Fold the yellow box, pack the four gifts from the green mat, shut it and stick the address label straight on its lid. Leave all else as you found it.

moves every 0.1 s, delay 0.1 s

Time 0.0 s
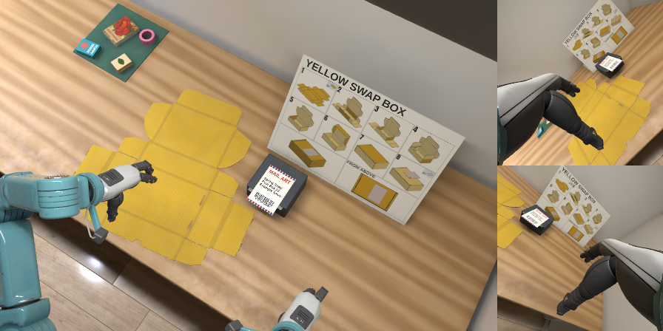C566 R522762287500600500564500577096t515488623i521606624m504606625e541758222 L437755347500600500436500423096t515512623i521394624m504394625e371756345

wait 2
R500501500 L500501500
Re500499498 Le498499500
hold
R500500500e500496495 L500500500e494495498
Re500495494 Le493494498
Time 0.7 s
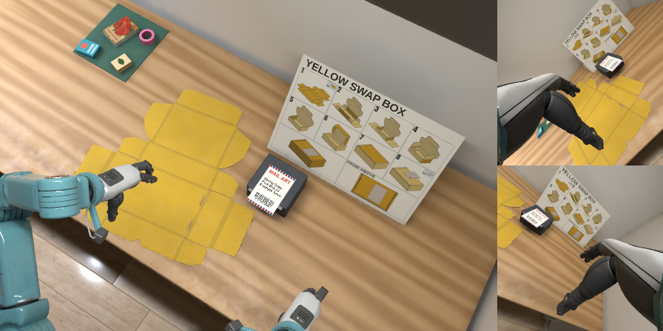C566 R522761287500600500564500577096t515488623i521606624m504606625e541757221 L437755347500600500436500423096t515512623i521394624m504394625e371756345

Re500494493 Le492494498
Re500494493 Le492494498
R501502501e500494493 Le492492497
Re499492492 Le490490496
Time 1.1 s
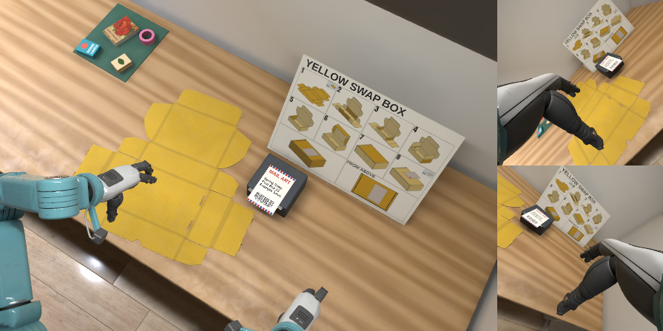C566 R522762287500600500564500577096t515488623i521606624m504606625e540755219 L437755347500600500436500423096t515512623i521394624m504394625e368753344

Re499492492 L500501500e490490496
Re499491491 Le490490496
Re499492492 Le491491497
Re498491492 Le491491496
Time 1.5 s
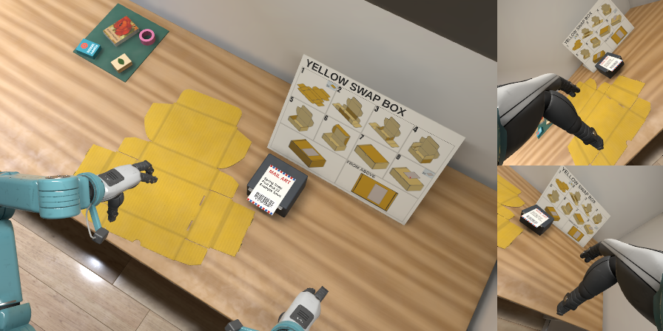C566 R522762287500600500564500577096t515488623i521606624m504606625e540751215 L437755347500600500436500423096t515512623i521394624m504394625e364749342

Re498490491 Le490489495
Re498490491 Le491489495
Re498490492 Le492489496
Re498491493 Le492490496
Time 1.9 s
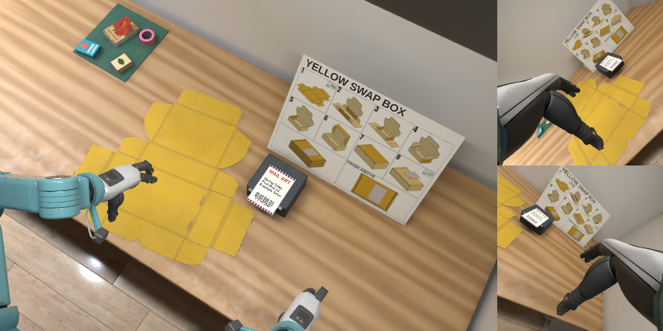C566 R522762287500600500564500577096t515488623i521606624m504606625e539747212 L437755347500600500436500423096t515512623i521394624m504394625e360745341

Re498492493 Le493490496
Re497490493 Le493489496
Re497489492 Le492487495
Re497489492 Le492487495
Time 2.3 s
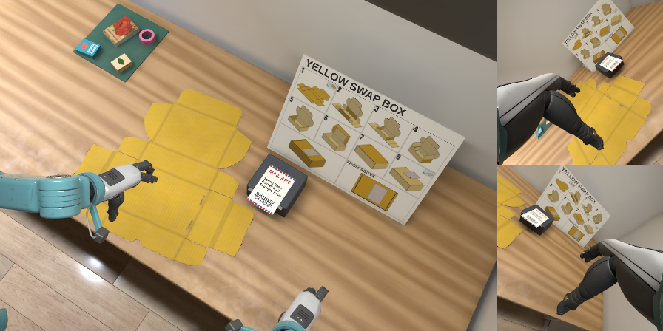C566 R522762287500600500564500577096t515488623i521606624m504606625e538743209 L437755347500600500436500423096t515512623i521394624m504394625e357740339

Re497488492 L500500500e492487495
R500500500e497488493 Le493487495
Re497489493 Le494488495
Re497489493 Le494487495
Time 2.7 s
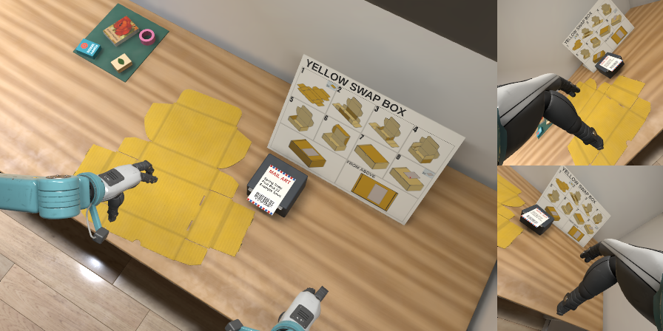C566 R522762287500600500564500577096t515488623i521606624m504606625e537738206 L437755347500600500436500423096t515512623i521394624m504394625e354735337

Re497488493 L500499500e493486495
R500500499e497489494 Le494487496
Re497491495 Le495490496
R500499500 L499500500
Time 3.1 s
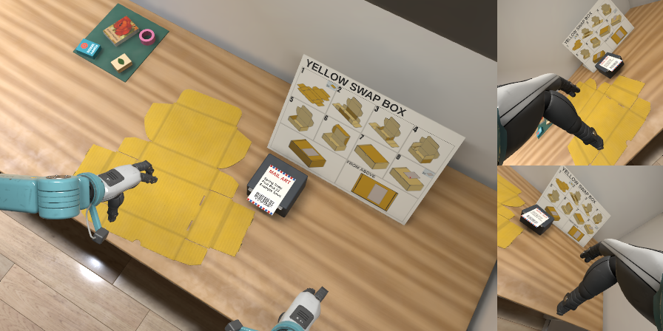C566 R522762287500600500564500577096t515488623i521606624m504606625e535733203 L437755347500600500436500423096t515512623i521394624m504394625e351729335

Re499495498 Le497494498
Re499495498 L500499500e498494498
Le500495499
Re499498499 Le500498499
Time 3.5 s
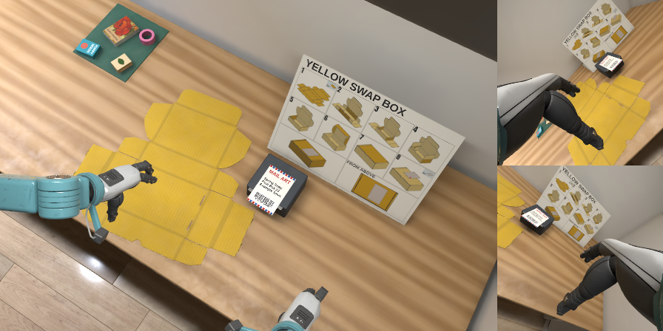C566 R522762287500600500564500577096t515488623i521606624m504606625e535731202 L437755347500600500436500423096t515512623i521394624m504394625e350726334

hold
hold
hold
hold
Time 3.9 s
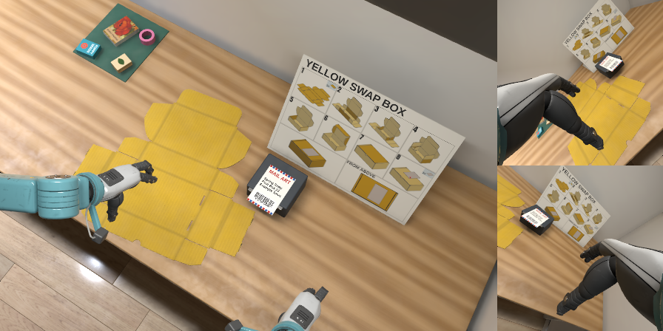C566 R522762287500600500564500577096t515488623i521606624m504606625e534730202 L437755347500600500436500423096t515512623i521394624m504394625e350726334

hold
B504505505
B513514515
B523524526
B530534535
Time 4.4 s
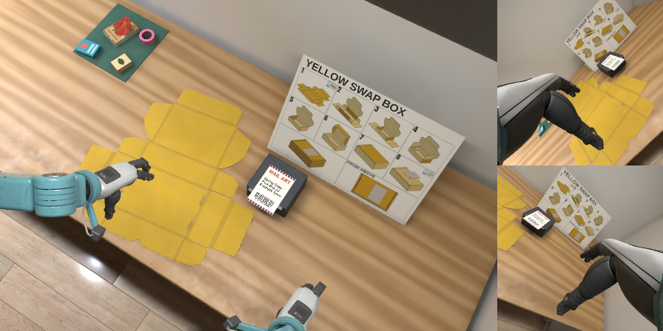C566 R520761291500600501563500578096t515488623i521606624m504606625e534730208 L434754350500600501437500422096t515512623i521394624m504394625e347726336

B536541542
B539544546
B539545547
B537543545
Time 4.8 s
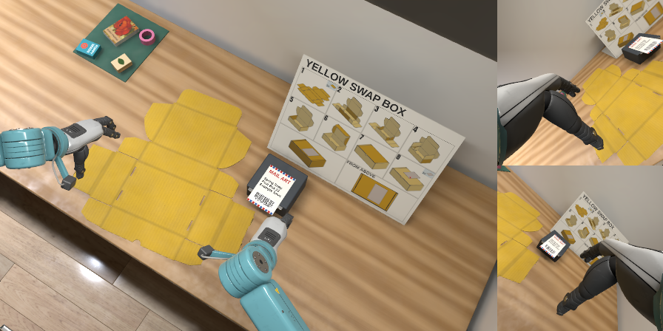C566 R505762328500600500553500585096t515488623i521606624m504606625e529730246 L412755375500600500447500415096t515512623i521394624m504394625e329726350

B533538540
B527530532
B519521523
B510511512
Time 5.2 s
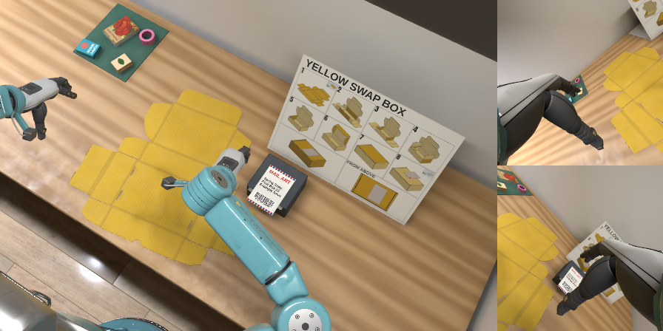C566 R485762362500600500542500591096t515488623i521606624m504606625e520730283 L388755398500600500458500409096t515512623i521394624m504394625e308726362

hold
hold
hold
hold
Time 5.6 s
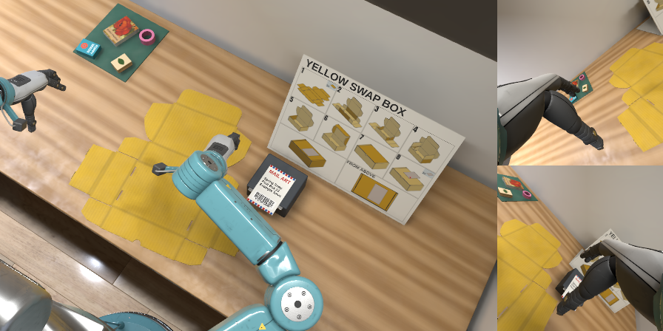C566 R482762367500600500540500592096t515488623i521606624m504606625e518730289 L384755400500600500460500408096t515512623i521394624m504394625e304726364

hold
hold
hold
hold
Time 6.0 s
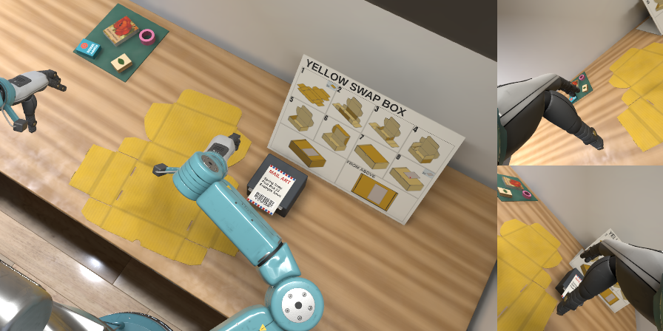C566 R482762367500600500540500592096t515488623i521606624m504606625e518730289 L384755400500600500460500408096t515512623i521394624m504394625e304726364

hold
Lm500502500
Li498500500m500519499
Li496500500m500544485
Li495500500m501555462
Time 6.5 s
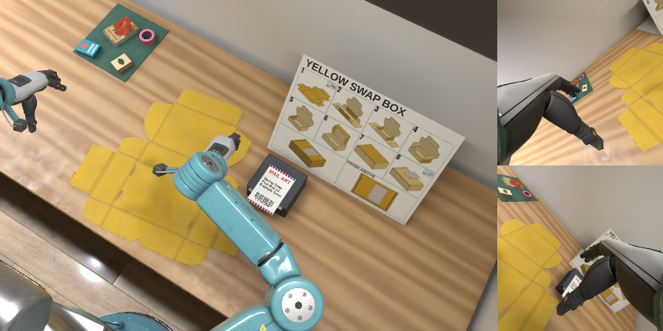C566 R482762367500600500540500592096t515488623i521606624m504606625e518730289 L384755401500600500460500408096t515512623i521394624m504399625e304726364

Lm502541456
Li498500500
Lm501504487
Lm501501494
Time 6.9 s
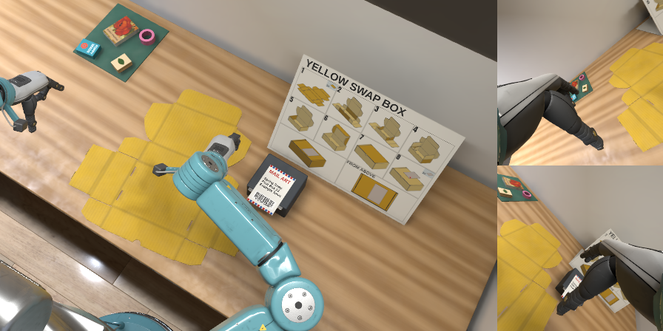C566 R482762367500600500540500592096t515488623i521606624m504606625e518730289 L384755401500600500460500408071t515512623i516396624m506456582e304726364

Li500501500m500500495
R496508504500492500500 L506512490501500500500t500494501i500506501
R489521510500479500500 L515530476502501499500t500489501i500511501
R485530514500471500500 L522542466503502498500t500488501i499514498
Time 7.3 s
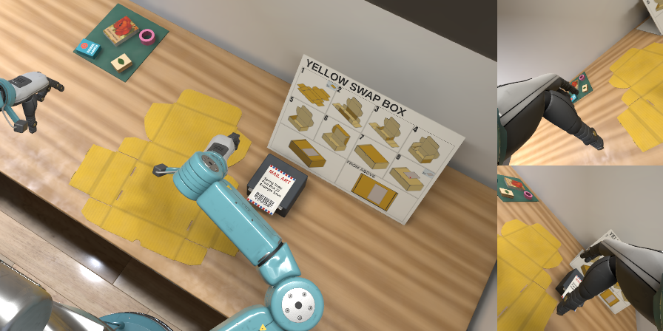C566 R481763368500600500536500593096t515488623i521606624m504606625e518731289 L384756399500600501460501408069t515511623i516397624m506456575e304726364

R484532515500468500500 L524545463503502498500t500489499i499514492
R483532515500468500500 L524545462504502498500t500489494i500514485
R483532515500468501500 L524545462504502498500t500488485i501510485
R483532515501468501500 L524545463503502498500t500489484i500503492e528524510
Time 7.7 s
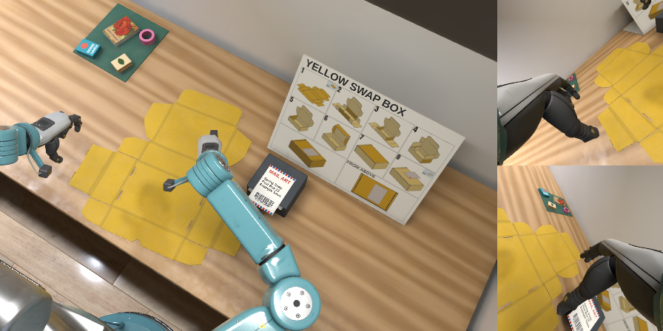C566 R475776374501600499493501600096t515488623i521606624m504606625e517739290 L394775385503600506458506410043t515495623i515417617m506456574e309734367

R484532516501468500500 L523546463503502498500t500492493i500502498e532527509
R484532515501468500500 L523545463503502499500t500493501i501509497m500500497e536532507
R483532515500468500500 L523545463503502499500t500500499i500501500m501500500e539537503
R483532515501468500500 L524545463503502498500t501496496i501504498m500500499e541539497
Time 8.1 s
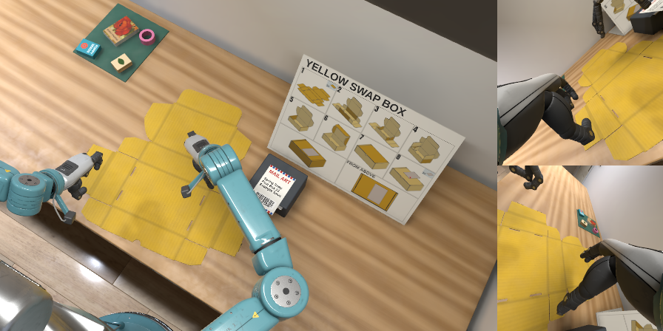C566 R468789380500600499449501586096t515488623i521606624m504606625e512746296 L404794369505599510456512411028t516483611i516424608m506456574e323746370

R484532515501468500500 L524545462504502498500t500502495i499495500m500500502e541540493
R488523512501476500500 L517533472503502498500t500502498m500500501e530530492
R494511506500488500500 L508515487e513514495
R499502501 L501504497e502502499
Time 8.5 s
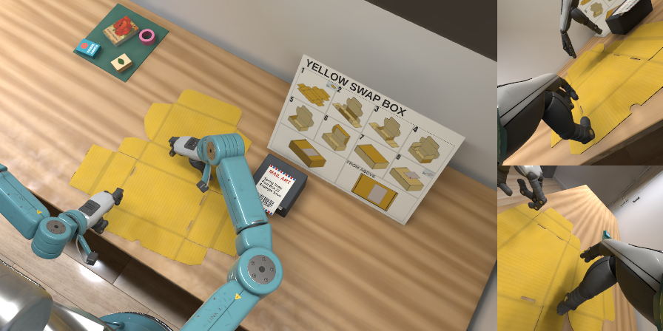C566 R461801386499600500418500557096t515488623i521606624m504606625e500752306 L413811355508599515454517413028t516483607i516423607m506456574e339762368

Le500499500
hold
hold
R499504502 L503502498
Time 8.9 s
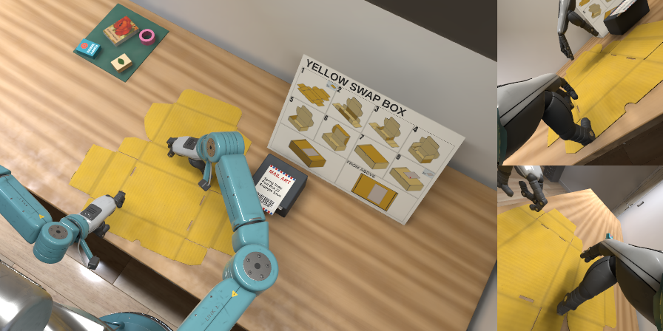C566 R461802386500600500416500555096t515488623i521606624m504606625e499752307 L414812354508598515453517413030t516484607i516422607m506456574e339762368

R494524509 L515516485
R489545515 L526530474
R490547513 L521524479
R494535508 L509509492
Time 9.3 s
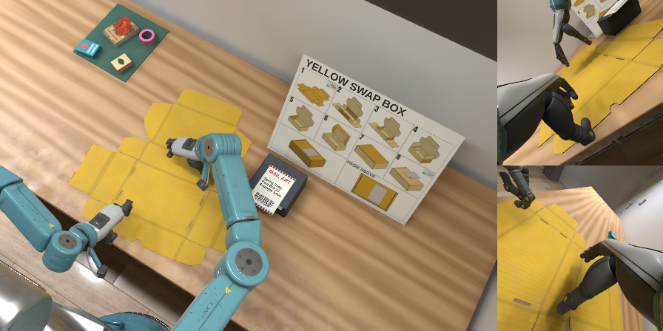C566 R459812390499600499416500555096t515488623i521606624m504606625e493756310 L419818348508599515453517413030t516484607i516422607m506456574e347768365

R497524503
R499519501
R501513500 L500500500
hold
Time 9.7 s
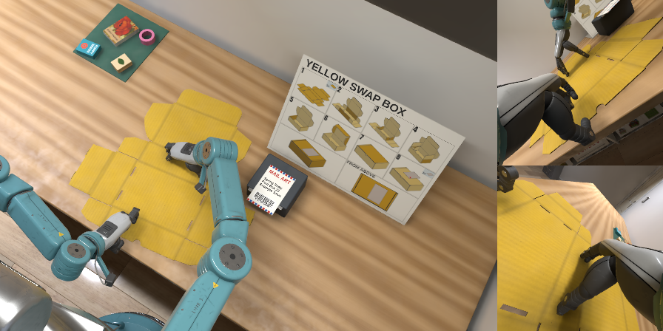C566 R457822392498600501416498555096t515488623i521606624m505605625e486761312 L422821346508598515453517413030t516484607i516422607m506456574e350771364

Rm499502501
Rm498502501
Rm498503501
hold
Rm497504502
L500501503
Rt500501501m497505502
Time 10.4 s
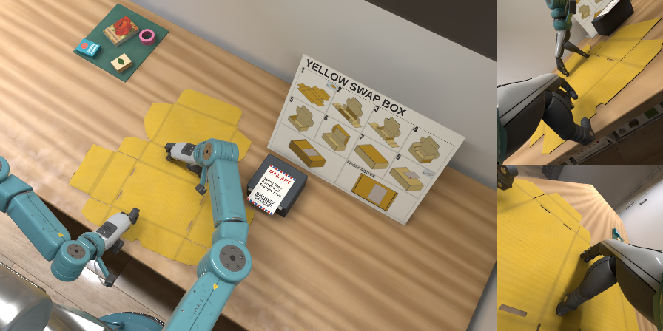C566 R457822392498600502416497555096t515487623i521606624m505604625e486761312 L422821346508598515453517413030t516484607i516422607m506456574e349771364

Rm497505501
R501512499497501497500 L501500502
Rt499501500m496506500
hold
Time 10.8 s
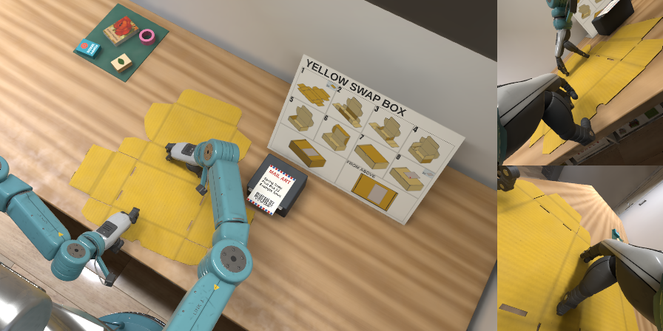C566 R457822392497600502416496555096t515488623i521606624m505604626e486761312 L422821346508598515453517413030t516484607i516422607m506456574e349771364

L500503501
Rm496506500 L500508501e502500500
Rm496506500 L500512501e501501499
Rt500501500 L501512502
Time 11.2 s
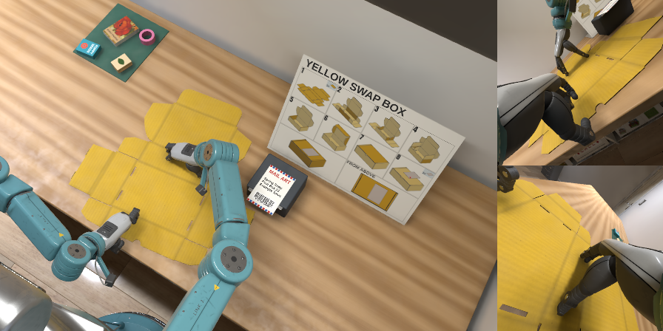C566 R457822392497600502416496555096t515488623i521606624m504605626e487762312 L422822346508598515453517413030t516484607i516422607m506456574e349771364

Rm496506500 L502509504
L503505507
L503502510
Rt500499499 L503502510
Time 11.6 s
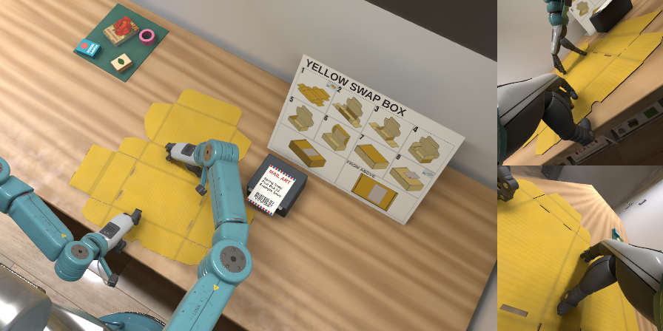C566 R457822392498600502416497555096t515488622i521606624m503607625e486761312 L422825347508598515453517413030t516484607i516422607m506456574e349771363

Rt500497499m498504500 L503501509
Rt500496498 L502501507
Rm499503500 L501500506t500499499
Rm499502500 L501499505
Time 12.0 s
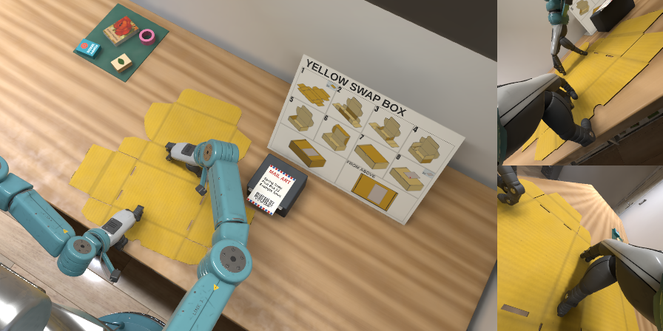C566 R457822392498600503416497555096t515487622i521606624m502609625e486761312 L423825349508599515453517413031t516485607i516422607m506456574e349770364

Rm500500501 L501497504t500498499
L501495503
Rm501498502 L501493503
L501490504t499498499
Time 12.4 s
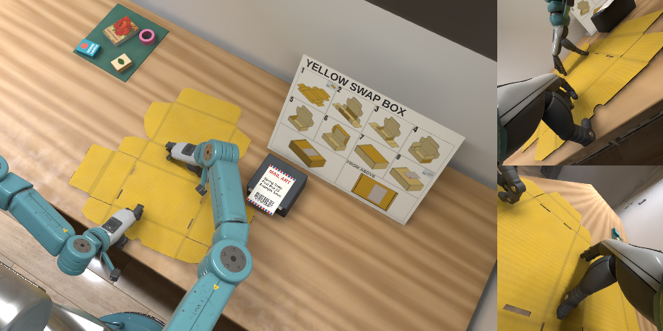C566 R457822392498600503417497555096t514484620i521606624m502610624e486762312 L423824350508599515453517413031t516485607i516422607m506456574e349770364

Rm501497502 L501484505
Rm501496502 L502479506e503488506
Rm502496502 L502474508t499497498e503484508
Rm502495502 L504468511e503482508
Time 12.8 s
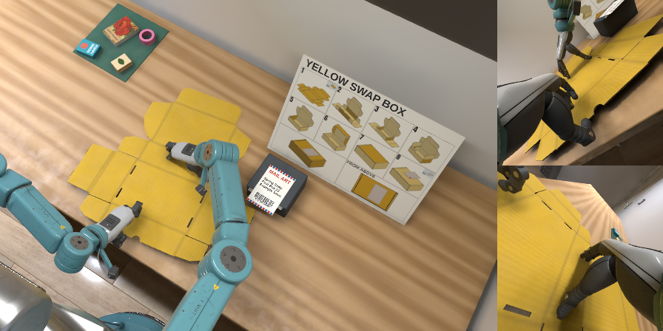C566 R457822392497600503417496555096t515484620i521606624m503610625e486762312 L423818350508599515453517413031t516485607i516422607m506456574e349767365

Rt501500500 L505464515e502480508
Rm502494502 L507462518e501478509
Rm502493502 L508463522e501477508
L510465525e500477508
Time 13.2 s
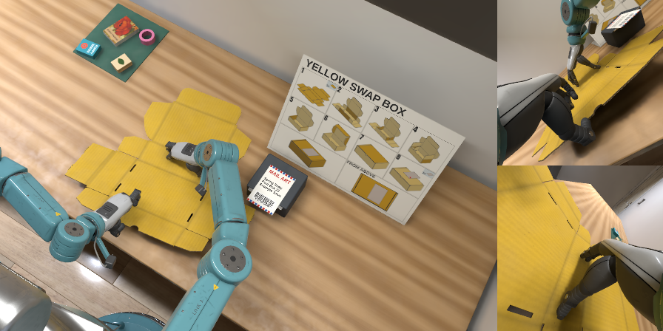C566 R457822393498600503417496556096t515484620i521606624m503610625e486761312 L425804354508599515453517413030t516484607i516422607m506456574e350760369

Rm503492502 L511468527
Rt501500500 L511472529
Rm503491502 L511476530
L511480530
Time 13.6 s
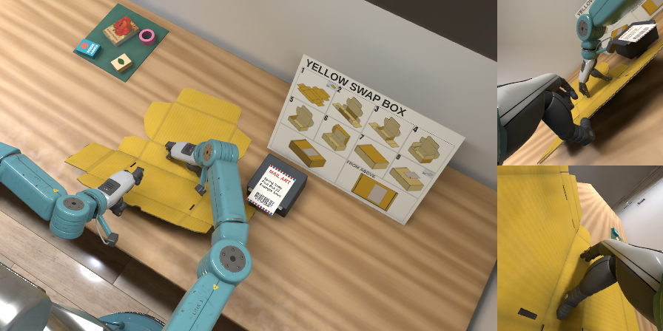C566 R457822393498600503417496556096t515484620i521606624m503609625e486762312 L429789362508599515453517413029t516483607i516422607m506456574e350751372

L507491519
Rm503490502 L498506499
L491518483
Rm504489503 L489522477t500501500e501512497
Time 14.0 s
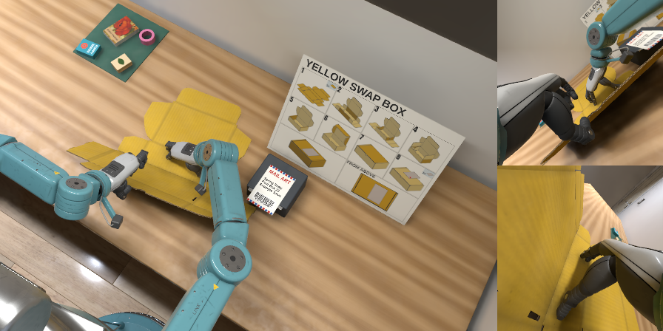C566 R457822393497600503417496556096t515483620i521606624m503609625e486762312 L431784367508599515453517413028t516482606i516422607m506456574e350748372

L489515476
L489503476
Rm502489503 L492496482t500502500
L496496492
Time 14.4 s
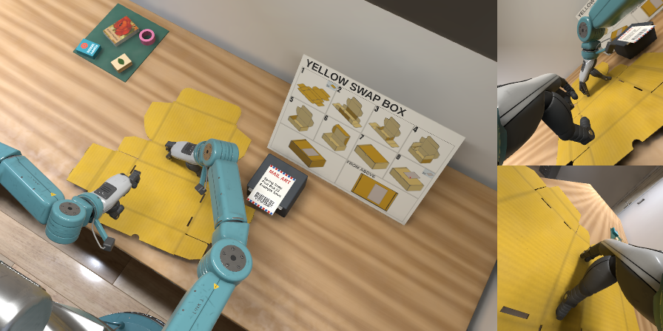C566 R457822393497600503417496556096t516483620i521606624m505608625e486762312 L426790357509598515453518413028t516482606i516422607m506456574e351752371

Rm502488502 L499499498t500501500
hold
Rt499500500
Rm502488502 L501501501
hold
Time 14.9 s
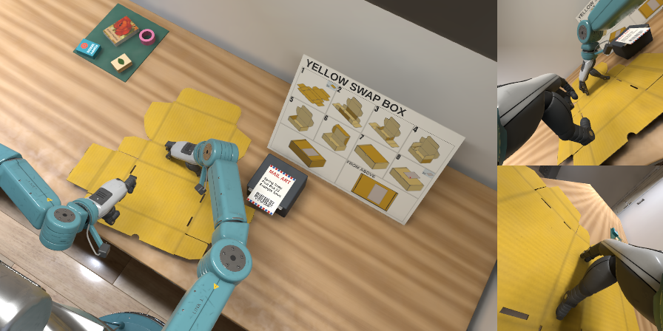C566 R456822393497600503417496556096t515483620i521606624m504607625e486762312 L425788355509598515453517413029t516483607i516422607m506456574e352752371

R502503495 L490500509499499498500t499506507i499495508
R502490495 L471499524497499494500t500510513i499489516
R504479494497501497500t500511504i500495501m500491501e516486497 L457497536495499490500t500513516i500487516e417493498
R505471491498505499500t500517504i500489501m498495499 L451496539494498489500t499510511e407488488
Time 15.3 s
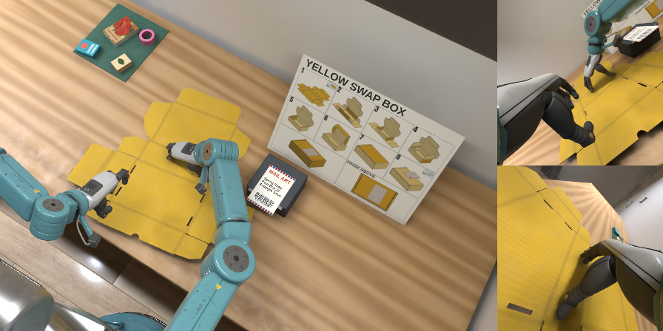C566 R457819392499600501417499556096t515484620i521605624m506597627e487761311 L418788361514598512455517412041t515491617i515413620m506456574e342752372

R512477481498514501500t500515503i500488501m498492499 L455497540494498489500t499502503i500501501e413486477
R521488470498523502500t500510500i500488500m499491499 L462499545494498488500t500503501i500498500e425486470
R526496462498529503500i500496500m500496500 L476500551493497488500t502508501i500491501
R526498458499532504500t500504500i500496500m500497500 L496501555491496488500t501515500i500488501
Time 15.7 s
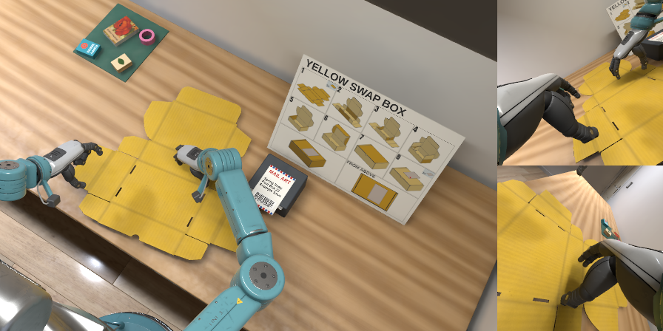C566 R464811382498600499433499574073t515502624i521590626m504589625e502756302 L401787379530595504461516409051t515498624i515407625m506456574e307747364

R526498458499532505500t500504500i500497500 L513503557490496488500t500512499i501490499
R526498459498532505500t500511500i500492500m500495499 L522505556490496488500i500495498
R526497459498532505500t500501500i500499500m500499500 L527508553490494489500i500497499e528507514
R526497459498532504500t500507500i500496500m500498500 L531511550490491489500e536509516
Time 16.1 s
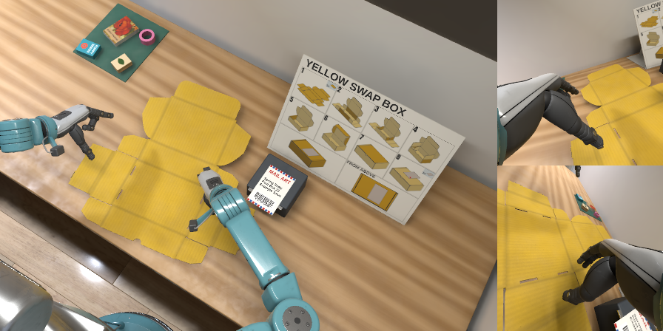C566 R474810365492600500474498596061t515509625i521585626m504586625e518755281 L407788402545589493468509406070t515511623i515397624m506456574e305747363

R526499459498532504500t500497500i500502500m500501500 L534514548490488490500e542512515
R525501461498532504500m500501500 L535516547490488491500e547513514
R520511469499525503500 L536517546490488491500e551512511
R512528482499514502500 L536517545490488491500
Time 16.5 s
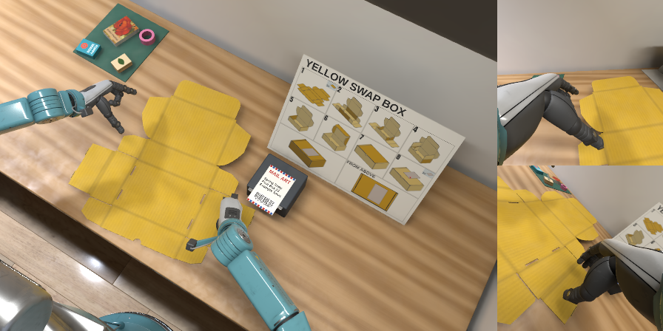C566 R485810348488599503519499598063t515508625i521586626m504586625e524754262 L421793423559580488484497401071t515512623i515396624m506456574e321750369

R505536493 L529513535493490493500
R501532498 L516508517
R499520500
R499513498 L502501499500499500500
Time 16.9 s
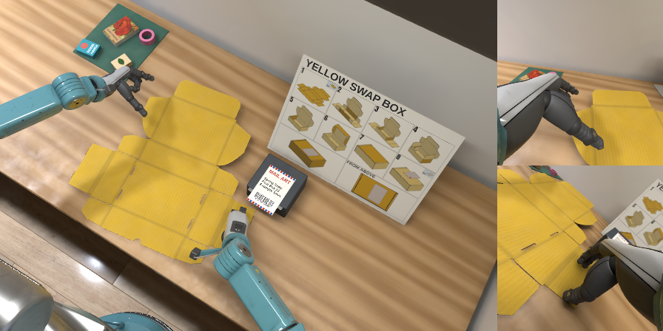C566 R487821346487599505526499596064t515507624i521586626m504585624e523758258 L430797434566574488494490401071t515512623i515396624m506456574e339754371

L502502499
Rm500502502
R499512497m500503502
hold
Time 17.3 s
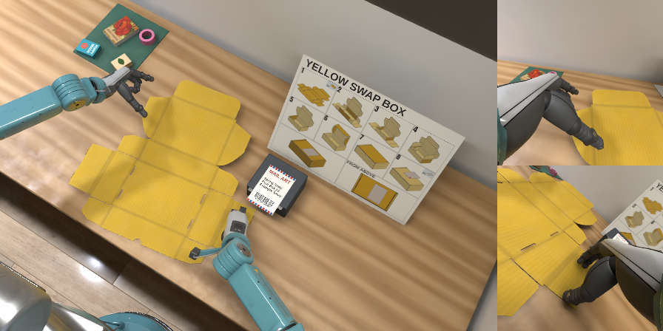C566 R487821346487599505526499596064t515507624i521586626m504585624e523759258 L430797434567574489495489401071t515512623i515396624m506456574e339754371

Rm500504502
Rt501500500 L502501501
Rm500505503
L502501500
Rm500506503
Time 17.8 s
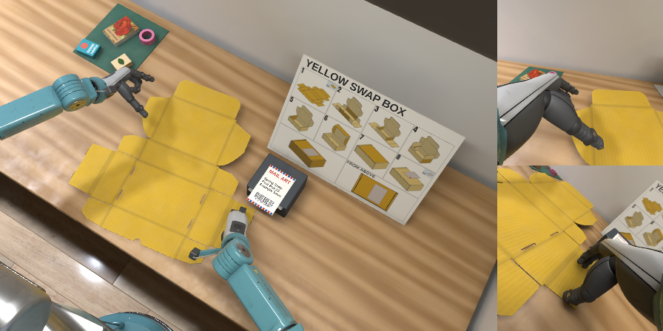C566 R487821346488599505526498596064t515507624i521586626m504585624e523759258 L430797434567574489495489401071t515512623i515396624m506456574e339754371

L501501501
hold
Rm500507503
hold
Rm500508503
Rt501500501m500508502
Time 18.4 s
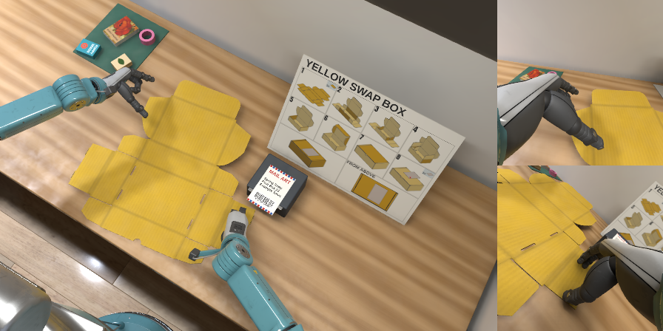C566 R487821346488599506526497596064t515507624i521586626m504585625e523759257 L430797434567574489495489401071t515512623i515396624m506456574e339754371

Rm500509502
hold
Rm500510502
hold
Rt501499500
hold
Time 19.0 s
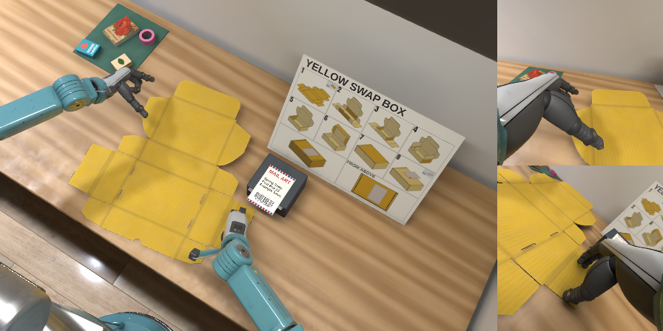C566 R487821346488599506526498596063t515508625i521586626m504585625e523759257 L430797434567574489495489401071t515512623i515396624m506456574e339754371

Rm500511502
hold
Rt501498499m500511501
Rm500512501
hold
hold
Rm500512502
hold
hold
Rt502497501 L501501501
Rm500513502
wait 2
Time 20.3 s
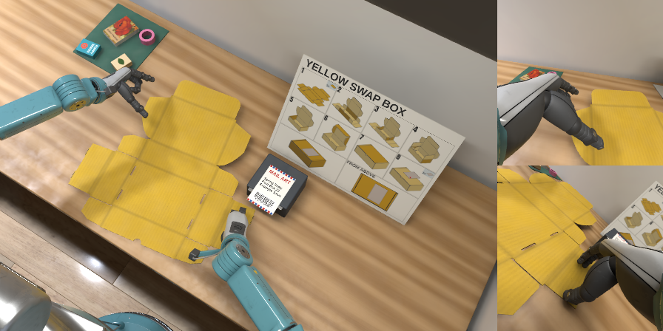C566 R487821346488599505526498596064t515508625i521586626m504586625e523759257 L431797434567574489495489401071t515512623i515396624m506456574e339754371

hold
Rm499513502
hold
Rt502496500
hold
hold
hold
Rt502495500
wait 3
Rm500513502
hold
Rm500514502
Rt502494500 L503506502
L509517502
Rt502495499 L514527503
Rt502495499 L515530503
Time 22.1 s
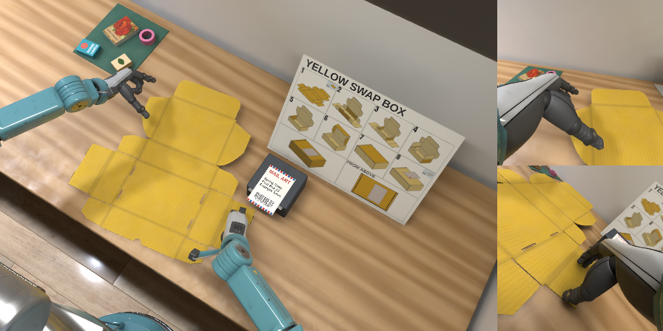C566 R487821346488599506526498596065t515506625i521586626m504587625e523759257 L432800434567574489495489401071t515512623i515396624m506456574e341755371

L515530503
Rt499502500 L515529503
Rt498504501 L516526501
L518520499
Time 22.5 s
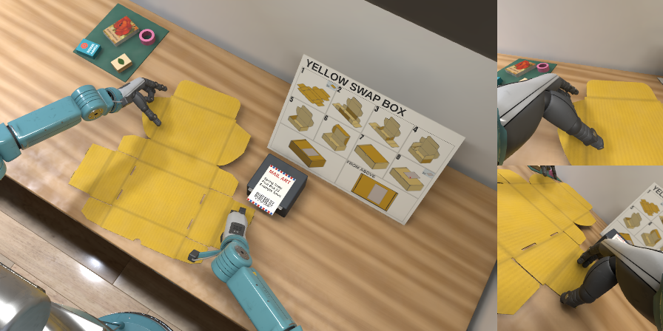C566 R487821346488599507526496596070t517502624i521586626m504588625e523759257 L438812435567574488494489401071t515512623i515396624m506456574e352761368

Rm500513502 L520513497
Rt499502500m500512502 L520508495
L516498493
L510482492e491491507
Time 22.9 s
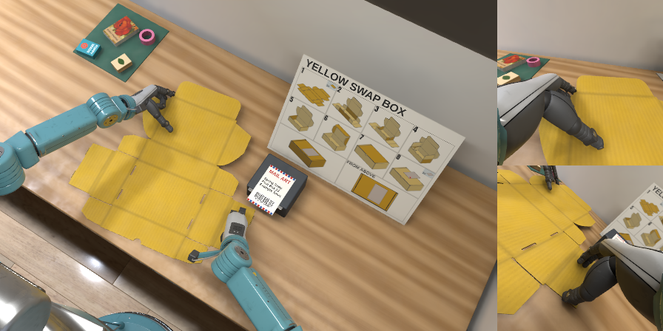C566 R487821346488599507526496596066t515506625i521586626m504588625e523759257 L445818433566574489495489401072t515512623i515394624m506456574e361763365

L505470489500502500500e479486511
Rt499502500 L500465486501505500500i502505502
L496465484502507500500i502506503
Rt499503500 L495465483502508500500i502508503
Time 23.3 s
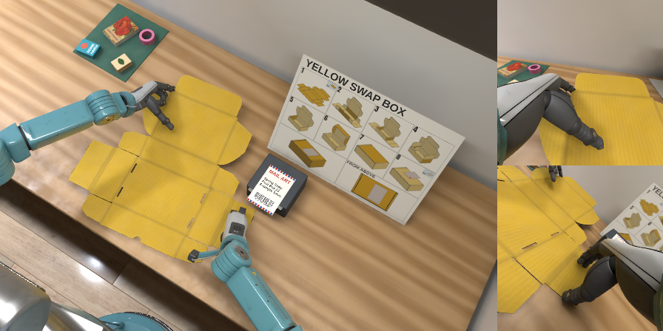C566 R487821346489599507527496596066t515506625i521586626m504588625e523759257 L446807430566574489493491401074t515512623i514390622m506456574e354758369

Rt499503499m501511502 L493465481502510500500i502508503
L489465478502513499500i502508503
L485466474503516499500i501507503e464483504
L481466469504518499500e462482502
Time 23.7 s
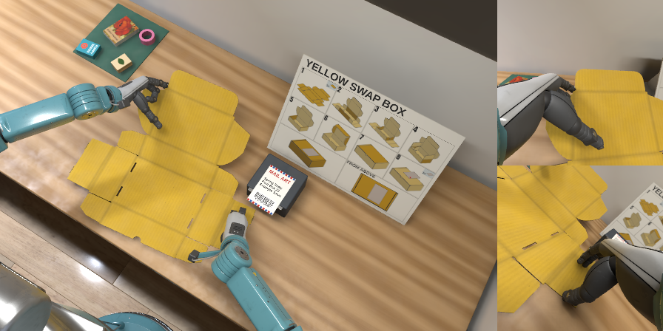C566 R487821346488599507527496596067t515506624i521586626m504588625e523759257 L442791423565574484481495402072t515512623i516393623m506456574e342753371

Rt499504500m500510502 L478468465503521500500
L476470461502523502500i500506502
L475474458502525505500i500504501
Rt499504501m501509502 L474480457503526507500i500502501
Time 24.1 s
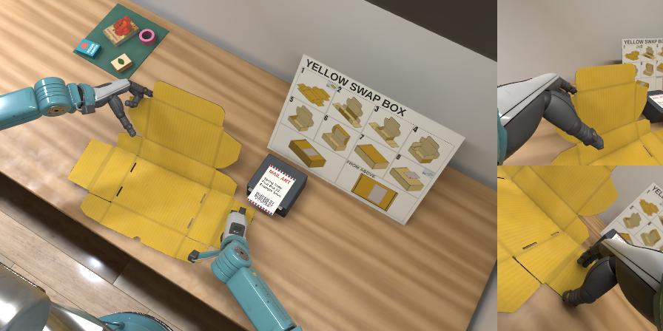C566 R487821346489599507527496596067t515506624i521586626m504588625e523759257 L432777408559576471455501411070t515512623i516397625m506456574e326746371

L474487457505526508500
L474496457507525509500i500498499
Rt499504500m500508502 L475506460509524510500i500498499e482493494
L477519465511524509500i500498499e487497495
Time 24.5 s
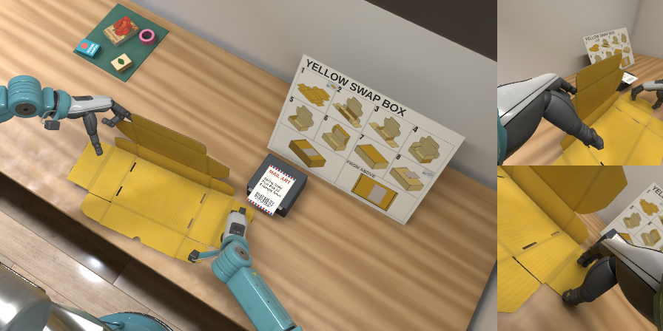C566 R487821346488599507527496596066t515506625i521586626m504588625e523759257 L420771389538584460427501432070t515512623i516398625m506456574e316742369

L482531473511525509500i501498500
Rm500507502 L487541483511525510500
Rt499504500 L493548495511525510500
Rm500506503 L500552507512525509500i500501500
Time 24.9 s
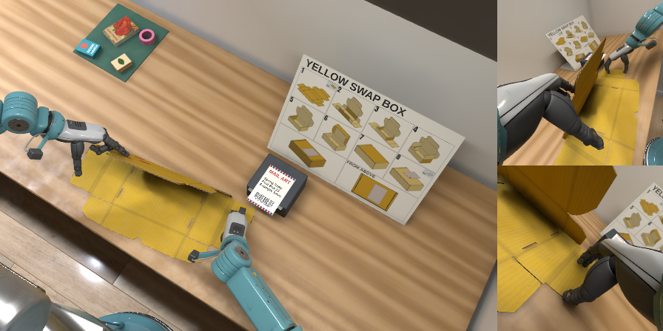C566 R487821346488599507527496596066t515506624i521586626m504589625e523759257 L411783377513593467408499462072t515512623i516394623m506456574e312743367

L505552517512523508500
L508547522512519508500i499501500
Rm500506502 L509538521510515508500e529507506
Rt499505500m500506502 L507527516507510506500
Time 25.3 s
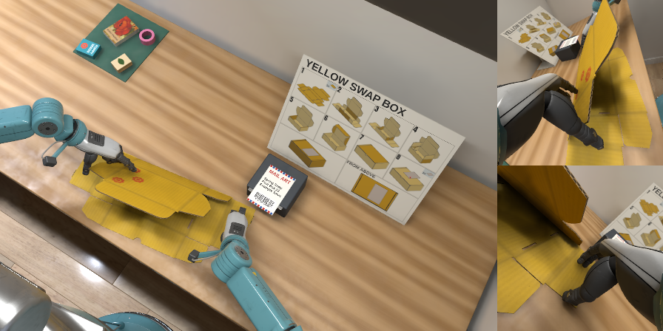C566 R487821346489599507527496596066t515506624i521586626m504588625e523759257 L411804383493598482401491492072t515512623i515394623m506456574e323750369

Rm500505502 L503518508504505503500
Rt500506500 L498513496
L495511491i502503501
L496512493i503505502
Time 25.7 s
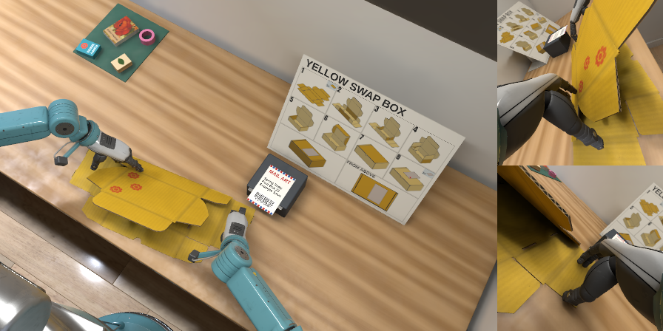C566 R487821346488599507527496596066t515506624i521586626m504588625e523759257 L412811386487599490401488501073t515512623i513392622m506456574e328752370

Rm500503502 L499512497i504507503
L499514498499501503500i505509503
Rm500502502 L499515498i505511504
L498515497i506513504
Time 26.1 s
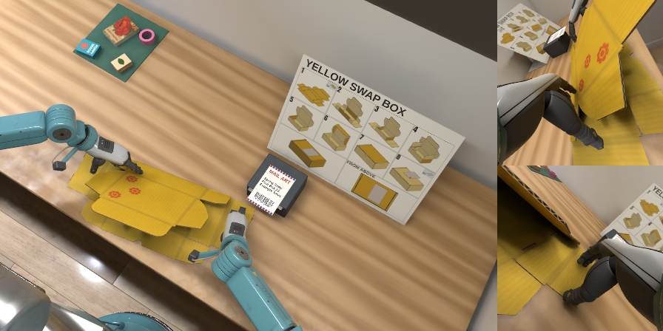C566 R487821346488599507526496596066t514507624i521586626m504589625e523759257 L412813385489599491401489500073t515512623i512392622m506456574e326753370

Rm500501502 L498516497i506515505
Rt501505500 L497517497i507517505
Rm500500502 L497517496i506517505
L496517496i506517505
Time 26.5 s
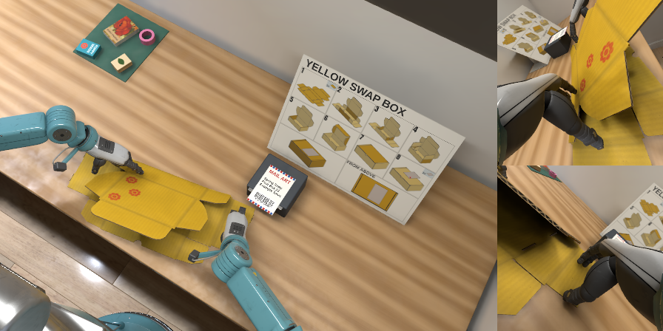C566 R487821346488599507526496596066t514507624i521586626m505589625e523759257 L412814385492599491400492500072t515512623i513393623m506456574e326754369

Rt502504500m499499502 L496518496i506516505
hold
Rm499498502 Li506516504
hold
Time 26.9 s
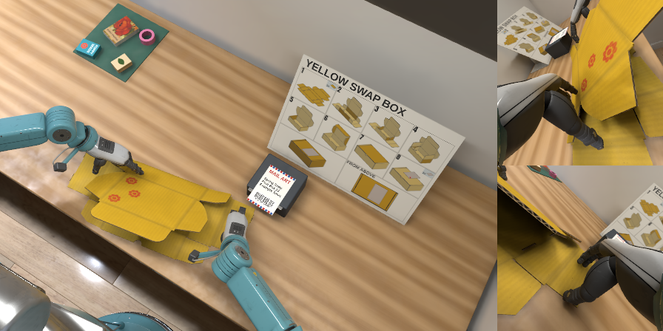C566 R487821346488599507526496596066t514507624i521586626m504589625e523759257 L412814386493599491400493500072t515512623i515395624m506456574e326754369

Rm499498502 L495517495
Rm499497502 L495517495
hold
hold
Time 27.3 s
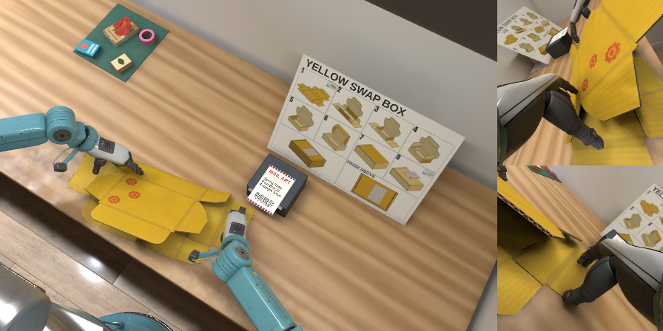C566 R487821346488599507526496597066t515506624i521586626m504589625e523759257 L413814386493599491400493499071t515512623i515395624m506456574e326754369

Rm500496502
Rt503505500
hold
Li505515504
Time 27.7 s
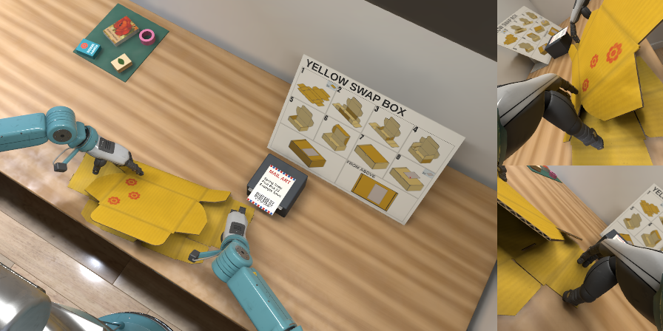C566 R487821346488599507526496597066t515506624i521586626m504588625e523759257 L413814386493599491400493499071t515512623i516395624m506456574e326754369

Rm499496502
Rt502506501m499495502
hold
hold
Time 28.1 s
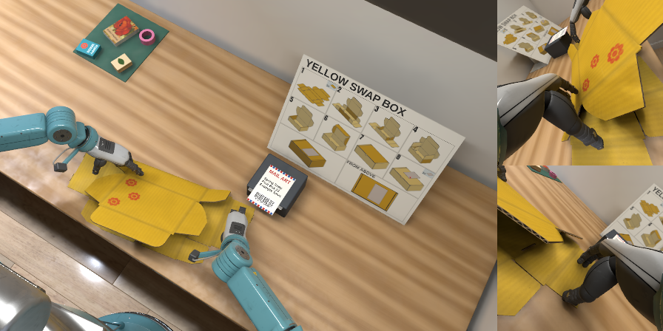C566 R487821346488599508526496597066t515506624i521586626m504588626e523759257 L412814386492599491400492500071t515512623i516395624m506456574e326754369

hold
L496507496
Rt501507500 L496499497
Rt501507499m499495501 L501489505498499504500
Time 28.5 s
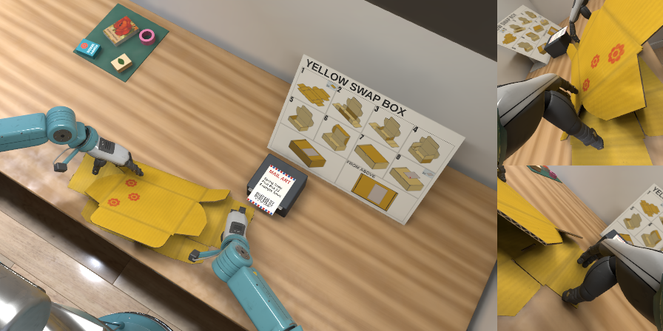C566 R487821346488599507526496597066t516506625i521586626m504588626e523759257 L412815385490599490400490500069t515512623i518399625m506456574e326754369

L504481509497496501500i502507501
Rt502508499 L502471501494489497500i501503500
Rm499494501 L498462490490483494500i501500500e479485498
Rt502509500 L499458490487476492500i500498500
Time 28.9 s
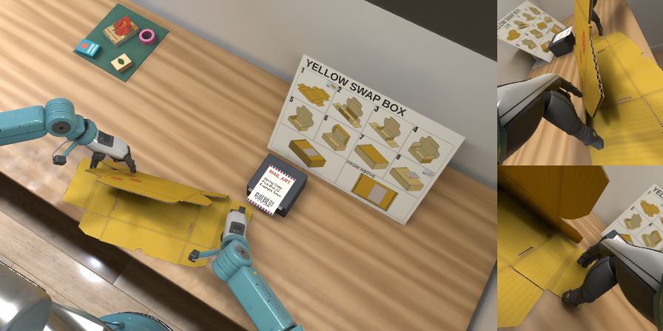C566 R487821346488599508525496597067t515505624i521586626m504587625e523759257 L412807386491598485401490493064t515512623i520410627m506456574e325751370

Rt502510500 L503461497484471491500i499498500
L508465509481469488500i495490498
L510469520481469486500i495488497
Rt501510500 L508478534484472487500i496490497
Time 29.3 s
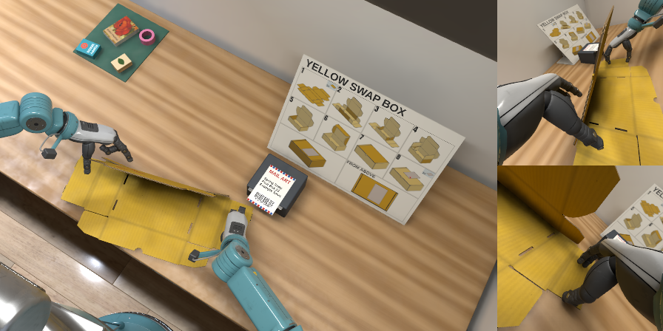C566 R487821346488599508525496597067t515505624i521586626m504588625e523759257 L414790384515592465410498457067t515512623i519405627m506456574e316747368

Rt501511500 L502487543488476490500i499495498
L480495542492484494500e488499495
Rm499493501 L458501535497492497500t500493501i500503501e476498490
Rt501512501 L446505522501496498500t500487502i500507501e465498483
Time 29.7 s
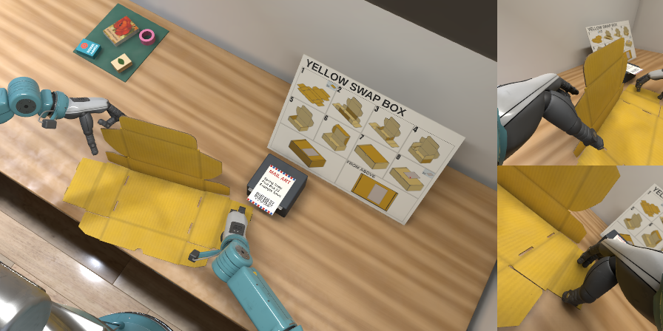C566 R487821346488599507525496597067t515505624i521586626m504588625e523759257 L413783399541581458429499429070t515512623i515397625m506456574e313747367

L447509507505496500500t500485500i500512500
L461512481511495504500t500487495
Rt502512500 L476515458515494507500t500489489
R500501497 L489516448516494507500t500489484i499506490
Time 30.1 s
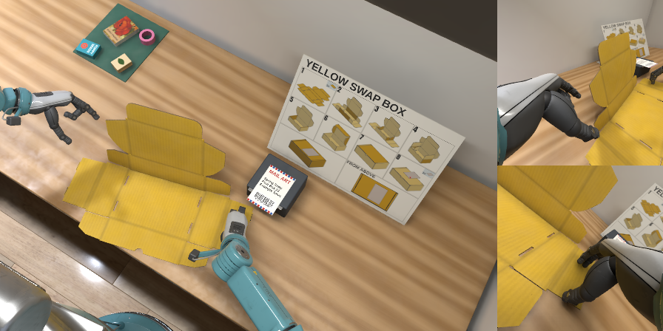C566 R487821346488599507526496597067t515506625i521586626m504588625e523759257 L392786401544584468435505425047t516496623i516410626m506456574e297745358

R500488498t502512499m499492501 L497516450515495507500t500494489i500511482
R497478502497498501500t501502500i500506500m499498501 L506517452514495507500t500495492i501509484
R487475509500490498500t499483500i500512500m500513500 L520521454511494508500t500495497i500501503m500500499
R477482515501481496500t499480501i500515500m501521499 L533525457508493509500t500500499i500495505m499500500
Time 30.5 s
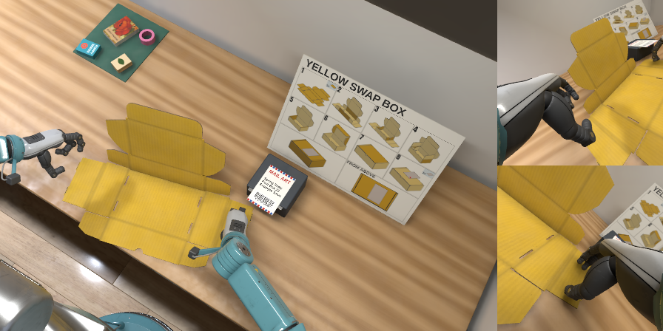C566 R486816346487599504525499597054t517516624i521588626m503582626e524757258 L390793381536593491440515422031t516485609i516422610m506456574e287744349

R471492521501474495500t499478498i500511499m501520499 L541528460506492509500t500500501i500502497
R467499524502471494500i500508499e493499533 L543529461506492509500t501494499i502511489m500500498
R465500524503470494500t500492498 L542528461507492510500t501488498i502516490m501500497
R465500524503470494500 L542528461507492510500t500502499i500497499m501500500
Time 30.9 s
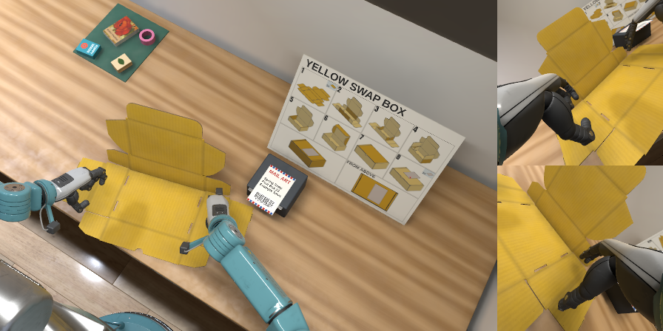C566 R475812354493600503491497600096t515491624i521604625m504605626e522756268 L405805364524597503446516417027t516483608i516424609m506456574e308764358

R465501524503470494500 L543529461506492510500t499506500i499493501m500500502
R465501524503470493500 L538526465506494509500e573532484
R465501524503471493500 L522514478504497505500t500503500
R465500524503471493500 Li500499500
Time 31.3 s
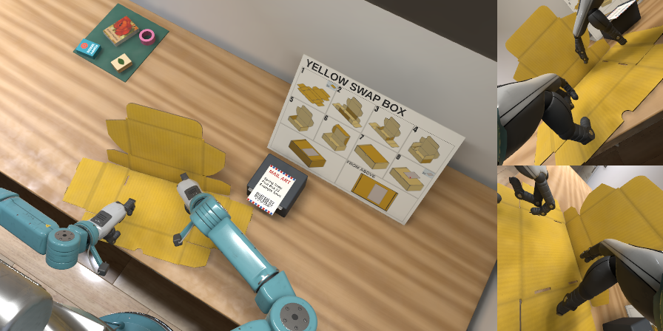C566 R461812364501600505449496586096t515488623i521605625m504606626e516755284 L422816348510599514454517413028t516483607i516423607m506456574e341782355

R465501524503470494500
R469501521502473495500
R482500512502484497500
hold
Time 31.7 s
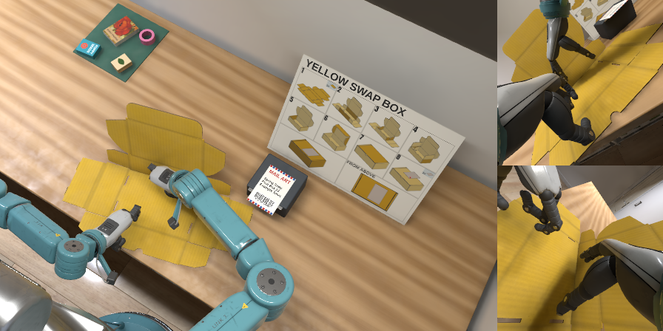C566 R447812374507599511419499558096t515488623i521605625m504606626e506754299 L423817347508598516454518413030t516484607i516422607m506456574e345783354

hold
L500501500
hold
hold
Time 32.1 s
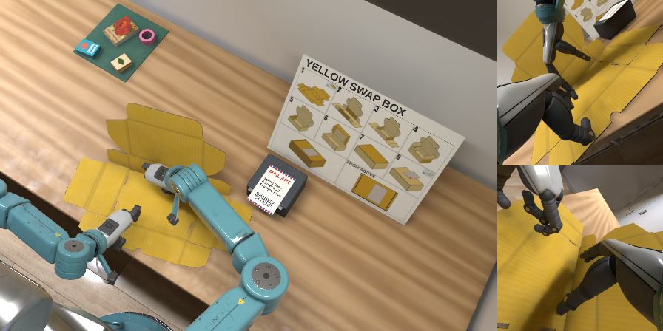C566 R445812375507599512416499554096t515488623i521605625m504606626e505754301 L423817347509598516454518413030t516484607i516422607m506456574e345783354

hold
R501501499 L499501500
hold
hold
R476505501501494495500 L500500499
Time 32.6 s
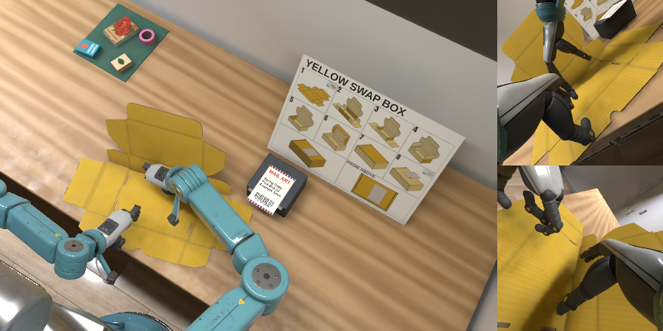C566 R446812374507599512416499554096t515488623i521605625m504606626e505754300 L423817347508598515454518413030t516484607i516422607m506456574e344783354

R456511503503489491500
R461516508503491493500e472503523 L499500500
R482518512
R495513512
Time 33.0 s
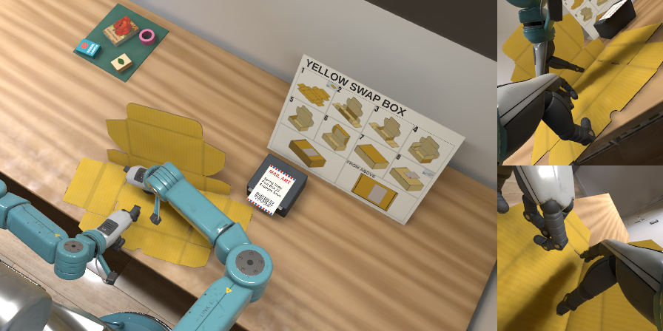C566 R433816376514598516411505545096t515488623i521605625m504606626e497755308 L423817347509598515454518413030t516484607i516422607m506456574e344783354

R498506511500501500500
R499501511501502500500
R500500512500504500500
R500500513500505500500
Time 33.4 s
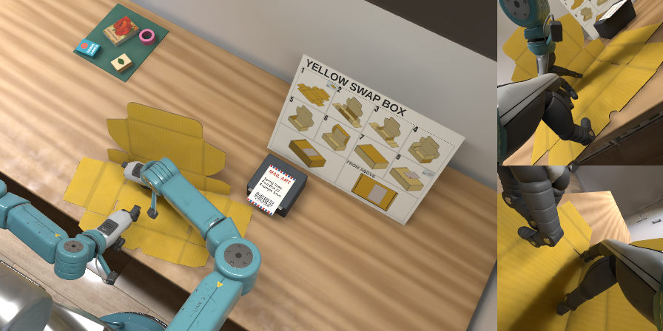C566 R432819381514598516411505546096t515488623i521605625m504606626e492757310 L423817346508598515454518413030t516484607i516422607m506456574e344783354

R498500515500505500500
R498500514501505500500
R499500512501504500500
R500500510500503500500
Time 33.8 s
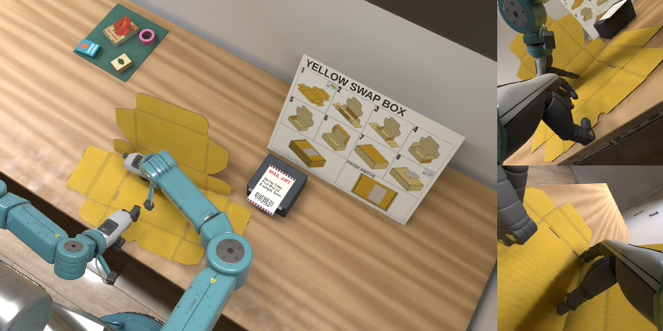C566 R431820387515598515415505552096t515488623i521605625m504606626e488757313 L423817347508598515454518413030t516484607i516422607m506456574e344783354

R500499506500502500500
R503496494501501500500
R509492483503498500500
R527490479506493499500
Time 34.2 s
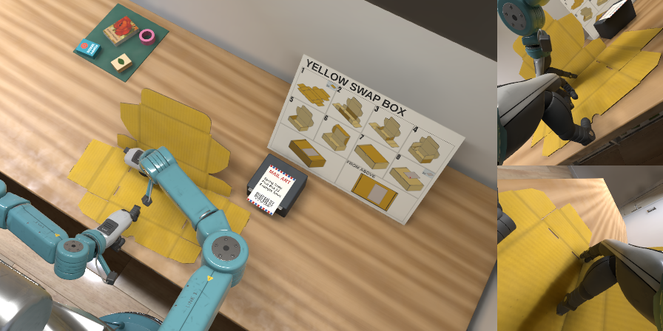C566 R432819388516598515417505555096t515488623i521605625m504606626e487756313 L423817347509598515454518413030t516484607i516422607m506456574e344783354

R543490481508488498500e542492472
R552490482510486498500
R554491482510486498500
R554497483508488498500
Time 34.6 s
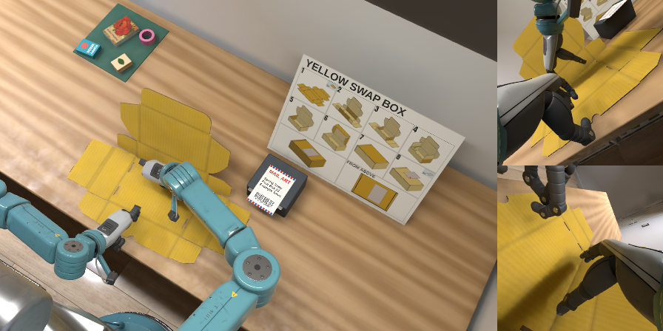C566 R447814381515595528410501543096t515488623i521605625m504606626e503754302 L423817347509598515454518413030t516484607i516422607m506456574e344783354

R550503486506491499500
R531504492
R512502497
R501501500500500499500
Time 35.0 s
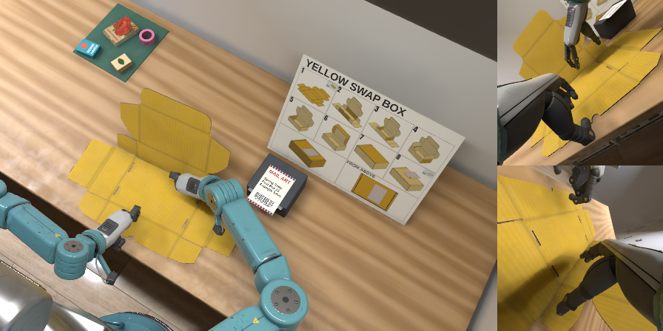C566 R466814375512591539405499531096t515488623i521605625m504606626e514755289 L423817346508598515454518413030t516484607i516422607m506456574e344783354

hold
hold
R502506496501501501500
R504513492502502502500
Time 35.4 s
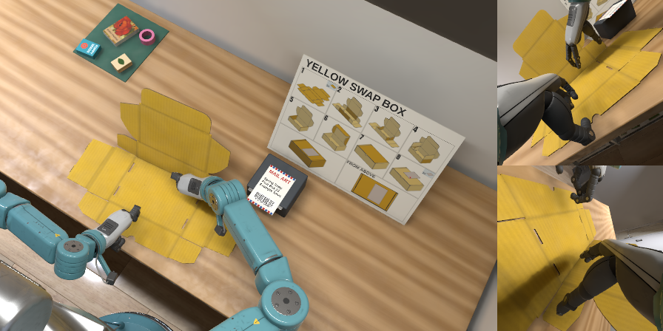C566 R466814375512591539405500531096t515488623i521605625m504606626e514755289 L423817346508598515454518413030t516484607i516422607m506456574e344783354

R504517491502502502500
R503516493501502501500e502505493
R502514496e500503497
R501511499e499504499
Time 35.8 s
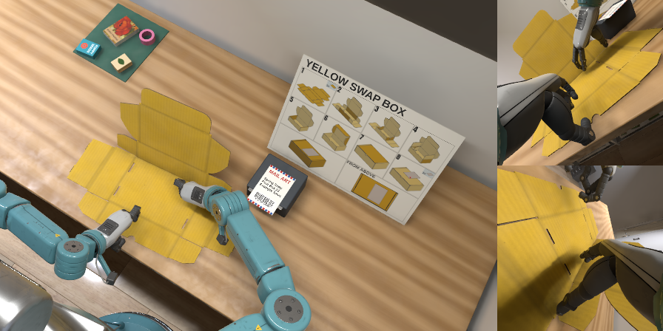C566 R468820372511591541406497533096t515488623i521605625m504606626e515757285 L423817346508598515454518413030t516484607i516422607m506456574e344784354

R501508501501497500500e498505501
R502506502501494500500
R502506504502492500500t501502501
R502506504502491500500t501503501
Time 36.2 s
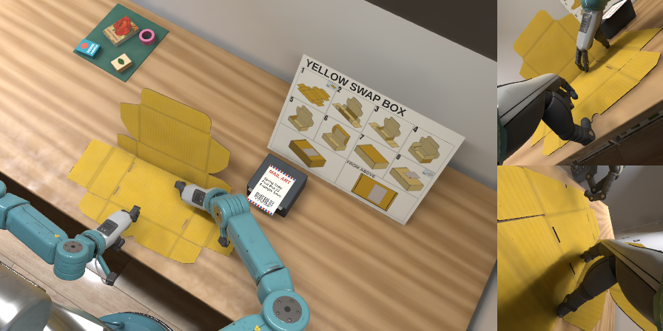C566 R468822372510590542405497530096t514486622i520605624m504606626e515758285 L423817346508598516454518413030t516484607i516422607m506456574e344784354

R502506504503490500500i501502500
R501505505503490500500t501505502
R501505505502490500500i502501500
R500505505502490500500t502506502
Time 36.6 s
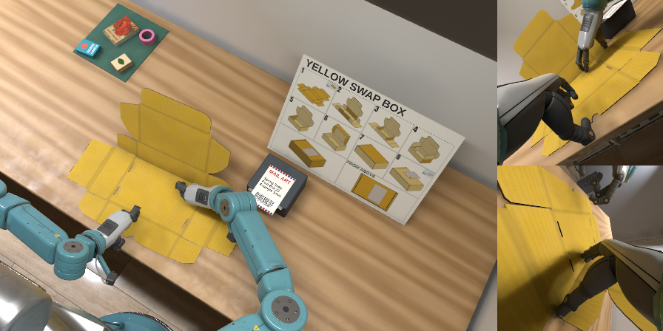C566 R469822374505588547402496518096t515485622i520607623m504606626e513761286 L423817346508598516454518413030t516484607i516422607m506456574e345784354

R500504503502490499500
R500504503502491499500i503497502
Rt500506502
Ri503496502
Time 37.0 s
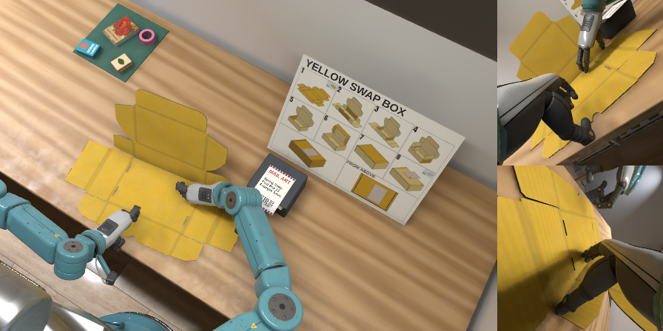C566 R469822376500586550400497505096t516487623i520609623m504606626e511763288 L423817346509598516454518413030t516484607i516422607m506456574e345784354

Rt499506502i503496502
hold
Rt498506502i503495502
R498502501499499499500i503495502
R495498502498500497500
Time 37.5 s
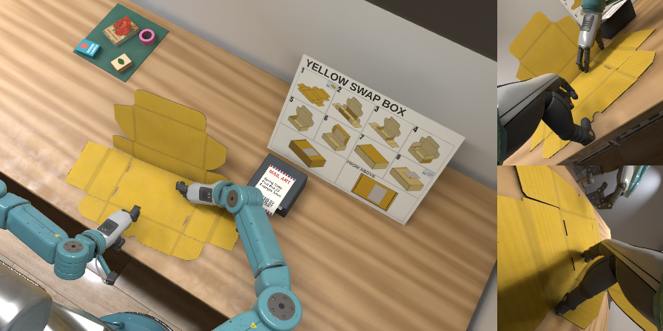C566 R469822376499586551400496504096t517487623i521607624m504606626e511763288 L423817346509598516454518413030t516484607i516422607m506456574e345784354

R494498503498500496500t497507502i503495502
R496502502499500496500i502495502
R498506501499499497500
R499508500500498498500t498503501
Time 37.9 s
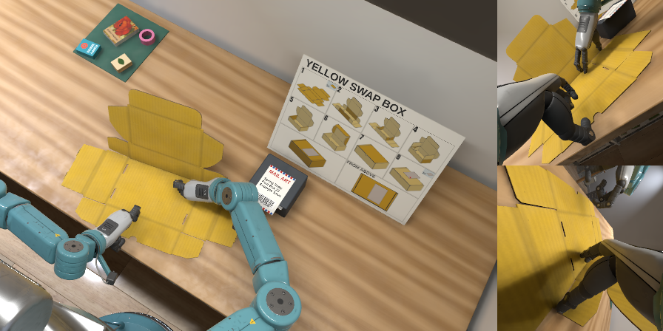C566 R467821377502587549400500505096t516490624i522606624m504606626e511761290 L423817346508598515454518413030t516484607i516422607m506456574e345784354

R500509501500497498500i501496502
R500508502500496498500
R499508503501495497500t499502501
R499507503501494497500i503495502
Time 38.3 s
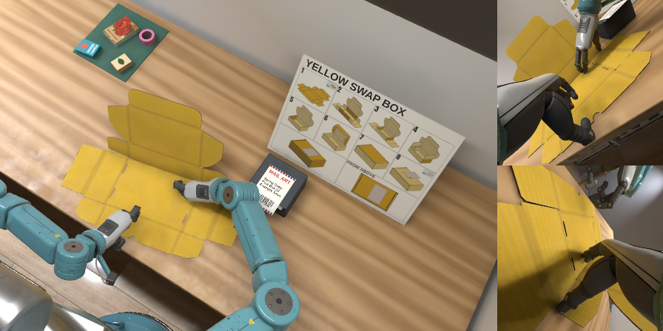C566 R467822377500587550400499501096t514489623i520606624m504606626e510762290 L423817346509598516454518413030t516484607i516422607m506456574e345784354

R500507503501494497500
R501507503502494497500i505496502
R501507502501494497500
Ri506495502
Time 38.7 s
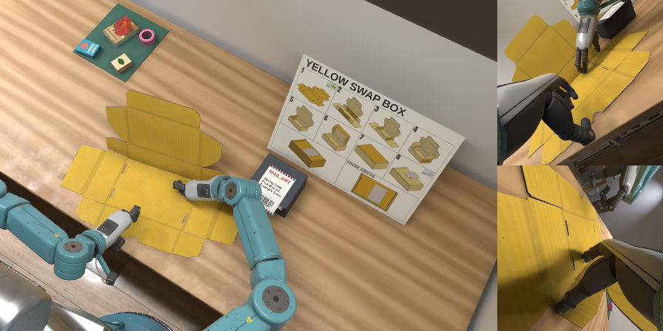C566 R467822379496585552400499494096t517488623i519606624m504606626e508763291 L423817346508598516454518413030t516484607i516422607m506456574e344784354

hold
R500507500t497504501
Rt496504501i507494502
R500507499500500497500
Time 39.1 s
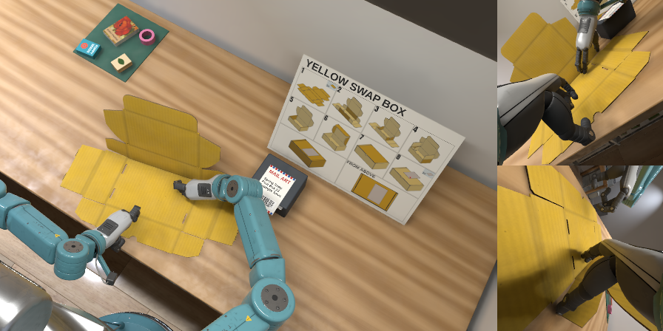C566 R467822379495585552400499491096t516487623i519606624m504606626e508764292 L423817346508598516454518413030t516484607i516422607m506456574e345784354

R500507497500505497500t496504501i507494502e505496496 L499501502
R500506494499510497500t496504501 L497502503
R499503492499514497500i506493503 L496502504
R497499491498516497500 L496502504
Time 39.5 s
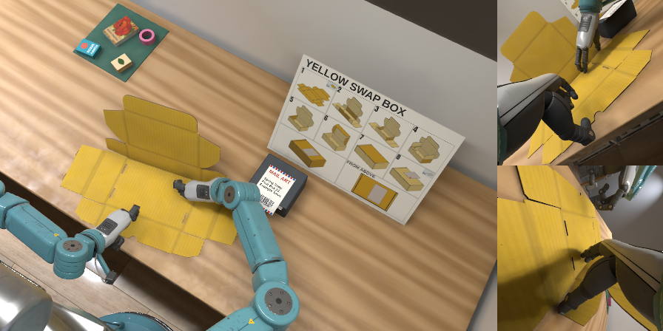C566 R467821378500585552400499502096t513490623i521607624m504606626e510762290 L422818347508598516454518413030t516484607i516422607m506456574e344783354

R487488493494519499500t500501500i505493502 L496502503
R475478496490521501500t502498500 L496502503500501500500
R458479503484520505500t503496499i500502499 L496502503
R448492508479518508500i496508497e473492538 L495502503
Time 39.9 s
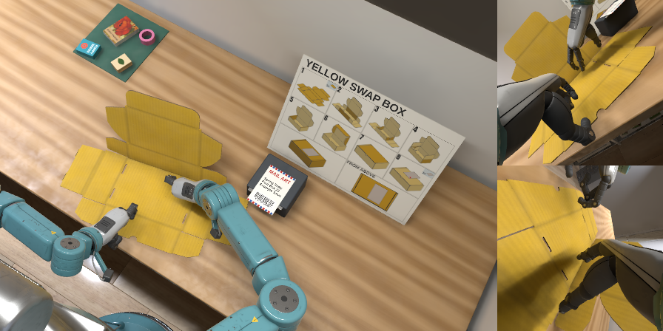C566 R460816375513590541405500530096t513490624i526596627m504606626e513756290 L420818348509598515453518413030t516484607i516422607m506456574e341783355

R450508509479515509500i496509497e467502537 L495503504
R460518507483512508500e469509528 L496502504
R477523503490507505500i499506498 L497502503500501501500
R492522501 L497501503
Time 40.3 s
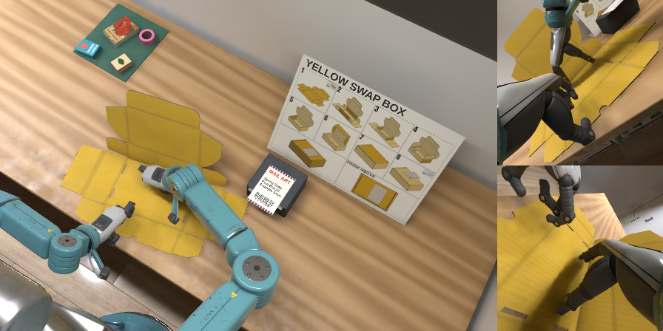C566 R441820377507599513412500548096t515488623i522600626m504606626e501755304 L419819350509598515453518414030t516484607i516422607m506456574e338782355

R500514500500502500500 L497501501
R502512499499503499500i500505498m500501500
R502512500498504498500i500505498
R503511501498505498500i500506498 L501501502
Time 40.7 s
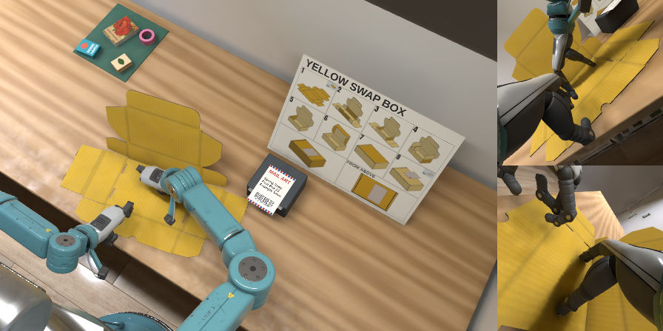C566 R440822378505599513414497551096t513487623i521602625m505605625e499758304 L418819350508598516452517414030t516484607i516422607m506456574e337782355

R504511501498505498500t503501501i499507498m498502501
R504511501498504497500
Rt505502501
Rm497500502
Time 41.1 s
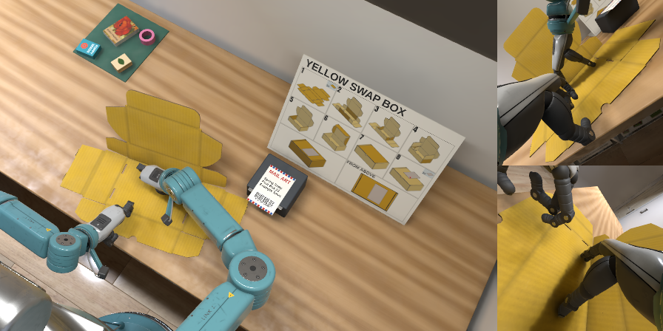C566 R440822378506599513417498555096t513487622i521607624m506607624e499758304 L418820350508598515452517414030t516484607i516422607m506456574e337782355

R503511499498501498500t505502501
R503511499t505502501i501501500m496499502
Rt506503501i501499500
hold
Rm497498502
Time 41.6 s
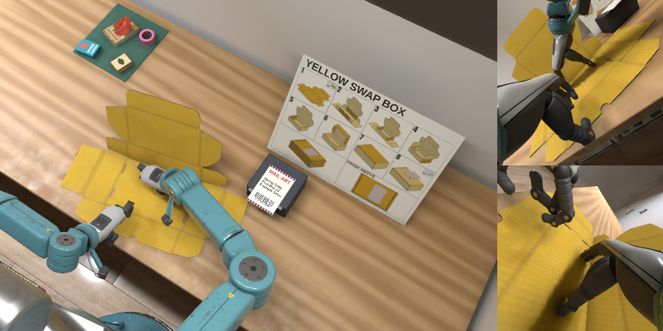C566 R440822378506599514417497555096t513487622i521607624m504608625e499758304 L418820350508598515452517414030t516484607i516422607m506456574e337782356

Rt506504502m497497502
Rt507504502
hold
Rm498496501
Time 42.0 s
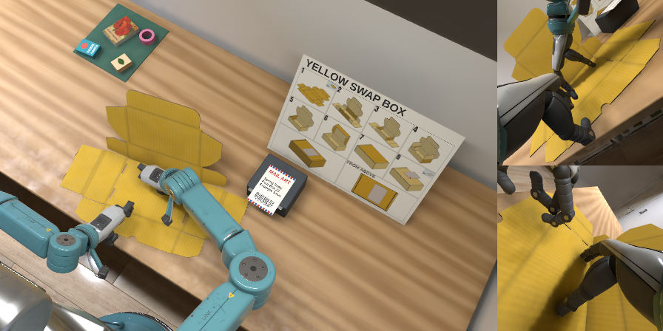C566 R440822378506599514416497555096t514487623i521606624m504608625e499758304 L418820350508598516452517414030t516484607i516422607m506456574e337782355

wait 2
Rm498495501 L504509497500495500500
Rt507504502 L507516493500491500500
L506516494500493500500
Rt507505502m498494502 L503511499e504503497
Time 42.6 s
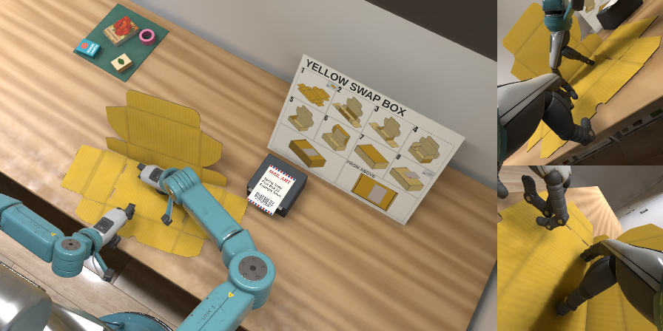C566 R440822378506599514416498555096t515487623i521606624m504608625e499758304 L419823349507598516458517411030t516484607i516422607m506456574e340785353

L502506506
Ri500499501 L503503510
Rt506505502m499493502 L503503511
L502502510
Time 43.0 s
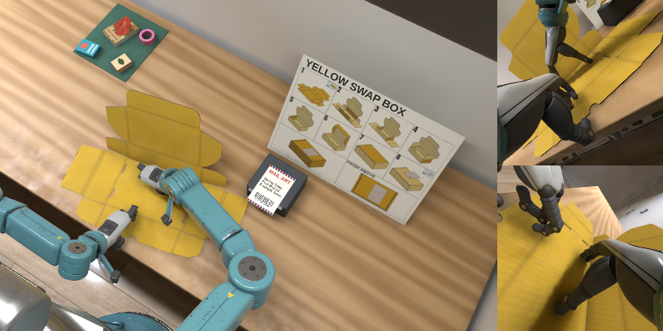C566 R440822378506599514416498555096t515487623i521606624m504608625e499758304 L420825349507598516460517410030t516484607i516422607m506456574e342785352

L501502508
Rm499492502 L501502508
L501501507
Lt499498499
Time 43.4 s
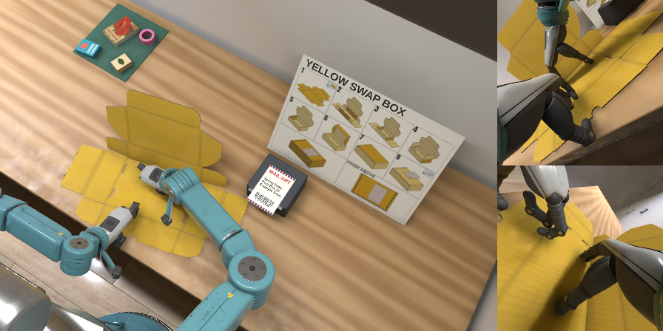C566 R440822378506599514417498555096t515487623i521606624m503608625e499758304 L421825351507599515460517410032t516486607i516422607m506456574e341785353

Rt506505502m500491502 L501500505t499497499
hold
Rm501491502 L501499505t499496499
Rm501490502 L501498505
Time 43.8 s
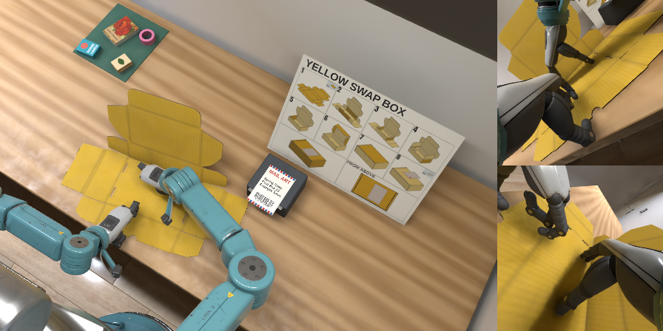C566 R440822379507599514417498555096t515487623i521606624m503608625e499758305 L421825352507599515460517410032t516486608i516422607m506456574e341785353

L502496505
Rt506506502 L502495505t499496498
L502492505t500495497
Rm502489503 L502490506t500495497
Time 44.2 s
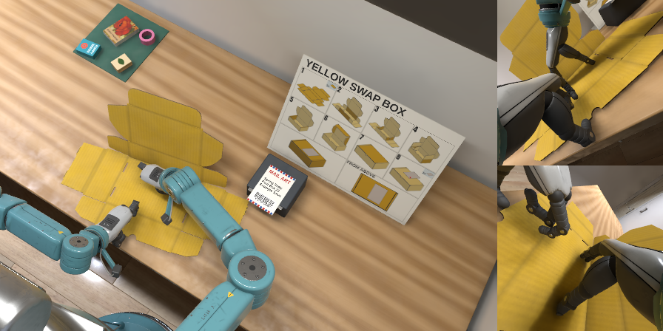C566 R440822379507599514417498556096t516487623i521606624m503608625e499758305 L421824352506599516460517410031t516485608i516422607m506456574e341785353

Rm502489503 L503488508
Rt505506502m502489502 L504486510
Ri500500499m503489501 L504484512e503490509
L503486510t500502500
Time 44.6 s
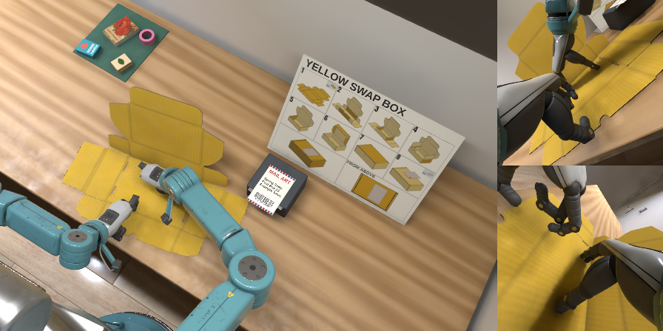C566 R440822379507599514417498556096t517488623i521605624m503606626e499758305 L422819354507598516460517410026t516481606i516422607m506456574e342783355

L503488510t500503501
Rt503505501 L503491508t500503501
Ri500503499 L500497500
Ri500504499m503491502 L497504489
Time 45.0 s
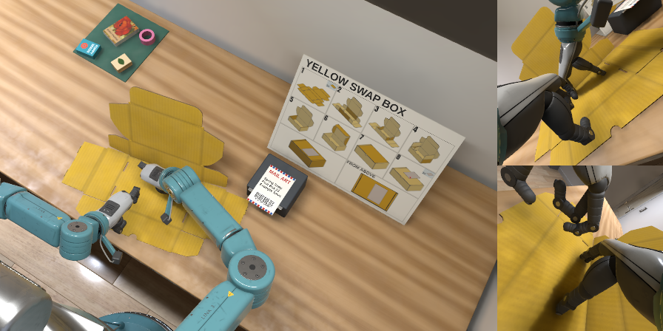C566 R440822379507599514417498556096t517488623i521603625m503606625e499758305 L423814358507598516460518410029t516483607i516422607m506456574e343780357

L495508483
Rt502506502i500503499 L493508483
Ri500501500 L483512488
Ri500499501 L476515494e476501498
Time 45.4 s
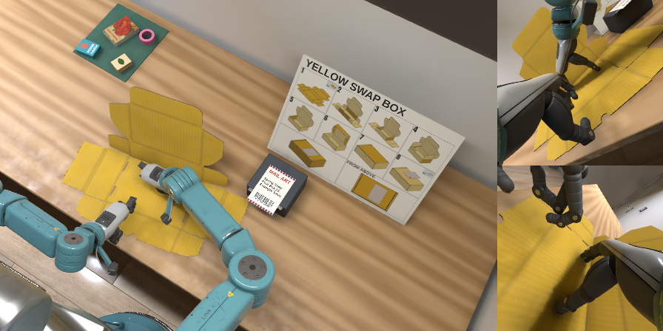C566 R441822379507599514417498556096t516488623i521607624m504606625e499758305 L420817351507598516460518410029t516483607i516422607m506456574e343783355

L482511498
hold
Rt502505502m503491502
hold
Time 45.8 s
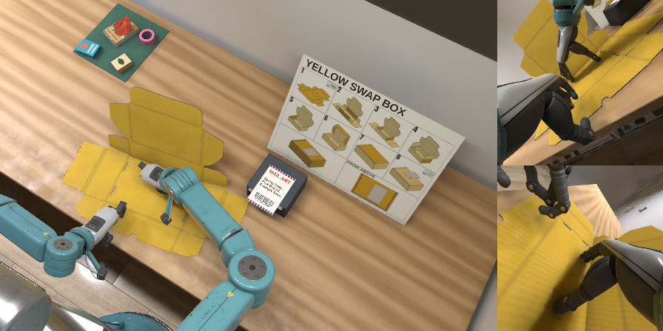C566 R440822379507599514418498557096t516488623i521605624m504606625e499758304 L414820350507598516460518410029t516483607i516422607m506456574e336783354

Rt501505501
L505504501
Ri500502499 L514512502500502500500
Rm504492501 L516515502
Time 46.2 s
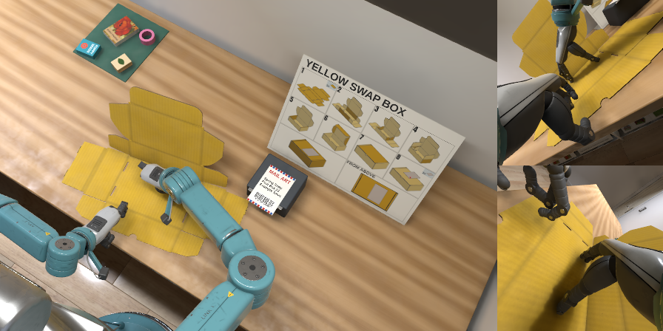C566 R440822379506599514418497557096t516489623i521605625m504606625e499758304 L415821350507598516460518410029t516483607i516422607m506456574e337783354

L509513501
Rt501503502 L502509500
Rt500503502i501504499
L499504501499501500500
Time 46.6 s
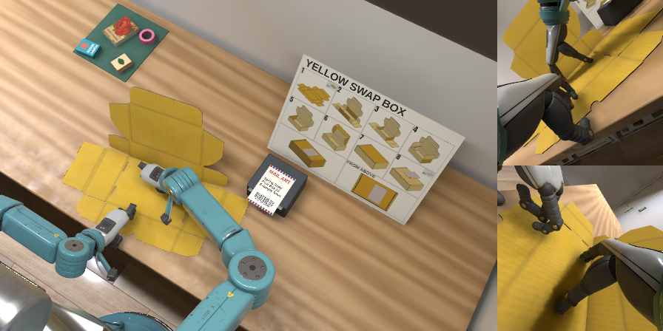C566 R440822379507599514418498557096t516489623i521604625m504606625e499758304 L419825350507598516458518411029t515483606i516422607m506456574e339785353

Rm503493502 Lt501502500
Rt501503501i500501500 L499504501500500500500t501502501
Ri499499501 L500504501
L500503503t501502501
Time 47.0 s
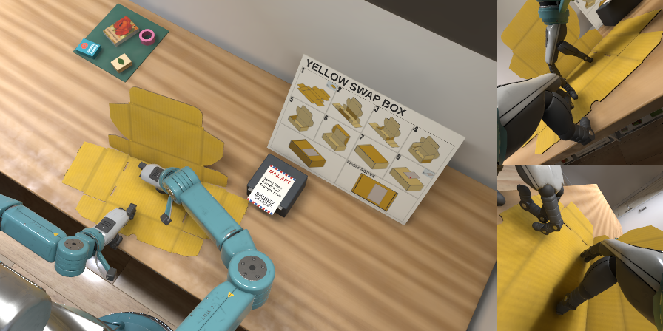C566 R440822379507599514418498557096t515488623i522608623m505606625e499758304 L419825350507599515458517411029t516483607i516422607m506456574e339784353

Rm502494502 L501503505
L501503507t501502500
L502503507
Rt501502500 L501503506
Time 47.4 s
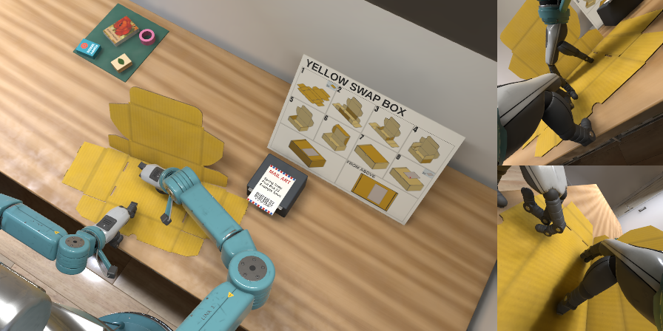C566 R440822379506599514418497557096t515488623i521606624m505606625e499758304 L419825351507599515458517411031t516485607i516422607m506456574e339784353

L501503505
L501503505
Rm502495501 L501503505t500499500
hold
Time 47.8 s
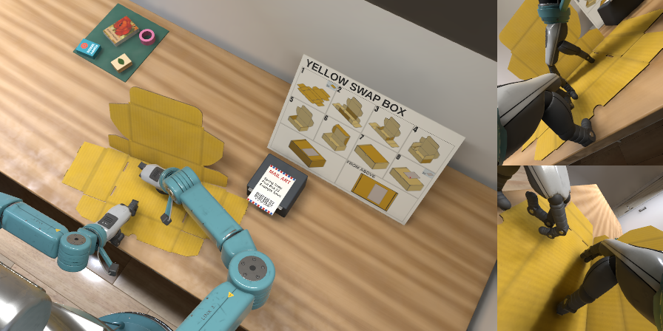C566 R440822379507599514418498557096t515488623i521606624m505606626e499758304 L420825353507599515458516411031t516486607i516422607m506456574e339784354

L500502505
hold
Lt499498499
Lt499497499
Rm502495502
hold
Rt501503501 Lt498496499
hold
Rt501504501 L501502505
Rt502504501
Rt502505501m502496501 Lt498496498
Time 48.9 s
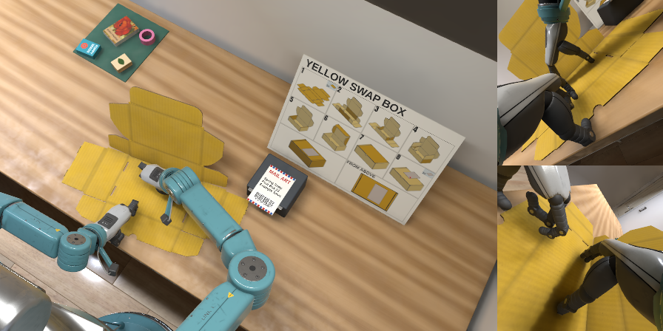C566 R441822379507599514418498557096t515488623i521606624m504606626e499758304 L420825352507599515457516411031t516485607i516422607m506456574e339784354

hold
Rt502505501
hold
Rt502503500
Rm502494501
hold
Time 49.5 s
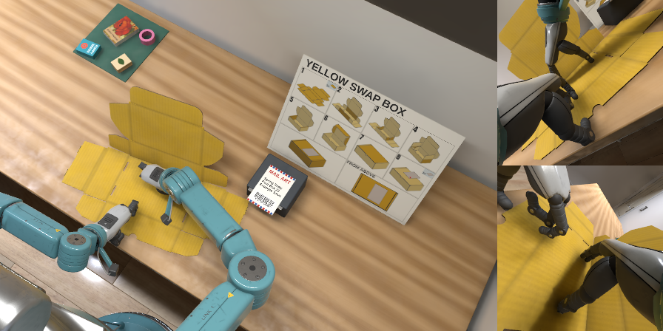C566 R441822379507599513418499557096t515490623i521606624m504607625e499757305 L420825352507599515457516411030t516484607i516422607m506456574e339784354

hold
Rt503504501m503493502
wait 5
Lt500496498
Rm503493502
hold
Lt499497499
hold
hold
hold
hold
Rt503505501
hold
Lt499498499
Rt504504501m503492501
hold
hold
hold
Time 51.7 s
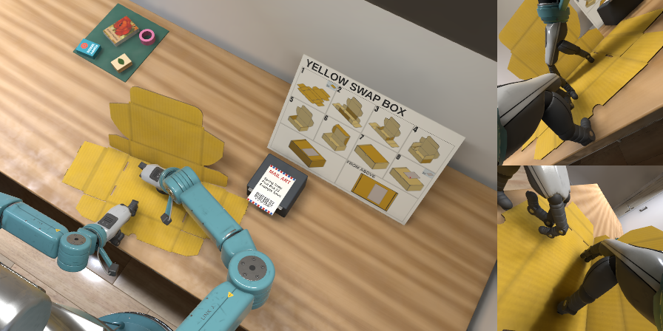C566 R441822379507599513418498557096t515488622i521606624m504607625e499758305 L420825352507599515457516411030t516484607i516422607m506456574e339784354

Rm503492502
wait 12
Lt500497498
hold
hold
L501500506
Rm504491502
L501499506
L501498505
hold
Rt503505501 L502498505
Rm503491502 L502497505t498498498
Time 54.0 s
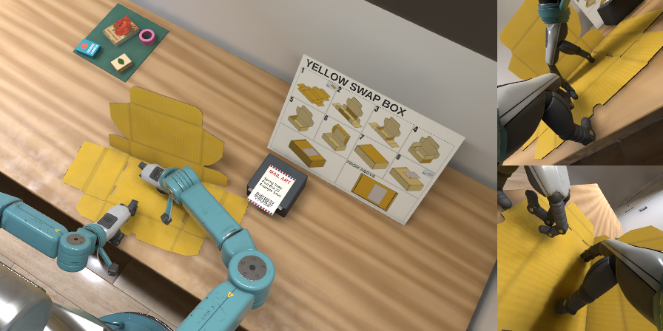C566 R441822379507599513418498557096t516488622i521606624m505606625e499758305 L420825352507599515457516411030t517484607i516422607m506456574e339784354

L502495506
L502494506
L502494506
L502493506e502495505
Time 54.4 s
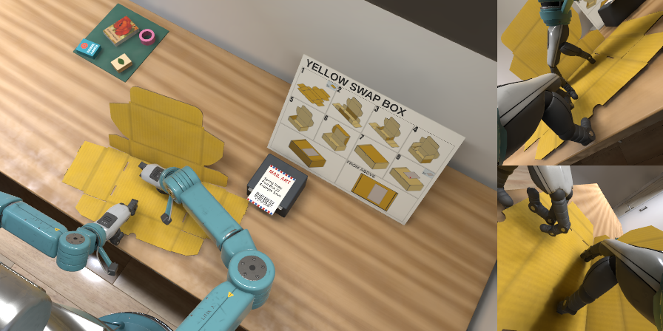C566 R441822379507599513418498557096t516489622i521606624m505607625e499757305 L420823353507599515457516411030t516484607i516422607m506456574e339783354

Rm502491502 L502493506
Rt502505501
L501498506
hold
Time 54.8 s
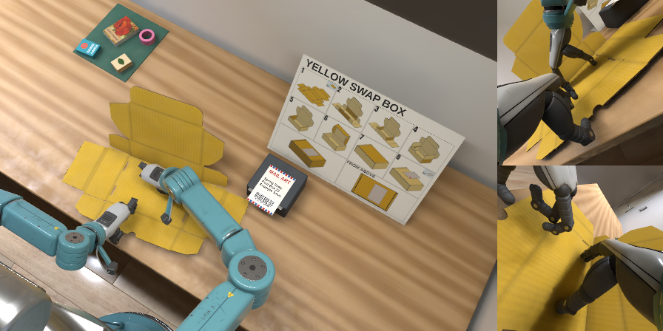C566 R441822379507599513418498557096t515489622i521606624m504607625e499758305 L420822353507599515457517411030t516484607i516422607m506456574e340782355

Lt499497498
hold
Rm503490502
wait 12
Rm504489502 Lt499497497
hold
hold
hold
hold
hold
hold
hold
Rm503491501
hold
Rm502491501
Rm502491502
L502498505
Rt503504501m502492502 Lt500498498
hold
hold
Lt500499498
Rm502493502
hold
hold
hold
Rm502494502
hold
hold
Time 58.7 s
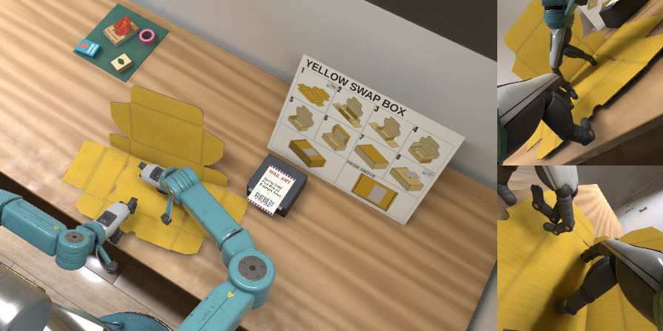C566 R441822379507599514417498556096t515489622i521606624m504605626e499758304 L420822353507599515457517411029t516484607i516422607m506456574e339782355

hold
Rm502495501
hold
Rt504504501 Lt500499498
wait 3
Rm502496501
hold
hold
L502496507
L502493508
L503490510
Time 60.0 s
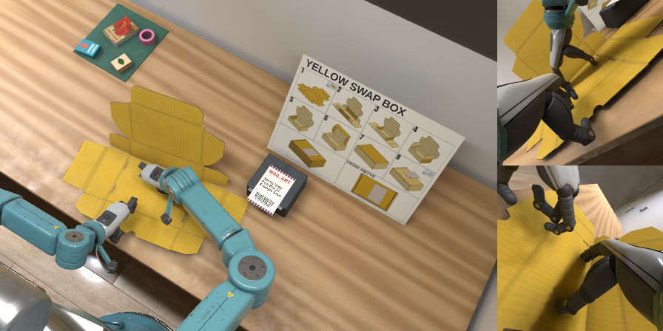C566 R441822379507599513417498556096t515489622i521606624m504606625e499758305 L420821353507599515457516411030t516484607i516422607m506456574e339782355

Rm502496502 L503489510t499500499
L502489507500501500500t500502500
Rm502497502 L503489507t500502501
L503490509
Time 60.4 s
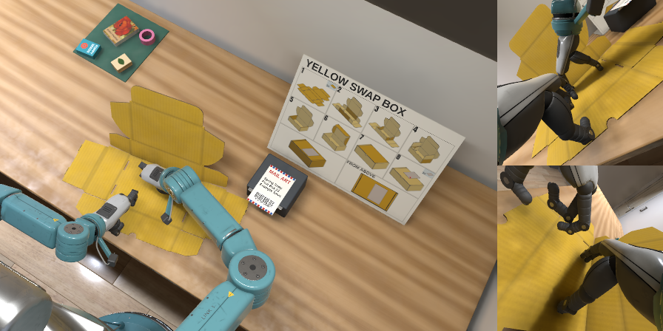C566 R441822379507599513417498556096t515489622i521606624m504606625e499757305 L421816357508598516457517411028t516483606i516422607m506456574e340780357

L504491510
L503493509
L502496506
L499500499
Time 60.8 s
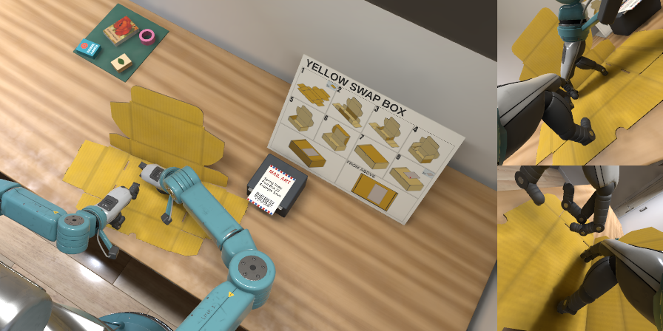C566 R441822379507599514417498556096t515489622i521606624m504606626e499757304 L422813360508598516457517411029t516484607i516422607m506456574e340778359

L496505490e500502499
L494508484
Rm501498501 L492508483
L484513486
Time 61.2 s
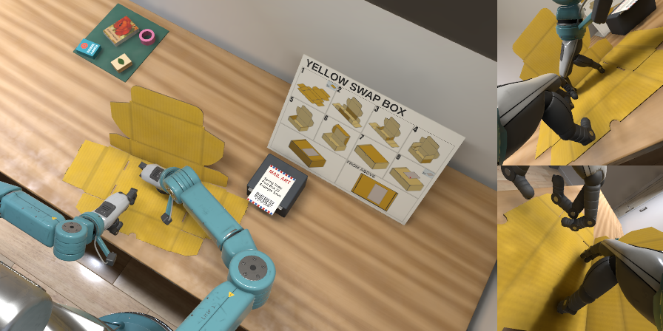C566 R441822379507599514417498556096t515489622i521606624m504606626e499758305 L420815356508598516457518411029t516484607i516422607m506456574e340779358

L478516491
L484512496
L494505499
hold
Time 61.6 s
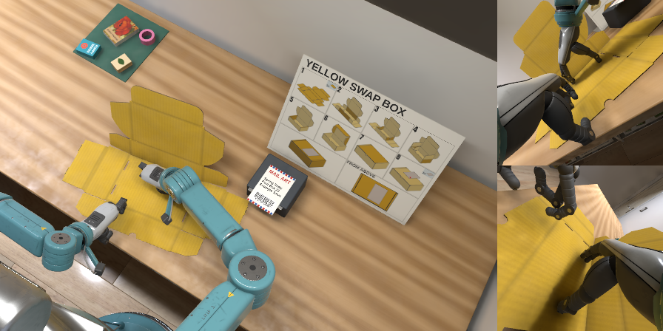C566 R441822379507599514417498556096t515490622i521606624m504606626e499758304 L414819352508598516457518411029t516484607i516422607m506456574e334782356

Rm502498500
hold
hold
hold
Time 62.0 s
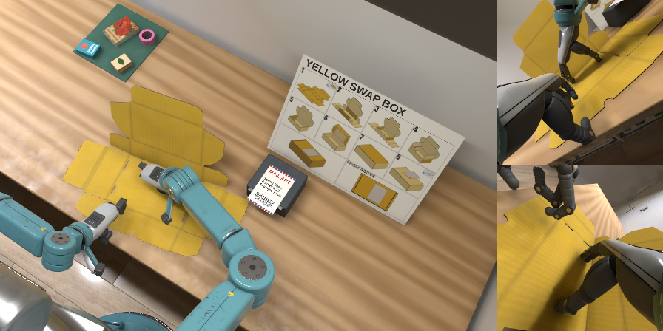C566 R441822379507599513417499556096t515490622i521606624m504606625e499757305 L414820352508598516457517411029t516484607i516422607m506456574e334782355

hold
Rm502498502
hold
hold
hold
Rm502499501
hold
hold
hold
hold
hold
hold
hold
hold
hold
hold
hold
hold
hold
hold
hold
hold
hold
Rm503500501
hold
hold
hold
hold
hold
Rm502500501
hold
hold
hold
hold
hold
hold
Rm501500501
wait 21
Rm502500500
hold
hold
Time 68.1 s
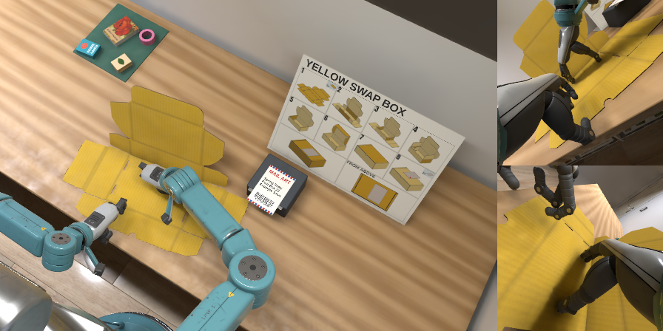C566 R441822379507599513417498556096t515490622i521606624m504606625e499757305 L414819352508598516457517411029t516484607i516422607m506456574e334782355

hold
hold
Rm502500501
hold
Ri501499500
hold
Rm502500502
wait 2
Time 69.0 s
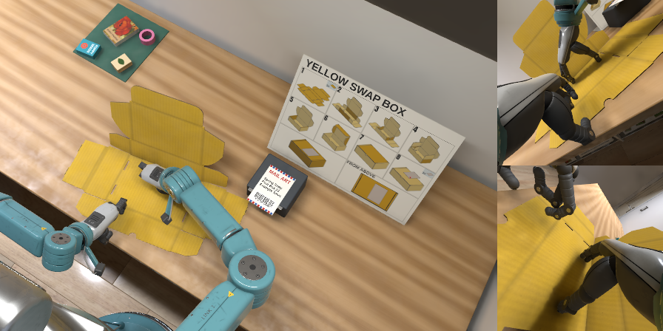C566 R441822379507599513417499556096t515490622i522605624m504606625e499757305 L414819352508598516457517411029t516484607i516422607m506456574e334782355

Ri500501500
L502503501
L510510500
Rm501500500 L517516499
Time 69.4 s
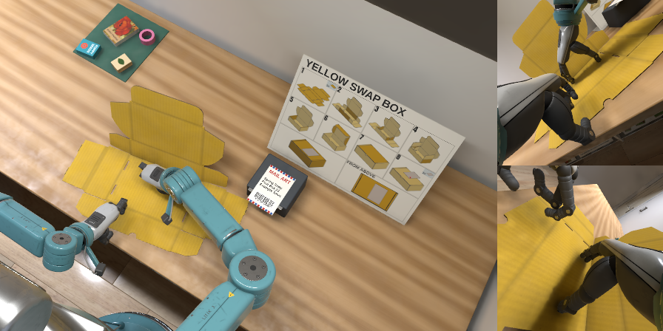C566 R441822379507599513417498556096t515490622i522606624m504606626e499758304 L414820352508598516457517411029t516484607i516422607m506456574e334782355

L513515499
L505511500e504501499
L501506503
L502503506
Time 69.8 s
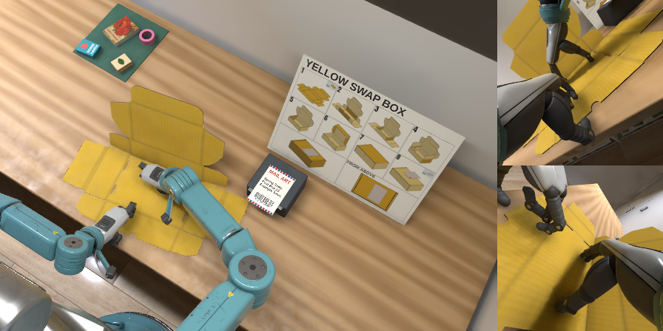C566 R441822379507599513417499556096t515490622i522606624m504607625e499757305 L419825351508598516457517411029t516483607i516422607m506456574e338784354

L502503507
R500513496 L502502507
L501502507
R500513495 L501502506t501501500
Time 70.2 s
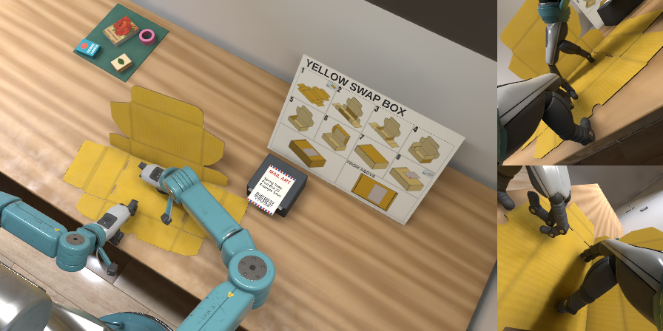C566 R441822379507599513417499556096t515490622i522606624m504607625e499757305 L420825353508599515457517411030t516484607i516422607m506456574e338783354

Rm503499501 L501502506
R500513495 L501502506
L501502506t500499499
Ri499499500 L501502506
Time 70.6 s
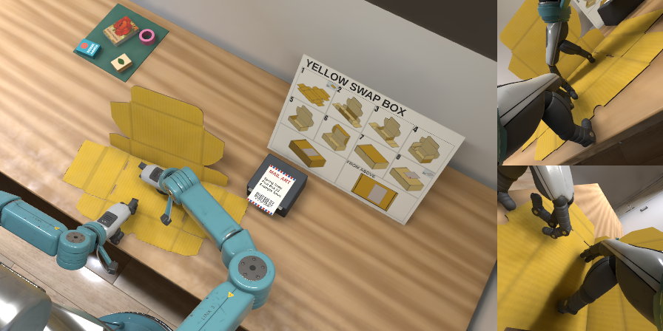C566 R441822378508599513418499557096t514490622i522606624m503607625e499757304 L420825354507599515457517411032t517486607i516422607m506456574e338783355

Rm504499501 L501502506501500500500t500498499
L501501506t499497499
L501500505502500499500
L501499505503500498500
Rm505498501 L501499505505501498500t499496498
L501498505507501497500t499495498
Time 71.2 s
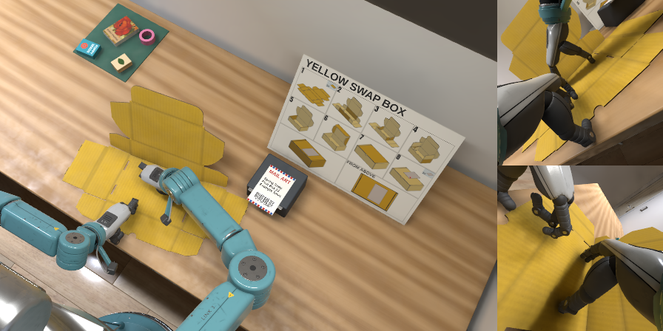C566 R441822378508599513418499557096t514490622i521606624m503607625e499757304 L420825354508598516456518412032t516486608i516422607m506456574e338783355

L501496504509502495500
L501495504511503494500
L501494504512503493500t499495497e495499501
L501493504513503493500t498495497
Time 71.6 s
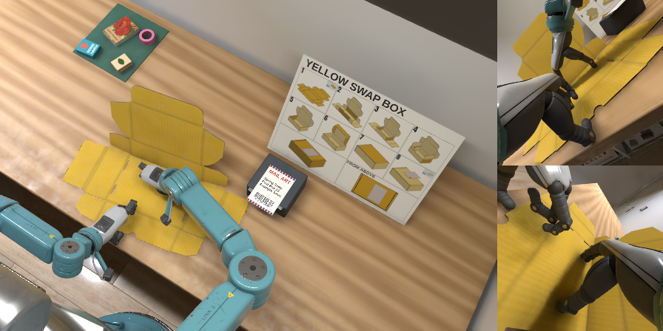C566 R441822379508599514418499557096t514490622i521605624m504607625e499757304 L420823353514595527454530416031t517485608i516422607m506456574e336784354

L501491505512503493500t498495497
L502490506511502494500t498495497
Rm505497502 L502490508507501496500
L503490508
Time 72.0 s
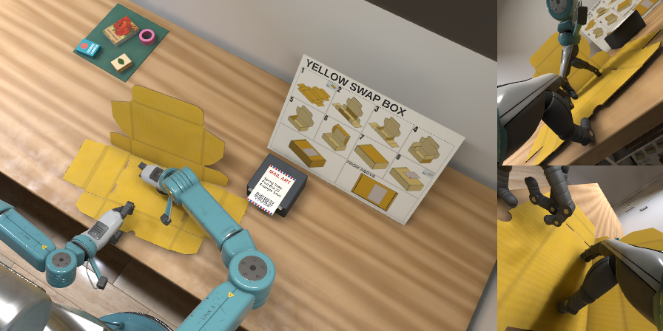C566 R441822379508599514418499557096t513491622i521605624m504607625e499758304 L420820353524588540454547424029t516483607i516422607m506456574e334784353

L504489510
Rm505496501 L504489512
L505489514497498501500t500498499
L506491516494497504500e506490509
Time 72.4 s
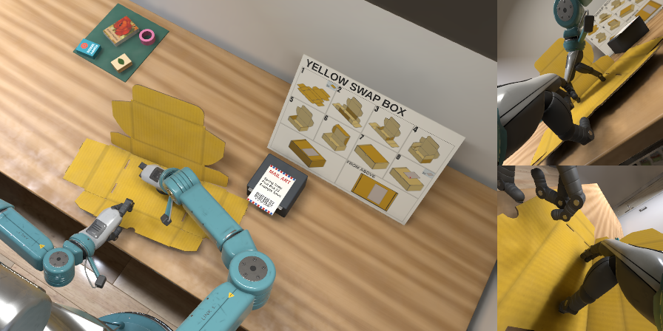C566 R441822379507599514418498557096t513491622i521605624m504607626e499758304 L420816354525587542454549426028t515482606i516422607m506456574e334783354

L506493517491497506500t500499499e508488510
L506495518490496506500e508489509
Rm504495501 L506498517490496505500e507492507
L504500514491497505500t501500500
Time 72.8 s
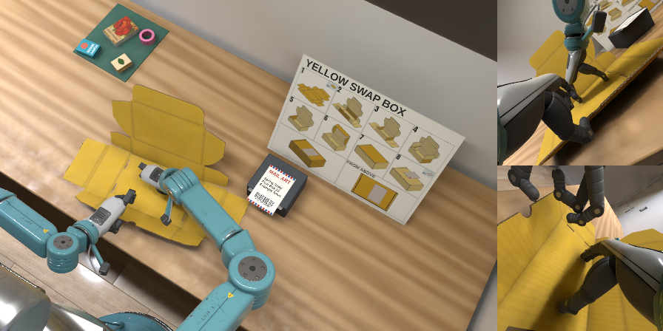C566 R441822379508599514418498557096t513491622i521605624m505607625e499757304 L422812358517593531455536418028t515482606i516422607m506456574e337779358

R500513496t507502501 L500505505493497504500
R501512497 L497509495494497503500t501501500
R501512497m503495501 L495511488494498503500
R502512497 L492511485495499503500
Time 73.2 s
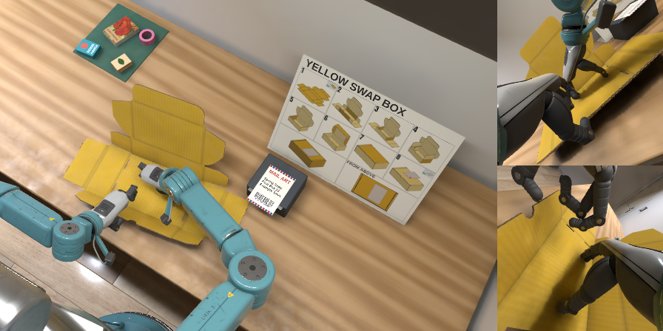C566 R441822379507599514418498557096t514490622i521605624m505607625e499757305 L421813358510597521456523413028t516483606i516422607m506456574e339778358

L483513487497500502500t500501500
Rm501496502 L478515492
R501512496 L485511497
Rm500495502 L495505499t500501500
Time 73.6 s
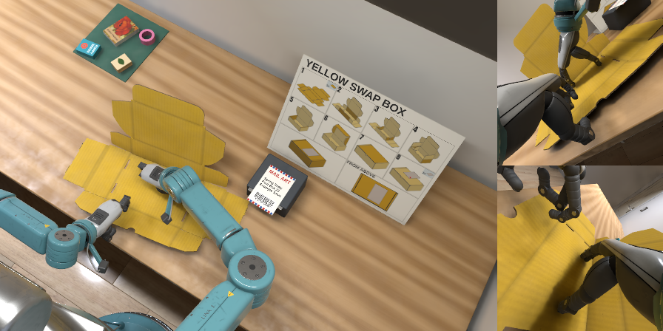C566 R441822379507599513417499556096t515490622i521605624m506606625e499757305 L415818353508598516456518412029t516483606i516422607m506456574e335781356

hold
hold
Rm500496501
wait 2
Rm500496502
hold
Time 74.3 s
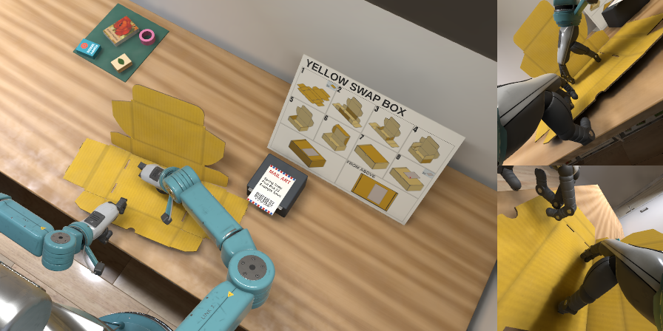C566 R441822379507599514417498556096t514490622i521605624m505606625e499757305 L414820352508598516456518412029t516484607i516422607m506456574e333781355

hold
hold
Rm500496501
hold
hold
hold
hold
Rm500497501
hold
hold
hold
Rm500497502
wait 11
Rm500498501
hold
hold
hold
hold
hold
hold
hold
hold
hold
R502506497m499498500 L497502504500498499500e497498502
R502501498 L494504506500496497500
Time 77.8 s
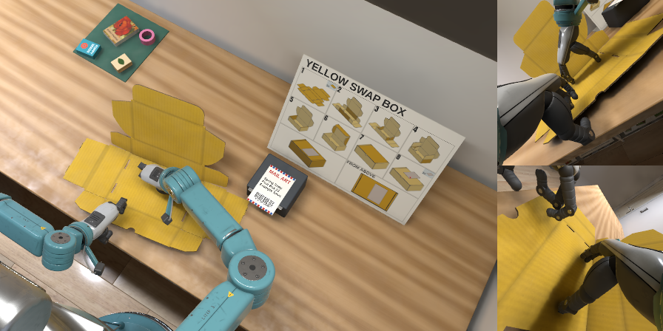C566 R441822379507599514417498555096t514490622i521605624m504606625e499758305 L414820352508598516456518412029t516484607i516422607m506456574e333781355

R503497503497497500500 L492505506500495497500
R504495509497493501500m500497501 L492505505499495497500
R504499511498491501500t498498500 L492504505500495497500
R503506509499492501500t496497500m501501500 L492505506500494497500
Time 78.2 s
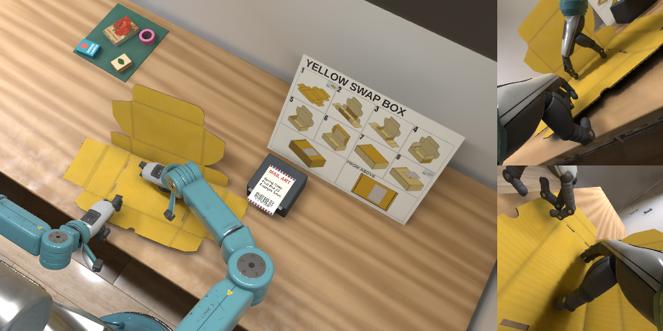C566 R442821380506599510414500552096t519492623i521605624m503605625e498757306 L411821355510598516463519409029t516484607i516422607m506456574e330781355

R502510505t496496500 L492505505500495497500
R502513502m500502500 L492504507500495497500
R501513500499500499500m500503500 L495504515500497498500
L498503523
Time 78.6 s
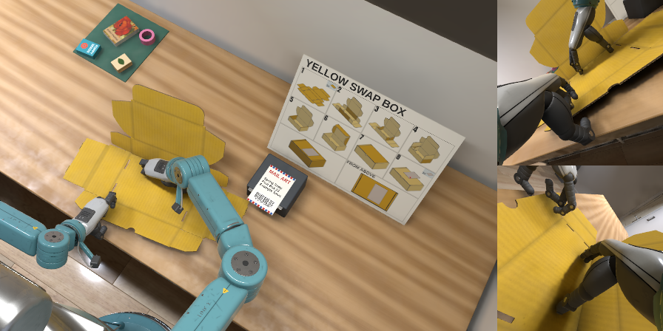C566 R442822383503599511411498545096t516488623i521605624m505603625e495759307 L408823357514598517471521407029t516484607i516422607m506456574e326782353

Rt499500500m499505501 L500496521e495489508
Rm499506501 L502488514
Rm499507500 L504483512
Rm499508500 L506482515
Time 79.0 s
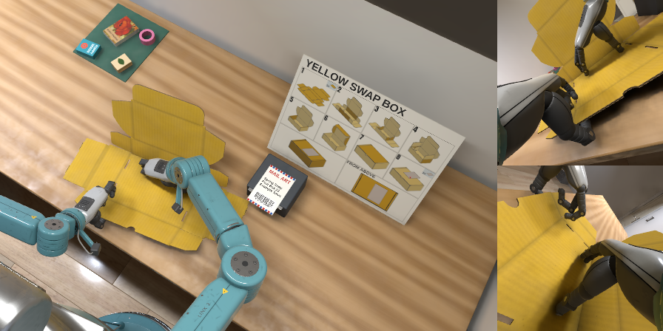C566 R442822383503599511411497545096t516487623i521605624m505603625e495759307 L407821364514597517472521406030t516484607i516422607m506456574e324778356

Rm499508500 L507483519
Rm499508500 L508485521500499499500
Rt499500500m500507500 L508488522504495499500
Rt499500500 L508491522508490498500e515500504
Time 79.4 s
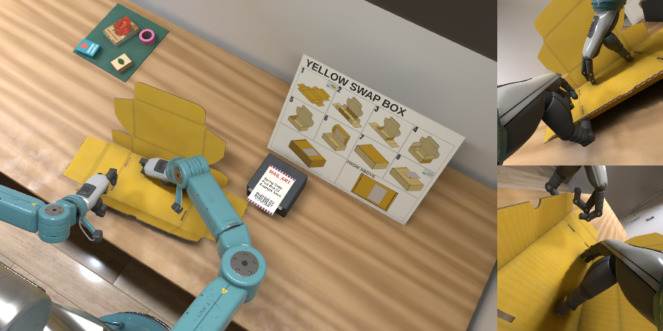C566 R442822383503599511411498546096t515488623i521605624m503607625e494759307 L410814371514597518472521406031t516485607i516422607m506456574e325775358

L507495522509488498500e518503503
Rm502503501 L506499521508489498500t501498499
L506503519505493499500
Rm503502500 L506506517
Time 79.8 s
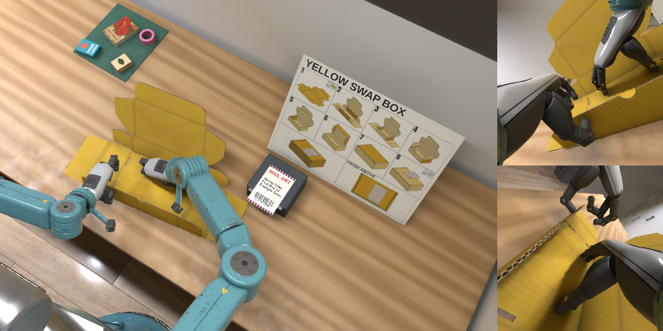C566 R442822383503599511411498546096t515488623i521605624m502609625e495759308 L412812379513594530486532406031t516485607i516422607m506456574e331776359

Rm503502500 L505508514501499500500
Rt499499499m503501500 L504508511
Rm503501500 L503507508
Rm504500500 L502507507
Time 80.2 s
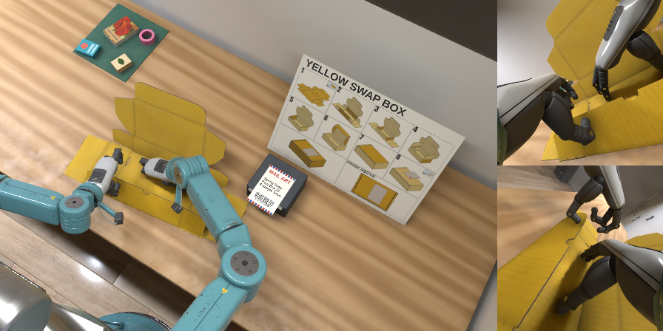C566 R442822383503599511411498546096t515488623i521605624m503609625e495759307 L414814384513594533489534407029t516484607i516422607m506456574e333777359

Rm504500501 L502507506
L502508506
Rm504499501 L501510505
L501512505
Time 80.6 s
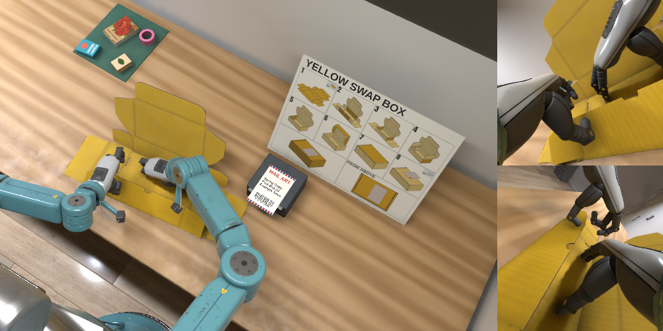C566 R442822383504599511411498546096t515487622i521605624m503609625e494759308 L415815385513594532489534407029t516483607i516422607m506456574e333777359

Rt500501500m505498501 L500513505t501500500
Rt500502500m505497501 L500514505
Rt501503501 L500514505t502502501
Rt501505501m504496501 L500514505
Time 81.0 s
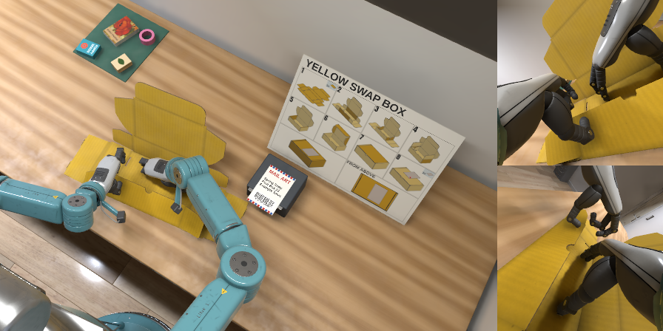C566 R442822383504599511411498546096t515487622i521605624m504609625e494759308 L415816385513594532489534407028t515482606i516422607m506456574e333777359

Rt501507502 Lt502503501
Rt501508502m504495501 Lt502504501
Rm504494502
Rt501507502m504493502 Lt502505502
Rt501506501
Rt501505501m504492502
Rm503491502 Lt503505501
hold
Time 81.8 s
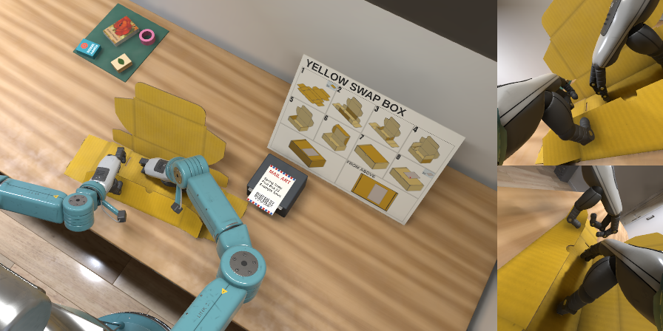C566 R442822383504599511411498546096t515488622i521606624m504609625e494759308 L415816386513594532489534406029t515483606i516422607m506456574e333777359

Rm503490502 L499514503
Rm503490502
Rm503489502 Lt503505501
Lt503505502
Rm503488502 Lt503506502
Rm502488503
hold
hold
Rm502489502
hold
Rm502488502
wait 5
Lt504506500
hold
Rm501487502
Rt502505501
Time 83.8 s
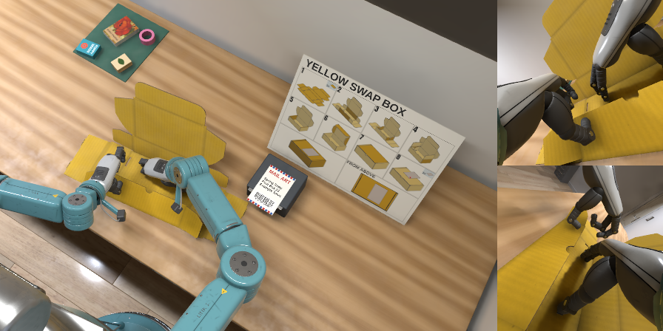C566 R442822383503599511411498546096t515488622i521605624m505607625e494759308 L415816386513594532489534406030t516484607i516422607m506456574e333777359

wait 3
Rm502487501 Lt503506500
hold
Lt502506500
hold
hold
Rm501490502
Rt503505501
hold
Rm501491502
hold
L500514502
L500507504501501501500e498497501
Rm501491502 L499499505501503501500e495493504
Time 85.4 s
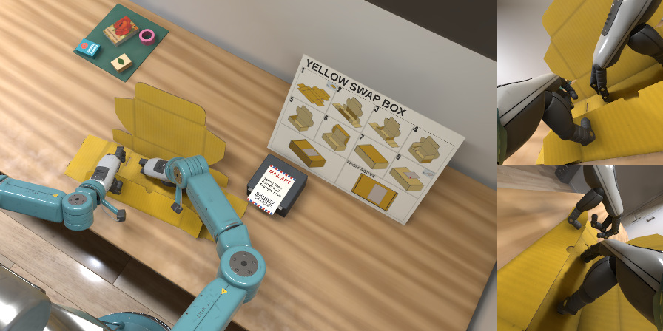C566 R442822383503599511411498545096t515489622i521605624m504605625e494759308 L415816386513594532489534406030t516484607i516422607m506456574e333777359

L496495499t502504500
Rm501492502 L494492491500502500500
L493493483498504500500t500500499
L491496478495507501500t499499499
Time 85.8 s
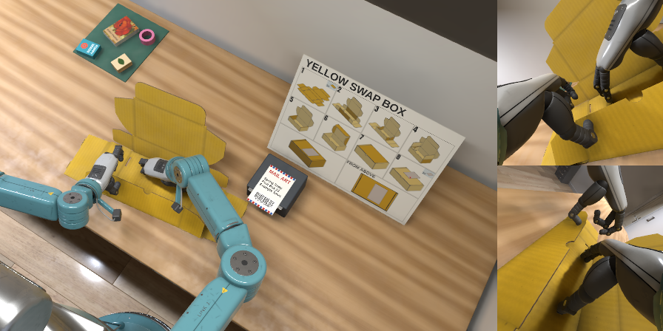C566 R442822383503599511411498545096t516489622i521605624m505605625e494759308 L413813385514594531485533407034t518489608i516422607m506456574e331775360

Rm500493502 L492501477493510502500t498498499
L493502477492511502500t498497498
L492493477498508501500t499497499e488495500
R502510497t501511504i500492502m500493501 L490482482505505497500t499502503i499497504e487494500
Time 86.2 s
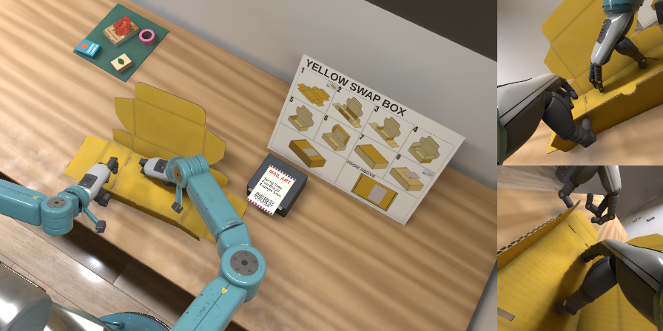C566 R442822383503599511411498545096t516489622i521605624m505605625e494759308 L410812375516596521473525407032t517486607i516422607m506456574e324774359

R503501495497502499500t500510503i500490502m499494500 L486477509500506492500t499504505i499495507e465478500
R504492491496504500500t500509502m500495500 L482478538491509487500e444460497
R504493484494508502500m500495500e515490493 L481479554486511485500t499502503
R504500478492510504500t500498500i501500500m500500499 L482483557485511483500
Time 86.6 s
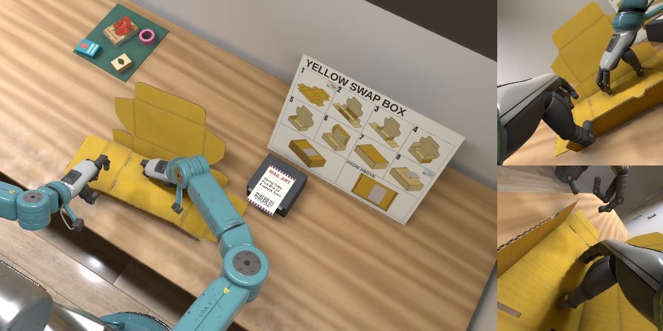C566 R443820381503600508412499547086t515497625i521596626m504600625e496758307 L405804377527595517466526410036t515488611i515417613m506456574e311765359

R504512483494507503500t500509501i500493501m500496500 L490495559482508482500
R502518492497503502500t500500499i501500500m500498500 L497508560480504483500e499482506
R501514498t500504500i500498500m500497500 L501513552482502486500
Rt501514501i500493500m500494500 L502512543486500489500
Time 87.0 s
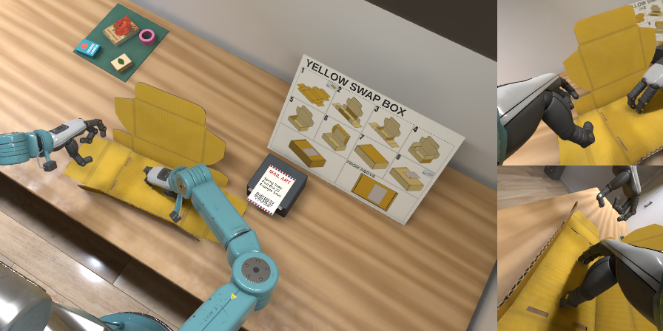C566 R443821375499600501417499556084t515497625i521594626m504598625e500757304 L401801399549587489459512409037t515489613i515417614m506456574e300752358

Rt501519502i500491501m500492501 L502512537488500491500
Rt501513502i500494501m500494501 L502511531490500492500e518511507
Rt501510501i500497501m500496501 L502506518
Rt501506501i500499500m500498501 L501504506498500498500
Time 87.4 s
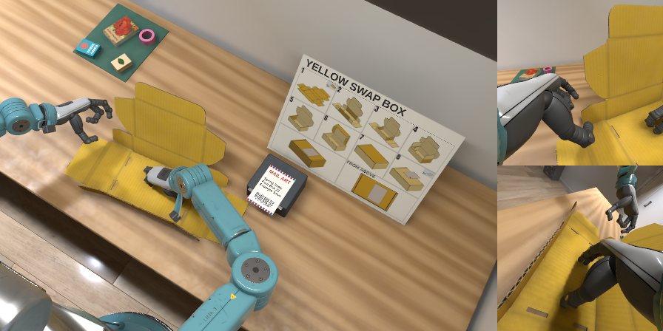C566 R443821375499600501417499556081t515498625i521592626m504596625e500757304 L402805414560576474459500409037t515489613i515417614m506456574e307752363

R502514497499500499500t500505501i499500500
Rt500504500i500501499m500499500
Rt501503500
Ri500502500
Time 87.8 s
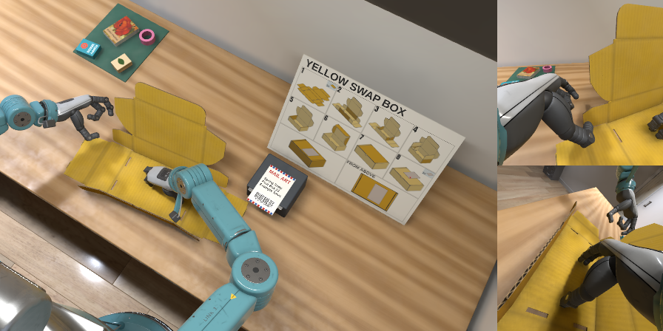C566 R443821375499600501417499556082t514498624i521592626m504596625e500757304 L402806415561574473459500409037t515489613i515417614m506456574e308754363

Rt501502500 L506509499
L513520496
Ri500502500m500499501 L516527494
L514526494
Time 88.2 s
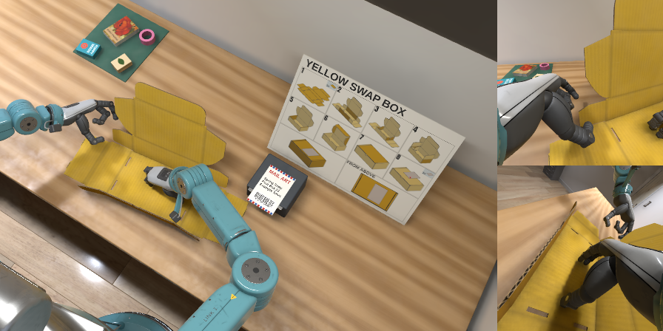C566 R443821375499600501417499556082t515498624i521593626m504596625e500757303 L406811414561574472459499409037t515489613i515417614m506456574e310755363

Rt501501501 L512524495
L511523495
L502520493500501500500
L492520484499504501500
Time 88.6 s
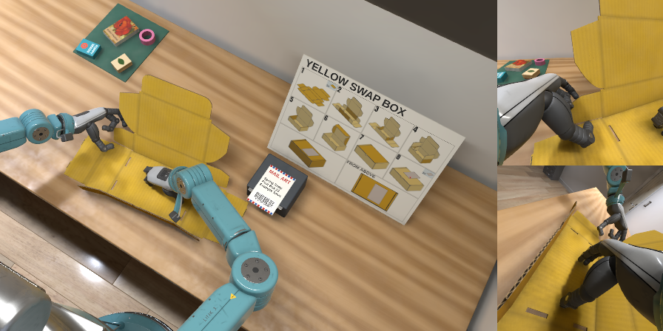C566 R443821375499600501417499556082t515497624i521593626m504595625e500757304 L410818413562574474460501408038t515489613i515417614m506455573e315760363

L485514477498505501500
L484500475499504500500m500502500e478492492
L486493473
Rt500503500 L492492470500499500500
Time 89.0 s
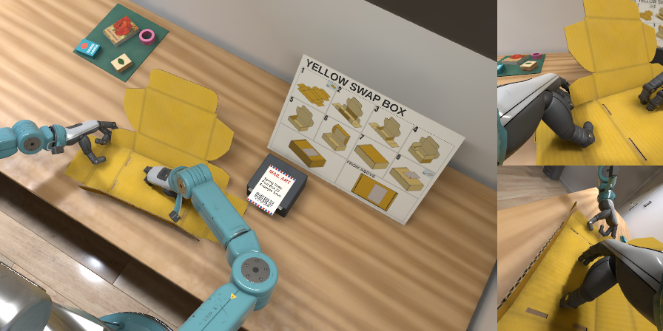C566 R443821375499600501417499556082t515497625i521594626m504595625e500757304 L403821404560575470455500411037t515489613i515416614m506457575e309760360

L504493469499497500500m500499500e484507487
L513493472499494500500i500502500m500499500e491524483
L520495478499490500500
Rt501502501 L525497485500486500500
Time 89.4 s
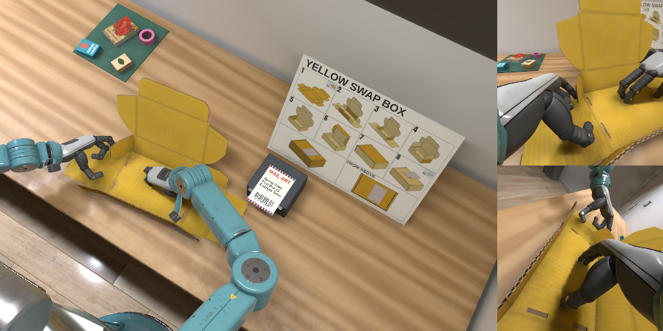C566 R443821375499600501417499556083t514497624i521594626m504595625e500757303 L405818392561575474461499408038t515489613i515416614m506456575e302762355

L531500492502483499500
L536505499506482499500
L536509504509481499500
Rt501503501 L530511508510480499500
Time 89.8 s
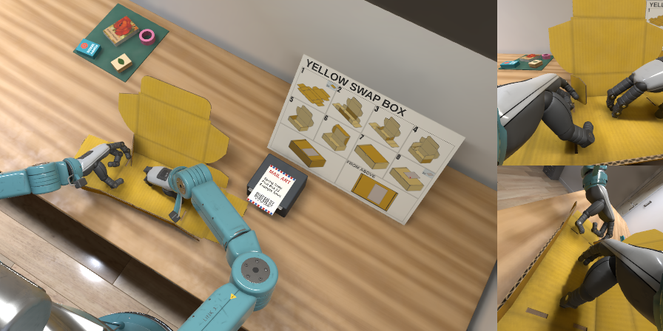C566 R443821375500600501417499556082t515497625i521594626m504595625e500757304 L418818389566575493484505401037t515489613i515418614m506456575e310779349

Rt501504501i500499500 L522510509509482499500
Rt501505501m500499501 L516509507507485500500e531522484
Rt501508500i500497500m500498500 L511507505504490501500i501498501
L506505503502495501500
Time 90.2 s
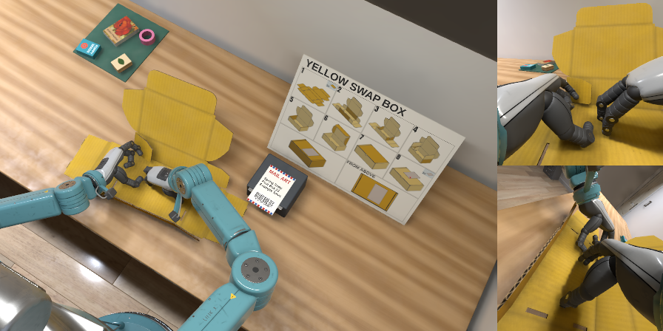C566 R443821375500600501417499556082t515498625i521594626m504595625e500757304 L426821393566573517508516402037t515489613i515418614m506456575e325793341

Rm500498501
Rt501507501i500498500 L501502501i500499500
Rt501505501i500499500m500499501
Rt501504501
Rt501503501
Ri500501500m500500501
Rt501502500
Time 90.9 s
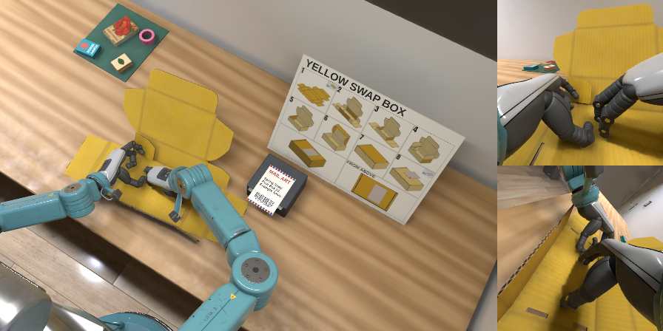C566 R443821375500600501417499556082t515497624i521594625m504595624e500757304 L427822393565573520510517402037t515489613i516417615m506456575e328794340

Li499500499
hold
hold
hold
Ri500501500
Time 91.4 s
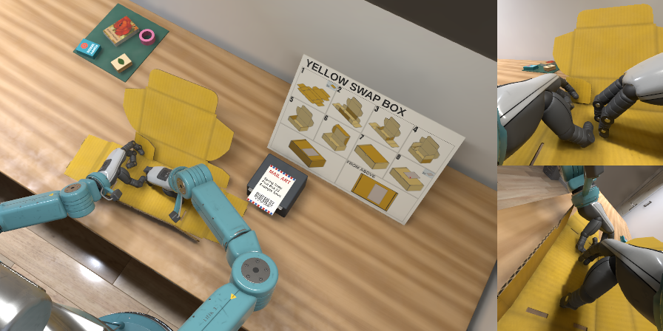C566 R443821375499600501417499556083t515497624i521594625m504596624e500757304 L427822393565573520510517402037t515489613i515417614m506456575e328794340

L494498499497507500500
Rt500501501 L482492493491519500500i500499501
L470488492488525500500
L463489494488524501500e447447526
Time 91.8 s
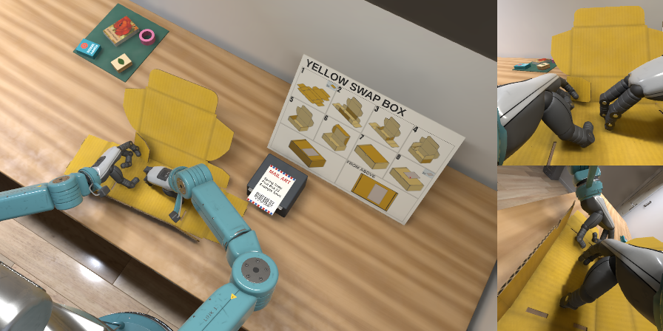C566 R443821375500600501417499556083t515497624i521595626m504595625e500757304 L423820391567575503494510401038t515489613i515417614m506456575e322790343

L464491500491517501500
L470495507i500501500
Rt501502500 L479496509501509502500
L486491510506518505500
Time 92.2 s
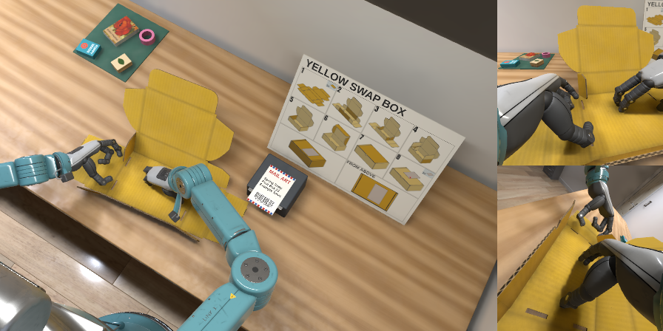C566 R443821375500600501417499556083t514497625i521595626m504595624e500757304 L409817390564575483474500403037t515489613i515417615m506456575e305773350

L489486511509525508500
L490484511510527509500
L490484511510527509500
L491484511510528509500
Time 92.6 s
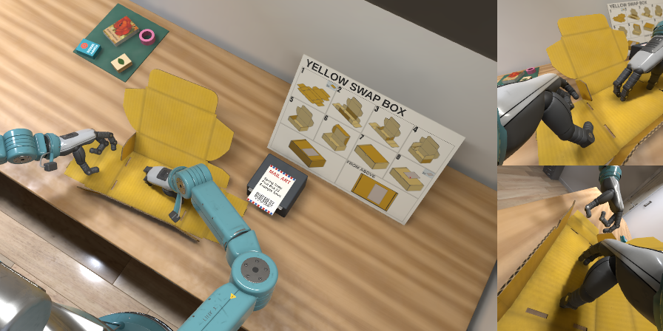C566 R443821375500600501417499556083t515497624i521595625m504595624e500757304 L403811394548584474442507419037t515489613i515417615m506456575e302758357

L495485509511529508500
L499486507512529507500
L502487506514527505500
L504488504517526503500
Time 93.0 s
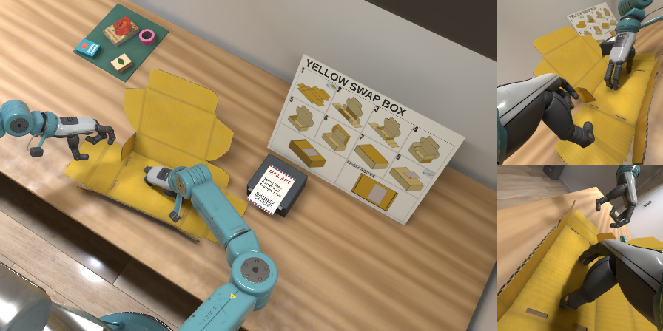C566 R443821375500600501417499556083t515497624i521595625m505595624e500757304 L400805397527593474414511450037t515489613i515417615m506456575e306751362

L506490503518526501500
L508491504519525500500
L509492504519525500500
L509491503519525501500
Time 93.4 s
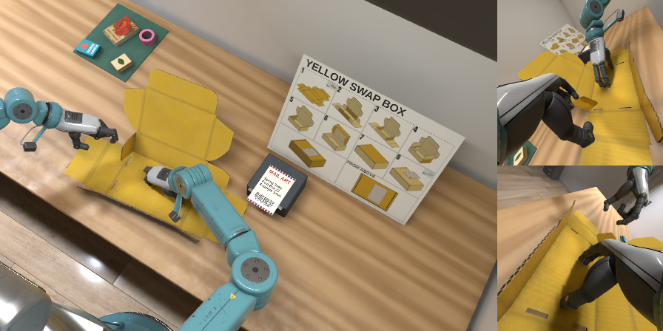C566 R443821375500600501417499556083t515497624i521595625m504595624e500757304 L403801399519598491402518488037t515489613i515417615m506456575e310752364

L510491503519525501500e513496507
L510492503519525500500e513496507
L508494503515520500500
L504497502508511500500
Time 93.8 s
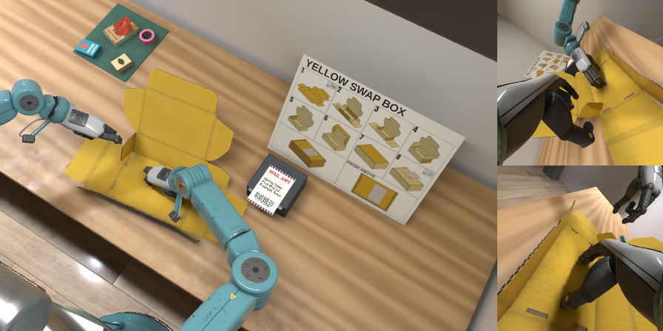C566 R443821375500600501417499556083t515497624i521595625m505595624e500757304 L406797401519597512405515528037t515489613i515417615m506456575e315751367

hold
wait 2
Lt500501501i500499501
Lt501504505i501494505m500499508
Lt503511509i503486509m498488532
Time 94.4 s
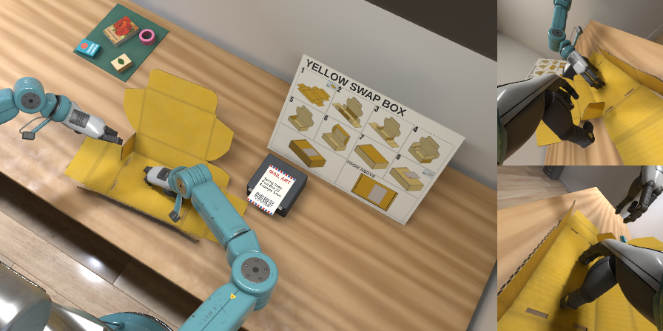C566 R443821375500600501417499556083t515497624i521595625m505595624e500757304 L407796401520597515407514534038t515489613i515417615m506456575e317751367

Lt500518509i504482508m498467546
Lt498517505i505487505m498446539
Lt500511501m500451519
Lt500504500i502497500m500469504
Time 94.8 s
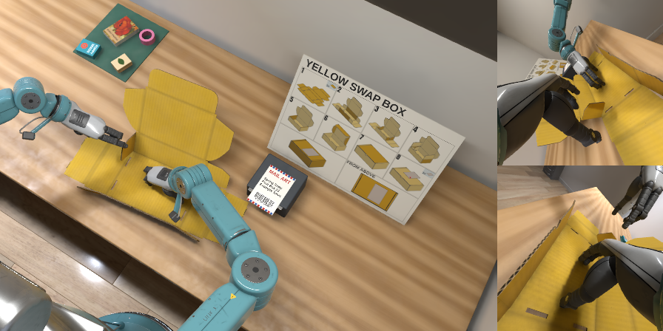C566 R443821375500600501417499556083t515497624i521595625m505595624e500757304 L407796401520597515407514534080t515507623i519397624m504426621e317751367

Lt500502500m500486500
hold
Lt500501500
L507503501t500491501i500505501m500505499
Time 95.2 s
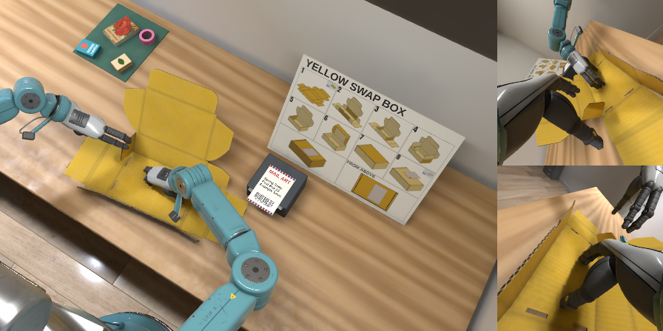C566 R443821375500600501417499556083t515497624i521595625m505595624e500757304 L407796401520597515407514534096t515512623i521395624m504394626e317751367

L519507499499500500500t500489501i500510501m500511499
L525512498t500488501i500511500m500511499
L521515498t500490501m500512500
L512516500500500501500i501508499m500513500
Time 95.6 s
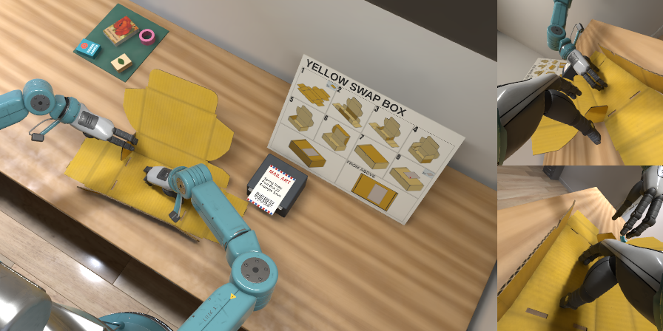C566 R443821375500600501417499556083t515497624i521595625m505595624e500757304 L413799400520597514407514534083t515503624i521406626m504404625e322752369

L506516501i501512500m500513501
L503516501t500499498i500513500m500512500
L501515501t500494499i500512500m500512500
L500514501t500491499i500505500m500505500
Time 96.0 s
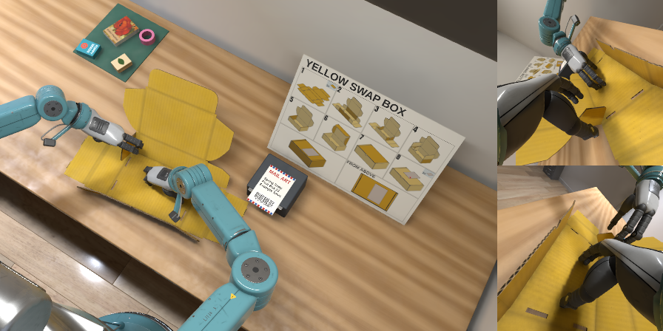C566 R443821375500600501417499556083t515497624i521595625m505595624e500757304 L416805400519597514407514534062t515496625i521418625m504419625e325755369

L500513501t500490500i500505500m500505500
L500511501t500489500i500504500
Lt500495500i500505500m500503500
L501502501t500500499i500501500m500501500
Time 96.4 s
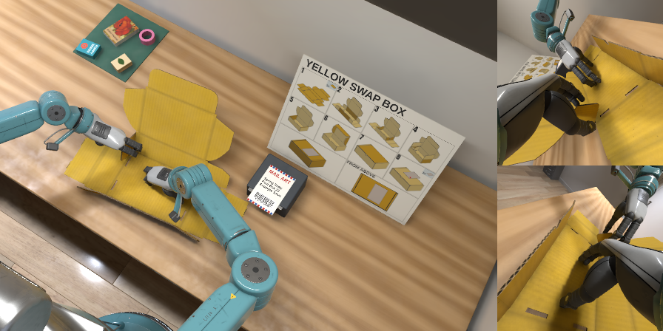C566 R443821375500600501417499556083t515497624i521595625m505595624e500757304 L416810400519597514407514534043t515485625i521426625m504427625e326758368

Lt500497500i500502500m500502500
Lt500496500i500505500m500505500
hold
Lt500495500i500505500m500505500
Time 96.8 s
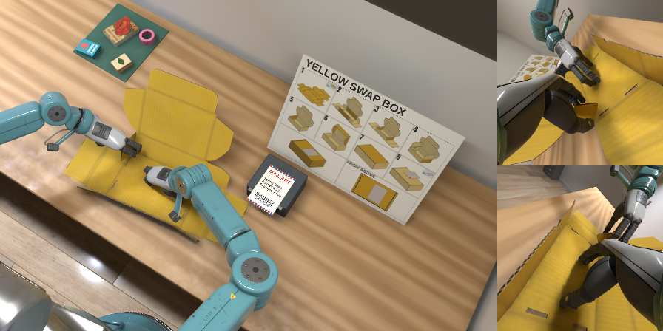C566 R443821375500600501417499556083t515497624i521595625m505595624e500757304 L416811400519597514407514534034t515480624i521431625m504431625e326758368

Lt500495500i500505500m500505500
Li500505500m500505500
Lt500496500i500505500m500505500
Lt500496500i500505500m500505500
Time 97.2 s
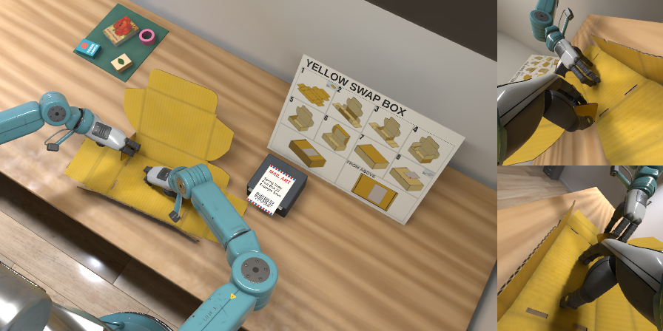C566 R443821375500600501417499556083t515497624i521595625m505595624e500757304 L416811400519597514407514534023t515475624i521437625m504437625e326758368

Lt500495500i500505500m500505500
Lt500495500i500505500m500505500
Lt500495500i500506500m500505500
Lt499495500i500506500m500505500
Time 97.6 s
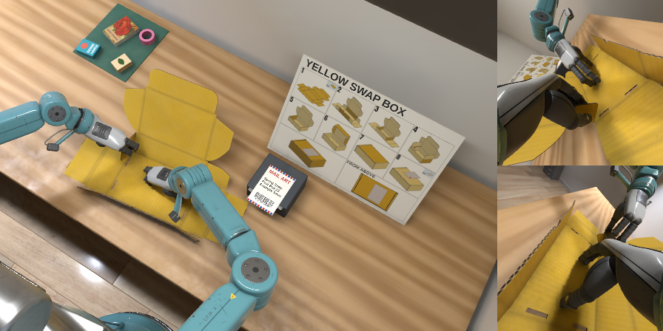C566 R443821375500600501417499556083t515497624i521595625m505595624e500757304 L416811400519597514407514534012t516470624i521443626m504443625e326758368

Lt499495500i500506500m500505500
Lt500495500m500505500
Lt500495500
Lt501494498i499506498m500502498
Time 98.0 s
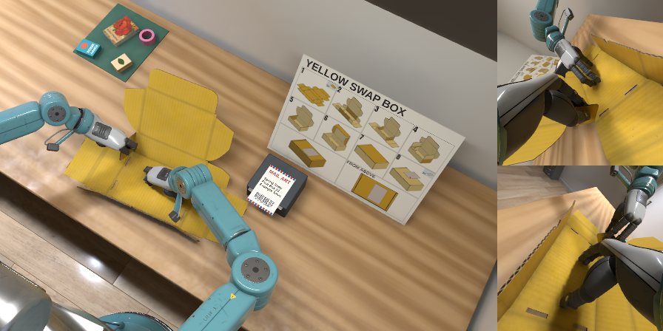C566 R443821375500600501417499556083t515497624i521595625m505595624e500757304 L416811400519597514407514534001t515465625i521449626m504448626e326758368

Lt502482493i498513494m501506496
Lt504471486i498520490m501511494
Lt504467483i498522488m501512493
Lt505468484
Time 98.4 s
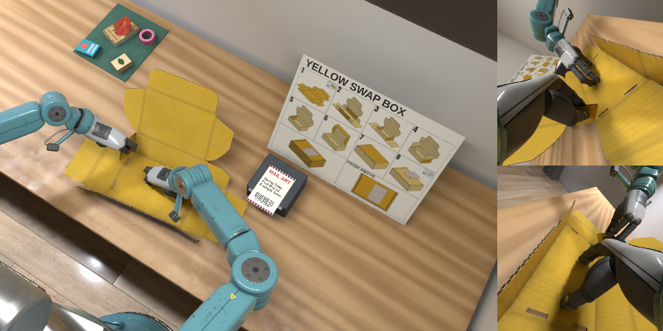C566 R443821375500600501417499556083t515497624i521595625m505595624e500757304 L416811400519597514407513534000t515462624i520451625m505449625e326758368

Li498522488
L499502498
L498503495500500499500
L497504494501500499500
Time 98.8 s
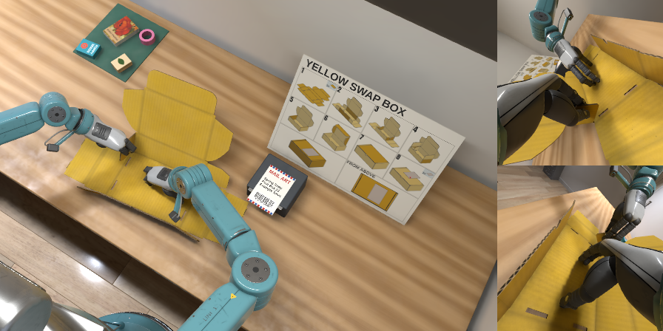C566 R443821375500600501417499556083t515497624i521595625m505595624e500757304 L416811400519597514407514534000t515462624i521451625m508449625e326758368

L498505494e493498499
L497505494501500500500
L497506494
L497507493500500500500
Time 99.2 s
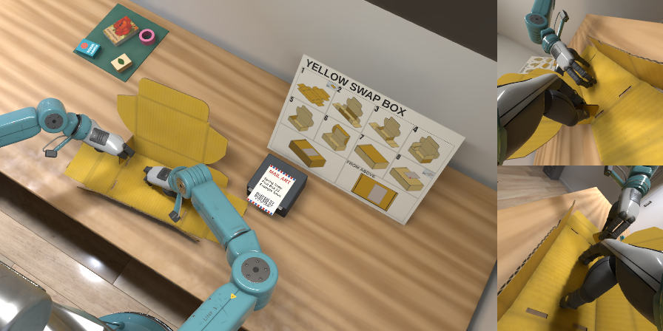C566 R443821375500600501417499556083t515497624i521595625m505595624e500757304 L415813397521596517407514534000t515462624i521451625m508449624e323758367

L498508494500500500500
L498508494501500500500
L498508495t506468484i497522489m497512494
L498509496
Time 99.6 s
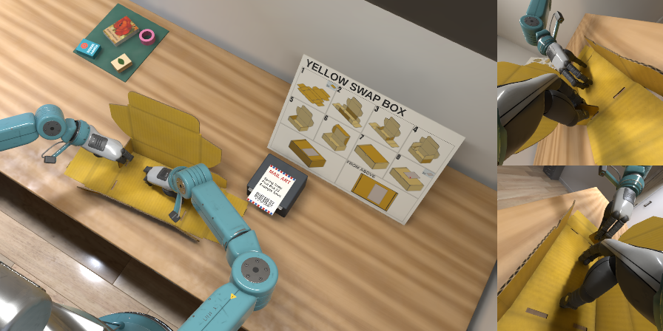C566 R443821375500600501417499556083t515497624i521595625m505595624e500757304 L414815395521596519407514534000t514462624i521451625m508449624e321759366

L499509498
L499508500
L500508501t508468484
hold
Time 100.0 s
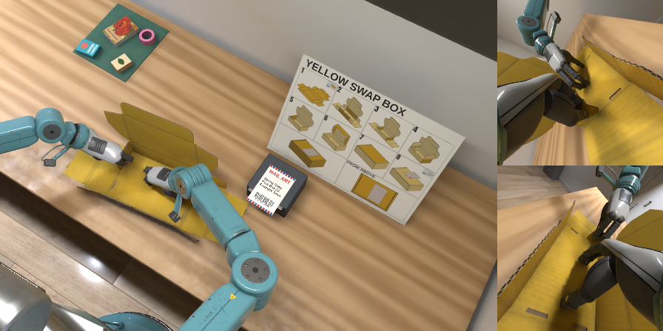C566 R443821375500600501417499556083t515497624i521595625m504595624e500757304 L414816394522596519407514534000t514462624i521452625m506449624e320760366

hold
hold
R502494498
R503474497t501506501i500496500m500498501
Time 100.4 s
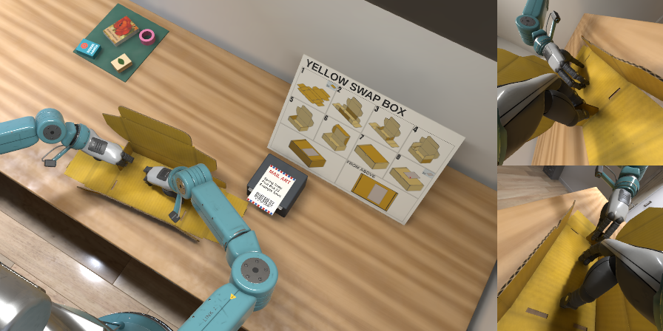C566 R443821375500600501417499556083t514497624i521595625m504596625e500757304 L414817394521596519407514534000t514462624i521452625m506449624e320760365

R505453497500503501500t501516501i500488501m500493500
R511447493499507503500t501528499i499481500m500490499e521471489
R524457484498517507500t500498499i500500499m500499500
R536472476497526510500t499494499i500501499m500497500
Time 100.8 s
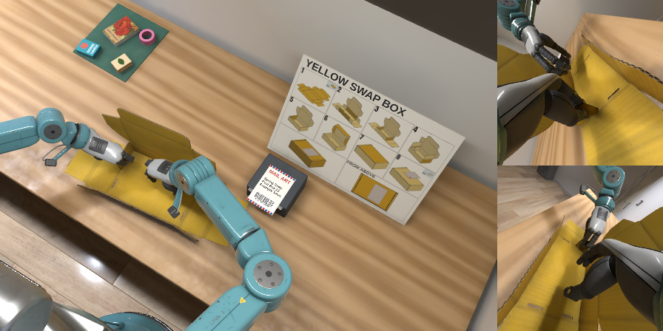C566 R447803372497600500422498562052t516517625i521580626m504588625e506749301 L414817395521596519407514534000t514462624i521452625m506449624e320760366

R543479471497531512500t499496500i500500499 Lt509468483m499511494
R541482472497529511500t500502500i500497500m500493500
R525489482497518507500m500495500
R509497494498507503500
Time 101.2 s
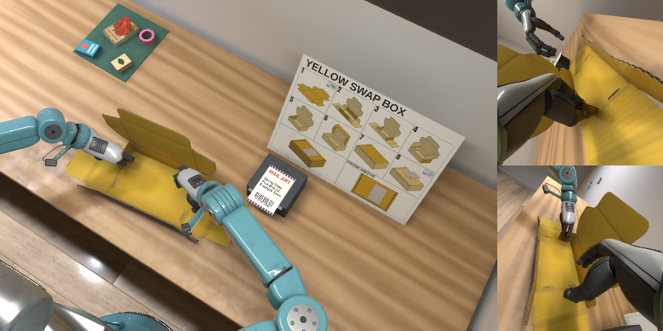C566 R463794361482598501454491588058t515511625i521582625m504585625e521744281 L414817395521596519407514534000t514462624i521452625m506449624e320760366

hold
R500501501
hold
B499504498
B498515494
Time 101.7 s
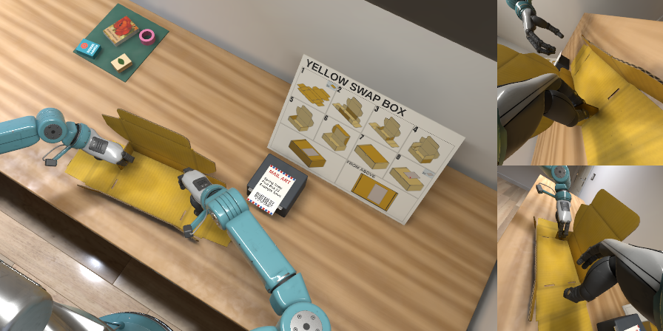C566 R464794360481598500457491590057t515511625i521583625m504583625e522744278 L414817395521596519407514534000t514462623i521452625m506449624e320760366

B496531489
B494545484
B493552482
Lt510468484m499513494 B493552482
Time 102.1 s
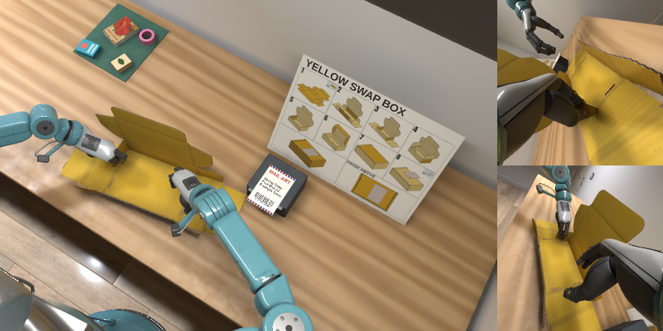C566 R456794361480598501459491591057t515511625i521583625m504583625e511744277 L407817397522596518408514537000t514462623i521452625m506448625e312760371

B494546483
Lm500511495 B495534487
Lm503507497 B498517494
hold
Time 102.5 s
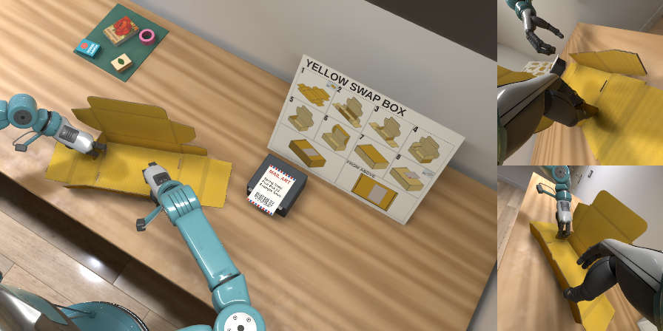C566 R440794364481598501464492593057t515511625i521583625m504583625e493744277 L394817402523596516410514542000t515462623i521451625m502449625e298760381

Lm501510495
hold
hold
hold
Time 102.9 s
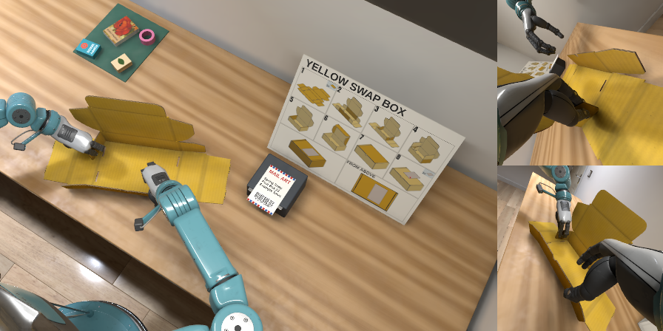C566 R441794364481598502464491593057t515511625i521583625m504583625e492744277 L394817402523596517410514542000t515462624i521451625m504449625e298760381

hold
R495503512500488501500t500496500i500504500m500504500 L500499500500500500500
R489505523499477502500t500495500i500505500m500505500
R486505529499471503500
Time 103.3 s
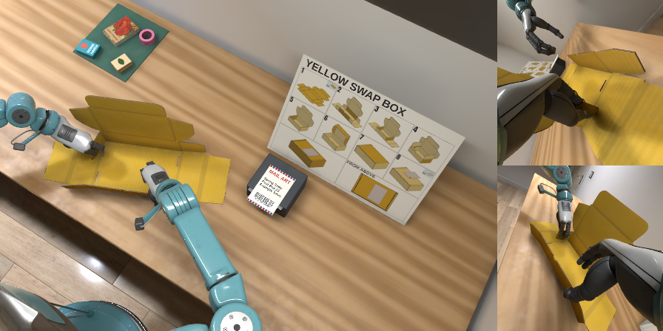C566 R440794365480598500458491591058t515510625i521583625m504584625e491744279 L394817402523596517410514542000t515462624i521451625m504449625e298760381

R486505528500471504500 L500500501
R486505528500471504500i500501500
R486508527500472503500t500499500
R488516522501476503500 L500501500
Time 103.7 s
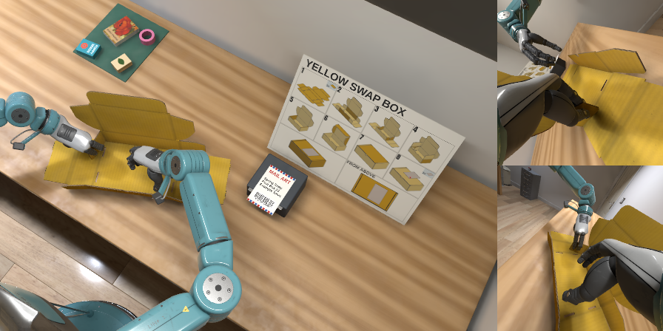C566 R434796377477597490426489566067t515506625i521588625m504588625e480750299 L394816402523596517410514542000t516462624i521451625m504449626e298760381

R491527514501482502500
R495538503500490501500
R498543495500497499500
R500539492
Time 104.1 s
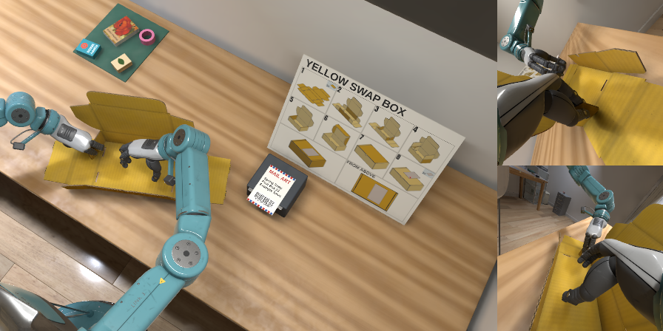C566 R429806382476596484411485543067t515506625i521588625m504588625e464755313 L394816402523596517410514542000t516462624i521451625m504449626e298760381

R501528492
R499515492e506506492
R497506491500503500500e513502488
R494501491500506500500 Lm501510494
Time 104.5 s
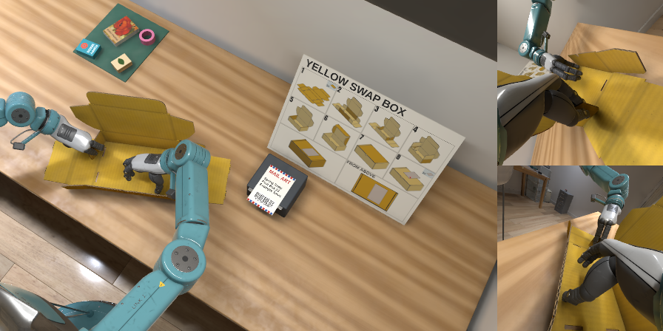C566 R429819379478596484411486543067t515506625i521588625m504588625e464761310 L394816402523596517410514542000t516462624i521451625m504449626e298760381

R491500490500508500500
R487500490500509500500
R485500490500511500500
R485500490500512500500 Lt508469484m500511493
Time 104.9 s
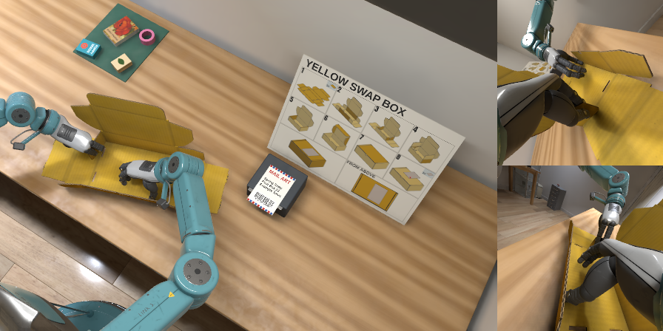C566 R425819375476596486416487552067t515506625i521588625m504588625e471762303 L394816402523596516410514542000t516462624i521451625m505449625e298760381

R485500490500511501500
R486501492500510501500
R488500494500508500500 Lm503507496
R491500495500506500500
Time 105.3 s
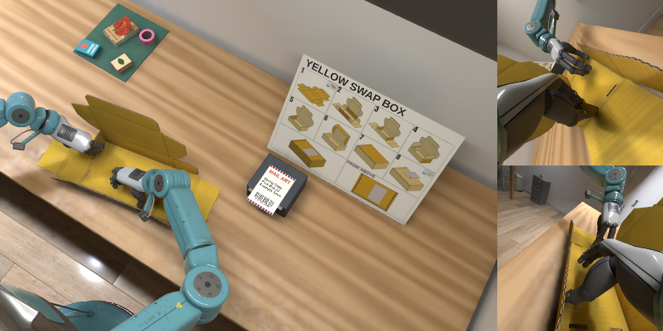C566 R419819371474596490426487565067t515506625i521588625m504588625e476763297 L394817402523596516410514542000t516462624i521451625m501450625e298760381

R494498498500504501500
R500491505 Lt507469484m501510494
R506480512500501500500
R508464514e504479509
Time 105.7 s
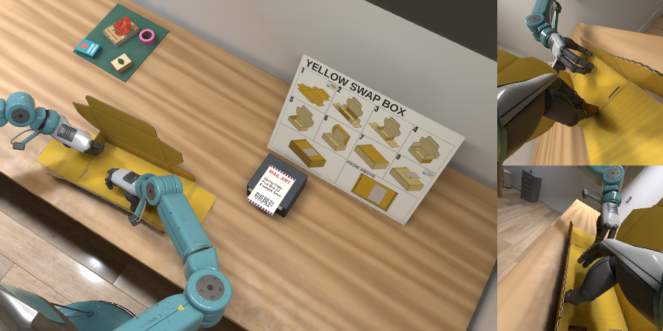C566 R416818371473596492430486570067t515506625i521588625m504588625e477762296 L394816402523596517410514542000t516462623i521451625m504449625e298760381

R509454511500501500500e507474506 Lm502509495
R519458504500507500500e514474494
R530468497499515500500e520478480
R542480490497522500500
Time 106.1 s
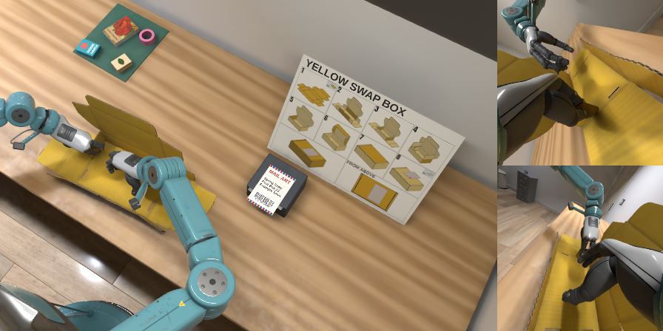C566 R421801375473596493433486573067t515506625i521588625m504588625e480752297 L394816402523596516410514542000t516462623i521451625m502449625e298760381

R548489486497527500500
R551493484497528499500
R548494485497526499500
R531496491498517500500 Lt506469485
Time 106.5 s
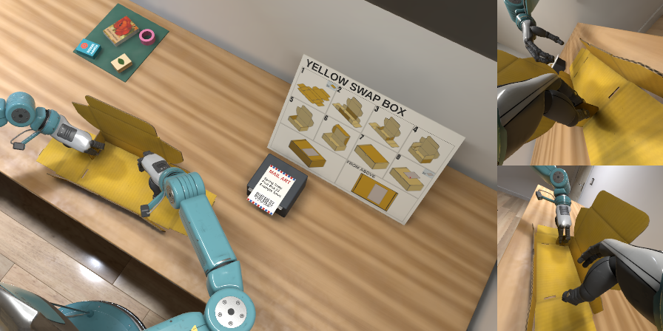C566 R440795370473596500463490592067t515506625i521588625m504588625e490745282 L394816402523596516410514542000t516462623i521451625m502449625e298760381

hold
hold
hold
R500500500
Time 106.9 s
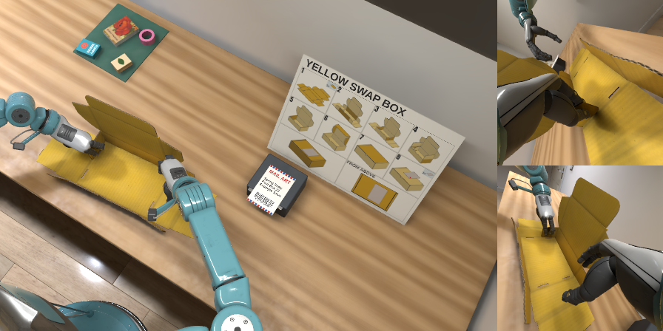C566 R448794368473596502478491597067t515506625i521588625m504588625e492744276 L394816402523596516410514542000t515462624i521451625m502449625e298760381

Rt500499500i500501500m500499500
Rt500496500i499506501m500489498
Rt500489500i496512500m500467481
Rt500485499i495514499m501460463
Rt501487498i496511498m502470459
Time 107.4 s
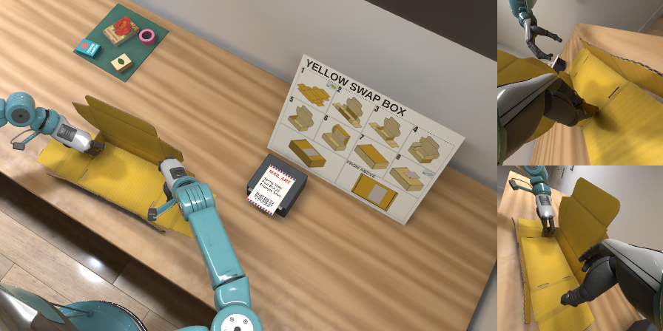C566 R448794368473596502477492597068t515498625i519598626m504564614e492744276 L394816402523596517410514542000t515462624i521451625m502449625e298760381

Rm502488472
Rt500497499
Rm500499494
Rm500500495 Lt505469485i497523488m503510495
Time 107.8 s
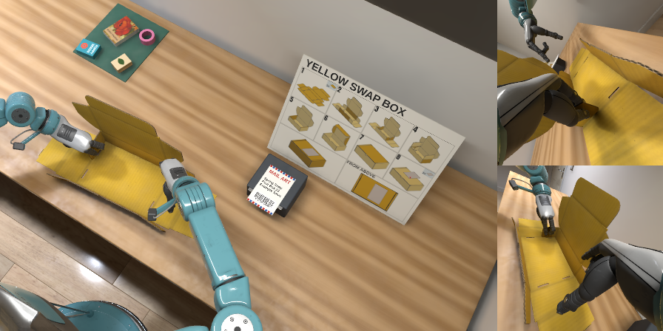C566 R448794368473596502477492597071t515488623i516604624m506544579e492744276 L394816402523596517410514542000t515462624i521451625m502449625e298760381

hold
hold
Lm500511494
hold
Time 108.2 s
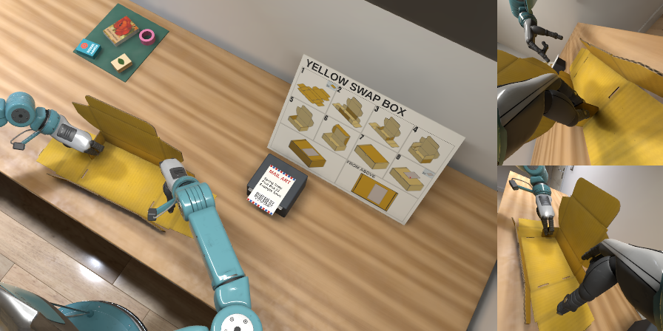C566 R448794368473596502477492597071t515488623i516604624m506544574e492744276 L394816402523596517410514542000t515462624i521451625m505449625e298760381

hold
hold
R514503502499510507500t500507501i499497501 L500502500
R527506503498520515500t500513501i499491501e504502484 L500503500
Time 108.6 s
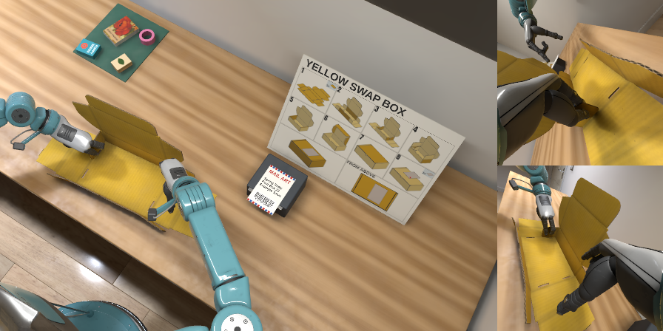C566 R448794368472596502479491597071t515488623i516604624m506544574e492744276 L394816402523596516410514542000t515462624i521451625m501450625e298760381

R533508504498525518500t500514500i499487501e504504482 L500505500
R531508507498525518500t500513494i500488497 L500506501
R525515517498525518500t500510491i500490491 L500507501
R519523527499524518500t500504494i500495493 L500509501
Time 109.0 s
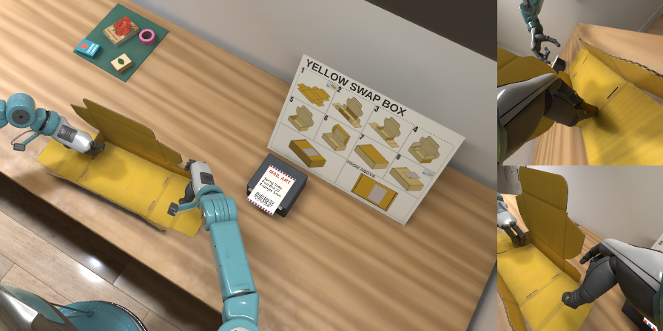C566 R461797371451586513516494599045t515506621i515589624m506544574e493746271 L394817402523596517410514542000t515462624i521451625m502450625e298760381

R508530532500521515500t500503494i500496492 L499510501
R499533532501517511500t500505498i501497500 L499511501
R490534524501510506500t500502497i500499497
R484534515t499500499 Lt505468484
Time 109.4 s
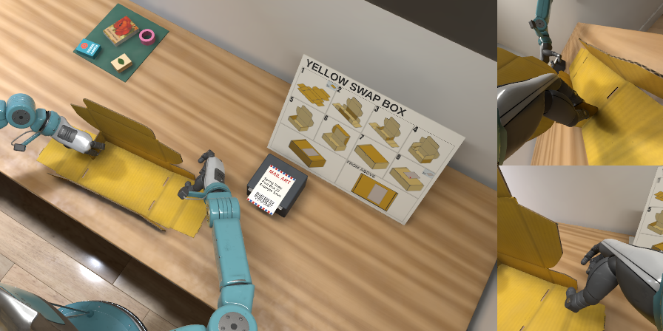C566 R463809384440575528543500590037t515512615i515583617m506544574e490753277 L394817402524596517410515542000t514462623i521451625m502450625e298761381

R483532509t500498499e489513514
R486527505
R493516493500498500500
R498506480500496500500 L499511500
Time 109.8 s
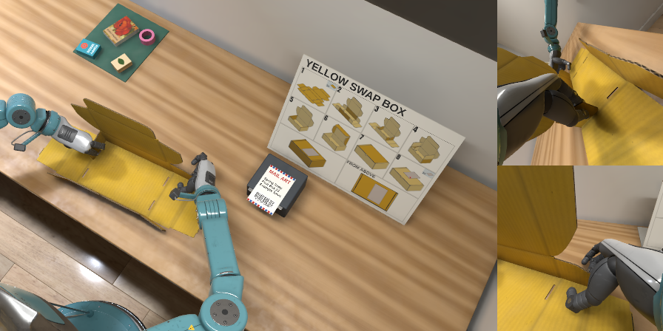C566 R456820386440574529544500590038t515511613i515583614m506544574e485760283 L394817402524596517410515542000t514462623i521451625m502450625e298760381

R499500472500496500500
R494500471
R486500473
R478500476499501500500
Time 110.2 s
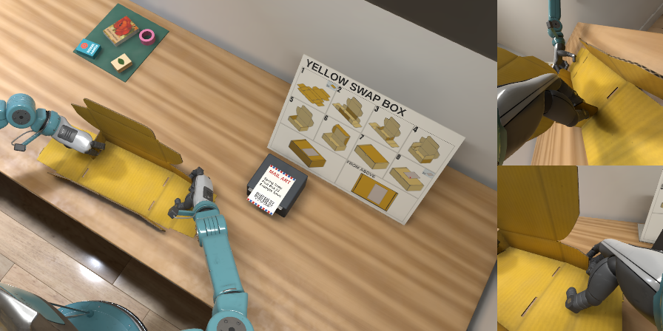C566 R454821375439574527540500592038t515510613i515584614m506544574e488759275 L394817402524596517410515542000t514462623i521451625m502450625e298761381

R471500484499504500500i500499500
R468500494500508500500
R469500504500512500500i501498500
R471500512501516500500i501498500
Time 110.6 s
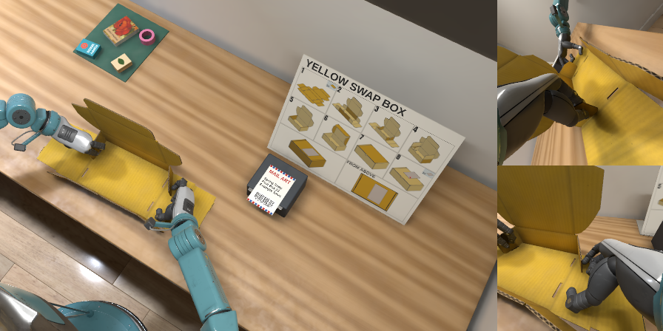C566 R443821369441574531547501588039t515510613i515584614m506544574e486768266 L394817402524596517410515542000t514462623i521451625m502450625e298761381

R473502522504518498500
R475503529506519495500e459541520
R481504530507519493500e458535522
R489504526507519493500
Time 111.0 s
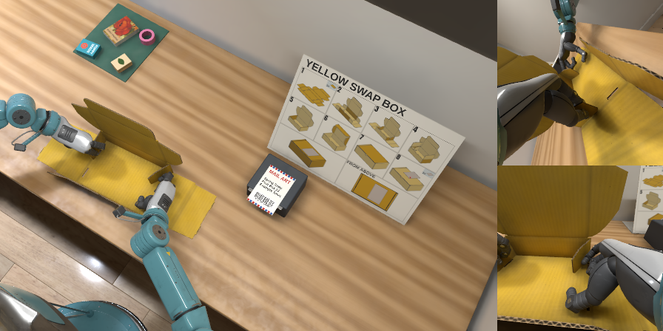C566 R433821378455574549569493572037t515510613i515581614m506544574e472785270 L394817402524596517410515542000t514462623i521451625m502450625e298761381

R494505520505516494500
R496504516503512495500i501501501
R497503510502507497500
Rt499500500i500502500
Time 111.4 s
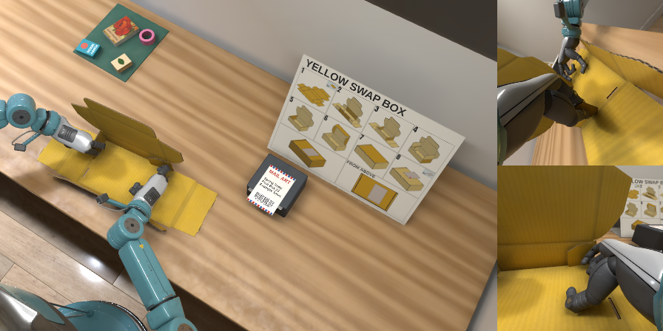C566 R431822386472573562581484556037t516510613i516581615m506544574e458794276 L394817403524596518410514542000t514462623i521451625m502450625e298761381

Ri500503500
hold
Ri500504500
hold
hold
Ri499504500
Ri499505500
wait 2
R500503501499499500500
R503501490496489503500i500505500
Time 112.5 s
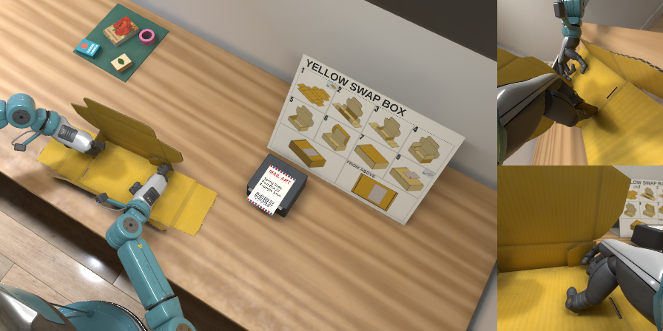C566 R431822386472573562581484556037t515511613i515582614m506544574e457795277 L394817403524596518410514542000t514462623i521451625m502450625e298761381

R509498477493478507500
R516496470492475508500i501501500e556460477
R521496470492478507500i501499500
R523497477495487504500i500497500
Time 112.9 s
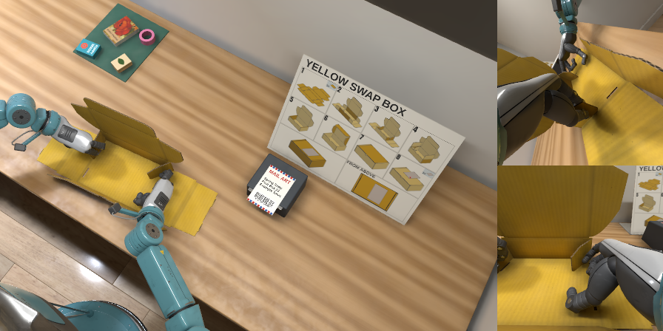C566 R434821377453574548567494574040t515511613i515587614m506544574e472786270 L394817403524596517410514542000t514462623i521451625m502450625e298761381

R524498482499494503500t500498504i500500504
R524498472503494508500t500496508i500503508
R525496458506491513500
R522495457507491513500
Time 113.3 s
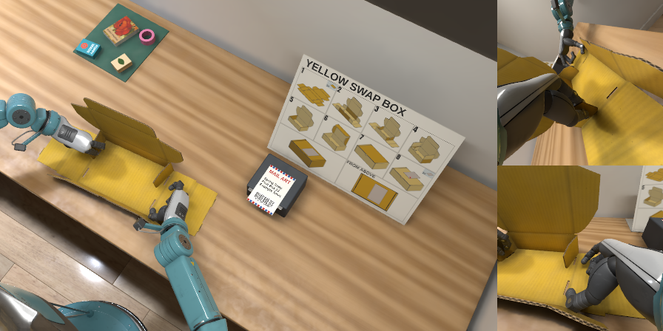C566 R443820366442571539556500583042t515509617i515587619m506544574e483774260 L394817403524596517410515542000t514462623i521451625m502450625e298761381

R518496466506493511500t498498501
R515497472506494510500
R513497477505496508500t498496499
R508498487t500496499
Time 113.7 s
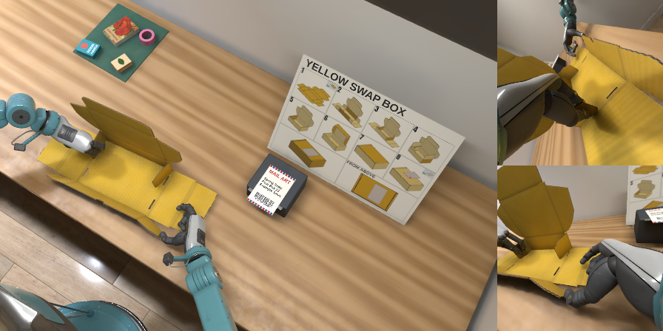C566 R450817351427557538546500589043t514509621i515588622m506544574e491759249 L394817403524596517410515542000t514462623i521451625m502450625e298761381

Rt501498500
hold
R500501501500499500500
R500501501
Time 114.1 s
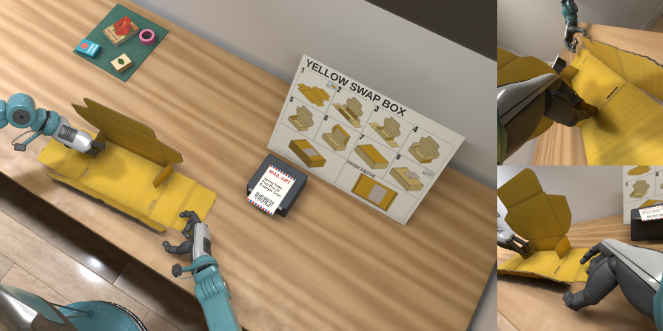C566 R452816347424553538545500589046t515505621i515588622m506544574e492754248 L394817402524596517410515542000t514462623i521451625m502450625e298761381

hold
Rt499500500
hold
hold
R500500502
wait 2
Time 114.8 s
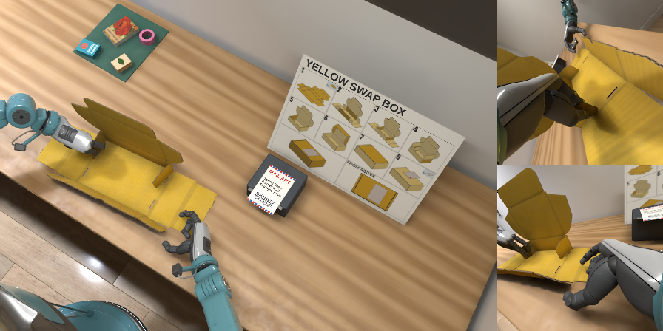C566 R452816347424553537544500590046t514505621i515588622m506544574e493754249 L394817402524596517410515542000t514462623i521451625m502450625e298761381

hold
R497490503499501492500t501503496i500495493
R494479503497501484500t501506491i501490485e495509481
R493473502496501479500i500494490
R492469505497502475500t500505492i500497493
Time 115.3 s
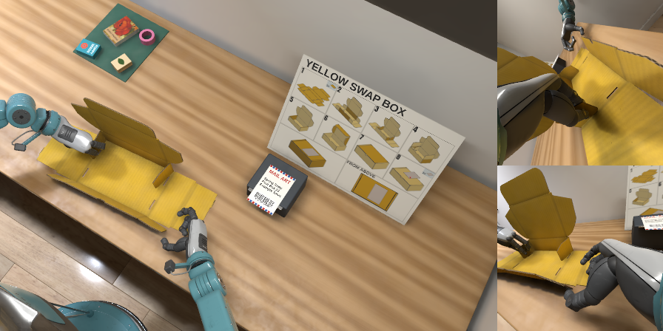C566 R450813348430562537544497590039t515508617i516582615m506544574e491756245 L394817402524596517410515542000t514462623i521451625m502450625e298761381

R487469506497503472500t501505493i500499497
R473478510495505471500t500504500i500496499
R458491515493507472500t500501499i500499499
R447504518492509474500t500502499i500498499
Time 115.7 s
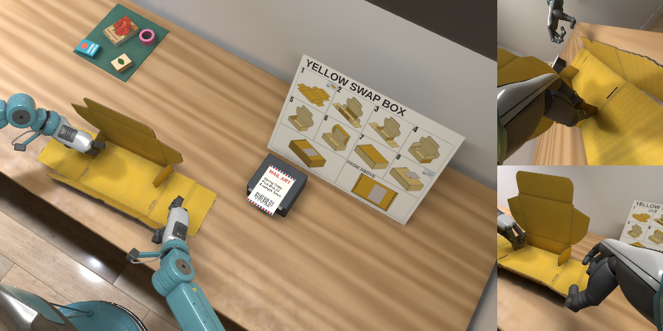C566 R445802350461585535545484588031t516515609i516578608m506544574e490760249 L394817402524596517410514542000t514462623i521451625m502450625e298761381

R442513519492510477500t501507497i501495498m500500497e453548589
R445519521492509481500t501501498i500501500m500500501e445536582
R453522522492506484500t500499499m500500501e446524565
R469525522494503490500e460514540
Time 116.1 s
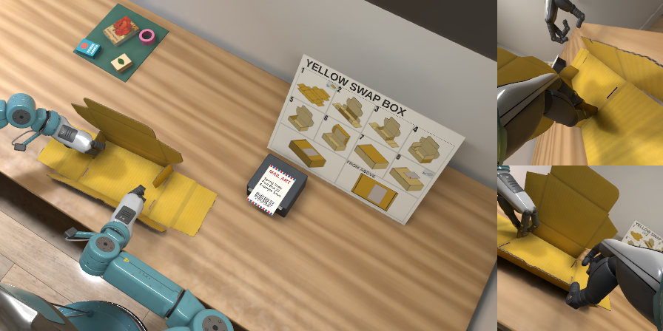C566 R424805357495596529550478584025t516519608i516574607m506544573e474779282 L394817402524596517410514542000t514462623i521451625m502450625e298761381

R484525522496501497500e476507520
R498515522e491500511
R506502522
R510494521503504499500
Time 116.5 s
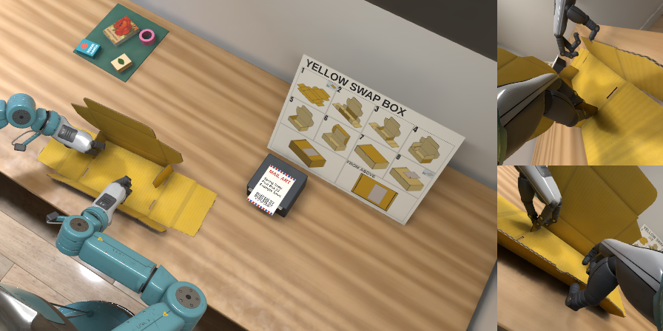C566 R416814366504597522551479583029t516517607i516578608m506544574e462783294 L394817402524596517410514542000t514462623i521451625m502450625e298761381

R512493519506510496500
R512496518508512494500
R511500517507511494500
R509504516505507497500t500500499
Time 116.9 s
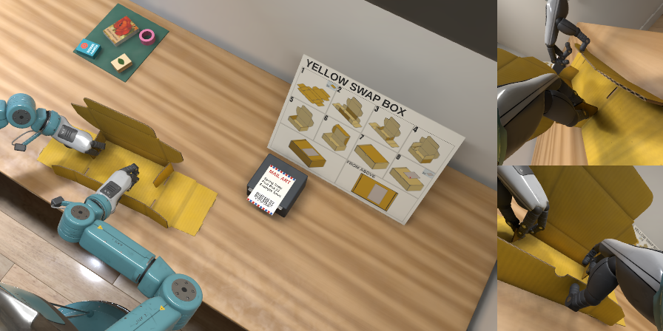C566 R421812374511595528558471576030t516516607i516578608m506544574e459782298 L394817403524596517410515542000t514462623i521451625m502450625e298761381

R508506514502503499500
R506507512
R505507510
R504507508
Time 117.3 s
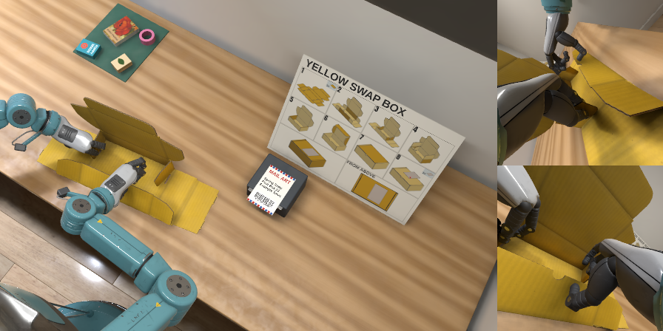C566 R424813380516594531562466571030t515516607i516578608m506544574e457782299 L394817403524596517410515542000t514462623i521451625m502450625e298761381

R503507506e501497502
R502507505t501500500
R503508505
R502510503t502500500
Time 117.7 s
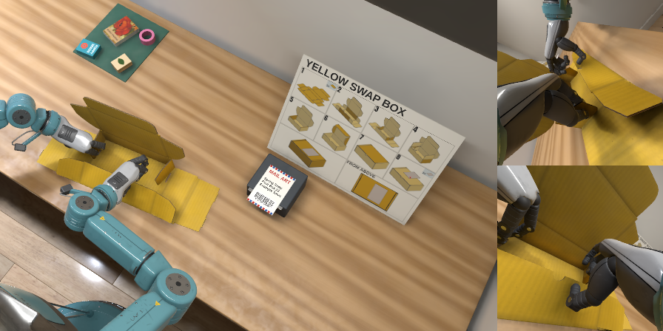C566 R425815382515594531562466571030t514516607i516578608m506544574e457781300 L394817403524596518410515541000t514462623i521451625m502450625e298761381

R502513503
R502514502t503499500
R503515502
R503516503t504497501
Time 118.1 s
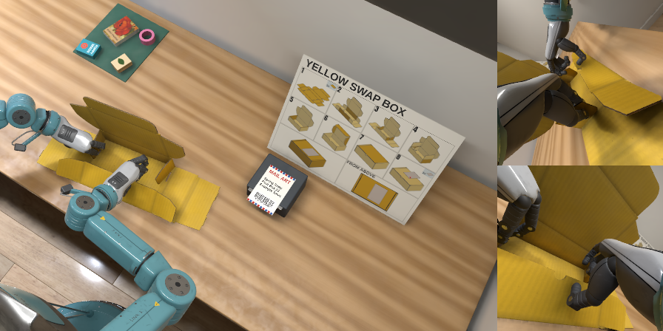C566 R425815382515594532562466571028t514518606i516578608m506544574e456782300 L394817403524596518410514541000t514462623i521451625m502450625e298761381

R503516503t505496501
hold
Rt506495502
Rt506494502
hold
R503516503t506493502
hold
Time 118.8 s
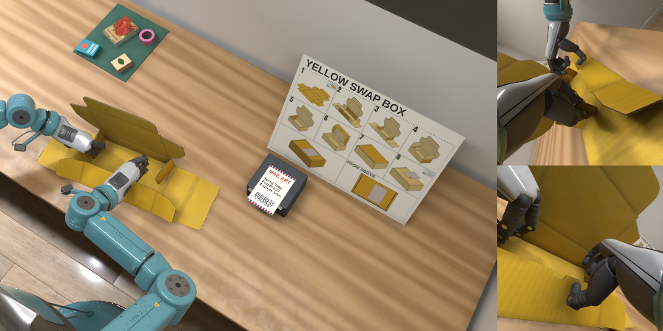C566 R425815382514594531562467571028t515518606i516578608m506544574e457782300 L394817403524596518410514541000t514462623i521451625m502450625e298761381

Rt507493502
Rt507493502
hold
Rt507493502
hold
hold
Rt507493501
hold
hold
hold
Rt508492501
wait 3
Rt507494501
hold
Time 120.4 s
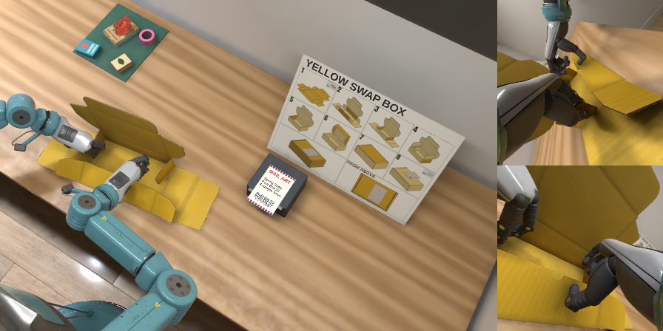C566 R425815382514594531562467571031t516514607i516578608m506544574e457782300 L394817403524596518410514541000t514462623i521451625m502450625e298761381

hold
Rt507496500
Rt506496500
Rt506497500
hold
Rt506497500
hold
R502513503
R501505502t505497500
R499498499
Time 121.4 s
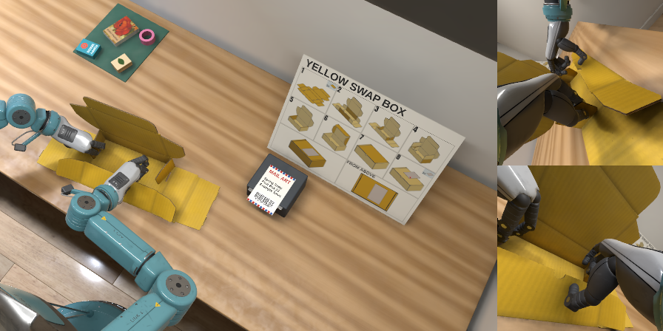C566 R425815382514594531562467571031t517515607i516578608m506544574e457782300 L394817403524596518410514541000t514462623i521451625m502450625e298761381

R496494493t504498500
R493491487501500499500t502500500
R491492483499497501500t500501499
R490496483497494502500t499501499e507499495
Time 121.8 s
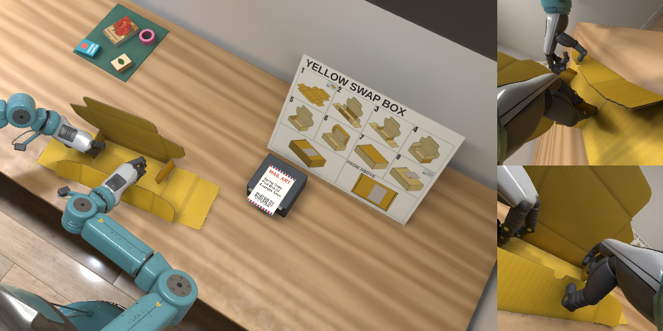C566 R424813379515594531562466571033t521513608i516578608m506544574e457782299 L394817403524596517410515541000t514462623i521451625m502450625e298761381

R489500483494492504500t498501499e510498494
R490503485493491505500t497501499
R491505488494491504500t496501500
R495499487497493501500
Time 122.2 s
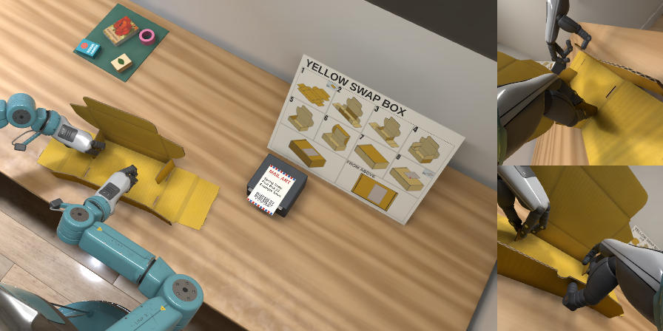C566 R419812371507596526555474579031t519515607i516578608m506544574e461782296 L394817403524596517410515541000t514462623i521451625m502450625e298761381

R499482484504497497500
R509474479509497501500t500504499i501495500
R525478472509493512500e543487453
R537487467507490521500t500505499e558476426
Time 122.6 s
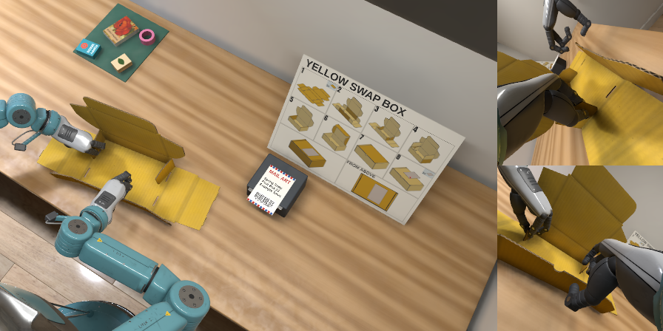C566 R419806365505595530549471582029t516516607i516577608m506544574e466781292 L394817403524596517410515542000t514462623i521451625m502450625e298761381

R540492465506488525500i500498499m500500499
R536498467506489527500t499500500i500499500m500499500
R530507470505492528500t500499500i500498499
R526517473505494529500t500503500i500495499m500500498
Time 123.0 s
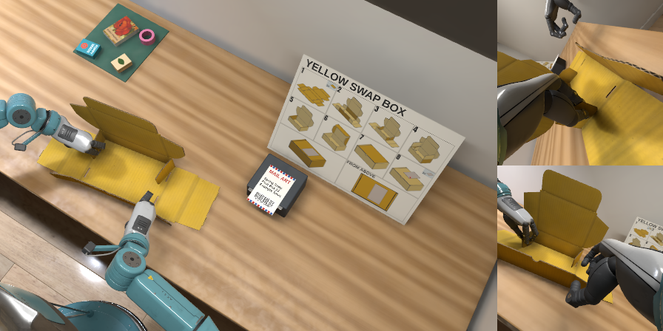C566 R432801351469588537545479587022t516521606i517572607m506544574e487768258 L394817403524596517410515542000t514462623i521451625m502450625e298761381

R523524475505495529500t500499500i499500500m500501500
R518523479504496524500t500501500
R509513489502498513500i499503501m500500501
hold
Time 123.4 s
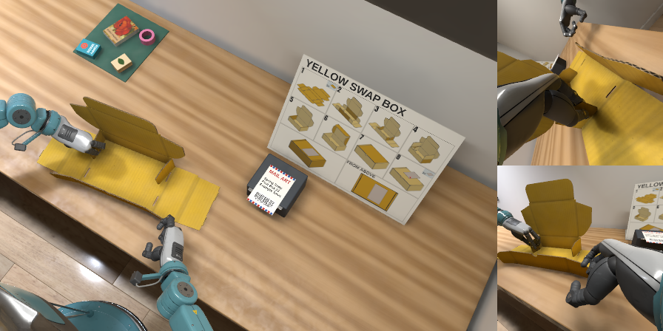C566 R440809340436566539544490589022t516521606i517571607m506544574e489758237 L394818403524596517410515541000t514462623i521451625m502450625e298761381

Ri500501500
hold
R499502500
R495512498499499503500
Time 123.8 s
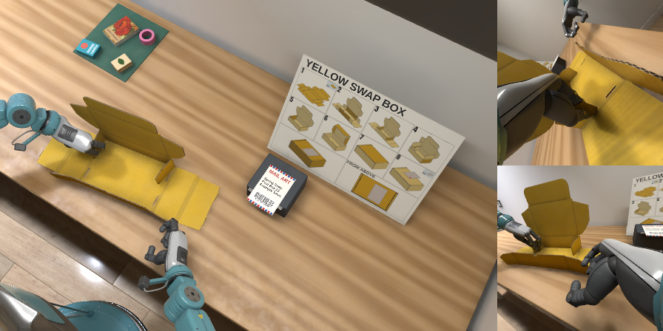C566 R441809339434564539544491589022t516521606i517573607m506544574e489758236 L394818403524596517410515541000t514462623i521451625m502450625e298761381

R490523497499497507500
R490530505498496511500
R493530516498495512500
R499519521499496508500
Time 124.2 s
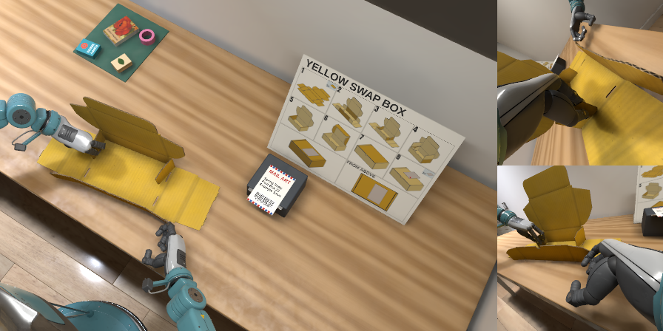C566 R437819340425556535541498591022t516521606i517573607m506544574e487763238 L394818403523596518410514541000t514462623i521451625m502450625e298761381

R504506519
R507498517
R507496519
R506497523
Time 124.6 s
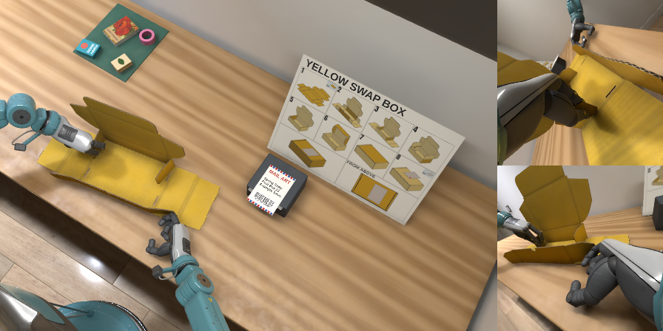C566 R438821347422553533538500592022t516521606i517573607m506544574e489764249 L394818403523596517410514542000t514462623i521451625m502450625e298761381

R503498526
R499499528500503500500
R494500528500506500500
R489502521500508500500
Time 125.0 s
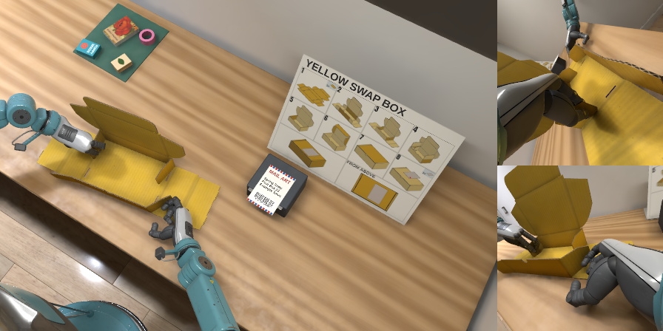C566 R439820358422553535541500591022t516521606i517572607m506544574e489764258 L394818403523596517410514541000t514462623i521451625m502450625e298761381

R487502514500509500500
R487502509500507500500
R488501508e492513504
R490500509499495498500i499501501
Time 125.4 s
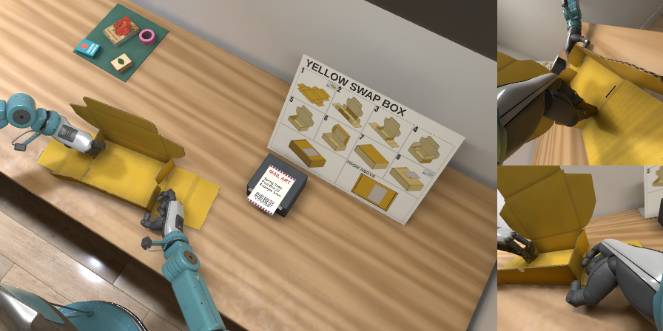C566 R434821364426553542550500587022t516521606i517572607m506544574e483775258 L394818403524596517410515541000t514462623i521451625m502450625e298761381

R494500509498486497500
R497500507498480495500
R498500505498478494500
R497500504498477492500
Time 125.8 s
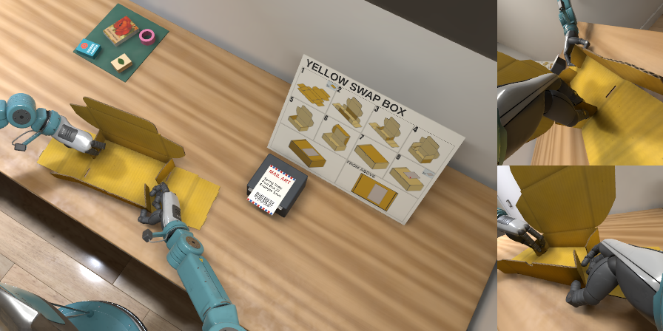C566 R431821366422557526531499595022t516521606i516573608m506544574e487765270 L394818403523596517410514541000t514462623i521451625m502450625e298761381

R496500503498473491500e494451554
R495500502499470490500
R495500501499470490500t501500500i500499500
R495500501500471490500e480480537
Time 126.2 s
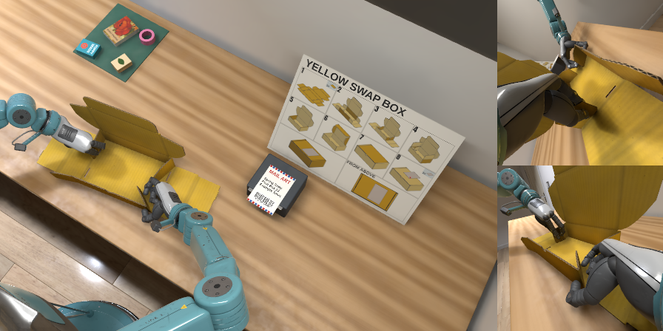C566 R429821366426567495493499600023t516521606i516573608m506544574e486746291 L394818403523596517410514541000t514462623i521451625m502450625e298761381

R495500500501472492500e482493528
R495500500501477495500e485501519
R497500500500487497500e492504510
hold
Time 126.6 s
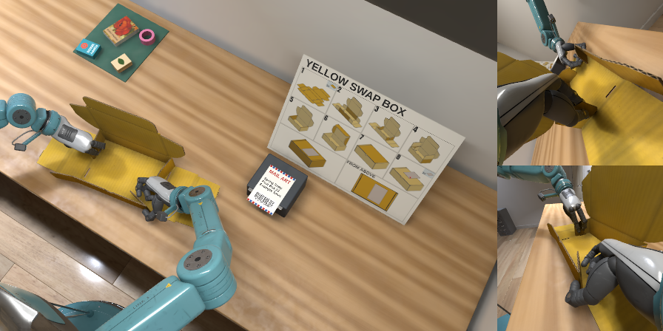C566 R428821365439574473459500591023t517520607i517572608m506544574e479742303 L394818403523596517410514541000t514462623i521451625m502450625e298761381

Rt499501500
hold
hold
Ri500500499
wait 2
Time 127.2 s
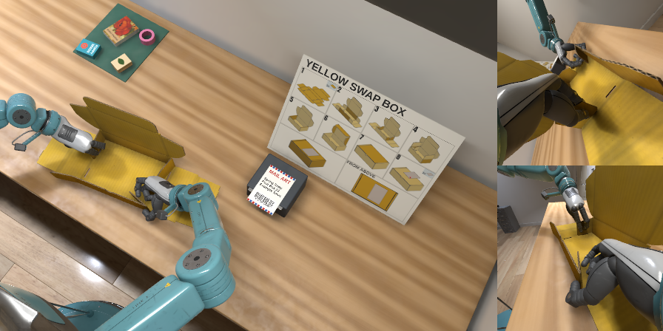C566 R427821364440575472458500591023t517521607i517573608m506544574e478742303 L394818403523596517410515541000t514462623i521451625m502450625e298761381

hold
Rt500502499
hold
R500501501500503501500
R502501502499511503500
R505501502498520504500
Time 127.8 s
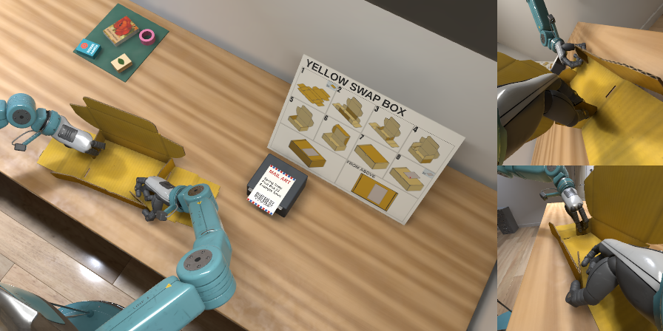C566 R427821365438574474461500592022t517521606i517573607m506544574e479742303 L394818403524596517410515541000t514462623i521451625m502450625e298761381

R507501501498526507500i500500501
R507501501499528509500
R507501500500529510500t499501500
R506501499500531509500
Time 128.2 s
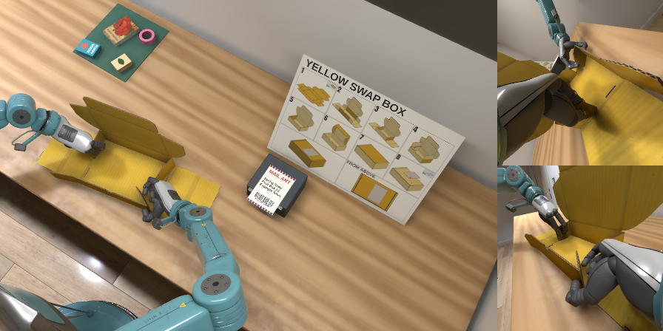C566 R429821366425566498497500600022t517522606i517573608m506544574e485746292 L394818403524596517410515541000t514462623i521451625m502450625e298761381

R507501497501532507500
R509502496501532505500t500499500e497550445
R512501492502525506500
R515500490504516507500
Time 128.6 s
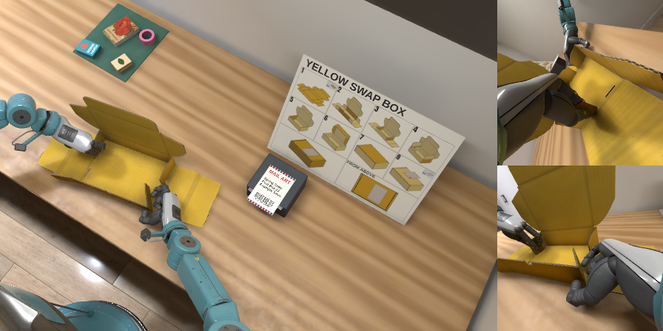C566 R432821365426559533541501591022t516522606i517573608m506544574e488762271 L394818403524596517410515541000t514462623i521450625m502450625e298761381

R519501488503505505500
R521500488502496502500t500498500i499502499
R522494495502487494500t500495501i499505500
R522489502503480486500
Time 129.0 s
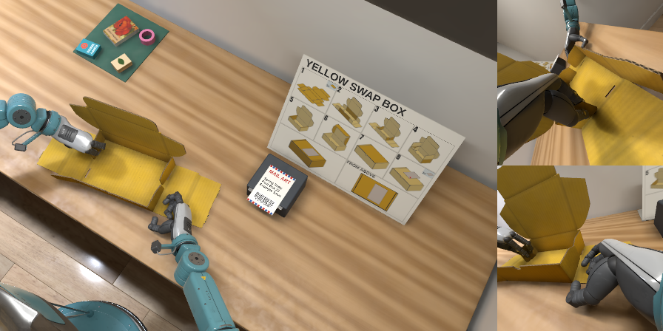C566 R440820360425554538544499590024t516520606i516574608m506544574e487767259 L394818403524596517410515541000t514462623i521450625m502450625e298761381

R524484506504476481500i500503500
R525483506504475479500
R525484507504474478500
R524487508504474478500
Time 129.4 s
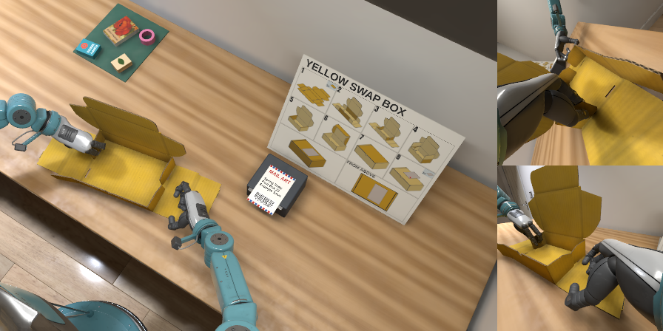C566 R451814362433572517510485598029t516516607i516578608m506544574e493749269 L394818403523596517410515541000t514462623i521450625m502450625e298761381

R522492509505474479500e496483524
R520496510507474481500
R518501511509473483500
R517503513511473484500
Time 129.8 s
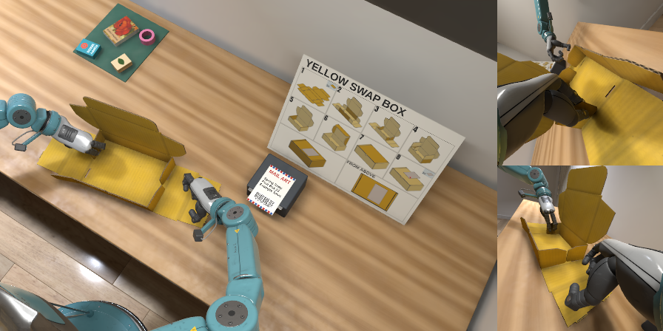C566 R460812365453588503467480592029t516516607i516578608m506544574e492740279 L394818403523596517410515541000t514462623i521450625m502450625e298761381

R516507514511473484500
R516509514511472484500
R516510514511472484500
R516511514512473485500
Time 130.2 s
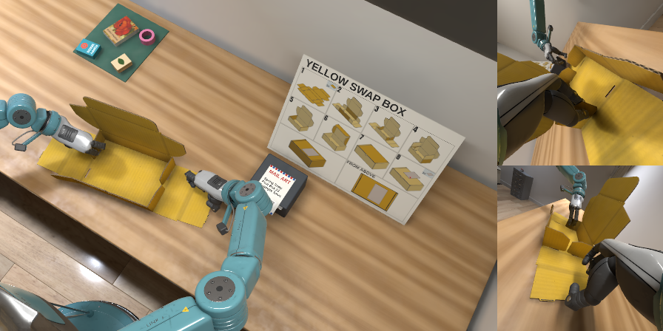C566 R468815370474596503429478567029t516516607i516578608m506544574e486744291 L394818403523596517410515541000t514462623i521450625m502450625e298761381

R512508510508481489500
R505504505503492495500
hold
hold
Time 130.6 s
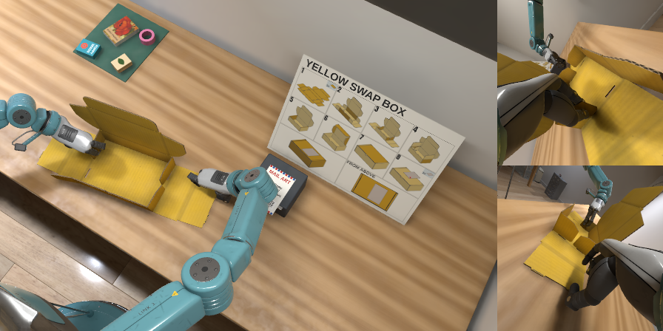C566 R472817373484598508414482547029t516516607i516578608m506544574e479748301 L394818403523596517410515542000t514462623i521450625m502450625e298761381

R501501500 B500499501
R501501498 L499510497499501501500 B502498503
R500501494500501500500 L499510495499502501500 B504496506
R500501490500502500500 L500510494499503501500 B506494510
R500500487500503500500 L501510492499503501500 B507493513
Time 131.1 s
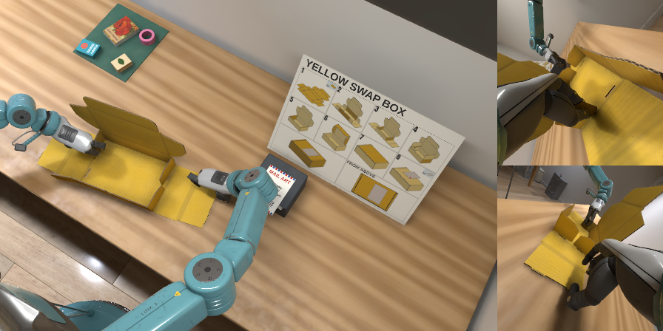C566 R473817373485598508414483547029t516516607i516578608m506544574e481747300 L394818403524596517410515541000t514462623i521450625m502450625e298761380

R500500485500504500500 L502510491499504501500 B509492515
R499500483500504500500 L501510491499504501500 B510490517
R500501482500503500500 L502510491499504501500 B510490518
R500501482500503500500 L502510491499504501500 B509490517
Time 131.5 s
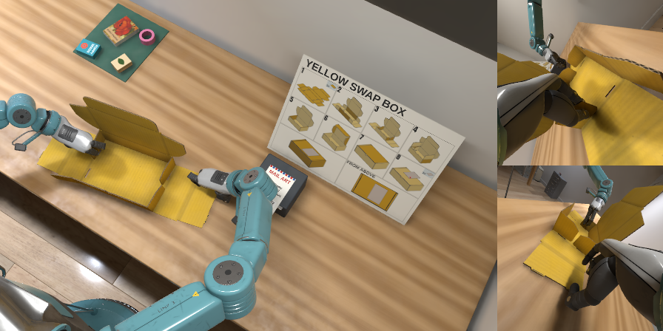C566 R473817373485599508414483548029t516516607i516578608m506544574e492744298 L394818403524596517410515541000t514462623i521450625m502450625e299761379

R499500484500503500500 L501510491499504501500 B509491515
R500501487500503501500 L501510492499504501500 B508493513
R500501490 L501510494 B506494511
R499501493500502500500 L500510496499502501500 B504496507
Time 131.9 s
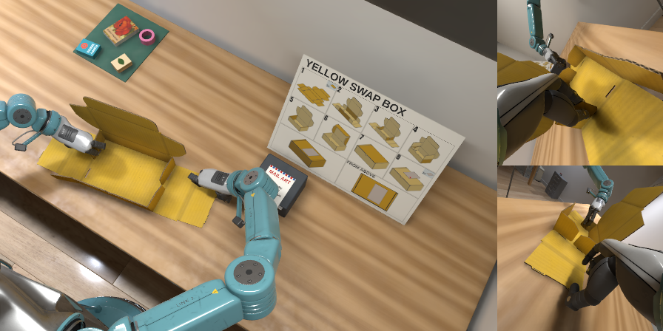C566 R473817373485598509414483547029t516516607i516578608m506544574e500742298 L394818403523596517410515541000t514462623i521451625m502450625e300762378

B502498503
R501500500
L499510499
hold
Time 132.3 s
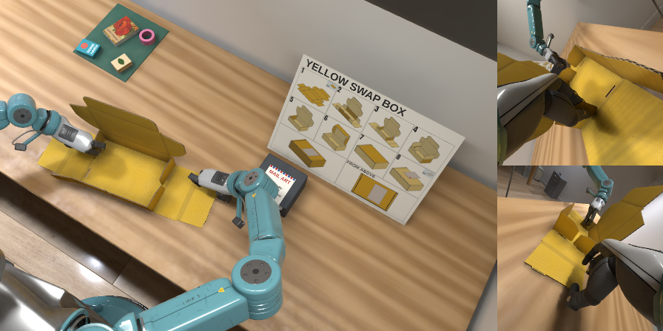C566 R473817373485599509414483548029t516516607i516578608m506544574e503741298 L394818403523596517410515541000t514462623i521450625m502450625e300762378

hold
L499505500
L498509498499500501500
hold
L498510498
hold
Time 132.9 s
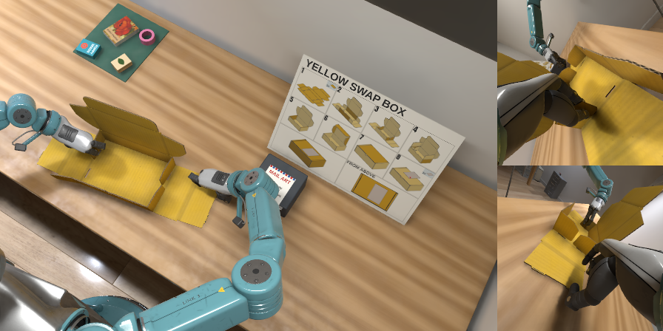C566 R473817373485598509414483548029t516516607i516578608m506544574e503741298 L394818403523596517410515541000t514462623i521450625m502450625e300762377

hold
R497513496500502500500
R494524493499504500500
R495523494
R497514499500501501500
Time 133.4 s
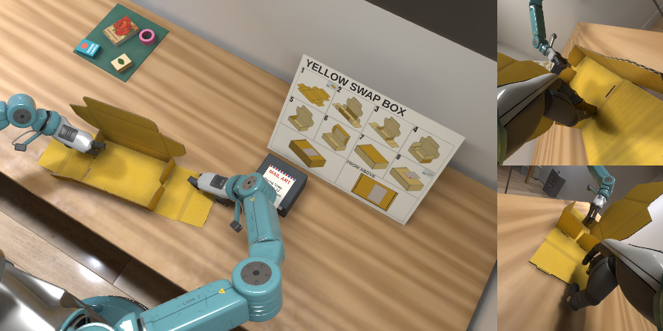C566 R472822372485599509415483550029t516516607i516578608m506544574e503744297 L394818403523596517410515541000t514462623i521450625m502450625e300762377

R497507502
R496503502
R494503502500500500500
R494503502
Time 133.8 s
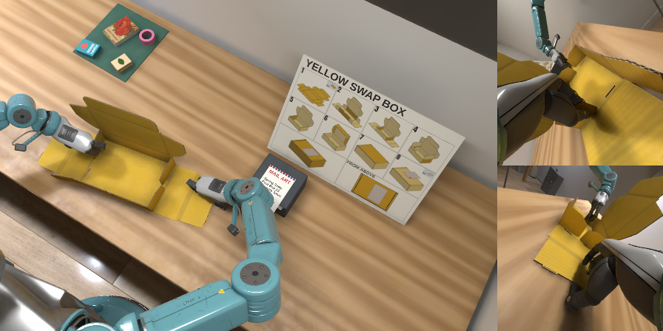C566 R471825372485598509416483551029t516516607i516578608m506544574e502745298 L394818403523596517410515541000t514462623i521450625m502450625e300762377

R495503502t500499500
R495503502
R494503502
R494503502t500501499
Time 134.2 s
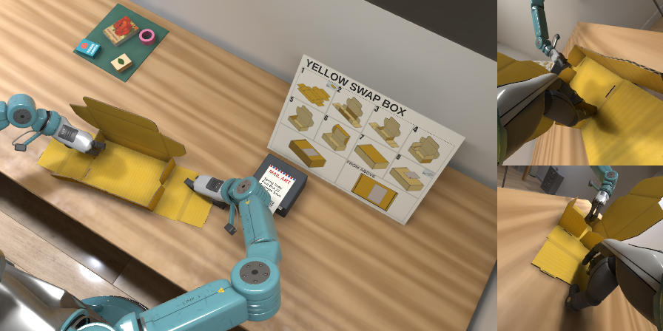C566 R469825372486599509416483551031t516515607i516578608m506544574e502745298 L394818403523596517410515541000t514462623i521451625m502450625e300762377

R495502502
R495502502t501503499
hold
R495501502t501504499
R495500502
R495500502501500503500t501505498
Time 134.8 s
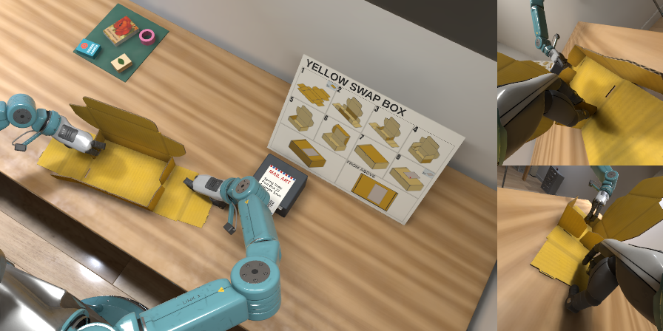C566 R469825372486599509416483551032t516514608i516578608m506544574e502745298 L394818403523596517410515541000t514462623i521451625m502450625e300762377

R495498502502500505500
R496497501503500507500t501505498
R496496501505500509500
R496494502507500511500t500505498
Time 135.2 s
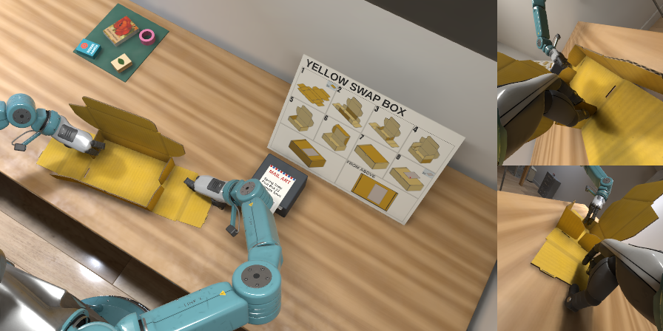C566 R469824372479597512417476551031t516515608i516578608m506544574e502747297 L394818403523596517410514541000t514462623i521451625m502450625e299762377

R496491502508500513500t500505497
R496489502507500513500
R494488503505500509500
R491488504
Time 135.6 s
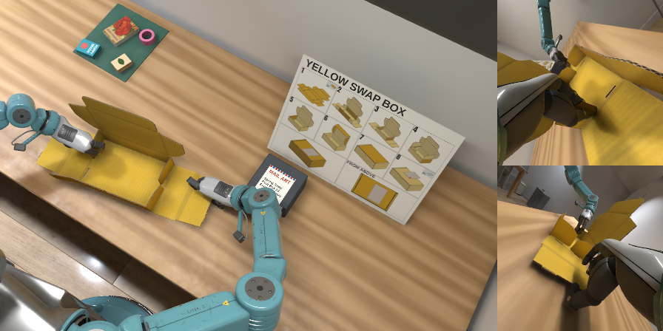C566 R469820372465591522423458548029t516517606i516578608m506544574e503752292 L394818403523596517410514541000t514462623i521451625m502451624e299762377

R488487505500499500500
R486487506498499498500t499502499
R483489507497500495500
R481492508495500493500t499501499
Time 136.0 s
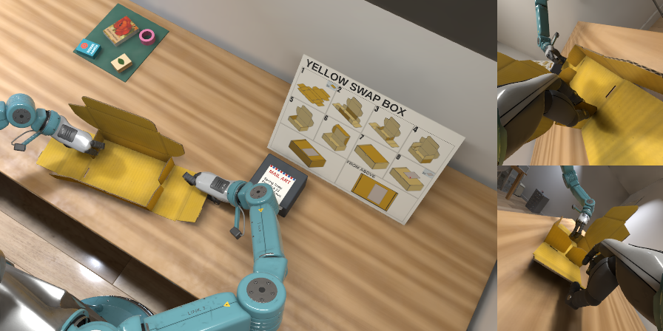C566 R467814373466592521422460548028t516518606i516578608m506544574e504749291 L394818403523596517410514541000t514462623i521451625m502451624e299762377

R480494509494499492500t499500499
R481498509494499491500
R487501506495500493500t499498500
R494505503497500496500
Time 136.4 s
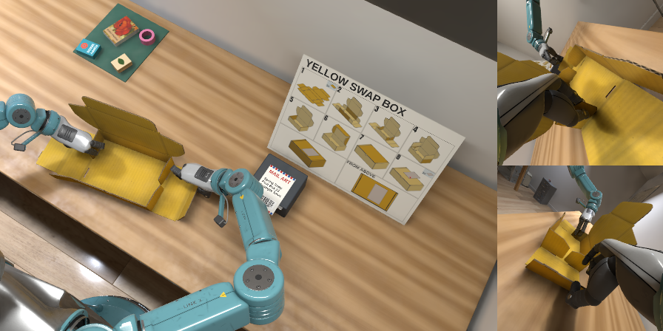C566 R460810375478597514418474550026t516519605i516578608m506544574e503741296 L394818403523596517410514541000t514462623i521451625m502451625e299762377

R503508500498500498500t499497501
R512508497498500498500
R519508493498500497500t500498500
R521511492498499496500
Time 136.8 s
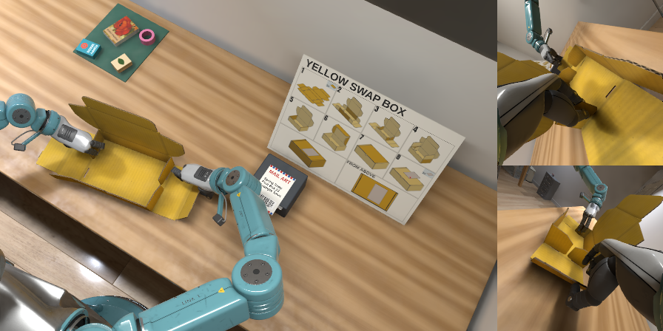C566 R463813374482598510417479551029t515517607i516578608m506544574e503739298 L394818403523596517410515541000t514462623i521451625m502451625e299762377

R519521491499498497500t501498500
R514528490499497499500t501499500
R508521493500497500500
R503508498
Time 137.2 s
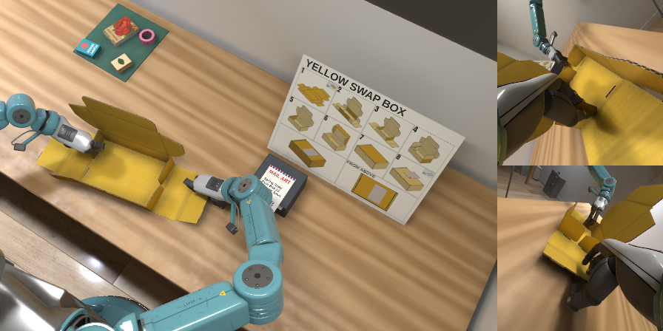C566 R470822370485598508415483549030t516516607i516578608m506544574e503743296 L394818403523596517410514541000t514462623i521451625m502451624e299762377

R501501500500500500500
R500500501
hold
R496501500500499500500
R490502499500497500500
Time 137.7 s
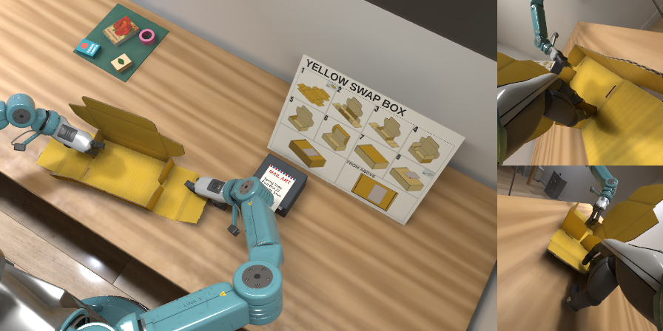C566 R470822370485598509414482548030t516516607i516578608m506544574e503744296 L394818403523596517410514541000t514462623i521451625m502451624e299762377

R485502500
R484501503
R485496506
R485489507
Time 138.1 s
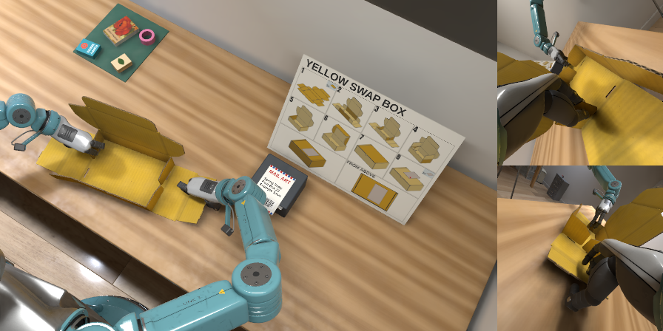C566 R465823370485598508413483546030t516516607i516578608m506544574e502744297 L394818403523596517410514541000t514462623i521451625m502451624e299762377

R485484507
R486483507t500501500
R485481507
R482478507
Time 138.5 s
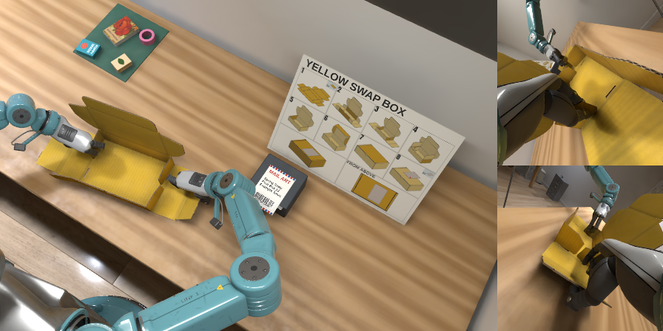C566 R459817373485598508413483546030t516516607i516578608m506544574e502740300 L394818403523596517410514541000t514462623i521451625m502451624e299762377

R480477509
R477478510e494481513
R475480511
R472484512
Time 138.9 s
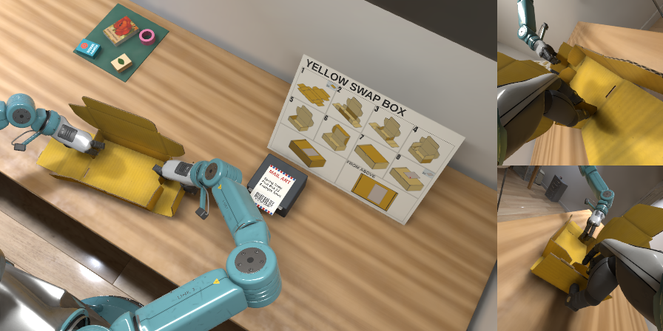C566 R450807376485598508413482546030t516516607i516578608m506544574e501734303 L394818403523596517410514541000t514462623i521451625m502451624e299762377

R471491512
R470497512t499501499
R472501512501499503500
R475504510503499507500
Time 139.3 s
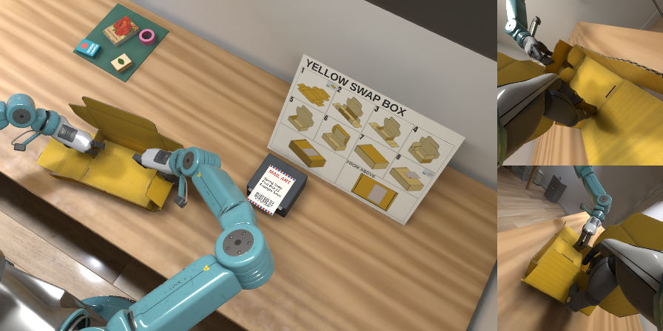C566 R438802380485599508413483546031t516515607i516578608m506544575e496728311 L394818403523596517410514541000t514462623i521451625m502451624e299762377

R481505508505500510500
R485507507506500511500
R490507505505500509500
R494506503503500506500
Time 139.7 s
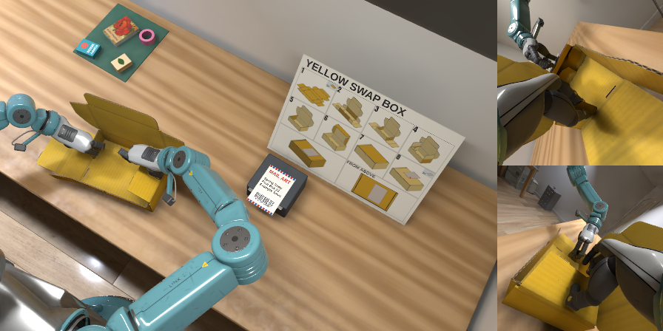C566 R429803384474595514415470544029t515517606i516578608m506544574e495736312 L394818403523596517410515541000t514462623i521451625m502451624e299762377

R509499497502501505500t501504500i500495500
R531489489502503505500i500495499m500500499
R550485482505506508500t502511498i502489497m500500497
R557489479507509512500t502516495i503485494
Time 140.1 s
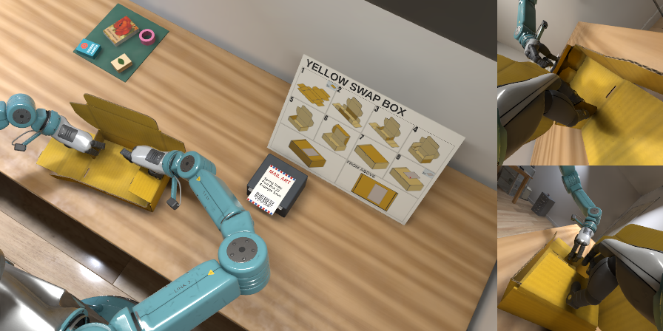C566 R432801383467593518419462544024t516520606i516574607m506544574e498741307 L394818403523596517410515541000t514462623i521450625m502451624e299762377

R559496478507510512500t502512496i502489496m500500497
R558501478506510510500t500493502i499507503m500500503
R557506477505509507500m500500502
R556510477503508504500m500500503
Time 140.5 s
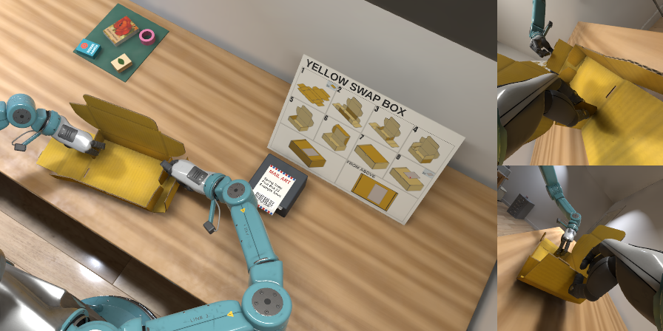C566 R455798374456584532432446550007t518532603i518563604m506544571e506747284 L394818403523596517410515541000t514462623i521450625m502451624e299762377

R544522481503507503500i499503501
R525540488503507504500
R510541494502505503500
R503523499
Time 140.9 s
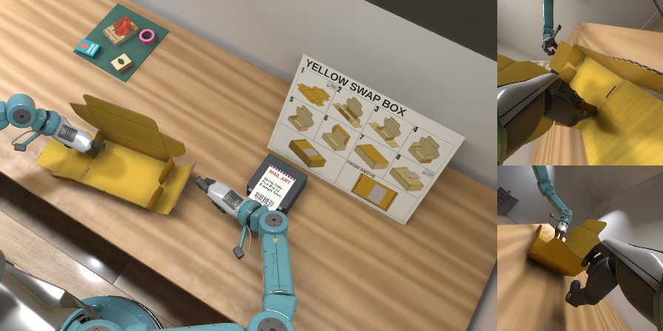C566 R473807367455580541441440554022t517521606i517573608m506544574e507752274 L394818403523596517410515541000t514462623i521450625m502451624e299762377

hold
R500501501500500500500
hold
hold
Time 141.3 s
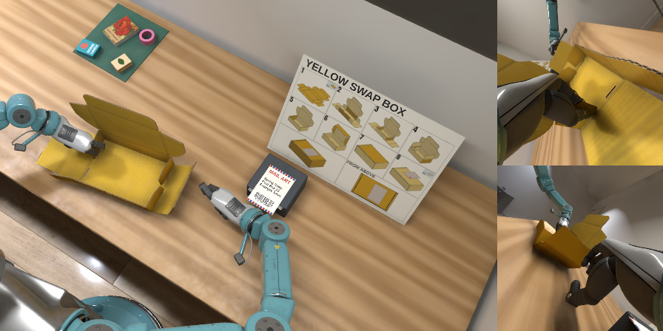C566 R474813366455579542443438554022t517521606i517573608m506544574e506756274 L394818403523596517410515541000t514462623i521450625m502451624e299762377

R488500506501499501500 L499508498
R478499512502499502500
R474499514502498503500
R476499513503498504500 L499507498
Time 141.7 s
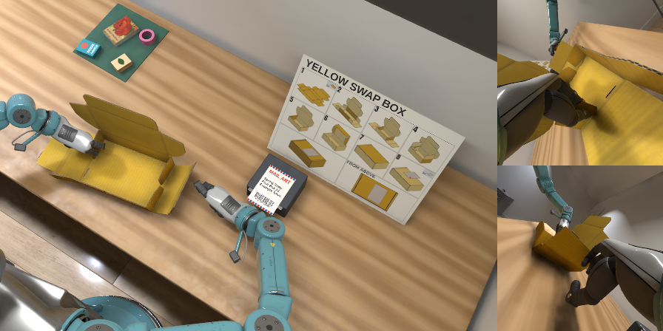C566 R469812368454577543443437553022t517521606i517573608m506544574e505757276 L394818403523596517410515541000t514462623i521450625m502451624e299762377

R477500512504498504500
R478501511504497504500
R478501510503497504500
R478501509503497504500
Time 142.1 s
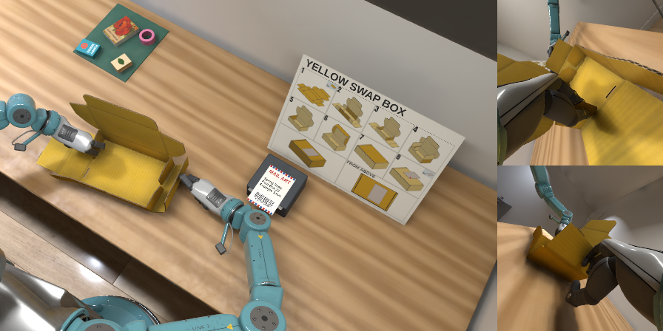C566 R459812373448573545445431547022t517521606i517573608m506544574e503762281 L394818403523596517410514541000t514462623i521450625m502451625e299762377

R479499508502496502500
R480496508501494500500
R480493508499492499500
R480492507499492499500
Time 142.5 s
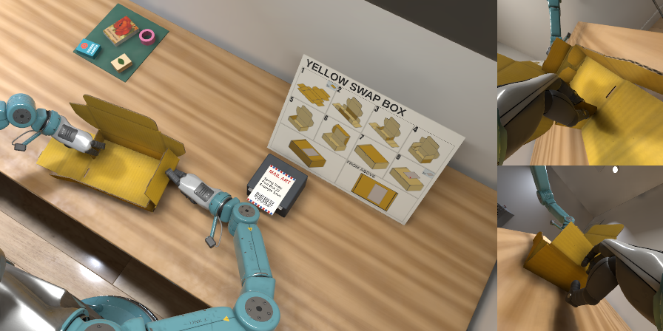C566 R450811377443569544445428542022t517521606i517572608m506544574e500764286 L394818403523596517410514541000t514462623i521450625m502451624e299762377

R481494507499491499500
R482498506499491499500
R484501506498491496500
R486504504496491491500e496486522
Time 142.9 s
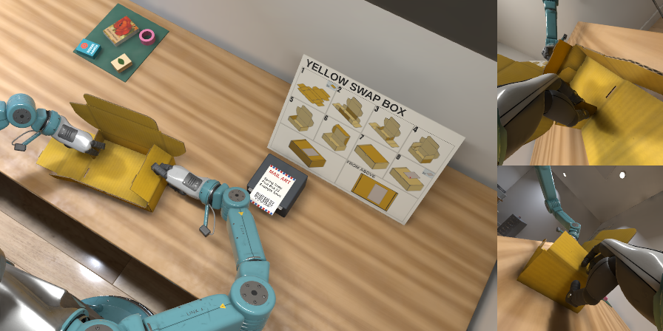C566 R442808379439571535439429535021t517521606i517571607m506544574e498763293 L394818403523596517410514541000t514462623i521450625m502451624e299762377

R489507503492490483500i500502501
R491509502488491474500i500503502
R493511501487492469500
R495513501488493468500
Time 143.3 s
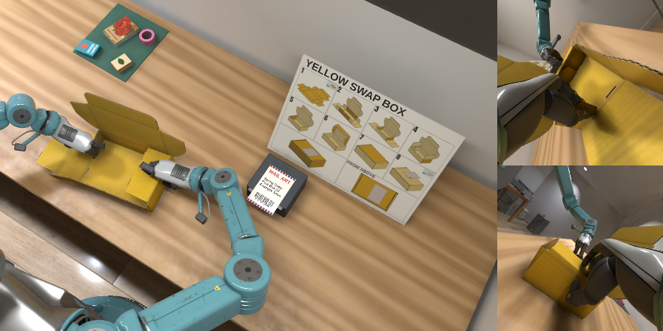C566 R438811380452586519421449532022t517521606i517573607m506544574e497753304 L394818403523596517410514541000t514462623i521450625m502451624e299762377

R497515501489495468500i499500501
R499516500490496469500t500503499i500497499
R500518499491497474500t500505499i500496498m500500501
R501518499493497480500t500505499i501496498m500499500
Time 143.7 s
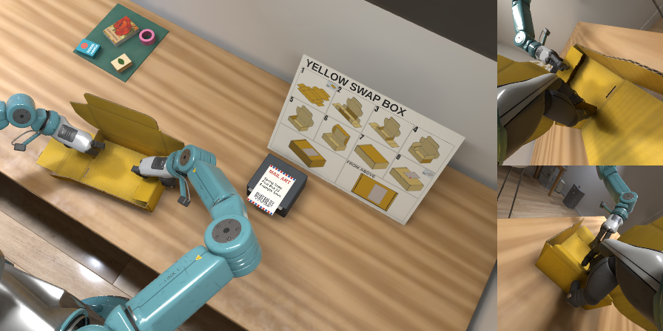C566 R438816380494600502405494530023t517521606i516573608m506544571e490734318 L394818403523596517410515541000t514462623i521451625m502451625e299762377

R502516499496498488500t500505499i500496499m500499500
R503516498t500506499i500497500m500499501
R504517498498500498500t500507499m500500501e499510501
R505518497497500497500i500498501e498513503
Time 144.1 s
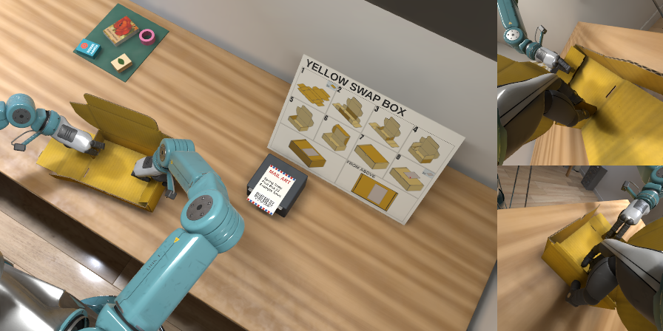C566 R438819379514599497405514527020t517522606i517569605m506544567e482728325 L394818403523596517410515541000t514462623i521451625m502450625e300762377

R505518497497500496500t500508499i500497501e497511503
R506517497497500496500m500499502e497509503
R506516496497500496500e498509502
R507516496497500497500t500509497i500496502
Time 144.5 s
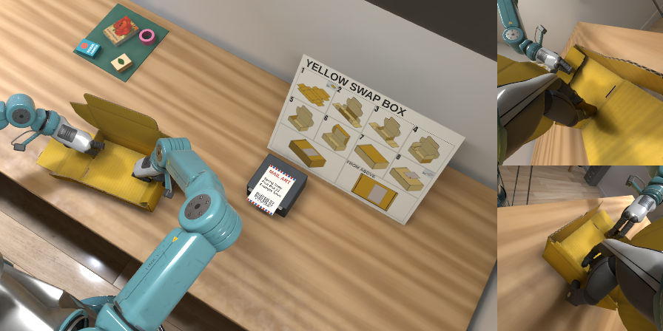C566 R438820379518598496406519527019t517522606i518568603m507545566e481728326 L394818403523596517410515541000t514462623i521451625m502450625e300762377

hold
Rt500510497i500495502m500499502
hold
Rt500511497i500494502m500499501
hold
Rt500512496i500493501
hold
Rt501513496i501492501m500499500 L500506498t503483494i499512495m502505497
L500503498t499500500i500501500m500501500
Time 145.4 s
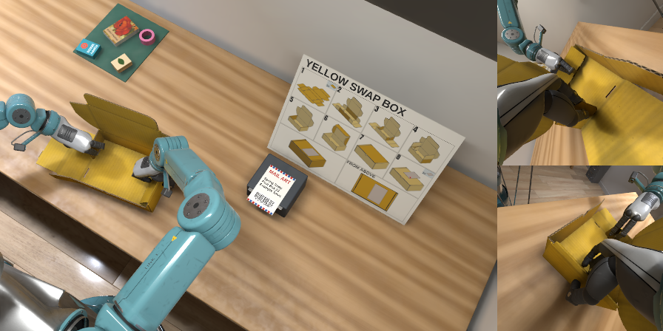C566 R439820379521598494406521527019t517523606i518569602m507545565e480729327 L394818403523596517410515541000t514462623i521451625m502450625e300762377

Rt501514496i501491501m500499500 L501501498t500501500i500499500m500499500
Rt501515495 L501499499t500501500i500498500m499498500
Lt501501499i500497500m500498499
Rt501516495i501490500m500499500 L501499500t501501499i500493501m499497499
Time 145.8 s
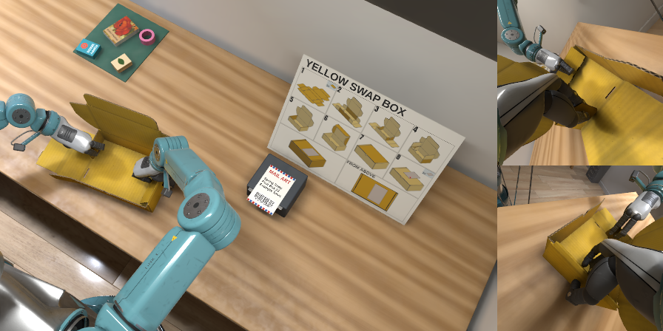C566 R439820379521598494406521527019t518523606i518568602m507546565e480729327 L394817402523596516410514541001t513466624i521450625m502449625e299761377

L500490499t502506499i501484499m500489500
Rt501517494i501489500m500499499 L497473498t502513500i500477498m500486500
L493464498498497501500t501505501i500491499m502493501
L489466499495493501500t501505501i500494500m502493501
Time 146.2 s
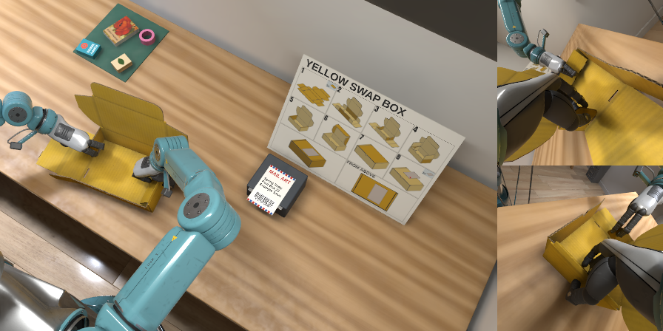C566 R439820379521598494406522527019t518523606i518568602m507546565e480729327 L393812401523596516410514541018t514472623i521439625m501439624e298759378

Rt501519494i502488499m500499499 L486475501490487501500t500507501i500494501m502491501
L483484503485480502500t500513500i500488500m501486500e481486496
L481490505481475502500t500517500i500484500m501483500
L479493506480474502500t500516500i500484500m501484500
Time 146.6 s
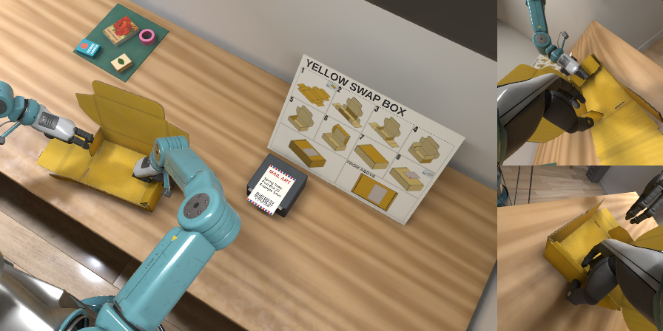C566 R439820379521598494406521527019t518523606i518568602m506546564e480729327 L386800401519598507404517522038t515481625i521428626m503428625e290753377

L478494506480474502500t500510500
L479495505481474503500t500503500i500495500
L480498505481474503500m500498500
L482502504481474502500
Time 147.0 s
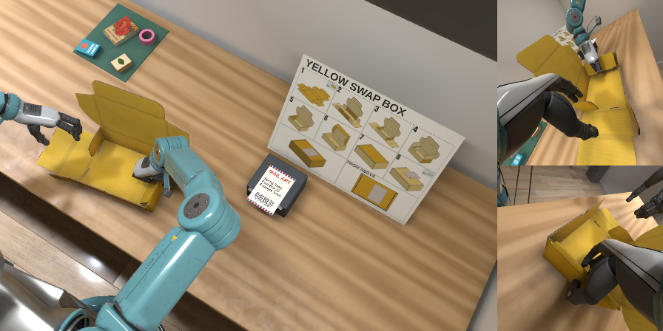C566 R439820379521598494406521527019t518523606i518568602m506546564e480729327 L377797402517598486403514480068t515496625i521412626m504413625e282749373

L484506503481474498500
L487508502483474493500
L489511501484474490500
L491515499485474489500e483499485
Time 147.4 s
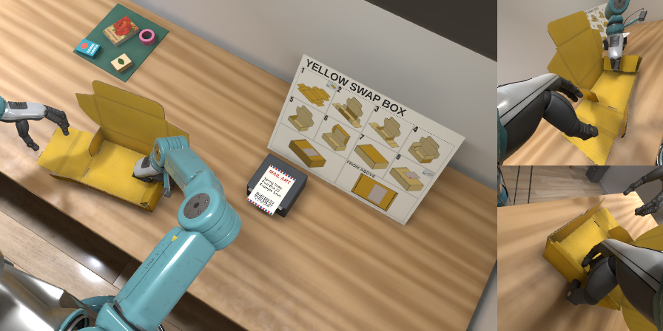C566 R439820379521598494406521527019t518523606i518568602m506546564e480729327 L370799402529591469418506442068t515495625i521412626m504412625e275748368

L493518498485474489500
L494518498485473489500
L494519498485474490500
L494519497486475490500e491511485
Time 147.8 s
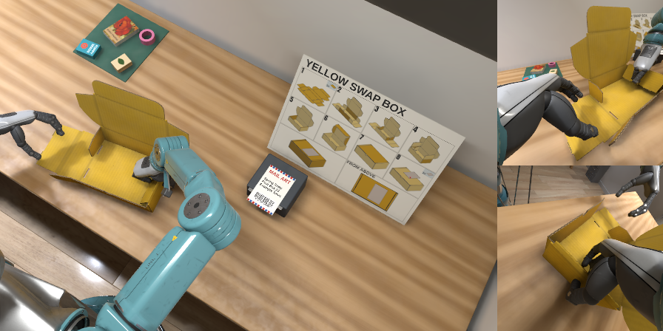C566 R439820379521598494406521527019t518523606i518568602m506546564e481729327 L367805401555577467447502415068t515495625i521412626m504412625e268748362

L496515497488479491500e493515485
L498508499493488494500e495510490
hold
hold
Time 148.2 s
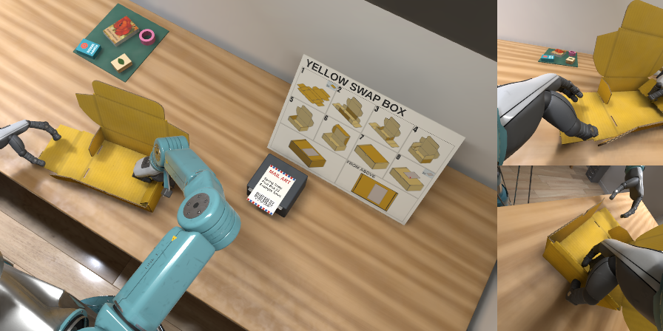C566 R439820379521598494406522527019t518523606i518568602m506546564e480729327 L365810400572564474472492404068t515495625i521412626m504412625e265752357

L501501501
hold
Lt500503500i500495499m500498500
Lt500515498i500482495m500489498
Lt500529492i500469488m500474492
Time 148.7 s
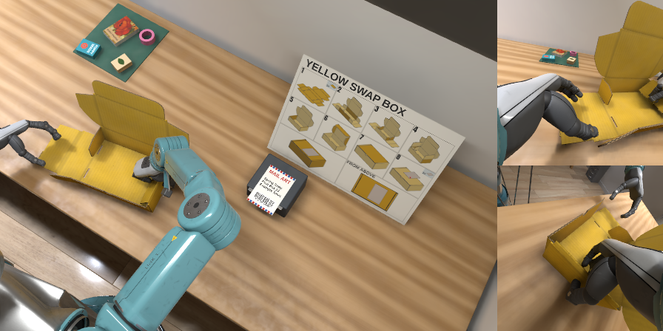C566 R439820379521598494406522527019t518524606i518568602m506546564e480729327 L365810400573564474473492404072t515496625i521409625m504411625e265752357

Lt499533486i500468485m500465486
Lt499527485i500476487m500474489
Lt500514489i500487491m500485491
Lt501505494i500494496m500492494
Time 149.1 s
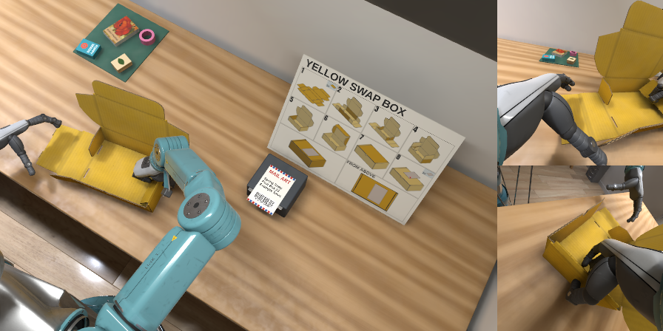C566 R439820379521598494406522527019t518524606i518568602m506546564e480729327 L365810400573564474473492404096t514533611i521373610m504376613e265752357

Lt501502497m500495496
L502501500
L513506496499498501500
L527512491499495501500
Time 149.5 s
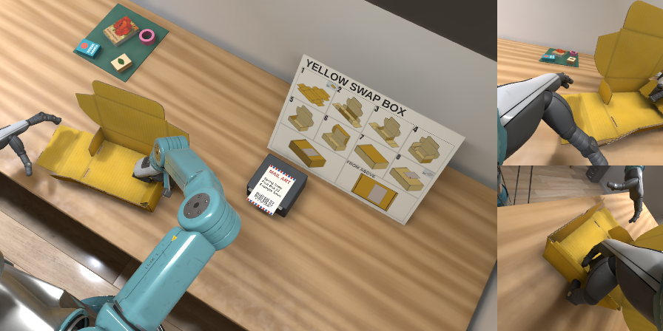C566 R439820379521598494406522527019t518523606i518568602m506546564e480729327 L366810400573564474473492404096t515536607i522370607m504370608e265753357

L534515490500493500500
L534514492501492500500
L529510498
L523506504
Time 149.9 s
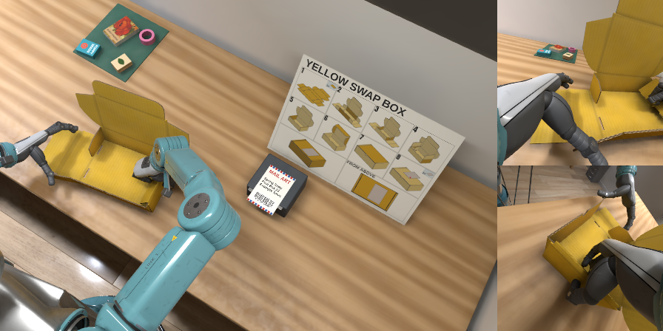C566 R439820379521598494406522527019t518524606i518568602m506546564e480729327 L379815396575564481482491402096t515537606i522370607m504370608e272768355

L517504509500501500500
L512502511500502500500
L509501512500503500500
L508501513500503500500
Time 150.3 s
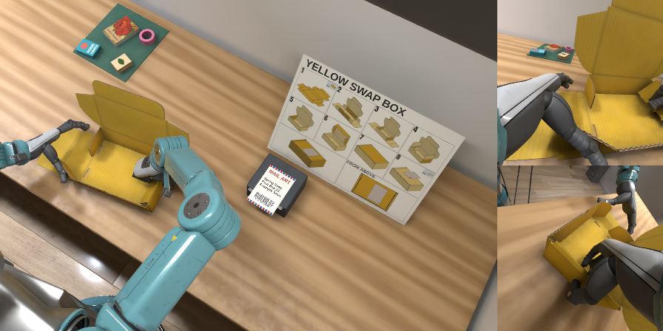C566 R439820379521598494406522527019t518524606i518568602m506546564e480729327 L385817399574564479480492402096t515537606i522370607m504370608e278772358

L506501509
L503500505
Lt501500500
hold
hold
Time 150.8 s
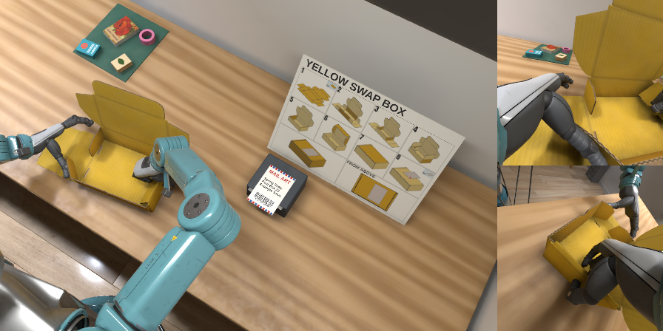C566 R439820379521598494406522527019t518524606i518568602m506546564e480729327 L386817402574564478478492403096t515537606i522370607m504370608e280771361

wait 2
L502501501
hold
L502501501
L502501501
hold
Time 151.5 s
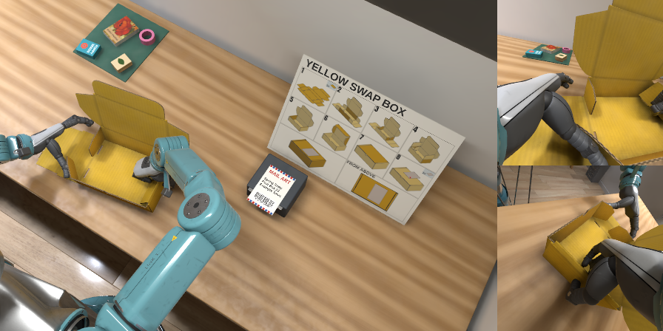C566 R439820379521598494406522527019t518524606i518568602m506546564e480729327 L386817402574564478478492403096t515537606i522370607m504370608e280772361

Lt501500499
L503501500500503501500
L507501499500508501500
L511501498500512500500
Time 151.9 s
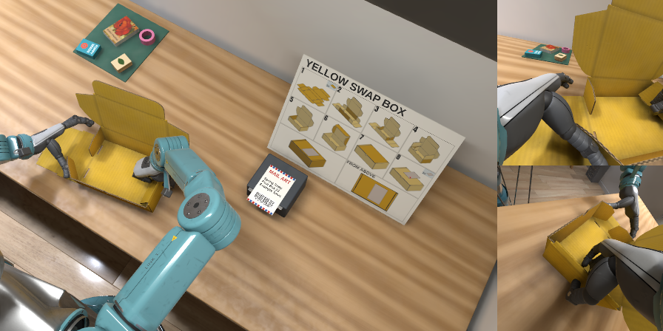C566 R439820379521598494406522527019t518524606i518568602m506546564e480729327 L387817402573564477476492403096t515537605i522370607m504370608e280771361

L512501497499514500500t501499501
L512501496499514500500e512476523
L510500497500512500500e512477520
R505513496499499501500 L508500498500508500500t501499501e510483514
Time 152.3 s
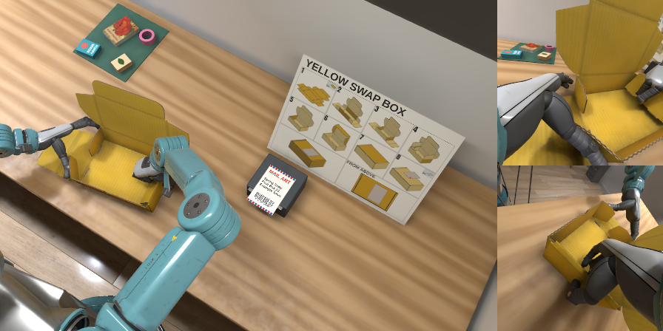C566 R439820379521598494406522527019t518524606i518568602m506546564e481729327 L391817399568564463458492409096t515537605i522370607m504370608e284763369

R503510498500499503500 L505501498500505501500
R502507499501500505500t501516495i501490500m500499499
R501504499501500505500t500513496i500493501 L502501499t501499501i500501500
R500500500502500507500t500508498i500496500 Li500502501
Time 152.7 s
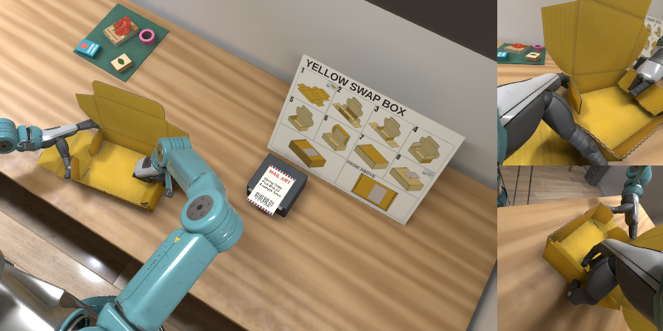C566 R439820379517598495406518527019t518523606i518568603m506546564e482730325 L392817398564564458451492413096t515536606i521369606m504370608e287758373

R501496500503501513500t500501499i500499499m500500501 L501501499500501500500
R501492500505503518500t500499499i501500498m500500501
R501490500506503520500t500499499i500502499
R501491500506503518500i500501500 L501501499500499500500i501501501
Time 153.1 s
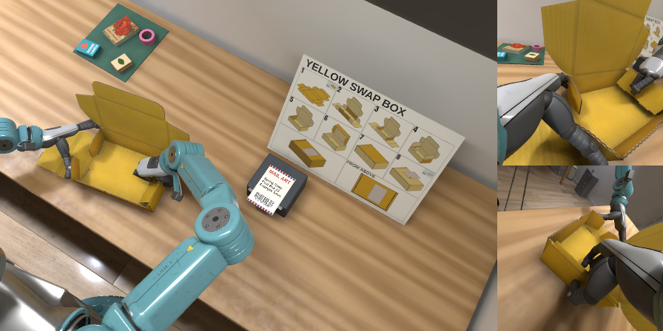C566 R439818379501600499404502529020t518522607i518567603m506547564e488735320 L393817398564564457450492414096t516536606i521370606m504370608e287758373

R501495500504502511500 L501501497499497500500
L502501496499496500500i501501501
Rm500499499 L502501496500495500500e497510494
Rt499503498 L502500497500495500500e498511493
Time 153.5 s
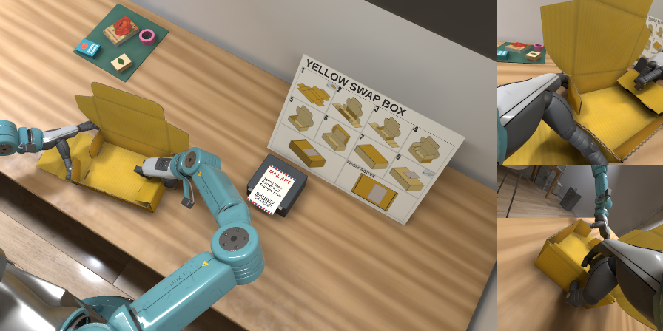C566 R438815380485599505406484531023t518520607i518568603m506547564e493741313 L393817397565564459453491412096t516536606i521370607m504370608e287760372

L502500498500496500500
L502500498500497500500
Rt499503498
Rt499503497 Lt501500501
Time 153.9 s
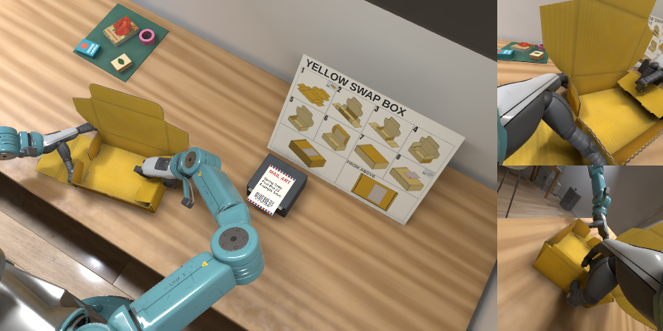C566 R438815380485599505406484531021t518521607i518568603m506546564e493741313 L394817396567564462458491410096t515536606i521371607m504370608e286764370

L501500500500499500500
Ri501499499
hold
Rt500503498 Lt503499500
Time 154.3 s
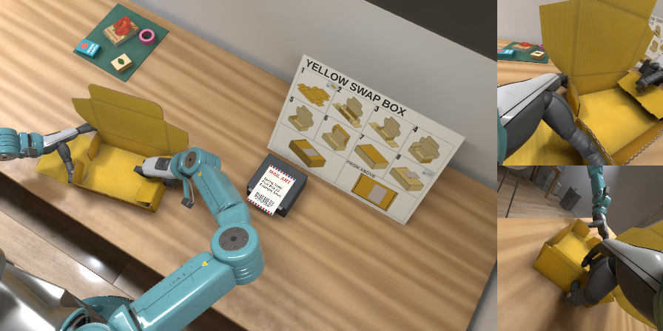C566 R438815380485599505406484531021t517522606i518568603m506546563e493741313 L394817396568564463458491409096t514536607i521371607m504370608e285764369

Rm500500501
L501502501500499499500t503499500i500499500
L500504500500498496500t503499501
Ri500500501 L498507499500499494500
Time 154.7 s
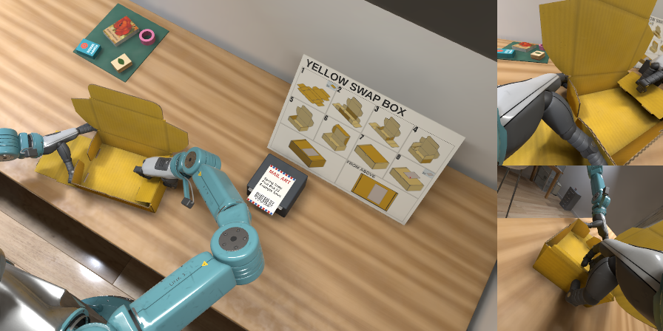C566 R438815380485599505406484531020t517522606i519568602m506547564e493741313 L394817396568563463459492409096t515537605i522370607m504370608e285764369

Ri499500501 L496510499501500493500
L496512499502500492500
L497513497502499491500
Rm501499500 L499509496501498494500t500499501
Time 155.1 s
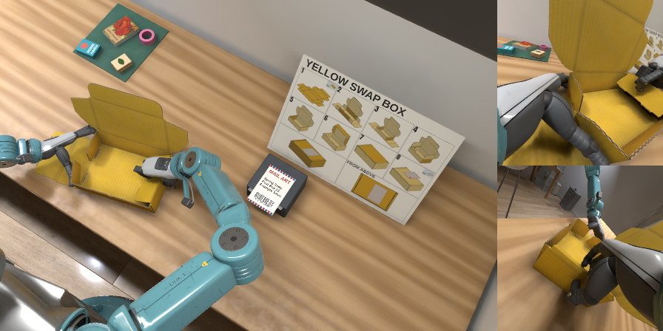C566 R438815380485599505406484531020t517523606i518568603m506547564e493741313 L393821396575556464458498409096t517536606i522370607m504370608e284766367

L501504497500497498500
L502501498500497500500t499499501i500501500
Rm500499500 L502501498500497500500
hold
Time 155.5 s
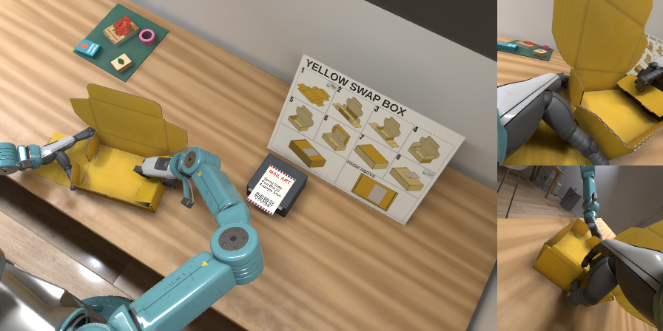C566 R438815380485599505406484531020t518523606i518568603m507547564e493741314 L393822395578553467461500408096t516536606i521370607m504370608e284772363

Lt500499500
Rt500501499 Lt500499500i499501500
hold
Rm499499499 Lt500498501
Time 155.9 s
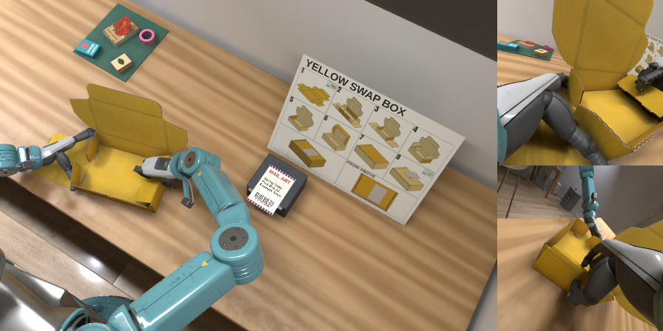C566 R438815380485599505406484531020t518522606i518568603m507546564e493741314 L393822394578553467462500408096t515537605i521371607m504370608e283774361

Ri501499500
Li501500500
hold
R499503500499498497500 Li501499500
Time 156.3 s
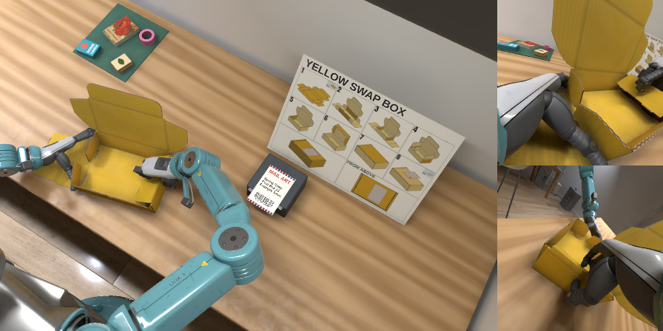C566 R438815380485599505406484531020t518522606i519568603m506546563e493741314 L393822394578553468462500408096t515537605i521371607m504370608e283774361

R498506499496492489500i500500499 Lt500499501
R498510498495489483500m500500501 Li500500501
R498514498495491481500t500501500m501500501
R499514498496495483500t499501501i498503505m500497512
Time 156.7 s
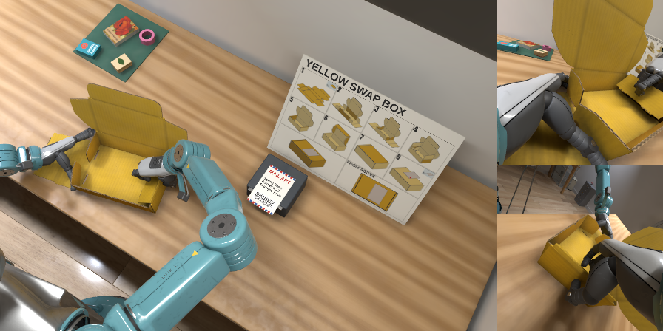C566 R438817379501600500402501522020t518523605i519568602m506546562e489737319 L393822394578553468462500408096t515537605i521370607m504370608e283774361

R500510499t499503500i498501504m500497510
Rt499505500i499499503m500498505
R501506499499500499500t499501500i500501501m500500504
Rt498500500m500500504 Lt500500501
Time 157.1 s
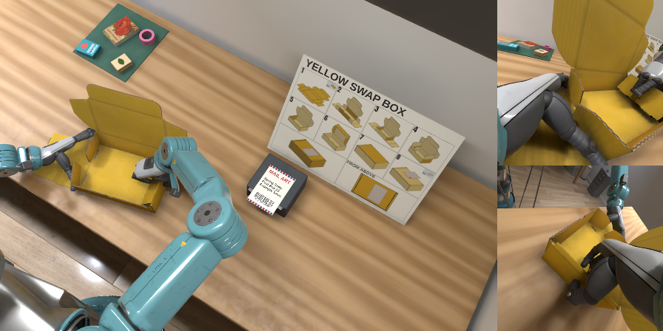C566 R439819379513599498403513519019t518523606i517569606m506544568e484732324 L393822394578553468462500407096t515537605i521370607m504370608e283774361

Ri499503501m500500506 L499501500i500501501
L499501500
Rm500500506 L499501500500499500500
Rm500500506 L499500499500498500500
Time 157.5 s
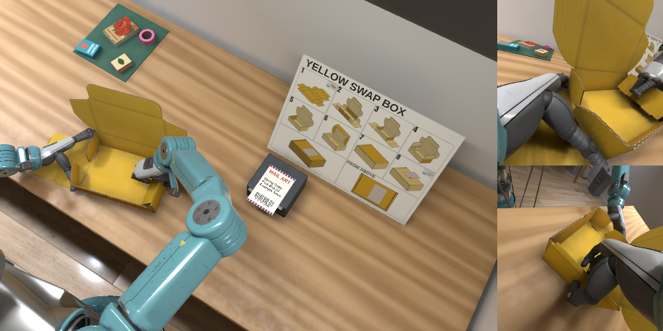C566 R438819379514599497403514519022t517522607i517572607m506545571e483732324 L393822394578553468462500407096t515537606i521370607m504370608e283774361

Rt498502499i500499500m500499506 L500500498t501500499i500501500
Rm500499506 L501500497500498500500
Rm500498505
Rt499503499 L502500499500498500500i501501500
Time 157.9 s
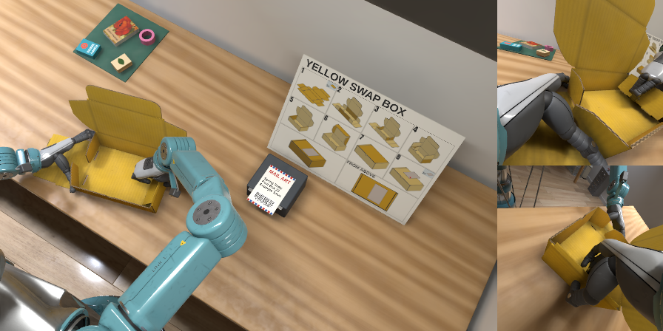C566 R438819379514599497403514519021t517521607i517571607m506544576e483732324 L392822393579553470464500407096t515537605i521370607m504370608e282777358

hold
Lt502499500
Rt499504499m499499502
hold
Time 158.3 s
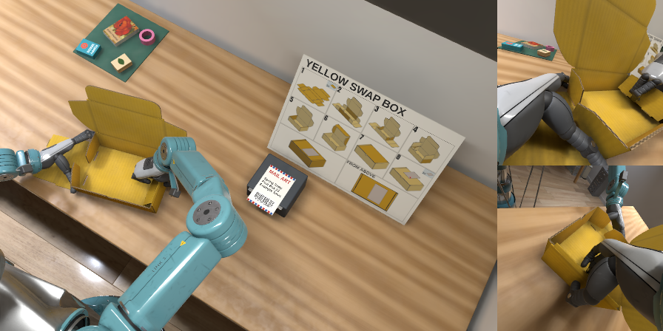C566 R438819379514599498403514519021t517521607i517571607m506543576e484732324 L393822393580553470465500406096t515537605i521371607m504370608e283778356

Rm499499501
Rt499505499 Li501500500
Rm500498500 Lt502500500
L498500502500499499500
L495499503500498498500i500500501
Rt499506498m501499499 L490497505499498498500
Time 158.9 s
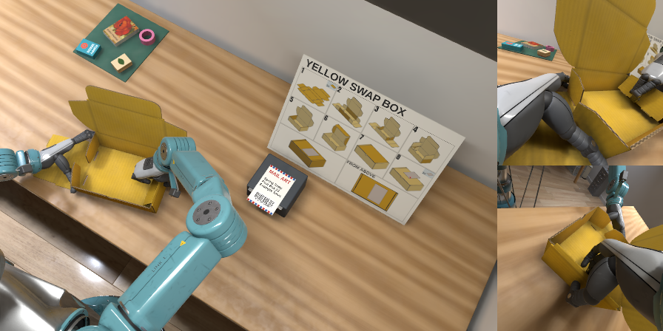C566 R438819379514599498403514519021t516521607i517571608m506543576e484732324 L392822393580552471466500406096t515537605i522371607m504370608e282778356

L485493505499499498500t500499502i499501502m500502502
L484489502501499495500t499500501i499505505m500505505
Rt500507498m500498499 L485486497503498492500i500507506m500506506
Rm500498498 L487483492503499489500i500507505m500510508
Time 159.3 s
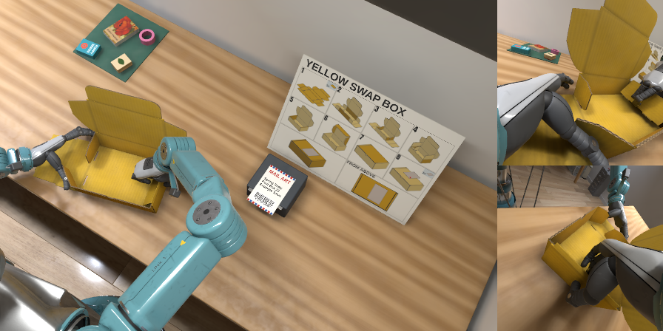C566 R438819379514599497403514519021t516521606i517571608m506544575e483732324 L387819395583548472468501405096t516536607i521372609m504372610e278775355

L489481491503500487500i500507505m500506504
L494479491503502486500i500504503m500503502
Rt500508498 L497480491503503486500t500495504i500504502m500501500
Rm500497498 L503482493502503488500t500499501i500501501m500501501
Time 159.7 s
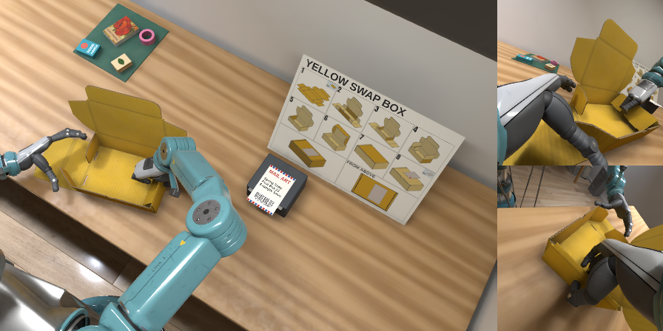C566 R438819379514599497403514519021t517521606i517571608m506544575e483732324 L383811391590535474469511406096t515536606i521380616m504380617e272774350

L509487494500502491500t500494505i500501501m500502502
L514492495499502494500t500495504
L516497494500502497500t500495504
Rt500509498m501497497 L514500495500502500500t500496503
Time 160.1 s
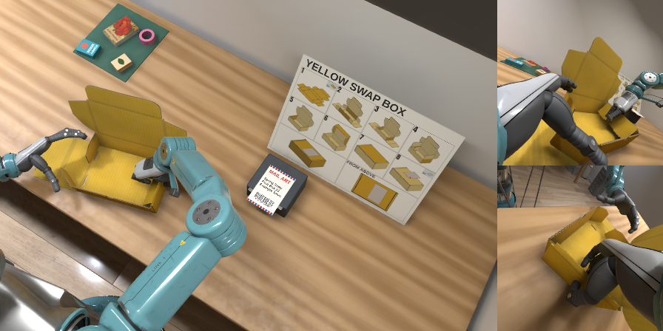C566 R438819379514599497403514518021t517521606i517571608m506544575e483732324 L386804388593522472468517407096t515531611i521382617m504381618e273775351

L511501497
L507501499500501500500t500498502
Rm500496497 Lt500497502
Lt500492504i500507503m500504501
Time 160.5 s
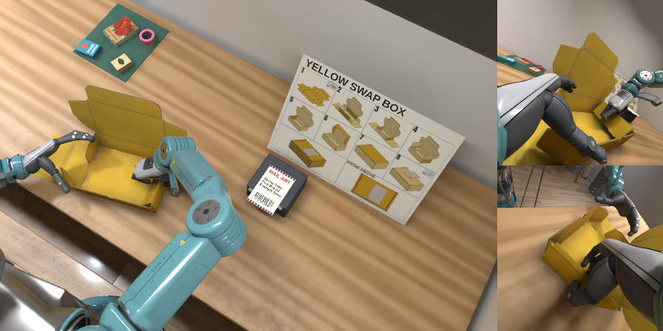C566 R438819379514599497403514518021t517521606i517571608m507544575e483732324 L391804386593522470466517408096t515527615i521382617m504382619e276777351

Rt500510498 Lt500498501i500501500m500500499
Li500499499m500499499
Rm500496496
Lm500499500
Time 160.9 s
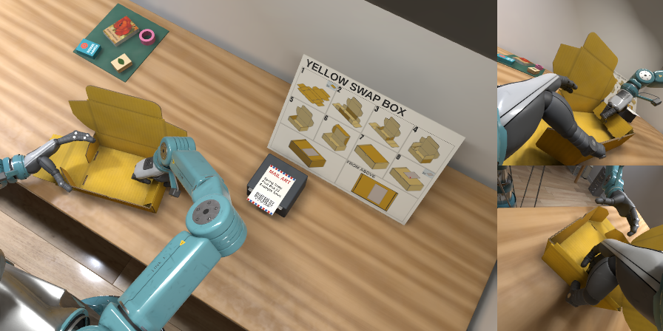C566 R438819379514599497403515518021t517521606i517571608m506544575e483732324 L391804386593522469466517408096t515523617i521384618m504383618e276777352

Rt499510499 L499500500
hold
hold
hold
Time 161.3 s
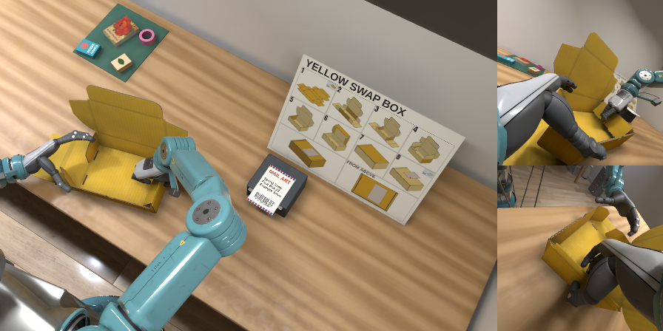C566 R438819379514599497403515518021t516521607i517571608m506543574e483732324 L390804386593522470466517408096t515523617i521383617m504382618e276777351

Rm501497497 L500504501t500501499i500499500
L500508502
L501509502
R501503499500500502500t500509499i500502500m500498497 L501507501i500501500
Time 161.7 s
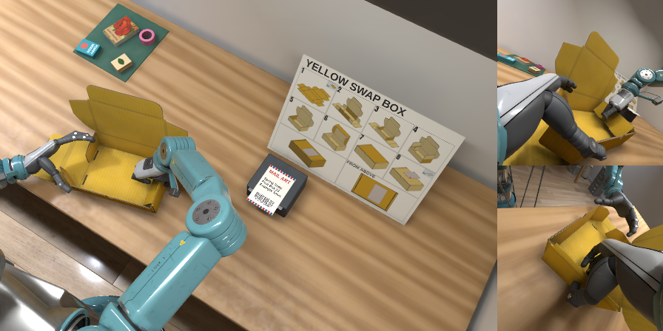C566 R438819379514599497403515518021t516521607i517571608m506543574e483732325 L390806387593522470466517408096t515524616i521382617m504382618e277777352

R502499499502501508500 L500505501
R504494500503502515500 L500503500t500499501i500501501m500501501
R504492500503502518500 L501502500t500497501i500502501m500501500
R503492500503502516500t500508497 L500502500t500499501i500501501m500502502
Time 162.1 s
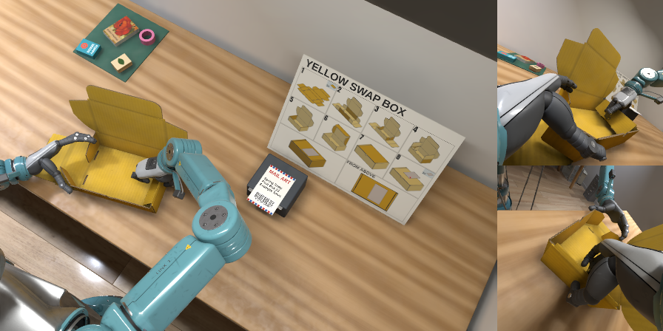C566 R438818379504600499402504520021t516522608i517573608m506543573e487735321 L390808387593522469466517408096t515524616i521383617m504382618e277778352

R501495500502502510500m500498499 Lt500496502m500501500
Rt499506496 L498501500t500493503i500505502m500503501
L497501500t501482506i500513504m500507501
Rt498504497 L497501500499501501500t501480506i500514505m500508502
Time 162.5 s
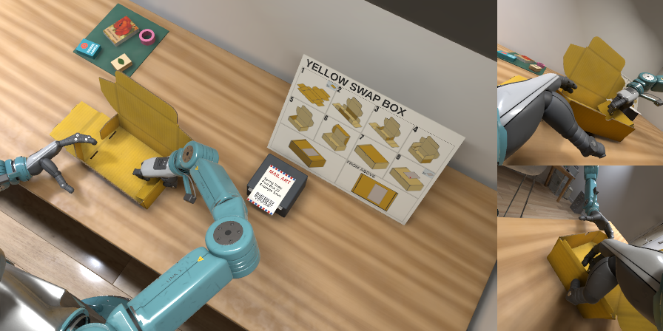C566 R439816379489599502403489522019t518524607i517573608m506542572e491740316 L390808387593522470466517408096t515520618i521385618m504384619e277778352

Rm500499500 L498500500t500503500i500499501m500502503
L499500501i500499502m500500502
Rt498503498m500500501 L499500500t500511498i500496500m500500503
Lt500501501i500502502m500504503
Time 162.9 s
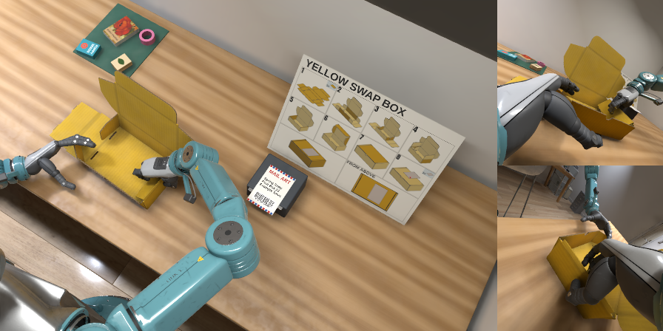C566 R439816379489599502403489522019t517523606i517573608m506542573e491740316 L389809387592522469465516408096t515513621i521391622m504389622e277776353

Lt500496502m500502501
Rt498502498m501500501 Lt500487504i500509504m500505501
Rt498502499 Lt500498501i500502501m500502501
Rt498501499m500500501 Lm500501501
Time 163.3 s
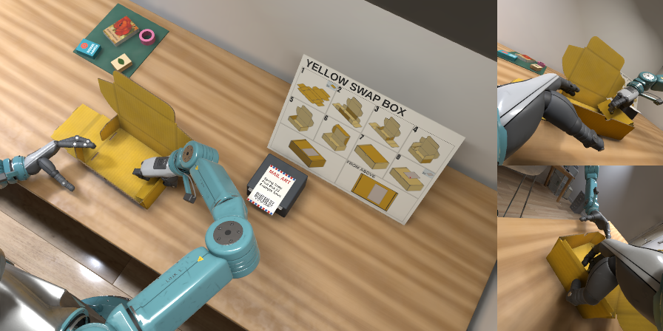C566 R439816379489599502403489522020t517523606i517573608m506543573e491740316 L389808387592522469465516408096t515512623i521394624m504392624e277776353

Rm500500501
Rt498500500 L501491500
L502473500
Rm500500501 L504467499504501505500m500501500
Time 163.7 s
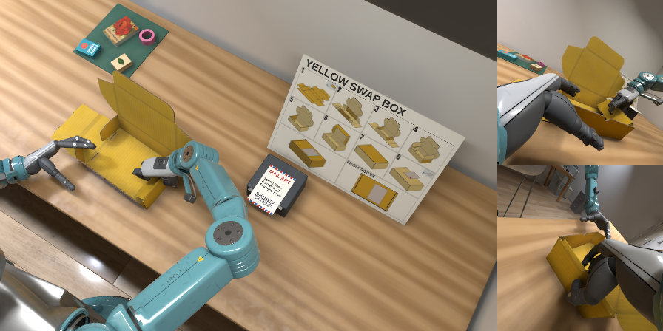C566 R439816379489599502403489522020t516523605i517573608m507543574e491740316 L389807387592522469465516408096t515513623i521394624m504393625e276776353

Rt499499500 L506477498511504515500
L508487498517508521500
Rt499499500 L509492499519509523500
L509494499519510523500
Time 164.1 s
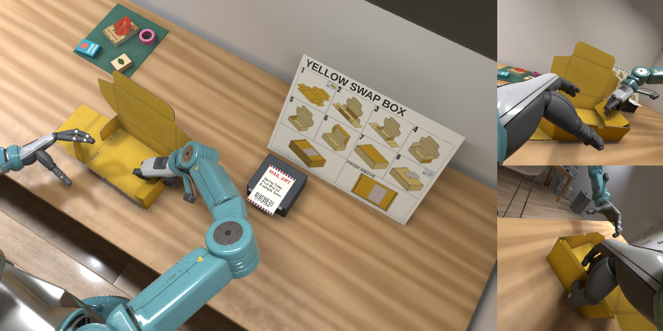C566 R438815379489599502403489522021t516522606i517573608m507543574e491740316 L391798386585543468456522413096t515513623i521394624m504394625e274769357

Rt500500501m499500502 L510495497519511523500
Rt500500501 L510496497518511523500
L511497497517512523500
Rt501500500 L512498496517514523500
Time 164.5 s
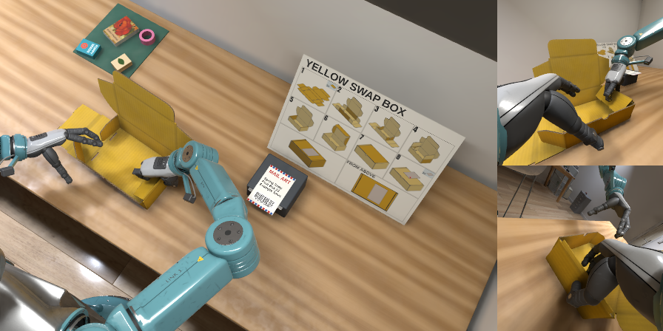C566 R438815379489599502403489522022t515521606i517573608m506543574e491740316 L394797386560575474436526428096t515513623i521394624m504394625e279757368

L513498496517515523500
L513498496516516523500
L512498497515516524500e541474524
L513499497514517525500
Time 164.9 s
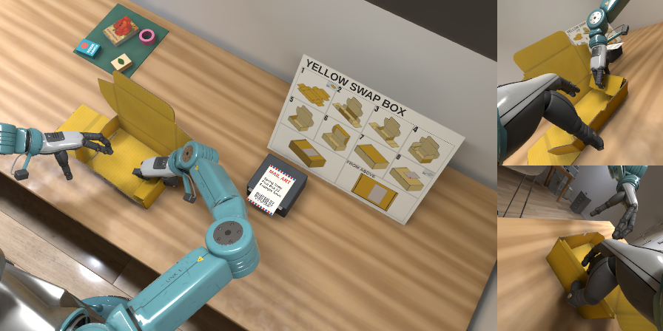C566 R438815379489599502403489522022t516521607i517573608m506543575e491740316 L398797384527595485416516449096t515513623i521394624m504394625e292749379

Rm501500500 L513499496513517526500
L513500495512517528500
L513501495510517530500
L511500497507513524500
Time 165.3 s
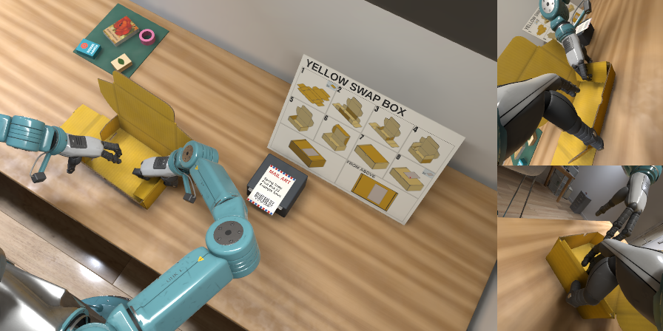C566 R438815379489599502403489522022t516521607i517573608m506544574e491740316 L402797384488599503405489472096t515513623i521394624m504394625e313738387

L506499498503506512500
hold
L500500501500500500500
hold
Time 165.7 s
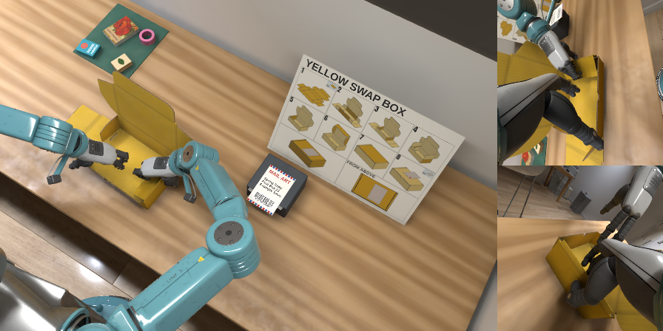C566 R439815379489599502403489522022t516521607i517573608m507544574e491740316 L404797383467594511407469482096t515513623i521394624m504394625e327733387

Rm499500501
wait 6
Rm501500500
Rt501500499
hold
L500503500
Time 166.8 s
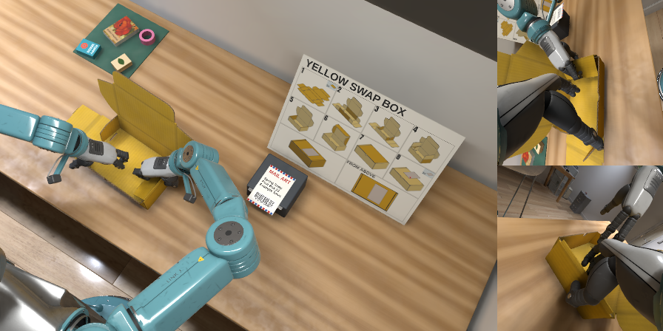C566 R439816379489599502403489522023t517521606i517573608m506544574e491740316 L404797383467594511407469482096t515513623i521394624m504394625e327733387

Rm500499501 L500514499
L500526499
Rt499500500i499499500 L500532498e503515499
Rt499500501 L499532498500499500500e504515498
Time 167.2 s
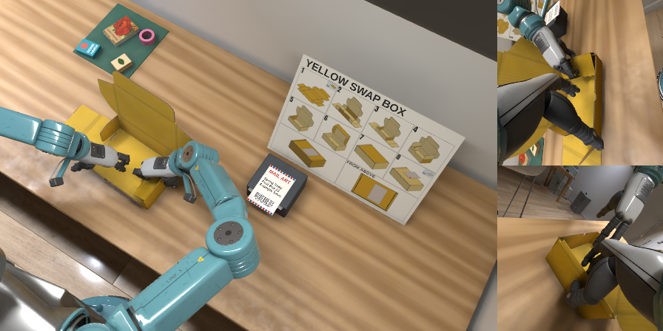C566 R439816379489599502403489522022t517521606i517573607m507543574e491740316 L404803383467594511407469482096t515513623i521394624m504394625e327737387

Ri500500501 L500530499e503515498
Ri500501500 L500528500500501500500
Ri500500499m499500500 L500524501500502500500
Ri500500499 L500517501500504500500
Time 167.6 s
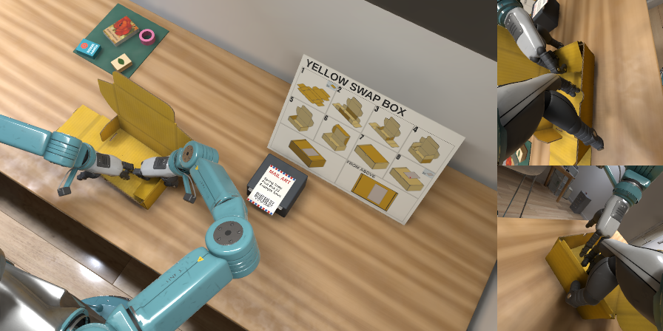C566 R438816379489599502403489522022t517521607i516573608m507543574e491740316 L404815382467594511407469482096t515513623i521394624m504394625e328743386

R501502500501506500500t499501500 L497513503500509500500m500498500
R501502502500512501500i500500501 L496512506500514502500
R502501503500514501500t500501500 L496511507500515504500i502497499
R502501503500515501500 L497511507499514505500t500499500m500496500
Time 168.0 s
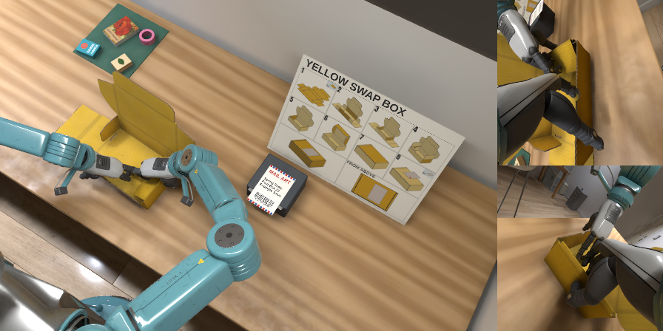C566 R438816379489599504405488530023t516520607i517573607m506543574e492740315 L404818384472595516404473494096t515513623i519396625m504396625e326744386

R502501503500516501500 L497510507499512505500i503497499m500495500
R502501503500514501500t501502499m501500501 L497510505500510505500m500493500
R502501502500509500500 L497510503500506505500i504497499m500492500
Lt499501500i504497499
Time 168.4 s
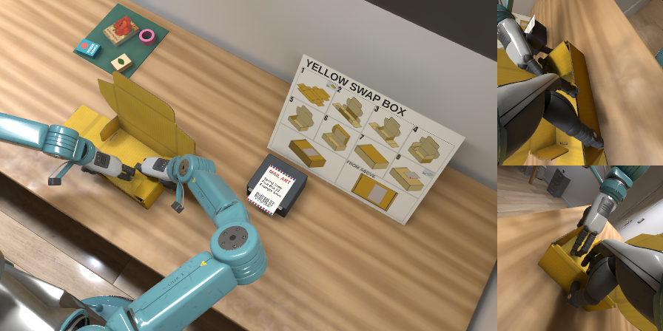C566 R439815380489599506414488549023t516520607i517573608m506544574e494736313 L404818386476595521404473511096t516512623i519395624m505398625e325744386

Rm500499500 Li505497499m499490500
R501502501500500501500
Lt499499500i504496499m499489499
Lm499488499
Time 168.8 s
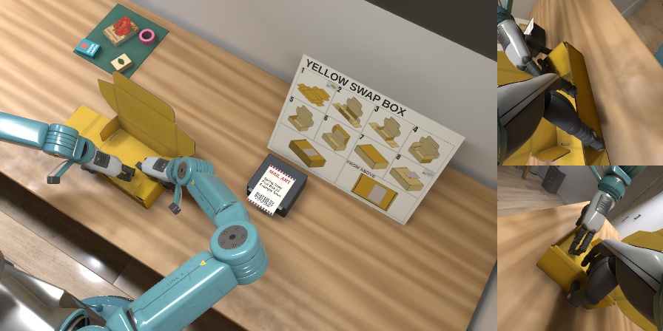C566 R439815380490599507415488551023t517521606i517573608m506544575e494735313 L404818387477595522404473513096t515513623i521395624m505398626e325744386

Rm500498500 Li503497499m498487499
hold
Rt500502500m500498499 Lm498487498
Lm498486498
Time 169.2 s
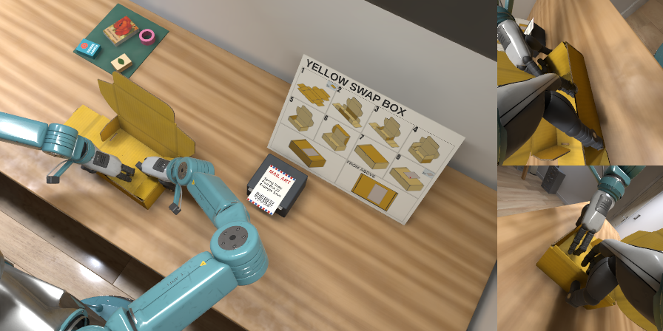C566 R439815380489599507415487552023t517521606i517573608m506544575e494735313 L404818387477595521404474513096t515512623i522392624m505397626e325744386

Li502500500
Li501501500m498485497
Rt500503499 Lt501500500
Rm500499498 Lm499484497
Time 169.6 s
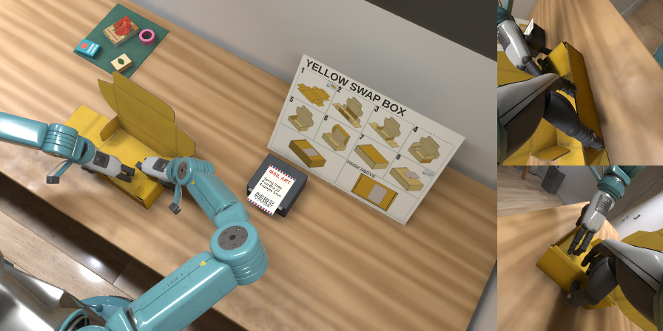C566 R439815380489599507415488552023t517521607i517573608m506543575e494735313 L404818387477595522404473513096t515512623i522392623m504396626e325744386

Li500502501
Lm501490498
Li500503501m501491499
hold
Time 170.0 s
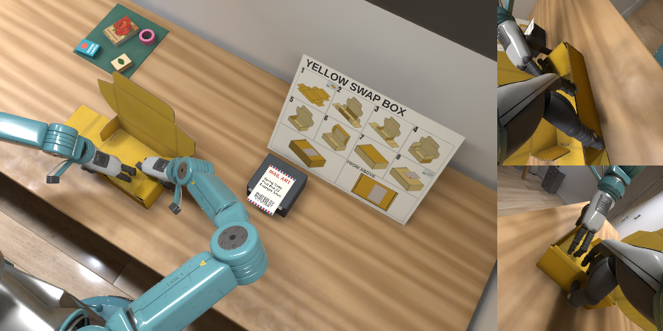C566 R439815380489599507415488552023t517521606i517573608m506544574e494735313 L404818387477595521404474513096t516512623i523392623m503391624e324744386

Li499503501m502492499
Li499504501m502492499
Lm502493499
hold
Rt500504499 Li498505501m503493499
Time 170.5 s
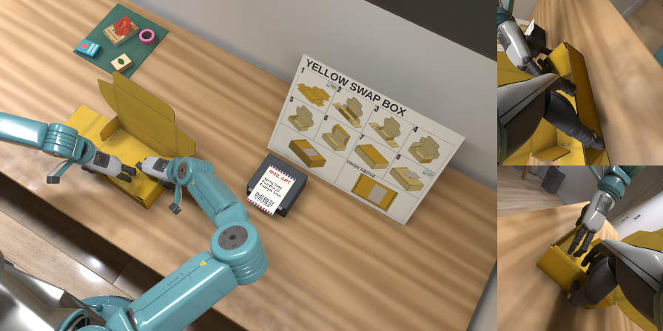C566 R439815380489599506415488552023t517521606i517573608m506544574e494735313 L404818387477595521404474513096t516512623i523393623m503391625e325744386

Lm503494500
Rm500498499 Li498506502
Li498507502m503495500
Lt499500500i499508502m503495500
Li499509502
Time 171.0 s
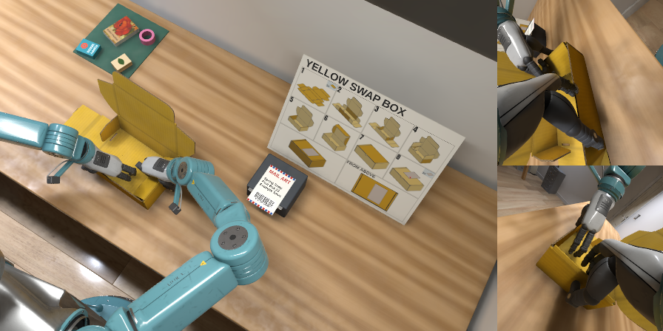C566 R439815380489599506415488552023t517521606i517573608m506544574e494735313 L404818387477595522404474513096t516512623i520396624m503392625e325744386

Li500509502m503495500
Lt499499500i500508502m503496500
Li501507502
Li501507502m503496500
L496511500m503496500
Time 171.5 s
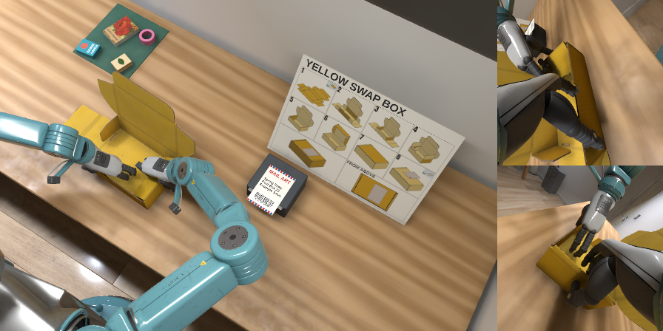C566 R439815380489599506415488551023t517521606i517573608m506544574e494735313 L405818387477595522404474512096t516512623i520403626m504392625e325744386

Lt499499500i501507501
Lm503496500
Rm501498498 Lt499498500i501506501
Lt499498500m503497500
Lt499496501
Rm500498498 Lt499496501i501505501m502497500
Rt500505499 Li502505501
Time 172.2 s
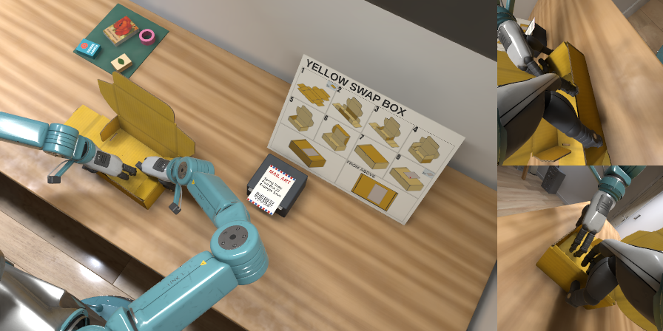C566 R439815380489599506415488551023t517521606i517573608m507543574e494735313 L405818387477595522404474512096t515509623i520404626m505393625e325744386

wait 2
Lt499500500i502504501
Lm501498500
R500503501499500499500
R499506500496499493500 Li502503501
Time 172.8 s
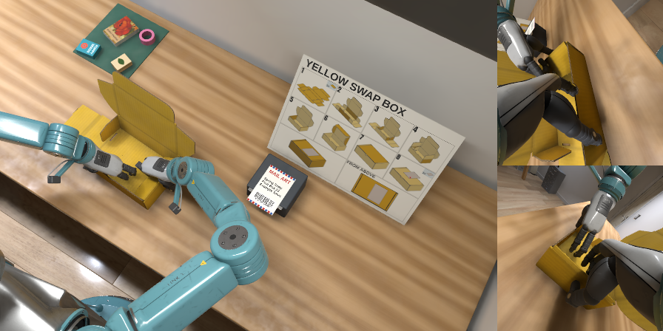C566 R439815380489599506415488551022t517521606i517573608m506543574e494735313 L405817387477595522404474512094t515508623i520404627m505393625e325744386

R499509499492498488500t500502500i501496500m500499500
R499513499490497485500t500501500i501495499m500500501 Lt500500499i502502500
R499516499491497486500t500499501i501491500m500501502 Li502501500
R501514500495498491500t499500500i500494500e485498514 Lt500499500i503500500m501499500
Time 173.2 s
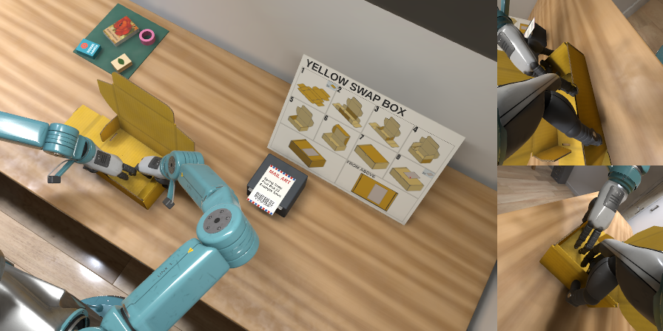C566 R439818380504600497413505550020t517522606i517570608m506543572e487728321 L405817387477595521404474512094t516508623i520404627m505393625e325744386

R502512499t500505499i500498499m500501500 Lt500503501
R503511498498500498500t501512497i501494496m500500498 Lt500504501
R504511498497500497500t501518494i502489493m500500497e496504503 Lt500504500i503500500
R503509498497500496500t502518494i503488493m500500497e497503502 Lm500500499
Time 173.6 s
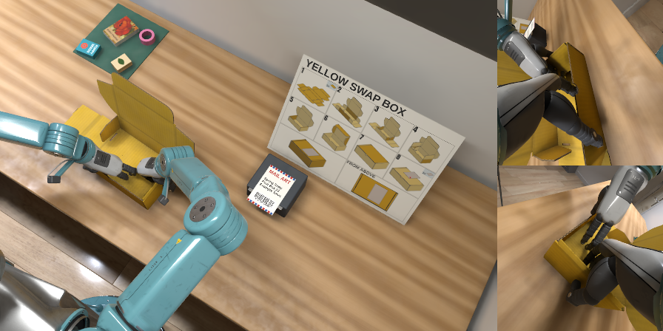C566 R439821379513599493413515548016t517523606i518564606m506545571e483727325 L405817387477595521404474512096t516511623i520404627m505392625e325744386

R503508498497500496500t502520493i502487494m500500497e497504503 Lt499501500m500501500
R502507498497500497500t502520494i502489496m500500497 Li503500500
Ri502489496
Lm499501500
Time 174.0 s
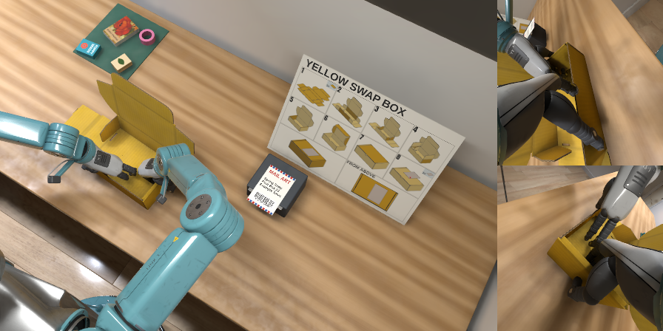C566 R440823379519598489415522548009t517529605i519558604m506547568e481727326 L405817387477595521404474512096t516513623i520404626m505393625e325744386

Rt502517492
Rm500500498 Li504500500
Lt499500500i504499500
hold
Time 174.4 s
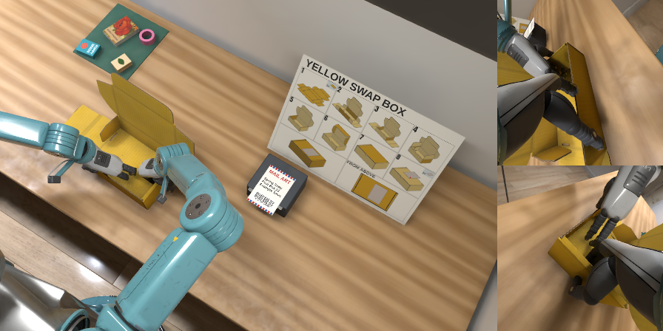C566 R441822378519598489415522547007t517531606i519558605m506548568e481727326 L405818387477595521404474512096t515512623i520404626m504394625e325744386

hold
L496504499
L496497499
L497491499t500499500i504502500e505488501
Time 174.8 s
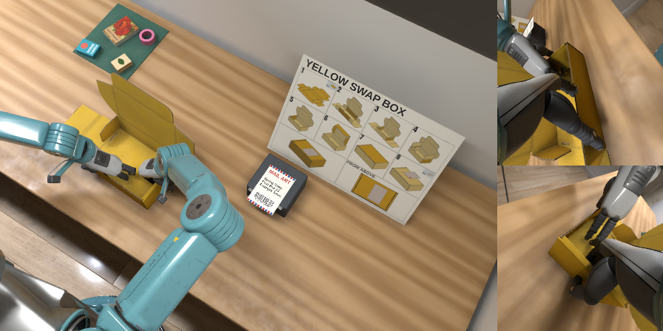C566 R441822378519598489415522547007t517532606i519558605m506549567e482727326 L404817387475595521405472512096t515513623i521402626m504394625e325744386

R499505500 L499485500t500497501i500505501m500504500
R499504500 L500482501t500496501i498504500m500506500
R499503500 L500481501t500491501i498502499m500506500
R499502500499499500500 L500479501t500493501m500506501
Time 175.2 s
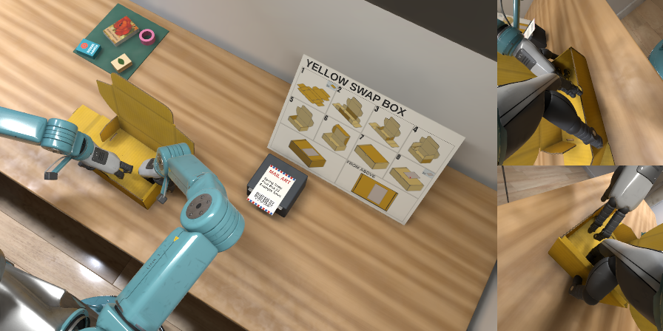C566 R441822378519598489415522547007t517532606i519558605m506549567e482727326 L403811387473594521406470513092t515509624i522407627m504398625e325739387

R499502500500497500500 L500478500t500494500i499501499m500506500
R499502500500496500500 L503478498500501500500t500495500i499504500m500505500
R499502500500494500500 L505480496499502499500i500505500m500505500
R499502500500492499500 L508486492499503495500t500495500i500505500m500505500
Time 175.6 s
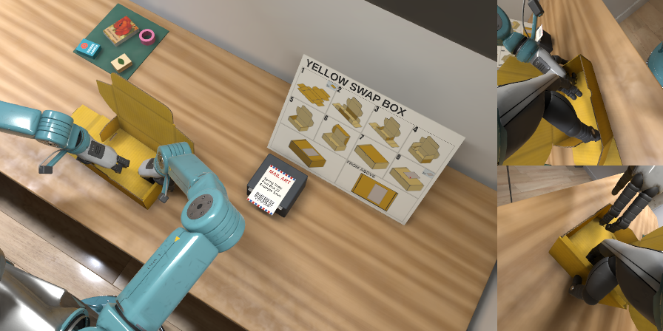C566 R441822378519598489413522544007t518532606i519559605m506549567e482727325 L404802386473594521406470513078t515500624i521409625m504405625e325735387

R499502499500491499500 L510491490498505492500t500495500i500505500m500505500
R499502499500491500500 L513495488497506490500t500495500i500505500m500505500
R499503499499492500500 L514498486497507490500t500495500i500505500m500505500
R499503499499492500500 L515498485497507490500t500496500i500505500m500505500
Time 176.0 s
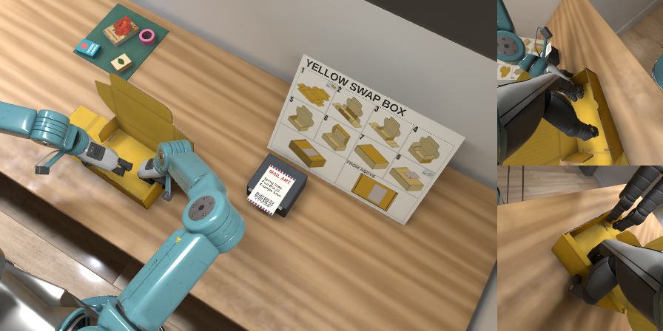C566 R441822378520598492408522534006t519533606i518559606m506548566e482729325 L409798382486597520404481521067t515495624i521416625m504411625e323735387

R499503499500493499500i502487493m500499499 L515498486497507490500t500496500i500505500m500505500e499506500
R499503499500495499500 L515498486497506490500t500496500i500505500m500505500
L515499486498506490500t500496500i500505500m500505500
R499504499t498515491i494490494 L520501487499504494500t500496500i500505500m500505500
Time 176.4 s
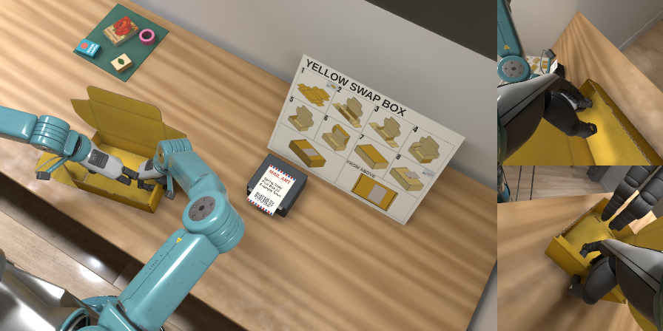C566 R441822378521597494406522527006t520532606i527557606m506549565e482731326 L416797375501599517405496531056t515490624i521422625m504417625e323738387

R499506499 L525503489t500496500i500505500m500505500
L528505490t500496500i500505500m500505500
L527505490t500496500i500505500m500505500
L527505490500500499500t500495500i500505500m500505500
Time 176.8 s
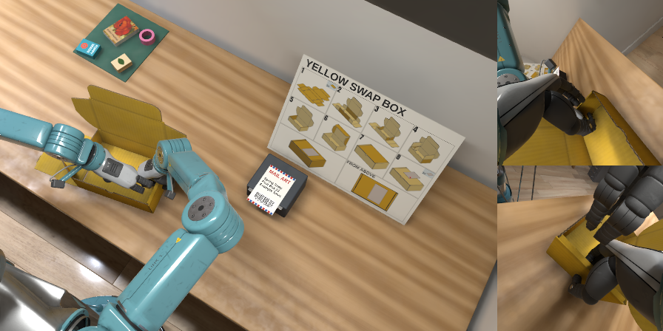C566 R441822378522597493406523526005t520533606i519556604m506549565e482731326 L427798370505599516406499533045t515486624i521428625m504423625e331741386

L525504491t500495500i500505500m500505500
L516503495t500495500i500505500m500505500
L506501498t500495500i500505500m500505500
Lt500495500i500505500m500505500
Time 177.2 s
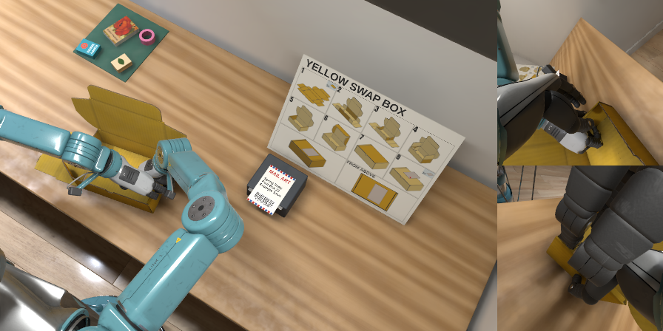C566 R441822378522597493406523526005t520533606i519556604m506549565e482731326 L435799367506598517406500533033t515480624i521434625m504430625e341742384

Lt500495500i500505500m500505500
Lt500495500i500506500m500505500
Lt500495500i500506500m500505500
Lt500495500i500506500m500505500
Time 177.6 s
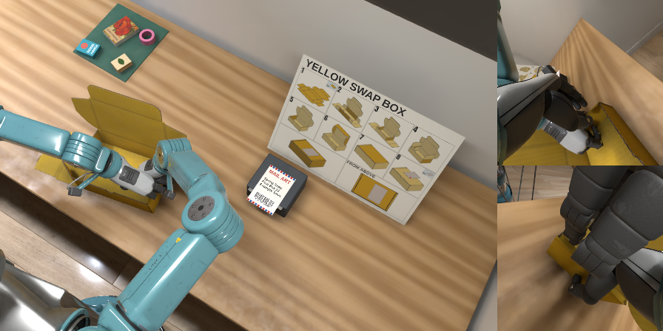C566 R441822378522597493406523526005t520533606i519556604m506549565e482731326 L435799367506598517406500533021t515474625i521441626m504436625e341743384

Lt500495500i500506500m500505500
Lt500495500i500506500m500505500
Lt500495500m500505500
Lt500494500m500505500
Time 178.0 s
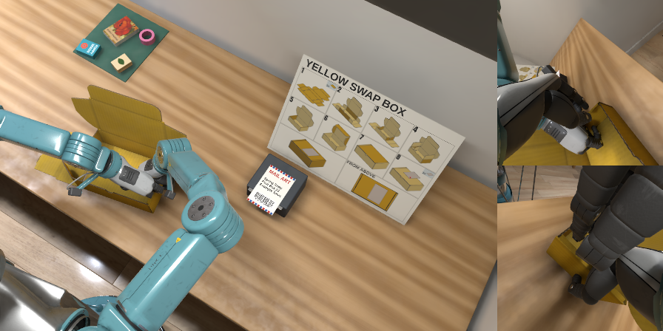C566 R441822378522597493406523526005t520533606i519556604m506549565e482731326 L435799367506598517406500533009t515468625i521447626m504442625e341743384

Lt500494500m500505500
L499500501t500499500i500495500m500497500
L493499502t500506500i500486501m500490500e493495502
L484497503500499500500t500513500i500482500m500487500
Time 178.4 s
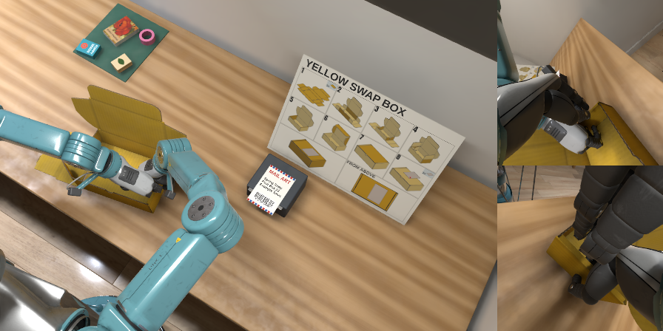C566 R441822378522597493406523526005t520533606i519556604m506549565e482731326 L435799367506598517406500533003t516464625i521447626m504444625e340743384

L478497505500498500500m500488500
Rt498514490i501492497 L476497506499498500500i500492499
L484498504
L494499502
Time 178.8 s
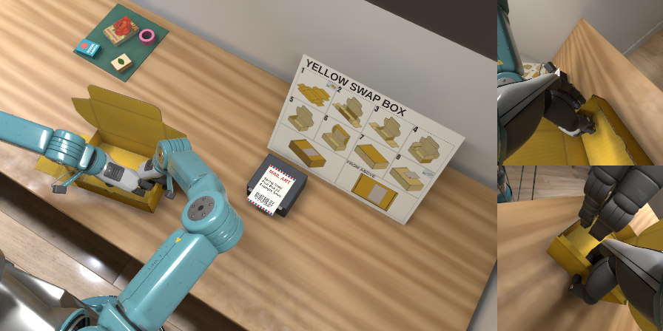C566 R441822378522597493406523526005t520533606i519556604m506549565e482731326 L426798369506598516405501531030t515475625i521431626m504431625e332741386

L500500501500500501500
Lt500496500i500502500m500502500
Lt500493500i500505500m500505500
Lm500505500
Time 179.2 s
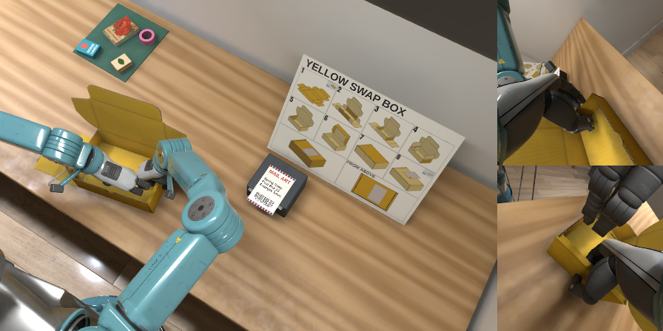C566 R441822378522597493406523526004t520533606i519556604m506549565e482731326 L425798369505599516405500531028t516474625i521431625m504431625e331741386

Lt500495500i500505500m500505500
Lt499495500i500505500m500505500
Lt499495500i500505500m500505500
Lt500495500i500505500m500505500
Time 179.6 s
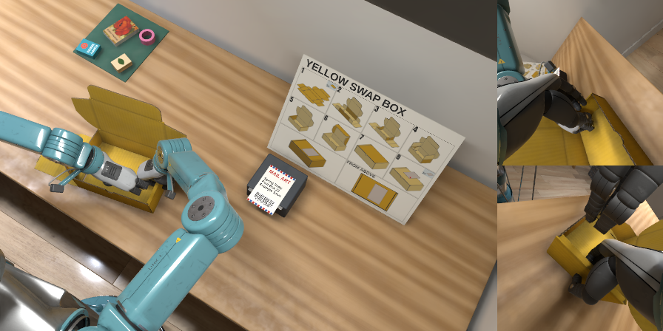C566 R441822378522597493406523526004t520533606i519556604m506549565e482731326 L425798369505599516405500531015t515467625i521437625m504438625e331740386

Lt500495500i500505500m500505500
Lt500495500i500505500m500505500
Lt500495500i500506500m500505500
Lt500495500i500506500m500506500
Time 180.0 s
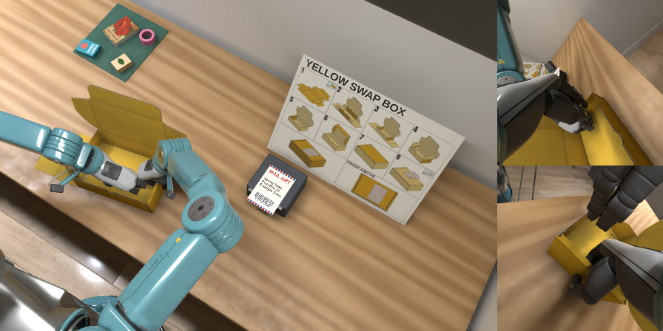C566 R441822378522597493406523526004t520533606i519556604m506549565e482731326 L425798369505599516405500531003t515461625i521443626m504444626e331740386

Lt500497500m500503500
Lt501491497i499506498m500503499
Lt502479491i499513494m500506496
L501501500t504468484i498520490m501510494
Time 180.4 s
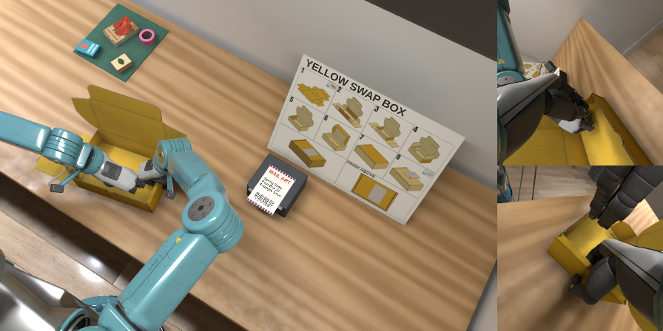C566 R441822378522597493406523526004t520533606i519556604m506549565e482731326 L425798369505599516405500531000t515457624i521448626m504448625e331741386

L509502498t505467482i498522488m501510494
L518504495t505469483
L523505492m500509495
L523505492
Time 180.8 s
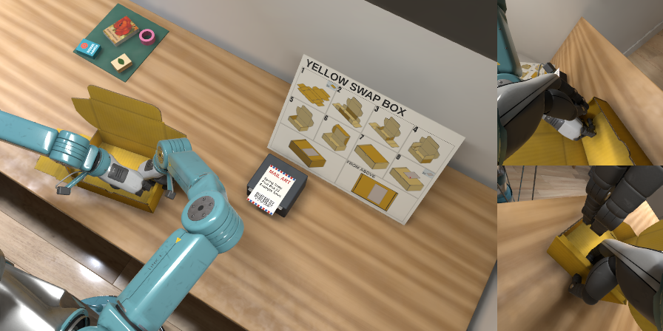C566 R441822378522597493406523526004t520534606i519556604m506549565e482731326 L430799367505599516405500531000t514452623i521448625m505450624e335741386

L515503496
hold
hold
L500501500
Rt497514489
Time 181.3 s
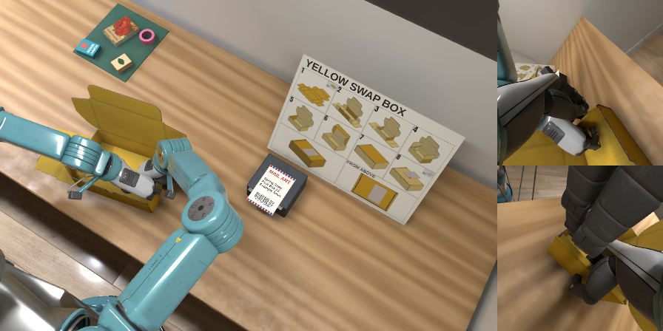C566 R441822378522597493406523526004t520534606i519556604m506549565e482731326 L435800365505599516405500531000t514452623i521448625m505450624e341743384

L502503502502500505500
L504507505505501515500
L506509505506502519500
L504508503e522491493
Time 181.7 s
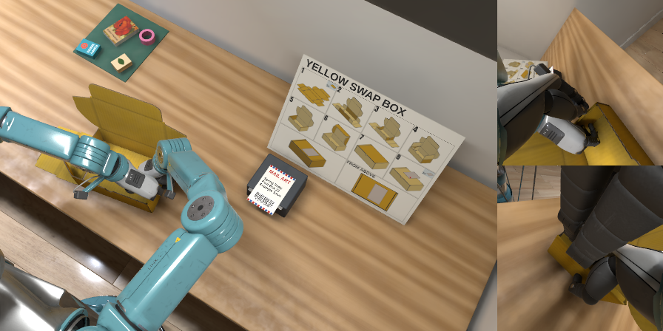C566 R441822378522597493406523526004t519534605i519556604m506549565e482731326 L436802367492598521406486532000t514452623i521448625m505450624e346741383

L500508502502500503500
L499507501501500500500
L499508500
L498510501
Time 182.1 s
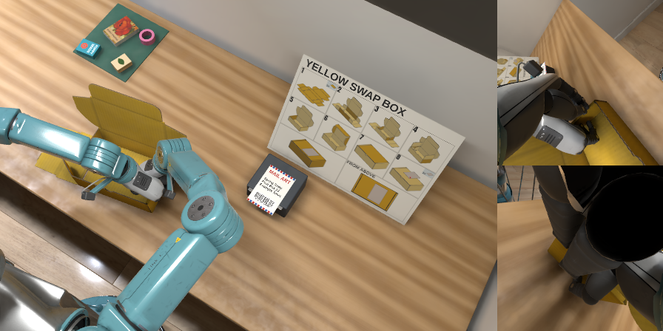C566 R441822378522597493406523526003t519535605i519556604m506549565e482731326 L436804367487596523407480532000t514452623i521449625m505450624e352739381

L497512502
L496513502
L495515502i498520490
L495516503i498519490
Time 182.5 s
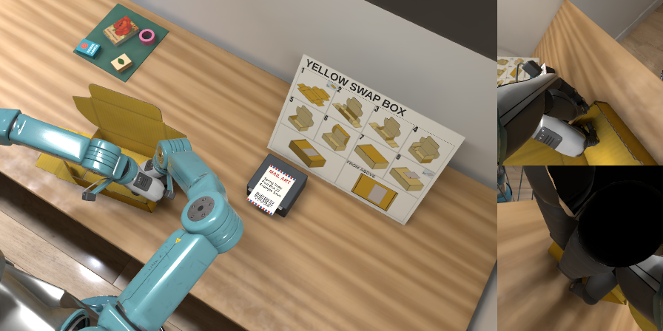C566 R441822378522597493406523526003t519535605i519556605m506549565e481731326 L436804367488597523407481532000t513453623i521450624m505449624e352739381

L494516503
L494517503
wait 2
Rt499511493i501494498m500498500
Rt499504498i501497499m500499500
Rt500499500i500501500m500500501
hold
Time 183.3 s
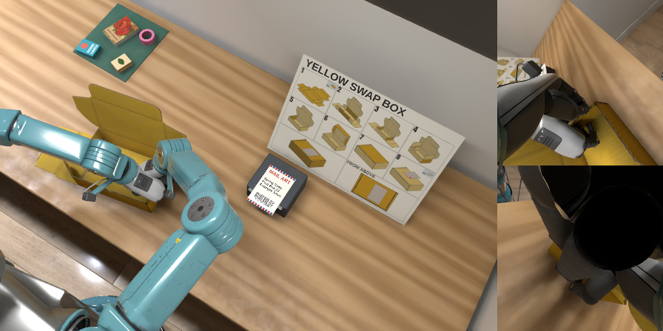C566 R441822378522597493406523526003t520535605i519556605m506549565e481731326 L437804367488597523407481532000t513453623i521452624m505449624e352740381

Rt500498500i500502500
Rt500498500i500503500
Rt499495500i499506501m500498502
Rt497489500i498512502m500497503
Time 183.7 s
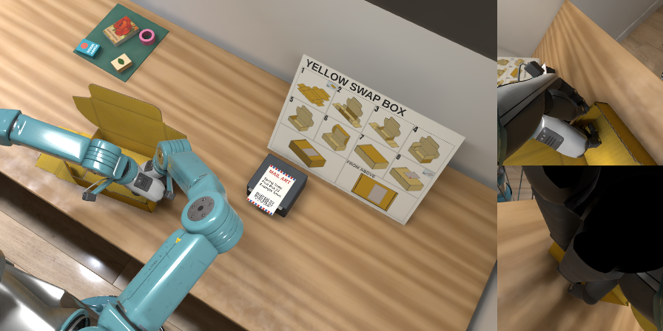C566 R440823378522597493406523526008t520532606i519558605m506550566e481732326 L437804367488597523407481532000t513453623i521452624m505449624e352740381

Rt497488500i498512502m500496505
R501501501t498493500m500494508
Rt499499500i499504501m500495508
Rm500496507
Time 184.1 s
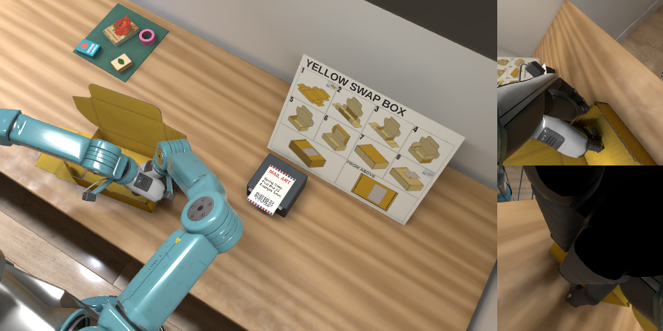C566 R440823378522597493406523526023t517520606i517571607m506546571e481732326 L437804367488597523407481532000t513453623i521452624m505449624e352740381

hold
Rm500498504
hold
hold
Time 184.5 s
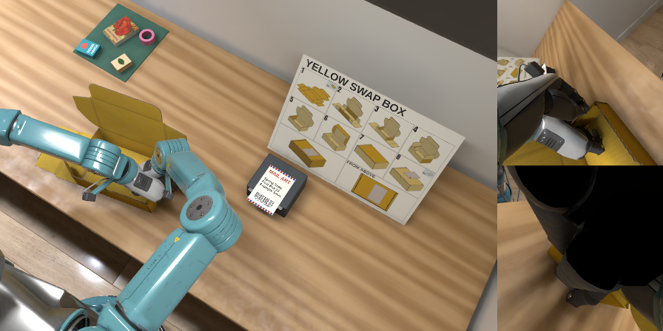C566 R440823378522597493406523526022t516521606i517572607m506543576e481731326 L437804367488597523407481532000t513452623i521452624m505449624e352740381

R503501500
R503490500m500499502
R503477500
R503469501m500499499
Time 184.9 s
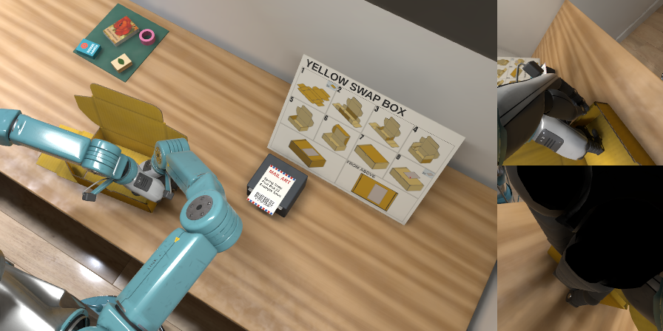C566 R440822378522597493406523526022t516521606i517572607m506543578e481730326 L437804367488597523407481532000t513452623i521452624m505449624e352740381

R504467500500501502500t500498500i500503500
R512469496503506508500t499492503i499508503m500499498
R520473491507513514500t499487511i499513511m500500497 L494515503
R528476488510518519500t499488514i499512514m500501497
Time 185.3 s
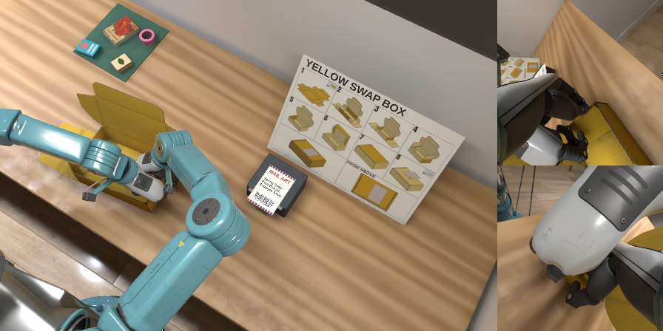C566 R442808377518598494406519530025t516519607i516576608m506542577e487723321 L437804367488597523407481532000t513452623i521452624m505449624e352740381

R531478486511520521500
R532481484511520521500t498497505i500502504
R531484482511521520500
R528488480511524515500t500501500
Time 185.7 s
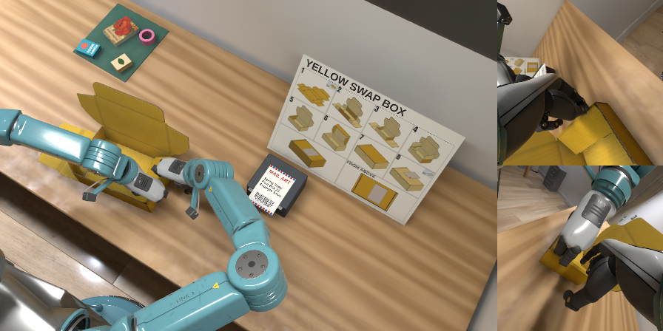C566 R453799371490599509417486555044t515507620i515588622m506543574e504726296 L437804367488597523407481532000t513452623i521452624m505449624e352740381

R525493479510527510500t501499500
R519496480508524507500
R516498483506520505500
R513500485505518505500
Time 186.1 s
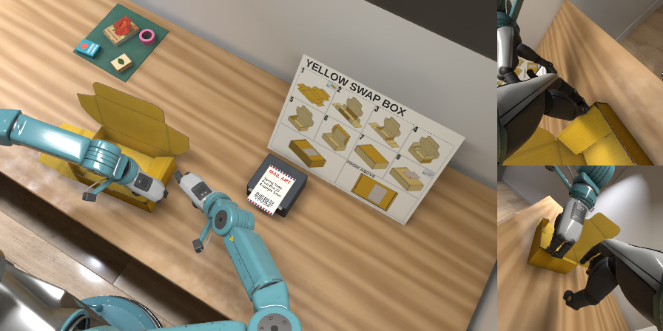C566 R463794363480593530445464576044t515506621i515588622m506543574e510730271 L437804367488597523407481532000t513452623i521452624m505449624e352740381

R509500490504513504500
hold
hold
hold
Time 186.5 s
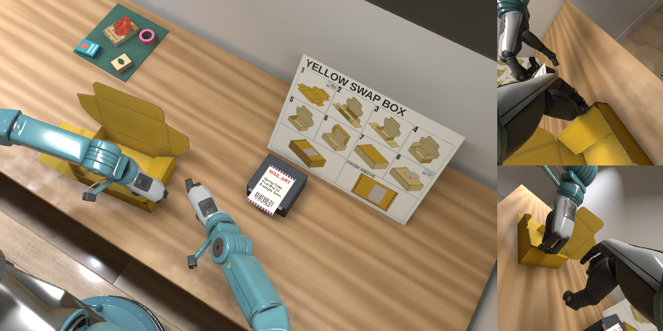C566 R467794359482590539462457582045t515506621i515588622m506543574e510727263 L437804367488597523407481532000t513452623i521452624m505449624e352740381

R500501501
hold
R500504505497501502500t500502497i500496494
R501512516487504509500t500505494i500496495
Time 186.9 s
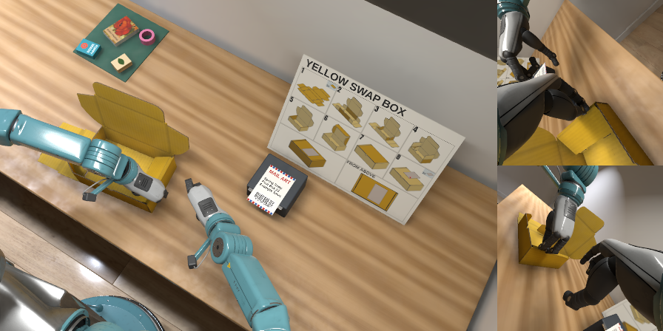C566 R467794359482591538462458582045t515506621i515588622m506543574e510727263 L437804367488597523407481532000t513452623i521452624m505449624e352740381

R500520526478506516500t501510498i501491500m500500499
R500524531474507520500t500502497i500499497m500500501
R499525531474507521500t500503500i500496499m500501500
R497525532475507521500t501509498i501490496m500500497
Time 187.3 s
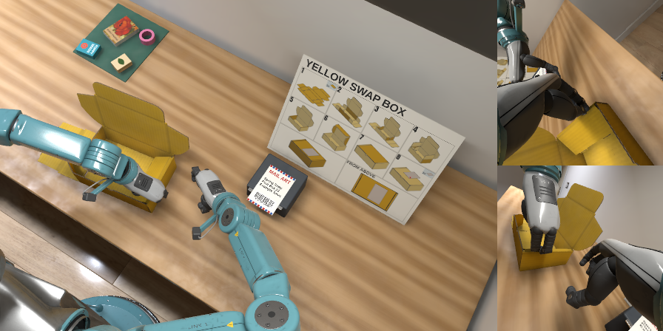C566 R467802368462592512477479595034t515513617i516580617m506543574e509729278 L437805367488597523407481532000t513452623i521452624m505449624e352740381

R493525535476508521500t500498497i500502498m500501500
R487525540477509522500t500501500i500500499m500499500
R481523541480508522500t499492499i499508499m500500501
R476517533486506522500t499497498m500500501 L495512503
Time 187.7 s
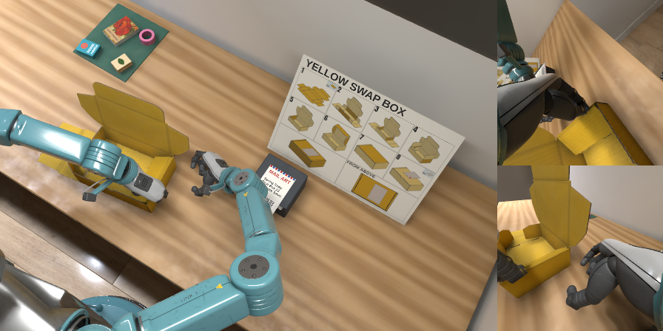C566 R461812382434574487490508599032t515514615i516579615m506543573e502739300 L437805367488597523407481532000t513452623i521452624m505449624e352740381

R474511522491505519500t500497498 L496510502
R476506513496503511500 L497508502
R480502507 L498506501
R488500501
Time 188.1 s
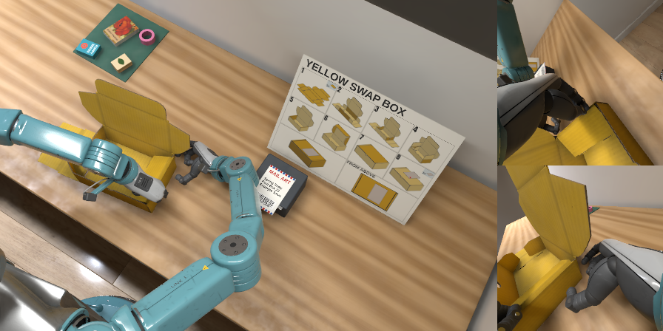C566 R450815390419556483492518598038t515511614i515583614m506544574e492750312 L437804367487596523407480532000t513452623i521450624m505449624e352740381

R495500496 Lt506475486i498518490m500509495
R499501495 Lt505479490i498515493m500507497
R499501496 Lt504484493i498512495m500506498
R499501497 L498506500t503489495i497509496m500504498
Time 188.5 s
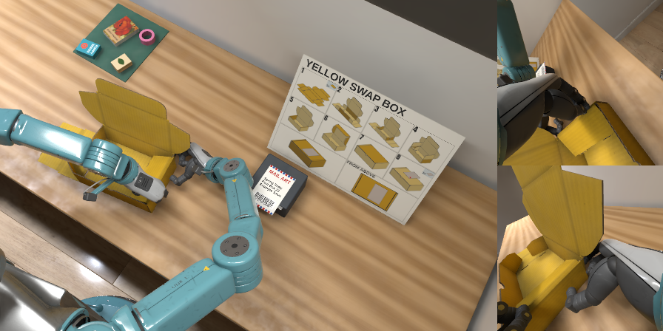C566 R447815389419556484492517598038t515511614i515583614m506544574e493749311 L437804367487596523407480532000t515451623i525450625m505449625e353739381

R499501497 Lt502494498i496505498m499502499
R499501497i500499500 Lt502499499i499504498m500501499
R499501498
L498507502m500502499
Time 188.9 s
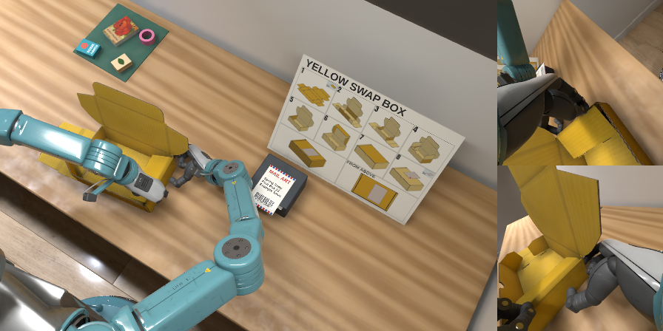C566 R447815388419556484492517598038t515511614i515584614m506544574e494749310 L437805366487596523407480532000t513452623i521447625m504448625e353740381

Ri500498500 L497509503
L496510503
R500501500 L496511503
hold
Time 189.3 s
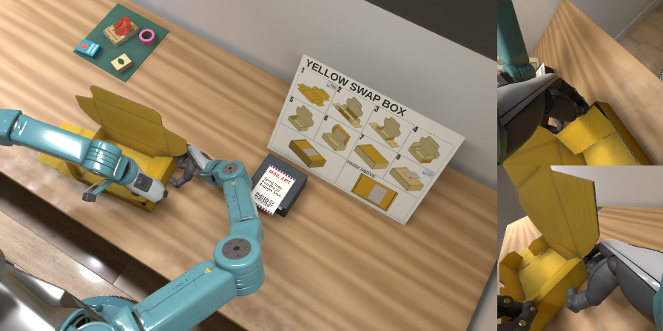C566 R447815387419557484492517598038t515511614i515584614m506544574e494749310 L436805367487596523407480532000t513452622i521447625m504448625e352740381

Ri500498500 Lt503497499
Lt503495499i499506498
Lm501503499
Lt503493499i499507498
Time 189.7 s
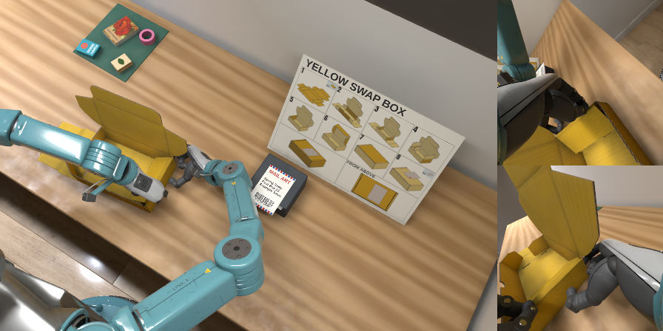C566 R447815387419557484492517598038t515511614i515584614m506544574e494749310 L436805367487596523407480532000t513452622i521447625m504448625e352740381

Ri501497500 Lt503493498i499508497
Lt503492497i499509496m500504498
Lt503491496i499510496
L497511503t503490496
R500501500 Lt504489496i499510496m501505498
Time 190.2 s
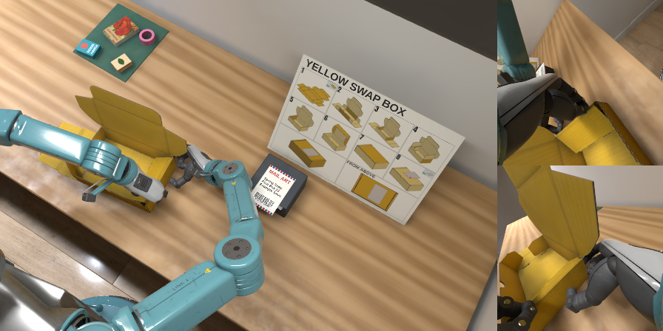C566 R447815387419557484492517598038t515511614i515583614m506544574e494749310 L436805367487596523407480532000t513452623i521448625m504448625e352740381

R499501498500501500500i500497500 Lt504488495i499511495
R498501498 L496511503t504487494
R498501498 L495511504t504486494i499512495m501506497
L494511504t504485493
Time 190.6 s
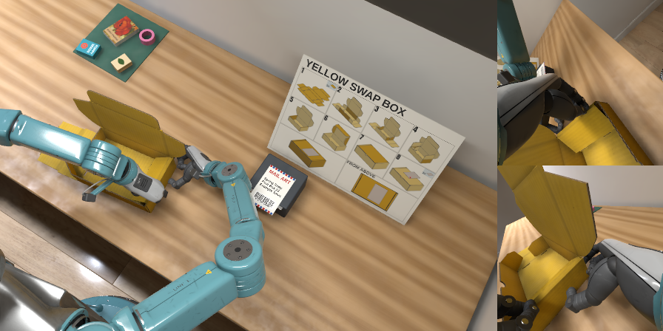C566 R446815387419557485493517598038t515511614i515583614m506544574e495749309 L436805367488596524407480532000t513452623i521448625m504448625e352740381

R498501500 L493511504t504484493i498513494m500507497
Ri500496499 L493511504t504483493i497514494
R498501501 Lt504483492i497515493
R501501503 Lt505482491m501508496
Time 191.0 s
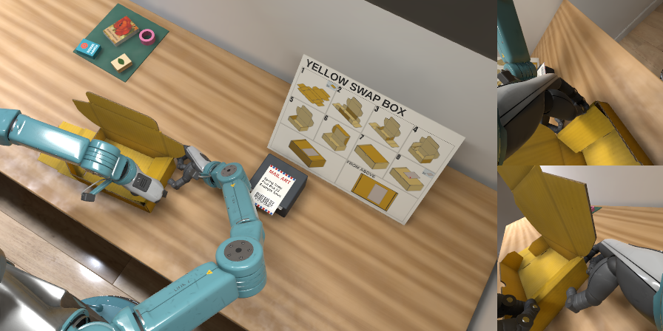C566 R446815387419557485494517598038t515511614i515583614m506544574e495749309 L436805367488596523407481532000t513451622i521448625m504448625e351740381

R505501506 Lt505481490i500517492
R515500502500504501500 Lt506480490
R527500494500510502500i500501501 Li501518491m501509496
R526501482501517503500i500503501 Lt506479489i499518491
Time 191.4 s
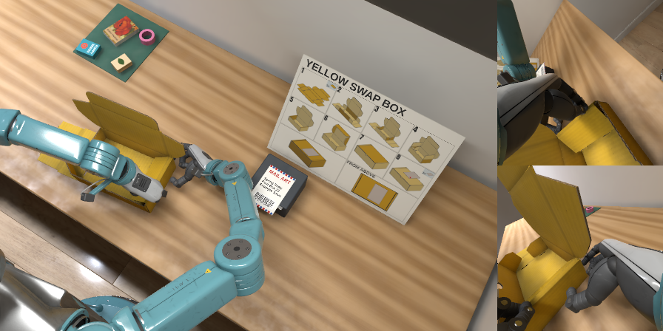C566 R449815388419556486495517598036t515511614i515580614m506544574e495749309 L436805367488596524407481533000t512451622i520447625m504447624e351740381

R515500472502524504500 Lt506478488i498519491m501510496
R503499467503527504500 Lt505477487i498520490
R496498466503527504500 Lt505476487
R490501468502525503500 Lt505475486i497521489
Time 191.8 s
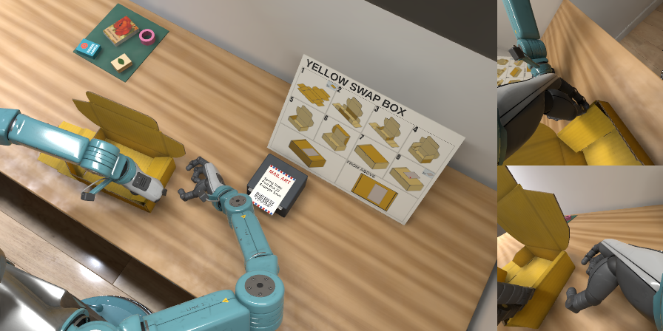C566 R456814378416552514525515596038t515511614i515583614m506544574e505749289 L436805367488596524407481532000t513451622i522447626m503449624e351740381

R485504470502523501500 Lt506474486i498522489m502509496
R481506471502521500500 Lt506474485
R476507473502520499500 Lt506473484i498523488m502510495
R469508477502521499500e480539478
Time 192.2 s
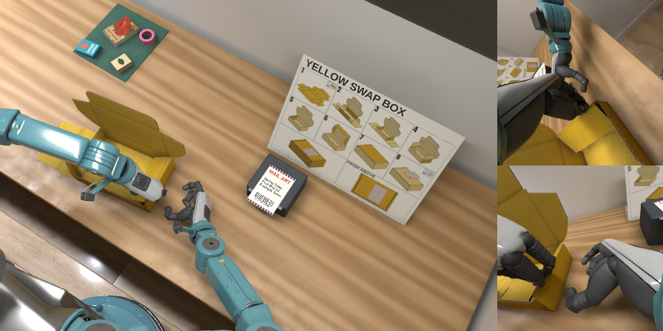C566 R450815366425550543556513582038t515511614i515583614m506544574e505760268 L436805367488596524407481532000t514450622i522447626m504449624e351740381

R466506487502519500500e476542491
R468503500501513500500
R476501508500507500500
R488501506
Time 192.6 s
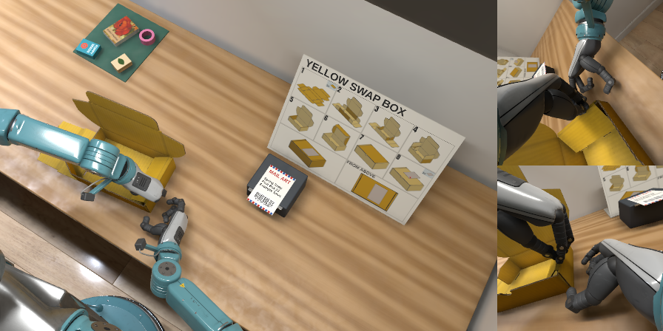C566 R438817361439549562575510566038t515511614i515583614m506544574e496776263 L436805367488596524407481532000t514450622i522447626m504449624e351740381

hold
hold
hold
R499501505
R499501509
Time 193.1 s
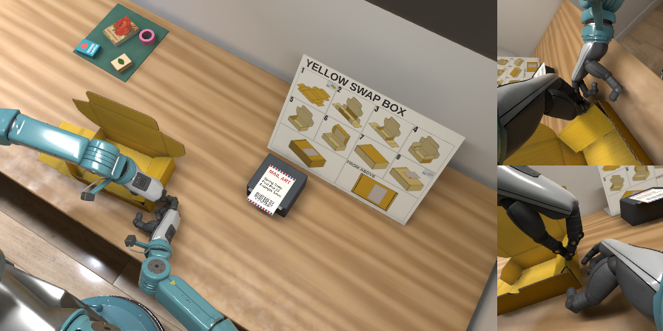C566 R435817362440550563576510564038t515511614i515583614m506544574e494779265 L436805367488596524407481532000t514450622i522447626m504449624e351740381

R500500510
R502500509
R503501508
R503501507
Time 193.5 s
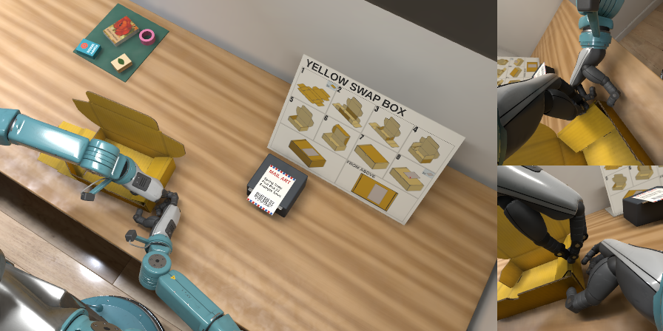C566 R435817366440550563576510564038t515511614i515583614m506544574e493779268 L436805367488596524407481532000t514450622i522447626m504449624e351740381

R502500506500501500500
R502500506
Rt501502500
R502501505t501503500
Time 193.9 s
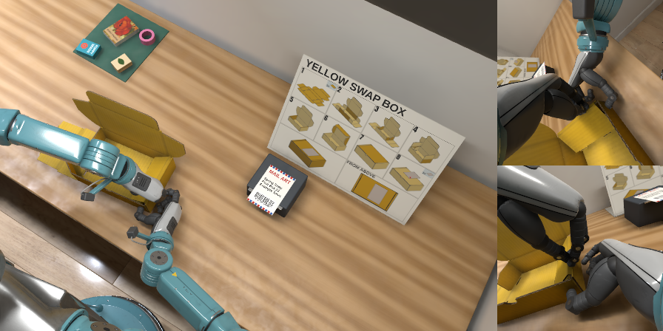C566 R436817367440549563576510564040t514509614i515583614m506544574e493780269 L436805367488596524407481532000t514450622i522447626m504449624e351740381

hold
Rt501503499
hold
Rt501503499
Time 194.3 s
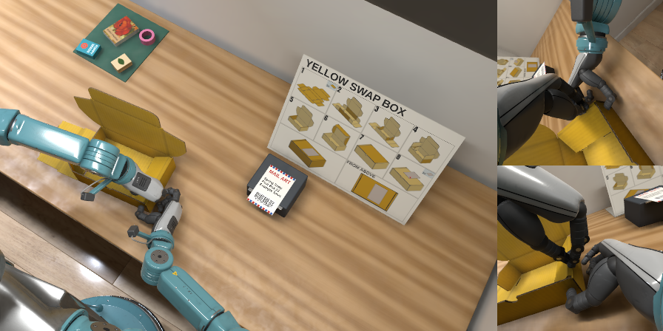C566 R436817368440549563576510564039t515510613i515583614m506544574e493780269 L436805367488596524407481532000t514450622i522447626m504449624e351740381

Rt501503499
R501500501t501504499
R500500496
R510499491499499498500t501501500i501495493
R528496485499495496500t500499500i501490493e521471483
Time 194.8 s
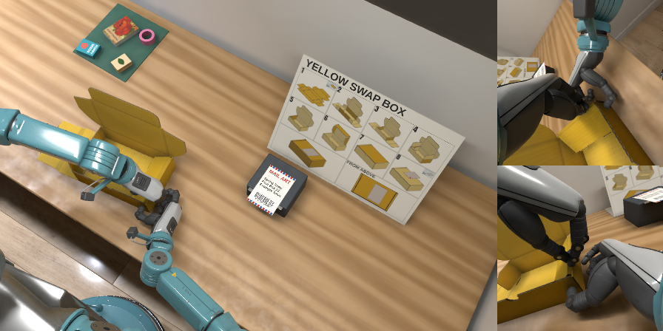C566 R436817366441550563576510564036t515512613i515582614m506544574e493780268 L436805367488596524407481532000t514450622i522447626m504449624e351740381

R536491489498487491500t500505499i500495500m500500499
R530486500497478484500t501515495i501491500m500500497
R521482509496473480500t502524488i503485492
R517481511496473479500t500499495i500502496m500500501
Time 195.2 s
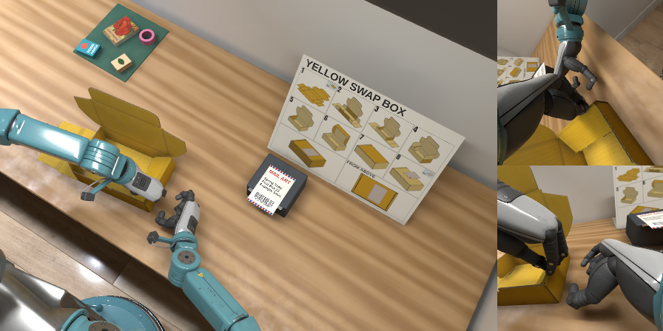C566 R449813363438562548561500579022t516521610i516571610m506544572e503765264 L436805367488596524407481532000t514450622i522447626m504449624e351740381

R515481511498473480500t500493499i499505500e512462517
R511482511500474481500t500491502e508468517
R508484511501475483500t501499500e505470519
R504489508502479487500t500501500e503475517
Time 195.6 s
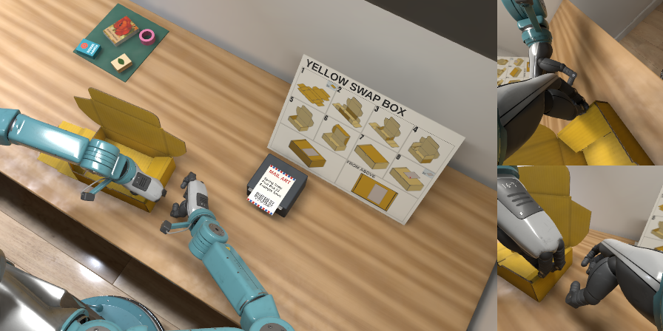C566 R454806366445580524526489596024t516520607i516573608m506544574e508749271 L436805367488596524407481532000t514450622i522447626m504449624e351740381

R502493505503484492500
R500496503503487494500
R500496504504488494500
R500497504504488494500
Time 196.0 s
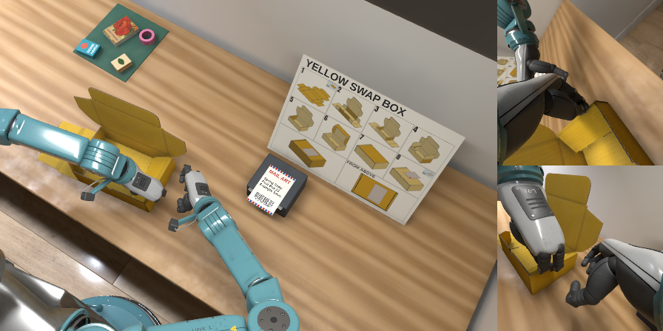C566 R455803368450585515501483599023t516521607i516573608m506544574e509739277 L436805367488596524407481532000t514450622i522447626m504449624e351740381

R501497504504488494500
R501495505504487493500
R499495504504484493500
R499495504505483493500
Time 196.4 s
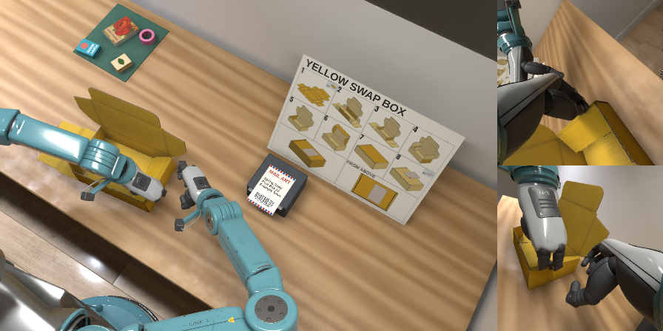C566 R456801369456589512482478596023t516521607i516573608m506544574e508735281 L436805367488596524407481532000t514450622i522447626m504449624e351740381

R498494505507480491500
R496493506509474488500
R491495509510469487500e494508522
R482500514510467487500
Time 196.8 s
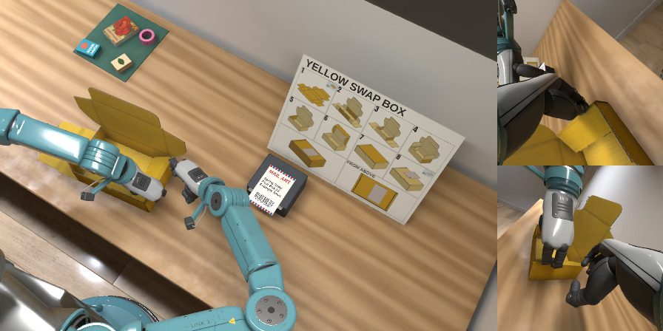C566 R455799371466594509448473581023t516521607i516573608m506544574e508741283 L436805367488596524407481532000t514450622i522447626m504449624e351740381

R469507519509466488500
R456516522508465489500
R458518519507471492500
R476511511504485496500
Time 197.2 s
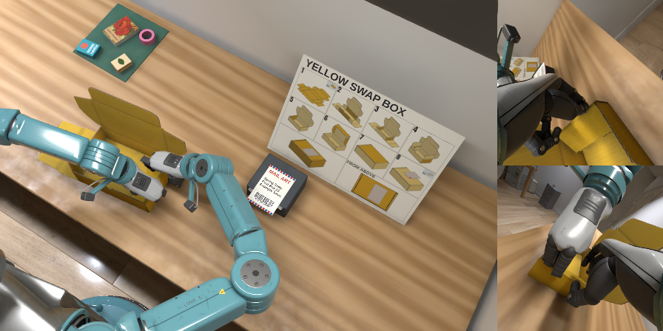C566 R441803379477597507413476543023t516521607i516573608m506544574e501746300 L436805367488596524407481532000t514450622i522447626m504449624e351740381

hold
hold
hold
R500512500e499502501
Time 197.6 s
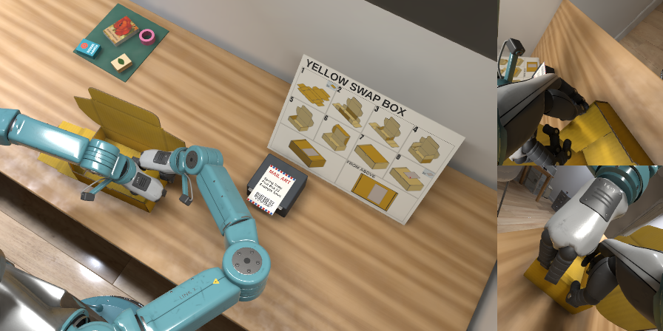C566 R438804380479597508409477535023t516521607i516573608m506544574e497748307 L436805367488596524407481532000t514450622i522447626m504449624e351740381

R500522499
R499527499499500497500
R499525500497499492500
R498519501495498486500
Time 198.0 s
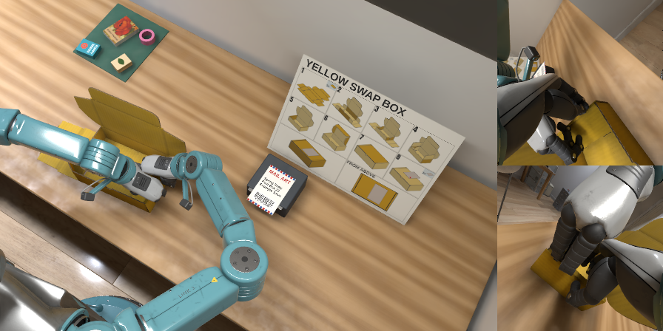C566 R437813380482598507409481536023t516521607i516573608m506544574e496751307 L436805367488596524407481532000t514450622i522447626m504449624e351740381

R498513501493498482500t500503500i500497500
R500514501493497481500t501505500i501495500e485480525
R501514501494497482500t501505500i501492500e484484523
R501512500496498489500t500499500i501489500e488493514
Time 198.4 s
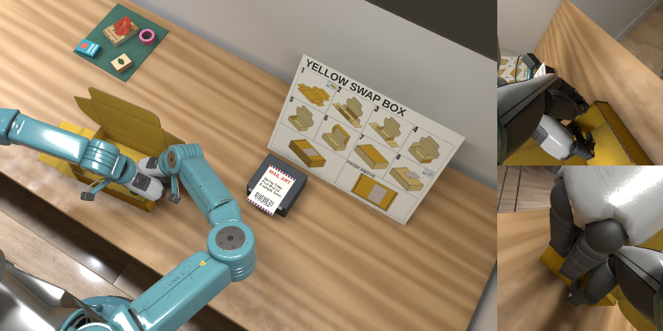C566 R438819380507600498406507532019t517523607i517569608m506544573e490745316 L436805367488596524407481532000t514450622i521447626m504449624e351740381

R500510500t500502499i500498499m500499500
R501509499499500498500t500508497i501496496m500500497
R502508500498500496500t501515494i502492493m500500497
R502505500498500496500t502517494i503488493m500500497
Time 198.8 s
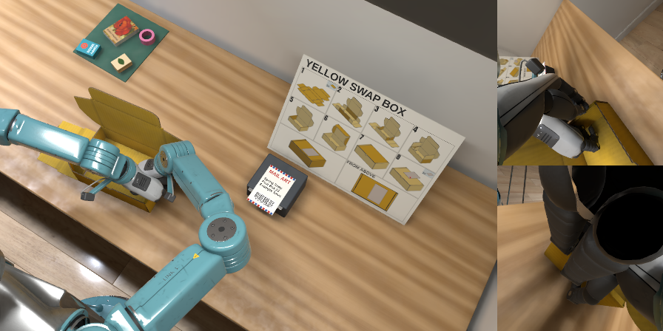C566 R439823379515599495406516531012t517526605i518562605m506544572e487744320 L436805367488596524407481532000t514451622i521447626m504449624e351740381

R501503500498500496500t502515495i502490496m500500497
R499502501499500497500t502517494i501491498m500500497
R498502501499500498500t502517494i500493499m500500497
Rt502518493i501492499m500500497
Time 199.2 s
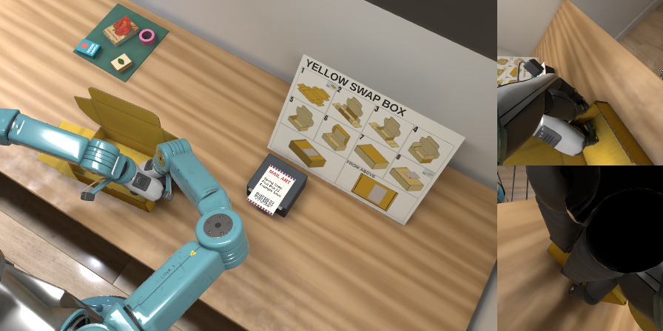C566 R440823379521598492407522531003t518532605i520553602m506545569e486743321 L436805367488596524407481532000t514451622i521447625m504449624e351740381

Ri502491497m500500497
Rt502517490m500500497
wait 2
L496507502
L497502501
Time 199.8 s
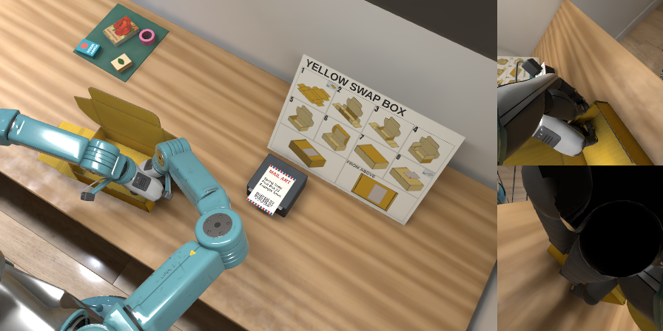C566 R440823378521597492408522531002t518533606i520554603m506547567e486742321 L436805367488596524407481532000t514451622i521447625m504449624e351740381

L499497501
L501493500
L501492501
L498495502t506474485i498520489
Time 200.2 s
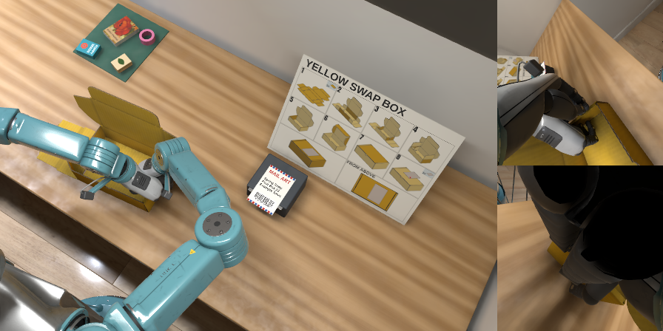C566 R440823379521597492408522531002t518533606i519554603m506547567e485742322 L435803367486596523407479532000t513449622i521450625m504449624e351739381

hold
Li498519490
hold
hold
L499504500500505500500
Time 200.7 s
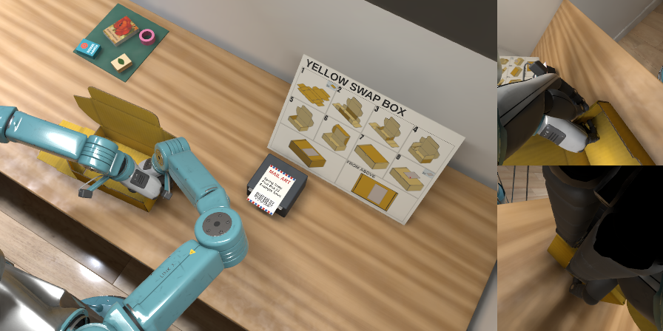C566 R440823379521597492408522531002t518533606i519554603m506547567e485742322 L435802368487596523408479532000t513449622i521450624m504449625e351738381

L498506499500508500500
L499507500499506500500
L500506500
L499506501
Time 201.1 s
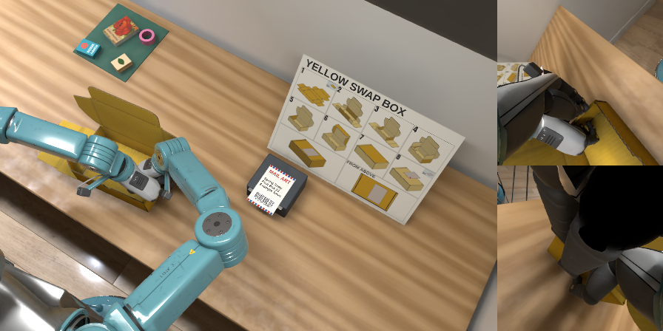C566 R440823379521597492408522531002t518533606i519554603m506547567e485742322 L434804367488596524410480539000t513449622i521450624m504449625e350740381

L498508501
L497511501
L497513502
L496514502
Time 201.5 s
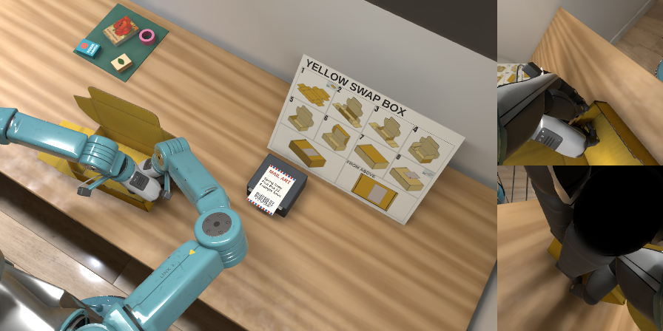C566 R440823379521597492408522531002t518534606i519554603m506547567e485742322 L435804367489597524410481539000t513449622i521452624m504449625e350740381

L495516503
L495517503
L494517503501500502500
L494517503
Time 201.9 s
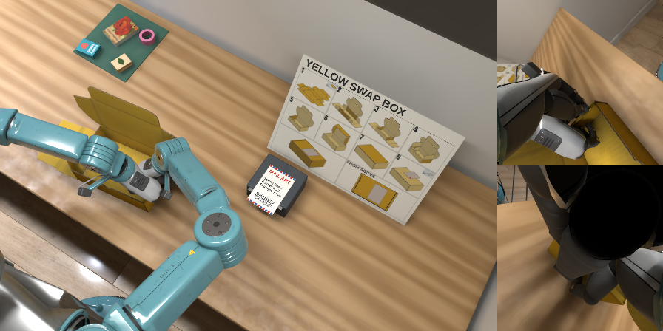C566 R440823379521597492408522531002t518534606i519554603m506547567e485742322 L435805367490597523410481539000t513450622i521453623m504449625e350741381

R500504500
Rt500516490i502489495m500499498
hold
hold
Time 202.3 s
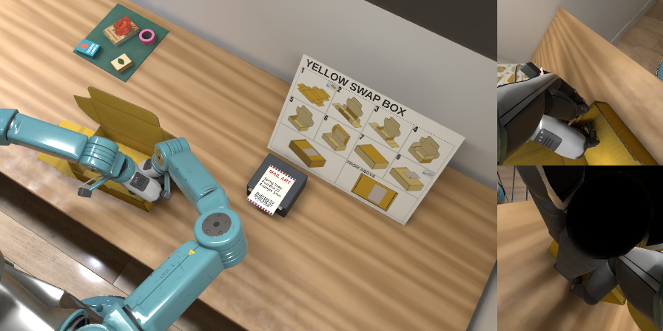C566 R440823379521597492408523531003t518534606i519555604m506548567e485742322 L435805367490597524410481539000t513450622i521454623m504449625e350741381

hold
hold
hold
hold
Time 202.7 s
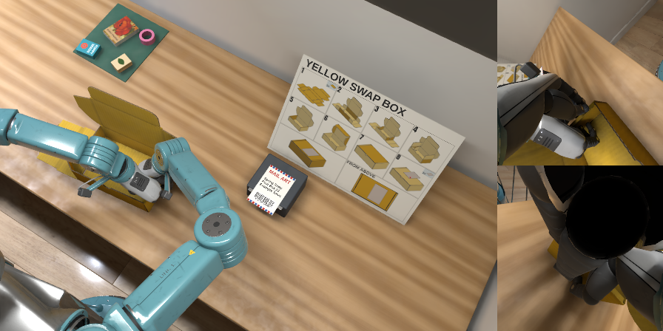C566 R440823379521597492408522531003t518534606i519555604m506548567e485742322 L435805367490597524410481539000t513450622i521454623m504449625e350741381

Rt500514491i502490494m500499498
Rt499510494i501493497
Rt499507495i501496498
Rt499505496i501497499
Rt498504497i500498499
Rt498503498i500499500
Rt498502498
Rt499501498i500500501
Rt499501499
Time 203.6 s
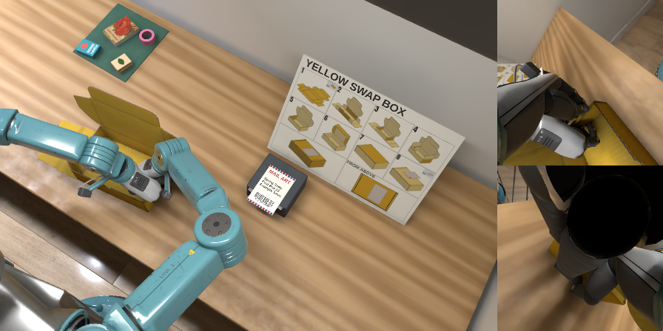C566 R440823379521597492408523531004t517533606i519555604m506548567e485742322 L435805367490597524410481539000t513450622i521454623m504449625e350741381

hold
hold
Rt501502499i500502501
hold
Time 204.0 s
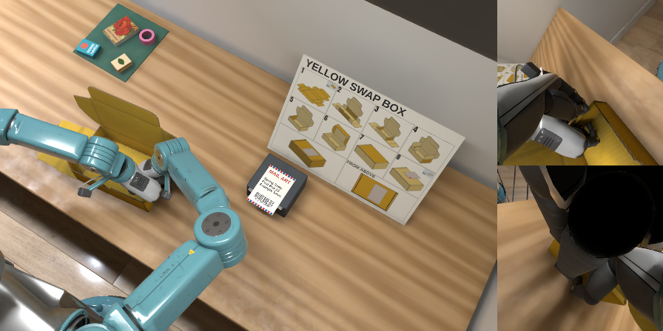C566 R440823379522597492408523531004t517533606i519555605m506548566e485743322 L435805367490597524410481539000t513450622i521454623m504449625e350741381

Ri499502501
Rm500498499
hold
hold
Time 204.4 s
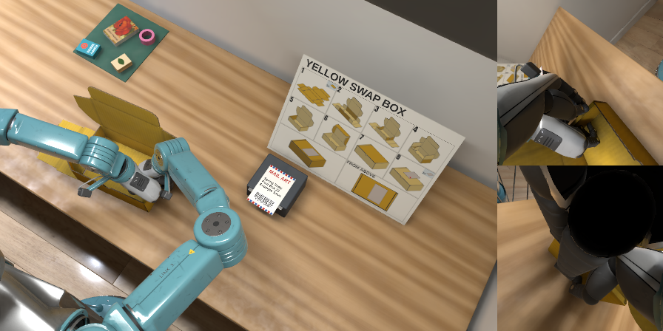C566 R440823379522597492408523530005t518533606i519557606m506548566e485743322 L435805367490597524410481539000t513450622i521454623m504449625e350741381

Rt500501499
hold
hold
hold
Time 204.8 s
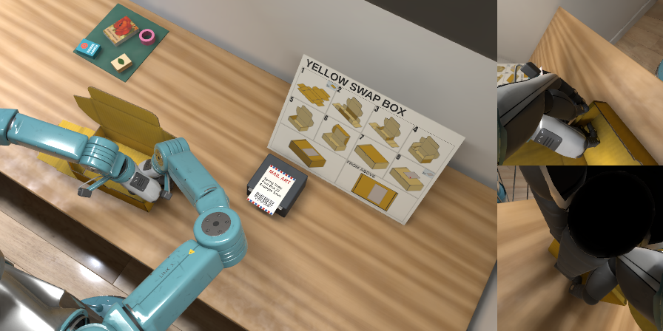C566 R440823379522597492408523530005t518533606i519557606m506548567e485743322 L435805367490597524410481539000t513450622i521454623m504449625e350741381

hold
hold
Rm500498499
hold
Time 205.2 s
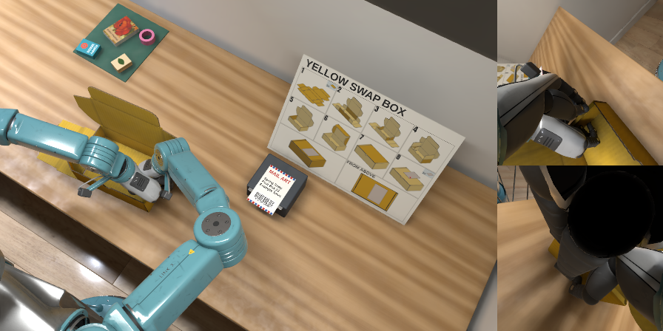C566 R440823379521597492408523530005t518533606i519557606m506548567e485743322 L435805367490597524410481539000t513450622i521454623m504449625e350741381

hold
hold
hold
hold
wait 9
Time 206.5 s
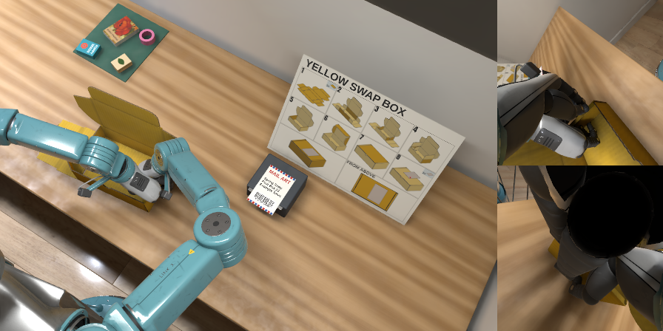C566 R440823379522597492408523530005t518533606i519557606m506548567e485743322 L435805367490597524410481539000t513450622i521454623m504449625e350741381

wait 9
R500500500m500498500
R500499500t499498500i499505501m500499500
Rt499495499i498511502m500497504
Rt499490500i498514501m500496506
Rm500497506
Rt499493501m500498505
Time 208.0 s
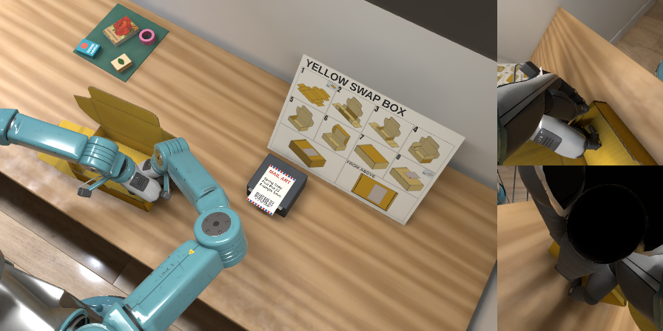C566 R439823378521597492408523530014t517527606i517567608m506545570e485742322 L435805367490597524410481539000t513450622i521453623m504449625e350741381

R502501501t500497500m500499504
Rt500499500m500499504
hold
Rm501499502
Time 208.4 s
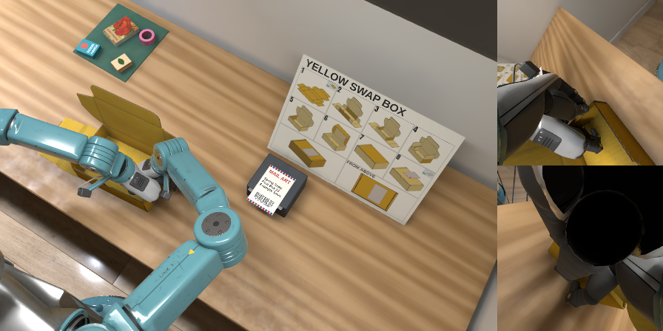C566 R439823378521597492408523531022t517521606i517572607m506544575e485742322 L434805367490597524410481539000t513450622i521454623m504449625e350741381

hold
R502493501m501499501
R501478502m500499500
R502466502t499495500i499506500
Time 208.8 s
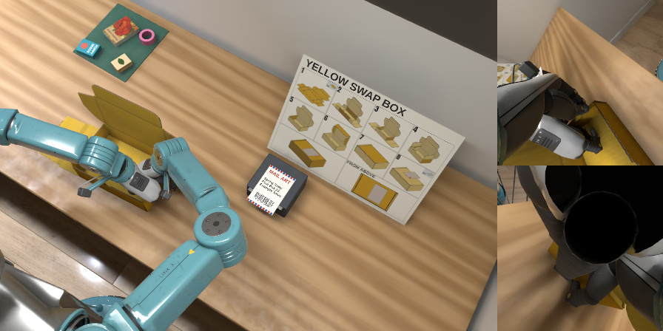C566 R439822378521597492408523530022t517521607i517572607m507544577e485742322 L434805367490597524410481539000t513450622i521454623m504449625e350741381

R503463501501501502500t498489508i498511508e509478494
R511466496503506506500t499486513i499514514m500500499 L496513502e500502500
R524471488508515513500t499490512m500501498 L497511502
R534475481511522519500t499495507i500504506 L498510502
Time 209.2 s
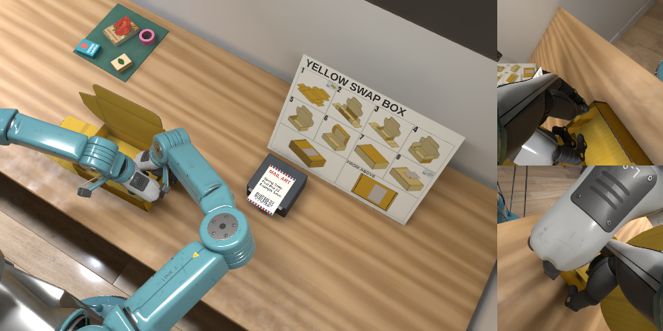C566 R441807378518598493408519534037t516511614i515584616m507543576e490734318 L434805367490597524410481539000t513450622i521454623m504449625e350741381

R537477478512523521500t498499503 L498508501
R538478475512524519500t500498503i500504504
R540480469511527515500t499492503i500508503
R532485472508522510500
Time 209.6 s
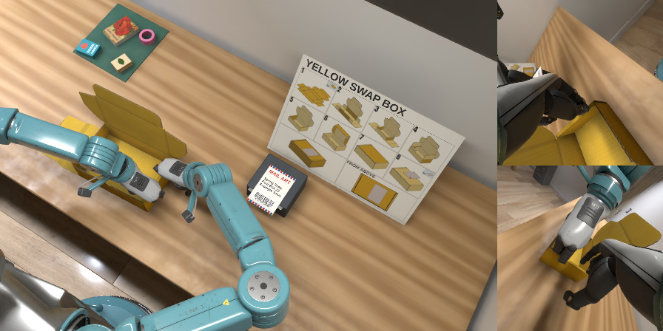C566 R455797370491599509423487563046t514506622i515589623m507544574e507735288 L434805367489596524410480539000t513450622i521453623m504449625e350740381

R516493486503511505500t501494502i500503501
Rt502497501
Rt501499500
hold
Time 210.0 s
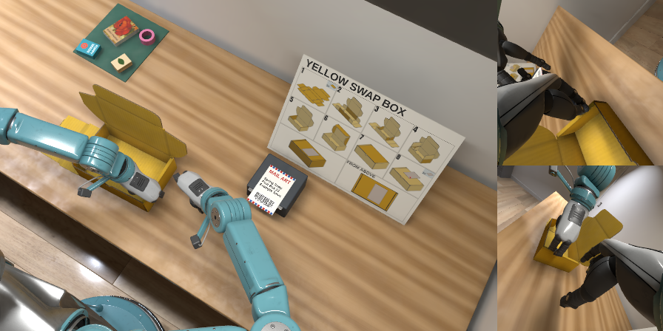C566 R463792363485597519439476576058t515498625i515596625m507544574e510735271 L434805367489596524410480539000t513450622i521453623m504449625e350740381

R501501499 L499507501
R503500496 L499501501
R505499493 L500495502499500501500
R507497491 L504495510496501502500
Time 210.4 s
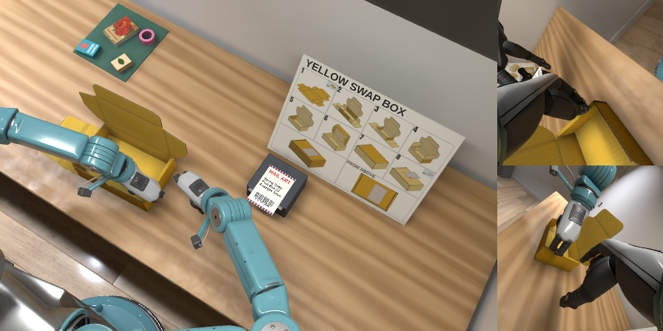C566 R463792362485597519439476576057t515498624i515596626m507544574e510735271 L434805367488596524410479539000t513449622i521452624m504449625e350740381

R506497490 L507496518492501504500
R504499493 L508499522490501505500
L507501521490501505500
L505503513494501503500
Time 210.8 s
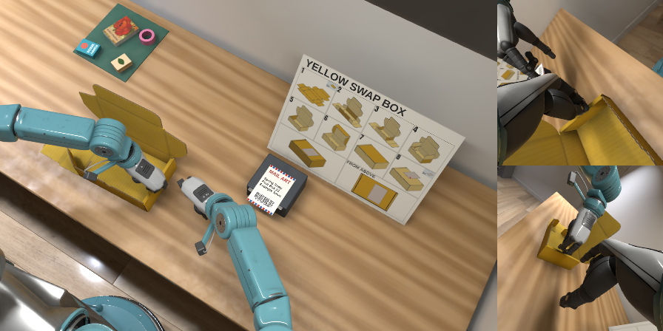C566 R466791358485597519439476576057t515498624i515596626m507544574e510735266 L436803373484598515412479543000t513449622i521451624m504449625e354742380

L502505504
L500506500
L499507500
L499508501
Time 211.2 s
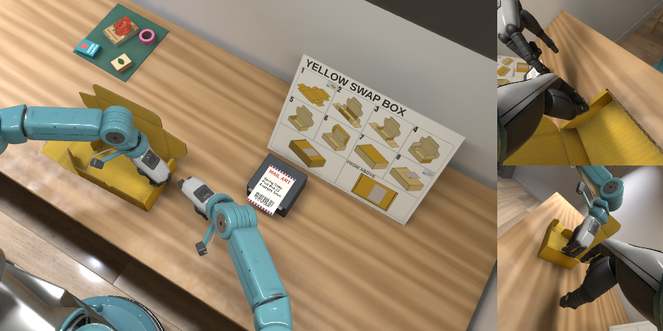C566 R466791358485597518439476576057t515498624i515596626m507544574e510735266 L437805376481598509413479545000t513449622i521451624m504449625e357744378

L498509501
L498511502
L497512502
L497513502
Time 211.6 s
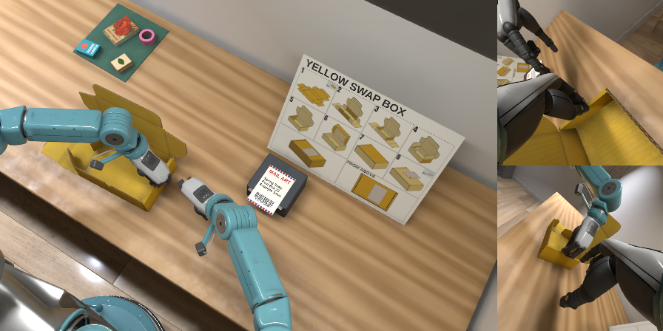C566 R466791358485597519439476576057t515498624i515596626m507544574e510735266 L437806376482598510413480545000t513449622i521452624m504450623e356744378

hold
L497513502
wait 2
L500511504
L503507506
L503502506
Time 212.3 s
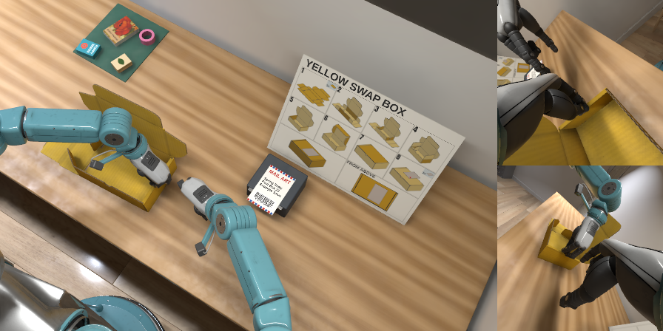C566 R465791358485597519439476576057t515498624i515596626m507544574e510735266 L438806376483598510413480545000t513449622i521452624m504450623e357745378

L502495503
L501486501e501489501
L500480500e500486502
L500485500e499490502
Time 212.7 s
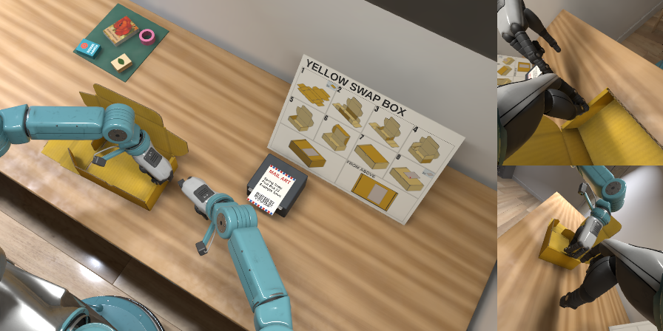C566 R466792358485597518439476576057t515498624i515596626m507544574e510735266 L439803378481598509413479545000t513449622i521452624m504449625e358743378

hold
hold
hold
hold
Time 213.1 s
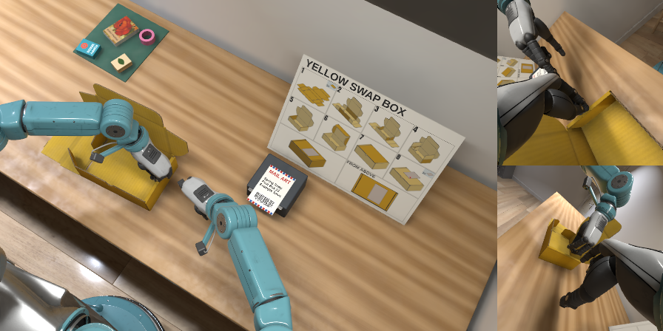C566 R466791358485597518439476576057t515498624i515596626m507544574e510735266 L439799378481598510413479544000t513449622i521452624m504449625e358740378

hold
hold
Rt500499500i501502500m499500504
Rt500496500i503505500m499501521
Rt500493499i505508499m498522542
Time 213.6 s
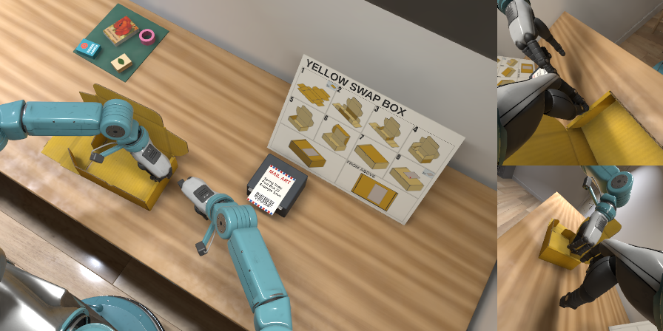C566 R466791358485597518439476576059t515497624i515597626m506543577e510735266 L439799378481598510413479544000t513449622i521452624m504449625e358740378

Rt500492499i505507499m498555545
Rt500494499m499553529
Rm500537508
Rm500518500
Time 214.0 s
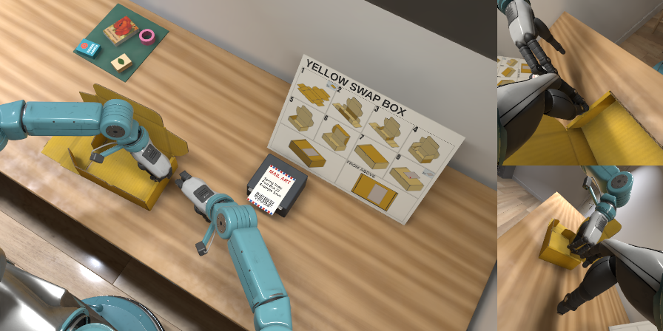C566 R466791358485597518439476576096t515488623i521605624m504594626e510735266 L439799378481598510413479544000t513449622i521452624m504449625e358740378

hold
L496499501500498499500t506475486m501510495
L479496504499490495500t505487492i499508495m500503497
L461491507498482490500t503511501i500488501m499489500
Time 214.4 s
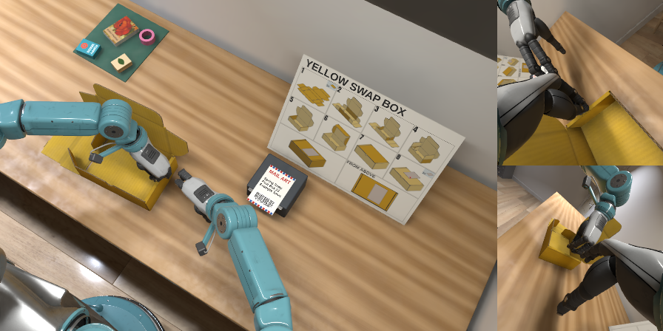C566 R466792358485597518439476576096t515488623i521606624m504606626e510735266 L437799378482598509412480542000t513449622i521451624m505448625e357740379

L447488508497476486500t502526503i500476503m499483501
L440487507496473484500i501482501m500485501
R490501508499498499500t500505501i500491501m500495499e500496515 L439489506494472485500t501511503i500499500m500500501e410499501
R471503521497495497500t500510501m500490499e498493540 L442492506490472487500t500505500i500502499m501500500e418502491
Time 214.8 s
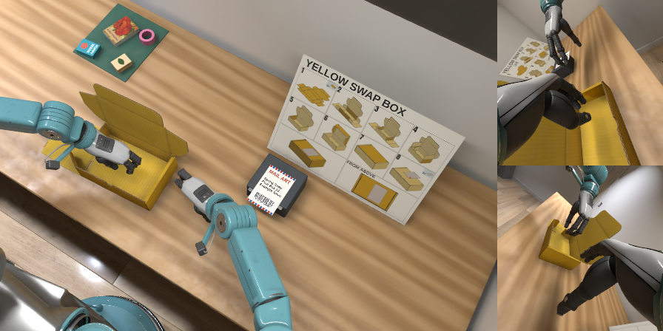C566 R465792359485597518439476576096t515488623i521605624m504606626e510735266 L416794381501600502400501508024t515471624i522431626m504433625e325739387

R456505532495493495500t500508501m500496500 L445497508486472490500t500507500i499496500m500495500
R451506535494492494500t500505500i500498500m500495500 L447502509482472492500t500514500i500487500m500486500
R451505534494492494500t500505501i500496501 L449503509480473493500t500517500i500483500m500483500
R452505533495492494500t500501500i500499500m500498500e473492565 L450504508480473493500
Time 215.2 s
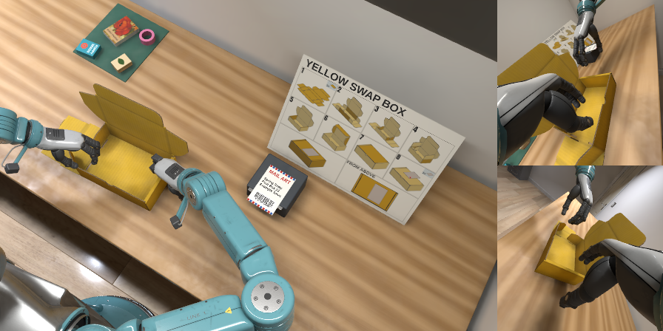C566 R448794371490599509430486570085t515498624i521596625m504598625e507733288 L393793384519597485407513466039t515480625i521426626m504426626e293742381

R453509533495492493500m500499500 L455507506481474492500t500499500i500501500m500501500
R454514533495492493500 L462512502481474490500t500501500i499500500m500500499
R463527526496493495500t500499500 L470517497481475488500t500506500i500494500m500494500
R479542515i500501500 L478519494482475486500t500514500i500486500m500486500
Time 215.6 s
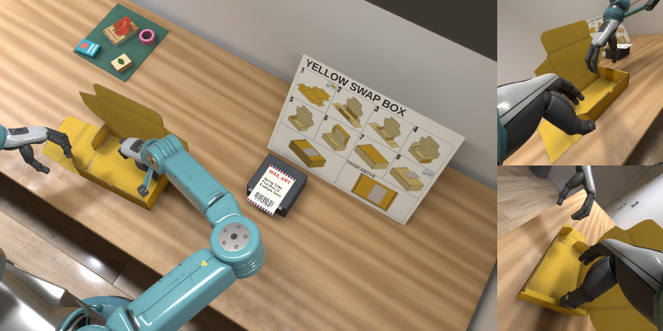C566 R428799384499600501421499562083t515498624i521595625m504596625e494731314 L376796385540587470429509431050t515486625i521421626m504420625e272743367

R492548506e486525512 L484520492484476486500t500515500i500485500m500485500
R498542501e492521505 L487519490486479487500
R500534500e494518502 L488517491487481488500
R501529499e495517502 L492511494491488492500m500499500
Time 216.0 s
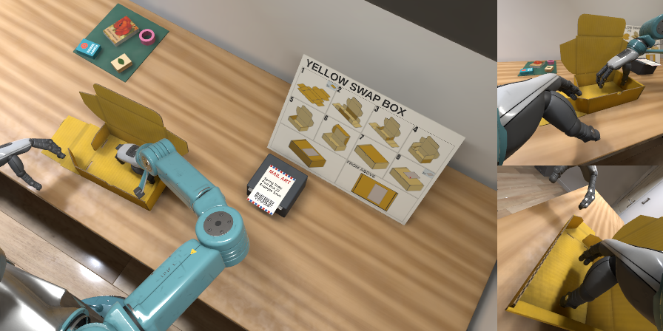C566 R425816387500600500420500560083t515498625i521596625m504596625e486741322 L370803381565569470456503410082t515502625i521404626m504405625e263747356

R501523500 L497505497496495496500e498502496
R500515499500499500500
R501513497499498499500 L501501501
R501513495499497500500m500503501
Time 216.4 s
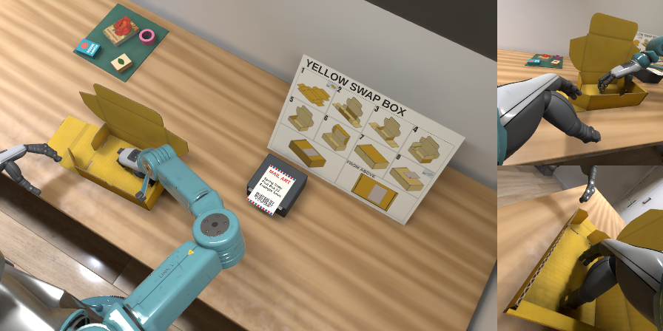C566 R424821388500600501420499560084t516496624i521596625m504594624e484745322 L369805380571564472463500407084t515503625i521404626m504404625e261749352

R501513493498495500500m500504502
R500513491498494500500t499503500
R499513491499495500500m501504502
R499514491498496500500t498502500m503504502
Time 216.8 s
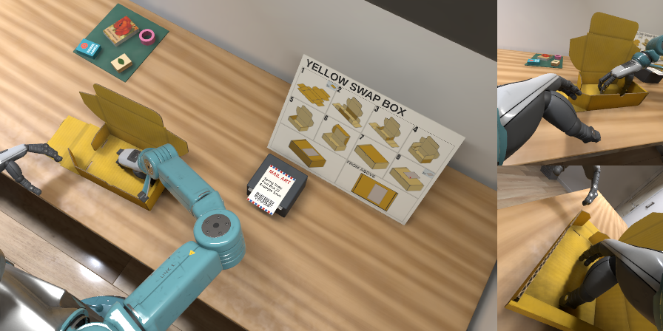C566 R424821387500600501417499556084t516497624i521596625m502595625e484746322 L369805380571564472463500407084t515503625i521404626m504404625e261749353

R499514492498496500500
hold
Rm504503501
Rt500503501
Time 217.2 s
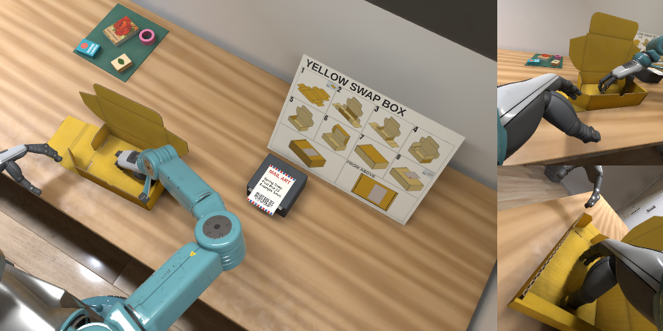C566 R424821386499600502416498553084t514497624i521596625m503596625e485747321 L369805380571564472463500407084t515503625i521404626m504404625e261749353

Rm504503501
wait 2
Rm503502501 Lt500502500i499498500m500510499
Rm503501501 Lt500505499i497494499m500532488
Rt501503501 Lt500508499i495492498m501548466
Rt501504501 Lt500508499i495493498m502537457
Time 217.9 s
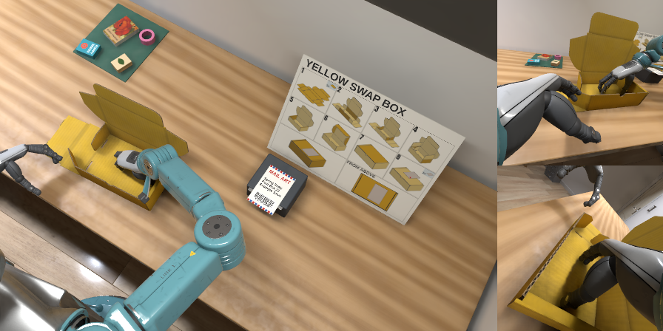C566 R423821386499600502415499553085t514497624i521596625m505598625e485747322 L369805380571564472463500407080t515505624i520401626m504418623e261749353

Rm502500502 Li497496499m502519463
hold
Rt502504500m501499501
Rm501499501
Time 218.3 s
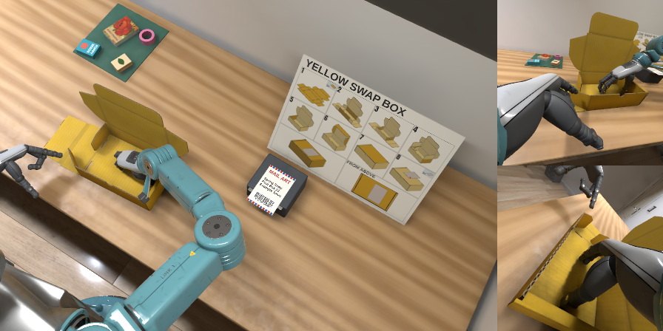C566 R423821386499600502415498553085t514497625i521596625m505597626e485747321 L369805380571564472463500407072t515512623i515394624m506456576e261749353

R501514495i500498500m500500501 L501504503t500491501i500504501
R502514497t501508501i500495500m499497500 L502513506499502498500t500485502i500509502
R503514498i500495501 L503522510498504496500t500485499i500511501
Rt501507501i500498500 L503525512498504496500t500488493i500513496
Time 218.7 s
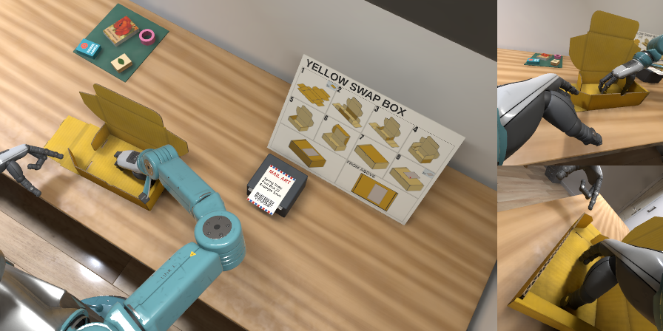C566 R423821386499600502415498553084t514497624i521594625m505597625e485747321 L370807381572563471462500408062t515504624i515399625m506456575e262751353

Rt501505501i500501500 L504525513498504496500t500488486i500512492
Rt500504501 L504525512498504496500t501489485i500512486
Ri500502500 L507521511498504496500t501490489i501511486
Rt500503501m499498501 L516512509498502496500t500495494i501510490
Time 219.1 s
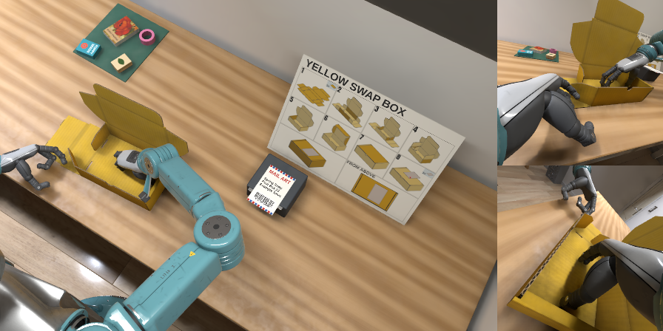C566 R423821386499600501415499552083t515497624i521593625m505597625e484747322 L371817385574557464456500410036t516487612i515417617m506456575e267756357

L524504508498499496500t500495498i500503496
L527500510499496498500i500503499
Rt500502500 L525500509500493500500t500498499m500500499
L522501504500492500500t501495498i501506498m500500497
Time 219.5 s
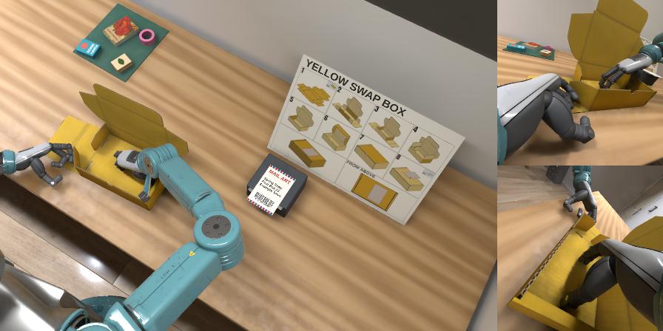C566 R423821386499600501415499552084t515497624i521593626m505597625e484747322 L379820388577553463456500410024t516480607i516425608m506456575e273763361

L517502498500492500500t501491498i501509497
L515502496500494500500m500500497
L514501496500499501500t500503501i499496502m500500502
Ri501502500 L512500499501508502500i499493503
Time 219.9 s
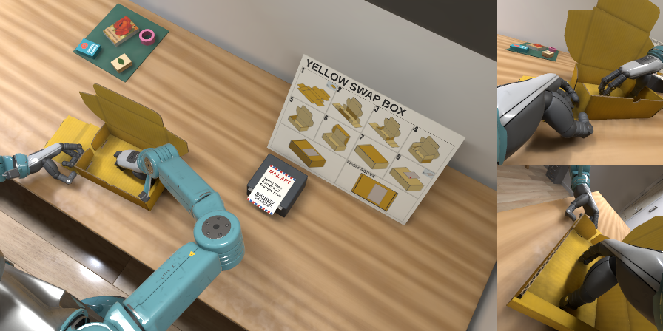C566 R423821386499600501415499552084t515496624i521593626m504597625e484747322 L387820389580553471466500406013t517473605i518434605m506456572e277773356

L510500502502515503500i499491503
L506500503502518504500i499495502
L504501502503518505500
L503501501503519506500
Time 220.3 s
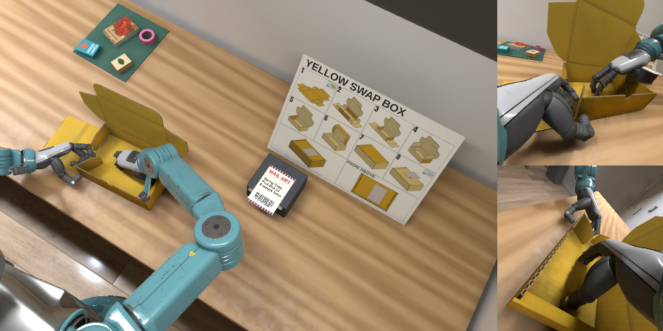C566 R423821386499600501415499552084t515496624i521594626m505597625e484747322 L391820388572556459450501413023t517478606i516425608m506456574e283763368

L505501499504523506500e537457533
L505500498506528507500i500501500e543459529
L505501496507530508500i500502499
L504501496508530507500
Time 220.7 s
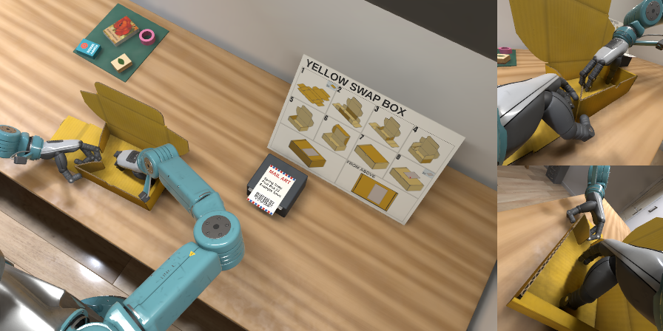C566 R423821386499600501415499552085t515496624i521594626m505597625e484747322 L392821387551565443425501434023t517479606i516424609m506456574e297746381

L504500496507529505500i500502499e535488509
L504500495505528503500e529501505
L503501496503520502500i500502500e519505502
hold
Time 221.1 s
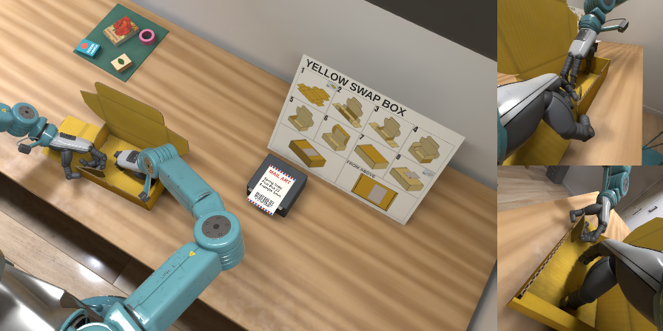C566 R423821386499600501415499552085t515496624i521594626m505597625e484747322 L392821384520574435405500470022t517479606i516426608m506456574e312740386

L501501501
hold
hold
hold
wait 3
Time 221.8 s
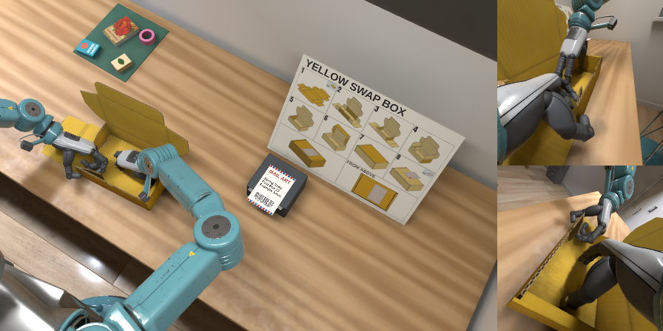C566 R423821386499600501415499552085t515496624i521594626m505597625e484747322 L392821384515574435403500478022t517479606i517428608m506456574e314741386

hold
Li500500499
L500501501
L499501503498491499500
L498501505496479499500
L497501506494473498500
L497501506493471496500
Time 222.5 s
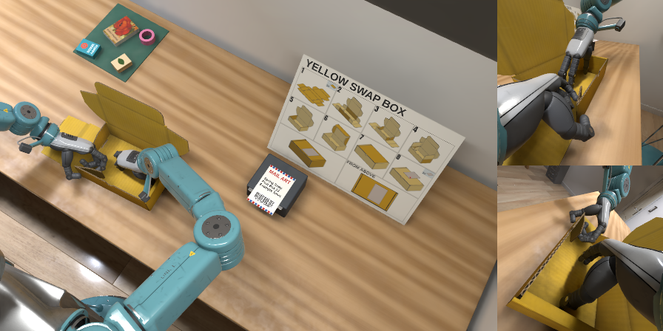C566 R423821386499600501415499552085t515496624i521594626m505597625e484747322 L392821385525573436407500464022t517479606i517427607m506456574e309741385

L497501506492470494500
L495501505492470493500i500500501
L494502504495471494500
L494502503497472496500
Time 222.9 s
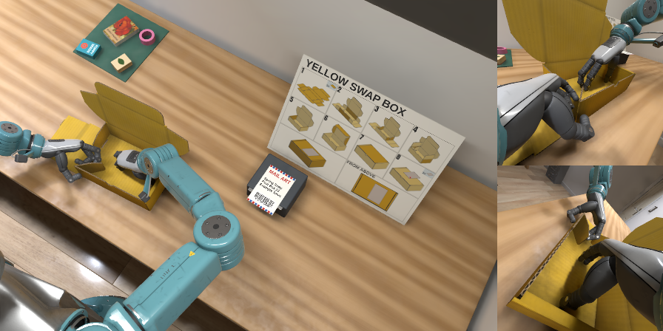C566 R423821386499600501415499552085t515496624i521594626m505597625e484747322 L391820387555563445430500429022t517479606i517427607m506456574e293750379

L493501503498473497500e468543461
L488501505497479495500e474536461
L482500506497487492500e479525466
L477501508498496494500
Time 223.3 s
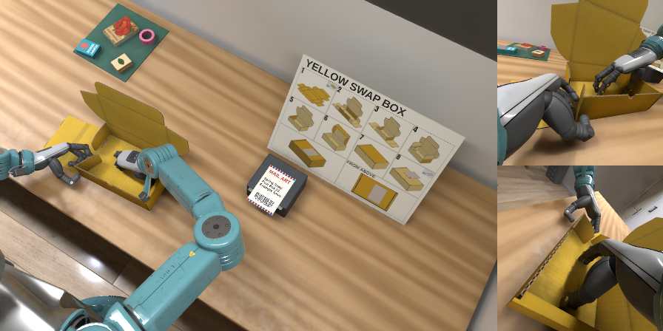C566 R423821386499600501415499552085t515496624i521594626m505597625e484747322 L389820389575557467460500408022t517479606i517427608m506456574e279766364

L477501509500504498500t500503501i500497500
L481494513506512503500t499505501i499495500
L485488515512517507500
L486484517516521509500
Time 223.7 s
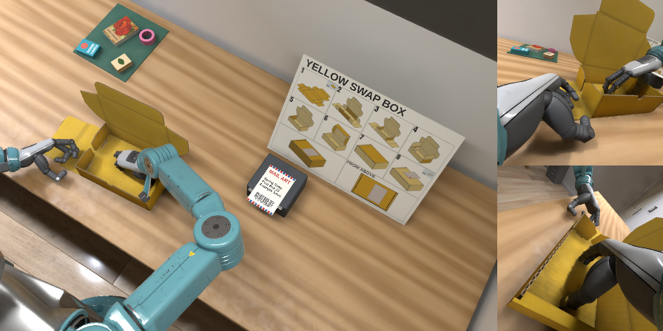C566 R423821386499600501415499552085t515496624i521594626m504597625e484747322 L379819392576555465457503410026t516481607i516425608m506456574e274762362

L485483517518523510500e506460520
L485485519519524511500e508466516
L488489519519524512500e511472515
L492493520519525510500
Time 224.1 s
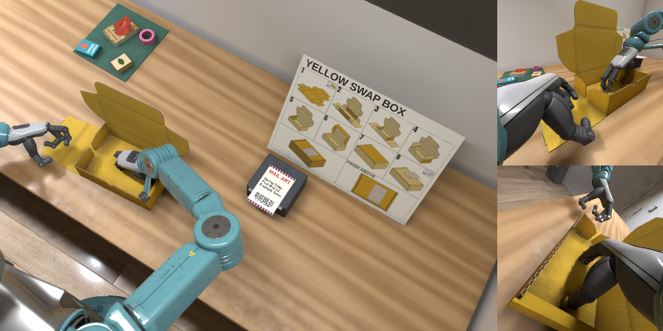C566 R423821386499600501415499552085t515496624i521594626m504597625e484747322 L372813399555574461430516431029t516483607i516422608m506456574e276746370

L494497520519526507500
L497501521519526504500
L499505521519526503500
L501508521519526503500
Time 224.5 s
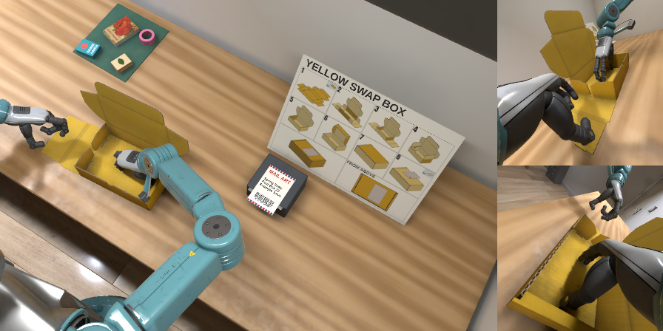C566 R423821386499600501415499552085t515496624i521594626m504597625e484747322 L368812407533589469408522467029t516483607i516422608m506456574e283742375

L501509522519526503500
L501510522519526503500
L501510522519525503500
L501508516514519502500
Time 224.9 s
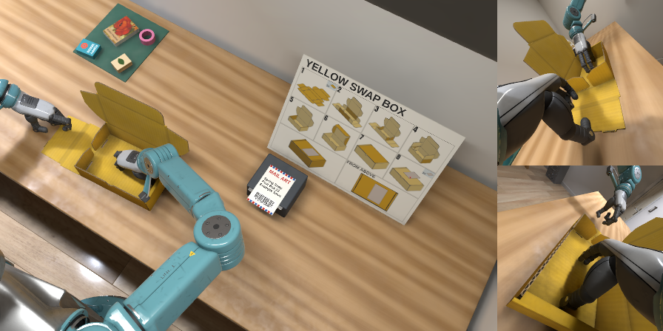C566 R423821386499600501415499552085t515496624i521594626m504597625e484747322 L367815416520597485403522510029t516483607i516422608m506456574e294745381

L501504508507509501500
L501502503
hold
hold
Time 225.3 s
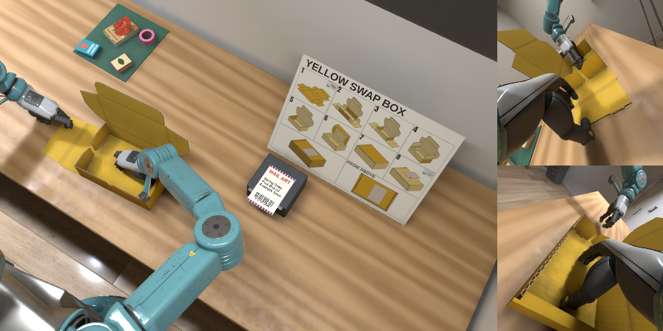C566 R423821386499600501415499552085t515496624i521594626m504597625e484747322 L367817421517598495406517529029t516483607i516422608m506456574e299746382

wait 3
L501501502
hold
hold
L501503501
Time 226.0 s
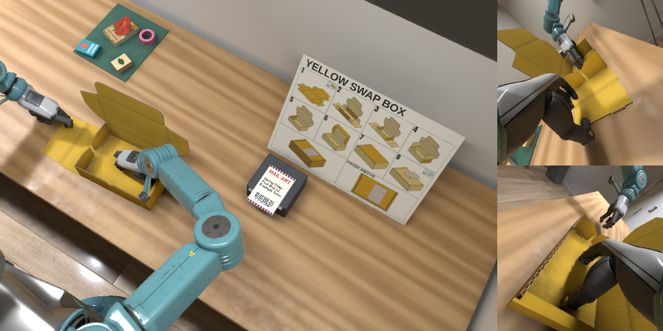C566 R423821386499600501415499552085t515496624i521594626m504597625e484747322 L368817421517598495406517529029t516483607i516422608m506456574e300746382

L502514500
L503524500
L502522500
L502514501
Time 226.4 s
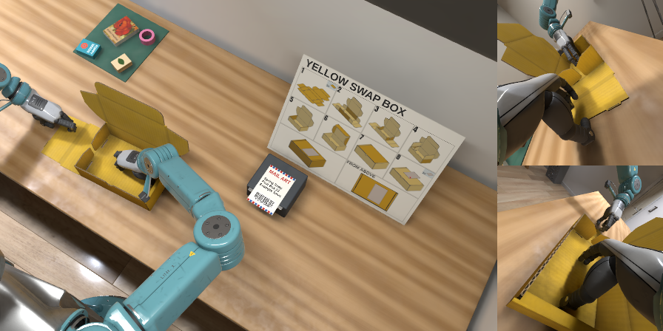C566 R423821386499600501415499552085t515496624i521595626m504597625e484747322 L368823420517598495406518529029t516483607i516422608m506456574e301749382

L503507500
L505503499
L506503498
L506503498t500501500
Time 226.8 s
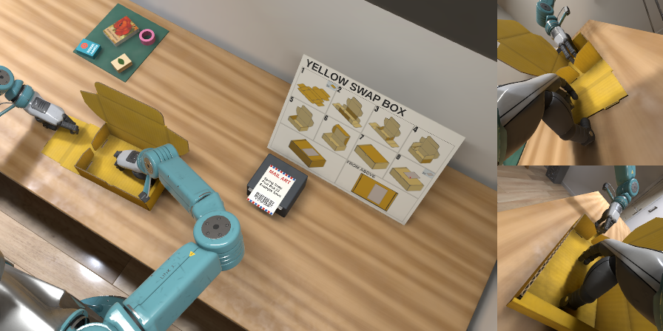C566 R423821386499600501415499552085t515496624i521595626m504597625e484747322 L369825420516599495406517529029t515483607i516422608m506456574e303751382

L505503498
L505503498t501500500
L505503498
L506503497
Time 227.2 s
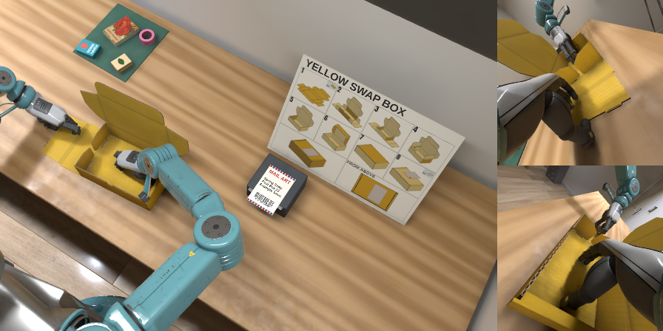C566 R423821386499600501415499552085t515496624i521594626m504597625e484747322 L370825420516599495406517529031t515485607i516422608m506456574e303750383

hold
L506502497t501498499
hold
L505501497t502497499
hold
L505500497499500497500t502496499
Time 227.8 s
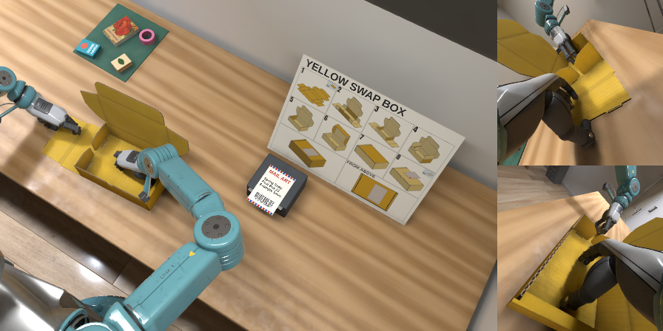C566 R423821386499600501415498552085t515496624i521594626m504597625e484747322 L371825420516599495406517529032t515486608i516422608m506456574e303750383

L505499497498500495500t502496498
L504497498497500493500t502495498
L504495499496500490500
L503494499496500488500
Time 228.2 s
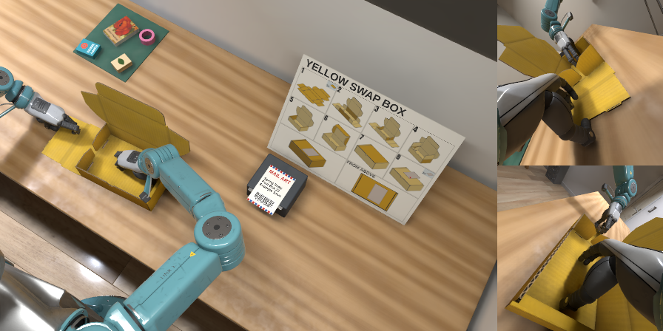C566 R424821386499600501415498552086t514494623i521594626m504595624e485747321 L371824419523597493407524528030t516484607i516422608m506456574e302752382

R502513497 L503493499495500486500t501496498
L503491499495500486500
L506489497497500490500t501497498
L508489496498500496500
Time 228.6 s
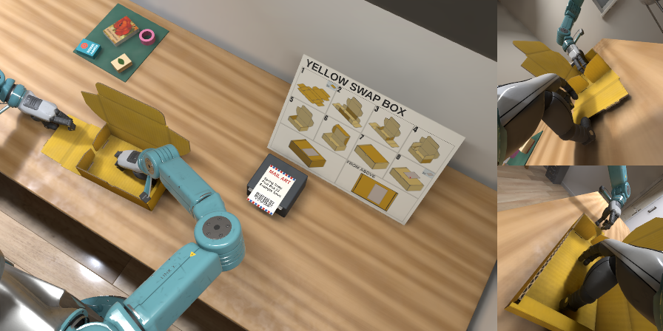C566 R424821386499600502415498552086t514494623i521594626m504595624e485748321 L371820419540591488413542527029t516483606i516422608m506456574e301756380

L511488495499501500500
L514488494500501503500
L516489492501500506500t500499499
L518491491502500509500t500500499
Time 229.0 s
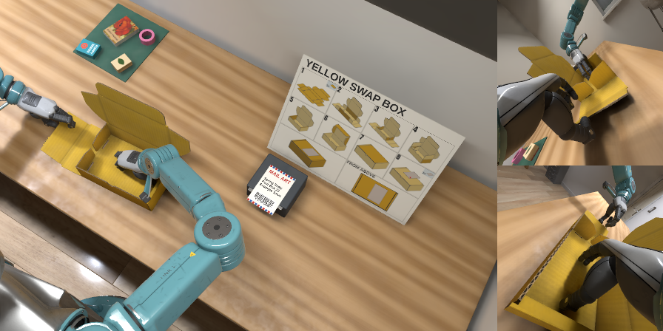C566 R424821386499600502415498552086t514494623i521594626m504595624e485748321 L373814418538592489412540527028t517482606i516422608m506456574e299753380

L519495491503500510500
L519498492503501510500t500501500
L514501494501501508500
L508504497500500505500t500502500
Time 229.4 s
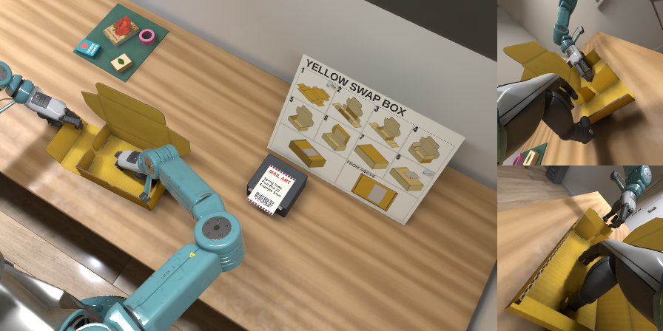C566 R424821386499600502415498552086t514494623i521594626m504595624e485748321 L378810416525597493408526528027t517482606i516422608m506456574e299746382

L498509501500500503500t500502500
L490512505500501503500
L484515508500501504500t500503501
L482516509501501504500t500502500
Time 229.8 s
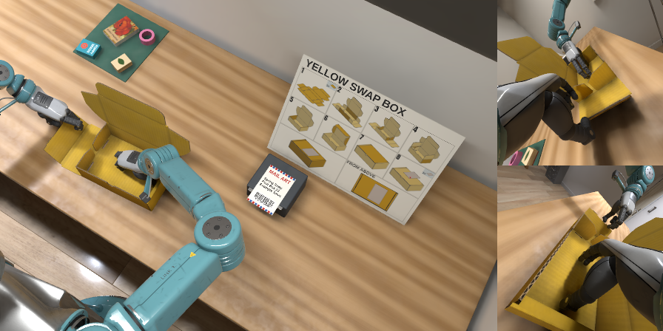C566 R424821386499600502415498552086t514494623i521594626m504595624e485748321 L376812417519598494406520529029t516483607i516422608m506456574e300744383

L482522508501502502500
L484528504500503501500
L494522497t499500500
L504510492
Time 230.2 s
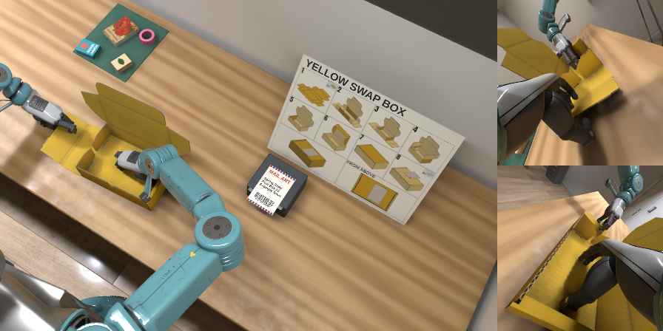C566 R424821386499600502415498552086t514494623i521595626m504595624e485747321 L369822418516598494407517532030t516484607i516422608m506456574e301748382

L509503491
L512499493
L515492494e503491503
L516486494
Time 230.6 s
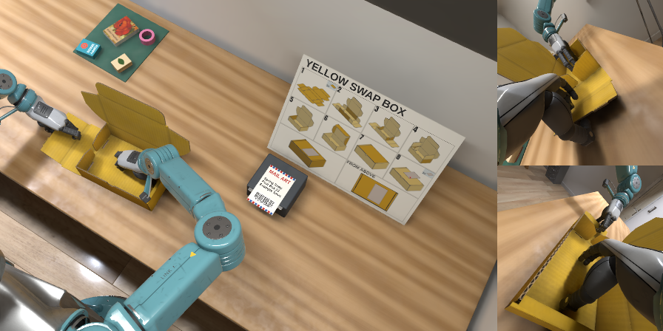C566 R424821386499600502415498552086t514494623i521595626m504595624e485747321 L373822415516599494407517532030t515484607i516422608m506456574e301749382

L515483493t501500500
L514483493
L516480493t501499500
L519478492
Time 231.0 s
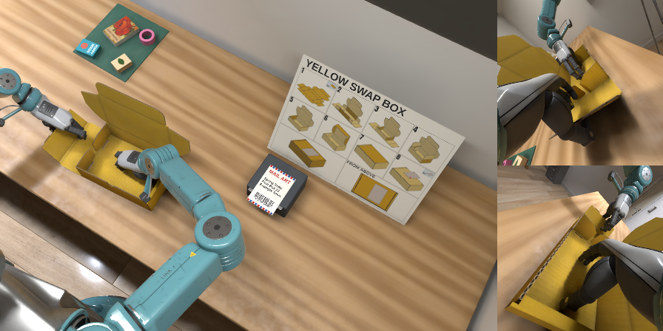C566 R424821386499600502415498552086t514494623i521595626m504595624e485747321 L379815412516599494407517532030t516485607i516422608m506456574e301744383

L521477490
L524479489
L526483488
L528488487t500499499
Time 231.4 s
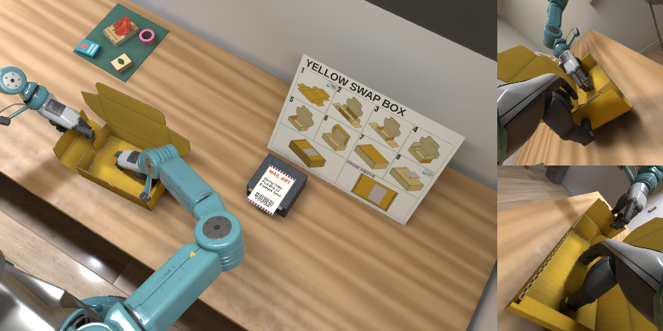C566 R424821386499600502415498552086t514494623i521595626m504595624e485747321 L388805407516599494407517532030t516484607i516422608m506456574e303738385

L529494486
L529499486499500499500
L526503488498500495500
L521505490497500491500
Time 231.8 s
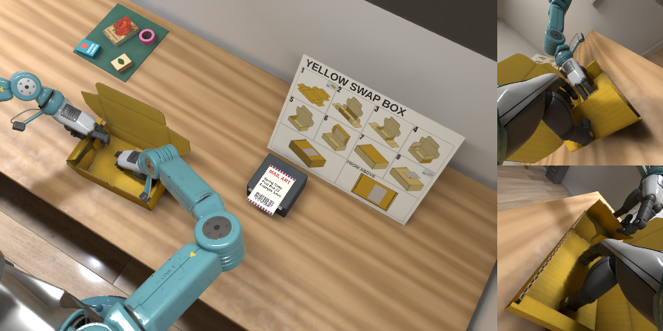C566 R424821386499600502415498552086t514494623i521595626m504595624e485747321 L400802401517598494407518532030t516484607i516422608m506456575e310735386

L516507493496500488500
L513508495496500488500t500501500
L508508498497500492500
L504505499498500496500
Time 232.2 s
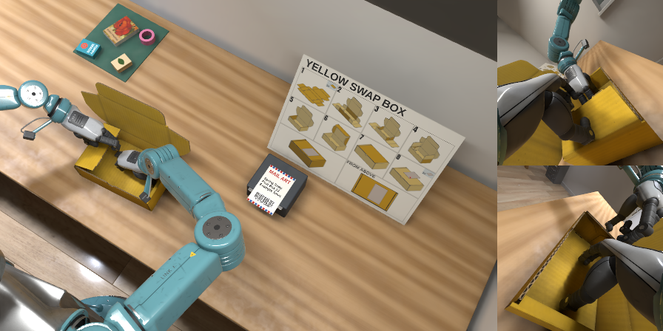C566 R424821386499600502415498552086t514494623i521595626m504595624e485747321 L407804397531594489411533531029t516483606i516422608m506456574e311742386

L502504500499500498500t500501500
L497503503t501498500i501503500
L480494512499498497500i501502499
L461486522498496494500t501492498i501508497m500500498
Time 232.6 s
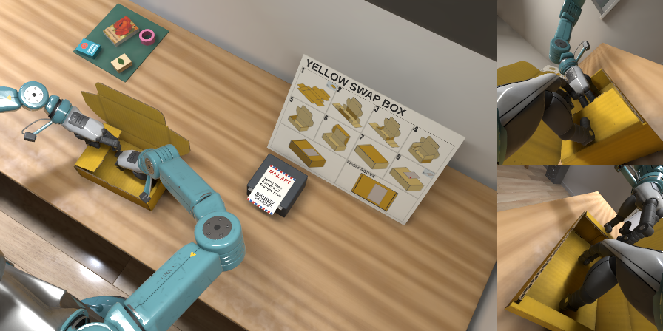C566 R424821386499600502415498552086t514494623i521595626m504595624e485747321 L406803398534593488412536531027t516482606i516424608m506456574e310745385

L449487529496492489500t501486497i502514495m500500497
L446492530496490486500t501485496i502514495m500500497
L445499531497490487500t501490498i501509498m500500497
L446504531498492490500t500509502i498491504m500500502
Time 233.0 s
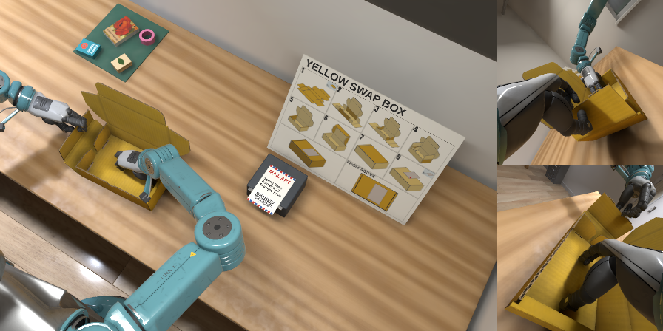C566 R424821386499600502415498552086t514494623i521595626m504595624e485747321 L386798408549586489416550519006t517468603i519438603m506456571e293748380

L447509530498493493500
L451514528499493495500t499511503
L466531519499494496500m500500502
L484545510499496496500
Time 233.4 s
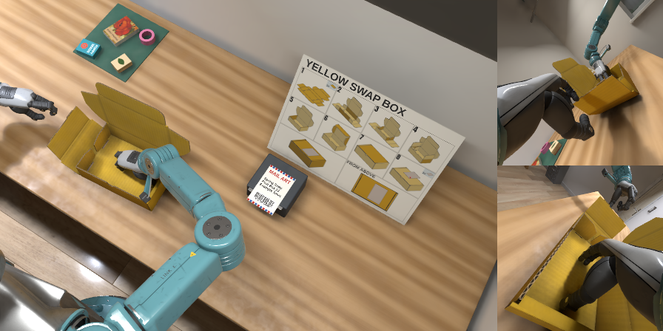C566 R424821386499600502415498552086t514494623i521595626m504595624e485747321 L366802420559581494420559509021t517478606i517428607m506456573e284752374

L496535504
R502513497498500499500 L500514502
L501502501
hold
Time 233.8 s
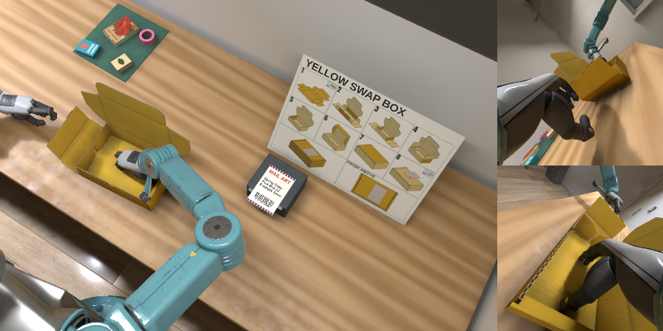C566 R424821386499600502415498552086t514494623i521595626m504595624e485747321 L363812421561579494422562507022t516479607i517427607m506456575e287760373

hold
L511500494500500499500
L522500487500501497500
L526500485499502496500
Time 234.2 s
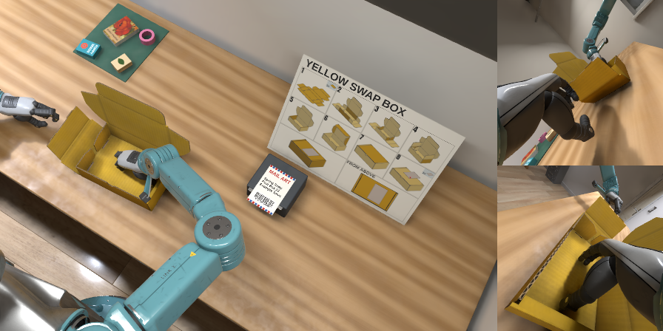C566 R424821386499600502415498552086t514494623i521595626m504595624e485747321 L366812419562578494422562507022t516479607i517427607m506456575e287760373

L525500487499502495500e507504502
L524501489499503494500
L524501490499503494500
L523502490499503495500
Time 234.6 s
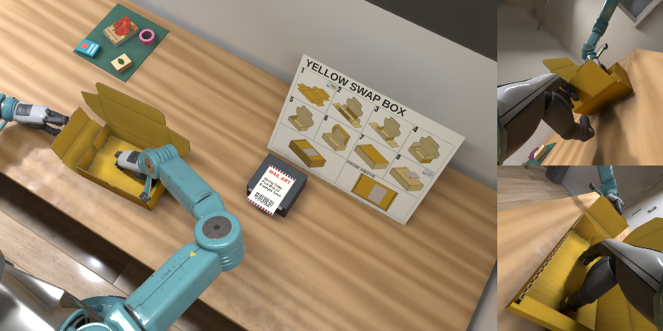C566 R424821386499600502415498552086t514494623i521595626m504595624e484747321 L377812414568573491427568509022t516479607i517427607m506456575e290762373

L522501490500503496500
L520499491500504497500
L520496491500506499500i500500501
L519493491500508501500
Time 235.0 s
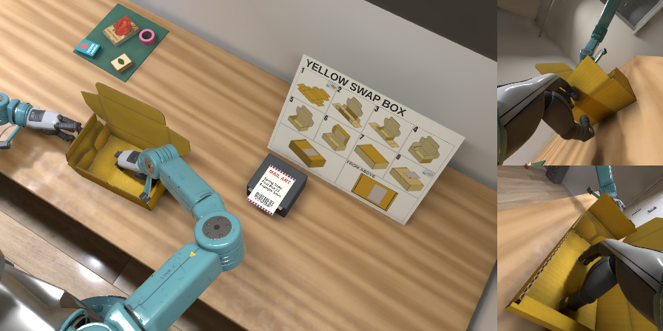C566 R424821386499600502415498552086t514494623i521595626m504595624e484747321 L386811409571569487432572513022t516479607i517427607m506456575e294765374

L518492491500508502500
L517495491500508502500
L517499491500509501500
L515502493501510504500i500499500
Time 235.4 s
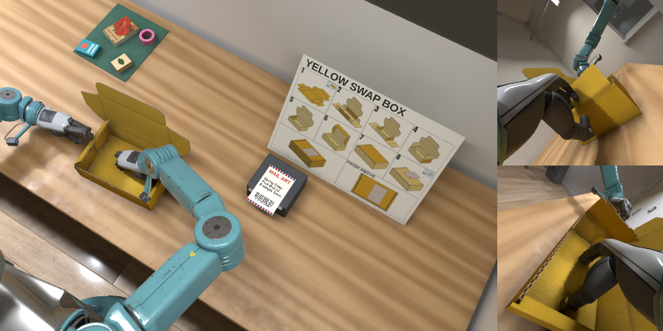C566 R424821386499600502415498552086t514494623i521595626m504595624e484747321 L393809404567571479432571521022t516479607i517428608m506456575e300764377

L512504494503510509500
L509507495507509518500
L507510496512509526500
L505512497515508530500i500499501
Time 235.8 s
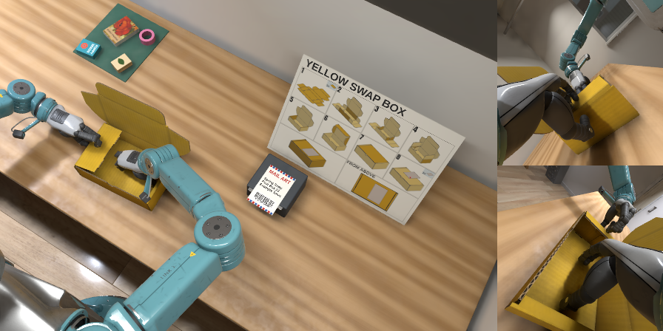C566 R424821386499600502415498552086t514494623i521595626m504595624e484747321 L397810401550583476425556535022t516479607i517427607m506456575e307759381

L504513498516507530500i500499501
L503514498516505529500
L502517499515504527500t501497500
L500518500513503523500t500498500i500501500
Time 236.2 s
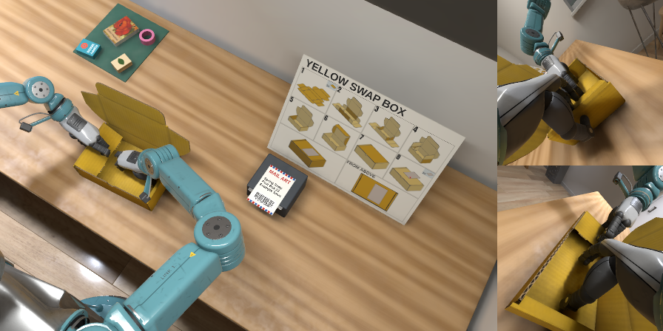C566 R424821386499600502415498552086t514494623i521595626m504595624e484747321 L397815401510599495415511551023t516479607i517426608m506456573e316744386

L500517501511503518500t501493498i501506498m500501500
L499515501506502511500t501488496i502512495m500500497
L499513501502501504500t501487496i502512495
L498511501500500502500t501485495i502511495m500500497
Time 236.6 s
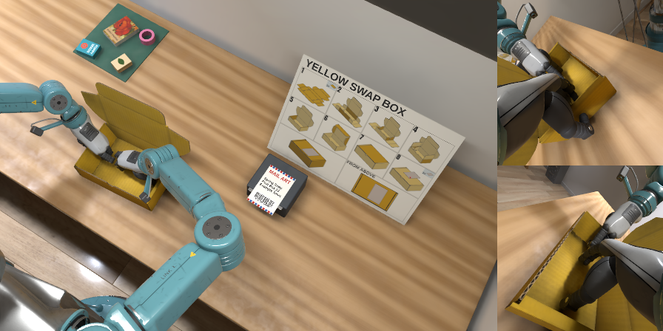C566 R424821386499600502415498552086t514494623i521595626m504595624e484747321 L396820401488599508417485554015t517475605i518435605m506455570e326736387

L498512502501500503500t501484495i501507498m500500497
L498511502501500504500t502481494i501509498m500500498
L497510502501500504500t502480493i501509498m500500498
L498508501500500503500t502480493i501509498
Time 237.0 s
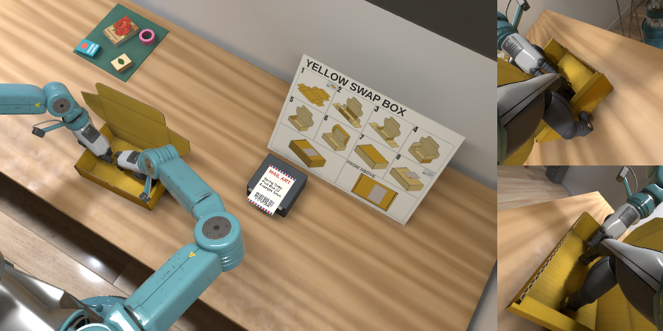C566 R424821386499600502415498553086t514494623i521595626m504595624e484747321 L395822402483598511418480553009t518471605i519441603m506453567e329736387

hold
L499507500499500501500t502483493
L500507500
Lm500501498
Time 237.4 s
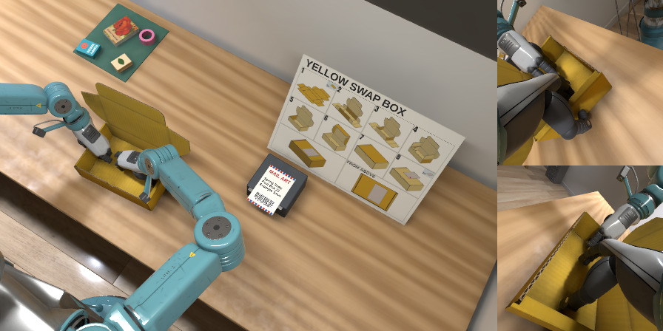C566 R424821386499600502415498553086t514494623i521595626m504595624e484747321 L394822402480597512419477553006t518468605i519442603m506452567e330735387

hold
hold
R502506498
R502498498
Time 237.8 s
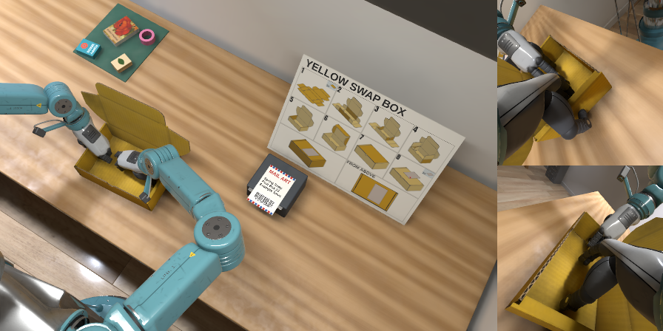C566 R424821386499600502415498553086t514494623i521595626m504595624e484747321 L394822402480597512419477553006t518468605i519442603m506451567e330735387

R501491498
R501484500t501505501i500496500m501498500
R501480501t501516501i499489501m501495500 L501506500
R500479500t500502500i500499500m500498500e503484500 L501505500
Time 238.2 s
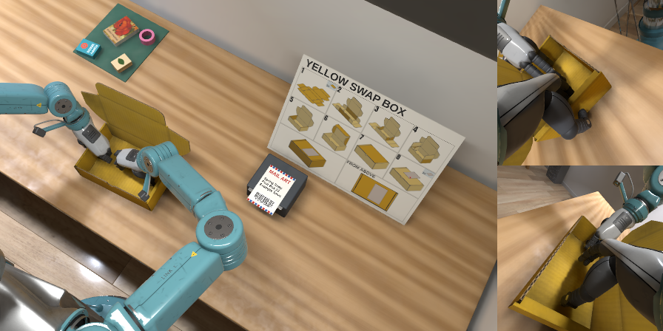C566 R424817385500600500415500552079t515500625i521593626m504595625e486745321 L394822402480597512419477553005t518467605i519442603m506451567e330735387

R500477501t500502499i500497499m500495500 L501503500
R499476500t500500499i500499499m500495500 L501502499
R495477499501500499500i500497500
R489480498502499498500t500505500i500494500m500495500
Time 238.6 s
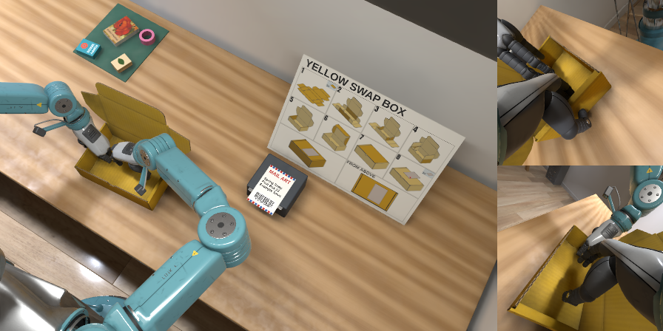C566 R424807385500600500415500552067t515506624i521588625m504589625e487739321 L394822402480597512419477553005t518467606i519442604m506451567e330735387

R483484497504498498500t500505500m500495500 Li502509496
R479488496505498497500t500505500i500495500m500495500
R476491495506498497500t500505500i500495500m500495500e491482508 L500504499
R475492495506498497500t500504500i500495500m500495500e488483510
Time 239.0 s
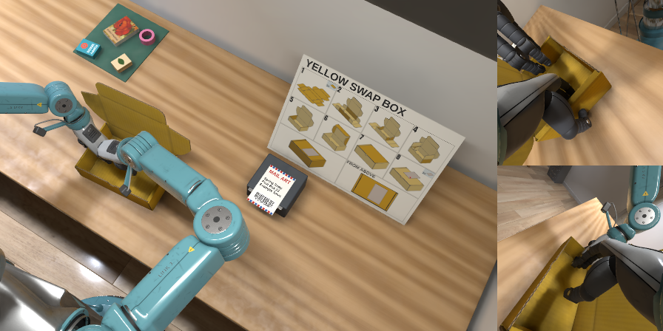C566 R416800384504600507414500551056t515511624i521582625m504583625e486733322 L394822402480597512419477553005t519467606i520442604m506451567e330735387

R476492495506498497500t500504500i500495500m500495500 L500505499
R476493497505498497500t500504500i500495500m500495500
R475498502503499498500t500504500i500495500m500495500
R475503509t500504500i500495500m500495500
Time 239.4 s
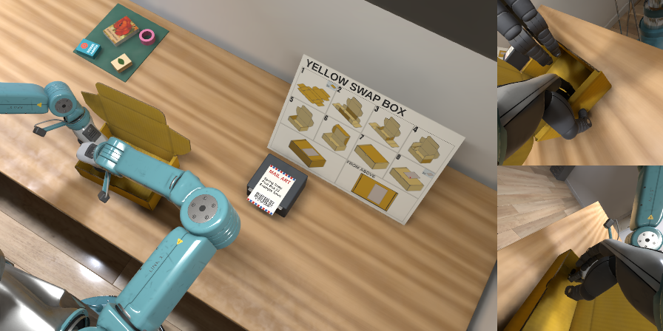C566 R406797383508599515412500548045t515516624i521575625m504577625e481727326 L394822402480597512419477553005t519467606i520442604m506451567e330735387

R475506512t500504500i500495500m500495500
R475505513t500504500i500495500m500495500
R474505513t500504500i500495500m500495500
R476505512t500504500i500495500m500495500e476504513
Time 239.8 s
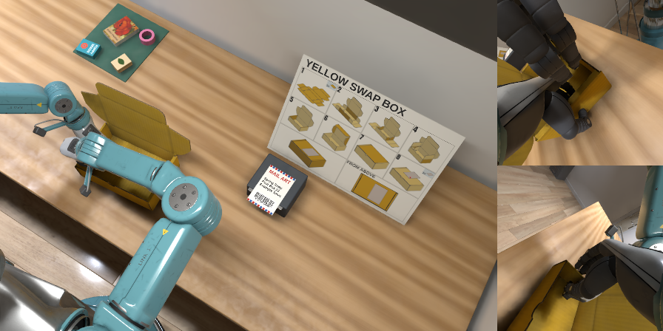C566 R395799387508599515412500548034t515521624i521569625m504571625e472729332 L394822402480597512419477553005t519467606i520442604m506451567e330735387

R485503507t500504500i500495500m500495500e486500507
Rt500504500i500495500m500495500 L500505499
Rt500504500i500495500m500495500
Rt500504500i500495500m500495500
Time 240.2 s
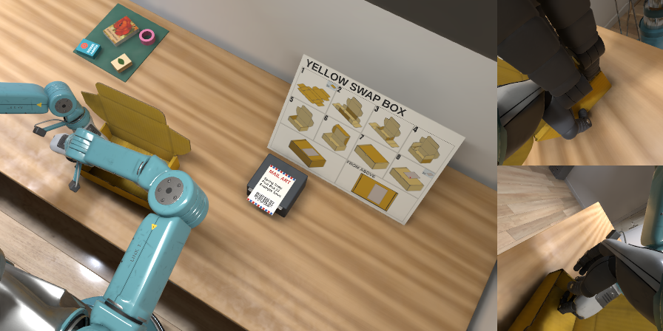C566 R390800390508599515412500548024t515525624i521563625m504564625e465729336 L394822402480597512419477553005t519467606i520442604m506451567e330735387

Rt500505500i500495500m500495500
Rt500505500i500495500m500495500
Rt500505500i500495500m500495500
Rt500505500i500494500m500494500
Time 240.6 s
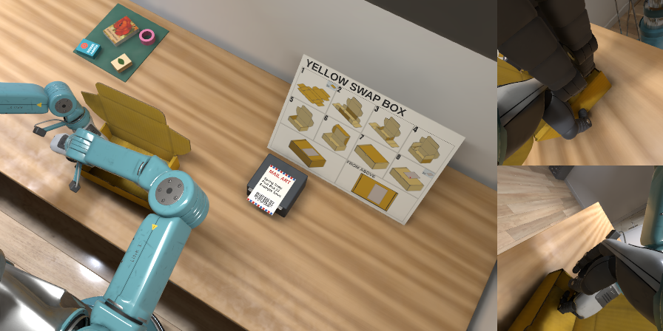C566 R390800390508599515412500548012t516531624i521557626m504558626e466729336 L394822402480597512419477553005t519467606i520442604m506451567e330735387

Rt500505500i500494500m500494500
Rt499505500m500495500
Rt499505500
Rt500505500
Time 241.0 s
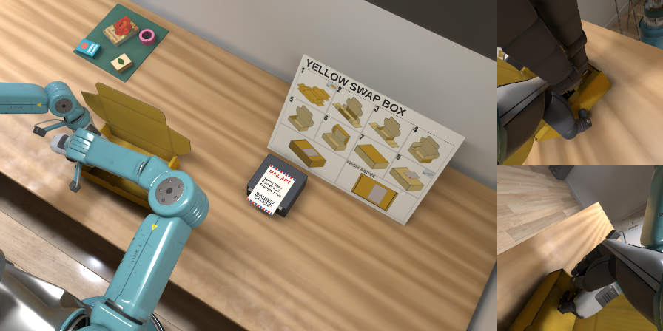C566 R390800390508599515412500548000t515537624i521551626m504552626e466729336 L394822402480597512419477553005t519467605i520442604m506451567e330735387

Rt500505500
Rt501507498i500495498m500497499
Rt502518493i499488495m500494497
Rt503524489i498483492m500492496
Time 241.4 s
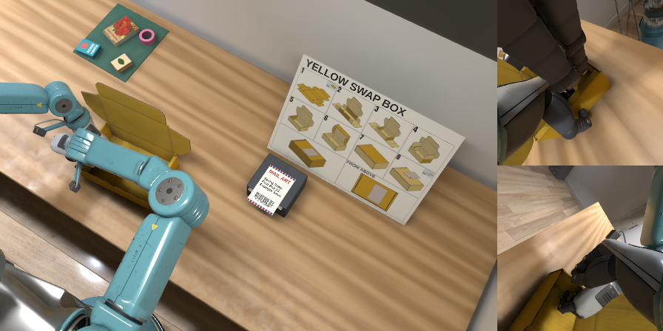C566 R390800390508599515412500548000t515541624i521550626m504550625e466729336 L394822402480597512419477553005t519467605i520442604m506451567e330735387

Rt505532483i497478488m501490494
hold
R500502502499500497500t505529484
R499506508494498488500
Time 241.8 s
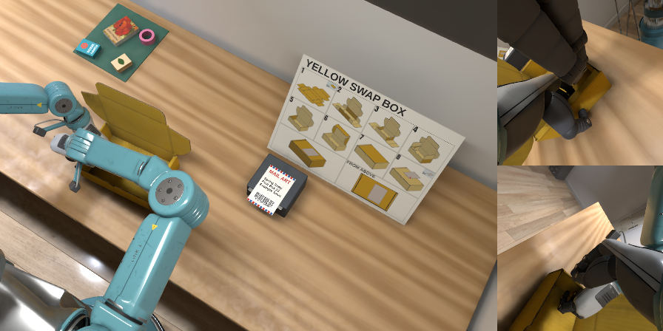C566 R390800390508599515412500548000t515544623i522549625m508548624e466729336 L394822402480597512419477553005t519467605i520442604m506451567e330735387

R497508511490497482500
R496508507493498487500t504529484
R499507502
R502507500
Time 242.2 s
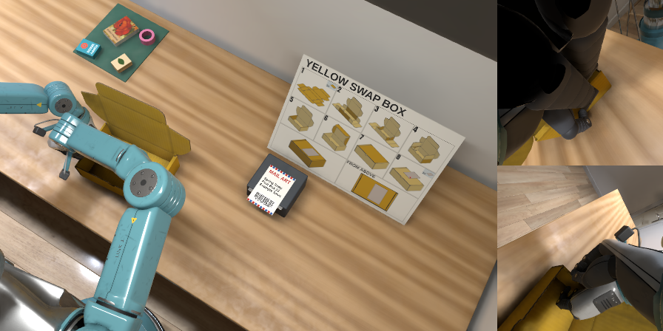C566 R390803392526596506413521545000t515544623i522550625m508548624e454729340 L394822402480597512419477553005t519467605i520442604m506451566e330735387

R501506501500500500500
R500506501
R501507500
R501508500
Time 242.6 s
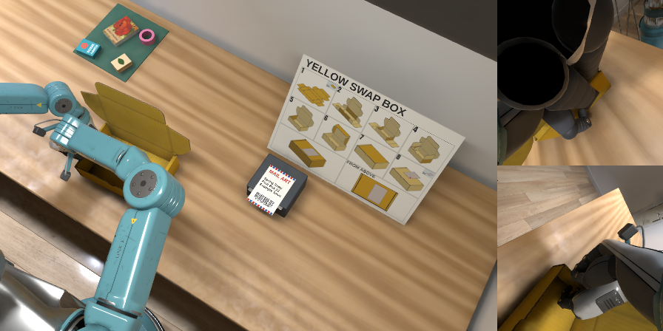C566 R390804392526596506413521545000t515543623i521548625m508548624e454730340 L394822403480597512419477553004t519466605i520443604m506451566e330735387

R502509500i497480489 Lt500487493
R502510500 Li501508495
R502511500 L501504498
R502512499
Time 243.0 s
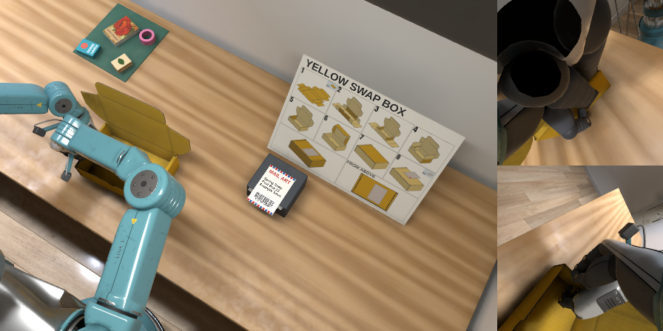C566 R390805392526596506413520545000t514543623i521547624m508548624e454730340 L394822403480597512419477553003t519466605i520444604m506451566e330735387

R503513499
R503514499
R502513499
hold
Rm498493496
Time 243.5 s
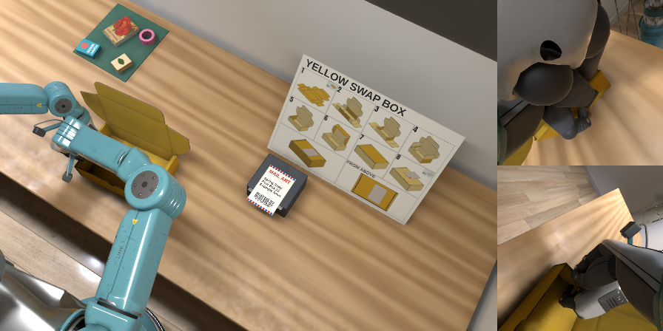C566 R390805392526596507413520545000t514541624i521545623m507547623e454731340 L394822403480597512418477553003t519466605i520444604m506451566e330735387

Rt506532483
hold
Rt506532483
hold
R502507500
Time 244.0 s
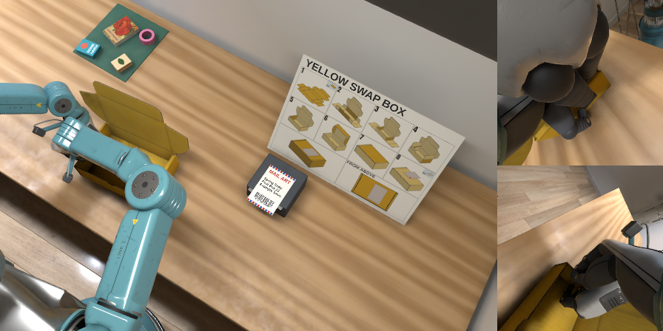C566 R390806392526596507413520545000t513542624i521545623m506546623e454731340 L394822403480597512418477553003t519466605i520444604m506452566e330735387

R501501500 Lt500488494
R500496501
R498492502
R496492503
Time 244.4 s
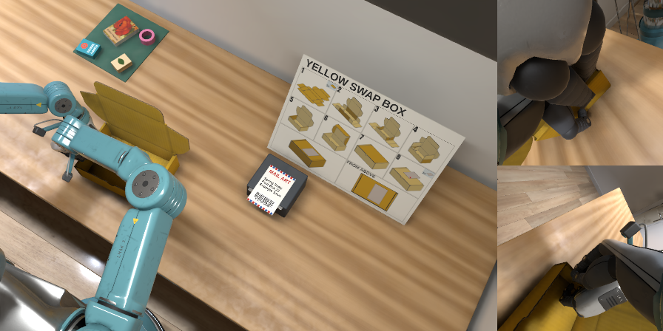C566 R390804392526596506413521545000t514544623i521548624m506548624e454731340 L394822403480597512418477553003t519466605i520444604m506451566e330735387

R495496503t505529484m499491495
R496499503
hold
hold
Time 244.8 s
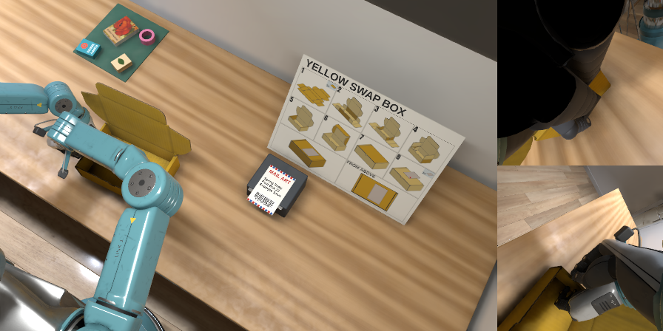C566 R389803393526596506413521545000t515544623i522549625m508548624e453730340 L394822403480597512419477553003t519466605i520444604m506451566e330735387

hold
R500502499e503505499
R501503498e504508499
R501505499e503509499
R501505500e501509500
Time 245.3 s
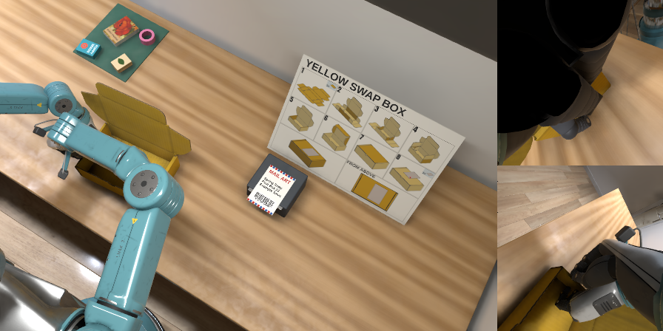C566 R389803393526596506413521545000t515544623i522549625m508548624e453732340 L394822403480597512419477553003t519466605i520444604m506451566e330735387

R500506500
R501506500i497478489m498490495
R501507500t504524488i497480490m497491496
R502507500t504524488i497483491m499493496 Li500508494
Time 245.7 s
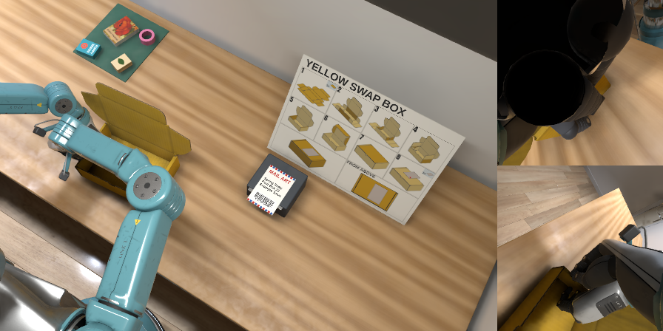C566 R389805393526596506413521545000t514544623i522548625m506548624e454734340 L394822403480597512419477553003t519466605i520444604m506451566e330735387

R503509500t505519491i498487493m502497497
R503511500t506526487i497482490m502493496
R503512499t506527486i496479489
R503514499m502491496
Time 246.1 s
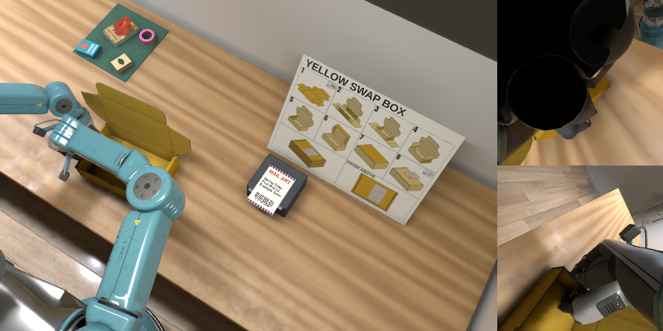C566 R388805393526596507413520545000t513545623i522547624m503547624e454735340 L394822403480597512419476553003t519465605i519444603m506451566e330735387

Rt506528484i496478488m502492495
hold
R503515499
R503515498
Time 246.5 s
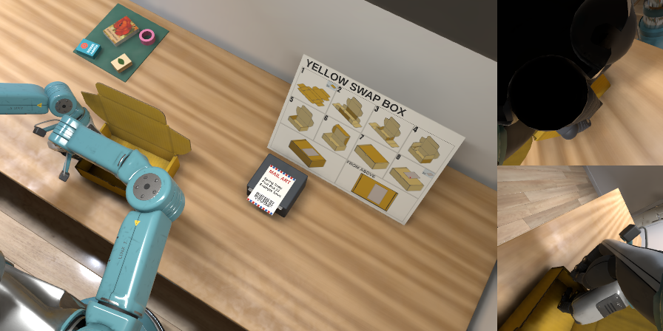C566 R389805393526596507413520545000t514544623i522546624m507547624e454735340 L394822403480597512419476553003t519465605i519444603m506451566e330735387

hold
Rt505529485
hold
Lt500492496i501504497
Lt499496498i500501499
Lt499498499i500499500
Lt499500500i500498500
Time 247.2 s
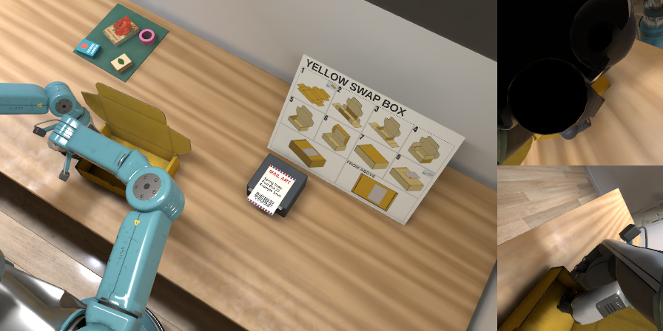C566 R388805393526596507413520545000t514544623i522546624m507547624e453735340 L394822403480597512419476553003t519466605i519444603m506451566e330735387

Lt498501500i499498501
Lt499500499i499495503
hold
Lt500499499m500502499
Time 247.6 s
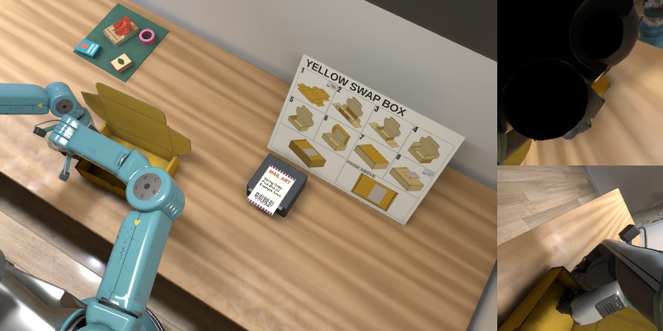C566 R388805393526596507413520545000t514544623i522546624m507547624e453735340 L394823402480597512419476553006t518467606i519441604m506452566e330735387

Lt500500499
Li500499500
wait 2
Lm500502499
Lt499500500
hold
Li500499500
hold
Lm501502499
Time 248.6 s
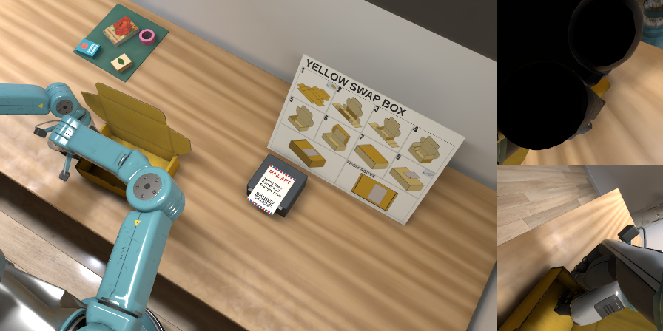C566 R388805393525596507413520545000t514544623i522546624m507547624e453735340 L394823402480597512419476553009t518469605i518437606m506453565e331735387

hold
hold
Lm500502499
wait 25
L499501501t500499500
L499500501t499502502i499497501m500501501
Lt499506502i499493501m500503505
L499498501t499508501i499491501m500501505
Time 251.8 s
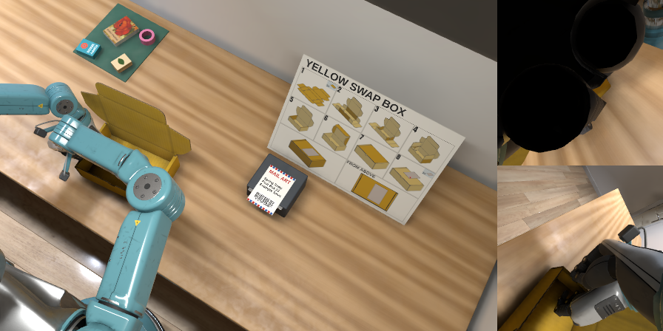C566 R388805393525596507413520545000t514544623i522546624m507547624e453735340 L394823402480597512419476553011t518470607i518435607m506454566e331735387

L500487501t499508501m500503506
Rt505530484 L501475501t499505500m500502506
L501467502t500502499m500501505
R503514498 L498466503499498498500t500502498i499498500m500500503e489478500
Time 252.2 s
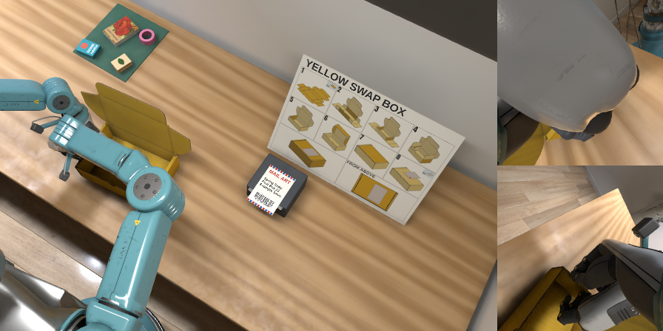C566 R388805393525596507413520545000t514544623i522546624m507547624e454735340 L395815402480597512419477553022t516479608i517427607m506457574e329732387

R503512498 L488470507496492492500t499507501i498493502m500499500e470485500
R503510499 L476474513494486485500t498512510i498488511e447494498
R502509499 L467477517492482480500t499513514i499489513m500500498
R502508500 L463479517492480479500m500500499
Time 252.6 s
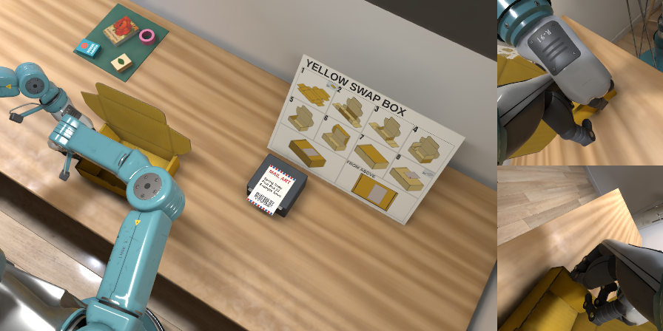C566 R388805393526596506413520545000t514544623i522546624m507547624e453735340 L388803405493600505410492542036t515488613i515417615m506456575e317725387

L461481516492478480500t498504506i500497505
L459482514494477482500t498501502i500498502
L455485510497475486500t499500501
L454488506499474490500t501500500
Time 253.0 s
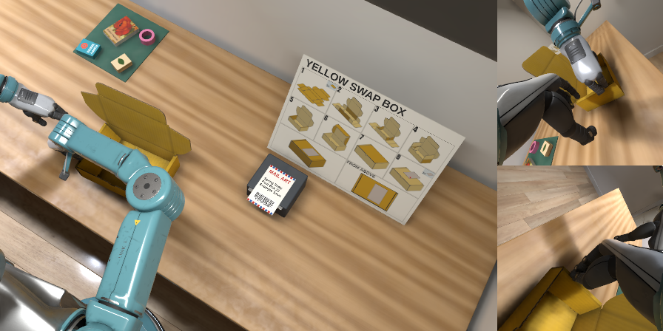C566 R388805393526596506413520545000t514544623i522546624m507547624e453735340 L373794411521598499403521510045t514494622i515412622m506456574e289729379

L471492503499483495500
L490497501
hold
L500502501500500500500t499500500
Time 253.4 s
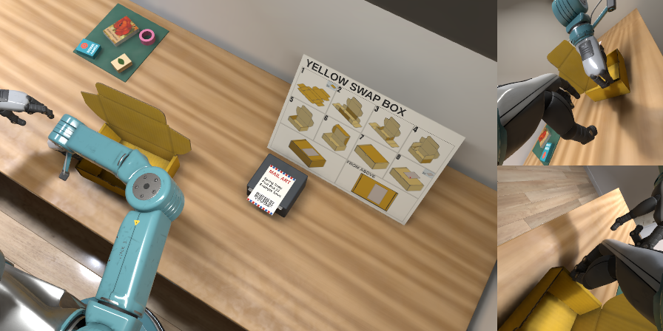C566 R389805393526596506413520545000t514544623i522546624m507547624e453735340 L363791412527596503404528491045t515494622i515412622m506456574e274729369

hold
hold
L523506500498510502500t501496495i500506492
L545512498496520504500t502489485i501511485
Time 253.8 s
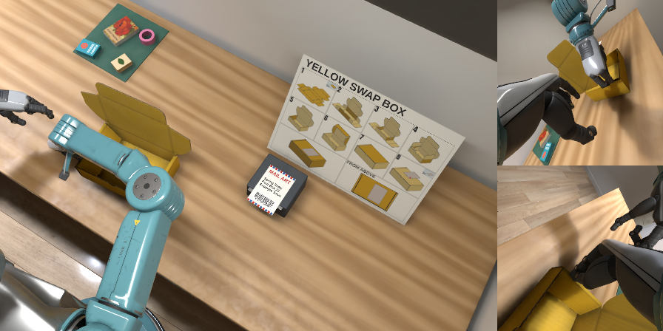C566 R388805393526596506413521545000t514544623i522546624m507547624e453735340 L363792412527596502404527492045t514494621i515412622m506456574e273730369

L555516493497525504500t502488486i501511487
L553517488499525503500t501491490i501508493
L549518483501525501500t499501501i500500499
L546521481503523500500t500492497i501509497m500500497
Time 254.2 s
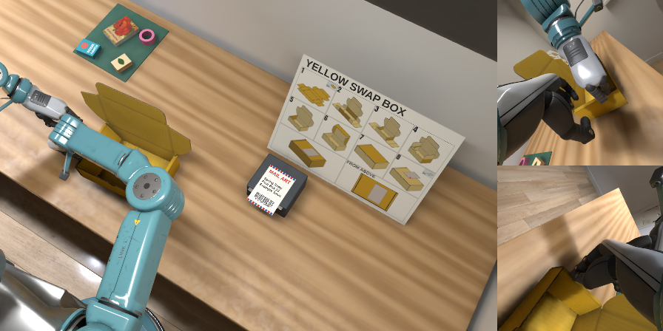C566 R388805393526596506413521545000t514544623i522546624m507547624e453735340 L385798407521597490406523525025t516481607i516426608m506456574e295733382

L535527484505518503500t500499499i500502500m500500499
L522532489506512507500t501493496i501507498m500500499
L510534495507506510500t501501500i500497501m500500502
L504534498507503512500i500502501
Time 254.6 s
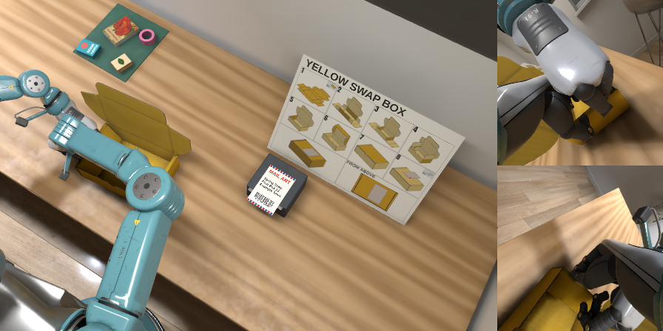C566 R389805393526596506413521545000t514544623i522546624m507547624e453735340 L397810401512599493414514548018t516477606i517431606m506456573e314739386

L502528499509503516500t500500501i500500501m500500501
L501521500511503518500t500494499i501507498m500500498
L500514501508502513500t501488496i502511495m500500497
L499511501t501486496i502511495m500500497
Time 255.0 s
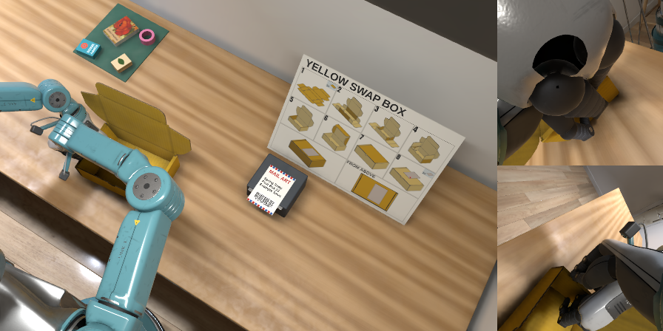C566 R389805393526596506413520545000t514544623i522546624m507547624e453735340 L397820401490599506415488552017t517477606i518434606m506456573e326737387

L499509501501500502500t501485495i502510496m500500497
L500508500501500503500t501485496m500500497
L501506500502500504500t501483495i501509498m500500497
L500505500502500504500t502483494i501508498m500500497
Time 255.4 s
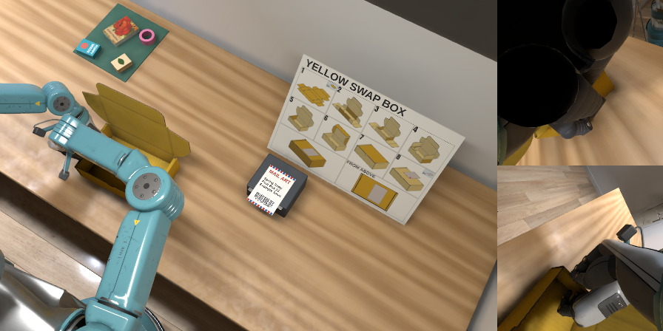C566 R389805393526596506413520545000t514544623i522546624m507547624e453735340 L396822402485598509416482552004t517469604i520445602m506455568e329736387

L500504500501500503500t502482493i501508499m500500497
L500504500500500502500t502482492i501508498m500500497
Lm500500497
Lt502483490i501510496
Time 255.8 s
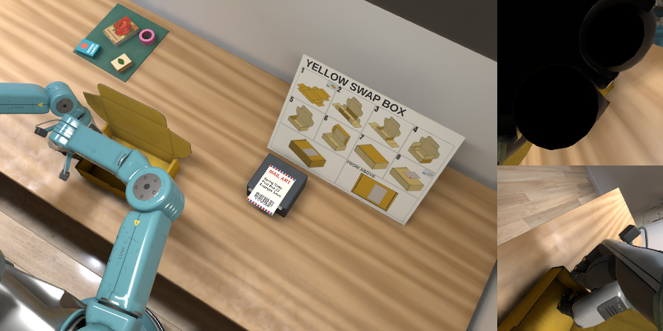C566 R389805393526596506413520545000t514544623i522546624m507547624e453735340 L396822403481597512417478551003t518467606i521446604m506453567e331734387

L499506498499500501500i499511494
hold
hold
R501503500
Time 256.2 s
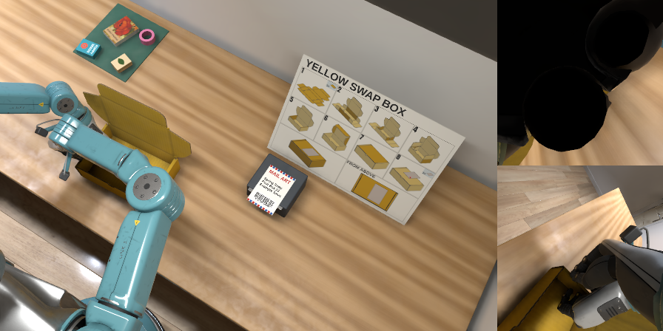C566 R389805393526596506413520545000t514544623i522546624m507547624e453735340 L396822403480597511417477551003t519467606i520446604m506452566e332734387

R501498500
R501495501 L499506499
R501493501i497481489m498492495
R502496501
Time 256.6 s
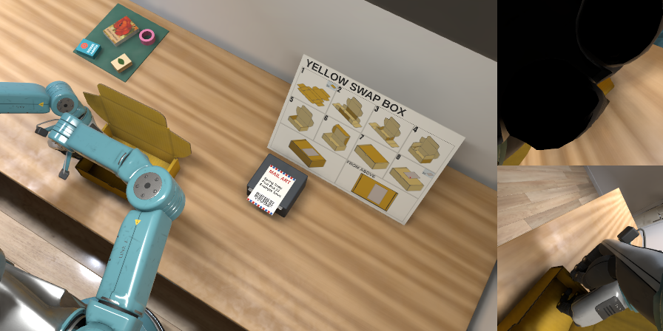C566 R389804393526596506413521545000t515545623i522547625m507547624e454734340 L396822403480597511417477551003t519467606i521446604m506452566e331734387

R502499500
Rm498492495
hold
hold
R502502500500502500500
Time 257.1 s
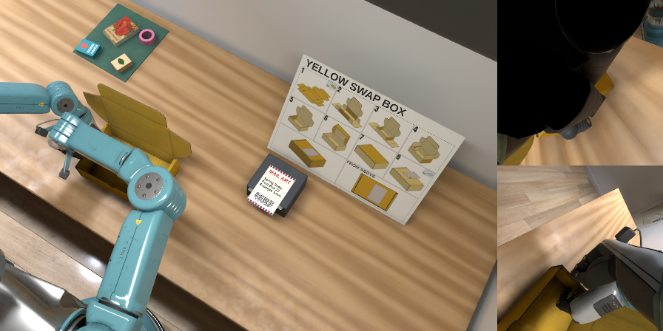C566 R389803393526596506413521545000t515545622i521549625m507547624e454734340 L396822403480597511417477551003t519467606i521446604m506452566e331734387

R503503499500503500500
R502504499
R501506499
R501507500
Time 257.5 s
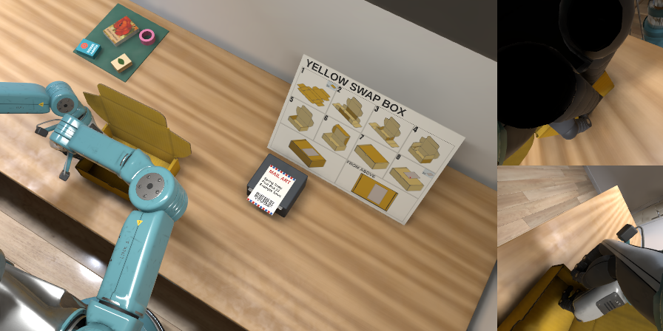C566 R390804393526596506414521547000t515545622i521549625m507547624e455734340 L396822403480597511417477551003t519467606i521446604m506452566e331734387

R501508500
R502511499
R502513499
R503515499
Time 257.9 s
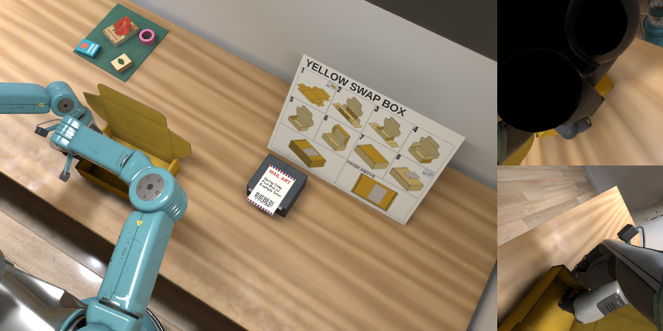C566 R390804393526596506414520547000t514545622i521548624m507547624e455734340 L396822403480597512417477551003t519467606i521446604m506452566e332734387

R503516499
R504517499
R505517498
Rt506528485
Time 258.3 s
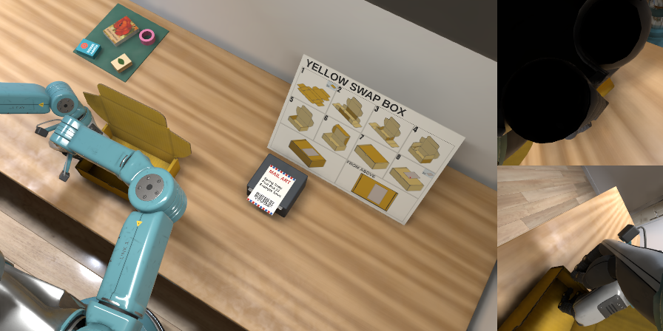C566 R389805393525597506414519547000t513545622i521545623m508549625e455735340 L396822403480597512417477551003t519467606i521446604m506452566e332734387

Ri498484491
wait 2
Lt500486492i500507497
Lt500489493i500505498
Lt500491495i500504499
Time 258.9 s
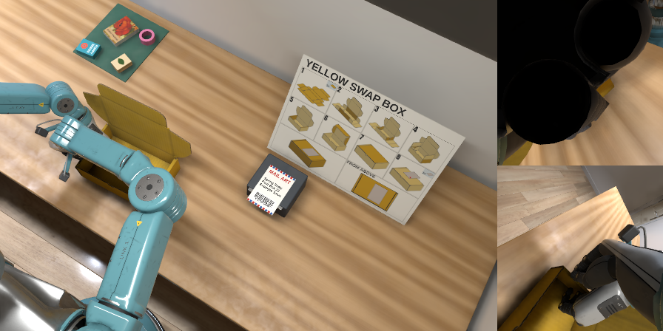C566 R389805393525597506414519547000t513545622i521545623m508549625e455735340 L395822403480597511417477551003t518467606i520446604m506452566e332734387

Lt499492496i500503500
Lt500493496i500502500
Lt499494496
hold
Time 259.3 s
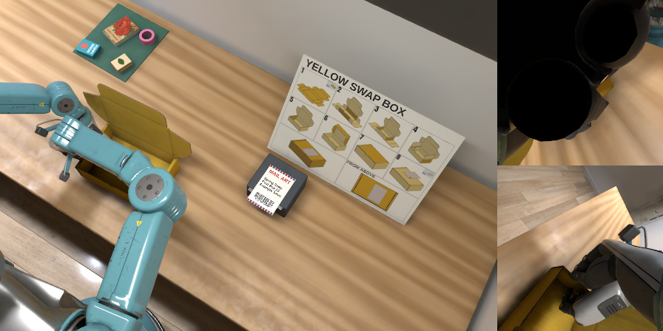C566 R389805393525597506414519547000t513545622i521545623m508549625e455735340 L395822403480597511418477552003t518467606i519446604m506452566e332734387

Lt499495497i500501500
R505516498
Lt499496497
L500504499t499498499i500501500m500501500
Lt500500499i500501500m500500501
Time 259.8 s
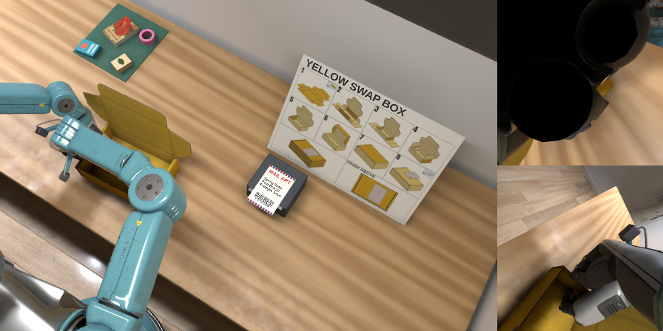C566 R389805393525597506414519547000t513545622i521544623m508549625e455735340 L395822403479597512418476552003t518467606i519445604m506452566e332734387

L500503499t500501500i500499500m500500501
Lt500502500i500498500m500501500
Lt500502500i500497500m500501500
Lt500503500i500497500m500500499
Lt499508501i498490502m500501502
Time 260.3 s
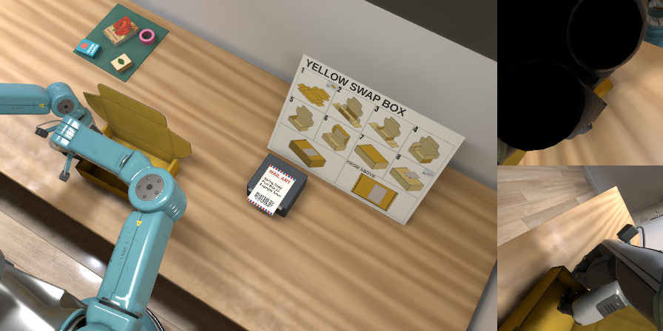C566 R389805393525597506414519547000t513545622i521544623m508549625e455735340 L395823402480597511417477552007t518470607i519443604m506452567e332735387

Lt499512500i498486502m500503505
Lt499508500i498488502
Lt499502499i499493501m500503508
Li499497501m500503507
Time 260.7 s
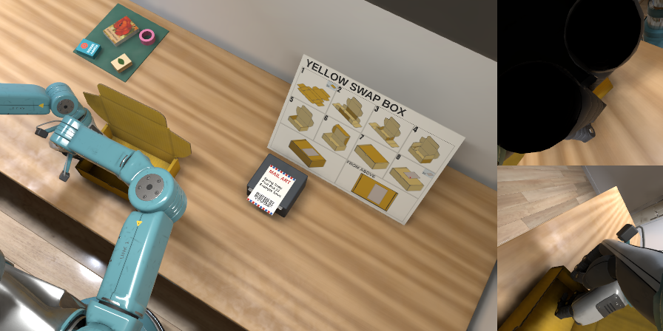C566 R389805393525597506414519547000t513545622i521544623m508549625e455735340 L395823402480597511417477551023t517480607i517429607m506455571e331735387

hold
R505515497502500497500 Lm500502504
R505514497506500495500e500496500
R505515496508500494500e500494500 Lm500502502
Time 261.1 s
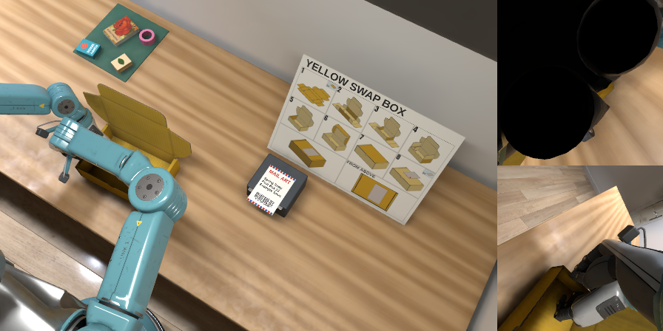C566 R389805393527596509414519548000t513545622i521544623m508549625e455735340 L396822402480597511417477552022t516479606i517428607m506456576e332734387

R505515497507500494500
R506516497506500495500 Lm501502501
R506516497505500495500 Lm501501501
R506517498503500496500 Lm501501500
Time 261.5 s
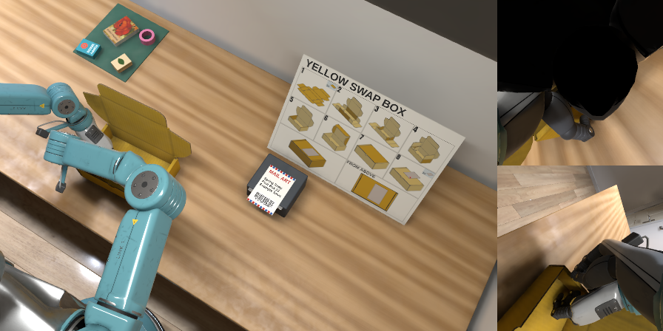C566 R389805392532593520415519550000t513545622i521545623m508549625e454731340 L396822402480597511418477552022t516479606i517428607m506456576e332734387

hold
R507517499
Lm500502499
R507517499499501499500
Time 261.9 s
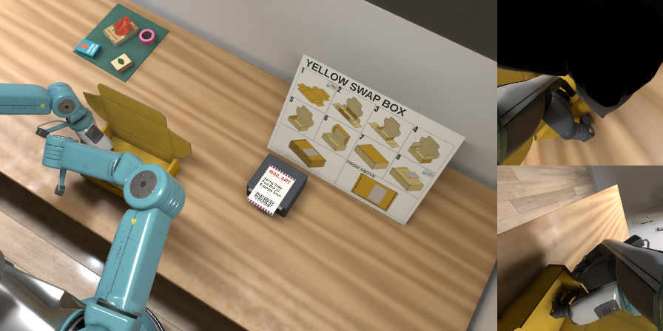C566 R389805392534592522416519550000t513545622i521544623m508549625e454730340 L396822402480597511418477552022t516479606i517428607m507456576e332735387

hold
Lm500502499
L499500502
L500497503m499502499
L501493504
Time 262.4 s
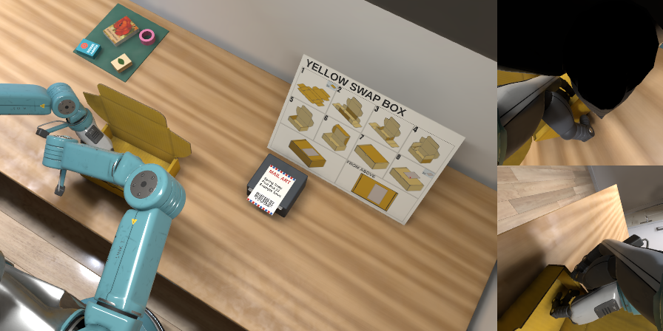C566 R389805392533592522416518551000t513545622i521544623m508549625e454731340 L396823402480597511418477552022t516479606i517428607m506456575e332735387

L502489504m500502498
L501488504
L501487504
R507517499 L501490502m500500499
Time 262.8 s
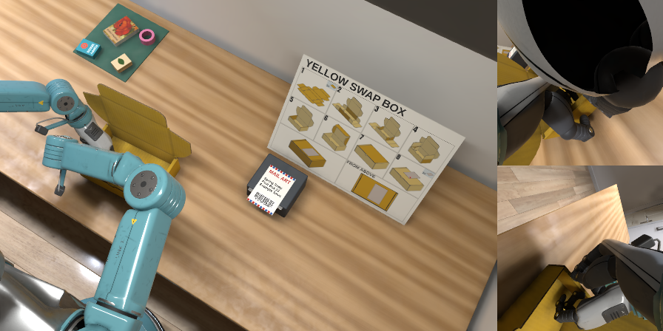C566 R389805392533592522416518551000t513545622i521544623m508549625e454731340 L396819403480597511418477552021t516479606i517428607m506458574e332732387

hold
Lm500499500
L501501502m500499501
Lm500499501
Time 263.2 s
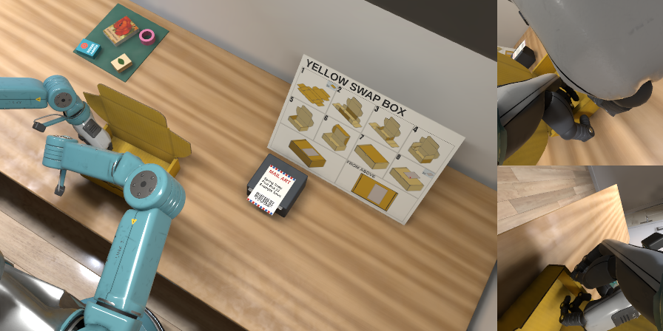C566 R389805392533592522416519551000t513545622i521544623m508549625e454731340 L396816403480597511417477551021t516479606i517428607m506458573e331731387

hold
hold
hold
hold
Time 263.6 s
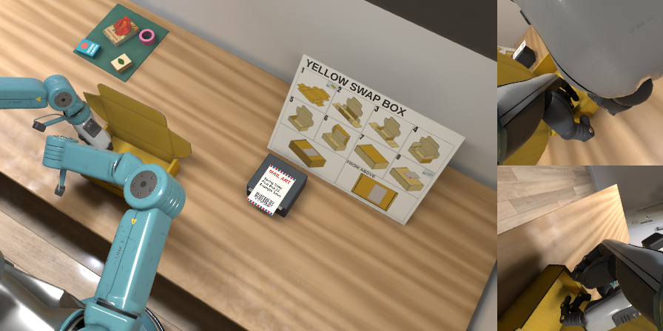C566 R389805392533592522416519551000t513545622i521544623m508549625e454731340 L396816403480597511417477551022t516479606i517428607m506457574e331731387

hold
hold
hold
R506512500
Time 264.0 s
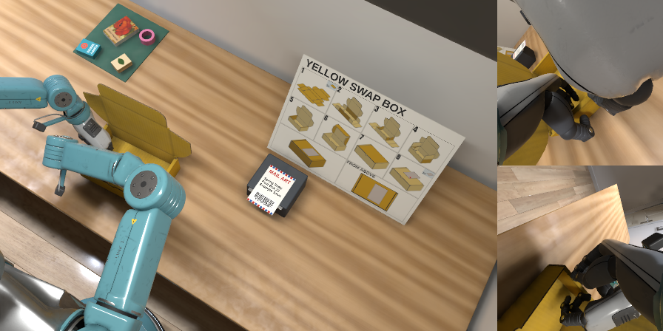C566 R389805392533592522416519551000t513545622i521544623m508549625e454731340 L396816403480597511417477551022t516479606i517428607m506457574e331731387

R505508500
R503504500
R502501501
R500499502e501506500
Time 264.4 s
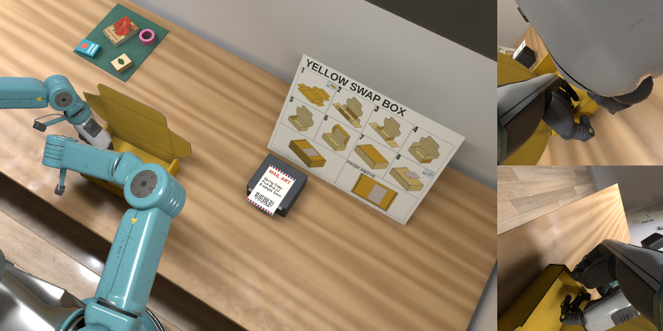C566 R389805392534592521416520551000t513545622i521546624m508549625e454730340 L397816403480597511417477552022t516479606i517428607m506457574e331731387

R499497502e502508500 Le501497499
Rt505527485i497480489
hold
hold
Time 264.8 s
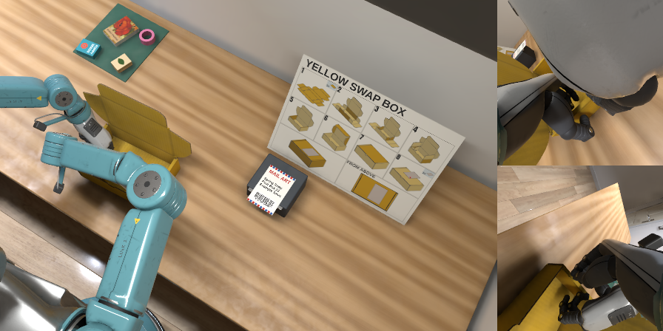C566 R389803393535591521416520551000t514546622i522549625m508549625e454732340 L397816403480597511417477552022t516479606i517428607m506457574e332730387

hold
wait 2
R500500499
hold
hold
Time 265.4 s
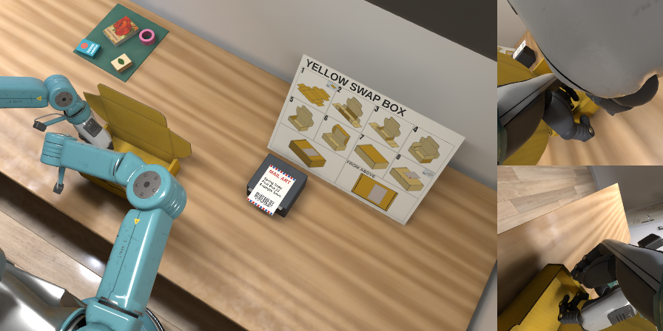C566 R389804393535591521416520551000t515546622i522548625m508549625e454732340 L397816403480597511417477551022t516479606i517428607m506457574e332730387

hold
L501488500
L499475502500499499500t500503500i500497500
L488467506498495494500t499508504i499492504
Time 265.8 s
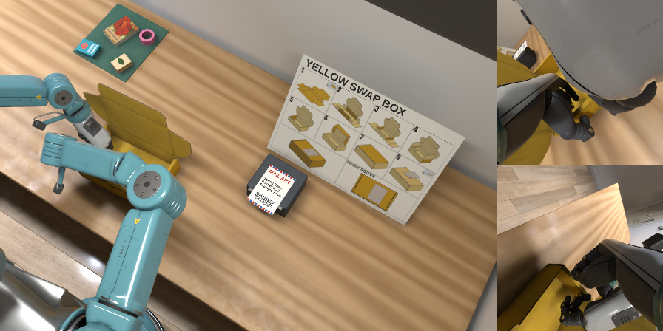C566 R389803393535591521416520551000t515546622i522548625m508549625e454732340 L397813403480597511417477551022t516479606i517428607m506457574e331729387

L475466511495491489500t499513511i499487512
L463466516493487484500t499513514i499490513
R499501501499500500500 L456469518492484482500
R503500505494500503500 L453476517493481482500i500497504
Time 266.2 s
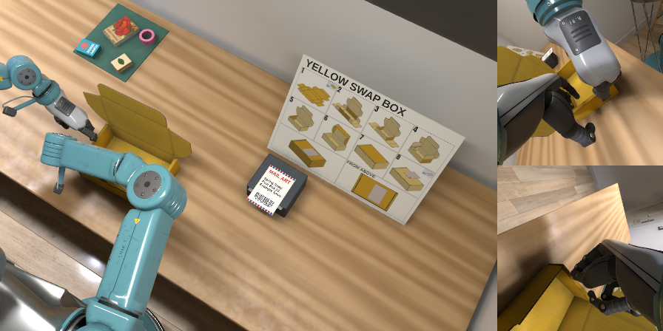C566 R389804393535591521416520551000t515546622i522548625m508549625e454732340 L386798408497600502408496539042t515493619i515414620m506457574e314724386

R507499510489501506500 L453483516495479483500t498500501i500498501
R509498513486502508500 L453491515497477485500t499500500
R509498513485502508500 L456496514497477487500
R508498513485502508500 L472498509498485492500t501500500
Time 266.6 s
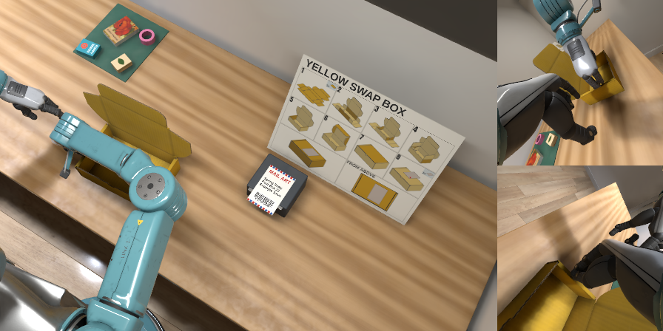C566 R392803396527596505415521549000t515546622i522548625m508549625e455735340 L367792414521598499403521508045t514494621i515412622m506457574e285727377

R508499513487501508500e489520501 L490500503t501500500
R506503508492501505500e492517500
R503508502 L501501500500500500500t499500500
R500508500 Lt499500500
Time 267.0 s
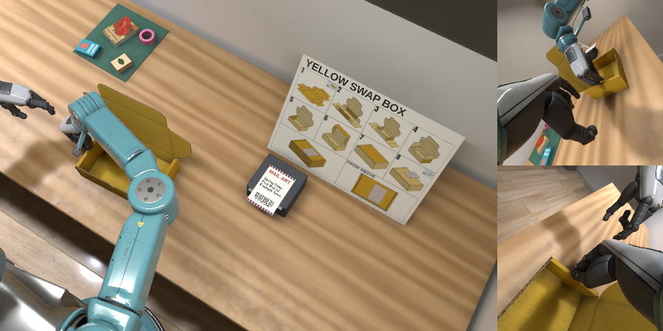C566 R394804400518598490414521547000t515546622i522548625m508549625e451742340 L363792416525597500403525499045t515494621i515412622m506457574e278729373

R500508500
R501508500
R501510500
R502512500
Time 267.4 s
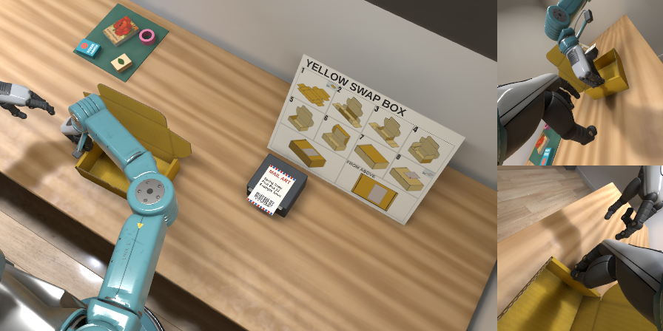C566 R394805400518598490414520547000t514546622i522547624m507548625e451743340 L362791416526597500403526499045t514494621i515412622m506457574e278730373

R502514499
R503515499i497482490
R503516499
hold
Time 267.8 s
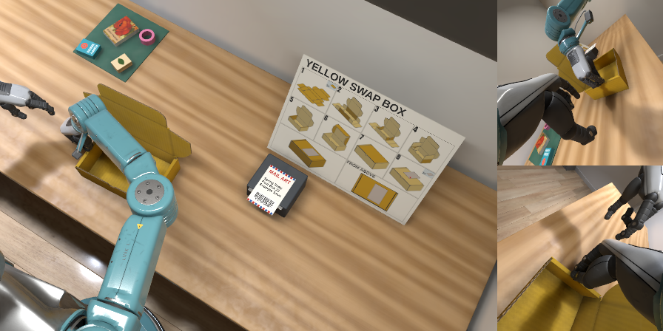C566 R393805400517598491414520548000t514546622i521545623m507547624e451743340 L362791416526597500403526499045t514494621i515412622m506457574e278730373

hold
R503513501 L498502511503493491500
R502510502 L495502520506486483500
R502505503 L492503524508482482500
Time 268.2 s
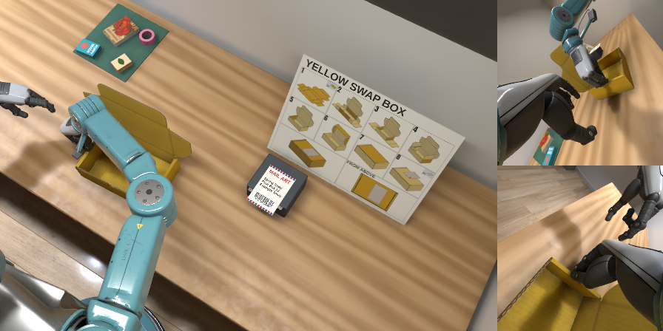C566 R393805400517598491414520548000t514546622i521545623m507547624e450743340 L362792418533594505406534494045t514494621i515412622m506457574e276731372

R502499502 L494503524508481485500
R502489502 L495503524508481490500
R501481501 L496502521507482494500
R500484499 L497500513505489497500e498502498
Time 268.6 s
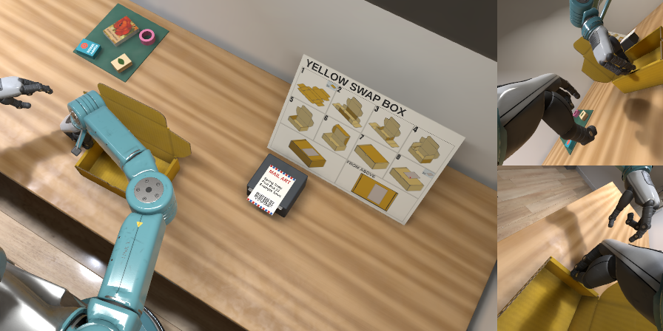C566 R394802401518598490414521547000t514546622i522548625m507548625e450743340 L360792429546585526418552475045t514494621i515412622m506457574e270740366

L499501505502496499500e501495502
L501500501e502492503
R500500501 Le502490503
hold
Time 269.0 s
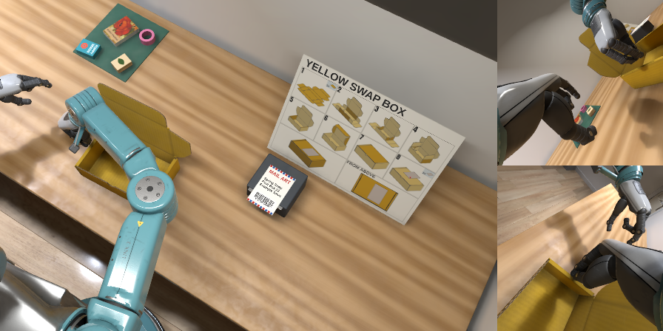C566 R394800400518598490414521547000t514546622i522548625m507548625e451741340 L360792431546583531421554471045t514494621i515412622m506457574e270739366

Le503492503
Le504489504
Le504487504
R506499495501502501500t504524487i497482490m498492494 L500501503501498501500
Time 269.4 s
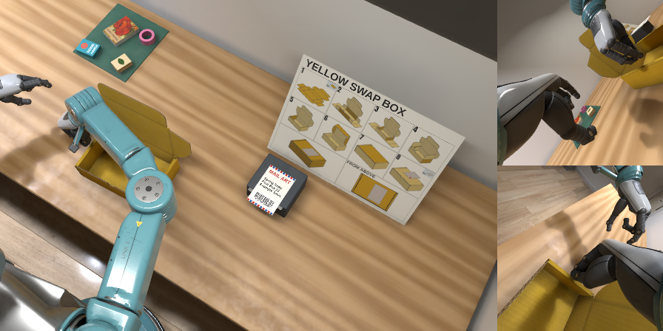C566 R394800400518598490414521547000t514546622i522548625m507548625e451740340 L360792431546583531421554471045t514494621i515412622m506457574e271735367

R521495484503507504500t503509495i499496497m498501498e543493488 L501501510502493501500
R535491472505512506500t501487501i500513500m498516501 L501501515503489501500
R544489464506516508500t501475503i500521501m499518501 L502501519503487503500
R548487460506518510500t501474504i500517501m499515501 L502501522502487505500
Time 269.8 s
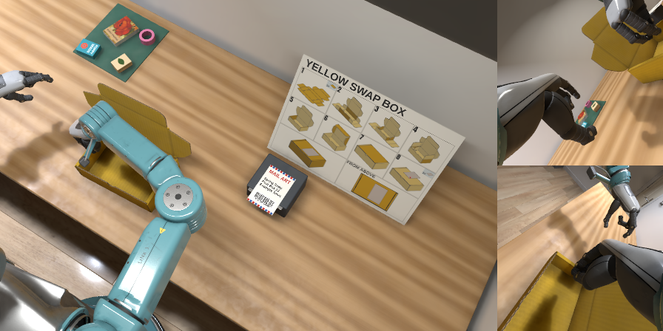C566 R403797393512599494420513558000t515543621i522555624m506557625e466738336 L360793436540583539424554465045t514494621i515412622m506457574e272737367

R552488459506517509500i499514500m499512500 L504501523500488507500e511519506
R555490461505515507500t500494500i499506500 L506500524498488508500e516511511
R556494463504513505500 L507500524496490508500e521500516
R557496465504511504500 L508499526494492508500e525490520
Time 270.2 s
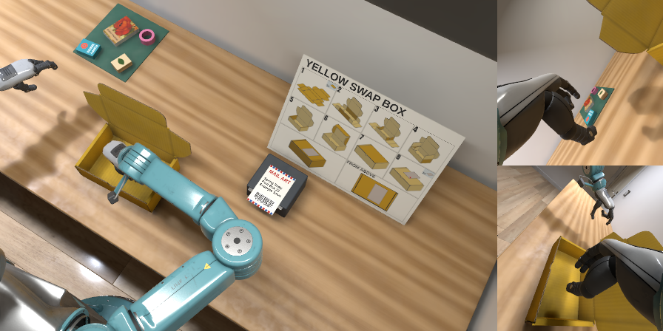C566 R425792376499600502435498576035t515522625i521572625m505572625e493736314 L362793446524587543426545451045t514494621i515412622m506457574e276744370

R558497467504510503500 L508500526490494507500
R559497467503509503500 L508501526487494506500
R557497468503509503500 L507499527484495503500e535488518
R554497469503509503500 L506499526482496499500e536502515
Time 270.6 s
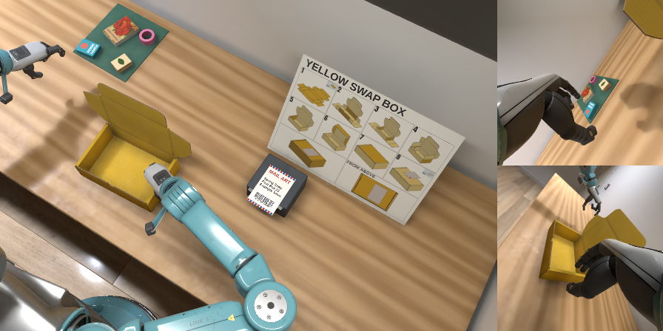C566 R449791362495600509447490584036t515522624i521572626m505573625e507737285 L364794457512595530427529438045t514494621i515412622m506457574e288738379

R541498477503507502500 L505499519485497496500e528507510
R520500489 L503501508
R505501497500501500500
hold
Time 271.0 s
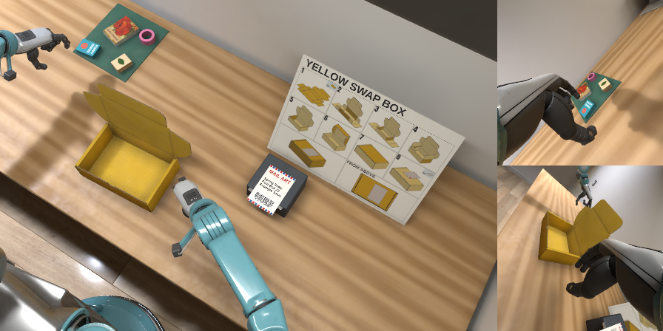C566 R463790355493599513454485588036t515522624i521572626m505573625e510736264 L366794462515598514430520431045t514494621i515412622m506457574e299739383

hold
hold
hold
hold
L499499499
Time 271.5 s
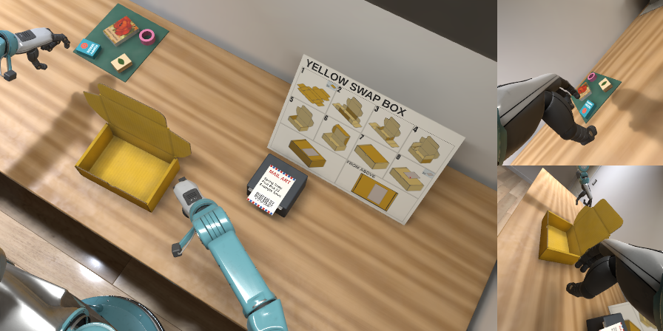C566 R463790355493599513455486588036t515522624i521572626m505573625e510736264 L366794462515598515430521431045t514494621i515412622m506457574e299739383

hold
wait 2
Lt500501501i500499501m500500501
Lt500504502i501495503m500499512
Lt501510503i503489503m499488533
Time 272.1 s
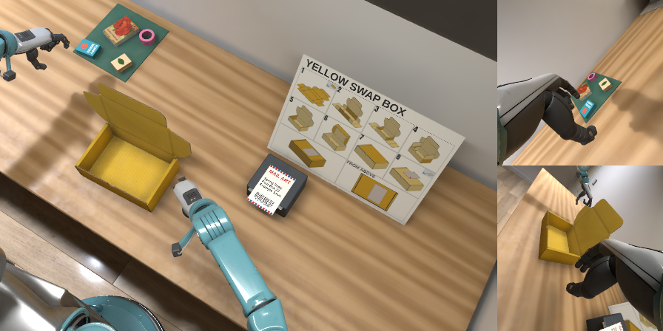C566 R463790355493599513455486588036t515522624i521572626m505573625e510736264 L366793462515598515430521431045t514494621i515411622m506457574e298739383

Lt501515501i505486501m498458546
Lt503513500i505492501m499445538
Lt500508499i503494499m499455517
Lm500473502
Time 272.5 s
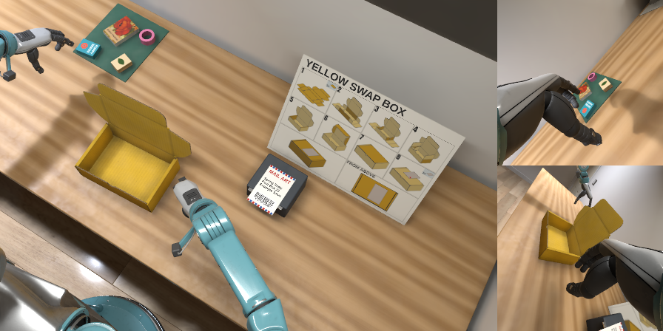C566 R463790355493599513455486588036t515522624i521572626m505573625e510736264 L366793462515598515430521431085t516509623i520397625m504422623e298739383

Lm500487499
hold
hold
hold
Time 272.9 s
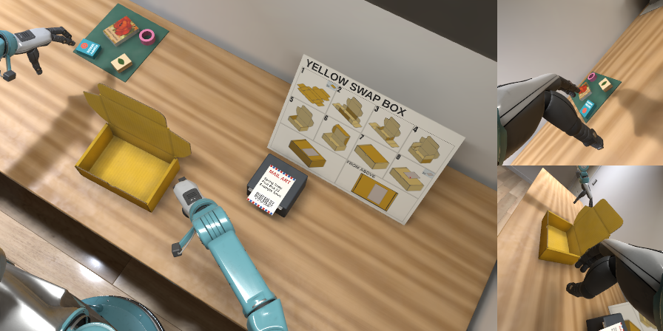C566 R463790355493599513455486588036t515522624i521572626m505573625e510736264 L366794462515598515430521431096t515512623i521394624m504393625e298739383

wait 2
L499500500 B500501499
L498500500 B500501497
L496500499 B500502496
L495500498500499500500 B500502495
L494500499500498500500 B500503494
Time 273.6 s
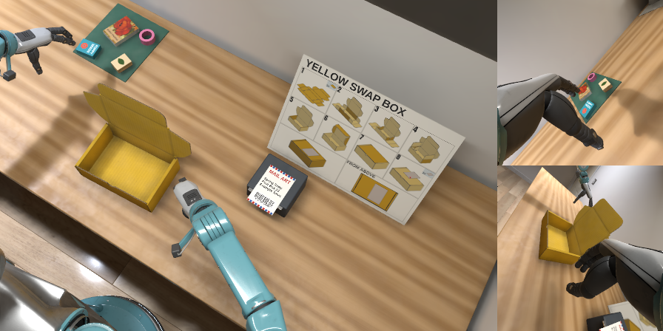C566 R463790354493599513455486588036t515522624i521572626m505573625e509736264 L366793462515598515430521432096t515512623i521394624m504393625e298739384

L494500499 B500504493
L493500498500498500500 B500504492
L491501497 B500504490
L491500497500498500500 B500505489
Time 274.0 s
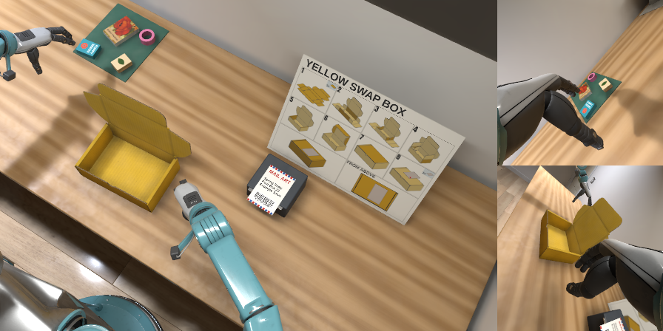C566 R463790353494599513457486589036t515522624i521572626m505573625e508736261 L366793462515598515430521432096t515512623i521394624m504393625e296738385

L490500497499497500500 B500506488
L488500498500497500500 B499507487
L487500497500497500500 B499507486
L487500496500497500500 B500507485
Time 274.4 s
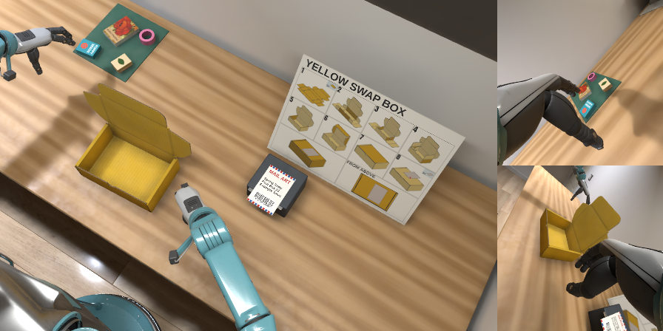C566 R463790350494599513460486591036t515522624i521572626m505573625e505736257 L366794462515598515430521432096t515512623i521394624m504393625e294738387

L486500496500497500500 B500507485
R500500501 L485500497500497500500 B500508484
L484500496500496500500 B500509482
L484500495500496500500 B500509481
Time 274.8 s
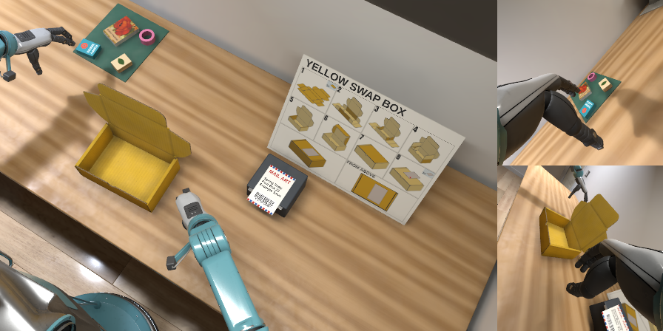C566 R464790347495599513465486592036t515522624i521572626m505573625e501736252 L366794462515598515430521432096t515512623i521394624m504393625e291737390

L484500495499496500500 B500509481
L483500495499496500500 B500510480
L481500495500496500500e485495493 B500510479
L480501495500496500500 B500510479
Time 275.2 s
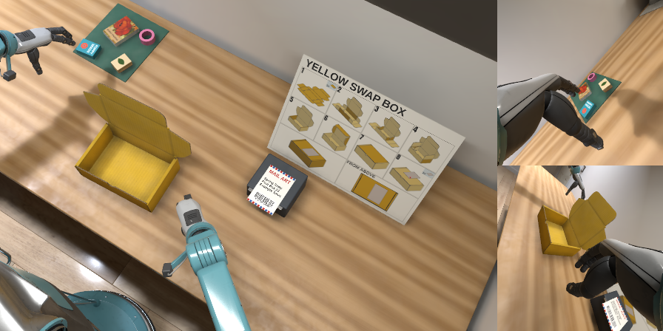C566 R464790343496599514470486594036t515522624i521572626m505573625e496736246 L366793462515598514430521431096t515512623i521394624m504393625e288736393

L481500495500495500500 B500511478
L481501494500495500500 B500511477
L480500495500495500500 B500511477
L479500494500495500500 B499511477
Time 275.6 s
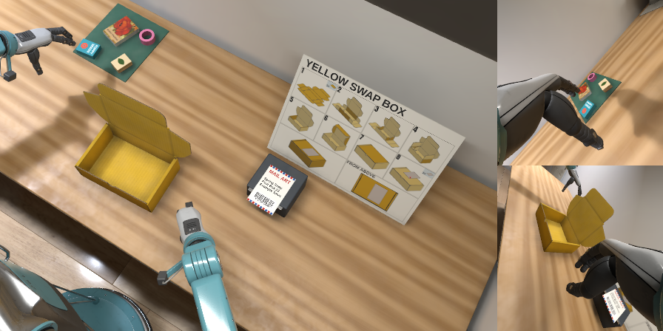C566 R464790339497599514477486596036t515522624i521572626m505573625e489735240 L366794462515598515430521431096t515512623i521394624m504393625e285735397

L479500494500495500500 B499512476
L478500494500495500500 B500512476
L479500494500495500500 B500512476
L479500494499495500500 B500512475
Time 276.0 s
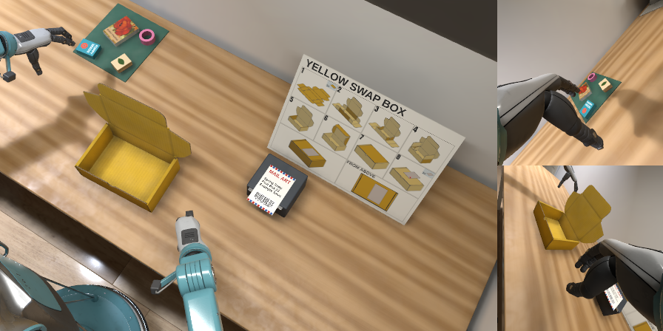C566 R464790333498599514484486598036t515522624i521572626m505573625e482735233 L366793462515598515430521431096t515512623i521394624m504393625e281735402

L478500494499495500500 B500512475
L478500494500495500500 B500512475
L479501494500495501500 B500512475
L479500494500495501500 B500512475
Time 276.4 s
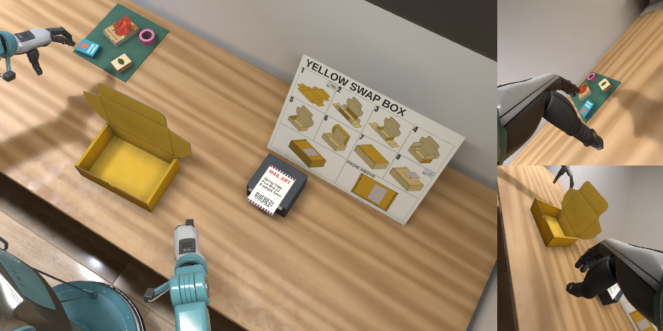C566 R464790328499599514491486599036t515522624i521572626m505573625e473735227 L366794462515598514430521431096t515512623i521394624m504393625e279735406

L478500494500495500500 B500512476
L478500494500495500500 B500512476
L479500494500495500500 B500512476
L480500494500495500500 B500512476
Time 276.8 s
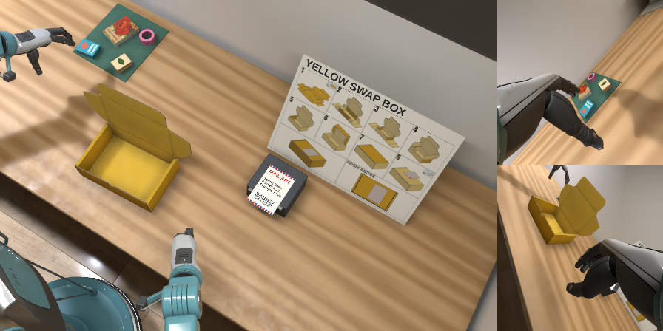C566 R463790323500599514499486599036t515522624i521572626m505573625e465735222 L366794462515598515430521431096t515512623i521394624m504393625e277734410

L479500495500495500500 B500511476
L479500495500495500500 B500511476
L480500494499496500500 B499511477
L481501494499496500500 B499511478
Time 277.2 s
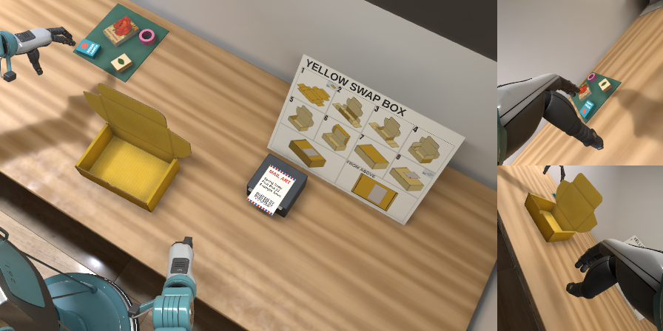C566 R461790318501599514506486599036t515522624i521572626m505573625e456735217 L366793462515598515430521431096t515512623i521394624m504393625e275734415

L481500495500495500500 B500511479
L482500495500495500500e486501490 B500510479
L483500495500496500500e487502490 B500510479
L483500495500496501500e487501490 B500509480
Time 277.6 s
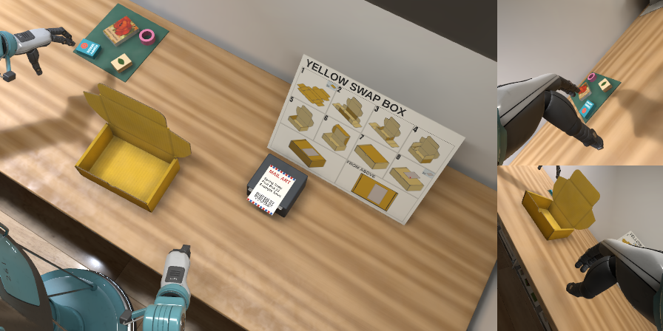C566 R460790314502599514512486598036t515522624i521572626m505573625e448736213 L366794462515598514431521431096t515512623i521394624m504393625e274733418

L483500496500496500500 B500509481
L484501496500496500500 B500509482
L485501496500497500500 B500509483
L485500496500497500500 B500508484
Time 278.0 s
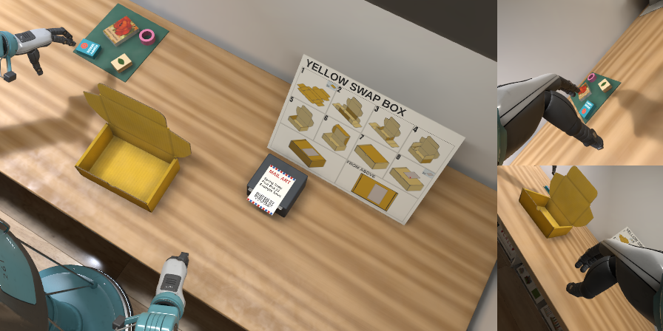C566 R458790310503599514518486597036t515522624i521572626m505573625e440736210 L366793461515598515430521431096t515512623i521394624m504393625e273733421

L486500496500497500500 B500507484
L487500496500497500500 B500507485
L489500497500497501500 B500507487
L489500498500497501500 B500506488
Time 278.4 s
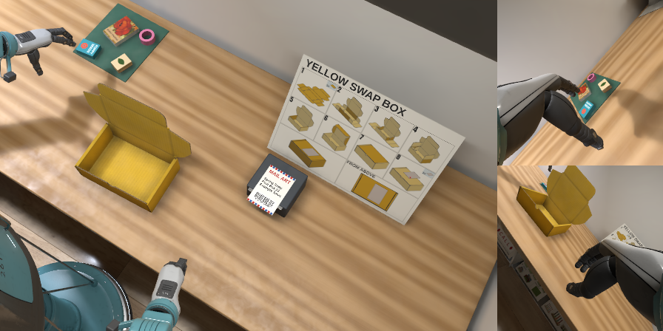C566 R457790307503599514523486596036t515522624i521572626m505573625e434736208 L367793461515598515430521432096t515512623i521394624m504393625e273732423

L490500498499498500500 B499505489
L492500497499498500500 B499505489
L492500497500498500500 B500505491
L493501498500498500500 B500504492
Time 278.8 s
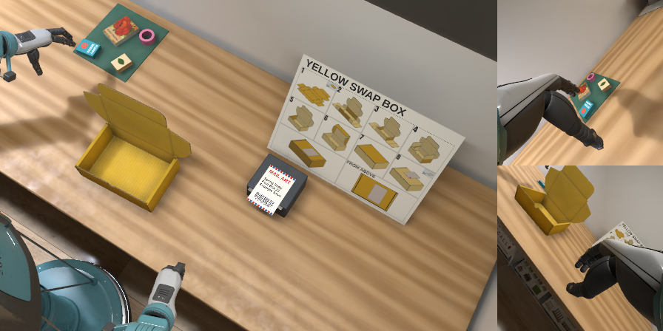C566 R456790305504599514526486595036t515522624i521572626m505573625e429736207 L366793461515598514430521432096t515512623i521394624m504393625e273732425

L494500499 B500503493
L495499499500499500500 B500502494
L496500499 B500502496
L498501499 B500502497
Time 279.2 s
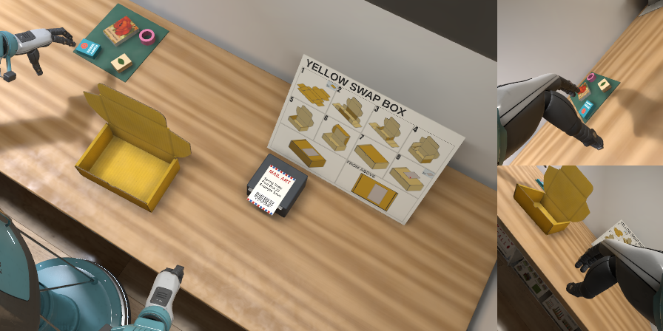C566 R455790304504599514528486595036t515522624i521572626m505573625e426736206 L366793461515598514430521432096t515512623i521394624m504393625e273732425

hold
L499500500500499500500
hold
hold
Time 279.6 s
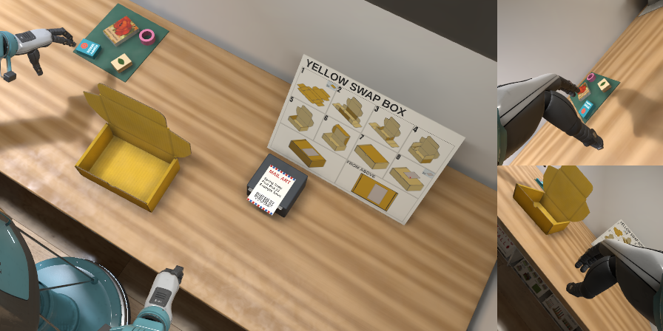C566 R455790304504599514529486595036t515522624i521572626m505573625e426736206 L366794461515598514430521432096t515512623i521394624m504393625e273732426

hold
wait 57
L516506521501500503500
L533512541502501505500
L542515551502501507500
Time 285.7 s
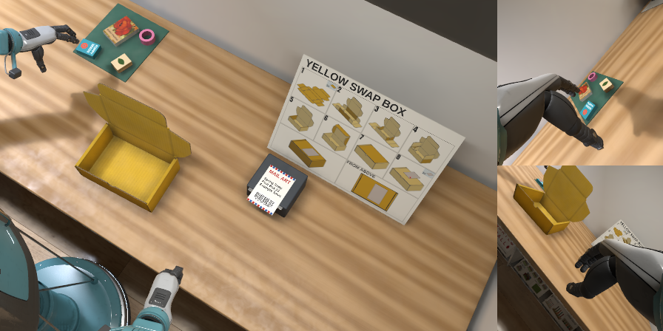C566 R454790303504599514529486595036t515522624i521572626m505573625e426736206 L370795467512598515430520431096t515512623i521394624m504393625e275732428

L542515551502501507500
L541514551502501506500
L541514551503501506500
L541514551503501507500
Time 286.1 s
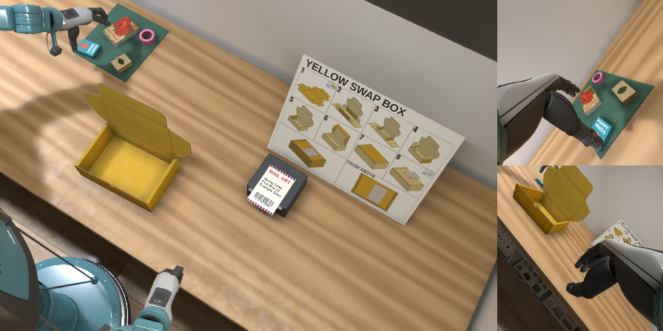C566 R455790304504599514529486595036t515522624i521572626m505573625e426736206 L387802488503599517427514433096t515512623i521394624m504393625e299734442

L539513547503501506500e564509509
L525508530e543505504
L509502512502500501500e517500501
L500499503
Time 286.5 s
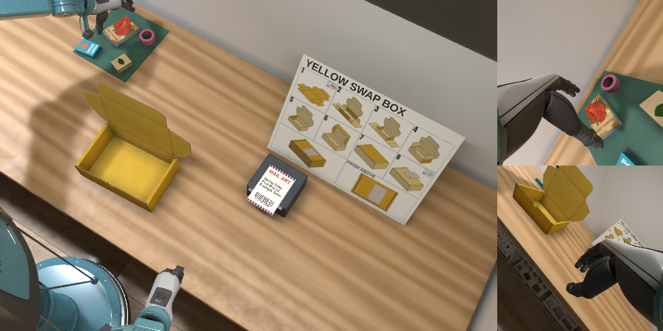C566 R455790304504599514529486595036t515522624i521572626m505573625e426736206 L400806504496598519426510434096t515512623i521394624m504393625e322738446

hold
hold
hold
hold
hold
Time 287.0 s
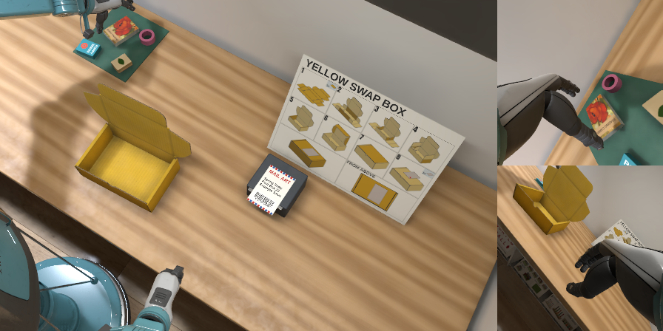C566 R455790304504599514529486595036t515522624i521572626m505573625e426736206 L400806504496598520426511434096t515512623i521394624m504393625e323737446

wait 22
L502520504497501503500
L504538507495502505500
L504538506496502504500
L501526503
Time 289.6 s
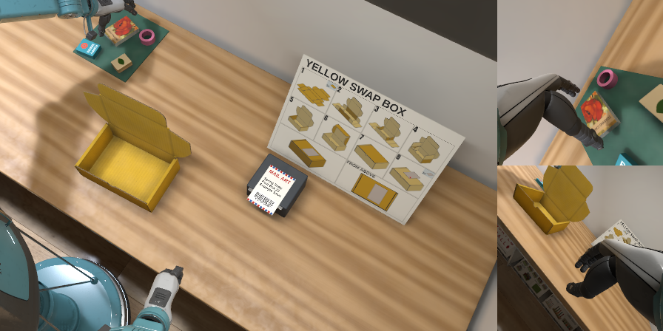C566 R455790304504599514529486595036t515522624i521572626m505573625e426736206 L400814505493598516424505435096t515512623i521394624m504393625e329740445

L499513500
hold
hold
Lt500492502i500507502m500503500
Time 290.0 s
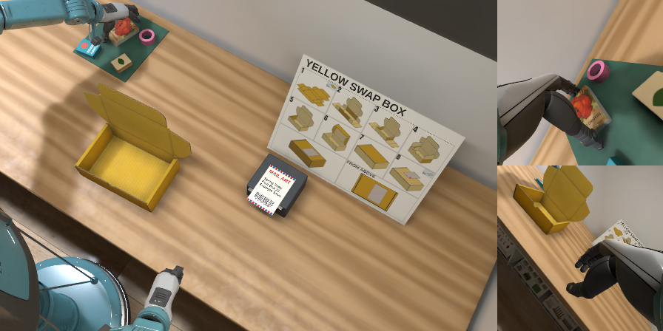C566 R455790304504599514529486595036t515522624i521572626m505573625e426736206 L400821506492599515424503435096t515512623i521394624m504393625e333744445

L500500500t500487502i500513502m500509500
Lt500484501i500515501m500512500
Lt500498501i500511500m500512500
Lt500499500i500498500m500506500
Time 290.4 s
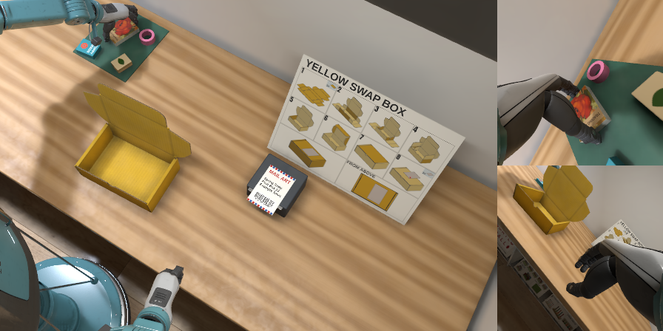C566 R455790304504599514529486595036t515522624i521572626m505573625e426736206 L400821506492599515424503435087t515505624i521404626m504401625e333744445

Lt501490502i500503501m500499500
Lt501479502i500507501m500499500
Lt501475501i500513501m500503500
Lt501477501m500506500
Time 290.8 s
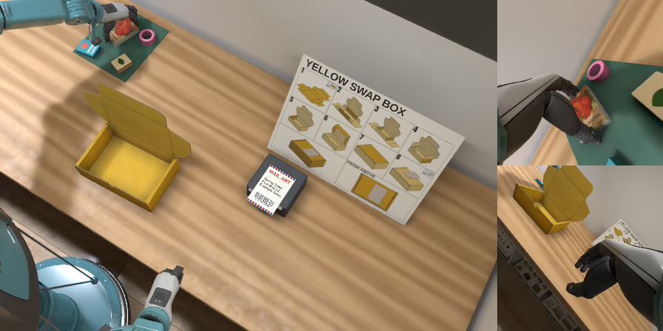C566 R455790304504599514529486595036t515522624i521572626m505573625e426736206 L400821506491599515424503435086t515504624i521404626m504403625e333744445

Li499514501
hold
L500501501501500500500
hold
hold
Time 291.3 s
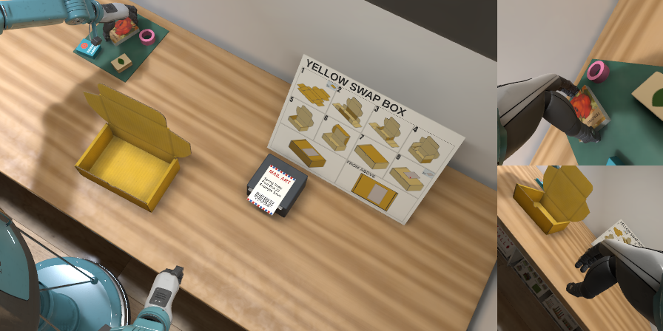C566 R455790304504599514529486595036t515522624i521572626m505573625e426736206 L400821506491598515424503435084t515503624i521404625m504403625e333744445

hold
L500482500
L498464496
L490459481498502500500
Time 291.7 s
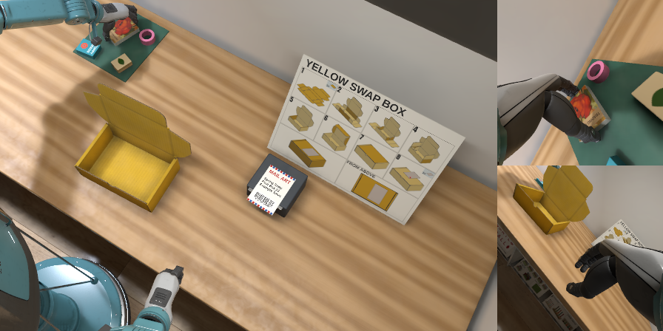C566 R455790304504599514529486595036t515522624i521572626m505573625e426736206 L401818506491598515424503435084t515503625i521404625m504403625e332743445

L481468464497505501500
L474478452496507501500
L471485445495508501500
L470488442494508502500
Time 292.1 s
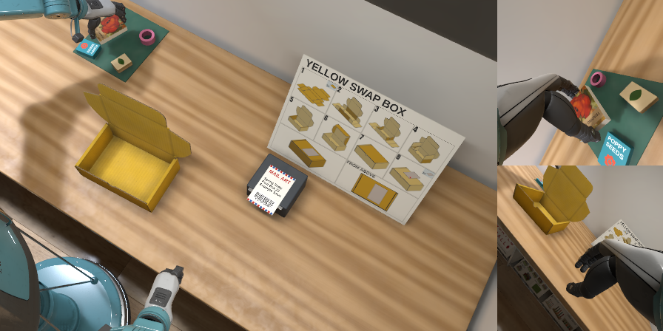C566 R455790304504599514529486595036t515522624i521572626m505573625e426736206 L394804493491599513420501440084t515503625i521404625m504403625e314736445

L470489441494508502500
L471490441494508502500
L471492440494509502500
L475494438494512503500
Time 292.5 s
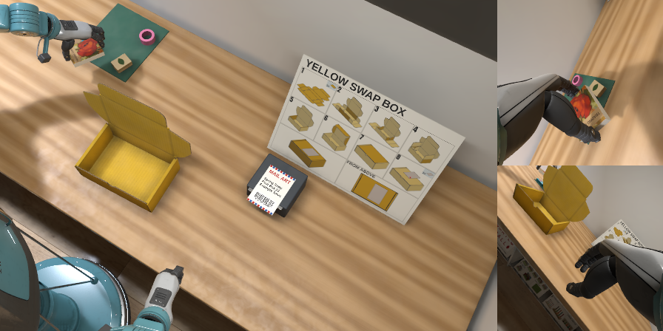C566 R455790304504599514529486595036t515522624i521572626m505573625e426736206 L381799469491599508414496450084t515503625i521404625m504403625e295734440

L479497437494515505500e476501488
L483500436493517506500
L488500435494519506500
L503500436496523505500
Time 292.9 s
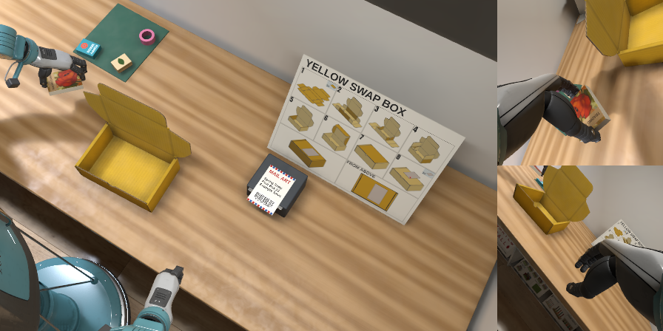C566 R455790304504599514529486595036t515522624i521572626m505573625e426736206 L372798442486599503406488468084t515503625i521404625m504403625e284733435

L520501439498527503500
L535501445499529502500
L544502451500529500500
L551501459501524496500e568502518
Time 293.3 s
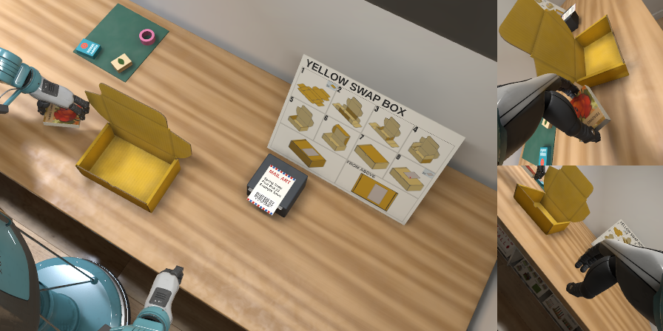C566 R455790304504599514529486595036t515522624i521572626m505573625e426736206 L379798418483598506402483504084t515503625i521404625m504403625e296734440

L556502467501517492500
L559502474501513489500
L560504476501512488500
L561503478502512488500
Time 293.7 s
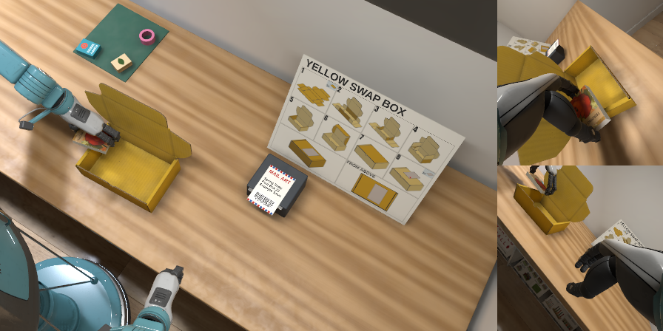C566 R455790304504599514529486595036t515522624i521572626m505573625e426735206 L402799403494599512406491532084t515503625i521404625m504403625e323735446

L557503480502511489500
L536502487501507492500
L514500496
Le499497501
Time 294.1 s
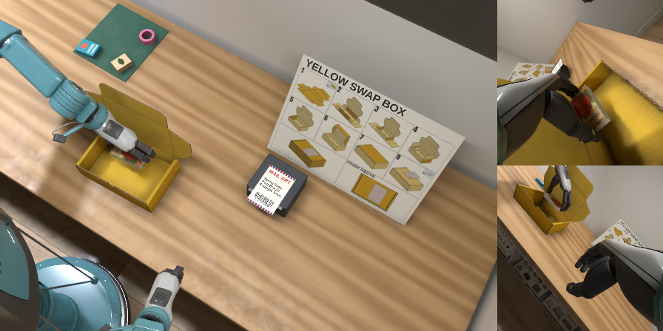C566 R455790304504599514529486595036t515522624i521572626m505573625e426735206 L424800395510599514411502546084t515503625i521404625m504403625e342739443

hold
hold
hold
L501514500500501500500
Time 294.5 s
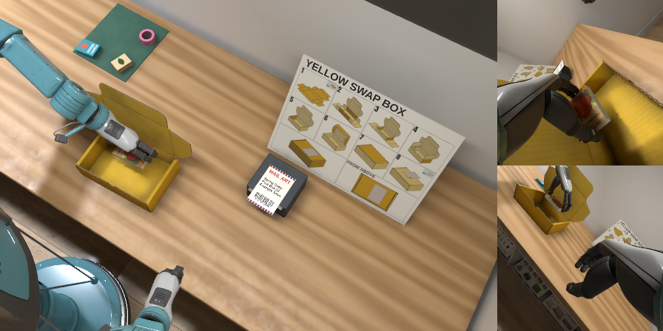C566 R455790304504599514529486595036t515522624i521572626m505573625e426736206 L425800395511598514411504546084t515503625i521404625m504403625e342738443

L502527500
L503534500500502500500
L503532500
L502528500500501500500
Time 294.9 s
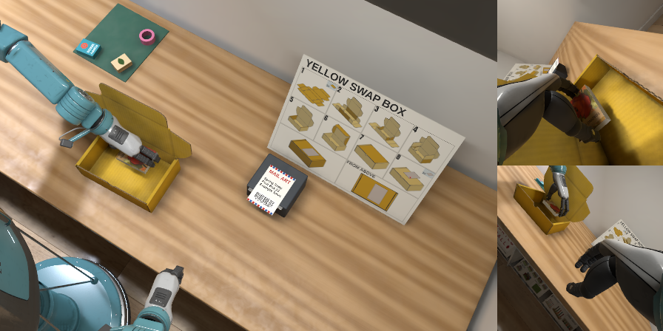C566 R455790304504599514529486595036t515522624i521572626m505573625e426736206 L426809395511598514412503547084t515503625i521404625m504403625e344742443

L501522500
L501517500
L500514500
hold
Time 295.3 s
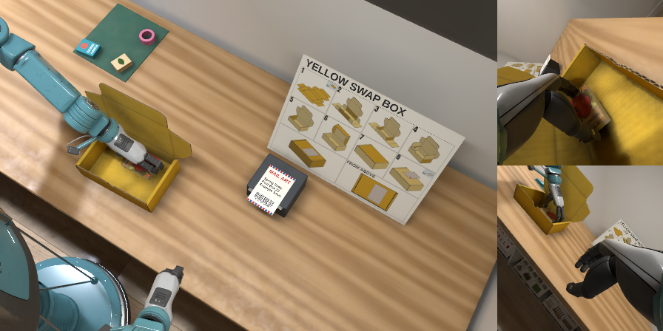C566 R455790304504599514529486595036t515522624i521572626m505573625e426736206 L426819395511598514412503548084t515503625i521404625m504403625e345748441

hold
L500500501
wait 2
Lt500490501i500507501m500503500
Lt500501500i500501500m500501500
Li500499500m500499500
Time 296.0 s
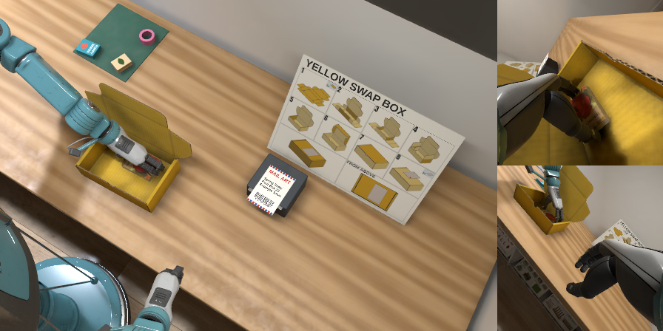C566 R455790304504599514529486595036t515522624i521572626m505573625e426736206 L426821395511598514412503548085t515503624i521404625m504403625e345749441

Lt500501500i500498500m500498500
Lt500501500i500498500m500497500
Lt500502500i500498500m500497500
Lt500505499i500496500m500494500
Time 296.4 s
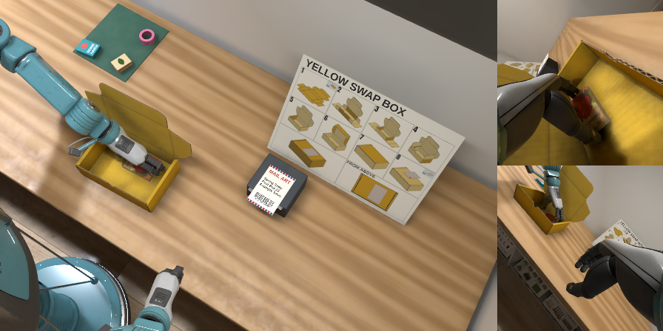C566 R455790304504599514529486595036t515522624i521572626m505573625e426736206 L426821395511598514412503548090t515506624i521401625m504401625e345749441

Li500496500
Li500496500
hold
hold
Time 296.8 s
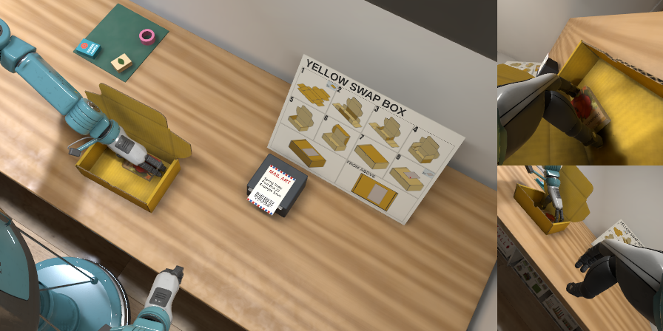C566 R455790304504599514529486595036t515522624i521572626m505573625e426736206 L426821395511598514412503548096t515510623i521396625m504396625e345749441

hold
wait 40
L500491499
L500473499e499483504
L498459499
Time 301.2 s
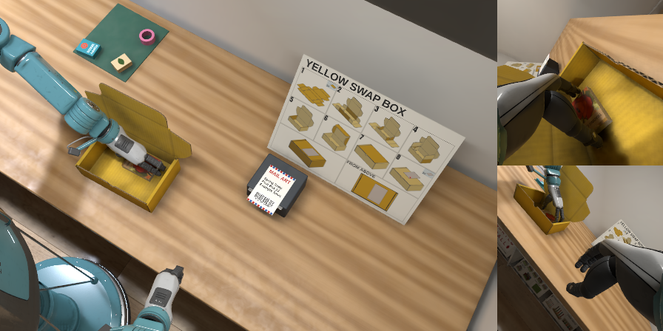C566 R455790304504599514529486595036t515522624i521572626m505573625e426736206 L426818395511598514412503548096t515510623i521397625m504395625e345748441

L496455498
L485463502498498503500t500490501i500504500m500506500
L465476510495494508500t500484501i500510500m500511500
L449487517492491512500t500485501i500509500m500512500
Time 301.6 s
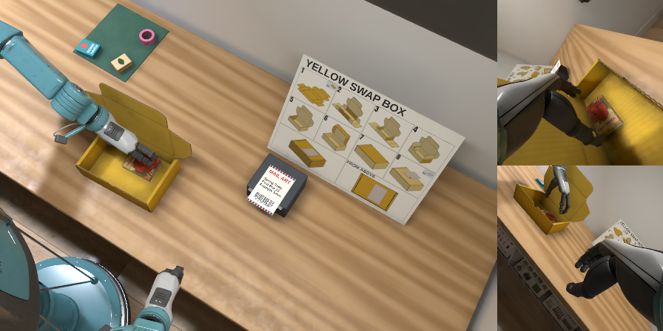C566 R455790304504599514529486595036t515522624i521572626m505573625e426736206 L421802395508599512411502546090t515505624i521401626m504399625e342739444

L443493519491490514500t500494500i500506499m500512500
L442496519492490514500t500497500i500506499m500505500
L442497519492490514500i500503500m500504500
L443498522492489513500i500504500m500502500
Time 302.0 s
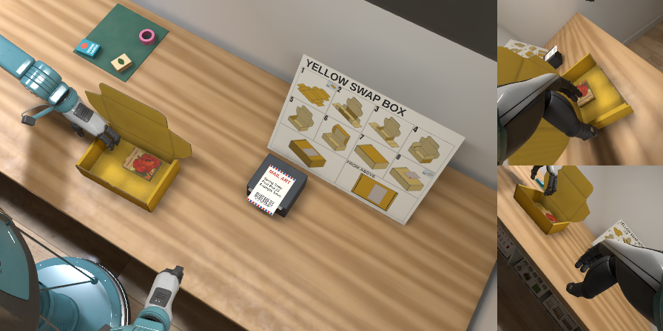C566 R455790304504599514529486595036t515522624i521572626m505573625e426736206 L397799403489599500406490533069t515495624i521411626m504411625e320735446

L444499526493487512500t500495500i501500500
L447500533495484510500t500499500i500501500
L452500541497480508500
L459500548499477505500t500502500e453499476
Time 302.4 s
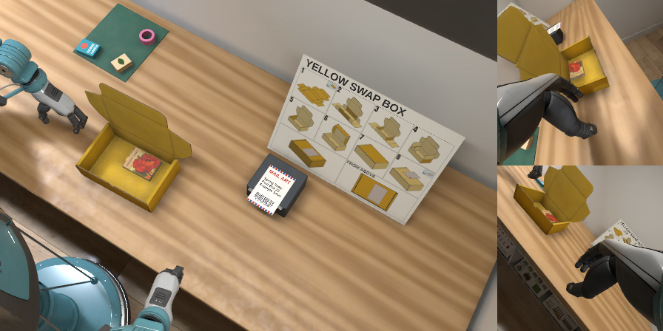C566 R455790304504599514529486595036t515522624i521572626m505573625e426736206 L374798414476596488404478515064t515492624i521412626m504413625e296734440

L467500553500477503500e462501477
L481501555503479500500e480502486
L501501557507482497500
L516499558509485494500
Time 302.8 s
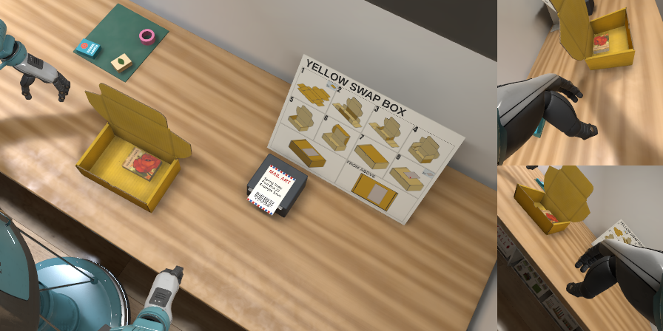C566 R455790304504599514529486595036t515522624i521572626m505573625e426736206 L363798436479596482404476484066t515493624i521413626m504413625e280734431

L521500558510486494500
L527502555510486494500
L536504550510487494500
L543506545509488494500
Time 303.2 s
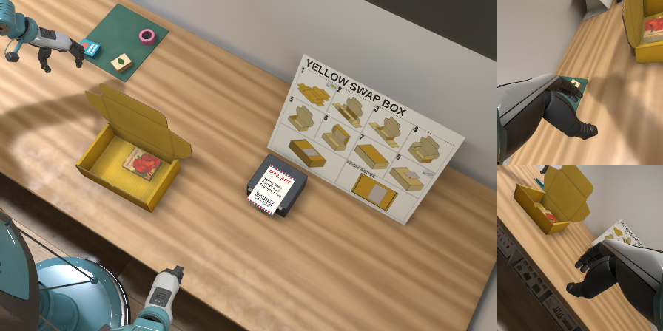C566 R455790304504599514529486595036t515522624i521572626m505573625e426736206 L373798460491599491409488461066t515493624i521413626m504413625e285733435

L548507540509488495500
L550508537509488495500
L551508537509488495500
L551509537508489495500e555503511
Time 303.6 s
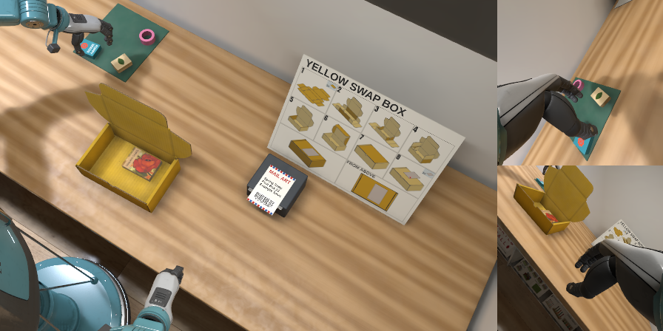C566 R455790304504599514529486595036t515522624i521572626m505573625e426736206 L392801478498600501416499445066t515493624i521413626m504413625e303734443

L551509536508489495500
L552507537509489495500
L551509536509488496500
L541507527507491496500
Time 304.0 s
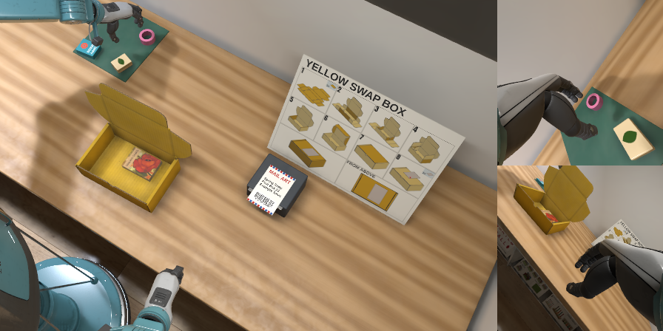C566 R455790304504599514529486595036t515522624i521572626m505573625e426736206 L413805494503599512427510433066t515493624i521413626m504413625e326736446

L522504513
L507500503502499499500
hold
hold
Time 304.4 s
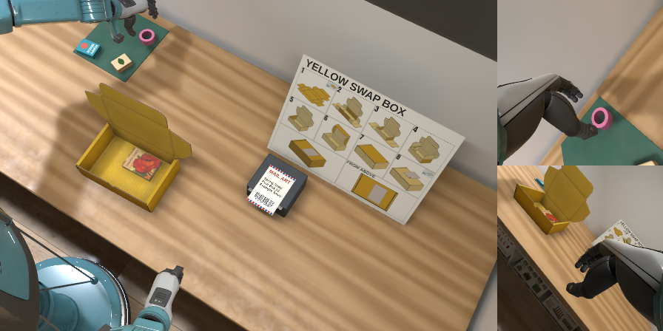C566 R455790304504599514529486595036t515522624i521572626m505573625e426736206 L420806500504599517432515429066t515493624i521413626m504413625e339740444

hold
hold
L502520500497500502500
L503538501495499505500
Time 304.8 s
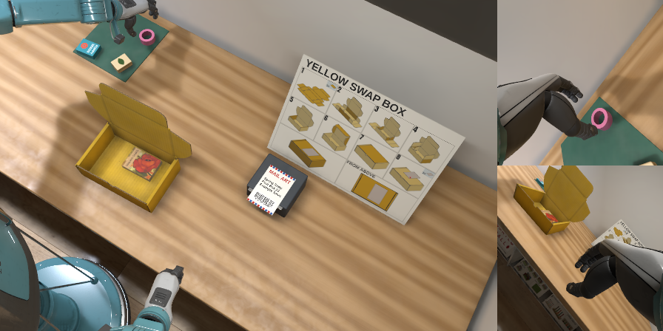C566 R455790304504599514529486595036t515522624i521572626m505573625e426736206 L421806499504599517432515429066t515493624i521413626m504413625e339740444

L502539501
L501526500
L499513500500500500500
hold
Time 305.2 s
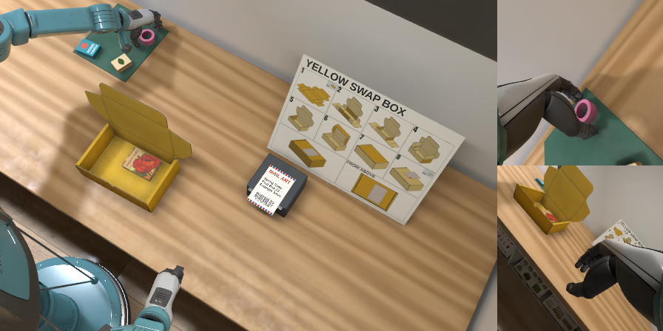C566 R455790304504599514529486595036t515522624i521572626m505573625e426736206 L421820499500599512432509428066t514494624i521413626m504413625e347747441

Lt501494500i500504500m500506500
Lt501489500i500510500m500511500
Lt501488500i500511500m500512500
Lt501488500i500511500m500512500
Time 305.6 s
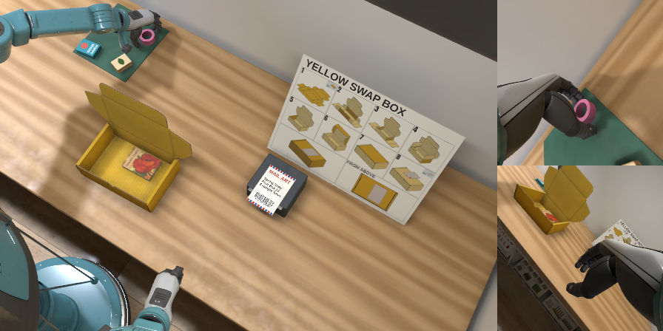C566 R455790303504599514529486595036t515522624i521572626m505573625e426736206 L421820499499599512431508428057t514491624i521419626m504420625e348747441

Lt501488500i500512500m500512500
Lt501489500i500508500m500505500
Lt501489500i500507500m500505500
Lt501496499i500503499m500502499
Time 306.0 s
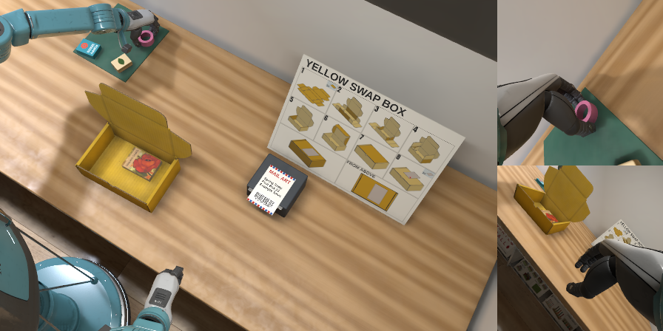C566 R455790303504599514529486595036t515522624i521572626m505573625e426736206 L421820499499599512431508428042t514488625i521431626m504431626e348747441

Lt502488499i500507498m500504499
Lt502480497i500511497m500506498
Lt502477497i500511497
Lt503475496i499512497m500507498
Lt503476496i499512497
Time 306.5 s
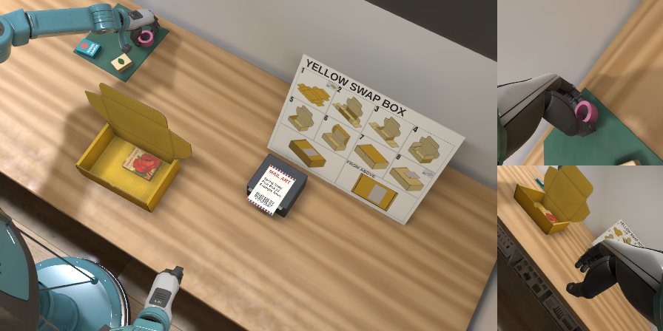C566 R455790303504599514529486595036t515522624i521572626m505573625e426736206 L421820499499599512431508428039t514488624i521434625m504433625e348747441

hold
hold
hold
L500485501e494488504
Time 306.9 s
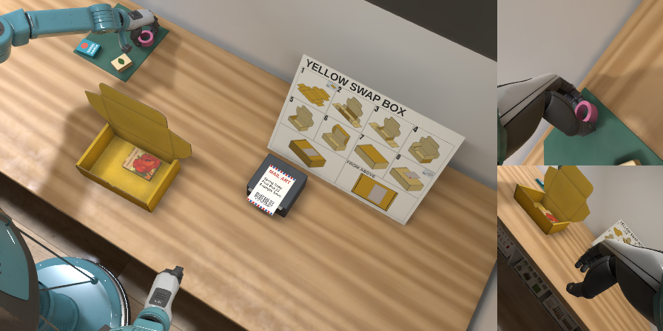C566 R455790303504599514529486595036t515522624i521572626m505573625e426736206 L421820499499599512431508428039t514487624i521433625m504434625e348747441

L496468499
L482463488498504500500
L466471475496508502500t501479497
L456481467495510502500t501477496i499513496m501508497
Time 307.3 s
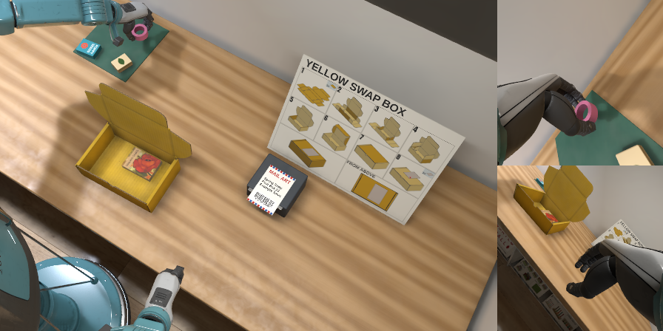C566 R455790304504599514529486595036t515522624i521572626m505573625e426736206 L416809496499599510429507430038t515487624i521433626m504433625e340740444

L453487464494511502500
L451489462493511503500
L450489462493512503500
L450490461492512503500
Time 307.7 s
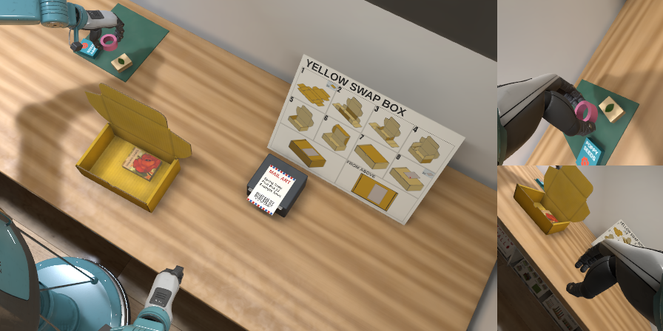C566 R455790304504599514529486595036t515522624i521572626m505573625e426736206 L397803481497600503419500441038t514487624i521433625m504433625e314735445

L451490461492512503500
L452490460493512503500
L455492458493512504500e455499479
L462495452491513505500e465501481
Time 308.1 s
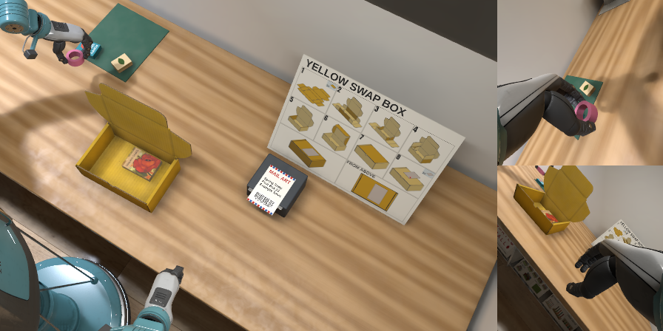C566 R455790304504599514529486595036t515522624i521572626m505573625e426736206 L376799464493600495410492456038t514487624i521433625m504433625e292734439

L471498446489514507500e475501485
L476499442489515508500e484500489
L481501441490516508500
L494500441492518505500
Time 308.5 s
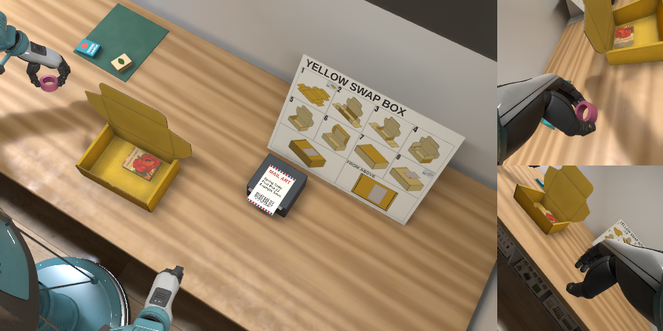C566 R455790304504599514529486595036t515522624i521572626m505573625e426736206 L364798441482597485405479477038t514487624i521433625m504433625e280734432

L510500442494520503500
L527500446497522500500
L538500450499523497500
L544501454501522493500t500480497i500511497m500507498
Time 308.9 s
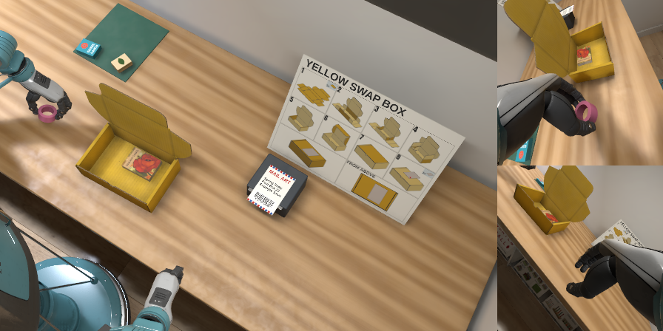C566 R455790304504599514529486595036t515522624i521572626m505573625e426736206 L370798418475596486403476507038t514487624i521433625m504433625e286733436

L546501457503520490500t500478497i500512497
L548502460505517485500t501477496i500513496e552502515
L549503463506515481500m500508497
L550503465506515479500
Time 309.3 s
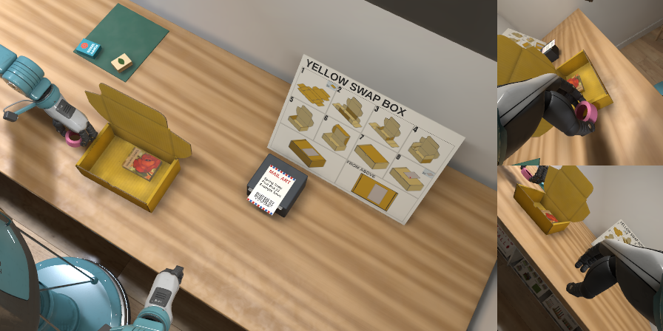C566 R455790304504599514529486595036t515522624i521572626m505573625e426736206 L390799401489599497406490533038t513486624i522433625m504433626e308735444

L546504467505514480500
L530502479503509486500
hold
L501500500t502481497i499510497m501507497
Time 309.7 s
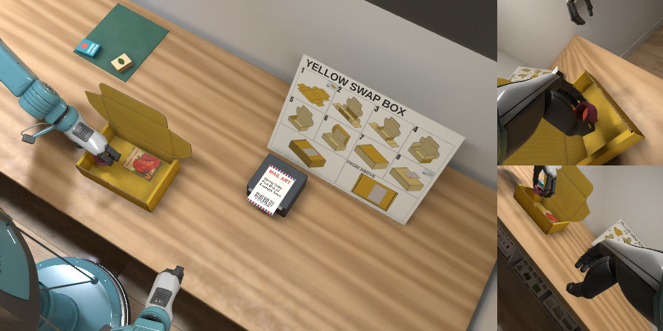C566 R455790304504599514529486595036t515522624i521572626m505573625e426736206 L406800390511599503412508548038t513487624i522434625m504433626e326738446

L500500501t502484498i499509498m501506498
Lt502483498
L500507501i499509498
L500520502
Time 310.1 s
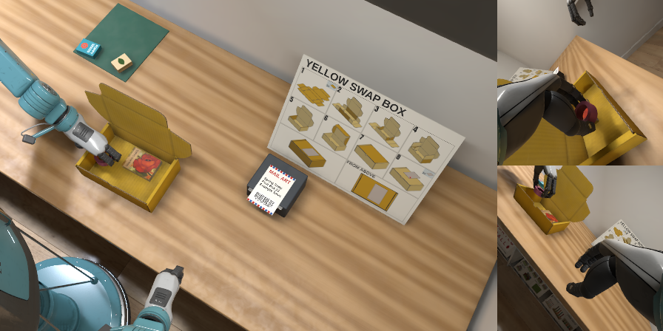C566 R455790304504599514529486595036t515522624i521572626m505573625e426735206 L407800390512599503412509547039t514487624i522433626m504433626e326738446

L499531502
L500534502
L500530501
L500524500
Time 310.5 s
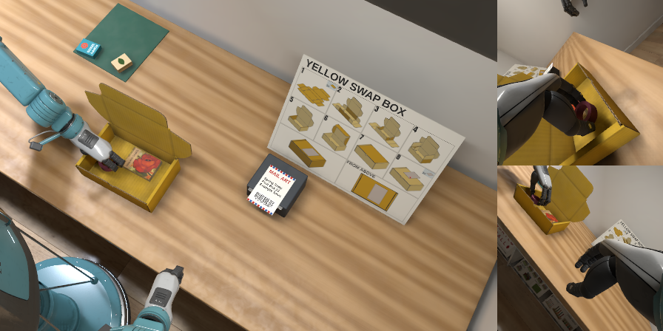C566 R455790304504599514529486595036t515522624i521572626m505573625e426735206 L406812390512599503412509547039t514487624i521433626m504433626e327742445

L499519500
L500515500e504505499
L500511500e504503499
hold
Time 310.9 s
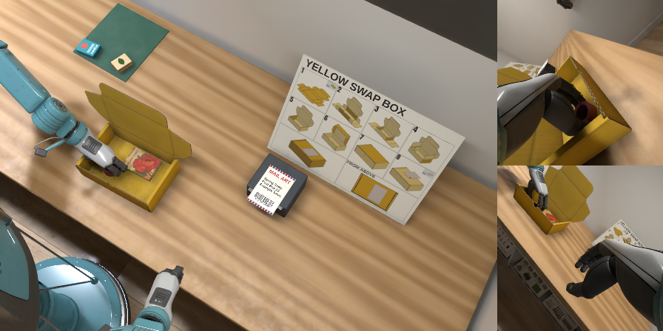C566 R455790304504599514529486595036t515522624i521572626m505573625e426736206 L406820390512599503412509547039t514487624i521433626m504433626e329746444

hold
Lt502481497i499511497m500507497
Lt503479497i499512496m500508497
Lt502484498i499509497m500506498
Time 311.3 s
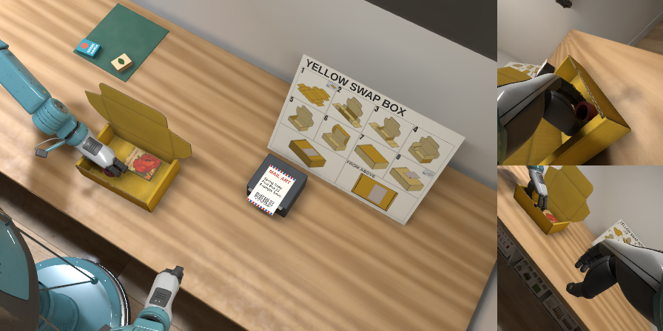C566 R455790304504599514529486595036t515522624i521572626m505573625e426735206 L406820390511599503412509547039t514487624i521433626m504433625e329747444

Lt501495500i500503500m500502500
Lt500501500i500499500m500499500
Lt500502500i500499500m500499500
Lt500502500i500498500m500498500
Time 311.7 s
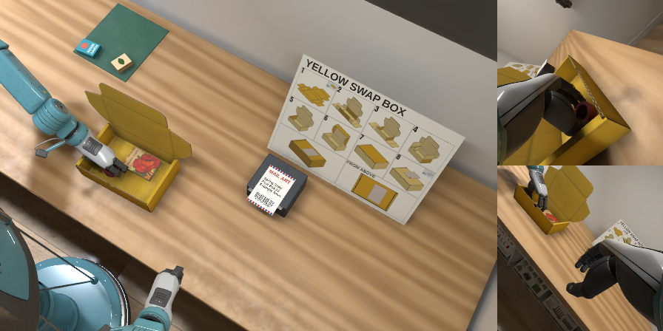C566 R455790304504599514529486595036t515522624i521572626m505573625e426736206 L406820390512599503412509548041t513487624i521432626m504431626e329747444

Lt500503500i500498500m500498500
Lt500506500i500493500m501493500
Lt501510500i500486499m501487499
Lt502510500i500489499m500490499
Lt502509500i500494500
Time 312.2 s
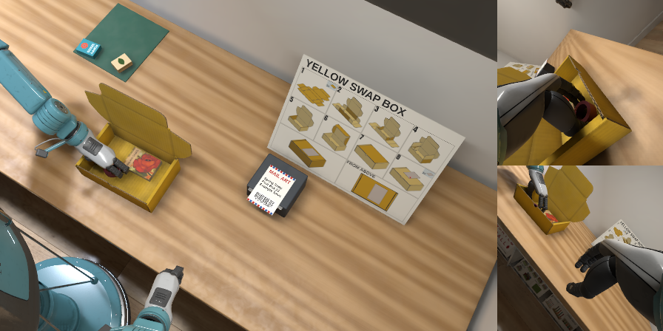C566 R455790304504599514529486595036t515522624i521572626m505573625e426735206 L407820390512599503412509547051t513489624i521424626m505424626e329747444

Lt502507500
Lt502505500i500501500
L499499501t503504500
L499484501
L499466501
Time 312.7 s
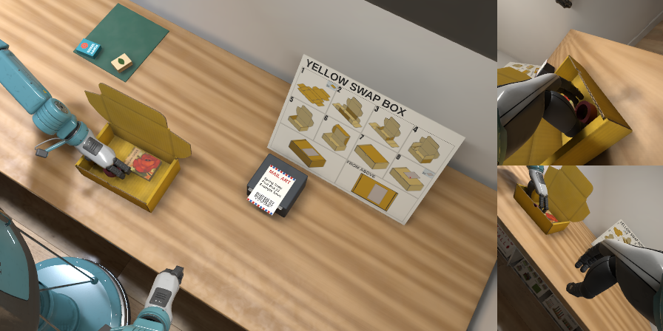C566 R455790304504599514529486595036t515522624i521572626m505573625e426736206 L406820390511599503412508547063t515496624i521419625m504418625e329746444

L499457501t499497500
L495458503500499501500t498502500i500493500m500493500
L480469514498494508500i500491500m500492500
L464481525495489516500t499501500i500493500
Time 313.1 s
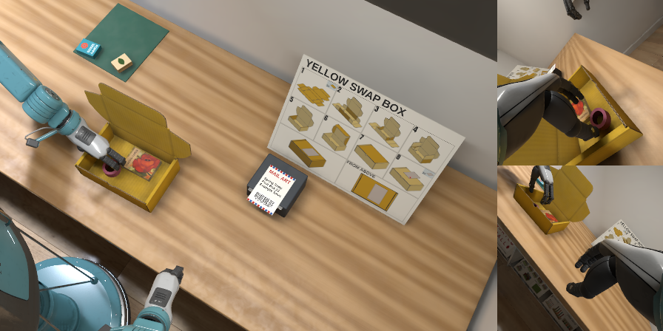C566 R455790304504599514529486595036t515522624i521572626m505573625e426735206 L405804391511599503412508547065t516497624i521417625m504417625e325739446

L454489531493486520500t500498500
L451494534493485521500
L452497537494484518500
L454498540495482514500
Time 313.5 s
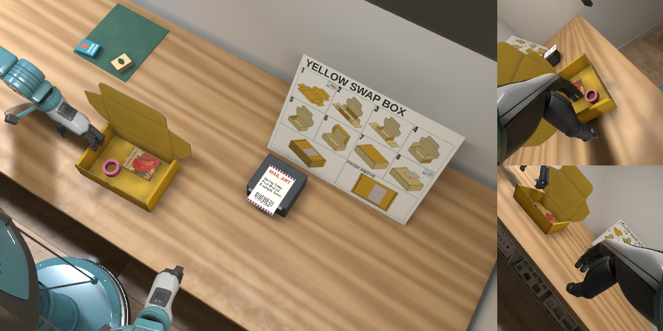C566 R455790304504599514529486595036t515522624i521572626m505573625e426735206 L387799403487599495405489530072t515497624i521410625m504410625e307734444

L455499543497480510500
L457500546499478506500e450502476
L465501551501478503500
L477501554502479501500
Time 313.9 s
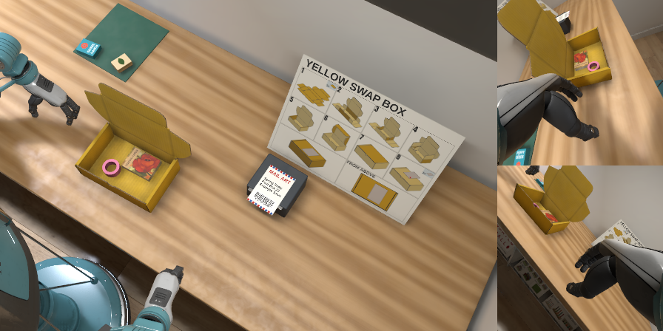C566 R455790304504599514529486595036t515522624i521572626m505573625e426735206 L368798420476596484403476503071t515497624i521410625m504410625e286734435

L495501556505481498500
L512500557508484495500
L521500557510486494500
L525501555511486494500
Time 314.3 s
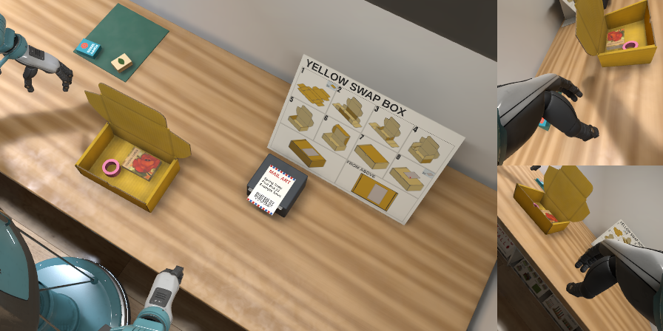C566 R455790304504599514529486595036t515522624i521572626m505573625e426735206 L365798443483597483405480475071t515497624i521410625m504410625e280734432

L534505547511485494500
L545509537511485494500
L552512529511486495500
L556513525511486496500
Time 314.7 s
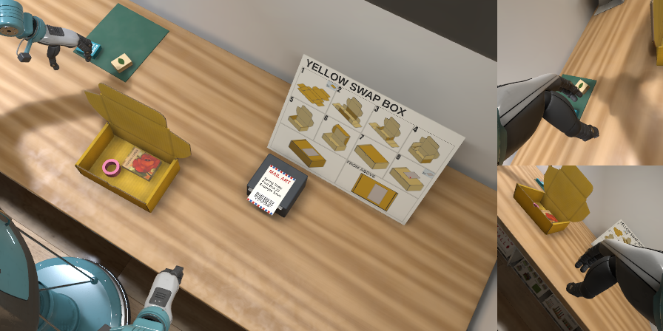C566 R455790304504599514529486595036t515522624i521572626m505573625e426735206 L378800464493600495412492453071t515497624i521410625m504410625e291733439

L557513523511486496500
L554513521510487495500e555505511
L535508513507491496500e538502506
hold
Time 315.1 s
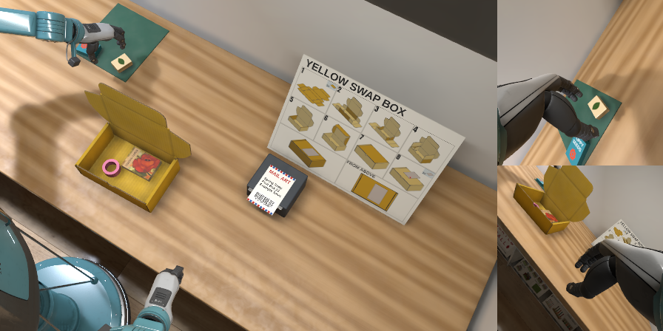C566 R455790304504599514529486595036t515522624i521572626m505573625e426735206 L401805475498600508423504436071t515497624i521410625m504410625e314735445

L503500500
L501500499
hold
L502510500499501502500
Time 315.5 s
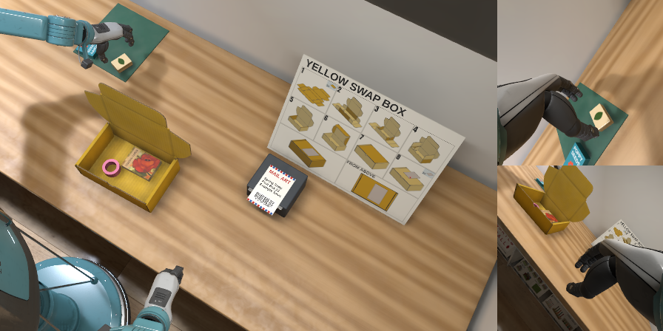C566 R455790304504599514529486595036t515522624i521572626m505573625e426736206 L404806476500599511425507434071t515497624i521410625m504410625e318735446

L503527502496501505500
L503535502496500505500
L501530501
L500519500499500500500
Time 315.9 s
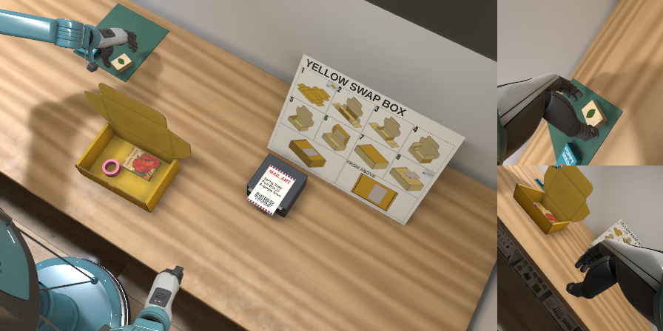C566 R455790304504599514529486595036t515522624i521572626m505573625e426736206 L405815476495600507425501434071t515497624i521410625m504410625e323737446

hold
L500502500500500500500
hold
Lt500494500i500506500m500506500
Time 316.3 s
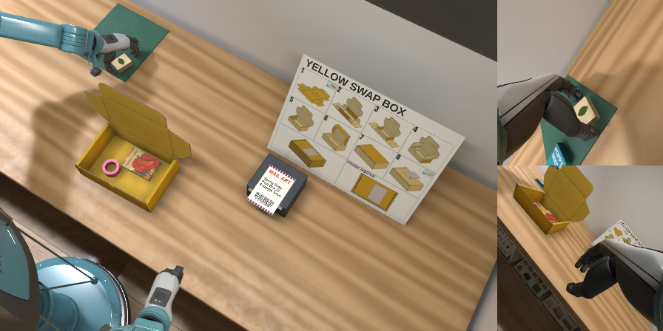C566 R455790304504599514529486595036t515522624i521572626m505573625e426736206 L405820476494600506425500434071t515497624i521410625m504410625e325739446

Lt500488500i500512500m500511500
Lt500488500i500512500m500512500
Lt500489500i500512500m500512500
Lt500503500i500512500m500512500
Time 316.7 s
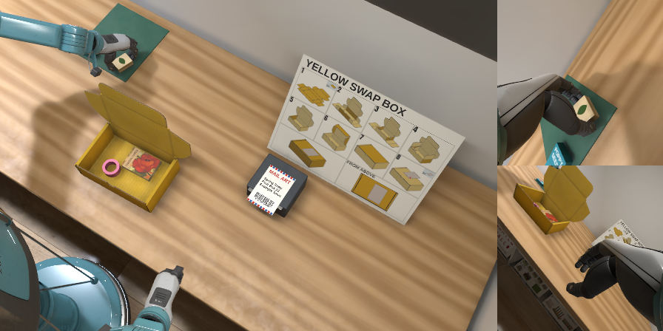C566 R455790304504599514529486595036t515522624i521572626m505573625e426736206 L405820476494600506425500434049t515486624i521422625m504421625e325739446

Lt500498500i500502500m500499500
Lt500488498i500503499m500499499
L500500500t501476496i499505498m500499498
Lt501480497i499509498m500505499
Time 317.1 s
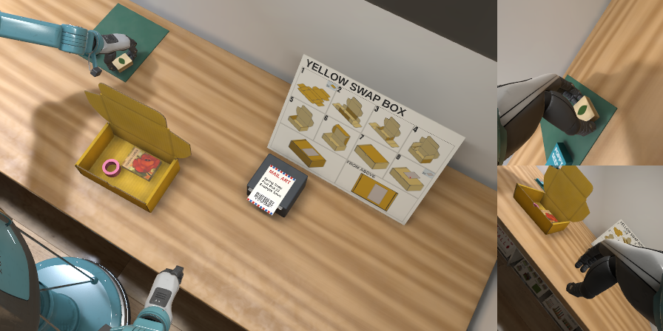C566 R455790304504599514529486595036t515522624i521572626m505573625e426736206 L405820476494600506425500434046t515485624i521424625m504423625e325739446

Lt502481497i499514497m500510498
Li500515497
hold
hold
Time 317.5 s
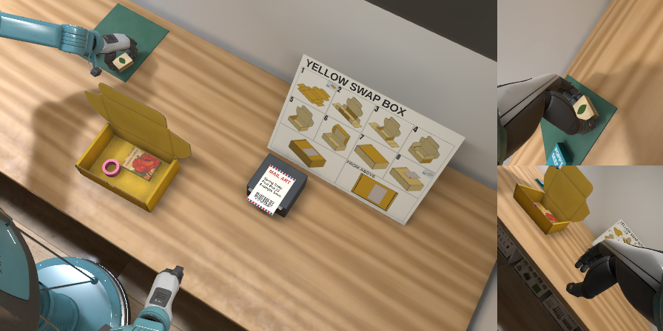C566 R455790304504599514529486595036t515522624i521572626m505573625e426736206 L405820476494600506425500434045t516484624i521424625m504424625e325739446

hold
L499481499
L495463498500501500500
L478460490497506500500
L460469482494511501500
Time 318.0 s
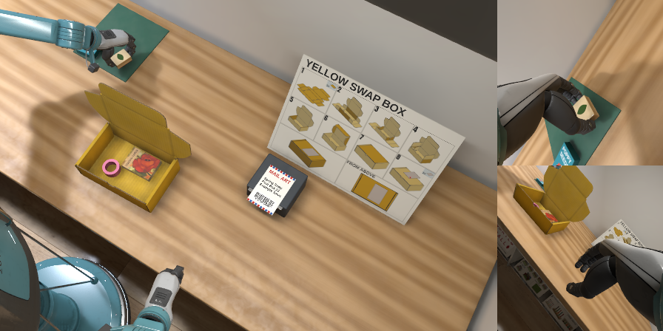C566 R455790304504599514529486595036t515522624i521572626m505573625e426736206 L404812476495600507424500434045t516484624i521425625m504424625e321737446

L448476477492513501500
L443481474492514502500t500480496m501507498
L444485470491515502500
L448488464490516503500
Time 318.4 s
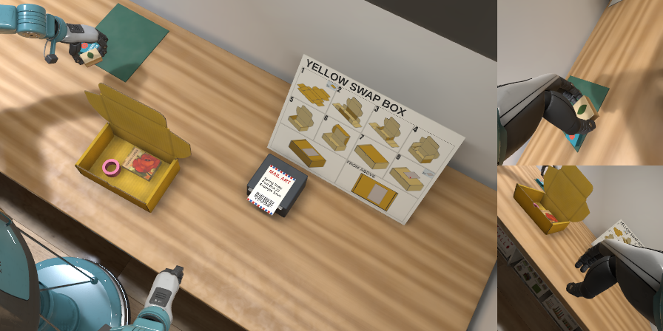C566 R455790304504599514529486595036t515522624i521572626m505573625e426736206 L384801467494600499414494449045t516484624i521425625m504424625e298734441

L459493454490516505500e463502480
L470497445489516507500e477503485
L477499440489516508500e486502490
L483501438489516508500e494500495
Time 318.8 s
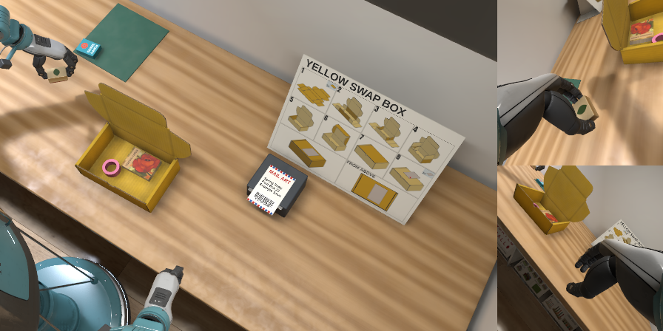C566 R455790304504599514529486595036t515522624i521572626m505573625e426736206 L367798448486598488406483471045t515484624i521425625m505424625e281735432

L502501439492519505500e507498506
L521501442496523501500e527499519
L537500446499524498500
L544500450500523496500
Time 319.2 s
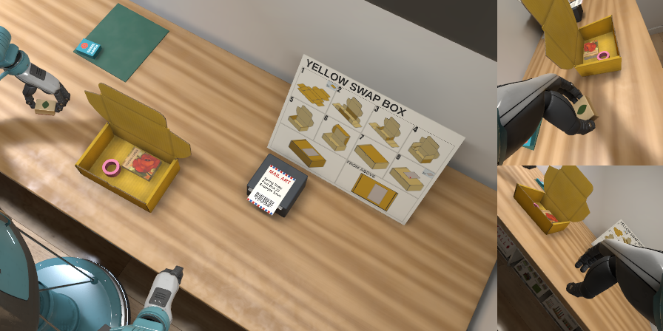C566 R455790304504599514529486595036t515522624i521572626m505573625e426736206 L366798423475596484403475500045t515484624i521425625m505424625e284734434

L548501454501520494500
L551501458503515492500
L554502461504512490500
L556502463505510489500e568499506
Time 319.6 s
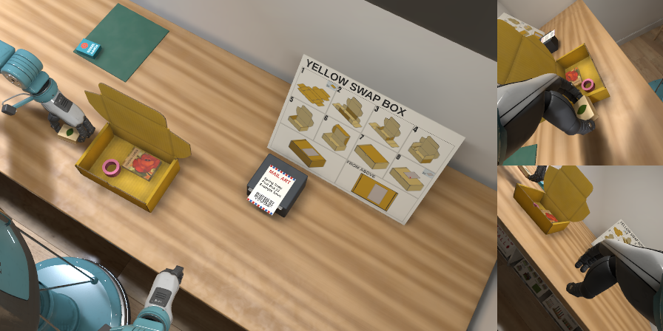C566 R455790304504599514529486595036t515522624i521572626m505573625e426736206 L386798404479598493406481527045t515484624i521425625m505424625e309734444

L556502465505509489500e568500499
L556502465505509489500e566501493
L556503465505510488500t502480496i499513498
L552502467505509489500
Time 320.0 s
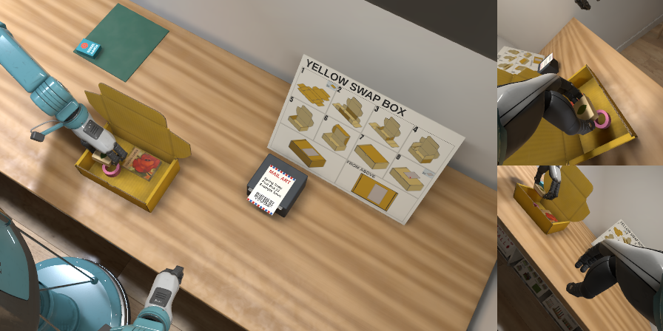C566 R455790304504599513529486595036t515522624i521572626m505573625e426736206 L410799389493600503409493540045t515484624i521425625m505424625e338734445

L533501479503505493500
L513500493
hold
hold
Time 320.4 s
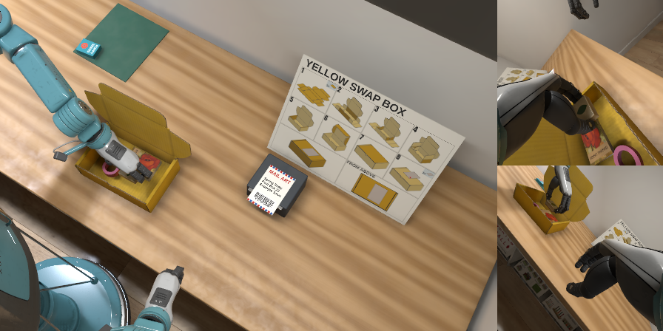C566 R455790304504599514529486595036t515522624i521572626m505573625e426736206 L425800379503600508412499548045t516484624i521425625m505424625e354736440

L500501500500500499500
hold
hold
hold
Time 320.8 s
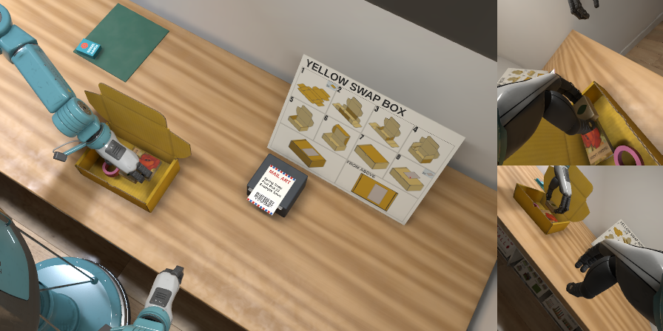C566 R455790304504599514529486595036t515522624i521572626m505573625e426736206 L425800380504600508412500547045t516484624i521425625m505424625e353736440

L500517501
L500534501
L500541500
L500537500
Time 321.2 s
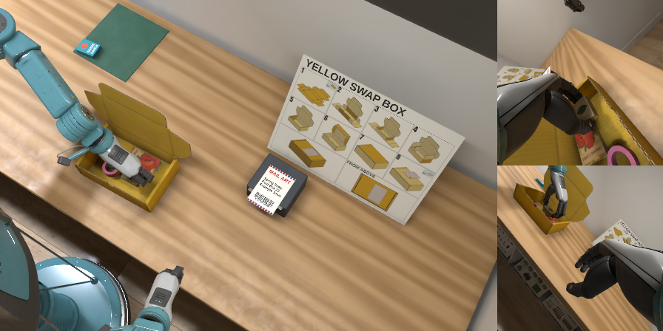C566 R455790304504599514529486595036t515522624i521572626m505573625e426736206 L424809380504600508412500547045t516484624i521425625m505424625e353740440

L500528500
L500519500
L500510500
Le502498500
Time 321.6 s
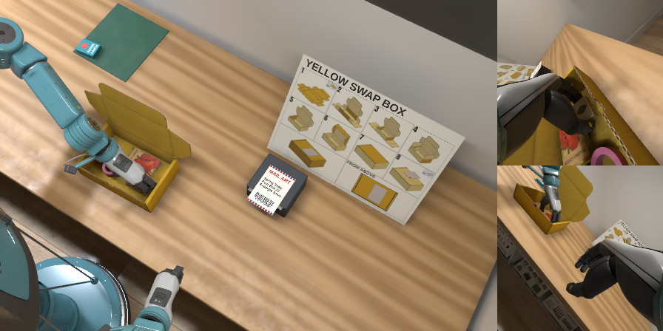C566 R455790304504599514529486595036t515522624i521572626m505573625e426736206 L425820380504600508412500547045t516484624i521425625m505424625e354748438

hold
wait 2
Lt501490499i500507499m500504499
Lt500499500i500501500m500501500
Lt500501500i500499500m500499500
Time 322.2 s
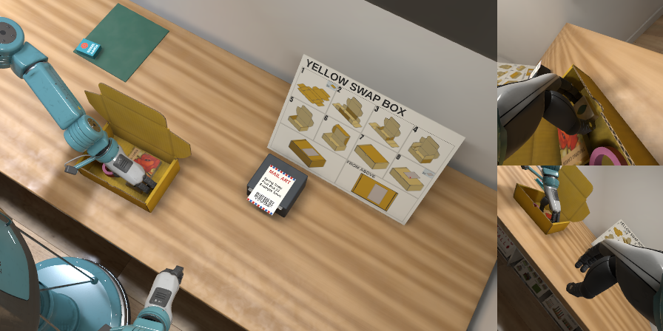C566 R455790304504599514529486595036t515522624i521572626m505573625e426736206 L425820380504600508412500547045t516485624i521425625m505424625e355747438

Lt500501500i500498500m500498500
Lt500501500i500498500m500497500
Lt500502500i500497500m500497500
Lt500506500i500493500m500493500
Lt500505500m500493500
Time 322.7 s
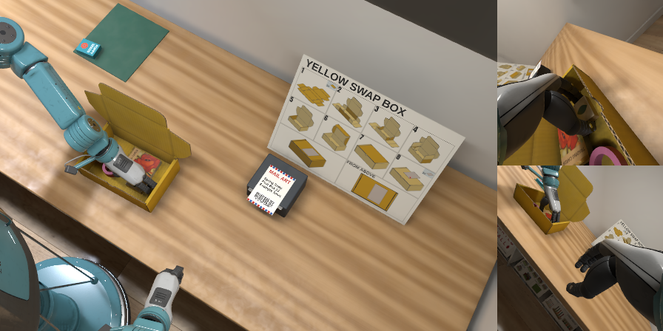C566 R455790304504599514529486595036t515522624i521572626m505573625e426736206 L425820380504600508412500547051t516487624i521422625m505421625e355747438

Lt500503500m500493500
hold
Lm499497500
hold
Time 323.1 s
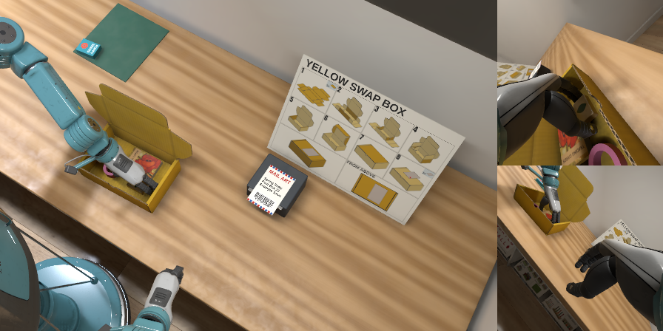C566 R455790304504599514529486595036t515522624i521572626m505573625e426736206 L424820380504600508412500547062t516491624i521416625m504413625e355747438

L500490500m499500500
L500471500
L498457502500500501500t500502500i500497500m500499500
L493454504499499502500m501500500
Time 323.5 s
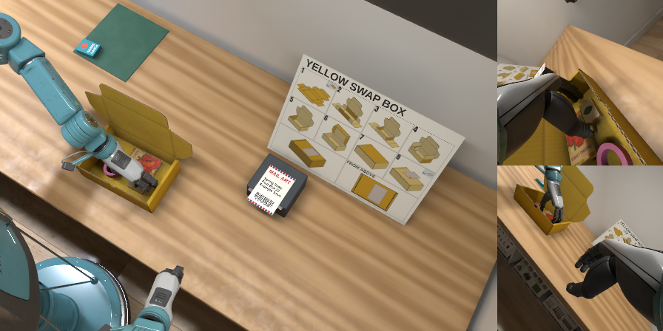C566 R455790304504599514529486595036t515522624i521572626m505573625e426736206 L424812380504600508412500547062t516492624i521415625m503413625e354744439

L480464513498497504500i500498500
L462480524496494507500
L449492533495491510500
L444497536495490511500e437490510
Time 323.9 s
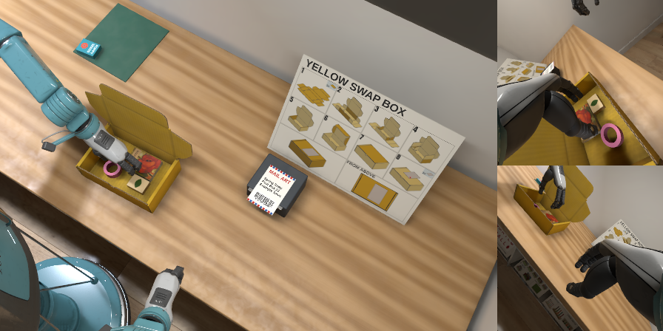C566 R455790304504599514529486595036t515522624i521572626m505573625e426736206 L413800387497600504409496542065t516493624i521413625m504413625e344736443

L444498536495490511500
L445498535494490511500
L445498537494489511500
L446498540495486510500
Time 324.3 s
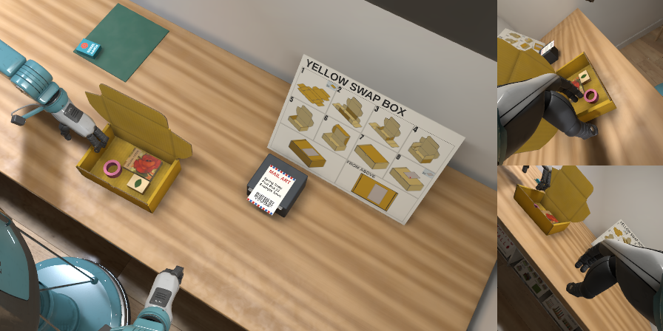C566 R455790304504599514529486595036t515522624i521572626m505573625e426736206 L389798402483598494405485529065t516493624i521413625m504413625e316733445

L449499544497483508500
L452501548498479507500
L459501552500477505500
L469501557502477503500e466503479
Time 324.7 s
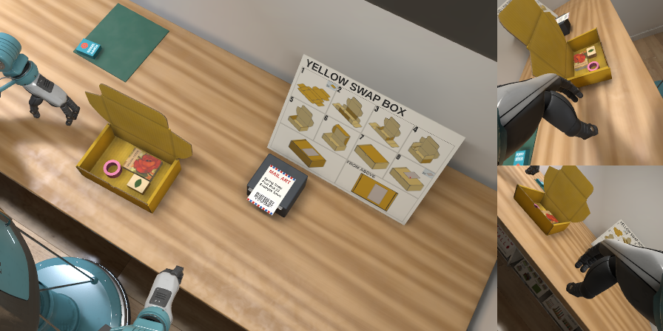C566 R455790304504599514529486595036t515522624i521572626m505573625e426736206 L368798420476596483403476504065t516493624i521413625m504413625e288734437

L486501560505479499500e483504488
L505501562508481496500e500502500
L518501562510483494500e511500508
L522501562511485493500e515500512
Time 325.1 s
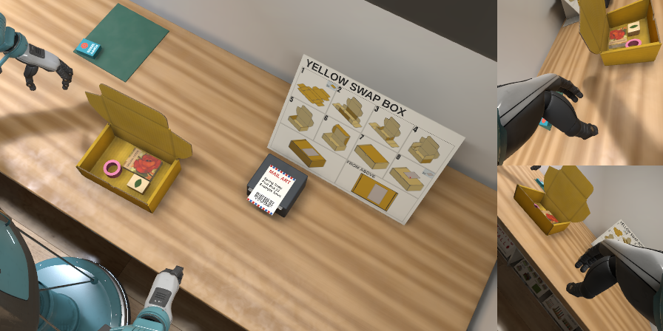C566 R455790304504599514529486595036t515522624i521572626m505573625e426735206 L365798445484597484406480474065t516493624i521413625m504413625e280735431

L520504558512481495500
L517507551513474498500
L515511546514470500500
L515512544514469501500
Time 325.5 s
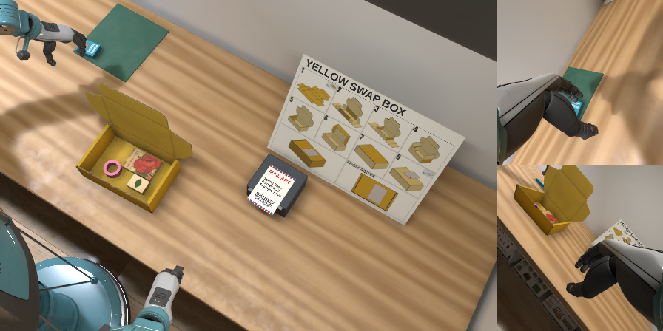C566 R455790304504599514529486595036t515522624i521572626m505573625e426735206 L373800468492600497418491443065t516493624i521413625m504413625e287735436

L514513544514468501500
L514513545515468501500
L512510535512475500500
L508505517507487500500
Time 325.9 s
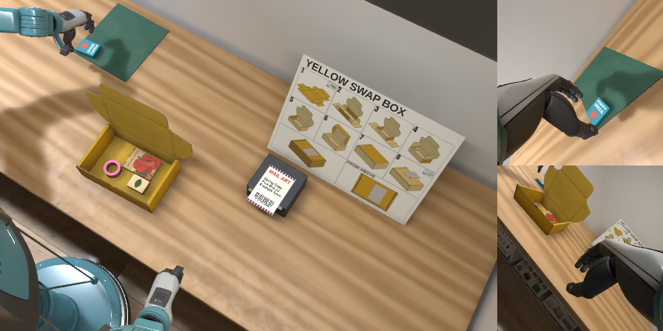C566 R455790304504599514529486595036t515522624i521572626m505573625e426736206 L378805487488599511451504413065t516493624i521413625m504413625e302735443

hold
hold
hold
hold
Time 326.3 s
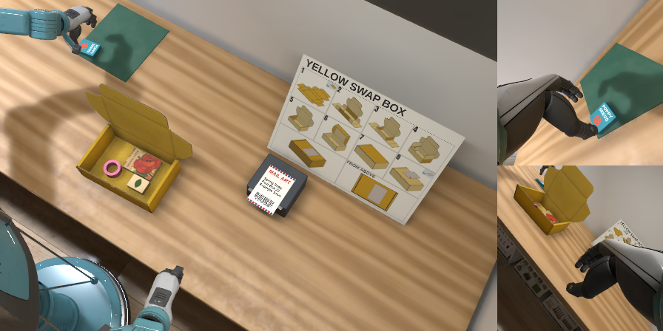C566 R455790304504599514529486595036t515522624i521572626m505573625e426736206 L379806490487598514457507410065t516493624i521413625m504413625e307735444

hold
L499520499496501502500
L499537498493501503500
L499537499
L500525500
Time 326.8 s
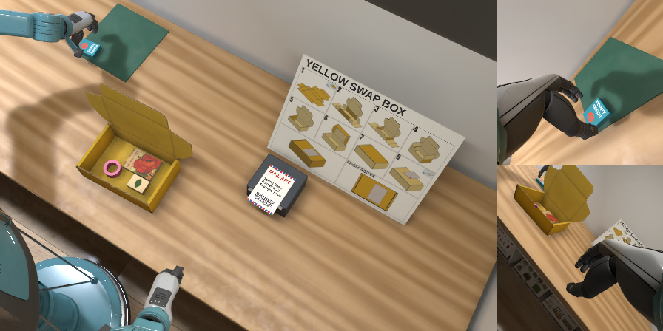C566 R455790304504599514529486595036t515522624i521572626m505573625e426736206 L378814489485598509457501410065t516493624i521413625m504413625e310736445

L500513499500500500500
L500505499
hold
Lt500497500i500503500m500503500
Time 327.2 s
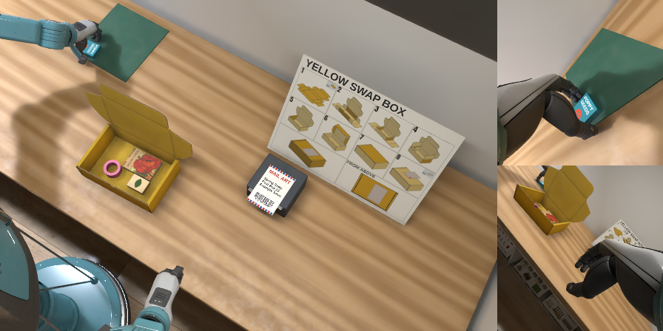C566 R455790304504599514529486595036t515522624i521572626m505573625e426736206 L378820489484598508456500410065t516493624i521413625m504413625e313738445

Lt500492500i500508500m500508500
Lt500488500i500512500m500512500
Lt499489500i500512500m500512500
Lt499490500i500512500m500512500
Lt500491500i500512500m500511500
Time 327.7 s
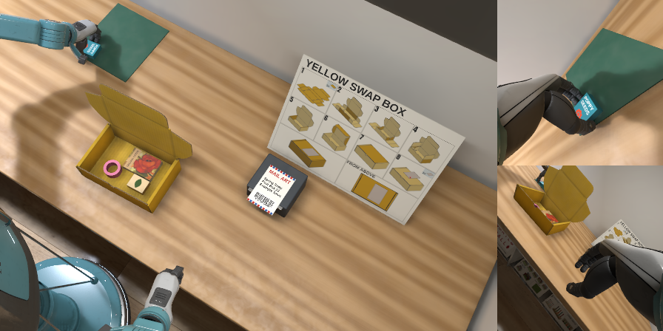C566 R455790304504599514529486595036t515522624i521572626m505573625e426736206 L378820489485598508456500410045t515483625i521422626m504424625e313738445

Lt500498499i500501499m500501499
Lt501490498i500504499m500502498
Lt501482496i500508498m500504498
Lt501481496i500511498m500506498
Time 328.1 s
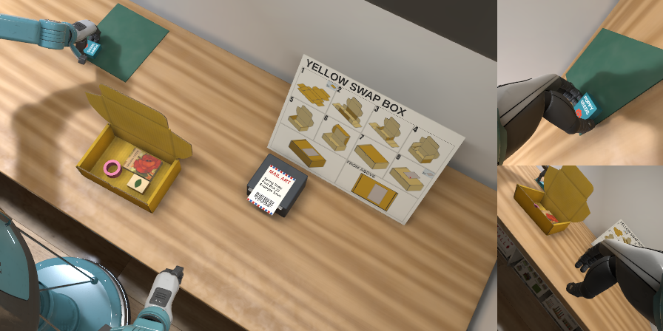C566 R455790304504599514529486595036t515522624i521572626m505573625e426736206 L378820489485598508456500410041t515481624i521425625m504426625e313738445

Lt501480496i500513498m500509498
Lm500510498
hold
Li499513497
hold
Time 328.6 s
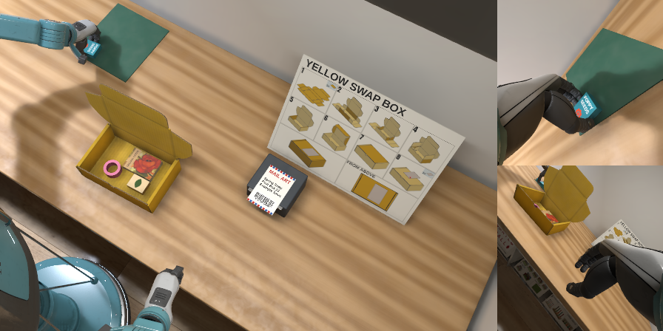C566 R455790304504599514529486595036t515522624i521572626m505573625e426736206 L378820489485598508456500410039t515480624i521426626m504426626e313738445

hold
L500481499
L499463496499502500500
L496460484496511499500
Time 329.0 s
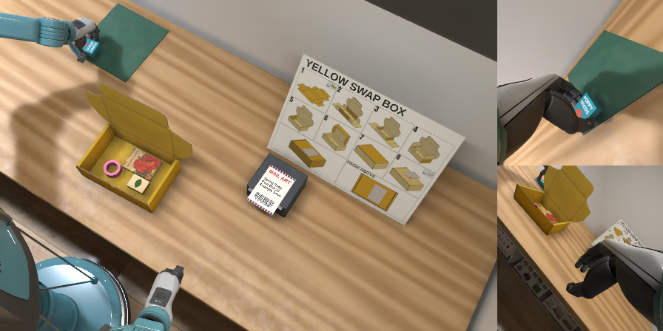C566 R455790304504599514529486595036t515522624i521572626m505573625e426736206 L378815489485598508456500410039t515481624i521427625m504427626e312737445

L492470471493521498500
L490477462491528497500
L488482457489531497500e459499483
L488484454489532497500e463502483
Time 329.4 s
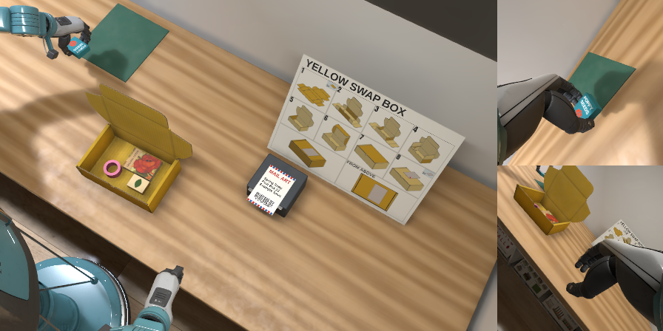C566 R455790304504599514529486595036t515522624i521572626m505573625e426736206 L375803476489599502431494428039t515481624i521427625m504427626e297734441

L488486453488531497500e469503485
L485489449488526500500e476502487
L482494444488521503500e480502487
L479499439489517506500e485502489
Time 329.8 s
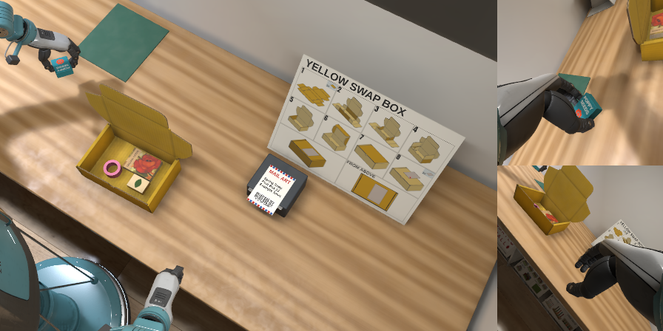C566 R455790304504599514529486595036t515522624i521572626m505573625e426736206 L369798455489599491408486463039t515481624i521427625m504427626e284735434

L481501438489516507500
L493500438491518506500
L508500440494521504500
L526501444497523501500
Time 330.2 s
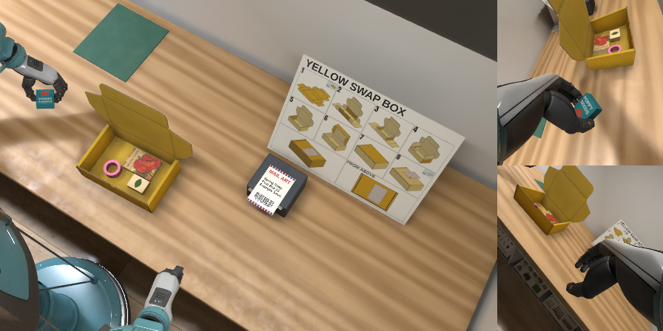C566 R455790304504599514529486595036t515522624i521572626m505573625e426735206 L364798429478596483404476490039t515481624i521427625m504427626e279735431

L539501449499523497500
L549501455501522494500
L553501462503519492500
L558501471506515490500
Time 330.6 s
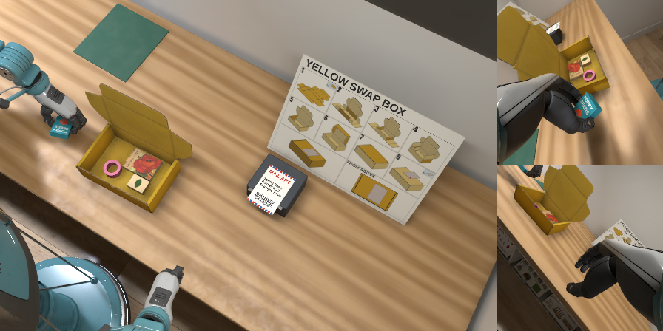C566 R455790304504599514529486595036t515522624i521572626m505573625e426735206 L381798409477597491404480521039t515481624i521427625m504427626e298734441

L561502478508512488500e567497509
L562502481509511487500
L563502482509510487500
L563502482509510487500
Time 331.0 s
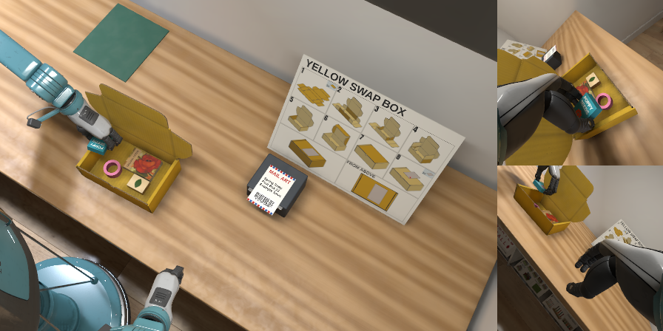C566 R455790304504599514529486595036t515522624i521572626m505573625e426736206 L406799400493600506408491537039t515481624i521427625m504427626e326733446

L558503483509510487500t500480496m500509497
L537501490506507491500
L514500497
L502500502
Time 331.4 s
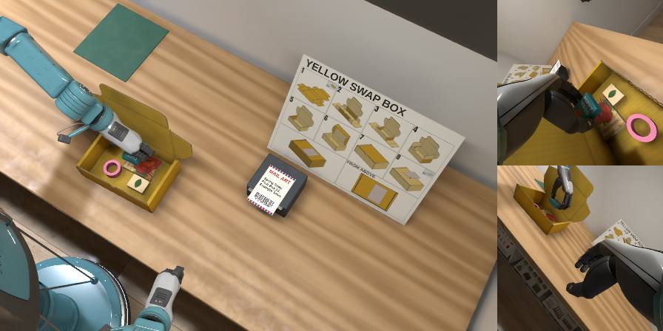C566 R455790304504599514529486595036t515522624i521572626m505573625e426736206 L426800394507599516412499548039t515481624i521427625m504427625e346735443

hold
hold
hold
L500515500
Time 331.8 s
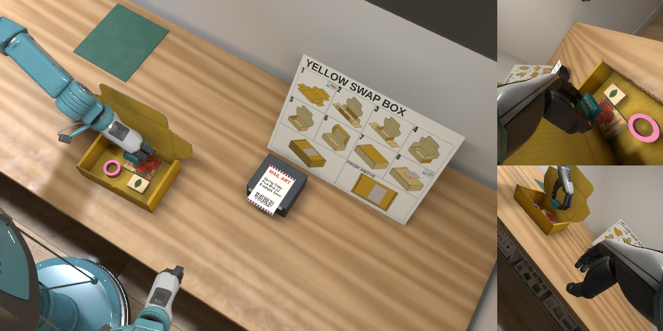C566 R455790304504599514529486595036t515522624i521572626m505573625e426736206 L426800394508598515412499547039t515481624i521427625m504427625e346735443

L500530500
L500535500e505515497
L501529500e505512497
L500522500e503511498
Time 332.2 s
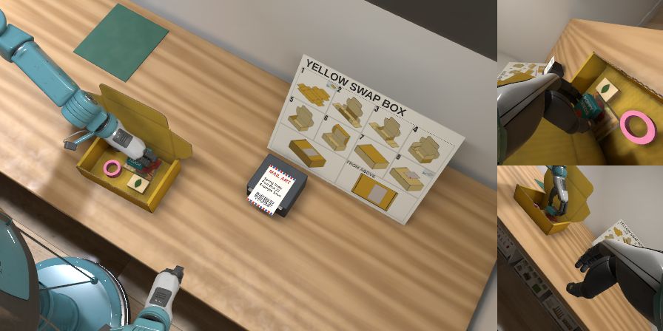C566 R455790304504599514529486595036t515522624i521572626m505573625e426736206 L426811394508599515412499547039t515481624i520427625m504427625e348739442

L499517500e502509498
L500509500
hold
hold
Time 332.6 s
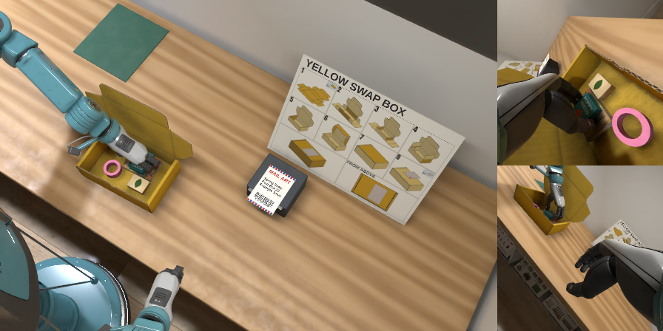C566 R455790304504599514529486595036t515522624i521572626m505573625e426735206 L426817394508598515412500547039t515481624i520427625m504427625e349743441

hold
Lt500485497i500508499m501506498
Lt500495500i500503500m500502500
Lt500501500i500499500m500499500
Lt500501500
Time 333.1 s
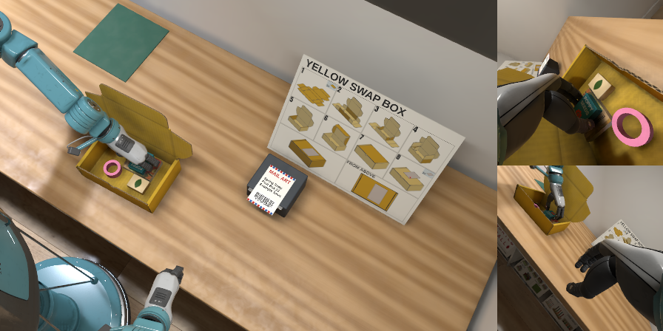C566 R455790304504599514529486595036t515522624i521572626m505573625e426735206 L426817394508598515412500547041t514483625i520427625m504427626e349743441

Lt500501500i500498500m500498500
Lt500501500i500497500m500498500
Lt500505500i500493500m500493500
Li500491500m500493500
Lt501503500i501491500
Li501493500
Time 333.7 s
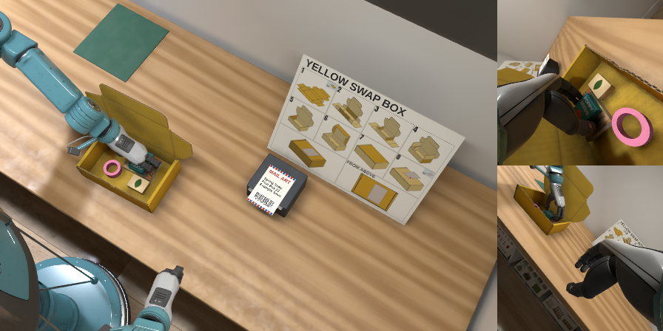C566 R455790304504599514529486595036t515522624i521572626m505573625e426735206 L426817394508598515412500547052t514487625i520421625m504420626e349743441

hold
hold
L500498500
L500485499
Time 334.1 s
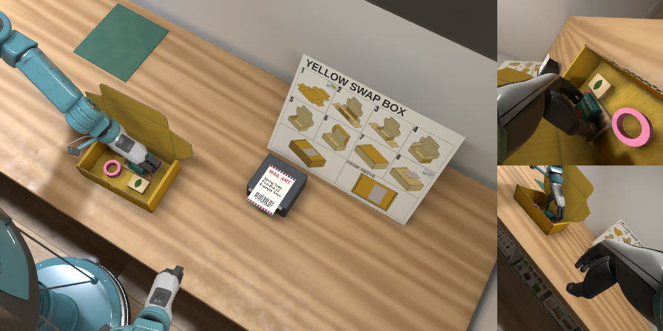C566 R455790304504599514529486595036t515522624i521572626m505573625e426735206 L426817394508598515412500547057t515488625i521415625m504418626e349743441

L499469498t500497500i500503501m500503500
L498461495t500495500i500510501m500505500
L496462490498503500500t500495500i500512500m500505500
L491467477494510501500t500496500i500510500m500506500
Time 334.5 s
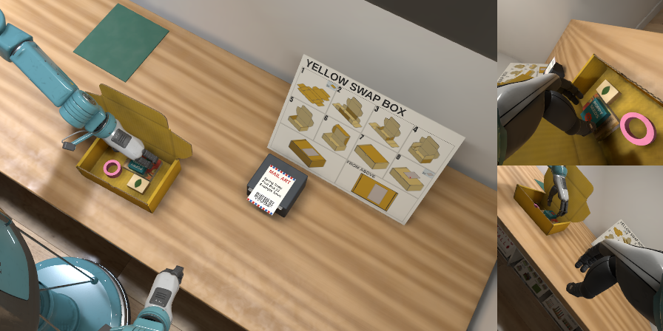C566 R455790304504599514529486595036t515522624i521572626m505573625e426735206 L426806393508598515412500547052t515486625i521418626m504421626e347738442

L487475467491516502500t500496500m500505500
L490485474494512502500t500496500i500502500
L496495489497505501500t500499499i500502499
L500500498499501500500t500494499i500505499m500503499
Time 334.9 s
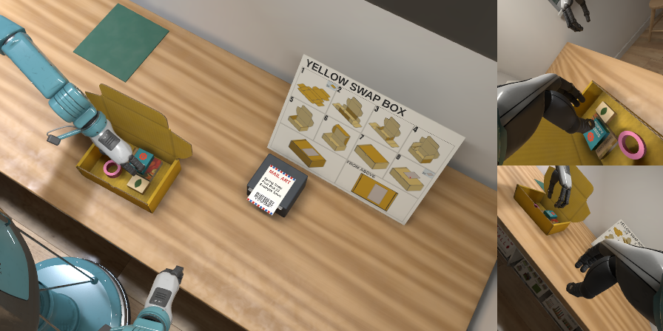C566 R455790304504599514529486595036t515522624i521572626m505573625e426735206 L422795383508600506421503561039t515481625i521427626m504427626e347733442

Lt500498500i500499500m500500499
Li500498500
L500500500m500499500 B500499503
B500495512
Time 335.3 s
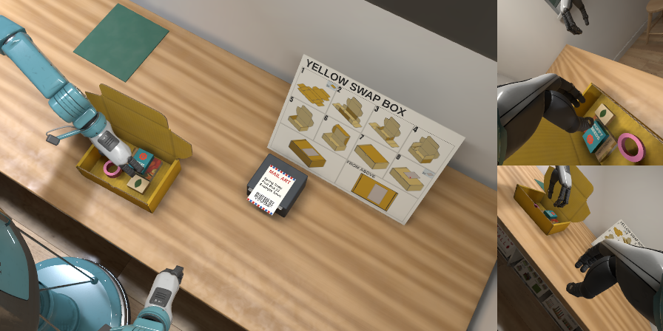C566 R455790304504599514529486595036t515522624i521572626m505573625e426735206 L422795382508600505421504561035t515478624i521428625m504428625e347733442

B499489524
B499483536
B499478547
B499474557
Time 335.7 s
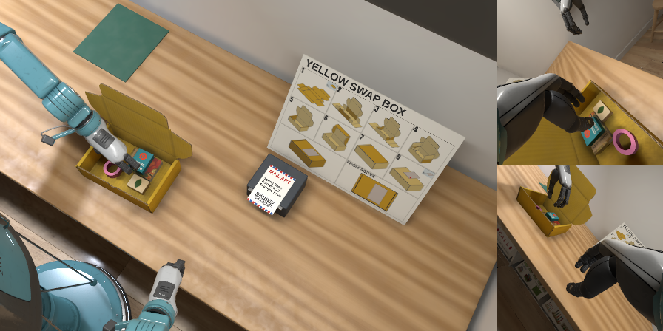C566 R456790308503599514522486596036t515522624i521572626m505573625e434735208 L418795384508600505417504556036t515479625i521427625m504428625e339733439

B499471565
B499469571
B499467575
B500466576
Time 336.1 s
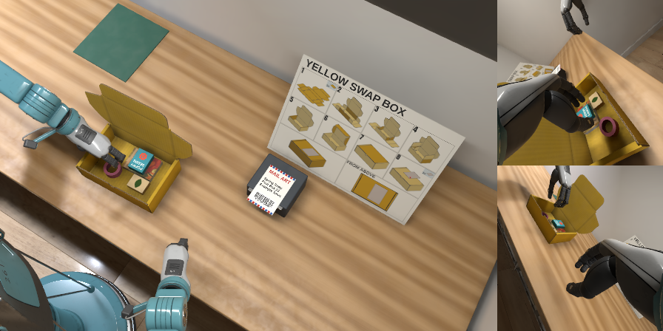C566 R459790320500599514503486599036t515522624i521572626m505573625e456735218 L407795387507600507408504539036t515479625i521427625m504428625e319733427

B500466575
B500468572
B499470566
B499474559
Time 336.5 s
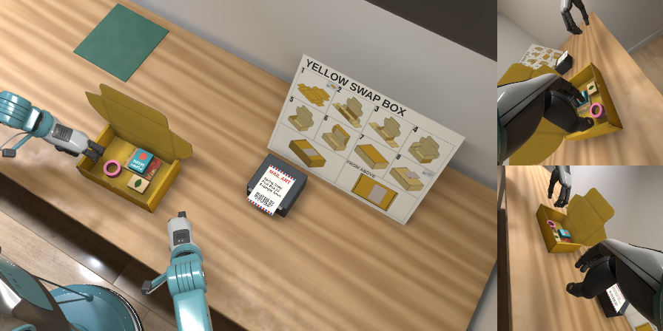C566 R460790335497599514481486597036t515522624i521572626m505573625e480735236 L394795389505600508402504517036t515479625i521427625m504428625e299733407

B499478550
B499482540
B499487528
B500493516
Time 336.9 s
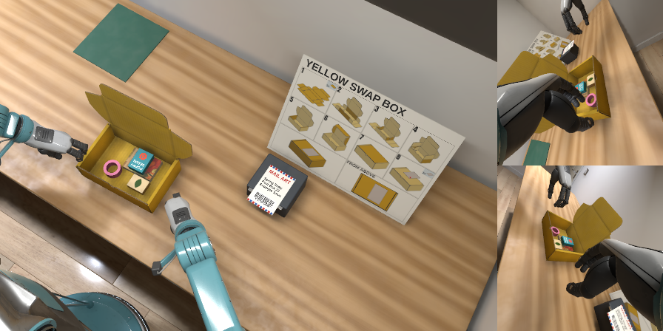C566 R458790346495599513466486593036t515522624i521572626m505573625e493735250 L384795388504600509400504502036t515479625i521427625m504428625e288733391

hold
hold
hold
hold
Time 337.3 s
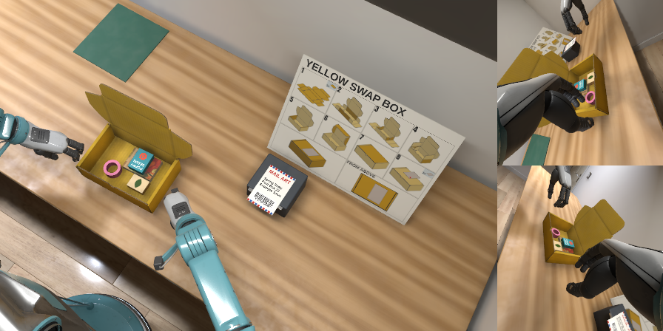C566 R457790348495599513463486592036t515522624i521572626m505573625e496735253 L383795388503600509400504499036t515479625i521427625m504428625e286733389

hold
hold
hold
Le498510499
Le498520498
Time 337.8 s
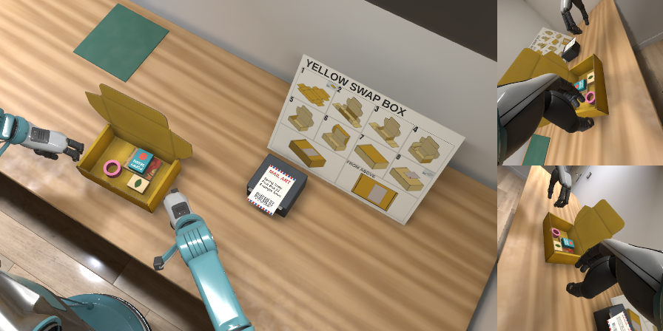C566 R457790347495599513463486592036t515522624i521572626m505573625e496735253 L383795388503600509400504499036t515479625i521427625m504428625e286733389

Le496527496
Le497528495
Le498527495
Le500527494
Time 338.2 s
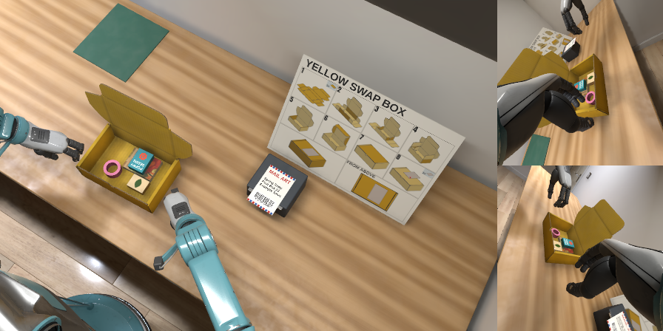C566 R457790347495599513463486592036t515522624i521572626m505573625e496735253 L383795388503600509400503499036t515479625i521427625m504428625e285743387

Le501528493
Le502528493
Le504529492
Le505529491
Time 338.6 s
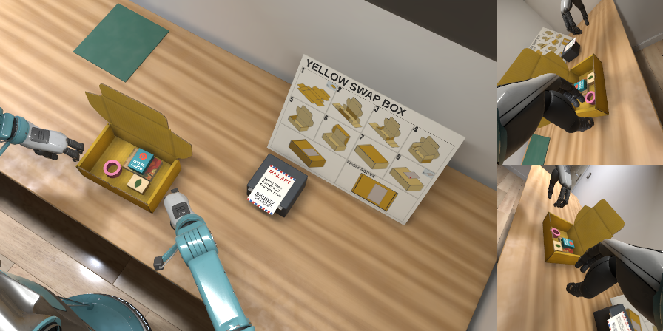C566 R457790347495599513463486592036t515522624i521572626m505573625e496736253 L383795388503600509400504499036t515479625i521427625m504428625e285755384

Le507529489
Le509530488
Le511530487
hold
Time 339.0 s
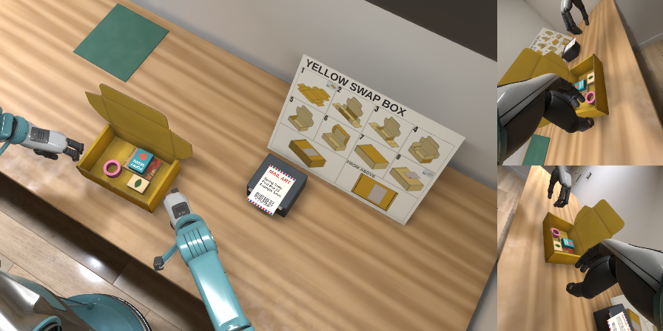C566 R457790347495599513463486592036t515522624i521572626m505573625e496735253 L383795388503600509400504499036t515479625i521427625m504428625e288767380

Le504508496
hold
hold
R498499503 L502501502499502500500
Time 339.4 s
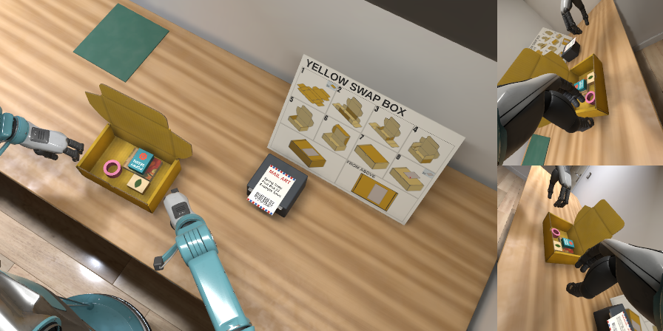C566 R457790347495599513463486592036t515522624i521572626m505573625e496735253 L383795388503600509400503499036t515479625i521427625m504428625e290772378

R486493519500504500500 L511503511497513498500
R473487537501507500500 L520506521494526496500
R466484547501509500500 L525508528493532494500
R465484548501509500500 L525508527493531494500
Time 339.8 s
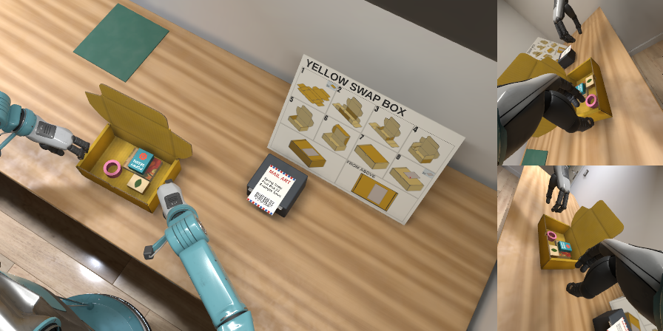C566 R452787355495599514468485594036t515522624i521572626m505573625e496736263 L387797392507600503402506517036t515479625i521427625m504428625e295772380

R465483547502509500500 L516504516496520496500
R465482546502510500500e483496561
R466479545502510500500e479492557
R469476542503512500500e476491551
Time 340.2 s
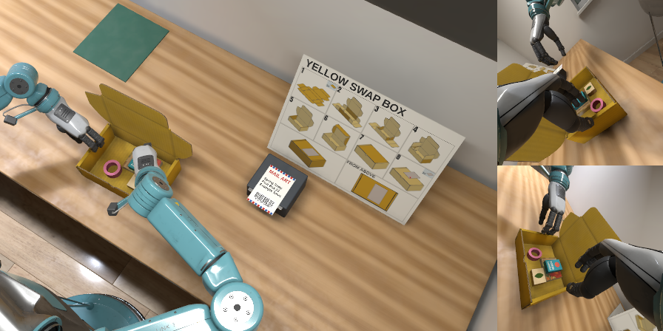C566 R437781375497599515481484597036t515522624i521572626m505573625e492736289 L394799399512599493412514545036t515479625i521427625m504428625e308770383

R480471529506518499500e479491538
R489467516510525498500e482489528
R495462509513528498500e483486524
R496461507512529498500
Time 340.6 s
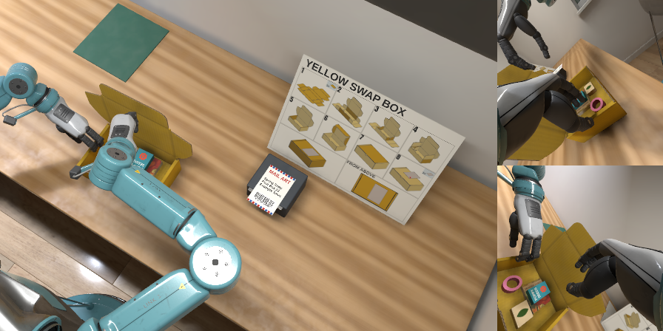C566 R429769388503597523506477597036t515522624i521572626m505573625e482731306 L394799399512599494411513544036t515479625i521427625m504428625e308770383

R500464512509527498500
R505469521505523499500
R514480535495514503500
R520490545487506507500
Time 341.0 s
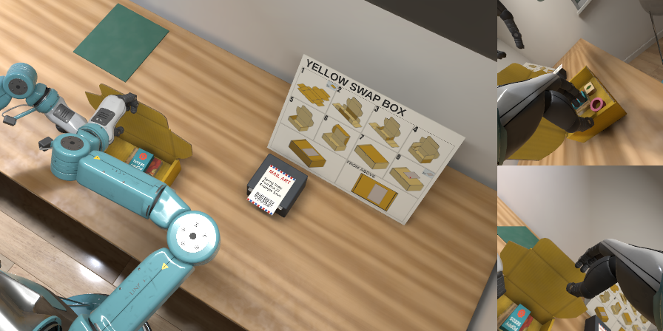C566 R429754394516593532540464584036t515522624i521572626m505573625e473725317 L394799399512599494411513544036t515479625i521427625m504428625e308770383

R516497533490501506500
R506499513
R501500501
hold
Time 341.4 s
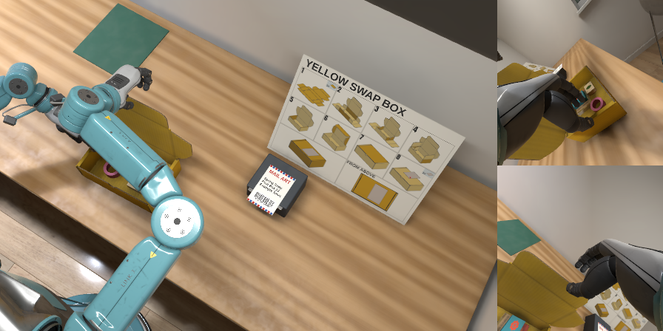C566 R434751407510598519547478585036t515522624i521572626m505573625e467723322 L394799399512599494411513544036t515479625i521427625m504428625e308770383

hold
hold
R500509500498500501500e500500500 L500512500
R500518500496500502500 L500523500
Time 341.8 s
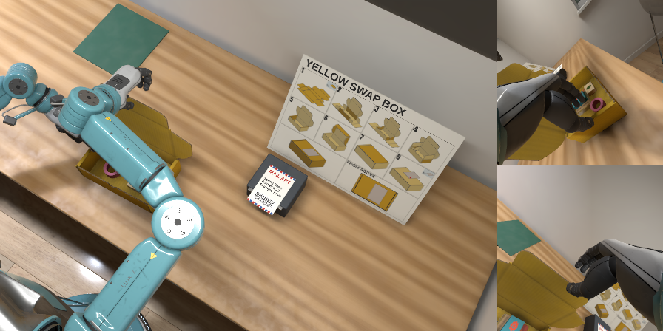C566 R434751406510597520547477585036t515522624i521572626m505573625e467723322 L394799399512599494411513544036t515479625i521427625m504428625e308770383

R500523501495500503500 L500529500
R500523501495500503500 L500527500
R500522500495500502500 L500517499
R500520500495499502500t500503500i500496500m500498500 L500506499t500496500i500502501m500502501
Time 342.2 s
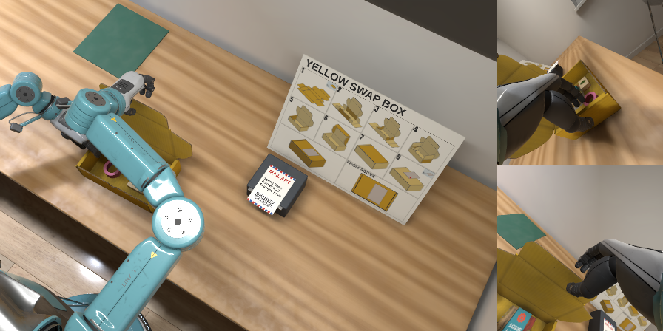C566 R434760406507599514548485587036t515522624i521572626m505573625e466726323 L394809399512599494411513544036t515479625i521427625m504428625e308774381

R500513500t500506500i500494500m500495500 Lt500494500i500504501m500504501
R500505500499500501500i500494500 Li500505500m500505500
Rt500505500i500494500m500495500 Lt500495500i500507500m500506500
Rt500504500i500494500m500495500 Lt500495500i500507500m500506500
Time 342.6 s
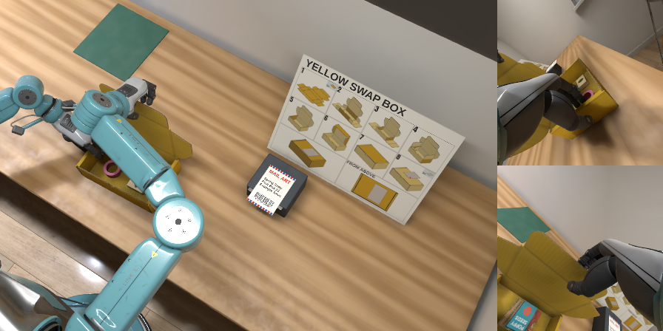C566 R434765406505599509547490588027t516526624i521567626m505569625e466729323 L394811399512599494411513544028t515474625i521431626m504431626e308775380

Rt499504500i500494500 Lt500495500i500506500m500505500
Rt499504500i500494500m500495500 Lt500496500i500507500m500506500
Rt500504500i500494500m500495500 Lt499495500i500507500m500506500
Rt500504500i500494500m499495500 Lt499495500i500507500m500506500
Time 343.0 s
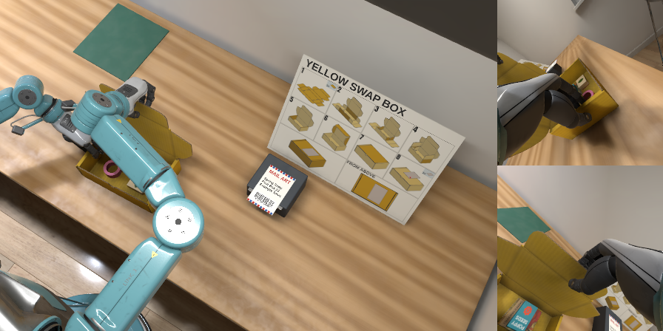C566 R434765406505599509547490587016t515531624i521560626m505564625e466729323 L394811399512599494411513544015t516468625i521439626m504438626e308775380

Rt500504500i500493500m499495500 Lt500495500i500507500m500506500
Rt500504500i500494499m500495500 Lt500500499m500506500
Rt500504500m500495500 Lt501492497i499507497m500503498
Rt500505500m500495500 Lt502478492i498514493m501506496
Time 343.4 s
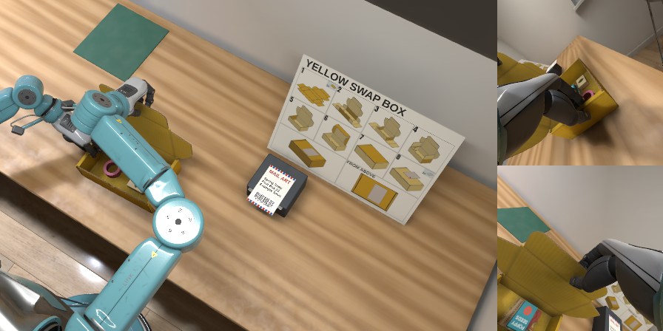C566 R434765406505599509547490587005t515535624i521553626m504557625e466729323 L394811399512599494411514544007t515466625i522444627m504444627e308775380

Rt500499500i500499500m500495500 Lt504466485i498520489m501509494
Rt501512496i499491497m500497498 Lt505465483i499522489m501510495
Rt503524490i498483492m501494496 Lm500511494
Rt504534483i498477488m501492494
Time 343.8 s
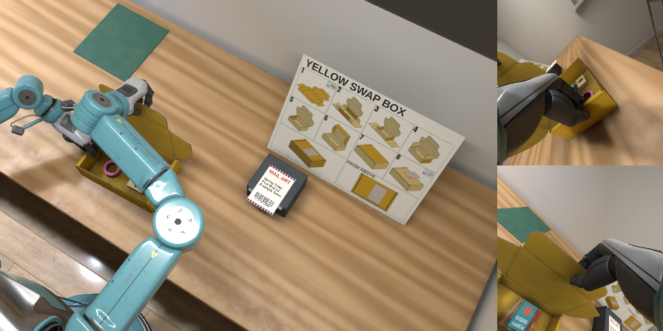C566 R434765406505599509547490587000t515537625i521551626m504552625e466729323 L394811399512599494411513544004t515464624i521446625m504444625e307775380

Rt504532483i497478488 Li499523488
Rt504532483i496477488m500491495 Lt505467484
Rt504531484
hold
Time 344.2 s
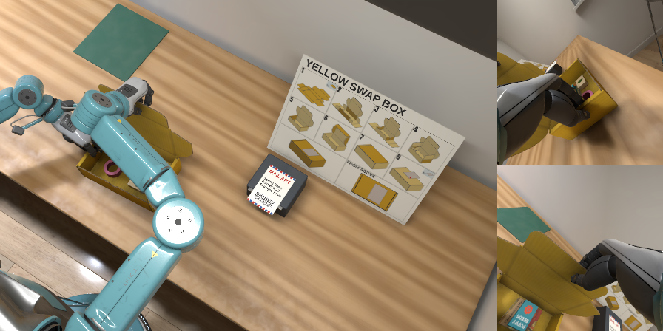C566 R434765406505599509547490587000t515540624i521551625m504552624e466729323 L394811399512599494411513544003t515463624i521445626m503444625e308775380

hold
hold
L500504500
R500500499502500499500 L500507500
R499501496512500493500
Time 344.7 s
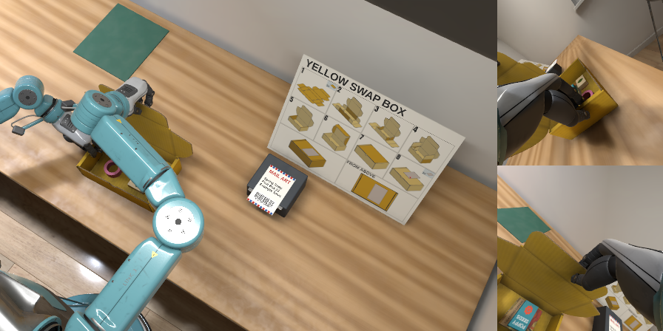C566 R434765406505599509547489587000t515540624i521551626m503552624e466729323 L394811399512599494411514544003t515463624i521446625m503444625e308775380

R497502493522500487500 L499506500
R495502491525500486500i497476487e510508492
R495503490524500487500e507509494
R496504491524500487500e503512497
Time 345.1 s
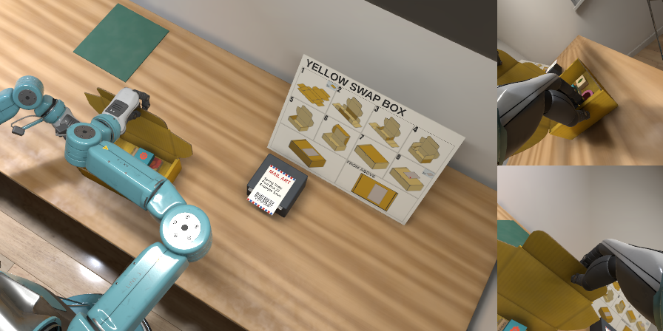C566 R433765404521590538543457579000t515540624i521551626m503552624e470732320 L394811399513599494411514544003t515463624i521446625m503444625e308775380

R496506491524500487500e500516499
R494508488526500486500e496519502
R493510486528500484500e491523505
R497513492530500484500e487525507
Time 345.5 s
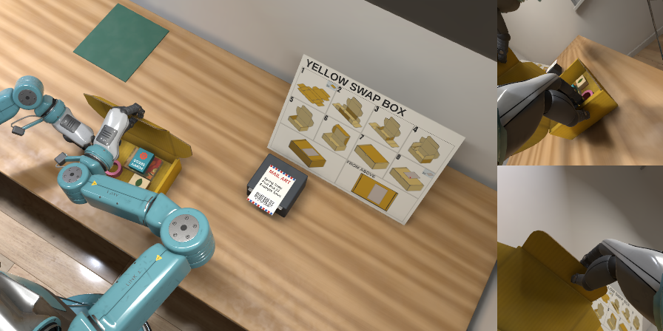C566 R431767400536566566531425558000t515540624i521551626m503552624e470738320 L394811399513599494411514544003t515463624i521446625m503444625e308775380

R502515502530500484500e485532505
R506517511529500484500e485543500
R508518515527500485500e483548496
R509519516522500487500i497475486e482542496
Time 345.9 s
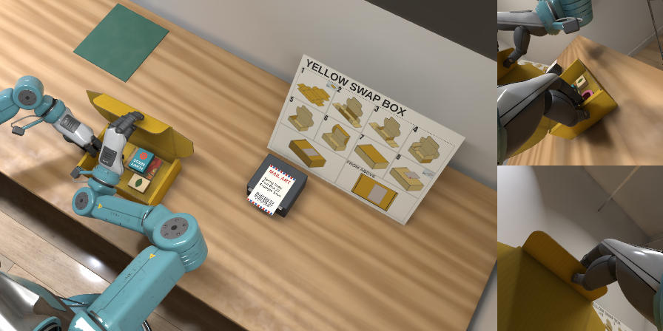C566 R432770402546524586512403520000t515540623i521551626m503553625e465751321 L394811399513599494411514544003t515463624i521446625m503444625e308775380

R509517516516501490500e482532497
R507514512510501493500e484523498
R505511508506500496500e488516499
R503507505503500498500 Lt504467484
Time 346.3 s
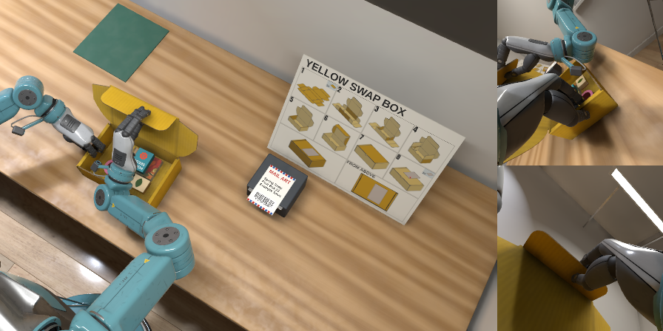C566 R434774407547498588500400498000t515541623i521552626m503553625e458765320 L394811399513599494411514544003t515463624i521446625m503444625e308775380

R502505503
Rt504529486i497473486
hold
hold
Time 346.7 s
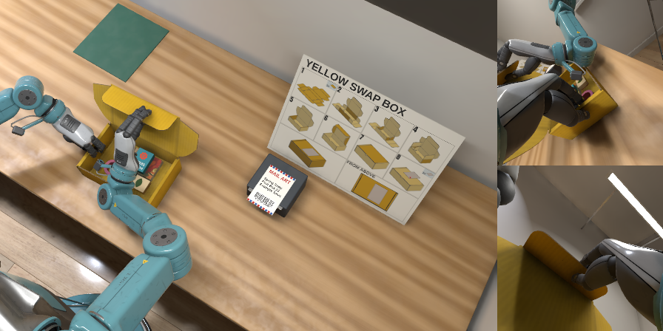C566 R435774407547496588499400496000t515541623i521552626m503553625e456767320 L394811399513599494411514544003t515463624i521446625m503444625e308775380

R501502500497501501500
R497495492489501505500e515500490
R492486483481501510500e526495485
R490483480475500514500t502516494i499486494m501495498e526489487
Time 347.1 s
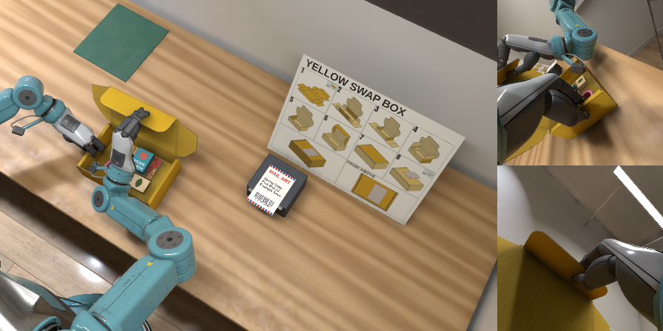C566 R433773405548507588504400506000t515541624i521552626m503553625e459766318 L394811399513599494411514544003t515463624i521446625m503444625e308775380

R492485483470500516500t500501500i500501500m500500501e521484492
R493486486472500514500t500499500m500501500e514485497 L500505500t501483493i499512495m501506497
R493488489481500509500t499499499i499502500m500502499e507489500 L500502500t499500500i500501500m500501500
R493486488491500504500t500499499i499502500m500502499 L499500500t500501500i500499500m500499500
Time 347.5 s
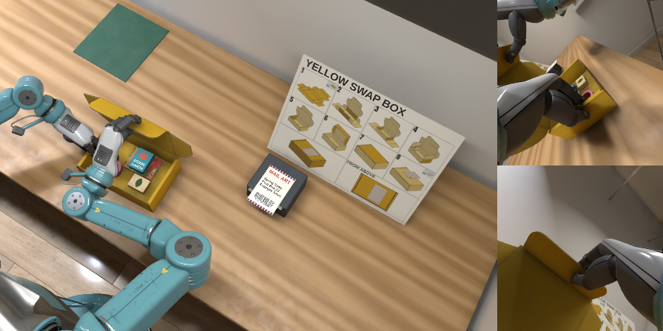C566 R429768397542548577523412542001t515538624i522554626m503554625e468761315 L394811399512599494411514544004t515464624i521445626m503444625e308775380

R490481482t500499500i499503500m500503500 L499498500500500500500t500501500i500498500m500498500
R491483483499500500500t500492500i500511499m500508500 L499497500t500501500i500498500m500498500
R495491491t500487500i500514499m500513500 Lt500502500i500498500m500498500
Rt500485500i500515499m500515500 Lt501508500i500491499m500492500
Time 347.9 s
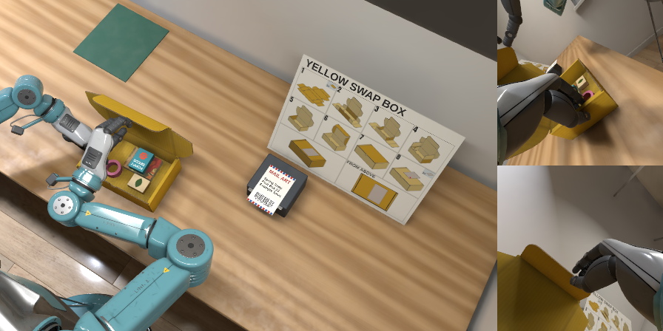C566 R426762391540553575525415547012t515534624i521560626m503560625e468759315 L394810399512599494411514544009t514466624i521442626m503441625e307775380

Rm501510501 Lt501512500i500486499m501487500
Lt500511500i500487500m501488500
hold
hold
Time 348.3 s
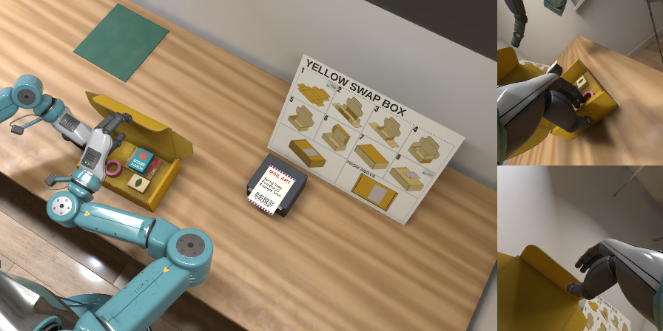C566 R426762391541553574525415547036t515521624i521572625m504572625e468758315 L394810399512599494411514544034t515477624i521429625m504429625e307775380

R513502484e514498487 L499477503499499500500t500501500
R525503470500499502500t500498501i500503501m500503500e528498473 L496457505497496499500t500503500i500497500m500497500
R530505472498498511500e531499465 L495461506492487497500
R527509483496496520500i500502500e528501462 L493480508486478496500
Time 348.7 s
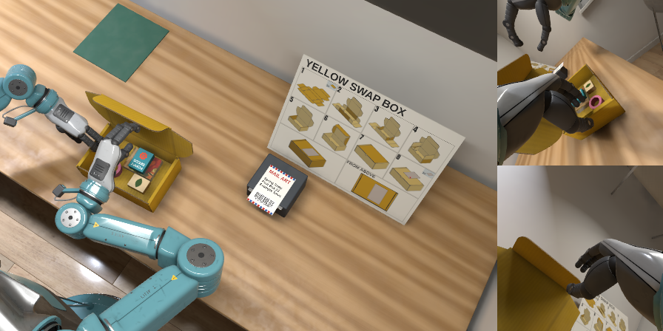C566 R432763383538554575527416547039t515520624i521574626m504574626e474758310 L393799400514599492410516540039t515480624i521426626m504426625e307772382

R525512491496495524500e526500459 L491490511482474494500
R525514492495495525500e524498458 L490493511482473494500
R526514492495495525500e522494457 L490492511482473494500
R526514493495495525500 L490493511482473494500
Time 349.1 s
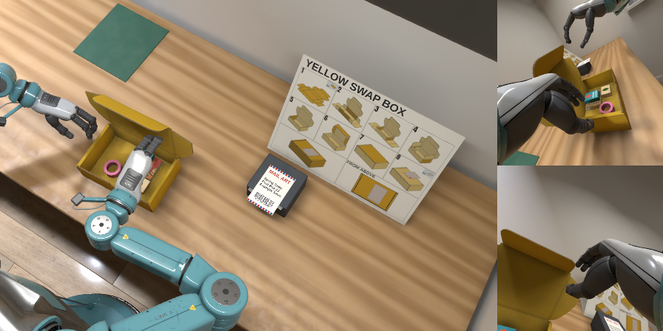C566 R442768379512568572550433555041t515519625i521575625m504575626e485758293 L390794404528593476404528498042t515481624i521425626m504425625e298773379

R526515493495495525500 L489493512482473494500
R526515493495495525500 L489493511483473494500
R526515493496495526500 L489493511483473494500
R526516494496495526500 L490494510482473494500
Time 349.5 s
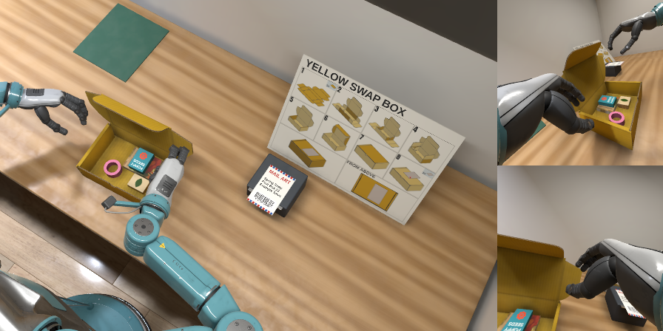C566 R452775375480572567566459563041t515519625i521575625m504575626e492754274 L386790408547582468416530454042t515482624i521425626m504425625e288776374

R526516494495495525500 L490494510482473494500
R526515496495495524500 L490493510482473495500
R525514502496495522500 L491493510482473494500
R525512511497496519500e502489502 L493494510482473494500
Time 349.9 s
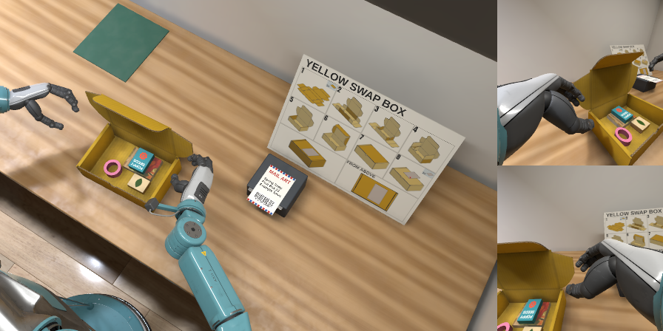C566 R461781373451564559570489570041t515519625i521575625m504575626e494749261 L382787413566570471444519420042t515482624i521425626m504425625e279776369

R524506526498498511500 L494496511483473494500
R521502536 L498496515484475495500
R512501527500500501500 L510496530489484497500
R505500511 L521496543
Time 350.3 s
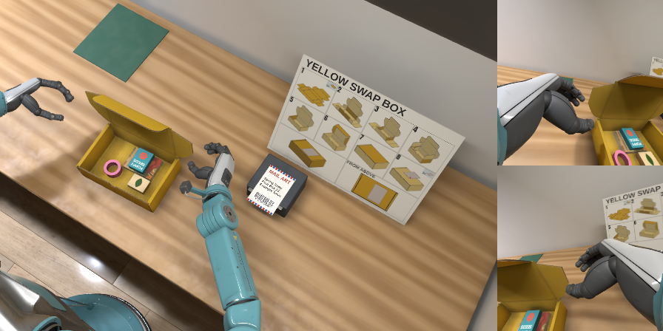C566 R470783384441557557569500572041t515519625i521575625m504575626e495746267 L381784419579558482477501403042t515482624i521425626m504425625e278780365

L517497531
L507499512
hold
hold
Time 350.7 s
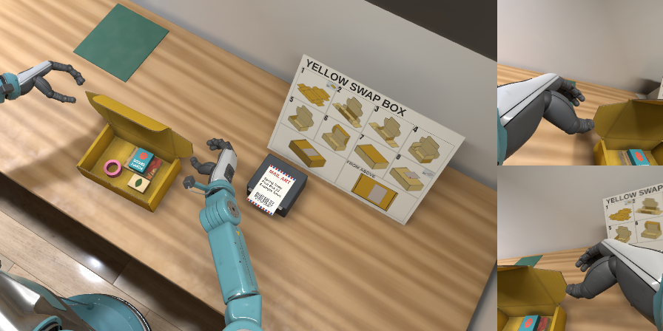C566 R471783385441557557569500572041t515519625i521575625m504575626e495746269 L387783430580558483479500402042t515482624i521425626m504425625e289780371

hold
R492501506 L509500497
R484501511500499500500 L517500494500501500500
R481501514500498500500 L521500493500502500500
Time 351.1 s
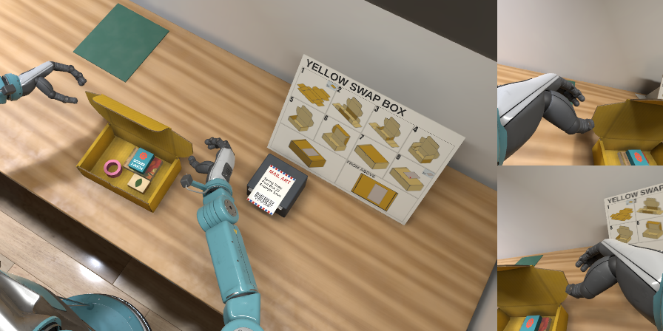C566 R469783387440557557569500572041t515519625i521575625m504575626e495746270 L389783429580558483479500402042t515482624i521425626m504425625e290780371

R482500514500498500500 L521500493500502500500
R481499514500498500500 L521500492
R483500513t500505500i500497500m500497500 L519500493500501500500t501496500i500504500m500503500
R489500508500499500500t500507500i500495500m500495500 L512500496t501494500i500506500m500505500
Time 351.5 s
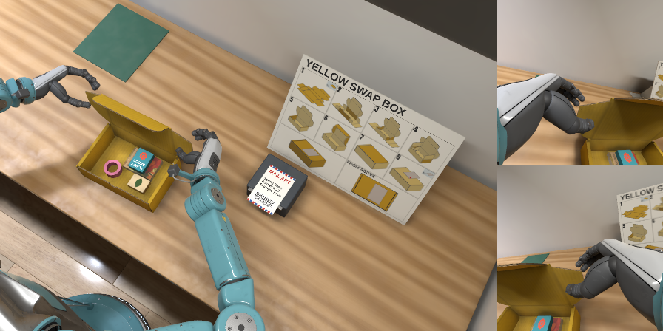C566 R461783393439557555567500574041t515519625i521575625m504575626e493749277 L398784425579558481477500403042t515481624i521425626m504425625e296782372

R496500503t500507500m500495500 L505500499i500506500m500505500
Rt500506500i500495500m500494500 Lt500496500i500506500m500505500
Rt500506500i500495500m500495500 Lt500496500i500506500m500505500
Rt500505500i500495500m500494500 Li500506500m500505500
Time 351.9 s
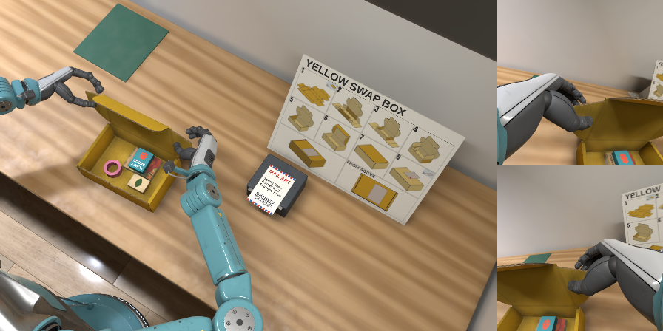C566 R459783394439557554566500575027t515527625i521569625m504569626e492750280 L400783425579558481476500403029t515475624i521432626m504431625e299782373

Rt500505500i500495500m500494500 Lt500496500i500506500m500505500
Rt500506500i500495500m500494500 Lt500496500i500507500m500505500
Rt500506500i500495500m500494500 Lt500496500i500507500m500505500
Rt500506500i500495500m500494500 Lt500496500i500507500m500506500
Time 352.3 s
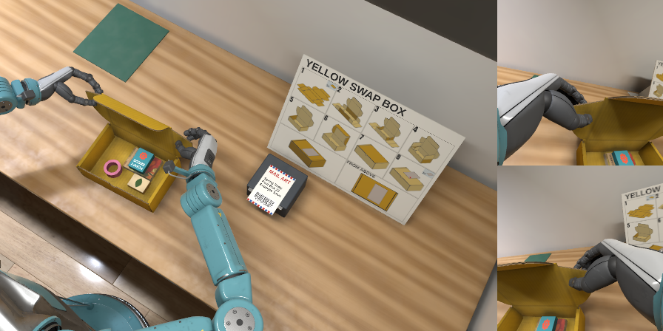C566 R459783394439557555566500575014t515533625i521563625m504561626e492750280 L400783425579558481476500403017t516471624i521440626m504437626e299783372

Rt500501499i500495500m500494500 Lt499496500i500507500m500506500
Ri500495500m500494499 Lt499496500i500506499m500506500
Ri500495500m500494499 Lt500495500m500506500
Ri500494500 Lt500495500m500506499
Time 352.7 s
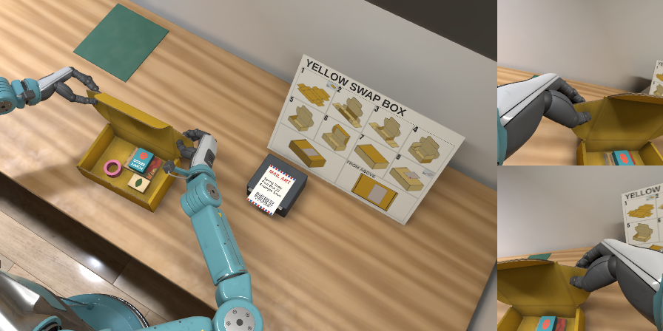C566 R459783394439557554567500575005t515535624i521557626m504554625e492750280 L400784425579558481476500403005t515466624i522448626m504444626e299783372

Ri500494500m500497500 Lt500495500
Rt501510498i500495498m500498499 Lt500495498i499504499m500501499
Rt502519493i499490494m500496497 Lt502486495i498510496m501504498
Rt503526489i499488492m500493495 Lt503477490i498516493m501507496
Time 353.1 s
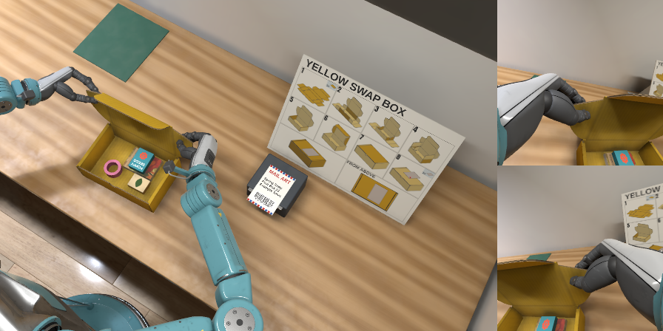C566 R459783394439557554566500575000t515536624i521551625m504552625e492750280 L400784425579558481476500403000t515464624i521449625m504447625e299783372

R500500500t503523490 Lt503476490i499517492m501508496
Ri498486494m501490496 Lt503476490i499518492m500509496
hold
hold
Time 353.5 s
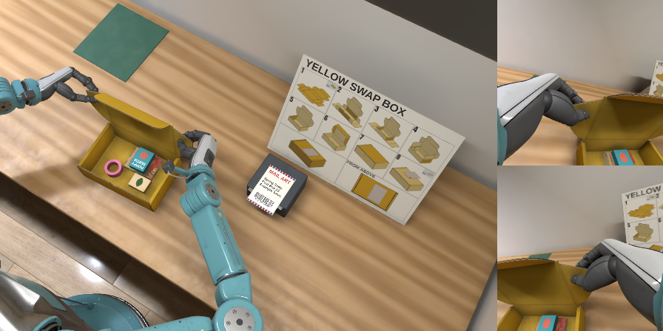C566 R459783394439557554566500575000t515539623i518551624m504552625e492750280 L400783425579558481476500403000t515462624i520450625m504449625e299783373

Rt503522491i503486493m501491495
hold
R500501499500502500500 L499501499500498500500
R497501496499511500500e497511499 L499501495500489500500
R494501494499522500500e494522500 L498501492500478500500
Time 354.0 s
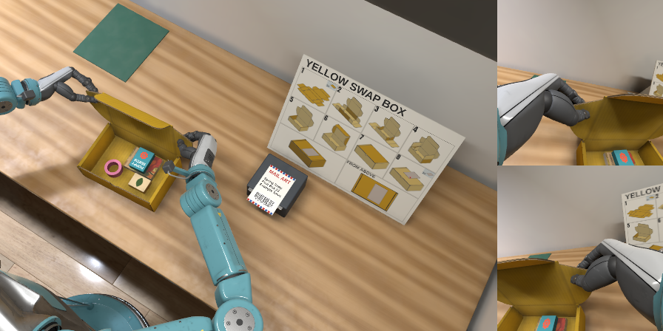C566 R459784394439557555567500574000t515539624i518551624m505551625e492751280 L400783425580558481477500403000t515463624i520451625m503449625e299783372

R492501492500529500500e489527507 L498501489500472500500
R490500492501532500500e485527517 L500501487500469500500
R488500494501532500500 L502501486500468500500
R486500495501532501500t502522491i501487494m500489494 L504501485500468499500
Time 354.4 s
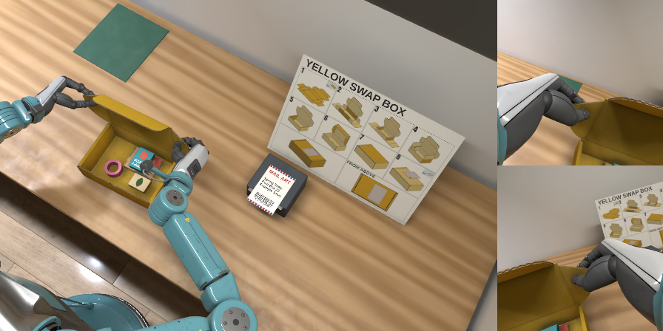C566 R457783391464558573589500545000t515539623i518551624m505553625e488760282 L399783422581558511513500401000t514463624i520451625m503448626e306792363

R484501496506531502500 L506502485502469495500e538514476
R482502497512528501500 L507503485505471490500e525507485
R482503499514522500500i503485493m500488493e463533521 L509503486507477488500e515503493
R483503501514515500500e465533512 L510503488508485488500e509501496
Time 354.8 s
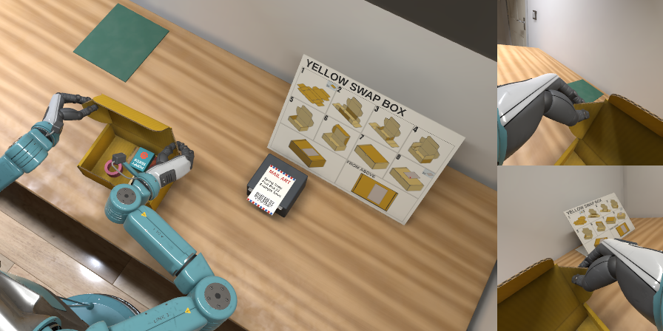C566 R454783390498550586600499502000t513540623i517552624m505553625e477771295 L399783418572551547555500416000t514462624i520450625m503448625e320798354

R486503502513510500500e470528505 L511503491508491490500e505500499
R488503503511506499500e476523501 L510503493507494492500e504501498
R490502504509503499500e481517500 L509502494506497493500
R491501504508501499500e485512499 L508501495505498494500
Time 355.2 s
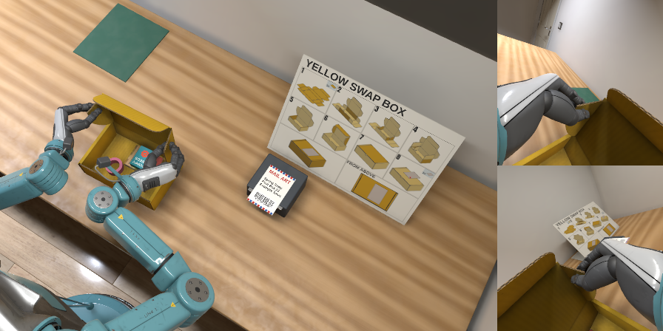C566 R450783390515534593599500485000t514539624i517551624m506551624e465783298 L402783415568535564569501427000t515462624i520449626m503450625e323799353

R493501503505500500500 L506501497503500496500t502477490i499519491m502506497
L505500497
hold
hold
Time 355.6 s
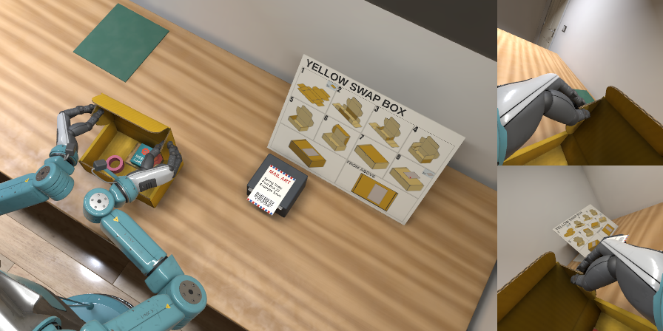C566 R449784390518528594598500482000t515539624i517551624m506552624e461786297 L403784414568528568571500429000t515462624i521449626m504450624e323799352

R493501503 L507500497
R491501503501499500500e490507502 L508501496
R490501503e488509501 L508501495
R489501503e489508500 L508500494
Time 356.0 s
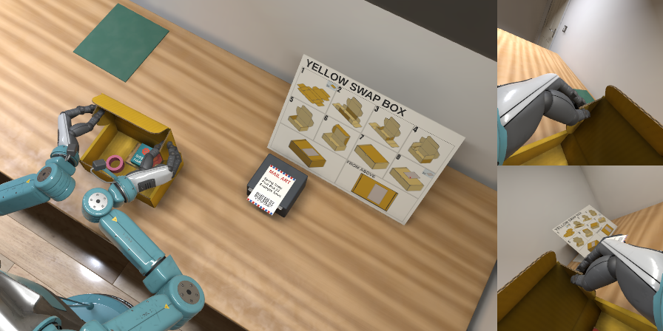C566 R448784390519527594598499480000t515539624i517552624m506552624e460787297 L403784414567528568571500430000t516462624i521448626m505449625e324799352

R489501502e491507498 L507500493501503499500
R490502501502497501500e492507496 L507501492502504498500
R490502501e494505497
hold
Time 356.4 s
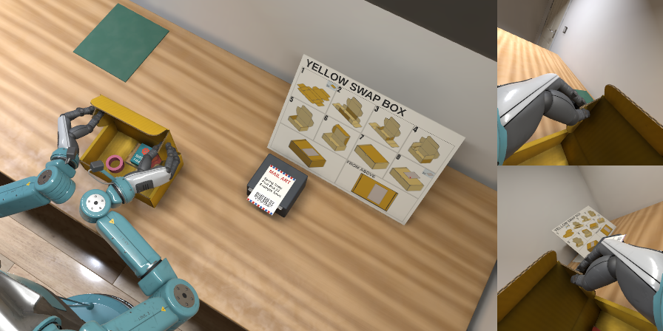C566 R447784389520526594598500480000t515539624i517552624m506553624e457790296 L403784413568526569571501430000t516461624i521447626m505448625e323800351

hold
hold
R489503499501497500500 L506502492500504499500
R487504495502498500500e491509493 L504504488501504498500
R485507492502497501500e487514488 L501506485501504498500
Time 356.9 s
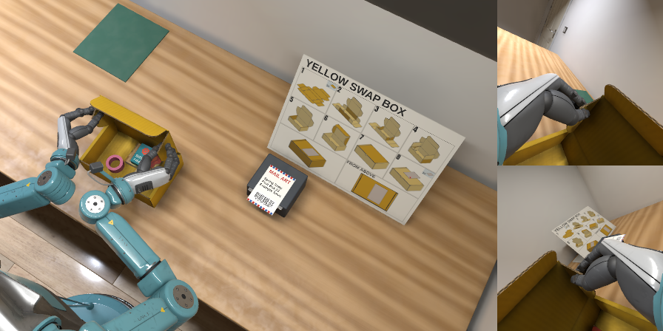C566 R447784389520525595598499479000t515539624i517552624m506553624e456791295 L403785412568526569571501430000t516461624i521447626m505448625e323800350

R485509491502497501500e485516484 L501507484501504498500t501479491
R485510491502497500500e485515483 L501509484501504498500
R486511491502497500500t503522490i502485493m498490496e484514482 L501510484501504498500
R486512492e487512483 L501510485501503499500
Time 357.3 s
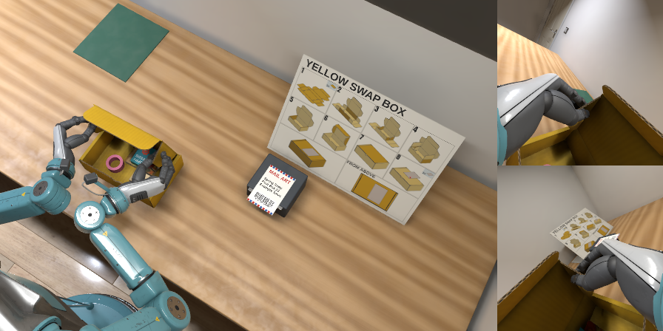C566 R444786384521521595598499478000t515539624i517553624m506554625e451796289 L400787408569522569570500429000t515461624i521447626m505447626e318802347

R487512493e490510486 L502510487
R491508497500497501500e494506492 L504507491
R493505500 L506503494499504500500
hold
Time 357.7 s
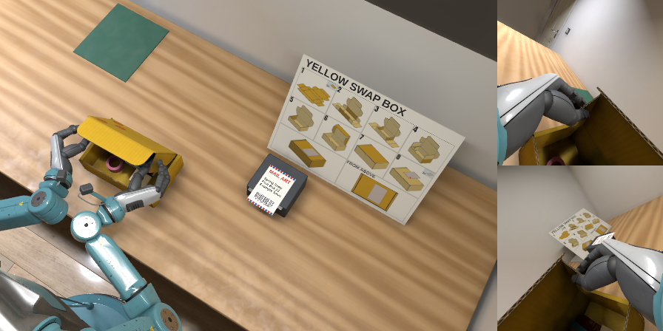C566 R442789380521519596598499479000t515540623i516554625m503554626e447800284 L398790404569519569571501429000t514461624i521447627m505447626e315803344

L507501497
Rt503520491i503483493m502488494
R493505500 L506504495
R491509497500498501500 L504508492500503500500
R489513494501498501500 L502512490500504499500
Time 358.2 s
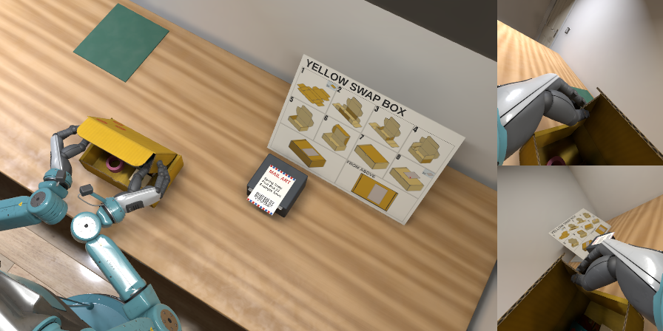C566 R441790380521519596598499479000t516540623i516554625m505554626e447800284 L398790404570519569570500429000t514461624i521446627m505447626e315803344

R489516494501497501500 L502515489500504499500
R490517494501497501500 L502516489500503499500
R492518495502497501500 L501516491501503499500
R494516496t501520491 L501515493
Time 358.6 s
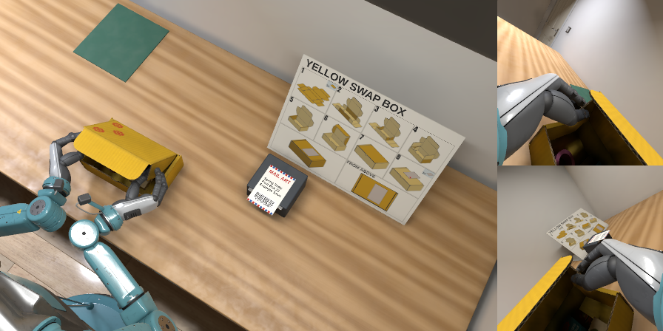C566 R439795377521517596598499478000t515540623i517554625m506555626e445802280 L396795400571516569570500428000t514461624i521446627m505447626e311804341

R496513496 L500512496t503480491i497522489
R498510498 L500509498
R499507499 L501506499e497499503
R499505500 Lt504478491e498499503
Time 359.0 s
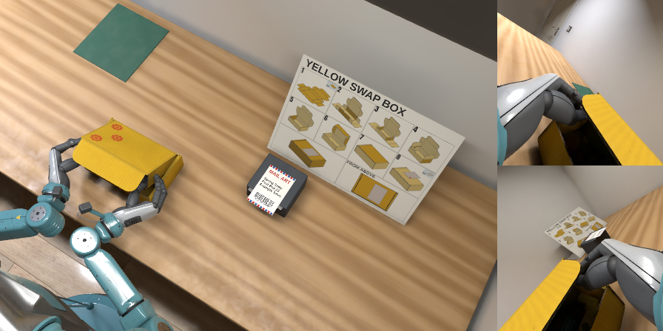C566 R439799374521515597598500479000t515540623i517553624m506553626e445802277 L395800399572515568569500427000t514462624i523448626m505449625e308805339

L503502499
R498503501
hold
hold
Rt500511496i502492497m499494497
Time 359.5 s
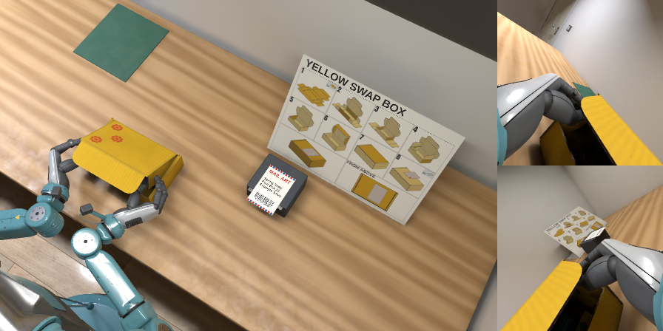C566 R439800374520515597598500480000t515539623i517552624m506553626e446802276 L394800399572515568569500427000t514462624i523449626m505449625e308804340

Rt501500500i500499500m500499500
Rt500499500i499501500m500501500
Rt500499500i499502500m501502500 Lt505478491i496520490
Rt499498499i499502499m501502499
Rt499498500i499502500m501502500
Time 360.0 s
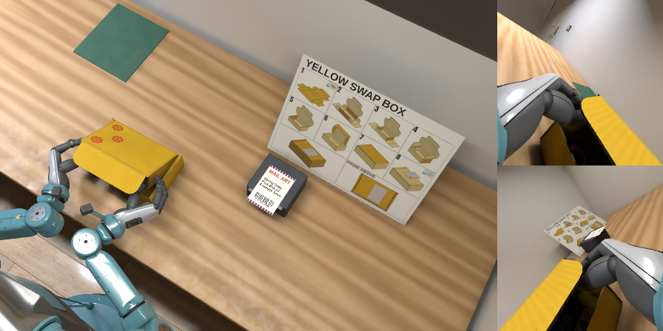C566 R439800374520515597598500480003t515537624i517555625m506555626e446803276 L394800399572515568568500427000t514462624i522449625m505449625e308804340

Rt500491500i500509500m500509500
Rt500492501i501509501m499509500
Ri503508500
Rm499503499
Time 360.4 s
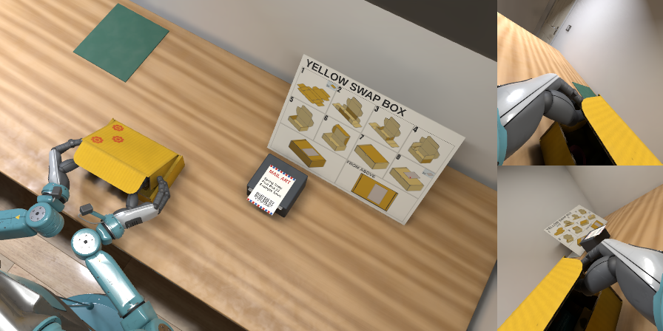C566 R439800374519516597598500481019t515530624i518563625m505564626e446802276 L395800399572515567568500427000t514463624i521450625m505449625e308804340

R500500500
Rt500499500i502501500 Lt506477491i497520490
Ri501500501
hold
R498501494e502499498
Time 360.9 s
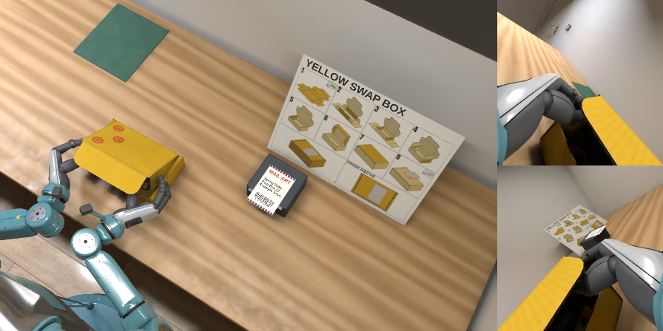C566 R439800374519516597598500481023t515528624i521566625m504566625e445803276 L395800399572515567568500427000t515463624i522450625m505449625e308804340

R493501483e502501491
R496500477499497500500
R506498477497491500500
R518496481495485500500
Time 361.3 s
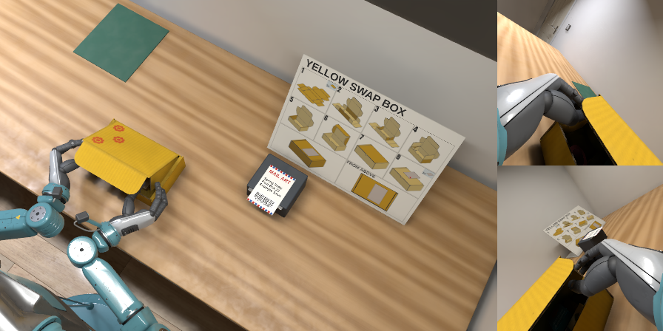C566 R437801369517516597598500482023t515528624i521566626m504566625e447803272 L395800399573516567568500427000t515463624i522450625m505449625e308804340

R527493484494481500500 L501500499500500500500
R529491491490479499500e552464466
R526490501485479497500e548460479 Lt506476490m500505497
R522489507482479495500
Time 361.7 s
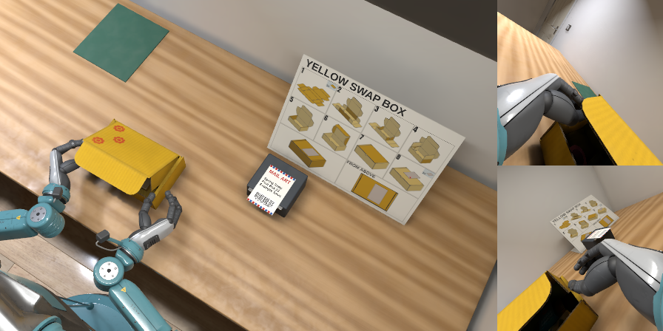C566 R445798362493526596600499508023t515528624i521566626m504566625e467792258 L395800398572515567568500427000t515463624i522450625m505449625e308804340

R520489510481479494500
R519488510480479494500
R517487511479480494500
R514483511482480491500
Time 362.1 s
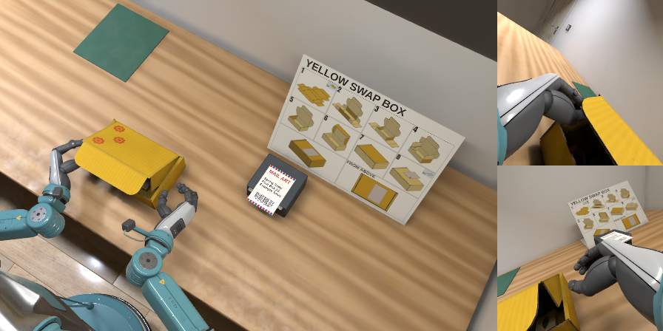C566 R453795365469552579593498538023t515528624i521566626m504566625e484773257 L395800398572515567568500427000t515463624i522450625m505449625e308804340

R510479512486479487500
R506477513488478485500
R500477514489478484500
R489477515488480483500
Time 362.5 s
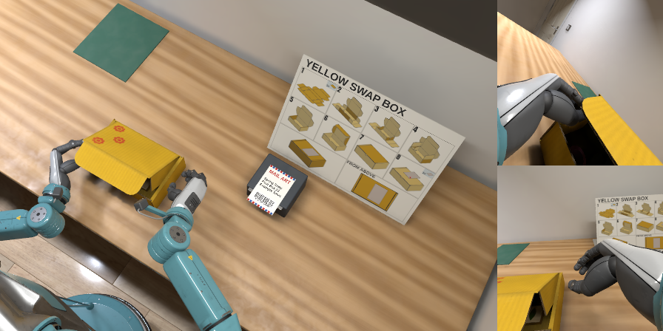C566 R457787369460574555576494564023t515528624i521566626m504566625e491759262 L395800398572515567568500427000t515463624i522450625m505449625e308804340

R475479515486484481500e499485550
R463482515485488479500e492486564
R456484515484490477500
R449490514488491480500
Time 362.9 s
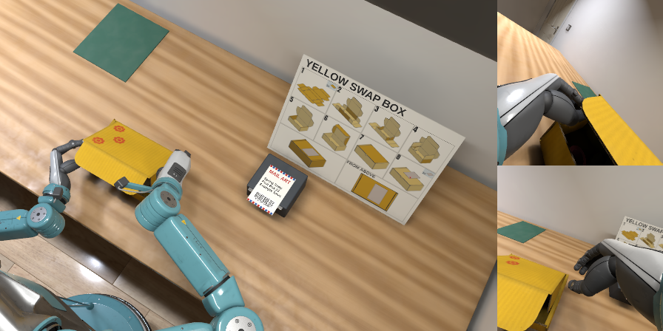C566 R449779375472591530557491582023t515528624i521566626m504566625e491752282 L395800398572515567568500427000t515463624i522450625m505449625e308805340

R441498515496492485500
R435504517501493489500e464496555
R434506518503493491500e458494552
R434506518503493491500e453496548
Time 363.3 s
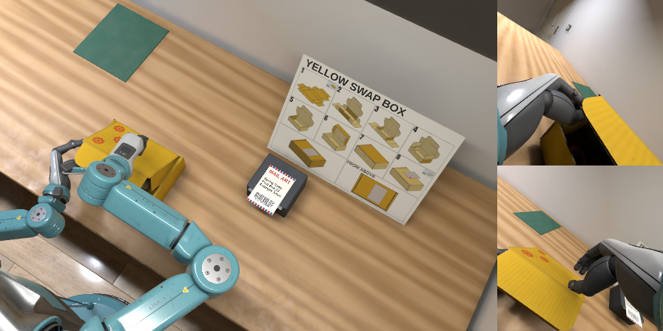C566 R426778381492598519544486589023t515528624i521566626m504566625e478749309 L395800398572515567568500427000t515463624i522450625m505449625e308805340

R433507517503493491500e448499543
R447505513503495493500e457499531
R474502506502497497500
R495500501 Lt507476490m500504498
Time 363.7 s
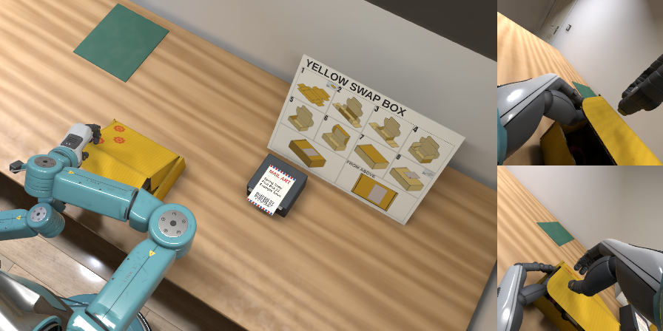C566 R400780388503597522533478592023t515528624i521566626m504566625e458747327 L395800398572515567568500427000t515463624i522450625m505450625e308804340

hold
R500500500
R500501500t500498500i500503500m500502500 Lt507472487i496522488m500505498
R502506499501500500500 Lt507469485i496524486m500507497
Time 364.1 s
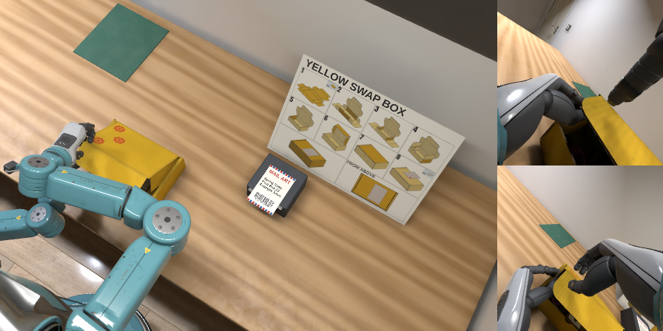C566 R398780388503597523532477592023t515528624i521566626m504566625e457748327 L395800398572515567568500427000t516463624i522450625m505449625e308805340

R503512498502501499500 Lt505475490i497519491m500505498
R503515498502501499500 Lt502492497i499507497m500502499
R503514498502501499500 Lt500501500i501499500m500499500
R502509499 Lt501501500i501499500m500498500
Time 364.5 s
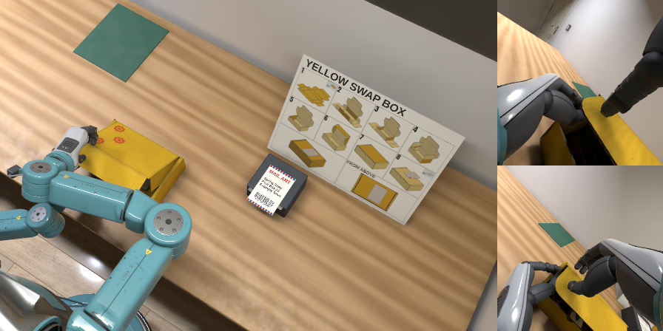C566 R399784388504597525533475591028t515526624i521568626m504568625e458750326 L395800398572515567568500427000t515463624i521450625m504449625e308805340

Rt500499500 L499501499t501501500i500498500m500498500
L493501491t501502500i500498500m500497500
L485501483500501500500t500505500i500491501m500493500
L479499488499506502500t499511500i500486500m500487500
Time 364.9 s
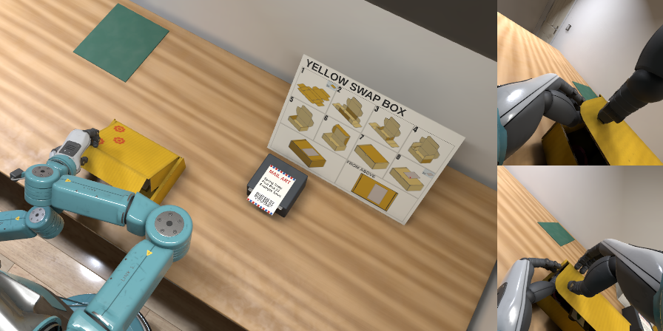C566 R400786387504596526533474591028t515526624i521568626m504568625e458751326 L394801397573516567568500427004t516466625i522448625m504447625e307805339

Ri501500499m499500500 L476496500498513503500t499511499e454485515
L474494512497519504500t500505499i499493499e443473529
R500501500t499499501 L475492520496522507500t500493500i499505500m500504500e440463531
Ri500499500 L481491525495524513500t500493500i499505500m500504500e449455537
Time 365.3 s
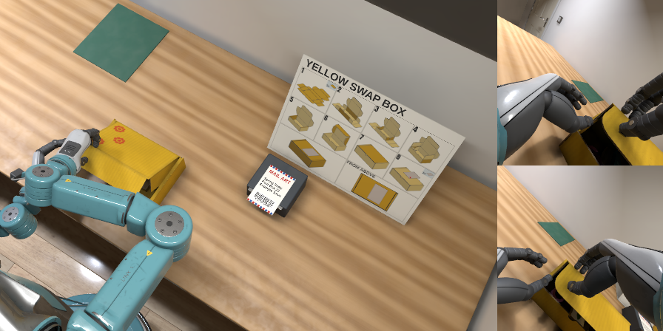C566 R400786387504596526533474591028t515525624i522568625m504569625e458751326 L385800395582520554555500416027t515477624i522435625m504435625e289799344

Rt500502500m501499500 L489491527495524518500i500505500m500505500e461448545
Rt501507498i499497499m501497499 L493493528495524521500t500495500i500506500m500505500
Rt500506499i499498500 L495494529495524522500
Rt500502499i500499500 L498496530497523523500i500506500m500505500
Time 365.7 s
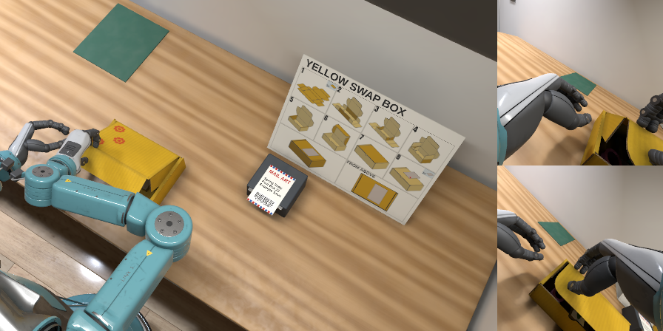C566 R400786387504596526533474591026t515527624i521567625m504568625e458751326 L379797405587543522523503403014t515469624i521441626m504440625e272778361

Rt500499500i500501500m500499500 L502497531500523522500t500496500i500506500m500505500
Rt500498500i500501500 L508500532504524522500t500496500i500505500m500505500
Rt500497500 L513502533507524521500t500496500m500505500
L519504531509524521500t500496500m500503500
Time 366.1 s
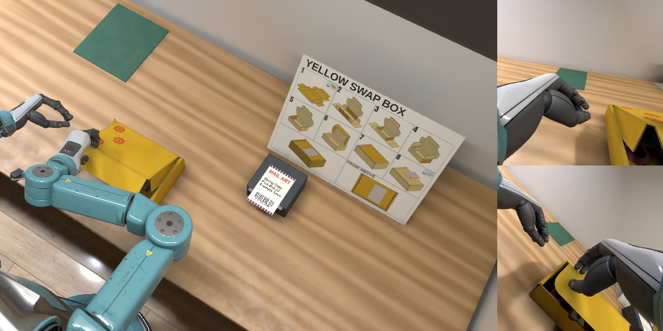C566 R400786387504596526533474591023t515529623i521567625m504567625e458751326 L380797417572570495488505401002t515464624i521448626m504447625e272760375

L521506529510524520500t500496500
Rt500501500 L522507524513524518500t500495500
Rt500503500i500498500m500499500 L522508518516524515500t500499500i500502499
Rt500504500m500498500 L523509514517525513500t501491497i499507497m500503499e534490514
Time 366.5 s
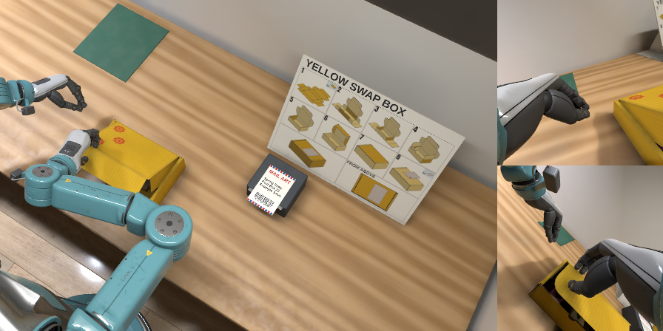C566 R400786387504596526533474591025t515528623i521568625m504567625e458751326 L387800429546588486453510412000t515460625i521449626m504450625e287753385

L523510512517526512500t502482493i498513495m500506497
Rt500501500m500499500 L524511509517526511500t504469484i497521489m501510494
Rt500498500i500501500 L524513504516527510500t505469483i498522488m501510494
L525514499515528508500i498522488m501509495
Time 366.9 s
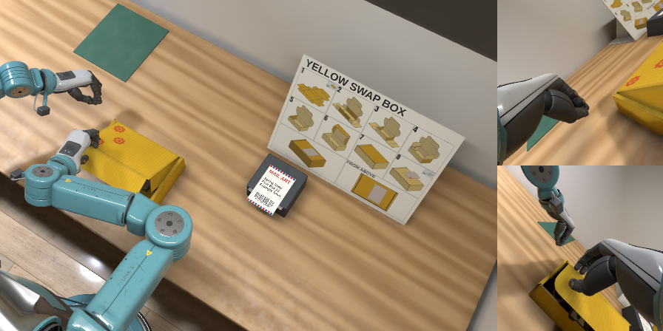C566 R400786387504596526533474591021t515531623i521566625m504567625e458751326 L396805434525597495422517439000t514457623i521450625m504452624e301750390

Rt500497501i500502501 L524514494512529506500
L522511489508525503500
Rt500498501i500501500 L521507486503520501500
Rm500501500 L520505485501516500500
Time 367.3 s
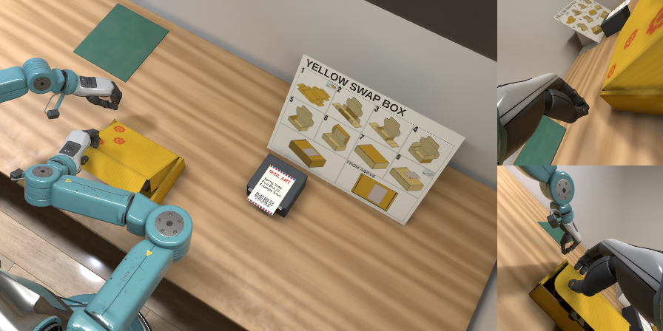C566 R400786387504596526533474591024t515529624i521568626m504567625e458751326 L406810432517599503404517477000t516456623i521450625m507452624e314754391

Rt500498500 L518504484500515500500
Ri500499500 L511503485500515500500
Rt500496500i500500501 L503502487500513500500
L499501492500508500500
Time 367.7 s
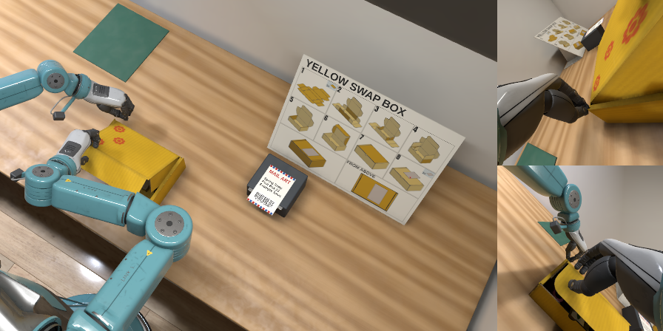C566 R400786387504596526533474591025t515528624i521568625m504568625e458751326 L413812426517599500401517500000t516456623i521450625m507452624e323757389

Rt500496501
hold
Ri500500499 L500501499500500500500
hold
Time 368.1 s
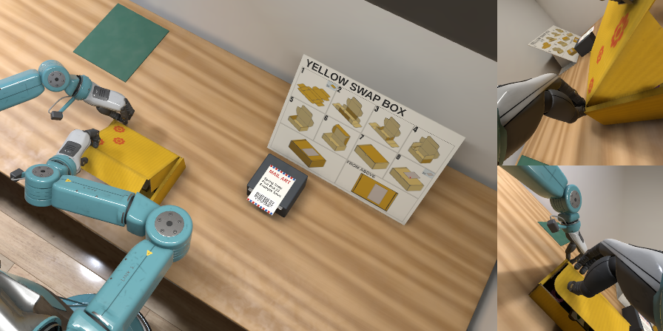C566 R400786387504596526533474591028t515525624i521568626m504568625e458751326 L413812424517599499402517507000t516455623i521450625m507452624e323758389

L500500500
hold
R501502501502500500500t500496500i500503500m500504500
R502505502506500498500
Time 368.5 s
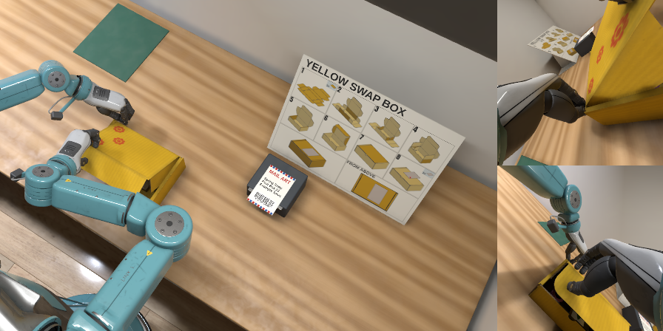C566 R400786387504596526533474591029t515524625i521568625m504568625e458751326 L413812424517599499402517507000t516455623i521450625m507452624e323758389

R503509502510501496500t500495499i500504500m500504500
R503511503515501495500
R503511503517500494500e499508498
R503510503516500494500t499499500
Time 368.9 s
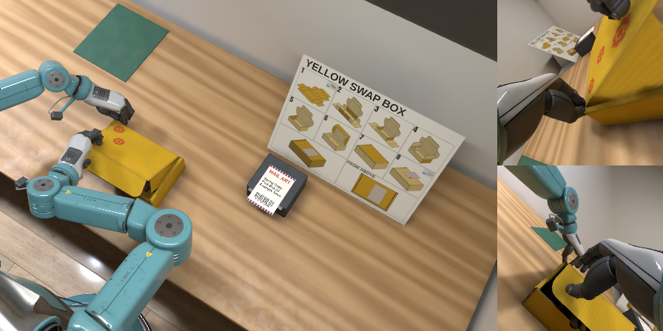C566 R401789389510590542532457585039t516518624i521572625m504572625e458754325 L413812424517599499402517507000t516455623i521450625m507452624e323758389

R503509504514500495500t499502500m500499500
R503509504511500496500t500508499i500496499m500497499
R502508503511500496500t501516498i500492499m500495499
R502509501513500495500t501512498i500494499m500497499
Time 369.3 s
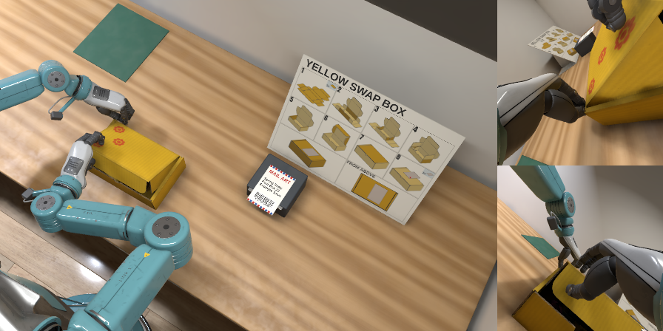C566 R402792390515581557528441576036t515520624i521571625m504571625e458757324 L413812424517599499402517507000t516455623i521450625m507452624e323758389

R501507501512500495500t501504500i500500501m500501500
R501505501i500501500m500502500
hold
hold
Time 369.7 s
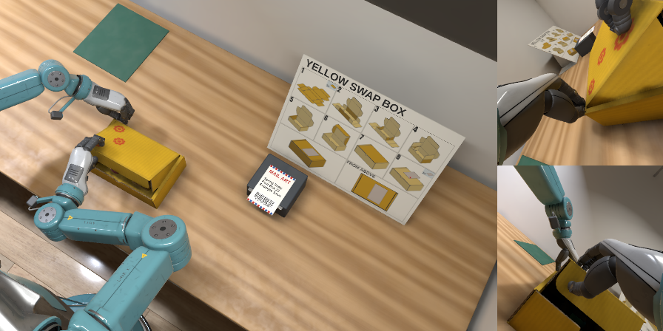C566 R402794390519572567525431568030t515525623i521570625m504570624e456761323 L413812424517599499402517507000t516455623i521450625m507452624e323758389

hold
R501504501500499500500
R501507500501498500500
R501510498502499499500
R500513497503500498500t500501500
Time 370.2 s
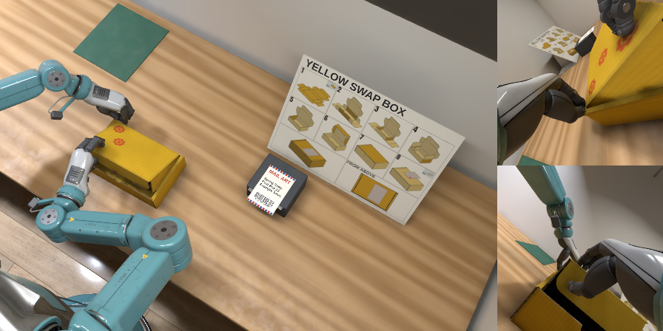C566 R402795390518571568524430567031t516525623i521570625m504570624e457761323 L413812424517599499402517507000t516455623i521450625m507452624e323757389

R499514497503500499500t499500500i500499500e496514494
R499514497e497516493
R500510498e498510495
Rt499503500e499504498
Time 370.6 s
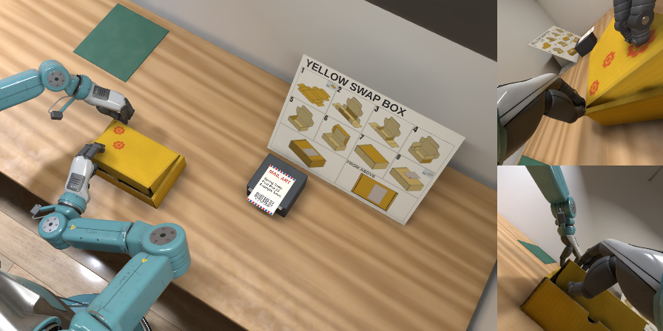C566 R401800388518569570523428565033t516523624i521571625m504571624e455766321 L413812424517599499402517507000t516455623i521450625m507452624e324757389

hold
Rt499505499i500497500m500498500
hold
R500502500495500501500t500502500i500499500m500499500
R497502496486500504500t500499500i500500499m500501500
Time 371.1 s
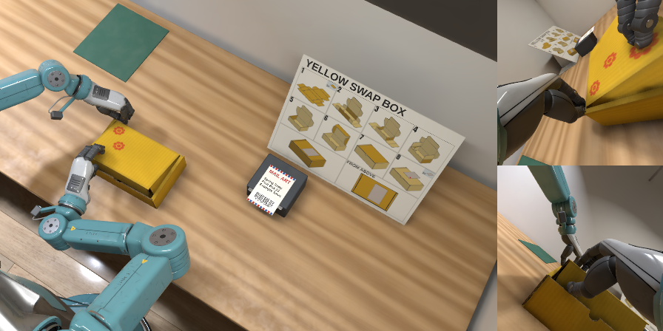C566 R401801388518570569523428566032t516523624i521570625m504570625e455767320 L413812424517599499402517507000t516455623i521450625m507452624e324757389

R496501493478500507500i500501500
R496499491474499509500t500498500i500501500m500502500e507489502
R497498493475499509500t500497500i500502500m500502500e506488503
R498498496478500507500t500497500i500503500m500502500e503490503
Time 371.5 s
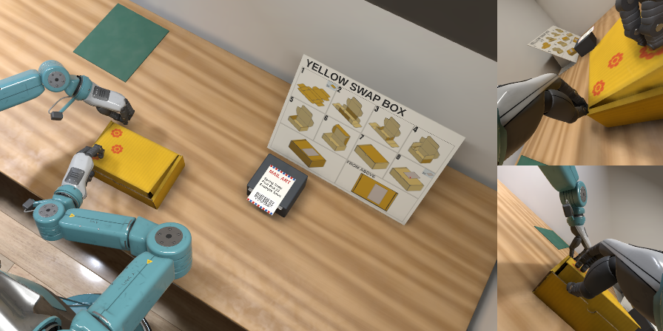C566 R399801384510589545529455584036t516522624i521573625m504574625e457765320 L413812424517599499402517507000t516455623i521450625m507452624e323758389

R498502497483500506500t500491500i500509500m500507499e500495502
R498508497487500505500t500486500i500514500m500514499
R499512498491500503500t500487500m500515499
R499514499493500502500m500513500
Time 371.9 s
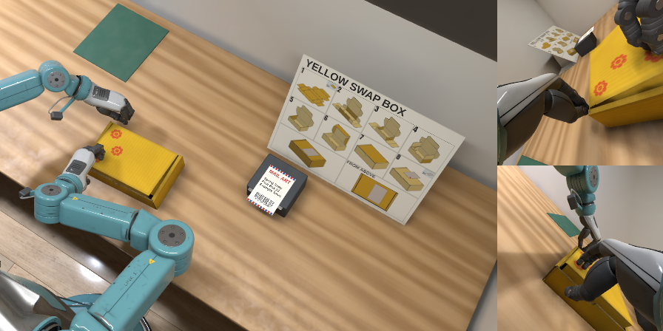C566 R398803382502597523532477592058t516511624i521584625m504585624e458762321 L413812424517599499402517507000t516455623i521450625m507452624e323758389

R499514499m500508501
R500514500498500501500
R501511500m500501501
R501506501m501499501
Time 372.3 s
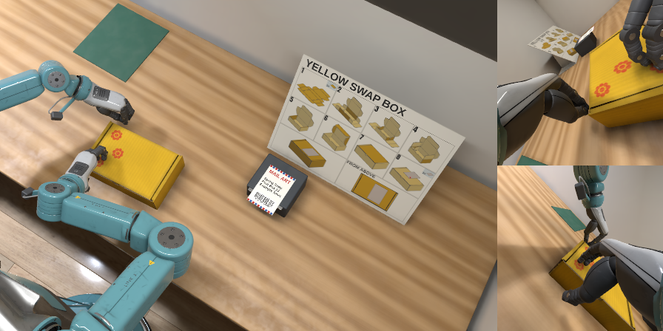C566 R398808382501598519532482593070t516506624i521588625m504594624e457764320 L413812424517599499402517507000t516455623i521450625m507452624e323758389

Rm501498502
Rm500497502
Rm500496502
R500503500 L497500503
R500491500m500495501 L479495515
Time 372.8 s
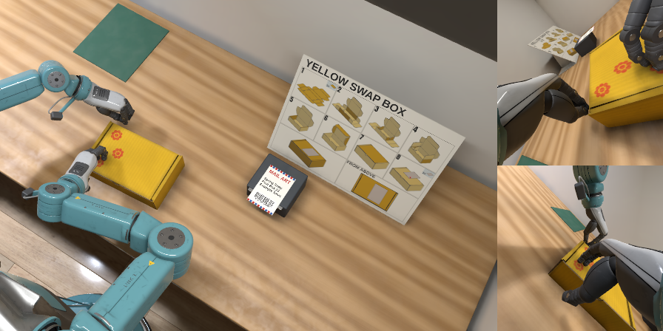C566 R398808382501598520532481593070t516506624i521588625m504593625e457765320 L412812424517599499402517507000t516455623i521450625m507452624e323758389

R503477499t500504501i500496501m500497501e505487504 L459487526e474491505
R516468497504500498500t500510501i500490501m500493500e517482498 L450472523e461484507
R532469492509501496500t500513500i500487500m500489499e529483487 L453460508500499500500e453480505
R548475488513501494500i500489500m500488499e539487474 L462457488500495503500e446476501
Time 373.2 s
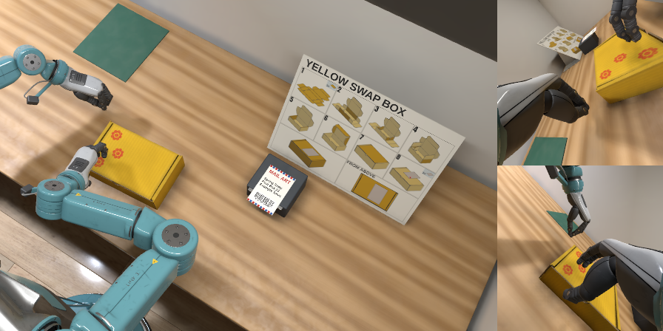C566 R402798381503597522531478592058t516512625i521581626m504587626e460760321 L396804432517598499402517506000t516455623i521450625m507452624e314754390

R557480487515501493500t499507500i500495500m500488500e544488464 L471462469499489505500
R558484486516501492500t499502500i500497500m500495500e543490457 L484474454499483508500
R555485486515501493500t500502500m500496500e538490454 L495485446498479509500
R556488484515502493500t500502499i500496499e534492449 L500492459499484506500
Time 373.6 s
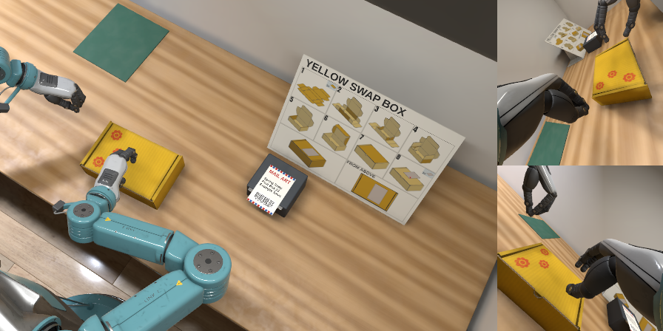C566 R426789376513589543529455585039t515520625i521573626m504574626e478755307 L386790418509600502401509488000t516455623i521450625m507452624e292743390

R559492481515503492500t500499500i500499500m500499500e531494442 L501497481
R560499476514505492500t500501500e525497438 L500500496499498500500
R559505473514506493500e518498438
R558508471513507494500t500501500i500501500e511498440
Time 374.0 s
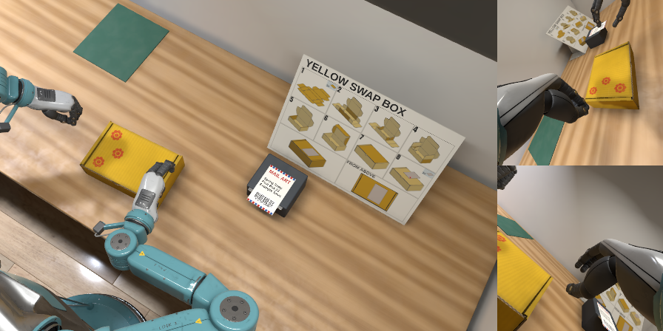C566 R451787368524577559528436572037t515521624i521572625m504573625e491752283 L385789410505600502403506477000t516455623i521450625m507452624e289740389

R558509470513507494500e506495445
R559509470513508494500e502494451 L501500501
R558509471513508494500e500494459
R558509471513507493500e498494467
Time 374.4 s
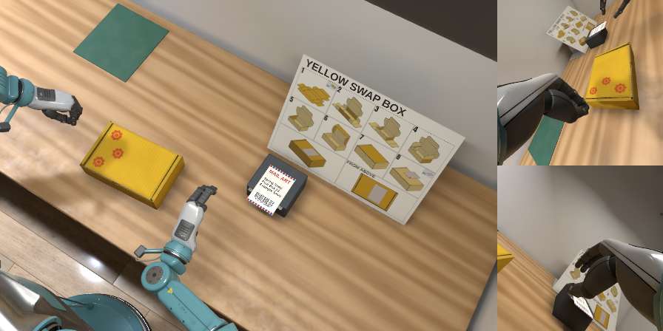C566 R476790356537562569528421555037t515521624i521573625m504573625e494750259 L386789410505600502403506477000t516455623i521450625m507452624e289740389

R557509471513507493500e497496475
R541506479510505495500e498497486
R518502491
hold
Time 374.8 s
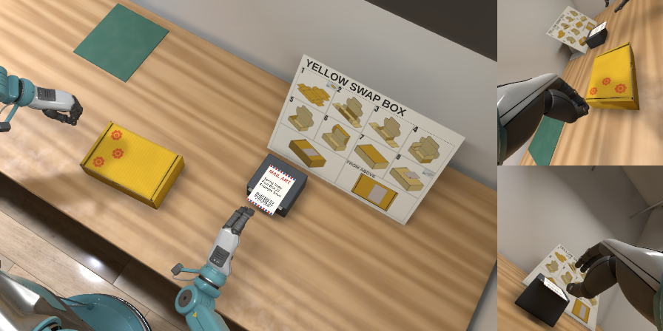C566 R496792346547547575525412540037t515521624i521573625m504573625e493748248 L386789410505600502403506477000t516455623i521450625m507452624e289739389

hold
hold
R505516504
R511532509
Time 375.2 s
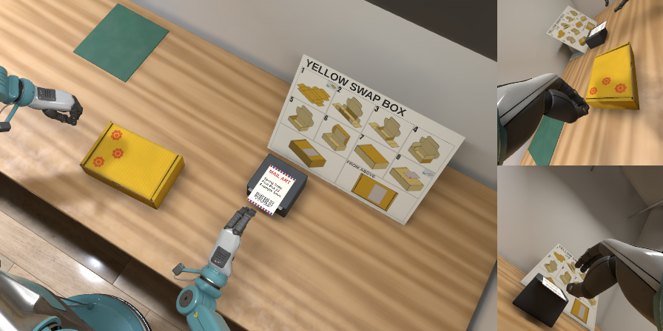C566 R496792346547547575525412539037t515521624i521573625m504573625e493748248 L386789410505600502403506477000t516455623i521450625m507452624e289739389

R514535513
R514527515 L500500500
R512515516
R511505517
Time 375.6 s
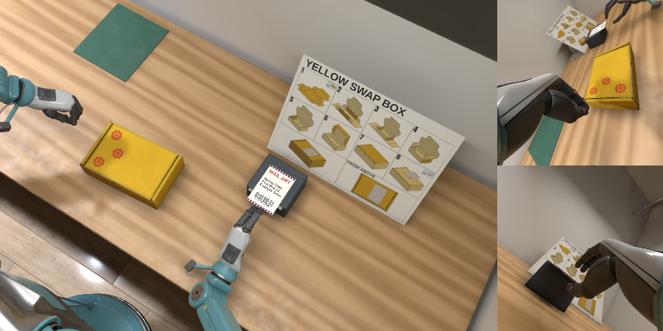C566 R502805352547547575525411539037t515521624i521573625m504573625e492755256 L386789410505600502403506477000t516455623i521450625m507452624e289739389

R511501518
R511500517e501500513
R507500511
hold
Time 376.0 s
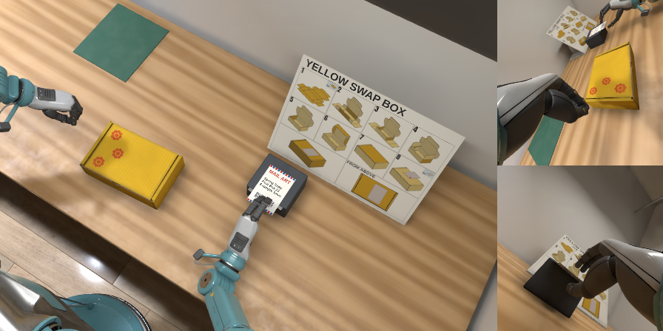C566 R507806359547547575525412539037t515521624i521573625m504573625e492757261 L386789410505600502403506477000t516455623i521450625m507452624e289740389

hold
Rt500502500i500497500m500497500
Rt500504500i500495500m500495500
Rt500504500i500495500m500495500
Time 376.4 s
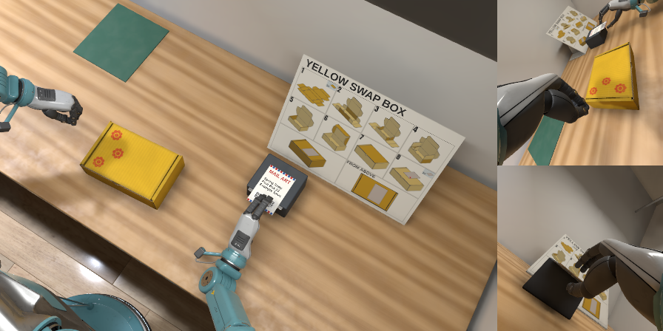C566 R507806359547547575525412539034t515522624i521571625m504571625e492757262 L386789410505600502403506477000t516455623i521450625m507452624e289740389

Rt500504500i500495500m500495500
Rt500504500i500495500m500495500
Rt500504500i500495500m500495500
Rt500504500i500495500m500495500
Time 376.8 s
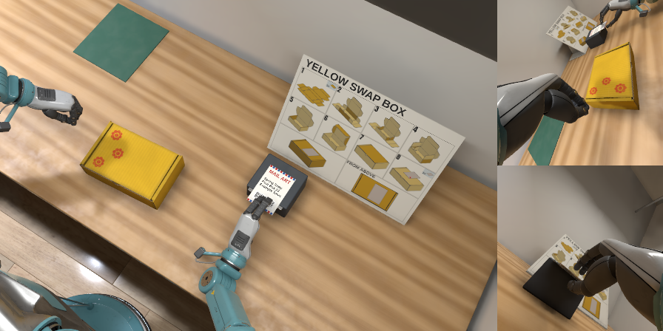C566 R507806359547547575525412540023t515527624i521565625m504565626e492757262 L386789410505600502403506477000t516455623i521450625m507452624e289740389

Rt500504500i500495500m500495500
Rt500504500i500495500m500494500
Rt500504500i500495500m500494500
Rt500504500i500494500m500494500
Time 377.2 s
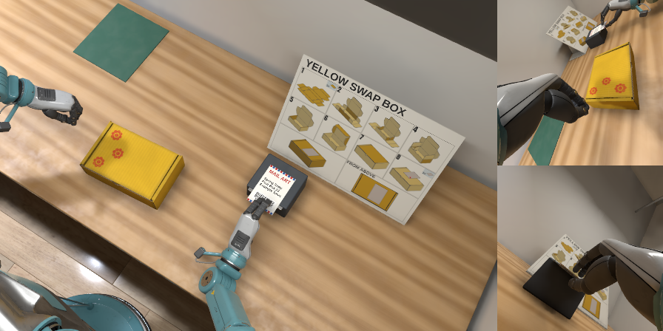C566 R507806359547547575525412540012t515532624i521559626m504558626e492757262 L386789410505600502403506477000t516455623i521450625m507452624e289740389

Rt500504500i500494500m500494500
Rt500504500i500494500m500495500
Rt500505500i500498499m500499499
Rt499505500
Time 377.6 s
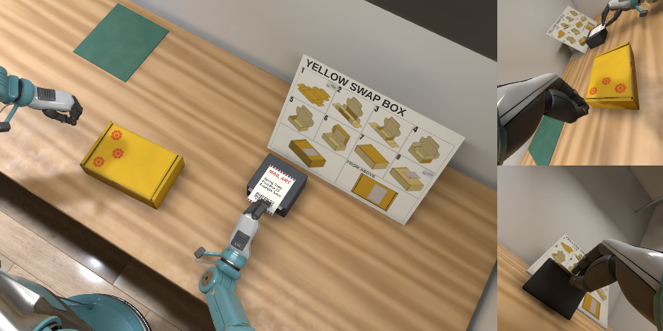C566 R507806359547547575525412539002t516536624i521553626m504553626e492757262 L386789410505600502403506477000t516455623i521450625m507452624e289740389

Rt500505498i499493498m500496498
Rt502517493i498484494m500491496
Rt504528486i497476489m501487494
Rt504531484i498475487m501486493
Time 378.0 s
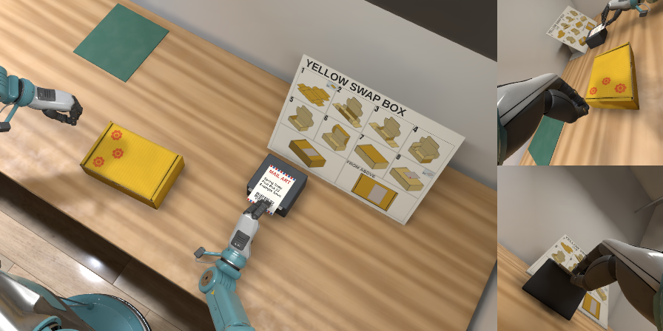C566 R507805359547546575525411539000t515539624i520551626m504552625e492757262 L386789410505600502403506477000t516455623i521450625m507452624e289740389

hold
hold
hold
hold
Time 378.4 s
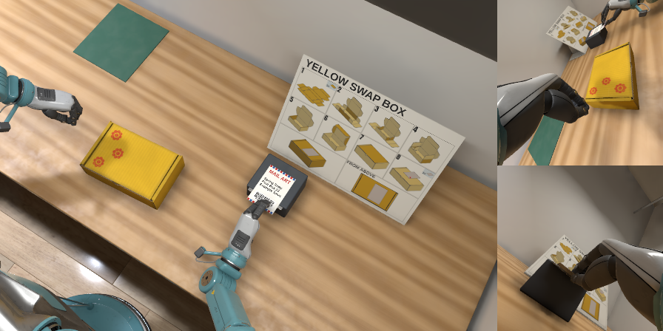C566 R507805359548546575525411538000t516540623i521551626m506552625e492757262 L386789410505600502403506477000t516455623i521450625m507452624e289740389

hold
R499492500 L503500500
R499479500 L506500500500501500500
R499470499 L507500500500501499500
R499467498 L506500499500501499500
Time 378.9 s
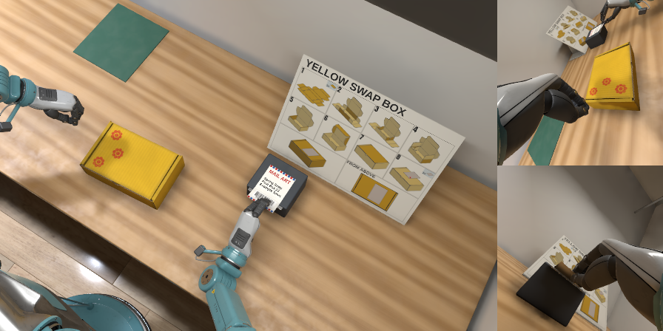C566 R507801359548547575525412539000t516541623i521550625m506550625e493755260 L387789410505600501403505478000t516455623i521450625m507452624e290740390

R500468500 L506501500500501499500
R500469501 L507501501500501499500
R494470502 L507501500500501499500
R486473504 L507500499
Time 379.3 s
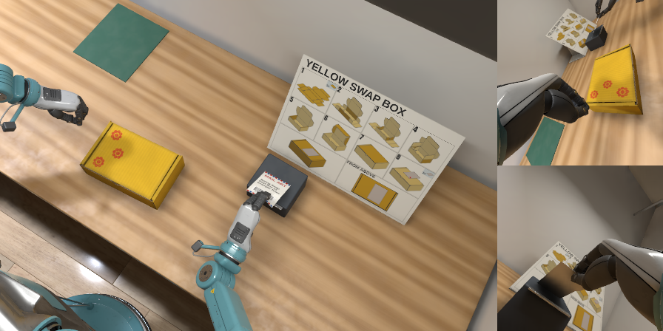C566 R507788359547547574525412540000t516541623i521550625m506550625e494748254 L390789410507600501402507479000t516455623i521450625m507452624e292740390

R474483509e501498509 L507500500500501499500
R464493512500499500500e501503518 L507501501
R458499514500498500500 L506501500500501499500
R458502513500498500500 L506501499501501499500
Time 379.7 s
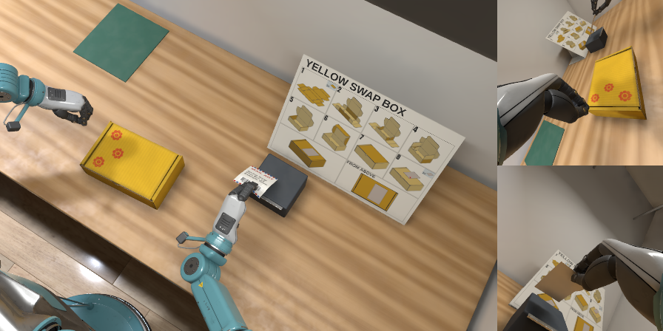C566 R497780362547547575525412540000t516541623i521550625m506550625e495747257 L393789410508600501402508480000t516455623i521450625m507452624e295741391

R458502513 L507500500501501499500
R458502513500499500500 L507501500500501499500
R458502514500498500500e493514532 L507501501
R458502514500498500500e491514533 L507500500500501499500
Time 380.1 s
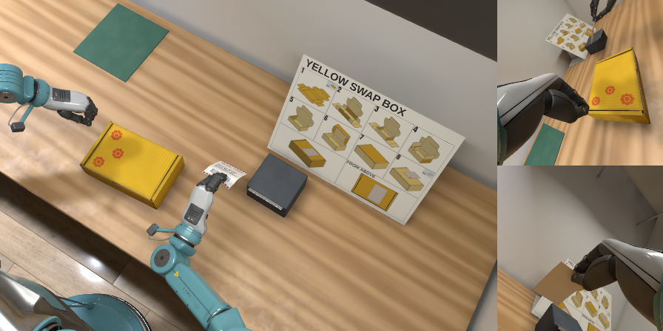C566 R479781368545547576524412540000t516541623i521550625m506550625e493754268 L395789410509600502402509482000t516455623i521450625m507452624e297742391

R458501514500498500500e489515533 L507500500
R458502513500498500500e486517533 L506501500500501499500
R458502513500498500500e484516533 L506501500500501499500
R458502513e481516533 L507500500501501499500
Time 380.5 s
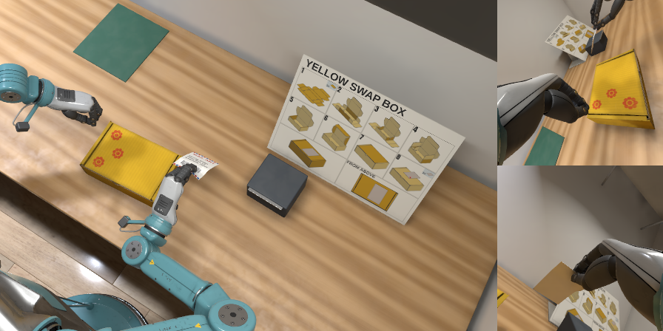C566 R461781373543547577523412541000t516541623i521550625m506550625e489760282 L398790410510599501402511483000t516455623i521450625m507452624e299742392

R458502513500498500500e478516532 L507500500501501499500
R458502513e476516531 L507501500
R458502514500498500500e474515531 L507501500500501499500
R458502514e472513530 L507500500
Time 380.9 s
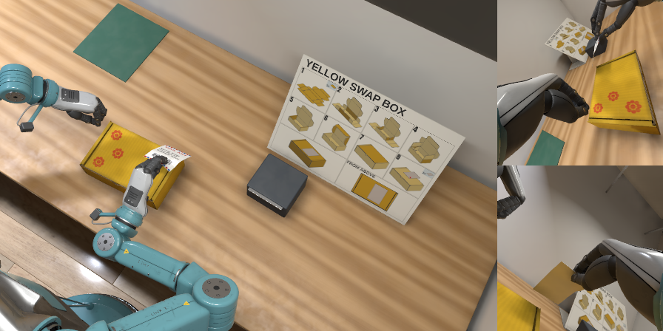C566 R443782379542547578522412541000t516541623i521550625m506550625e480767295 L401790410512599502402512485000t516455623i521450625m507452624e302743392

R458502513500498500500e470512528 L506500500500501499500
R461501512e471510524 L506500500
R475501507 L504501500500500499500
hold
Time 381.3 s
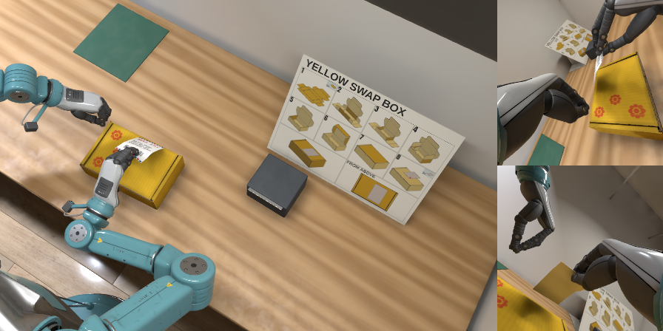C566 R426783385540547579521412542000t516541623i521550625m506550625e468772307 L404790410513599502402513486000t516455623i521450625m507452624e304743392

R500500500
hold
hold
Rt505528485i497478488m499488493
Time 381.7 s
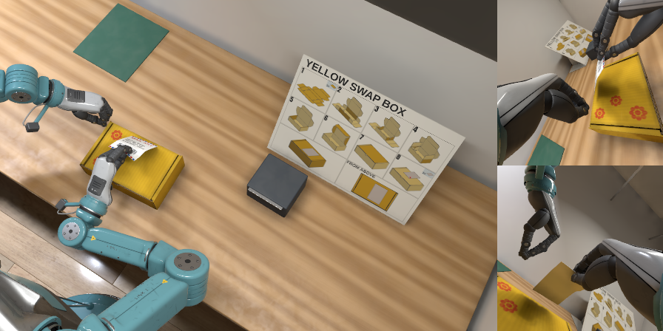C566 R423783385540547579521412542000t516541623i521550625m506550625e466773308 L405790410514599502402514486000t516455623i521450625m507452624e304743392

R500501500
R502506499500498500500
R504512498500497500500t504524488i497480490m501494497
R503514498t502518492i497483492m501501501
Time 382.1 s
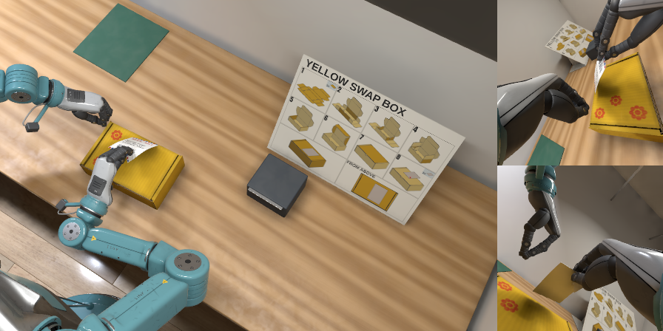C566 R424784385539547579521412542000t517542622i522550625m504546623e466773308 L405790410514599502402514486000t516455623i521450625m507452624e304743392

R501512498m500505503
R497512496i497482491m500502501 L504502499
R496513492t503518493i496481491m500498500 L508503498
R495515490m500497499e496507497 L510504498
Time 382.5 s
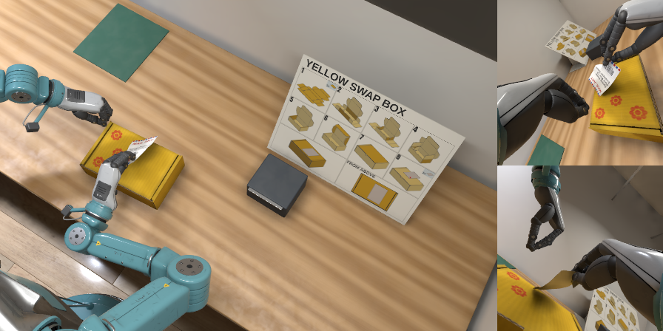C566 R424789384538547580520412542000t515544622i522550625m504547624e466775305 L405790410514599502402514486000t516455623i521450625m507452624e305743392

R495516489t504518492i496480490e496506498 L509503498
R495517491t504520491i496479490m500496499 L509503498
R497517493t504521490i495479489 L509504498
R498515495i496477489 L510504498
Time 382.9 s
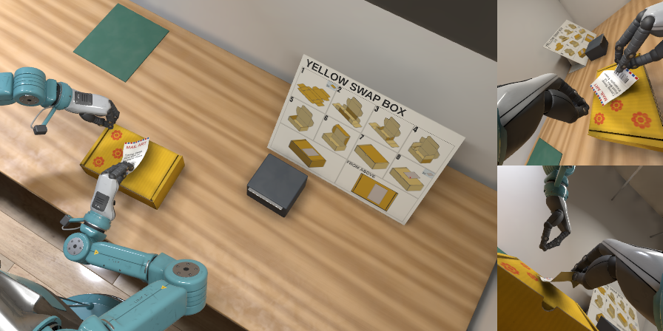C566 R422796380538547580520412542000t515544622i522550626m504546624e465778304 L409792409513599502402514486000t516455623i521450625m507452624e308744393

R498513496t506523489i496477488m501497498 L510503498
R498509497t506524488i496477488 L510503498
R499506498i496476487m501496498 L509503498
R500505499t506525487i496475486m501494497 L505502499
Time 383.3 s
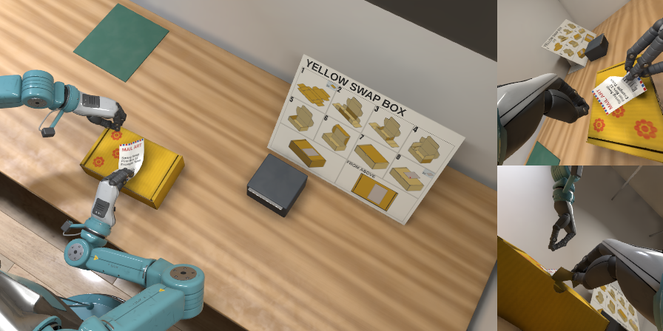C566 R421801378538547580520411542000t515544622i522549625m504546624e463781302 L413793408513599502402514486000t516455623i521450625m507452624e312745393

R501504500t506526486i495473485m501493496 L502501500
hold
hold
hold
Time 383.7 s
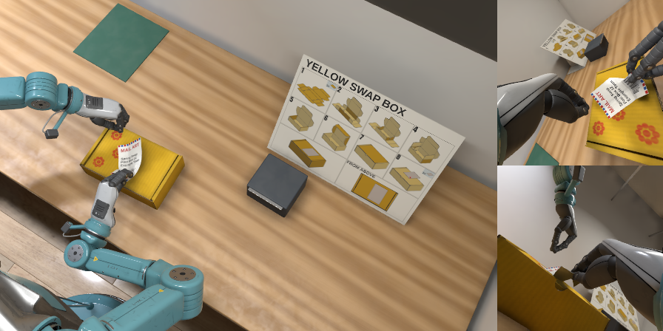C566 R421802378538546580520411542000t515546622i522550626m505547625e463781302 L414794408513599502402514486000t516455623i521450625m507452624e314746392

R501499501
R501494502t506525487m500491495
R502489502e503500496
R502486502e503501495
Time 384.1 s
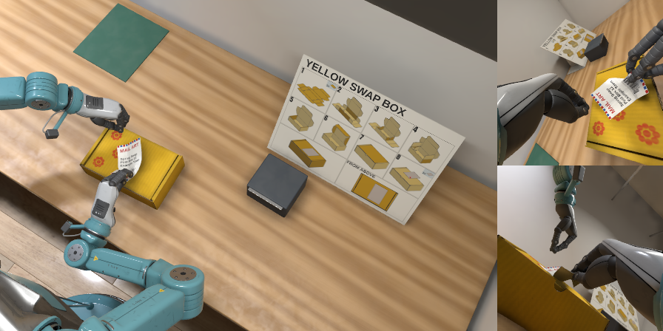C566 R421801378538547580520412542000t515545622i522550625m505547625e463781302 L415794408513599502402514486000t516455623i521450625m507452624e314746392

R502487503
R502488504t506526486i495474486
R501492503
hold
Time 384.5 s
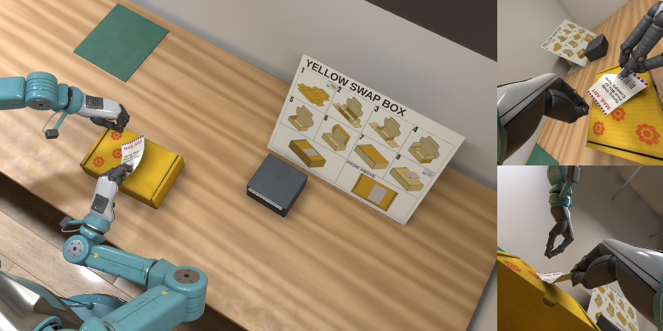C566 R422795379538547580520412542000t516545623i523550626m506546625e464780301 L415794408513599502402514486000t516455623i521450625m507452624e314746392

hold
hold
R501489503 L492496504
R502478506 L484493509
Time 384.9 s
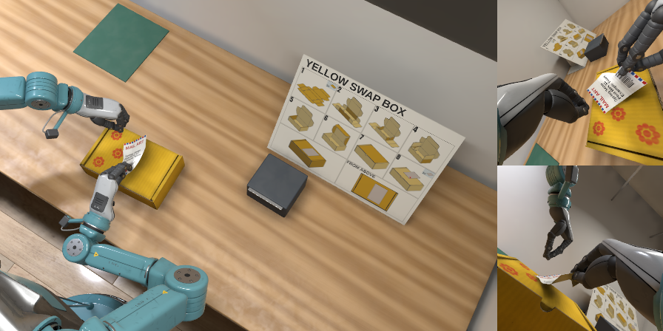C566 R422795380538547580520412542000t516545623i522550626m506546625e465780301 L415794408513599502402514486000t516455623i521450625m507452624e314746392

R503472507 L480491511
R503475506e506488507 L481492510500501500500
R503484504 L488495506
hold
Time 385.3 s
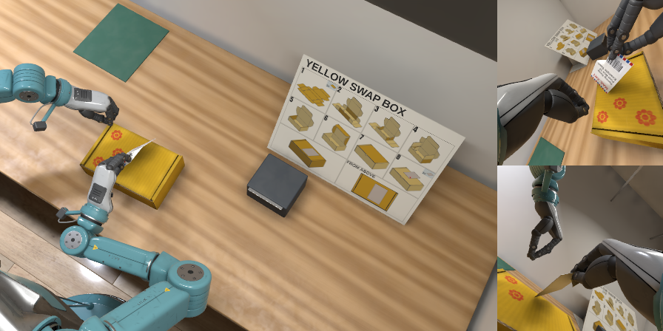C566 R423785382538547580520412543000t516545623i522550626m506546625e467776304 L407791412514599502402514486000t516455623i521450625m507452624e307744392

L500500500
R500500500
hold
R500500500503502503500
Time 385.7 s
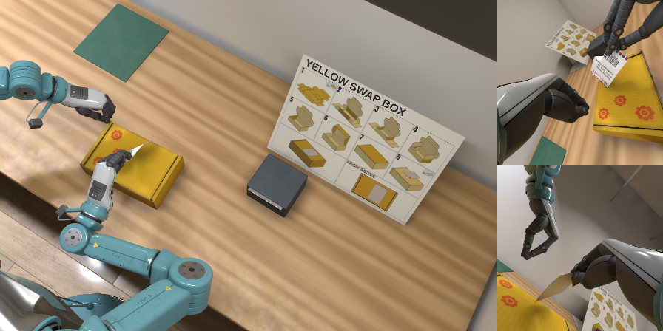C566 R423783383538547580520412542000t516545623i522550626m506546625e467775304 L406790413514599502402514487000t516455623i521450625m507452624e306744392

R499501500507507508500e485517497
R499502499510510512500e475529493
R498502499511511513500e470533489
R499502499512511513500e468531488
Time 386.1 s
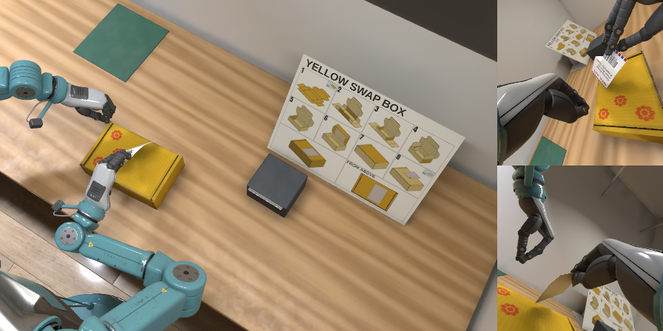C566 R423783383540544580532411533000t516545623i522550626m506546625e462782303 L406790413514599502402514487000t516455623i521450625m507452624e306744392

R499502499512511513500e465528488
R499503499512511512500e466523492
R499503499511511512500e465518494
R499504499511511513500t507526486i495473485
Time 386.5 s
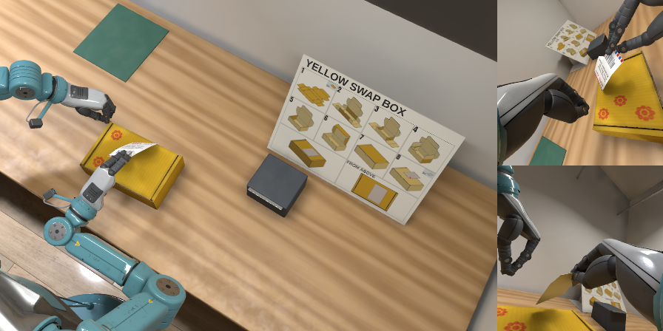C566 R423784382545538581552415511000t516545623i522550626m506546625e448793298 L406790413514599502402514487000t516455623i521450625m507452624e306744392

R498504499511511513500
R498503499512512513500
R499503499512512513500
R499503499509509510500e483499507
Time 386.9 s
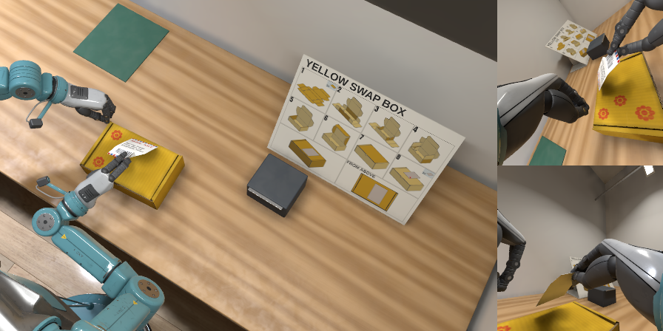C566 R423785382551534579567427488000t516545623i522550626m506546625e435797299 L406790413514599502402514487000t516455623i521450625m507452624e306744392

hold
hold
hold
hold
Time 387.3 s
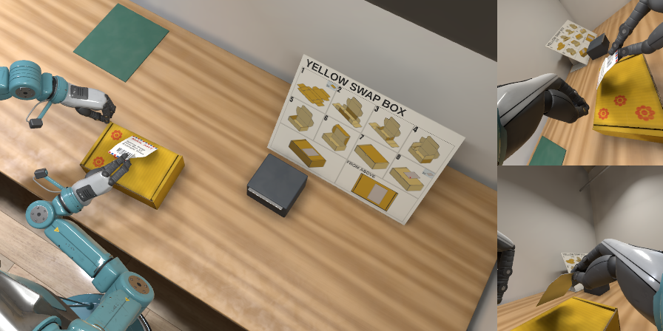C566 R423786381554533577572435477000t516545623i522550626m506546625e430797301 L406790413514599502402514487000t516455623i521450625m507452624e306744392

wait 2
R501507503500498499500e498504494
R502513505499497498500e497507489
R502515504499497499500e497506490 L503502499
R501514502 L506503498
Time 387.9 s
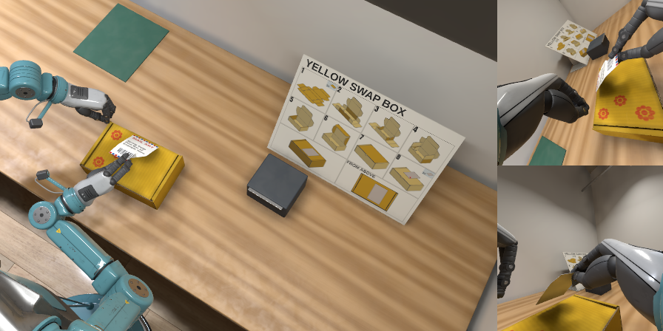C566 R423789382553533578572433479000t516545623i522550626m506546625e430798299 L406790413514599502402514487000t516455623i521450625m507452624e306744392

R500512499501500500500 L508504497
R499511496502500499500e495504493 L508503497
R497510495502500499500 L508503497
R497510494502500499500 L508504497
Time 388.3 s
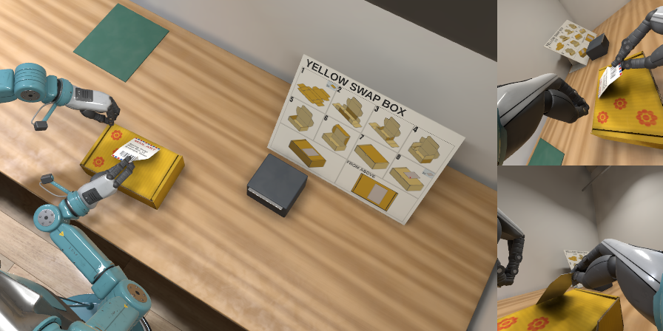C566 R423794382552531579571433479000t516545623i522550626m506546625e428800296 L409791412514599502402514487000t516455623i521450625m507452624e309745392

R497509495502500499500 L508504498
R498509496502500499500 L508504498
R498507497 L508503497
R498505497t508526486 L507503497
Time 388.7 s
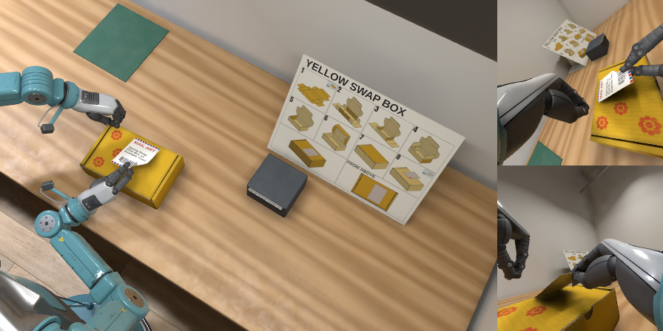C566 R422798380553528580570433477000t516545623i522550626m506546625e427801294 L413793410514599502402514487000t516455623i521450625m507452624e312746392

R499503498 L504502498
hold
hold
R501500500 L509503495
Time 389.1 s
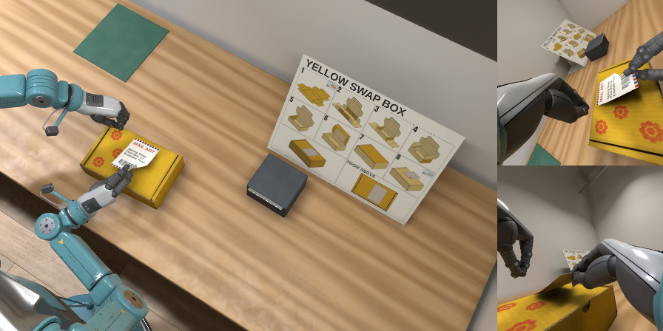C566 R421799379553528580570433477000t516544623i522550626m506546625e427801293 L414794410514599502402514487000t516455623i521450625m507452624e314746392

R502499499e498502496 L518506490
R503500498500501500500 L522507487
R502501497 L521506487e519500499
L521507487
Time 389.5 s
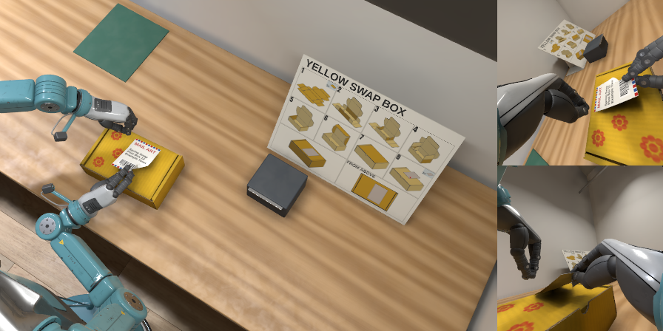C566 R422799379553528580570433476000t516544623i522550626m506546625e426801292 L420796406513599502402514487000t516455623i521450625m507452624e319747392

Re496502496 L520506488
L513504493
hold
L500500500
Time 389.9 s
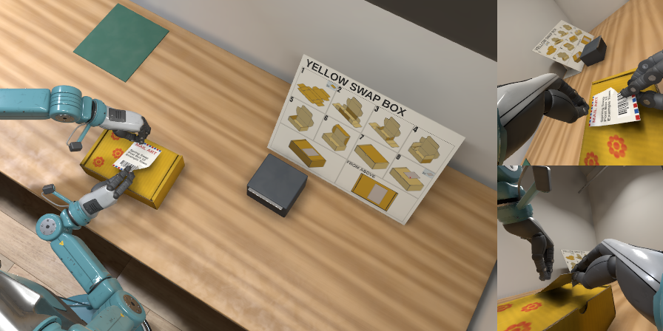C566 R422799379554528580570433476000t516544623i522550626m506546625e425802291 L428798402513599502402514487000t516455623i521450625m507452624e326748391

Ri495472484
hold
L503503497
L508508492
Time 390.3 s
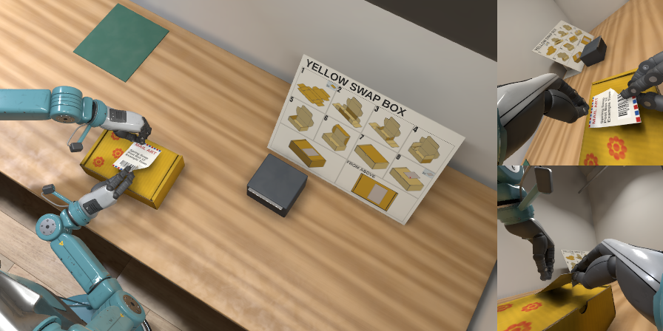C566 R422799379554528580570433476000t516544623i522550626m506546625e425802291 L428798402514599502402514487000t516455623i521450625m507452624e326748391

L509512491
L505511495
L501510499
Rt509526487m499493496 L500509500
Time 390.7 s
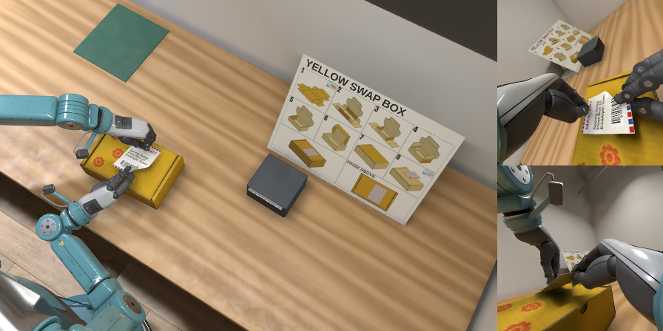C566 R422799379554528580570433476000t516544623i522550626m506546625e425802291 L431802399514599502402514487000t516455623i521450625m507452624e329750390

L500508500
Ri495471483m499495497 L500507500
Rt510526486i495470482m500498499 L500506500
Rm501500500 L500508500
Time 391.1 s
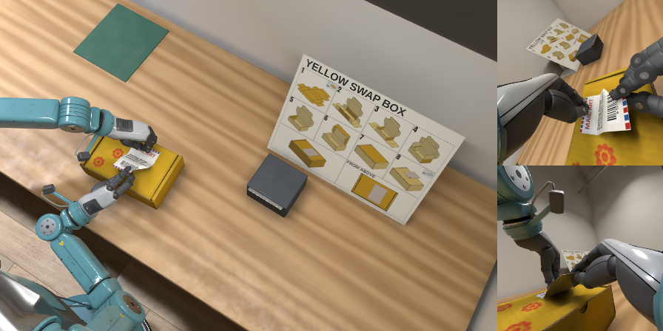C566 R422799379554528580570433476000t515545623i522549625m504545624e425802291 L431805399514599502402514487000t516455623i521450625m507452624e329752389

L500508500
Rm500498498
Rm500496497
hold
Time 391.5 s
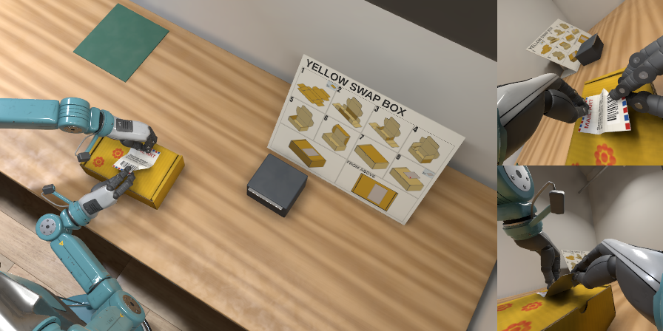C566 R422799379554528580570433476000t515545623i522549625m504546625e425802291 L431805399514599502402514487000t516455623i521450625m507453624e329752389

Rt511525486m501498499
Rt509520491i496477488m500499500
Rt503507498i498492497
Rt500499500i500501500m500500499
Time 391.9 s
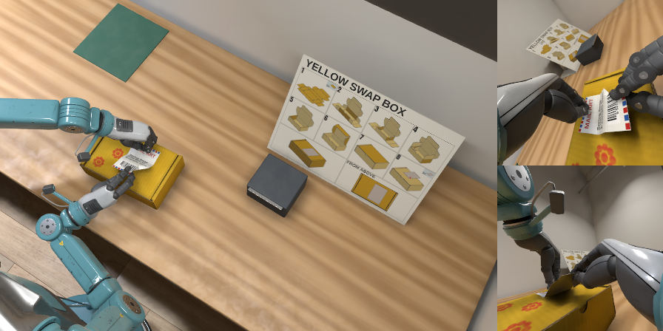C566 R422799379554528580570433476000t515545623i522549625m504546625e425802291 L431805399514599502402514487000t516455623i521450625m507453624e329752389

Rt500499500i500501500m500501499
Rt500498499i500501500m500502499
Rt501498500i500504501m500503500
Rt501494500i500508500m500508500
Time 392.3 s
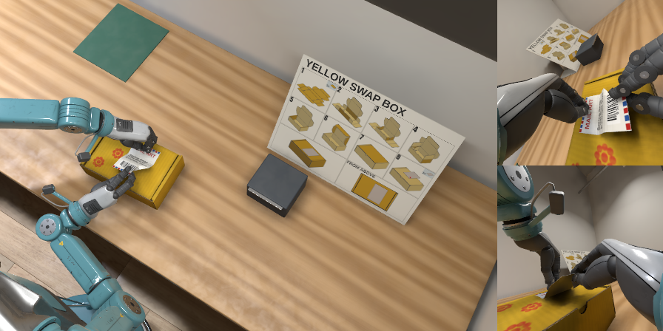C566 R422799379554528580570433476000t514542623i522551626m504548624e425802291 L431805399514599502402514487000t516455623i521450625m507453624e329752389

Rt501486501i500512499m499514501
Rt501483501i500513498m500514500
R500501501t502483502i500507500m501510501
Rt502486501i499503501m501504501
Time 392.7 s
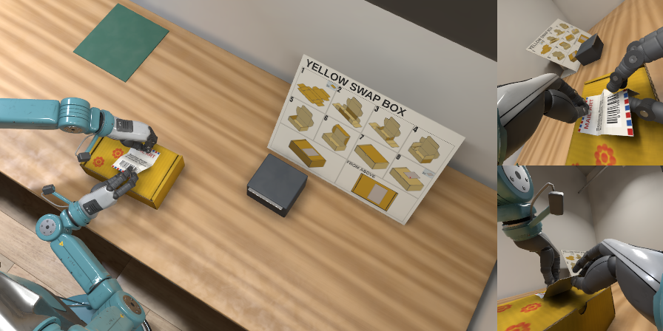C566 R422799378554528580570433476013t514533623i522561625m503560625e425802291 L431805399514599502402514487000t516455623i521450625m507452624e329752389

R501499501t501493501i499504501m500504501
R501497501t500499500
R501495501t499500500i500507500m500506500
R501496501t499502500
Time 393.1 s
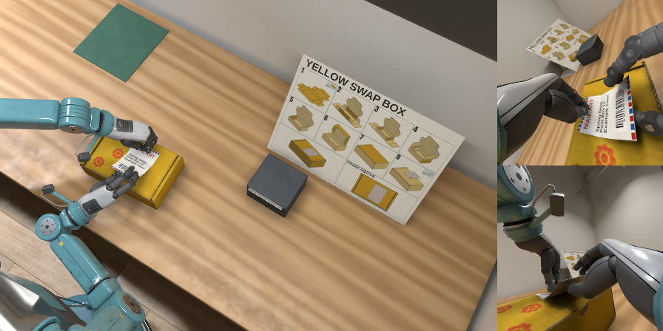C566 R422798379554528580570433476031t516521624i521566626m504567625e425802291 L431805399514599502402515487000t516455623i521449626m507453624e329752389

R501498500
Rt500501500
R500500501
R500500501
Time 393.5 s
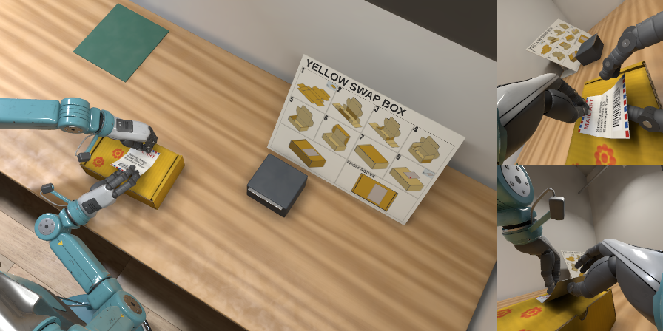C566 R422797378554528580570433476034t515522624i521571626m504571625e426802291 L431805399514599502402515487000t516455623i521449626m507453624e329752389

hold
hold
hold
R501501501
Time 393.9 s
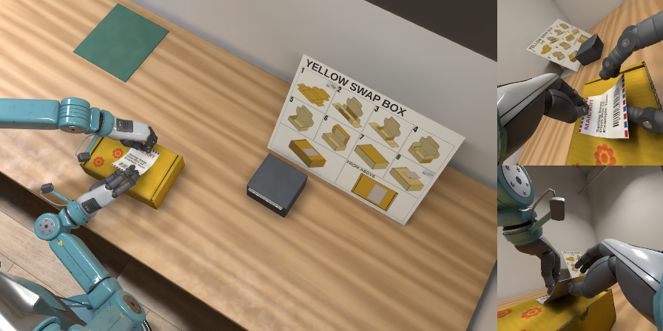C566 R422797378554528580570433476034t515522624i521571626m504571625e425802291 L431805399514599502402515487000t516455623i521449626m507453624e329752389

hold
hold
hold
R500501498
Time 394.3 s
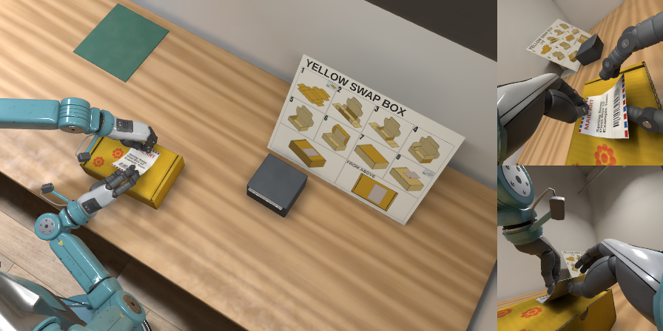C566 R422797379554528580570433476034t515522624i521571626m504571625e426802291 L431805399514599502402515487000t516455623i521449626m507453624e329752389

R498502496
R497503493
R496503491
R495502490
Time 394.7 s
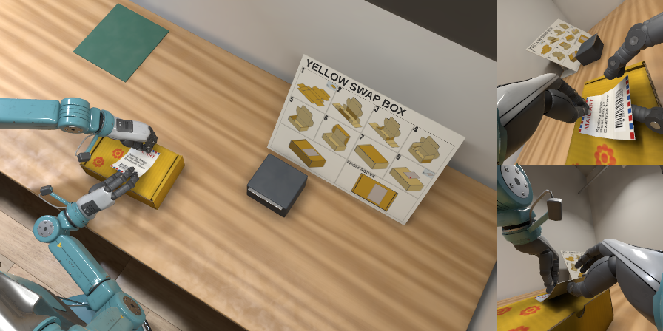C566 R421798377554528580570433476034t515522624i521571626m504571625e425803290 L431805399514599502402515487000t516455623i521449626m507453624e329752389

R497500488498499499500t500498500i500502500m500503500e500505487
R513495480490494494500t500496500i500504500m500504500
R531489473481487489500
R542486475477483487500
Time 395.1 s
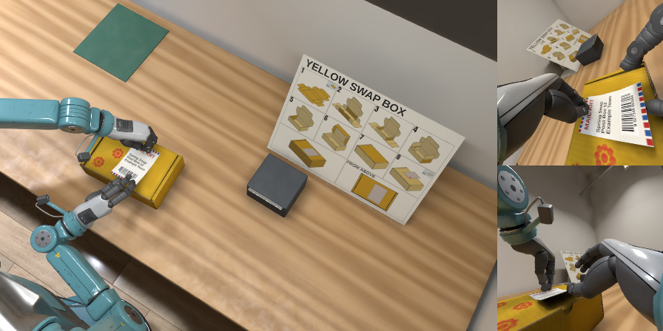C566 R422797371552531580569429483037t515521624i521573626m504573625e429805283 L431805399515599502402515487000t516455623i521449626m507453624e329752389

R545486481477483486500e573480462
R546487486477483486500e573469466
R548487487476483486500e571457467
R548487487476483486500e567446468
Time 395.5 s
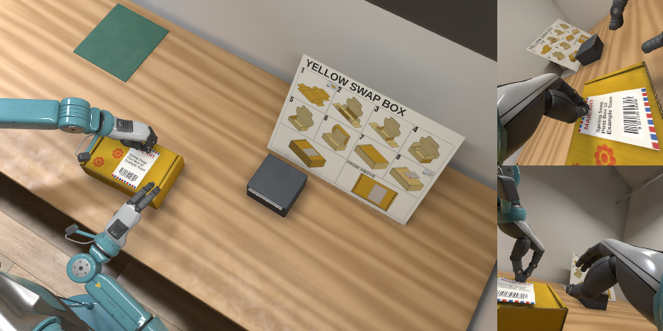C566 R439792362540549578552418525042t515519624i521575626m504575625e459797266 L431805399514599502402515487000t516455623i521449626m507453624e329752389

R544488488478485486500e558440470
R528493492486491491500
R511497497
hold
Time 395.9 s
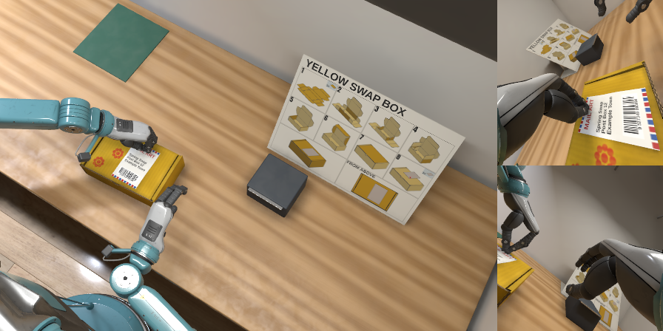C566 R456788356535564568529423557042t515519624i521575626m504575625e482776255 L431805399514599502402514487000t516455623i521449626m507453624e329752389

L499508500
R501501501
L499508500500498501500
L499508500500496501500
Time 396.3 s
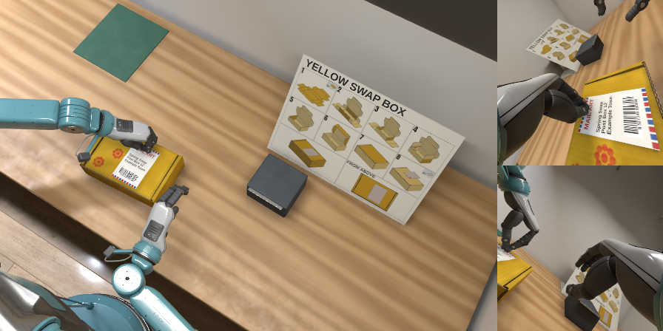C566 R456788356535564568529423557042t515519624i521575626m504575625e482776255 L431805399514599502402515486000t516455623i521449626m507453624e329752389

L499508500499494501500
L499508500499494501500
R500501501500499500500 L499508500500495500500
hold
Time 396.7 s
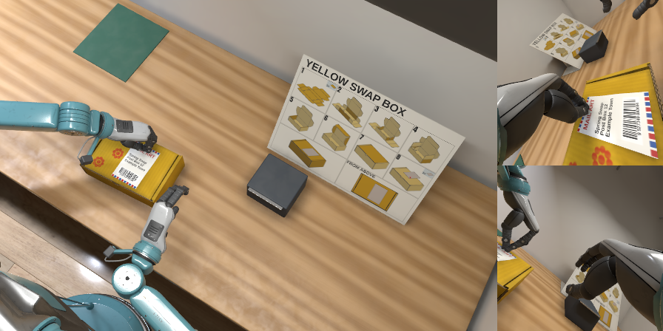C566 R456788356535564568529423557042t515519624i521575626m504575625e482776255 L431805399514599503403515479000t516455623i521449626m507453624e329752389

hold
hold
R506500499t500495500i500504500m500505500 L499504500
R510500498t500489500i500510500m500510500 L499500500499500502500
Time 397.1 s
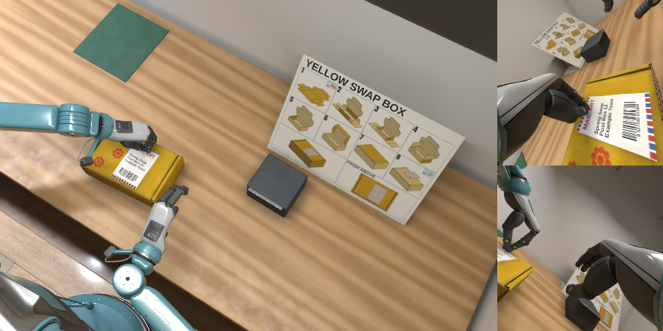C566 R456788356535564568529423557042t515519624i521575626m504575625e482776254 L431805399515599504404515478000t516455623i521449626m507453624e329753389

R511500497t500485500i500515500m500515500 L499495500
R511500496t500483500i500517500m500517500 L500491499500502501500t503473485i497522488m498508495
R511500496t500482500i500517500m500518500 L500492499500511502500t502484492i498512493m497501497
R511501496t500484498i500512499m500516499 L500496499500520504500t500507500i500493499m497486501
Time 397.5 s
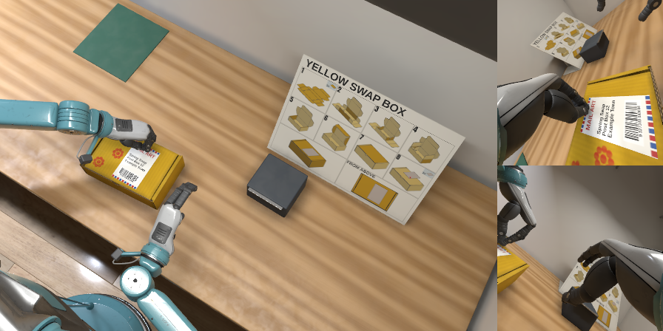C566 R461788355535564568529423557077t515501625i521594626m504593626e484772251 L431803399513599503403513481000t516455623i522449625m508453624e329752389

R511501497500499500500i500509498 L500499500500525505500t499522502i500481500m497474504
R511500497m500505500 L499499499500526505500t500524503i501484501m499479503
R512500496 L499499498500527505500t500518502i500485501m499488500
R511500497t502499500 L500500498501525505500
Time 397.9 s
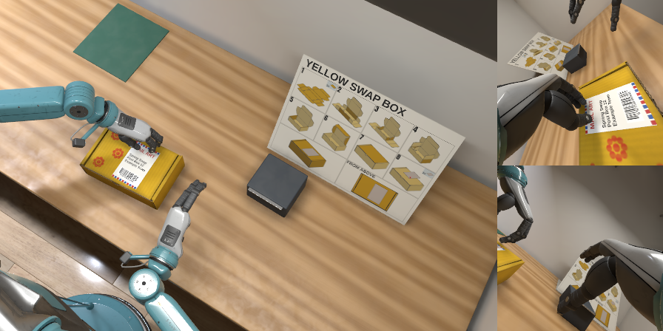C566 R466788353534564569528423558096t515489623i521605624m504606625e486767248 L430802398506600500401506516028t515475625i521433626m504430627e334750389

R507500498t501499500 L500505498500516503500
Rt500499500 L500509500500506501500m500499500
Rt499500500 L499511501
L500509500
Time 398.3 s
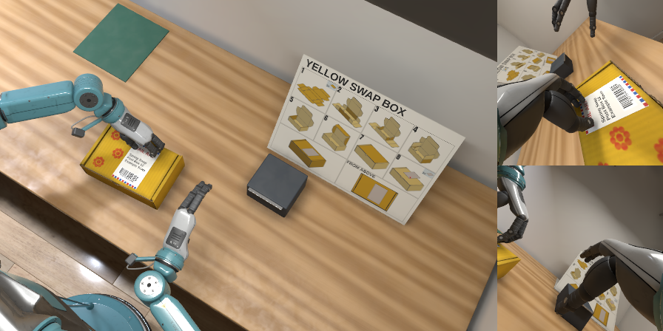C566 R468788353534564569528423558096t515487623i521605624m504606626e487765246 L430805398502600499406502534036t515479625i521428626m504428625e340751386

L500509499
L500510500
hold
Lt500498500
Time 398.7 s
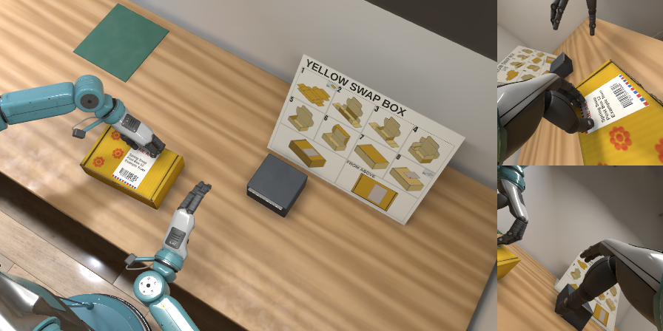C566 R468788352534564569528423558096t515488623i521605624m504606626e487765246 L430805398502600499406502534038t515480625i521428626m504428625e341751386

L499506500e497500502
L499501499e496497503
L497496495
L494492489
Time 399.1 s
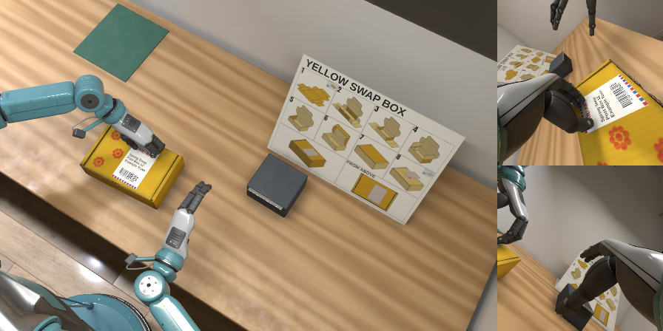C566 R468788353534564569528423558096t515488623i521605624m504606626e487765246 L430805397501600499406501534036t515479624i521428626m504428625e341750386

L488492481500500499500
L486497476t500501500
L490504483
L497508493
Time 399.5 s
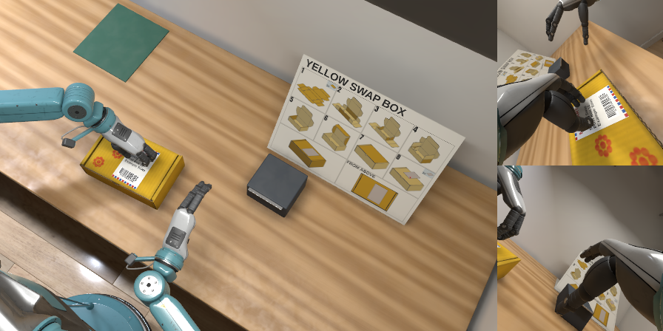C566 R468788353534564569528423558096t515488623i521605624m504606626e487765246 L426803389502600500406502534036t515479624i521428626m504428625e333749389

L500509499
L500509500
L500508500
L500509500
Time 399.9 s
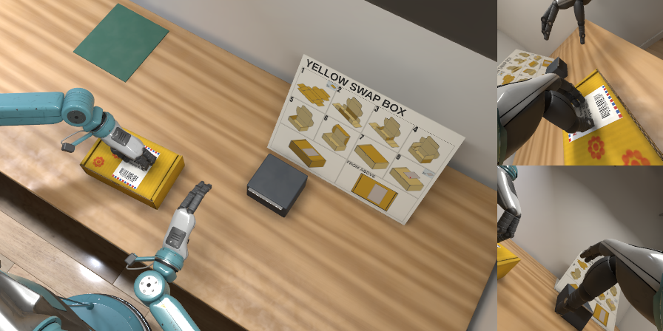C566 R468788353534564569528423558096t515488623i521605624m504606626e487765246 L425805389502600499406503534037t515479624i521428626m504428625e332751389

hold
Lt501499500
L499504500
L498499500t501498500
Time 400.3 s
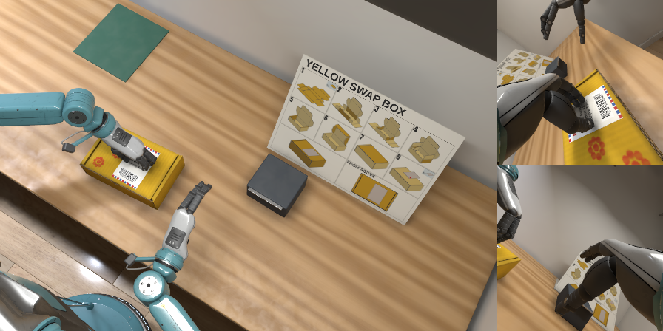C566 R468788352534564569528423558096t515488623i521605624m504606626e487765246 L425805389502600500406502534037t515480624i521428626m504427625e333751389

L496494495
L494490489
L489493481
L487498476t500501500e484495504
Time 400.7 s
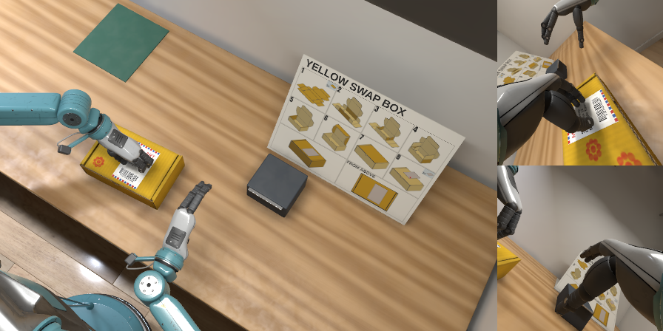C566 R468788353534564569528423558096t515488623i521605624m504606626e487765246 L423803385502600499406502534036t515478624i521428626m504427625e331750390

L491503483
L496507493
L499510499
L500510501
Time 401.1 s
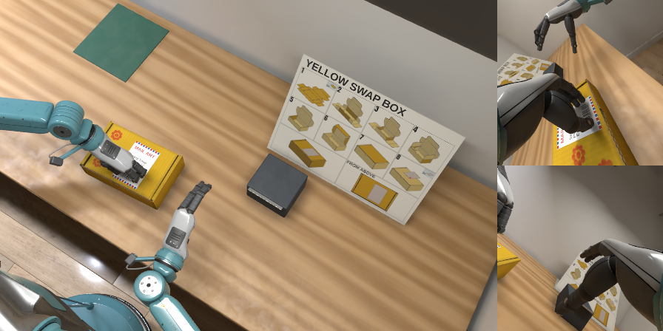C566 R468788353534564569528423558096t515488623i521605624m504606626e487765246 L420804379502600499406502534037t515479624i521428626m504427625e326750391

L500508500
L500507500
L500507500
Lt500499501
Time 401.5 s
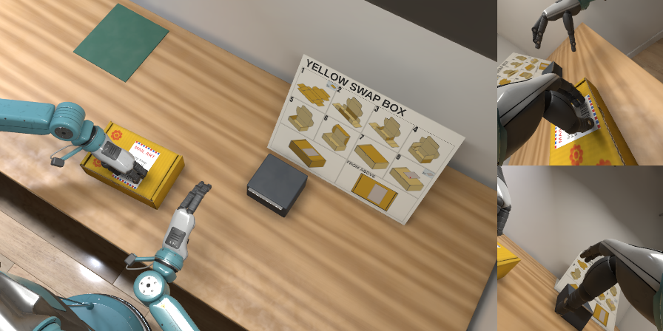C566 R468788352534564569528423558096t515488623i521605624m504606626e487765246 L420806380502600499406502534037t516480624i521428626m504427625e327751390

hold
hold
L499508500t499498500
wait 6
Lt499498500
hold
hold
hold
hold
L500503500
L500496500
L500484500
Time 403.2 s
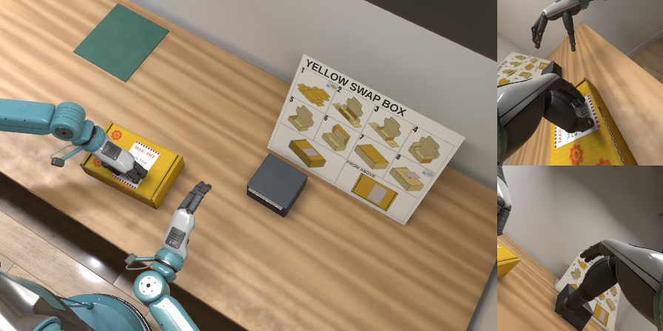C566 R468788353534564569528423558096t515488623i521605624m504606626e487765246 L420806380501600500406501534036t515479625i521428626m504427625e327750390

L497472501t500502500i500498500m500498500
L485470507500496498500t500509500i500492500m500492500
L471475514499492497500t500514500i500487500m500487500e463486506
L455484521499489497500t500518500i500484500m500484500e447489504
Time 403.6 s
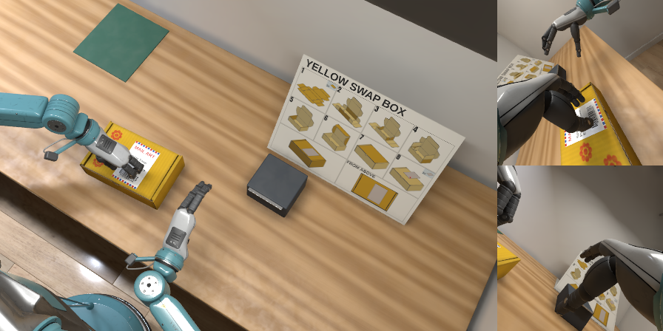C566 R468788353534564569528423558096t515488623i521605624m504606626e487765246 L418796381503600500405503533040t515480625i521425626m504425625e323746392

L445491525499487496500t501518500i500483500m500483500e436493498
L441494527499485496500t501518499i500483499m500483499
L441494528499485496500t501516498i500488499m500484500
L441495528499485496500i500492499
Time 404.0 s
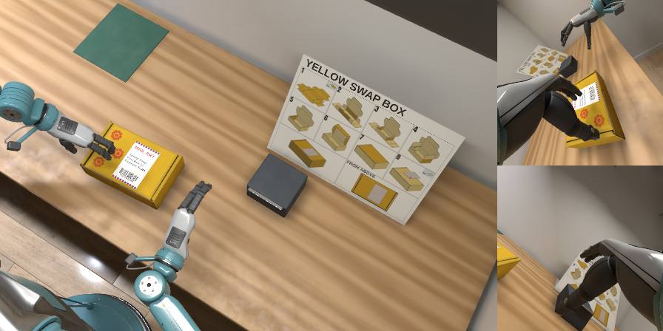C566 R468788353534564569528423558096t515488623i521606624m504606626e487765246 L397791391509600500401509514083t515502625i521403626m504404625e298743391

L441495528500485496500t500505499i500495499
L441495527500485496500
L445495525499487497500
L465497516499492498500
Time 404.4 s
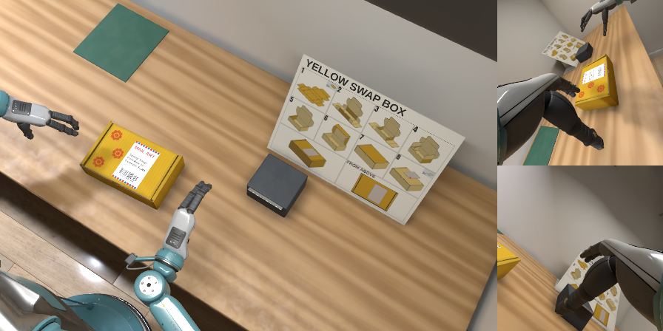C566 R468788353534564569528423558096t515488623i521606624m504606626e487765246 L372789402516599502402516492096t515512623i521394624m504394626e272741381

L488499506
L500500501
hold
hold
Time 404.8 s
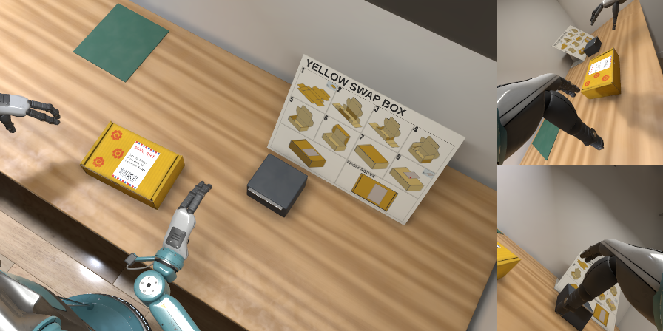C566 R468788353534564569528423558096t515488623i521606624m504606626e487765246 L363788407517598503403518485096t515512623i521394624m504394626e266740376

hold
hold
hold
hold
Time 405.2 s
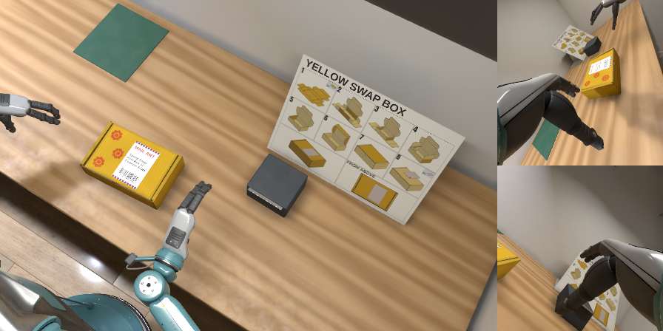C566 R468788353534564569528423558096t515488623i521606624m504606626e487765246 L363788407517599503403517485096t515512623i521394624m504394626e266740376

hold
hold
hold
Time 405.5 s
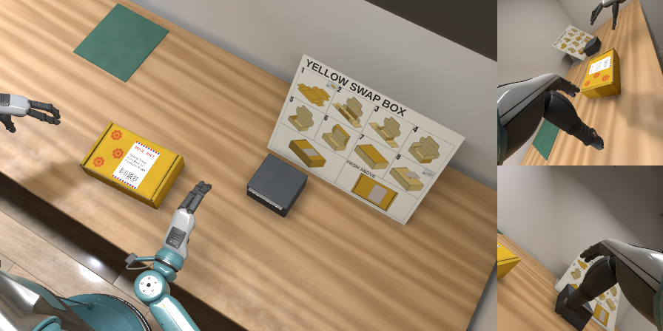C566 R468788353534564569528423558096t515488623i521606624m504606626e487765246 L363788407517599503403517485096t515512623i521394624m504394626e266740376

hold
hold
hold
hold
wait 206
done
